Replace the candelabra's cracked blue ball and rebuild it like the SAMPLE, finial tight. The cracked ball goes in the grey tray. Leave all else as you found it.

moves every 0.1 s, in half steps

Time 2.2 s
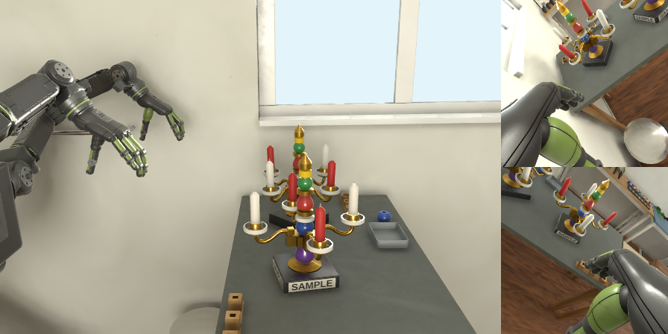C518 R425576492500600500600500494096t515488623i521606624m504606625r487607622l472604602e383548421 L428584602501600500400501506096t515512623i521394624m504394625r487393622l472396602e336564621

R499498498 L499498498
R499496498 L499494498
R499488498e501490502 L499486498e500490500
R497476497e500478500 L499476498e501480502
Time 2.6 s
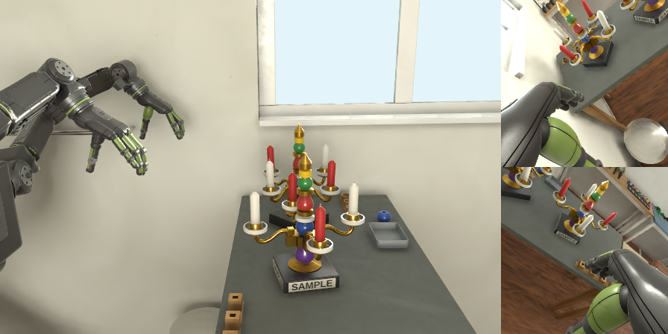C518 R425575492500600500600500494096t515488623i521606624m504606625r487607622l472604602e383548421 L428582602501600500400501506096t515512623i521394624m504394625r487393622l472396602e336563621

R497466497e500466500 L499466498e499470502
R499460498e501460502 L497460497e498462501
R499452498e499456504 L497450497e499456498
R499448498e499456504 L499448498e501454498
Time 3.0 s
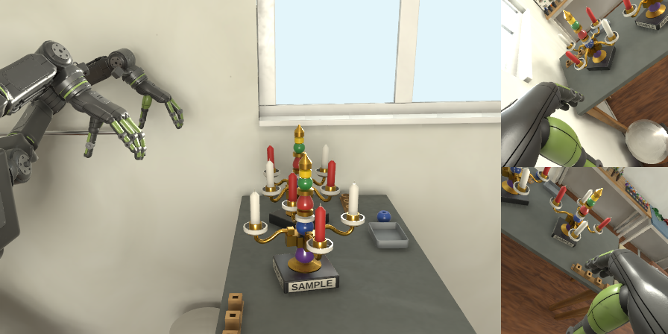C518 R425565492500600500600500494096t515488623i521606624m504606625r487607622l472604602e383540421 L428573602501600500400501506096t515512623i521394624m504394625r487393622l472396602e336555621

R499450498e499456504 L499450498e502456499
R499456498e501456502 L499454498e500458500
R499458498e500458500 L499456498e501460502
R497456497e501458502 L499456498e500460500
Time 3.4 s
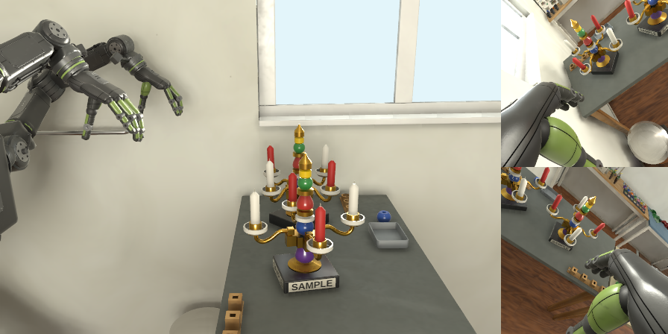C518 R425556492500600500600500494096t515488623i521606624m504606625r487607622l472604602e383530421 L428563602501600500400501506096t515512623i521394624m504394625r487393622l472396602e336545620

R497458497e501460502 L498458499e500462500
R499458498e501460502 L498456499e500460500
R499460498e501458502 L497458497e501462502
R498458499e501456502 L499456496e501460502
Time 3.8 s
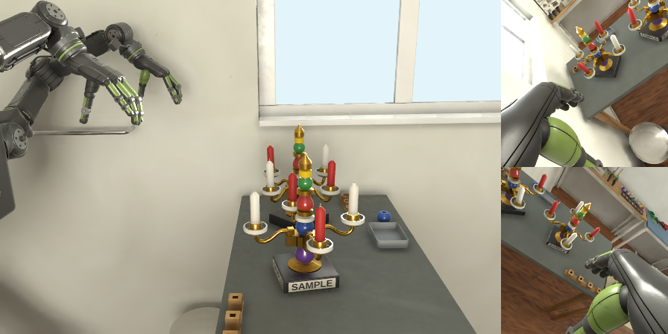C518 R425548492500600500600500494096t515488623i521606624m504606625r487607622l472604602e383521421 L428555602501600500400501505096t515512623i521394624m504394625r487393622l472396602e336536620

R497456497e501456502 L499456498e500458500
R497454497e501458502 L498454499e500458500
R497454497e501458502 L497454497e500460500
R498456499e501458502 L497456497e500460500
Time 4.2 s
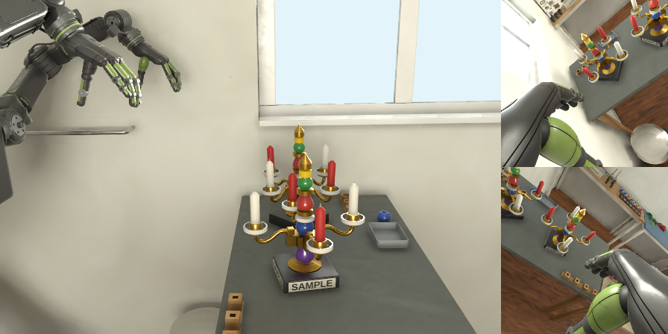C518 R425538492500600500600500494096t515488623i521606624m504606625r487607622l472604602e383512421 L428545602501600500400501506096t515512623i521394624m504394625r487393622l472396602e336527620

R498460499e501458502 L498458499e501460502
R498460499e501458502 L498456499e501460502
R499456496e501458502 L498456499e500460500
R497456497e501458502 L497458497e500460500
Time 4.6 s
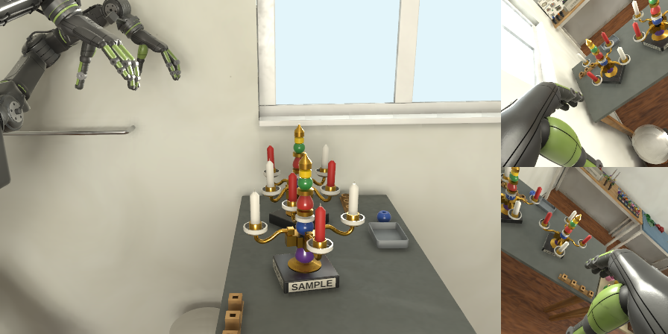C518 R425530492500600500600500494096t515488623i521606624m504606625r487607622l472604602e383503421 L428537602500600500400501506096t515512623i521394624m504394625r487393622l472396602e336518620

R497458497e501458502 L497458497e501462502
R498464499e502460499 L497462497e501464504
R498472499e504466499 L498470499e499470504
R497482497e502478499 L498482499e499482502
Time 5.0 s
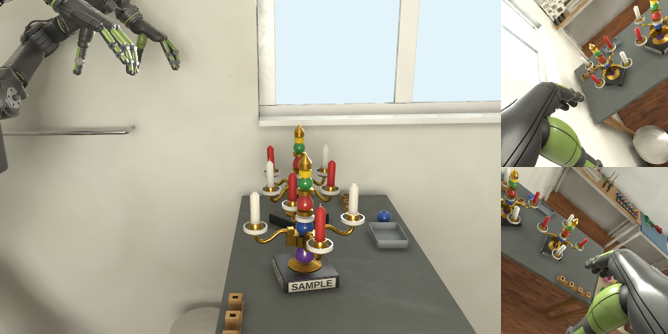C518 R425523492500600500600500494096t515488623i521606624m504606625r487607622l472604602e383495421 L428530602501600500400501506096t515512623i521394624m504394625r487393622l472396602e336510621

R497492497
hold
hold
L497494497
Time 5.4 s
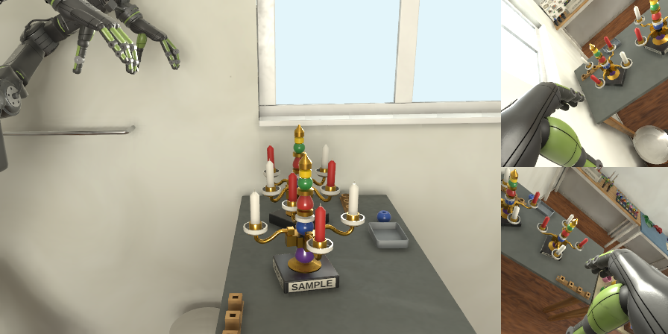C518 R425522492500600500600500494096t515488623i521606624m504606625r487607622l472604602e383494421 L428529602501600500400501506096t515512623i521394624m504394625r487393622l472396602e336510621

hold
R497498488
R494498464
R489498434
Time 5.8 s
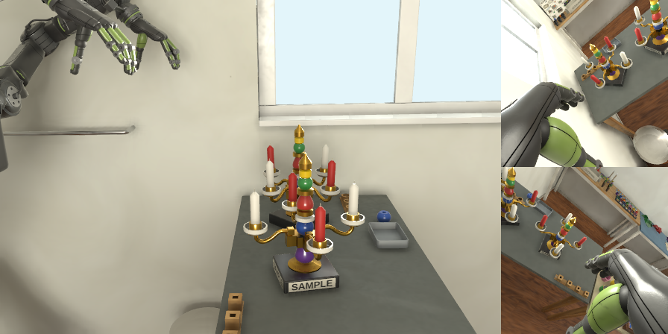C518 R425522488500600500600500494096t515488623i521606624m504606625r487607622l472604602e382494418 L428529603501600500400501506096t515512623i521394624m504394625r487393622l472396602e336510621

R485496406
R485498390
R485498384
R485498384
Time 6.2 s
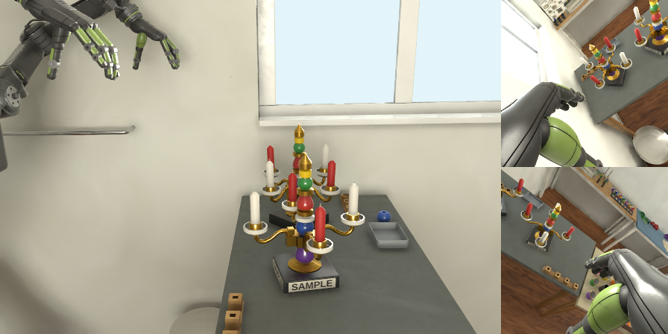C518 R423522468500600500600500494096t515488623i521606624m504606625r487607622l472604602e376500399 L428529602501600500400501506096t515512623i521394624m504394625r487393622l472396602e336509621

R483498386
R484498388
R484498388e444536431
R483498386e442538438
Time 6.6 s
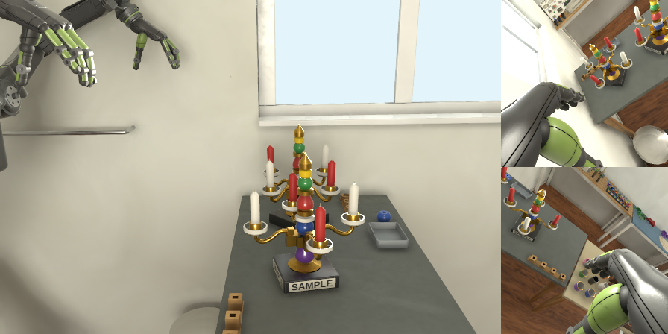C518 R420522440500600500600500494096t515488623i521606624m504606625r487607622l472604602e365508382 L428529602501600500400501505096t515512623i521394624m504394625r487393622l472396602e336510621

R484498388e444540445
R487498398
R489498420 L498496499
R491498448
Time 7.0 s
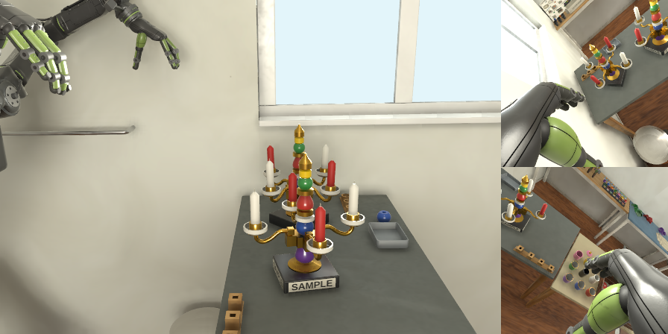C518 R417522421500600500600500494096t515488623i521606624m504606625r487607622l472604602e355516373 L428529602501600500400501506096t515512623i521394624m504394625r487393622l472396602e336510621

R495498476
hold
hold
hold
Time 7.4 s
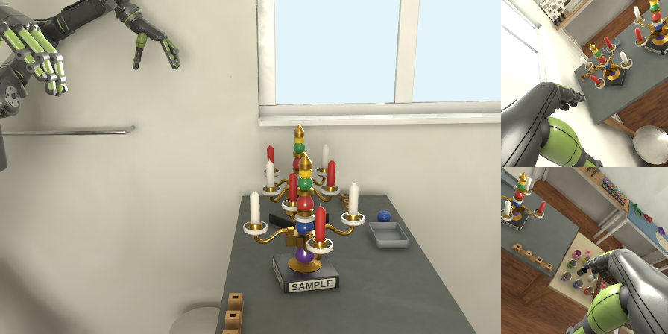C518 R417522419500600500600500494096t515488623i521606624m504606625r487607622l472604602e354518372 L428529602501600500400501506096t515512623i521394624m504394625r487393622l472396602e336510621

hold
hold
R495496497
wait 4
L496500501
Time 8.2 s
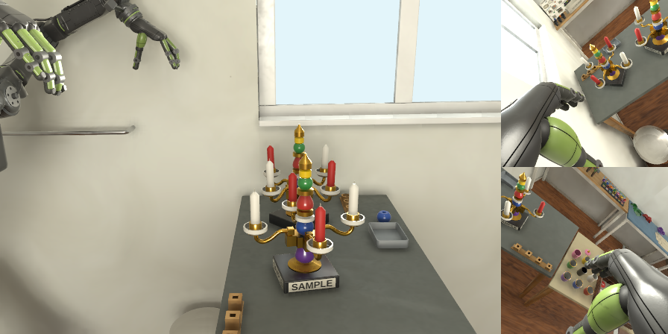C518 R417522419500600500600500494096t515488623i521606624m504606625r487607622l472604602e354518372 L428529602501600500400501506096t515512623i521394624m504394625r487393622l472396602e336510621

L496502507498498499500
L496508514493496498500
L495514520489494499500
L497522526487492500500e493528512
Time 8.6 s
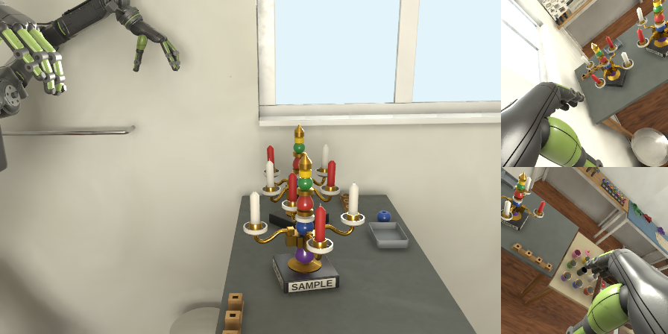C518 R417522419500600500600500494096t515488623i521606624m504606625r487607622l472604602e354518372 L428531604501600496400502504096t515512623i521394624m504394625r487393622l472396602e335514623

L498528528485492498500e491532513
L500534527483492499500e492540515
L502542522481492499500e499552517
L507550517479494498500e503560518
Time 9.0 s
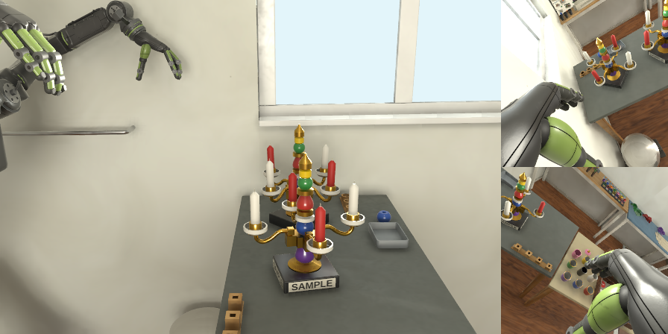C518 R417522419500600500600500494096t515488623i521606624m504606625r487607622l472604602e354518372 L428538610503599484400502497096t515512623i521394624m504394625r487393622l472396602e334523626

R498498499 L515556508477496498500e511564516
L522560498477498500500e522568512
L530564481475500501500e528566509
L537562464475504501500e539564505
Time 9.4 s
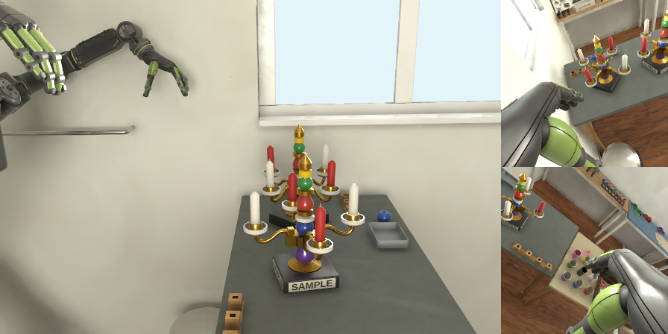C518 R417522419500600500600500494096t515488623i521606624m504606625r487607622l472604602e354518372 L433550610504594467400502495096t515512623i521394624m504394625r487393622l472396602e338537629

L544558445478508502500e551568497
Re500498500 L550554429482512503500e562560492
L555546411484514503500e569548486
L558532393487518500500e579538479
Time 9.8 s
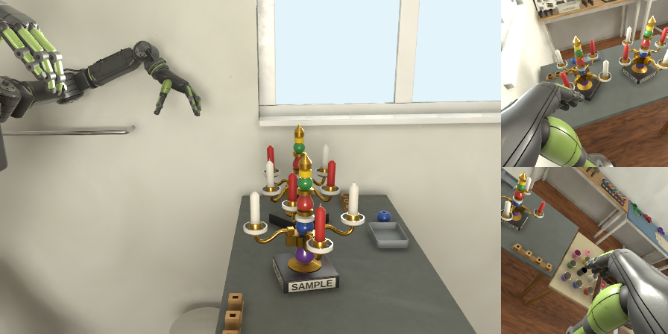C518 R417522419500600499600500494096t515488623i521606624m504606625r487607622l472604602e354518371 L443563598499588453400499501096t515512623i521394624m504394625r487393622l472396602e351549627

L556524379492520500500e585530471
L551512375496522501500e586510467
L545504368502524499500e585494463
L537494368507524496500e585484456
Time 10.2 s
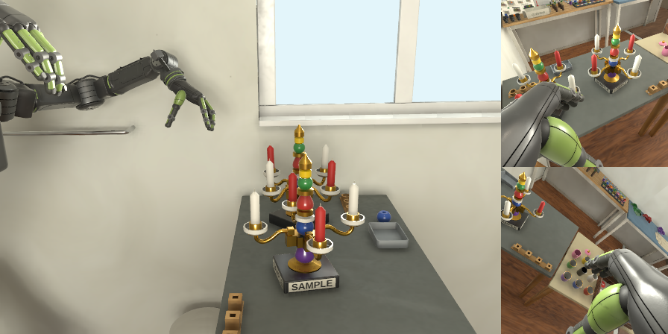C518 R417522419500600499600500494096t515488623i521606624m504606625r487607622l472604602e353518372 L456568568489586450402499519096t515512623i521394624m504394625r487393622l472396602e370552620

L529486371511522495500e583474451
L525482378515522494500e577462448
Re502500501 L517480387519520492500e566452447
L512476399520518490500e556442448
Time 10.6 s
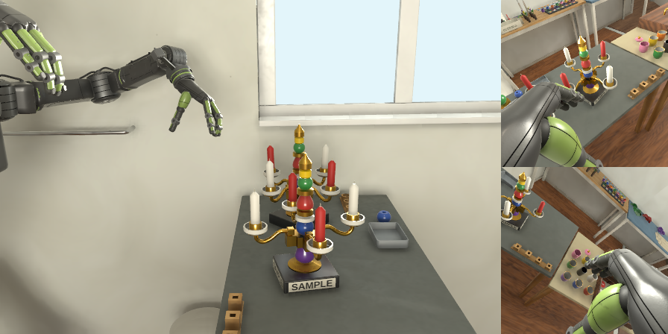C518 R417522419500600500600500494096t515488623i521606624m504606625r487607622l472604602e353518371 L462565542485591462406499535096t515512623i521394624m504394625r487393622l472396602e386545609

L507476410522516489500e547442449
L505478424524514489500e539442449
L504478436523512487500e530438452
L504478449523508487500e522440454
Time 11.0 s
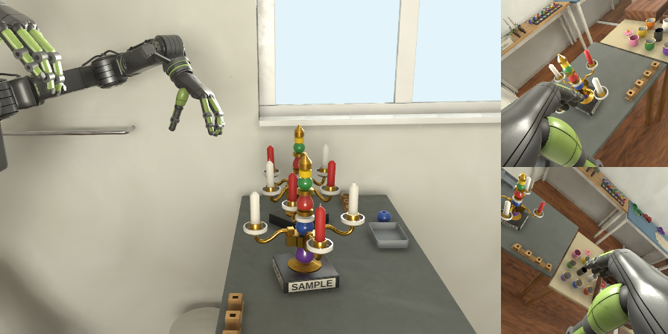C518 R417522419500600500600500494096t515488623i521606624m504606625r487607622l472604602e353518371 L464561526489597480411500545096t515512623i521394624m504394625r487393622l472396602e394532599

L501478460521506488500e517446458
L501482468520506490500e512456463
L502484479516504491500e508462469
L502486485512502492500e503468476
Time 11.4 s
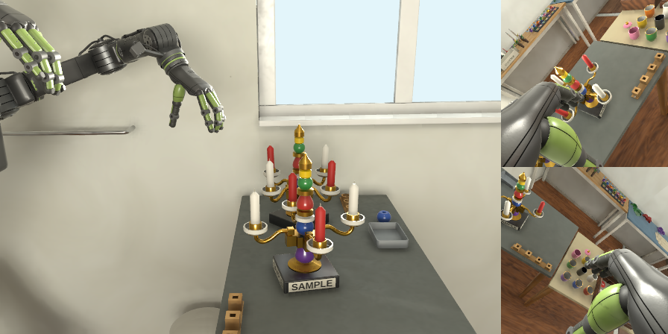C518 R417522419500600500600500494096t515488623i521606624m504606625r487607622l472604602e353518371 L465557519496600495413499549096t515512623i521394624m504394625r487393622l472396602e397521591

L499488490508502493500e503476480
L498490494507500496500
L498496499503500497500
hold
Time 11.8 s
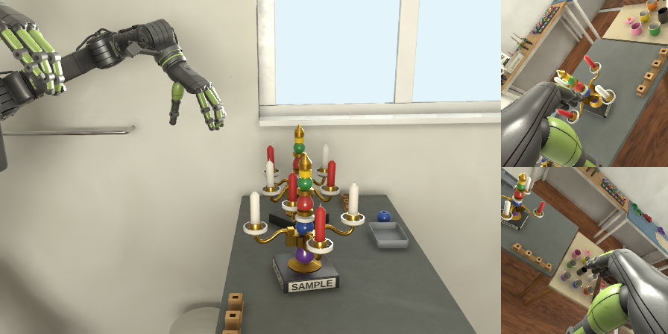C518 R417522419500600500600500494096t515488623i521606624m504606625r487607622l472604602e353518371 L466556517500600500413500549096t515512623i521394624m504394625r487393622l472396602e397517588

hold
hold
hold
L497498503
L495496504
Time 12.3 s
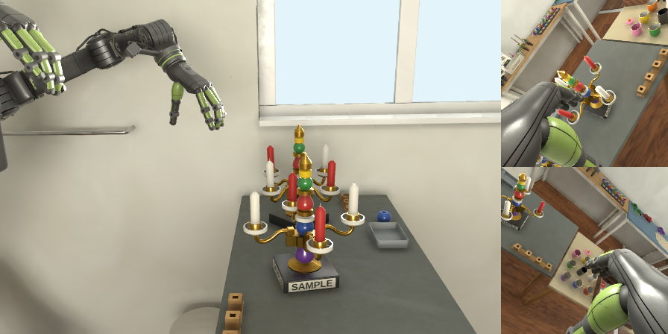C518 R417522419500600500600500494096t515488623i521606624m504606625r487607622l472604602e353518371 L466556517500600500413500549096t515512623i521394624m504394625r487393622l472396602e397518588

hold
hold
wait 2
Li501500500r500508501l500501501
Li502500500m501500500r500538496l502520507
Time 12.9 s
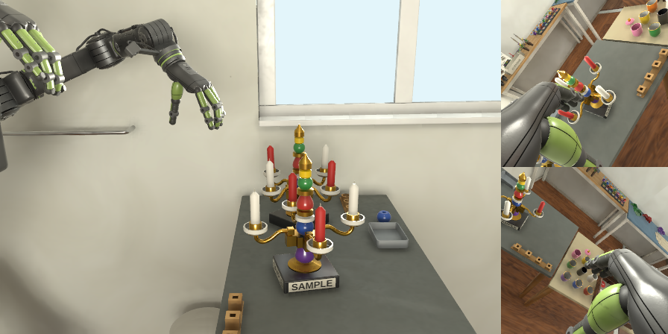C518 R417522419500600500600500494096t515488623i521606624m504606625r487607622l472604602e353518371 L466555517500600500413500549096t515512623i522395624m504394625r487400622l472397603e397518589

Lm502500500r502562471l505552498
Li502500500r502552451l507561471
Lr503524453l505539452
Lr501504474l502512465
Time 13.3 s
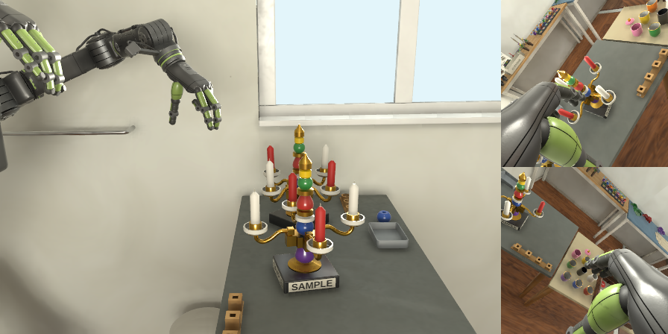C518 R417522419500600500600500494096t515488623i521606624m504606625r487607622l472604602e353518371 L466555517500600500413500549096t515512623i524395624m506394625r490460571l479463569e397518589

Ll500499484
Ll501500497
Ll501500498 B502500501
Ll500500498 B506498505
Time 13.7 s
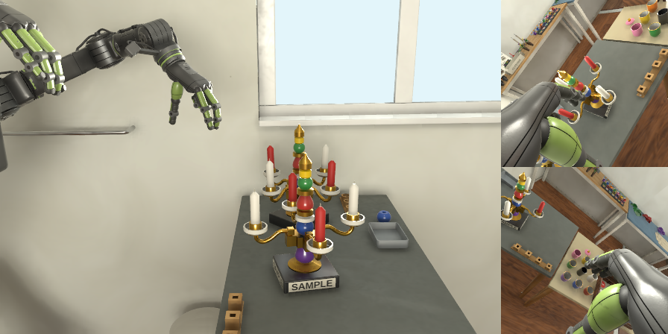C518 R417521419500600500600500494096t515488623i521606624m504606625r487607622l472604602e354518371 L466555518500600500413500549096t515512623i524395624m506394625r490460567l479462561e397518589

Ll500500499 B513496510
Ll500499499 B520495515
B527493519
B534491524
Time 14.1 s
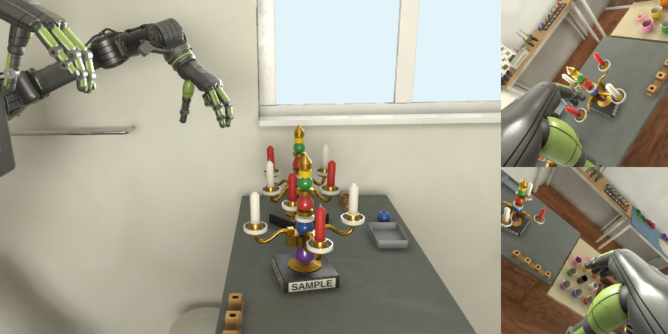C518 R430521421500600500600500499096t515488623i521606624m504606625r487607622l472604602e367518371 L473555522500600500411500545096t515512623i524395624m506394625r490460567l479461560e401518589

L502500501 B540490528
B544489532
B548489535
B552488538
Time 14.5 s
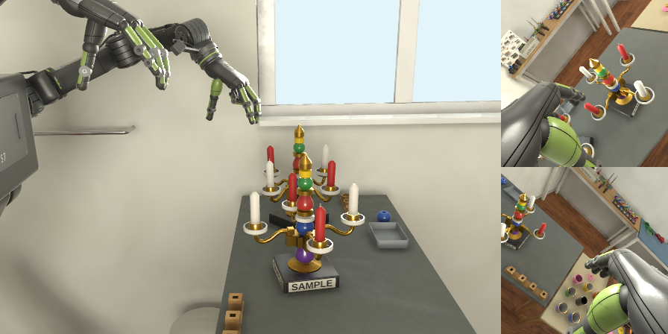C518 R457522426500600500600500509096t515488623i521606624m504606625r487607622l472604602e396518370 L490555531500600500407500536096t515512623i524395624m506394625r490460567l479461560e410518591

B555487540
B557486542
B558487542
B557487542
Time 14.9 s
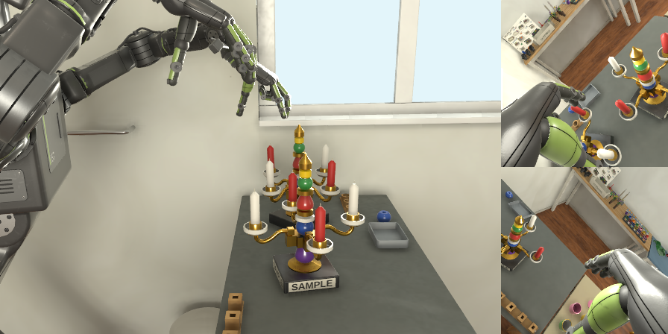C518 R485522435500600500598500520096t515488623i521606624m504606625r487607622l472604602e435518374 L507556543500600500403500526096t515512623i524395624m506394625r490460567l479461560e422518595

B557487542
L493496504500500500500 B556487541
B553487538
B549488536
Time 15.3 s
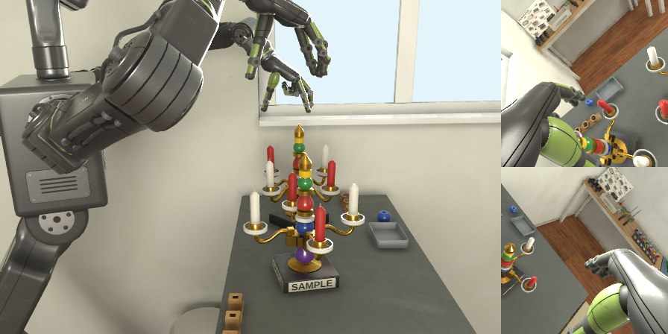C518 R518522451500600500594500533096t515488623i521606624m504606625r487607622l472604602e473518382 L525555561500600500401500512096t515512623i524395624m506394625r490460567l479461560e432517600

B546489533
B541490530
B535491526
B529492522
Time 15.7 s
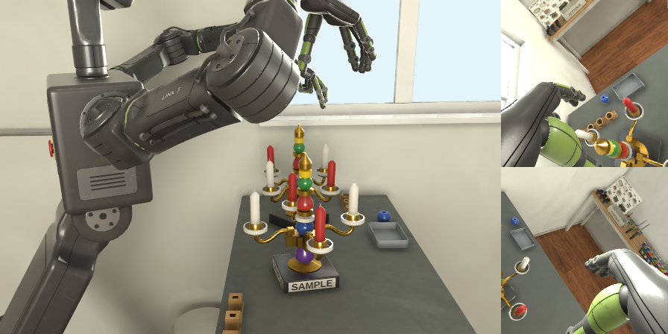C518 R538522464500600500591500541096t515488623i521606624m504606625r487607622l472604602e500518391 L535556574500600500400500504096t515512623i524395624m506394625r490460567l479461560e440517605

B523494517
B516496512
B509497507
hold
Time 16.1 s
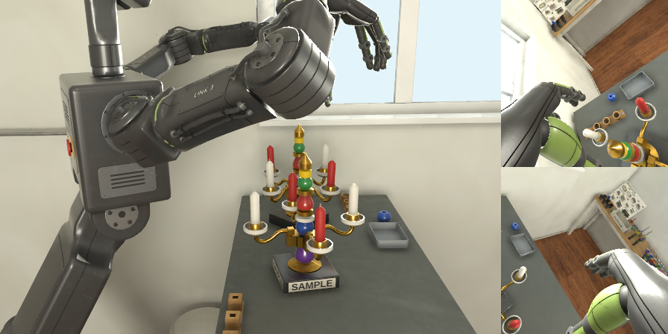C518 R545522468500600500590500544096t515488623i521606624m504606625r487607622l472604602e512518396 L538555578500600500400500500096t515512623i524395624m506394625r490460567l479461560e443517607

hold
hold
hold
hold
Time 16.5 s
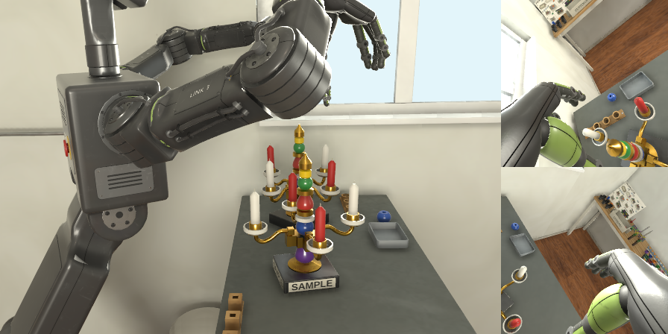C518 R544521468500600500590500544096t515488623i521606624m504606625r487607622l472604602e512518396 L538555578500600500400500501096t515512623i524395624m506394625r490460567l479461560e443517606

hold
hold
hold
hold
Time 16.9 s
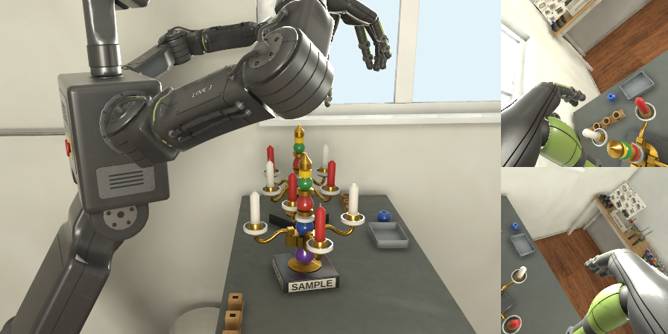C518 R544522468500600500590500544096t515488623i521606624m504606625r487607622l472604602e512518396 L538555578500600500400500501096t515512623i524395624m506394625r490460567l479461560e443518606

hold
L485500500t500491501i500512501m500509500
L477502498t500488501i500515501m500512500
L473502500t500486501i500513500m500512500
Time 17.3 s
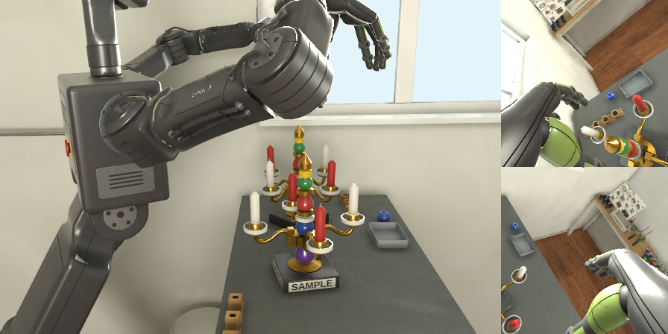C518 R544522468500600500590500544096t515488623i521606624m504606625r487607622l472604602e512518396 L536556578500600500400500501085t515504624i524406626m506402625r490460567l479461560e441518607

L475502499500502500500t500488500i500511500m500512500
L483500499500516500500t500488500i500510500m500512500
L494498500500532500500t500495500i500505500m500511500
L498500501498554501500t500496500i500503500m500505500
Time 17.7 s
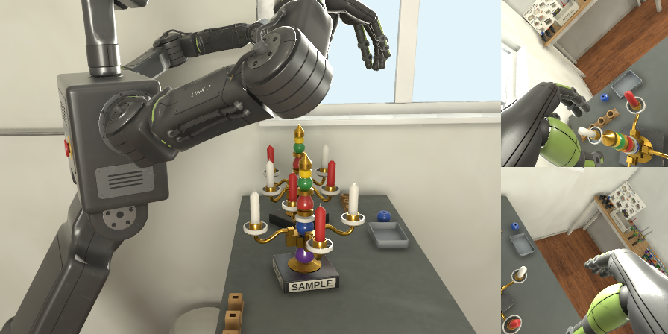C518 R544522468500600500590500544096t515488623i521606624m504606625r487607622l472604602e512518396 L533556577500600501401500517058t515491624i524418625m506418625r490460567l479461560e439520609

L498500501498574501500t500499500m501500500
L498502501500586500500t501485499i499508500m500506499r500499498l500500499e534538494
L498504499499586498500t500497500i500501500m500501500r500500499l501500500
L498516499499568498500t501485498i499507499m500508499r500500499l500500499
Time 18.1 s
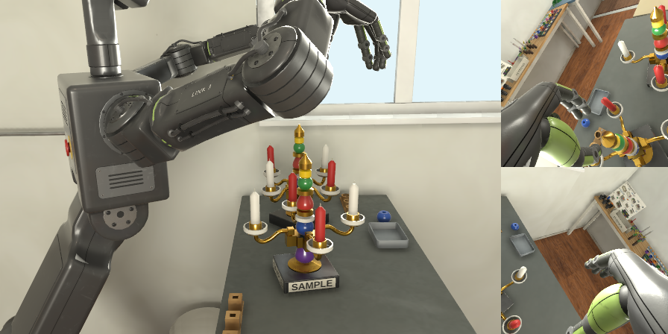C518 R544522468500600500590500544096t515488623i521606624m504606625r487607622l472604602e512518396 L533557578499600500424500565045t516482624i523423626m506421625r490460565l479461559e445528609

L496528499499546498500t499505500i500497500m500498500r500500501l500500501
L496532499499534498500e522520491
L496530501500530500500e518514489
L496530501500530500500
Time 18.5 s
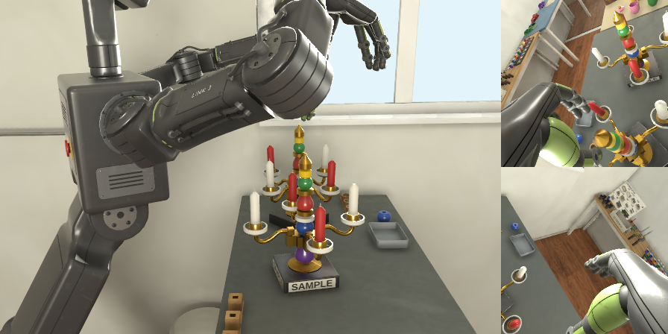C518 R544522468500600500590500544096t515488623i521606624m504606625r487607622l472604602e512518396 L533564577500600500446500584051t515486624i523420626m506420625r490460566l479461560e450532607

L498528499500530500500
L498528501500528500500
L498528499500524500500
L496516499500514500500
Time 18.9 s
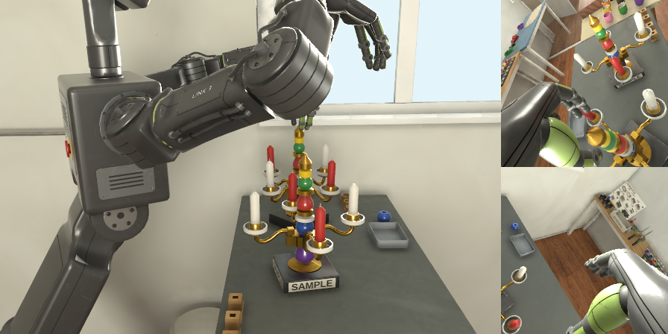C518 R544522468500600500590500544096t515488623i521606624m504606625r487607622l472604602e512518396 L533571577500600499466500594052t515487624i523420626m506420625r490460566l479461560e455536604

hold
L496496501
hold
L498500501t500494500i500505500m500504500
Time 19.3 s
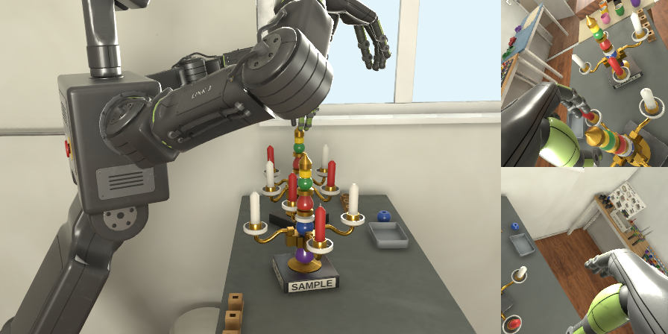C518 R544522468500600500590500544096t515488623i521606624m504606625r487607622l472604602e512518396 L533571577500600500467500594052t515487624i523420626m506420625r490460566l479461560e455537604

L497510505
L496520507i500505500m500504500
L496522507t501497500i500502500m500501500l500500499
L497520503t501489498i500506499m500505499r500500498l500500498
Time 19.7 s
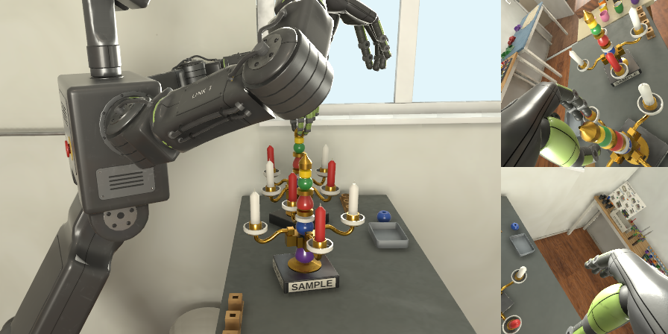C518 R544522468500600500590500544096t515488623i521606624m504606625r487607622l472604602e512518396 L533575578499600499467500594040t515480624i523426626m506424625r490460566l478461560e455539604

Lt500496500i500503500m500502500r500500499l500500499
L498502499t500503501i500499500r500500501l501500500
Lm500499501r500500501
Lt500497500i500505500m500504500
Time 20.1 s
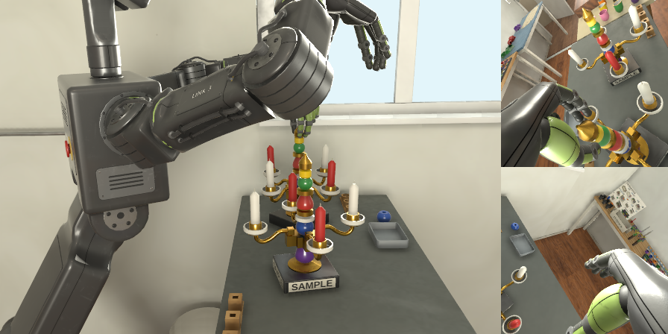C518 R544522468500600500590500544096t515488623i521606624m504606625r487607622l472604602e512518396 L533576578500600500467500594038t515480625i523427625m506426625r490460566l479461559e455540605

Li500505500m500504500
Lt500494500i500505500m500505500
Lt500496500i500505500m500504500
Lt500496500i500505500m500504500
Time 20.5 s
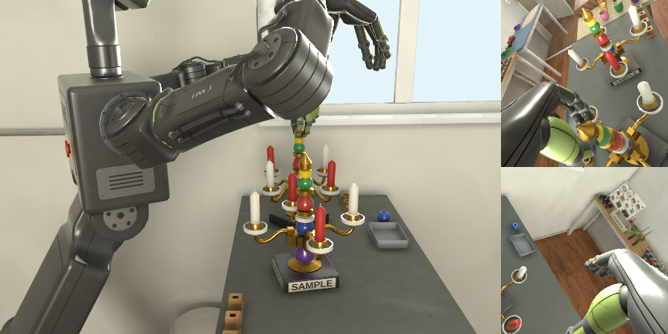C518 R544522468500600500590500544096t515488623i521606624m504606625r487607622l472604602e512518396 L533576578500600500467500594025t515473625i524434626m506432625r490460566l479461559e455540605

Lt500501500i500505500m500504500
Lt500496499i500502499m500502499
Lt501484496i499507498m500506498r500500498l500500499
Lt502474491i498511496m500510496r500500497l500500497
Lt503472490i498513496m500512495r500500497
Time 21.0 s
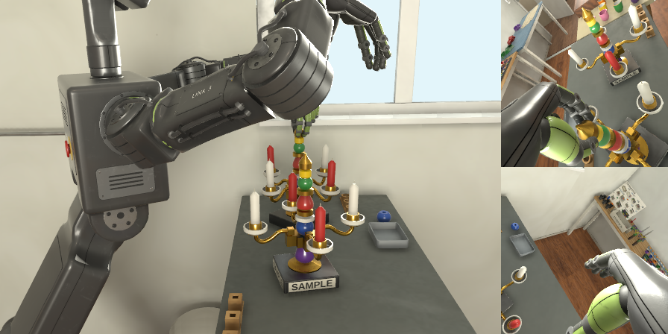C518 R544522468500600500590500544096t515488623i521606624m504606625r487607622l472604602e512518396 L533576578499600500467500594021t515471624i524437625m506433625r490460564l479461557e455540605

Lt503473490i498514496m499513495r500500497l501500497
Lm499514495r500500497
Lr500500497l500499498
Lm500513495r500500497l500500498
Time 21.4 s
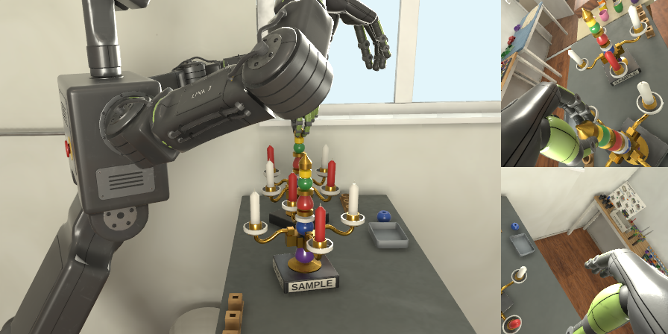C518 R544522468500600500590500544096t515488623i521606624m504606625r487607622l472604602e512518396 L533576578500600499467500594020t515471624i524438625m506434625r490460560l479460554e455540605

hold
Lr500499497l500499498
hold
L498496501502490499500
L498496501502478499500r499499499l500499499
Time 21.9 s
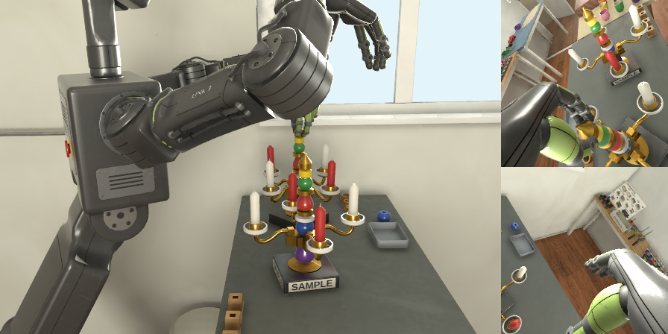C518 R544522468500600500590500544096t515488623i521606624m504606625r487607622l472604602e512518396 L533576578499600500465500593020t515471624i524438625m506434625r491459557l479459552e454540605

L498496499499464498500e471492521
L498498501499450498500
L498498501500434500500r500498499
L500498500500420500500e450468523
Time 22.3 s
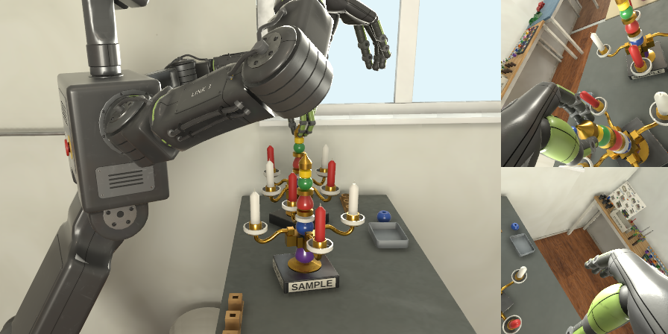C518 R544522468500600500590500544096t515488623i521606624m504606625r487607622l472604602e512518396 L533576578500600500434500575020t515471624i524438625m506434625r490458556l478458551e446538610

L500498500500414500500
L498498501500414500500
L500498500501416502500e486450496
L498498501501416502500
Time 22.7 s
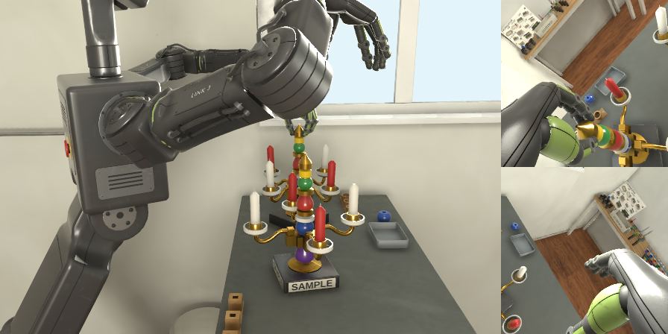C518 R544522468500600500590500544096t515488623i521606624m504606625r487607622l472604602e512518396 L533576578500600500403500523020t515471624i524438625m506434625r490457556l478458551e439528612

L498498501500414500500e513450480
L498498501500410500500e530450468
L497498503501404502500
L497500503501398502500e560464447
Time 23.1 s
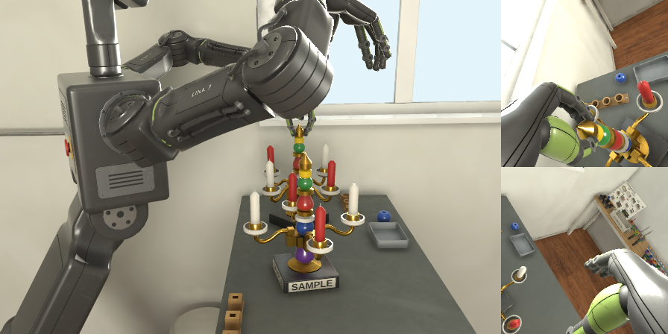C518 R544522468500600500590500544096t515488623i521606624m504606625r487607622l472604602e512518396 L534576578500600500409500459020t516471624i524437626m506434625r490457556l478458551e444518606

L497500505501392502500
L495498506501390502500
L495498506501388502500e577494428
L495498506501392502500
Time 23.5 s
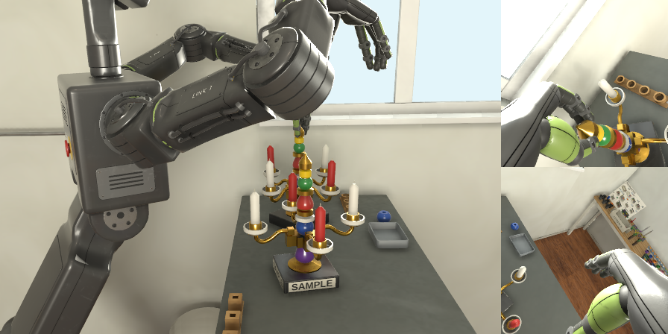C518 R544522468500600500590500544096t515488623i521606624m504606625r487607622l472604602e512518396 L534576578500600500467500406020t516471624i524438625m506434625r490457556l478458551e459514592

L495498504502396499500
L493498504500414500500e552520443
L493498504500440500500
L492498502500468500500
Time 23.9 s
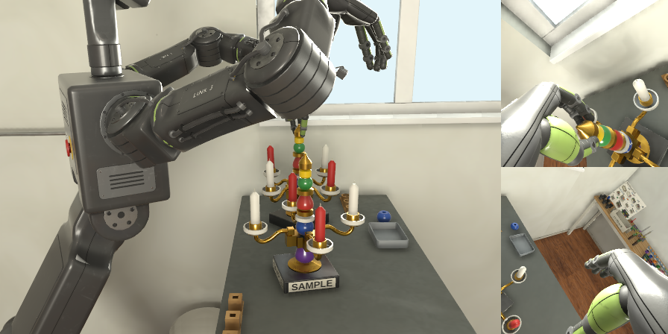C518 R544522468500600500590500544096t515488623i521606624m504606625r487607622l472604602e512517396 L534576578500600501528501404020t517471624i524438625m506435625r490457556l478458551e469517581

hold
L494498502498498501500
hold
hold
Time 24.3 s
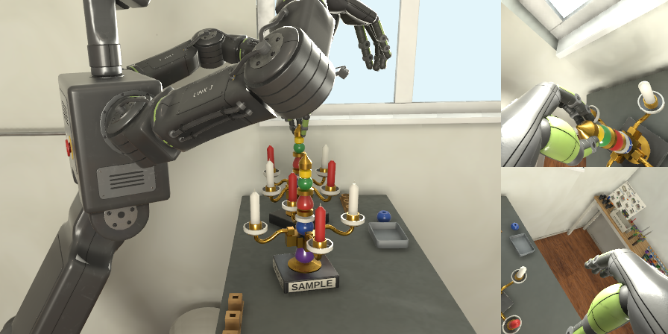C518 R544522468500600500590500544096t515488623i521606624m504606625r487607622l472604602e512517396 L534576578500600501534501406020t517471624i524438625m506435625r490457556l478458551e471518580

L496498501500500500500
hold
hold
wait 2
L496498501500500500500t500473489
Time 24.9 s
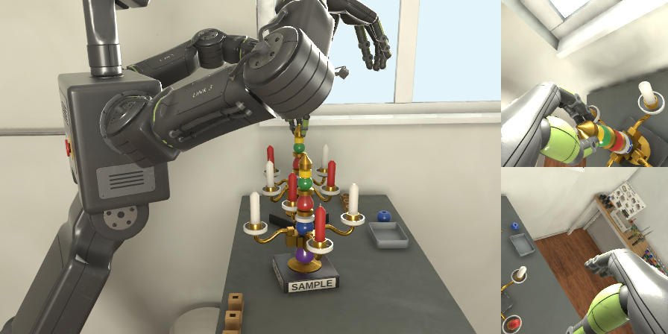C518 R544522468500600500590500544096t515488623i521606624m504606625r487607622l472604602e512517396 L534576578500600501534501406020t517471624i524438625m506435625r490457556l478458551e471518579

hold
hold
hold
L494498502498510501500t500482494i499508497m500508497
L492498502496520501500t500496499i500502499m500502499
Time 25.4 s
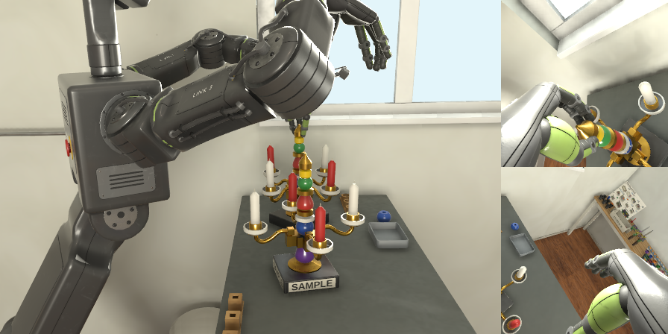C518 R544522468500600500590500544096t515488623i521606624m504606625r487607622l472604602e512517396 L534576578500600502533502405020t516471624i524438625m506435625r490457556l478458551e471518580

L492498502496542499500t500501500i500498500m500498500
L494498502498566499500t499503500i499497500m500496500
L496498501498588501500t498505500i500491500m500493500r500501501l500500501e451482552
L496498501498600501500t498505500i500492500m500496500r500502504l501502503
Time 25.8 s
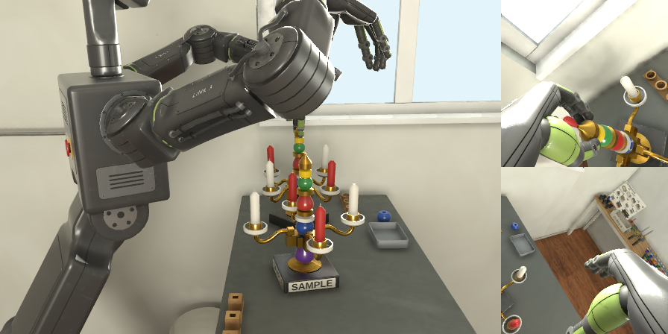C518 R544522468500600500590500544096t515488623i521606624m504606625r487607622l472604602e512518396 L534576579500600501490501401029t517476624i524433625m506430625r490457556l478458551e463515588

L496500499498606499500t498504500i500495500r500501503l501503504e432496568
L497498497498608499500t499501500r500501506l501503504
L497498497498606499500l500501505
L498498499498604499500t500499500i500501500l500499503e434528559
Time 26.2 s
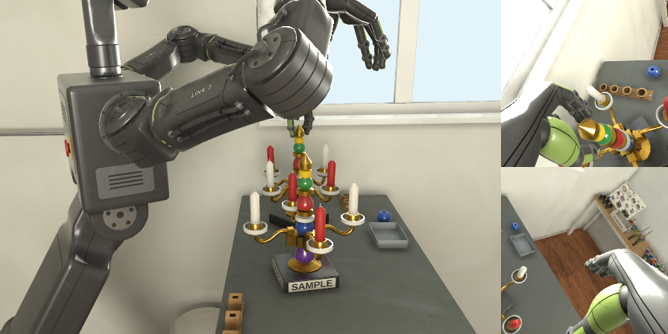C518 R544522468500600500590500544096t515488623i521606624m504606625r487607622l472604602e512518396 L533576578499600501430500429036t515479624i524428625m506429625r490459562l479462556e449516602

L498498499498600499500r500500502l500499503
L498496499497596497500r500500502
L498496499497590497500
L498496501499584496500r500501501e485536519
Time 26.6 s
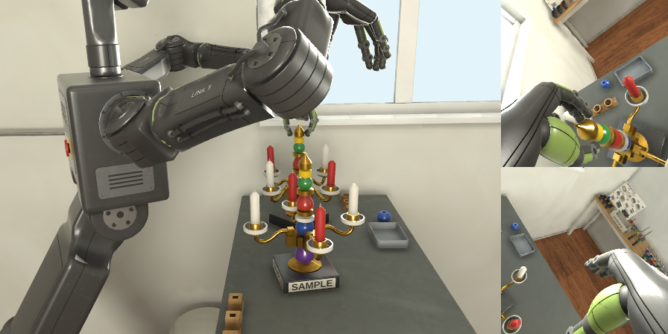C518 R544522468500600500590500544096t515488623i521606624m504606625r487607622l472604602e512518396 L533576578499600500400499501035t515478624i524429625m506429625r490459565l479461560e439524611

L498496501499582498500e501548512
L498496501499586498500r500500501e521576506
L498500501499588498500t500497500i500504500m500503500e536586496
L499500502499592498500t500495500i500505500m500504500
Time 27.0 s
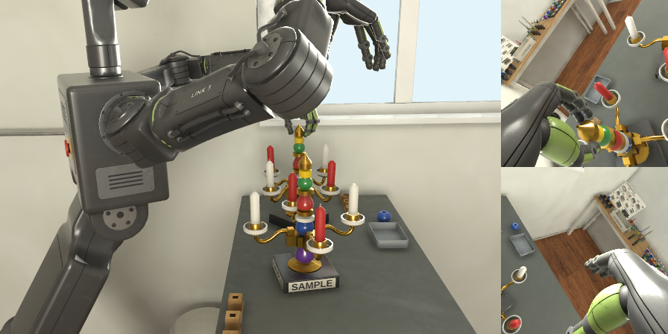C518 R544522468500600500590500544096t515488623i521606624m504606625r487607622l472604602e512518396 L533576578500600500419500559033t515477624i524430625m506429625r490460566l479461560e443537612

L496498501500594500500i500505500m500504500
L498496499499578498500t500496500i500505500m500504500
L498498499499552498500t500496500i500503500m500504500
Lt499501500i499500500m500504501
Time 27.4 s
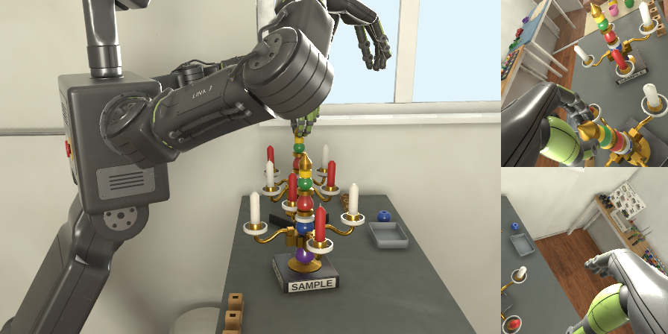C518 R544522468500600500590500544096t515488623i521606624m504606625r487607622l472604602e512518396 L533576578500600499463501593025t516474625i524435626m506434625r490460566l479461560e454542605

L496498501502496499500t500494499i499504499m500501500r500500499l500500499
L496498501502468501500t500485496i499508498m500504498r500500497l500500497
L496500501501442502500t501482495i499509498m500506497l501500497
L498498501500422500500t502485496i499507498r500500497e445482533
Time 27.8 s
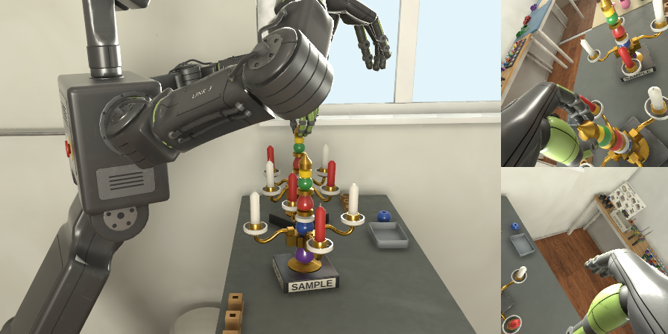C518 R544522468500600500590500544096t515488623i521606624m504606625r487607622l472604602e512518396 L533576578499600500451500587022t514473624i524436625m506435625r490460564l478461558e450542608

L498498501502410499500t503484496i499509498m499507498r500500497l501499498
L498498499500408500500m499507497r500500497l501500498
L499498498500410500500t503482495i498510497m500508497r500500497l500500498
L499500498500412500500t504480493i498511496m500509496r500500497l500500498
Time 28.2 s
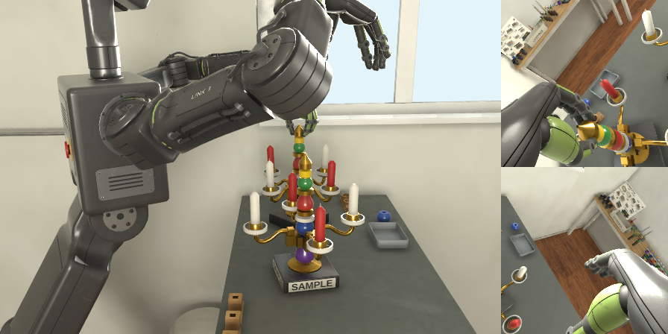C518 R544521468500600500590500544096t515488623i521606624m504606625r487607622l472604602e512518396 L533576578500600500405500532021t514472624i524436626m506435625r490460560l479460555e440535613

L499500498500410500500t504478493i498511496m500509496l500500498e508478493
L499498498500408500500r500499498l500499498
L500498500501402502500r500499498l500499498
L500500500501398502500
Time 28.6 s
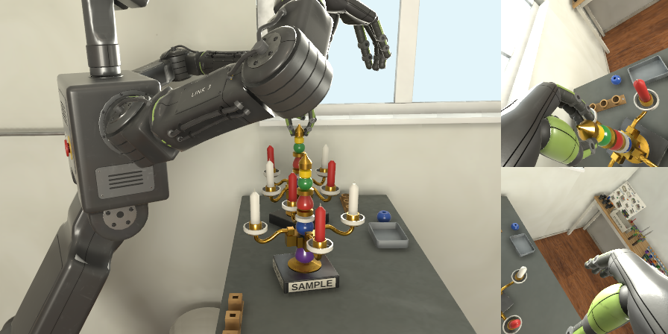C518 R544522468500600500590500544096t515488623i521606624m504606625r487607622l472604602e512518396 L534576578500600500403500475021t514472624i525437625m506435625r490459558l479460552e444530610

L500498500501396502500
L502498499501394502500t505478493i497511497r499499499l500499499e574478441
L502498501502392501500
L501498502502394501500e574488426
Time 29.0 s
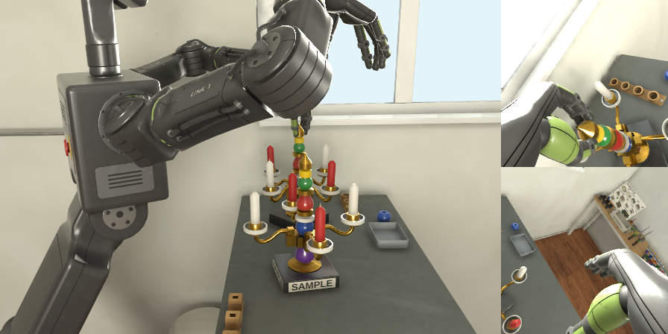C518 R544521468500600500590500544096t515488623i521606624m504606625r487607622l472604602e512517396 L534576578501600500457500410021t514472624i524437625m506436624r490458556l478458551e458526599

L500500500501398502500e566474418
L500500500501402502500e556466415
L500498500501424502500
L500498500500450500500t506482495i499509497m500507497r500499500e529496456
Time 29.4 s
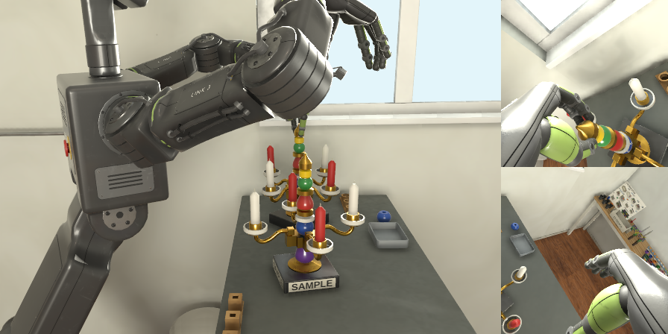C518 R544522468500600500590500544096t515488623i521606624m504606625r487607622l472604602e512518396 L534576578500600501522501402021t513472624i524436626m506435625r490458556l478458551e470521584

L500498500498480501500t502493499i499504499m500503499
L500498500498504501500t501501500i500499500m500499500r500501500
L498500501498534501500t501503500i500497500m500498500r500501500
L498500501498562501500t501505500i500495500m500496500
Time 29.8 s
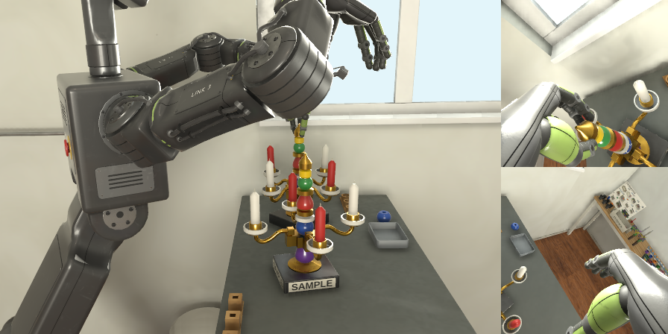C518 R544522468500600500590500544096t515488623i521606624m504606625r487607622l472604602e512518396 L534576578500600501521501402025t513474624i524435626m506433625r490459556l478458551e469520583

L496498499498584501500t501505500i500493500m500494500r500501502l500501501e453480551
L493498498498596501500t501503500m500496500r500501506l501502505
L493496498498602501500t501501500m500499500r500501505l500501504
L494498500498604501500t501500500l500501503e430506566
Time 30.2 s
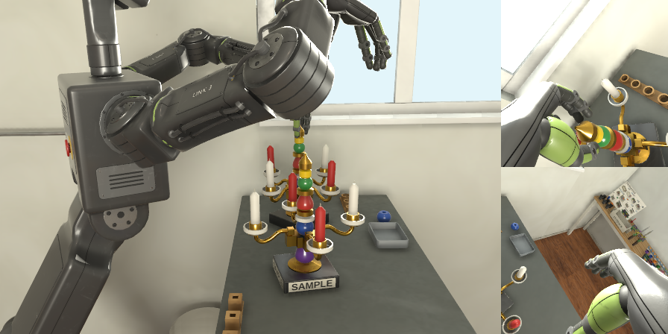C518 R544522468500600500590500544096t515488623i521606624m504606625r487607622l472604602e512518396 L534576578500600501454500411035t514478624i524428626m506428625r490460561l478460555e457518596

L496498499498604499500r500500502l500500502
L496498499498604499500r500500502
L496498499498600499500r500500502l501500502e445528545
L496498501498594499500r500500502
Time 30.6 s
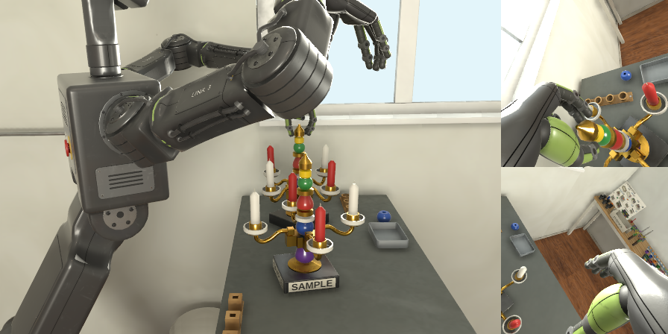C518 R544522468500600500590500544096t515488623i521606624m504606625r487607622l472604602e512518396 L534576578500600501405500467035t515478624i524428626m506429625r490460563l478460557e443522608

L496498501498588499500r500500502l500500502
L496498501498584499500r500500502
L498498501499584498500
L500498500499588498500l501501501e521566502
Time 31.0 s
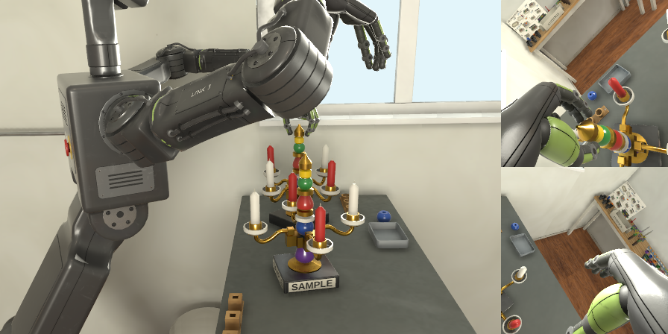C518 R544522468500600500590500544096t515488623i521606624m504606625r487607622l472604602e512518396 L533576578500600500405500530035t515478624i524428626m506429625r490460566l478460559e439530612

L498498501500590500500t500497500i500504500m500503500e539580491
L497500503500592500500t500495500i500506500m500504500
L496498501499594498500i500506500m501504500
L496496499499578498500t500496500i500506500m501504500
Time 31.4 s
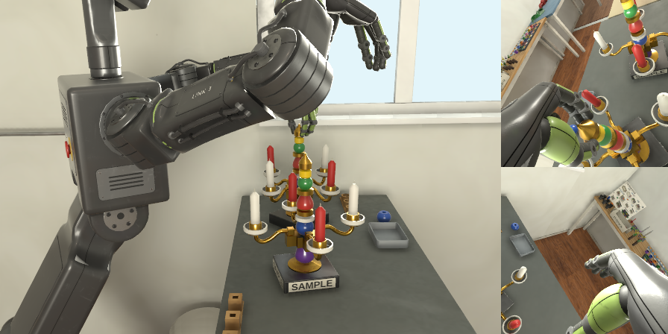C518 R544522468500600500590500544096t515488623i521606624m504606625r487607622l472604602e512518396 L533576578500600500445500583027t515474624i524434626m506432625r490460566l479461560e449542608

L496498499500552500500t500501500i500506500m500504500
L498498499502526499500i500501500m500504501
L496498501502510499500t501492498i499504498m500501499
Lt501483496i499507498m500503498r500500497l500500498
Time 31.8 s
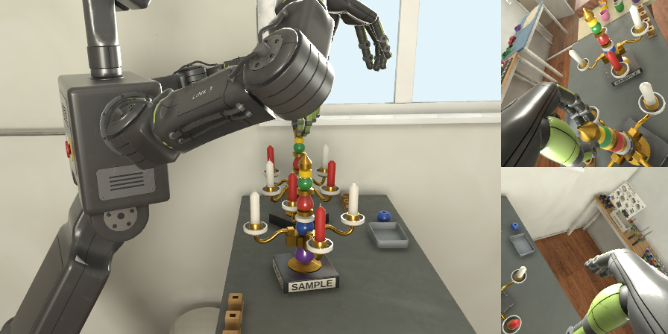C518 R544522468500600500590500544096t515488623i521606624m504606625r487607622l472604602e512518396 L533576578500600500467500594024t515475624i524436626m506436626r490460566l479461560e455543604

Lt502481495i499508497m500505497
Lt501485496r500500497l501500497
L498498499500494500500t502485496i498510497m499507498r500500497
L498498499500486500500r500500497l501499497
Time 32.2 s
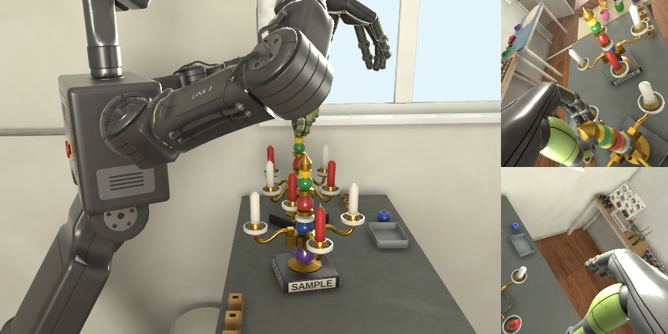C518 R544522468500600500590500544096t515488623i521606624m504606625r487607622l472604602e512518396 L533576578500600500466500594022t515472624i524436625m506435625r490460562l479461556e455543604

L498498499500466500500t502484496r500500497
L498498499500442500500
L498498501500422500500r500499497l500500498
L498498501500410500500
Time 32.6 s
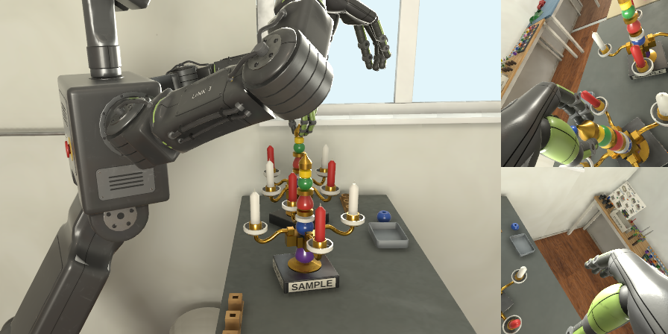C518 R544522468500600500590500544096t515488623i521606624m504606625r487607622l472604602e512518396 L533576578500600500432500574022t514473624i524436625m506436625r490460559l479460554e447542610

L498498499500408500500e458468521
L498498499500408500500t503483495m500506497r499499498l500499499
L499498498500408500500t503480494i498512497m500508497l500499499
L499500498500408500500t503479493i498512496r500499499l500499499e512482492
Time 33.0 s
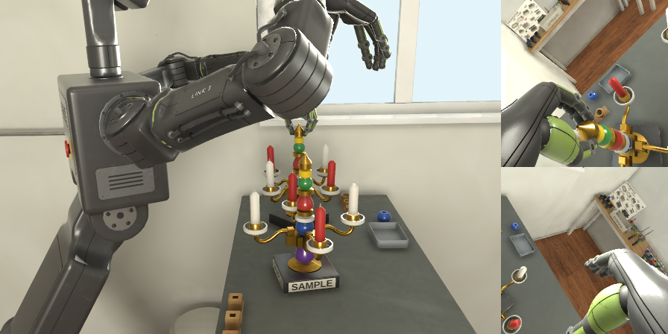C518 R544522468500600500590500544096t515488623i521606624m504606625r487607622l472604602e512518396 L533576578500600500403500524021t514472624i524436625m506436625r490459557l479460552e440536613

L499500498500408500500r500498499l500499499e529494485
L500500500501402502500
L500500500501396502500
L500500500501394502500e569476451
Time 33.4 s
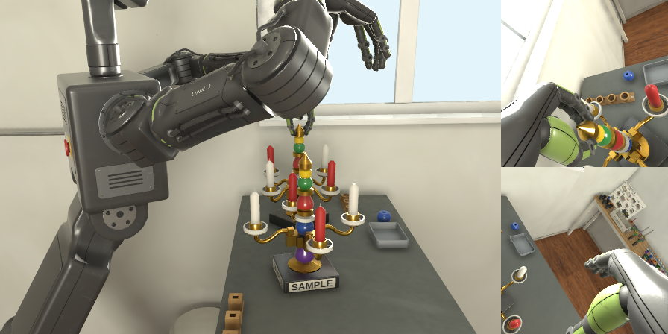C518 R544522468500600500590500544096t515488623i521606624m504606625r487607622l472604602e512518396 L534576578500600500415500447021t513472624i524437625m506436625r490457556l478458551e448533608

L501498502501394502500e574470439
R498498501 L501498502501394502500t506479494
L500500500501394502500e573472422
L500500500501396504500e564452413
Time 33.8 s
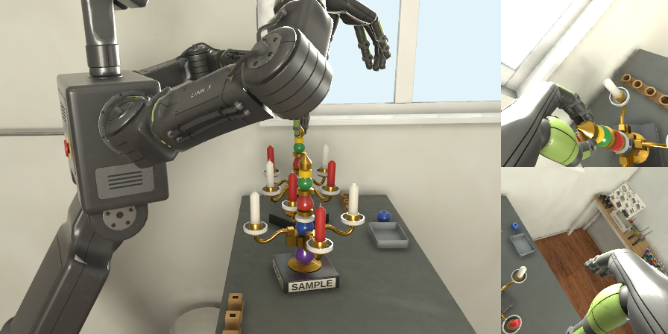C518 R544522468500600500590500544096t515488623i521606624m504606625r487607622l472604602e512518396 L534576578501600500476500403021t513473624i523437625m506436625r490457556l478458551e462527595

L500498500501404502500e556454413
L500498500501426502500
L500498500500454500500t505484496i499508498m500506498e528496459
Lt502495499i500503499m500502499
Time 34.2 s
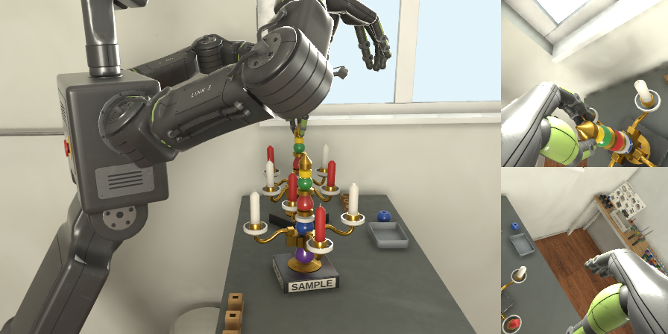C518 R544522468500600500590500544096t515488623i521606624m504606625r487607622l472604602e512518396 L534576578500600501527501404021t512472624i523437625m506436625r490457556l478458551e471522582

L500498500498508501500t500501500i500499500m500499500
L498500501498538501500t501503500i500497500m500497500
L498500501498564501500t501505500i500495500m500496500
L496498499498584501500t502505500i500493500m500495500r500502504l500502504e453480551
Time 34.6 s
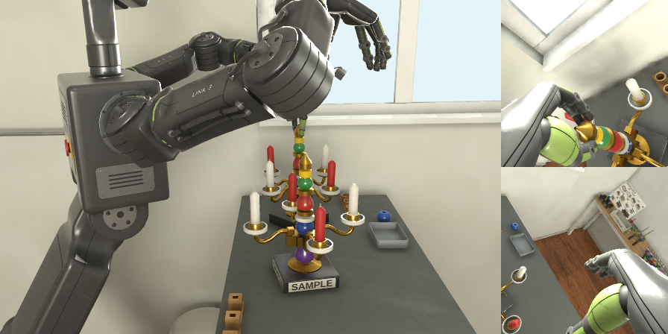C518 R545522468500600500590500544096t515488623i521606624m504606625r487607622l472604602e512518396 L535576579500600501505501400028t512476624i524434625m505432625r490457556l478458551e467520587

L493498498498598501500t502502500i500495500m501496500r500501504l500501503
L493496498498604501500r500502507l501502506
L493498498498604501500l501501504e433508563
L496498499498604499500r500501505l501501504
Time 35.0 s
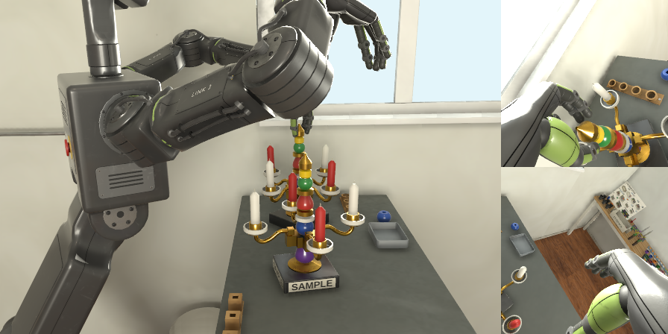C518 R544522468500600500590500544096t515488623i521606624m504606625r487607622l472604602e512518396 L534576578500600500436500423035t514478624i524429625m506428625r490460563l479461557e453518600

L496498499498602499500r500500502
L496498499498598499500t501500500r500500502e445532545
L496498501498594499500l500500501
L496498501498588499500
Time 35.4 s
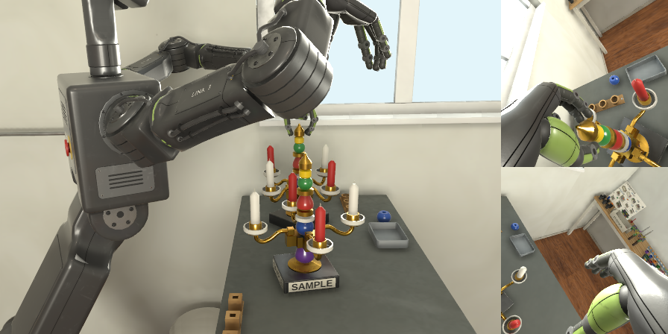C518 R544522468500600500590500544096t515488623i521606624m504606625r487607622l472604602e512518396 L534576578500600500401500486035t515478624i524429625m506428625r490460566l479461559e441525610

L496498501498584499500
L498498501499584498500
L498498501499588498500e523562500
L498498501500590500500t500496500i500505500m500505500e540580488
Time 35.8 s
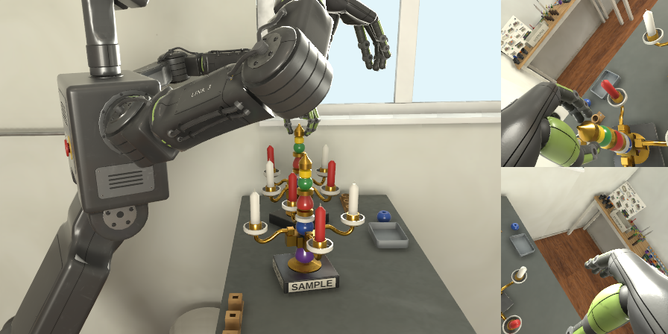C518 R544522468500600500590500544096t515488623i521606624m504606625r487607622l472604602e512518396 L533575578500600500412500547035t515478624i524429625m506428625r490460566l479461560e441535612

L497500503500594500500
L496498501499594498500t500496500i500505500m500505500
L496496499499574498500t500497500i500505500m500505500
L496498499499548498500t500497500i500505500m500505500
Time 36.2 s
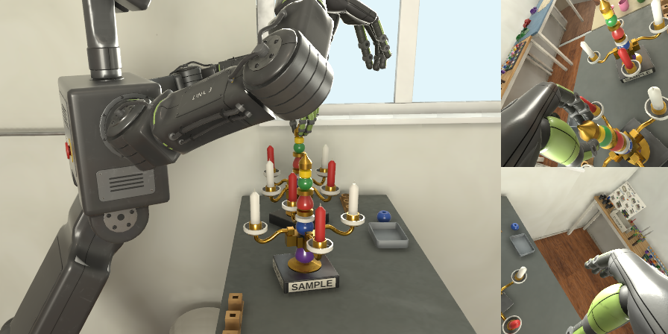C518 R544522468500600500590500544096t515488623i521606624m504606625r487607622l472604602e512518396 L533576578500600499452501588026t515475624i524434625m506434625r490460566l479461560e453543606

L496498501502520499500t500502500i500505500m500501500
L496500501502494499500t500493499i499503499m500503499r500500499l500500499
L498500501502464499500t500485496i499506498m500506497r500500497l501500498
L499500502500438500500t501480494i499507497m500508496l501500497
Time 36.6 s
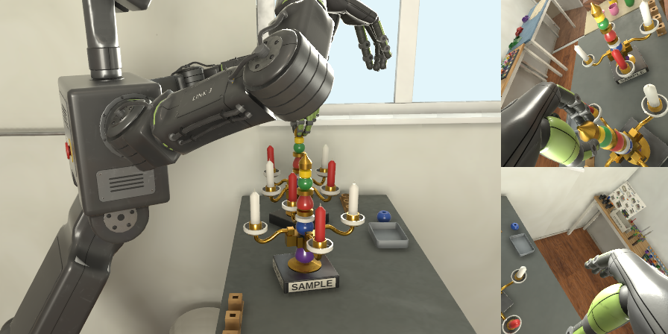C518 R544522468500600500590500544096t515488623i521606624m504606625r487607622l472604602e512518396 L533576578500600500454500589022t515474624i524437625m507436625r490460565l479461559e452544607

L499498502500420500500t501485496i499505498m499506497r500500497e449486534
L498498501500410500500r500500497l501500497
L499498498500408500500t502486496i498507498m499508497r500500497
L499498498500408500500t502484496i499508498m500509497r500500497l500500498
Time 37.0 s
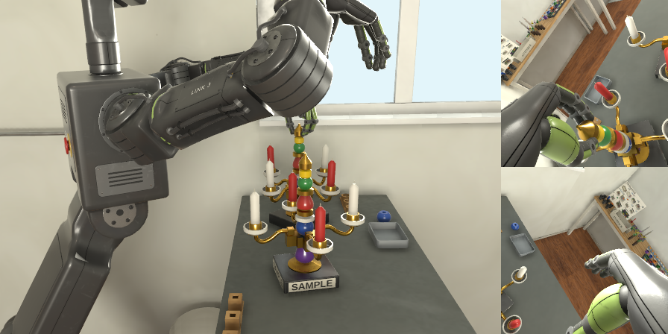C518 R544522468500600500590500544096t515488623i521606624m504606625r487607622l472604602e512517395 L533576578500600500415500553021t515472624i524437625m506435625r490460561l479461556e442540613

L500498500500408500500t502481494i499509497m500510496r500500497l500500498e490466501
L500498500500408500500l500499498
L500498500500408500500r500499498l500499498
L500498500500402500500
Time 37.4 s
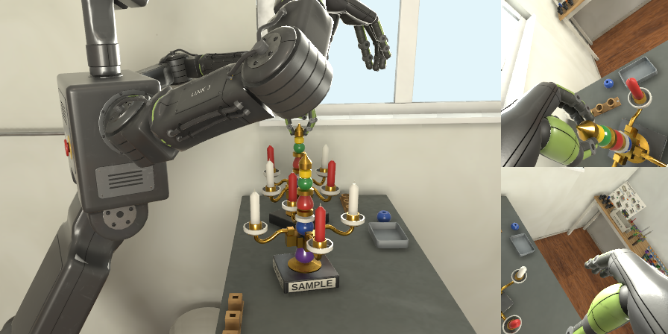C518 R544522468500600500590500544096t515488623i521606624m504606625r487607622l472604602e512518396 L534576578500600500402500480021t515472624i524438625m506436625r491460558l479460553e443533611

L501498502501396502500
L501498502501394502500t503481494r499499499l500499499
L501498502500394500500
L501498502502394499500e575492434
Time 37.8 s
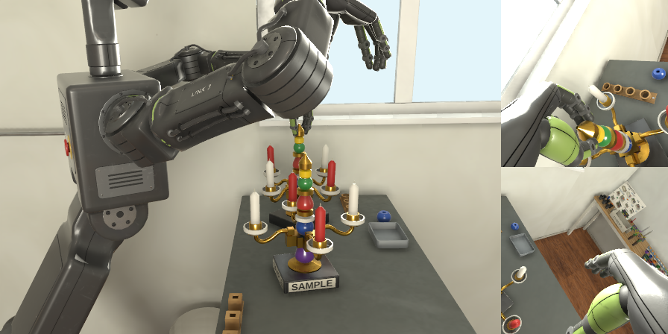C518 R544522468500600500590500544096t515488623i521606624m504606625r487607622l472604602e512518396 L534576578500600500436500424021t514473624i524438625m506436625r490459557l479459552e456530602

L500500500501396502500r500499499l500499499e569470423
L498500501501398502500e560446414
L499498502501406502500e551454416
L498498501500430500500e538478437
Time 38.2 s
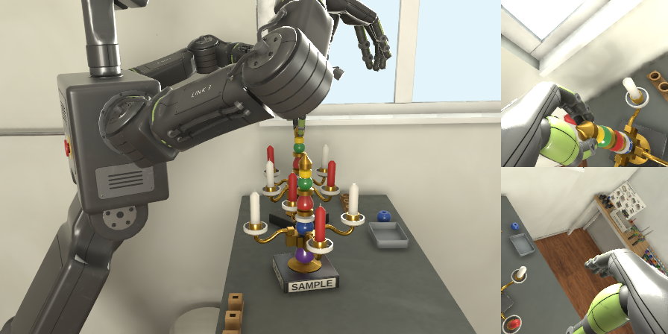C518 R544522468500600500590500544096t515488623i521606624m504606625r487607622l472604602e512518396 L534576578500600501513501401020t514472624i524438625m506436625r490458556l478458551e468522586

L498498501498456501500e525490457
L498498501498478501500t505481495r500499500
hold
hold
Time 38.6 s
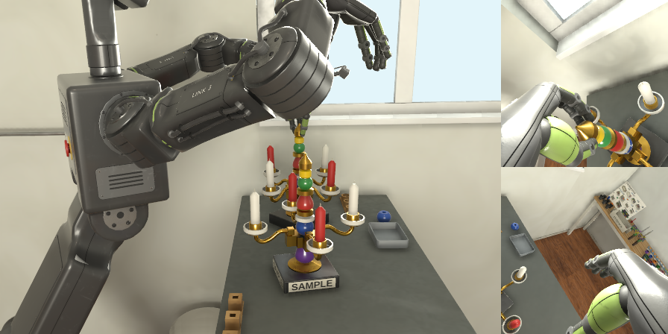C518 R544522468500600500590500544096t515488623i521606624m504606625r487607622l472604602e512518396 L534575578500600501533501406020t514472624i524438625m506435625r490457556l478458551e471520581

L500498500498506499500t504486496i499505498m500507497
L500498500498516499500t501496499i500502499m500502499
L498498501498540501500t500501500i500499500m500499500
L498498501498564501500t499503500i500497500m500497500
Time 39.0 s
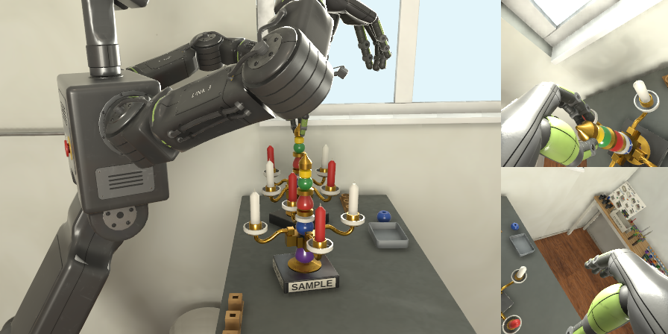C518 R544522468500600500590500544096t515488623i521606624m504606625r487607622l472604602e512518396 L534575578500600501519501402023t514474624i524437625m506434625r490457556l478458551e469519583

L498500499496586501500t499505500i500494500m500495500r500501500e451482554
L496500499498598501500t500505500i500493500m500494500r500500503l500501501
L494498500498604499500t501503500i500495501m500496500r500501504l501502505
L493498498498604499500t501500500m500499500r500501504l500501504e430506566
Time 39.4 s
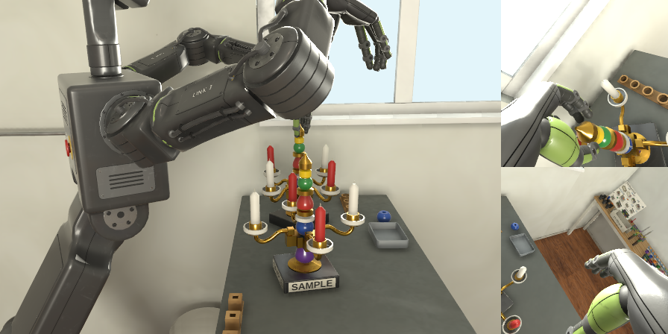C518 R544522468500600500590500544096t515488623i521606624m504606625r487607622l472604602e512518396 L534576578500600501452501412035t514479624i524430625m506428625r490458559l478460552e457517596

L494498500498604499500r500502506l501501506
L496498499498604499500
L496498499498598499500r500501504l501501504e445532545
L496498501498592499500l500500502
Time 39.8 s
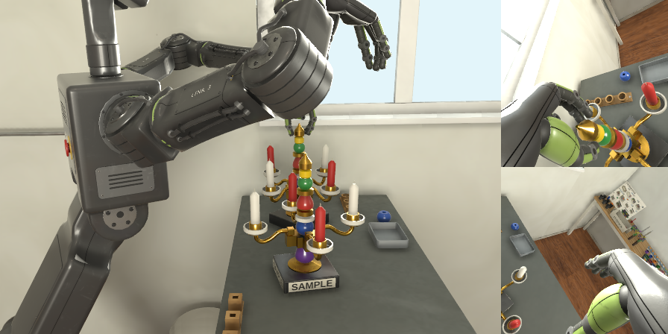C518 R544522468500600500590500544096t515488623i521606624m504606625r487607622l472604602e512518396 L534576578500600501408500461034t515478624i524429625m506428625r490460564l479461558e443522608

L498498501498588499500l500500501
L499498502498586499500i499499500r500500501
L498496501499586498500
L498496501499588498500e523566502
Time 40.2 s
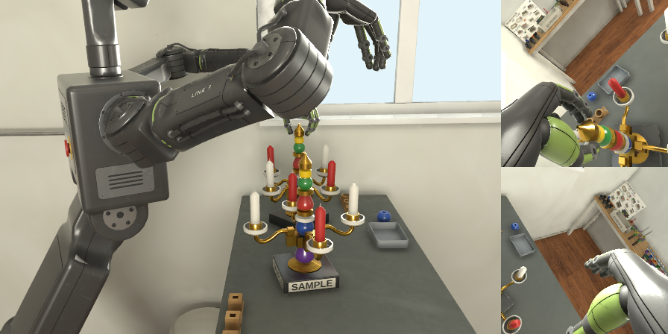C518 R544522468500600500590500544096t515488623i521606624m504606625r487607622l472604602e512518396 L533575578500600500405500532035t515478624i523428626m506429625r490460566l479461559e440530612

L496498501500590500500t500496500i500505500m500504500e541578490
L497502503500592500500
L496500501499592498500t500496500i500506500m500504500
L496496499499574498500t500497501i500506500m500504501
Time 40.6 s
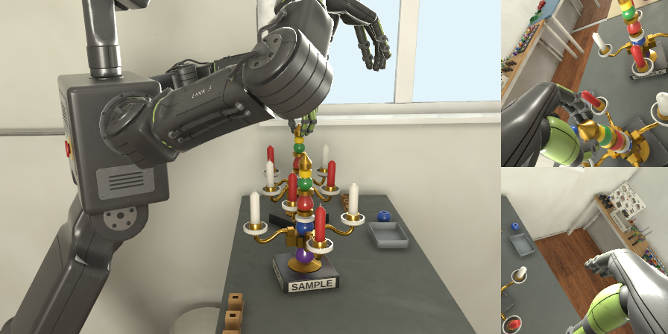C518 R544522468500600500590500544096t515488623i521606624m504606625r487607622l472604602e512518396 L533576578500600499446500584027t515474624i523433626m506432625r490460566l479461559e450542608

L496498499499550498500t500497500i500501499m500504500
L496498501502520499500t500499500i500502500m500501500
L496498501502494499500t500491498i500504499m500503498r500500498l500500499
L498498501502464499500t501488497i499507499m500504498r500500497l501500497
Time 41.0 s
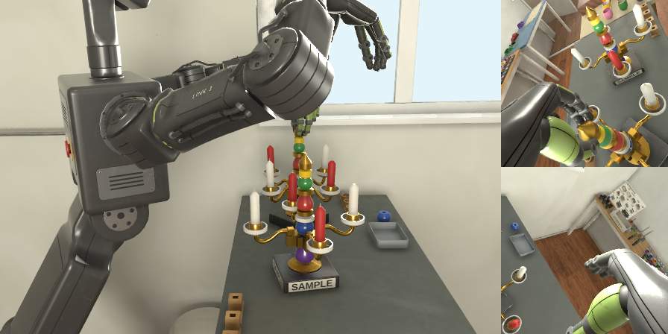C518 R544522468500600500590500544096t515488623i521606624m504606625r487607622l472604602e512518396 L533575578500600500462500593024t515473625i524436626m506434625r490460566l479461559e454543605

L498498501500438500500t501486496i499507498m500506498r500500497
L498498501500420500500t501486496m500506498r500500497l501500497
L498498501500410500500t501484495i499509497m499508497r500500497
L498498499500408500500m499509497r500500497l500500498e458470521
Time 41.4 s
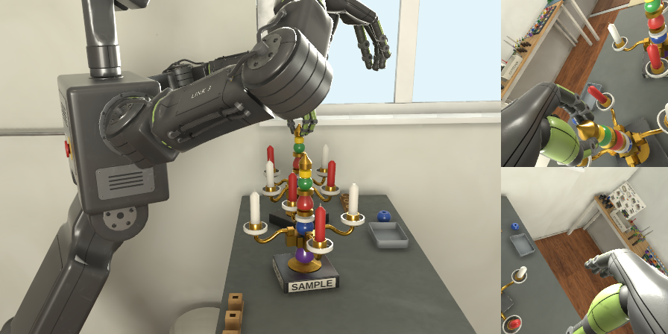C518 R544522468500600500590500544096t515488623i521606624m504606625r487607622l472604602e512518396 L533576578500600500425500566021t515472624i524437625m507434625r490460562l479461556e443541612

L499498498500408500500t502484495r500500497l500500498
L499498498500408500500t503481494i498510497m500510496l500499498
L498498501500408500500t503479493i498510497m500511496r500499497l500499498e510484493
L498498501501408502500l500499498
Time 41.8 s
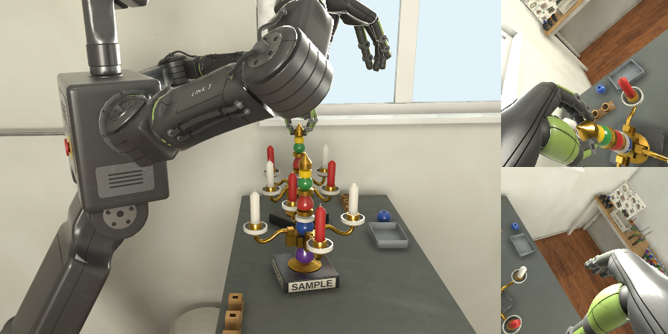C518 R544522468500600500590500544096t515488623i521606624m504606625r487607622l472604602e512518396 L533576578501600501400501497021t515472624i524437625m506435625r491460558l479460553e441535613

L500498500499402502500
L500498500500396500500r499499499l500499499
L500498500500394500500e570474448
L501498502501394502500e574472439
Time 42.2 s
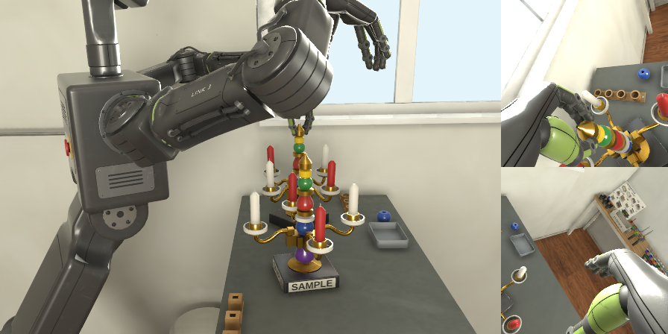C518 R544522468500600500590500544096t515488623i521606624m504606625r487607622l472604602e512518396 L534575578501600500422501437020t515472624i524438625m506435625r490459557l478459551e452531605

L501498502501394502500r500498499
L498498501501396502500e569470423
L498500501501398502500e560448414
L498498501501406502500e553458416
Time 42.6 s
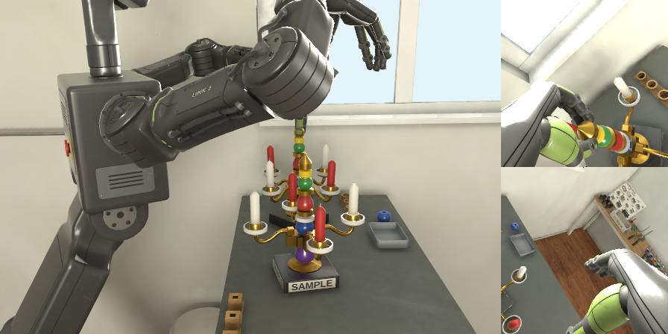C518 R544522468500600500590500544096t515488623i521606624m504606625r487607622l472604602e512518396 L534575578500600501496501400020t514472624i524438625m506435625r490457556l478459551e466523590

L498498501500430500500e538482439
L498498501498458501500t503485496i499507498m500507497
L498498501498486501500t501496499i500502499m500502499e510496483
L498498501498510499500t500501500i500499500m500499500
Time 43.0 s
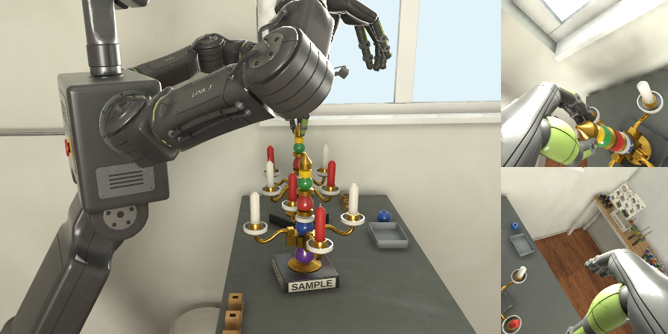C518 R544522468500600500590500544096t515488623i521606624m504606625r487607622l472604602e512517396 L534575579499600501530501405021t514473624i524438625m506435625r490457556l478459551e471521582

L498498499498540499500t500503500i500496500m500497500
L498498501498566501500t500505500i500494500m500495500
L496498501498586501500t501506500i500492500m500495500r500501502l500501504e451484554
L494498500498598501500t501503500i500495500m500497500r500502506l500501503
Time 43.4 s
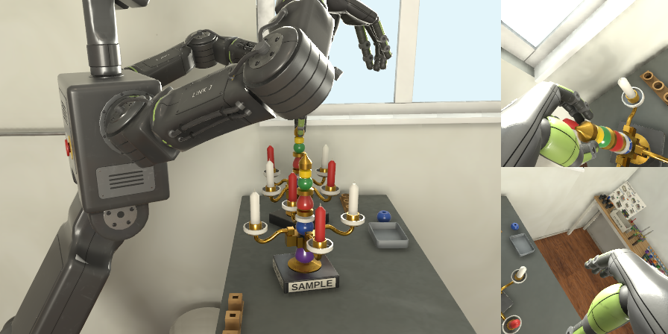C518 R544522468500600500590500544096t515488623i521606624m504606625r487607622l472604602e512518396 L534575578500600501487501401032t514477624i524431625m506429625r490457557l478459552e464518590

L494498500498604499500r500501504l501503504
L496498499498604499500r500503504l501501504e430510566
L496498499498604499500r500502503l500500504
L496498499498604499500r500501503e436524552
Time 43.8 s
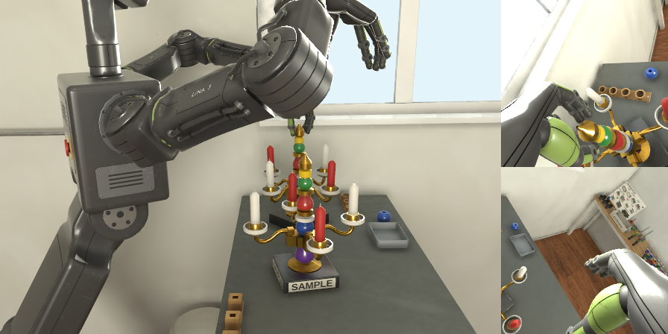C518 R544522468500600500590500544096t515488623i521606624m504606625r487607622l472604602e512518396 L534575578500600501428500431035t515479624i524429625m506428625r490460562l479461557e449519604

L496498499498598499500l500500502
L496498501498592499500r500500502
L498498501498588499500r500499502
L499498502499586498500
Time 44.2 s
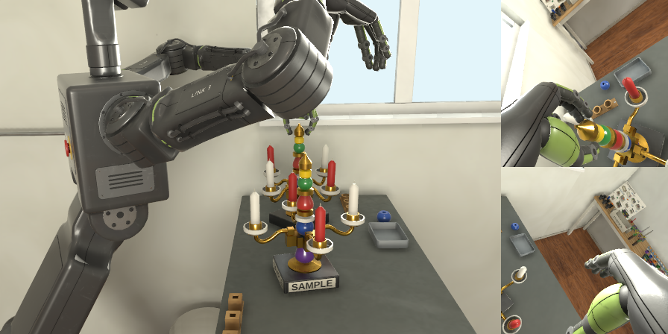C518 R544522468500600500590500544096t515488623i521606624m504606625r487607622l472604602e512518396 L533575578500600500400500503035t515479624i524429625m506428625r490461565l478461560e440526611

L499498502499584498500
L498498501499586498500e525568501
L498496501500590500500t500496500i499504500m500505500e542580488
L496500501500594500500
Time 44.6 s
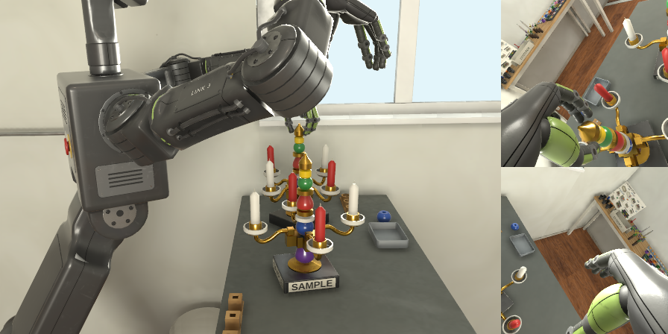C518 R544521468500600500590500544096t515488623i521606624m504606625r487607622l472604602e512517396 L533575578500600500421500562033t515478624i524430625m506430625r490460566l478461560e444539611

L496500501500594500500t500496500i500504500m500505500
L496494499499572498500t500497500i500504500m500505500
L496498499499546498500t500497500i500504500m500505500
L496498499501524498500t500502500i500504500m500499500
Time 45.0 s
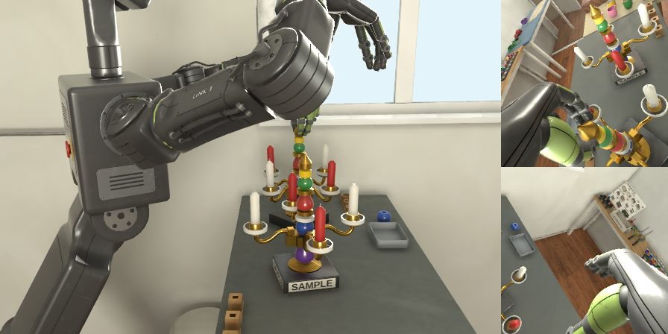C518 R544522468500600500590500544096t515488623i521606624m504606625r487607622l472604602e512518396 L533575578500600499461501592025t515475624i524434625m506435626r490460566l478461560e455543605

L496498501502508499500t500497500i500501500m500502499
Lt501488498i499503499m500506498r500500498l501500498
Lt501483496i499505498m500508497r500500497
Lt501486496m500509497r500500497l501500497
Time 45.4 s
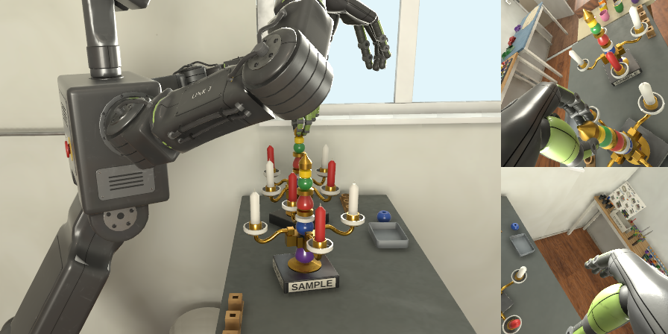C518 R544522468500600500590500544096t515488623i521606624m504606625r487607622l472604602e512518396 L533575578500600500467500594023t515473624i524436625m506435626r490460564l479461558e456543604

Lt501486496i499507498m499510496r500500497
L496498501500496500500r500500497l501500497
L496498501500490500500r500500497
L498498501500472500500m500510497r500500497l500500498
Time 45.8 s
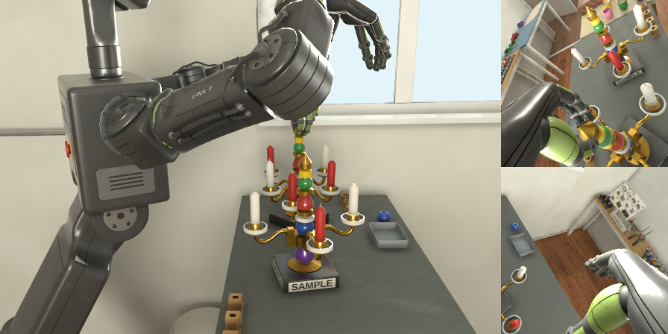C518 R544522468500600500590500544096t515488623i521606624m504606625r487607622l472604602e512518396 L533575578500600500462500592022t515473624i524437625m506435625r491460560l480461555e455543605

L498498501500448500500r500500497l500500498
L498498501500428500500e447488534
L498498501500414500500t500485496m500509497r499499498l500499498
L498498501500408500500t500482495i499507498m500511496
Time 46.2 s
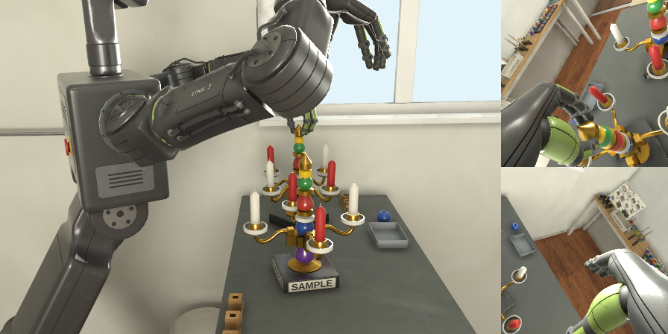C518 R544521468500600500590500544096t515488623i521606624m504606625r487607622l472604602e512517396 L533575578500600500424500565022t515473624i524437625m506435626r490460558l479460552e445541611

L498498499500408500500t500483495
L498498499501408502500t501482495r500498499l500499499
L498500499501408502500t502480494i499508498m499512495
L498500499500408500500t502479494l500499499
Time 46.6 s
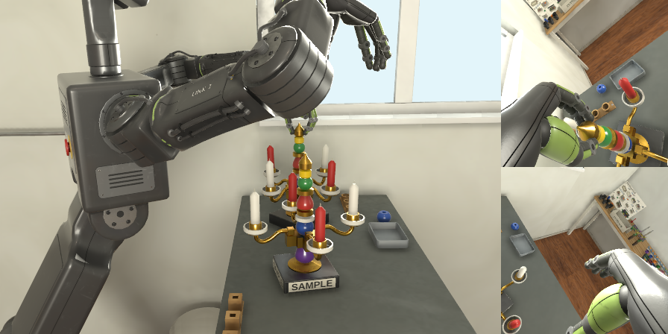C518 R544522468500600500590500544096t515488623i521606624m504606625r487607622l472604602e512518396 L534575578500600500400500503021t515473624i524437625m507435626r490458556l478459551e441535613

L498500501501404502500r500499499
L498500501501398502500
L500500500501396502500
L500500500501394502500
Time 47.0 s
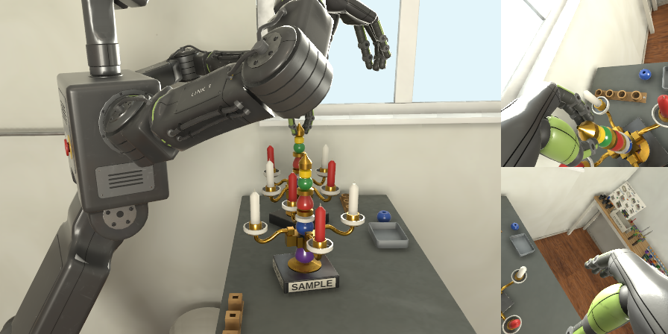C518 R544522468500600500590500544096t515488623i521606624m504606625r487607622l472604602e512517396 L534575578501600500430501429021t514473624i524438625m506436625r490457556l478458551e450531606

L500500500501394502500e577484434
L498500501501394504500e572476427
L498500501501396504500e567458416
L498500501501400502500e556450413
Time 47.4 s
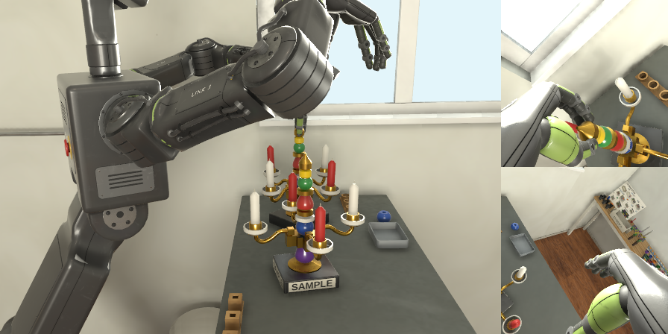C518 R544522468500600500590500544096t515488623i521606624m504606625r487607622l472604602e512518396 L534575578500600501498501400021t514473624i524438625m506435625r490457556l478458551e465525592

L498500499500420500500e543468427
L498498499500446500500t504481494e530484447
Lt502492498i499503499m500506498
L498500499498500501500t500501500i500499500m500501500
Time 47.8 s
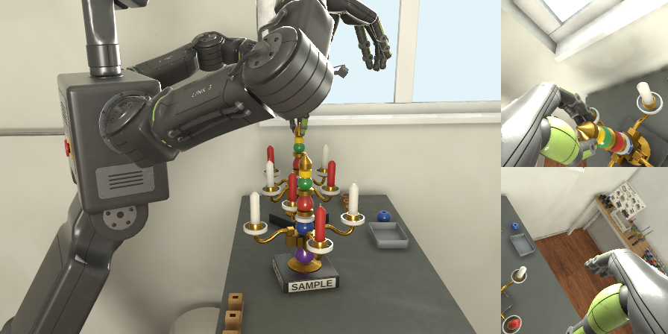C518 R544522468500600500590500544096t515488623i521606624m504606625r487607622l472604602e512518396 L534575579500600502530501405022t514473624i524438625m506435626r490457556l478458551e471520581

L498500499496528501500t500503500i500498500m500498500
L498500499496556501500t500504500i500496500m500496500
L496498499498580501500t500506500i500493500m500494499r500501502l500501501e456480548
L496498499500594500500t501503500r500502506l501502505
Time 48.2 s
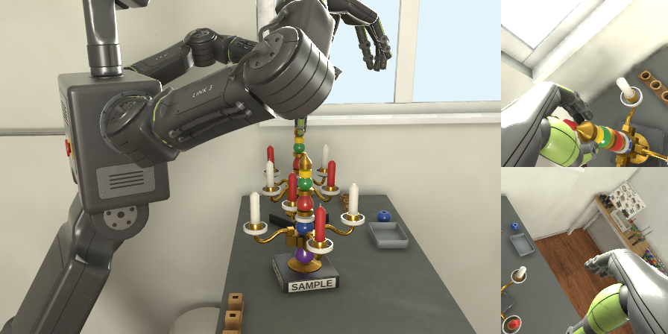C518 R544522468500600500590500544096t515488623i521606624m504606625r487607622l472604602e512518396 L534575578500600501485501401033t514478624i524432625m506429625r490458557l478459551e465517588

L494498500498602501500t501501500i500496500m500498500r500501504l500501504
L494498500498604499500r500502504l501501506e430502566
L496498499498604499500t501499500r500501505
L496498499498604499500l501501504
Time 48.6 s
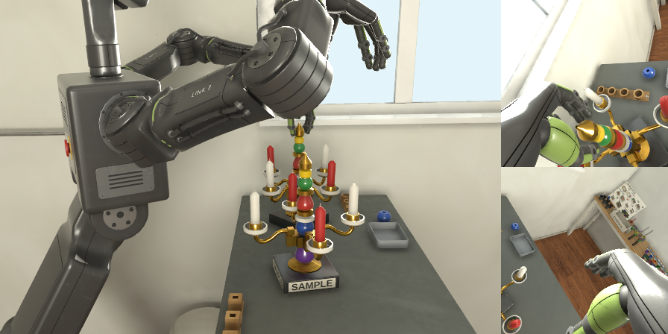C518 R544522468500600500590500544096t515488623i521606624m504606625r487607622l472604602e512518396 L534575578500600500420500440034t515478624i524429625m506428625r490460564l479461558e450517602

L496498501498600499500r500499503l500500502
L496498501498594499500r500500502e453532539
L498498501498590499500
L498496501499586498500
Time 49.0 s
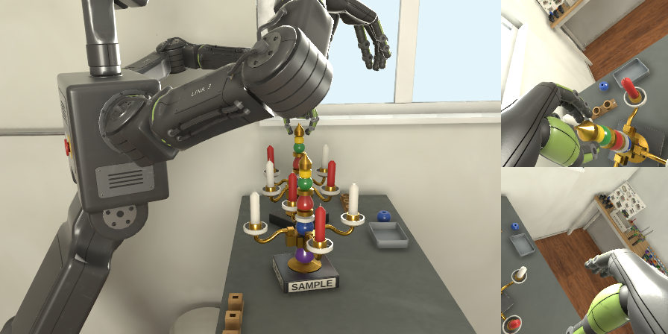C518 R544522468500600500590500544096t515488623i521606624m504606625r487607622l472604602e512517396 L534575578500600500400500497034t515478624i524429625m506428625r490460566l479461560e440524611

L496498501499584498500
L498498501499586498500e516564506
L499498502499588498500m500501500e534580494
L497500503500592500500t500496500i500504500m500505500e553570480
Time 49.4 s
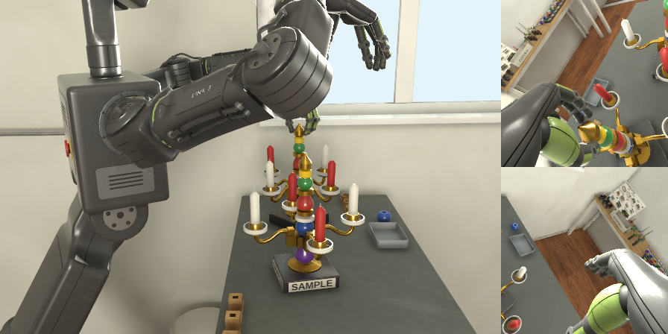C518 R544522468500600500590500544096t515488623i521606624m504606625r487607622l472604602e512518396 L533575578500600500423500563033t515478624i524429625m506429625r490460566l479461560e442537612

L496500501500596500500
L498494499499582498500t500496500i500504500m500505500
L496502499500556500500t500496500i500504500m500505500
L496496499500528500500t500501500i500504500m500505500
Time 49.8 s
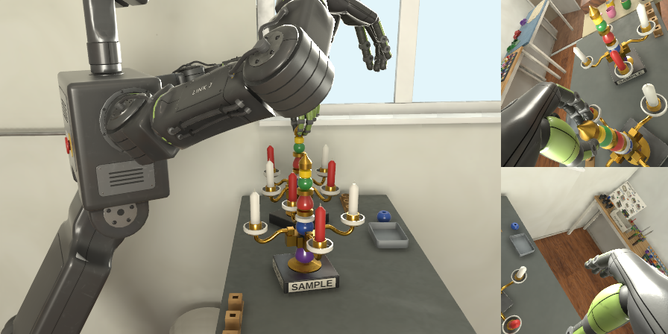C518 R544522468500600500590500544096t515488623i521606624m504606625r487607622l472604602e512517395 L533575578500600499464501593024t515474624i524434625m506435626r490460566l479461560e454543605

L496496499502502499500t500502500i500504500m500500499
L496498501502474499500t500493499i499501500m500503499r500500499
L496498501500446500500t501483496i499504498m500506497r500500497l500500498
L496498501500424500500t502479494i499506498m500508497l501500497e447488534
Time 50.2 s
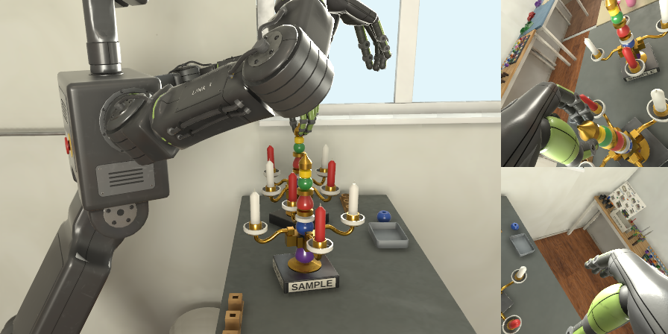C518 R544522468500600500590500544096t515488623i521606624m504606625r487607622l472604602e512517395 L533575578500600500441500581022t514473624i524436625m506436625r490460564l479461558e450543608

L498498499500412500500t503484495r500500497
L498496499500408500500t503482495i499508498m500509497r500500497l501499497
L499496496500408500500t504480494i498509497m500511496r500500497
L499498496500408500500r500500497l500500498
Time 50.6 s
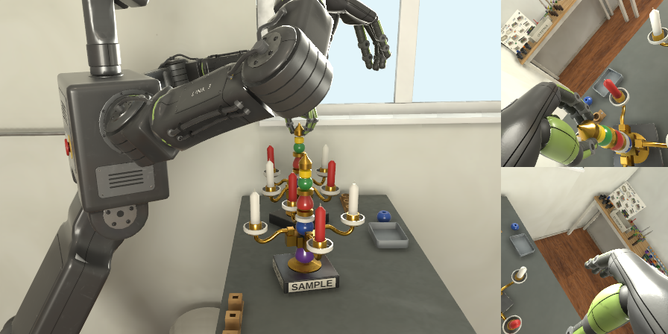C518 R544522468500600500590500544096t515488623i521606624m504606625r487607622l472604602e512517396 L533575578500600500404500526021t514472624i524436625m507436625r491460561l479460555e441538613

L499498496502408499500r500500497l500500498
L499498496502408501500m499510496l500500498e527482484
L499498498501404502500
L499498498501400502500r499499498l500499498
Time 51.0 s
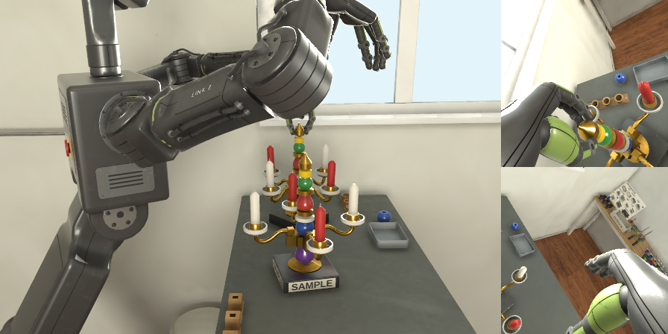C518 R544522468500600500590500544096t515488623i521606624m504606625r487607622l472604602e512518396 L534575578500600499409500459021t514472624i523436625m506436625r491460558l479460553e444533611

L501498498502396501500
L502498499502394501500e574472441
L502498499502394501500r500498499l500499499
L500498500502394501500e574472424
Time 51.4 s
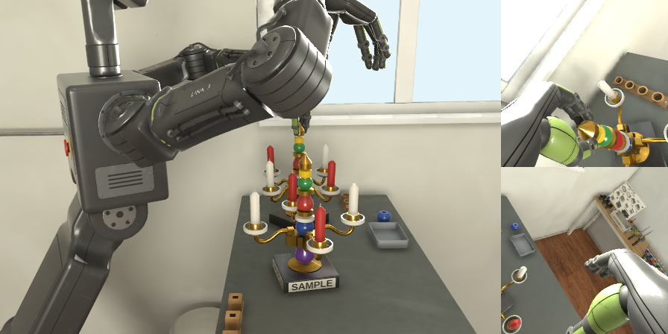C518 R544522468500600500590500544096t515488623i521606624m504606625r487607622l472604602e512518396 L534575578500600500463500407021t514472624i523436625m506436625r490458556l478458551e458529600

L500498500502396501500e565452414
L500498500502402501500e557450410
L500496500501422502500e544476429
L500498500501446502500t506480494r500499500e530496452
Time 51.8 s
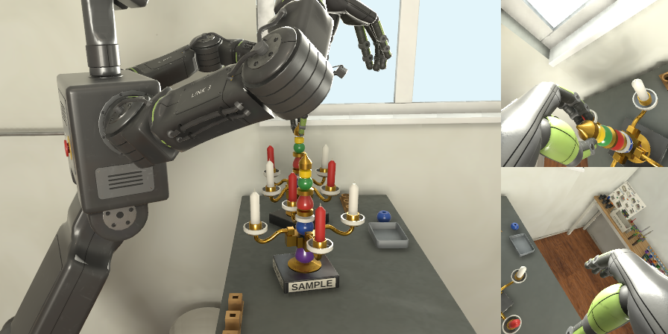C518 R544522468500600500590500544096t515488623i521606624m504606625r487607622l472604602e512518396 L534575578500600500525500403021t513472624i523436625m506436625r490458556l478458551e469521584

L500498500500472500500
hold
hold
hold
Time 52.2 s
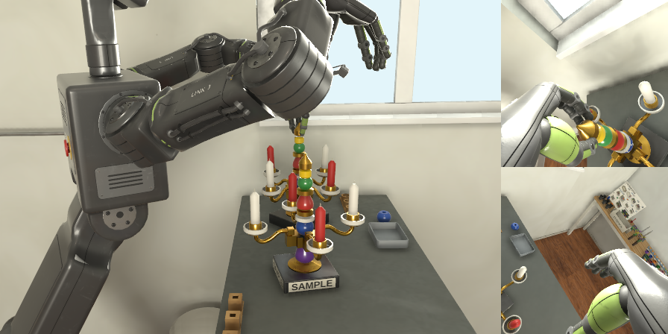C518 R544522468500600500590500544096t515488623i521606624m504606625r487607622l472604602e512518396 L534575578500600500533500406021t514472624i523436625m506436625r490457556l478458551e471521581

L498498501
hold
hold
hold
Lt505481494
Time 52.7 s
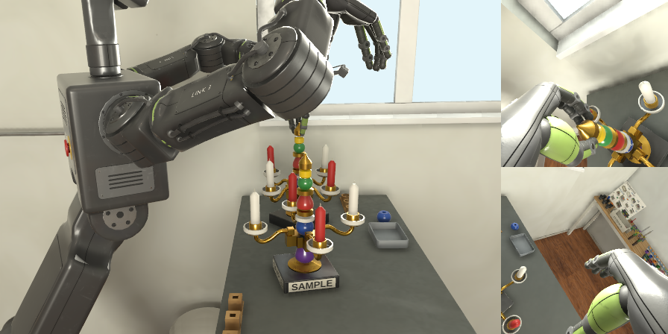C518 R544522468500600500590500544096t515488623i521606624m504606625r487607622l472604602e512518396 L534575578500600500533500406021t515472624i523436625m506436625r490457556l478458551e471521581

L500498500500506500500t502491498i500504499m500504499
L502498499500516500500t500501500i500499500m500499500
L502498499498540501500t500502500i500498500m500498500
L500498500498564501500t500504500i500496500m500496500
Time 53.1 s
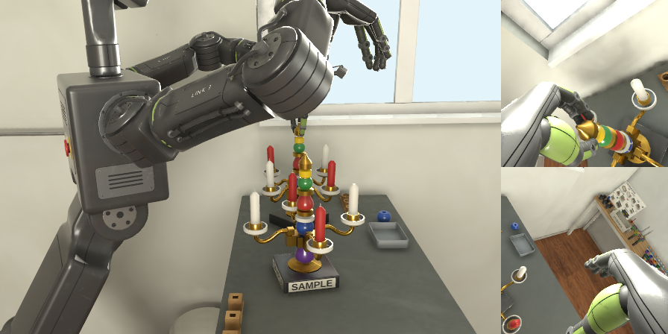C518 R544522468500600500590500544096t515488623i521606624m504606625r487607622l472604602e512518396 L534575578500600500520500402025t514474624i524434625m505434625r490457556l478458551e469520584

L498498501498586501500t500504500i500496500m500497500e451482554
L496498499498598501500i500498500
L494496500499604498500i500499500m500497500r500501502l500501502
L494496500499604498500t501501500i500499500r500503504l500501503e430508566
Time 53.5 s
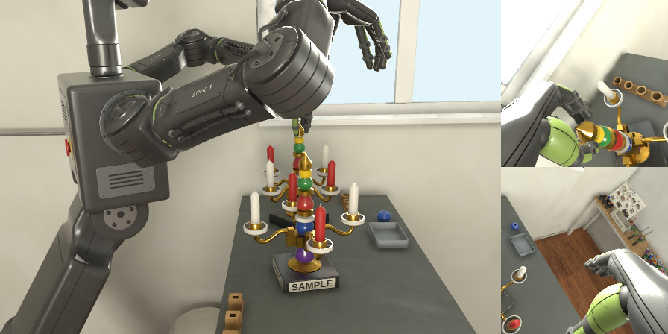C518 R544522468500600500590500544096t515488623i521606624m504606625r487607622l472604602e512518396 L534575578500600500444500417032t514477624i524430625m506430625r490458557l478459552e457518597

L494496500498604499500r500502506l501502506
L496498499498604499500i500499500r500501503l500501504e435524555
L496498501498598499500m501500500r500500502l500500503
L496498501498592499500r500500502l500500502
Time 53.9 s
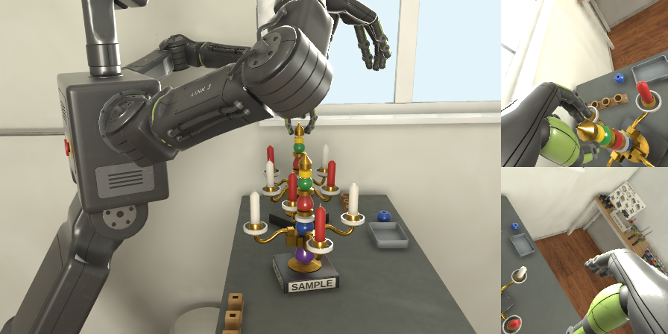C518 R544522468500600500590500544096t515488623i521606624m504606625r487607622l472604602e512518396 L534575578500600500405500469034t515478624i524429625m506429625r490460562l478460557e443522608

L498498501498588499500
L499498502499584498500r500500502
L497498503499584498500r500500502l501500501
L496498501499588498500r500500502e523562500
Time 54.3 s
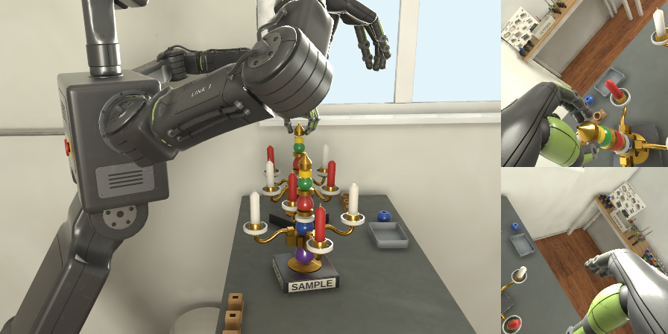C518 R544522468500600500590500544096t515488623i521606624m504606625r487607622l472604602e512518396 L533575578500600500405500532034t515478624i524429625m506429625r490460564l478460558e440531612

L498498501499590498500t500496501i500503501m500505500l500501501e545580489
L496500501500594500500
L497498503500592500500t500495500i500505500m500506500
L496500501499574498500t500494500i500507500m500506500
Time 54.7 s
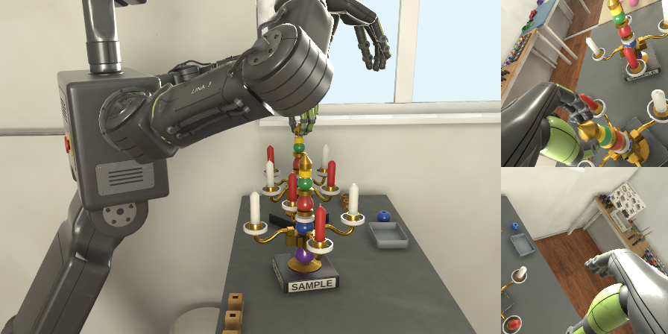C518 R544522468500600499590500544096t515488623i521606624m504606625r487607622l472604602e512517395 L533575578499600499452500588025t515474625i524433626m506434626r490460566l478461559e450542608

L498496499499550498500t500497500i500507500m500501500
L496496499502520499500t499499499i500504499
L496498499502494499500t500490497i499503498m500505498
L498498501502464499500t501483495i499505498m499509497r500500497l501499497
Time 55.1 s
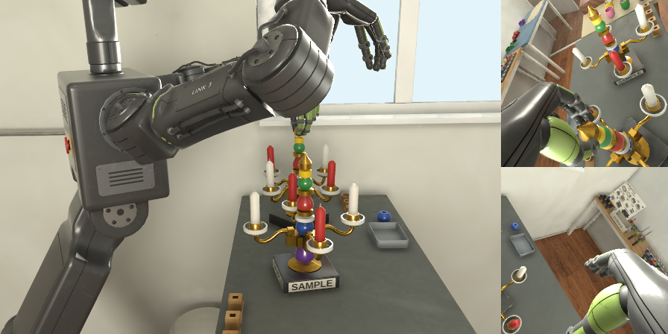C518 R544522468500600500590500544096t515488623i521606624m504606625r487607622l472604602e512517395 L533575578500600500459500591022t515473625i524437625m507435626r490460565l478461559e454543605

L498498501500438500500t501482495i499506498
L498496501500420500500r500500497
L498496499500410500500m500508497r500500497l501500498e448478528
L499498498500408500500t502484496l500500498
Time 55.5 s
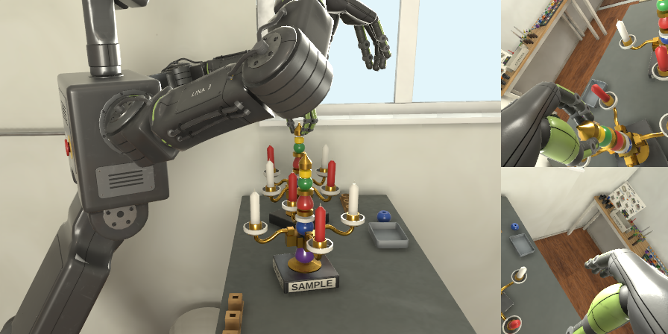C518 R544522468500600500590500544096t515488623i521606624m504606625r487607622l472604602e512518396 L533575578500600500415500553021t515472624i524437625m506436625r490460561l479460556e444541612

L498496499500408500500t502483495i499506498r500500497l500500498
L499498498500408500500t503481494i499508498m500510496r500500497l500500498
L500498500500408500500t503479493i498509497m500512495l500499498
L498498501501408502500t503478493r500499498l500499498
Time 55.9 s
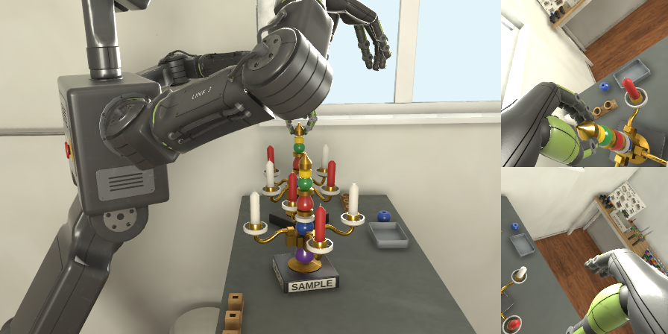C518 R544522468500600500590500544096t515488623i521606624m504606625r487607622l472604602e512518396 L534575578500600500401500489021t515472624i524437625m507435625r491460558l479460553e441535612

L500498500501402502500l500499498
L500498500501396502500t502481495i499508498m499510496r499499499
L498498501500394500500t503479494i499509498m499511496r499499499l500499499
L498498501500394500500t503478493i499509497m499512495
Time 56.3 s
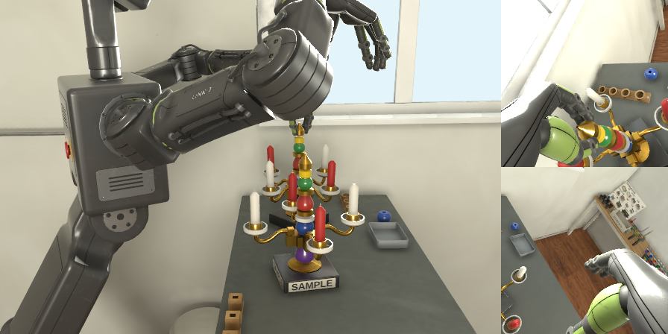C518 R544522468500600500590500544096t515488623i521606624m504606625r487607622l472604602e512518396 L534575578501600500435500424021t515472624i524437625m507436625r490458557l478458551e452530605

L498498501501394502500r500499499
L498500501501394502500r500498499e572470425
L498500501501398502500e561444416
L498498501501408502500e551454418
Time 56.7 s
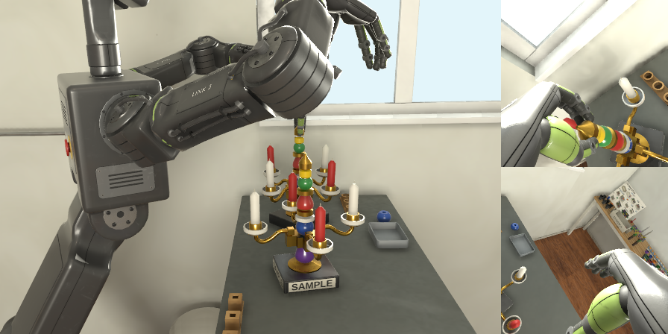C518 R544521468500600500590500544096t515488623i521606624m504606625r487607622l472604602e512517396 L534575578500600500497500400020t515472624i524438625m506436625r490457556l478458551e466523590

L498498501501430502500e537478435
L498498501500456500500t503484495i499506498m499508497
L496498501498486501500t501496499i500502499m500503499e508494483
L496498501498512501500t500502500i500499500m500499500
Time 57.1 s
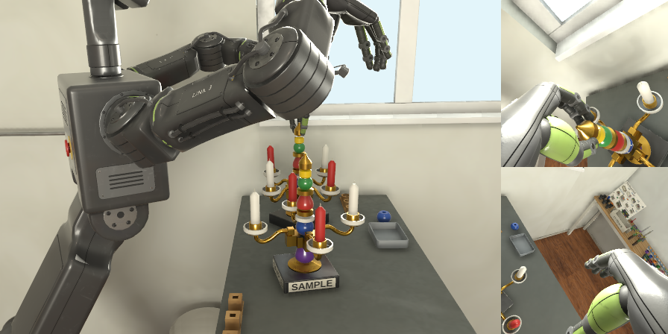C518 R544522468500600500590500544096t515488623i521606624m504606625r487607622l472604602e512518396 L534575578500600501529501404022t515473624i524437625m506435625r490457556l478458551e471520581

L498498499498540501500t500503500i500497500m500497500
L498498499498566499500t500504500i500495500m500495500
L496498499498586499500t500505500i500493500m500494500r500500503l500500503e450484556
L494498500498598501500t500503500r500501504l501502505
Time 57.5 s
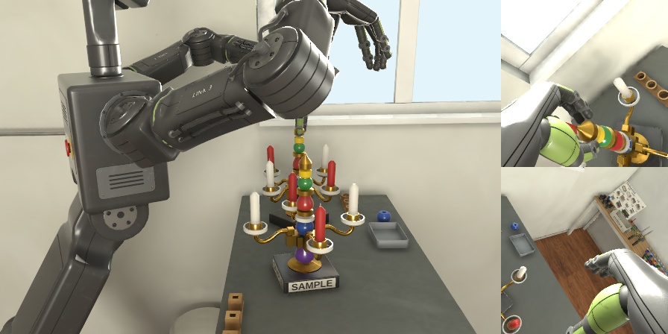C518 R544522468500600500590500544096t515488623i521606624m504606625r487607622l472604602e512518396 L534575578500600500478500403033t515478624i524430625m506429626r490457558l478458553e463517590

L494498500498604501500t500501500m500498500r500503507l500501503e434498565
L496498501498604499500r500501504l501502505
L496498499498604499500m500501500r500500503
L496498499498602499500r500500502e437526554
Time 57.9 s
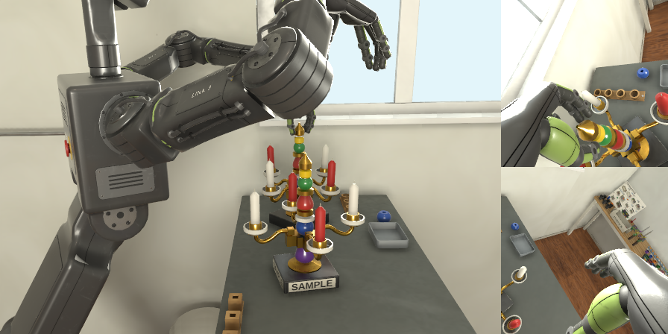C518 R544522468500600500590500544096t515488623i521606624m504606625r487607622l472604602e512518396 L534575578499600500416500446035t515478624i524428625m506428626r490459563l479461558e449519603

L496500501499598498500r500500502l500500502
L496498501498594499500
L498498501498588499500r500501501
L499496502498584499500r500501501
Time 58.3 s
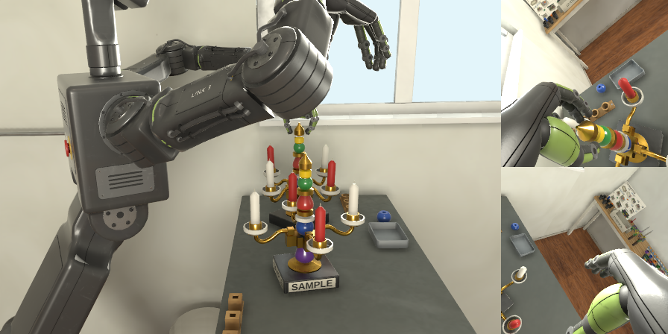C518 R544522468500600500590500544096t515488623i521606624m504606625r487607622l472604602e512518396 L533575578500600500401500511035t515478624i524428625m506429626r490459565l479461560e440526611

L499498502499584498500
L498498501499588498500e523568502
L498498501499590498500e547580488
L497500503500594500500
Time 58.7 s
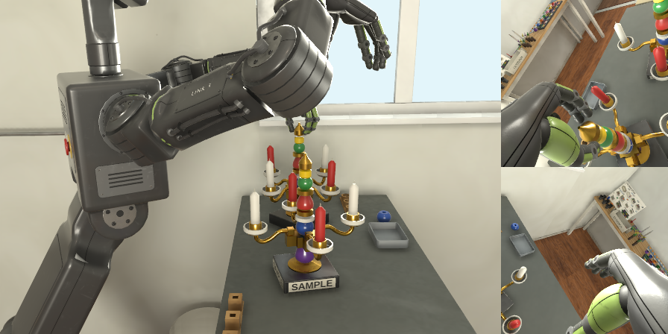C518 R544521468500600500590500544096t515488623i521606624m504606625r487607622l472604602e512517396 L533574578500600500422500562035t515478624i524428625m506429626r490460566l479461560e444539611

L496500501500592500500
L496496499499572498500
L496498499499546498500
L496496499501522498500
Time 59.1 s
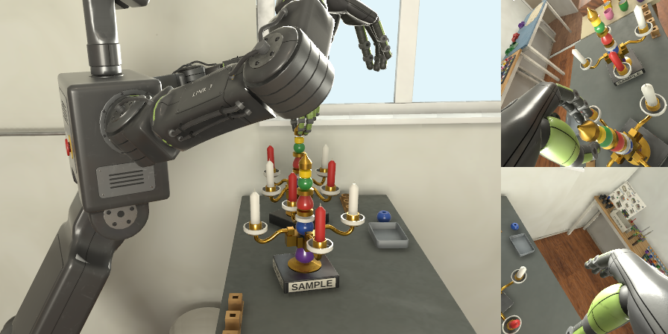C518 R544522468500600500590500544096t515488623i521606624m504606625r487607622l472604602e512517396 L533575578500600499464501593035t515478624i524428625m506429626r490460566l479461560e455543605

L496498499502508499500
L496498501
Lt500495500i499504501m500506500
hold
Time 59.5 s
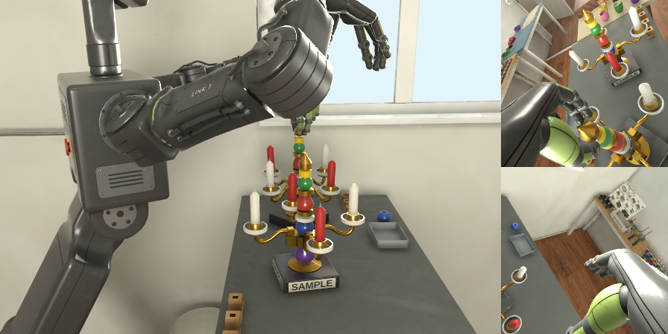C518 R544522468500600500590500544096t515488623i521606624m504606625r487607622l472604602e512518396 L533575578500600500467500594030t515476624i524430626m506432626r490460566l479461560e455543604

L498498501t500495500i500505500m500506500
Lt500499500i500507500m500506500
Lt500501500i500506500m500501500
Li500506500m500500499
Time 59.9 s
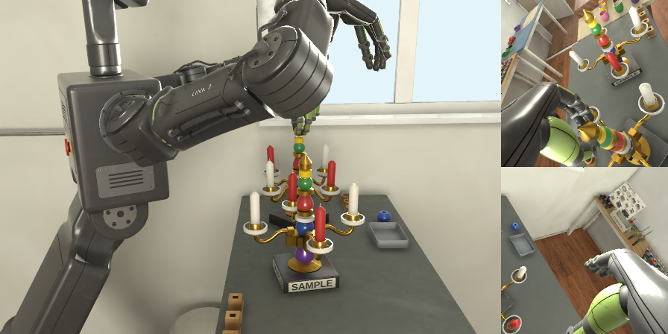C518 R544522468500600500590500544096t515488623i521606624m504606625r487607622l472604602e512518396 L533575578500600500467500594025t515476625i524437626m506435626r490460566l479461560e456542604

Lt500494499i500503499m500504498
Lt501486497i499505498m500508497r500500498l500500498
Lt501482495i498507497m500509497r500500497l501500497
Lr500500497
Lm499509497r500500497l501499497
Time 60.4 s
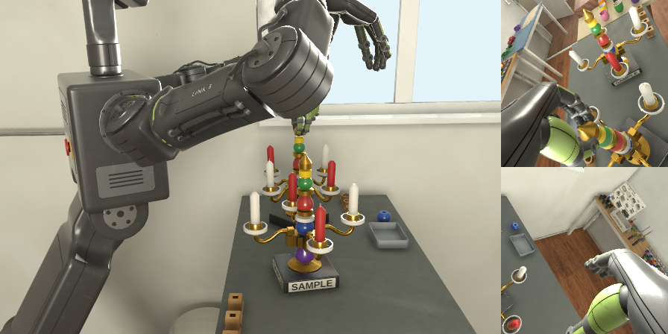C518 R544522468500600500590500544096t515488623i521606624m504606625r487607622l472604602e512518396 L533575578500600500467500594021t516473624i524437625m506436625r490460563l479461557e456543604

Lt501485496i499508498r500500497
Lr500500497l500500498
L498498501500498500500m500509497r500500497l500500498
L498498501500494500500
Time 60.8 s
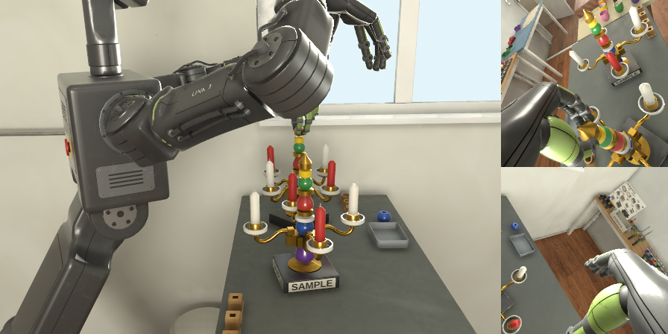C518 R544522468500600500590500544096t515488623i521606624m504606625r487607622l472604602e512517396 L533575578500600500467500594021t516473624i524438626m506436625r490460559l479460554e455543604

L498498501500484500500r500499498l500499498
L498498501500460500500
L498498501500436500500t500484496r500499498l500499498
L498498501500420500500r499499499e441484534
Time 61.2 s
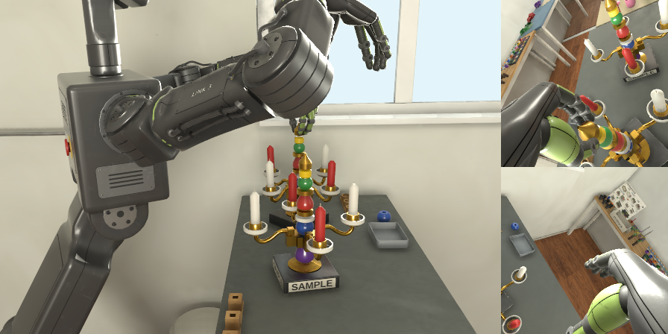C518 R544522468500600500590500544096t515488623i521606624m504606625r487607622l472604602e512518396 L533575578500600500448500585021t516473624i524438626m506436625r490459557l478459552e449543609

L498498501500410500500r499499499l500499499
L498498501500406500500t501482495i499508497m500509497r500499499
L498498499500408500500t502480494i498509497m500511496r500499499
L498498499501410502500t503478493i498510496m499512495
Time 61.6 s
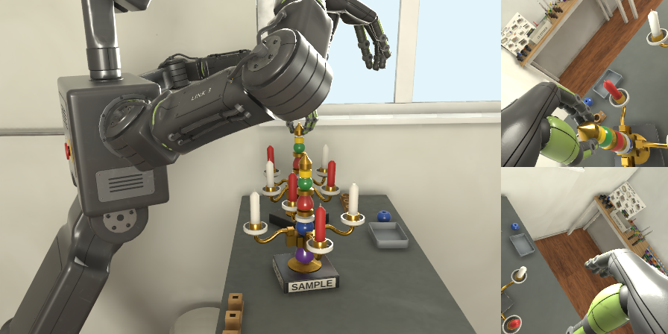C518 R544521468500600500590500544096t515488623i521606624m504606625r487607622l472604602e512518396 L533575578501600500404500528021t514473624i524438625m507436626r490458556l478458551e440537613

L498498501501408502500e514478492
L498498501501406502500
L498498501500402500500
L498498501500396500500
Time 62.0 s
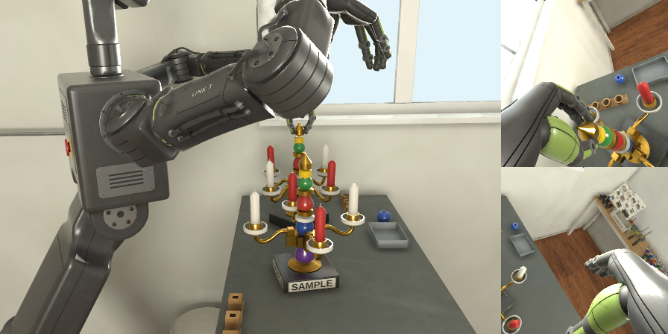C518 R544522468500600500590500544096t515488623i521606624m504606625r487607622l472604602e512518396 L534575578500600500408500461020t515473624i524438625m505436625r490457556l478458551e445532610

L498498501501394502500e572472446
L500496500501394502500
L498496501501394502500
L498498499501396502500e569472423
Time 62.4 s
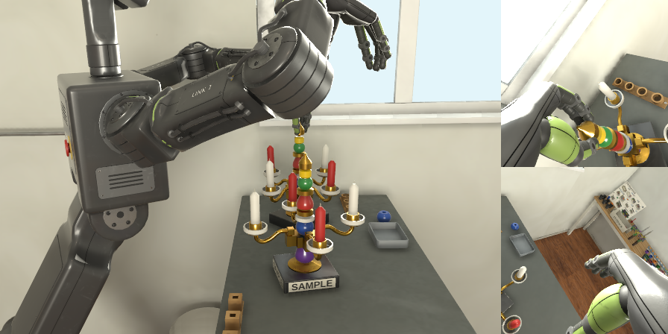C518 R544522468500600500590500544096t515488623i521606624m504606625r487607622l472604602e512518396 L534574578501600500462500407020t515472624i524438625m505436625r490457556l478458551e460528598

L498498499501398502500e560446412
L496496501501408502500e551456416
L498494499501432502500
L498496499500458500500e524498462
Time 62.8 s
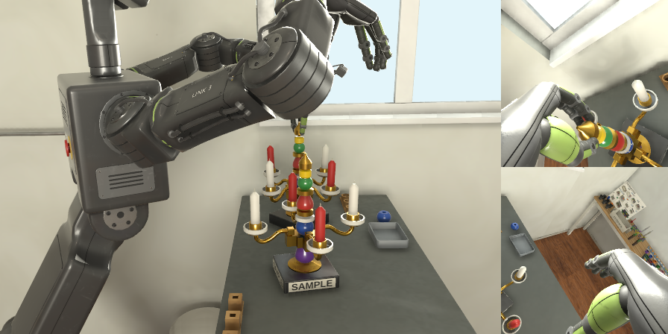C518 R544522468500600500590500544096t515488623i521606624m504606625r487607622l472604602e512518396 L534574578500600501521501402020t515472624i524438625m505436625r490457556l478458551e470521583

hold
L498496499
L498496499498500501500
hold
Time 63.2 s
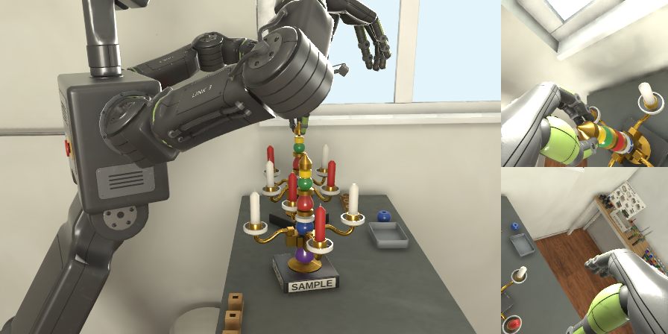C518 R544522468500600500590500544096t515488623i521606624m504606625r487607622l472604602e512518396 L534574578500600501533501406020t515472624i524438625m505436625r490457556l478458551e471520581

hold
L498496499500500500500
L498492499
L498488499t501480494m500511496r500499500
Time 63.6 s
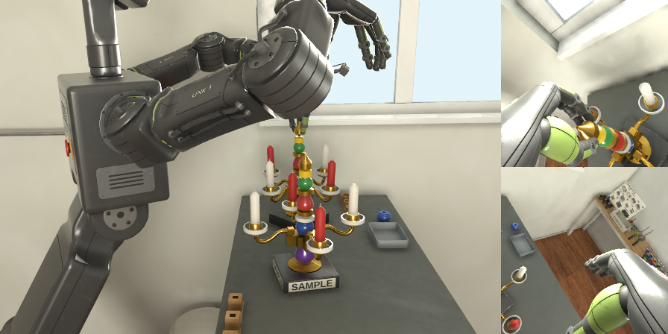C518 R544522468500600500590500544096t515488623i521606624m504606625r487607622l472604602e512518396 L534574578500600501533501406020t515472624i524438625m505436625r490457556l478458551e471520581

L498486499i499510497
L498486499t501479494e500486492
L496492501t501483495i498508498m500510497
Lt501485496i498507498m500509497
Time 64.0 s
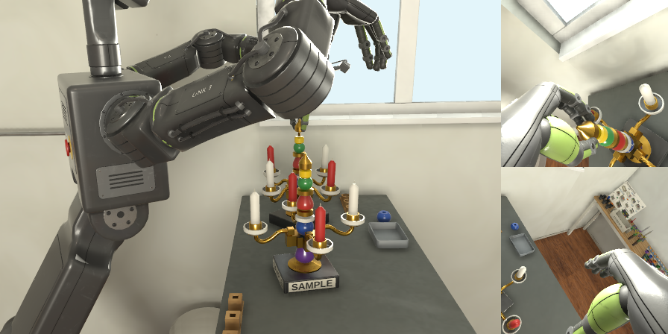C518 R544522468500600500590500544096t515488623i521606624m504606625r487607622l472604602e512518396 L534572578500600501533501406020t515472624i524438625m506436626r490457556l478458551e471518580

hold
Lt501482495i499509497m500510496
L496496501t501480494i499510497m500511495
Lt501479493i498511496m500512495
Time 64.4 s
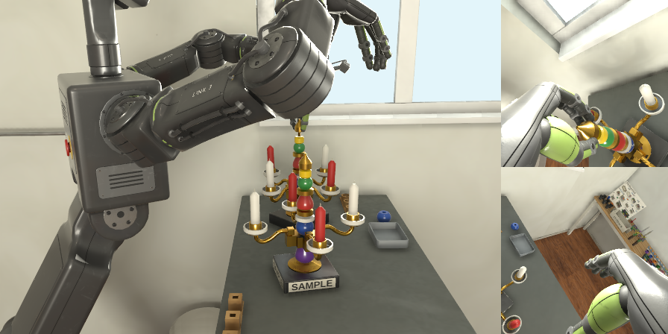C518 R544522468500600500590500544096t515488623i521606624m504606625r487607622l472604602e512518396 L534572578500600500533500406020t515472624i524438625m506436626r490457556l478458551e471518580

hold
L496496501t502479493i498510497
hold
hold
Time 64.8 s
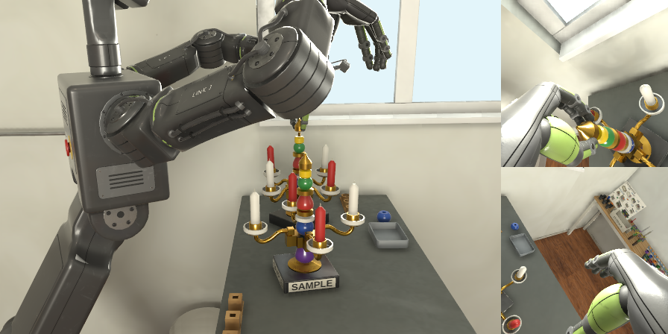C518 R544522468500600500590500544096t515488623i521606624m504606625r487607622l472604602e512518396 L534572578500600500533500406020t515472624i524438625m506436626r490457556l478458551e471518580

L489480505500508500500
L479464512500516500500
L459474524499524498500e453460539
L444498535499532498500e437462554
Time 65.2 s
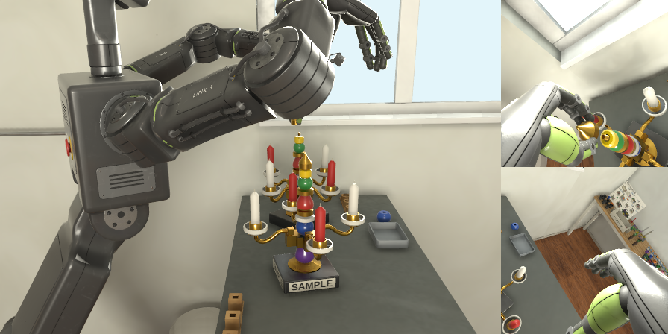C518 R544522468500600500590500544096t515488623i521606624m504606625r487607622l472604602e512518396 L532567580500600501525501403020t515472624i524438625m506436626r490457556l478458551e465513585

L436512539498536501500e431480564
L438516539498536501500e431494564
L444516535500536500500
L447516532500536500500
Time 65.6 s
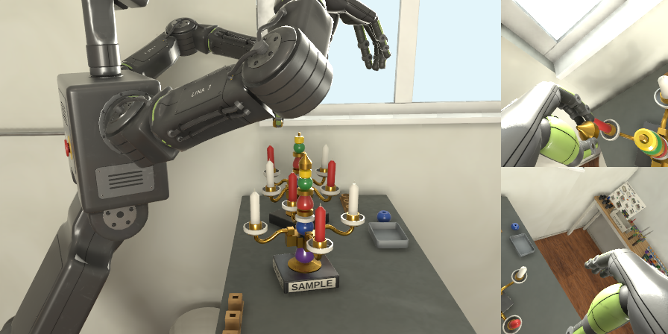C518 R544522468500600500590500544096t515488623i521606624m504606625r487607622l472604602e512518396 L518571589500600500496500400020t515472624i524438625m506436626r490457556l478458551e449510598

L449518532499536502500
L451522533498536501500e430528554
L455528532500536500500
L458534533500538500500
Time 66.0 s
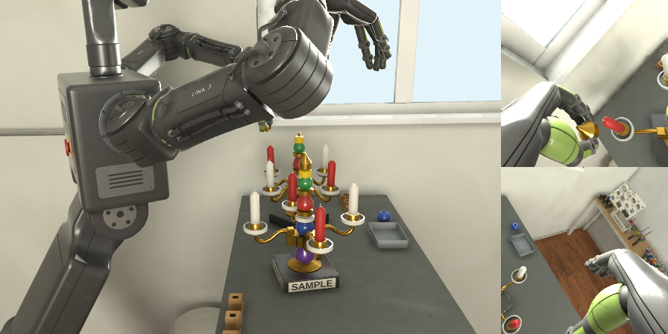C518 R544522468500600500590500544096t515488623i521606624m504606625r487607622l472604602e512518396 L508576596500600500469500405020t515472624i524438625m506436626r490457556l478458551e434515610

L461540532500538500500
L467546530500536500500
L474554531499536498500
L478562531499536498500
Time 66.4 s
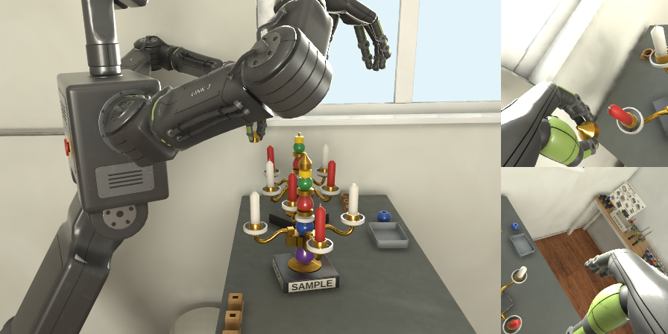C518 R544522468500600500590500544096t515488623i521606624m504606625r487607622l472604602e512518396 L501586603500600500444500417020t515472624i524438625m506436626r490457556l478458551e420524617

L486576529498534501500e457544517
L494588529500528500500
L500596529499516498500
L504598528e510550505
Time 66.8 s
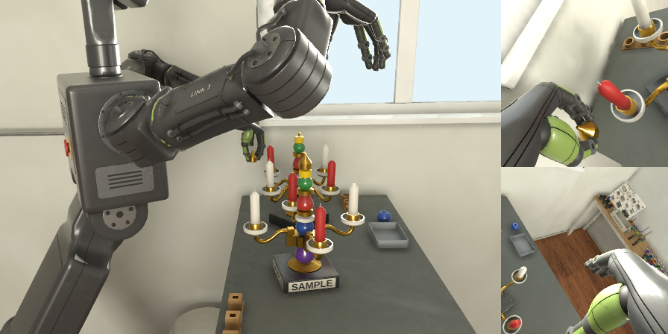C518 R544522468500600500590500544096t515488623i521606624m504606625r487607622l472604602e512518396 L500605609500600500428500430020t515472624i524438625m506436626r490457556l478458551e414533620

L506602527e520556503
L505602526
L504600520
L502592514
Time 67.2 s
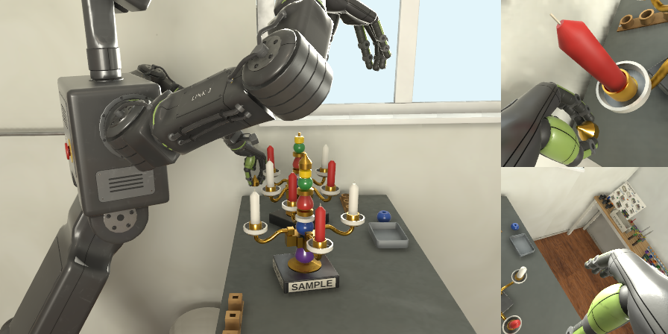C518 R544522468500600500590500544096t515488623i521606624m504606625r487607622l472604602e512518397 L501625615500600500428499430020t515472624i524438625m506436626r490457556l478458551e418544620

L500578506
L499558502e523526493
L500530500
hold
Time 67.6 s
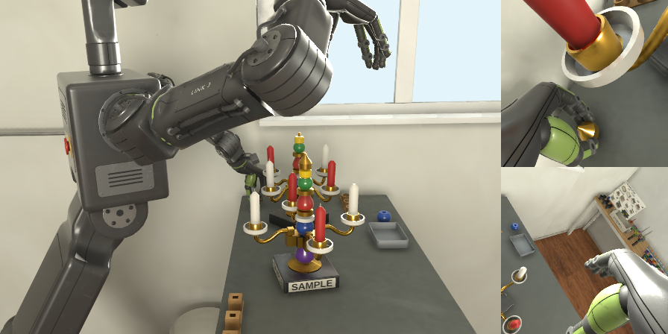C518 R544521469500600500590500544096t515488623i521606624m504606625r487607622l472604602e512517396 L502641616500600500428500430020t515472624i524438625m506436626r490457556l478458551e423550619

hold
hold
Lt503479493
hold
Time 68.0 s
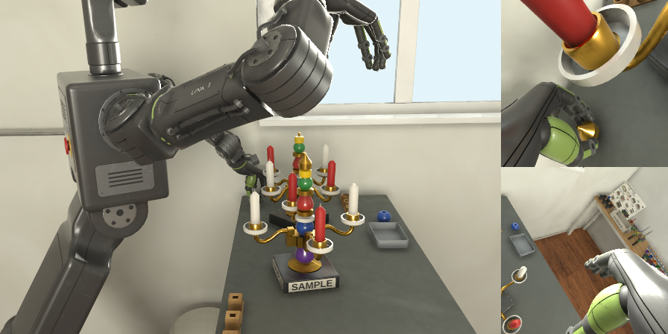C518 R544522468500600500590500544096t515488623i521606624m504606625r487607622l472604602e512517395 L502641616500600500428500430020t515472624i524438625m506436626r490457556l478458551e423550619

hold
hold
hold
L499498498
L499502498
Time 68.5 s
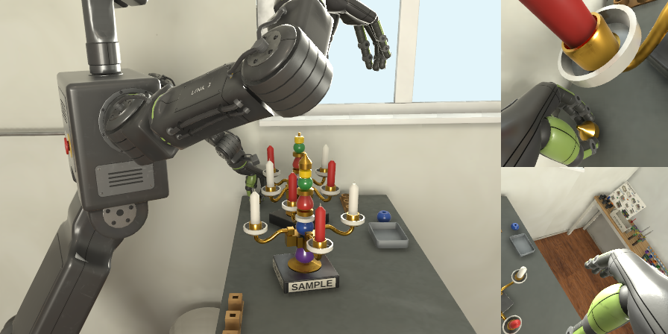C518 R544522468500600500590500544096t515488623i521606624m504606625r487607622l472604602e512517396 L502641616500600500428500430020t516472624i524438625m506436626r490457556l478458551e423550619

L500506500
L500506500
L498506499
L498508499
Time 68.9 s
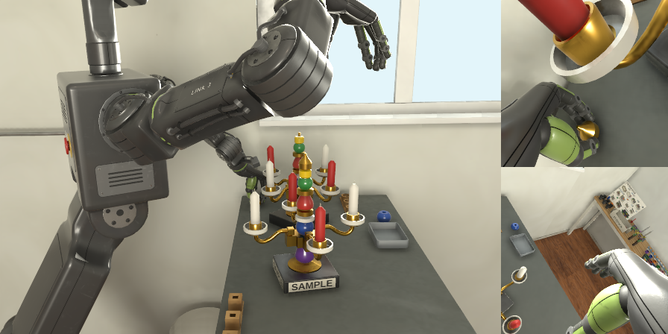C518 R544522468500600500590500544096t515488623i521606624m504606625r487607622l472604602e512517396 L502643616500600500428500430020t516472624i524438625m506436626r490457556l478458551e424551619

L498508499
L498496499
L498496499
hold
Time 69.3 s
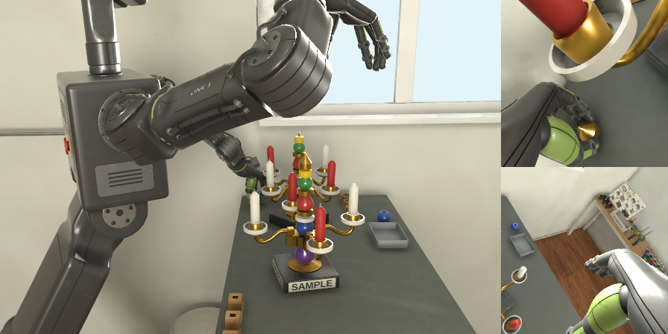C518 R544522468500600500590500544096t515488623i521606624m504606625r487607622l472604602e512517396 L502643616500600500428500430020t516472624i524438625m506436626r490457556l478458551e424552619

hold
hold
hold
Lt501483495i499508497m500509496
Lt500493499i499503499m500504499
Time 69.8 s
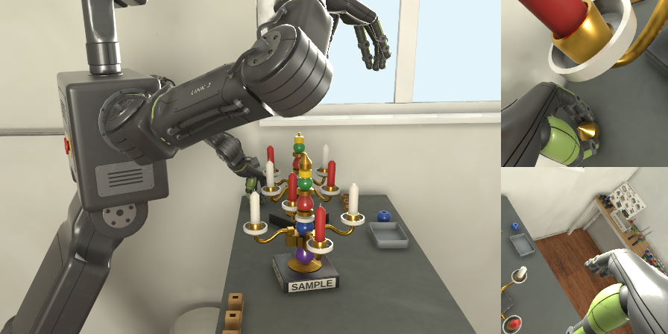C518 R544522468500600500590500544096t515488623i521606624m504606625r487607622l472604602e512517396 L502643616500600500428500430021t516473624i524438625m506436626r490457556l478458551e424552619

Lt500501500i500499500m500499500
Lt500503500i500497500m500497500
Lt500504500i500495500m500495500
Lt500509500i500488500m500489500r500500503l500500502
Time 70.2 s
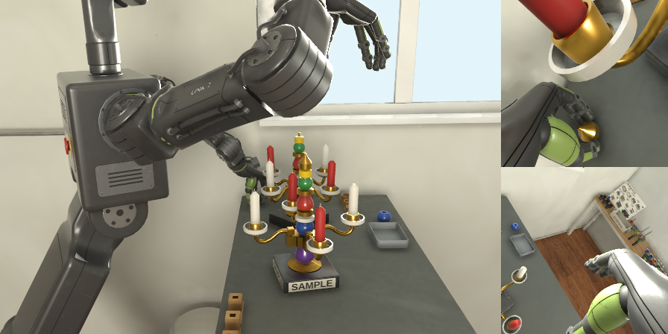C518 R544522468500600500590500544096t515488623i521606624m504606625r487607622l472604602e512517396 L502643616500600500428500430027t516476624i524435625m506433626r490457556l478458551e424552619

Lt500507500i500491500m500492500r500502506l501502505
Lt500502500r500501503l501503504
L498496499t500501500i500496500m500497499r500502505l501502504
L498478499t500505500i500494500m500494499r500501504l500500503
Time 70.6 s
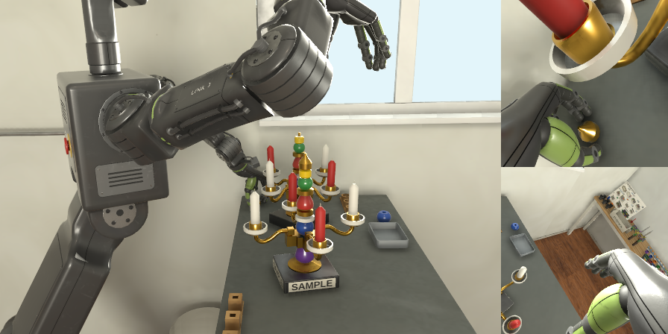C518 R544522468500600500590500544096t515488623i521606624m504606625r487607622l472604602e512517396 L502643616500600500428500430043t515482624i524424625m506424625r490459562l479461557e424552619

L500458500r500501504l500500503
L500442500m500497500
L499438498t500501500r500500502
L498458499l500500501
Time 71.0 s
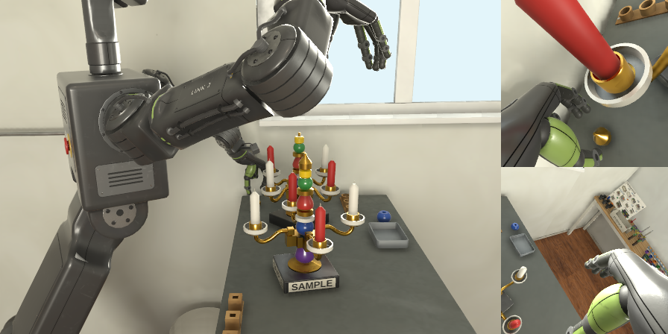C518 R544522468500600500590500544096t515488623i521606624m504606625r487607622l472604602e512517396 L502633616500600500429500430052t515487624i524420625m506420625r490460565l478461559e420547620

L498484499
hold
hold
hold
hold
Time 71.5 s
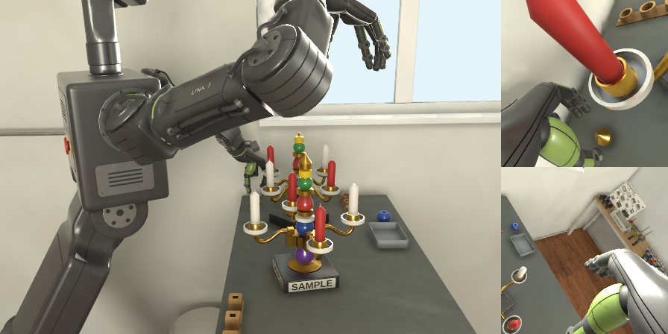C518 R544522468500600500590500544096t515488623i521606624m504606625r487607622l472604602e512517396 L502631616500600500429500430052t515487624i524420625m506420625r490459566l478461560e419546620

L498500499
hold
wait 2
Li500498500
Lt500505501i498493501m499510496
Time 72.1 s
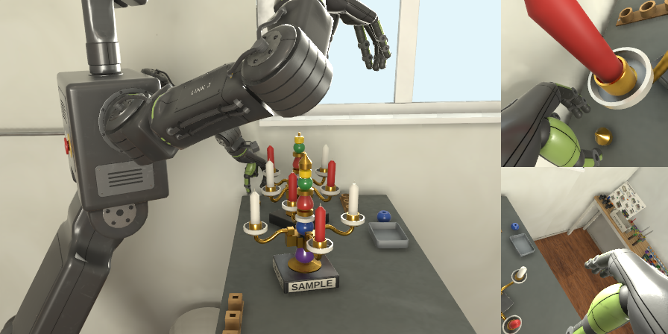C518 R544522468500600500590500544096t515488623i521606624m504606625r487607622l472604602e512517396 L502631616500600500429500430052t515487624i524420625m506420625r490459566l478461560e419547620

Lt500514501i495484501m498526483
Lt500521499i494479499m499533464
Lt500519498i493483497m501524460
Lm501510470
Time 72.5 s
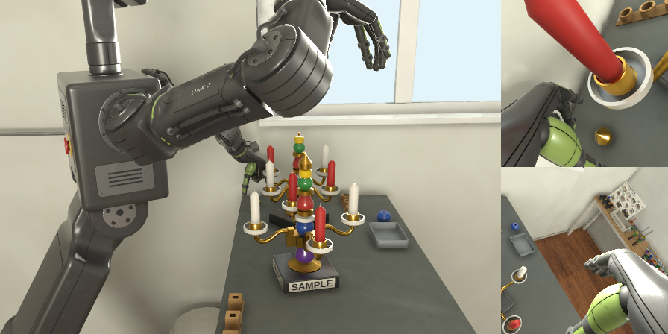C518 R544522468500600500590500544096t515488623i521606624m504606625r487607622l472604602e512517396 L502631616500600500428500430069t515510624i516396624m505456584r490459566l478461560e419547620

Lm501501487
Lm501500495
Lm500500498
L499488498t500485502i500510502
Re500500500 L499468498t500484502i500511502e498482501
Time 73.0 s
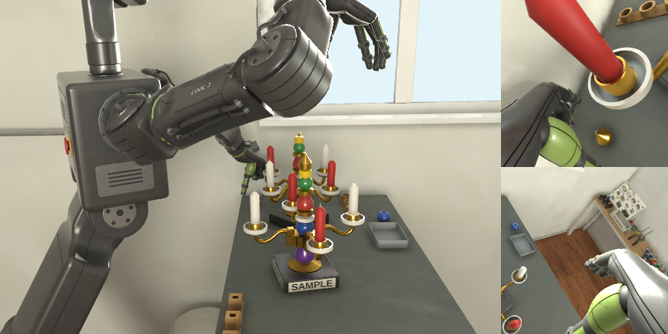C518 R544522468500600500590500544096t515488623i521606624m504606625r487607622l472604602e512517396 L502631616500600500429500430066t515508624i515397625m506456575r490459566l478461560e419546620

L499442498t500487501i500514501e490470501
L503418495t500492499i500511500
L506402492t500492499i500510499
L509394489t500489500i500510500
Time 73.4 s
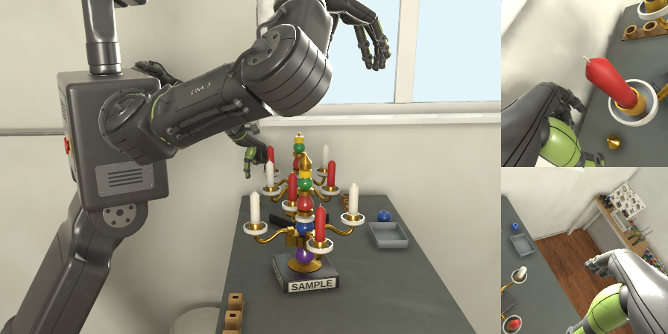C518 R544522468500600500590500544096t515488623i521606624m504606625r487607622l472604602e512517395 L503618615500600500429500430044t515493625i515413626m506456575r490459566l478461560e416540620

L511392486t500489500i500511500e497460497
L513394482500502500500t500495500i500505500m500500499r500500499e503458495
L519398478498510499500t500501500i500503500m501500500r500501500e504458493
L523410472491522498500t500498500i500503500e498468494
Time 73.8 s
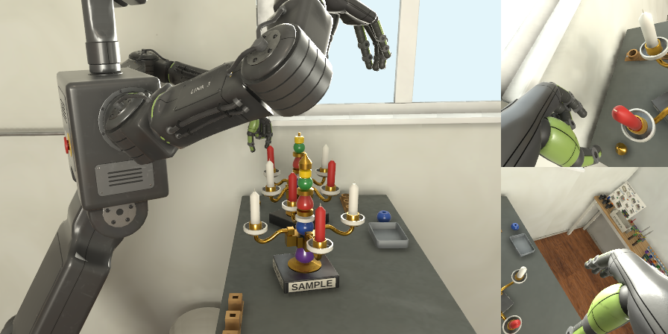C518 R544522468500600500590500544096t515488623i521606624m504606625r487607622l472604602e512517395 L506593611501600499427500432029t515484625i515423625m506456574r490460566l478461560e415531619

L525422472487530498500t500495499i501508499m500500499r500500499l501500499
L526434469486534496500t500497500i500501500m499500500r500499500l501500500
L530448466486534494500i500499500
L532456466486534494500r500500501
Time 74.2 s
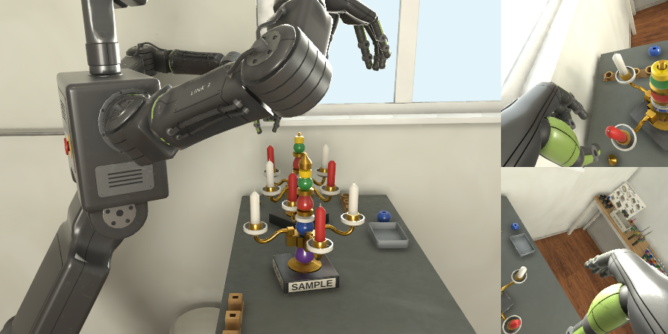C518 R544522468500600500590500544096t515488623i521606624m504606625r487607622l472604602e512517396 L511580605502600491414496449024t515481624i515427625m506457574r490460566l479461559e415528619

L533462463486534496500
L532468461486534496500
L532474459486534496500
L534476459486532494500
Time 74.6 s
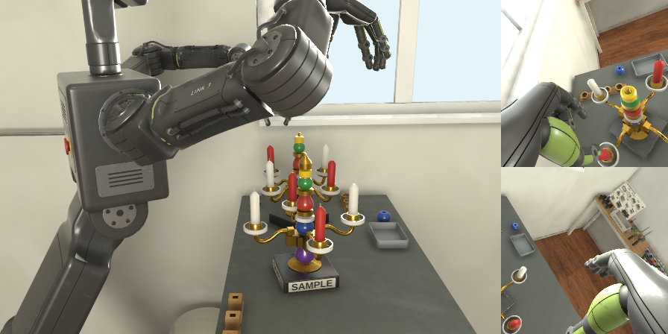C518 R544522468500600500590500544096t515488623i521606624m504606625r487607622l472604602e512517396 L519572596500598479403495476025t515481625i515426625m506457574r490460566l479461560e421527618

L538478458486532494500
L539480455486534496500
L540484453486534496500e556506486
L544488450486532496500e559504481
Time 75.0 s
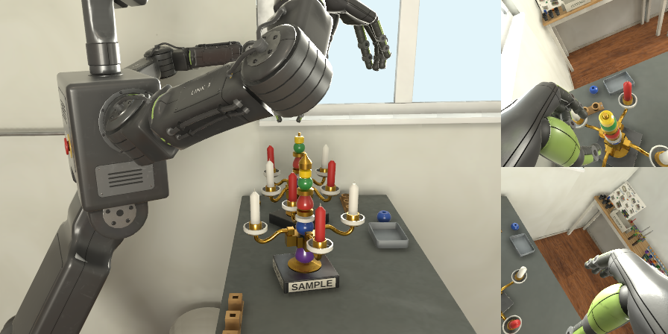C518 R544522468500600500590500544096t515488623i521606624m504606625r487607622l472604602e512517395 L528568586497595469400497501025t515481625i515426625m506457574r490460566l479461560e431529616

L537498456488526495500e551512483
L523516470493520496500e535524490
L509522487495512497500
hold
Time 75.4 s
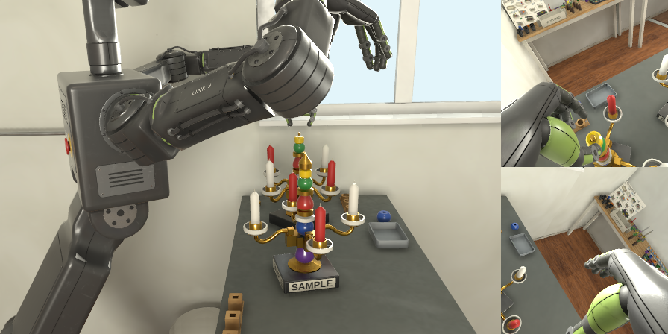C518 R544522468500600500590500544096t515488623i521606624m504606625r487607622l472604602e512517395 L534570579493593464401500517025t515481625i515426625m506457574r490460566l479461560e439532613

L496502501
hold
hold
L498522499
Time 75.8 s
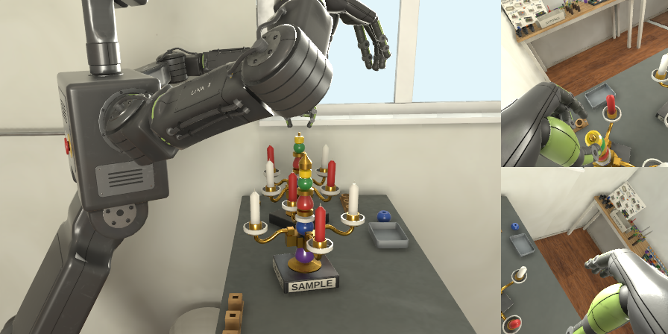C518 R544522468500600500590500544096t515488623i521606624m504606625r487607622l472604602e512517395 L534571579494593463401500517025t515481625i515426625m506457574r490460566l479461560e439533613

L496544499
L494548502
L496536501
L496520501
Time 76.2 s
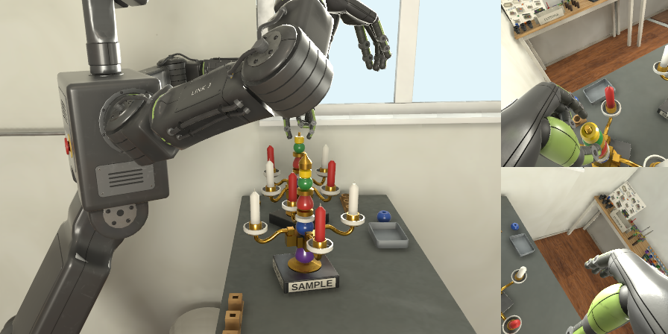C518 R544522468500600500590500544096t515488623i521606624m504606625r487607622l472604602e512517395 L534580579494593463401500517025t515481625i515426625m506457574r490460566l479461560e438537614

L496506499500502500500
L498498499
Lt500494500i500504500
hold
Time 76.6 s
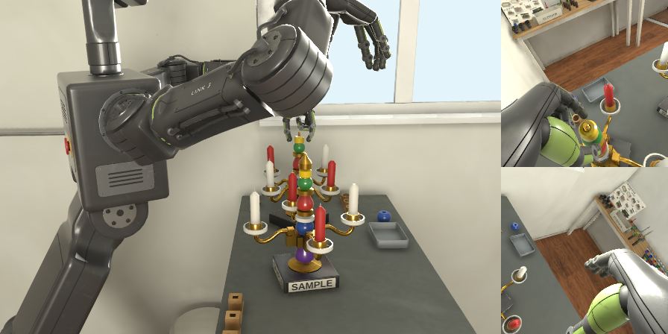C518 R544522468500600500590500544096t515488623i521606624m504606625r487607622l472604602e512517395 L534581579493593463402500518023t515480625i515427625m506457574r490460566l479461560e438538614

Lt500494500i500504500
Lt500495500i500504500
Lt500495500i500504500
Lt499495500i499504500
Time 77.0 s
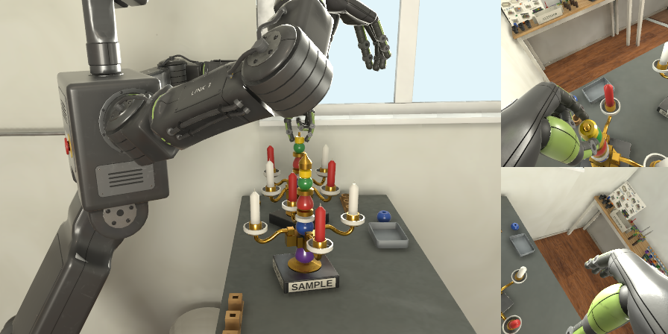C518 R544522468500600500590500544096t515488623i521606624m504606625r487607622l472604602e512517395 L534581579493593463402500518014t515473625i516432625m506457574r490460566l479461560e438538614

Lt499500500i499504500
Lt500497499i500502499
Lt501492498i501506498m500500498r500500498l500500498
Lt501491497i501506498m500500497r500500497
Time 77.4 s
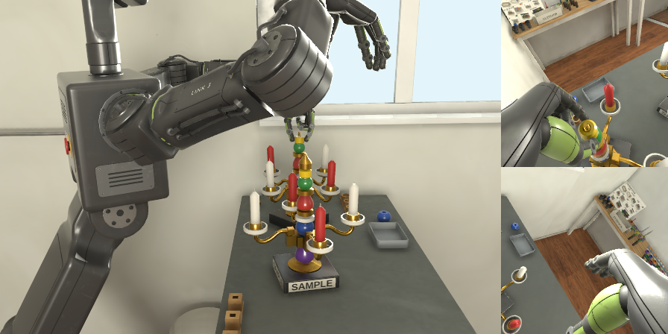C518 R544522468500600500590500544096t515488623i521606624m504606625r487607622l472604602e512517395 L534581579493593463402500518013t515473625i515433625m506456574r490460566l479461559e438538614

Lt501491498l500500497
Lm500500497r500500497
Lt500492498m500500497r500500497l501500498
Lm500500497r500500497l501499498
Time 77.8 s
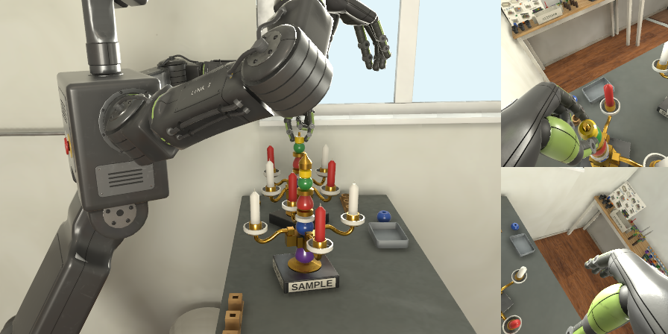C518 R544522468500600500590500544096t515488623i521606624m504606625r487607622l472604602e512517395 L534581579493593463402500518012t515472624i515433625m506456570r490460562l479461556e438538614

Lm500500497r500500497l500499498
L498494501
L498482501m500500497r499499498l500500498
L498468501
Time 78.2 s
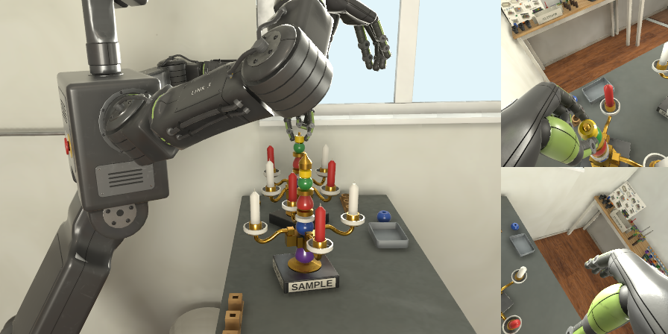C518 R544522468500600500590500544096t515488623i521606624m504606625r487607622l472604602e512517395 L534580579493593463402500518012t515472624i515433625m506456566r490460559l479460554e438537614

L500452500
L498442499m500499499r500499499l500499499e503472495
L490444488500496500500
L479458471500494500500
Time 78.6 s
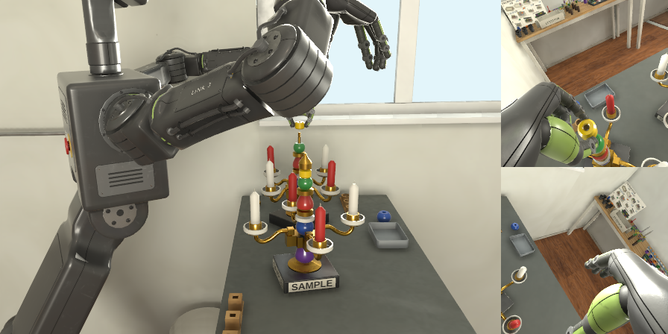C518 R544522468500600500590500544096t515488623i521606624m504606625r487607622l472604602e512517395 L533569578494593463401500517012t515471624i515433625m506456564r490459558l478459552e438532614

L464484448500492500500
L452508429500490500500
L442526417500486500500
L439532412500484500500e476476503
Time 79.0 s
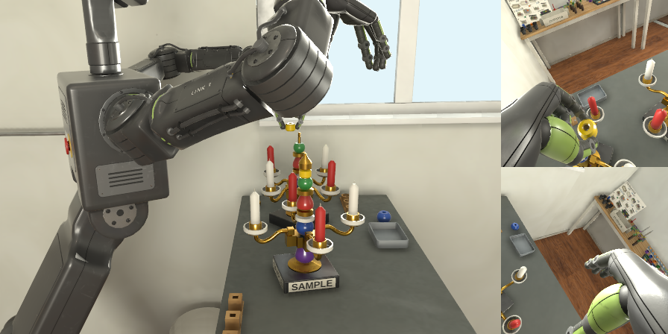C518 R544522468500600500590500544096t515488623i521606624m504606625r487607622l472604602e512517395 L524570564497593463400500509012t515471624i515433625m506455564r490458558l478459552e432529615

L441536413498484501500
L444544414498484501500
L445554418499484502500
L448562421501484502500
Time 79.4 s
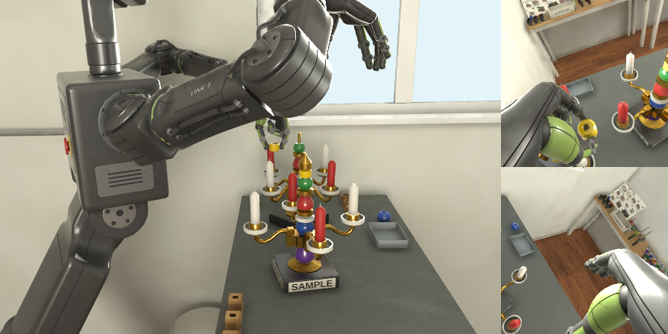C518 R544522468500600500590500544096t515488623i521606624m504606625r487607622l472604602e512517396 L513580546501593463400500497012t515471624i515433625m506455564r490458558l478459552e431526615

L452570429501484502500
L456574434498486501500
L457580440498490501500
L461584447499494498500
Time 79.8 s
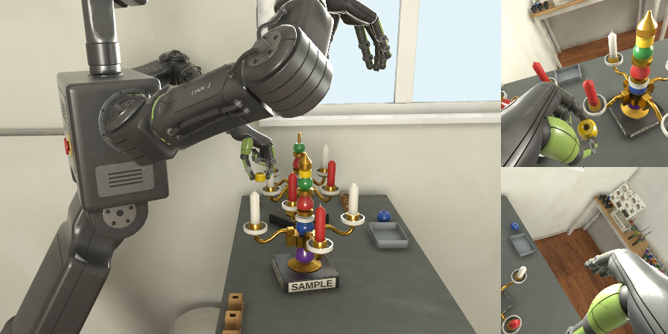C518 R544522468500600500590500544096t515488623i521606624m504606625r487607622l472604602e512517396 L504596531504593463401499487012t515471624i515433625m506455564r490458558l478459552e441535612

L468590453e548576480
L474594460500498500500e541580476
L479600471e525588478
L484604482e510588483
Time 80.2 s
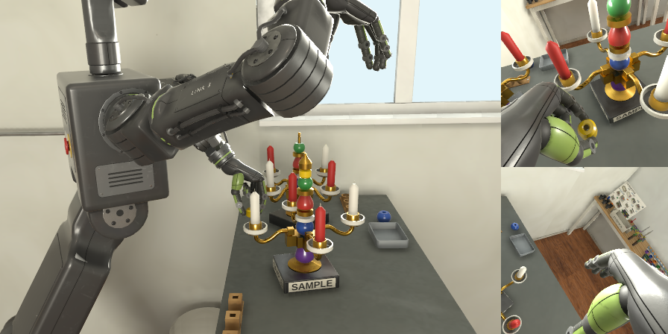C518 R544522468500600500590500544096t515488623i521606624m504606625r487607622l472604602e512517396 L498617522505593463401499486012t515471624i515433625m506455564r490458558l478459552e449553608

L491604492e499580484
L495596497e494570485
L496576501e492552488
L496554501e493536492
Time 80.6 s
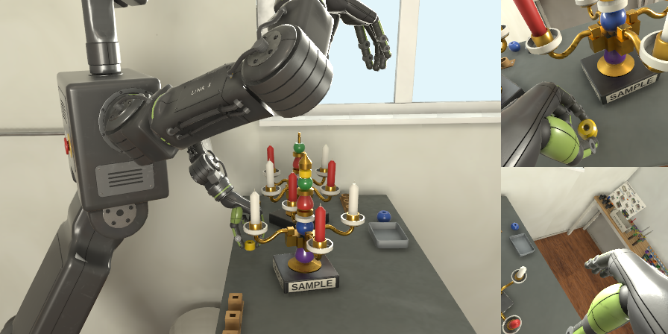C518 R544522468500600500590500544096t515488623i521606624m504606625r487607622l472604602e512517395 L497638521505593463401499486012t515471624i515433625m506455564r490458558l478459552e449568605

L498526501499500498500e496518495
hold
hold
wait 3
L499496502
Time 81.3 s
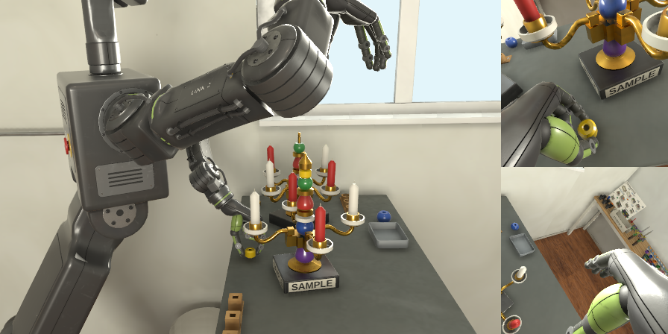C518 R544522468500600500590500544096t515488623i521606624m504606625r487607622l472604602e512517395 L498641521505593463401500486012t515471624i515433625m506455564r490458558l478459552e448570604

hold
hold
hold
L498500501
L498506501
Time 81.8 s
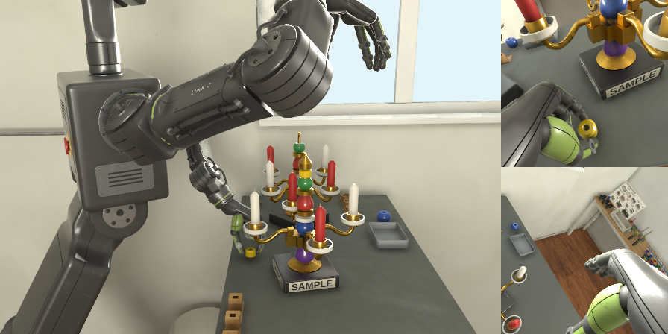C518 R544522468500600500590500544096t515488623i521606624m504606625r487607622l472604602e512517395 L498641522505593463401500486012t515471624i515433625m506455564r490458558l478459552e448570604

L496508501
L496508501
L498510501
L498510501
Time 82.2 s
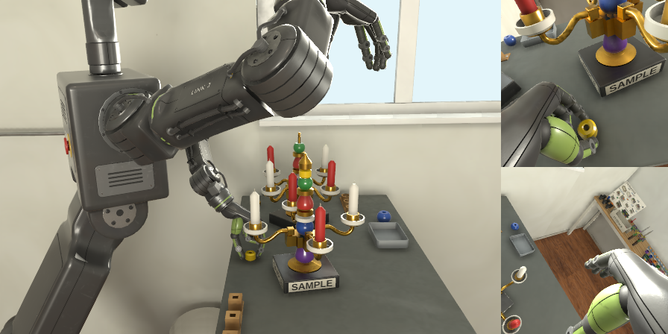C518 R544522468500600500590500544096t515488623i521606624m504606625r487607622l472604602e512517395 L498644521505593463401500486012t515471624i515433625m506455564r490458558l478459552e448572604

L498510501t501493499i501507499r500499499
L498508501
L498496501
hold
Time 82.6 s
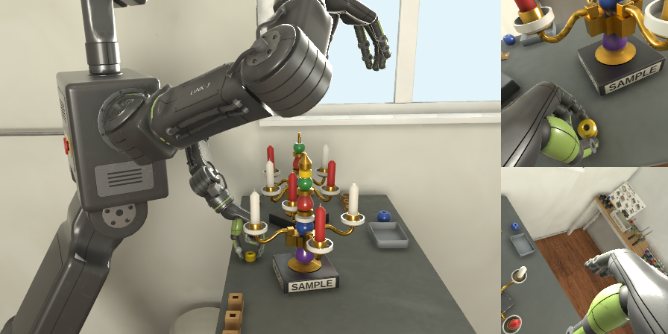C518 R544522468500600500590500544096t515488623i521606624m504606625r487607622l472604602e512517395 L498644521505593463401500486012t515471624i516433625m506455564r490458557l478459552e447572604

hold
hold
hold
hold
Lt500495499i500505499
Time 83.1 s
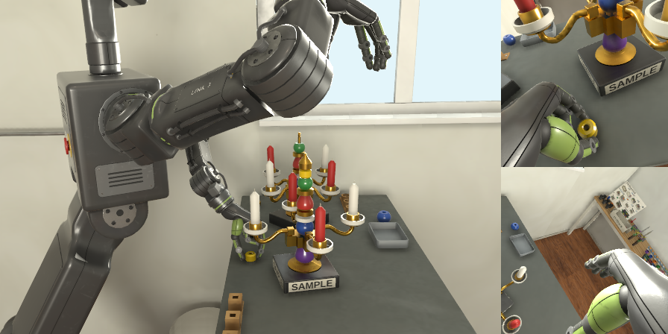C518 R544522468500600500590500544096t515488623i521606624m504606625r487607622l472604602e512517395 L498644521505593463401500486012t515471624i516433625m506455564r490458557l478459552e448572604

Lt500499500i500501500
Lt500501500i500499500
Lt500503500i500497500
L497500503t500503500i500497500
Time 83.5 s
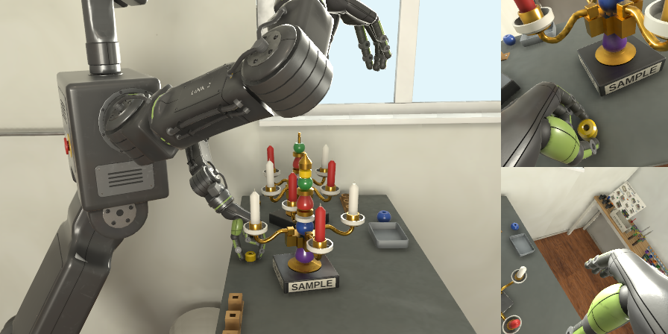C518 R544522468500600500590500544096t515488623i521606624m504606625r487607622l472604602e512517395 L498644521505593463401500486016t515474625i515430625m506455564r490458557l478459552e448572604

hold
L498498501t500503500i500501500m500501504r500502503l500502502
Li500501500m500501505l501502503
L498492501t500506500i500497500m500501505r500502503
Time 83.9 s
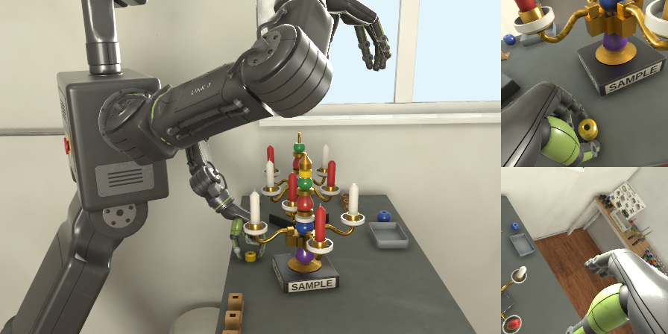C518 R544522468500600500590500544096t515488623i521606624m504606625r487607622l472604602e512517395 L498644522505593463401500486019t515477625i515430626m506457568r490460560l479461554e447572604

L498476501i500496500m500500505r500501503l501501502
L497452505m500500504l500500502
L496426509r500500502l500500502e503446518
L497408518t500503500i500497500m500500502r500500502l500500502e498430523
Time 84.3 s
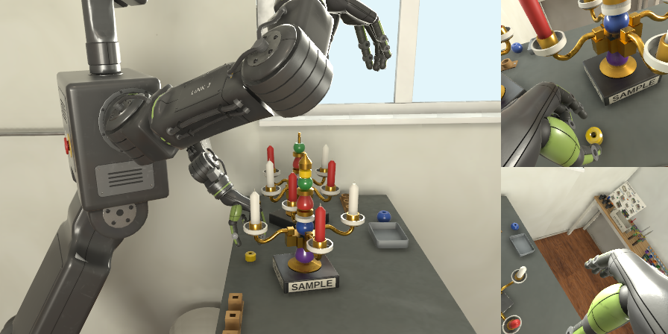C518 R544522468500600500590500544096t515488623i521606624m504606625r487607622l472604602e512517395 L498632523506593463401500486025t515481625i515426626m506457573r490460563l479461557e448566606

L498400528r500500502e486420529
L497398534r500500502l500500502e474416531
L496398537r500500502e467410528
L497400538
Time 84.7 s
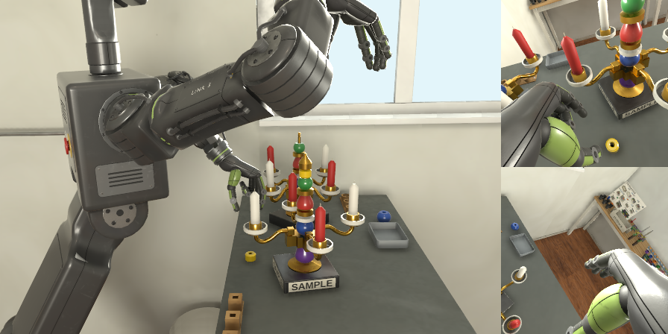C518 R544522468500600500590500544096t515488623i521606624m504606625r487607622l472604602e512517395 L497611530506593463401500486028t515483625i515423626m506457574r490460565l478461559e443548612

L497400538
L499400540500502500500
L505402546500506500500e435420513
L515408552500510500500e437430506
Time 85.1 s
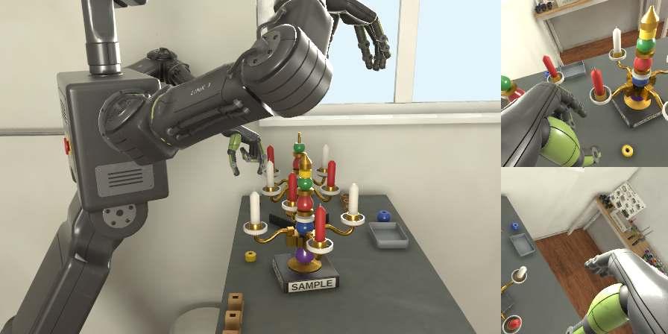C518 R544522468500600500590500544096t515488623i521606624m504606625r487607622l472604602e512517396 L498590540505593463401501488028t515483625i515423626m506457574r490460566l478461559e430531616

L528416559500512500500
L539424564500514500500
L551436566498516501500
L560448570498516501500
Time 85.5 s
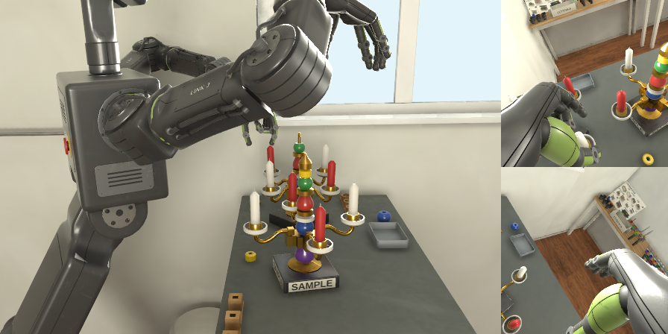C518 R544522468500600500590500544096t515488623i521606624m504606625r487607622l472604602e512517396 L507575553501593462400500499028t515483625i515423626m506457574r490460566l478461559e421523617

L567462572500516500500
L571470573502516499500
L573476572502516499500
L573478570499514498500e553514489
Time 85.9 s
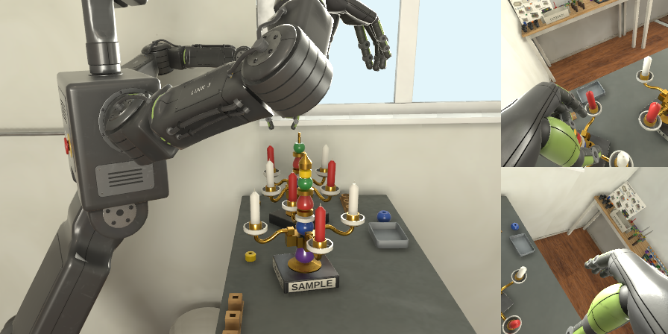C518 R544522468500600500590500544096t515488623i521606624m504606625r487607622l472604602e512517396 L523569569496593463401499510028t515483625i515423626m506457574r490460566l478461559e428526616

L565484564499512498500e552508485
L554492555501508498500e548514486
L533512536502506499500e535518490
L516524518
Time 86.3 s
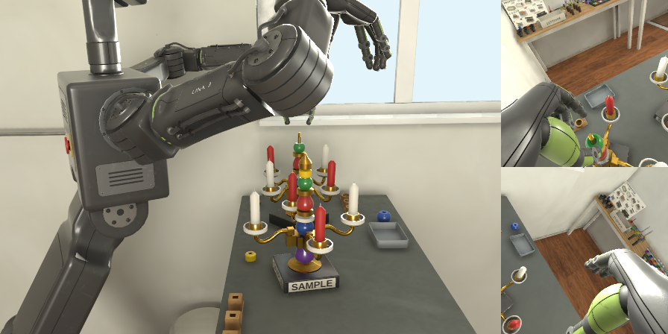C518 R544522468500600500590500544096t515488623i521606624m504606625r487607622l472604602e512517395 L533569579493593463401500517028t515483625i515423626m506457574r490460566l478461559e437529613

L504518505
hold
hold
L498498501
hold
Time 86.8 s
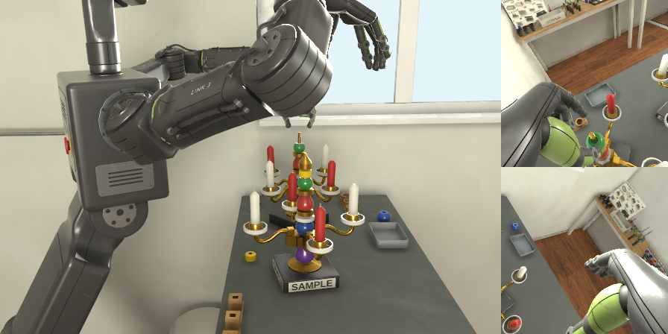C518 R544522468500600500590500544096t515488623i521606624m504606625r487607622l472604602e512517395 L533571579494593463401500516028t515483625i515423626m506457574r490460566l478461559e438530613

L498498501500502500500e504518501
Le505532503
Le505536503
Le507538502
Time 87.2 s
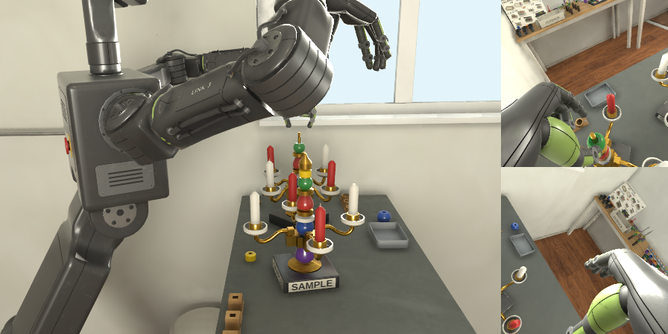C518 R544522468500600500590500544096t515488623i521606624m504606625r487607622l472604602e512517395 L534571579493593463401500517028t515483625i515423626m506457574r490460566l478461559e438535614

Le506536500
hold
hold
hold
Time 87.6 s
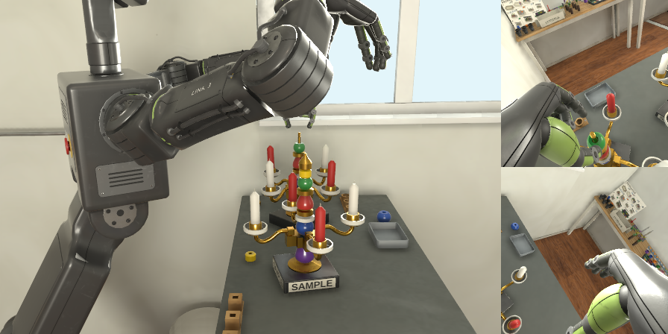C518 R544522468500600500590500544096t515488623i521606624m504606625r487607622l472604602e512517395 L533571580493593463401500517028t515483625i515423626m506457574r490460566l478461559e439540614

hold
L498502499
L498518499
L499538496
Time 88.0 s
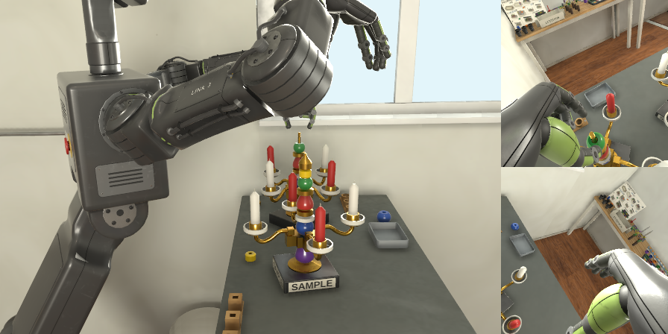C518 R544522468500600500590500544096t515488623i521606624m504606625r487607622l472604602e512517395 L533572579493593463401500517028t515483625i515423626m506457574r490460566l478461559e439540614

L498554499
L498560499
L496550499
L496534499
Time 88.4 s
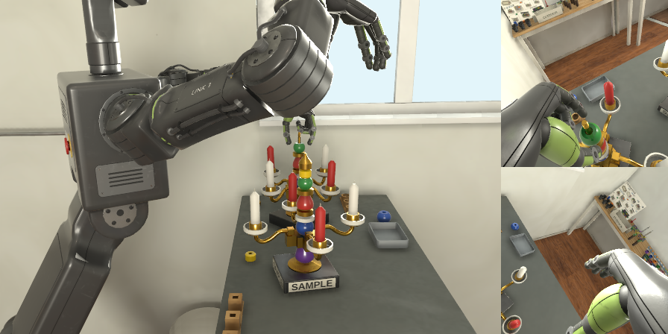C518 R544522468500600500590500544096t515488623i521606624m504606625r487607622l472604602e512517395 L534584579493593463401500517028t515483625i515423626m506457574r490460566l478461559e438546614

L496518499
hold
L498498501
Lt500494500i500505500
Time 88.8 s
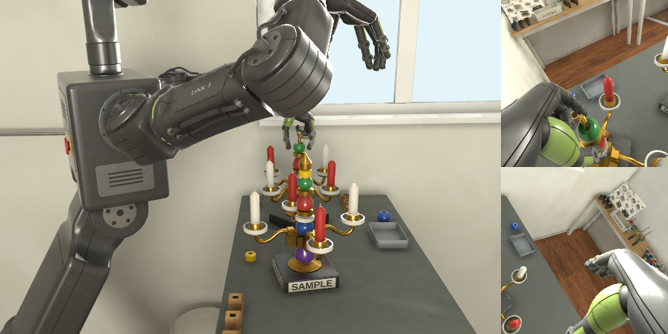C518 R544522468500600500590500544096t515488623i521606624m504606625r487607622l472604602e512517395 L533587579493593463401500517028t515483625i515423626m506457574r490460566l478461559e438547614

hold
Lt500494500i500505500
Lt500495500i500505500
Lt500495500i500505500
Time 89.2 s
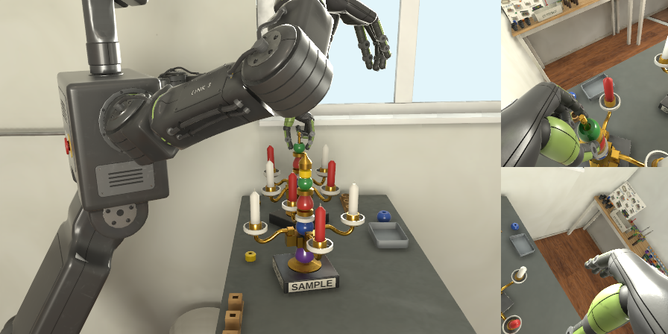C518 R544522468500600500590500544096t515488623i521606624m504606625r487607622l472604602e512517395 L534587579493593463401500517019t515476625i515429626m506457574r490460566l478461559e438547614

L498498499t500499500i500502500
Lt500495499i500506499m500500499r500499499
Lt501492498i501508498m500500497r500500497l501499497
Lm500500497
Lt501491498i501509498m500500497r500500497
Lm500500497r500500497l500500498
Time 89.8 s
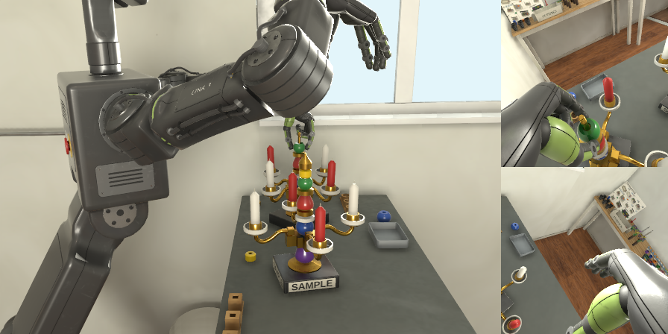C518 R544522468500600500590500544096t515488623i521606624m504606625r487607622l472604602e512517395 L534587579493593463401500517017t515476625i516430625m506457570r490460562l479460556e438547614

Lm500500497r500500497l500500498
hold
Lt500491498m500500497r500499498l500499498
hold
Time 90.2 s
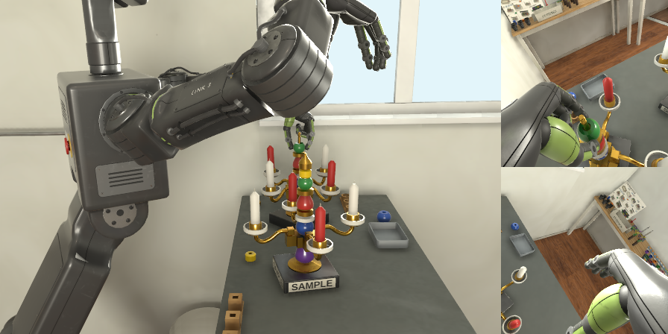C518 R544522468500600500590500544096t515488623i521606624m504606625r487607622l472604602e512517395 L534587579493593463401500517017t515476624i515430625m506457566r491460559l479460553e438547614

hold
L498498499m500499499r499499499l500499499
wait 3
L498486499
L498470501
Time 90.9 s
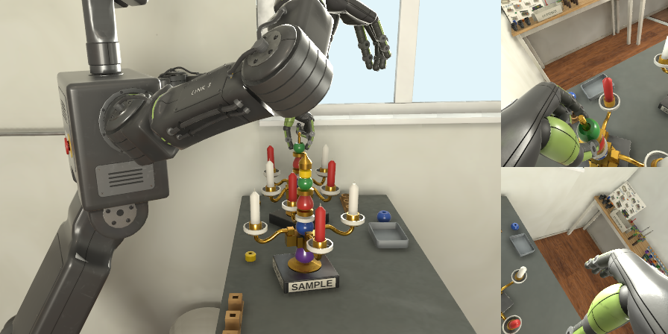C518 R544522468500600500590500544096t515488623i521606624m504606625r487607622l472604602e512517395 L533586579493593463401500517018t515476624i515430625m506456565r490459558l478458552e438547614

L498452501
L498440499
L498434499
L496436499500498500500
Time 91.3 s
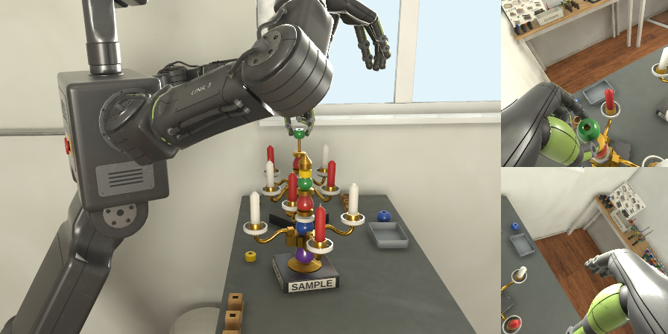C518 R544522468500600500590500544096t515488623i521606624m504606625r487607622l472604602e512517395 L533577579493593463401500517018t515476624i515430625m506456565r490459558l478458552e439542614

L483444499500490500500
L466456497500482500500e460470514
L445482497500472500500e437476520
L432504495500466500500e426494524
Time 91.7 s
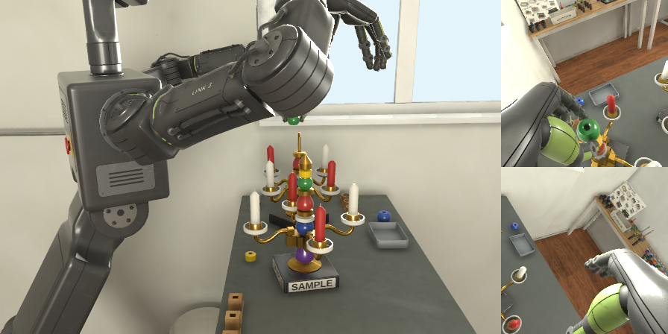C518 R544522468500600500590500544096t515488623i521606624m504606625r487607622l472604602e512517396 L528566578498593463400500504018t515476624i515430625m506456565r490459558l478458552e431537617

L429516494500464500500e425500520
L435514492500464500500
L438522493501464502500
L443518492500464500500
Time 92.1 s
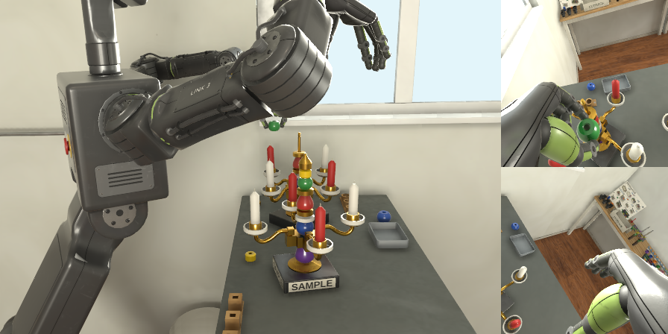C518 R544522468500600500590500544096t515488623i521606624m504606625r487607622l472604602e512517396 L514570577509593464403500477018t515476624i515430625m506456565r490459558l478458552e416537620

L445524491498464501500
L449528490499464502500
L453534489501462502500
L457538488501462502500
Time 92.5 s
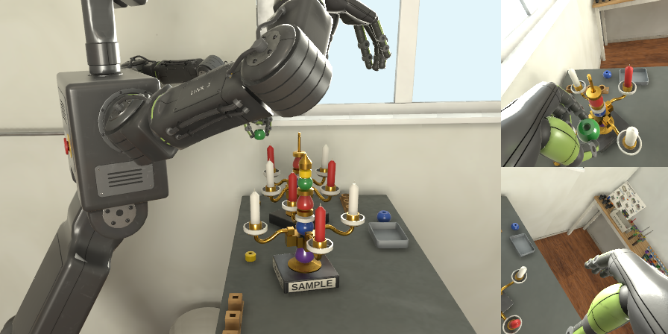C518 R544522468500600500590500544096t515488623i521606624m504606625r487607622l472604602e512517396 L504577575518593468412500452018t515476624i515430625m506456565r490459558l478458552e408539621

L461544486500464500500
L466550485500464500500
L475558484501462502500
L482564482501464502500e548520501
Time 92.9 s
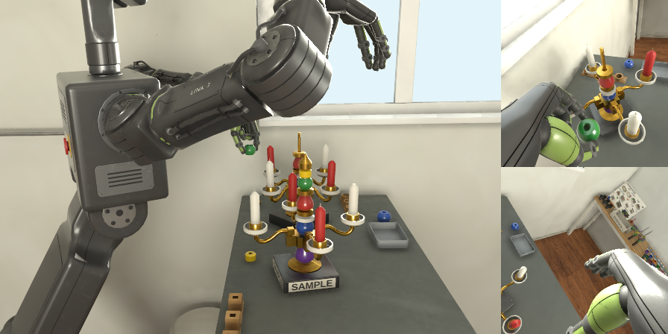C518 R544522468500600500590500544096t515488623i521606624m504606625r487607622l472604602e512517396 L497588573526593474429500430018t515476624i515430625m506456565r490459558l478458552e411542621

Re499500498 L490576480500466500500e561528495
L496586478500470500500e566542491
L502594477500482500500e559554487
L506600477e546558485
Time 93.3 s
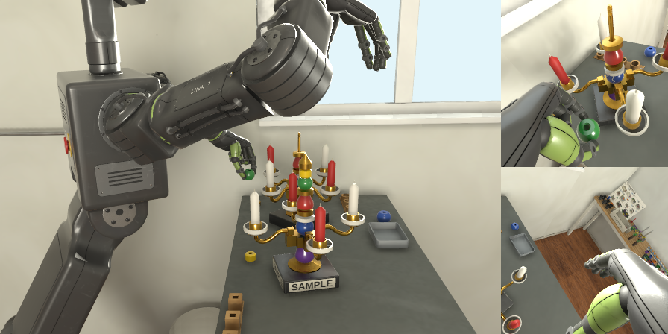C518 R544522468500600500590500544096t515488623i521606624m504606625r487607622l472604602e512517395 L497606569531593480444500417018t515476624i515430625m506456565r490459558l478458552e423551619

L506602479e537558483
L505602480t502491498r500499499e530558481
L503598482e524556481
L501592489e517552480
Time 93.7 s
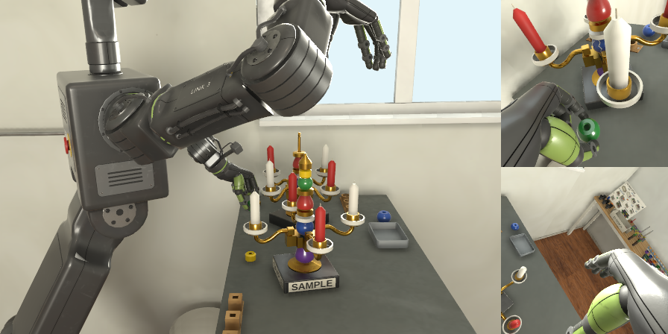C518 R544521468500600500590500544096t515488623i521606624m504606625r487607622l472604602e512517395 L499629564531593480445501417018t515476624i515430625m506456565r490458557l478458552e430563615

L498574494e510540485
L498550499
L498524501
hold
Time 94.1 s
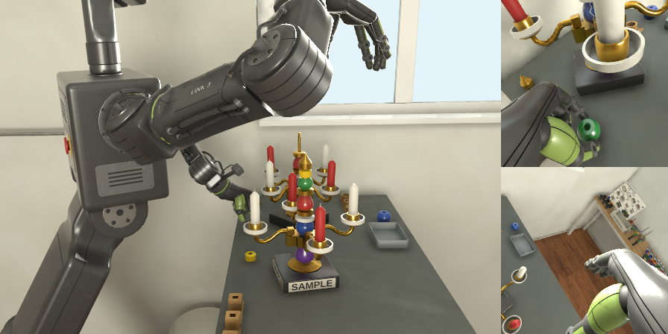C518 R544522468500600500590500544096t515488623i521606624m504606625r487607622l472604602e512517395 L499641564531593480445501417018t516476624i515430625m506456565r490458557l478458552e431570613

hold
hold
L500500500
L500504500t500492498
L498508499
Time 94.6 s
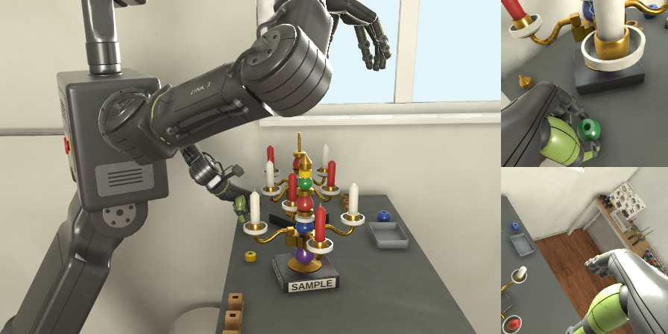C518 R544522468500600500590500544096t515488623i521606624m504606625r487607622l472604602e512517395 L499641564531593480445501417018t516476624i515430625m506456565r490458557l478458552e431570612

L498508499
L498510501
L498510501
L498508501
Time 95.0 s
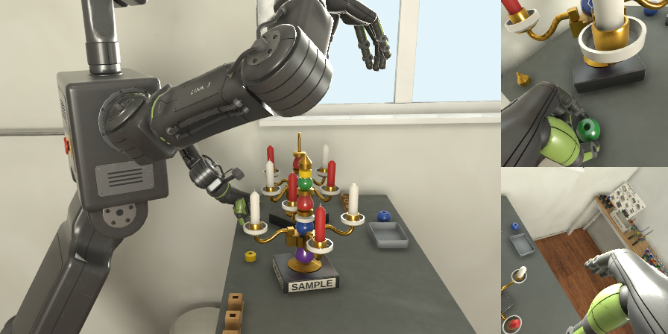C518 R544522468500600500590500544096t515488623i521606624m504606625r487607622l472604602e512517395 L499644564531593480445501417018t515476624i515431625m506456565r490458557l478458552e431571612

L498496501
hold
L498496501
hold
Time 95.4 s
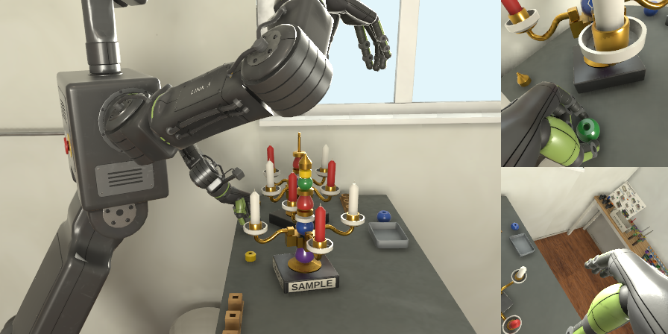C518 R544522468500600500590500544096t515488623i521606624m504606625r487607622l472604602e512517395 L499643564531593480445500417018t515476624i515431625m506456565r490458557l478458552e431571612

hold
hold
Lt500495499i501505499
Lt500499500i500501500
Lt500502500i500498500
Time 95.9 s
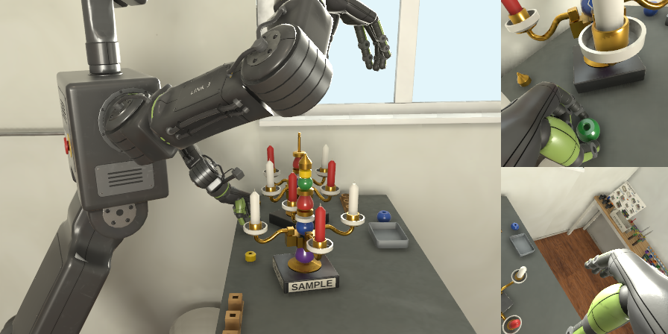C518 R544522468500600500590500544096t515488623i521606624m504606625r487607622l472604602e512517395 L499643564531593480445501417019t515477624i515430626m506456565r490458557l478458552e431571612

Lt500503500i500497500
Lt500502500
hold
L498490501t500505500i500496500m500501504r500500502l501502503
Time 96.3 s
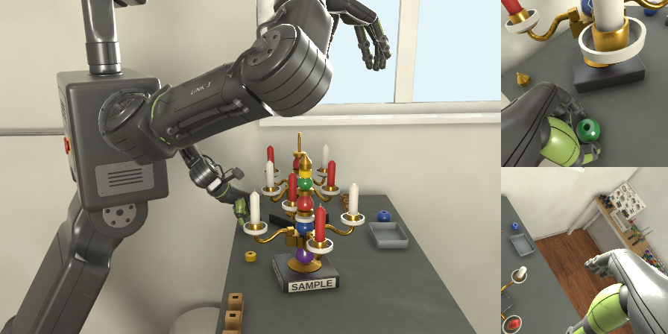C518 R544522468500600500590500544096t515488623i521606624m504606625r487607622l472604602e512517395 L499643564531593480445501417023t515479624i515427625m506456565r490458557l478458552e431571612

L498470501i500496500m500500506r500503504l500501503
L498444501m500500506r500502506l501502503
L500418500m500500505r500500504l501502503e498458515
L503402503t500502500i500498500r500499503l501501503e501446516
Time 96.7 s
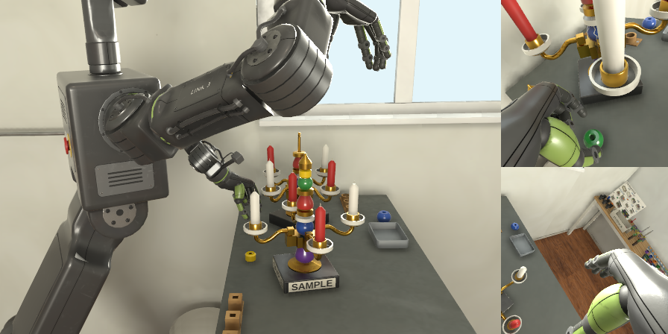C518 R544522468500600500590500544096t515488623i521606624m504606625r487607622l472604602e512517395 L499630564531593480445501417029t515483624i515423626m506456573r490460563l479461557e431566614

L505394503m500500502r500500502l500500502e500444515
L506392505r500500502l500500502e498442513
L507390504r500500502
L509396504500508500500l500500501
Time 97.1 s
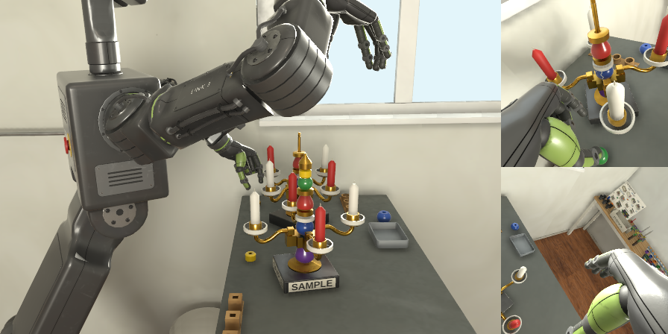C518 R544522468500600500590500544096t515488623i521606624m504606625r487607622l472604602e512517395 L501607565531593480444501417031t515485624i515422625m506456574r490460566l479461559e430554617

L510406505500522500500
L512416507500532500500
Re500500500 L515426508500536500500e455454511
L520436511498538501500
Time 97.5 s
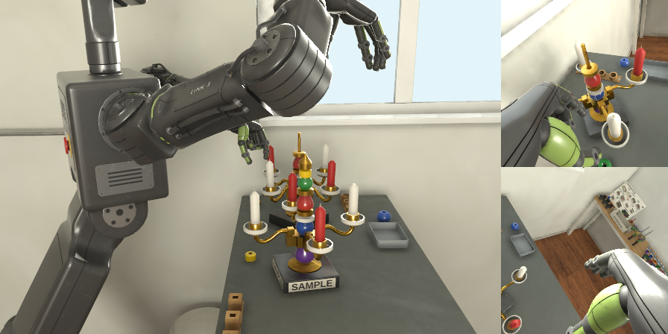C518 R544522468500600500590500544096t515488623i521606624m504606625r487607622l472604602e512517395 L504590566525593473426500432031t515485624i515422625m506456574r490460566l479461559e423544619

L524442512498538499500
L527448513499538498500
L529452514500536500500
L534456517500536500500
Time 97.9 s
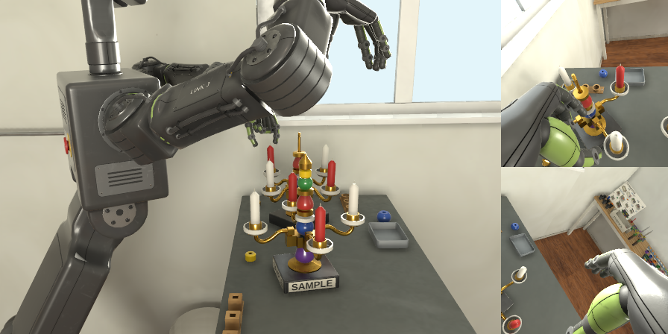C518 R544522468500600500590500544096t515488623i521606624m504606625r487607622l472604602e512517395 L509580568517593467412500452031t515485624i515422625m506456574r490460566l479461559e418539620

L536460517499538498500
L539464518499538498500
L543468519500538500500
L545470520499538498500e537488491
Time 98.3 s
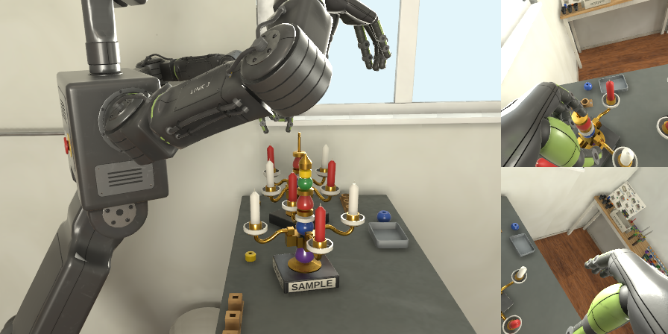C518 R544522468500600500590500544096t515488623i521606624m504606625r487607622l472604602e512517395 L517572572508593463402499478031t515485624i515422625m506456574r490460566l479461559e422537619

L550472521499536498500e545494489
L553474524499536498500
L557482525500536500500
L550494523502530499500
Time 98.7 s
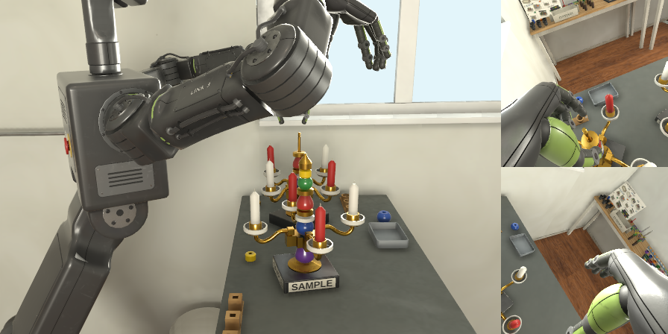C518 R544522468500600500590500544096t515488623i521606624m504606625r487607622l472604602e512517395 L529567577497592462400499505031t515485624i515422625m506456574r490460566l479461559e433537616

L531514514501524498500
L512522507501516498500
L503514503
hold
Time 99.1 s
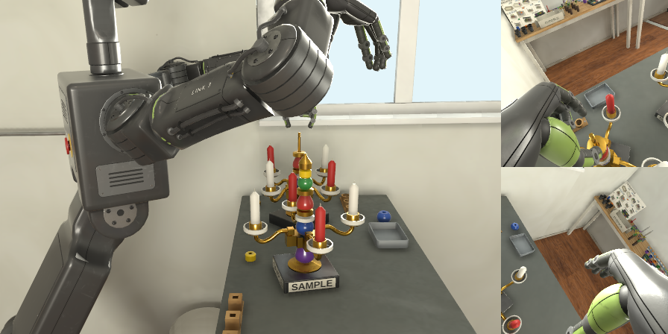C518 R544522468500600500590500544096t515488623i521606624m504606625r487607622l472604602e512517395 L534571579493593463402500517031t515485624i515422625m506456574r490460566l479461559e439540614

hold
hold
L498522501
L498550501
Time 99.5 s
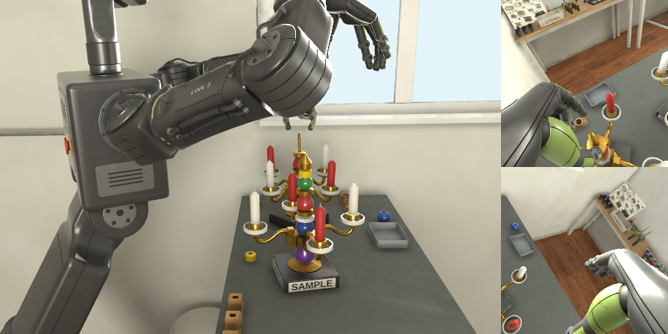C518 R544522468500600500590500544096t515488623i521606624m504606625r487607622l472604602e512517395 L534574579493593463402500517031t515485624i515422625m506456574r490460566l479461559e439541614

L496572501e497526503
L496578501
L496566499
L498548499
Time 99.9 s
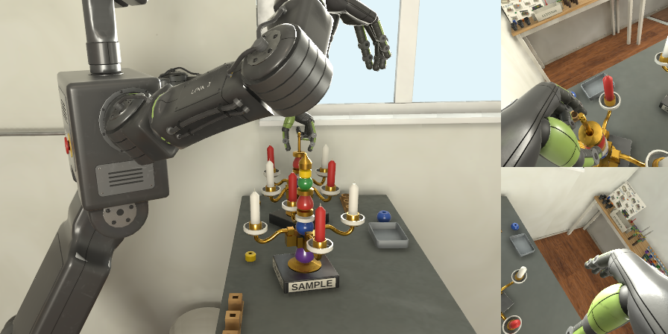C518 R544522468500600500590500544096t515488623i521606624m504606625r487607622l472604602e512517395 L534589579493593463402500517031t515485624i515422625m506456574r490460566l479461559e438547614

L498522499
L498504499500500500500
hold
Lt500495500i500505500
L498498501
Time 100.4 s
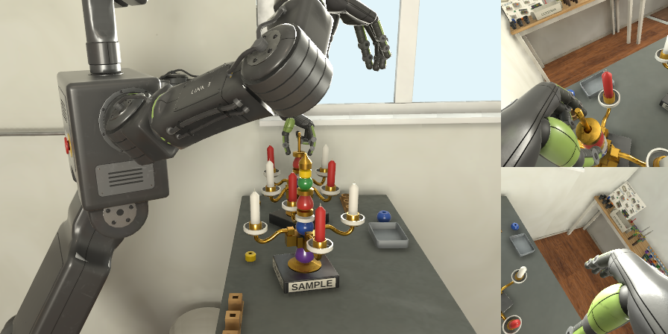C518 R544522468500600500590500544096t515488623i521606624m504606625r487607622l472604602e512517395 L534591579493593463402500517029t515484624i515423626m506456574r490460566l479461559e438549614

Lt500495500i500505500
Lt500496500i500505500
Lt500496500i500505500
Li500502500
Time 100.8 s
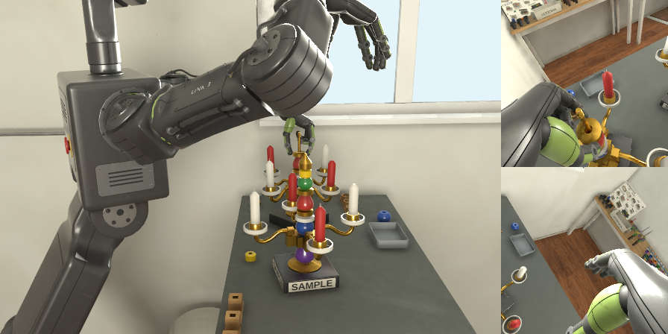C518 R544522468500600500590500544096t515488623i521606624m504606625r487607622l472604602e512517395 L534591579493593463401500517021t515479624i515428626m506456574r490460566l479461559e438549614

Li500504499
Lt500494499i500508498m500500497r500500497l501499498
hold
Lt501492499i501508499m500500497r500500497l501500497
Lm500500497r500500497l500500498
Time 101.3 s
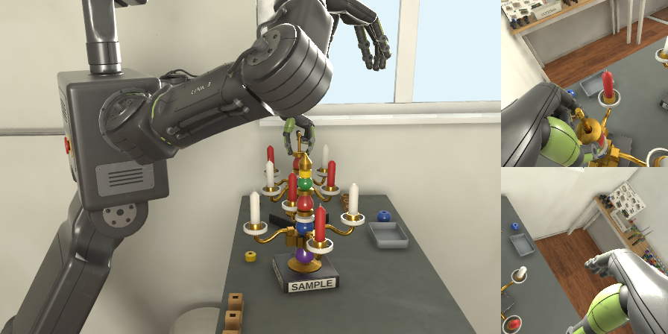C518 R544522468500600500590500544096t515488623i521606624m504606625r487607622l472604602e512517395 L534591579493593463402500517021t515478624i515430625m506456571r490460563l479461557e438549614

Lm500500497r500500497l500500498
Lt500493499m500500497r500500497l500500498
L498496499
L498482499m500500497r500499498l500499498
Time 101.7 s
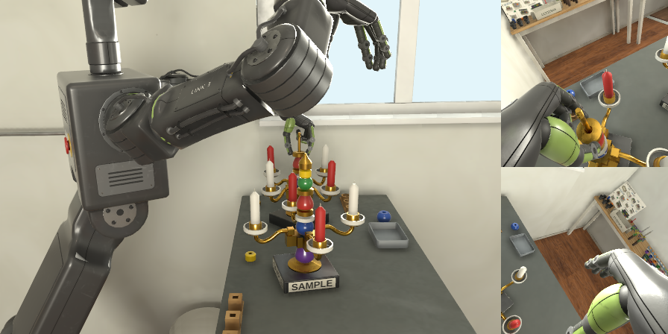C518 R544522468500600500590500544096t515488623i521606624m504606625r487607622l472604602e512517395 L534591579493593463401500517020t515478625i515429626m506456567r490460560l479461554e438549614

L498464501
L498442501
L498428501m500499499r500499498l500499499
Re500500500 L498420499e507464496
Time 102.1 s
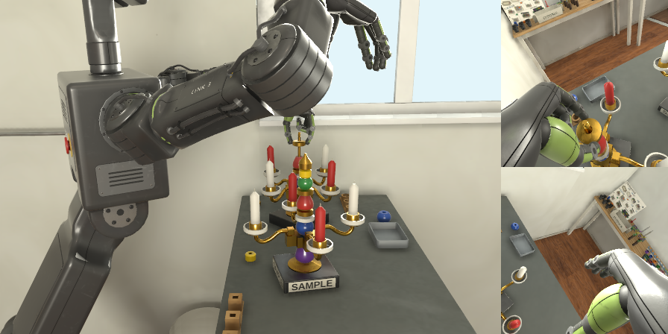C518 R544522468500600500590500544096t515488623i521606624m504606625r487607622l472604602e512517395 L534581579493593463401500517021t515478625i515429626m506456565r490459558l478459553e439545614

L497424497e507460496
L486436489e496468499
L475454478500498500500e485480504
L455482461
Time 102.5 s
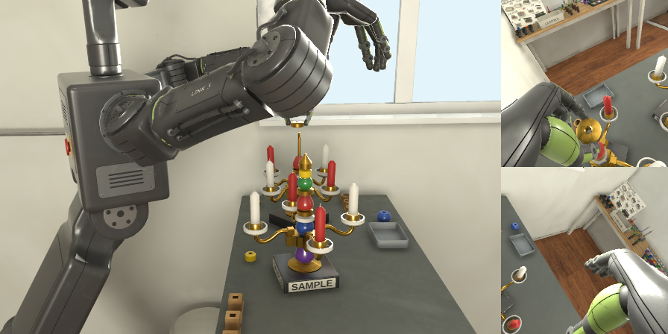C518 R544522468500600500590500544096t515488623i521606624m504606625r487607622l472604602e512517395 L531568577494593463401500517021t515478625i515429626m506455564r490458557l478459552e437538614

L440506445498496501500
L427524434498496501500
L423528429500496500500
L426532426500496500500
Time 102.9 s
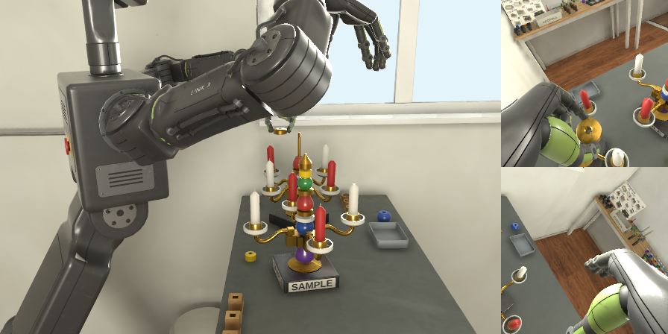C518 R544522468500600500590500544096t515488623i521606624m504606625r487607622l472604602e512517395 L517572563495593463401500514021t515478625i515430626m506455564r490458557l478459552e428539618

L433538426498496501500e476500505
L441546426498496501500
L447554424500494500500
L453562426501494502500
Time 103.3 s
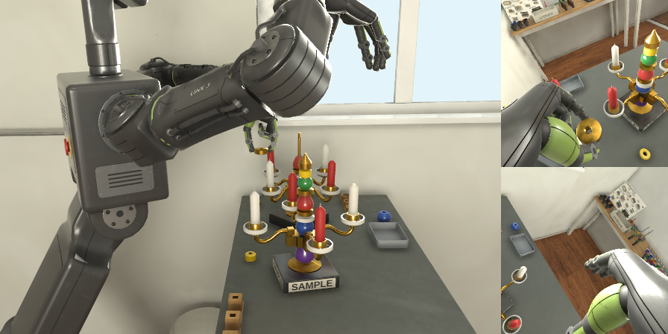C518 R544522468500600500590500544096t515488623i521606624m504606625r487607622l472604602e512517396 L505582547497593463400500510021t515478625i515430626m506455564r490458557l478459552e424540619

L462568428
L471572429498496501500
L476576432
L480578433500498500500
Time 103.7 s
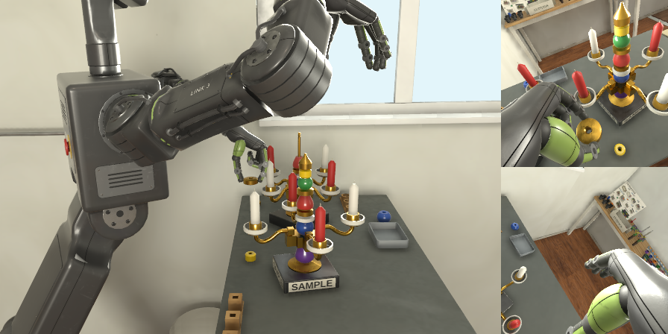C518 R544522468500600500590500544096t515488623i521606624m504606625r487607622l472604602e512517396 L499596534497592462400500507021t515478625i515430626m506455564r490458557l478459552e433549616

L483580434
L483580434
L481578437
L481580437e535576454
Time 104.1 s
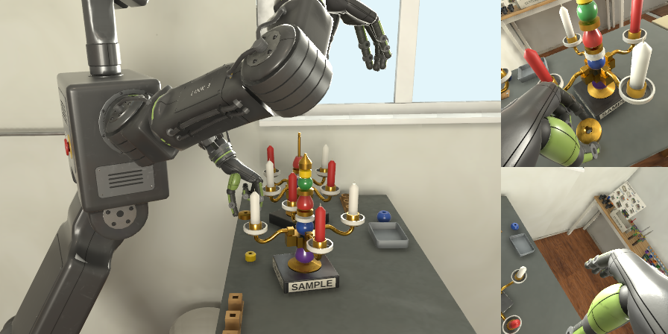C518 R544522468500600500590500544096t515488623i521606624m504606625r487607622l472604602e512517396 L495616518497593462400499507021t515478625i515430626m506455564r490458557l478459552e443565609

L485582440e528574452
L486586452e512572457
L488586466t502492498e498566465
L493568483e491548478
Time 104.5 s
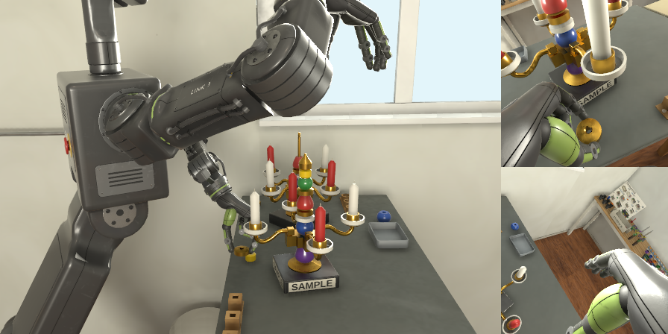C518 R544522468500600500590500544096t515488623i521606624m504606625r487607622l472604602e512517395 L493635507497593462400499507021t515478625i515430626m506455564r490458557l478459552e446580600

L496548495e490530488
L498524501e494514495
Le498502499
hold
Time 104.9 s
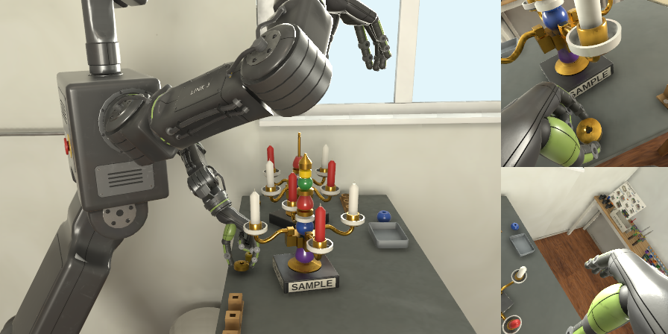C518 R544522468500600500590500544096t515488623i521606624m504606625r487607622l472604602e512517395 L493642506497593462400499507021t516478624i515429626m506455564r490458557l478459552e445585598

hold
hold
L496502501t500493499
L496506501
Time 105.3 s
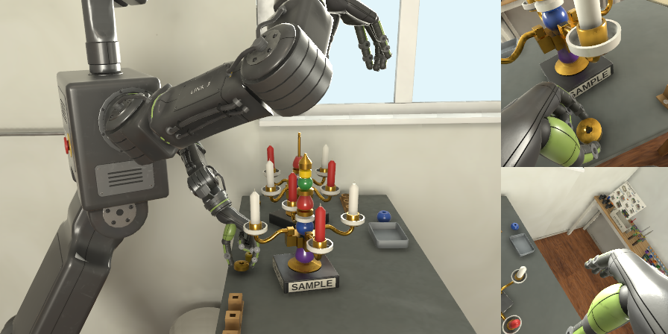C518 R544522468500600500590500544096t515488623i521606624m504606625r487607622l472604602e512517395 L493642506497593462400500507021t516478624i515429626m506455564r490458557l478459552e445585598

L499508502
L499508502
L498510501
L498510501
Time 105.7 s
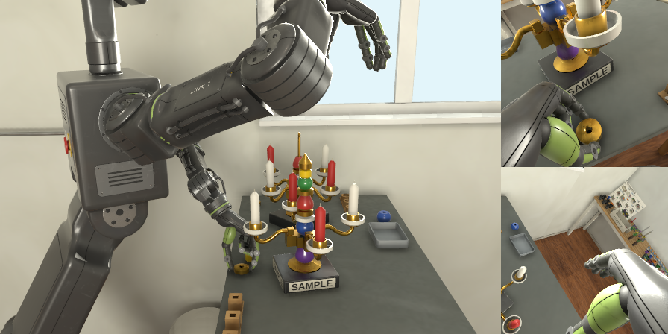C518 R544522468500600500590500544096t515488623i521606624m504606625r487607622l472604602e512517395 L493644506497593463400499507021t515478624i515430626m506455564r490458557l478459552e444586598

L498508501
L498498501
hold
L498498501
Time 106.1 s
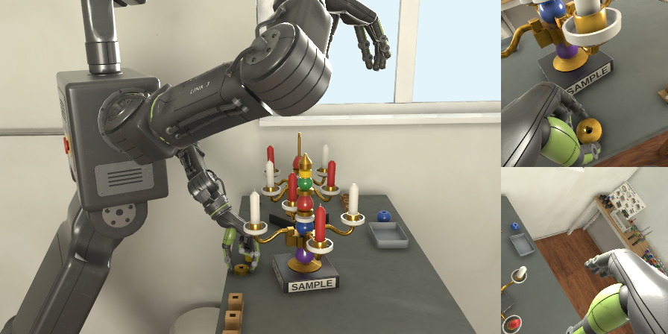C518 R544522468500600500590500544096t515488623i521606624m504606625r487607622l472604602e512517395 L493645506497593462400500507021t515479624i516430626m506455564r490458557l478459552e444586598

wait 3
Lt500494499i500505499
Lt500498500i500502500
Lt500501500i500499500
Lt500503500i500497500
Lt500503500i500497500
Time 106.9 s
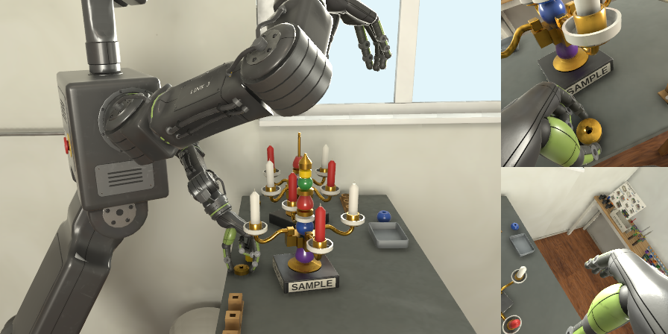C518 R544522468500600500590500544096t515488623i521606624m504606625r487607622l472604602e512517395 L493645506497593462400500507024t515481624i515428626m506455564r490458557l478459552e444586598

hold
Lt500499500i500498500m500501504r500501502l500501502
Lt500499500r500501504
L496494501t500503500i500495500m500501504r500501504l501502502
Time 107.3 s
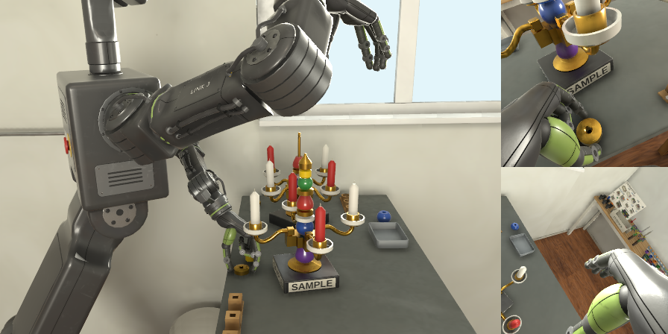C518 R544522468500600500590500544096t515488623i521606624m504606625r487607622l472604602e512517395 L493645506497593463400500506025t515481624i515425626m506456568r490459559l478460554e444586598

L497476503m500500504r500501504l501502503
L500454506m500500504r500501504
L503428518m500500504r500500502
L505410532t500502500i500499500r500500502l500500502e508436533
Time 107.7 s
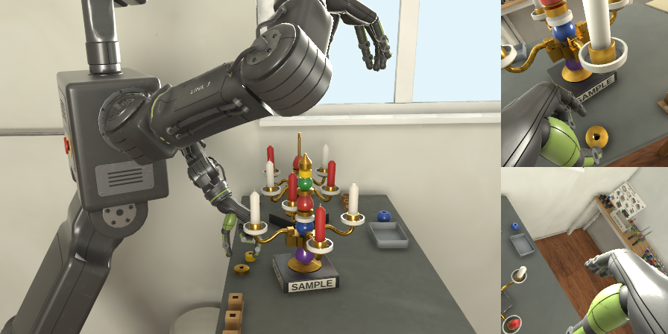C518 R544522468500600500590500544096t515488623i521606624m504606625r487607622l472604602e512517395 L493633509497593462400500506031t515485624i515421626m506457573r491460564l479462557e445582600

L510406547e498420544
L511408559m500500501r499500502e485412548
L513410565l500499501
L513410565r500500501
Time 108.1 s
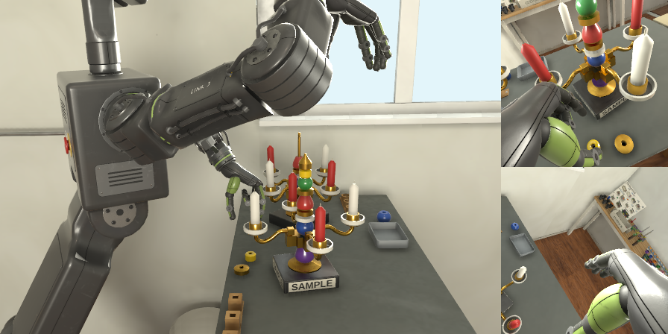C518 R544522468500600500590500544096t515488623i521606624m504606625r487607622l472604602e512517395 L496614521497593463400500506033t515486624i515421626m506457574r490460566l478461559e442564610

L513410567l500500501
L513410567
L515412566500502500500
L518414568
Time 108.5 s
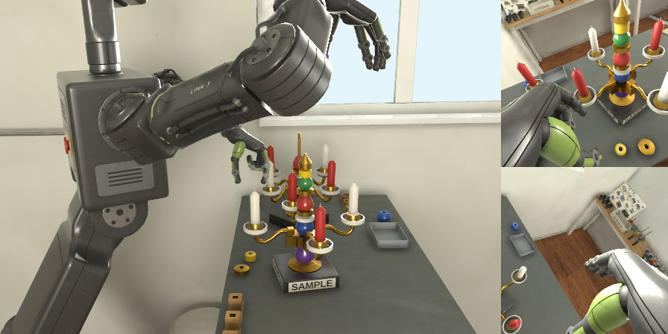C518 R544522468500600500590500544096t515488623i521606624m504606625r487607622l472604602e512517395 L499597534497593463400500507033t515486624i515421626m506457574r490460566l478461559e431548617

L525418570500504500500
L534422573500506500500
L543430575500506500500e480466504
L549438575500506500500
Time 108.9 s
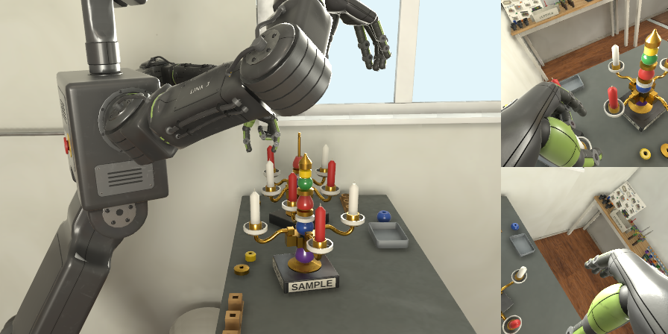C518 R544522468500600500590500544096t515488623i521606624m504606625r487607622l472604602e512517395 L508579552496593463401500511033t515486624i515421626m506457574r490460566l478461559e424539619

L557448575500506500500
L564454575500506500500
L570464575500504500500
L571470573499504498500
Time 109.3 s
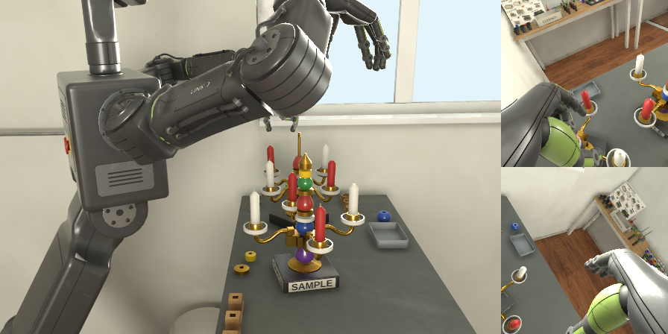C518 R544522468500600500590500544096t515488623i521606624m504606625r487607622l472604602e512517395 L522570568494592462401500515033t515486624i515421626m506457574r490460566l478461559e429537617

L568476568501504498500e551498483
L559486558e547494482
L538506539502502499500
L518524520
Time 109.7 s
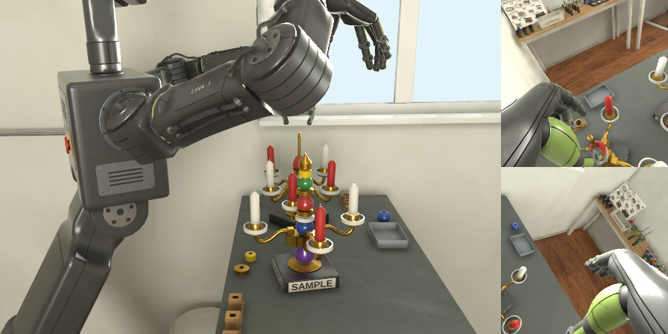C518 R544522468500600500590500544096t515488623i521606624m504606625r487607622l472604602e512517395 L533569579493593463402500517033t515486624i515421626m506457574r490460566l478461559e438537614

L506520507
hold
hold
hold
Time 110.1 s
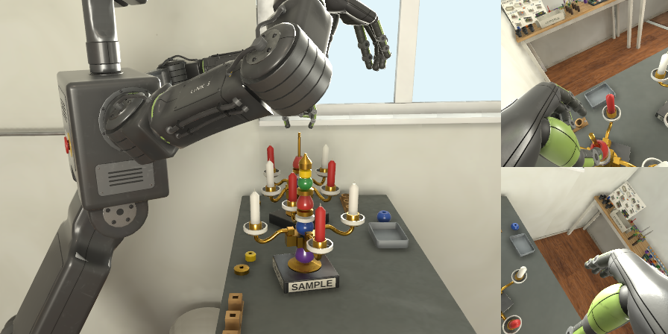C518 R544522468500600500590500544096t515488623i521606624m504606625r487607622l472604602e512517395 L534571579494593463401500517033t515486624i515421626m506457574r490460566l478461559e439539614

L498520501
L498546501
L496570501
L496580501
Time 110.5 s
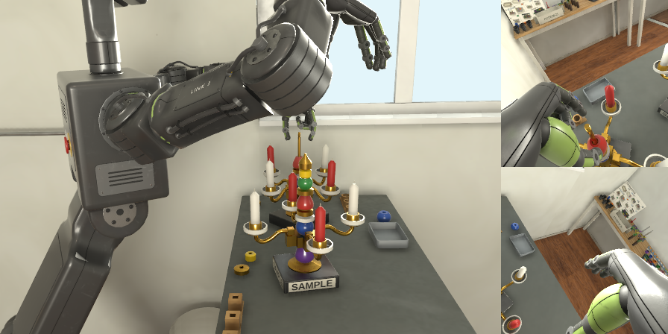C518 R544522468500600500590500544096t515488623i521606624m504606625r487607622l472604602e512517395 L534582579494593463401500517033t515486624i515421626m506457574r490460566l478461559e438543614

L496584499e500532500
L498580499
L498562499
L498544499
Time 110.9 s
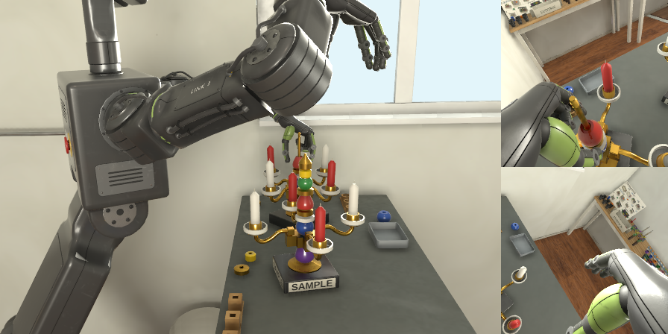C518 R544522468500600500590500544096t515488623i521606624m504606625r487607622l472604602e512517395 L534598579494593463401500517033t515486624i515421626m506457574r490460566l478461559e438550614

L498520499
hold
hold
Lt500495500i500505500
hold
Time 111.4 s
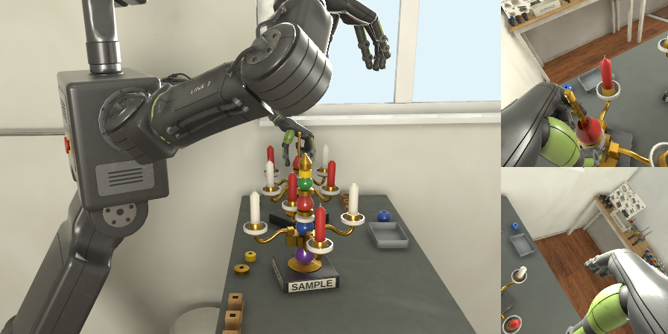C518 R544522468500600500590500544096t515488623i521606624m504606625r487607622l472604602e512517395 L534600579494593463401500517031t515485624i515422626m506457574r490460566l478461559e438551614

L498498501t500495500i500506500
Lt500496500i500506500
Lt500496500i500506500
Lt500496500i500501500
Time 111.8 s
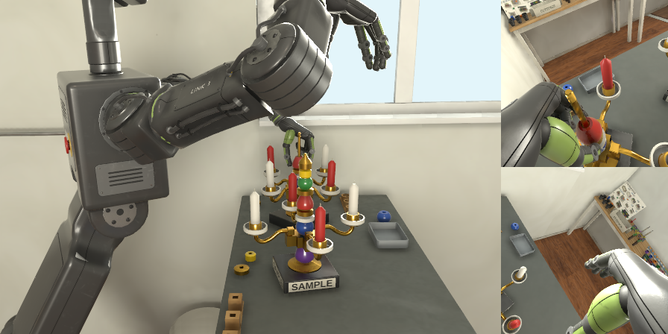C518 R544522468500600500590500544096t515488623i521606624m504606625r487607622l472604602e512517395 L534600579494593463401500517023t515480625i515428626m506457574r490460566l478461559e438551614

Lt500497499i500505499r500500499
Lt501493499i501509498m500500497r500500497l501499498
Lt500494499
Lt500493499i501510498m500500497r500500497l501499497
Lm500500497r500500497
Lm500500497r500500497l500500498
Lm500500497r500500497l500500498
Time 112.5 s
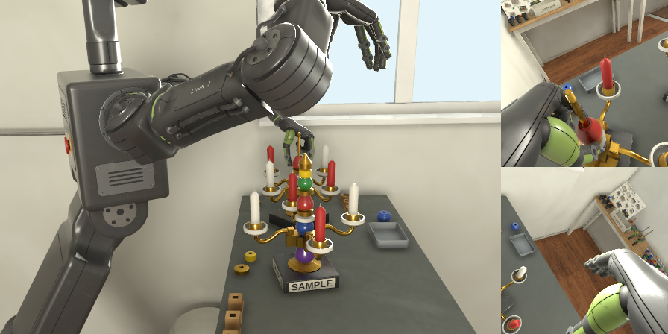C518 R544522468500600500590500544096t515488623i521606624m504606625r487607622l472604602e512517395 L534600579494593463401500517022t515480624i515429625m506457570r490460562l479460556e438551614

L498494501
L498482501m500500497r500499498l500499498
L498464499
L496444499
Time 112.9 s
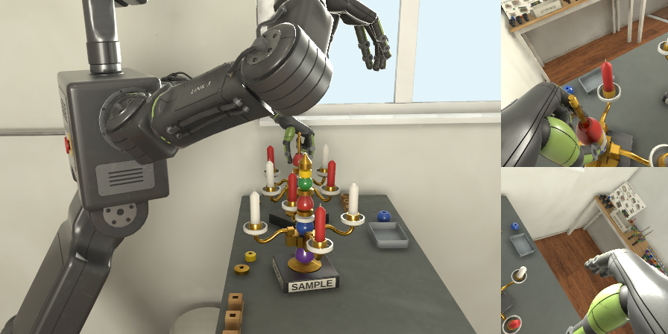C518 R544522468500600500590500544096t515488623i521606624m504606625r487607622l472604602e512517395 L534598579494593463401500517022t515480624i515429625m506456566r490460559l479460554e438550614

L496428501t501492499i501508499m500499499r499499499l500499499
L498416501e502462501
L498412501e508460498
L498416501e507464496
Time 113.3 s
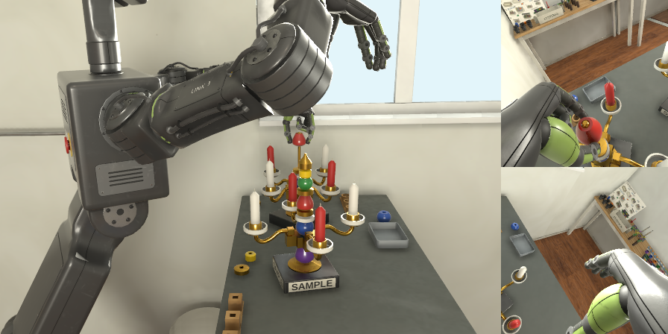C518 R544522468500600500590500544096t515488623i521606624m504606625r487607622l472604602e511516395 L534580579494593463401500517022t515479624i515429626m506456565r490458558l478458552e438543614

L497424497e507466496
L489438484500494500500
L483450470499484498500
L466482447500476500500
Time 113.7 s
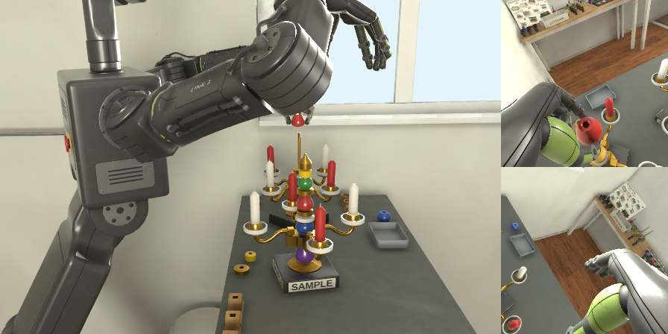C518 R544522468500600500590500544096t515488623i521606624m504606625r487607622l472604602e511516395 L533568577495593463401500514022t515479625i515429626m506456565r490458558l478458552e437536615

L455502426498470501500
L451514418498464501500
L453516418500462500500
L456516419501462502500e508472491
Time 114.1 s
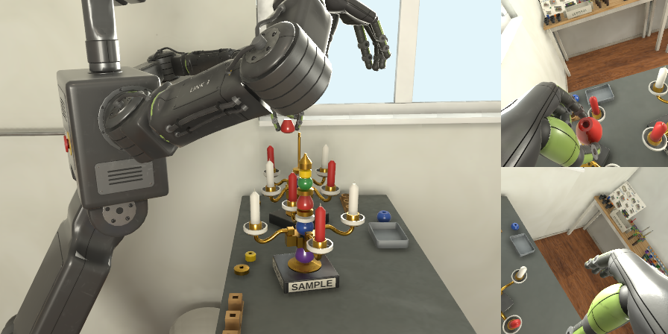C518 R544522468500600500590500544096t515488623i521606624m504606625r487607622l472604602e511516395 L523569560506593463401501487022t515479625i515429626m506456565r490458558l478458552e432532616

L459516422499462502500e523470485
L458518427499462502500e536480481
L456522429498462501500e551486475
L456534434500460500500
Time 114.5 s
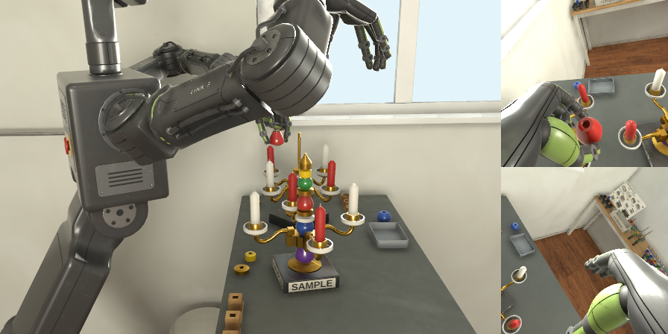C518 R544522468500600500590500544096t515488623i521606624m504606625r487607622l472604602e512517395 L515574544515593466408500460022t515479625i515429626m506456565r490458558l478458552e438527612

L455546438500460500500
L456568448501462502500
L457584460499464502500e580538452
L463596480498472501500e560554462
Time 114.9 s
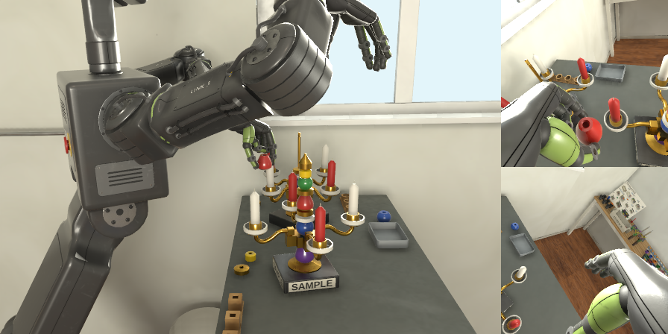C518 R544522468500600500590500544096t515488623i521606624m504606625r487607622l472604602e512517395 L507588533524593471423500436022t515479625i515429626m506456565r490458558l478458552e455531603

L468602497500484500500e534566482
L472604510500492500500e513574494
Re501500502 L473606516e499574502
L476606517e490572507
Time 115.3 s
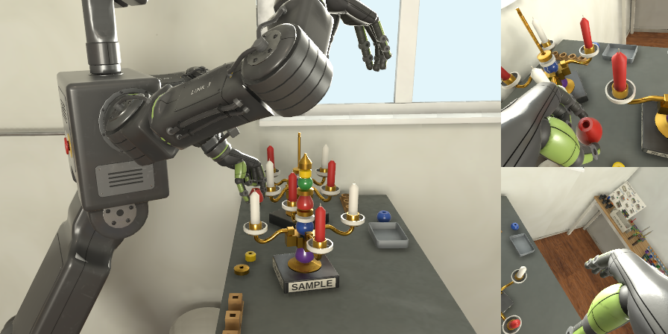C518 R544522468500600500590500544096t515488623i521606624m504606625r487607622l472604602e512517395 L501611534526593473429500430022t515479625i515429626m506456565r490458558l478458552e460546601

L479604514e479584508
L482604511e469596507
L486598508e460598505
L492576507
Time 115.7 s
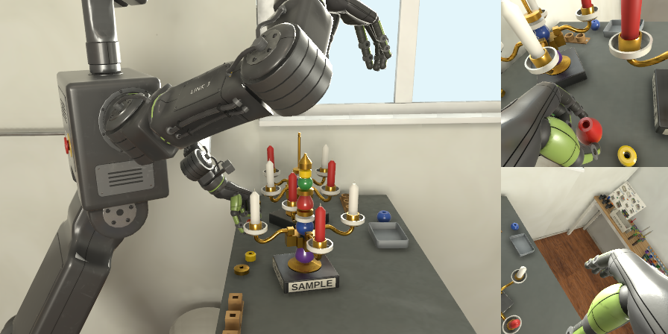C518 R544522468500600500590500544096t515488623i521606624m504606625r487607622l472604602e512517395 L498634536526593473428500430022t515479625i515429626m506456565r490458558l478458552e454566602

L495554504
L498526501
hold
hold
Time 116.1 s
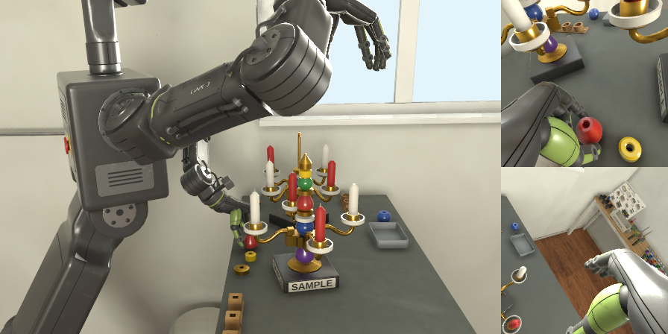C518 R544522468500600500590500544096t515488623i521606624m504606625r487607622l472604602e512517395 L498641536526593474428500430022t515479625i515429626m506456565r490458558l478458552e452571601

hold
L498500501
L498504501e492510500
L498508501e488516501
L496508501e486518502
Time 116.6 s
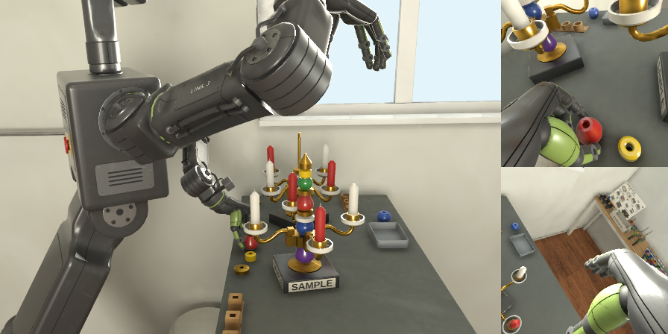C518 R544522468500600500590500544096t515488623i521606624m504606625r487607622l472604602e512517395 L498642536526593474428500430022t515479625i515429626m506456565r490458558l478458552e450573601

L496508501e488516501
L498508501
L499508502499500498500
L498498501500500500500
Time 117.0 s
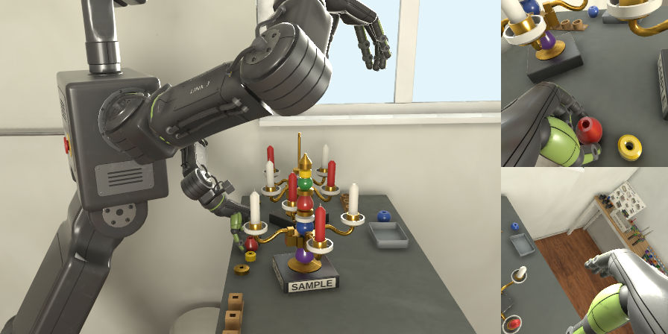C518 R544522468500600500590500544096t515488623i521606624m504606625r487607622l472604602e512517395 L498644536527593473428501430022t515480625i515429626m506456565r490458558l478458552e449576601

hold
hold
hold
Lt499493499r500499499
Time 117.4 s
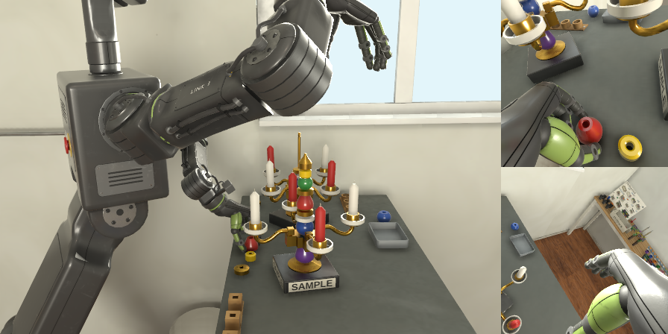C518 R544522468500600500590500544096t515488623i521606624m504606625r487607622l472604602e512517395 L498644536526593474429500430022t515480625i515429626m506456565r490458558l478458552e449576601

hold
Li501508498
Lt500497499i500504499
Lt501500500i500499500r500501500
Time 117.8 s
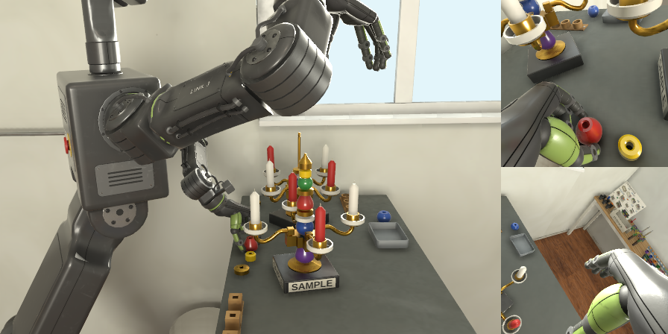C518 R544522468500600500590500544096t515488623i521606624m504606625r487607622l472604602e512517395 L498644536526593474429500430023t514480624i515429626m506456565r490458557l478458552e449576601

Lt501502500i500497500
Lt501504500i500496500
Li500496500
Lt500501500m500501503r500500502l500500502
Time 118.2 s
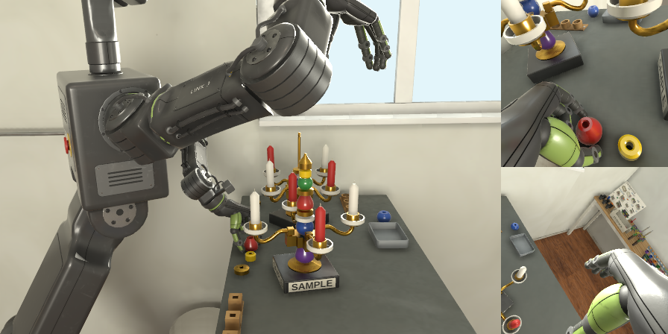C518 R544522468500600500590500544096t515488623i521606624m504606625r487607622l472604602e512517395 L498644536526593474429500430028t515484624i515425626m506456565r490459557l478458552e449576601

Lt500499500m500501506r500501504
Lt500499500i500499500m500500506l501502503
L498486501t500503500i500496500m500500505l500501503
L498466501m500500504r500500502
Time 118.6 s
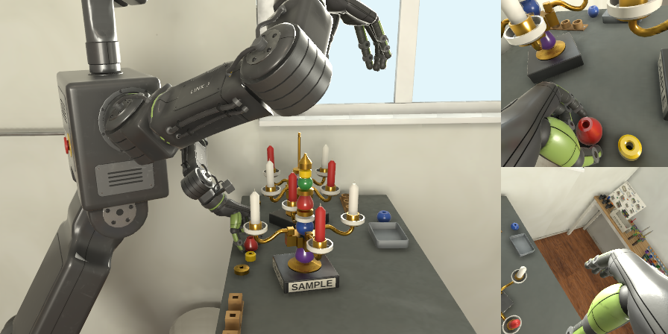C518 R544522468500600500590500544096t515488623i521606624m504606625r487607622l472604602e512517395 L498644536526593474429500430028t515483624i515423626m506456571r490460561l478460555e449575601

L500440500i500498500r500500502l500500502
L503416497t500501500i500501500r500500502e514456511
L508402493t500499500r500500502l500500501e523446506
L513396488t500499500r500500502l500500501e526444505
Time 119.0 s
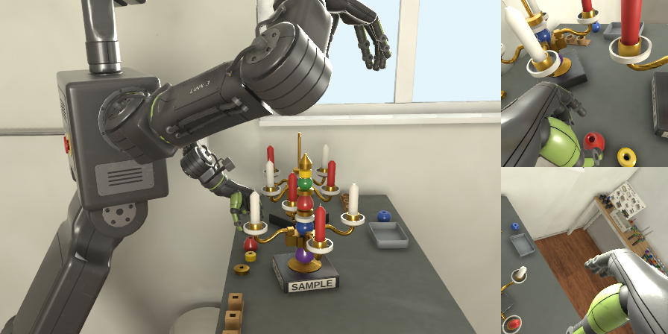C518 R544522468500600500590500544096t515488623i521606624m504606625r487607622l472604602e512516395 L499627536526593474429500430032t515486624i515421626m506457574r490460564l478460558e451567603

L515396487r500500502e527446498
L517396487e528440496
L517394487499502498500r500500501l501501501e524440491
L518394489e519436494
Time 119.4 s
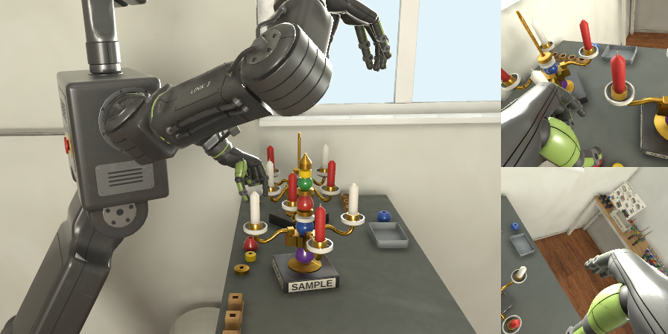C518 R544522468500600500590500544096t515488623i521606624m504606625r487607622l472604602e512517395 L502607533526593473428500430031t515485624i515421626m506457574r490460566l478460558e457555602

L520398498500510500500
L528400511500524500500
L533410528500532500500
L536422546498534499500
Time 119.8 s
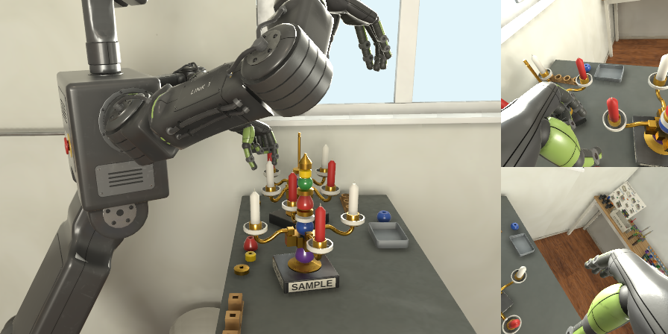C518 R544522468500600500590500544096t515488623i521606624m504606625r487607622l472604602e512517395 L508586533523593471421500439031t515485624i515422626m506457574r490460566l479461559e452542606

L539438555498536499500
L539454562500538500500
L538466566500538500500e441490528
L537474570499536498500
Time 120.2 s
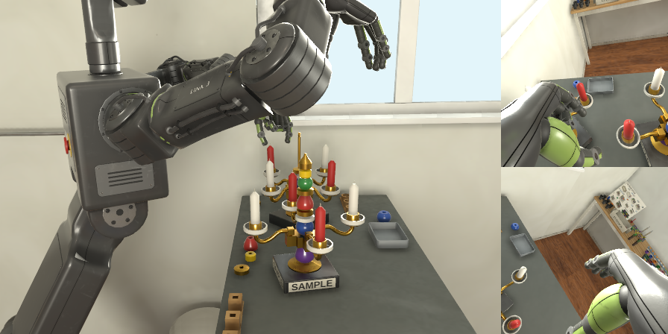C518 R544522468500600500590500544096t515488623i521606624m504606625r487607622l472604602e512517395 L517573547512593465406499465031t515485624i515422626m506457574r490460566l479461559e438538614

L538480572499536498500
L538482572499536498500
L539482576499536498500
L540482580499536498500
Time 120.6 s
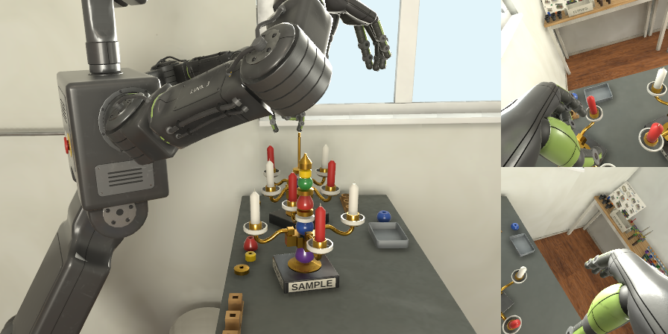C518 R544522468500600500590500544096t515488623i521606624m504606625r487607622l472604602e512517395 L525569562503592462400499491031t515485624i515422626m506457574r490460566l479461559e434540616

L539484578501534498500
L538490572501530498500
L528504554501524498500
L515522531502516499500
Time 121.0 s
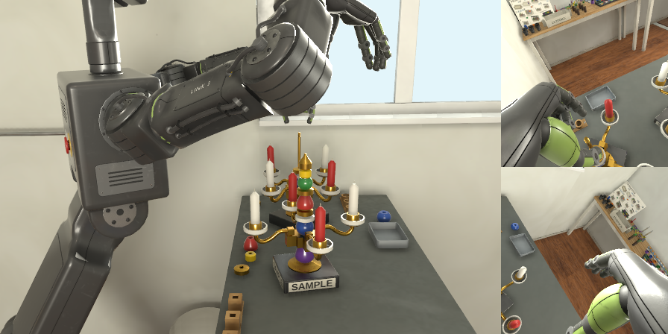C518 R544522468500600500590500544096t515488623i521606624m504606625r487607622l472604602e512517395 L532567576496592462401500511031t515485624i515422626m506457574r490460566l479461559e439543614

L504524513502510499500
L499510502
hold
hold
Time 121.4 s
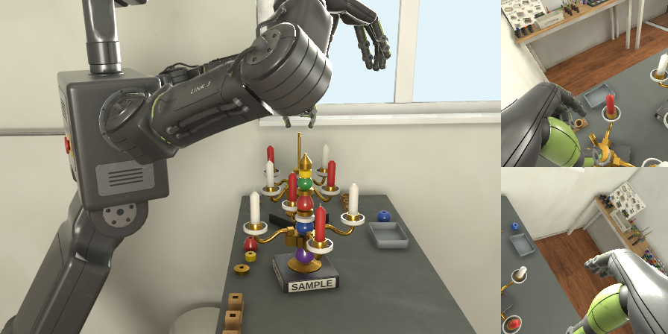C518 R544522468500600500590500544096t515488623i521606624m504606625r487607622l472604602e511517395 L534571579493593463402500518031t515485624i515422626m506457574r490460566l479461559e440545613

L496502501
L496524501
L496550499e494520502
L498576499e496526501
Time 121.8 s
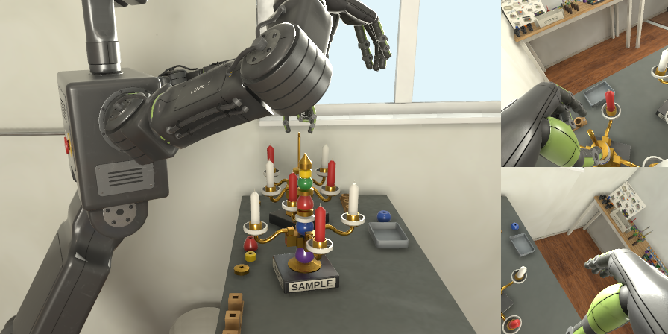C518 R544522468500600500590500544096t515488623i521606624m504606625r487607622l472604602e512517395 L533576579493593463402500518031t515485624i515422626m506457574r490460566l479461559e439547614

L498592499
L496600499
L496592499500498500500
L496572501
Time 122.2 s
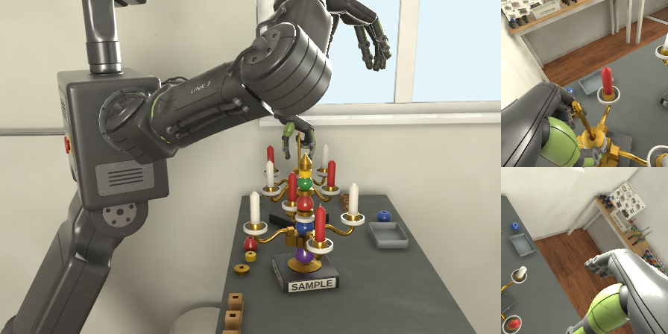C518 R544522468500600500590500544096t515488623i521606624m504606625r487607622l472604602e512517395 L533597579493593463402500517031t515485624i515422626m506457574r490460566l479461559e438555614

L498548499
L498524499
hold
hold
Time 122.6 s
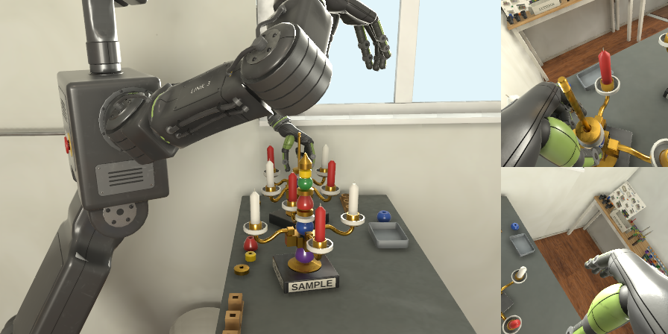C518 R544522468500600500590500544096t515488623i521606624m504606625r487607622l472604602e512517395 L533604579493593463401500517031t515485624i515422626m506457574r490460566l479461559e438559613

Lt500495500i500506500
hold
Lt500495500i500506500
Lt500496500i500506500
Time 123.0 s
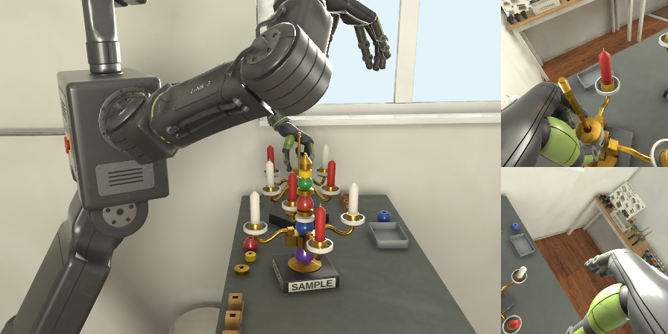C518 R544522468500600500590500544096t515488623i521606624m504606625r487607622l472604602e512517395 L533604579494593463401500517023t515480624i515427626m506457574r490460566l479461559e438559613

Lt500496500i500507500
Lt500496500i500501499
Lt500498500i501505499
Lt500494499i501510498m500500498r500500498l500500499
Lt500493498i501511498m500500497r500500497l500500497
Lm500500497r500500497l501500497
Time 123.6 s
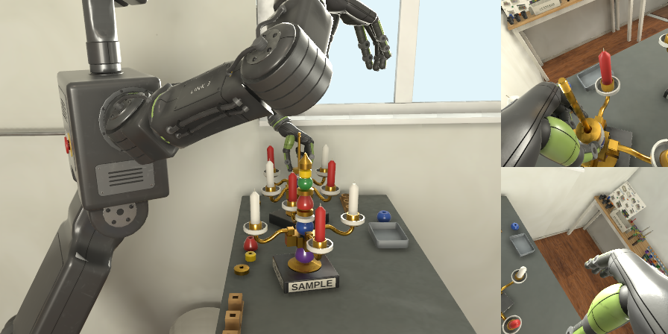C518 R544522468500600500590500544096t515488623i521606624m504606625r487607622l472604602e511517395 L533604579494593463401500517020t515478625i515429626m507456573r490460565l479461559e438559613

Lm500500497r500500497
Lm500500497r500500497l501499498
Lt501494499m500500497r500500497l500500498
L498494501
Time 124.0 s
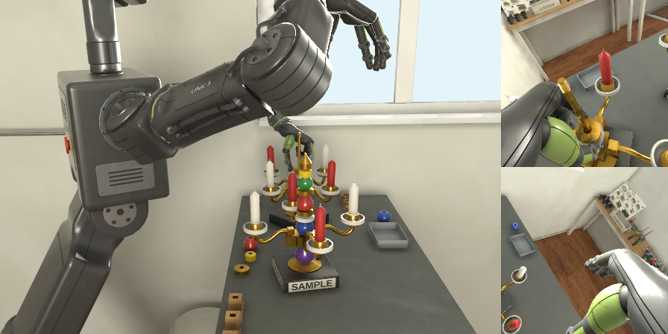C518 R544522468500600500590500544096t515488623i521606624m504606625r487607622l472604602e511517395 L534604579494593463401500517020t515478624i515429626m507456568r490460561l479460555e438559613

L498480501m500500497r500499498l500499498
L498460501
L496434501e501470504
L496418501i501509498m500499499r500499499l500499499e507458504
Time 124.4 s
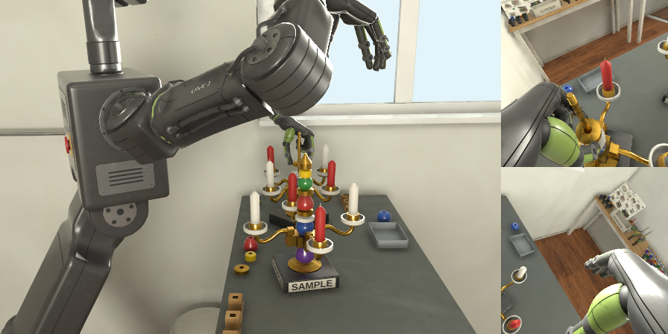C518 R544522468500600500590500544096t515488623i521606624m504606625r487607622l472604602e511516395 L534596579494593463401500517020t515478624i515430626m507456566r490459559l479459553e438555614

L498406501
L498404501
L498404501r499499499
L494416502
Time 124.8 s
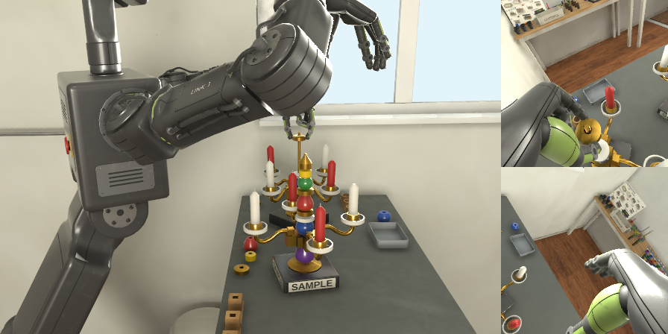C518 R544522468500600500590500544096t515488623i521606624m504606625r487607622l472604602e511517395 L534579579494593463401500517021t515479624i515430625m507455565r490458558l478458552e439547614

L481428508500490500500
L463444517500480500500
L441468528500470500500
L426488532498464501500e410484526
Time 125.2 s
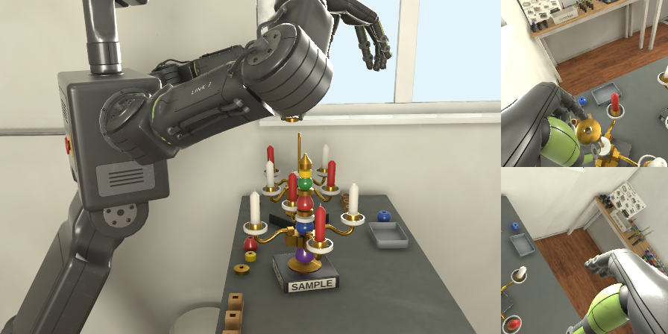C518 R544522468500600500590500544096t515488623i521606624m504606625r487607622l472604602e512517395 L527565582499593463400500503021t515479624i515430625m507455565r490458558l478458552e431542617

L424496533498462501500e411492522
L428498531500462500500e415496515
L434500530500464500500
L436508529501464502500
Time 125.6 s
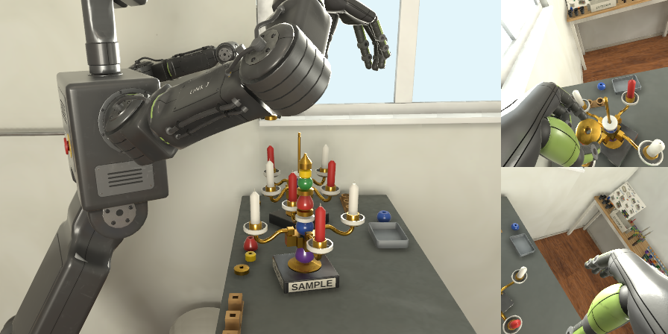C518 R544522468500600500590500544096t515488623i521606624m504606625r487607622l472604602e512517395 L512566589510592463403501475021t515479624i515430625m507455565r490458558l478458552e411540621

L439510526501462502500
L440518524501462502500
L444528523500462500500
L447538520500462500500
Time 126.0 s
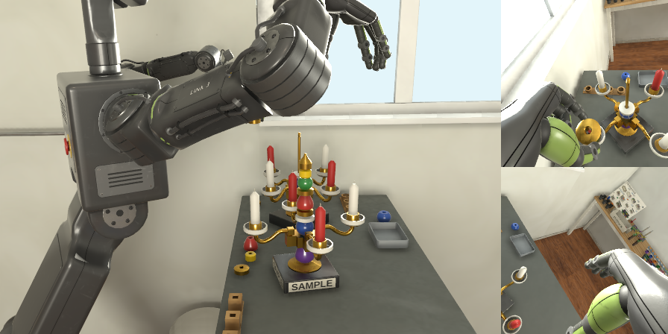C518 R544522468500600500590500544096t515488623i521606624m504606625r487607622l472604602e512517395 L500570595520593468414501449021t515479624i515430625m507455565r490458558l478458552e397542620

L456550515500462500500
L466560512499462502500
L475572507499462502500
L484582503500464500500
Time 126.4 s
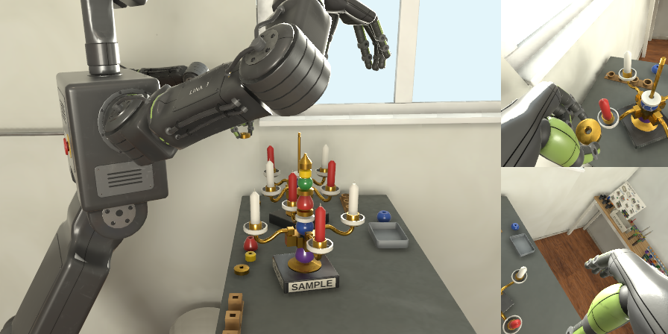C518 R544522468500600500590500544096t515488623i521606624m504606625r487607622l472604602e512517395 L493583599528592474432500427021t515479624i515430625m507455565r490458558l478458552e390545619

L490596501500472500500
L496604499500480500500
L497608497500488500500e524520503
L497608497
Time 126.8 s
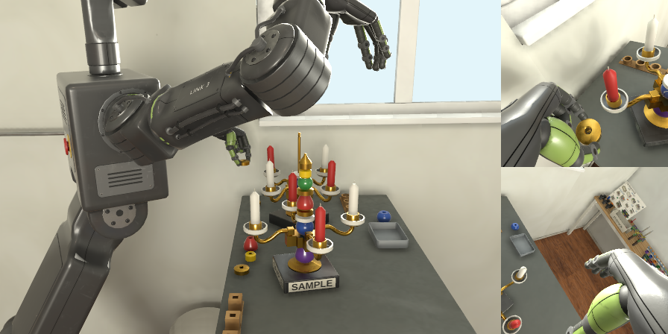C518 R544522468500600500590500544096t515488623i521606624m504606625r487607622l472604602e512517395 L492606599532592478444500417021t515479624i515430625m507455565r490458558l478458552e393549620

L501606498
L507608494
L516602489
L519594488
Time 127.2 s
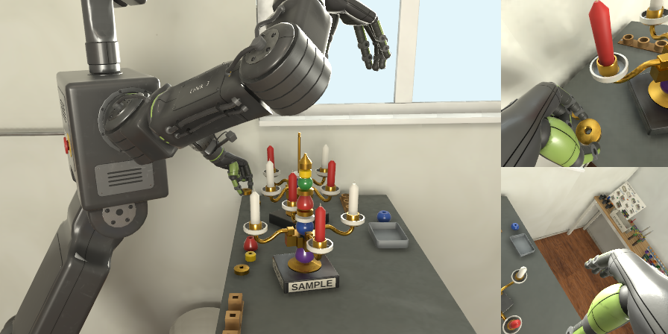C518 R544522468500600500590500544096t515488623i521606624m504606625r487607622l472604602e512517395 L493626598532592479445500417021t515479624i515430625m507455565r490458558l478458552e401558620

L514574492
L505550494
L499524498
hold
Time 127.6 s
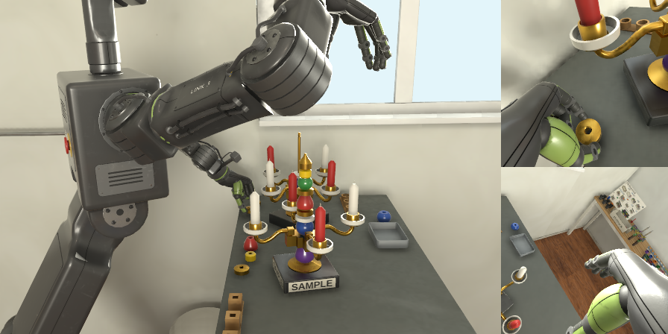C518 R544522468500600500590500544096t515488623i521606624m504606625r487607622l472604602e512517395 L496642597532592479445500417021t515479624i515430625m507455565r490458558l478458552e405564618

hold
hold
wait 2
L499496498
hold
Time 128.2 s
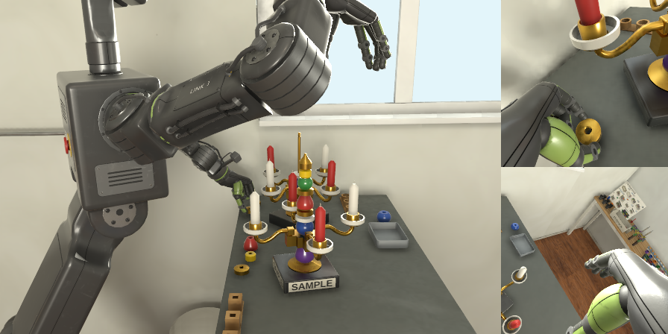C518 R544522468500600500590500544096t515488623i521606624m504606625r487607622l472604602e512517395 L496641597532592479445500417021t515479624i515430625m507455565r490458558l478458552e406564618

hold
L500498500t499492499i501508499
hold
hold
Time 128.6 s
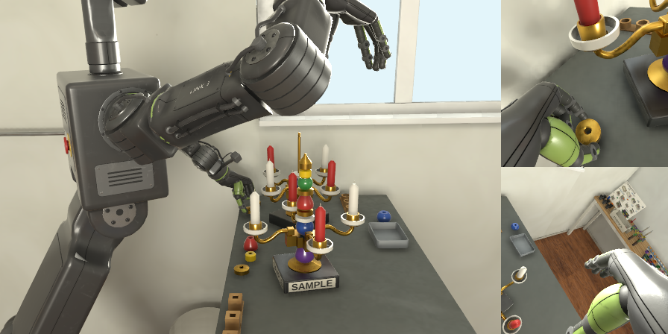C518 R544522468500600500590500544096t515488623i521606624m504606625r487607622l472604602e512517395 L497641597532592479445500417021t514479624i515430626m507455565r490458558l478458552e406564618

L498500499
L498504499
L498506499t502492499
L498508501
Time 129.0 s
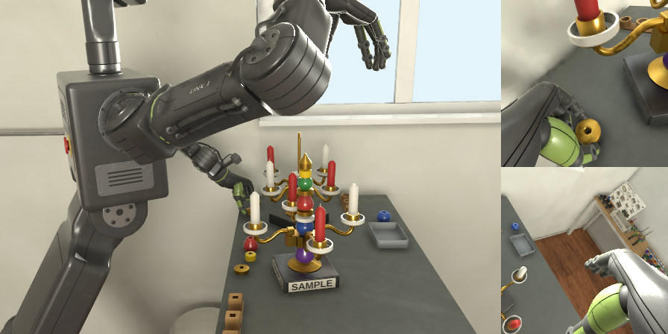C518 R544522468500600500590500544096t515488623i521606624m504606625r487607622l472604602e512517395 L497643597532592479445500417021t514479624i515430626m507455565r490458558l478458552e406565618

L498508501e508500500
L498508499
L499508498
L498498499
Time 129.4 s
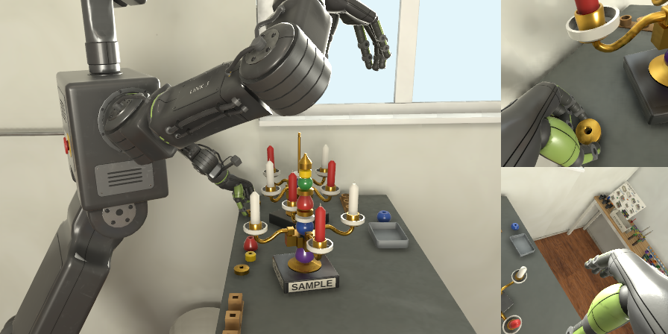C518 R544522468500600500590500544096t515488623i521606624m504606625r487607622l472604602e512517395 L497644597532592479445501417021t515479624i515431626m507455565r490458558l478458552e407565618

L498496499
hold
hold
hold
hold
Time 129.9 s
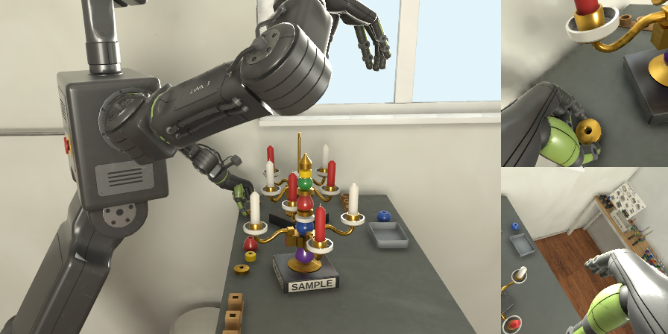C518 R544522468500600500590500544096t515488623i521606624m504606625r487607622l472604602e512517395 L497644597532592479445500417021t515479624i515430626m507455565r490458558l478458552e407565618

L498498499t500493499i501507499
Lt500497500i500503500
Lt500501500i500499500
Lt500503500i500497500
Lt500504500i500496500
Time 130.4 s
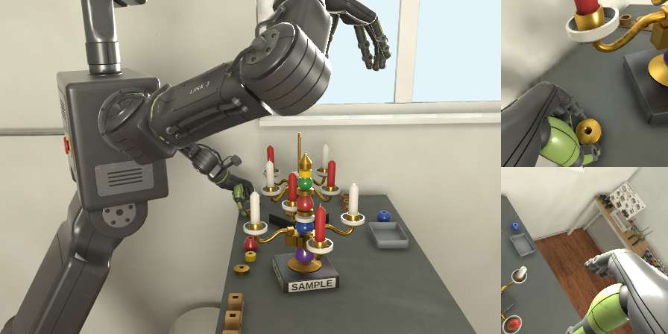C518 R544522468500600500590500544096t515488623i521606624m504606625r487607622l472604602e512517395 L497644597532592479445500417024t515481625i515429626m507455565r490458558l478458552e407565618

hold
Lt501500500i500497500m500501502r500500502l500500502
Lt500499500i500497500
Lt500501500i500496500m500500502
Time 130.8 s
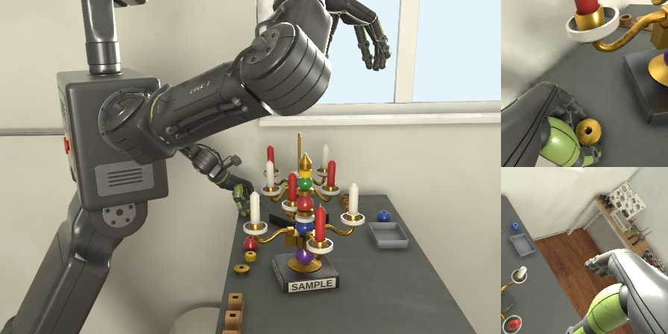C518 R544522468500600500590500544096t515488623i521606624m504606625r487607622l472604602e512517395 L497644597532592479445500417027t515482625i514424626m507456567r490458559l478458554e407565618

L498482501t500503500i500496500m500500504r500502503l501502503
L496460501m500500506r500502504l500501502
L489434505r500501504
L479414508t500502500i500498500m500500503l500500502
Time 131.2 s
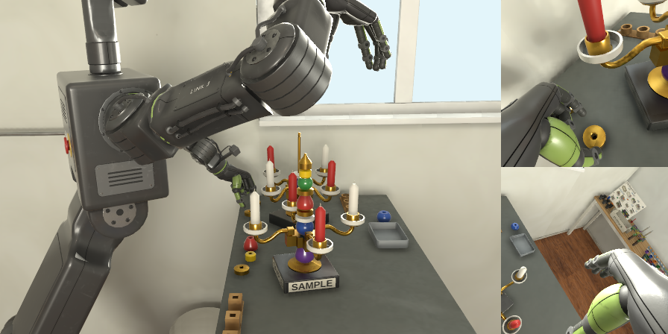C518 R544522468500600500590500544096t515488623i521606624m504606625r487607622l472604602e512517395 L495634598532592479445500417032t515485625i514421626m507456572r490460564l478459556e404562619

L478400509t500503500i500497500m500500502r500500502
L483396507r500500502
L491394505l501500501
L498394501
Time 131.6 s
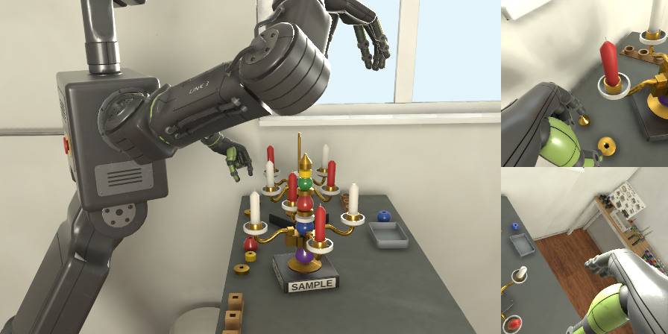C518 R544522468500600500590500544096t515488623i521606624m504606625r487607622l472604602e512517395 L492612599532592479445500417036t515488625i514418626m507456574r490460566l478460558e395553620

L500392500501504502500l500501501e485466500
L500392500500508500500l500501501e485464500
L502396499500518500500
L503404497500528500500
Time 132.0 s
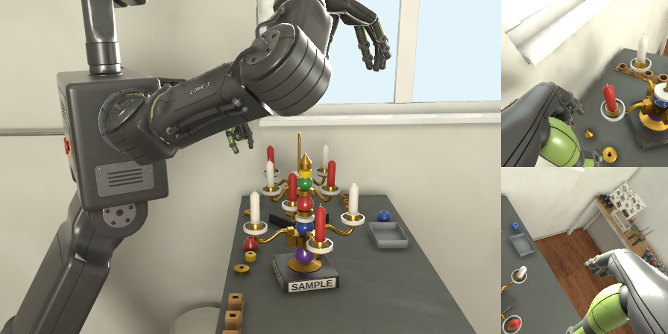C518 R544522468500600500590500544096t515488623i521606624m504606625r487607622l472604602e512517395 L492590599529593476437500422036t515488625i514418626m507456574r490460566l478461559e391546619

L510412497500534500500
L517422495500536500500
L528432488499538498500
L535440484499538498500
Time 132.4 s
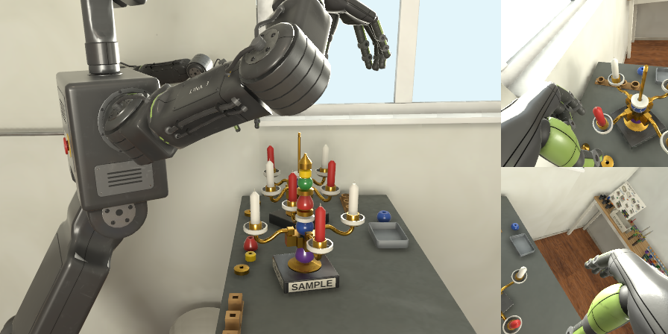C518 R544522468500600500590500544096t515488623i521606624m504606625r487607622l472604602e512517395 L496575597523593470421500439036t515488625i514418626m507456574r490460566l478461559e392543620

L542452479500538500500
L547462476500536500500
L553470474500536500500
L555480474502536499500
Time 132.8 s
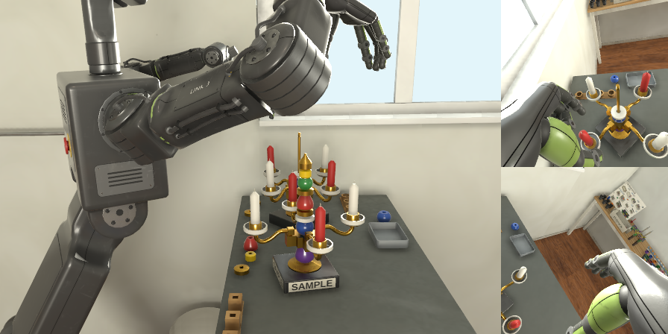C518 R544522468500600499590500544096t515488623i521606624m504606625r487607622l472604602e512517395 L506567593514593465407500463036t515488625i514418626m507456574r490460566l478461559e404541621

L558488471501536498500
L560494470499536498500
L562496469500536500500e580496489
L566498468500536500500e587494483
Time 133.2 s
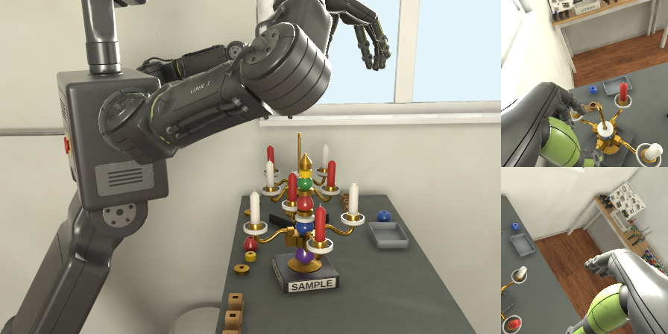C518 R544522468500600500590500544096t515488623i521606624m504606625r487607622l472604602e512517395 L520565585502593463400499493036t515488625i514418626m507456574r490460566l478461559e421540620

L567502466499534498500
L565508466501532498500
L549518475502524499500
L527530486500518500500
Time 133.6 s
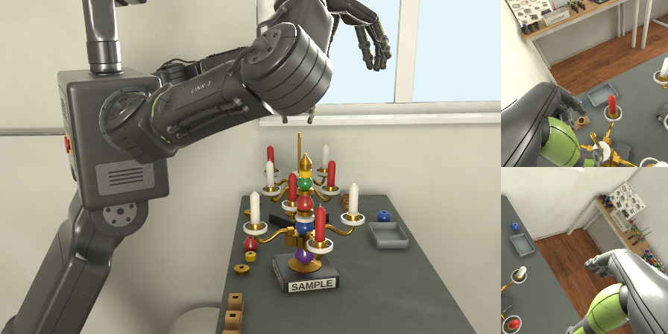C518 R544522468500600500590500544096t515488623i521606624m504606625r487607622l472604602e511516395 L532568580495593463401499513036t515488625i514418626m507456574r490460566l478461559e438541614

L507524494499510498500
L498508499
hold
hold
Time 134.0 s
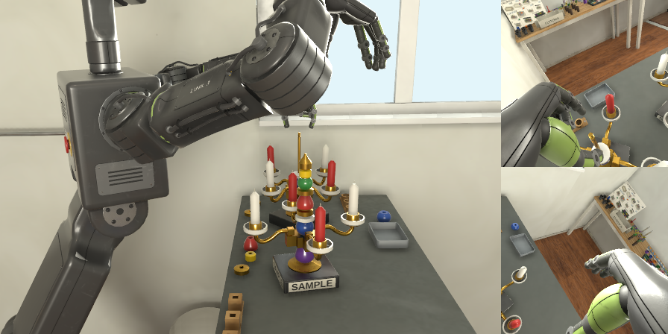C518 R544522468500600500590500544096t515488623i521606624m504606625r487607622l472604602e511516395 L533571579493593463402500517036t515488625i514418626m507456574r490460566l478461559e440543614

L500526500
L500558500
L498588501
L496602501
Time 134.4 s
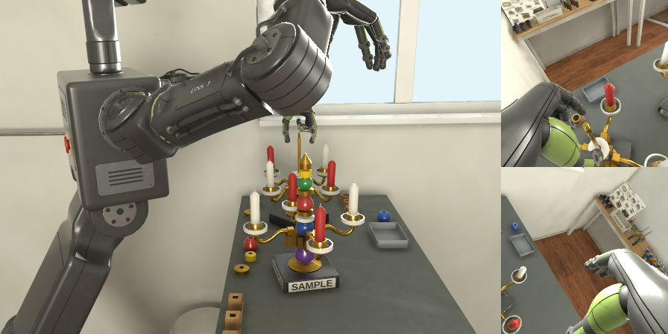C518 R544522468500600500590500544096t515488623i521606624m504606625r487607622l472604602e511516395 L534585579493593463402500517036t515488625i514418626m507456574r490460566l478461559e439549614

L496608499
L496602499
L498582499
L498556499
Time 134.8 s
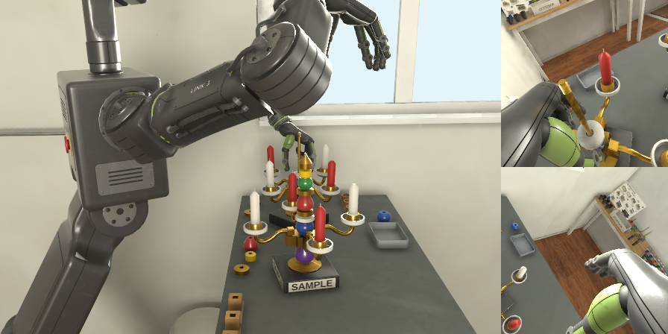C518 R544522468500600500590500544096t515488623i521606624m504606625r487607622l472604602e511516395 L534605579493593463402500517036t515488625i514418626m507456574r490460566l478461559e438559613

L498526499
hold
hold
L496498501t500495500i500504500
hold
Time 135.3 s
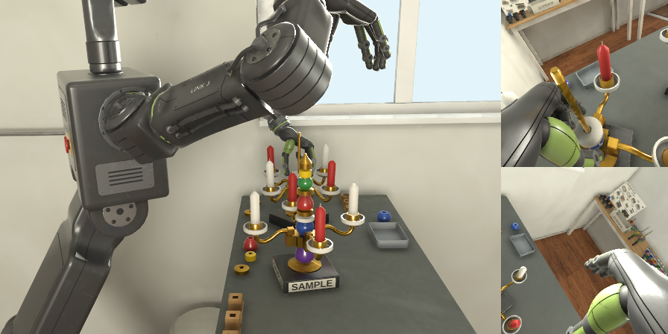C518 R544522468500600500590500544096t515488623i521606624m504606625r487607622l472604602e511516395 L534607579494593463402500517034t515487625i514419626m507456574r490460566l478461559e438561612

Li500505500
Lt500496500i501507500
Lt500496500i501508500
Lt500496500i500508500
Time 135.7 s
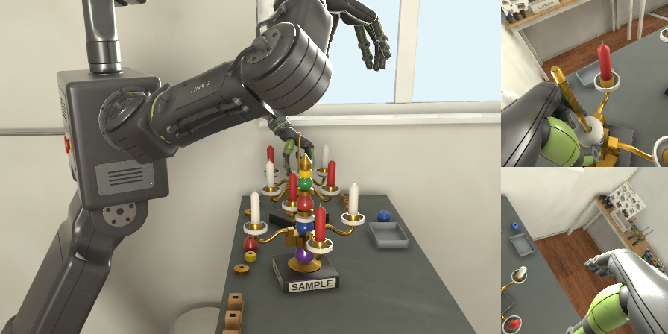C518 R544522468500600500590500544096t515488623i521606624m504606625r487607622l472604602e511516395 L534607579494593463401500517026t515482625i515426626m507456574r490460566l478461559e438561612

Lt500499500i500505499
Lt501494499i501509498m500500498r500500498l501500499
Lt500492499i501510498m500500497r500500497l501500497
Li501509498m500500497
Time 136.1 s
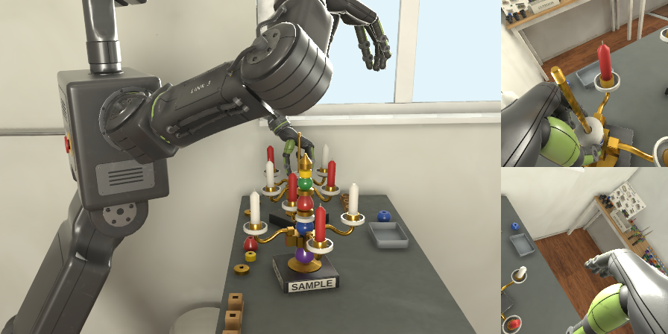C518 R544522468500600500590500544096t515488623i521606624m504606625r487607622l472604602e511516395 L534607579494593463402500517025t515482625i515427626m507456573r490460565l479461559e438561612

Lm500500497r500500497l501500497
Lt501493499m500500497r500500497
Lm500500497l500499498
L498494501m500500497r500500497l500499498
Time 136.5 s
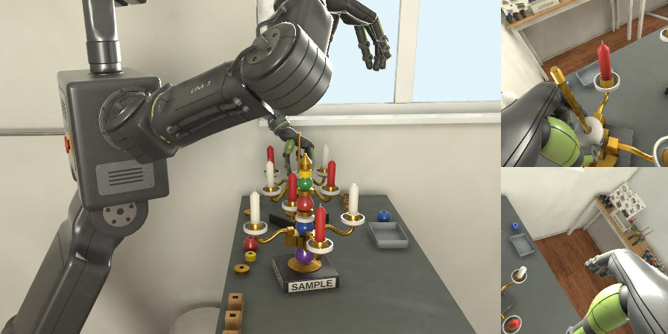C518 R544522468500600500590500544096t515488623i521606624m504606625r487607622l472604602e511516395 L534607579493593463402500517025t515481625i515427626m507456568r490460561l479460555e438561612

L498478501
L498454501m500500497r500499498l500499498
L498428501
L498408501
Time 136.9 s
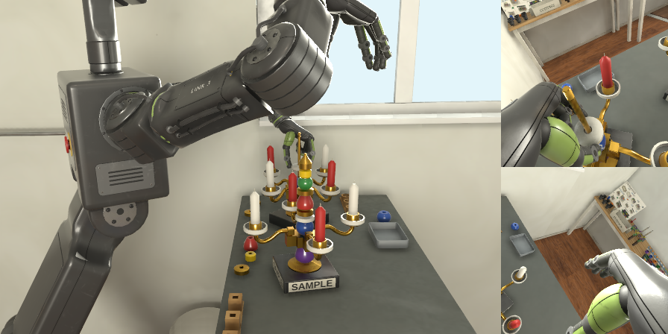C518 R544522468500600500590500544096t515488623i521606624m504606625r487607622l472604602e511516395 L534601579493593463401500517025t515481625i515427626m507456565r490459559l478459553e438557613

L498398499m500499500r500499499
L498394499
L498398501
L496408501500498500500
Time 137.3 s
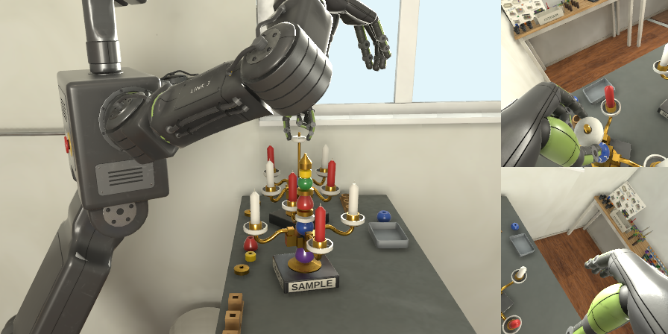C518 R544522468500600500590500544096t515488623i521606624m504606625r487607622l472604602e511516395 L534577579494593463401500517025t515482625i515427625m507455565r490458558l478459552e440549614

L481426499500492500500
L462444499500484500500
L436468502500474500500
L417486501500468500500e414488527
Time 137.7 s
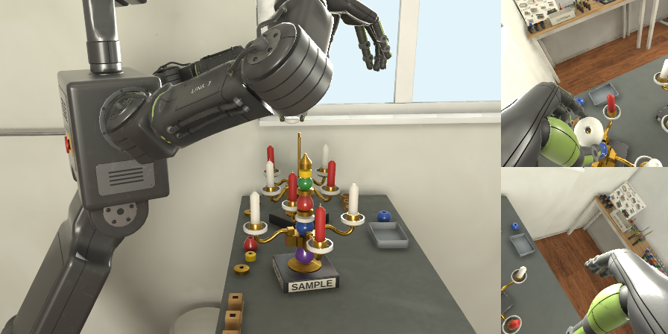C518 R544522468500600500590500544096t515488623i521606624m504606625r487607622l472604602e511516395 L527566579498593463400500505026t515482625i515427625m507455565r490458558l478459552e432544617

L408498500498466501500e405486524
L412504499498464501500e409490516
L418510499501464502500e418502511
L424520497501464502500e424502505
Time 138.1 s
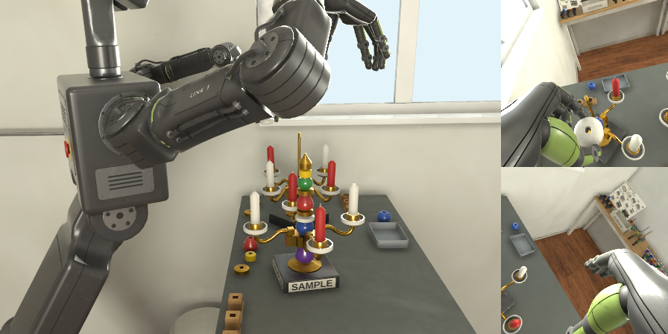C518 R544521468500600500590500544096t515488623i521606624m504606625r487607622l472604602e512517396 L508567579508593464402500479026t515482625i515427625m507455565r490458558l478459552e412542621

L433532499498464501500e430506502
L439546499499464502500
L449556498501464502500
L460568497501464502500
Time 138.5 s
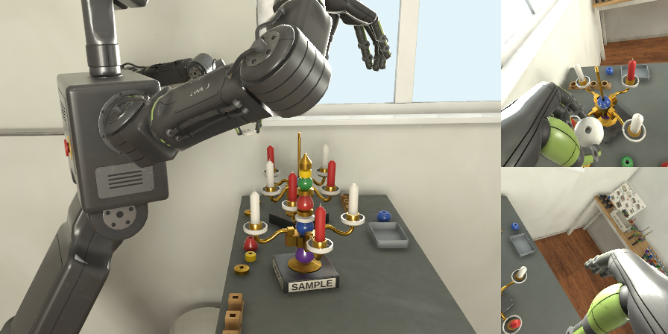C518 R544522468500600500590500544096t515488623i521606624m504606625r487607622l472604602e512517396 L497574579516593467410500456026t515482625i515427625m507455565r490458558l478459552e399544621

L472580496500464500500
L482590497500464500500
L491598498500472500500
L498602499500482500500
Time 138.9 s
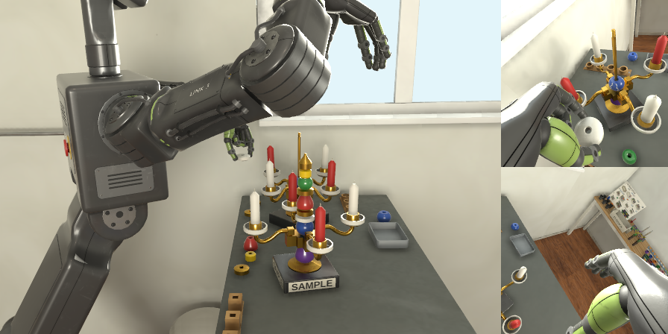C518 R544522468500600500590500544096t515488623i521606624m504606625r487607622l472604602e512517396 L493596579525593472426500433026t515482625i515427625m507455565r490458558l478459552e399550620

L497604497500490500500e516532499
L498604499
L504604499500500500500
L510604499
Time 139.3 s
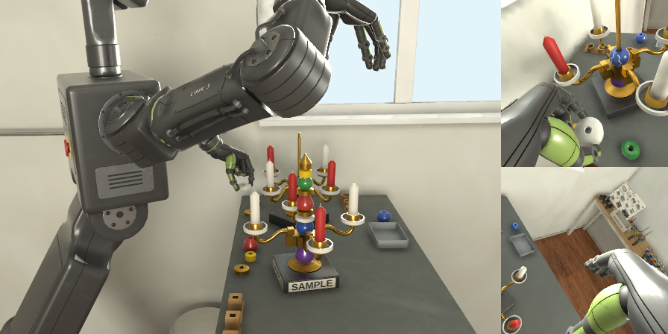C518 R544522468500600500590500544096t515488623i521606624m504606625r487607622l472604602e512517396 L493616579526593473429500430026t515482625i515427625m507455565r490458558l478459552e402558620

L517598501
L521590500
L516570499e531532491
L506548498
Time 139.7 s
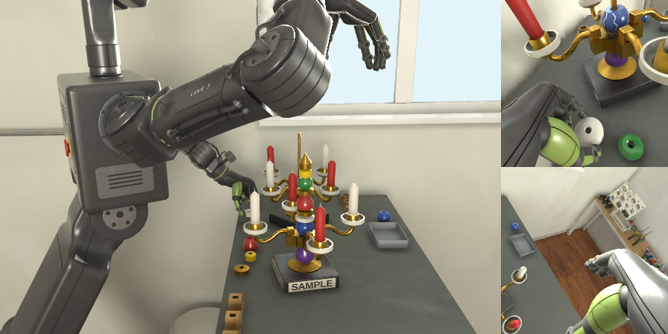C518 R544522468500600500590500544096t515488623i521606624m504606625r487607622l472604602e512517396 L497638579526593473428499430026t515482625i515427625m507455565r490458558l478459552e409568618

L500524500
hold
hold
hold
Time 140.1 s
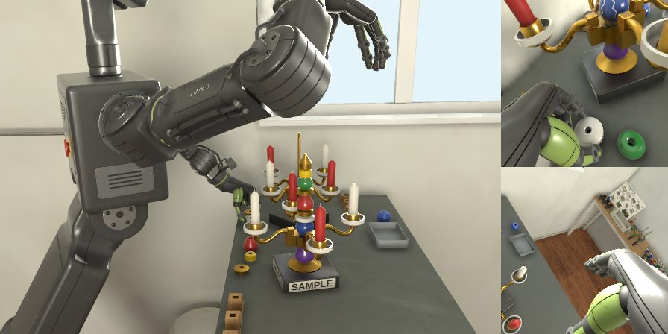C518 R544522468500600500590500544096t515488623i521606624m504606625r487607622l472604602e512517396 L497642579526593473428500430026t515482625i515427625m507455565r490458558l478459552e410569617

hold
L498502501
L498506499
L498508499
L498508501
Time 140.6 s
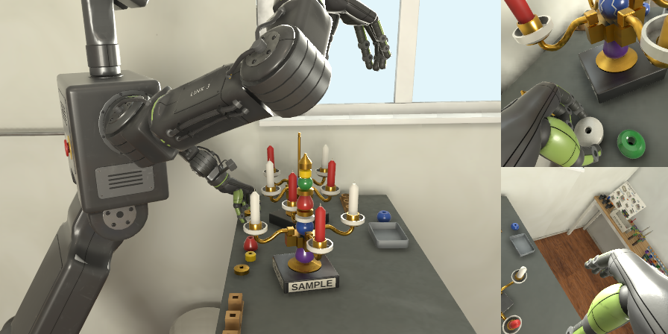C518 R544522468500600500590500544096t515488623i521606624m504606625r487607622l472604602e512517396 L497643579526593473428500430026t515482625i515427625m507455565r490458558l478459552e410570617

L498510501
L499510498
L498498501
L498498499
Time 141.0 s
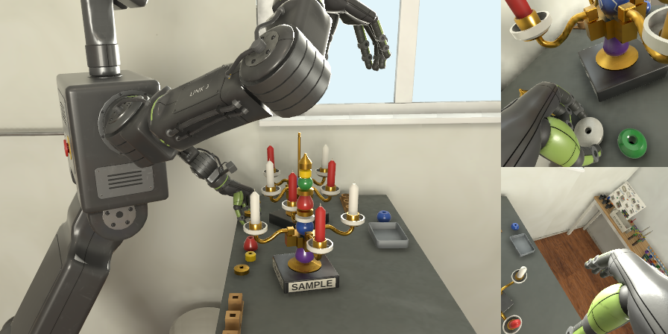C518 R544522468500600500590500544096t515488623i521606624m504606625r487607622l472604602e512517396 L497644579526593473429500430026t515482625i515428625m507455565r490458558l478459552e410570617

hold
hold
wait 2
Lt500493499i501507499r500499500
Lt500496500i501503500
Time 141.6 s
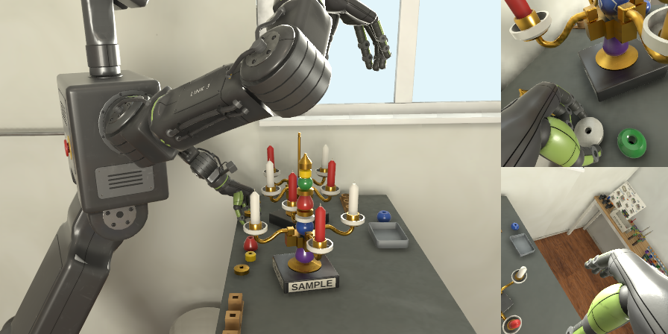C518 R544522468500600500590500544096t515488623i521606624m504606625r487607622l472604602e512517396 L497644579526593473428500430026t515482625i515428625m507455565r490458558l478459552e410571617

Lt500501500i500499500r500501500
Lt500503500i500498500r500501500
Lt500504500i499497500
Li500497500
Lt500501500
Lt500499500i500498500
Lt500499500i500498500
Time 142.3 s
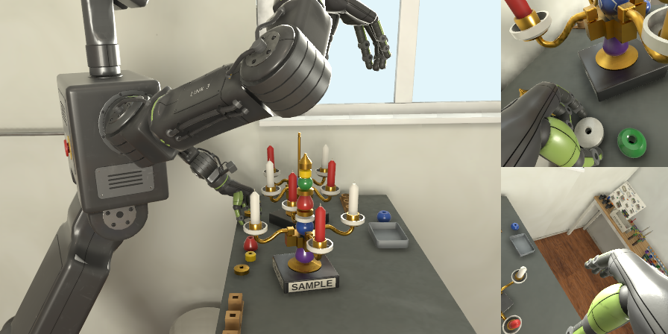C518 R544522468500600500590500544096t515488623i521606624m504606625r487607622l472604602e512517396 L497644579526593473428500430031t515486625i515424625m507455565r490459558l478459552e410570617

L498486499t500503500i500493500m500501504r500500502l500501502
L499464498i500492500m500500506r500502503l501503503
L501438498i500496500m500501507r500501506l501501505
L500416494t500499500i500501500m499500506l500501504
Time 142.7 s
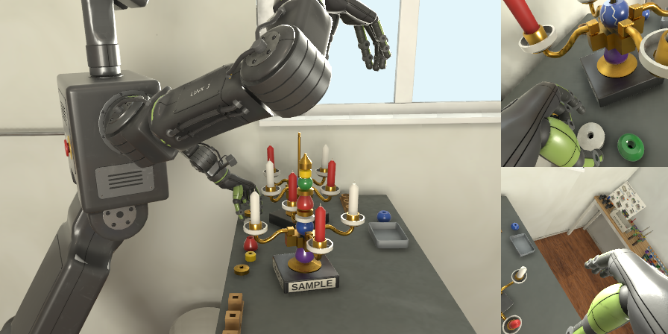C518 R544522468500600500590500544096t515488623i521606624m504606625r487607622l472604602e512517396 L498637579526593473429500430037t515488625i515417625m507456571r490460561l479461555e409568618

L502402487t500495500i500505500m499500503r500499504l500500504
L503396480t501491499i501507499m500500498r500499499l500499500e507460508
L504394478t500501500i499500500m500500501r500500502l500500502e514462506
L506394477i500497500m500500501e517460508
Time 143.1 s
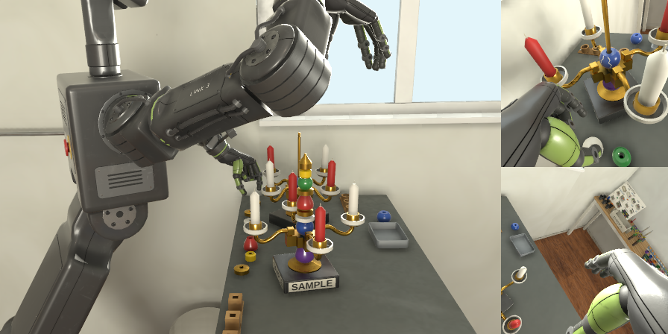C518 R544522468500600500590500544096t515488623i521606624m504606625r487607622l472604602e512517396 L498616575526593473429500430028t515483624i515422625m506456573r490459564l478461558e409560620

L506398477500508500500l500500501
L508398479500520500500i500499500
L512406484500528500500
L519414488500534500500
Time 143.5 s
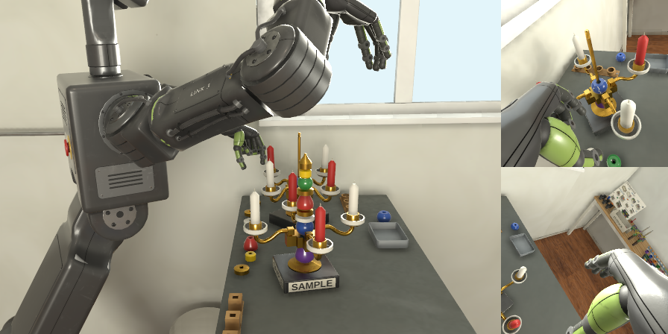C518 R544522468500600500590500544096t515488623i521606624m504606625r487607622l472604602e512517396 L500594571523593471421500439035t515487625i515419625m506456574r490460566l478461559e411551621

L526424495500536500500
L533432499499538498500
L539440505498538499500
L544446508498536499500
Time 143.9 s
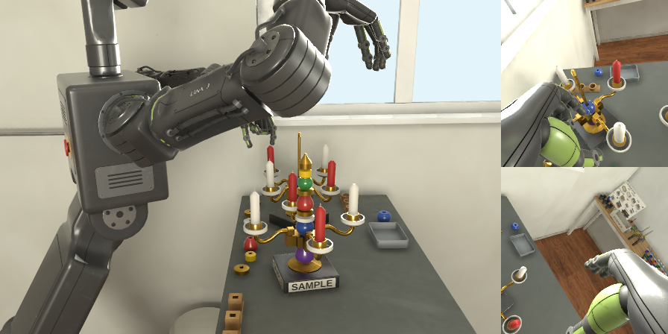C518 R544522468500600500590500544096t515488623i521606624m504606625r487607622l472604602e512517396 L507580570514593465407500463035t515487625i515419625m506456574r490460566l478461559e414546621

Re500500500 L549450511499536498500e538482495
L554458513501536498500e546484493
L559464518500536500500
L565470523500536500500
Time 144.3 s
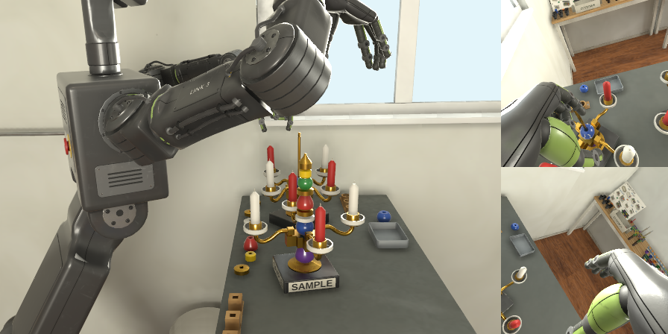C518 R544521468500600500590500544096t515488623i521606624m504606625r487607622l472604602e512517395 L519570573504593463401500489035t515487625i515419625m506456574r490460566l478461559e424543619

L566478525501536498500
L566482525501532498500
L552498520500526500500
L531516512500518500500
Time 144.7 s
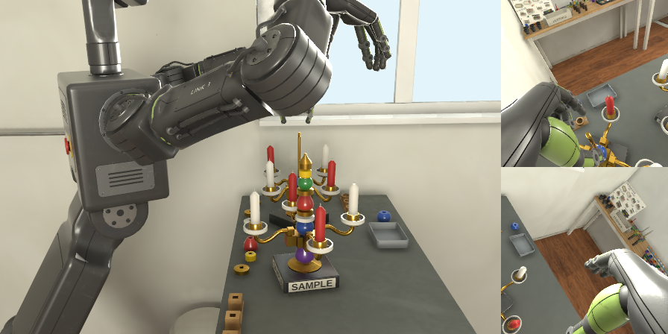C518 R544522468500600500590500544096t515488623i521606624m504606625r487607622l472604602e512517395 L532568578495593462401500513035t515487625i515419625m506456574r490460566l478461559e439544614

L510522505501510498500
L501510502
L497500503
hold
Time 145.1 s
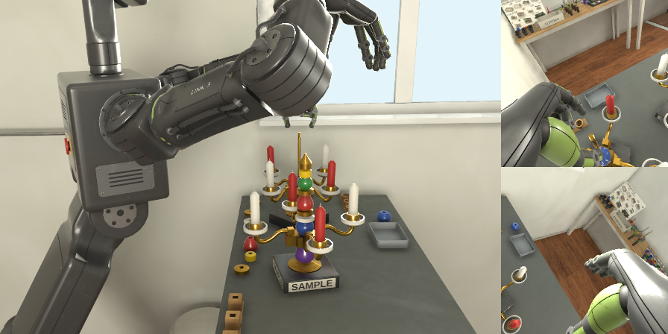C518 R544522468500600500590500544096t515488623i521606624m504606625r487607622l472604602e511517395 L534571579494593463402500518035t515487625i515419625m506456574r490460566l478461559e440546613

hold
hold
hold
hold
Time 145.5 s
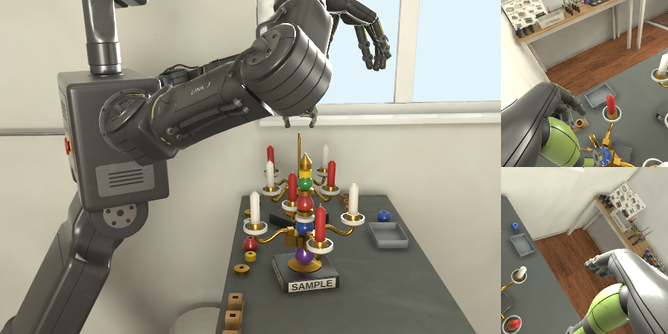C518 R544522468500600500590500544096t515488623i521606624m504606625r487607622l472604602e511517395 L534571579494593463402500517035t515487625i515419625m506456574r490460566l478461559e440546613

L496498499
hold
hold
L498502501
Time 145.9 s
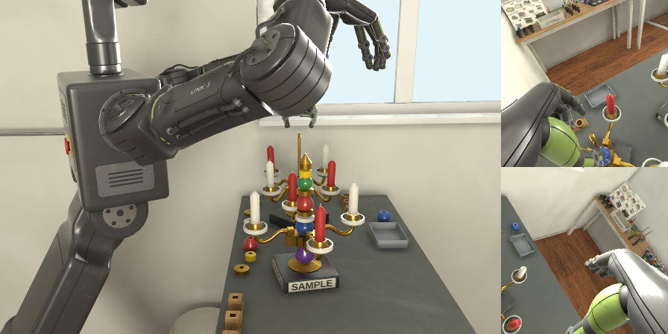C518 R544522468500600500590500544096t515488623i521606624m504606625r487607622l472604602e511517395 L534571579494593463401500517035t515487625i515419625m506456574r490460566l478461559e440546613

L498524501
L498550499
L496574499e494530502
L496590499e496532501
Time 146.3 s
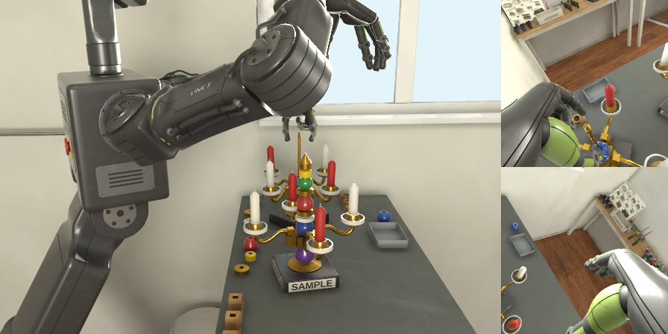C518 R544522468500600500590500544096t515488623i521606624m504606625r487607622l472604602e512517395 L534581579494593463401500517035t515487625i515419625m506456574r490460566l478461559e439550614

L496598499
L498600499
L498596501
L498590499500500500500
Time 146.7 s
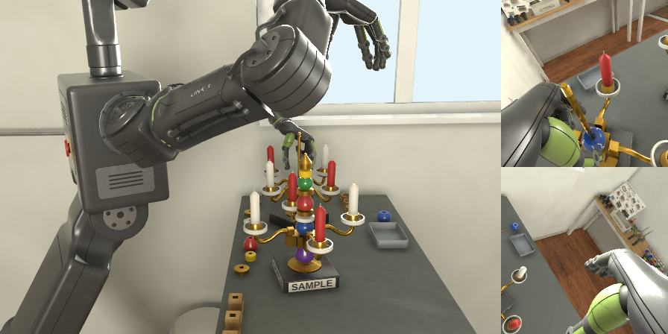C518 R544522468500600500590500544096t515488623i521606624m504606625r487607622l472604602e512517396 L534605579494593463402500517035t515487625i515419625m506456574r490460566l478461559e438559613

L498570499
L498548499
L498522501
L498504501
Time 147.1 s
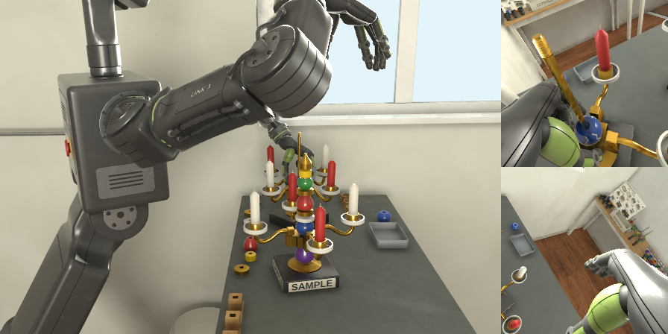C518 R544522468500600500590500544096t515488623i521606624m504606625r487607622l472604602e512517396 L534614579494593463402500517035t515487625i515419625m506456574r490460566l478461559e438565612

hold
Lt500495500i500505500
hold
Lt500495500i500505500
Lt500495500i500505500
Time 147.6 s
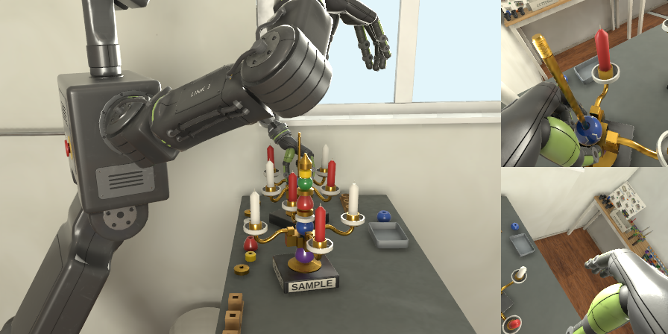C518 R544522468500600500590500544096t515488623i521606624m504606625r487607622l472604602e512517396 L534614579494593463402500517027t515482625i515424625m506456574r490460566l478461559e438565612

Li500505500
Lt500495500i500505500
Lt500498499i500502499
Lt501493499i501506499m500500498r500500498l501500499
Li501507499m500500497r500500497l501500497
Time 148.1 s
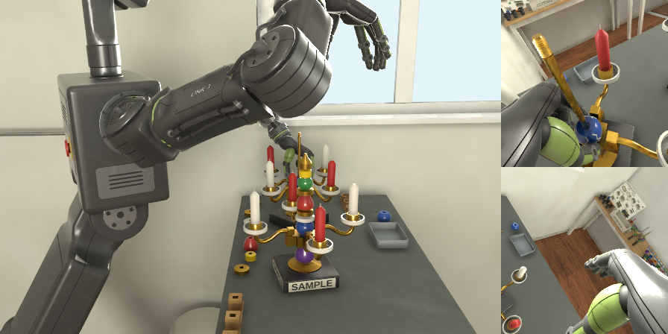C518 R544522468500600500590500544096t515488623i521606624m504606625r487607622l472604602e512517396 L534614579494593463402500517023t515480625i515427625m506456573r490460565l479461559e438565612

Lt501492499i501507499m500500497
Li500508499m500500497r500500497l500500497
Lm500500497r500500497
Lt500495499i500505499m500500497r500500497l500500498
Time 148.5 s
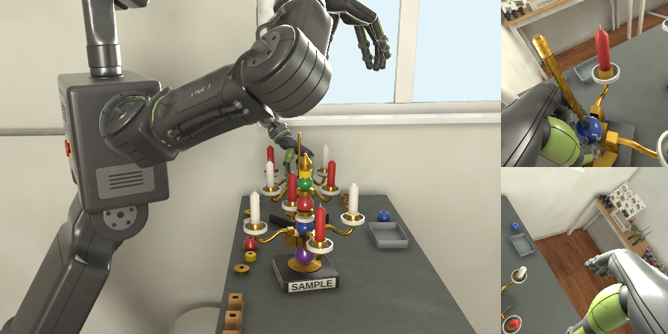C518 R544522468500600500590500544096t515488623i521606624m504606625r487607622l472604602e512517396 L534614579494593463402500517023t515480625i515427625m506456569r491460561l479461555e438565612

L498496499t500496499m500500497r499499498l500499499
L498480501m500500499
L498460501e504474505
L498434501i501504500m500500501r500499500e504464507
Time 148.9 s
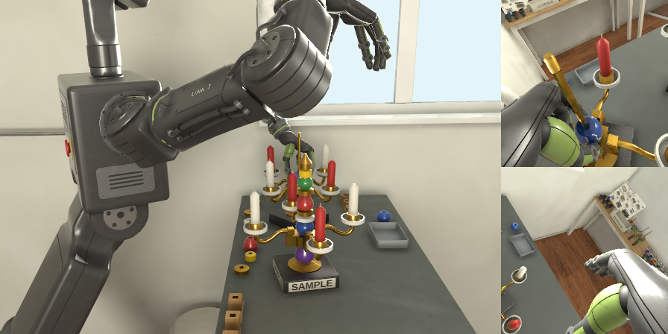C518 R544522468500600500590500544096t515488623i521606624m504606625r487607622l472604602e512517396 L534609579494593463402500517024t515480624i515427625m506456567r490459560l478460554e438562612

L498416499
L498404499
L498400501
L498398501t500495499i500505499
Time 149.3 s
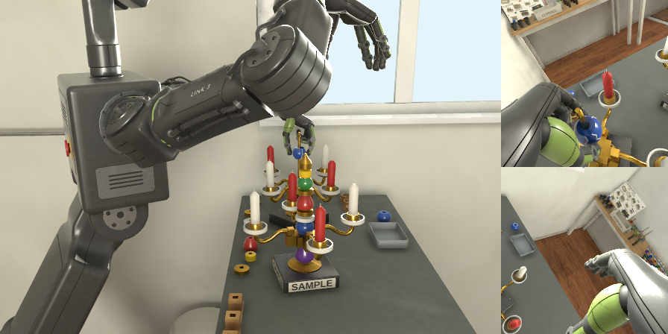C518 R544522468500600500590500544096t515488623i521606624m504606625r487607622l472604602e512517396 L534589579494593463401500517024t515480624i515427626m506456568r490459560l478460554e438554614

L498400501t500494499i500506499
L498406501t501493499i501507499m500500499r500500499l500500499e512454499
L499414498t501492499i501508499m500500498
L509428489500492500500r500499498
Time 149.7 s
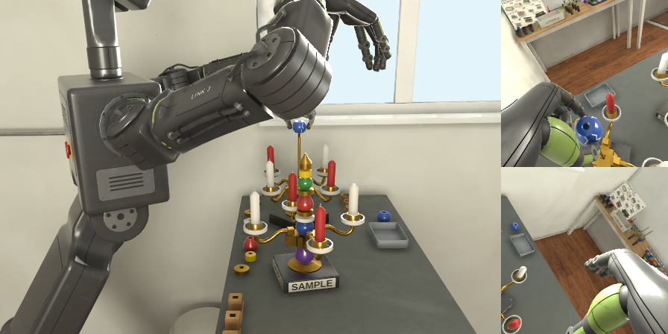C518 R544522468500600500590500544096t515488623i521606624m504606625r487607622l472604602e512518396 L534570579494593463401500517023t515480624i515427626m506456566r490459559l478460553e440545614

L522444475500484500500m500499498l501499499
L539472455501476502500
L554492436500470500500
L561502430500464500500
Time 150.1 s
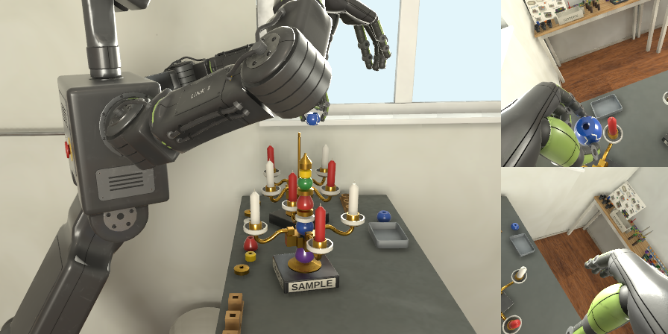C518 R544522468500600500590500544096t515488623i521606624m504606625r487607622l472604602e512518396 L544565568501593463400500497024t515480624i515427626m506455565r490458558l479459553e447540610

L559506431500462500500
L556504434499462498500e551474460
L552504437499462498500
L551504439500462500500
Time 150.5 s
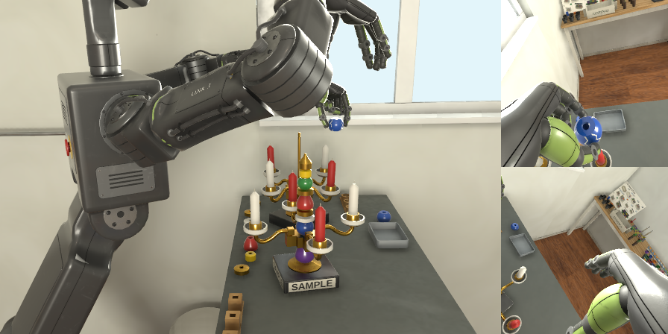C518 R544521468500600500590500544096t515488623i521606624m504606625r487607622l472604602e512517396 L556566556510593464404500473024t515480624i515427626m506455565r490458558l479459553e458535601

L552512441500462500500
L552514441500462500500
L550520442500460500500
L551526439502460499500
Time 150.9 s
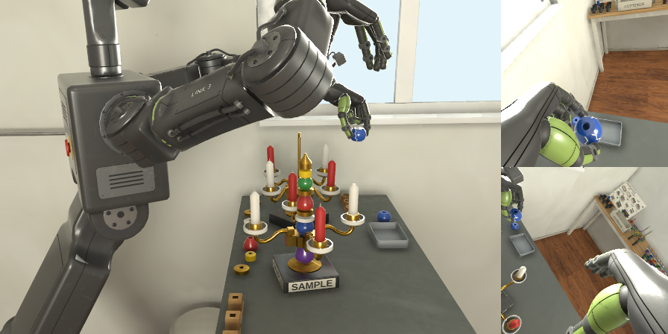C518 R544522468500600500590500544096t515488623i521606624m504606625r487607622l472604602e512517396 L569570542520593469417499444024t515480624i515427626m506455565r490458558l479459553e471533586

L553534439501462498500e556504400
L553542439499464498500
L550546442500468500500
L538542451500476500500
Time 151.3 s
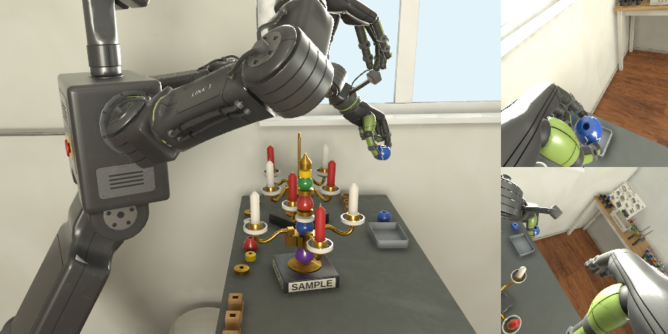C518 R544522468500600500590500544096t515488623i521606624m504606625r487607622l472604602e512517396 L581580528527593475433500426024t515480624i515427626m506455565r490458558l479459553e482536563

L526530467500484500500
L513514486499492498500
hold
hold
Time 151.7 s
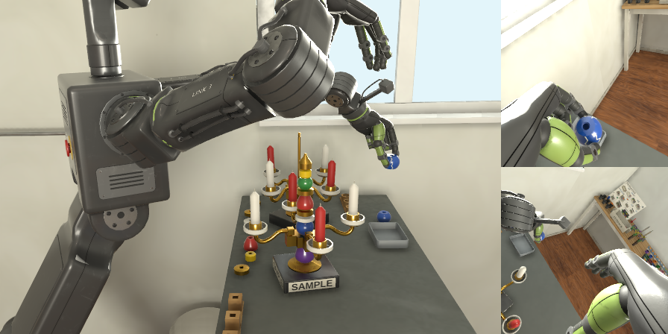C518 R544522468500600500590500544096t515488623i521606624m504606625r487607622l472604602e512517396 L584583525529593476437500422024t515480624i515427626m506455565r490458558l479459553e485539553

hold
hold
hold
hold
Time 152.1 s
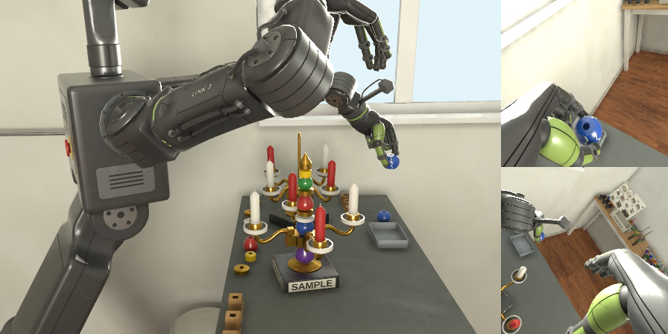C518 R544522468500600500590500544096t515488623i521606624m504606625r487607622l472604602e512517396 L584583525529593476437500422024t515480624i515427626m506455565r490458558l479459553e485539553

L494496502
hold
hold
hold
hold
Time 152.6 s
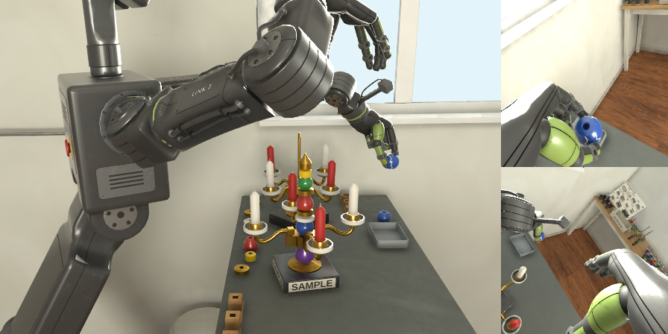C518 R544522468500600500590500544096t515488623i521606624m504606625r487607622l472604602e512517396 L584583526529593476437500422024t515480624i515427626m506455565r490458558l479459553e485539554

L494496502500498500500
L495496504 B500500499
L495498506
L494498508 B500500497
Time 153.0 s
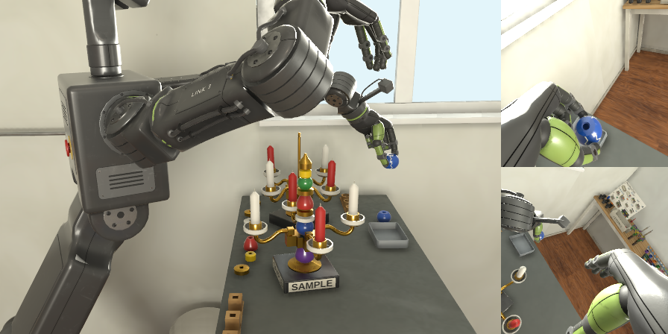C518 R544522468500600500590500544096t515488623i521606624m504606625r487607622l472604602e511517396 L584583526529593477438500422024t515480624i515427626m506455565r490458558l479459553e485539554

L493498510500498500500 B500500496
L493496510 B500500495
L493496512500498500500 B500499495
L492496515500498500500 B500499494
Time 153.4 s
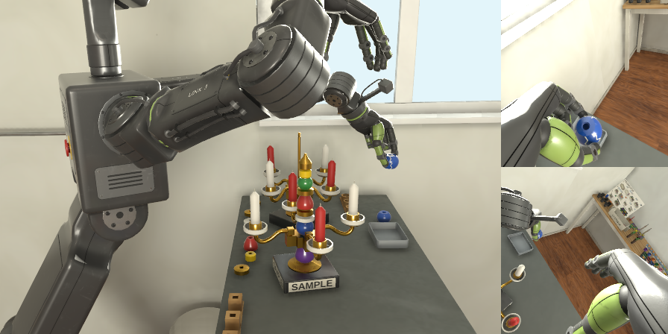C518 R544522466500600500591500542096t515488623i521606624m504606625r487607622l472604602e510517394 L584583526529593477438500422024t515480624i515427626m506455565r490458558l479459553e486539555

L492496517500498500500 B500500493
L491496519500496500500 B500500492
L490498524 B500499491
L489498526500496500500 B500499491
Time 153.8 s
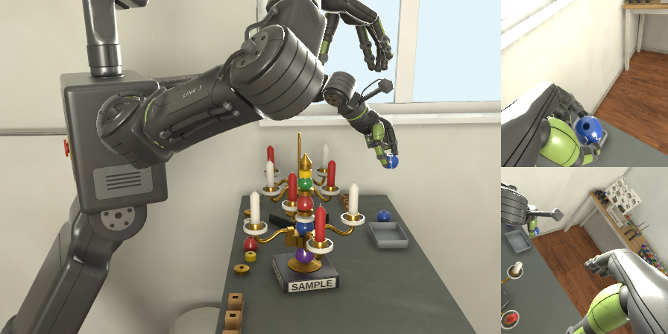C518 R543522463500600500592500540096t515488623i521606624m504606625r487607622l472604602e508517392 L584583526529593477438500422024t515480624i515427626m506455565r490458558l479459553e487539556

L488498524500496500500 B500500490
L489496526500496500500e496492516 B500500489
L490496530500496500500 B501499488
L488496531500494500500 B501499487
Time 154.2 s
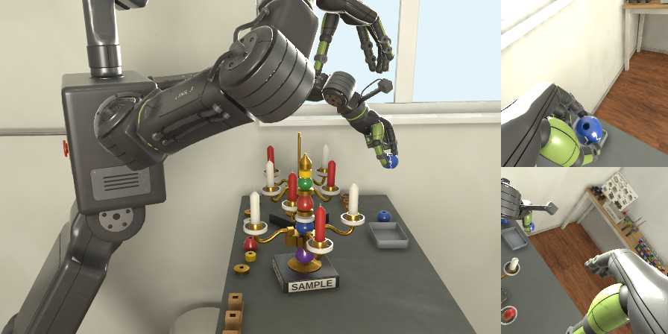C518 R543522458500600500593500537096t515488623i521606624m504606625r487607622l472604602e505517389 L584583526529593477438500422024t515480624i515427626m506455565r490458558l479459553e488538559

L489498532500494500500 B500499486
L487498533500494500500 B500499485
L485496536500494500500 B500499485
L486496537500494500500 B500500484
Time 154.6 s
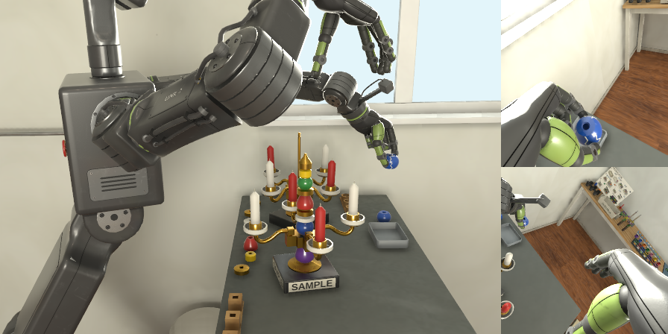C518 R542522453500600500595500533096t515488623i521606624m504606625r487607622l472604602e501517385 L584583526529593477438500422024t515480624i515427626m506455565r490458558l479459553e490537561

L487498541500494500500 B500499484
L485498542500494500500 B500499483
L485498542500492500500 B500499482
L485498542500492500500e489492528 B500499481
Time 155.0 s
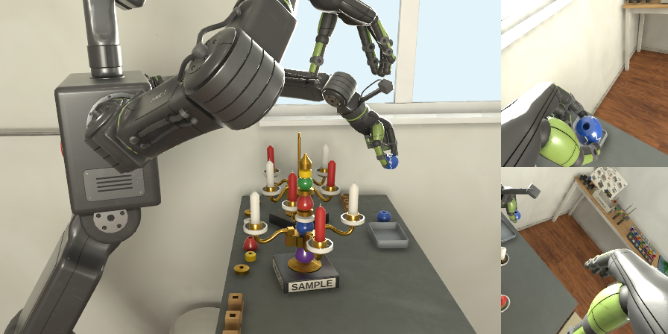C518 R540522446500600500596500528096t515488623i521606624m504606625r487607622l472604602e496517381 L584583526529593477438500422024t515480624i515427626m506455565r490458558l479459553e492537564

L484496546500492500500 B501499481
L483496549500492500500 B501499481
L483498549500492500500 B500499480
L484498551500492500500 B500499479
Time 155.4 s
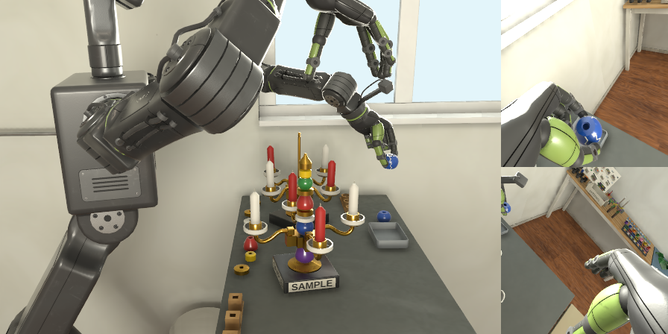C518 R538522439500600500598500522096t515488623i521606624m504606625r487607622l472604602e490517376 L584583526529593477438500422024t515480624i515427626m506455565r490458558l479459553e495536567

L483496549500492500500 B500499478
L484496551500492500500 B500499478
L482498553500492500500e485496536 B500498478
L483498555500490500500e483494536 B500498477
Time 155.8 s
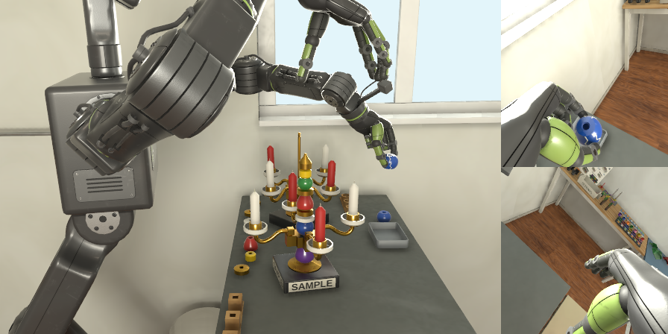C518 R534522431500600500599500515096t515488623i521606624m504606625r487607622l472604602e483517372 L584583526529593477437500422024t515480624i515427626m506455565r490458558l479459553e497536570

L483498555500490500500e483496536 B500499477
L483498555500490500500e483498536 B501499477
L481496558500490500500 B501499476
L481498558501492502500 B500499476
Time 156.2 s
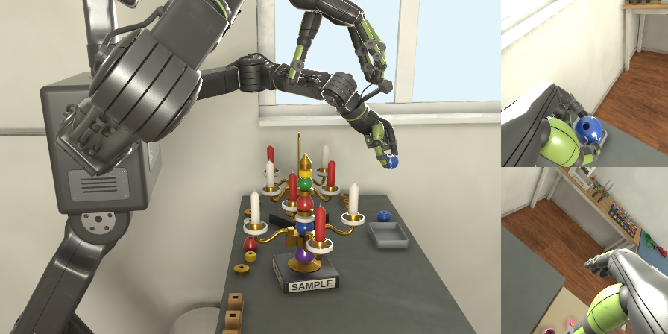C518 R530522423500600500600500508096t515488623i521606624m504606625r487607622l472604602e475517367 L584583525529593477438500422024t515480624i515427626m506455565r490458558l479459553e500535573

L481498558501492502500 B500499475
L479496558500490500500 B500498475
L481496558500490500500 B500498475
L482498559500490500500e480496537 B500499475
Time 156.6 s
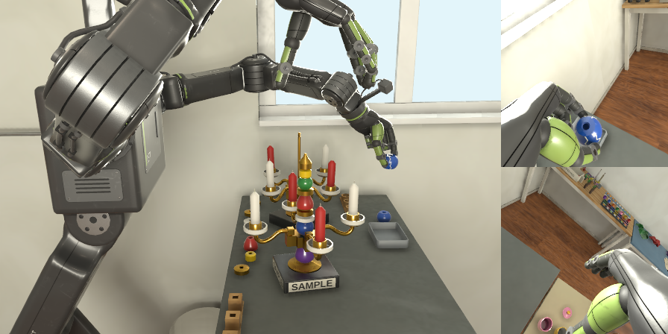C518 R526522415500600500600500502096t515488623i521606624m504606625r487607622l472604602e466517363 L584583525529593477437500422024t515480624i515427626m506455565r490458558l479459553e503535575

L482498559500490500500e478492538 B501499475
L483498561500490500500 B501499475
L483498561500490500500 B500498475
L480498560500490500500 B500498474
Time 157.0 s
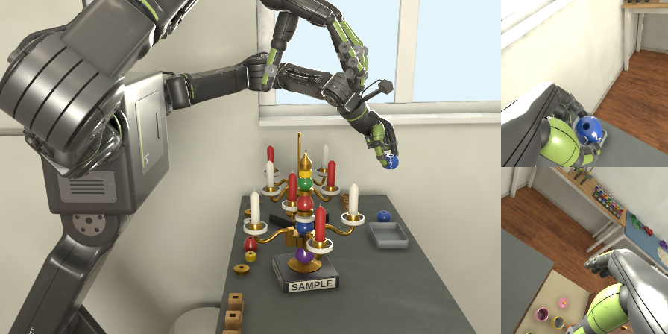C518 R520522406500600500600500493096t515488623i521606624m504606625r487607622l472604602e457517359 L584583525529593477437500422024t515480624i515427626m506455565r490458558l479459553e505535577

L478496561500488500500 B500498474
L480496560500490500500 B500499474
L482498559500490500500 B500499474
L483498561500490500500e475496536 B501499475
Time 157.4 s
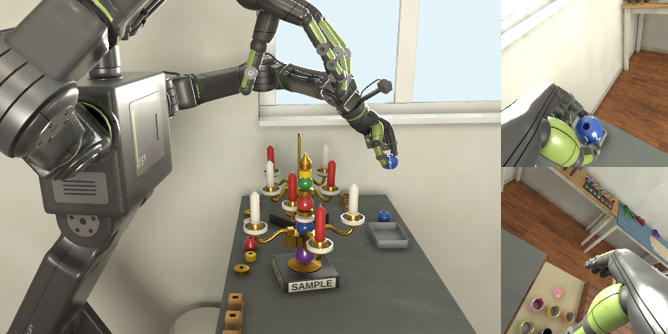C518 R513522398500600500599500485096t515488623i521606624m504606625r487607622l472604602e447517357 L584583525529593476437500422024t515480624i515427626m506455565r490458558l479459553e507536578

L483498561500490500500 B501499475
L484496559500490500500 B500498475
L481498558500490500500 B500498474
L479496556500490500500 B500499475
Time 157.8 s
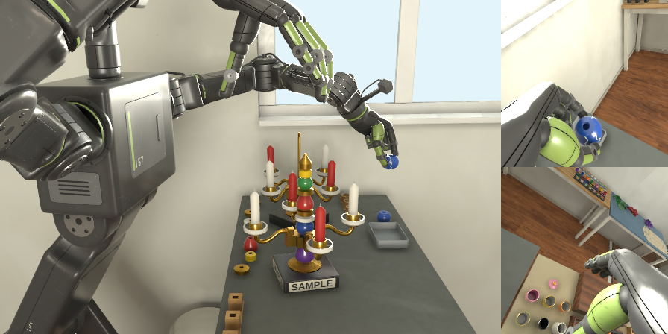C518 R507522391500600500598500478096t515488623i521606624m504606625r487607622l472604602e437517354 L584583525529593476437500422024t515480624i515427626m506455565r490458558l479459553e509536579

L481496558500490500500 B500499475
L484498559500490500500 B500498475
L483498557501490502500 B501498476
L483498555501490502500e475500530 B501499476
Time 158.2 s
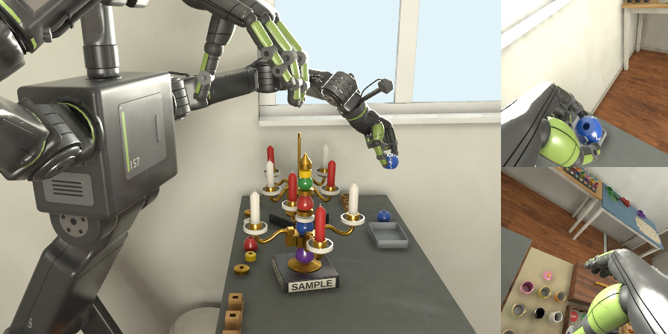C518 R500522384500600500596500471096t515488623i521606624m504606625r487607622l472604602e428517353 L584583525529593476437500422024t515480624i515427626m506455565r490458558l479459553e511537580

L483498555500490500500e472498533 B500499476
L483498555500490500500 B500499477
L482496553500490500500 B500499478
L484496553500492500500 B500499477
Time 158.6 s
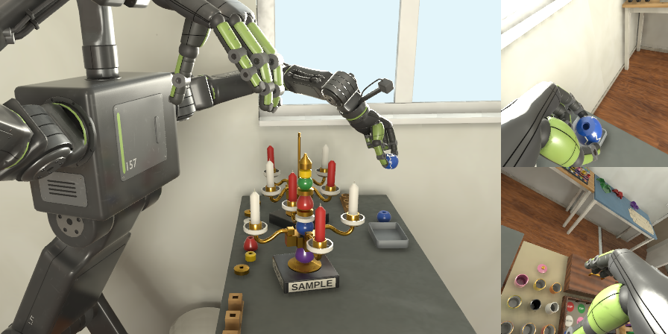C518 R493522379500600500593500464096t515488623i521606624m504606625r487607622l472604602e419517353 L584583525529593476437500422024t515480624i515427626m506455565r490458558l479459553e512537581

L485498550500492500500 B500499477
L485498550502492499500 B501499478
L485498548502492499500 B501498479
L484496546500492500500 B500498480
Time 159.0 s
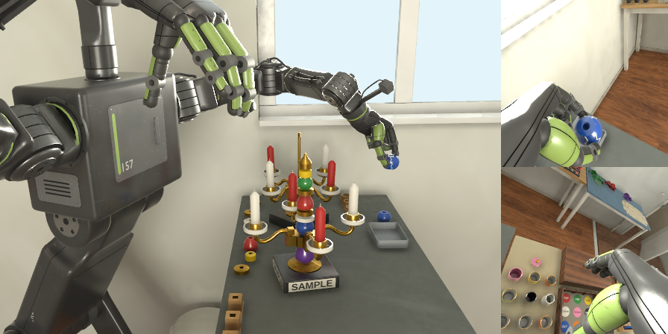C518 R486522374500600500591500458096t515488623i521606624m504606625r487607622l472604602e410517353 L584583524529593477437500423024t515480624i515427626m506455565r490458558l479459553e513539581

L484496546500492500500 B500499480
L484496544500492500500 B500499480
L486498544500492500500 B500499481
L488498543500492500500 B500499482
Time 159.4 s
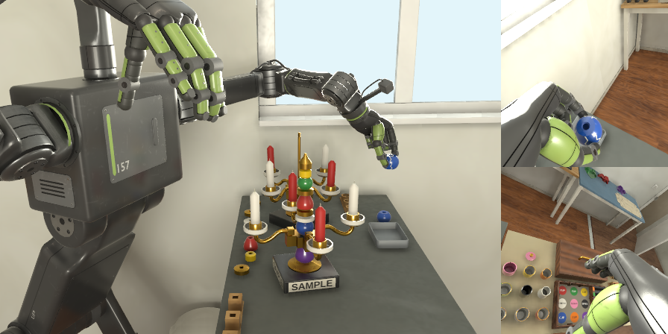C518 R480522370500600500589500454096t515488623i521606624m504606625r487607622l472604602e402517353 L584583524529593476437500422024t515480624i515427626m506455565r490458558l479459553e513541581

L487496541500492500500 B500499483
L488496539500494500500 B500499483
L488496537500494500500 B500499484
L487498535500494500500 B501499484
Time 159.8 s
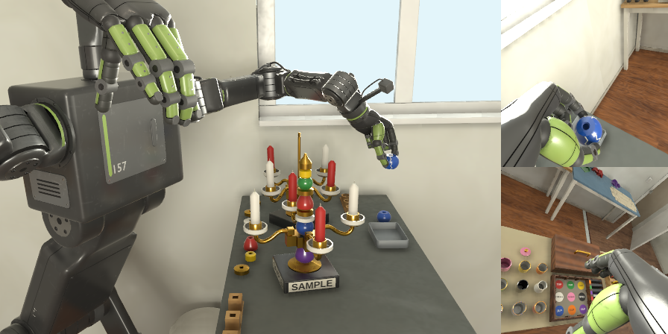C518 R474522367500600500586500449096t515488623i521606624m504606625r487607622l472604602e396517354 L584583524529593476437500422024t515480624i515427626m506455565r490458558l479459553e513542581

L489498534500494500500 B501499485
L491498532500494500500 B500500486
L490496530500494500500 B500500487
L490496530499496498500 B500499487
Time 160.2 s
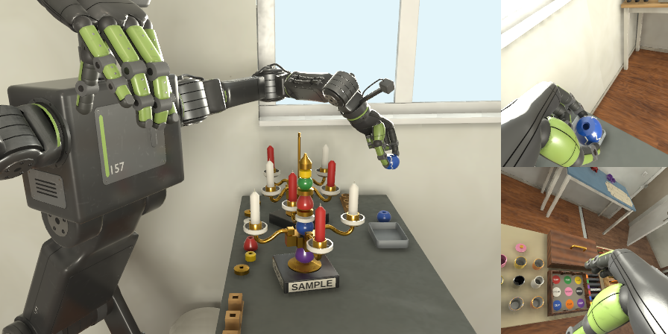C518 R469522365500600500584500445096t515488623i521606624m504606625r487607622l472604602e390517355 L584583524529593476437500422024t515480624i515427626m506455565r490458558l479459553e513544581

L489496528499496498500 B500499488
L490498524500496500500 B500499489
L492498521500496500500 B500500490
L492498521500496500500 B500500491
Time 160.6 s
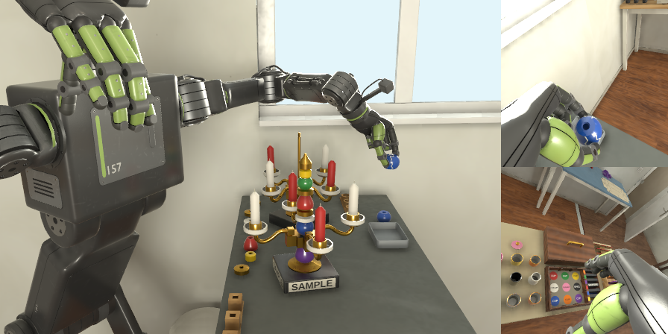C518 R465522363500600500582500442096t515488623i521606624m504606625r487607622l472604602e386517356 L584583524529593476437500423024t515480624i515427626m506455565r490458558l479459553e512545580

L492496521500496500500 B500500491
L493496519 B500499492
L494496516502498499500 B500499493
L493496512502496499500 B500499495
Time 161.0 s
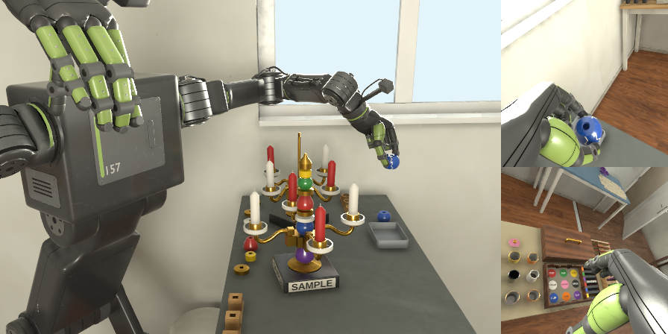C518 R462522362500600500580500441096t515488623i521606624m504606625r487607622l472604602e383517357 L584583524529593476437500423024t515480624i515427626m506455565r490458558l479459553e512546580

L495498510 B500500495
L495498510 B500500496
L496498509 B500500496
L496496507
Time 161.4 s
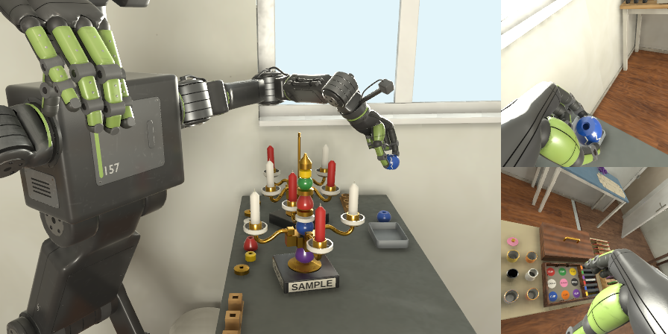C518 R461522361500600500580500440096t515488623i521606624m504606625r487607622l472604602e381517357 L584583524529593476436500423024t515480624i515427626m506455565r490458558l479459553e512546580

hold
L496496501500498500500 B500500500
hold
hold
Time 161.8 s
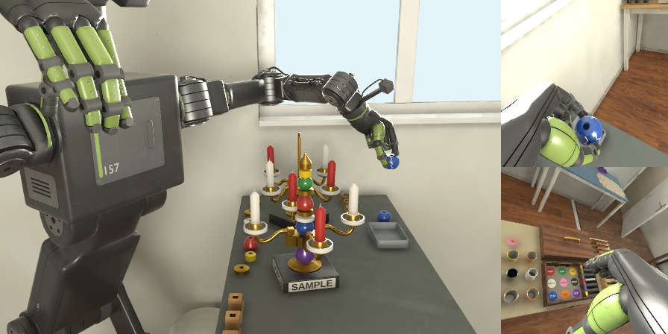C518 R461522361500600500580500440096t515488623i521606624m504606625r487607622l472604602e381517357 L584583524529593477437500422024t515480624i515427626m506455565r490458558l479459553e512546580

L500514515501488502500
L504532528501476502500
L507540531501468502500
L507540531499464504500
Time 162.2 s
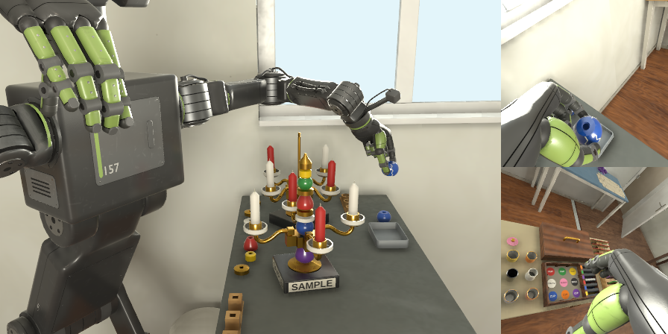C518 R461522361500600500580500440096t515488623i521606624m504606625r487607622l472604602e381517357 L586590530531593482452499412024t515480624i515427626m506455565r490458558l479459553e514546579

L505536530499462504500
L504534528501464504500
L505532524501464504500
L505530524502464506500
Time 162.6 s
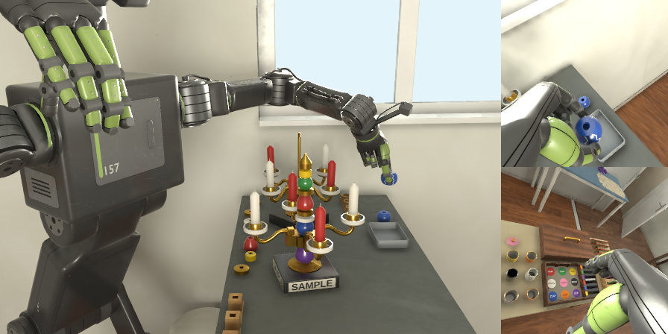C518 R461522361500600500580500440096t515488623i521606624m504606625r487607622l472604602e381517357 L587598535532594491478498403024t515480624i515427626m506455565r490458558l479459553e518545575

L505528524499464504500
L503528526499464504500
L503528524501464504500
L504530522501464504500
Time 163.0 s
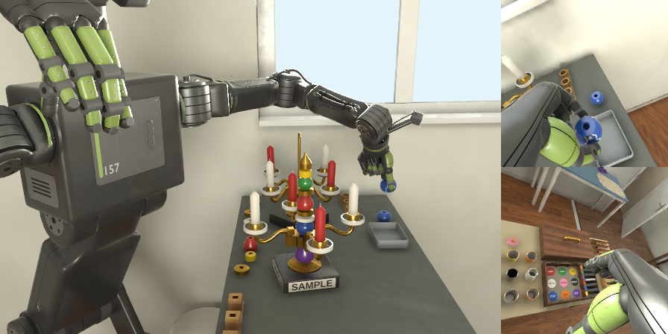C518 R461522361500600500580500440096t515488623i521606624m504606625r487607622l472604602e381517357 L589605541530595499504497400024t515480624i515427626m506455565r490458558l479459553e523546570

L506532521501464504500
L506532521501464504500
L503532518499464504500
L503536518499464504500e526500467
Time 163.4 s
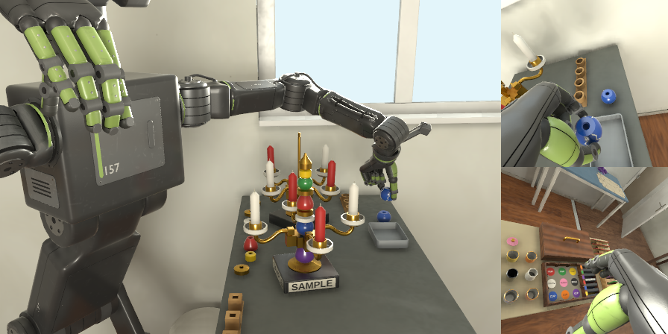C518 R461522361500600500580500440096t515488623i521606624m504606625r487607622l472604602e381517357 L590613545526596506531498405024t515480624i515427626m506455565r490458558l479459553e528547564

L503540516501464504500e524506462
L504540513501464504500e526516459
L501550512499464504500e523522458
L503554510499466504500e525528451
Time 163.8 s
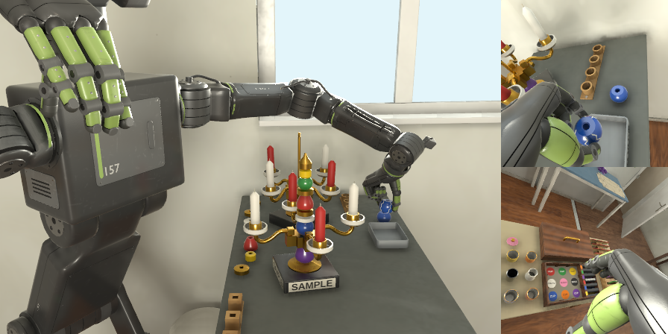C518 R461522361500600500580500440096t515488623i521606624m504606625r487607622l472604602e381517357 L591622548521597512553499415024t515480624i515427626m506455565r490458558l479459553e533550555

L500554506501476502500e517526460
L499548502500490500500
L497528503500498500500
hold
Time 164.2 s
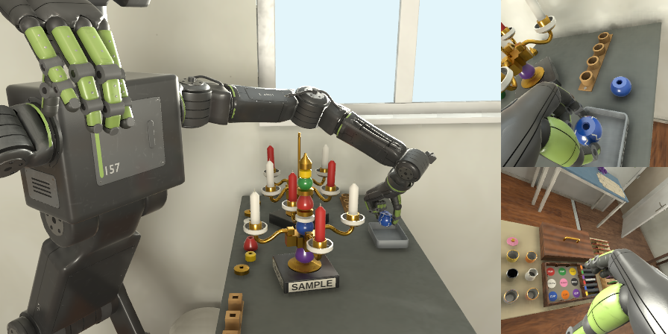C518 R461522361500600500580500440096t515488623i521606624m504606625r487607622l472604602e381517357 L591633549518597514562500421024t515480624i515427626m506455565r490458558l479459553e536555549

hold
hold
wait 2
L498496499
L499496496
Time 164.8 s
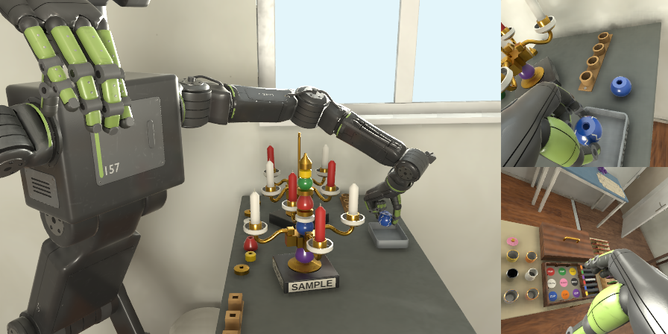C518 R461522361500600500580500440096t515488623i521606624m504606625r487607622l472604602e381517357 L591633549518597514562500421024t515480624i515427626m506455565r490458558l479459553e536555549

hold
L498496499
hold
hold
L501510498
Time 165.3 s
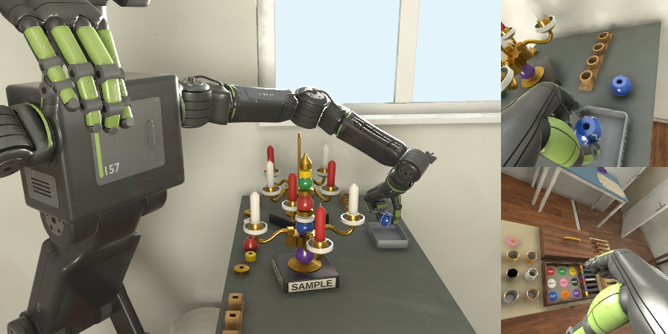C518 R461522361500600500580500440096t515488623i521606624m504606625r487607622l472604602e381517357 L591633549518597514562500421024t515480624i515427626m506455565r490458558l479459553e536555549

L505524496
L505528496
L501522498
L498512499
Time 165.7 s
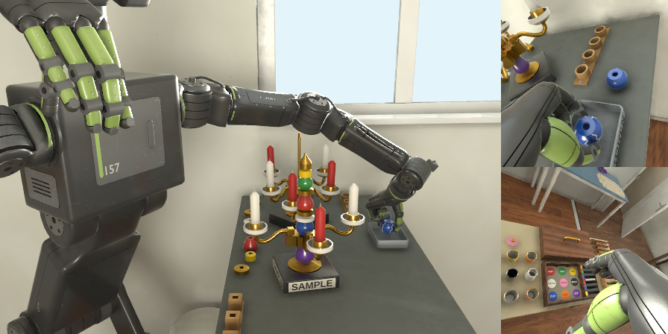C518 R461522361500600500580500440096t515488623i521606624m504606625r487607622l472604602e381517357 L593638548518597514562500421024t515480624i515427626m506455565r490458558l479459553e537558545

hold
hold
hold
hold
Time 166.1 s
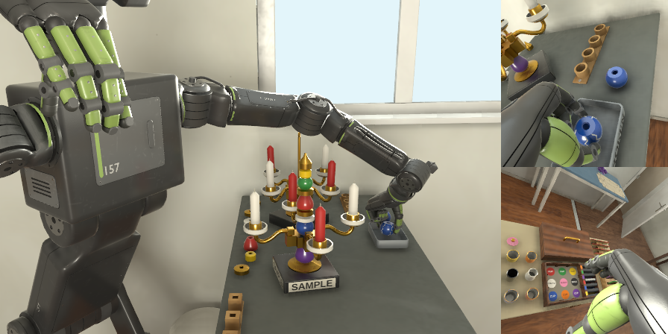C518 R461522361500600500580500440096t515488623i521606624m504606625r487607622l472604602e381517357 L593639548518597514562500421024t515480624i515427626m506455565r490458558l479459553e537558545

L498502501
L498506501
L498508501
L498506501
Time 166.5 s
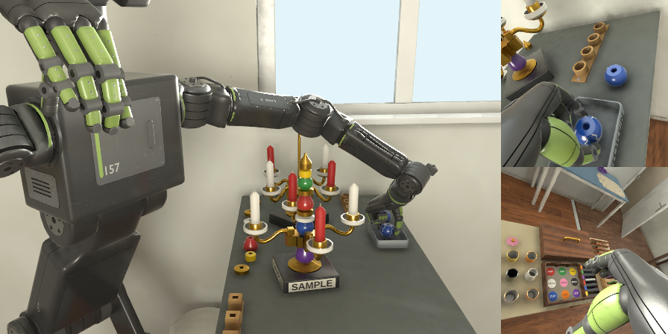C518 R461522361500600500580500440096t515488623i521606624m504606625r487607622l472604602e381517357 L593641548518597514562500421024t515480624i515427626m506455565r490458558l479459553e537559544

L498506499
L498506499
L498496501
L498494501
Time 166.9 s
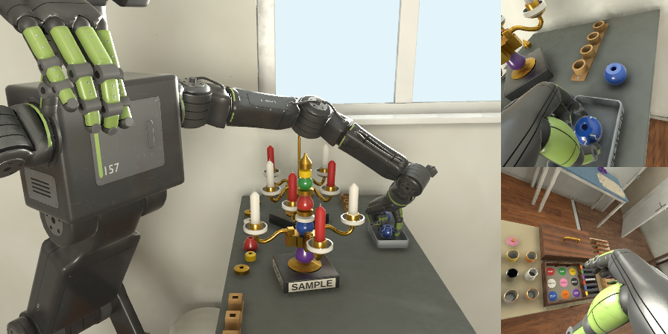C518 R461522361500600500580500440096t515488623i521606624m504606625r487607622l472604602e381517357 L593641548518597514562500421023t515480624i515427626m506455565r490458558l479459553e537560543

hold
hold
hold
hold
Lt501493499r500500499
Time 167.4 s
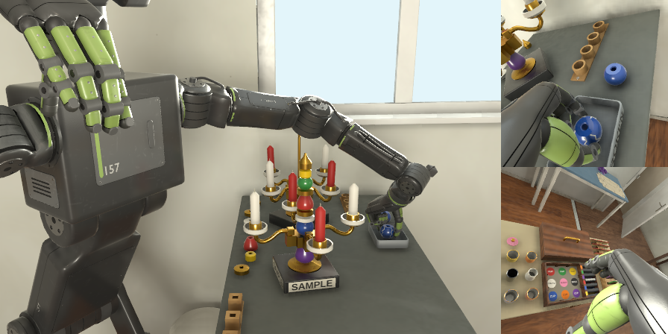C518 R461522361500600500580500440096t515488623i521606624m504606625r487607622l472604602e381517357 L593641548518597514562500421023t515480624i515427626m506455565r490458558l479459553e537560543

Lt500497500i500503500
Lt500501500i500499500r500500501
Lt500502500i500498500r500500501
Lt500503500i500497500
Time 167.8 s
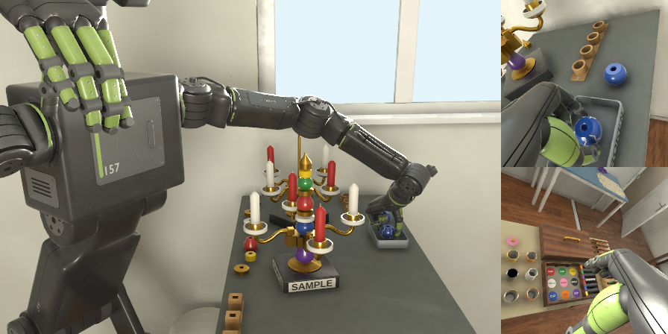C518 R461522361500600500580500440096t515488623i521606624m504606625r487607622l472604602e381517357 L593641548518597514562500421026t515481624i515426626m506455565r490458558l479459553e537560543

hold
Li500498500m500501502r500501501l500501502
Lm500501505r500500503
Lm500500506r500499504l501502503
L498484501t500504500i500496500m500500506r500500503l500502503
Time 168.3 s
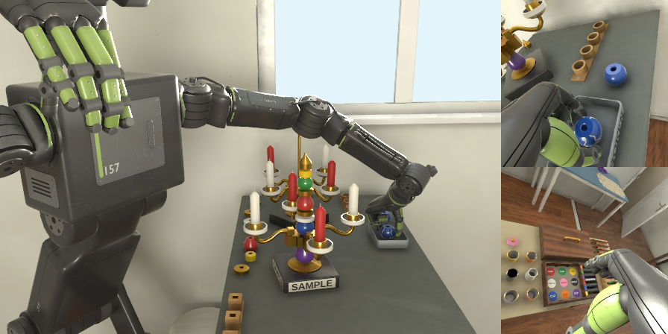C518 R461522361500600500580500440096t515488623i521606624m504606625r487607622l472604602e381517357 L593641548518597514562500421029t515483624i515423626m506456569r490458561l479460555e537560543

L498464501l500502503
L498446507501498498500m500501503r499500502l500500502
L499436517503496497500r499500502
L504448541505494494500m500500501l500500501
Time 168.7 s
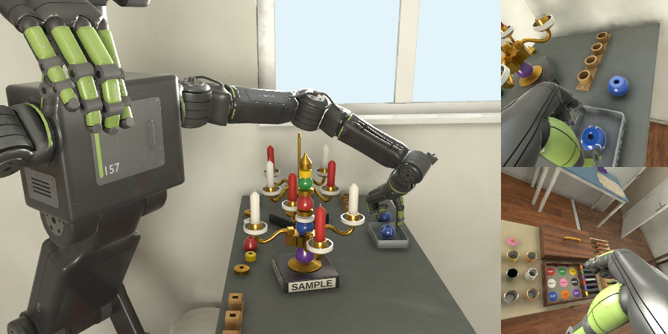C518 R461522361500600500580500440096t515488623i521606624m504606625r487607622l472604602e381517357 L593632550519597515563500422034t515487624i515419626m506457574r490458564l479461558e536555548

L508474569507490490500r500501501l500500502
L511500588511488488500
L512514592511490488500
L510518578509492489500r500501501
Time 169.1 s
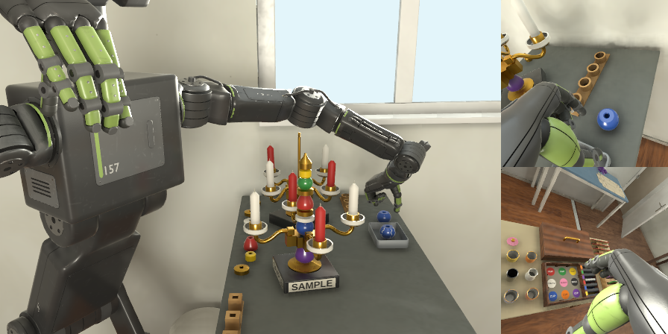C518 R461522361500600500580500440096t515488623i521606624m504606625r487607622l472604602e381517357 L596630567524594523568500427034t515487624i515419626m506456574r490459565l478461560e534556552

L507516558
L501510533503498497500
hold
L498498501
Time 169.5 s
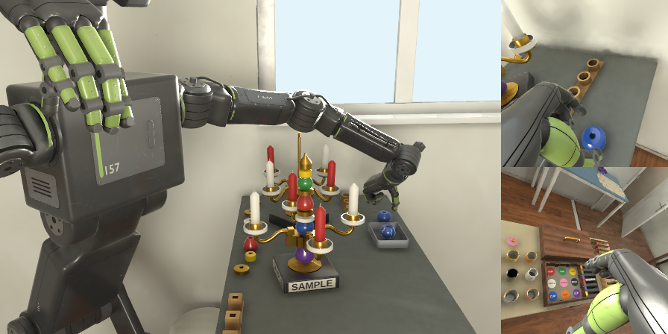C518 R461522361500600500580500440096t515488623i521606624m504606625r487607622l472604602e381517357 L597633576527593526570500429034t515487624i515419626m506456574r490460566l478461560e534558552

hold
hold
L498512501
L499534502
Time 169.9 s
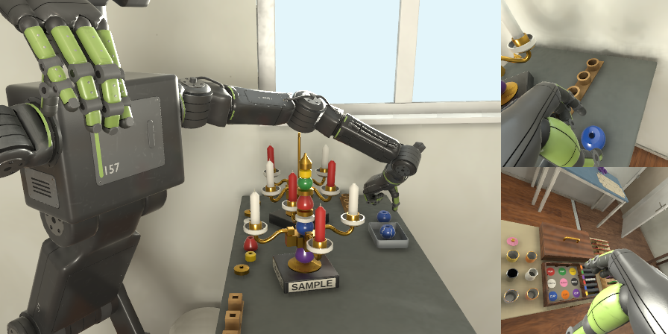C518 R461522361500600500580500440096t515488623i521606624m504606625r487607622l472604602e381517357 L597634576527593526570500429034t515487624i515419626m506456574r490460566l478461560e534559551

L501544502
L500540500
L498526499
hold
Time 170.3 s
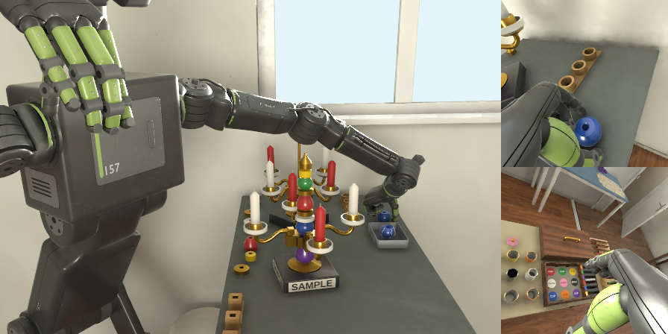C518 R461522361500600500580500440096t515488623i521606624m504606625r487607622l472604602e381517357 L597643576527593527570500429034t515487624i515419626m506456574r490460566l478461560e535565546

hold
Lt500499500i500501500
Lt500495500i500505500
hold
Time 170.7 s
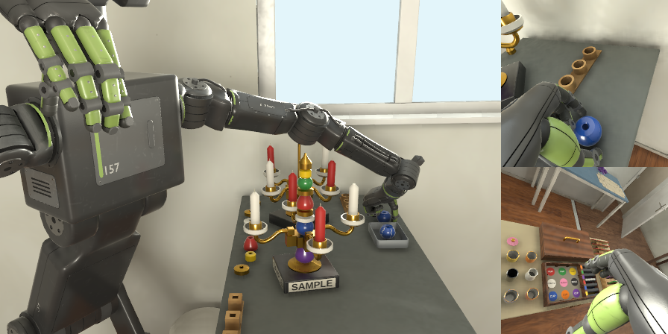C518 R461522361500600500580500440096t515488623i521606624m504606625r487607622l472604602e381517357 L597643576527593527570500429032t515486624i515421626m506456574r490460566l478461560e535565546

Lt500495500i500506500
Lt500496500i500506500
Lt500496500i500507500
Lt500496500i500507500
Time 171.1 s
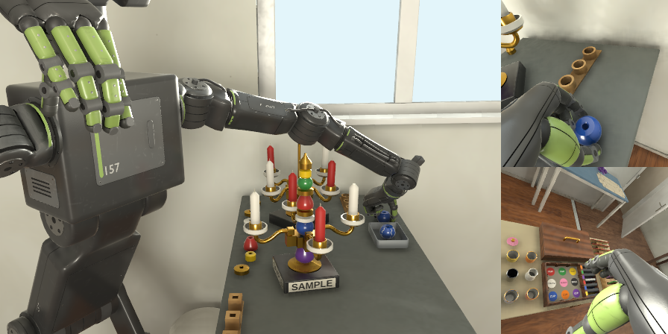C518 R461522361500600500580500440096t515488623i521606624m504606625r487607622l472604602e381517357 L597643576527593527570500429024t515481625i515428626m506457574r490460566l478461560e535565546

Lt500498499i500504499
Lt501494499i501507498m500500498r500500498l501499498
Lt501492499i501507498m500500497r500500497
Lt501491499i501507499m500500497l501500497
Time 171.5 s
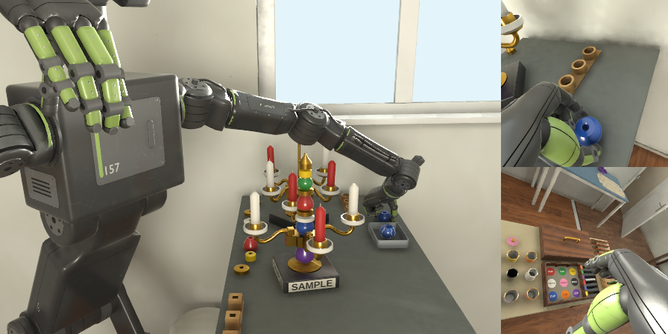C518 R461522361500600500580500440096t515488623i521606624m504606625r487607622l472604602e381517357 L597643576527593526570500429023t515481624i515430625m506456573r490460565l479461559e535565546

Lt500491499m500500497r500500497l501500497
Lm500500497r500500497
Li501508498m500500497r500500497l500500498
Lt500493499m500500497r500499497l500500498
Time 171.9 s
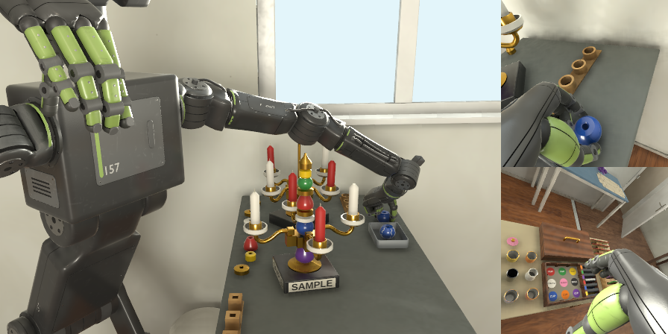C518 R461522361500600500580500440096t515488623i521606624m504606625r487607622l472604602e381517357 L597643576527593527570500429022t515480624i515429626m506456569r490460561l479460555e535565546

hold
L498484499m500500497r500499498l500499498e503484503
L498464499
L498434499
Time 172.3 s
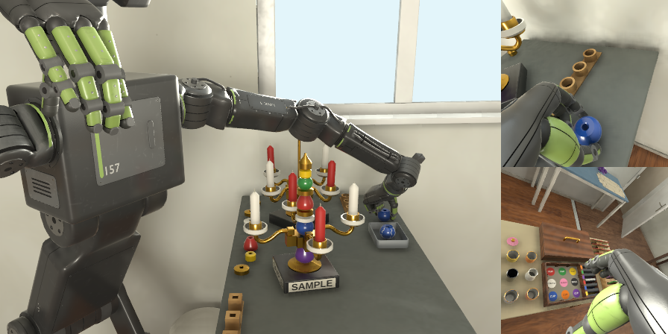C518 R461522361500600500580500440096t515488623i521606624m504606625r487607622l472604602e381517357 L597640576527593527570500429022t515480625i515430625m506456565r490459558l478460553e535562547

L496410495m500499499r500499499l500499499
L494404487500508500500
L490412474500522500500
L489428464500534500500
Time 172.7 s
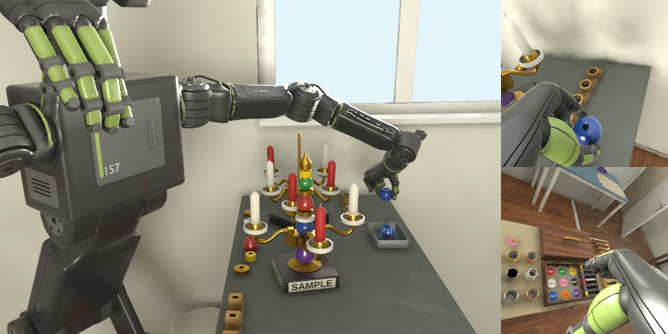C518 R461522361500600500580500440096t515488623i521606624m504606625r487607622l472604602e381517357 L597622573529593524565500424023t515480625i515430625m506455564r490458557l478459552e531551559

L490442457500536500500
L489454455500536500500
L489460455500538500500
L489464455500538500500
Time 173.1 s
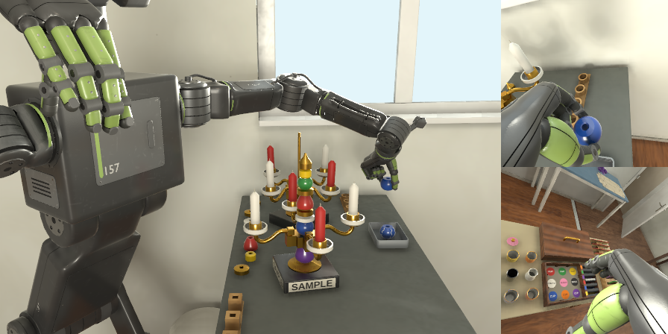C518 R461522361500600500580500440096t515488623i521606624m504606625r487607622l472604602e381517357 L595611564534593516541500409023t515480625i515430625m506455564r490458557l478459552e525547567

L490466457500536500500
L488468460498536501500
L488468460498538501500
L490468459500538500500
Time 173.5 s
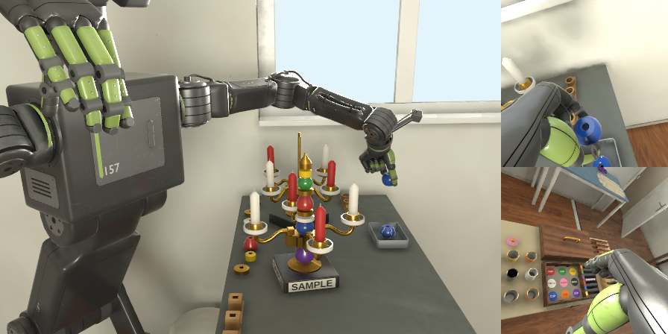C518 R461522361500600500580500440096t515488623i521606624m504606625r487607622l472604602e381517357 L593605554537593505515500401023t515480625i515430625m506455564r490458557l478459552e521546572

L489468462500538500500
L489468462500536500500
L486468460500536500500
L486466460500538500500
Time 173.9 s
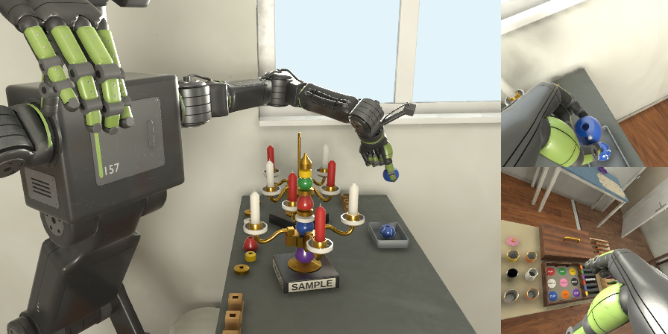C518 R461522361500600500580500440096t515488623i521606624m504606625r487607622l472604602e381517357 L591599545537593496487500401023t515480625i515430625m506455564r490458557l478459552e517546576

L486466460498538501500
L486466458498536501500
L483464457500536500500
L482460453500538500500
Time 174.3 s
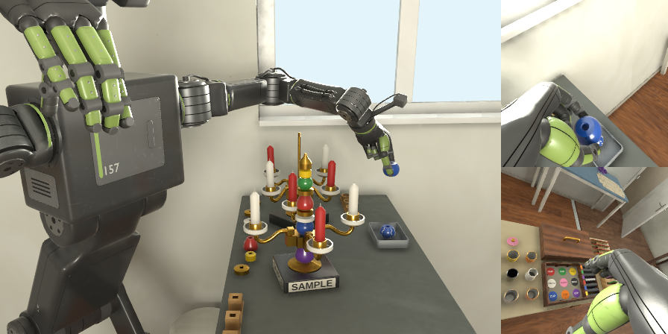C518 R461522361500600500580500440096t515488623i521606624m504606625r487607622l472604602e381517357 L589592536534593486461500408023t515480625i515430625m506455564r490458557l478459552e513546579

L479458450498538499500
L478460454498532499500
L480466460500524500500
L488476472500516500500
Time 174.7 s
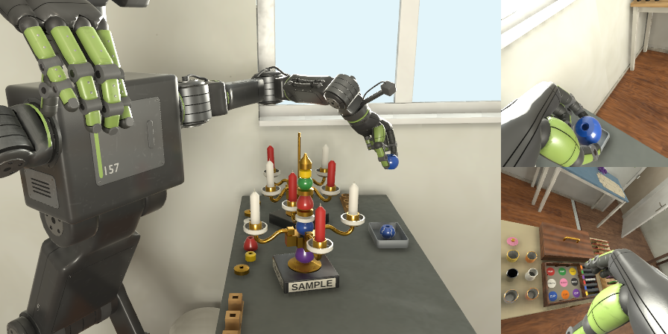C518 R461522361500600500580500440096t515488623i521606624m504606625r487607622l472604602e381517357 L585584526530593478440500420023t515480625i515430625m506455564r490458557l478459552e512545580

L494490487
L498496499
hold
hold
hold
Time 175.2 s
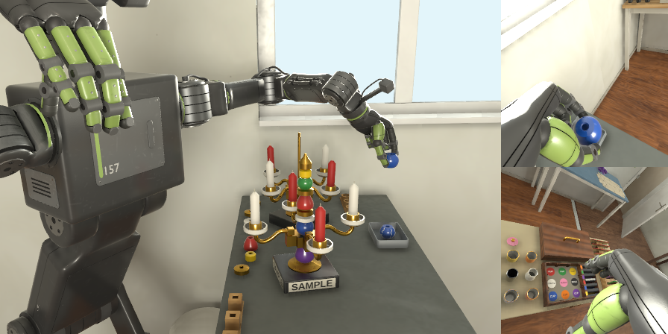C518 R461522361500600500580500440096t515488623i521606624m504606625r487607622l472604602e381517357 L584583525529593476438500422023t515480625i515430625m506455564r490458557l478459552e512545580

hold
L498498499t501492499i500507499
L499498496 B500500501
L498496494500502500500 B500500502
L500496492 B500500504
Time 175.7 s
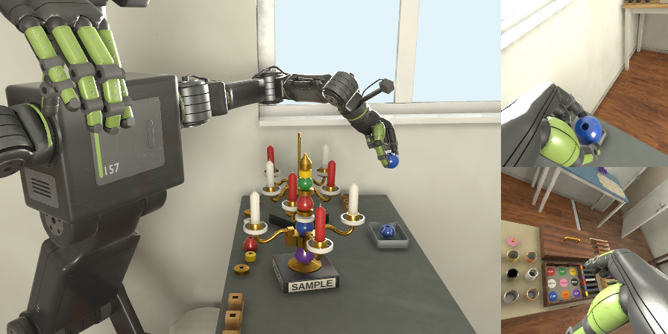C518 R461522361500600500580500440096t515488623i521606624m504606625r487607622l472604602e381517357 L584583524529593476438500422023t515480625i515429625m506455564r490458557l478459552e512545580

L499496490500502500500 B500500505
L499498490500502500500 B500500505
L500498487500502500500 B500501505
L502498485500502500500 B500501506
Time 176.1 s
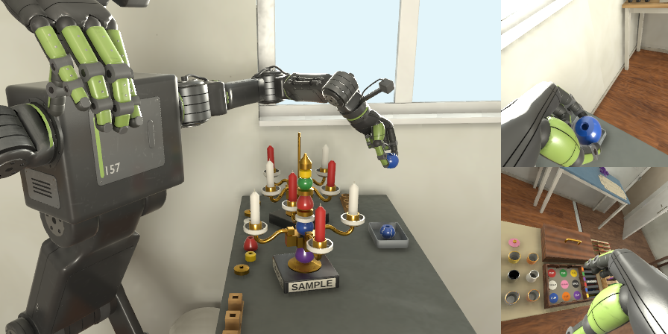C518 R463522362500600500581500441096t515488623i521606624m504606625r487607622l472604602e383517357 L584583524529593476438500422023t515480625i514429625m506455564r490458557l478459552e512545580

L503496482500504500500 B500500508
L503496480500504500500 B500500509
L502496477500504500500 B500501509
L502496477500504500500 B499501510
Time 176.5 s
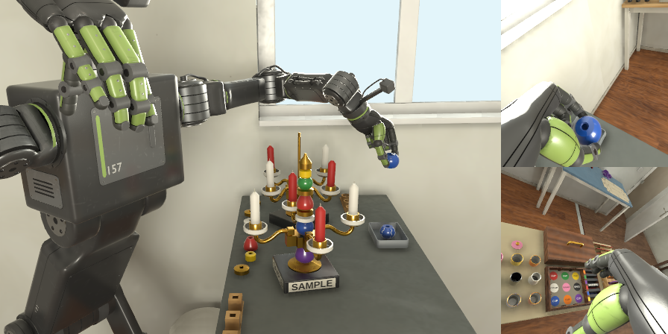C518 R466522363500600500582500443096t515488623i521606624m504606625r487607622l472604602e387517356 L584583524529593477437500422023t515480625i514429625m506455564r490458557l478459552e513545580

L503498476499504498500 B499500511
L503498474499504498500 B500500512
L504496472500506500500 B500501512
L507496467500506500500e520494482 B500501513
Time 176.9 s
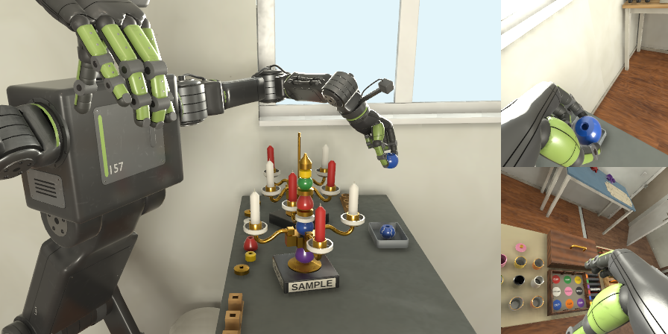C518 R470522365500600500584500446096t515488623i521606624m504606625r487607622l472604602e391517355 L584583524529593476437500422023t515480625i514429625m506455564r490458557l478459552e513544580

L505498467500506500500e519494480 B500501514
L505496467500506500500e519492480 B500501515
L506496465500506500500e519492480 B499501516
L506496463500506500500e522490477 B499500516
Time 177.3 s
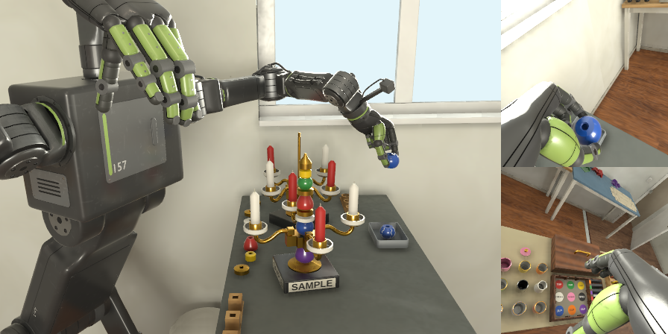C518 R475522368500600500586500450096t515488623i521606624m504606625r487607622l472604602e396517354 L584583524529593477437500422023t515480625i514429625m506455564r490458557l478459552e513543581

L505498461500506500500t499493499 B500500517
L507496458499506498500 B500501518
L508498456499508498500 B500501518
L510498455500508500500 B500501518
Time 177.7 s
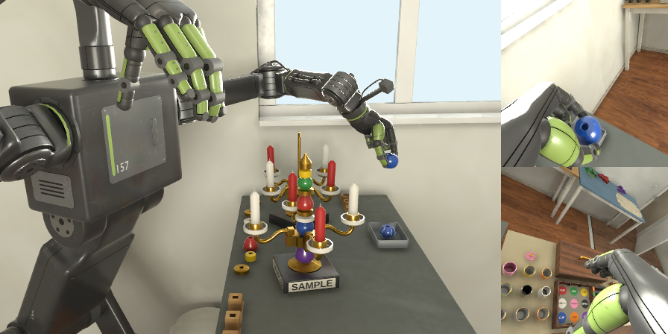C518 R481522371500600500589500454096t515488623i521606624m504606625r487607622l472604602e403517353 L584583524529593477438500422023t514480625i514429625m506455564r490458557l478459552e513541581

L510496455500508500500 B500501519
L507496454500508500500 B499501520
L507498454500508500500 B499501521
L507496452500508500500 B500501521
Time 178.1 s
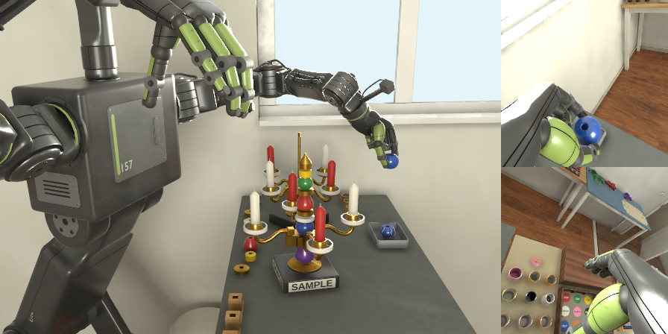C518 R487522375500600500592500460096t515488623i521606624m504606625r487607622l472604602e411517353 L584583524529593477438500422023t514480625i514429625m506455564r490458557l478459552e513541580

L508496450500510500500 B500501522
L511498447500510500500 B500501522
L511498447499508498500 B499502523
L510498447499508498500e527492465 B499502523
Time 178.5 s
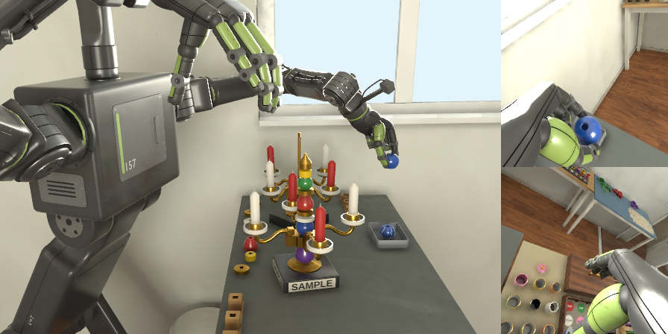C518 R494522380500600500594500466096t515488623i521606624m504606625r487607622l472604602e419517353 L584583524529593477438500422023t514480625i514429625m506455564r490458557l478459552e512540580

L510496447500510500500e525486466 B499501523
L510496447498510501500 B500501523
L510498443500510500500 B500501524
L512496442499510498500 B500501525
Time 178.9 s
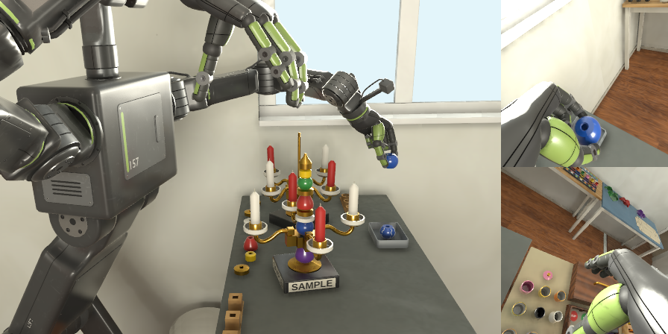C518 R501522386500600500596500473096t515488623i521606624m504606625r487607622l472604602e428517353 L584583524529593477437500422023t514480625i514429625m506455564r490458557l478459552e511538579

L512498442500510500500 B499501525
L510498443500510500500 B499501525
L510496443499510498500 B500501525
L510496443499510498500 B500502525
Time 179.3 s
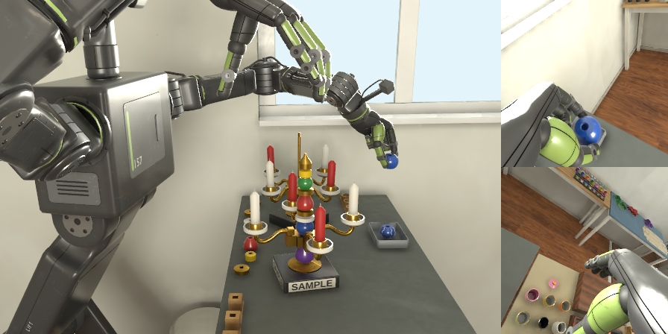C518 R508522392500600500598500480096t515488623i521606624m504606625r487607622l472604602e438517355 L584583524529593477437500422023t514480625i514429625m506455564r490458557l478459552e509538578

L512498442500510500500 B500502525
L512498442500510500500e525494457 B499501525
L510496443500510500500e523490458 B499501526
L510496441499510498500 B499501526
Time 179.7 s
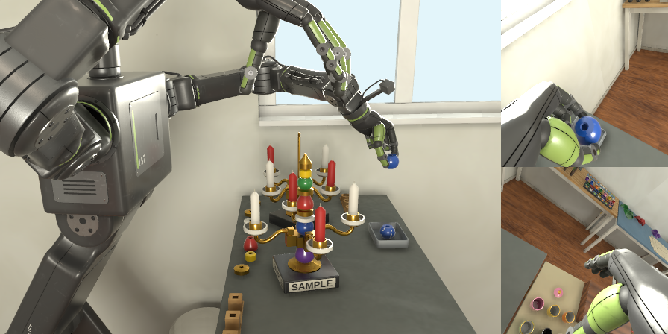C518 R514522399500600499599500486096t515488623i521606624m504606625r487607622l472604602e447517357 L584583524529593477438500422023t514480625i514429625m506455564r490458557l478459552e507537577

L510498441500510500500 B500501526
L512498440498510501500 B500501526
L514498440498510501500 B500502525
L512498442499510498500t501492499 B499502525
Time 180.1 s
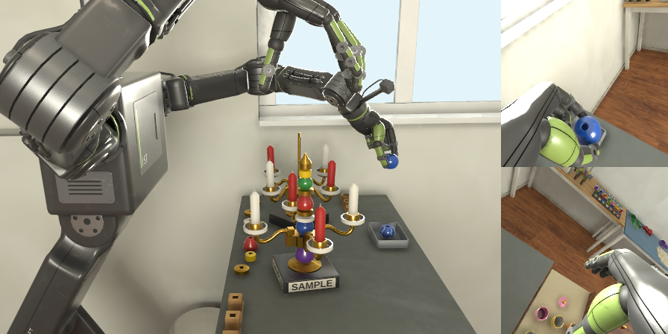C518 R521522408500600500600500495096t515488623i521606624m504606625r487607622l472604602e457517360 L584583524529593477438499422023t514480625i514429625m506455564r490458557l478459552e505538575

L510496443499510498500e521494456 B499501525
L508496443500510500500 B499501526
L510494443500510500500 B500501525
L512498442499510498500 B500501525
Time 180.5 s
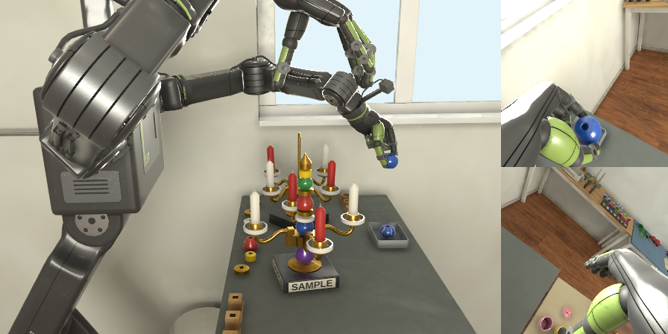C518 R526522416500600500600500503096t515488623i521606624m504606625r487607622l472604602e466517363 L584583524529593477438500422023t514480625i514429626m506455564r490458557l478459552e502537573

L513498444499510498500 B500501525
L511498447500510500500 B499502525
L510496447500510500500 B499502524
L509498445500510500500e515498458 B500501524
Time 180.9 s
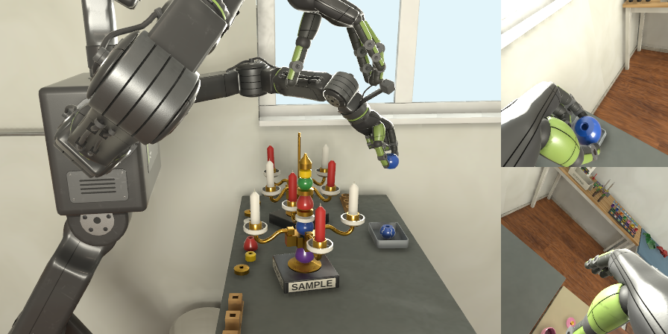C518 R531522424500600500599500510096t515488623i521606624m504606625r487607622l472604602e475517368 L584583524529593477438500422023t514480625i514429626m506455564r490458557l478459552e500538571

L509496445499510498500 B500501524
L511496447499510498500 B500501523
L510500449500510500500 B499501522
L511498451500508500500 B499501522
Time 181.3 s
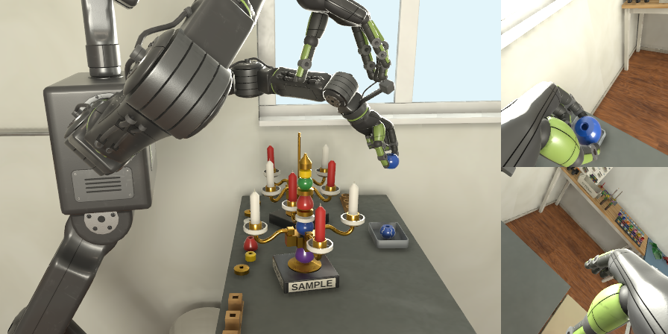C518 R535522432500600500599500517096t515488623i521606624m504606625r487607622l472604602e483517372 L584583524529593477437500422023t515480625i514429626m506455564r490458557l478459552e497538568

L509496452499508498500 B499501522
L507494452499508498500 B500501522
L507496454500508500500e513500459 B500501521
L509498454500508500500e511498459 B500501520
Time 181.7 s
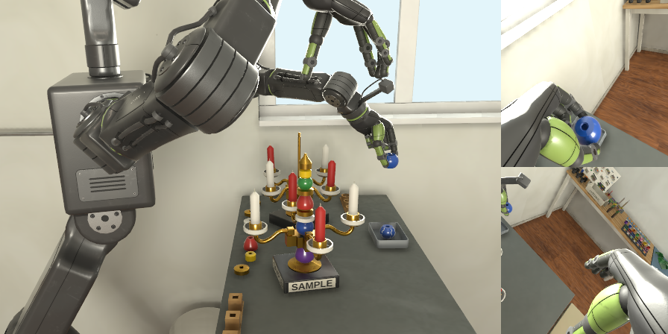C518 R537522440500600500597500523096t515488623i521606624m504606625r487607622l472604602e490517377 L584583524529593477438500422023t515480625i514429626m506455564r490458557l478459552e494539565

L510498455500508500500e511500459 B500501520
L508496456498508501500e510502462 B500501520
L507496458498508499500e509502466 B499501519
L505496461499508498500 B499501518
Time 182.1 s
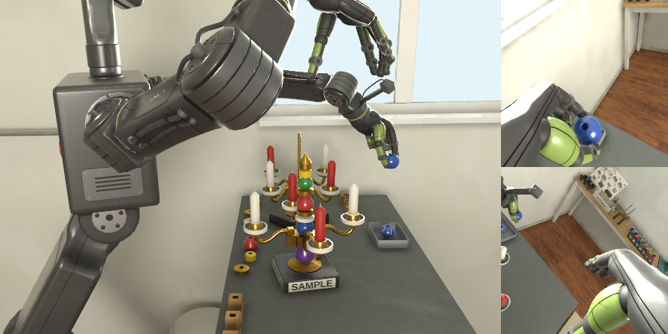C518 R540522447500600500596500528096t515488623i521606624m504606625r487607622l472604602e496517381 L584583524529593476438499422023t515480625i514429626m506455564r490458557l478459552e492539562

L505496461502506499500 B500501517
L505496461500506500500 B500501516
L506498463500506500500 B500501516
L507498467499506498500 B500501516
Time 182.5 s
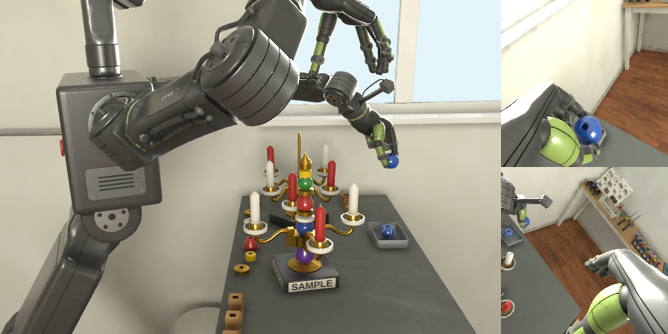C518 R541522453500600500594500533096t515488623i521606624m504606625r487607622l472604602e501517385 L584583524529593477438500422023t515480625i514429626m506455564r490458557l478459552e490539559

L506496469499506498500 B500501515
L504496470500506500500 B499501513
L502496470500506500500 B499500513
L502498472 B500500512
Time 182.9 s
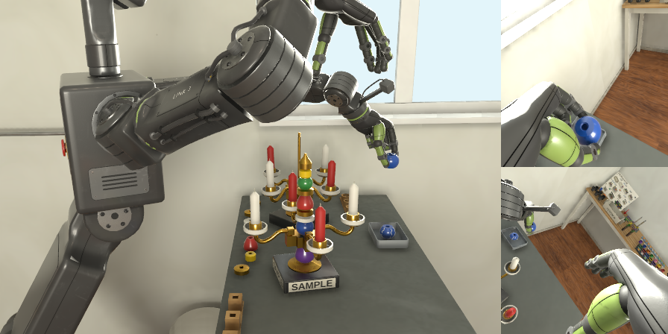C518 R542522459500600500593500538096t515488623i521606624m504606625r487607622l472604602e505517389 L584583525529593477438500422023t515480625i514429626m506455564r490458557l478459552e487540556

L503498474499504498500 B500500512
L503498476500504500500 B500501511
L503496480500504500500 B500501510
L501496481500504500500 B500501509
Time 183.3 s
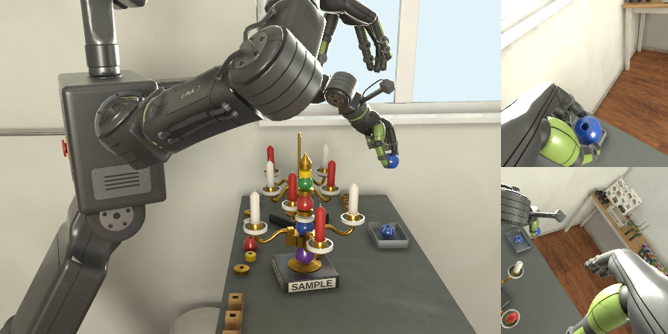C518 R543522463500600500591500541096t515488623i521606624m504606625r487607622l472604602e508517392 L584583525529593477438500422023t515480625i514429626m506455564r490458557l478459552e486541554

L499496484 B500500508
L499496484499502498500 B500500507
L500496485499504498500 B500500506
L501498489 B500500505
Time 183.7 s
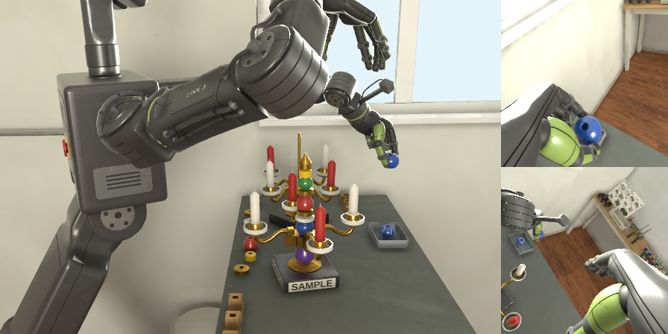C518 R543522466500600500590500543096t515488623i521606624m504606625r487607622l472604602e510517394 L584583525529593477438500421023t515480625i514429626m506455564r490458557l478459552e485541552

L500496492 B500500505
L498496492500502500500 B500501504
L496496495 B499501503
L495496497
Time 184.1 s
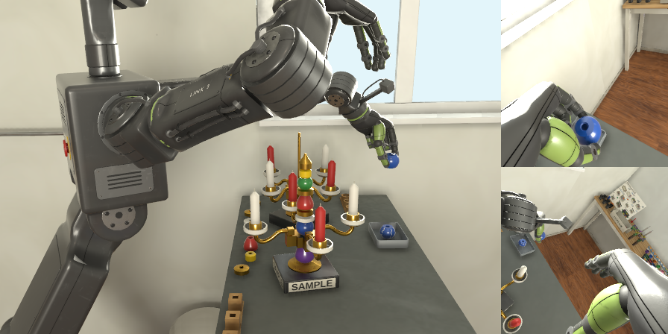C518 R544522468500600500590500544096t515488623i521606624m504606625r487607622l472604602e511517396 L584583525529593477438500422023t515480625i514429626m506455564r490458557l478459552e484541551

B500500501
L498496499
L498498501
hold
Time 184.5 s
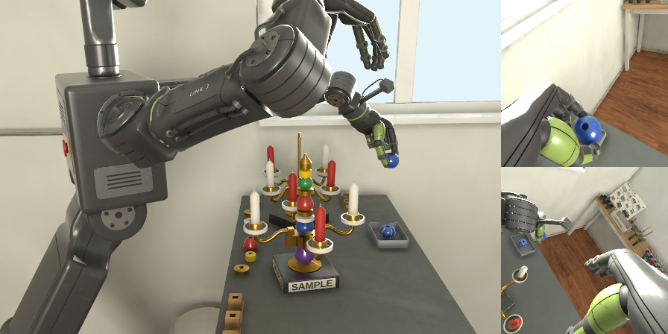C518 R543522468500600500590500544096t515488623i521606624m504606625r487607622l472604602e511517396 L584583525529593477438500422023t515480625i514429626m506455564r490458557l478459552e484541550

hold
hold
hold
hold
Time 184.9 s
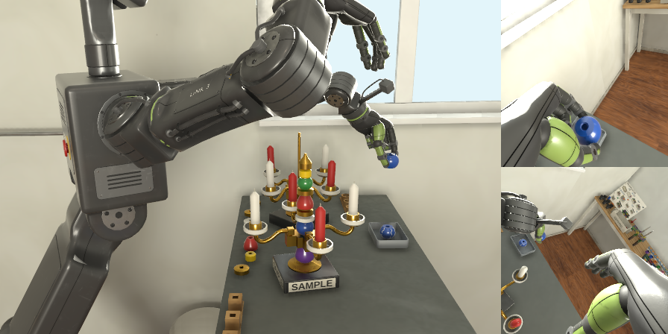C518 R543522468500600500590500544096t515488623i521606624m504606625r487607622l472604602e511517396 L584583525529593477438500422023t515480625i514429626m506455564r490458557l478459552e484541551

hold
L484484515500506500500
L469470530500514500500
L456456548500522500500
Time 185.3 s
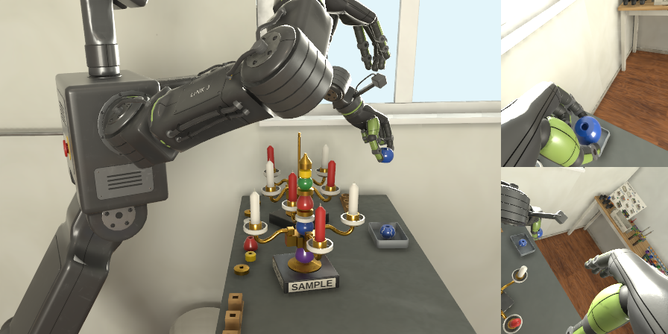C518 R544522468500600500590500544096t515488623i521606624m504606625r487607622l472604602e511517396 L581579529528593475433500426023t515480625i514429626m506455564r490458557l478459552e483540558

L446452557498530501500
L443452561498534501500
L444458558500536500500e452490593
L447466555500536500500e453494581
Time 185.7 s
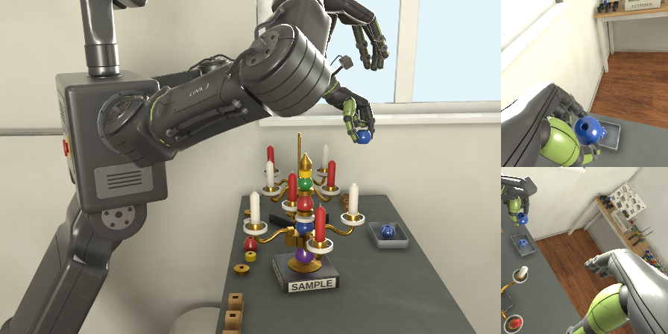C518 R543522468500600500590500544096t515488623i521606624m504606625r487607622l472604602e511517396 L570571540522593470419500442023t515480625i514429626m506455564r490458557l478459552e474537581

L449472554500536500500e450500573
L449478554498536501500e452506564
L448482557498536501500e449512561
L448488557498536501500e449516554
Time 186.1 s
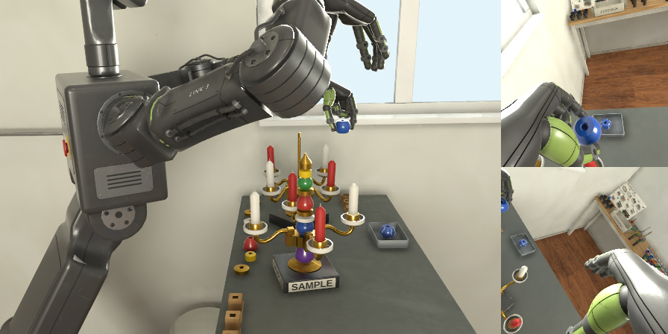C518 R543521468500600500590500544096t515488623i521606624m504606625r487607622l472604602e511517395 L558566552512593464405500469023t515480625i514429626m506455564r490458557l478459552e463538596

L448490557500536500500
L447494559500536500500
L445492560500536500500
L439492564500536500500
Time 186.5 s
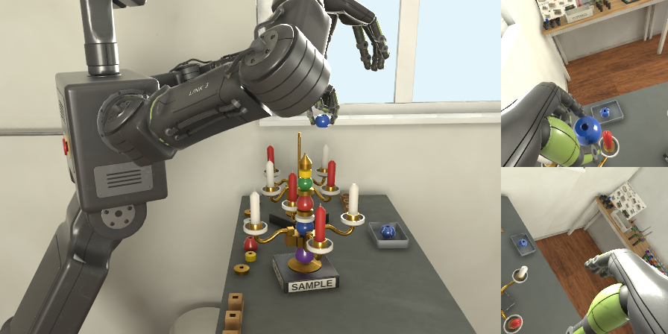C518 R543522468500600500590500544096t515488623i521606624m504606625r487607622l472604602e511517395 L548565563503593463400500491023t515480625i514429626m506455564r490458557l478459552e452541605

L438494566500536500500
L440498565500532500500
L446506557500526500500
L463520538500516500500
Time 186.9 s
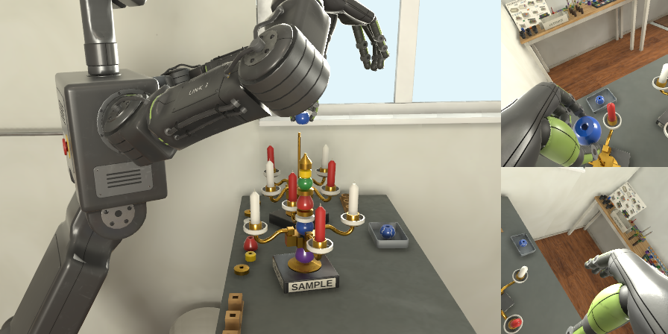C518 R543522468500600500590500544096t515488623i521606624m504606625r487607622l472604602e511517395 L535566578494593463401500516023t515480625i514429626m506455564r490458557l478459552e443545611

L482528518e488508508
L493520504e497502503
hold
L498498499
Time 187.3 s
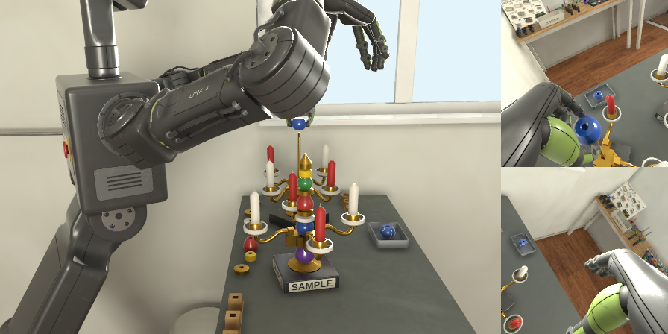C518 R543522468500600500590500544096t515488623i521606624m504606625r487607622l472604602e511518396 L533570579494593463402500517023t515480625i514429626m506455564r490458557l478459552e441547612

hold
L498498499
Le499486502
Re502498499 Le496468501
Le492460502
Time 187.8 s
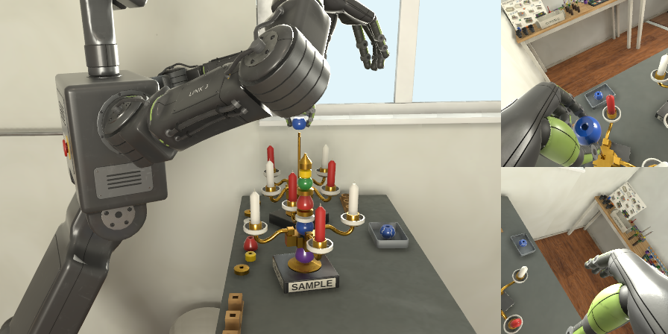C518 R543522468500600500590500544096t515488623i521606624m504606625r487607622l472604602e511517395 L533570579494593463401500517023t515480625i514429626m506455564r490458557l478459552e440544613

Le498462501
Le498464499
Le495462497
L496500501e499468496
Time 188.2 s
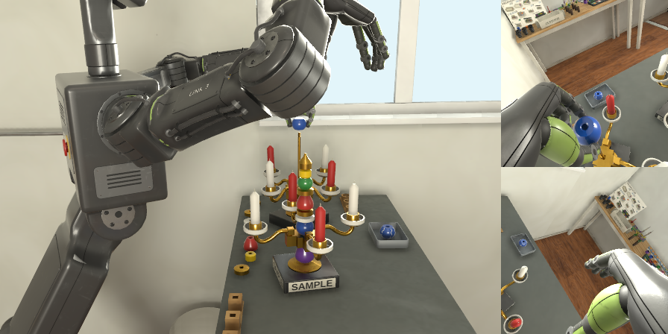C518 R543522468500600500590500544096t515488623i521606624m504606625r487607622l472604602e511518395 L533570579493593463402500517023t515480625i514429626m506455564r490458557l478459552e438536613

Le501480498
L498498501
hold
hold
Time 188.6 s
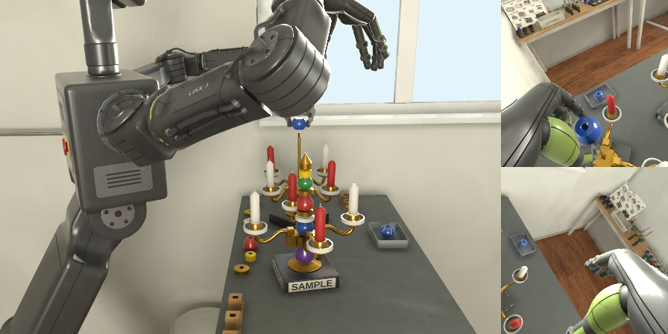C518 R543522468500600500590500544096t515488623i521606624m504606625r487607622l472604602e511517395 L534570579494593463402500517023t515480625i514429626m506455564r490458557l478459552e438533613

hold
hold
L497498497
L496502495
L496504495
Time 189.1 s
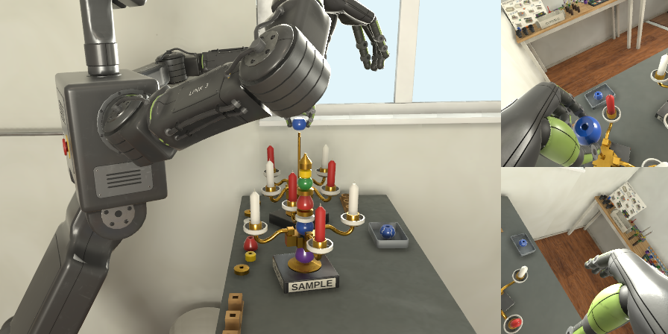C518 R543522468500600500590500544096t515488623i521606624m504606625r487607622l472604602e511517395 L534570579494593463402500517023t515480625i514429626m506455564r490458557l478459552e438533613

L497506497
L498508499
L496508501
L496506501
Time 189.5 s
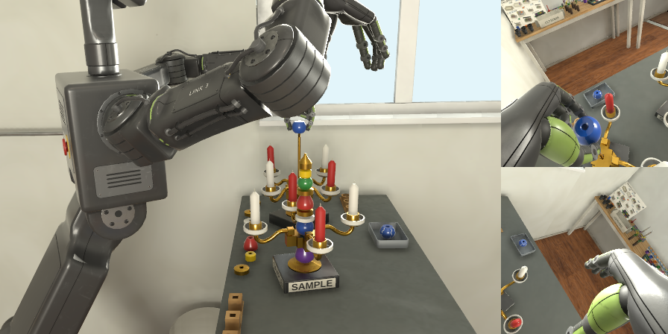C518 R543522468500600500590500544096t515488623i521606624m504606625r487607622l472604602e511517395 L533573578494593463402500517023t515480625i514429626m506455564r490458557l478459552e438534613

L498506499
hold
hold
hold
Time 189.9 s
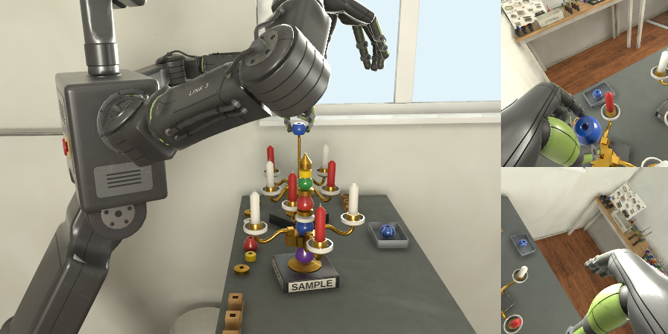C518 R543522468500600500590500544096t515488623i521606624m504606625r487607622l472604602e511517395 L533574578494593463402500517023t515480625i514429626m506455564r490458557l478459552e438535613

hold
hold
L496498501
L494498502
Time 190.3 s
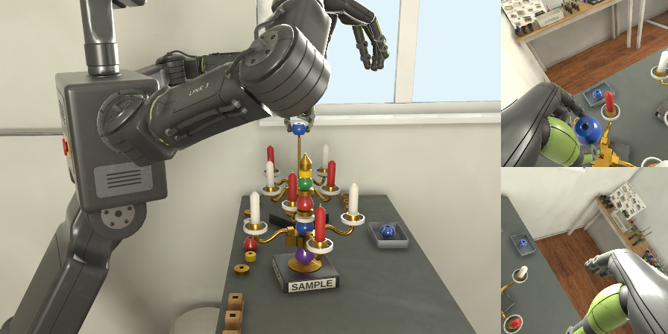C518 R543522468500600500590500544096t515488623i521606624m504606625r487607622l472604602e511517395 L533574578494593463402500517022t515480625i514429626m506455564r490458557l478459552e438535613

hold
hold
L496520499
L496546499
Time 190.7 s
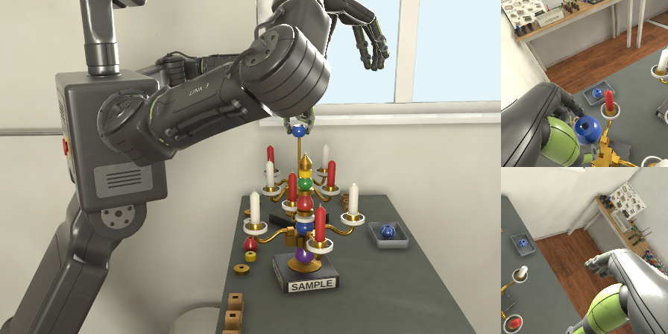C518 R543522468500600500590500544096t515488623i521606624m504606625r487607622l472604602e511517395 L533577578494593463402500517022t514479625i514428626m506455564r490458557l478459552e438536613

L496572499e504526501
L496584501t500494498i502509498e506532500
L496590499e508542500
L496590499e508540500
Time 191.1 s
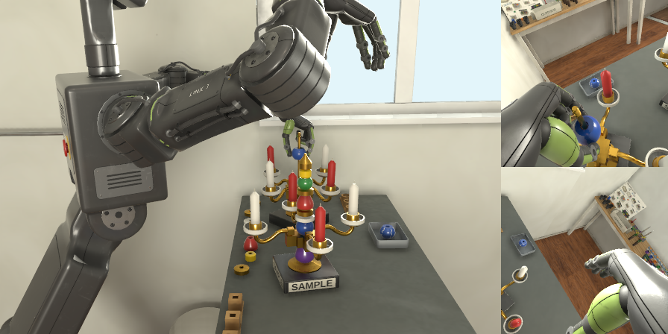C518 R543522468500600500590500544096t515488623i521606624m504606625r487607622l472604602e511517395 L533595578494593463402500517022t514479624i515428625m506455564r490458557l478459552e438542614

L496592499
L496586499
L496570499
L496550499
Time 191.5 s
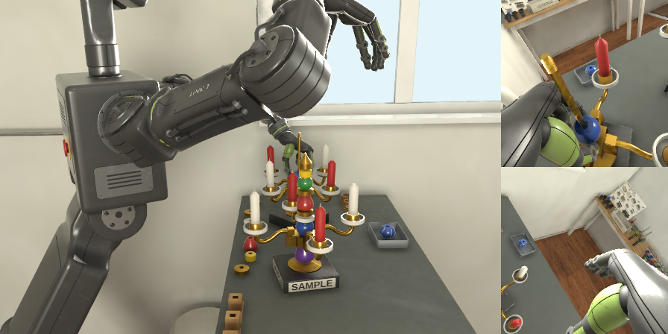C518 R543522468500600500590500544096t515488623i521606624m504606625r487607622l472604602e511517395 L533611578494593463402500517022t514479624i515428625m506455564r490458557l478459552e439551613

L496526499
hold
hold
Lt502494500
Lt502496500i501507499
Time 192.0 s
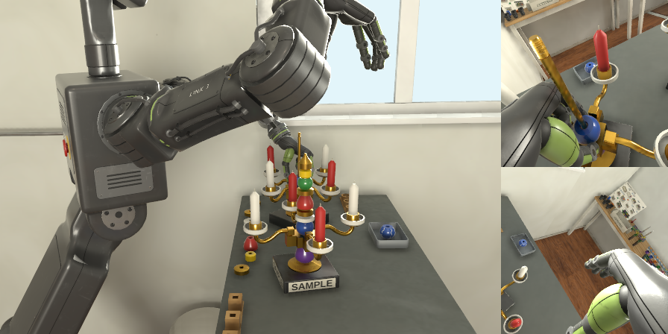C518 R543522468500600500590500544096t515488623i521606624m504606625r487607622l472604602e511517395 L533614578494593463402500517022t514479624i515428625m506455564r490458557l478459552e439553613

Lt500499500i500502500
Lt499501500i500499500
Lt499503500i500497500
Lt500503500
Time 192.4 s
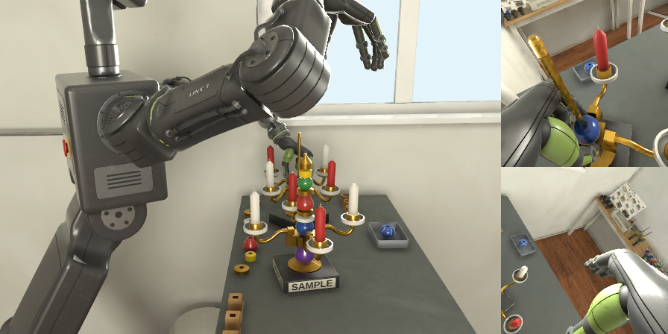C518 R543522468500600500590500544096t515488623i521606624m504606625r487607622l472604602e511517395 L533614578494593463402500517025t513481624i515425626m506455564r490458557l478459552e439553613

hold
hold
L498498501
L498494501t500504500i500495500m500500501r500500501l500500501
L498474501t501505500m500501505r500501504
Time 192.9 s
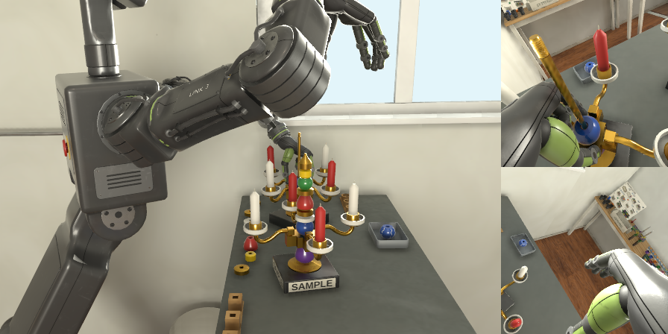C518 R543522468500600500590500544096t515488623i521606624m504606625r487607622l472604602e511517396 L533614578494593463402500517029t513483624i515423626m506455564r490458557l478459552e439553613

L498448501m500500506l501502503
L498420501m500500506l501501503e499458504
L498400499m500500505r500500502e497446503
L498388499t501501501r500500502l500500502
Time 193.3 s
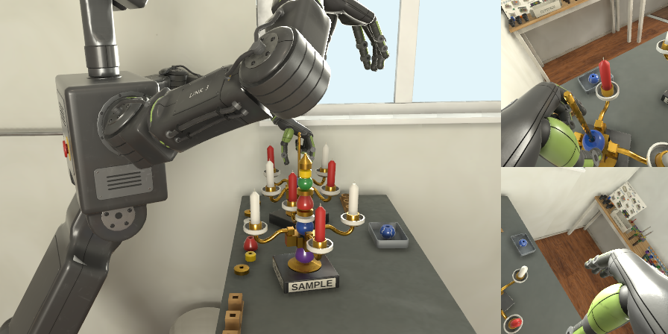C518 R543522468500600500590500544096t515488623i521606624m504606625r487607622l472604602e511518396 L533599579494593463401500517034t514487624i515420626m506456572r490459562l479460555e438545614

L500384500r500500502
L498392501t501500500m500500501r500500502l500500502
L496398499500498500500r500500502
L481420499500490500500r500500502l500500502e480456502
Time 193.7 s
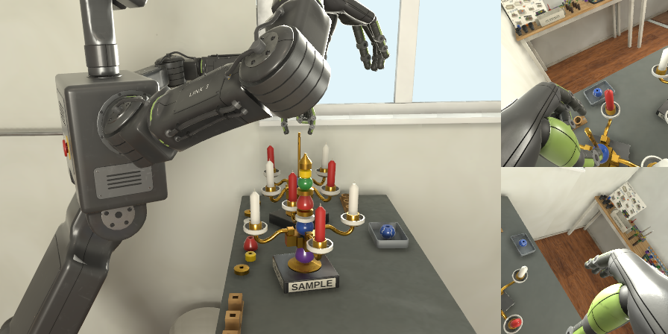C518 R543522468500600500590500544096t515488623i521606624m504606625r487607622l472604602e511517396 L533573578495593463401501516034t515487624i515420626m506456574r490459565l478460558e437536613

L461440501500480500500t500502500i500498500
L436466502499470502500r500501501
L417488501499466502500l501501501
L413500501500464500500
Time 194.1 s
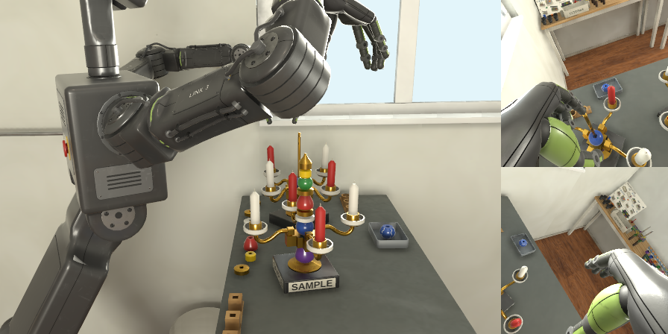C518 R543522468500600500590500544096t515488623i521606624m504606625r487607622l472604602e511517396 L519568579502593463400500493037t515489624i515418626m506456574r490460566l479461559e423529617

L419504501500462500500
L425508499498462501500
L429516498499462502500
L432528497501462502500
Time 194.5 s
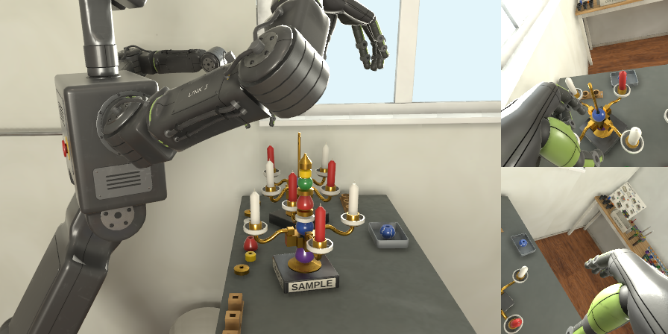C518 R543522468500600500590500544096t515488623i521606624m504606625r487607622l472604602e511517396 L503570579513593465406500465037t515489624i515418626m506456574r490460566l479461560e405530619

L439540497501462502500
L448552499499462502500e465518502
L456566498499462502500e480516502
L468582499500462500500e502518501
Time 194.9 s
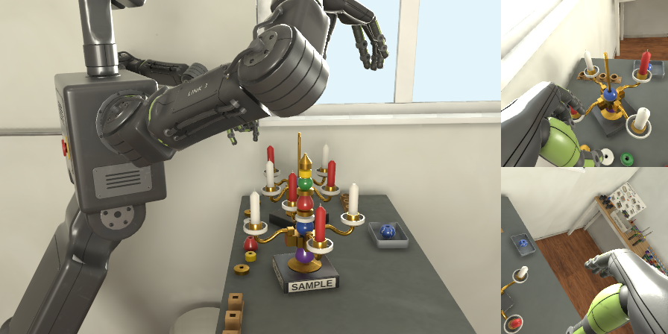C518 R543522468500600500590500544096t515488623i521606624m504606625r487607622l472604602e511517396 L493583579522593470420499440037t515489624i515418626m506456574r490460566l479461560e397534619

L480594497500464500500
L491600496500478500500
L496606499
L502608499
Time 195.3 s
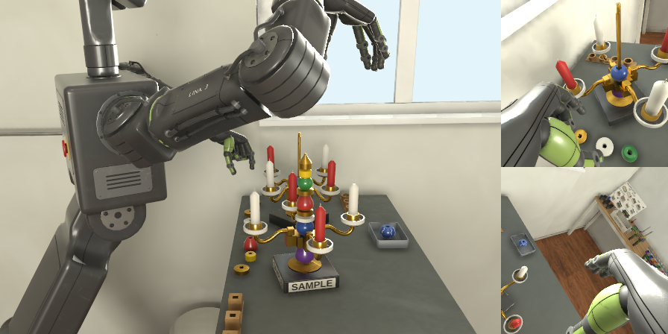C518 R543522468500600500590500544096t515488623i521606624m504606625r487607622l472604602e511517396 L492606579526593473428499430037t515489624i515418626m506456574r490460566l479461560e402541620

L508608500e546536501
L516604499
L523596500
L516576499
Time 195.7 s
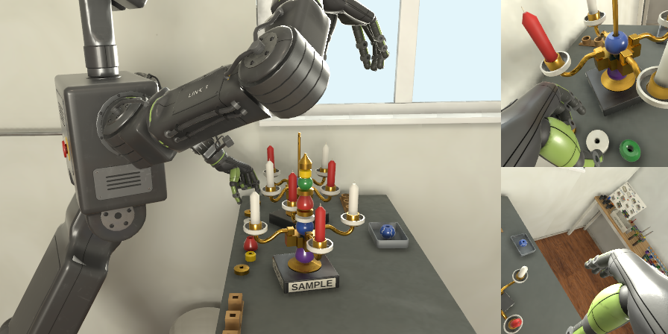C518 R543522468500600500590500544096t515488623i521606624m504606625r487607622l472604602e511518396 L496628579526593472428499431037t515489624i515418626m506456574r490460566l479461560e412550620

L506552498
L500524500
L498506501
hold
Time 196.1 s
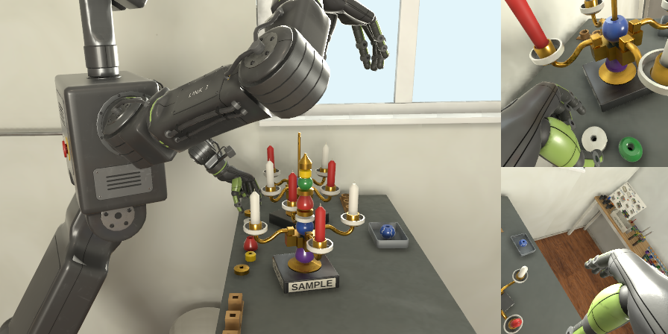C518 R543522468500600500590500544096t515488623i521606624m504606625r487607622l472604602e511518396 L497633579526593473428500430037t515489624i515418626m506456574r490460566l479461560e415554620

hold
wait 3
L500498500
hold
hold
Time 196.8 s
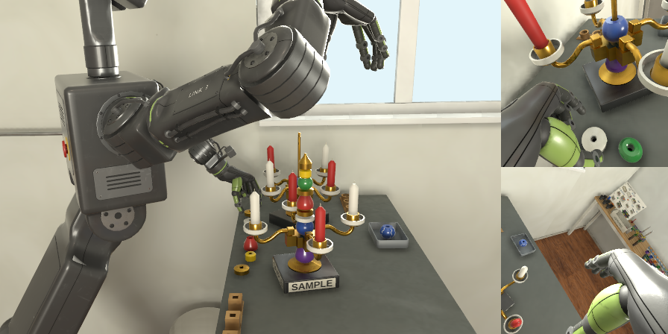C518 R543522468500600500590500544096t515488623i521606624m504606625r487607622l472604602e511518396 L497633579526593473428500430037t515489624i515418626m506456574r490460566l479461560e415554619

hold
L500524500e513510496
L500548500e521520494
L498552499
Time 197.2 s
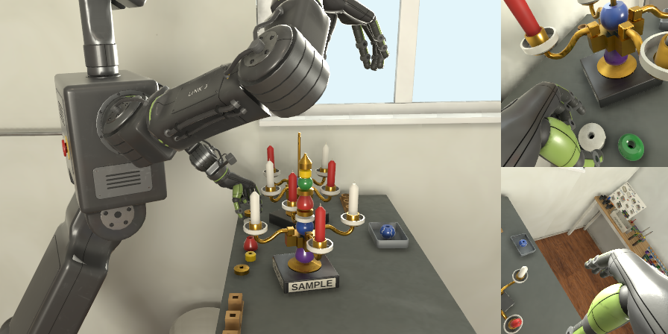C518 R543522468500600500590500544096t515488623i521606624m504606625r487607622l472604602e511517396 L498640579526593473428500431037t515489624i515418626m506456574r490460566l479461560e418556619

L498540499
L498522501
hold
hold
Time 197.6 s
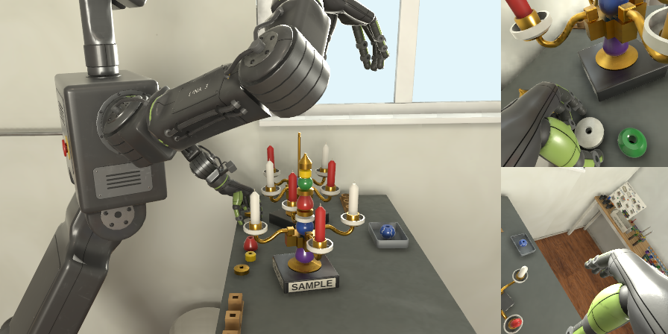C518 R543522468500600500590500544096t515488623i521606624m504606625r487607622l472604602e511517396 L497644579526593473428500431037t515489624i515418626m506456574r490460566l479461560e419559618

Lt500495500i500505500
Li500505500
Lt500495500
Lt500496500i500505500
Lt500496500i500505500
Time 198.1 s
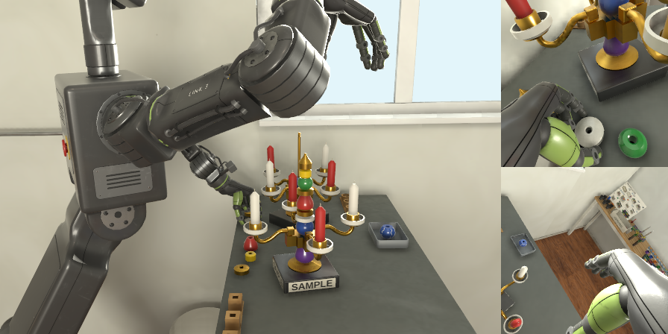C518 R543522468500600500590500544096t515488623i521606624m504606625r487607622l472604602e511517396 L498644579526593473428500430029t515483624i515422626m506456574r490460566l479461560e419559618

Lt500496500i500505500
Lt500496500i500506500
Lt500498499i500504499
L498500499t500494499i500508498m500500498r500500498l500500498
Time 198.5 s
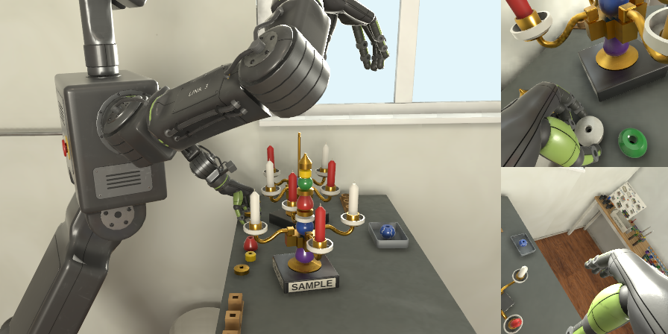C518 R543522468500600500590500544096t515488623i521606624m504606625r487607622l472604602e511517396 L497644579526593473428500430026t515482624i515426626m506456574r490460566l479461560e419559618

Lt501493499m500500497r500500497
Lt501492499m500500497r500500497l501500497
Lm500500497r500500497
Lm500500497r500500497l501500497
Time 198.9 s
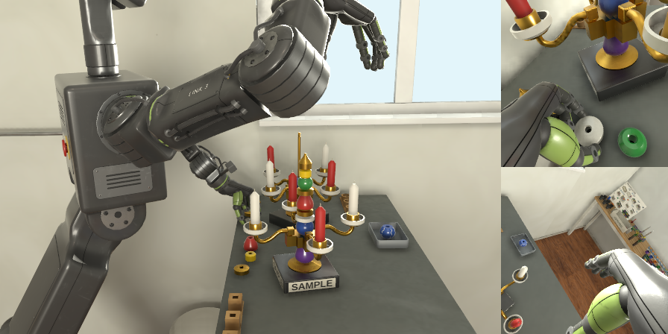C518 R543522468500600500590500544096t515488623i521606624m504606625r487607622l472604602e511517396 L497644579526593473428500430025t515481624i515426625m506456570r490460562l479461556e419559618

Lm500500497r500500497
hold
Lm500500497r500499498l500499498
hold
L498488499
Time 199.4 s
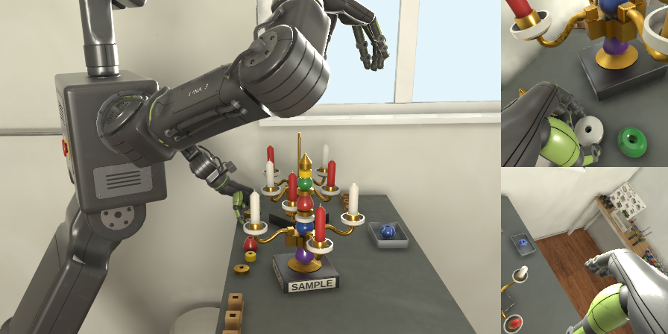C518 R543522468500600500590500544096t515488623i521606624m504606625r487607622l472604602e511517396 L497644579526593473428500431025t515481624i515426625m506456566r491460559l479460553e419559618

L498468499t500493499m500499499r499499499l500499499
L501440498
L502416493e490454507
L502402487r500499499e492446507
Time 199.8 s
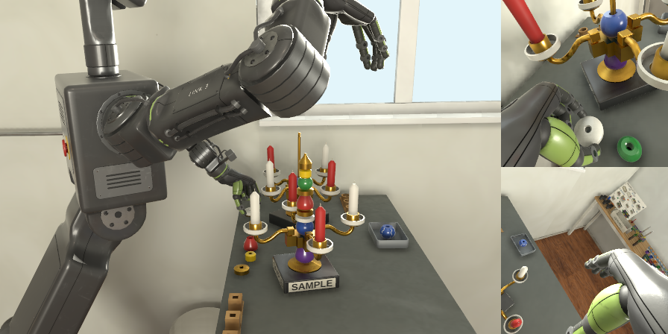C518 R543522468500600500590500544096t515488623i521606624m504606625r487607622l472604602e511517396 L498633578526593473428500430025t514481624i515426625m506455565r490459558l479459552e416553619

L503396482e491448505
L506394477e497452503
L506394477e499452498
L506396479500506500500e497452497
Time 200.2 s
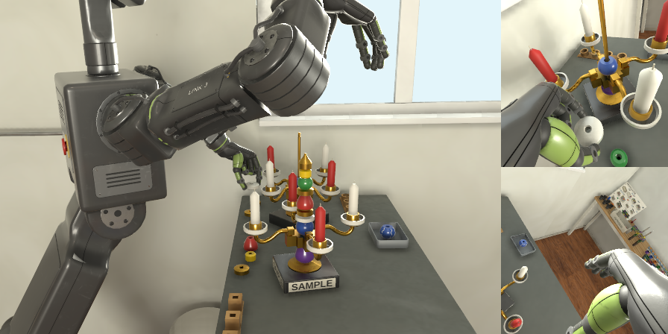C518 R543522468500600500590500544096t515488623i521606624m504606625r487607622l472604602e511517395 L499611574526593473428500430025t514481624i515426625m506455565r490458557l479459552e415543620

L506400479500518500500e485450498
L514404483500528500500
L519414488500534500500
L526424495500536500500
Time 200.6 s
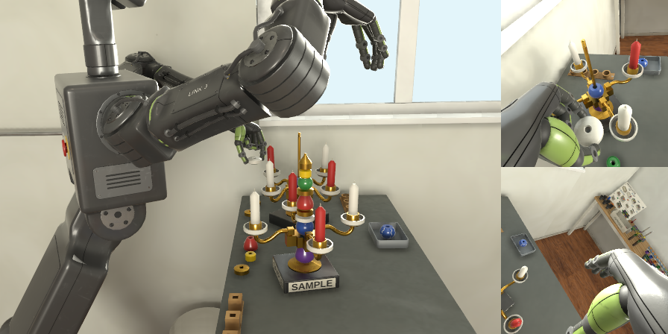C518 R543522468500600500590500544096t515488623i521606624m504606625r487607622l472604602e511517396 L501591570521593469417500444025t514481624i515426625m506455565r490458557l479459552e412533619

L533432499498536501500
L538438503498536501500
L543446506499538498500
L549452511499538498500
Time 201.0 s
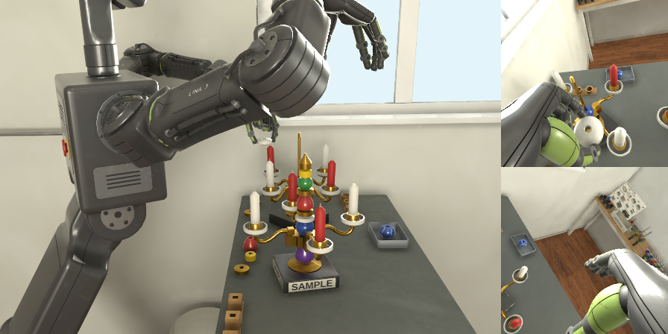C518 R543522468500600500590500544096t515488623i521606624m504606625r487607622l472604602e511517396 L509578571511593464405499469025t514481624i515426625m506455565r490458557l479459552e413528618

L554460515500536500500
L558464519500536500500
L562468521501536498500e561500486
L565474523501534498500e568508484
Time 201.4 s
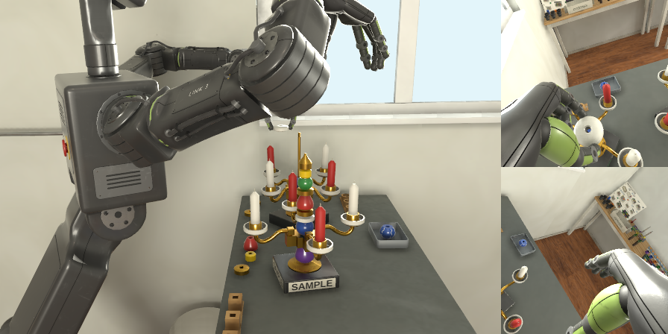C518 R543522468500600500590500544096t515488623i521606624m504606625r487607622l472604602e511517396 L522570575501593463400499495025t514481624i515426625m506455565r490458557l479459552e424527616

L566480525499532498500e575516480
L554496520499528498500e569520480
L532518511499520498500e542518486
L512522505501510498500e523516493
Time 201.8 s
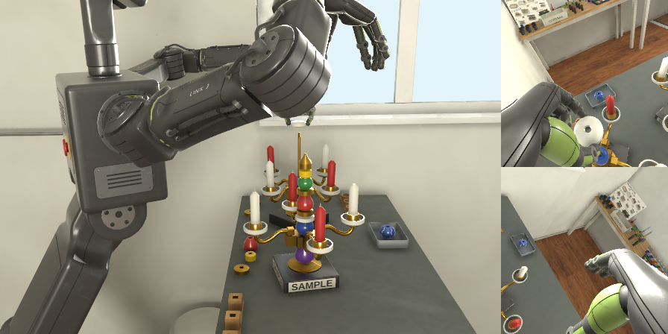C518 R544522468500600500590500544096t515488623i521606624m504606625r487607622l472604602e511517395 L533570578494592462401500515025t514481624i515426625m506455565r490458557l479459552e438530612

L501512504
hold
L496496501500500500500
hold
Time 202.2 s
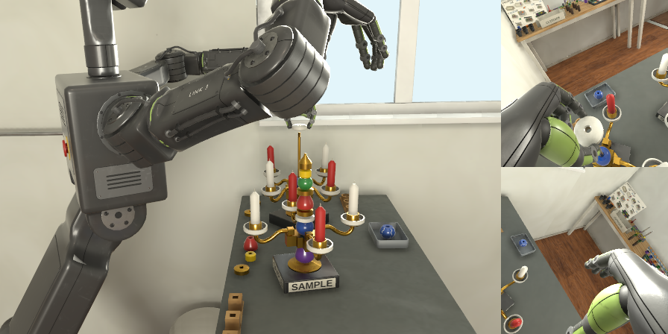C518 R543522468500600500590500544096t515488623i521606624m504606625r487607622l472604602e511517396 L534571579494593463401500517025t514481624i515426625m506455565r490458557l479459552e438531612

hold
hold
L496500499
L494504500
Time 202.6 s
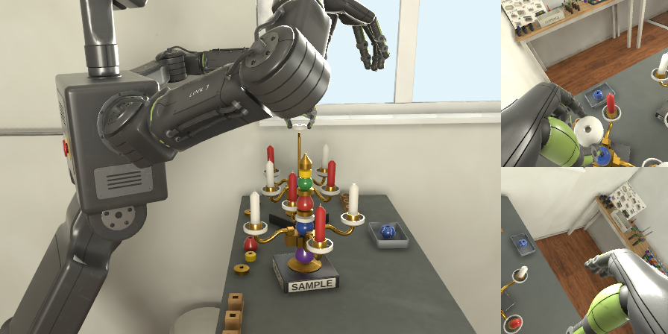C518 R543522468500600500590500544096t515488623i521606624m504606625r487607622l472604602e511517396 L534571579493593463401500517025t514481624i515426625m506455565r490458557l479459552e438532612

L494506500
L496508501
L498508501
L498508501
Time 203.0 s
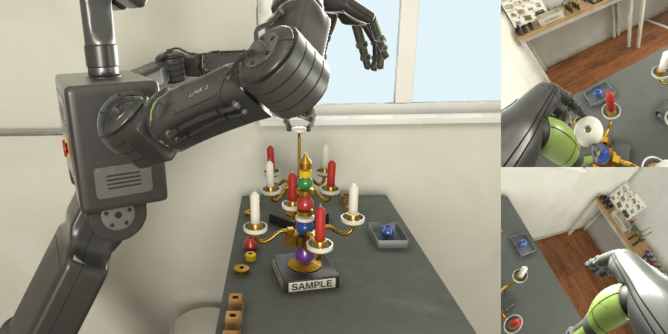C518 R543522468500600500590500544096t515488623i521606624m504606625r487607622l472604602e511517396 L533573579493593463401500517025t514481624i515426625m506455565r490458557l479459552e438533612

L498508499
L498506499
hold
hold
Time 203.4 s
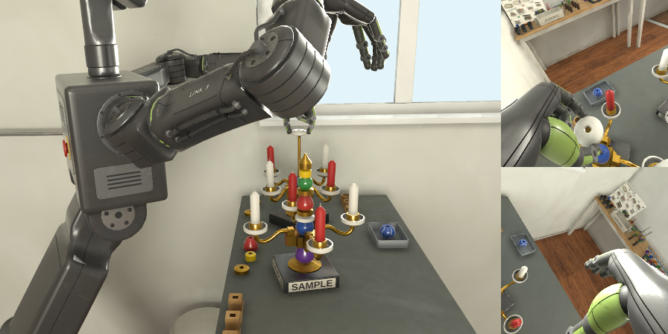C518 R543522468500600500590500544096t515488623i521606624m504606625r487607622l472604602e511517396 L533575579493593463401500517025t514481624i515426625m506455565r490458557l479459552e438533613

hold
hold
hold
L496498499
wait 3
L496522499
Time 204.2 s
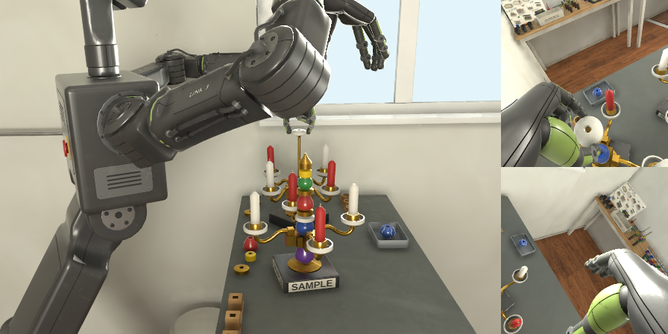C518 R543522468500600500590500544096t515488623i521606624m504606625r487607622l472604602e511517396 L533575579493593463401500517025t514481624i515426625m506455565r490458557l479459552e438533613

L496548499
L496574499
L496588501e502534501
L496594499
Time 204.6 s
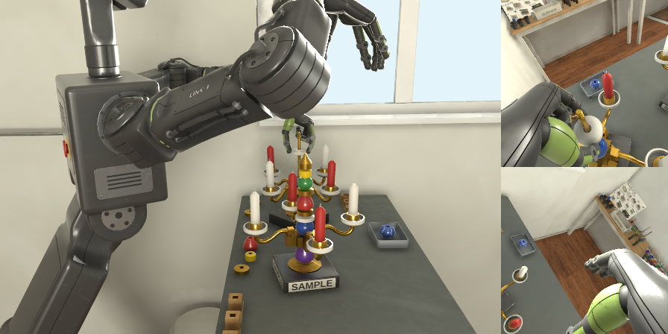C518 R543522468500600500590500544096t515488623i521606624m504606625r487607622l472604602e511518396 L533592579493593463401500517025t514480624i515425625m506455565r490458557l479459552e438540613

L496590499
L496572499
L496552499
L496526499
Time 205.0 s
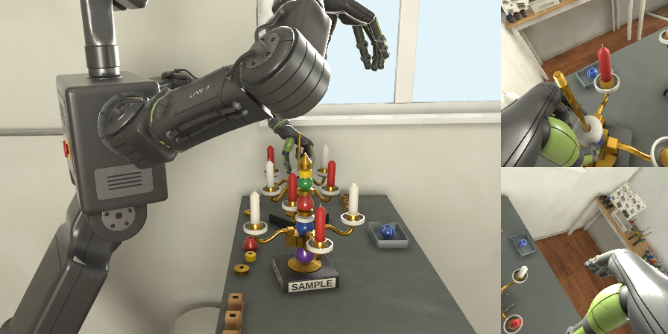C518 R543522468500600500590500544096t515488623i521606624m504606625r487607622l472604602e511518396 L533607579493593463401500517024t514479624i514425625m506455565r490458557l479459552e439547613

hold
hold
L498498499t500497500i501507500
Lt500499500i500502500
Lt500501500i500499500
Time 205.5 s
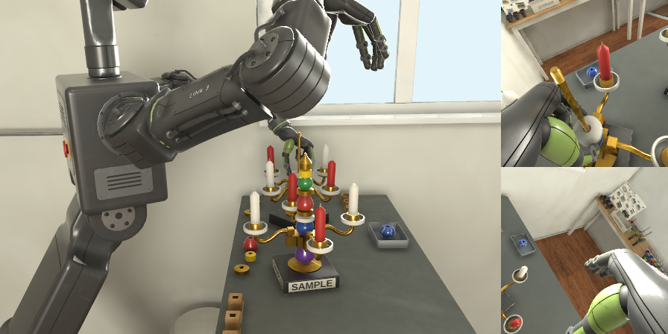C518 R543522468500600500590500544096t515488623i521606624m504606625r487607622l472604602e511518396 L533607579493593463401500517025t514480624i514424625m506455565r490458557l479459552e439548613

Lt501502500i500497500
hold
L498498501
L498494501t500506500i500496500m500501503r500501502l500501502
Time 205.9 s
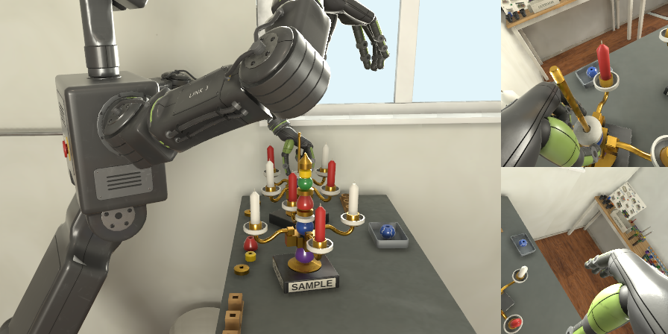C518 R543522468500600500590500544096t515488623i521606624m504606625r487607622l472604602e511518396 L533607579493593463401500517028t514482624i514422625m506455565r490458557l479459552e439548613

L498480501t500506500m500501505r500501504l500501504
L498460501m500500506l500501503
L498434501m500500506e498466501
L498416501t501501500r500500502l500500502e500458500
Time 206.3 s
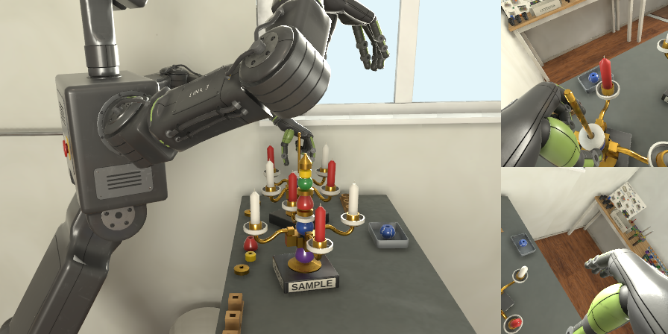C518 R543522468500600500590500544096t515488623i521606624m504606625r487607622l472604602e511517396 L533597579494593463401500517035t514487624i514418625m506456573r490459561l478460556e438544613

L498404501e498456499
L498404499i501500500r500500502e497456497
L498408499m500500501r500500502l500500502
L496412501500498500500r500500502
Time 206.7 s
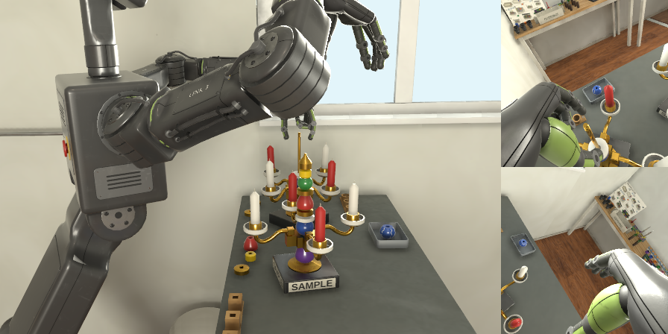C518 R543522468500600500590500544096t515488623i521606624m504606625r487607622l472604602e511517396 L533577579494593463401500517035t515488624i515419625m506456574r490459564l478460558e437535613

L483428507500490500500r500500502l501500501
L469444515500478500500t500499500i500501500l501501501
L448468523500470500500t500494500i500505500m500500499r500501500l501500500
L436486529500466500500t500499500i500501500m500501500r500501501l500500501
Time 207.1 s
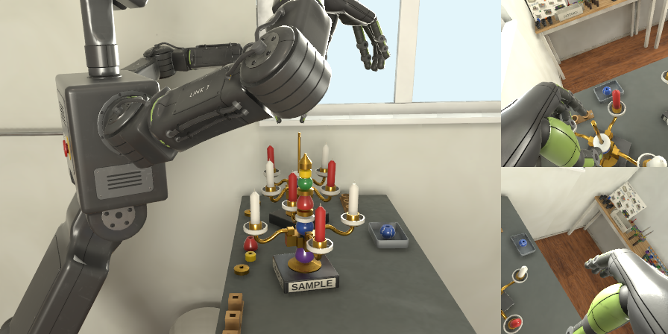C518 R543522468500600500590500544096t515488623i521606624m504606625r487607622l472604602e511517396 L527568582499593463400500503033t515486624i515420625m506456574r490459565l479461559e429529615

L432498530500464500500t500495500i500504500m500500499r500500499l500500499e418488518
L435500527500464500500t500501500i500499500m500500501r500500501l500501500e424490512
L440500524498464501500e429496508
L442502523498464501500r500500501l500500501
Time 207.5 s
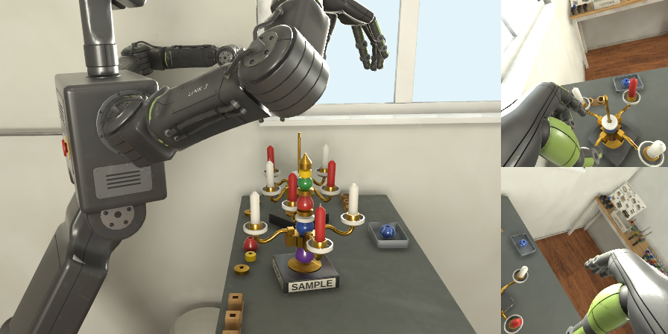C518 R543522468500600500590500544096t515488623i521606624m504606625r487607622l472604602e511517396 L513568589511593464404500473031t515485624i515421625m506456575r490460566l479461559e411527618

L445504525501464502500
L445510525501464502500
L446516522500464500500
L449524519500464500500
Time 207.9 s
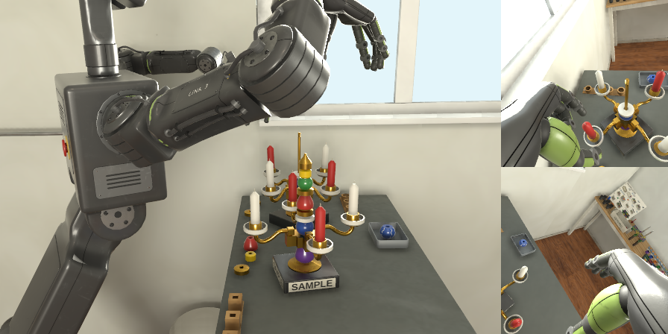C518 R543522468500600500590500544096t515488623i521606624m504606625r487607622l472604602e511517396 L502571594520593468415501448032t515485624i515421625m506456575r490460566l478461560e398531619

L453532518501462502500
L457542517501462502500
L464554513500464500500
L471564508500466500500
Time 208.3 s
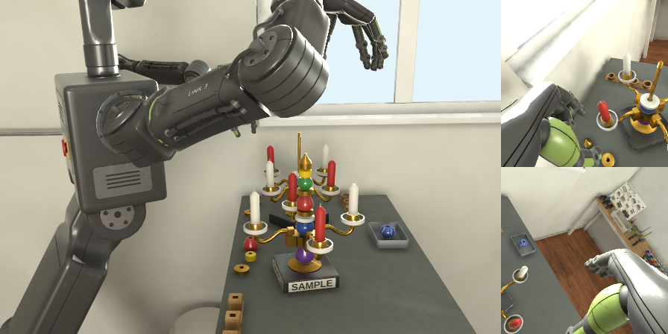C518 R543522468500600500590500544096t515488623i521606624m504606625r487607622l472604602e511517396 L494581598528593475432501426032t515485624i515421625m506456575r490460566l478461560e391536619

L479578506501468502500
L486592502501474502500e524510503
L493600498500484500500e527508507
L499604498e531526506
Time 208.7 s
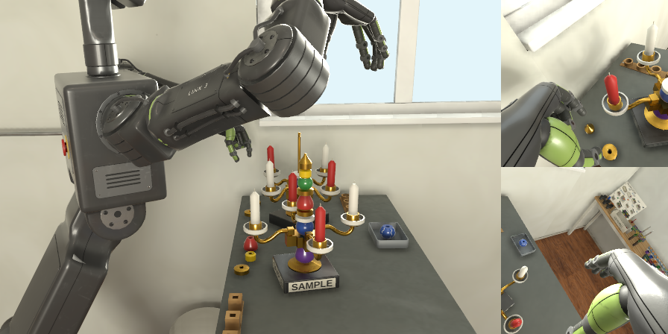C518 R543521468500600500590500544096t515488623i521606624m504606625r487607622l472604602e511517396 L492601599531593479445500417032t515485624i515421625m506456575r490460566l478461560e394539619

L503604497
L507606494
L514596490
L519590488
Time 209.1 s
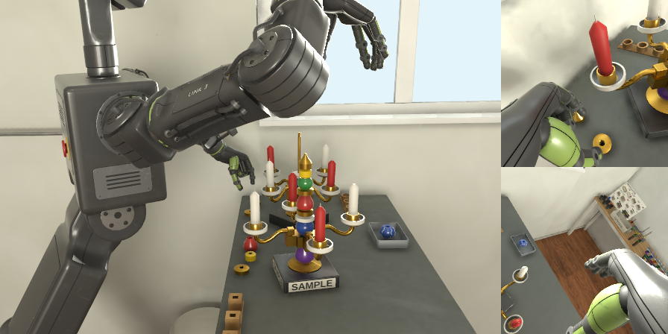C518 R543522468500600500590500544096t515488623i521606624m504606625r487607622l472604602e511517396 L494624597531593479445500417032t515485624i515421625m506456575r490460566l478461560e404546620

L514570492500500500500
L505548494
L499524498
hold
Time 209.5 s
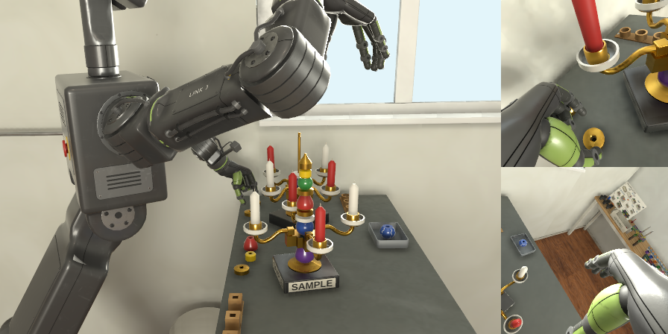C518 R543522468500600500590500544096t515488623i521606624m504606625r487607622l472604602e511517396 L496633597531593479445500417032t515485624i515421625m506456575r490460566l478461560e410551620

hold
hold
L500522500e512508499
L500546500e526520495
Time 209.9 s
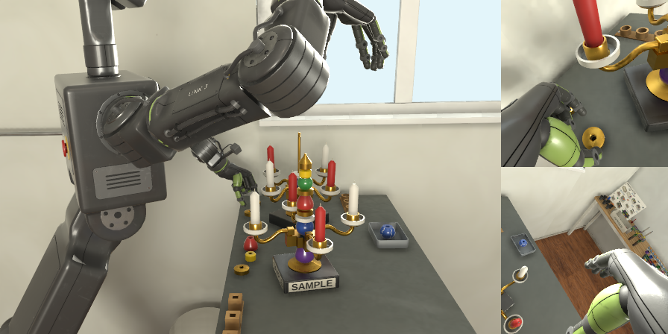C518 R543521468500600500590500544096t515488623i521606624m504606625r487607622l472604602e511517396 L496637597531593479445500417032t515485624i515421625m506456575r490460566l478461560e411552620

L499552498e522524496
L498540499e515522496
L498522499e508514498
Le504504499
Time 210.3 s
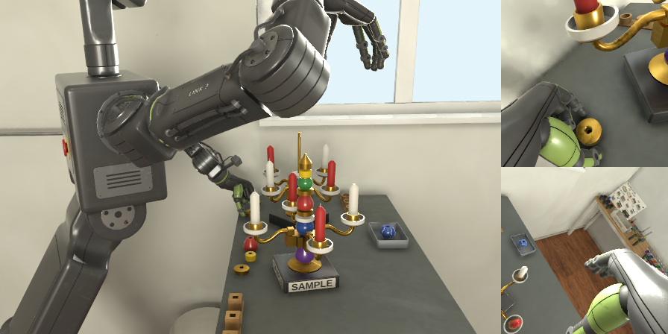C518 R543522468500600500590500544096t515488623i521606624m504606625r487607622l472604602e511517396 L497644597531593479445500417032t515485624i515421625m506456575r490460566l478461560e414556619

hold
Lt500495500i500505500
hold
Lt500495500i500505500
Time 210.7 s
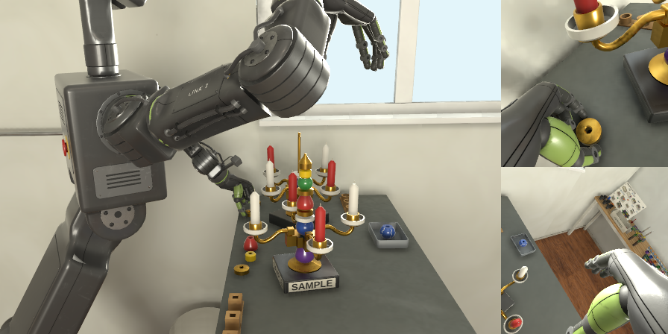C518 R543522468500600500590500544096t515488623i521606624m504606625r487607622l472604602e511517396 L496644597531593479445500417026t515481624i515425626m506456575r490460566l478461560e415556619

Lt500496500i500505500
Lt500497500i500505500
Lt499500500i500505500
Li500501500
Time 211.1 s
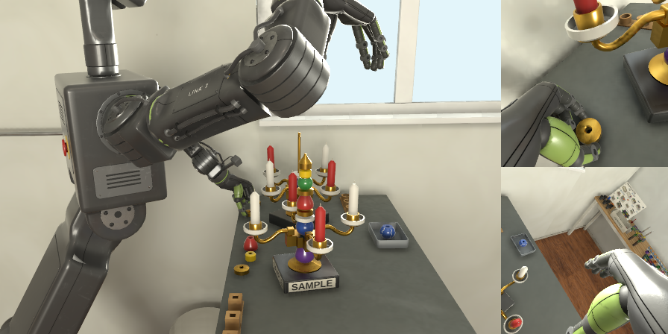C518 R543522468500600500590500544096t515488623i521606624m504606625r487607622l472604602e511517396 L496644597531593479445500417022t515480624i515429626m506456575r490460566l478461560e415556619

Lt500495499i500505499m500500498r500500499l501500499
Lt501492499i501507498m500500497r500500497l501500497
Lm500500497
Li500507499m500500497r500500497l501500497
Li500507499m500500497r500500497l500500497
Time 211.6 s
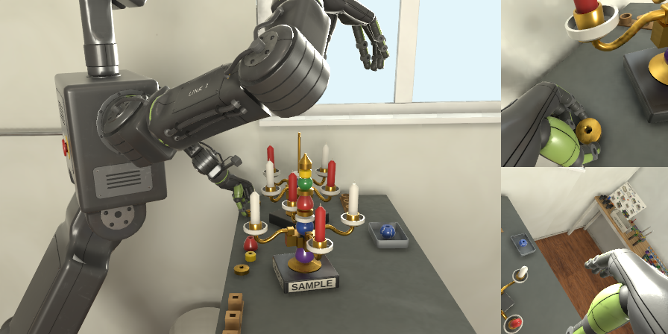C518 R543522468500600500590500544096t515488623i521606624m504606625r487607622l472604602e511517396 L496644597531593479445500417021t515479624i516430625m506456572r490460564l479461557e415556619

Lm500500497r500500497
L498494501t500493499m500500497r500500497l500500498
L496478501
L494454502m500500497r500499498l500499498
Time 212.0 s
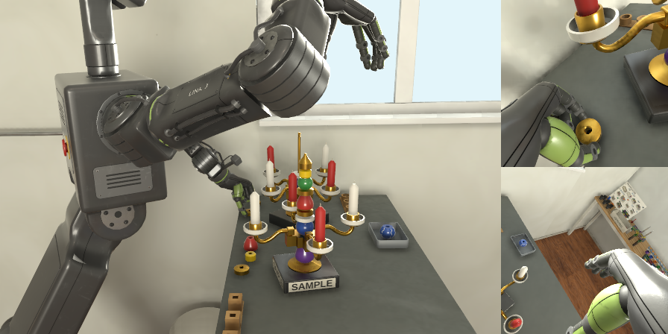C518 R543522468500600500590500544096t515488623i521606624m504606625r487607622l472604602e511517396 L496642597531593479444500417021t515479624i515430625m506456567r490460560l479461554e414555619

L487428506
L479410508e446454507
L479398508m500499499r499499499l500499499e443454504
L485394506e444462502
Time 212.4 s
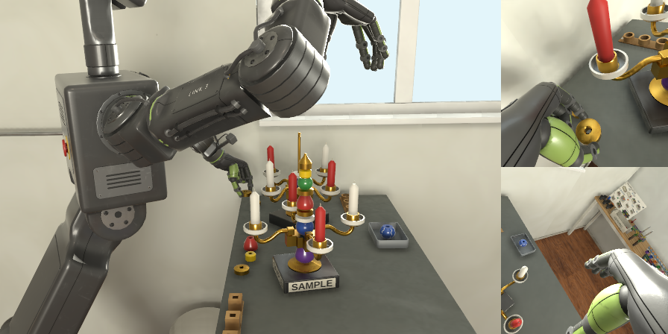C518 R543522468500600500590500544096t515488623i521606624m504606625r487607622l472604602e511517396 L493625598531593479445500417021t514479624i515430625m506456565r490459558l478460552e403547620

Re501498502 L493392504e455466496
L498392501e467470495
L499392498500504500500e469476494
L500392500500510500500e469480494
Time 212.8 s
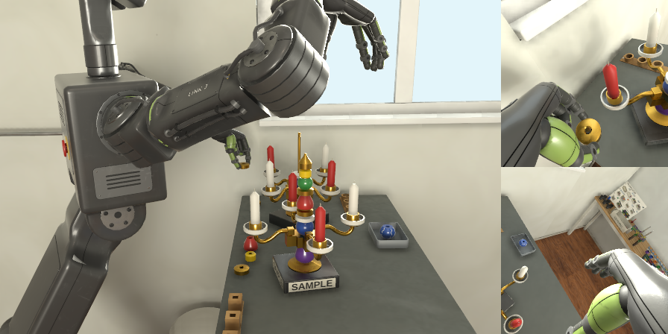C518 R543522468500600499590500544096t515488623i521606624m504606625r487607622l472604602e511517396 L492602599531593479444500417021t514479624i515430625m506455565r490459558l478459552e394541620

L502398499500520500500e471484494
L506404498500530500500e476484495
L513414496500536500500e489486497
L521422492499538498500e506484498
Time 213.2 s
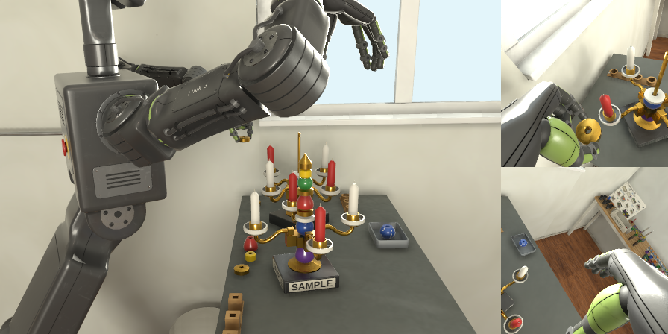C518 R543522468500600500590500544096t515488623i521606624m504606625r487607622l472604602e511517396 L493582598526593474429500430021t514479624i515430625m506455565r490459558l478459552e390537619

L530436487499538498500e519478501
L537442483500536500500
L544454479500536500500
L549464475499536498500
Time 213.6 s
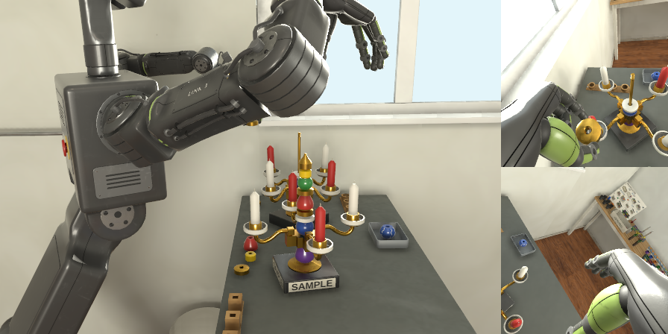C518 R543522468500600499590500544096t515488623i521606624m504606625r487607622l472604602e511517396 L501570595518593467412500452021t514479624i515430625m506455565r490459558l478459552e396532619

L553474474499536498500
L557480473500536500500
L558490471500536500500
L560494470499536498500
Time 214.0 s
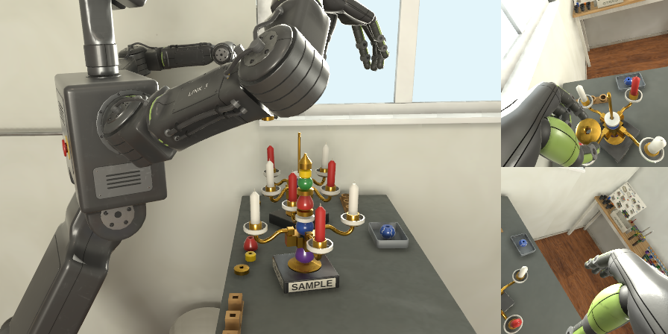C518 R543522468500600499590500544096t515488623i521606624m504606625r487607622l472604602e511517396 L513566589508593463403499477021t514479624i515430625m506455565r490459558l478459552e411528619

L564496469499536498500
L566498468501536498500e589496482
L567502466501534498500
L564508469500532500500
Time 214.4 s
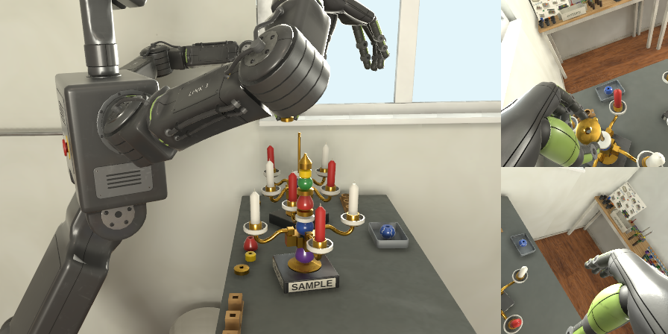C518 R543522468500600500590500544096t515488623i521606624m504606625r487607622l472604602e511517395 L527566582499593462400500504021t514479624i515430625m506455565r490459558l478459552e429528615

L543522477500524500500
L521530488499516498500
L505520496501508498500
hold
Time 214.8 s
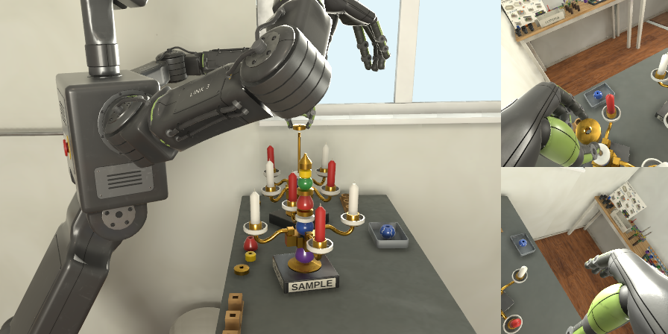C518 R544522468500600500590500544096t515488623i521606624m504606625r487607622l472604602e511517395 L534571579493593463401500517021t514479624i515430625m506455565r490459558l478459552e438532612

hold
hold
hold
L498502501
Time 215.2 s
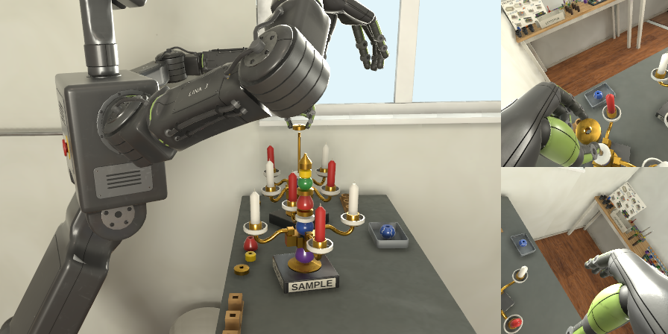C518 R543522468500600500590500544096t515488623i521606624m504606625r487607622l472604602e511517395 L534571579494593463402500517021t514479624i515430625m506455565r490459558l478459552e438532612

L498504501
L496506501
L496506499
L498506499
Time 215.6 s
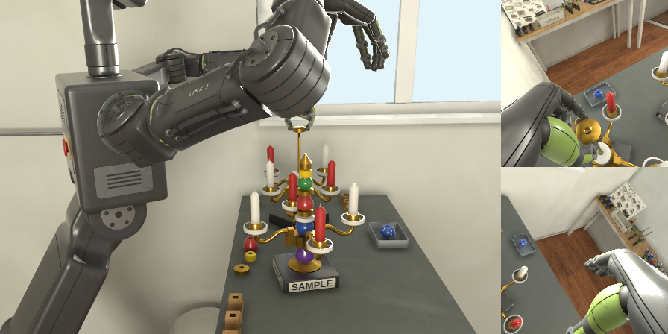C518 R543522468500600500590500544096t515488623i521606624m504606625r487607622l472604602e511517395 L534573579494593463401500517021t514479624i515430625m506455565r490459558l478459552e438533613

L498504499
L498506501
L498506501
hold
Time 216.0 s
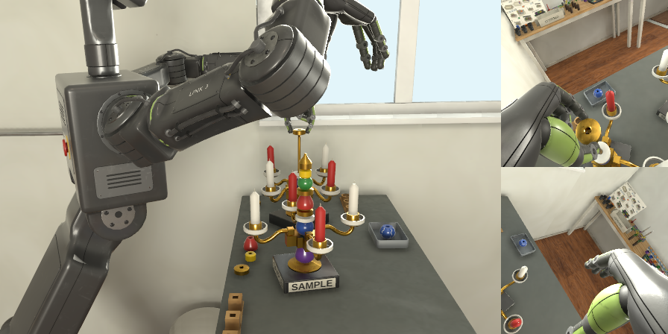C518 R543522468500600500590500544096t515488623i521606624m504606625r487607622l472604602e511517395 L534575579494593463401500517021t514479624i515430625m506455565r490459558l478459552e438534613

hold
hold
L496520499
L496544499e502516501
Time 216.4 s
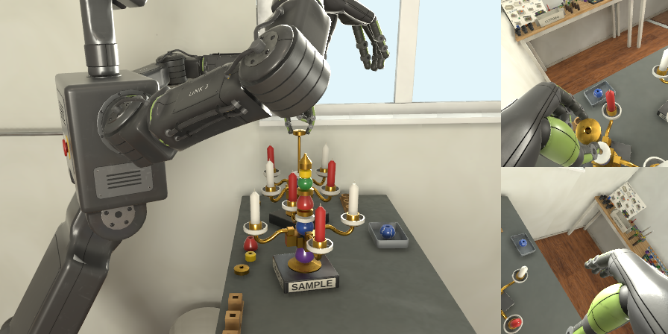C518 R543522468500600500590500544096t515488623i521606624m504606625r487607622l472604602e511517395 L534576579494593463401500517021t514479624i515430625m506455565r490459558l478459552e438535613

L498566501e504524501
L498576501e504532501
L498584501e506540500
L496580501e508542500
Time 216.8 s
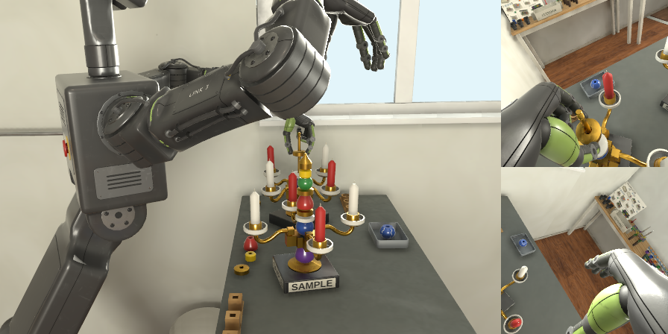C518 R543522468500600500590500544096t515488623i521606624m504606625r487607622l472604602e511517396 L534593579493593463402500517021t514478624i515430625m506455565r490459558l478459552e439541613

L498562501e508534498
L498544499e508520498
L498522499
hold
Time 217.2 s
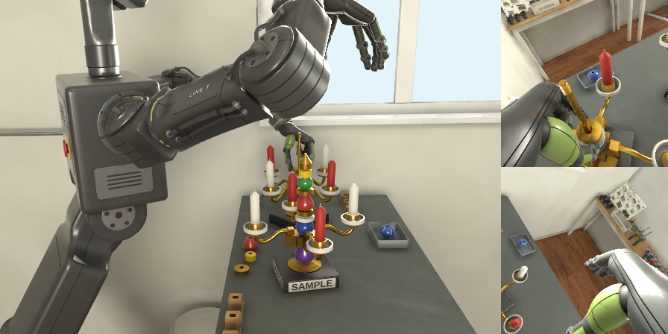C518 R543522468500600500590500544096t515488623i521606624m504606625r487607622l472604602e511517396 L534604579494593463402500517021t514478624i515430625m506455565r490459558l478459552e440546613

hold
hold
Lt500495499i501505499r500499500
Lt500498500i500502500
Lt500501500i500499500r500501500
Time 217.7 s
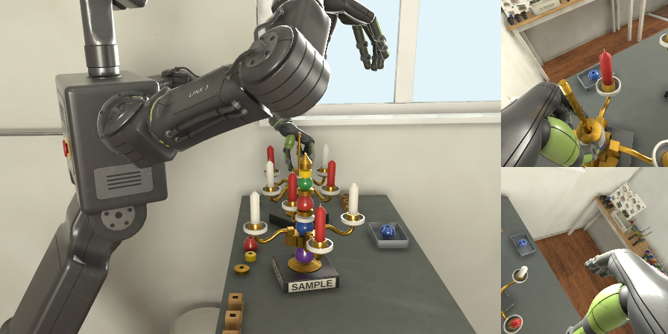C518 R543522468500600500590500544096t515488623i521606624m504606625r487607622l472604602e511517396 L534603579494593463402500517021t514479624i515430625m506455565r490458558l478459552e440546613

Lt500503500i500497500r500501500
Li500497500
hold
Lt501500500i500498500m500501504r500500503l501502502
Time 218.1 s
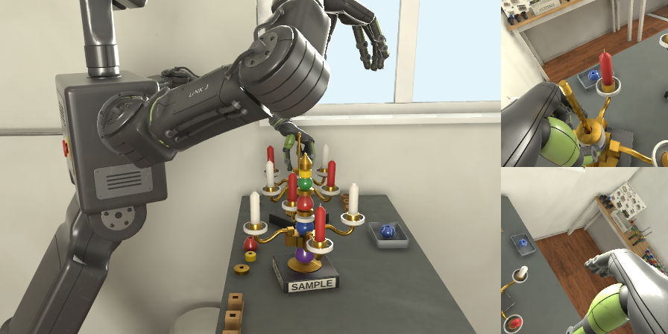C518 R543522468500600500590500544096t515488623i521606624m504606625r487607622l472604602e511517396 L534603579494593463402500517026t514481624i515426626m506455565r490459558l478459552e440546613

Lm500501507r500501504l501502505
L496496499t501504500i500495500m500501507l500501505
L496482499m500500505r500500502
L498464501r500500502l500500502
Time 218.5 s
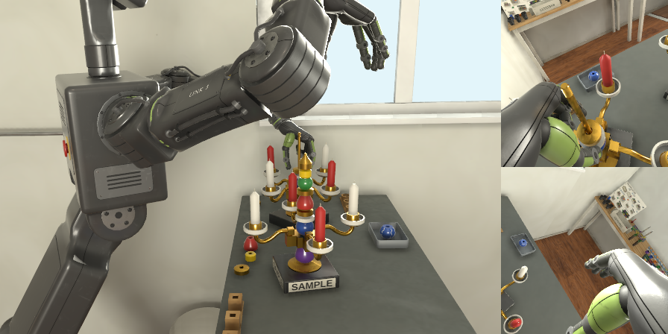C518 R543522468500600500590500544096t515488623i521606624m504606625r487607622l472604602e511517396 L534601579494593463401500517030t515484624i515422626m506456573r490460562l478461557e439545613

L498442501r500500502
L498426501m500500501r500500502l501500502
L498414499r500500502
L499410498r500500502e503458495
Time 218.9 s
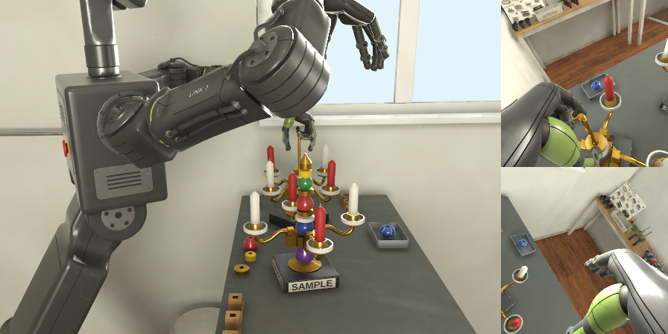C518 R543522468500600500590500544096t515488623i521606624m504606625r487607622l472604602e511517396 L534585579494593463401500517031t515485624i515421626m506456574r490460565l479461559e438539613

L500414500e507460494
L497422497e505468494
L489438484498492501500e491468498
L482456468498482501500t500502500i500499500
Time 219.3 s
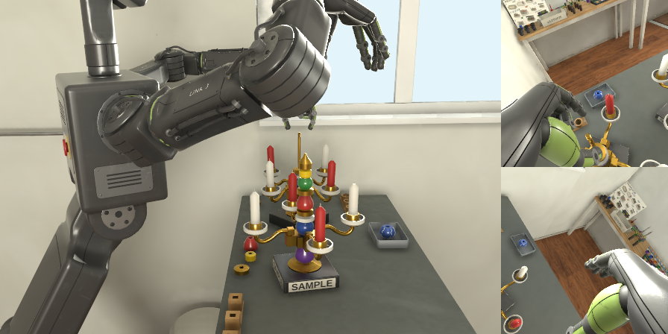C518 R543522468500600500590500544096t515488623i521606624m504606625r487607622l472604602e511517395 L533572578494593463401500515031t515485624i515421626m506456574r490460566l479461559e437531613

L472482448500472500500
L463506430500466500500t500501500i500499500
L461520424501462502500
L464520427501460502500
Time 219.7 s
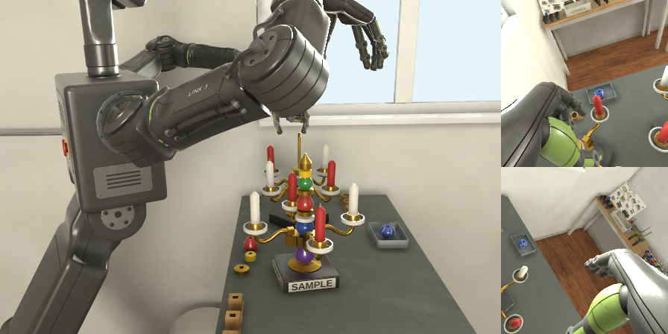C518 R543522468500600500590500544096t515488623i521606624m504606625r487607622l472604602e511517395 L526572563504593463401500488033t515487624i515420626m506456574r490460566l479461559e432523613

L463520432498460501500
L462524434498460501500
L461528438499460502500e531472476
L458532441501460502500
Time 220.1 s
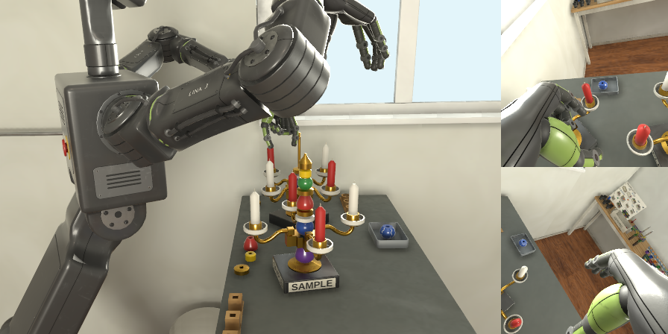C518 R543522468500600500590500544096t515488623i521606624m504606625r487607622l472604602e511517396 L519578549514593466408499460033t515487624i515420626m506456574r490460566l479461559e435515609

L453536447500460500500
L450546450500460500500
L441558457500460500500e568514463
L434570467500464500500e570528463
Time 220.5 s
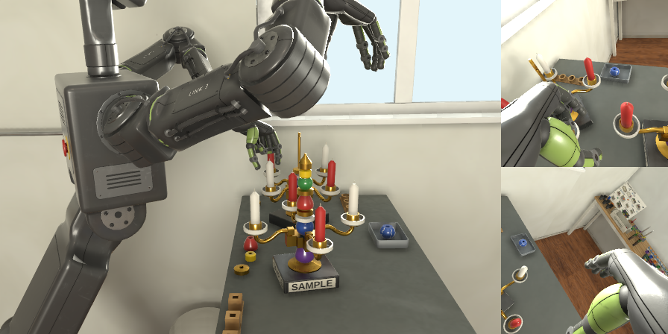C518 R543522468500600500590500544096t515488623i521606624m504606625r487607622l472604602e511517396 L508589539524593472424500435033t515487624i515420626m506456574r490460566l479461559e447516602

L436584479500476500500
L444594487e544596502
L458604493498498501500e525636514
Re500500500 L472608498e503652518
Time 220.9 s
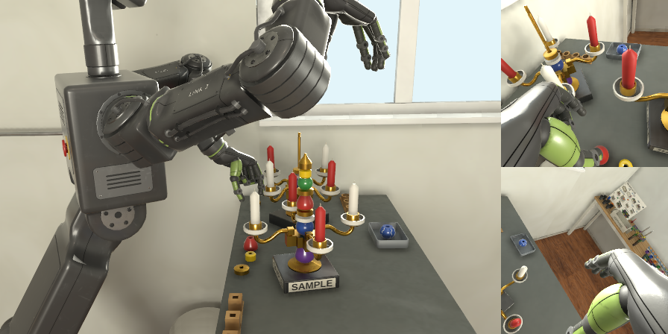C518 R543522468500600500590500544096t515488623i521606624m504606625r487607622l472604602e511517396 L499610536526593473429500430033t515487624i515420626m506456574r490460566l479461559e457535601

L484608501e487644514
L491602498e479626506
L495582497e477596500
L496558499e483558499
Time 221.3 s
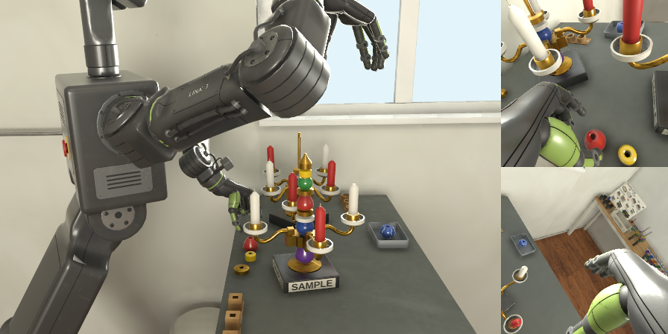C518 R543522468500600500590500544096t515488623i521606624m504606625r487607622l472604602e511517396 L497631536526593473429500430033t515487624i515420626m506456574r490460566l479461559e454562602

L498530501e494522500
hold
hold
hold
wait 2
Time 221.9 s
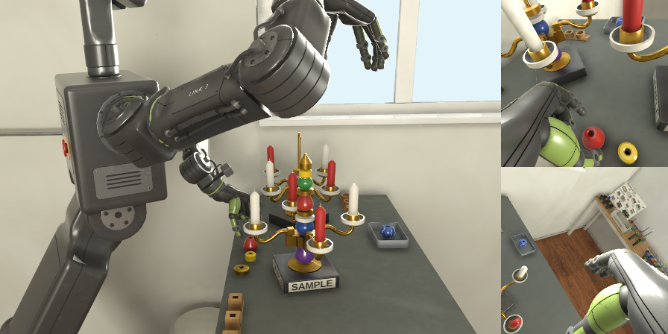C518 R543522468500600500590500544096t515488623i521606624m504606625r487607622l472604602e511517396 L497633536526593473429500430033t515487624i515420626m506456574r490460566l479461559e453565602

L499522502
L501546502e479546500
L498550501
L496540501
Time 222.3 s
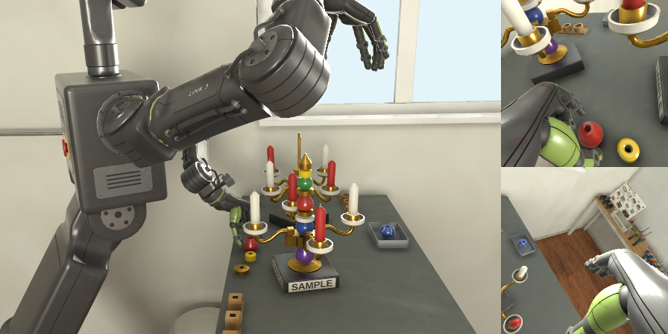C518 R543522468500600500590500544096t515488623i521606624m504606625r487607622l472604602e511517395 L498641536526593473429500430033t515487624i515420626m506456574r490460566l479461559e450572601

L498522501
L498506501
hold
Lt500495500i500505500
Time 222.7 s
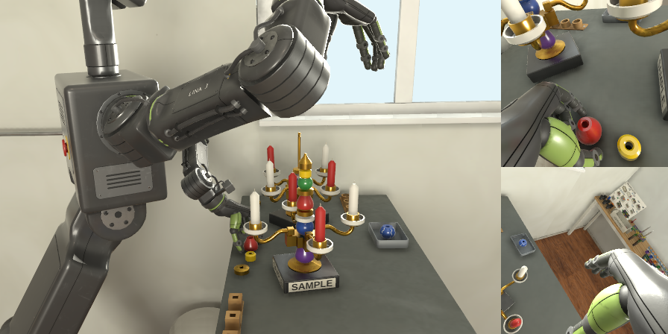C518 R543522468500600500590500544096t515488623i521606624m504606625r487607622l472604602e511517395 L498644536526593473429500430033t515486624i515420626m506456574r490460566l479461559e450574600

hold
Lt500495500i500505500
Lt500496500i500506500
Lt500496500i500506500
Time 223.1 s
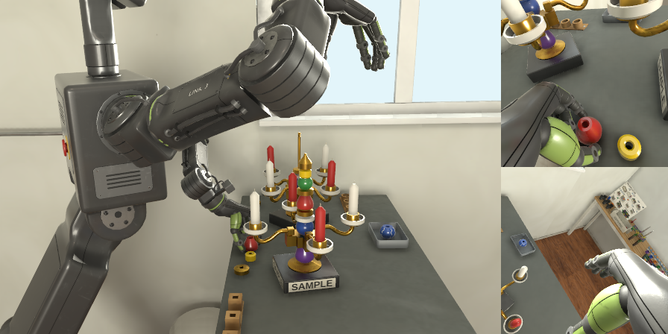C518 R543522468500600500590500544096t515488623i521606624m504606625r487607622l472604602e511517395 L498644536526593473429500430025t515481624i515426626m506456574r490460566l479461559e450574600

Lt500496500i500506500
Lt500499500i500503500
Lt500494499i501507498m500500498r500500498l500500499
Lt500493499i501508498m500500497r500500497l500500497
Lt501491498i501509498m500500497r500500497
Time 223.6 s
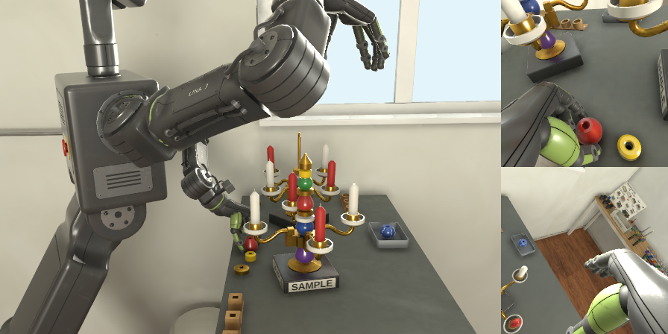C518 R543522468500600500590500544096t515488623i521606624m504606625r487607622l472604602e511517395 L498644536526593473429500430022t515480624i515430625m507456572r490460564l479461558e450574601

Lm500500497r500500497l501500497
Lm500500497r500500497
Lt501492499m500500497r500500497l501499498
L498494501
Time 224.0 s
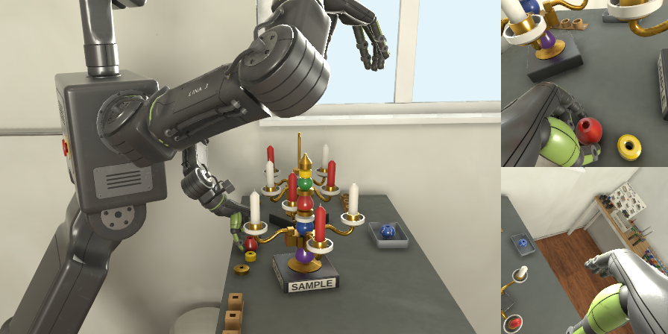C518 R543522468500600500590500544096t515488623i521606624m504606625r487607622l472604602e511517395 L498644536526593473429500430022t515480624i515430625m507456569r490460561l479461555e450574600

L498478501m500500497r500499498l500499498
L500456500
L501430498e509462510
L505408496i501508499m500499498r500499499l500499499e515450508
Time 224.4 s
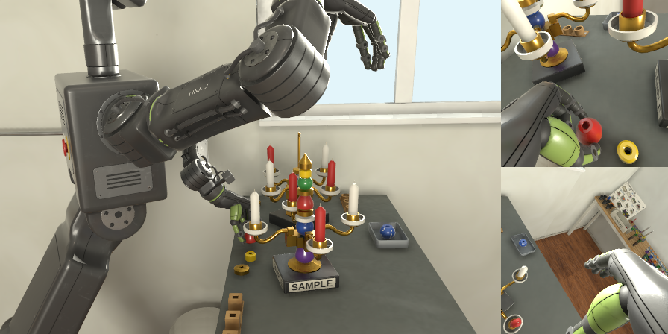C518 R543522468500600500590500544096t515488623i521606624m504606625r487607622l472604602e511517395 L498635536526593473429500430022t515480624i515430625m507456566r490459559l479460553e451569602

L510398491e520444505
L513396488e523442500
L517394487e524438495
L517394487e521438494
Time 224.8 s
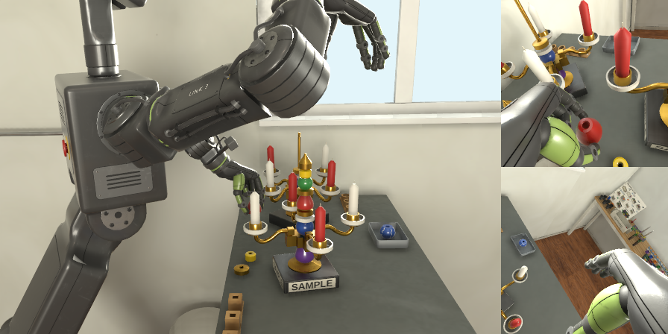C518 R543522468500600500590500544096t515488623i521606624m504606625r487607622l472604602e511517396 L501613533526593473429500430022t515480624i515430626m507455564r490458558l479459552e455557602

L518394489500502500500e515436496
L519396492499506498500e506432500
L524398503499516498500
L530402516500526500500
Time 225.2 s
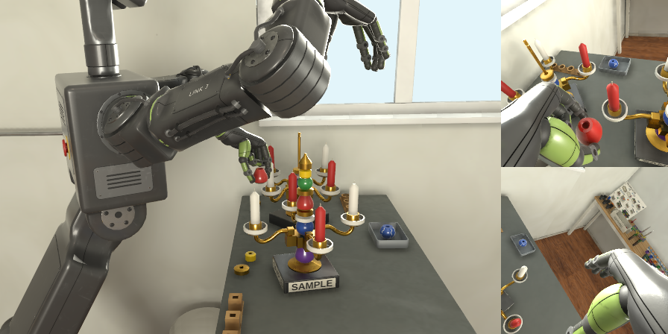C518 R543522468500600500590500544096t515488623i521606624m504606625r487607622l472604602e511517395 L506591532525593472425500434022t515480624i515430626m507455564r490458558l479459552e456543603

L535412536500534500500
L537428550499536498500
L538446560498536499500
L539458564498536499500
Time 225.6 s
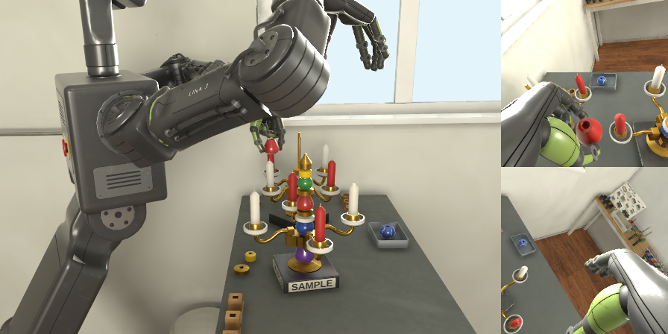C518 R543522468500600500590500544096t515488623i521606624m504606625r487607622l472604602e511517396 L512577539518593467412500452022t515480624i515430626m507455564r490458558l479459552e442537611

L539470568499538498500e448502523
L537478570501538498500e458502519
L538480574501536498500
L538480574499536498500
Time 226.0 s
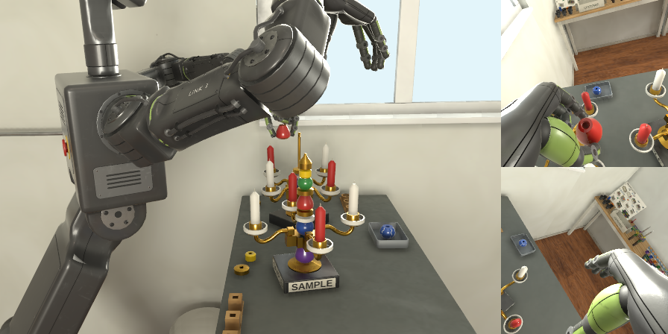C518 R543522468500600500590500544096t515488623i521606624m504606625r487607622l472604602e511517395 L522570556507593463402500481022t515480624i515430626m507455564r490458558l479459552e433537615

L539482578499536498500
L540482580501536498500
L538486574501532498500
L534494567502528499500
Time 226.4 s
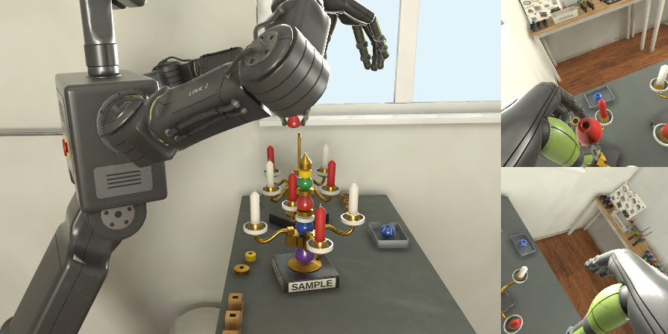C518 R543522468500600500590500544096t515488623i521606624m504606625r487607622l472604602e511517395 L529567570499592462400500504022t515480624i515430626m507455564r490458558l479459552e436540614

L522512546502520499500
L511524522500514500500
L502520508
hold
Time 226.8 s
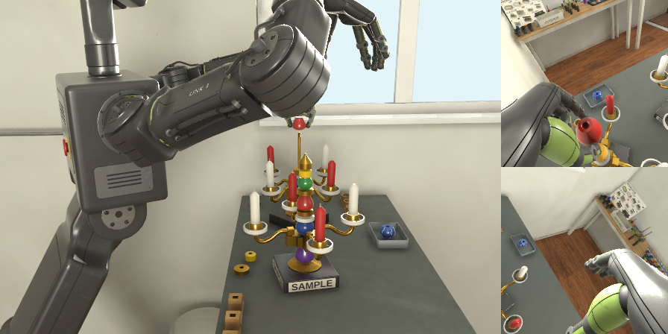C518 R543522468500600500590500544096t515488623i521606624m504606625r487607622l472604602e511517395 L534571579493592462402499517022t515480624i515430626m507455564r490458558l479459552e440543613

L496498499501500498500
hold
hold
hold
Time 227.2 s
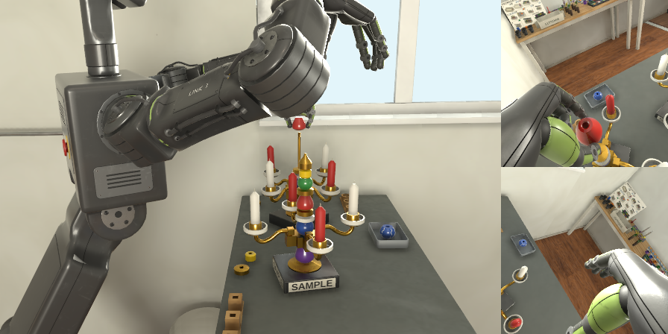C518 R543522468500600500590500544096t515488623i521606624m504606625r487607622l472604602e511517395 L534571579494593463402500517022t515480624i515430626m507455564r490458558l479459552e440544613

L499500502
L501502502
L500504500
L498506499
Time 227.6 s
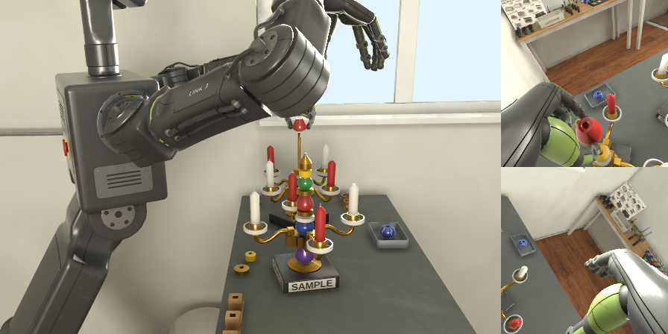C518 R543522468500600500590500544096t515488623i521606624m504606625r487607622l472604602e511517395 L534572579494593463402500517022t515480624i515430626m507455564r490458558l479459552e440544613

L496508499
L496508499
L498506501
L498506501
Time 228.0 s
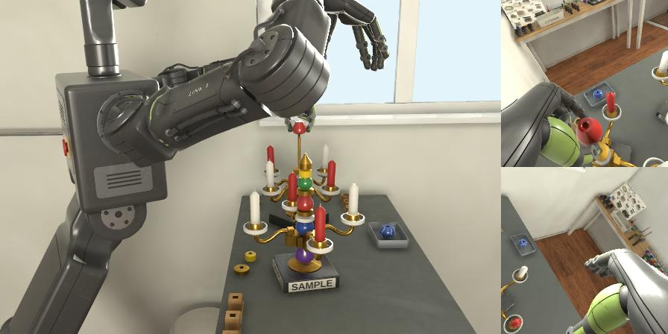C518 R543522468500600500590500544096t515488623i521606624m504606625r487607622l472604602e511517395 L534574579494593463402500517022t515480624i515430626m507455564r490458558l479459552e440545613

hold
hold
hold
L498518499
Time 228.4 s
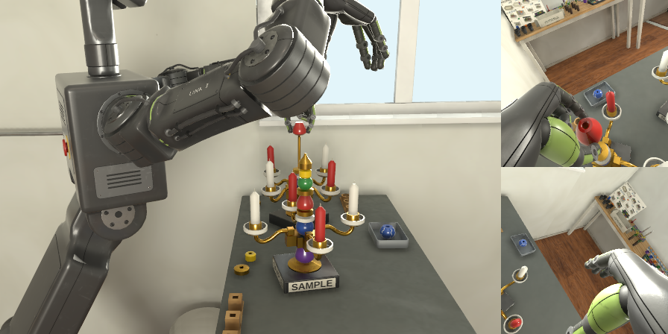C518 R543522468500600500590500544096t515488623i521606624m504606625r487607622l472604602e511517395 L534575579494593463402500517023t515480624i515430626m507455564r490458558l479459552e440545613

L498538499e496514501
L496558501e494520502
L496568501500500500500
L496576499
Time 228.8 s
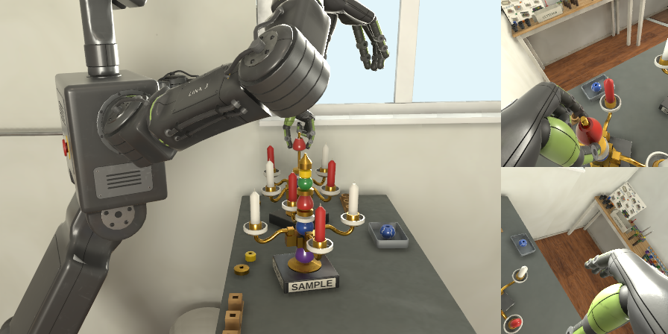C518 R543522468500600500590500544096t515488623i521606624m504606625r487607622l472604602e511517395 L534588579493593463402500517022t515480624i515430626m507455564r490458558l479459552e439550613

L498570499
L498554499
L498536499
L498518499
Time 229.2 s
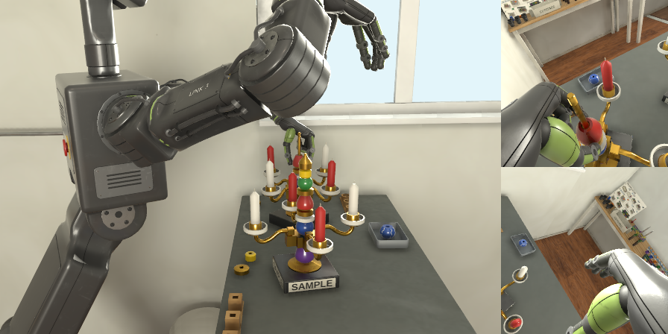C518 R543522468500600500590500544096t515488623i521606624m504606625r487607622l472604602e511517395 L534599579493593463402500517022t515480624i515430626m507455564r490458558l479459552e438556613

hold
hold
L496496501
Lt501494499i500506499
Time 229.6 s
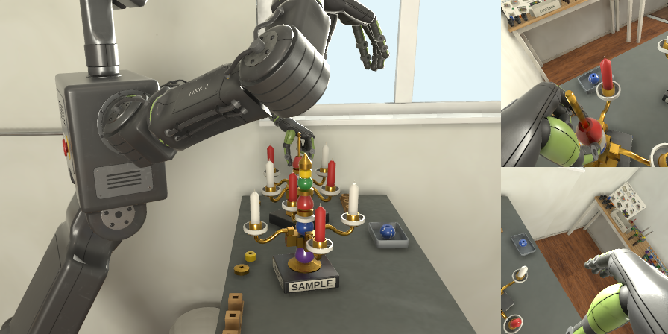C518 R543522468500600500590500544096t515488623i521606624m504606625r487607622l472604602e511517395 L534600579493593463402500517022t515480624i515430626m507455564r490458558l479459552e438556613

Lt500498500i500502500
Lt500501500i500499500
Lt500503500i501497500
Lt500504500i500496500
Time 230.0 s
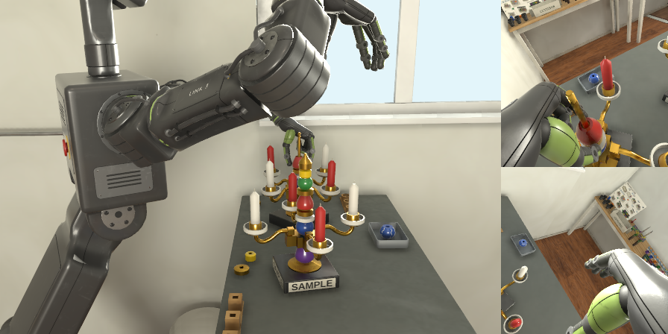C518 R543522468500600500590500544096t515488623i521606624m504606625r487607622l472604602e511517395 L534600579494593463402500517026t515482624i515427626m507455564r490458558l479459552e438556613

Li500497500
Lt500499500i500497500m500501504r500500502l500501502
Lm500501507l500502503
L498496501t500503500i500496499m500501507r500501506l500501502
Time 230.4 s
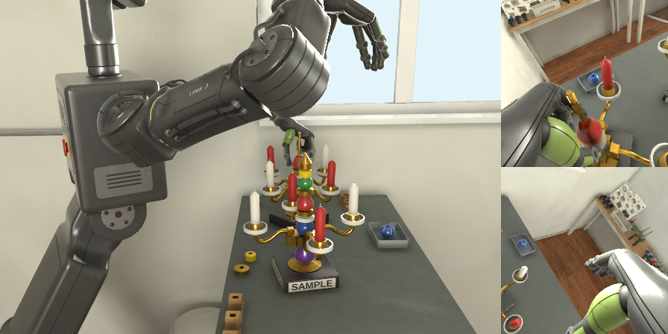C518 R543522468500600500590500544096t515488623i521606624m504606625r487607622l472604602e511517395 L534600579494593463402500517028t515483624i515423626m507456569r490459560l478460555e438556613

L498478499m500500505l500500502
L499452498t500503500m500500503r500501505l500500502
L500424500i500499500e509460502
L498406501m500500501l500500502
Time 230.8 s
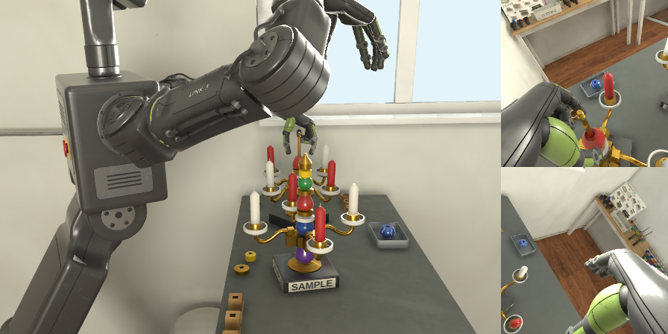C518 R543522468500600500590500544096t515488623i521606624m504606625r487607622l472604602e511517395 L534591579494593463402500517032t515486624i515421625m507457573r490460565l478460557e439552613

L496400501
L495404497l500500502
L488426489l501501502
L474452476500498500500
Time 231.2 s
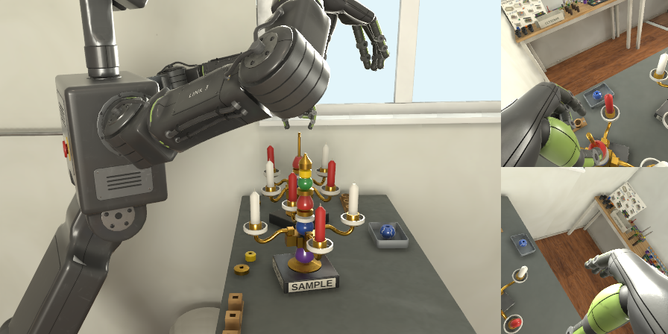C518 R543522468500600500590500544096t515488623i521606624m504606625r487607622l472604602e511517396 L532571577494593463401500517033t515486624i515420625m507457574r490460566l479461559e439544613

L452484458
L435508442500496500500e453494518
Re502498501 L423524431
L420528425498494501500e454506515
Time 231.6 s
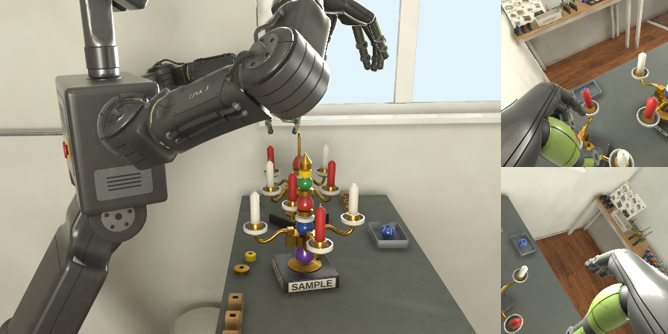C518 R543521468500600500590500544096t515488623i521606624m504606625r487607622l472604602e511518396 L519572565495593463401500514033t515486624i515420625m507457574r490460566l479461560e430542617

L426532424498494501500e467510510
L431544422501494502500
L439546420501496502500
L445554418498496501500
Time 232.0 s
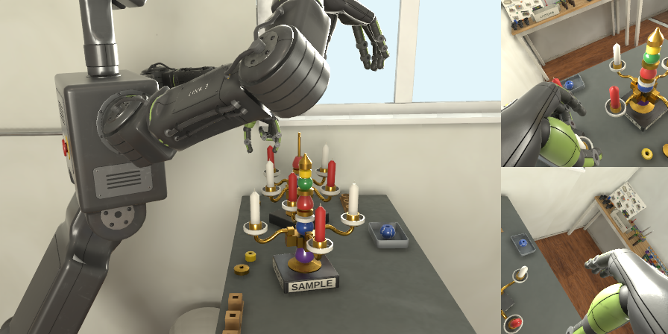C518 R543522468500600500590500544096t515488623i521606624m504606625r487607622l472604602e511517396 L506582548496593463400500510033t515486624i515420625m507457574r490460566l479461560e424544618

L453560418498496501500
L462564419500496500500
L471570421501496502500
L475574422
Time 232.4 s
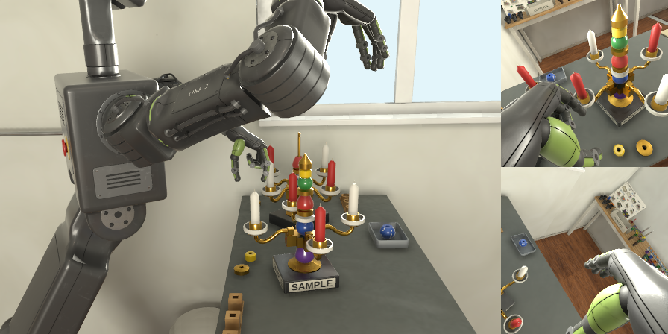C518 R543522468500600500590500544096t515488623i521606624m504606625r487607622l472604602e511517396 L498597531497593463400499507033t515486624i515420625m507457574r490460566l479461560e431551616

L478574423
L479574423e557566460
L480574425e554568455
L481578426e544578450
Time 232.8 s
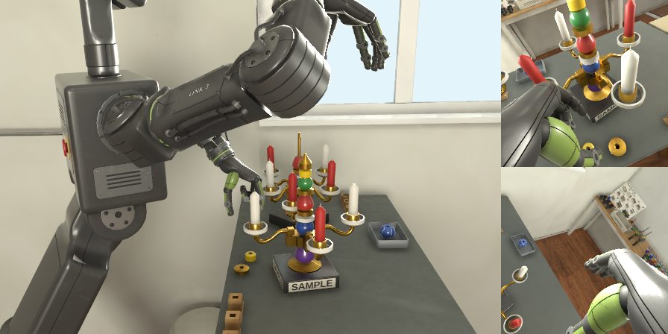C518 R543522468500600500590500544096t515488623i521606624m504606625r487607622l472604602e511517396 L495614514497593463400499507033t515486624i515420625m507457574r490460566l479461560e443565608

L483584442e524578453
L488584458e506572463
L491572478e495552476
L495552491e491532490
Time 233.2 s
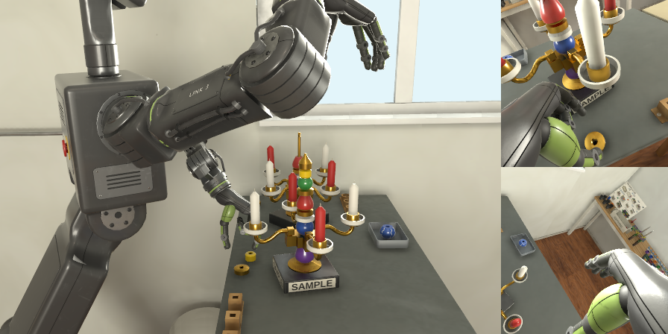C518 R543522468500600500590500544096t515488623i521606624m504606625r487607622l472604602e511517396 L493631506497593463400499507033t515486624i515420625m507457574r490460566l479461560e446580600

L496528501
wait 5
L499498502
hold
hold
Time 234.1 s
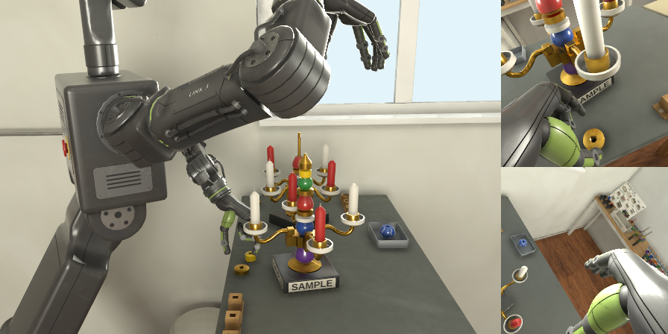C518 R543522468500600500590500544096t515488623i521606624m504606625r487607622l472604602e511517396 L493633506497593463400499507033t515486624i515420625m507457574r490460566l479461560e445582599

hold
L498524501
L499548502
L498554501
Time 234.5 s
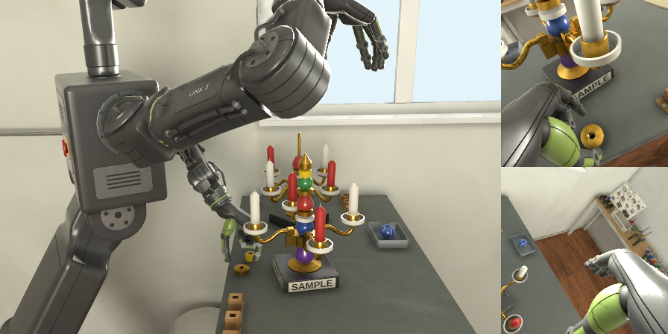C518 R543522468500600500590500544096t515488623i521606624m504606625r487607622l472604602e511517396 L493640507497593463400499507033t515486624i515420625m507457574r490460566l479461560e444585598

L498542501
L498522501
L498506501
hold
Lt500495500i500505500
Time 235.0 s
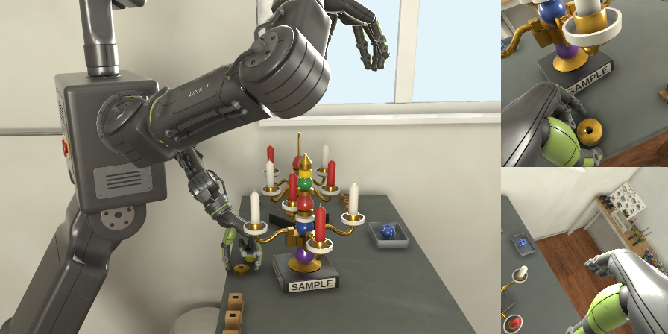C518 R543522468500600500590500544096t515488623i521606624m504606625r487607622l472604602e511517396 L493644507497593463400499507033t515486624i515420625m507457574r490460566l479461560e442588597

hold
Lt500495500i500505500
Lt500496500i500505500
Lt500496500i500505500
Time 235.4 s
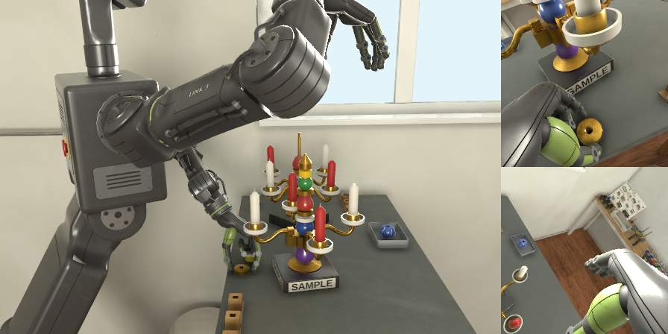C518 R543522468500600500590500544096t515488623i521606624m504606625r487607622l472604602e511517396 L493644506497593463400499507024t515481624i515427625m507457574r490460566l479461560e442588597

Lt500496500i500504500
Lt500501500i500505500
Lt500497499i500503499
Lt500492499i501506499m500500497r500500497l500500498
hold
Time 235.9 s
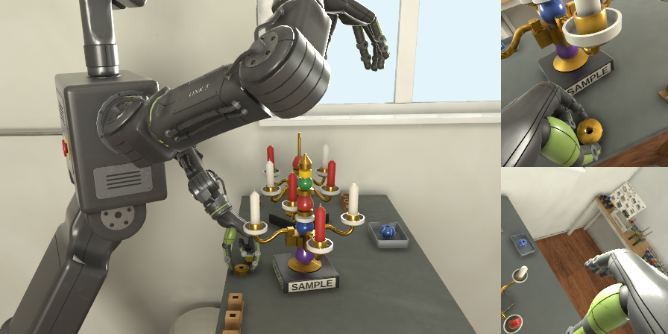C518 R543522468500600500590500544096t515488623i521606624m504606625r487607622l472604602e511517396 L493644507497593463400499507021t515479624i515430625m507457573r490460565l479461559e442588597

Lt501492499i501506499m500500497r500500497l501500497
Li501507499m500500497r500500497
Lm500500497l501500497
Lm500500497r500500497
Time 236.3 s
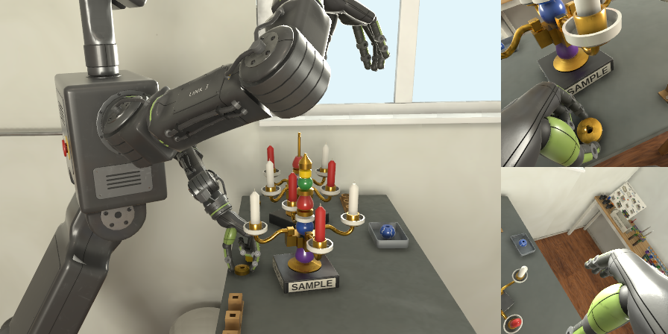C518 R543522468500600500590500544096t515488623i521606624m504606625r487607622l472604602e511517396 L493644506497593463400499507020t515478624i515429625m507456569r491460561l480461556e442588597

hold
L496494501m500500497r499499498l500499498e505494503
L497476503e508484506
L499454504e510474512
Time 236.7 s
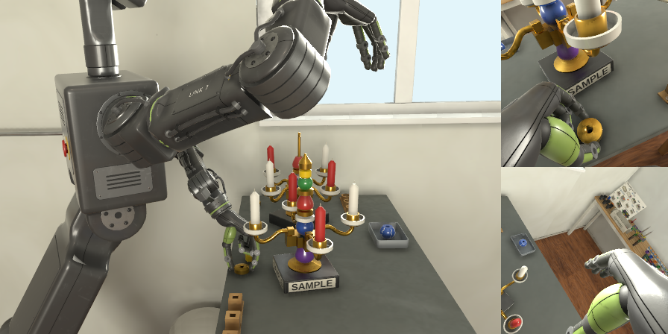C518 R543522468500600500590500544096t515488623i521606624m504606625r487607622l472604602e511517396 L493644507497593463400499507020t515478624i515429625m507456566r490460559l479460554e443587598

L503428518m500499499r500499499l500499499e511456522
L505410532e508438533
L510404547e496424543
L511406559r500499499e482418547
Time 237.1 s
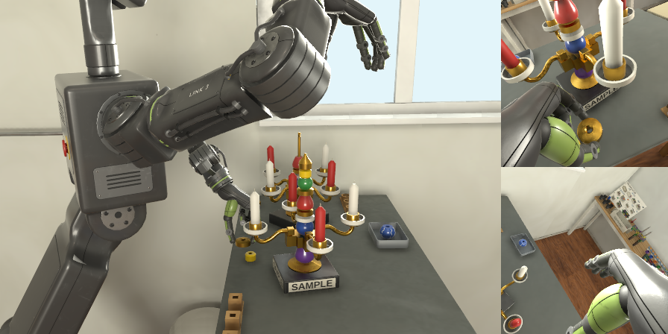C518 R543522468500600500590500544096t515488623i521606624m504606625r487607622l472604602e511517396 L494625513497593463400500506021t515478624i515429626m507456564r490459558l479459553e443575604

L513410565e472416548
L513410567e465414544
L513410567e459416537
L513410567e451424533
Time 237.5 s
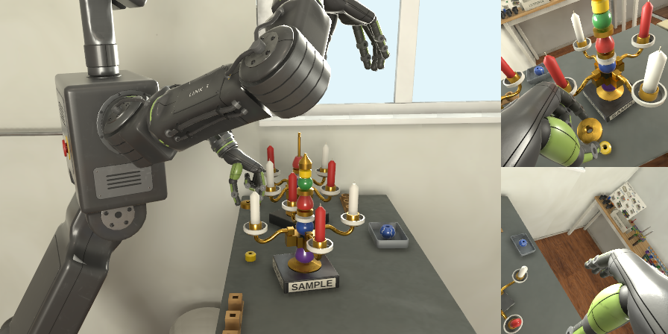C518 R543522468500600500590500544096t515488623i521606624m504606625r487607622l472604602e511517396 L498606527497593463400500507021t515478624i515429626m507455564r490458557l479459552e436557614

L515412566500502500500e453432524
Re500500500 L520414567e453440518
L525418570500504500500
L531422572500506500500
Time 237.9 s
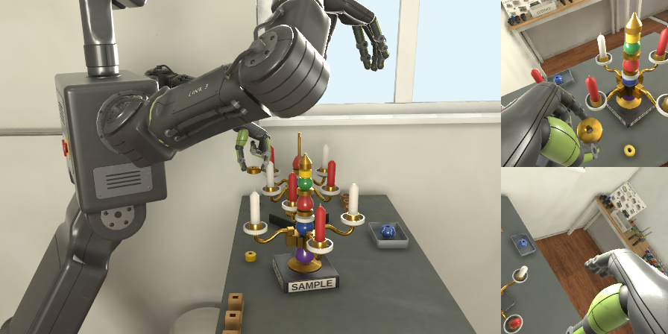C518 R543522468500600500590500544096t515488623i521606624m504606625r487607622l472604602e511517396 L502588542497593463400500508021t515478624i515429626m507455564r490458557l479459552e426544618

L543430575500506500500
L552438577500506500500
L558446577500506500500
L564454575499506498500
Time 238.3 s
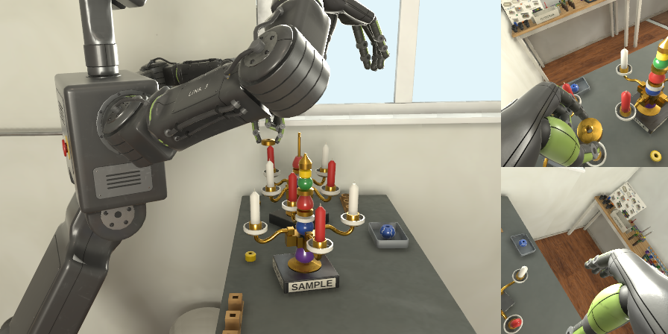C518 R543522468500600500590500544096t515488623i521606624m504606625r487607622l472604602e511517396 L513575558495593463401500513021t515478624i515429626m507455564r490458557l479459552e425540618

L569462573499504498500
L573470572500504500500e549494483
L570476567500504500500e555492480
L559486558e546494480
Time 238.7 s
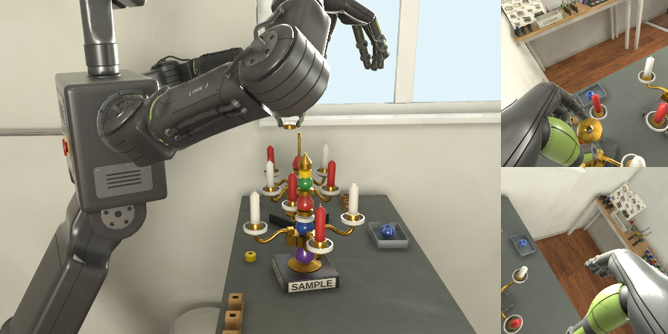C518 R543522468500600500590500544096t515488623i521606624m504606625r487607622l472604602e511517395 L526568572494592462401500516021t515478624i515429626m507455564r490458557l479459552e435539615

L538508539501502498500
L516522520
L504518507
hold
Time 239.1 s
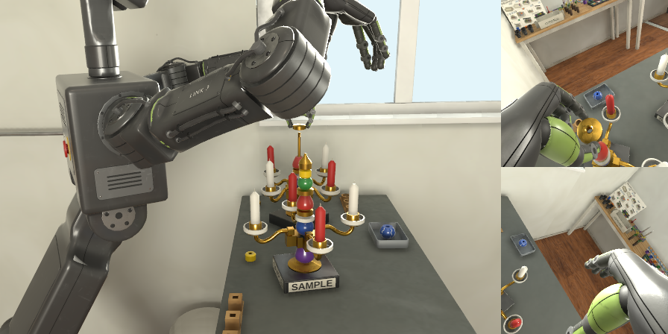C518 R543522468500600500590500544096t515488623i521606624m504606625r487607622l472604602e511518396 L534571579494593463402500518021t515478624i515429626m507455564r490458557l479459552e439541613

hold
hold
hold
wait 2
L496498499
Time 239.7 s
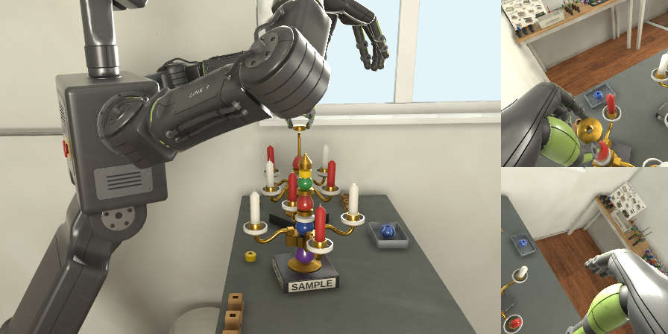C518 R543522468500600500590500544096t515488623i521606624m504606625r487607622l472604602e511518396 L534571579494593463402500517021t515478624i515429626m507455564r490458557l479459552e439541613

Lt502493499
hold
L498496499
hold
L498498501
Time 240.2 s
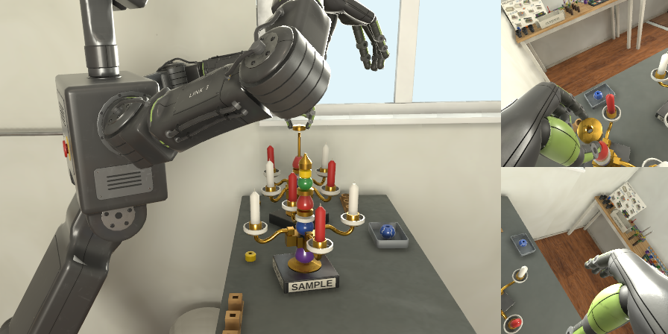C518 R543522468500600500590500544096t515488623i521606624m504606625r487607622l472604602e511518396 L534571579494593463401500517021t516478625i515429626m507455564r490458557l479459552e439541613

hold
L496502501
L496506501
L498508501
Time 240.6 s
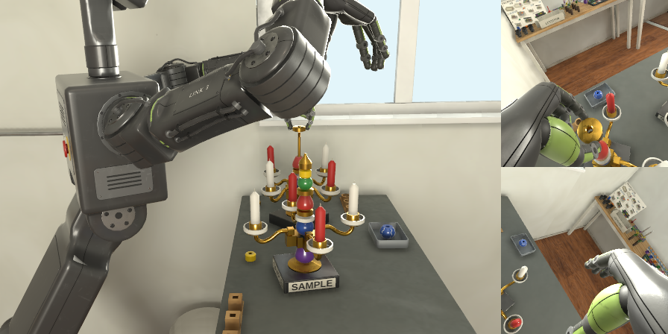C518 R543522468500600500590500544096t515488623i521606624m504606625r487607622l472604602e511518396 L533572579494593463402500517021t516478625i515430626m507455564r490458557l479459552e439541613

L498506501
L498506501
L498506499
L498504499
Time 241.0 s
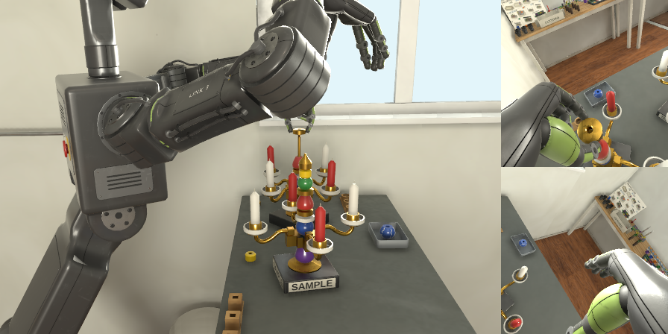C518 R543522468500600500590500544096t515488623i521606624m504606625r487607622l472604602e511518396 L534574579494593463402500517021t516478625i515429626m507455564r490458557l479459552e439542613

hold
hold
hold
L496516499
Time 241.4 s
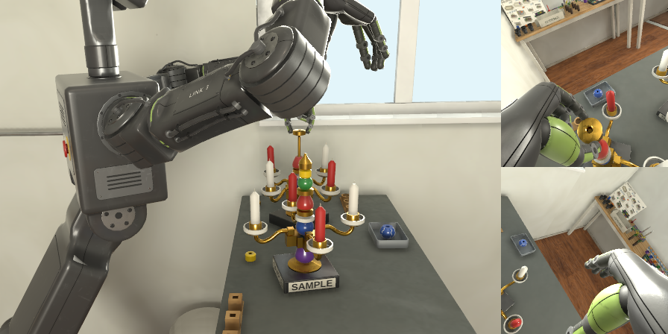C518 R543522468500600500590500544096t515488623i521606624m504606625r487607622l472604602e511518396 L534575579494593463402501517021t516478625i515430626m507455564r490458557l479459552e439543613

L496536499
L498554499
L498560499
L496554499
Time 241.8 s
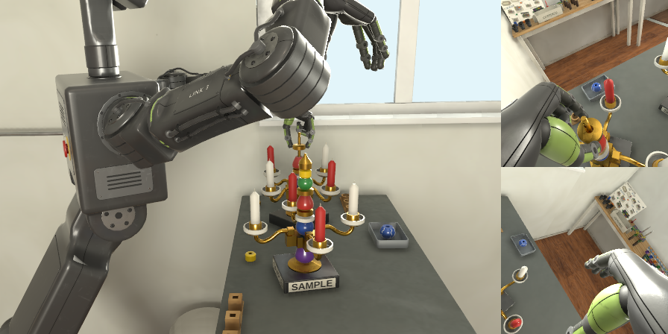C518 R543522468500600500590500544096t515488623i521606624m504606625r487607622l472604602e511518396 L534587579494593463402500517021t516478625i515429626m507455564r490458557l479459552e438548613

L496536499
L498516499
Lt500493499i501508498
L498498499
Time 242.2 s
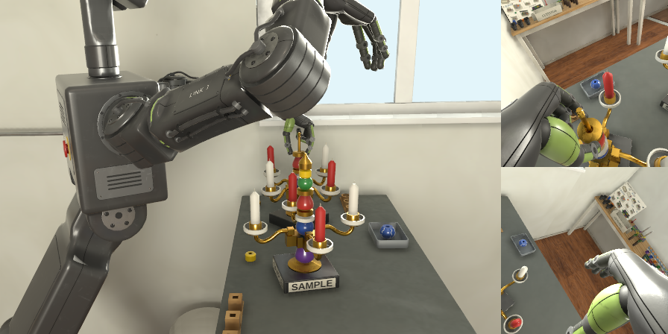C518 R543522468500600500590500544096t515488623i521606624m504606625r487607622l472604602e511518396 L534591579494593463402500517021t516478625i515430625m507455564r490458557l479459552e438550614

hold
Lt500495499i500506499
Lt500498500i500502500
Lt500501500i500499500
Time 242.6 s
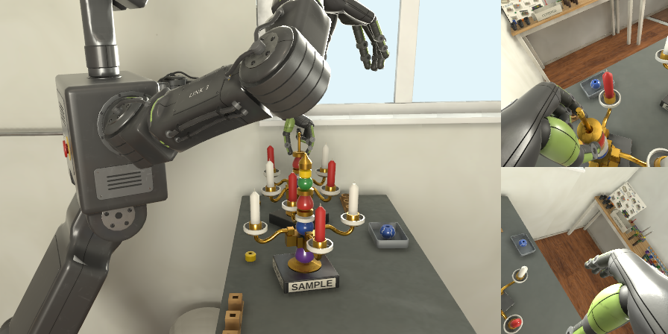C518 R543522468500600500590500544096t515488623i521606624m504606625r487607622l472604602e511518396 L534591579494593463402500517022t515479625i515429625m507455564r490458557l479459552e438550613

Lt501503500i501497500
hold
Lt500502500i500498500
L498496501t500505500i500495500m500501504r500501502l500501502
L498484501m500500506r500501504l501502503
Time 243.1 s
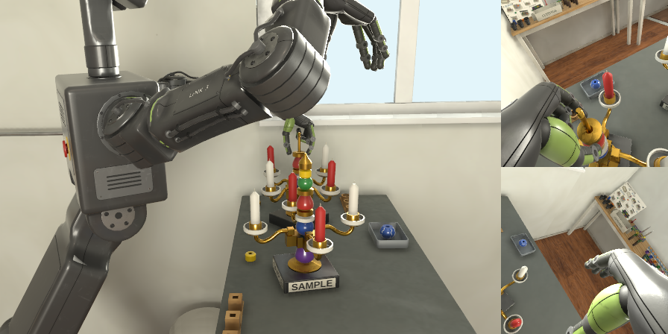C518 R543522468500600500590500544096t515488623i521606624m504606625r487607622l472604602e511518396 L534591579494593463402500517027t516482625i515425625m507456565r490458558l479459553e438550613

L498470501m500501507l500501505e502482499
L498452499t500501500m499500505e502474499
L498438501m499500504r500500502l500500503e504470499
L498432499m500500502
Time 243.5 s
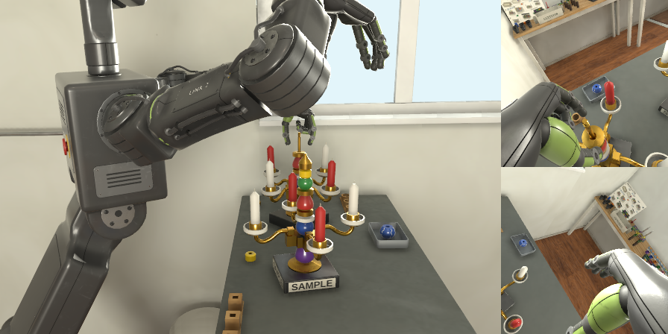C518 R543522468500600500590500544096t515488623i521606624m504606625r487607622l472604602e511517395 L534583579494593463401501517031t515485625i515422625m506457572r490459561l478461557e438545614

L496432499500498500500r500500502l500500502
L484444494501488502500r500500502
L469458488500476500500t500498500i500501500r500501503
L453484482500468500500t500499500r500500502
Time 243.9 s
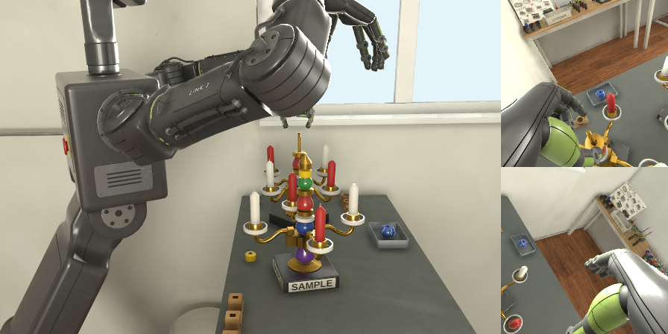C518 R543522468500600500590500544096t515488623i521606624m504606625r487607622l472604602e511517395 L532571578496593463401500511031t515485625i515422625m506457574r490459564l478461559e435540615

L443506477500464500500r500500501
L445516476500464500500
L450520477498462501500e455486509
L454522478499462502500e466488506
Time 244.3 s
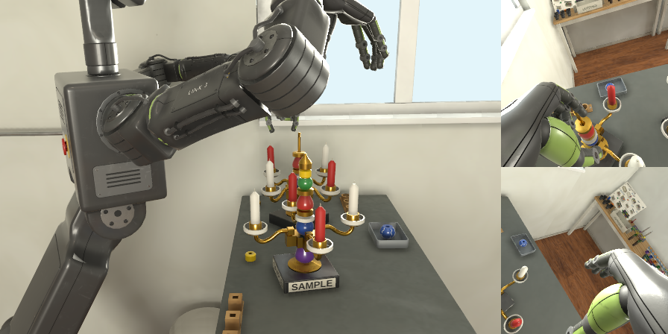C518 R543522468500600500590500544096t515488623i521606624m504606625r487607622l472604602e511517395 L520573574508593463402501481030t516485625i516423625m506457574r490460566l478461560e423537618

L456522479499462502500
L459524481500462500500
L460530483501462502500
L462532484501462502500
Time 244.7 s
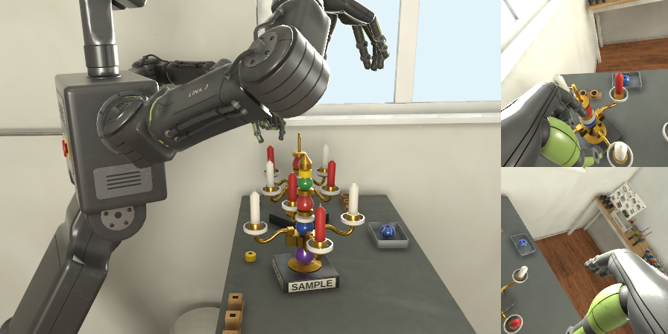C518 R543522468500600500590500544096t515488623i521606624m504606625r487607622l472604602e511517396 L512579570517593467411500455030t516485625i516423625m506457574r490460566l478461560e418537619

L464536483501462502500
L466540485498462501500
L468544484498462501500
L471550486501462502500
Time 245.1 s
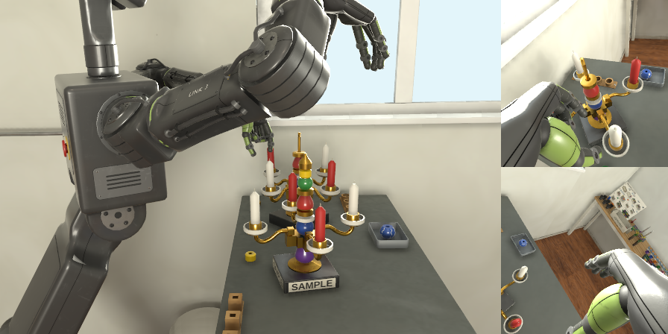C518 R543522468500600500590500544096t515488623i521606624m504606625r487607622l472604602e511517396 L505588567526593472427500431030t516485625i516423625m506457574r490460566l478461560e422541619

L473558487501464502500
Re500498500 L476572488500472500500e539536491
L479588492500480500500e530544489
L481600493500490500500e518556491
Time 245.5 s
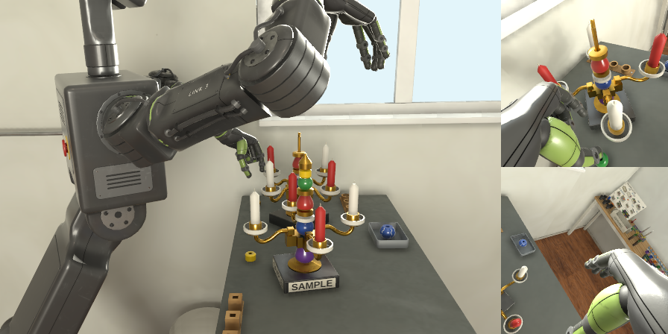C518 R543522468500600500590500544096t515488623i521606624m504606625r487607622l472604602e511517396 L501603564531593479443500418030t516485625i516423625m506457574r490460566l478461560e429548617

L484606494e508562491
L486604496e505558490
L491596496e507552488
L493576498e505538490
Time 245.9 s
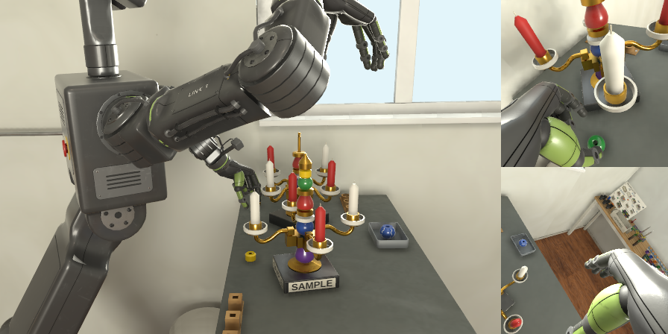C518 R543522468500600500590500544096t515488623i521606624m504606625r487607622l472604602e511517396 L499623564531593479444500417030t516485625i516423625m506457574r490460566l478461560e431561615

L496552499
L498526501
L498508501
hold
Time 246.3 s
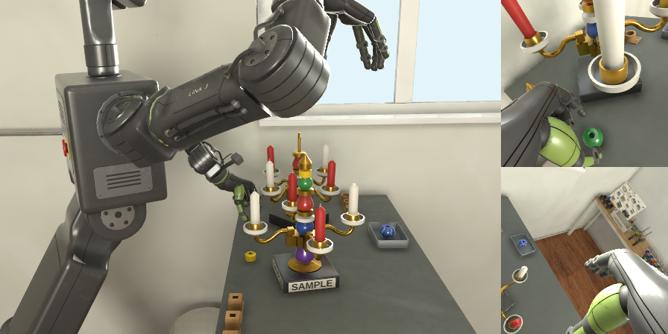C518 R543522468500600500590500544096t515488623i521606624m504606625r487607622l472604602e511517396 L499633563531593479444500417030t516485625i516423625m506457574r490460566l478461560e431565614

hold
L499522502
L501544502
L501548502
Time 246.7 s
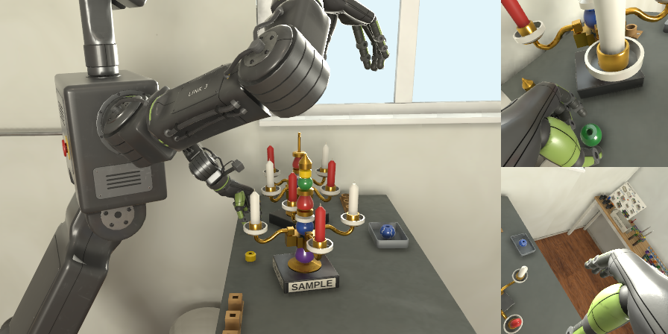C518 R543522468500600500590500544096t515488623i521606624m504606625r487607622l472604602e511517396 L499640564531593479444500417030t516485625i516423625m506457574r490460566l478461560e431567613

L500536500
L498520501
hold
hold
Lt499495500i499505500
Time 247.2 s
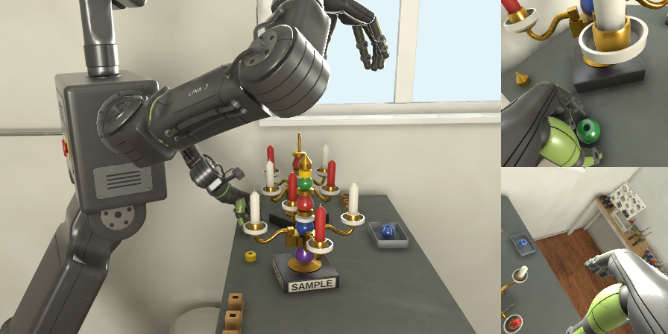C518 R543522468500600500590500544096t515488623i521606624m504606625r487607622l472604602e511517396 L499644564531593479444500417030t516485625i516423625m506457574r490460566l478461560e431570612

hold
Lt500495500i500505500
Lt500495500i500505500
Lt500495500i500505500
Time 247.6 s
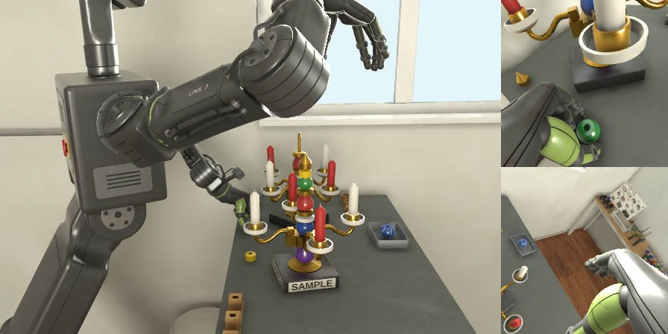C518 R543522468500600500590500544096t515488623i521606624m504606625r487607622l472604602e511517396 L499643564531593479444500417021t515479625i515429625m506457574r490460566l478461560e431570612

Lt500495500i500505500
Lt500498499i500502499
Lt500494498i501506498m500500499r500500499l501500499
Lt500492498i501508498m500500497r500500497l501500497
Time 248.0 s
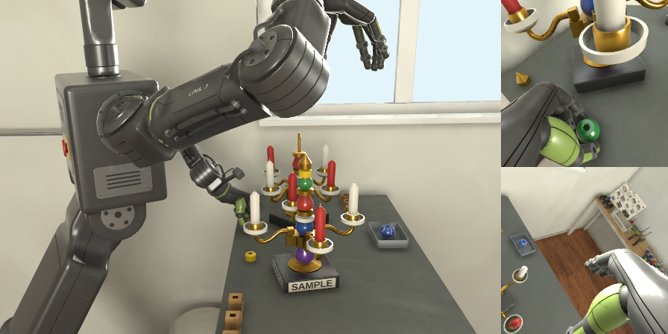C518 R543522468500600500590500544096t515488623i521606624m504606625r487607622l472604602e511517396 L499643564531593479444500417018t515477624i515431625m507457573r490460565l479461559e431570612

hold
Lt501493499m500500497r500500497l500500497
Lm500500497r500500497
Lm500500497l500500498
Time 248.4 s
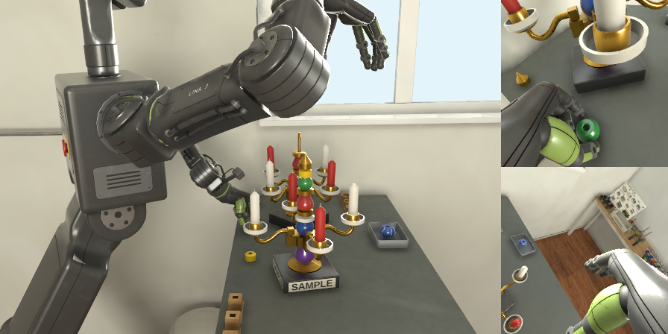C518 R543522468500600500590500544096t515488623i521606624m504606625r487607622l472604602e511517396 L499643564531593479444500417018t515477624i515431625m507456569r491460561l479460556e431570612

L498494499m500500497r500500497l500499498
L498476501e504482505
L499452502m500500497r499499498l500499498e499470511
L497424505e492458515
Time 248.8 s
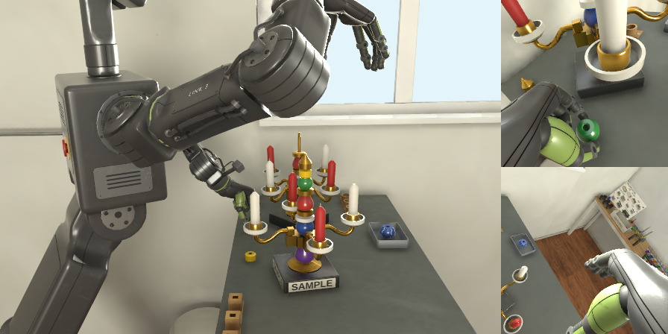C518 R543522468500600500590500544096t515488623i521606624m504606625r487607622l472604602e511517396 L499637564531593479444500417018t515477624i515431625m507456565r490459558l478459553e431567613

L494404508e483450520
L492394515m500499499r500499499e475440522
L489392520e470436519
L490390522
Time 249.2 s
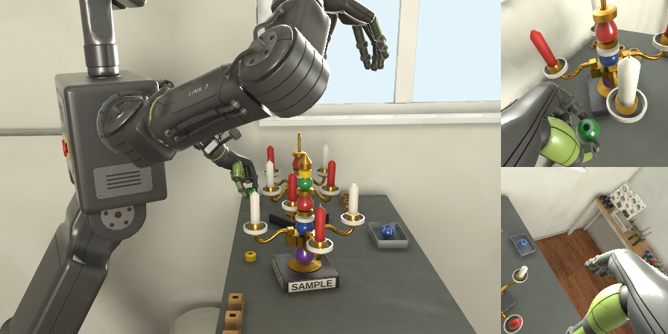C518 R543522468500600500590500544096t515488623i521606624m504606625r487607622l472604602e511517396 L497614567531593479445500417018t515477624i515431625m507456564r490458557l478459553e426555617

L492392521500502500500
L494398521500514500500
L498406521500526500500
L506416519500534500500e434456509
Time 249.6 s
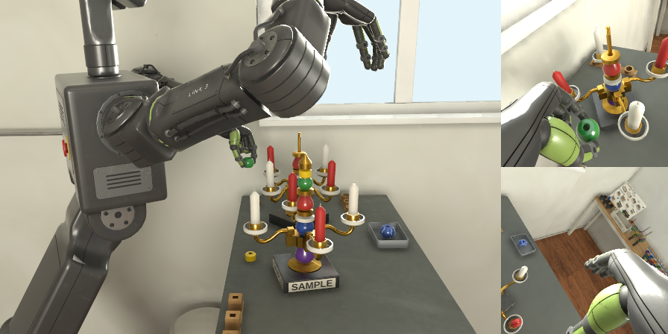C518 R543522468500600500590500544096t515488623i521606624m504606625r487607622l472604602e511517396 L497593572528593475434500425018t515477624i515431625m507456564r490458557l478459553e415544620

L513426517499538498500
L521434515499538498500
L527440515500538500500
L535448513500538500500
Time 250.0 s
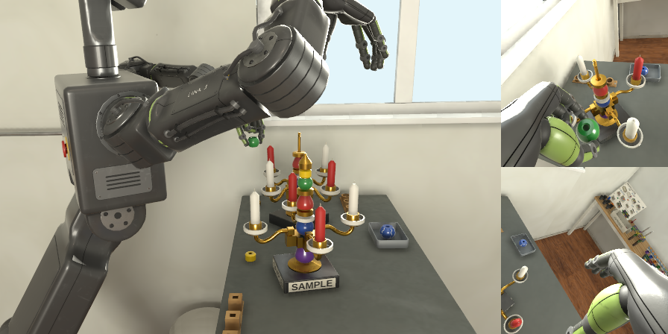C518 R543522468500600500590500544096t515488623i521606624m504606625r487607622l472604602e511517396 L501580575520593469416500446018t515477624i515431625m507456564r490458557l478459553e407538620

L541454511499538498500
L546460509499538498500
L548466509499538498500
L552470508499538498500
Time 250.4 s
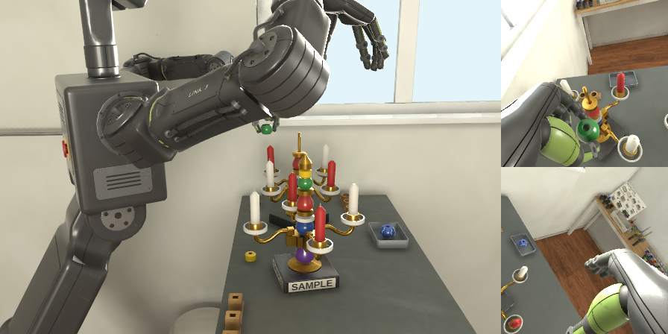C518 R543522468500600500590500544096t515488623i521606624m504606625r487607622l472604602e511517396 L511572577511593464404500472018t515477624i515431625m507456564r490458557l478459553e412536620

L556474507500538500500e556488492
L560478505502538499500
L564480506501536498500
L566484506499536498500
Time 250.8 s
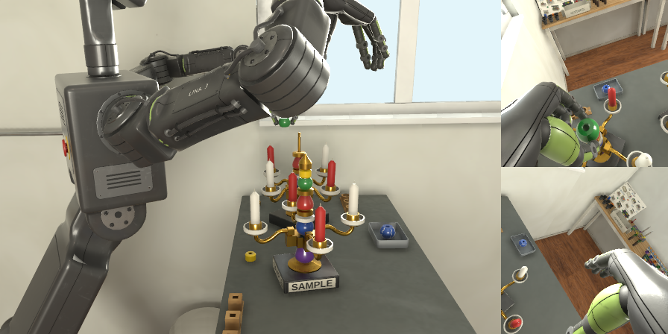C518 R543522468500600500590500544096t515488623i521606624m504606625r487607622l472604602e511517396 L523568578501593462400500496018t515477624i515431625m507456564r490458557l478459553e425535617

L564488506500534500500
L545508504502526499500
L525524501501518498500
L507518502
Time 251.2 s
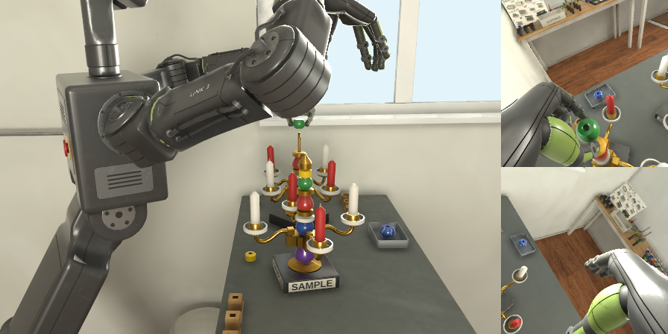C518 R544522468500600500590500544096t515488623i521606624m504606625r487607622l472604602e511517395 L534570579493593463401499517018t515477624i515431625m507456564r490458557l478459553e438538613

hold
hold
L498498501
hold
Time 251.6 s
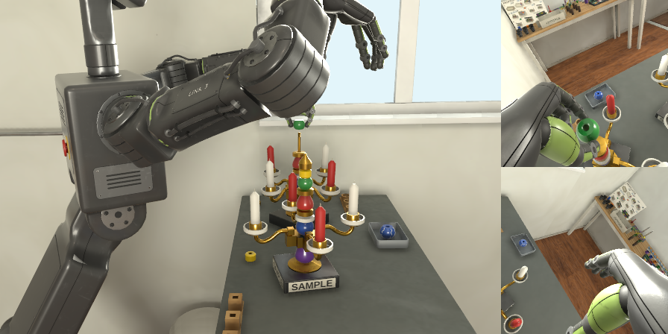C518 R543522468500600500590500544096t515488623i521606624m504606625r487607622l472604602e511517395 L534570579494593463401500517018t515477624i515431625m507456564r490458557l478459553e439538613

L498500499
L496502499
L496506499
L496508499
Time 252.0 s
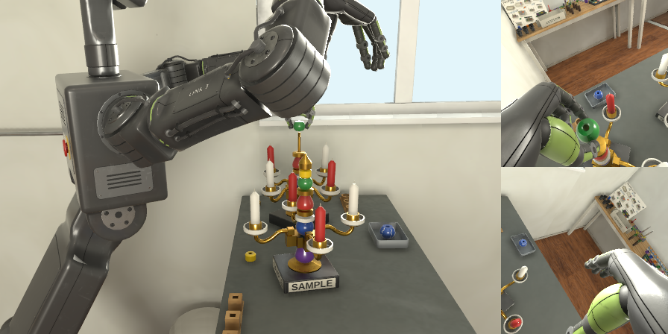C518 R543522468500600500590500544096t515488623i521606624m504606625r487607622l472604602e511517395 L533572579494593463401500516018t515477624i515431625m507456564r490458557l478459553e439539613

L496508499
L498508499
L498508499
L498508499
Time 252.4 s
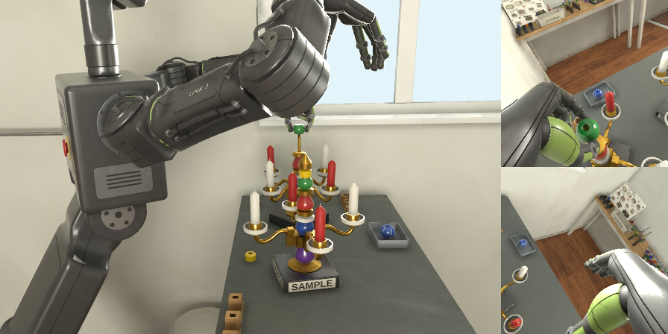C518 R543522468500600500590500544096t515488623i521606624m504606625r487607622l472604602e511517395 L533574579494593463401500517018t515477624i515431625m507456564r490458557l478459553e438540613

hold
hold
hold
L496512501
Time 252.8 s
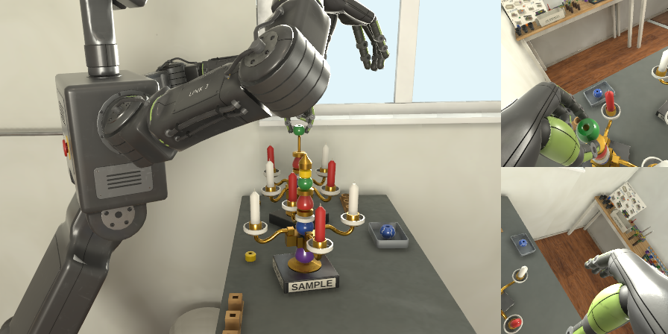C518 R543522468500600500590500544096t515488623i521606624m504606625r487607622l472604602e511517395 L533574579494593463401500517018t515477624i515431625m507456564r490458557l478459553e438540613

L496528501e498506501
L496542501
L498544499
L496540499
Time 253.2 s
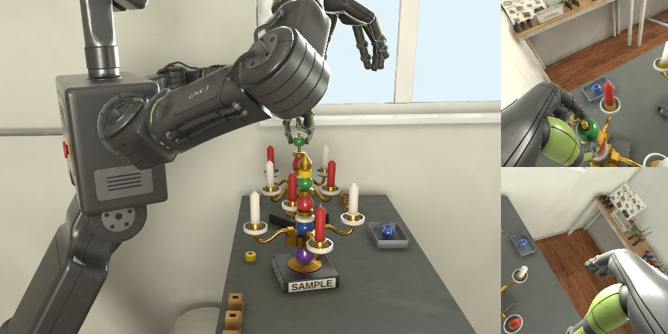C518 R543522468500600500590500544096t515488623i521606624m504606625r487607622l472604602e511518396 L533584579494593463401500517018t515476624i515431625m507456564r490458557l478459553e438543614

L496528501t499494499r500499500
L496514501
hold
hold
hold
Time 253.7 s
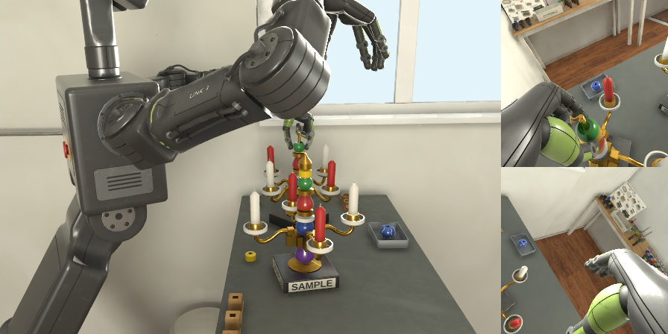C518 R543522468500600500590500544096t515488623i521606624m504606625r487607622l472604602e511518396 L533587579494593463401500517018t515476624i515431625m507456564r490458558l478459553e438545614

Lt500497499i500504499
Lt501500500i500501500
Lt500502500i500498500
Lt500503500i500497500
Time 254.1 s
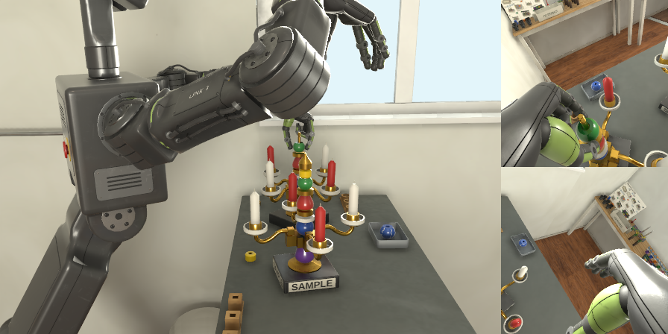C518 R543522468500600500590500544096t515488623i521606624m504606625r487607622l472604602e511518396 L533587579494593463401500517020t515477624i515428625m507456564r490457558l478459553e438545614

Li500498500
hold
L498486499t500505500i500496500m500501504r500500502l500500502
L499468498m500501507r500500504l500500503
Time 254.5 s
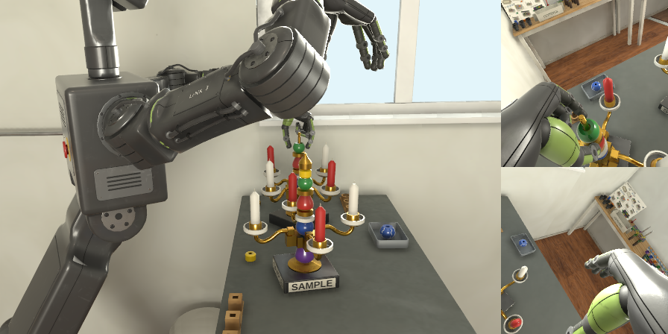C518 R543522468500600500590500544096t515488623i521606624m504606625r487607622l472604602e511518396 L533585579494593463401500517026t515481624i515425625m507456566r490458559l478459554e437545614

L499446498m500501507r500502506l500501503
L498430501m500500505r500501503l500500503
L494430493m500500503r500500502l500500502e505466496
L486444481500498500500r500500502
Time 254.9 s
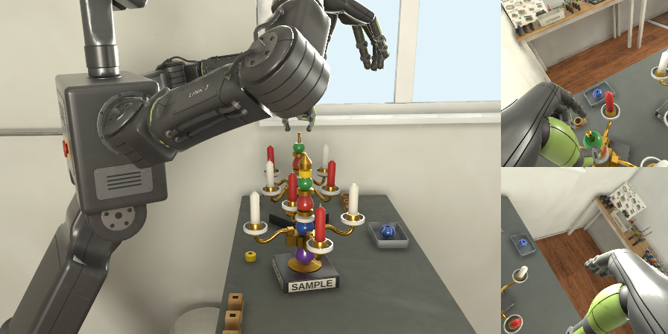C518 R543521468500600500590500544096t515488623i521606624m504606625r487607622l472604602e511517396 L533572578494593463401500516029t515484624i514423625m507457573r490459563l478459557e438539613

L474472460500494500500t501496500i501503500r500501503l501501502
L457506440500488500500t501492499i501507499m500500498r500501500l501501500
L446526422500486500500t500497500i500502500m500500501r500501501l501501502
L441538413498484501500t500501500i500499500r500500501
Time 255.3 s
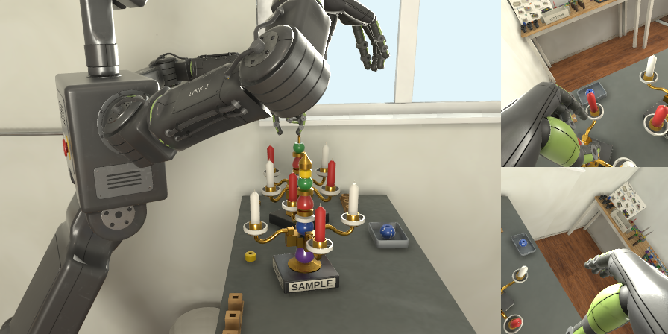C518 R543522468500600500590500544096t515488623i521606624m504606625r487607622l472604602e511517395 L525573567497593463400500509021t515478624i515428625m507457573r490460565l479461558e432537615

L443542412498482501500e483490505
L443544412500482500500
L444548414501482502500
L444554416499482502500
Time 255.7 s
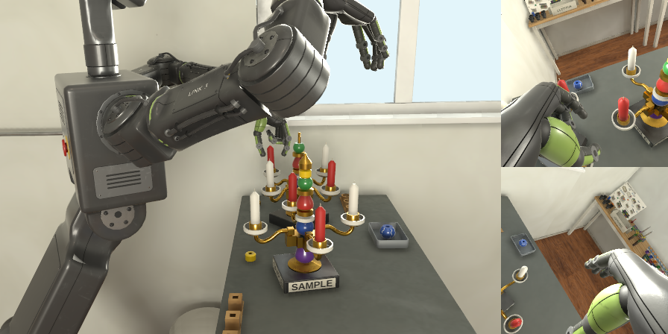C518 R543522468500600500590500544096t515488623i521606624m504606625r487607622l472604602e511517395 L513584546502593463400500494024t515481624i515426625m507457574r490460566l479461560e431536616

L445558418499484502500
L447560420500488500500
L451566427500492500500
L458576435e549560475
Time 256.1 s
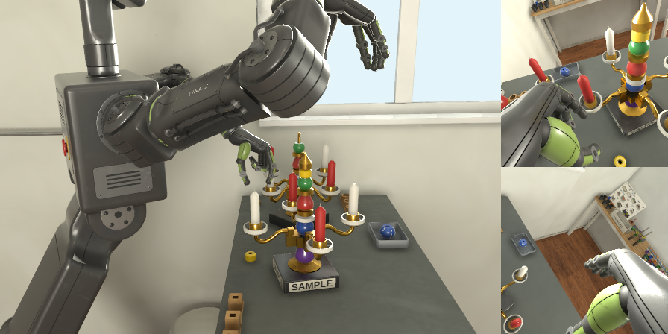C518 R543522468500600500590500544096t515488623i521606624m504606625r487607622l472604602e511517396 L502599529505593463401500486025t515481624i515426625m507457574r490460566l479461560e440544613

L466586447e541568476
L474596462e527578478
L483602476499498498500e511580482
L489604491e497578484
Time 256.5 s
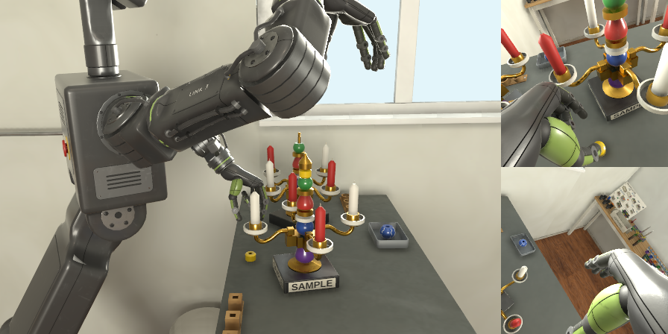C518 R543522468500600500590500544096t515488623i521606624m504606625r487607622l472604602e511517396 L498620521505593463401500485025t515481624i515426625m507457574r490460566l479461560e446560608

L494588500e490562488
L497568503e490544493
L498542501
L498516501
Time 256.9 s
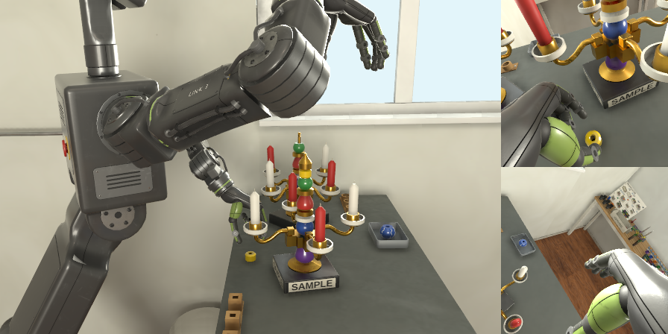C518 R543522468500600500590500544096t515488623i521606624m504606625r487607622l472604602e511517396 L498633522505593463401500486025t515481624i515426625m507457574r490460566l479461560e444570606

hold
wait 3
L499496502
hold
hold
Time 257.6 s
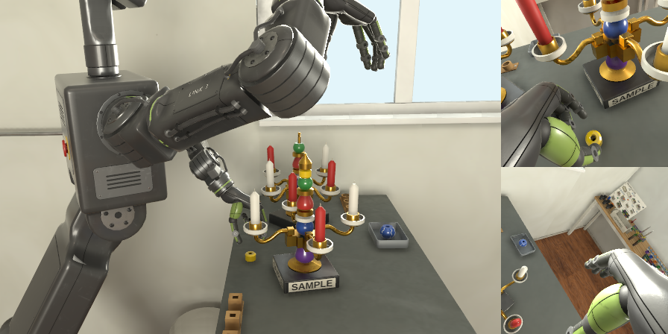C518 R543522468500600500590500544096t515488623i521606624m504606625r487607622l472604602e511517396 L498633522505593463401500485025t515481624i515426625m507457574r490460566l479461560e444570606

hold
L500524500
L500550500
L498554501
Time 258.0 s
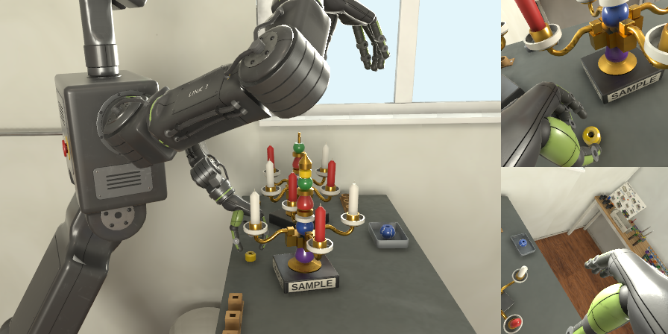C518 R543522468500600500590500544096t515488623i521606624m504606625r487607622l472604602e511517396 L498640522505593463401500485025t515481624i515426625m507457574r490460566l479461560e443574605

L496542501
L496522501e501508496
L498506499e504498499
hold
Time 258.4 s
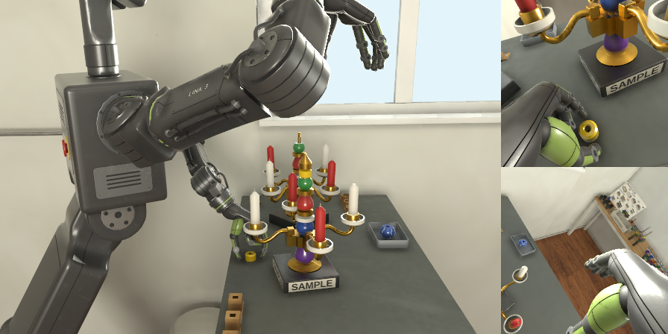C518 R543522468500600500590500544096t515488623i521606624m504606625r487607622l472604602e511517396 L498644522505593463401500485025t515481624i515426625m507457574r490460566l479461560e443577604

L498498501t500496500i500504500
hold
Lt500496500i500504500
Lt500497500i500504500
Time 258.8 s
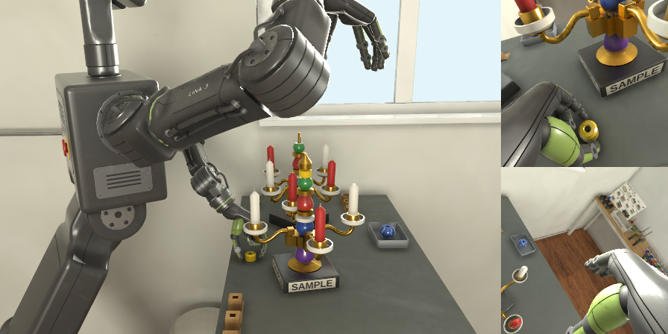C518 R543522468500600500590500544096t515488623i521606624m504606625r487607622l472604602e511517395 L498644522505593463401500485019t515477624i515429625m507457574r490460566l479461560e443577604

Lt500497500
Lt500497500i500504500
Lt500497500i500504500
Lt500497500i500504500
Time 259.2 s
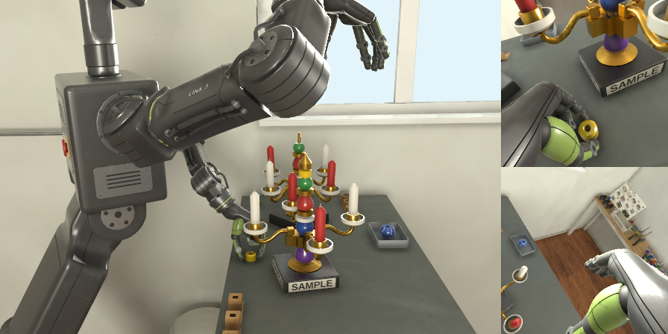C518 R543522468500600500590500544096t515488623i521606624m504606625r487607622l472604602e511517395 L498644522505593463401500485014t515474624i515434625m507457574r490460566l479461560e443577604

Lt500499500i500501500
Lt500495499i500505499m500500498r500500498l500500498
Lt500494498i501506498m500500497r500500497
Lt500492498i501507498m500500497r500500497l501500497
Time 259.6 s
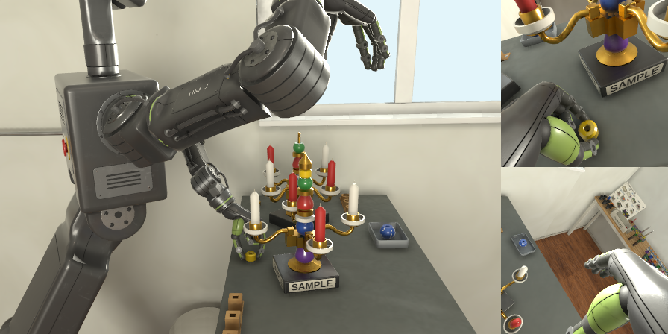C518 R543522468500600500590500544096t515488623i521606624m504606625r487607622l472604602e511517395 L498644522505593463401500485013t515473624i515435625m507457572r490460564l479461558e443577604

Lm500500497r500500497
Lt500493499m500500497r500500497l501500498
Lm500500497r500500497l500500498
L498494501m500500497r500500497l500500498
L498476501
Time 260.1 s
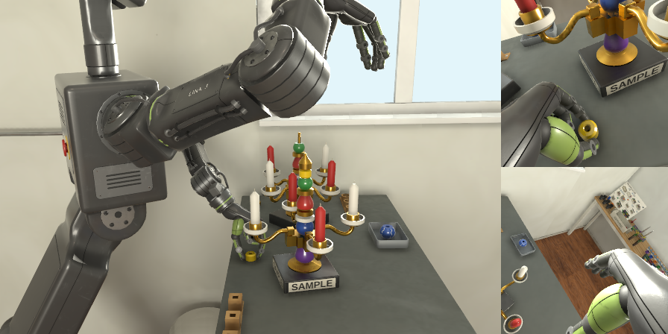C518 R543522468500600500590500544096t515488623i521606624m504606625r487607622l472604602e511517395 L498644522505593463401500485013t515473624i515435625m507457568r490460560l479461555e443576604

L499454502m500500497r500499498l500499498
L498430509
L497410518e501436525
L495400526m500499499r499499499l500499499e493418533
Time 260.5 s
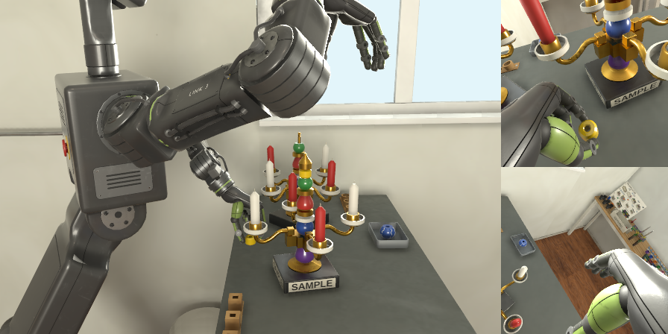C518 R543522468500600500590500544096t515488623i521606624m504606625r487607622l472604602e511517396 L498630524506593463401500485013t515473624i515435625m507457565r491459558l479460553e443568607

L495398533
L496398537
L497400538
L497398538500502500500e459418524
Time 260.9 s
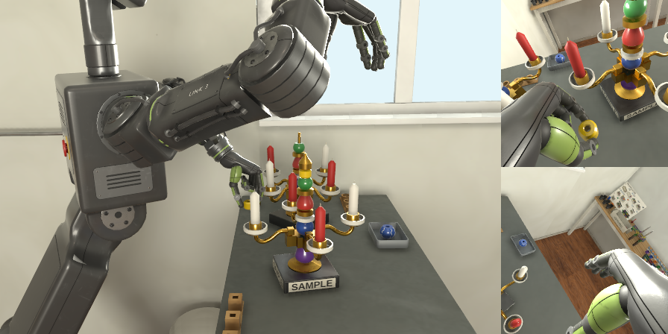C518 R543522468500600500590500544096t515488623i521606624m504606625r487607622l472604602e511517396 L498609531506593463401500485013t515473624i515435625m507456564r490458557l478459552e437551614

Re501498502 L499398540e454418520
L505402544500506500500e446428516
L515408550500510500500e446438509
L527414557498512501500
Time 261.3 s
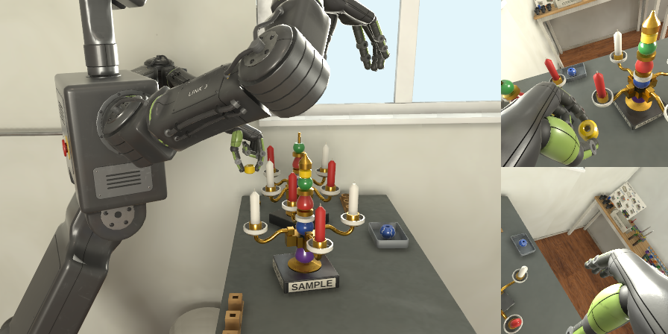C518 R543522468500600500590500544096t515488623i521606624m504606625r487607622l472604602e511517395 L499588541504593463401501490013t515473624i515435625m507456564r490458557l478459552e426535617

L537424562498514501500
L549436567500516500500
L558448571500516500500
L567460572500516500500
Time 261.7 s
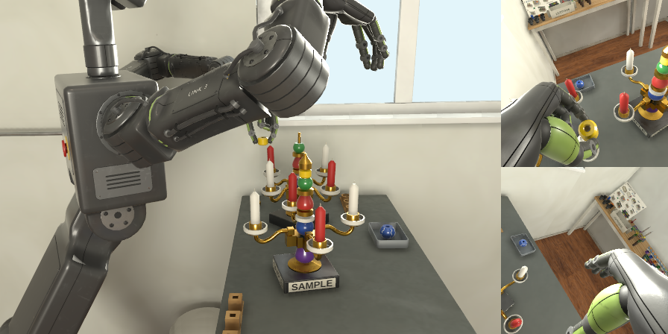C518 R543522468500600500590500544096t515488623i521606624m504606625r487607622l472604602e511517396 L509574555500593462400500500013t515473624i515435625m507456564r490458557l478459552e422531617

L571470573500516500500
L573476570500516500500
L573478570501514498500e554504484
L565484564501512498500e553502482
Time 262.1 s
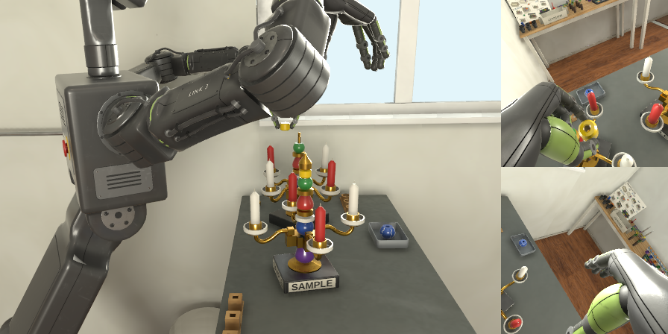C518 R543522468500600500590500544096t515488623i521606624m504606625r487607622l472604602e511517396 L525568570495592462401500512013t515473624i515435625m507456564r490458557l478459552e431533615

L556492557502510499500
L536510537500506500500
L518524520499504498500
L504520507
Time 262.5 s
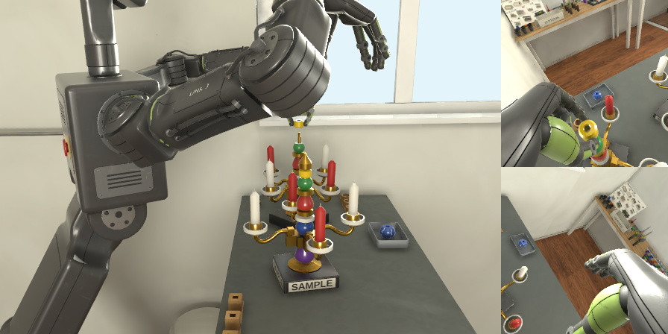C518 R543522468500600500590500544096t515488623i521606624m504606625r487607622l472604602e511517395 L534570579493592462402499518013t515473624i515435625m507456564r490458557l478459552e439535613

hold
hold
hold
hold
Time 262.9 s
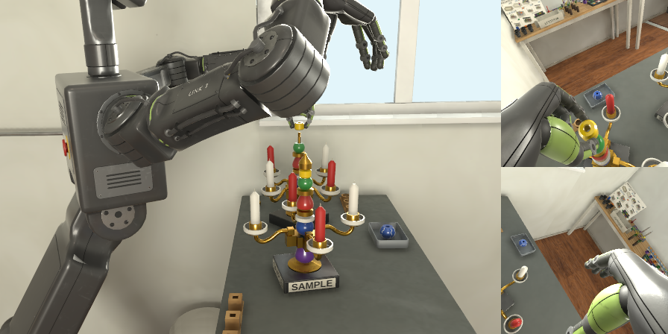C518 R543522468500600500590500544096t515488623i521606624m504606625r487607622l472604602e511517395 L534571579493592463402500518013t515473624i515435625m507456564r490458557l478459552e439536613

hold
L496498501
L494500502
L494502502
L496506499
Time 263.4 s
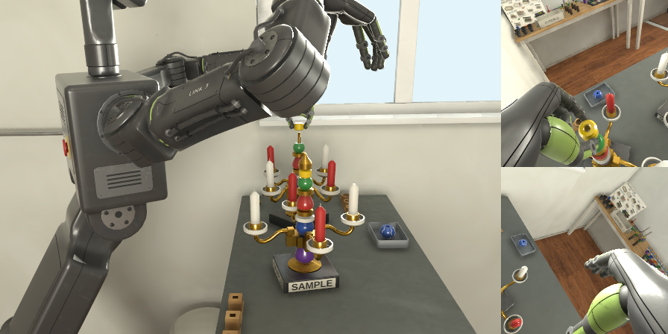C518 R543522468500600500590500544096t515488623i521606624m504606625r487607622l472604602e511517395 L533572579493593463402500518013t515473624i515435625m507456564r490458557l478459552e438536613

L498508499
L498508499
L498508501
L498508501
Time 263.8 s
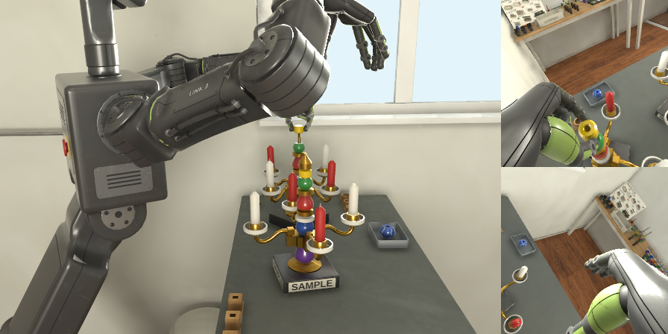C518 R543522468500600500590500544096t515488623i521606624m504606625r487607622l472604602e511517395 L533573579493593463402500518013t515473624i515435625m507456564r490458557l478459552e438537613

L498506499
hold
hold
hold
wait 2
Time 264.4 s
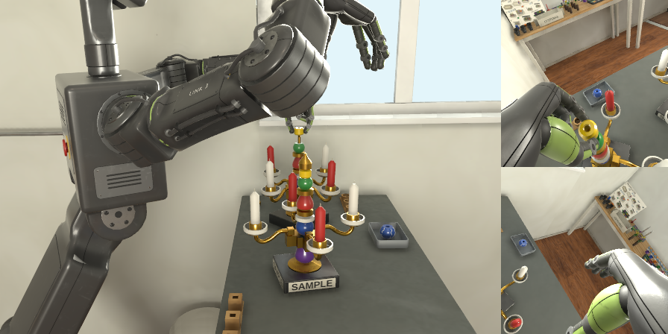C518 R543522468500600500590500544096t515488623i521606624m504606625r487607622l472604602e511517395 L533575579493593463402500518013t515473624i515435625m507456564r490458557l478459552e438538613

L496498499
hold
hold
L498510499
L498522499
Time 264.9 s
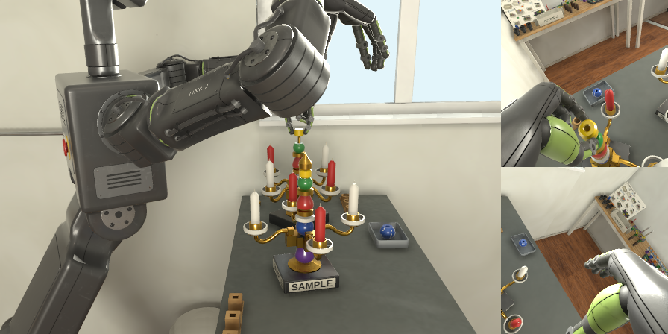C518 R543522468500600500590500544096t515488623i521606624m504606625r487607622l472604602e511517395 L533576579493593463402500518013t515473624i515434625m507456564r490458557l478459552e438538613

L498528499
L496522501
L496512501
hold
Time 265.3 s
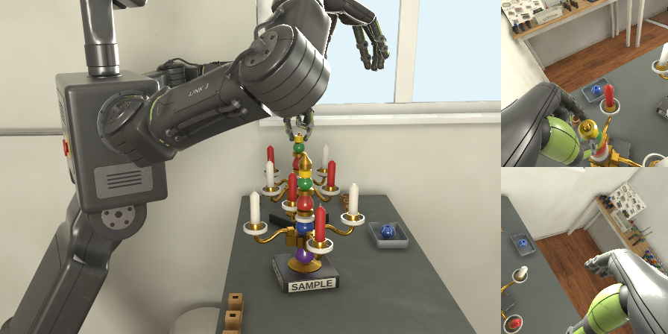C518 R543522468500600500590500544096t515488623i521606624m504606625r487607622l472604602e511517395 L533581579493593463402500518013t515473624i515434625m507456564r490458557l478459552e438540613

hold
hold
Lt500497499i500503499
Lt500501500i500501500
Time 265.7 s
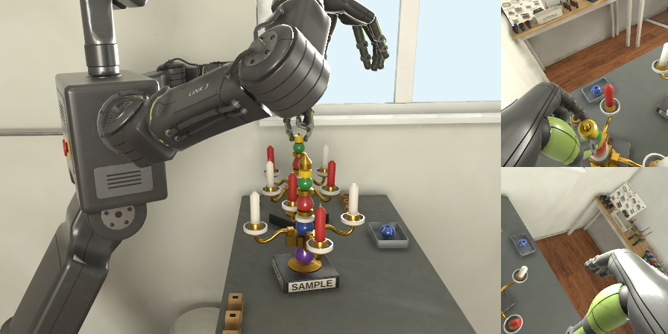C518 R543522468500600500590500544096t515488623i521606624m504606625r487607622l472604602e511517395 L533581579493593463402500518013t515473624i515434625m507456564r490458557l478459552e438540613

Lt500502500i500498500
Lt500503500i500498500
L498498499
hold
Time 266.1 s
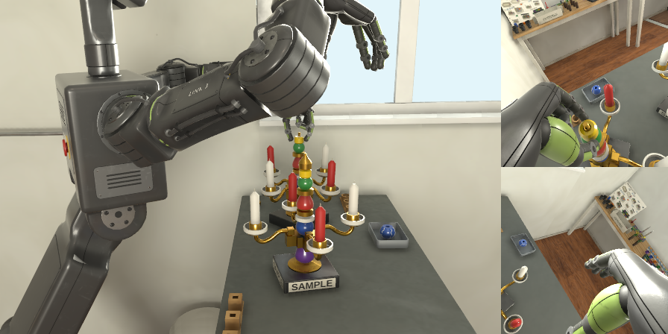C518 R543522468500600500590500544096t515488623i521606624m504606625r487607622l472604602e511517395 L533581579493593463402500518017t515476624i515431625m507456564r490458557l478459552e438540613

L498490499t500505500i500495500m500501504r500500502l500501502
L498474501m500500506r500500504l500501504
L498458501i500496500m499501507r500501503l500501503e507478496
L498448499m499500505r500500502e503470495
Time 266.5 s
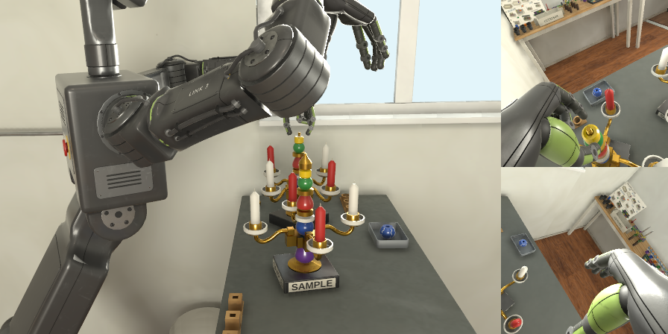C518 R543522468500600500590500544096t515488623i521606624m504606625r487607622l472604602e511517395 L533575579493593463402500518024t515480624i515426625m506457571r490459561l478460555e438538613

L498458499m500500504r500500502l500500502e503476495
L498478499r500500502e503490497
Lr500500502e506502498
Lr500500502l501500502
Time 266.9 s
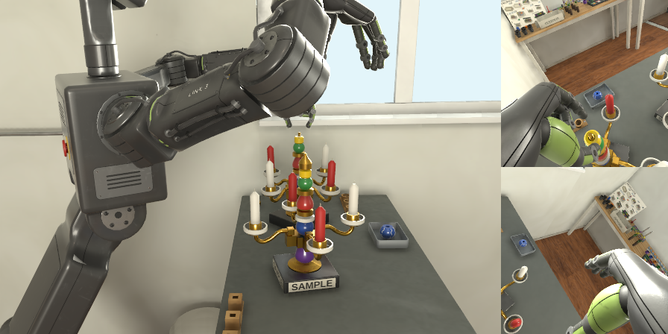C518 R543522468500600500590500544096t515488623i521606624m504606625r487607622l472604602e511517396 L533571579493593463402500518024t515480624i515426625m507457574r490459563l478460557e438535613

Lr500500502
Lt500501501i500498501m500500501
Lt500508502i501490502m499499512
Lt500518501i504479501m498486534
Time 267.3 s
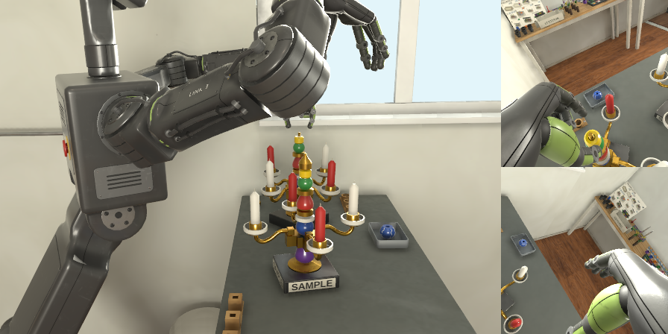C518 R543522468500600500590500544096t515488623i521606624m504606625r487607622l472604602e511517396 L533571579493593463402500518033t515486626i516419627m506457583r490459565l479460559e438535613

Lt500526499i505475499m499456547r500501501
Lt500523497i506480497m501443535l500501501
Li505490498m502454514
Lm501477501
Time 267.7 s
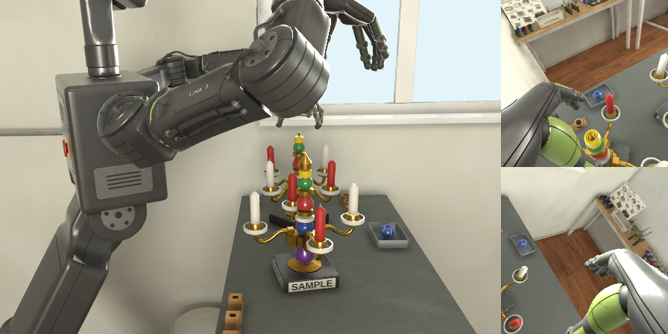C518 R543522468500600500590500544096t515488623i521606624m504606625r487607622l472604602e511517396 L533571579493593463402500518096t515511623i523395624m506398626r490460566l478461560e438535613

hold
hold
hold
hold
L490480509504492501500t500492502i500504501m500505500
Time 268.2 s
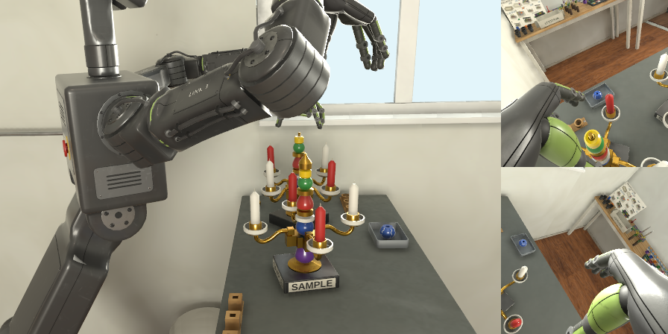C518 R543522468500600500590500544096t515488623i521606624m504606625r487607622l472604602e511517396 L533571579493593463402500518096t515512623i523395624m506394625r490460566l478461560e438535613

L480468518507484502500t500483502i500512501m500512500
L466478533509478504500t500485501i500513501m500512500
L455502545512472505500t500490500i500511500m500512500
L453512551514468504500t500491500i500510500m500512500
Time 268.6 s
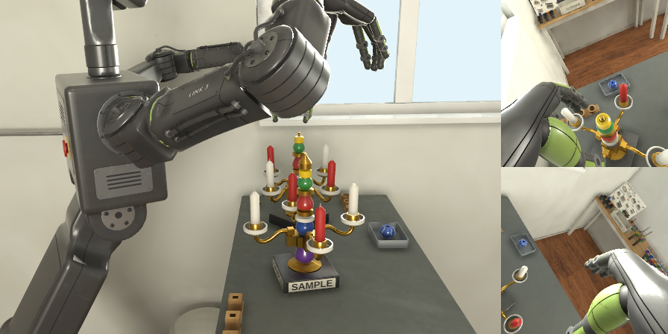C518 R543522468500600500590500544096t515488623i521606624m504606625r487607622l472604602e511517395 L526568587497595469400496498069t515495625i523411626m506410625r490460566l478461560e430531615

L454514549514466504500t500488500i500510500m500512500
L457516546514466504500t500490500i500510500m500512500e453488510
L460520541514468504500t500498500i500504500m500505500e462490507
L461522538516468504500t500498500i500505500m500504500e466496506
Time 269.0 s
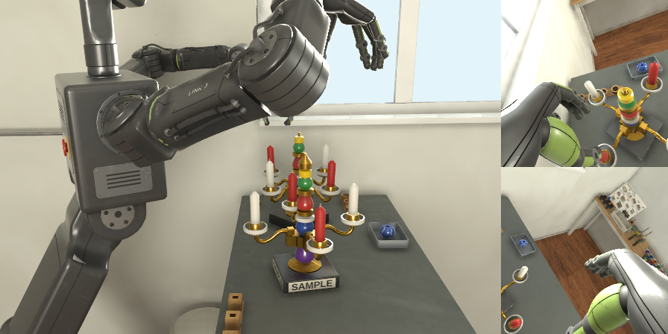C518 R543522468500600500590500544096t515488623i521606624m504606625r487607622l472604602e511517395 L518572597501598479404495473049t515485625i523421626m506422625r490460566l478461560e420530618

L463526538516466504500t500499499i500502499e472498504
L463532538514466506500t500493499i500504499m500504499r500500497l501499498
L464536535514466506500t500499500m500501500r500499500l501500500
L466544533514466504500i501500500m500499500r500500501
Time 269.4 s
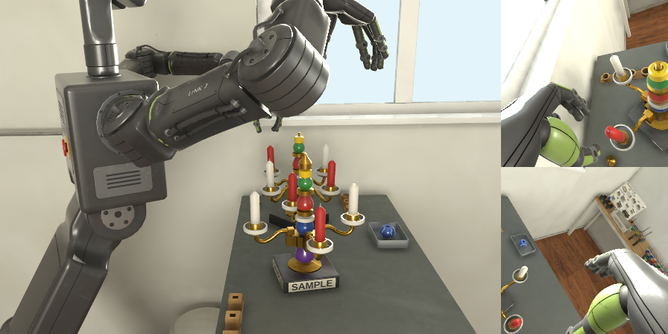C518 R543522468500600500590500544096t515488623i521606624m504606625r487607622l472604602e511517395 L510580606502599490414496449042t515482624i523425625m506425625r490460565l479461559e414530619

L469552530514468504500
L470566527514468506500
L474580524514470504500
L479592521507480502500e511522501
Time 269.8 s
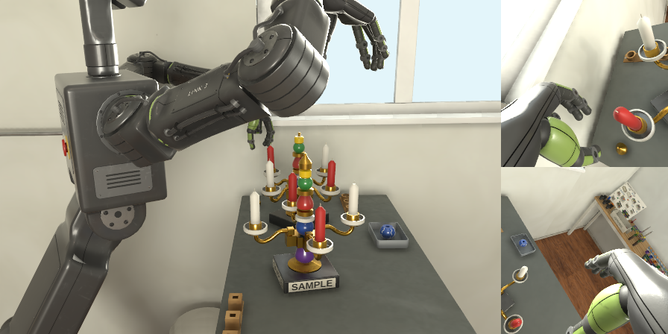C518 R543522468500600500590500544096t515488623i521606624m504606625r487607622l472604602e511517395 L505596612500600500428500431044t515483625i524424625m506423625r490460566l479461560e414534619

L482600516502492501500
L484602515
L485602513
L488600510
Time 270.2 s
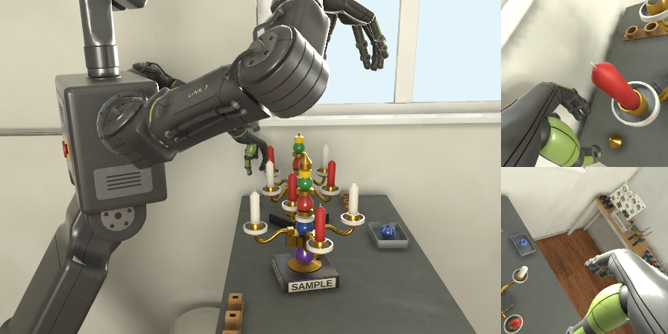C518 R543522468500600500590500544096t515488623i521606624m504606625r487607622l472604602e511517396 L502618616499600500429499430044t515483625i524424625m506423625r490460566l479461560e415541620

L493594504e521532500
L496574501
L498550499
L498526499
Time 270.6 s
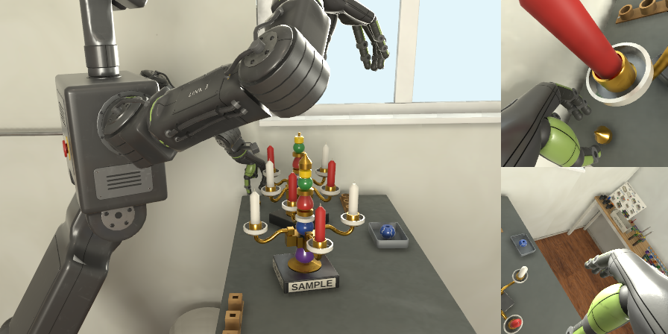C518 R543522468500600500590500544096t515488623i521606624m504606625r487607622l472604602e511517396 L501633616499600500429500430044t515483625i524424625m506423625r490460566l479461560e419548619

hold
hold
hold
hold
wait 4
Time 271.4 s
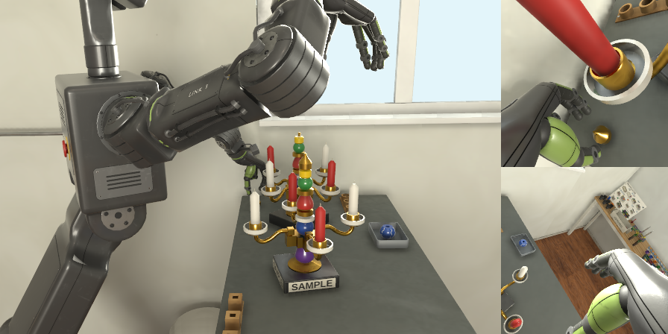C518 R543522468500600500590500544096t515488623i521606624m504606625r487607622l472604602e511517396 L501633616500600500429500430044t515483625i524424625m506423625r490460566l479461560e419548619

L500520500
L502544499
L499550498
L499538498
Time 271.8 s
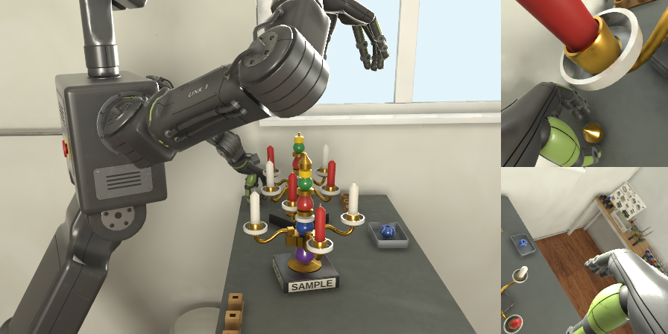C518 R543522468500600500590500544096t515488623i521606624m504606625r487607622l472604602e511517396 L502642616499600500429500430044t515483625i524424625m506423625r490460566l479461560e422552619

L498520499
hold
L498498501
Lt500494500i500504500m500505500
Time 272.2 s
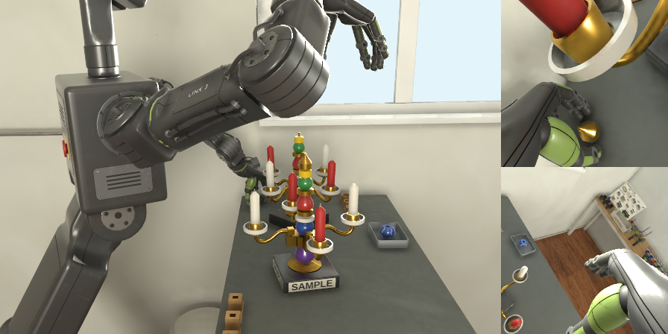C518 R543522468500600500590500544096t515488623i521606624m504606625r487607622l472604602e511517396 L502643616500600500429500430044t515483625i524424625m506423625r490460566l479461560e422554618

hold
Lt500495500i500504500m500505500
Lt500495500i500504500m500505500
Lt500495500i500504500m500505500
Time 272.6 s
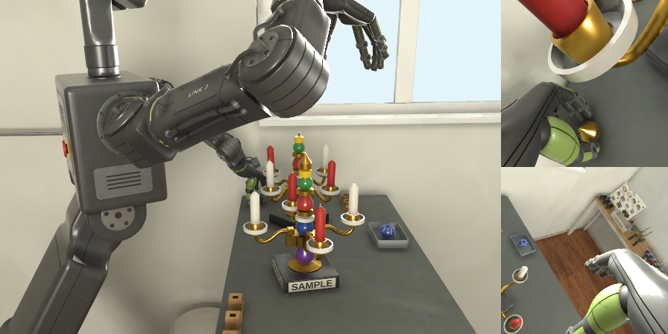C518 R543522468500600500590500544096t515488623i521606624m504606625r487607622l472604602e511517396 L502644616500600500429500430031t515476625i524430625m506431625r490460566l479461560e422554618

Lt500495500i500504500m500505500
Lt500501499i500504500m500505500
Li500504500m500505500
Lt500502500i500504501m500499500
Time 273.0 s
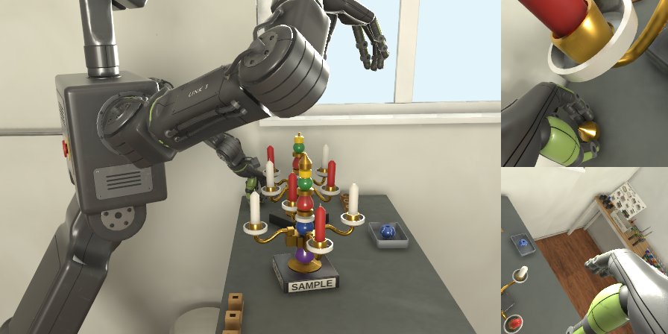C518 R543522468500600500590500544096t515488623i521606624m504606625r487607622l472604602e511517396 L502644616500600500429500430026t515476624i524435625m506436626r490460566l479461560e422554618

Li500504500
Li500505500m500498500
Li499506500
Lt500494499i499502499m500503499
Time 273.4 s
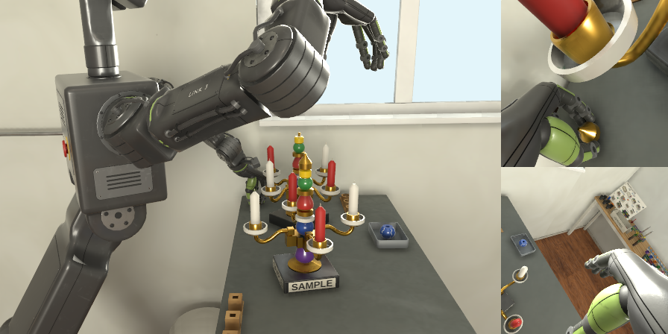C518 R543522468500600500590500544096t515488623i521606624m504606625r487607622l472604602e511517396 L502644616500600500429500430026t515477625i524439626m506433626r490460566l479461560e422554618

Lt501488497i499503498m500505498r500500497l500500498
Lt501487497i499503498
Li499506498m500504499r500500497l501500497
Lt501488497i499508497m500505498r500500497
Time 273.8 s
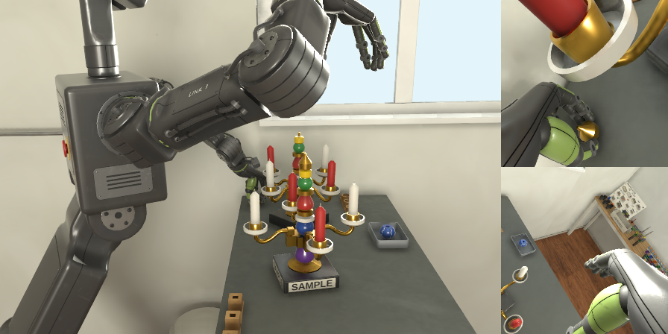C518 R543522468500600500590500544096t515488623i521606624m504606625r487607622l472604602e511517396 L502644616500600500429500430022t515473624i524438625m506436625r490460563l479461557e422554618

Lt502486497i499509498m500506498r500500497l501499497
Lr500500497
L498494499i498508498r500500497l500500498
L498474499r500499497l500500498
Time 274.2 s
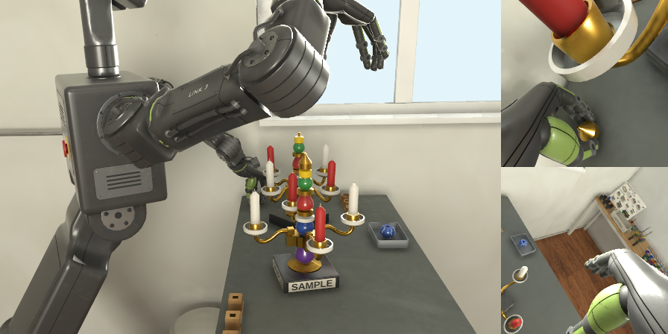C518 R543522468500600500590500544096t515488623i521606624m504606625r487607622l472604602e511517396 L502643616499600500429500430021t515473624i524438626m506436625r490460559l479460554e422554618

L498450499e493470504
L496422495
L491402492t502485496m500506498r500499498l500499498
L486392489t502483495i499510496m499507497
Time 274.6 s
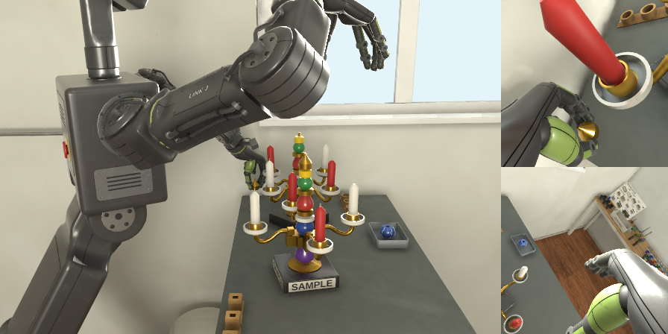C518 R543522468500600500590500544096t515488623i521606624m504606625r487607622l472604602e511518396 L501626615500600500429500430021t515473624i524438626m506436625r490459557l479460552e417546620

L483390486t502481495m499508497r499499499
L483388484t502480494i498511496m500509496r499498499l500499499e465458502
L482390482e469460501
L486390481500492500500e482460497
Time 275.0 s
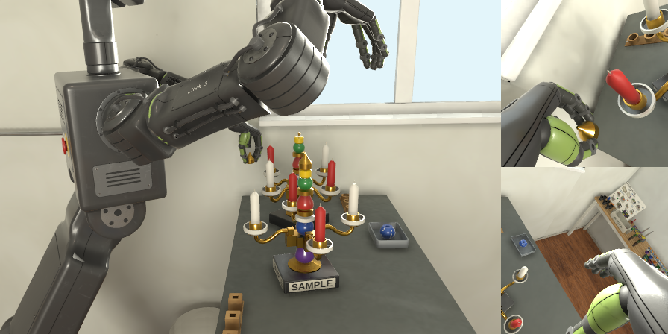C518 R543521469500600500590500544096t515488623i521606624m504606625r487607622l472604602e511517395 L497602612500600500429500429021t515473624i524438625m507436624r490457556l478458551e409538620

L489394478500482500500
L500402473501474502500
L514410469501466502500
L525428466501462502500
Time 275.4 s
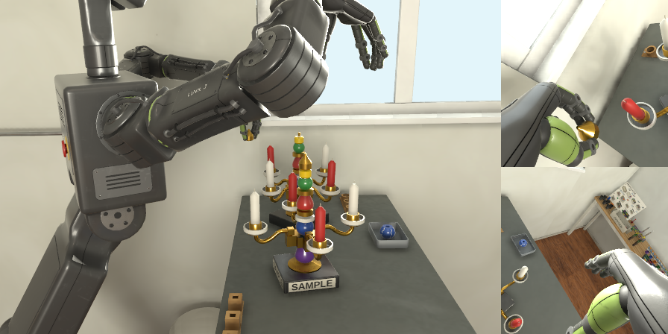C518 R543521468500600500590500544096t515488623i521606624m504606625r487607622l472604602e511517396 L498583606500600500446500416021t515473624i524438625m507436624r490457556l478458551e413530619

L535440463500462500500
L542452459500462500500e587458470
L545460460500462500500e589462463
L549470461500462500500e593470456
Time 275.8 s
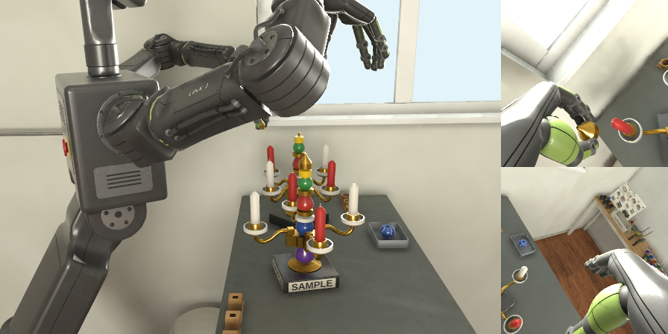C518 R543522468500600500590500544096t515488623i521606624m504606625r487607622l472604602e511517396 L507573598500600500471500404021t515473624i524438625m507436624r490457556l478458551e431521613

L551478460501462502500e592478450
L553480460502462501500e589476443
L555482459502462499500e582468432
L557480458501462498500e579462421
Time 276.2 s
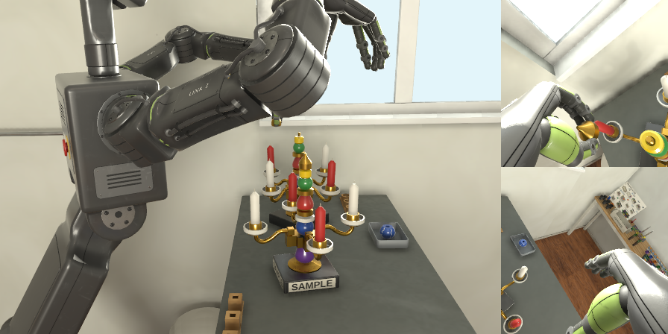C518 R543522468500600500590500544096t515488623i521606624m504606625r487607622l472604602e511517395 L520570589500600500500500400021t515473624i524438625m507436624r490457556l478458551e449516600

L559480458500462500500e577474415
L560484455500464500500e575484407
L557492458500468500500e570500411
L540508472501476498500e550512437
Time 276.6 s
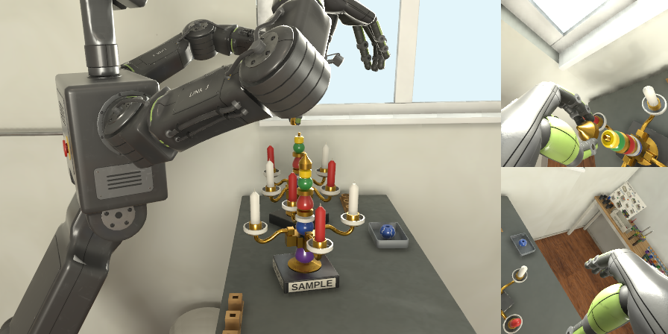C518 R544522468500600500590500544096t515488623i521606624m504606625r487607622l472604602e511517395 L532568579499600500525500403021t515473624i524438625m507436624r490457556l478458551e465512582

L519524486501484498500e532522468
L505520496
hold
hold
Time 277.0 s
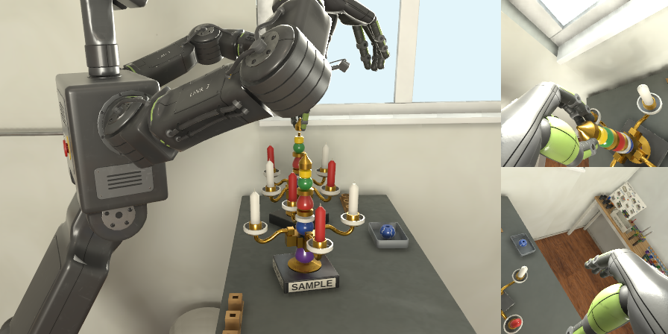C518 R543522468500600500590500544096t515488623i521606624m504606625r487607622l472604602e511517396 L534571578500600500529500404021t515473624i524438625m507436624r490457556l478458551e469515577

hold
hold
hold
L496498501
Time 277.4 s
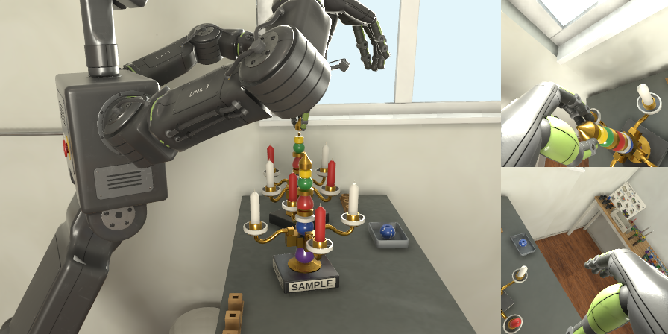C518 R543522468500600500590500544096t515488623i521606624m504606625r487607622l472604602e511517395 L534571578500600500529500404021t515473624i524438625m507436624r490457556l478458551e469515577

L494498502
hold
L494498502500498500500
L496498501
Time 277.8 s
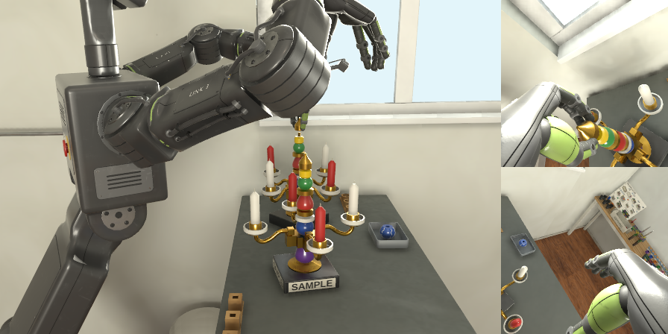C518 R543522468500600500590500544096t515488623i521606624m504606625r487607622l472604602e511517396 L534571578500600500530500405021t515473624i524438625m507436624r490457556l478458551e469514578

hold
L499498502
L499500504
L499504504
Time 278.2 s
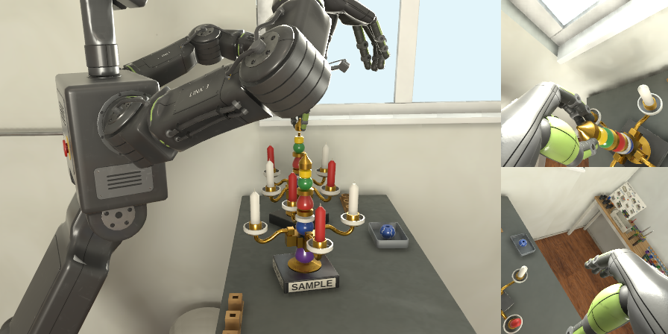C518 R543522468500600500590500544096t515488623i521606624m504606625r487607622l472604602e511517396 L534572579500600500530500405021t515473624i524438625m507436624r490457556l478458551e469515578

L497506503
L496508501
L496508501
L496508501
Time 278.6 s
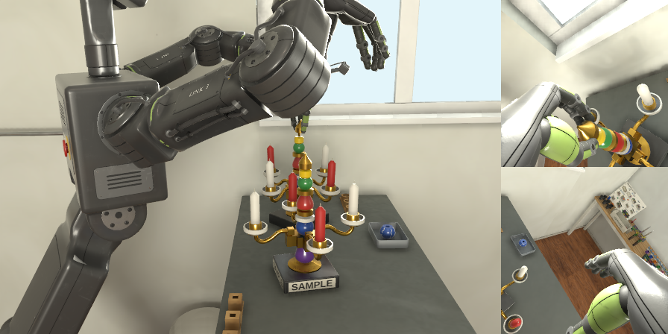C518 R543522468500600500590500544096t515488623i521606624m504606625r487607622l472604602e511517396 L534573579500600501530501405020t515473624i524438625m507436624r490457556l478458551e470516578

L496496501
L496496501
hold
hold
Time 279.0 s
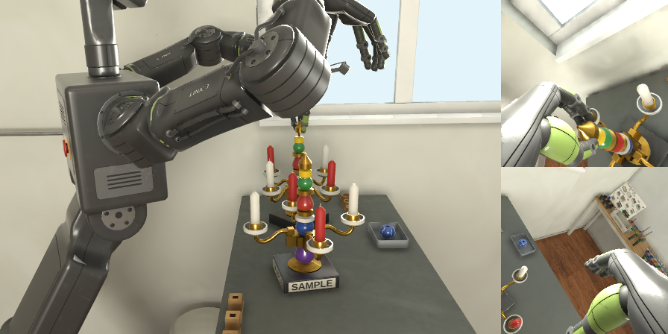C518 R543522468500600500590500544096t515488623i521606624m504606625r487607622l472604602e511517396 L534573579500600500530500405020t515473624i524438625m507436624r490457556l478458551e470516578

Lt503480494i499510497m499508497
hold
L496496501
L496490501
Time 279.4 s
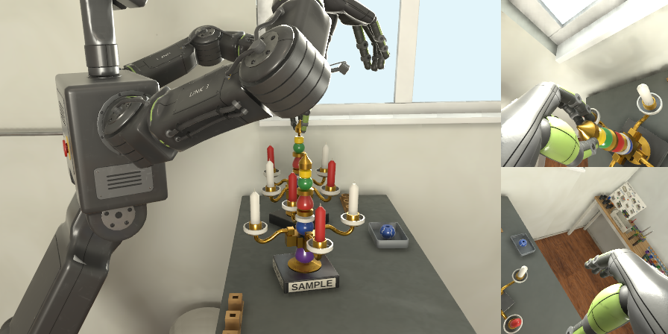C518 R543522468500600500590500544096t515488623i521606624m504606625r487607622l472604602e511517396 L534573579500600500530500405020t515473624i525438625m506436624r490457556l478458551e469516578

L498486501
L498488501
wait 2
L496498501
L496500501
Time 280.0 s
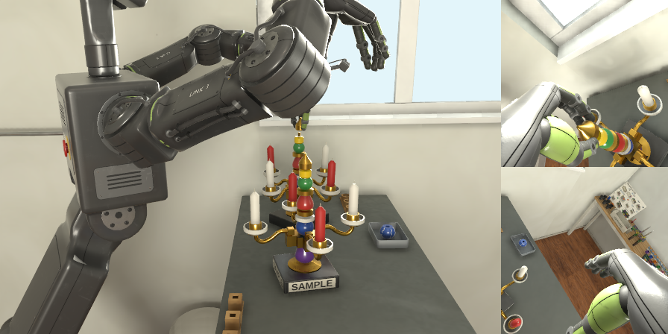C518 R543522468500600500590500544096t515488623i521606624m504606625r487607622l472604602e511517396 L535571579500600500530500405020t515473624i525438625m506436624r490457556l478458551e469515578

L494502502
L494504502
L496506501
L496508501
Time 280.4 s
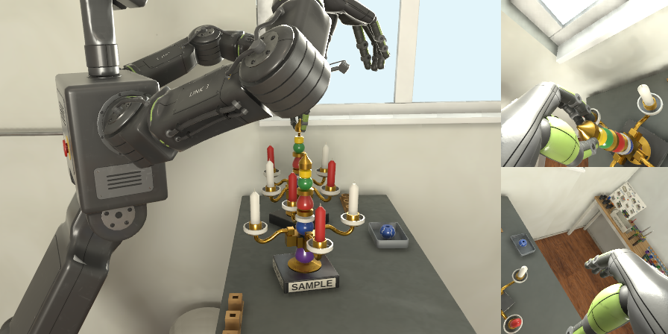C518 R543522468500600500590500544096t515488623i521606624m504606625r487607622l472604602e511517396 L534573579500600500530500405020t515473624i525438625m506436624r490457556l478458551e469516578

L496508501
L496498501
hold
hold
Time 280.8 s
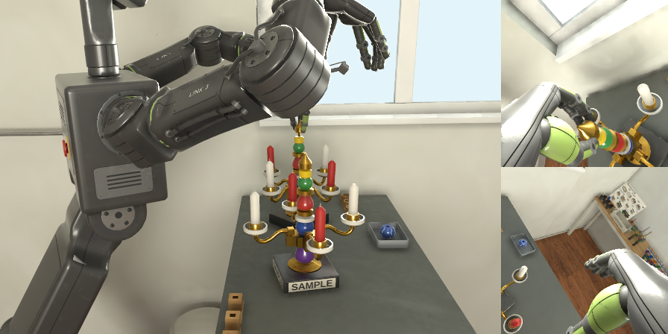C518 R543522468500600500590500544096t515488623i521606624m504606625r487607622l472604602e511517396 L534573579500600500530500405020t515472624i525438625m506436624r490457556l478458551e469516578

hold
hold
hold
L496496501
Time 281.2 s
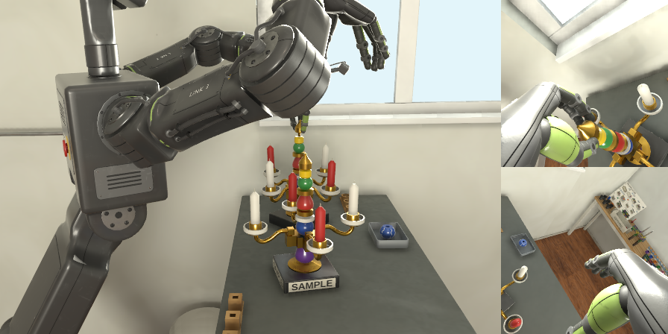C518 R543522468500600500590500544096t515488623i521606624m504606625r487607622l472604602e511517396 L534573579500600500530500405020t515472624i525438625m506436624r490457556l478458551e469516578

L496490501
L496486501
L498488501
hold
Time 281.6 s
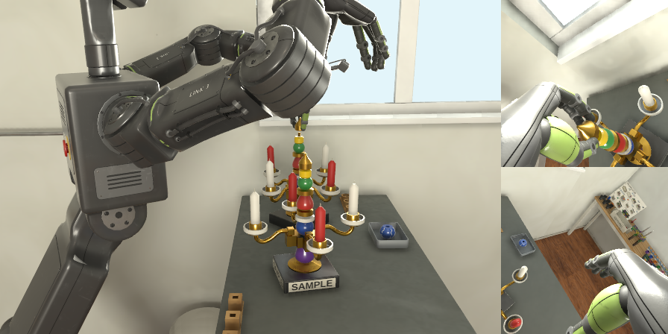C518 R543522468500600500590500544096t515488623i521606624m504606625r487607622l472604602e511517396 L534571579500600500530500405020t515472624i525438625m506436624r490457556l478458551e469515578

hold
L496498501
hold
L494500502
hold
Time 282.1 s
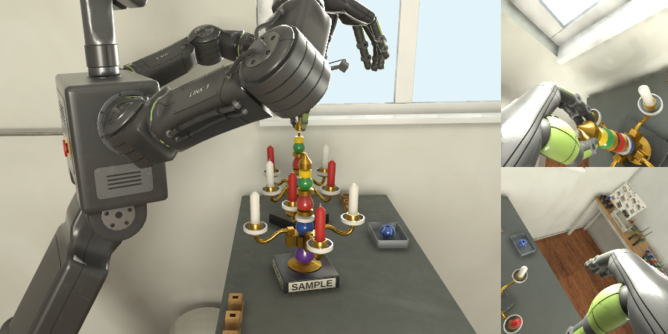C518 R543522468500600500590500544096t515488623i521606624m504606625r487607622l472604602e511517396 L534571579500600500530500405020t515472624i525438625m506436624r490457556l478458551e469515578

L496504501
L496508501
L496510501
L496508501t501481494
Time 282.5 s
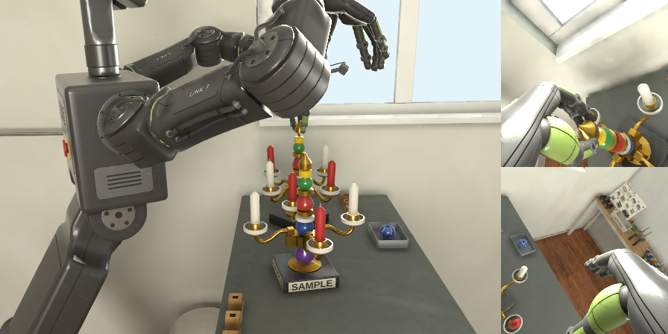C518 R543522468500600500590500544096t515488623i521606624m504606625r487607622l472604602e511517396 L534573579500600500530500405020t515472624i525438625m506436624r490457556l478458551e469516578

L496508501
L496496501
hold
hold
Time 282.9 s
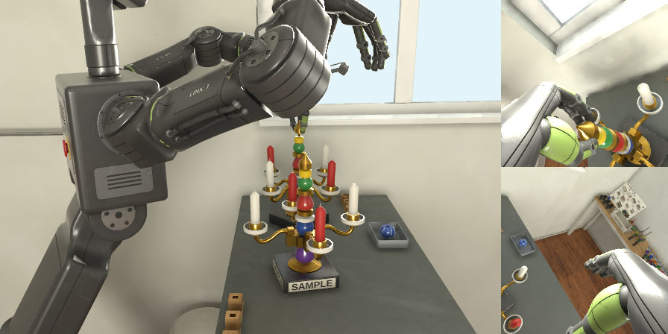C518 R543522468500600500590500544096t515488623i521606624m504606625r487607622l472604602e511517396 L534573579500600500530500405020t514472624i525439625m506436624r490457556l478458551e469516579

hold
hold
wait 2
L496496499
hold
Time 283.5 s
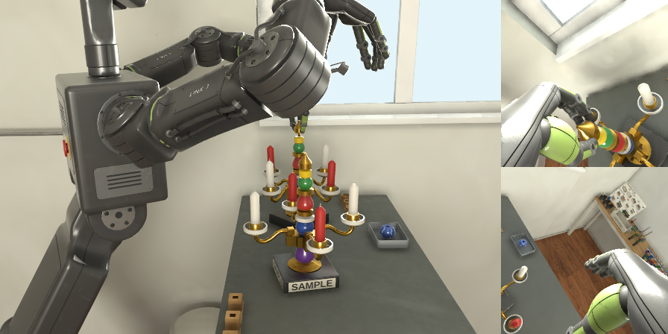C518 R543522468500600500590500544096t515488623i521606624m504606625r487607622l472604602e511517396 L534573579500600500530500405020t514472624i525439625m506436624r490457556l478458551e469516579

L496500501
L496506501
L496508501
L496508501t503481494i497510496
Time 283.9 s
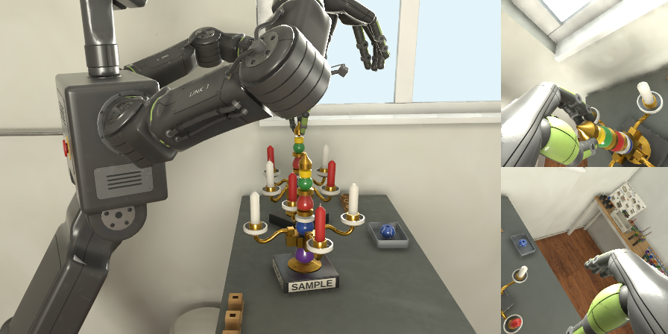C518 R543522468500600500590500544096t515488623i521606624m504606625r487607622l472604602e511517396 L534575579500600500530500405020t514473624i525439625m506436624r490457556l478458551e469517579

L496508501
L496498501
hold
hold
hold
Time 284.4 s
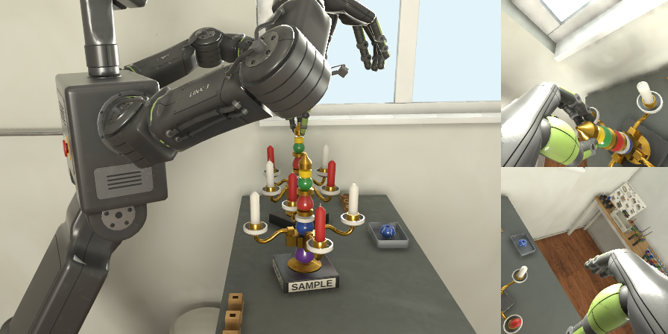C518 R543522468500600500590500544096t515488623i521606624m504606625r487607622l472604602e511517396 L534575579500600501530501405020t514473624i524439625m506436624r490457556l478458551e469517579

hold
hold
L496498501498514501500
L496498501498530501500
L496498501499550498500
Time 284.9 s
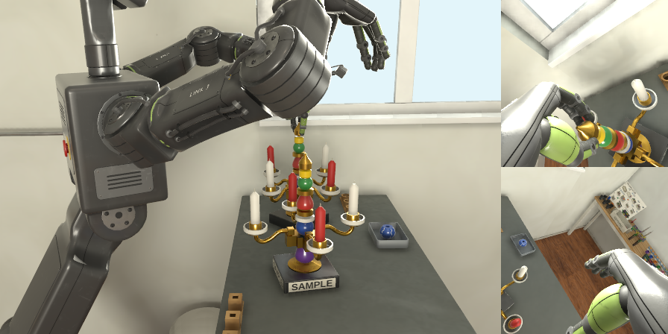C518 R543522468500600500590500544096t515488623i521606624m504606625r487607622l472604602e511517396 L534575579500600500515500401020t516473624i524439625m506436624r490457556l478458551e468516581

L496498501499568498500
L496498501498586501500e449484553
L496498501498596501500
L496500499498600499500
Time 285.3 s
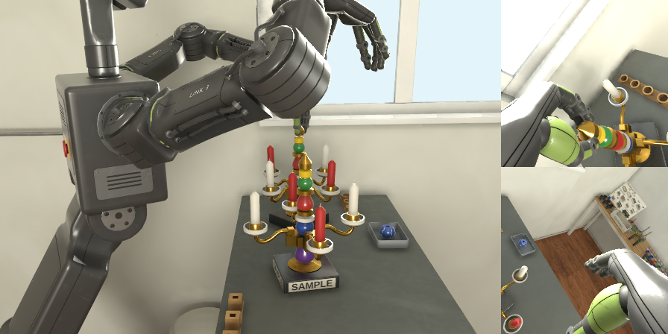C518 R543522468500600500590500544096t515488623i521606624m504606625r487607622l472604602e511517396 L534575578499600500453500412020t516473624i524438625m506437624r490457556l478458551e457513592

L496500499498600499500e434512565
L496500499499602498500
L494498500499600498500t500481495m500507498
L494498500498596499500e452534543
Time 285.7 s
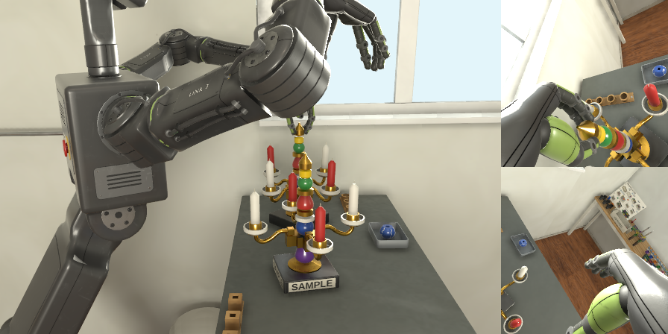C518 R543522468500600500590500544096t515488623i521606624m504606625r487607622l472604602e511517395 L534575578500600500409500458020t516472624i524438625m506436624r490457556l478458551e444518605

L496500499498590501500
L496498501498588499500
L496498501498586499500
L496498501499584498500e512574513
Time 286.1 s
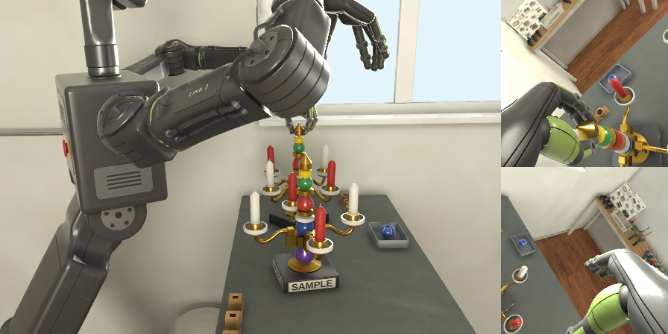C518 R543522468500600500590500544096t515488623i521606624m504606625r487607622l472604602e511517395 L533575578500600501404500529020t516472624i524438625m506436625r490457556l478458551e439526611

L498498501499588498500t500482494i498512496m500508497e530588502
L497498503498590501500
L497498503498592501500
L496498501500588500500
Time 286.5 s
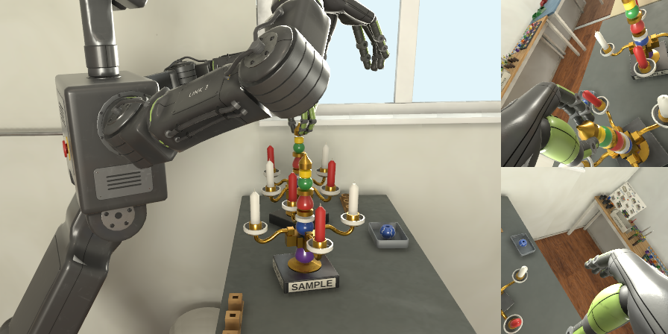C518 R543522468500600500590500544096t515488623i521606624m504606625r487607622l472604602e511517396 L533575578500600500443500582020t516472624i524438625m506436625r490457556l478458551e447540609

L498498501499568498500
L498498501500542500500
L498498501500520500500
L498498501
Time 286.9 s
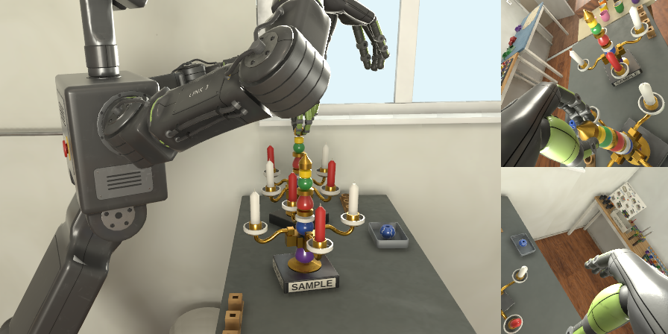C518 R543522468500600500590500544096t515488623i521606624m504606625r487607622l472604602e511517396 L533575578500600499467501594020t516472624i524438625m506436625r490457556l478458551e455541603

hold
Lt499482495
Lt499487497i499508498m500506498
L498498501500494500500t500496499i500502499m500502499
L498498501500482500500t500501500i500499500m500499500
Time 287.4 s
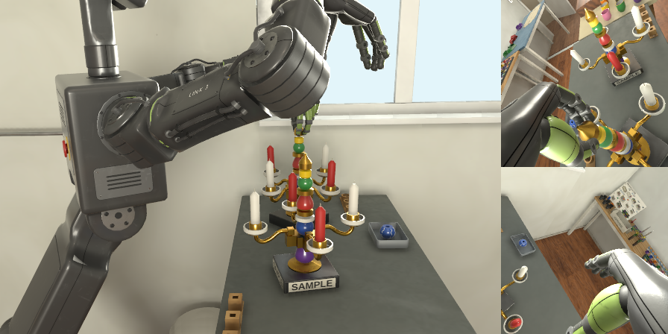C518 R543522468500600500590500544096t515488623i521606624m504606625r487607622l472604602e511517396 L533575578500600499464500593022t515474624i525438625m506436625r490457556l478458551e455541603

L498500501502458499500t500503500i500496500m500496500
L498500501502436501500t500504500i500493500m500495500
L496498501500420500500t500505500i499491500m500494500r500501502l500501501e447486534
L496496501500410500500t500502500i499494500m500496500r500502506l501502505
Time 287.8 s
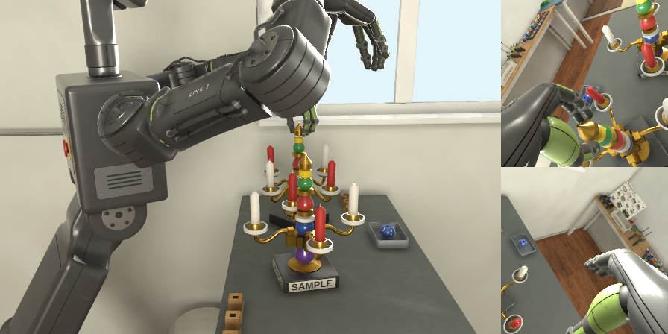C518 R543522468500600500590500544096t515488623i521606624m504606625r487607622l472604602e511517395 L533575579500600501424499565034t515478624i524429625m506429625r490458557l478459551e446540609

L496496499500410500500i499498500r500501504l500501504
L497498497498412501500m501500500r500503504l501501506e477462507
L499498498498412499500r500501505
L499498498500410500500l501501504e510476491
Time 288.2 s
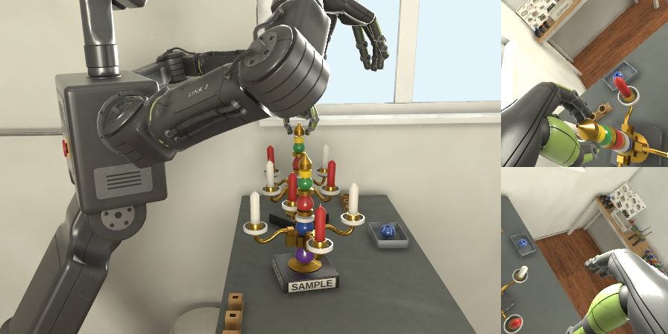C518 R543522468500600500590500544096t515488623i521606624m504606625r487607622l472604602e511517395 L533575578500600500400500505035t515478624i523429625m506429625r490460564l479461558e439533612

L499498498501408502500r500499503l500500502
L500498500500404500500
L501498502502398499500r500500501
L501498502502394499500
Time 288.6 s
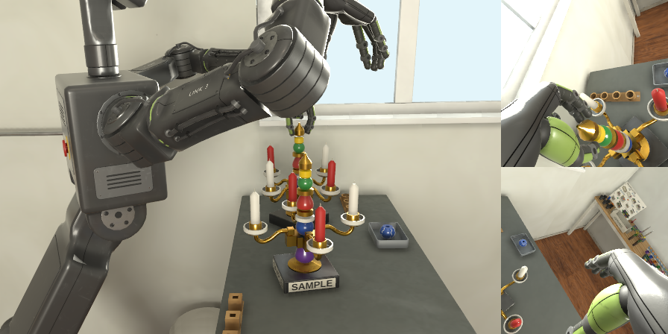C518 R543522468500600500590500544096t515488623i521606624m504606625r487607622l472604602e511517396 L534575578500600500422500438035t515478624i523429625m507429625r490460566l478461560e447528607

L498498501501396502500e574478439
L498500501501396502500
L496498501501396502500t500495500i500504500m500504500e570486427
L496500501501398502500e562472419
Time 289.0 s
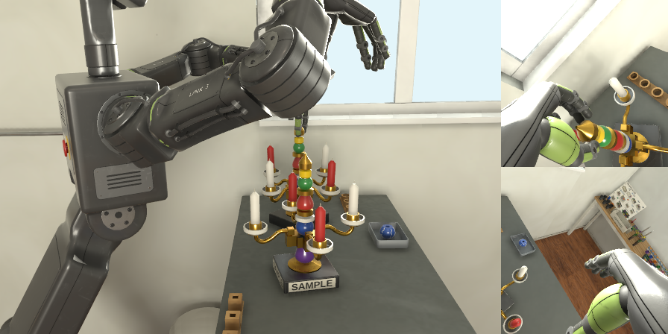C518 R543522468500600500590500544096t515488623i521606624m504606625r487607622l472604602e511517395 L534575579500600500486500401030t515476624i523431625m507431625r490460566l478461560e462525594

L497496503501410502500t500495500i500504500m500504500e553476424
L496496501502434499500t500501500i500504500m500504500
L496498501500462500500i500504501m500504501e522498467
L497500503500490500500i500504500m500499500
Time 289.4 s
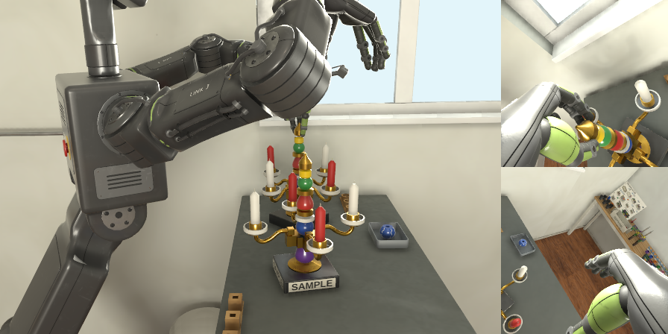C518 R543522468500600500590500544096t515488623i521606624m504606625r487607622l472604602e511517395 L534575579500600500528500404026t515476624i524435626m507434626r490460566l478461560e469522582

L496498501500514500500i500506500e494484500
L496498499500542500500i500506500
L496498499498568501500t500497500i500502500m500502500
L496500499498588501500t500489498i499504498m499505499r500500498l501500499
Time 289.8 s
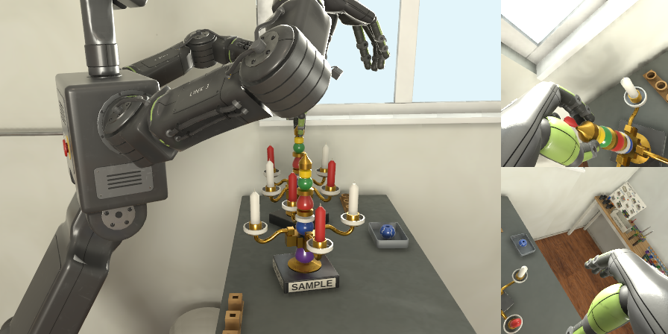C518 R543522468500600500590500544096t515488623i521606624m504606625r487607622l472604602e511517395 L534575579500600500491500400025t515476625i524437626m507434625r490460566l478461560e465518587

L496500499498600499500t501483496i498508497m499508498r500500497l501500497
L496498499498604499500t501478493i498512495m499509496r500500497
L496498499498604499500m500508497r500500497l501500497
L496498499499604498500t501479494i498515495m500509497r500500497e434522559
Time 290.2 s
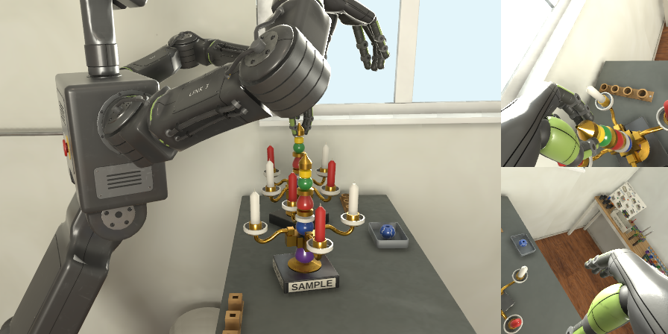C518 R543522468500600500590500544096t515488623i521606624m504606625r487607622l472604602e511517395 L534575578499600500431499427021t516473624i524437626m506436624r490460562l479461557e451520601

L496498499499600498500r500500497l500500498
L496496499498596499500r500500497l500500498
L496496499498592499500
L496498499498590499500t501480494r500499497l500499498
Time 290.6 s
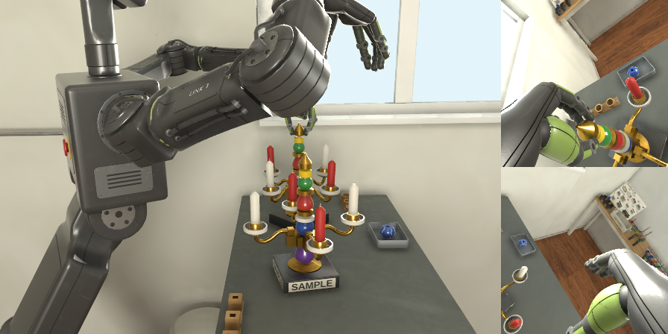C518 R543522468500600500590500544096t515488623i521606624m504606625r487607622l472604602e511517395 L534575578500600501400500490021t515473624i524437626m506436625r490460559l479461554e440526610

L496496499498588499500e493532510
L496496501498586499500e511546503
L498496501500588500500r500499499l500499499e534572494
L496496501500590500500
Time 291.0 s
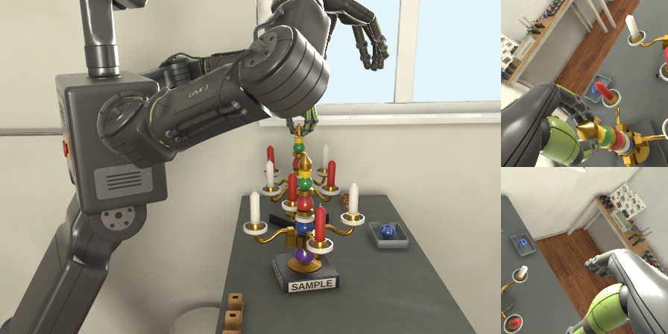C518 R543522468500600500590500544096t515488623i521606624m504606625r487607622l472604602e511517395 L533576578500600501415499552021t515473624i524437626m506436625r490459557l478459552e442537611

L496496501498592499500t501484495i498512496m500507497r500499499l500499499
L496496501498588499500t500484496r499499499l500499499
L496496501499566498500r499499499
L496496501500540500500t500491498i499508498m500504499r500499500
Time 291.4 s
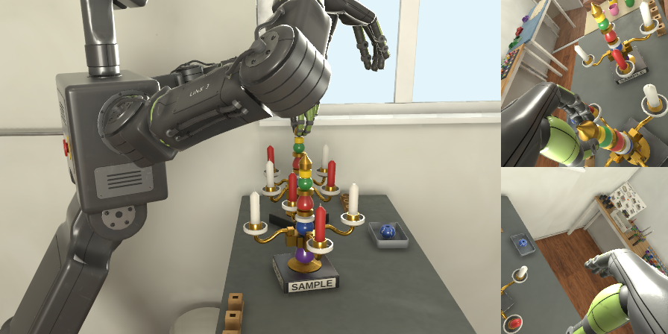C518 R544522468500600500590500544096t515488623i521606624m504606625r487607622l472604602e511517395 L533576578500600500462500593022t515473624i524437626m506436625r490458556l478458551e453542605

L496496501500512500500t500497500i500502500m500501500r501500500
L496496501502486499500t500501500i500498500m500498500l500501501
L496496501502456499500t500503500i500496500m500496500
L496498501500432500500t500505499i500491499m500494499r500501501e452490535
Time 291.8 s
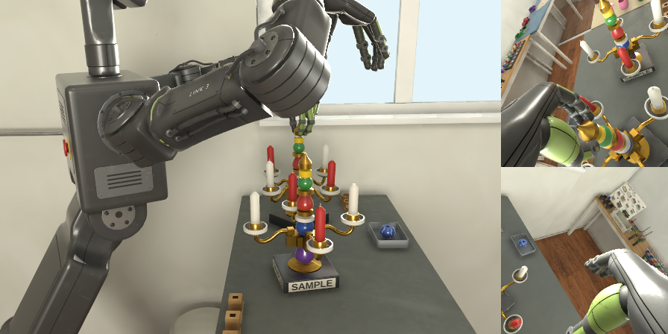C518 R543522468500600500590500544096t515488623i521606624m504606625r487607622l472604602e511517395 L533575578500600500446500584028t515476625i524434626m506433625r491458556l478459552e451542606

L498500501500418500500m500495500r500501504l500500501
L498498499500410500500t500501500i500496500r499501503l501502505
L498500499500408500500r499501506e459472518
L499496498500410500500l500500502
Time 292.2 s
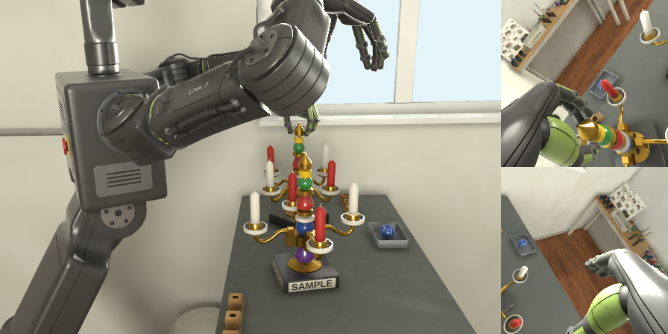C518 R543522468500600500590500544096t515488623i521606624m504606625r487607622l472604602e511517395 L533576578500600501406500534035t515479624i524428626m506429625r490460562l478461556e441537612

L499498498498410501500r500500504l500500502
L499498498500410500500r500500502l501501503
L500500500500406500500r500500502
L500498500500402500500r500500502l501500502
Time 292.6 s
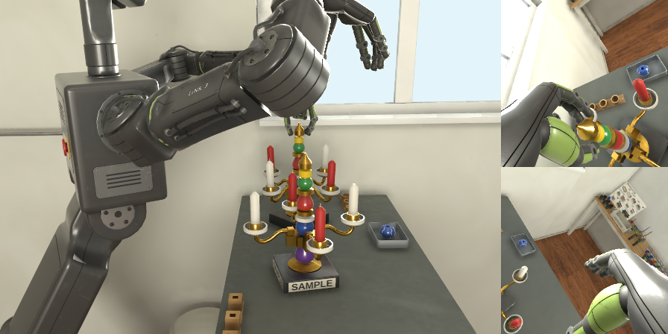C518 R543522468500600500590500544096t515488623i521606624m504606625r487607622l472604602e511517395 L534576578500600500405500467035t515478624i524428626m506429625r490460565l479461559e442531610

L501498502500398500500
L499498502501396502500
L499498502501394502500e573480437
L498498501502394501500
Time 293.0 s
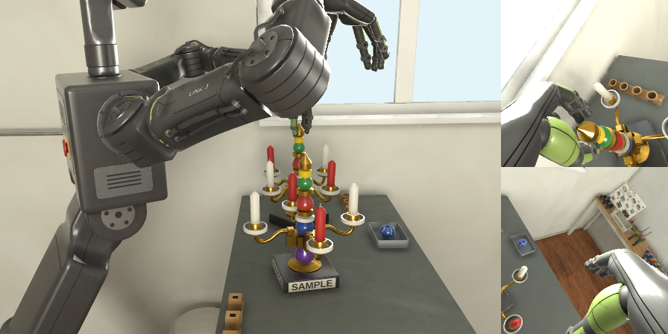C518 R543522468500600500590500544096t515488623i521606624m504606625r487607622l472604602e511517395 L534576579500600500454500411035t515478624i524428626m506429625r490460566l479461560e455527600

L496498499502396501500t500495500i499507499m500504500e570484425
L496498499501400502500e559466418
L497498503501414502500t500495500i500506500m500505500e546462422
L497496503500440500500t500495500i500504500m500504500
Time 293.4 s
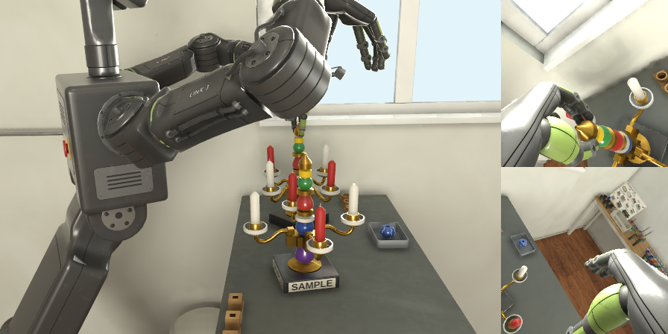C518 R544522468500600500590500544096t515488623i521606624m504606625r487607622l472604602e511517396 L534576579500600500514500401026t515474625i524435625m506433625r490460566l479461560e467521585

L496496501500464500500t501500500i500504500m500505500
Lt501500500m501500500
L496498501500496500500t501491498i499504499m500503499r500500499l500500499
Lt502481495i499506498m500506497r500500497l500500497
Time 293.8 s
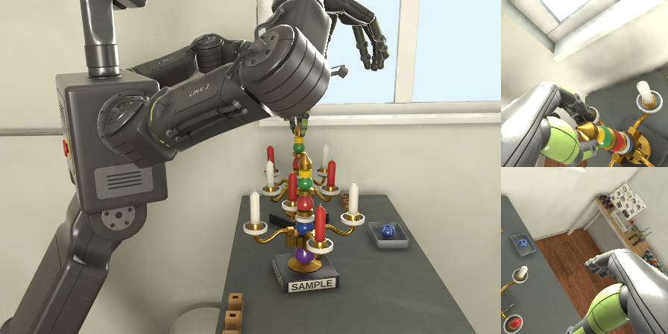C518 R543522468500600500590500544096t515488623i521606624m504606625r487607622l472604602e511517396 L534575579500600500530500405023t514474625i524437625m506434626r490460566l479461559e470521581

Lt503475492i498509497m499510496
L496498501500504500500r500500497l501500497
L496498501500510500500i498511497m500511496r500500497
L494498502499524498500t503478493r500500497l501499498
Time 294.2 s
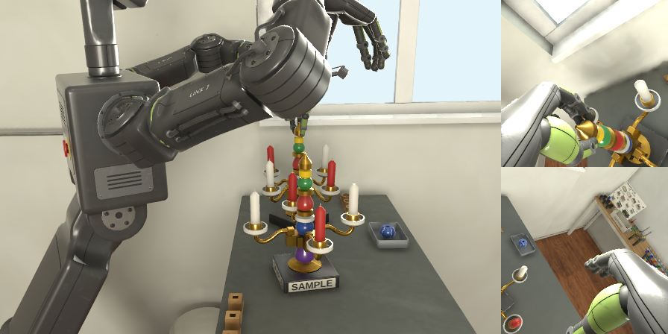C518 R543522468500600500590500544096t515488623i521606624m504606625r487607622l472604602e511517396 L534575578500600501524501403021t515472624i524437626m506435625r490460562l479461555e469521582

L497498503498548499500r500500497l500500498e474484531
L497498503498572501500
L496498501500590500500t500478493m500510496r500499497l500500498
L496500501498600499500e437494564
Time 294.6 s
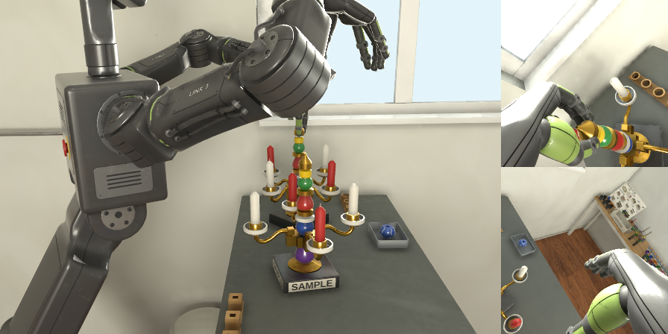C518 R543522468500600500590500544096t515488623i521606624m504606625r487607622l472604602e511517395 L534575578500600500469500405021t516472624i524437626m506435625r490459558l479460553e461518591

L496500501498602499500
L496498499498604499500r500499498l500499499
L496500499498604501500e434524559
L496500499499602498500
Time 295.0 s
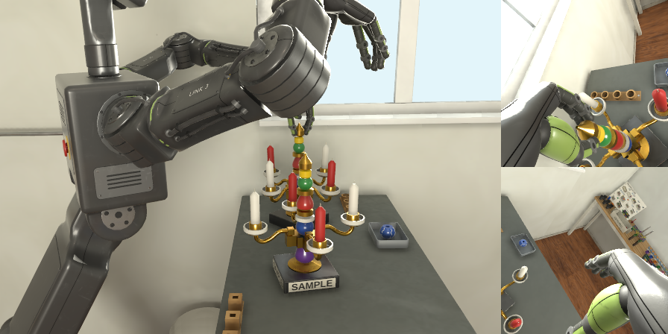C518 R543522468500600500590500544096t515488623i521606624m504606625r487607622l472604602e511517396 L534575578499600500412499452021t516472624i524437626m506435625r490458556l478459552e447520604

L496498499499596498500t499478493r499499499l500499499
L496498499498592499500
L496498501498590499500
L496498501498588499500
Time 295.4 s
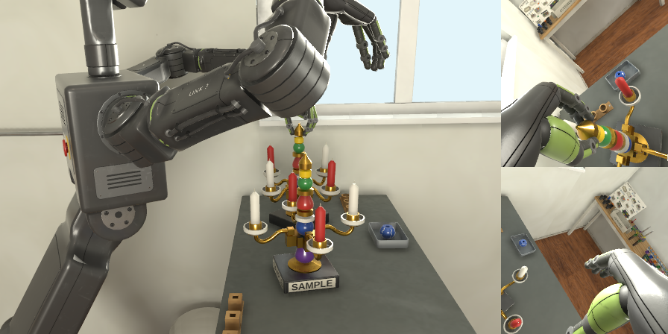C518 R543522468500600500590500544096t515488623i521606624m504606625r487607622l472604602e511517395 L533576578500600500402500518021t516472624i524437626m506435625r490458556l478459551e439528611

L496498501499586498500e516554504
L498496501500588500500e535568492
L497498503500592500500
L497498503498594499500t498478493r500499500
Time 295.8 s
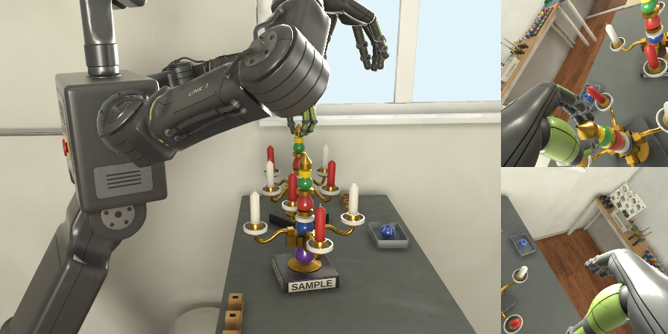C518 R543522468500600500590500544096t515488623i521606624m504606625r487607622l472604602e511517395 L533576578500600500433500574021t516472624i524437626m506435625r490458556l478459551e445540610

L496496501499584498500
L498496501500562500500
L498496501500534500500t499488497i499506498m500506498
L498496501500508500500t500499500i500501500m500501500
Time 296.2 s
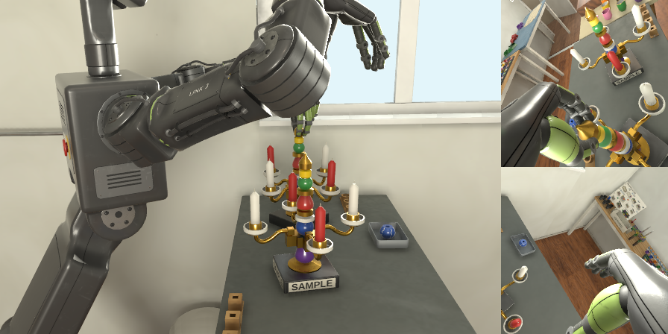C518 R543522468500600500590500544096t515488623i521606624m504606625r487607622l472604602e511517395 L533576578500600499465501594022t515473624i524437626m506435625r490457556l478459551e454542604

L498496501502480499500t501502500i500498500m500498500e484494511
L498498501502450501500t500503500i500496500m500496500
L498498501501428502500t500505499i499491499m500493499r500501502l500501501
L498498499500416500500t500505500m500496500r500503503l500501503e445482533
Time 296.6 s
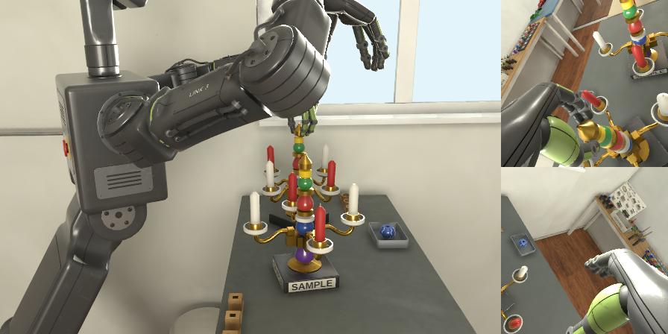C518 R543522468500600500590500544096t515488623i521606624m504606625r487607622l472604602e511517395 L533576578499600500432499573033t515477624i524430625m506429625r490458557l478459551e448541608

L498498499500410500500t500502500i500496500r500502506
L498498499500410500500r500501504l501501505
L498498499500412500500t500499500i500501500r500500503
L498498499500412500500i500501500r500500502l500500503
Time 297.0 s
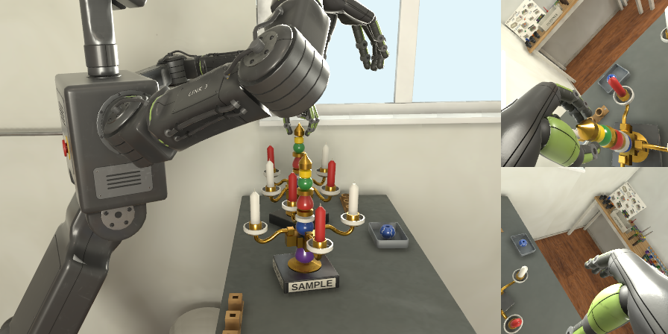C518 R543522468500600500590500544096t515488623i521606624m504606625r487607622l472604602e511517395 L533576578500600500401500516035t515478624i524428625m506429625r490460562l478460557e440535612

L499498498500412500500r500500502l500500502
L500498500500408500500r500500502
L501498502500400500500r500500502l501500501
L501498502500396500500r500500502l501500501
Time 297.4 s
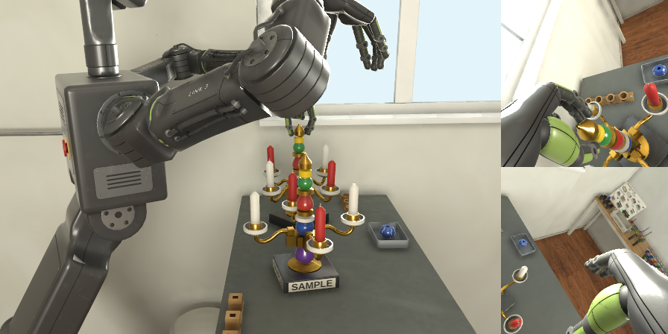C518 R543522468500600500590500544096t515488623i521606624m504606625r487607622l472604602e511517395 L534576578500600500414500449035t515478624i524428626m506429625r490460565l479460558e445529608

L500498500500396500500e570478446
L498498501501396502500
L497498503501394502500
L496500501501396502500t500495500i500505500m500505500e571482423
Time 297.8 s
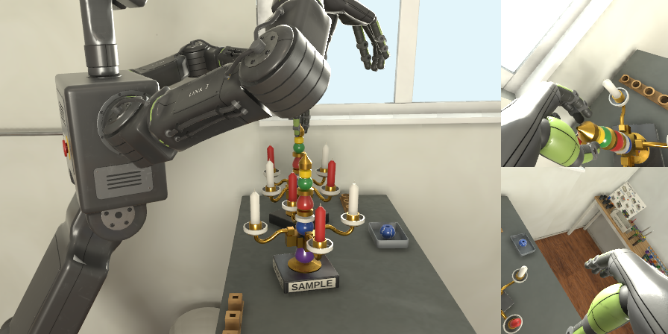C518 R543522468500600500590500544096t515488623i521606624m504606625r487607622l472604602e511517395 L534576579501600499474500404034t515478624i524428626m506429625r490460566l479460559e459526597

L496500501501400502500e561468417
L496496501502416501500t500495500i500506500m500505500
L496496501500442500500t499500500i500506500m500505500e533494451
L496500501500470500500t500501500i500506500m500505500
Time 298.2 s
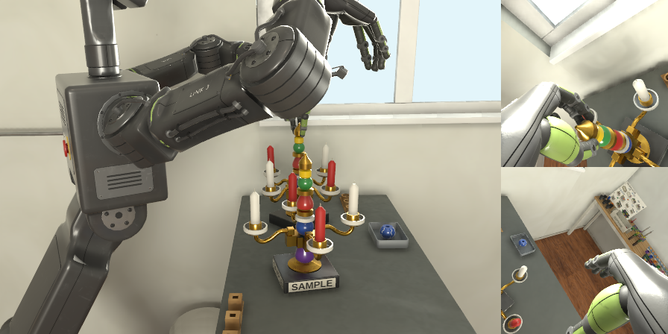C518 R544522468500600500590500544096t515488623i521606624m504606625r487607622l472604602e511517396 L534575579500600500526500404025t515475625i524436626m506434626r490460566l479460559e469522583

L496498501500496500500i500506500m500501500e503490489
L496500499498524501500t500497500i500502500m500503499e490484507
L496498499498552501500t501489497i499504498m500506497r500500499
L496498499500574500500t501482495i498508497m500509496r500500497l500500497
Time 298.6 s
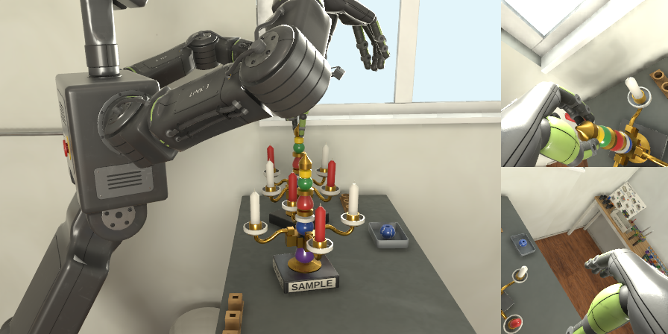C518 R543522468500600500590500544096t515488623i521606624m504606625r487607622l472604602e511517396 L534576579500600500502500400021t516473624i524438626m506436625r490460565l479460559e466519585

L496498499499592498500t500484496
L496498499498602499500t499484496i499509497m500509497r500500497
L496498499498604499500t500482495i499510497r500500497l501499498
L496498499499604498500t500480494i498511496m499511496l501499498
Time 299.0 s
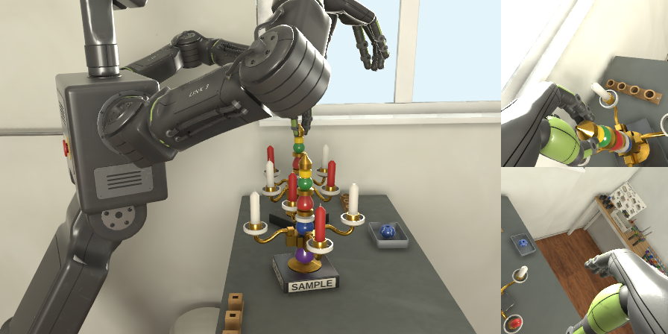C518 R543522468500600500590500544096t515488623i521606624m504606625r487607622l472604602e511517395 L534576578500600500434500424020t516472624i524438625m507436625r490460561l479460555e454519599

L496498499499604498500r500500497l501499498
L496498499498600501500t499480494l500500498e443526546
L494496500498594499500r500499497l500500498
L494496502498590499500
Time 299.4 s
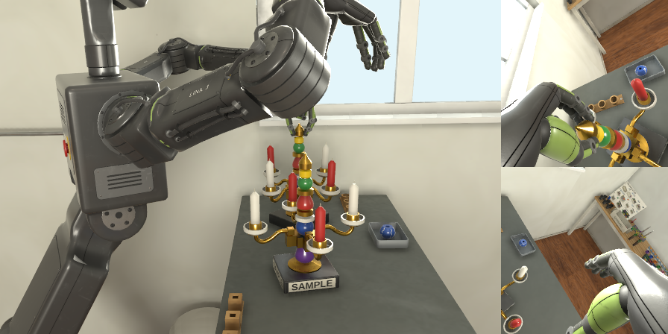C518 R544522468500600500590500544096t515488623i521606624m504606625r487607622l472604602e511517395 L534576578499600500401499487020t516472624i523438625m506436626r490459558l479459553e441525609

L496496501499588498500r500499498l500499498
L496496501499588498500
L497496503498588499500e516560504
L497496503498588499500r499499499e533566492
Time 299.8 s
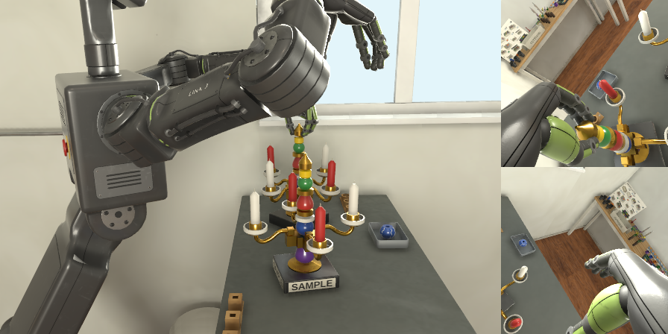C518 R543521468500600500590500544096t515488623i521606624m504606625r487607622l472604602e511517395 L533576578500600501413499549020t516472624i523438625m506436626r490459557l478458551e440535612

L497496503498590499500
L497496503498594501500
L499496502500582500500
L499496502499560498500t498481493r500499500
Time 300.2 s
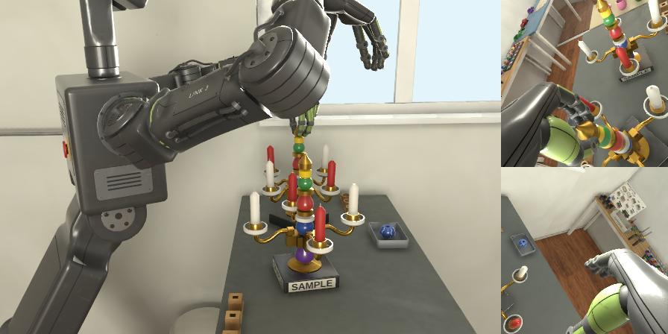C518 R543522468500600500590500544096t515488623i521606624m504606625r487607622l472604602e511517396 L533576578500600500453500588020t516472624i523438625m506436626r490458556l478458551e451542606

L499496502498534501500
hold
L498494501500502500500
hold
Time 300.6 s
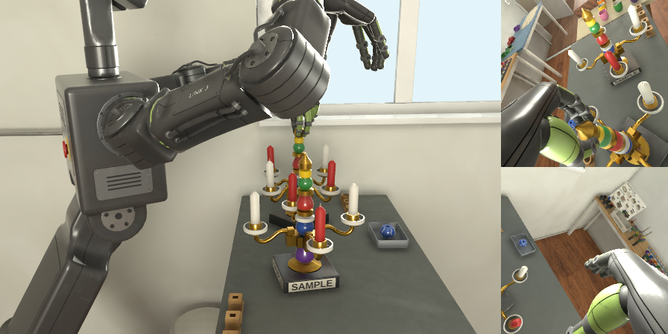C518 R543522468500600500590500544096t515488623i521606624m504606625r487607622l472604602e511517396 L533576578500600500467500595020t516472624i523438625m506436626r490457556l478458551e455542603

hold
L499494502500494500500t498490498i499505499m500505498
L499494502500484500500t501500500i500501500m500501500
L498496501501460502500t500502500i500498500m500498500
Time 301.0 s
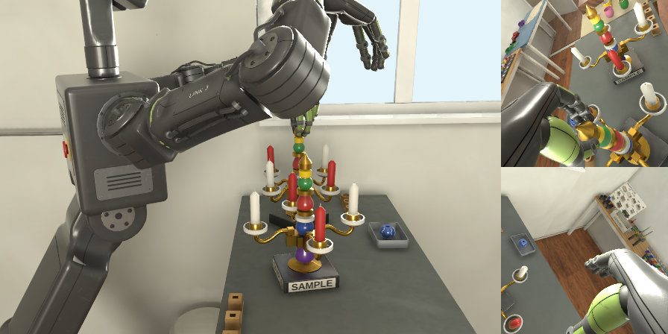C518 R543522468500600500590500544096t515488623i521606624m504606625r487607622l472604602e511517396 L533576578501600500463500593022t516473624i524437626m506435626r490457556l478458551e454543604

L501496502501436502500t500504500i500496500m500496500e451490531
L499496502500418500500t499506500i500491500m500493500r500501502l500501501
L496498501500410500500i500491499m500494499r500502504l501503503
L496498499500408500500t499501500i500495499m500497499r500501503l501502505
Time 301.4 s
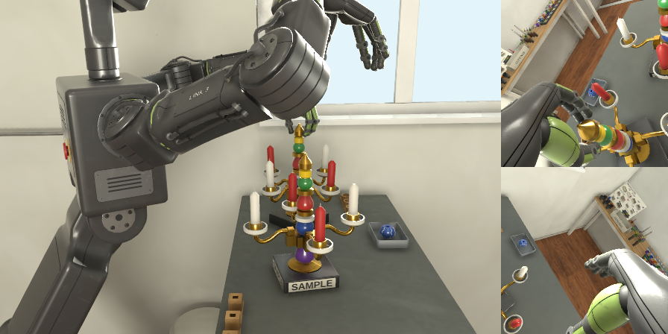C518 R543522468500600500590500544096t515488623i521606624m504606625r487607622l472604602e511518396 L533576579500600501415499552036t515479624i524428625m506428625r490459559l479461553e443539611

L497500497498408501500i500499500r500501506
L499498496498410501500l500500502
L499498498500410500500i500501500r500501505l500500502e512478492
L500498500500408500500i500501500r500500502
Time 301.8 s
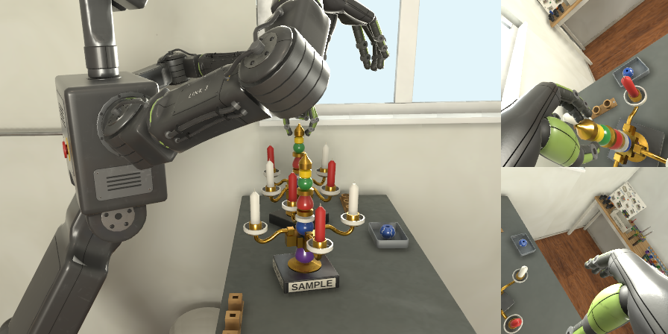C518 R543521468500600500590500544096t515488623i521606624m504606625r487607622l472604602e511518396 L533576578500600500401500488035t515478624i524428625m506428625r490460565l478461557e440534611

L501498502500402500500r500500502l501500502
L501500502501398502500
L500496500502396501500l500500502
L498498501502394501500e572476439
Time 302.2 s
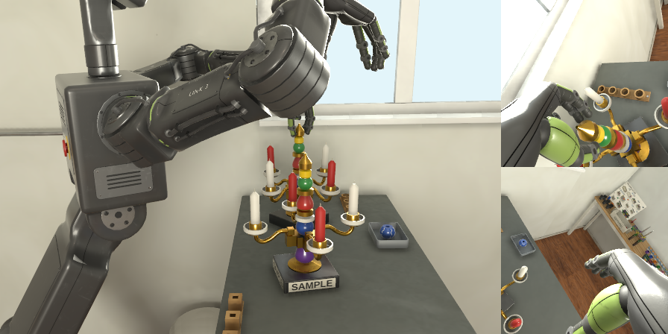C518 R543522468500600500590500544096t515488623i521606624m504606625r487607622l472604602e511517395 L534576578500600500428500431035t515478624i524429625m506428625r490460566l479461559e451530604

L499498502500394500500l500500501
L499498502500396500500t500495500i500505500m500504500e569482428
L496500501501400502500e562466419
L496496501501410502500t500496500i500505500m500504500e551458418
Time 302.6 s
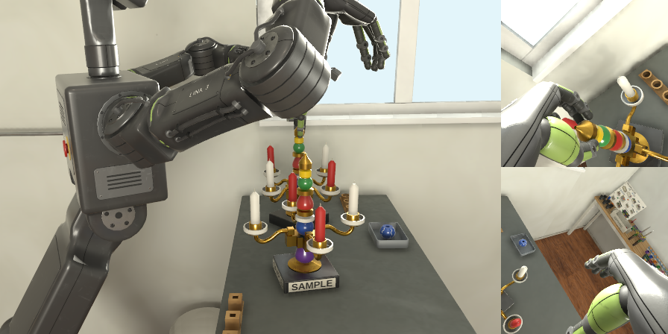C518 R543522468500600500590500544096t515488623i521606624m504606625r487607622l472604602e511517396 L534576578500600500504500400028t515475624i524433625m506432625r490460566l478461560e465524590

L496494501502434499500t500501500i500505500m500504500
L496496501500462500500i500505500m500504500
L495500504500490500500i500505500m500504500
L494500502500514500500t501495499i499502499m500502499
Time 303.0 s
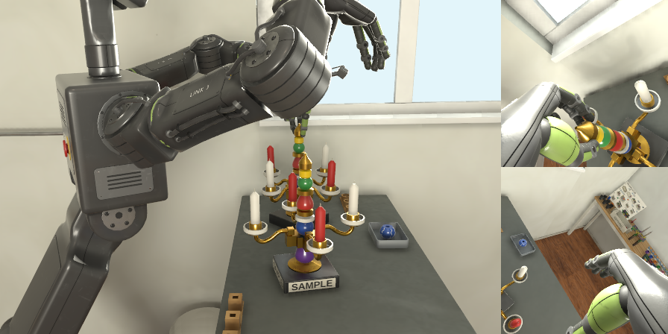C518 R543522468500600500590500544096t515488623i521606624m504606625r487607622l472604602e511517396 L534576579500600500526500403024t515476624i524438626m506435625r490460566l478461560e469522582

L496500499500544500500t501486497i499505498m500504498r500500497l501499498e480486523
L498498499498568501500t501479494i499508497m500507497
L496498499498586501500t500480494i499510497m500508497r500500497l501500497
L496498499498598501500t500480494i498511496m500509496r500500497l500500498
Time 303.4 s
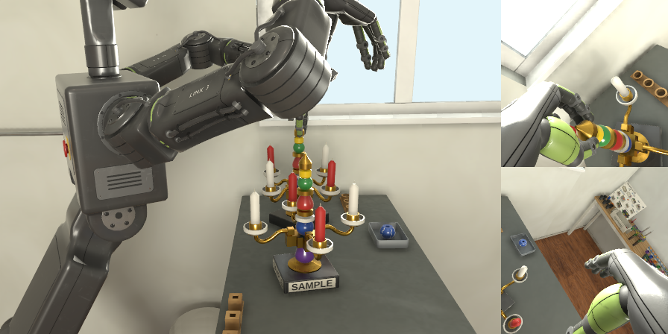C518 R543522468500600500590500544096t515488623i521606624m504606625r487607622l472604602e511517396 L534576578500600500474500404021t516472624i524438625m506436624r490460563l479460557e462519590

L496498501498604499500m500509497r500500497l500500498
L494498500498604499500r500500497l500500498
L494498500499604498500i498510497r500500497l501499498e432520559
L494498500499604498500
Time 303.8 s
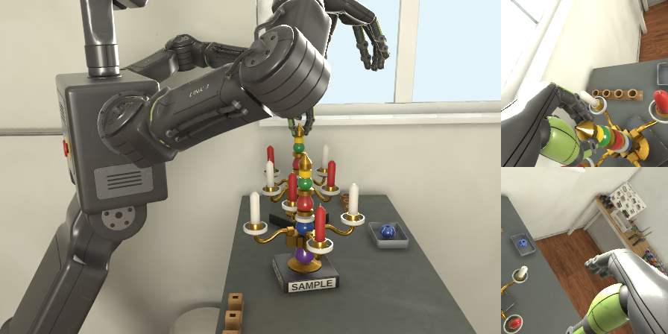C518 R543522468500600500590500544096t515488623i521606624m504606625r487607622l472604602e511517396 L534576578499600500419500441021t516472624i524438625m506436625r490460560l479460554e448522604

L494498500498600499500r500499497l500499498
L496498501498596499500
L496498501498592499500
L496498501498588499500r500499499l500499498
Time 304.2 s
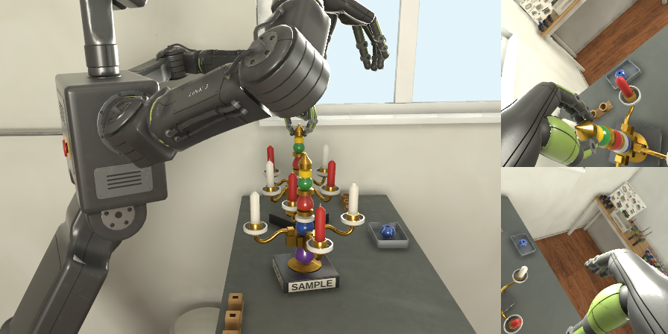C518 R543522468500600500590500544096t515488623i521606624m504606625r487607622l472604602e511517395 L533576578499600500401499516021t515472624i523437625m506435625r490459557l478459552e440529611

L497496503499588498500
L497496503499588498500e527562494
L499496502498590499500t500482494m500510496r499499499
L499496502498594501500
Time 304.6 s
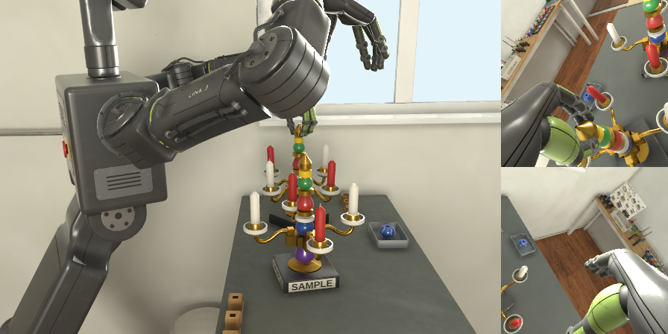C518 R543522468500600500590500544096t515488623i521606624m504606625r487607622l472604602e511518396 L533576578500600500432499573021t516472624i523437625m506435625r490458556l478458551e444540610

L499496502498586499500
L498496501498564499500
L498496501500536500500t499488497i499507498m499506498
L498496501500508500500t500498500i500501500m500501500
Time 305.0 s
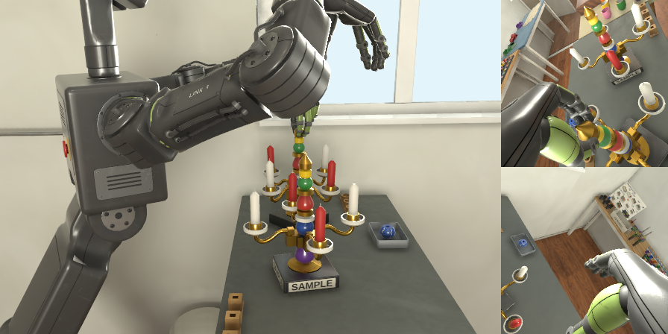C518 R543522468500600500590500544096t515488623i521606624m504606625r487607622l472604602e511517396 L533576578500600500465500594021t516473624i524438625m506436625r490458556l478458551e454543604

L498496501500482500500t500502500i500498500m500498500
L498496501501454502500t500503500i500496500m500496500
L498498501501432502500t500505500i500492500m500494500r500501502l500501501e453488532
L498498501500416500500r501503503
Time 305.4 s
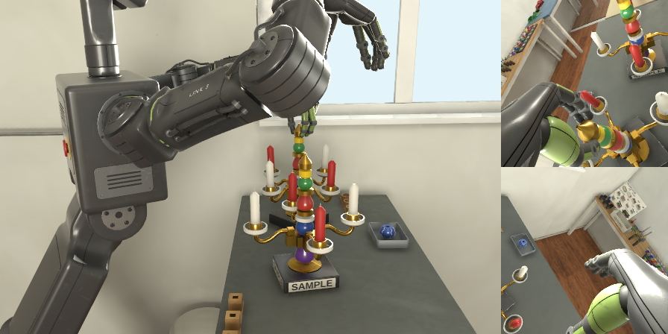C518 R543521468500600500590500544096t515488623i521606624m504606625r487607622l472604602e511517395 L533576578499600500433499574032t516477624i524431625m506430625r490459557l478459551e448542608

L498498499500410500500t499502500r500501506l501502505
L496500499500408500500r500500504l501501503
L498496499500408500500t500499500r500500503l501501506
L499498498500410500500t500499500r500500502
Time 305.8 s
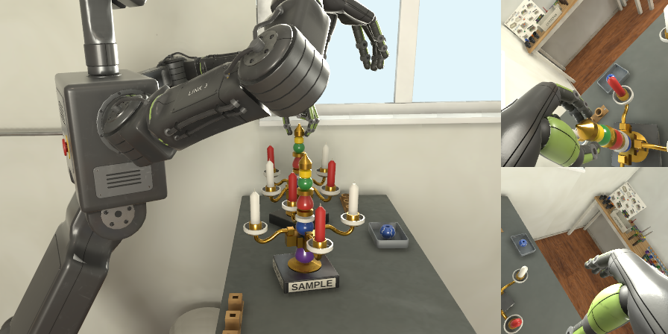C518 R543522468500600500590500544096t515488623i521606624m504606625r487607622l472604602e511517395 L533576578499600500401499516035t515478624i524429625m506429625r490460562l479461557e440536612

L500498500500410500500r500500502l500501504e518484489
L500498500500406500500r500500502
L500498500500400500500r500500502
L501496502500398500500r500500502
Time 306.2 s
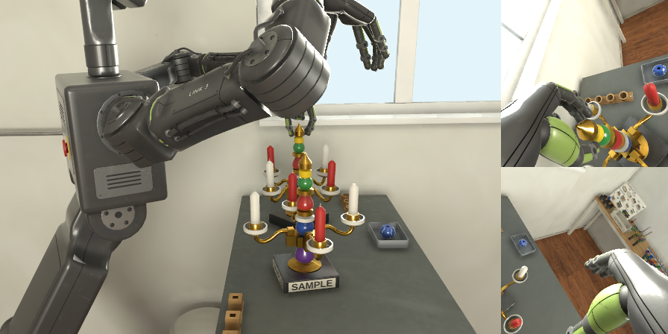C518 R543522468500600500590500544096t515488623i521606624m504606625r487607622l472604602e511517395 L534576578500600500414500449034t515478624i524429625m506429625r490460565l478461560e445533609

L499498502501396502500e570474446
L499498502502394501500e571472437
L499498502502394501500
L496500501501398502500t500495500i500505500m500505500e565472425
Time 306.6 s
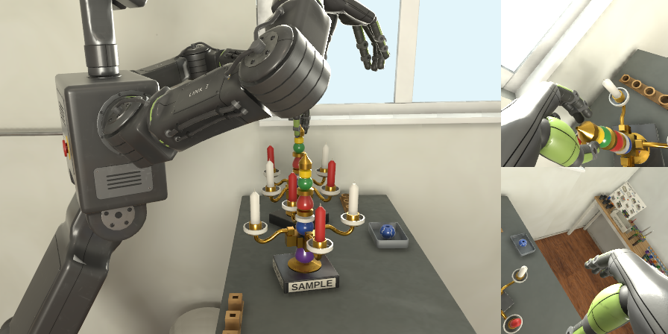C518 R543522468500600500590500544096t515488623i521606624m504606625r487607622l472604602e511517395 L534576579500600500474500404034t515478624i524429625m506429625r490460566l478461560e460528597

L496500499501402502500e556450415
L496494501502416501500i500506500m500505500e544458423
L496494501500440500500t500501500i500506500m500505500
L497498503500466500500i500506500m500501500
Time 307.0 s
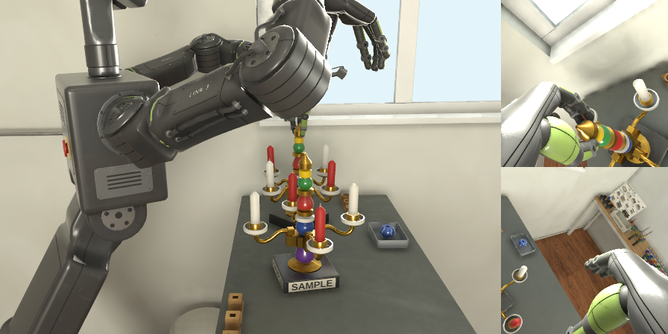C518 R543522468500600500590500544096t515488623i521606624m504606625r487607622l472604602e511517396 L534576578500600500527500404025t515475624i524436626m506434626r490460566l478461560e469521583

Lt501495499i500502499m500502499
Lt501486497i499504498m500505498r500500498l501499498
Lt502482496i499504498m500506498r500500497
Lr500500497l501500497
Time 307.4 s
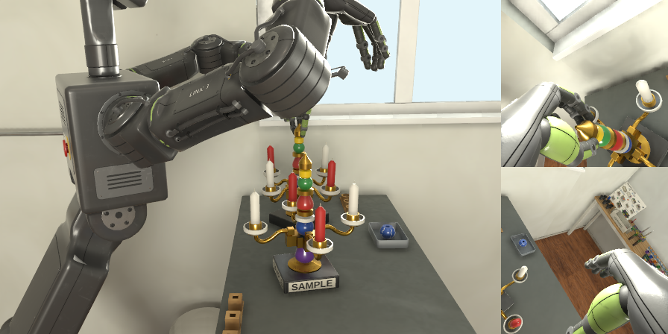C518 R543522468500600500590500544096t515488623i521606624m504606625r487607622l472604602e511517396 L534576578500600500529500404022t515473624i524436625m507435625r490460564l479460558e470522581

L496498501500504500500i499506498m499507497r500500497l501500497
L497498503500510500500i499507498r500500497
L497498503499526498500t500486496r500500497l500500498e487488514
L496498501499550498500t500485496r500500497l500500498
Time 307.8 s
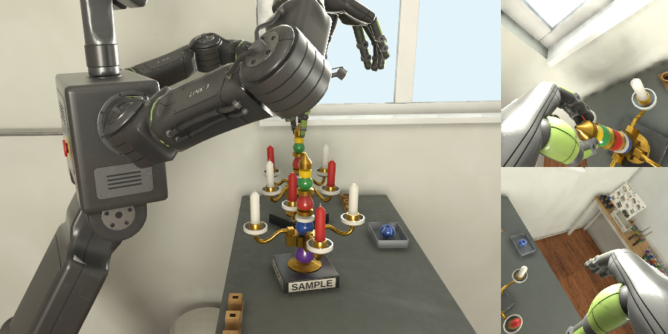C518 R543522468500600500590500544096t515488623i521606624m504606625r487607622l472604602e511517396 L534576578500600500516500401022t516473624i524437625m506435625r490460560l479461555e468521583

L496498501498574501500t500484495l500500498
L496498501498592501500t500482495i499508498m500508497r500499497l500499498e446488557
L494498502498600499500t501480494i499509498m500509497l500499498
L494498502499604498500t501479493i498509497
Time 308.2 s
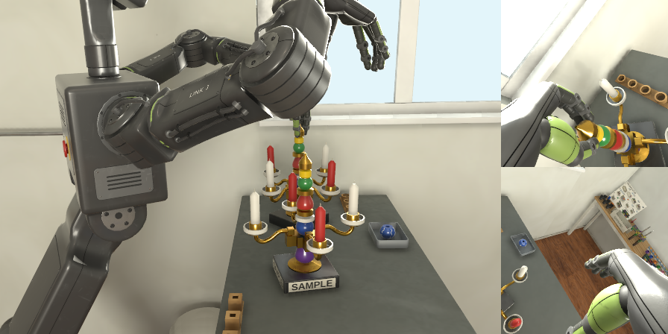C518 R543522468500600500590500544096t515488623i521606624m504606625r487607622l472604602e511517396 L534576578500600500459500409022t516473624i524437625m506435625r490459557l479460552e457518595

L496500501499604498500r499499499l500499499e434512561
L496500499499604498500t500479493
L494498500498602499500
L494498502498596501500m500510496r500498499
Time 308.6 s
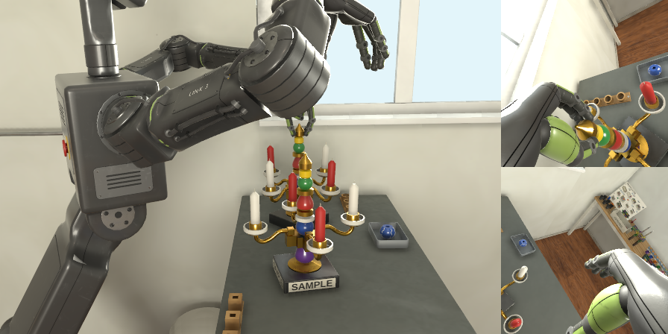C518 R543522468500600500590500544096t515488623i521606624m504606625r487607622l472604602e511517395 L534576578499600500405500470021t516472624i523436625m506435625r490458556l478459551e444523607

L496498501499590498500
L496498501499586498500e480532518
L497498503498584499500
L499496502498586499500e516556504
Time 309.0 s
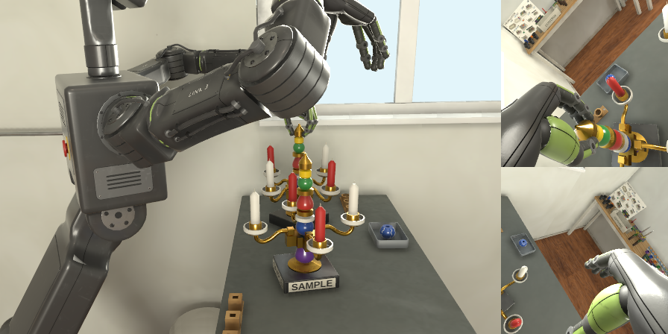C518 R543522468500600500590500544096t515488623i521606624m504606625r487607622l472604602e511517395 L533576578500600501405499533021t516472624i523436625m506435625r490457556l478459551e439530611

L499496502498588499500e532570495
L499496502498592499500
L499496502498594501500t499480494
L498496501500584500500
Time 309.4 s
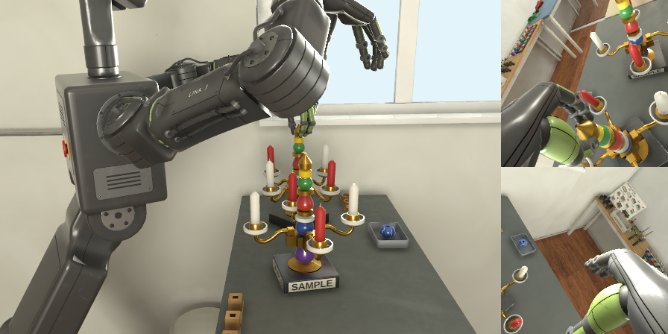C518 R543522468500600500590500544096t515488623i521606624m504606625r487607622l472604602e511517396 L533576578499600501446499584021t515472624i523436625m506435625r490457556l478459551e448541608

L498496501498562499500
L498496501498534499500t499489497i499505499m500506498
L498496499500508500500t500499500i500501500m500501500
L499496498500480500500t500502500i500498500m500498500
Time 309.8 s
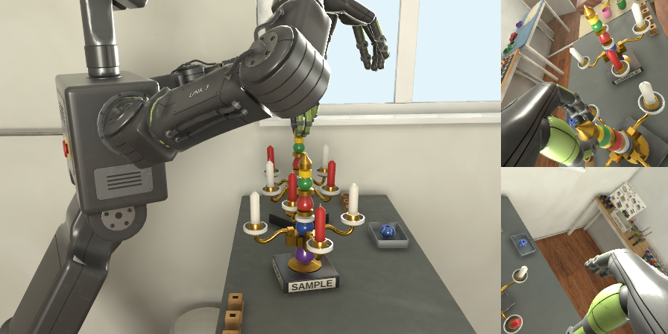C518 R543522468500600500590500544096t515488623i521606624m504606625r487607622l472604602e511517396 L533576578500600500463500593024t515474624i524436625m506434625r490457556l478459551e454542604

L500498500500452500500t500503500i500496500m500496500
L498498501500430500500t500504500i500493500m500494500r500501502l500500502e447490534
L496498499500416500500r500502504
L496498499500410500500t500502500m500498500r500503505l501502505
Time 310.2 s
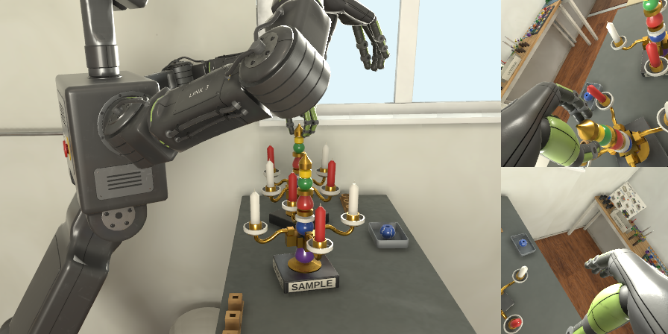C518 R543522468500600500590500544096t515488623i521606624m504606625r487607622l472604602e511517396 L533576578500600501421499561034t515478624i524429625m506429625r490459559l478459553e444540610

L498498499498410501500r500501506l500501503
L499498498498412501500l501502503
L499498498500412500500r500500504l501501503
L500498500500410500500r500500502
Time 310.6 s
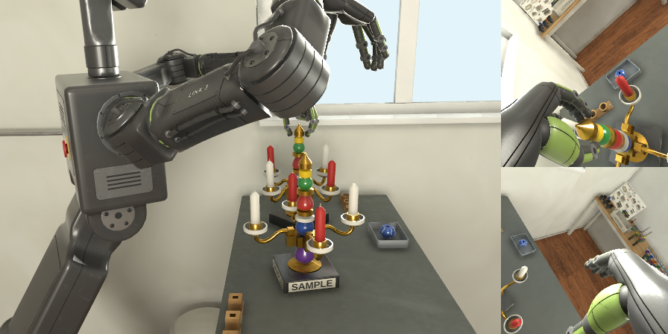C518 R543522468500600500590500544096t515488623i521606624m504606625r487607622l472604602e511517396 L533576578499600500400499508035t515478624i524429625m506429625r490459564l479461557e440534612

L500498500500406500500r500500502l500500502
L500498500500402500500
L500498500500398500500l500500501
L499496502501394502500e570476446
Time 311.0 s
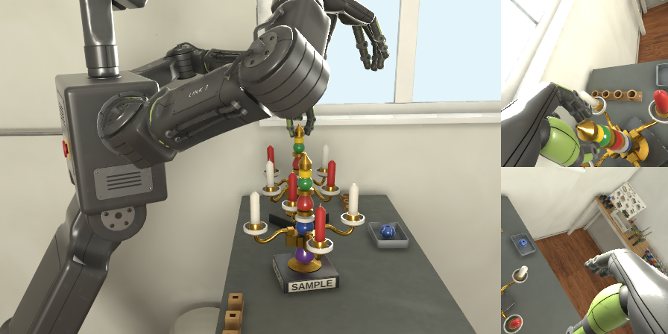C518 R543522468500600500590500544096t515488623i521606624m504606625r487607622l472604602e511517396 L534576578500600499425500434035t515478624i524429625m506429625r490460566l479461559e448529606

L499498502501394502500
L498498501502396501500
L496500501501398502500t500495500i500505500m500505500e570484425
L496500501501400502500e561468417
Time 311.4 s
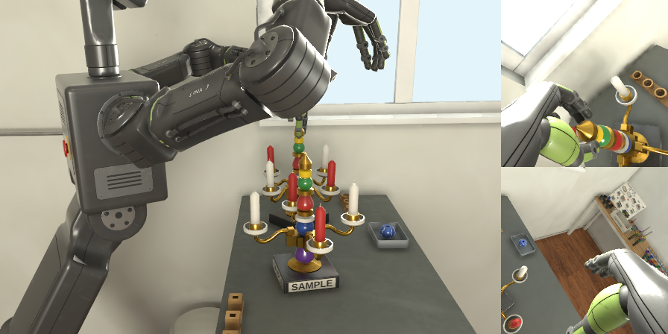C518 R544522468500600500590500544096t515488623i521606624m504606625r487607622l472604602e511517396 L534576579500600500491500400029t515476624i524431625m506431625r490459566l479461559e462525593

L496496501501416502500t500495500i500505500m500505500
L496496501500442500500t500501500i500505500m500505500e534498453
L497498503500470500500t500501500i500505500m500501500
L497498503500496500500t500495499i500501500m500502499e504486486
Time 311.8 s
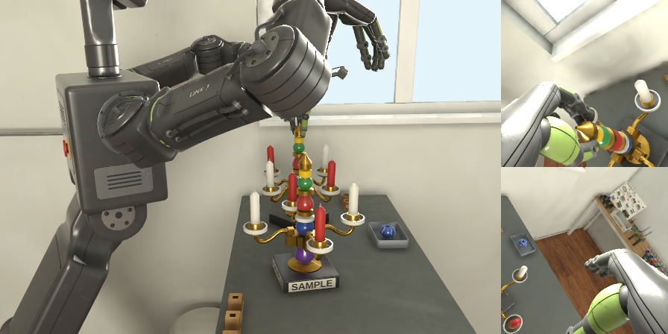C518 R543522468500600500590500544096t515488623i521606624m504606625r487607622l472604602e511517396 L534576579500600500528500404026t515476625i524436626m507434626r490459566l479461559e469522582

L496500499500524500500t501485497i499503499m500505498r500500498l500499498e489480505
L496498499500550500500t502482495i499504498m499507497r500500497l501500497
L496498501498574501500t501486496r500500497l501499497
L496498501498592501500t500486496i499507498r500500497l501499497
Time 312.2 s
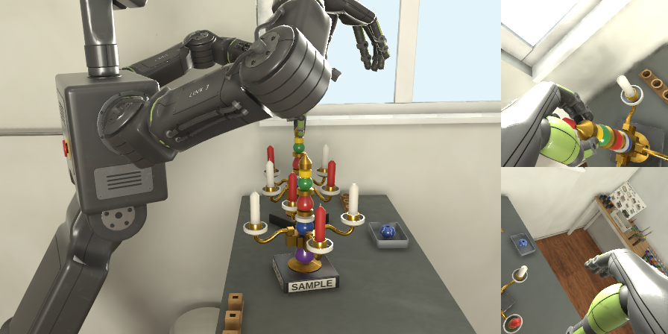C518 R543522468500600500590500544096t515488623i521606624m504606625r487607622l472604602e511517396 L534576578499600500486500401022t517472624i523435625m505435625r490459563l479460556e464519588

L496498501498602499500t499484496i499508498m500508497r500500497
L496498501498604499500t499482495i499509498m500509497r500500497l500500498
L496498499499604498500t499479493i499509497r500500497l500500498
L496498499499604498500l500500498e433524557
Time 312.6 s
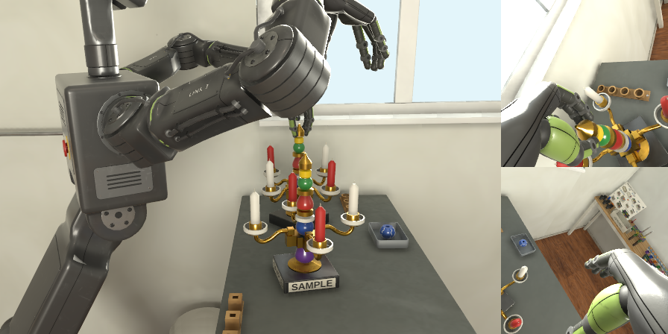C518 R543522468500600500590500544096t515488623i521606624m504606625r487607622l472604602e511517396 L534576578499600500421500438021t516472624i524436625m505435625r490460559l479460553e450521602

L496498499498600499500t499480494r500499497l500499498
L496498501498596499500m501510496
L496498501498592499500e467534528
L496496501498588499500t499481494r500499499l500499499
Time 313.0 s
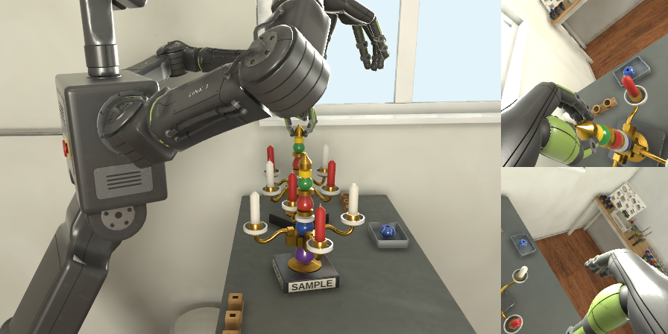C518 R543522468500600500590500544096t515488623i521606624m504606625r487607622l472604602e511517396 L533576578499600500400499495021t516471624i524436625m506435625r490459557l478459552e440527610

L496496501498586499500
L498496501498588499500e518562503
L498496501499590498500r499499499e537572491
L498496501499592498500
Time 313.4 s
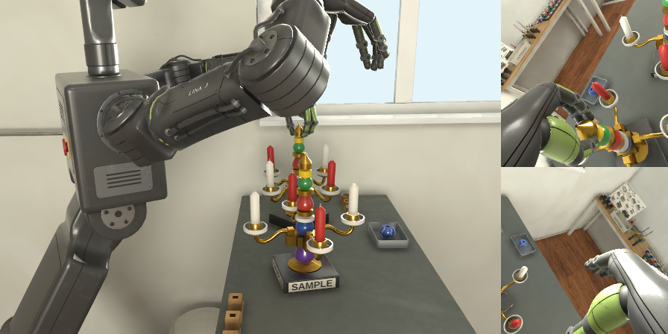C518 R543522468500600500590500544096t515488623i521606624m504606625r487607622l472604602e511517395 L533577578499600500423499563021t516472624i524436625m506435625r490457556l478458551e442538611

L498496501499594498500
L498496501499582498500
L498496499498558499500
L498496499500534500500
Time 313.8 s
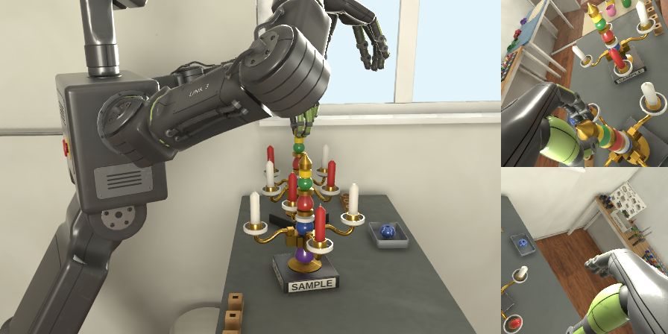C518 R543522468500600500590500544096t515488623i521606624m504606625r487607622l472604602e511517395 L533577578500600500461501592021t516472624i524436625m506435625r490457556l478458551e453543604

hold
Lt498481494
L498496499500500500500t497484495i498507498m500509497
Lt497487496i498506498m500507497
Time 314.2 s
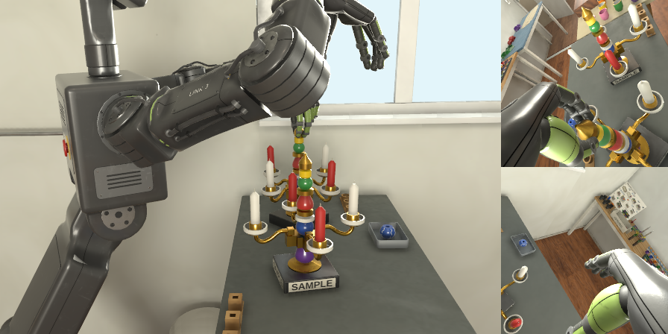C518 R543522468500600500590500544096t515488623i521606624m504606625r487607622l472604602e511517395 L533577578500600500467500594022t515472624i524436625m506434625r490457556l478458551e455543603

hold
L498496499500496500500t499493498i500503499m500504498
L498496499500492500500t501500500i501500500m500500501
L498496501500474500500t501501500i500498500m500498500e479494514
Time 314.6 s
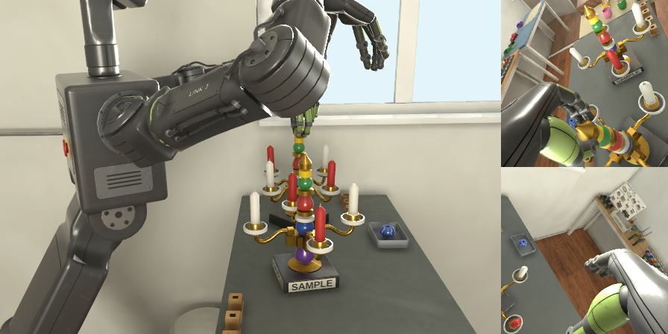C518 R543522468500600500590500544096t515488623i521606624m504606625r487607622l472604602e511517395 L533577578500600500462500593025t515474624i525435625m506434626r490457556l478458551e454543604

L498496501501448502500t500503500i500496500m500496500
L498498499501428502500t500503500i500494500m500495500r500501502l500501501
L498496499500416500500t500503500i500495500m500496500r501503503l500500503
L496500501500410500500r500502506l500501503
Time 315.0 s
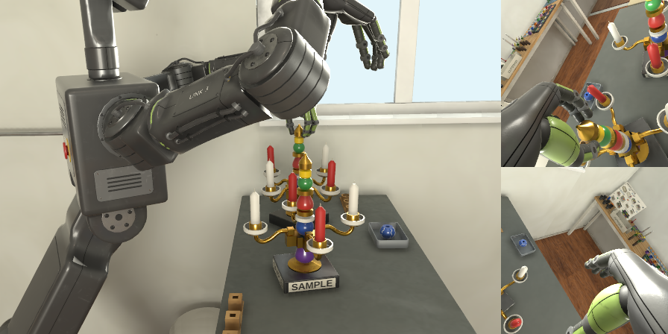C518 R543522468500600500590500544096t515488623i521606624m504606625r487607622l472604602e511518396 L533576578499600500420499559033t515477624i524429625m506429625r490460559l478459553e445541610

L498500501500410500500l501502506e463466517
L499498498500412500500r500500503
L499496498500412500500r500500502l500500503
L498502499500410500500r500500502l500500502e518490489
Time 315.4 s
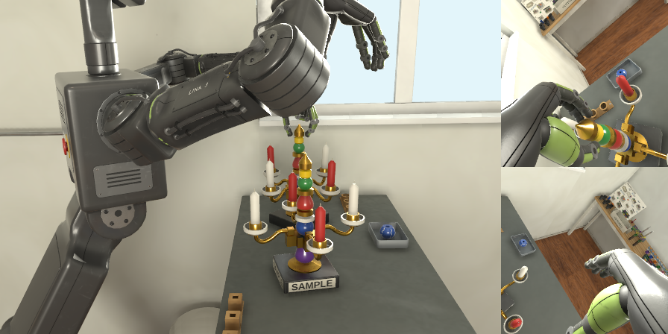C518 R543522468500600500590500544096t515488623i521606624m504606625r487607622l472604602e511517395 L533577578499600500400499498034t515478624i524429625m506428625r490460563l478460558e440534612

L500498500500406500500r500500502
L500498500500400500500r500500502
L501496502502396499500r500500502
L499498502502396501500e570476446
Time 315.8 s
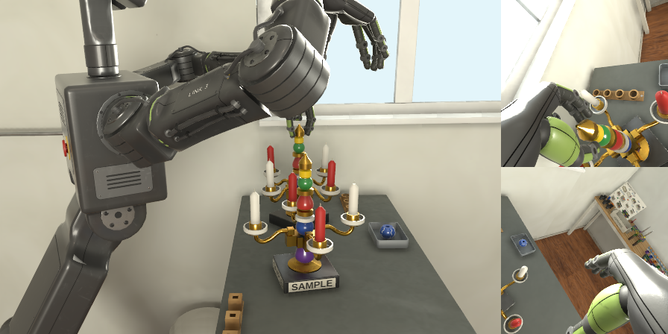C518 R543522468500600500590500544096t515488623i521606624m504606625r487607622l472604602e511517396 L534577578500600500427500432034t515478624i524429625m506428625r490460566l478461559e449531606

L499498502501396502500e571472437
L498496501501396502500t500499500m500501500
L498498501501396502500t500495500i499504500m500505500e567478424
L496500501501400502500m500505500e559462416
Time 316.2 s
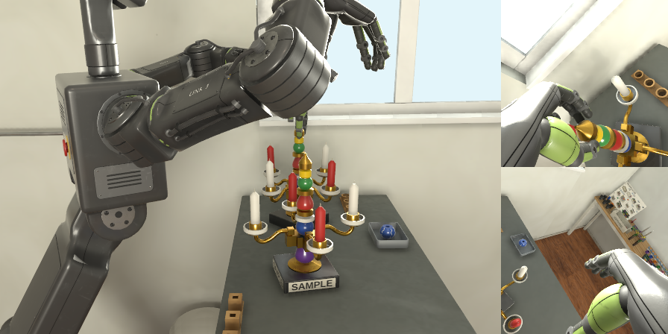C518 R544522468500600500590500544096t515488623i521606624m504606625r487607622l472604602e511517395 L534577579500600500494500400029t515475624i524431625m506431625r490460566l478461559e463526592

L496496501502418499500t500496500i500504500m500505500e543464427
L496496501502444499500t500501500i500504500m500505500
L495498504500474500500m500501500
L494500502498500501500i500504500
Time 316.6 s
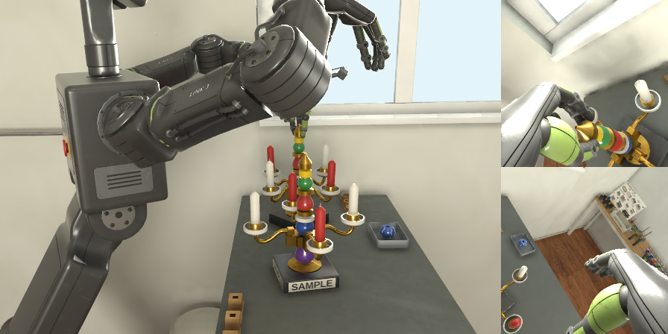C518 R543522468500600500590500544096t515488623i521606624m504606625r487607622l472604602e511517395 L534576579500600500527500404026t515476624i524435625m507434626r490460566l478461559e469522582

L496498501498526501500i500504500
L498498499500554500500t500499500i500499500m500502499
L498498499500576500500t500492498i499501499m500504498r500500499e457482546
L496498499498592501500t501489498i499503499m500506498r500500497l501500497
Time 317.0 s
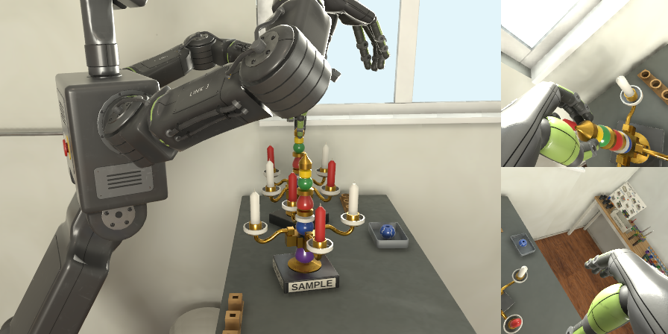C518 R543522468500600500590500544096t515488623i521606624m504606625r487607622l472604602e511517395 L534577578500600500484500401023t516474624i523436625m506435625r490460566l478461559e464520589

L496498499498602499500t500491498
L496498499498604499500t499490498i500504499r500500497
L494498500498604499500t499488497i500505499m499507498r500500497l501500498
L496498499498604499500t499486496i499506498m499508497l501500498
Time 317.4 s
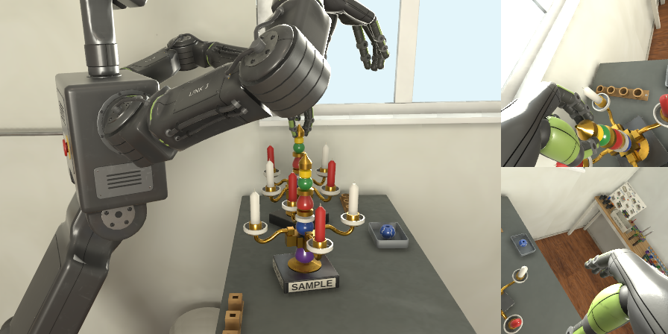C518 R543522468500600500590500544096t515488623i521606624m504606625r487607622l472604602e511517395 L534577578499600500420499440021t517472624i524436625m506435625r490460562l479460555e450521603

L496498499499602498500t499485496i499508498m499509497r500500497l500500498e441530547
L494498500499596498500t499483495i499509497m500510496l500500498
L494496502498592499500t499482494r500499497l500500498
L496496501498590499500m500511496l500499498
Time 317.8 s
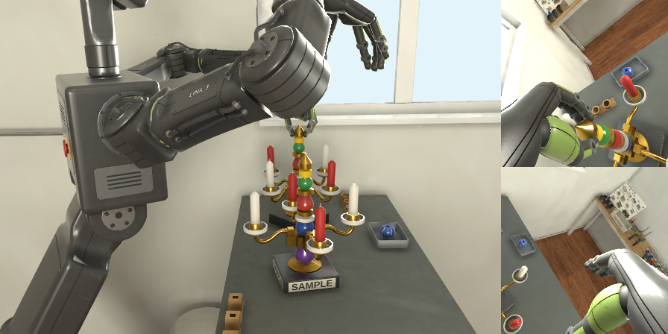C518 R543522468500600500590500544096t515488623i521606624m504606625r487607622l472604602e511517395 L533577578499600501400499506020t516471624i524437625m506435625r490460558l479460553e440528611

L496496501498588499500r500499498
L496496501498588499500e521562500
L496496501498588499500
L496496501498592501500t499483495r500499499l500499499
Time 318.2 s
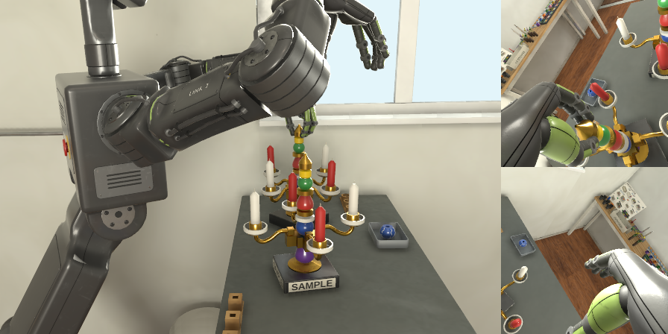C518 R543522468500600500590500544096t515488623i521606624m504606625r487607622l472604602e511517395 L533577578500600500424500565020t516471624i524437625m506435625r490459557l478459552e442539611

L496496501500594500500
L496496501499578498500
L496496501499554498500r499499499
L496496501500528500500
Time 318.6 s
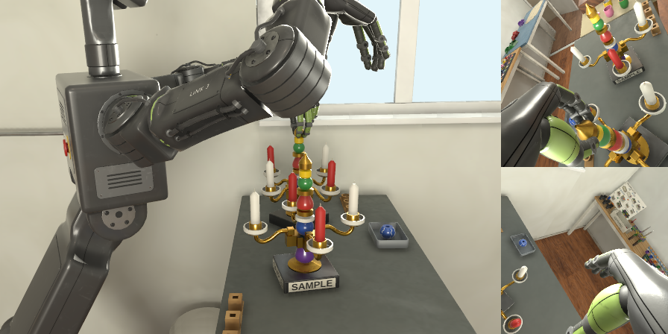C518 R544522468500600500590500544096t515488623i521606624m504606625r487607622l472604602e511517395 L533577578500600500463500593020t516472624i524437625m506436625r490458556l478458551e454542604

L496496501500510500500
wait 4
L496494501
hold
hold
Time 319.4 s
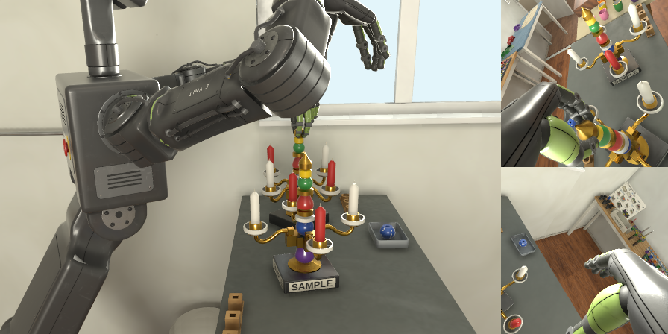C518 R543522468500600500590500544096t515488623i521606624m504606625r487607622l472604602e511517395 L533577578500600500467500594020t516472624i524437625m506436625r490458556l478458551e455542603

L496494501500494500500t499488497i499505498m500507497
L496494501500484500500t500497500i500501500m500502500
L496494501500462500500t500501500i500498500m500499500
L498496501500438500500t501503500i500496500m500497500
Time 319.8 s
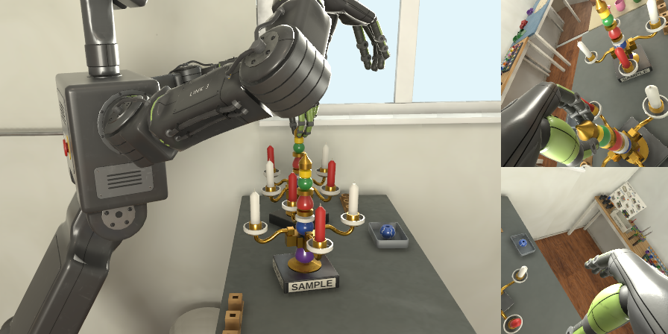C518 R543522468500600500590500544096t515488623i521606624m504606625r487607622l472604602e511517395 L533576578500600500449500586024t515473624i524436625m506433626r490458556l478458551e451543606

L498498501500420500500t501505499i500494500m500494499r500500501l500500501
L498500501500410500500t500505500i500494500m500495499r500500503l500501504e448478530
L498500501500408500500t499503500r500501504l500501503
L498498499500410500500m500499500r500502506l501502505
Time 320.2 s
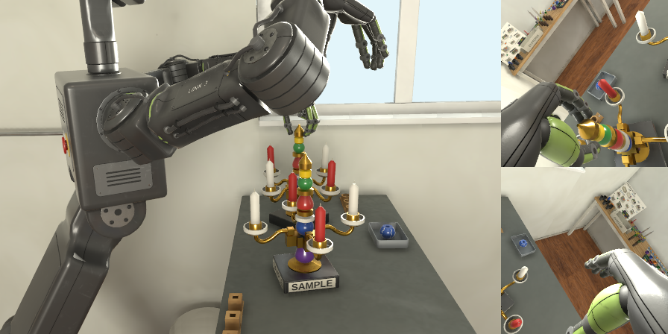C518 R543521468500600500590500544096t515488623i521606624m504606625r487607622l472604602e511516395 L533576579500600500411500545034t516478624i524430625m506428625r490458559l478459554e441538612

L497500497500410500500r500500504l500500503
L499498498500410500500r500500504l500500502e512480490
L500498500500408500500l500500502
L500498500501402502500t500499500r500500502
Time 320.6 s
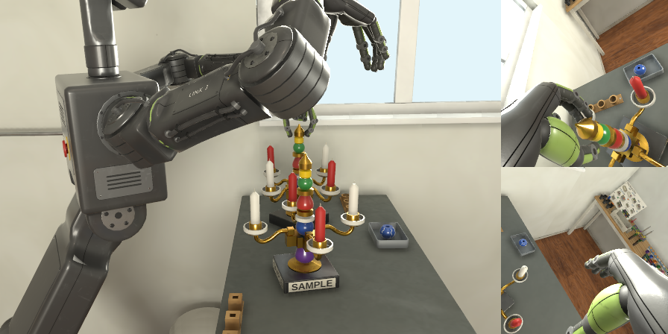C518 R543522468500600500590500544096t515488623i521606624m504606625r487607622l472604602e511518395 L533577579500600500404500471035t515479624i524429625m506428625r490459564l478460558e442534611

L501494502500396500500r500500502l501500501
L501500502500396500500l501500501
L501500502501396502500r500501501e571476442
L498498501501396502500l500501501
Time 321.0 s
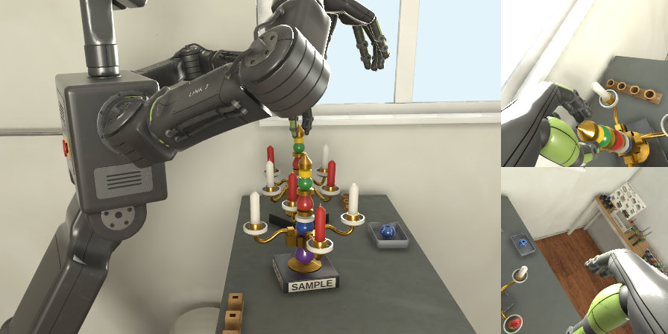C518 R543522468500600500590500544096t515488623i521606624m504606625r487607622l472604602e511517396 L534576579500600499451500413034t515478624i524429625m506428625r490460566l479460559e455529602

L496496501502396501500t500496500i499503500m500505500e570482427
L496500501501400502500e564466419
L496498501501410502500t500496500i500503500m500505500l501500500e552460420
L496496501500432500500t500501500i500503500m500505500
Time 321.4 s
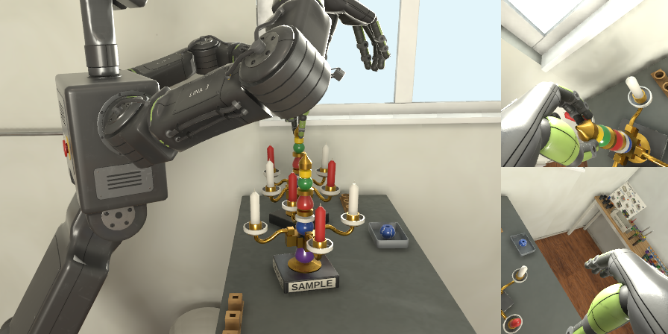C518 R543522468500600500590500544096t515488623i521606624m504606625r487607622l472604602e511517395 L534576578500600500517500401027t514475624i524432625m506433625r490460566l479461560e467523586

L496496501500458500500i500503501m500505500
L497500503500482500500i500503501m501500500
Li500504500m500499500
Li500506500
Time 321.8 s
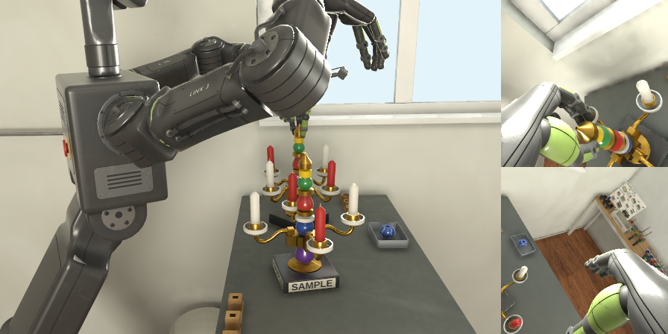C518 R543522468500600500590500544096t515488623i521606624m504606625r487607622l472604602e511517396 L534576579500600500530500405027t515477624i524436626m507435625r490460566l479461560e470523582

Li500506500
Lt500498500i500501500m500501500
Lt501488498i499505498m500506498r500500498l500500499
L496498501500508500500t502481495i498509496m500509496r500500497l500500497
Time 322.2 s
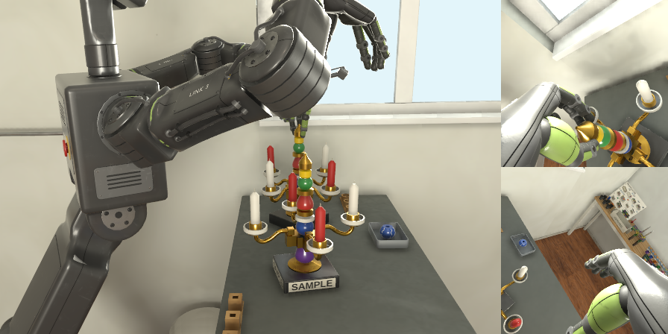C518 R543522468500600500590500544096t515488623i521606624m504606625r487607622l472604602e511517395 L534576579500600500529500404022t515474624i524438626m506436625r490460565l479461559e470523582

L496498501500518500500t502479494i498511496m499510496r500500497l501500497e493490506
L496498501500534500500t502477493i498512496m499511496r500500497
L496498501500546500500t501478493i498512496r500500497l501499498
L494498502498558501500t501477493i498513496m500511496r500500497l500500498
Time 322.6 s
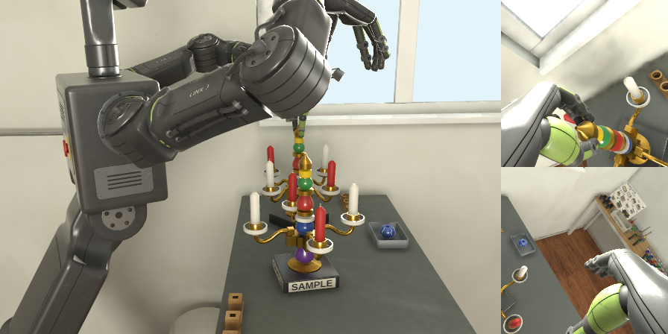C518 R543522468500600500590500544096t515488623i521606624m504606625r487607622l472604602e511517396 L534576579500600501502501400021t516473624i523439625m506437625r490460562l479460555e466521586

L494498500498566499500t501474491i498514495m500512495r500500497l500500498
L494498500498570499500t501470489i498516494m500514494r500499497l500500498e457490544
L494498500500572500500t502467487i497518493m499515493r500499497l500499498
L494498500500572500500l500499498
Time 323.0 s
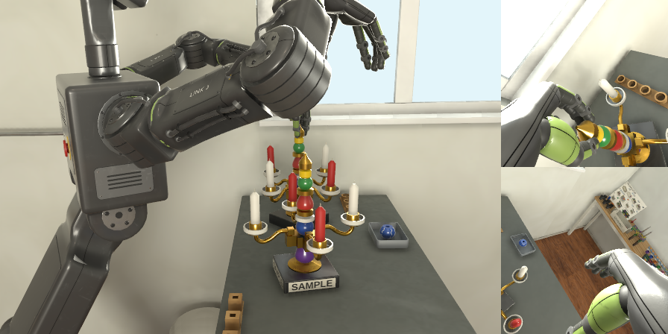C518 R543522468500600500590500544096t515488623i521606624m504606625r487607622l472604602e511517396 L534576578500600500452500412020t516473624i524439625m506437625r490459558l478460553e457519596

L494498500498572501500m499516493r500499498
L494498500498572499500l500499499e452514543
L494498500499574498500
L494498500499574498500t501468487r500499499l500499499
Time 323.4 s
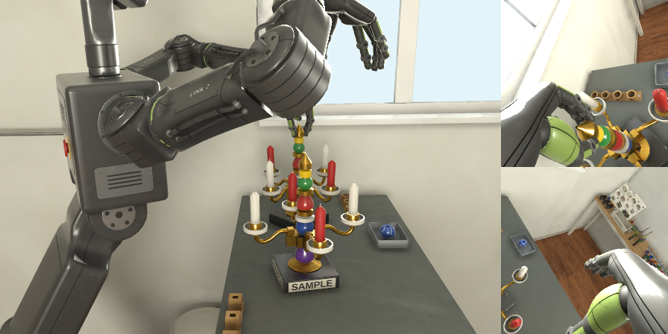C518 R543522468500600500590500544096t515488623i521606624m504606625r487607622l472604602e511517395 L534576578500600501414501449020t516473624i524439626m507437625r490459557l478459551e447522605

L494498500498572501500e461520530
L494498502498572501500
L494496502498572501500
L494496502498572499500
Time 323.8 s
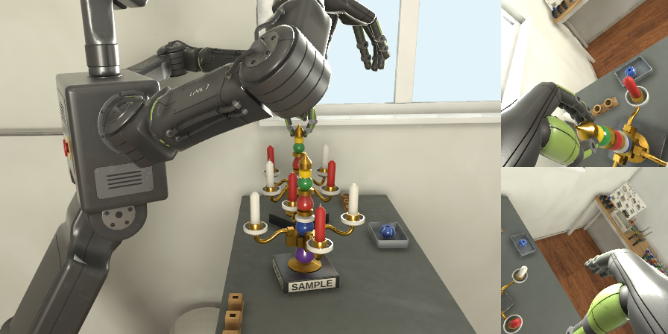C518 R543522468500600500590500544096t515488623i521606624m504606625r487607622l472604602e511517395 L534577578499600500400499500020t516472624i524439626m507437625r490458556l478458551e440527610

L494496502498572499500
L494496502499572498500
L494496502500574500500
L494496502498574501500e528528490
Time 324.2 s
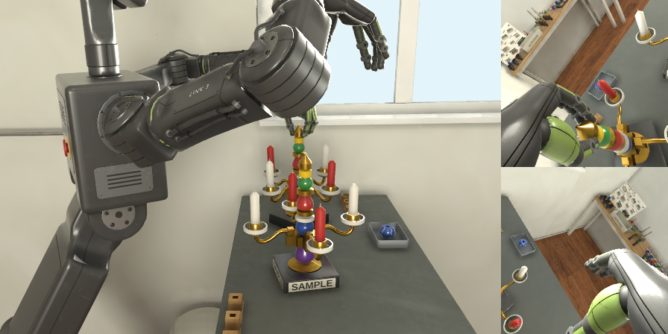C518 R543522468500600500590500544096t515488623i521606624m504606625r487607622l472604602e511517395 L533577578500600501414499551020t516472624i524439626m507437625r490458556l478458551e440534612

L494496502498574501500
L494496502498572501500
L494496502498572501500
L494496502500564500500
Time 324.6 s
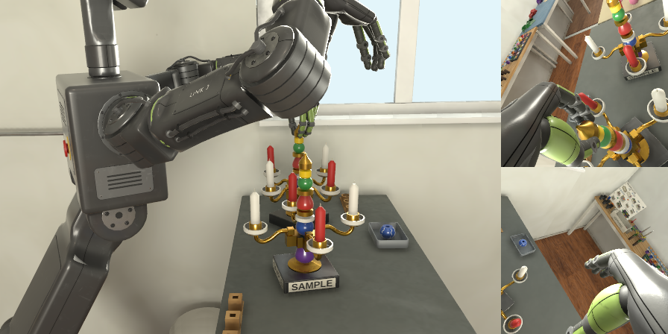C518 R544522468500600500590500544096t515488623i521606624m504606625r487607622l472604602e511517395 L533577578500600500450500587020t518473624i524438626m507437625r490458556l478458551e449539607

L494496502500548500500
L494496502500530500500e525496478
Lt497468487r499499500
hold
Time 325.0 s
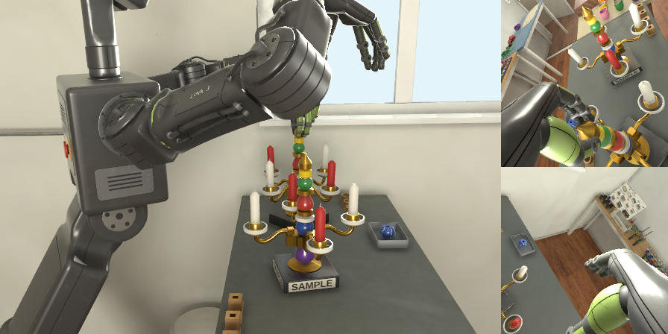C518 R544522468500600500590500544096t515488623i521606624m504606625r487607622l472604602e511518396 L533577578500600500467500594020t518473624i524438626m507438625r490458556l478458551e454539604

hold
L496498501500500500500
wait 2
Lt495468487i497518493
hold
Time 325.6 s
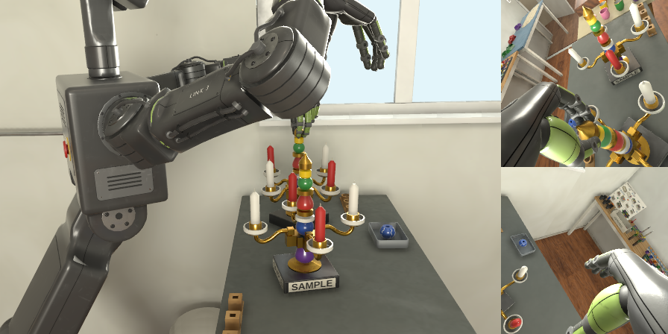C518 R543522468500600500590500544096t515488623i521606624m504606625r487607622l472604602e511517396 L533577578500600500466500594020t518473624i524438626m507438625r490457556l478458551e454539603

Lt497483495i499509497m499508497
R496498501 Lt501500500i499500500m500501500
Lt500502500i500498500m500498500
Lt500504500i500496500m501496500
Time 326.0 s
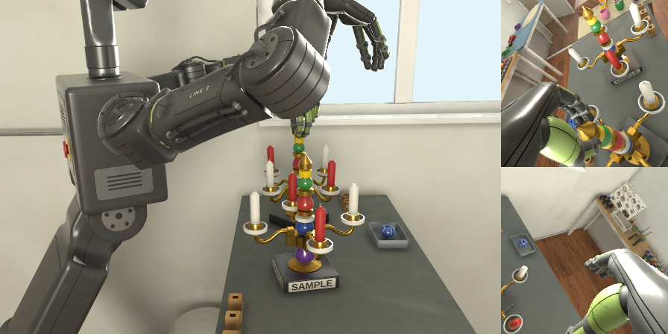C518 R543522468500600500590500544096t515488623i521606624m504606625r487607622l472604602e511518396 L533577578500600500466500594024t519475624i524436626m506436626r490457556l478458551e454539603

Lt499509499i500488499m500489499r500501502l500501501
Lt497520500i500477499m500476499r501503503l501503503
Lt497515501i500482500m500481500r500502506l500501504
Lt498508500m500491500r500501504l501501503
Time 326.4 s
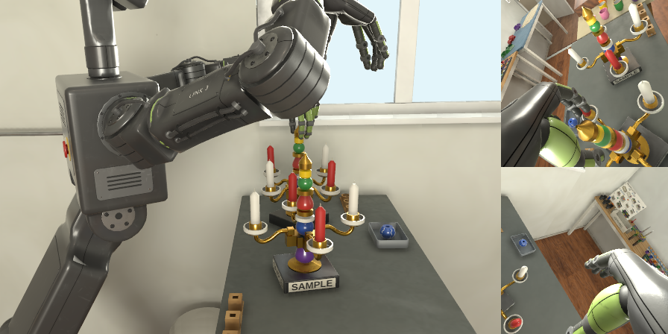C518 R543522468500600500590500544096t515488623i521606624m504606625r487607622l472604602e511518396 L533577578500600500467500594061t516491624i524416625m507415625r490460560l478460554e454539603

Li500499500r500500503l500499504
Lt499499500r500500502l501501504
L496488499r500500502l501501504
L496468501r500500502
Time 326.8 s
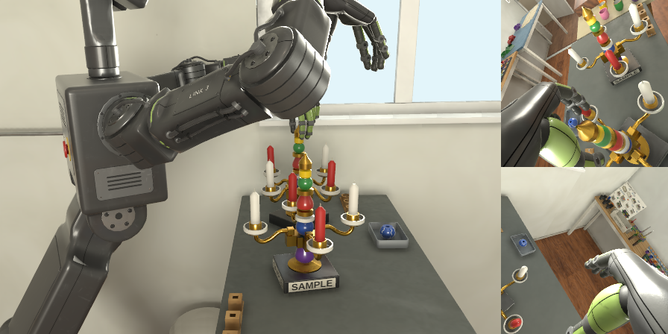C518 R543522468500600500590500544096t515488623i521606624m504606625r487607622l472604602e511518396 L533576578500600500467500594063t515492624i524415626m507414625r490460563l479461558e454539603

L496446499r500500502l500500501
L493428498500498500500r500500502
L477426494500490500500
L455442488500478500500e451472531
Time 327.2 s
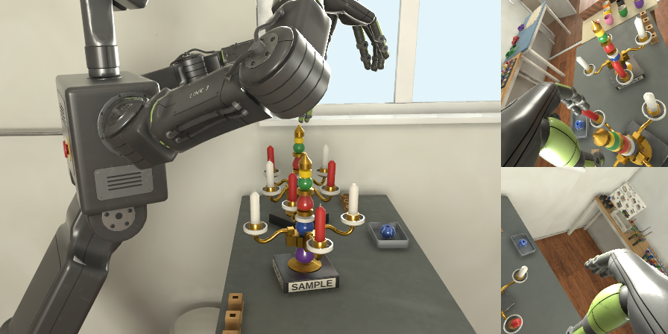C518 R543522468500600500590500544096t515488623i521606624m504606625r487607622l472604602e511518396 L531563577500600500464500593062t515492625i524415626m507414625r490460566l479461560e453533603

L437462485500470500500e427478544
L428474483500468500500
L428482481498466501500
L429482479498466501500
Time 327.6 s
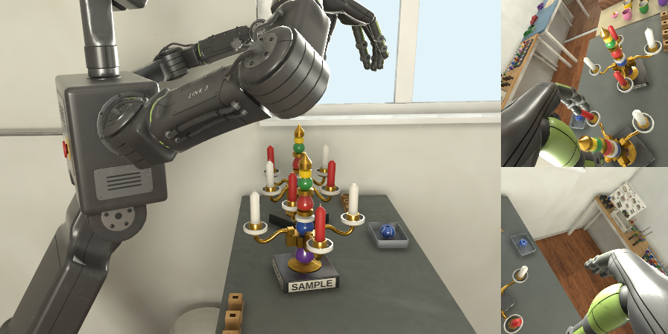C518 R543522468500600500590500544096t515488623i521606624m504606625r487607622l472604602e511518396 L518557574500600501443500582062t515492625i524415626m507414625r490460566l479461560e437530612

L436484481498472501500
L447486484498480501500
L466492489501488502500
L484494494501494502500
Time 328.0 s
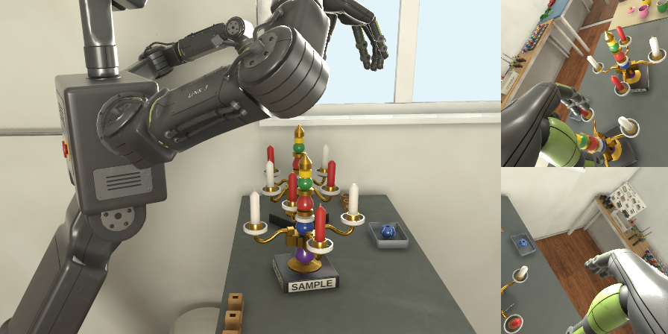C518 R543522468500600500590500544096t515488623i521606624m504606625r487607622l472604602e511518396 L507554570500600500430500572062t515492625i524415626m507414625r490460566l479461560e426529616

hold
hold
hold
hold
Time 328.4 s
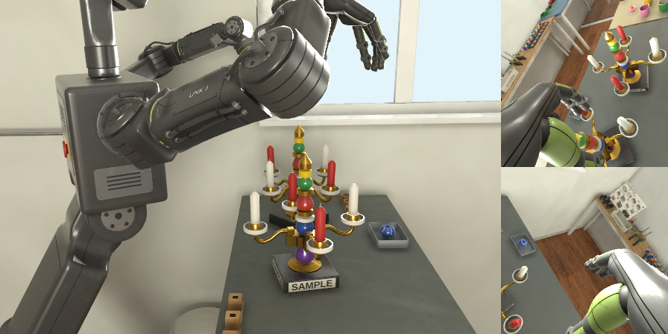C518 R543522468500600500590500544096t515488623i521606624m504606625r487607622l472604602e511518396 L507554570500600500430500571062t515492625i524415626m507414625r490460566l479461560e425529616

hold
L498500499
L498500499
hold
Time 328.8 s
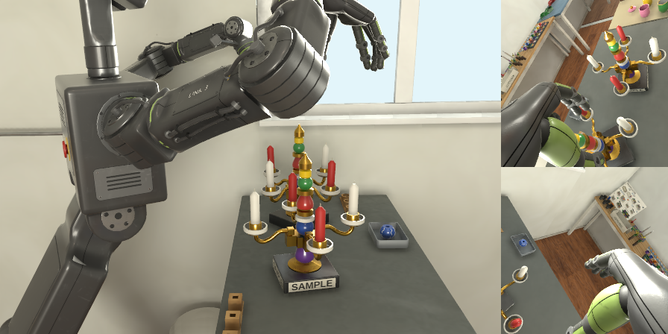C518 R543522468500600500590500544096t515488623i521606624m504606625r487607622l472604602e511518396 L507554570500600500430500571062t515492625i524415626m507414625r490460566l479461560e425529616

hold
hold
hold
hold
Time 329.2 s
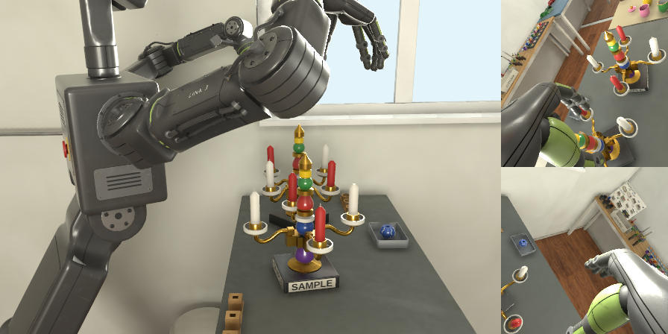C518 R543522468500600500590500544096t515488623i521606624m504606625r487607622l472604602e511518396 L507554570500600500430500571062t515492625i524415626m507414625r490460566l479461560e425529616

hold
hold
hold
hold
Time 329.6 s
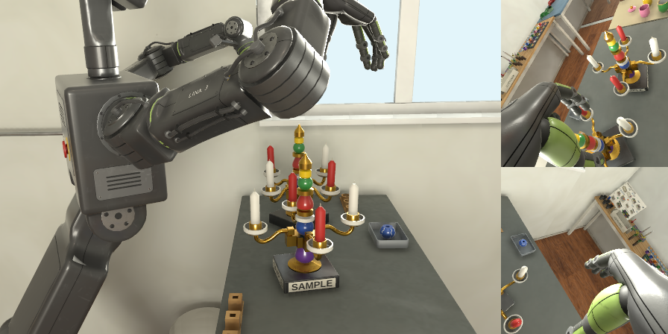C518 R543522468500600500590500544096t515488623i521606624m504606625r487607622l472604602e511518396 L507554570500600500430500571062t515492625i524415626m507414625r490460566l479461560e425529616

done
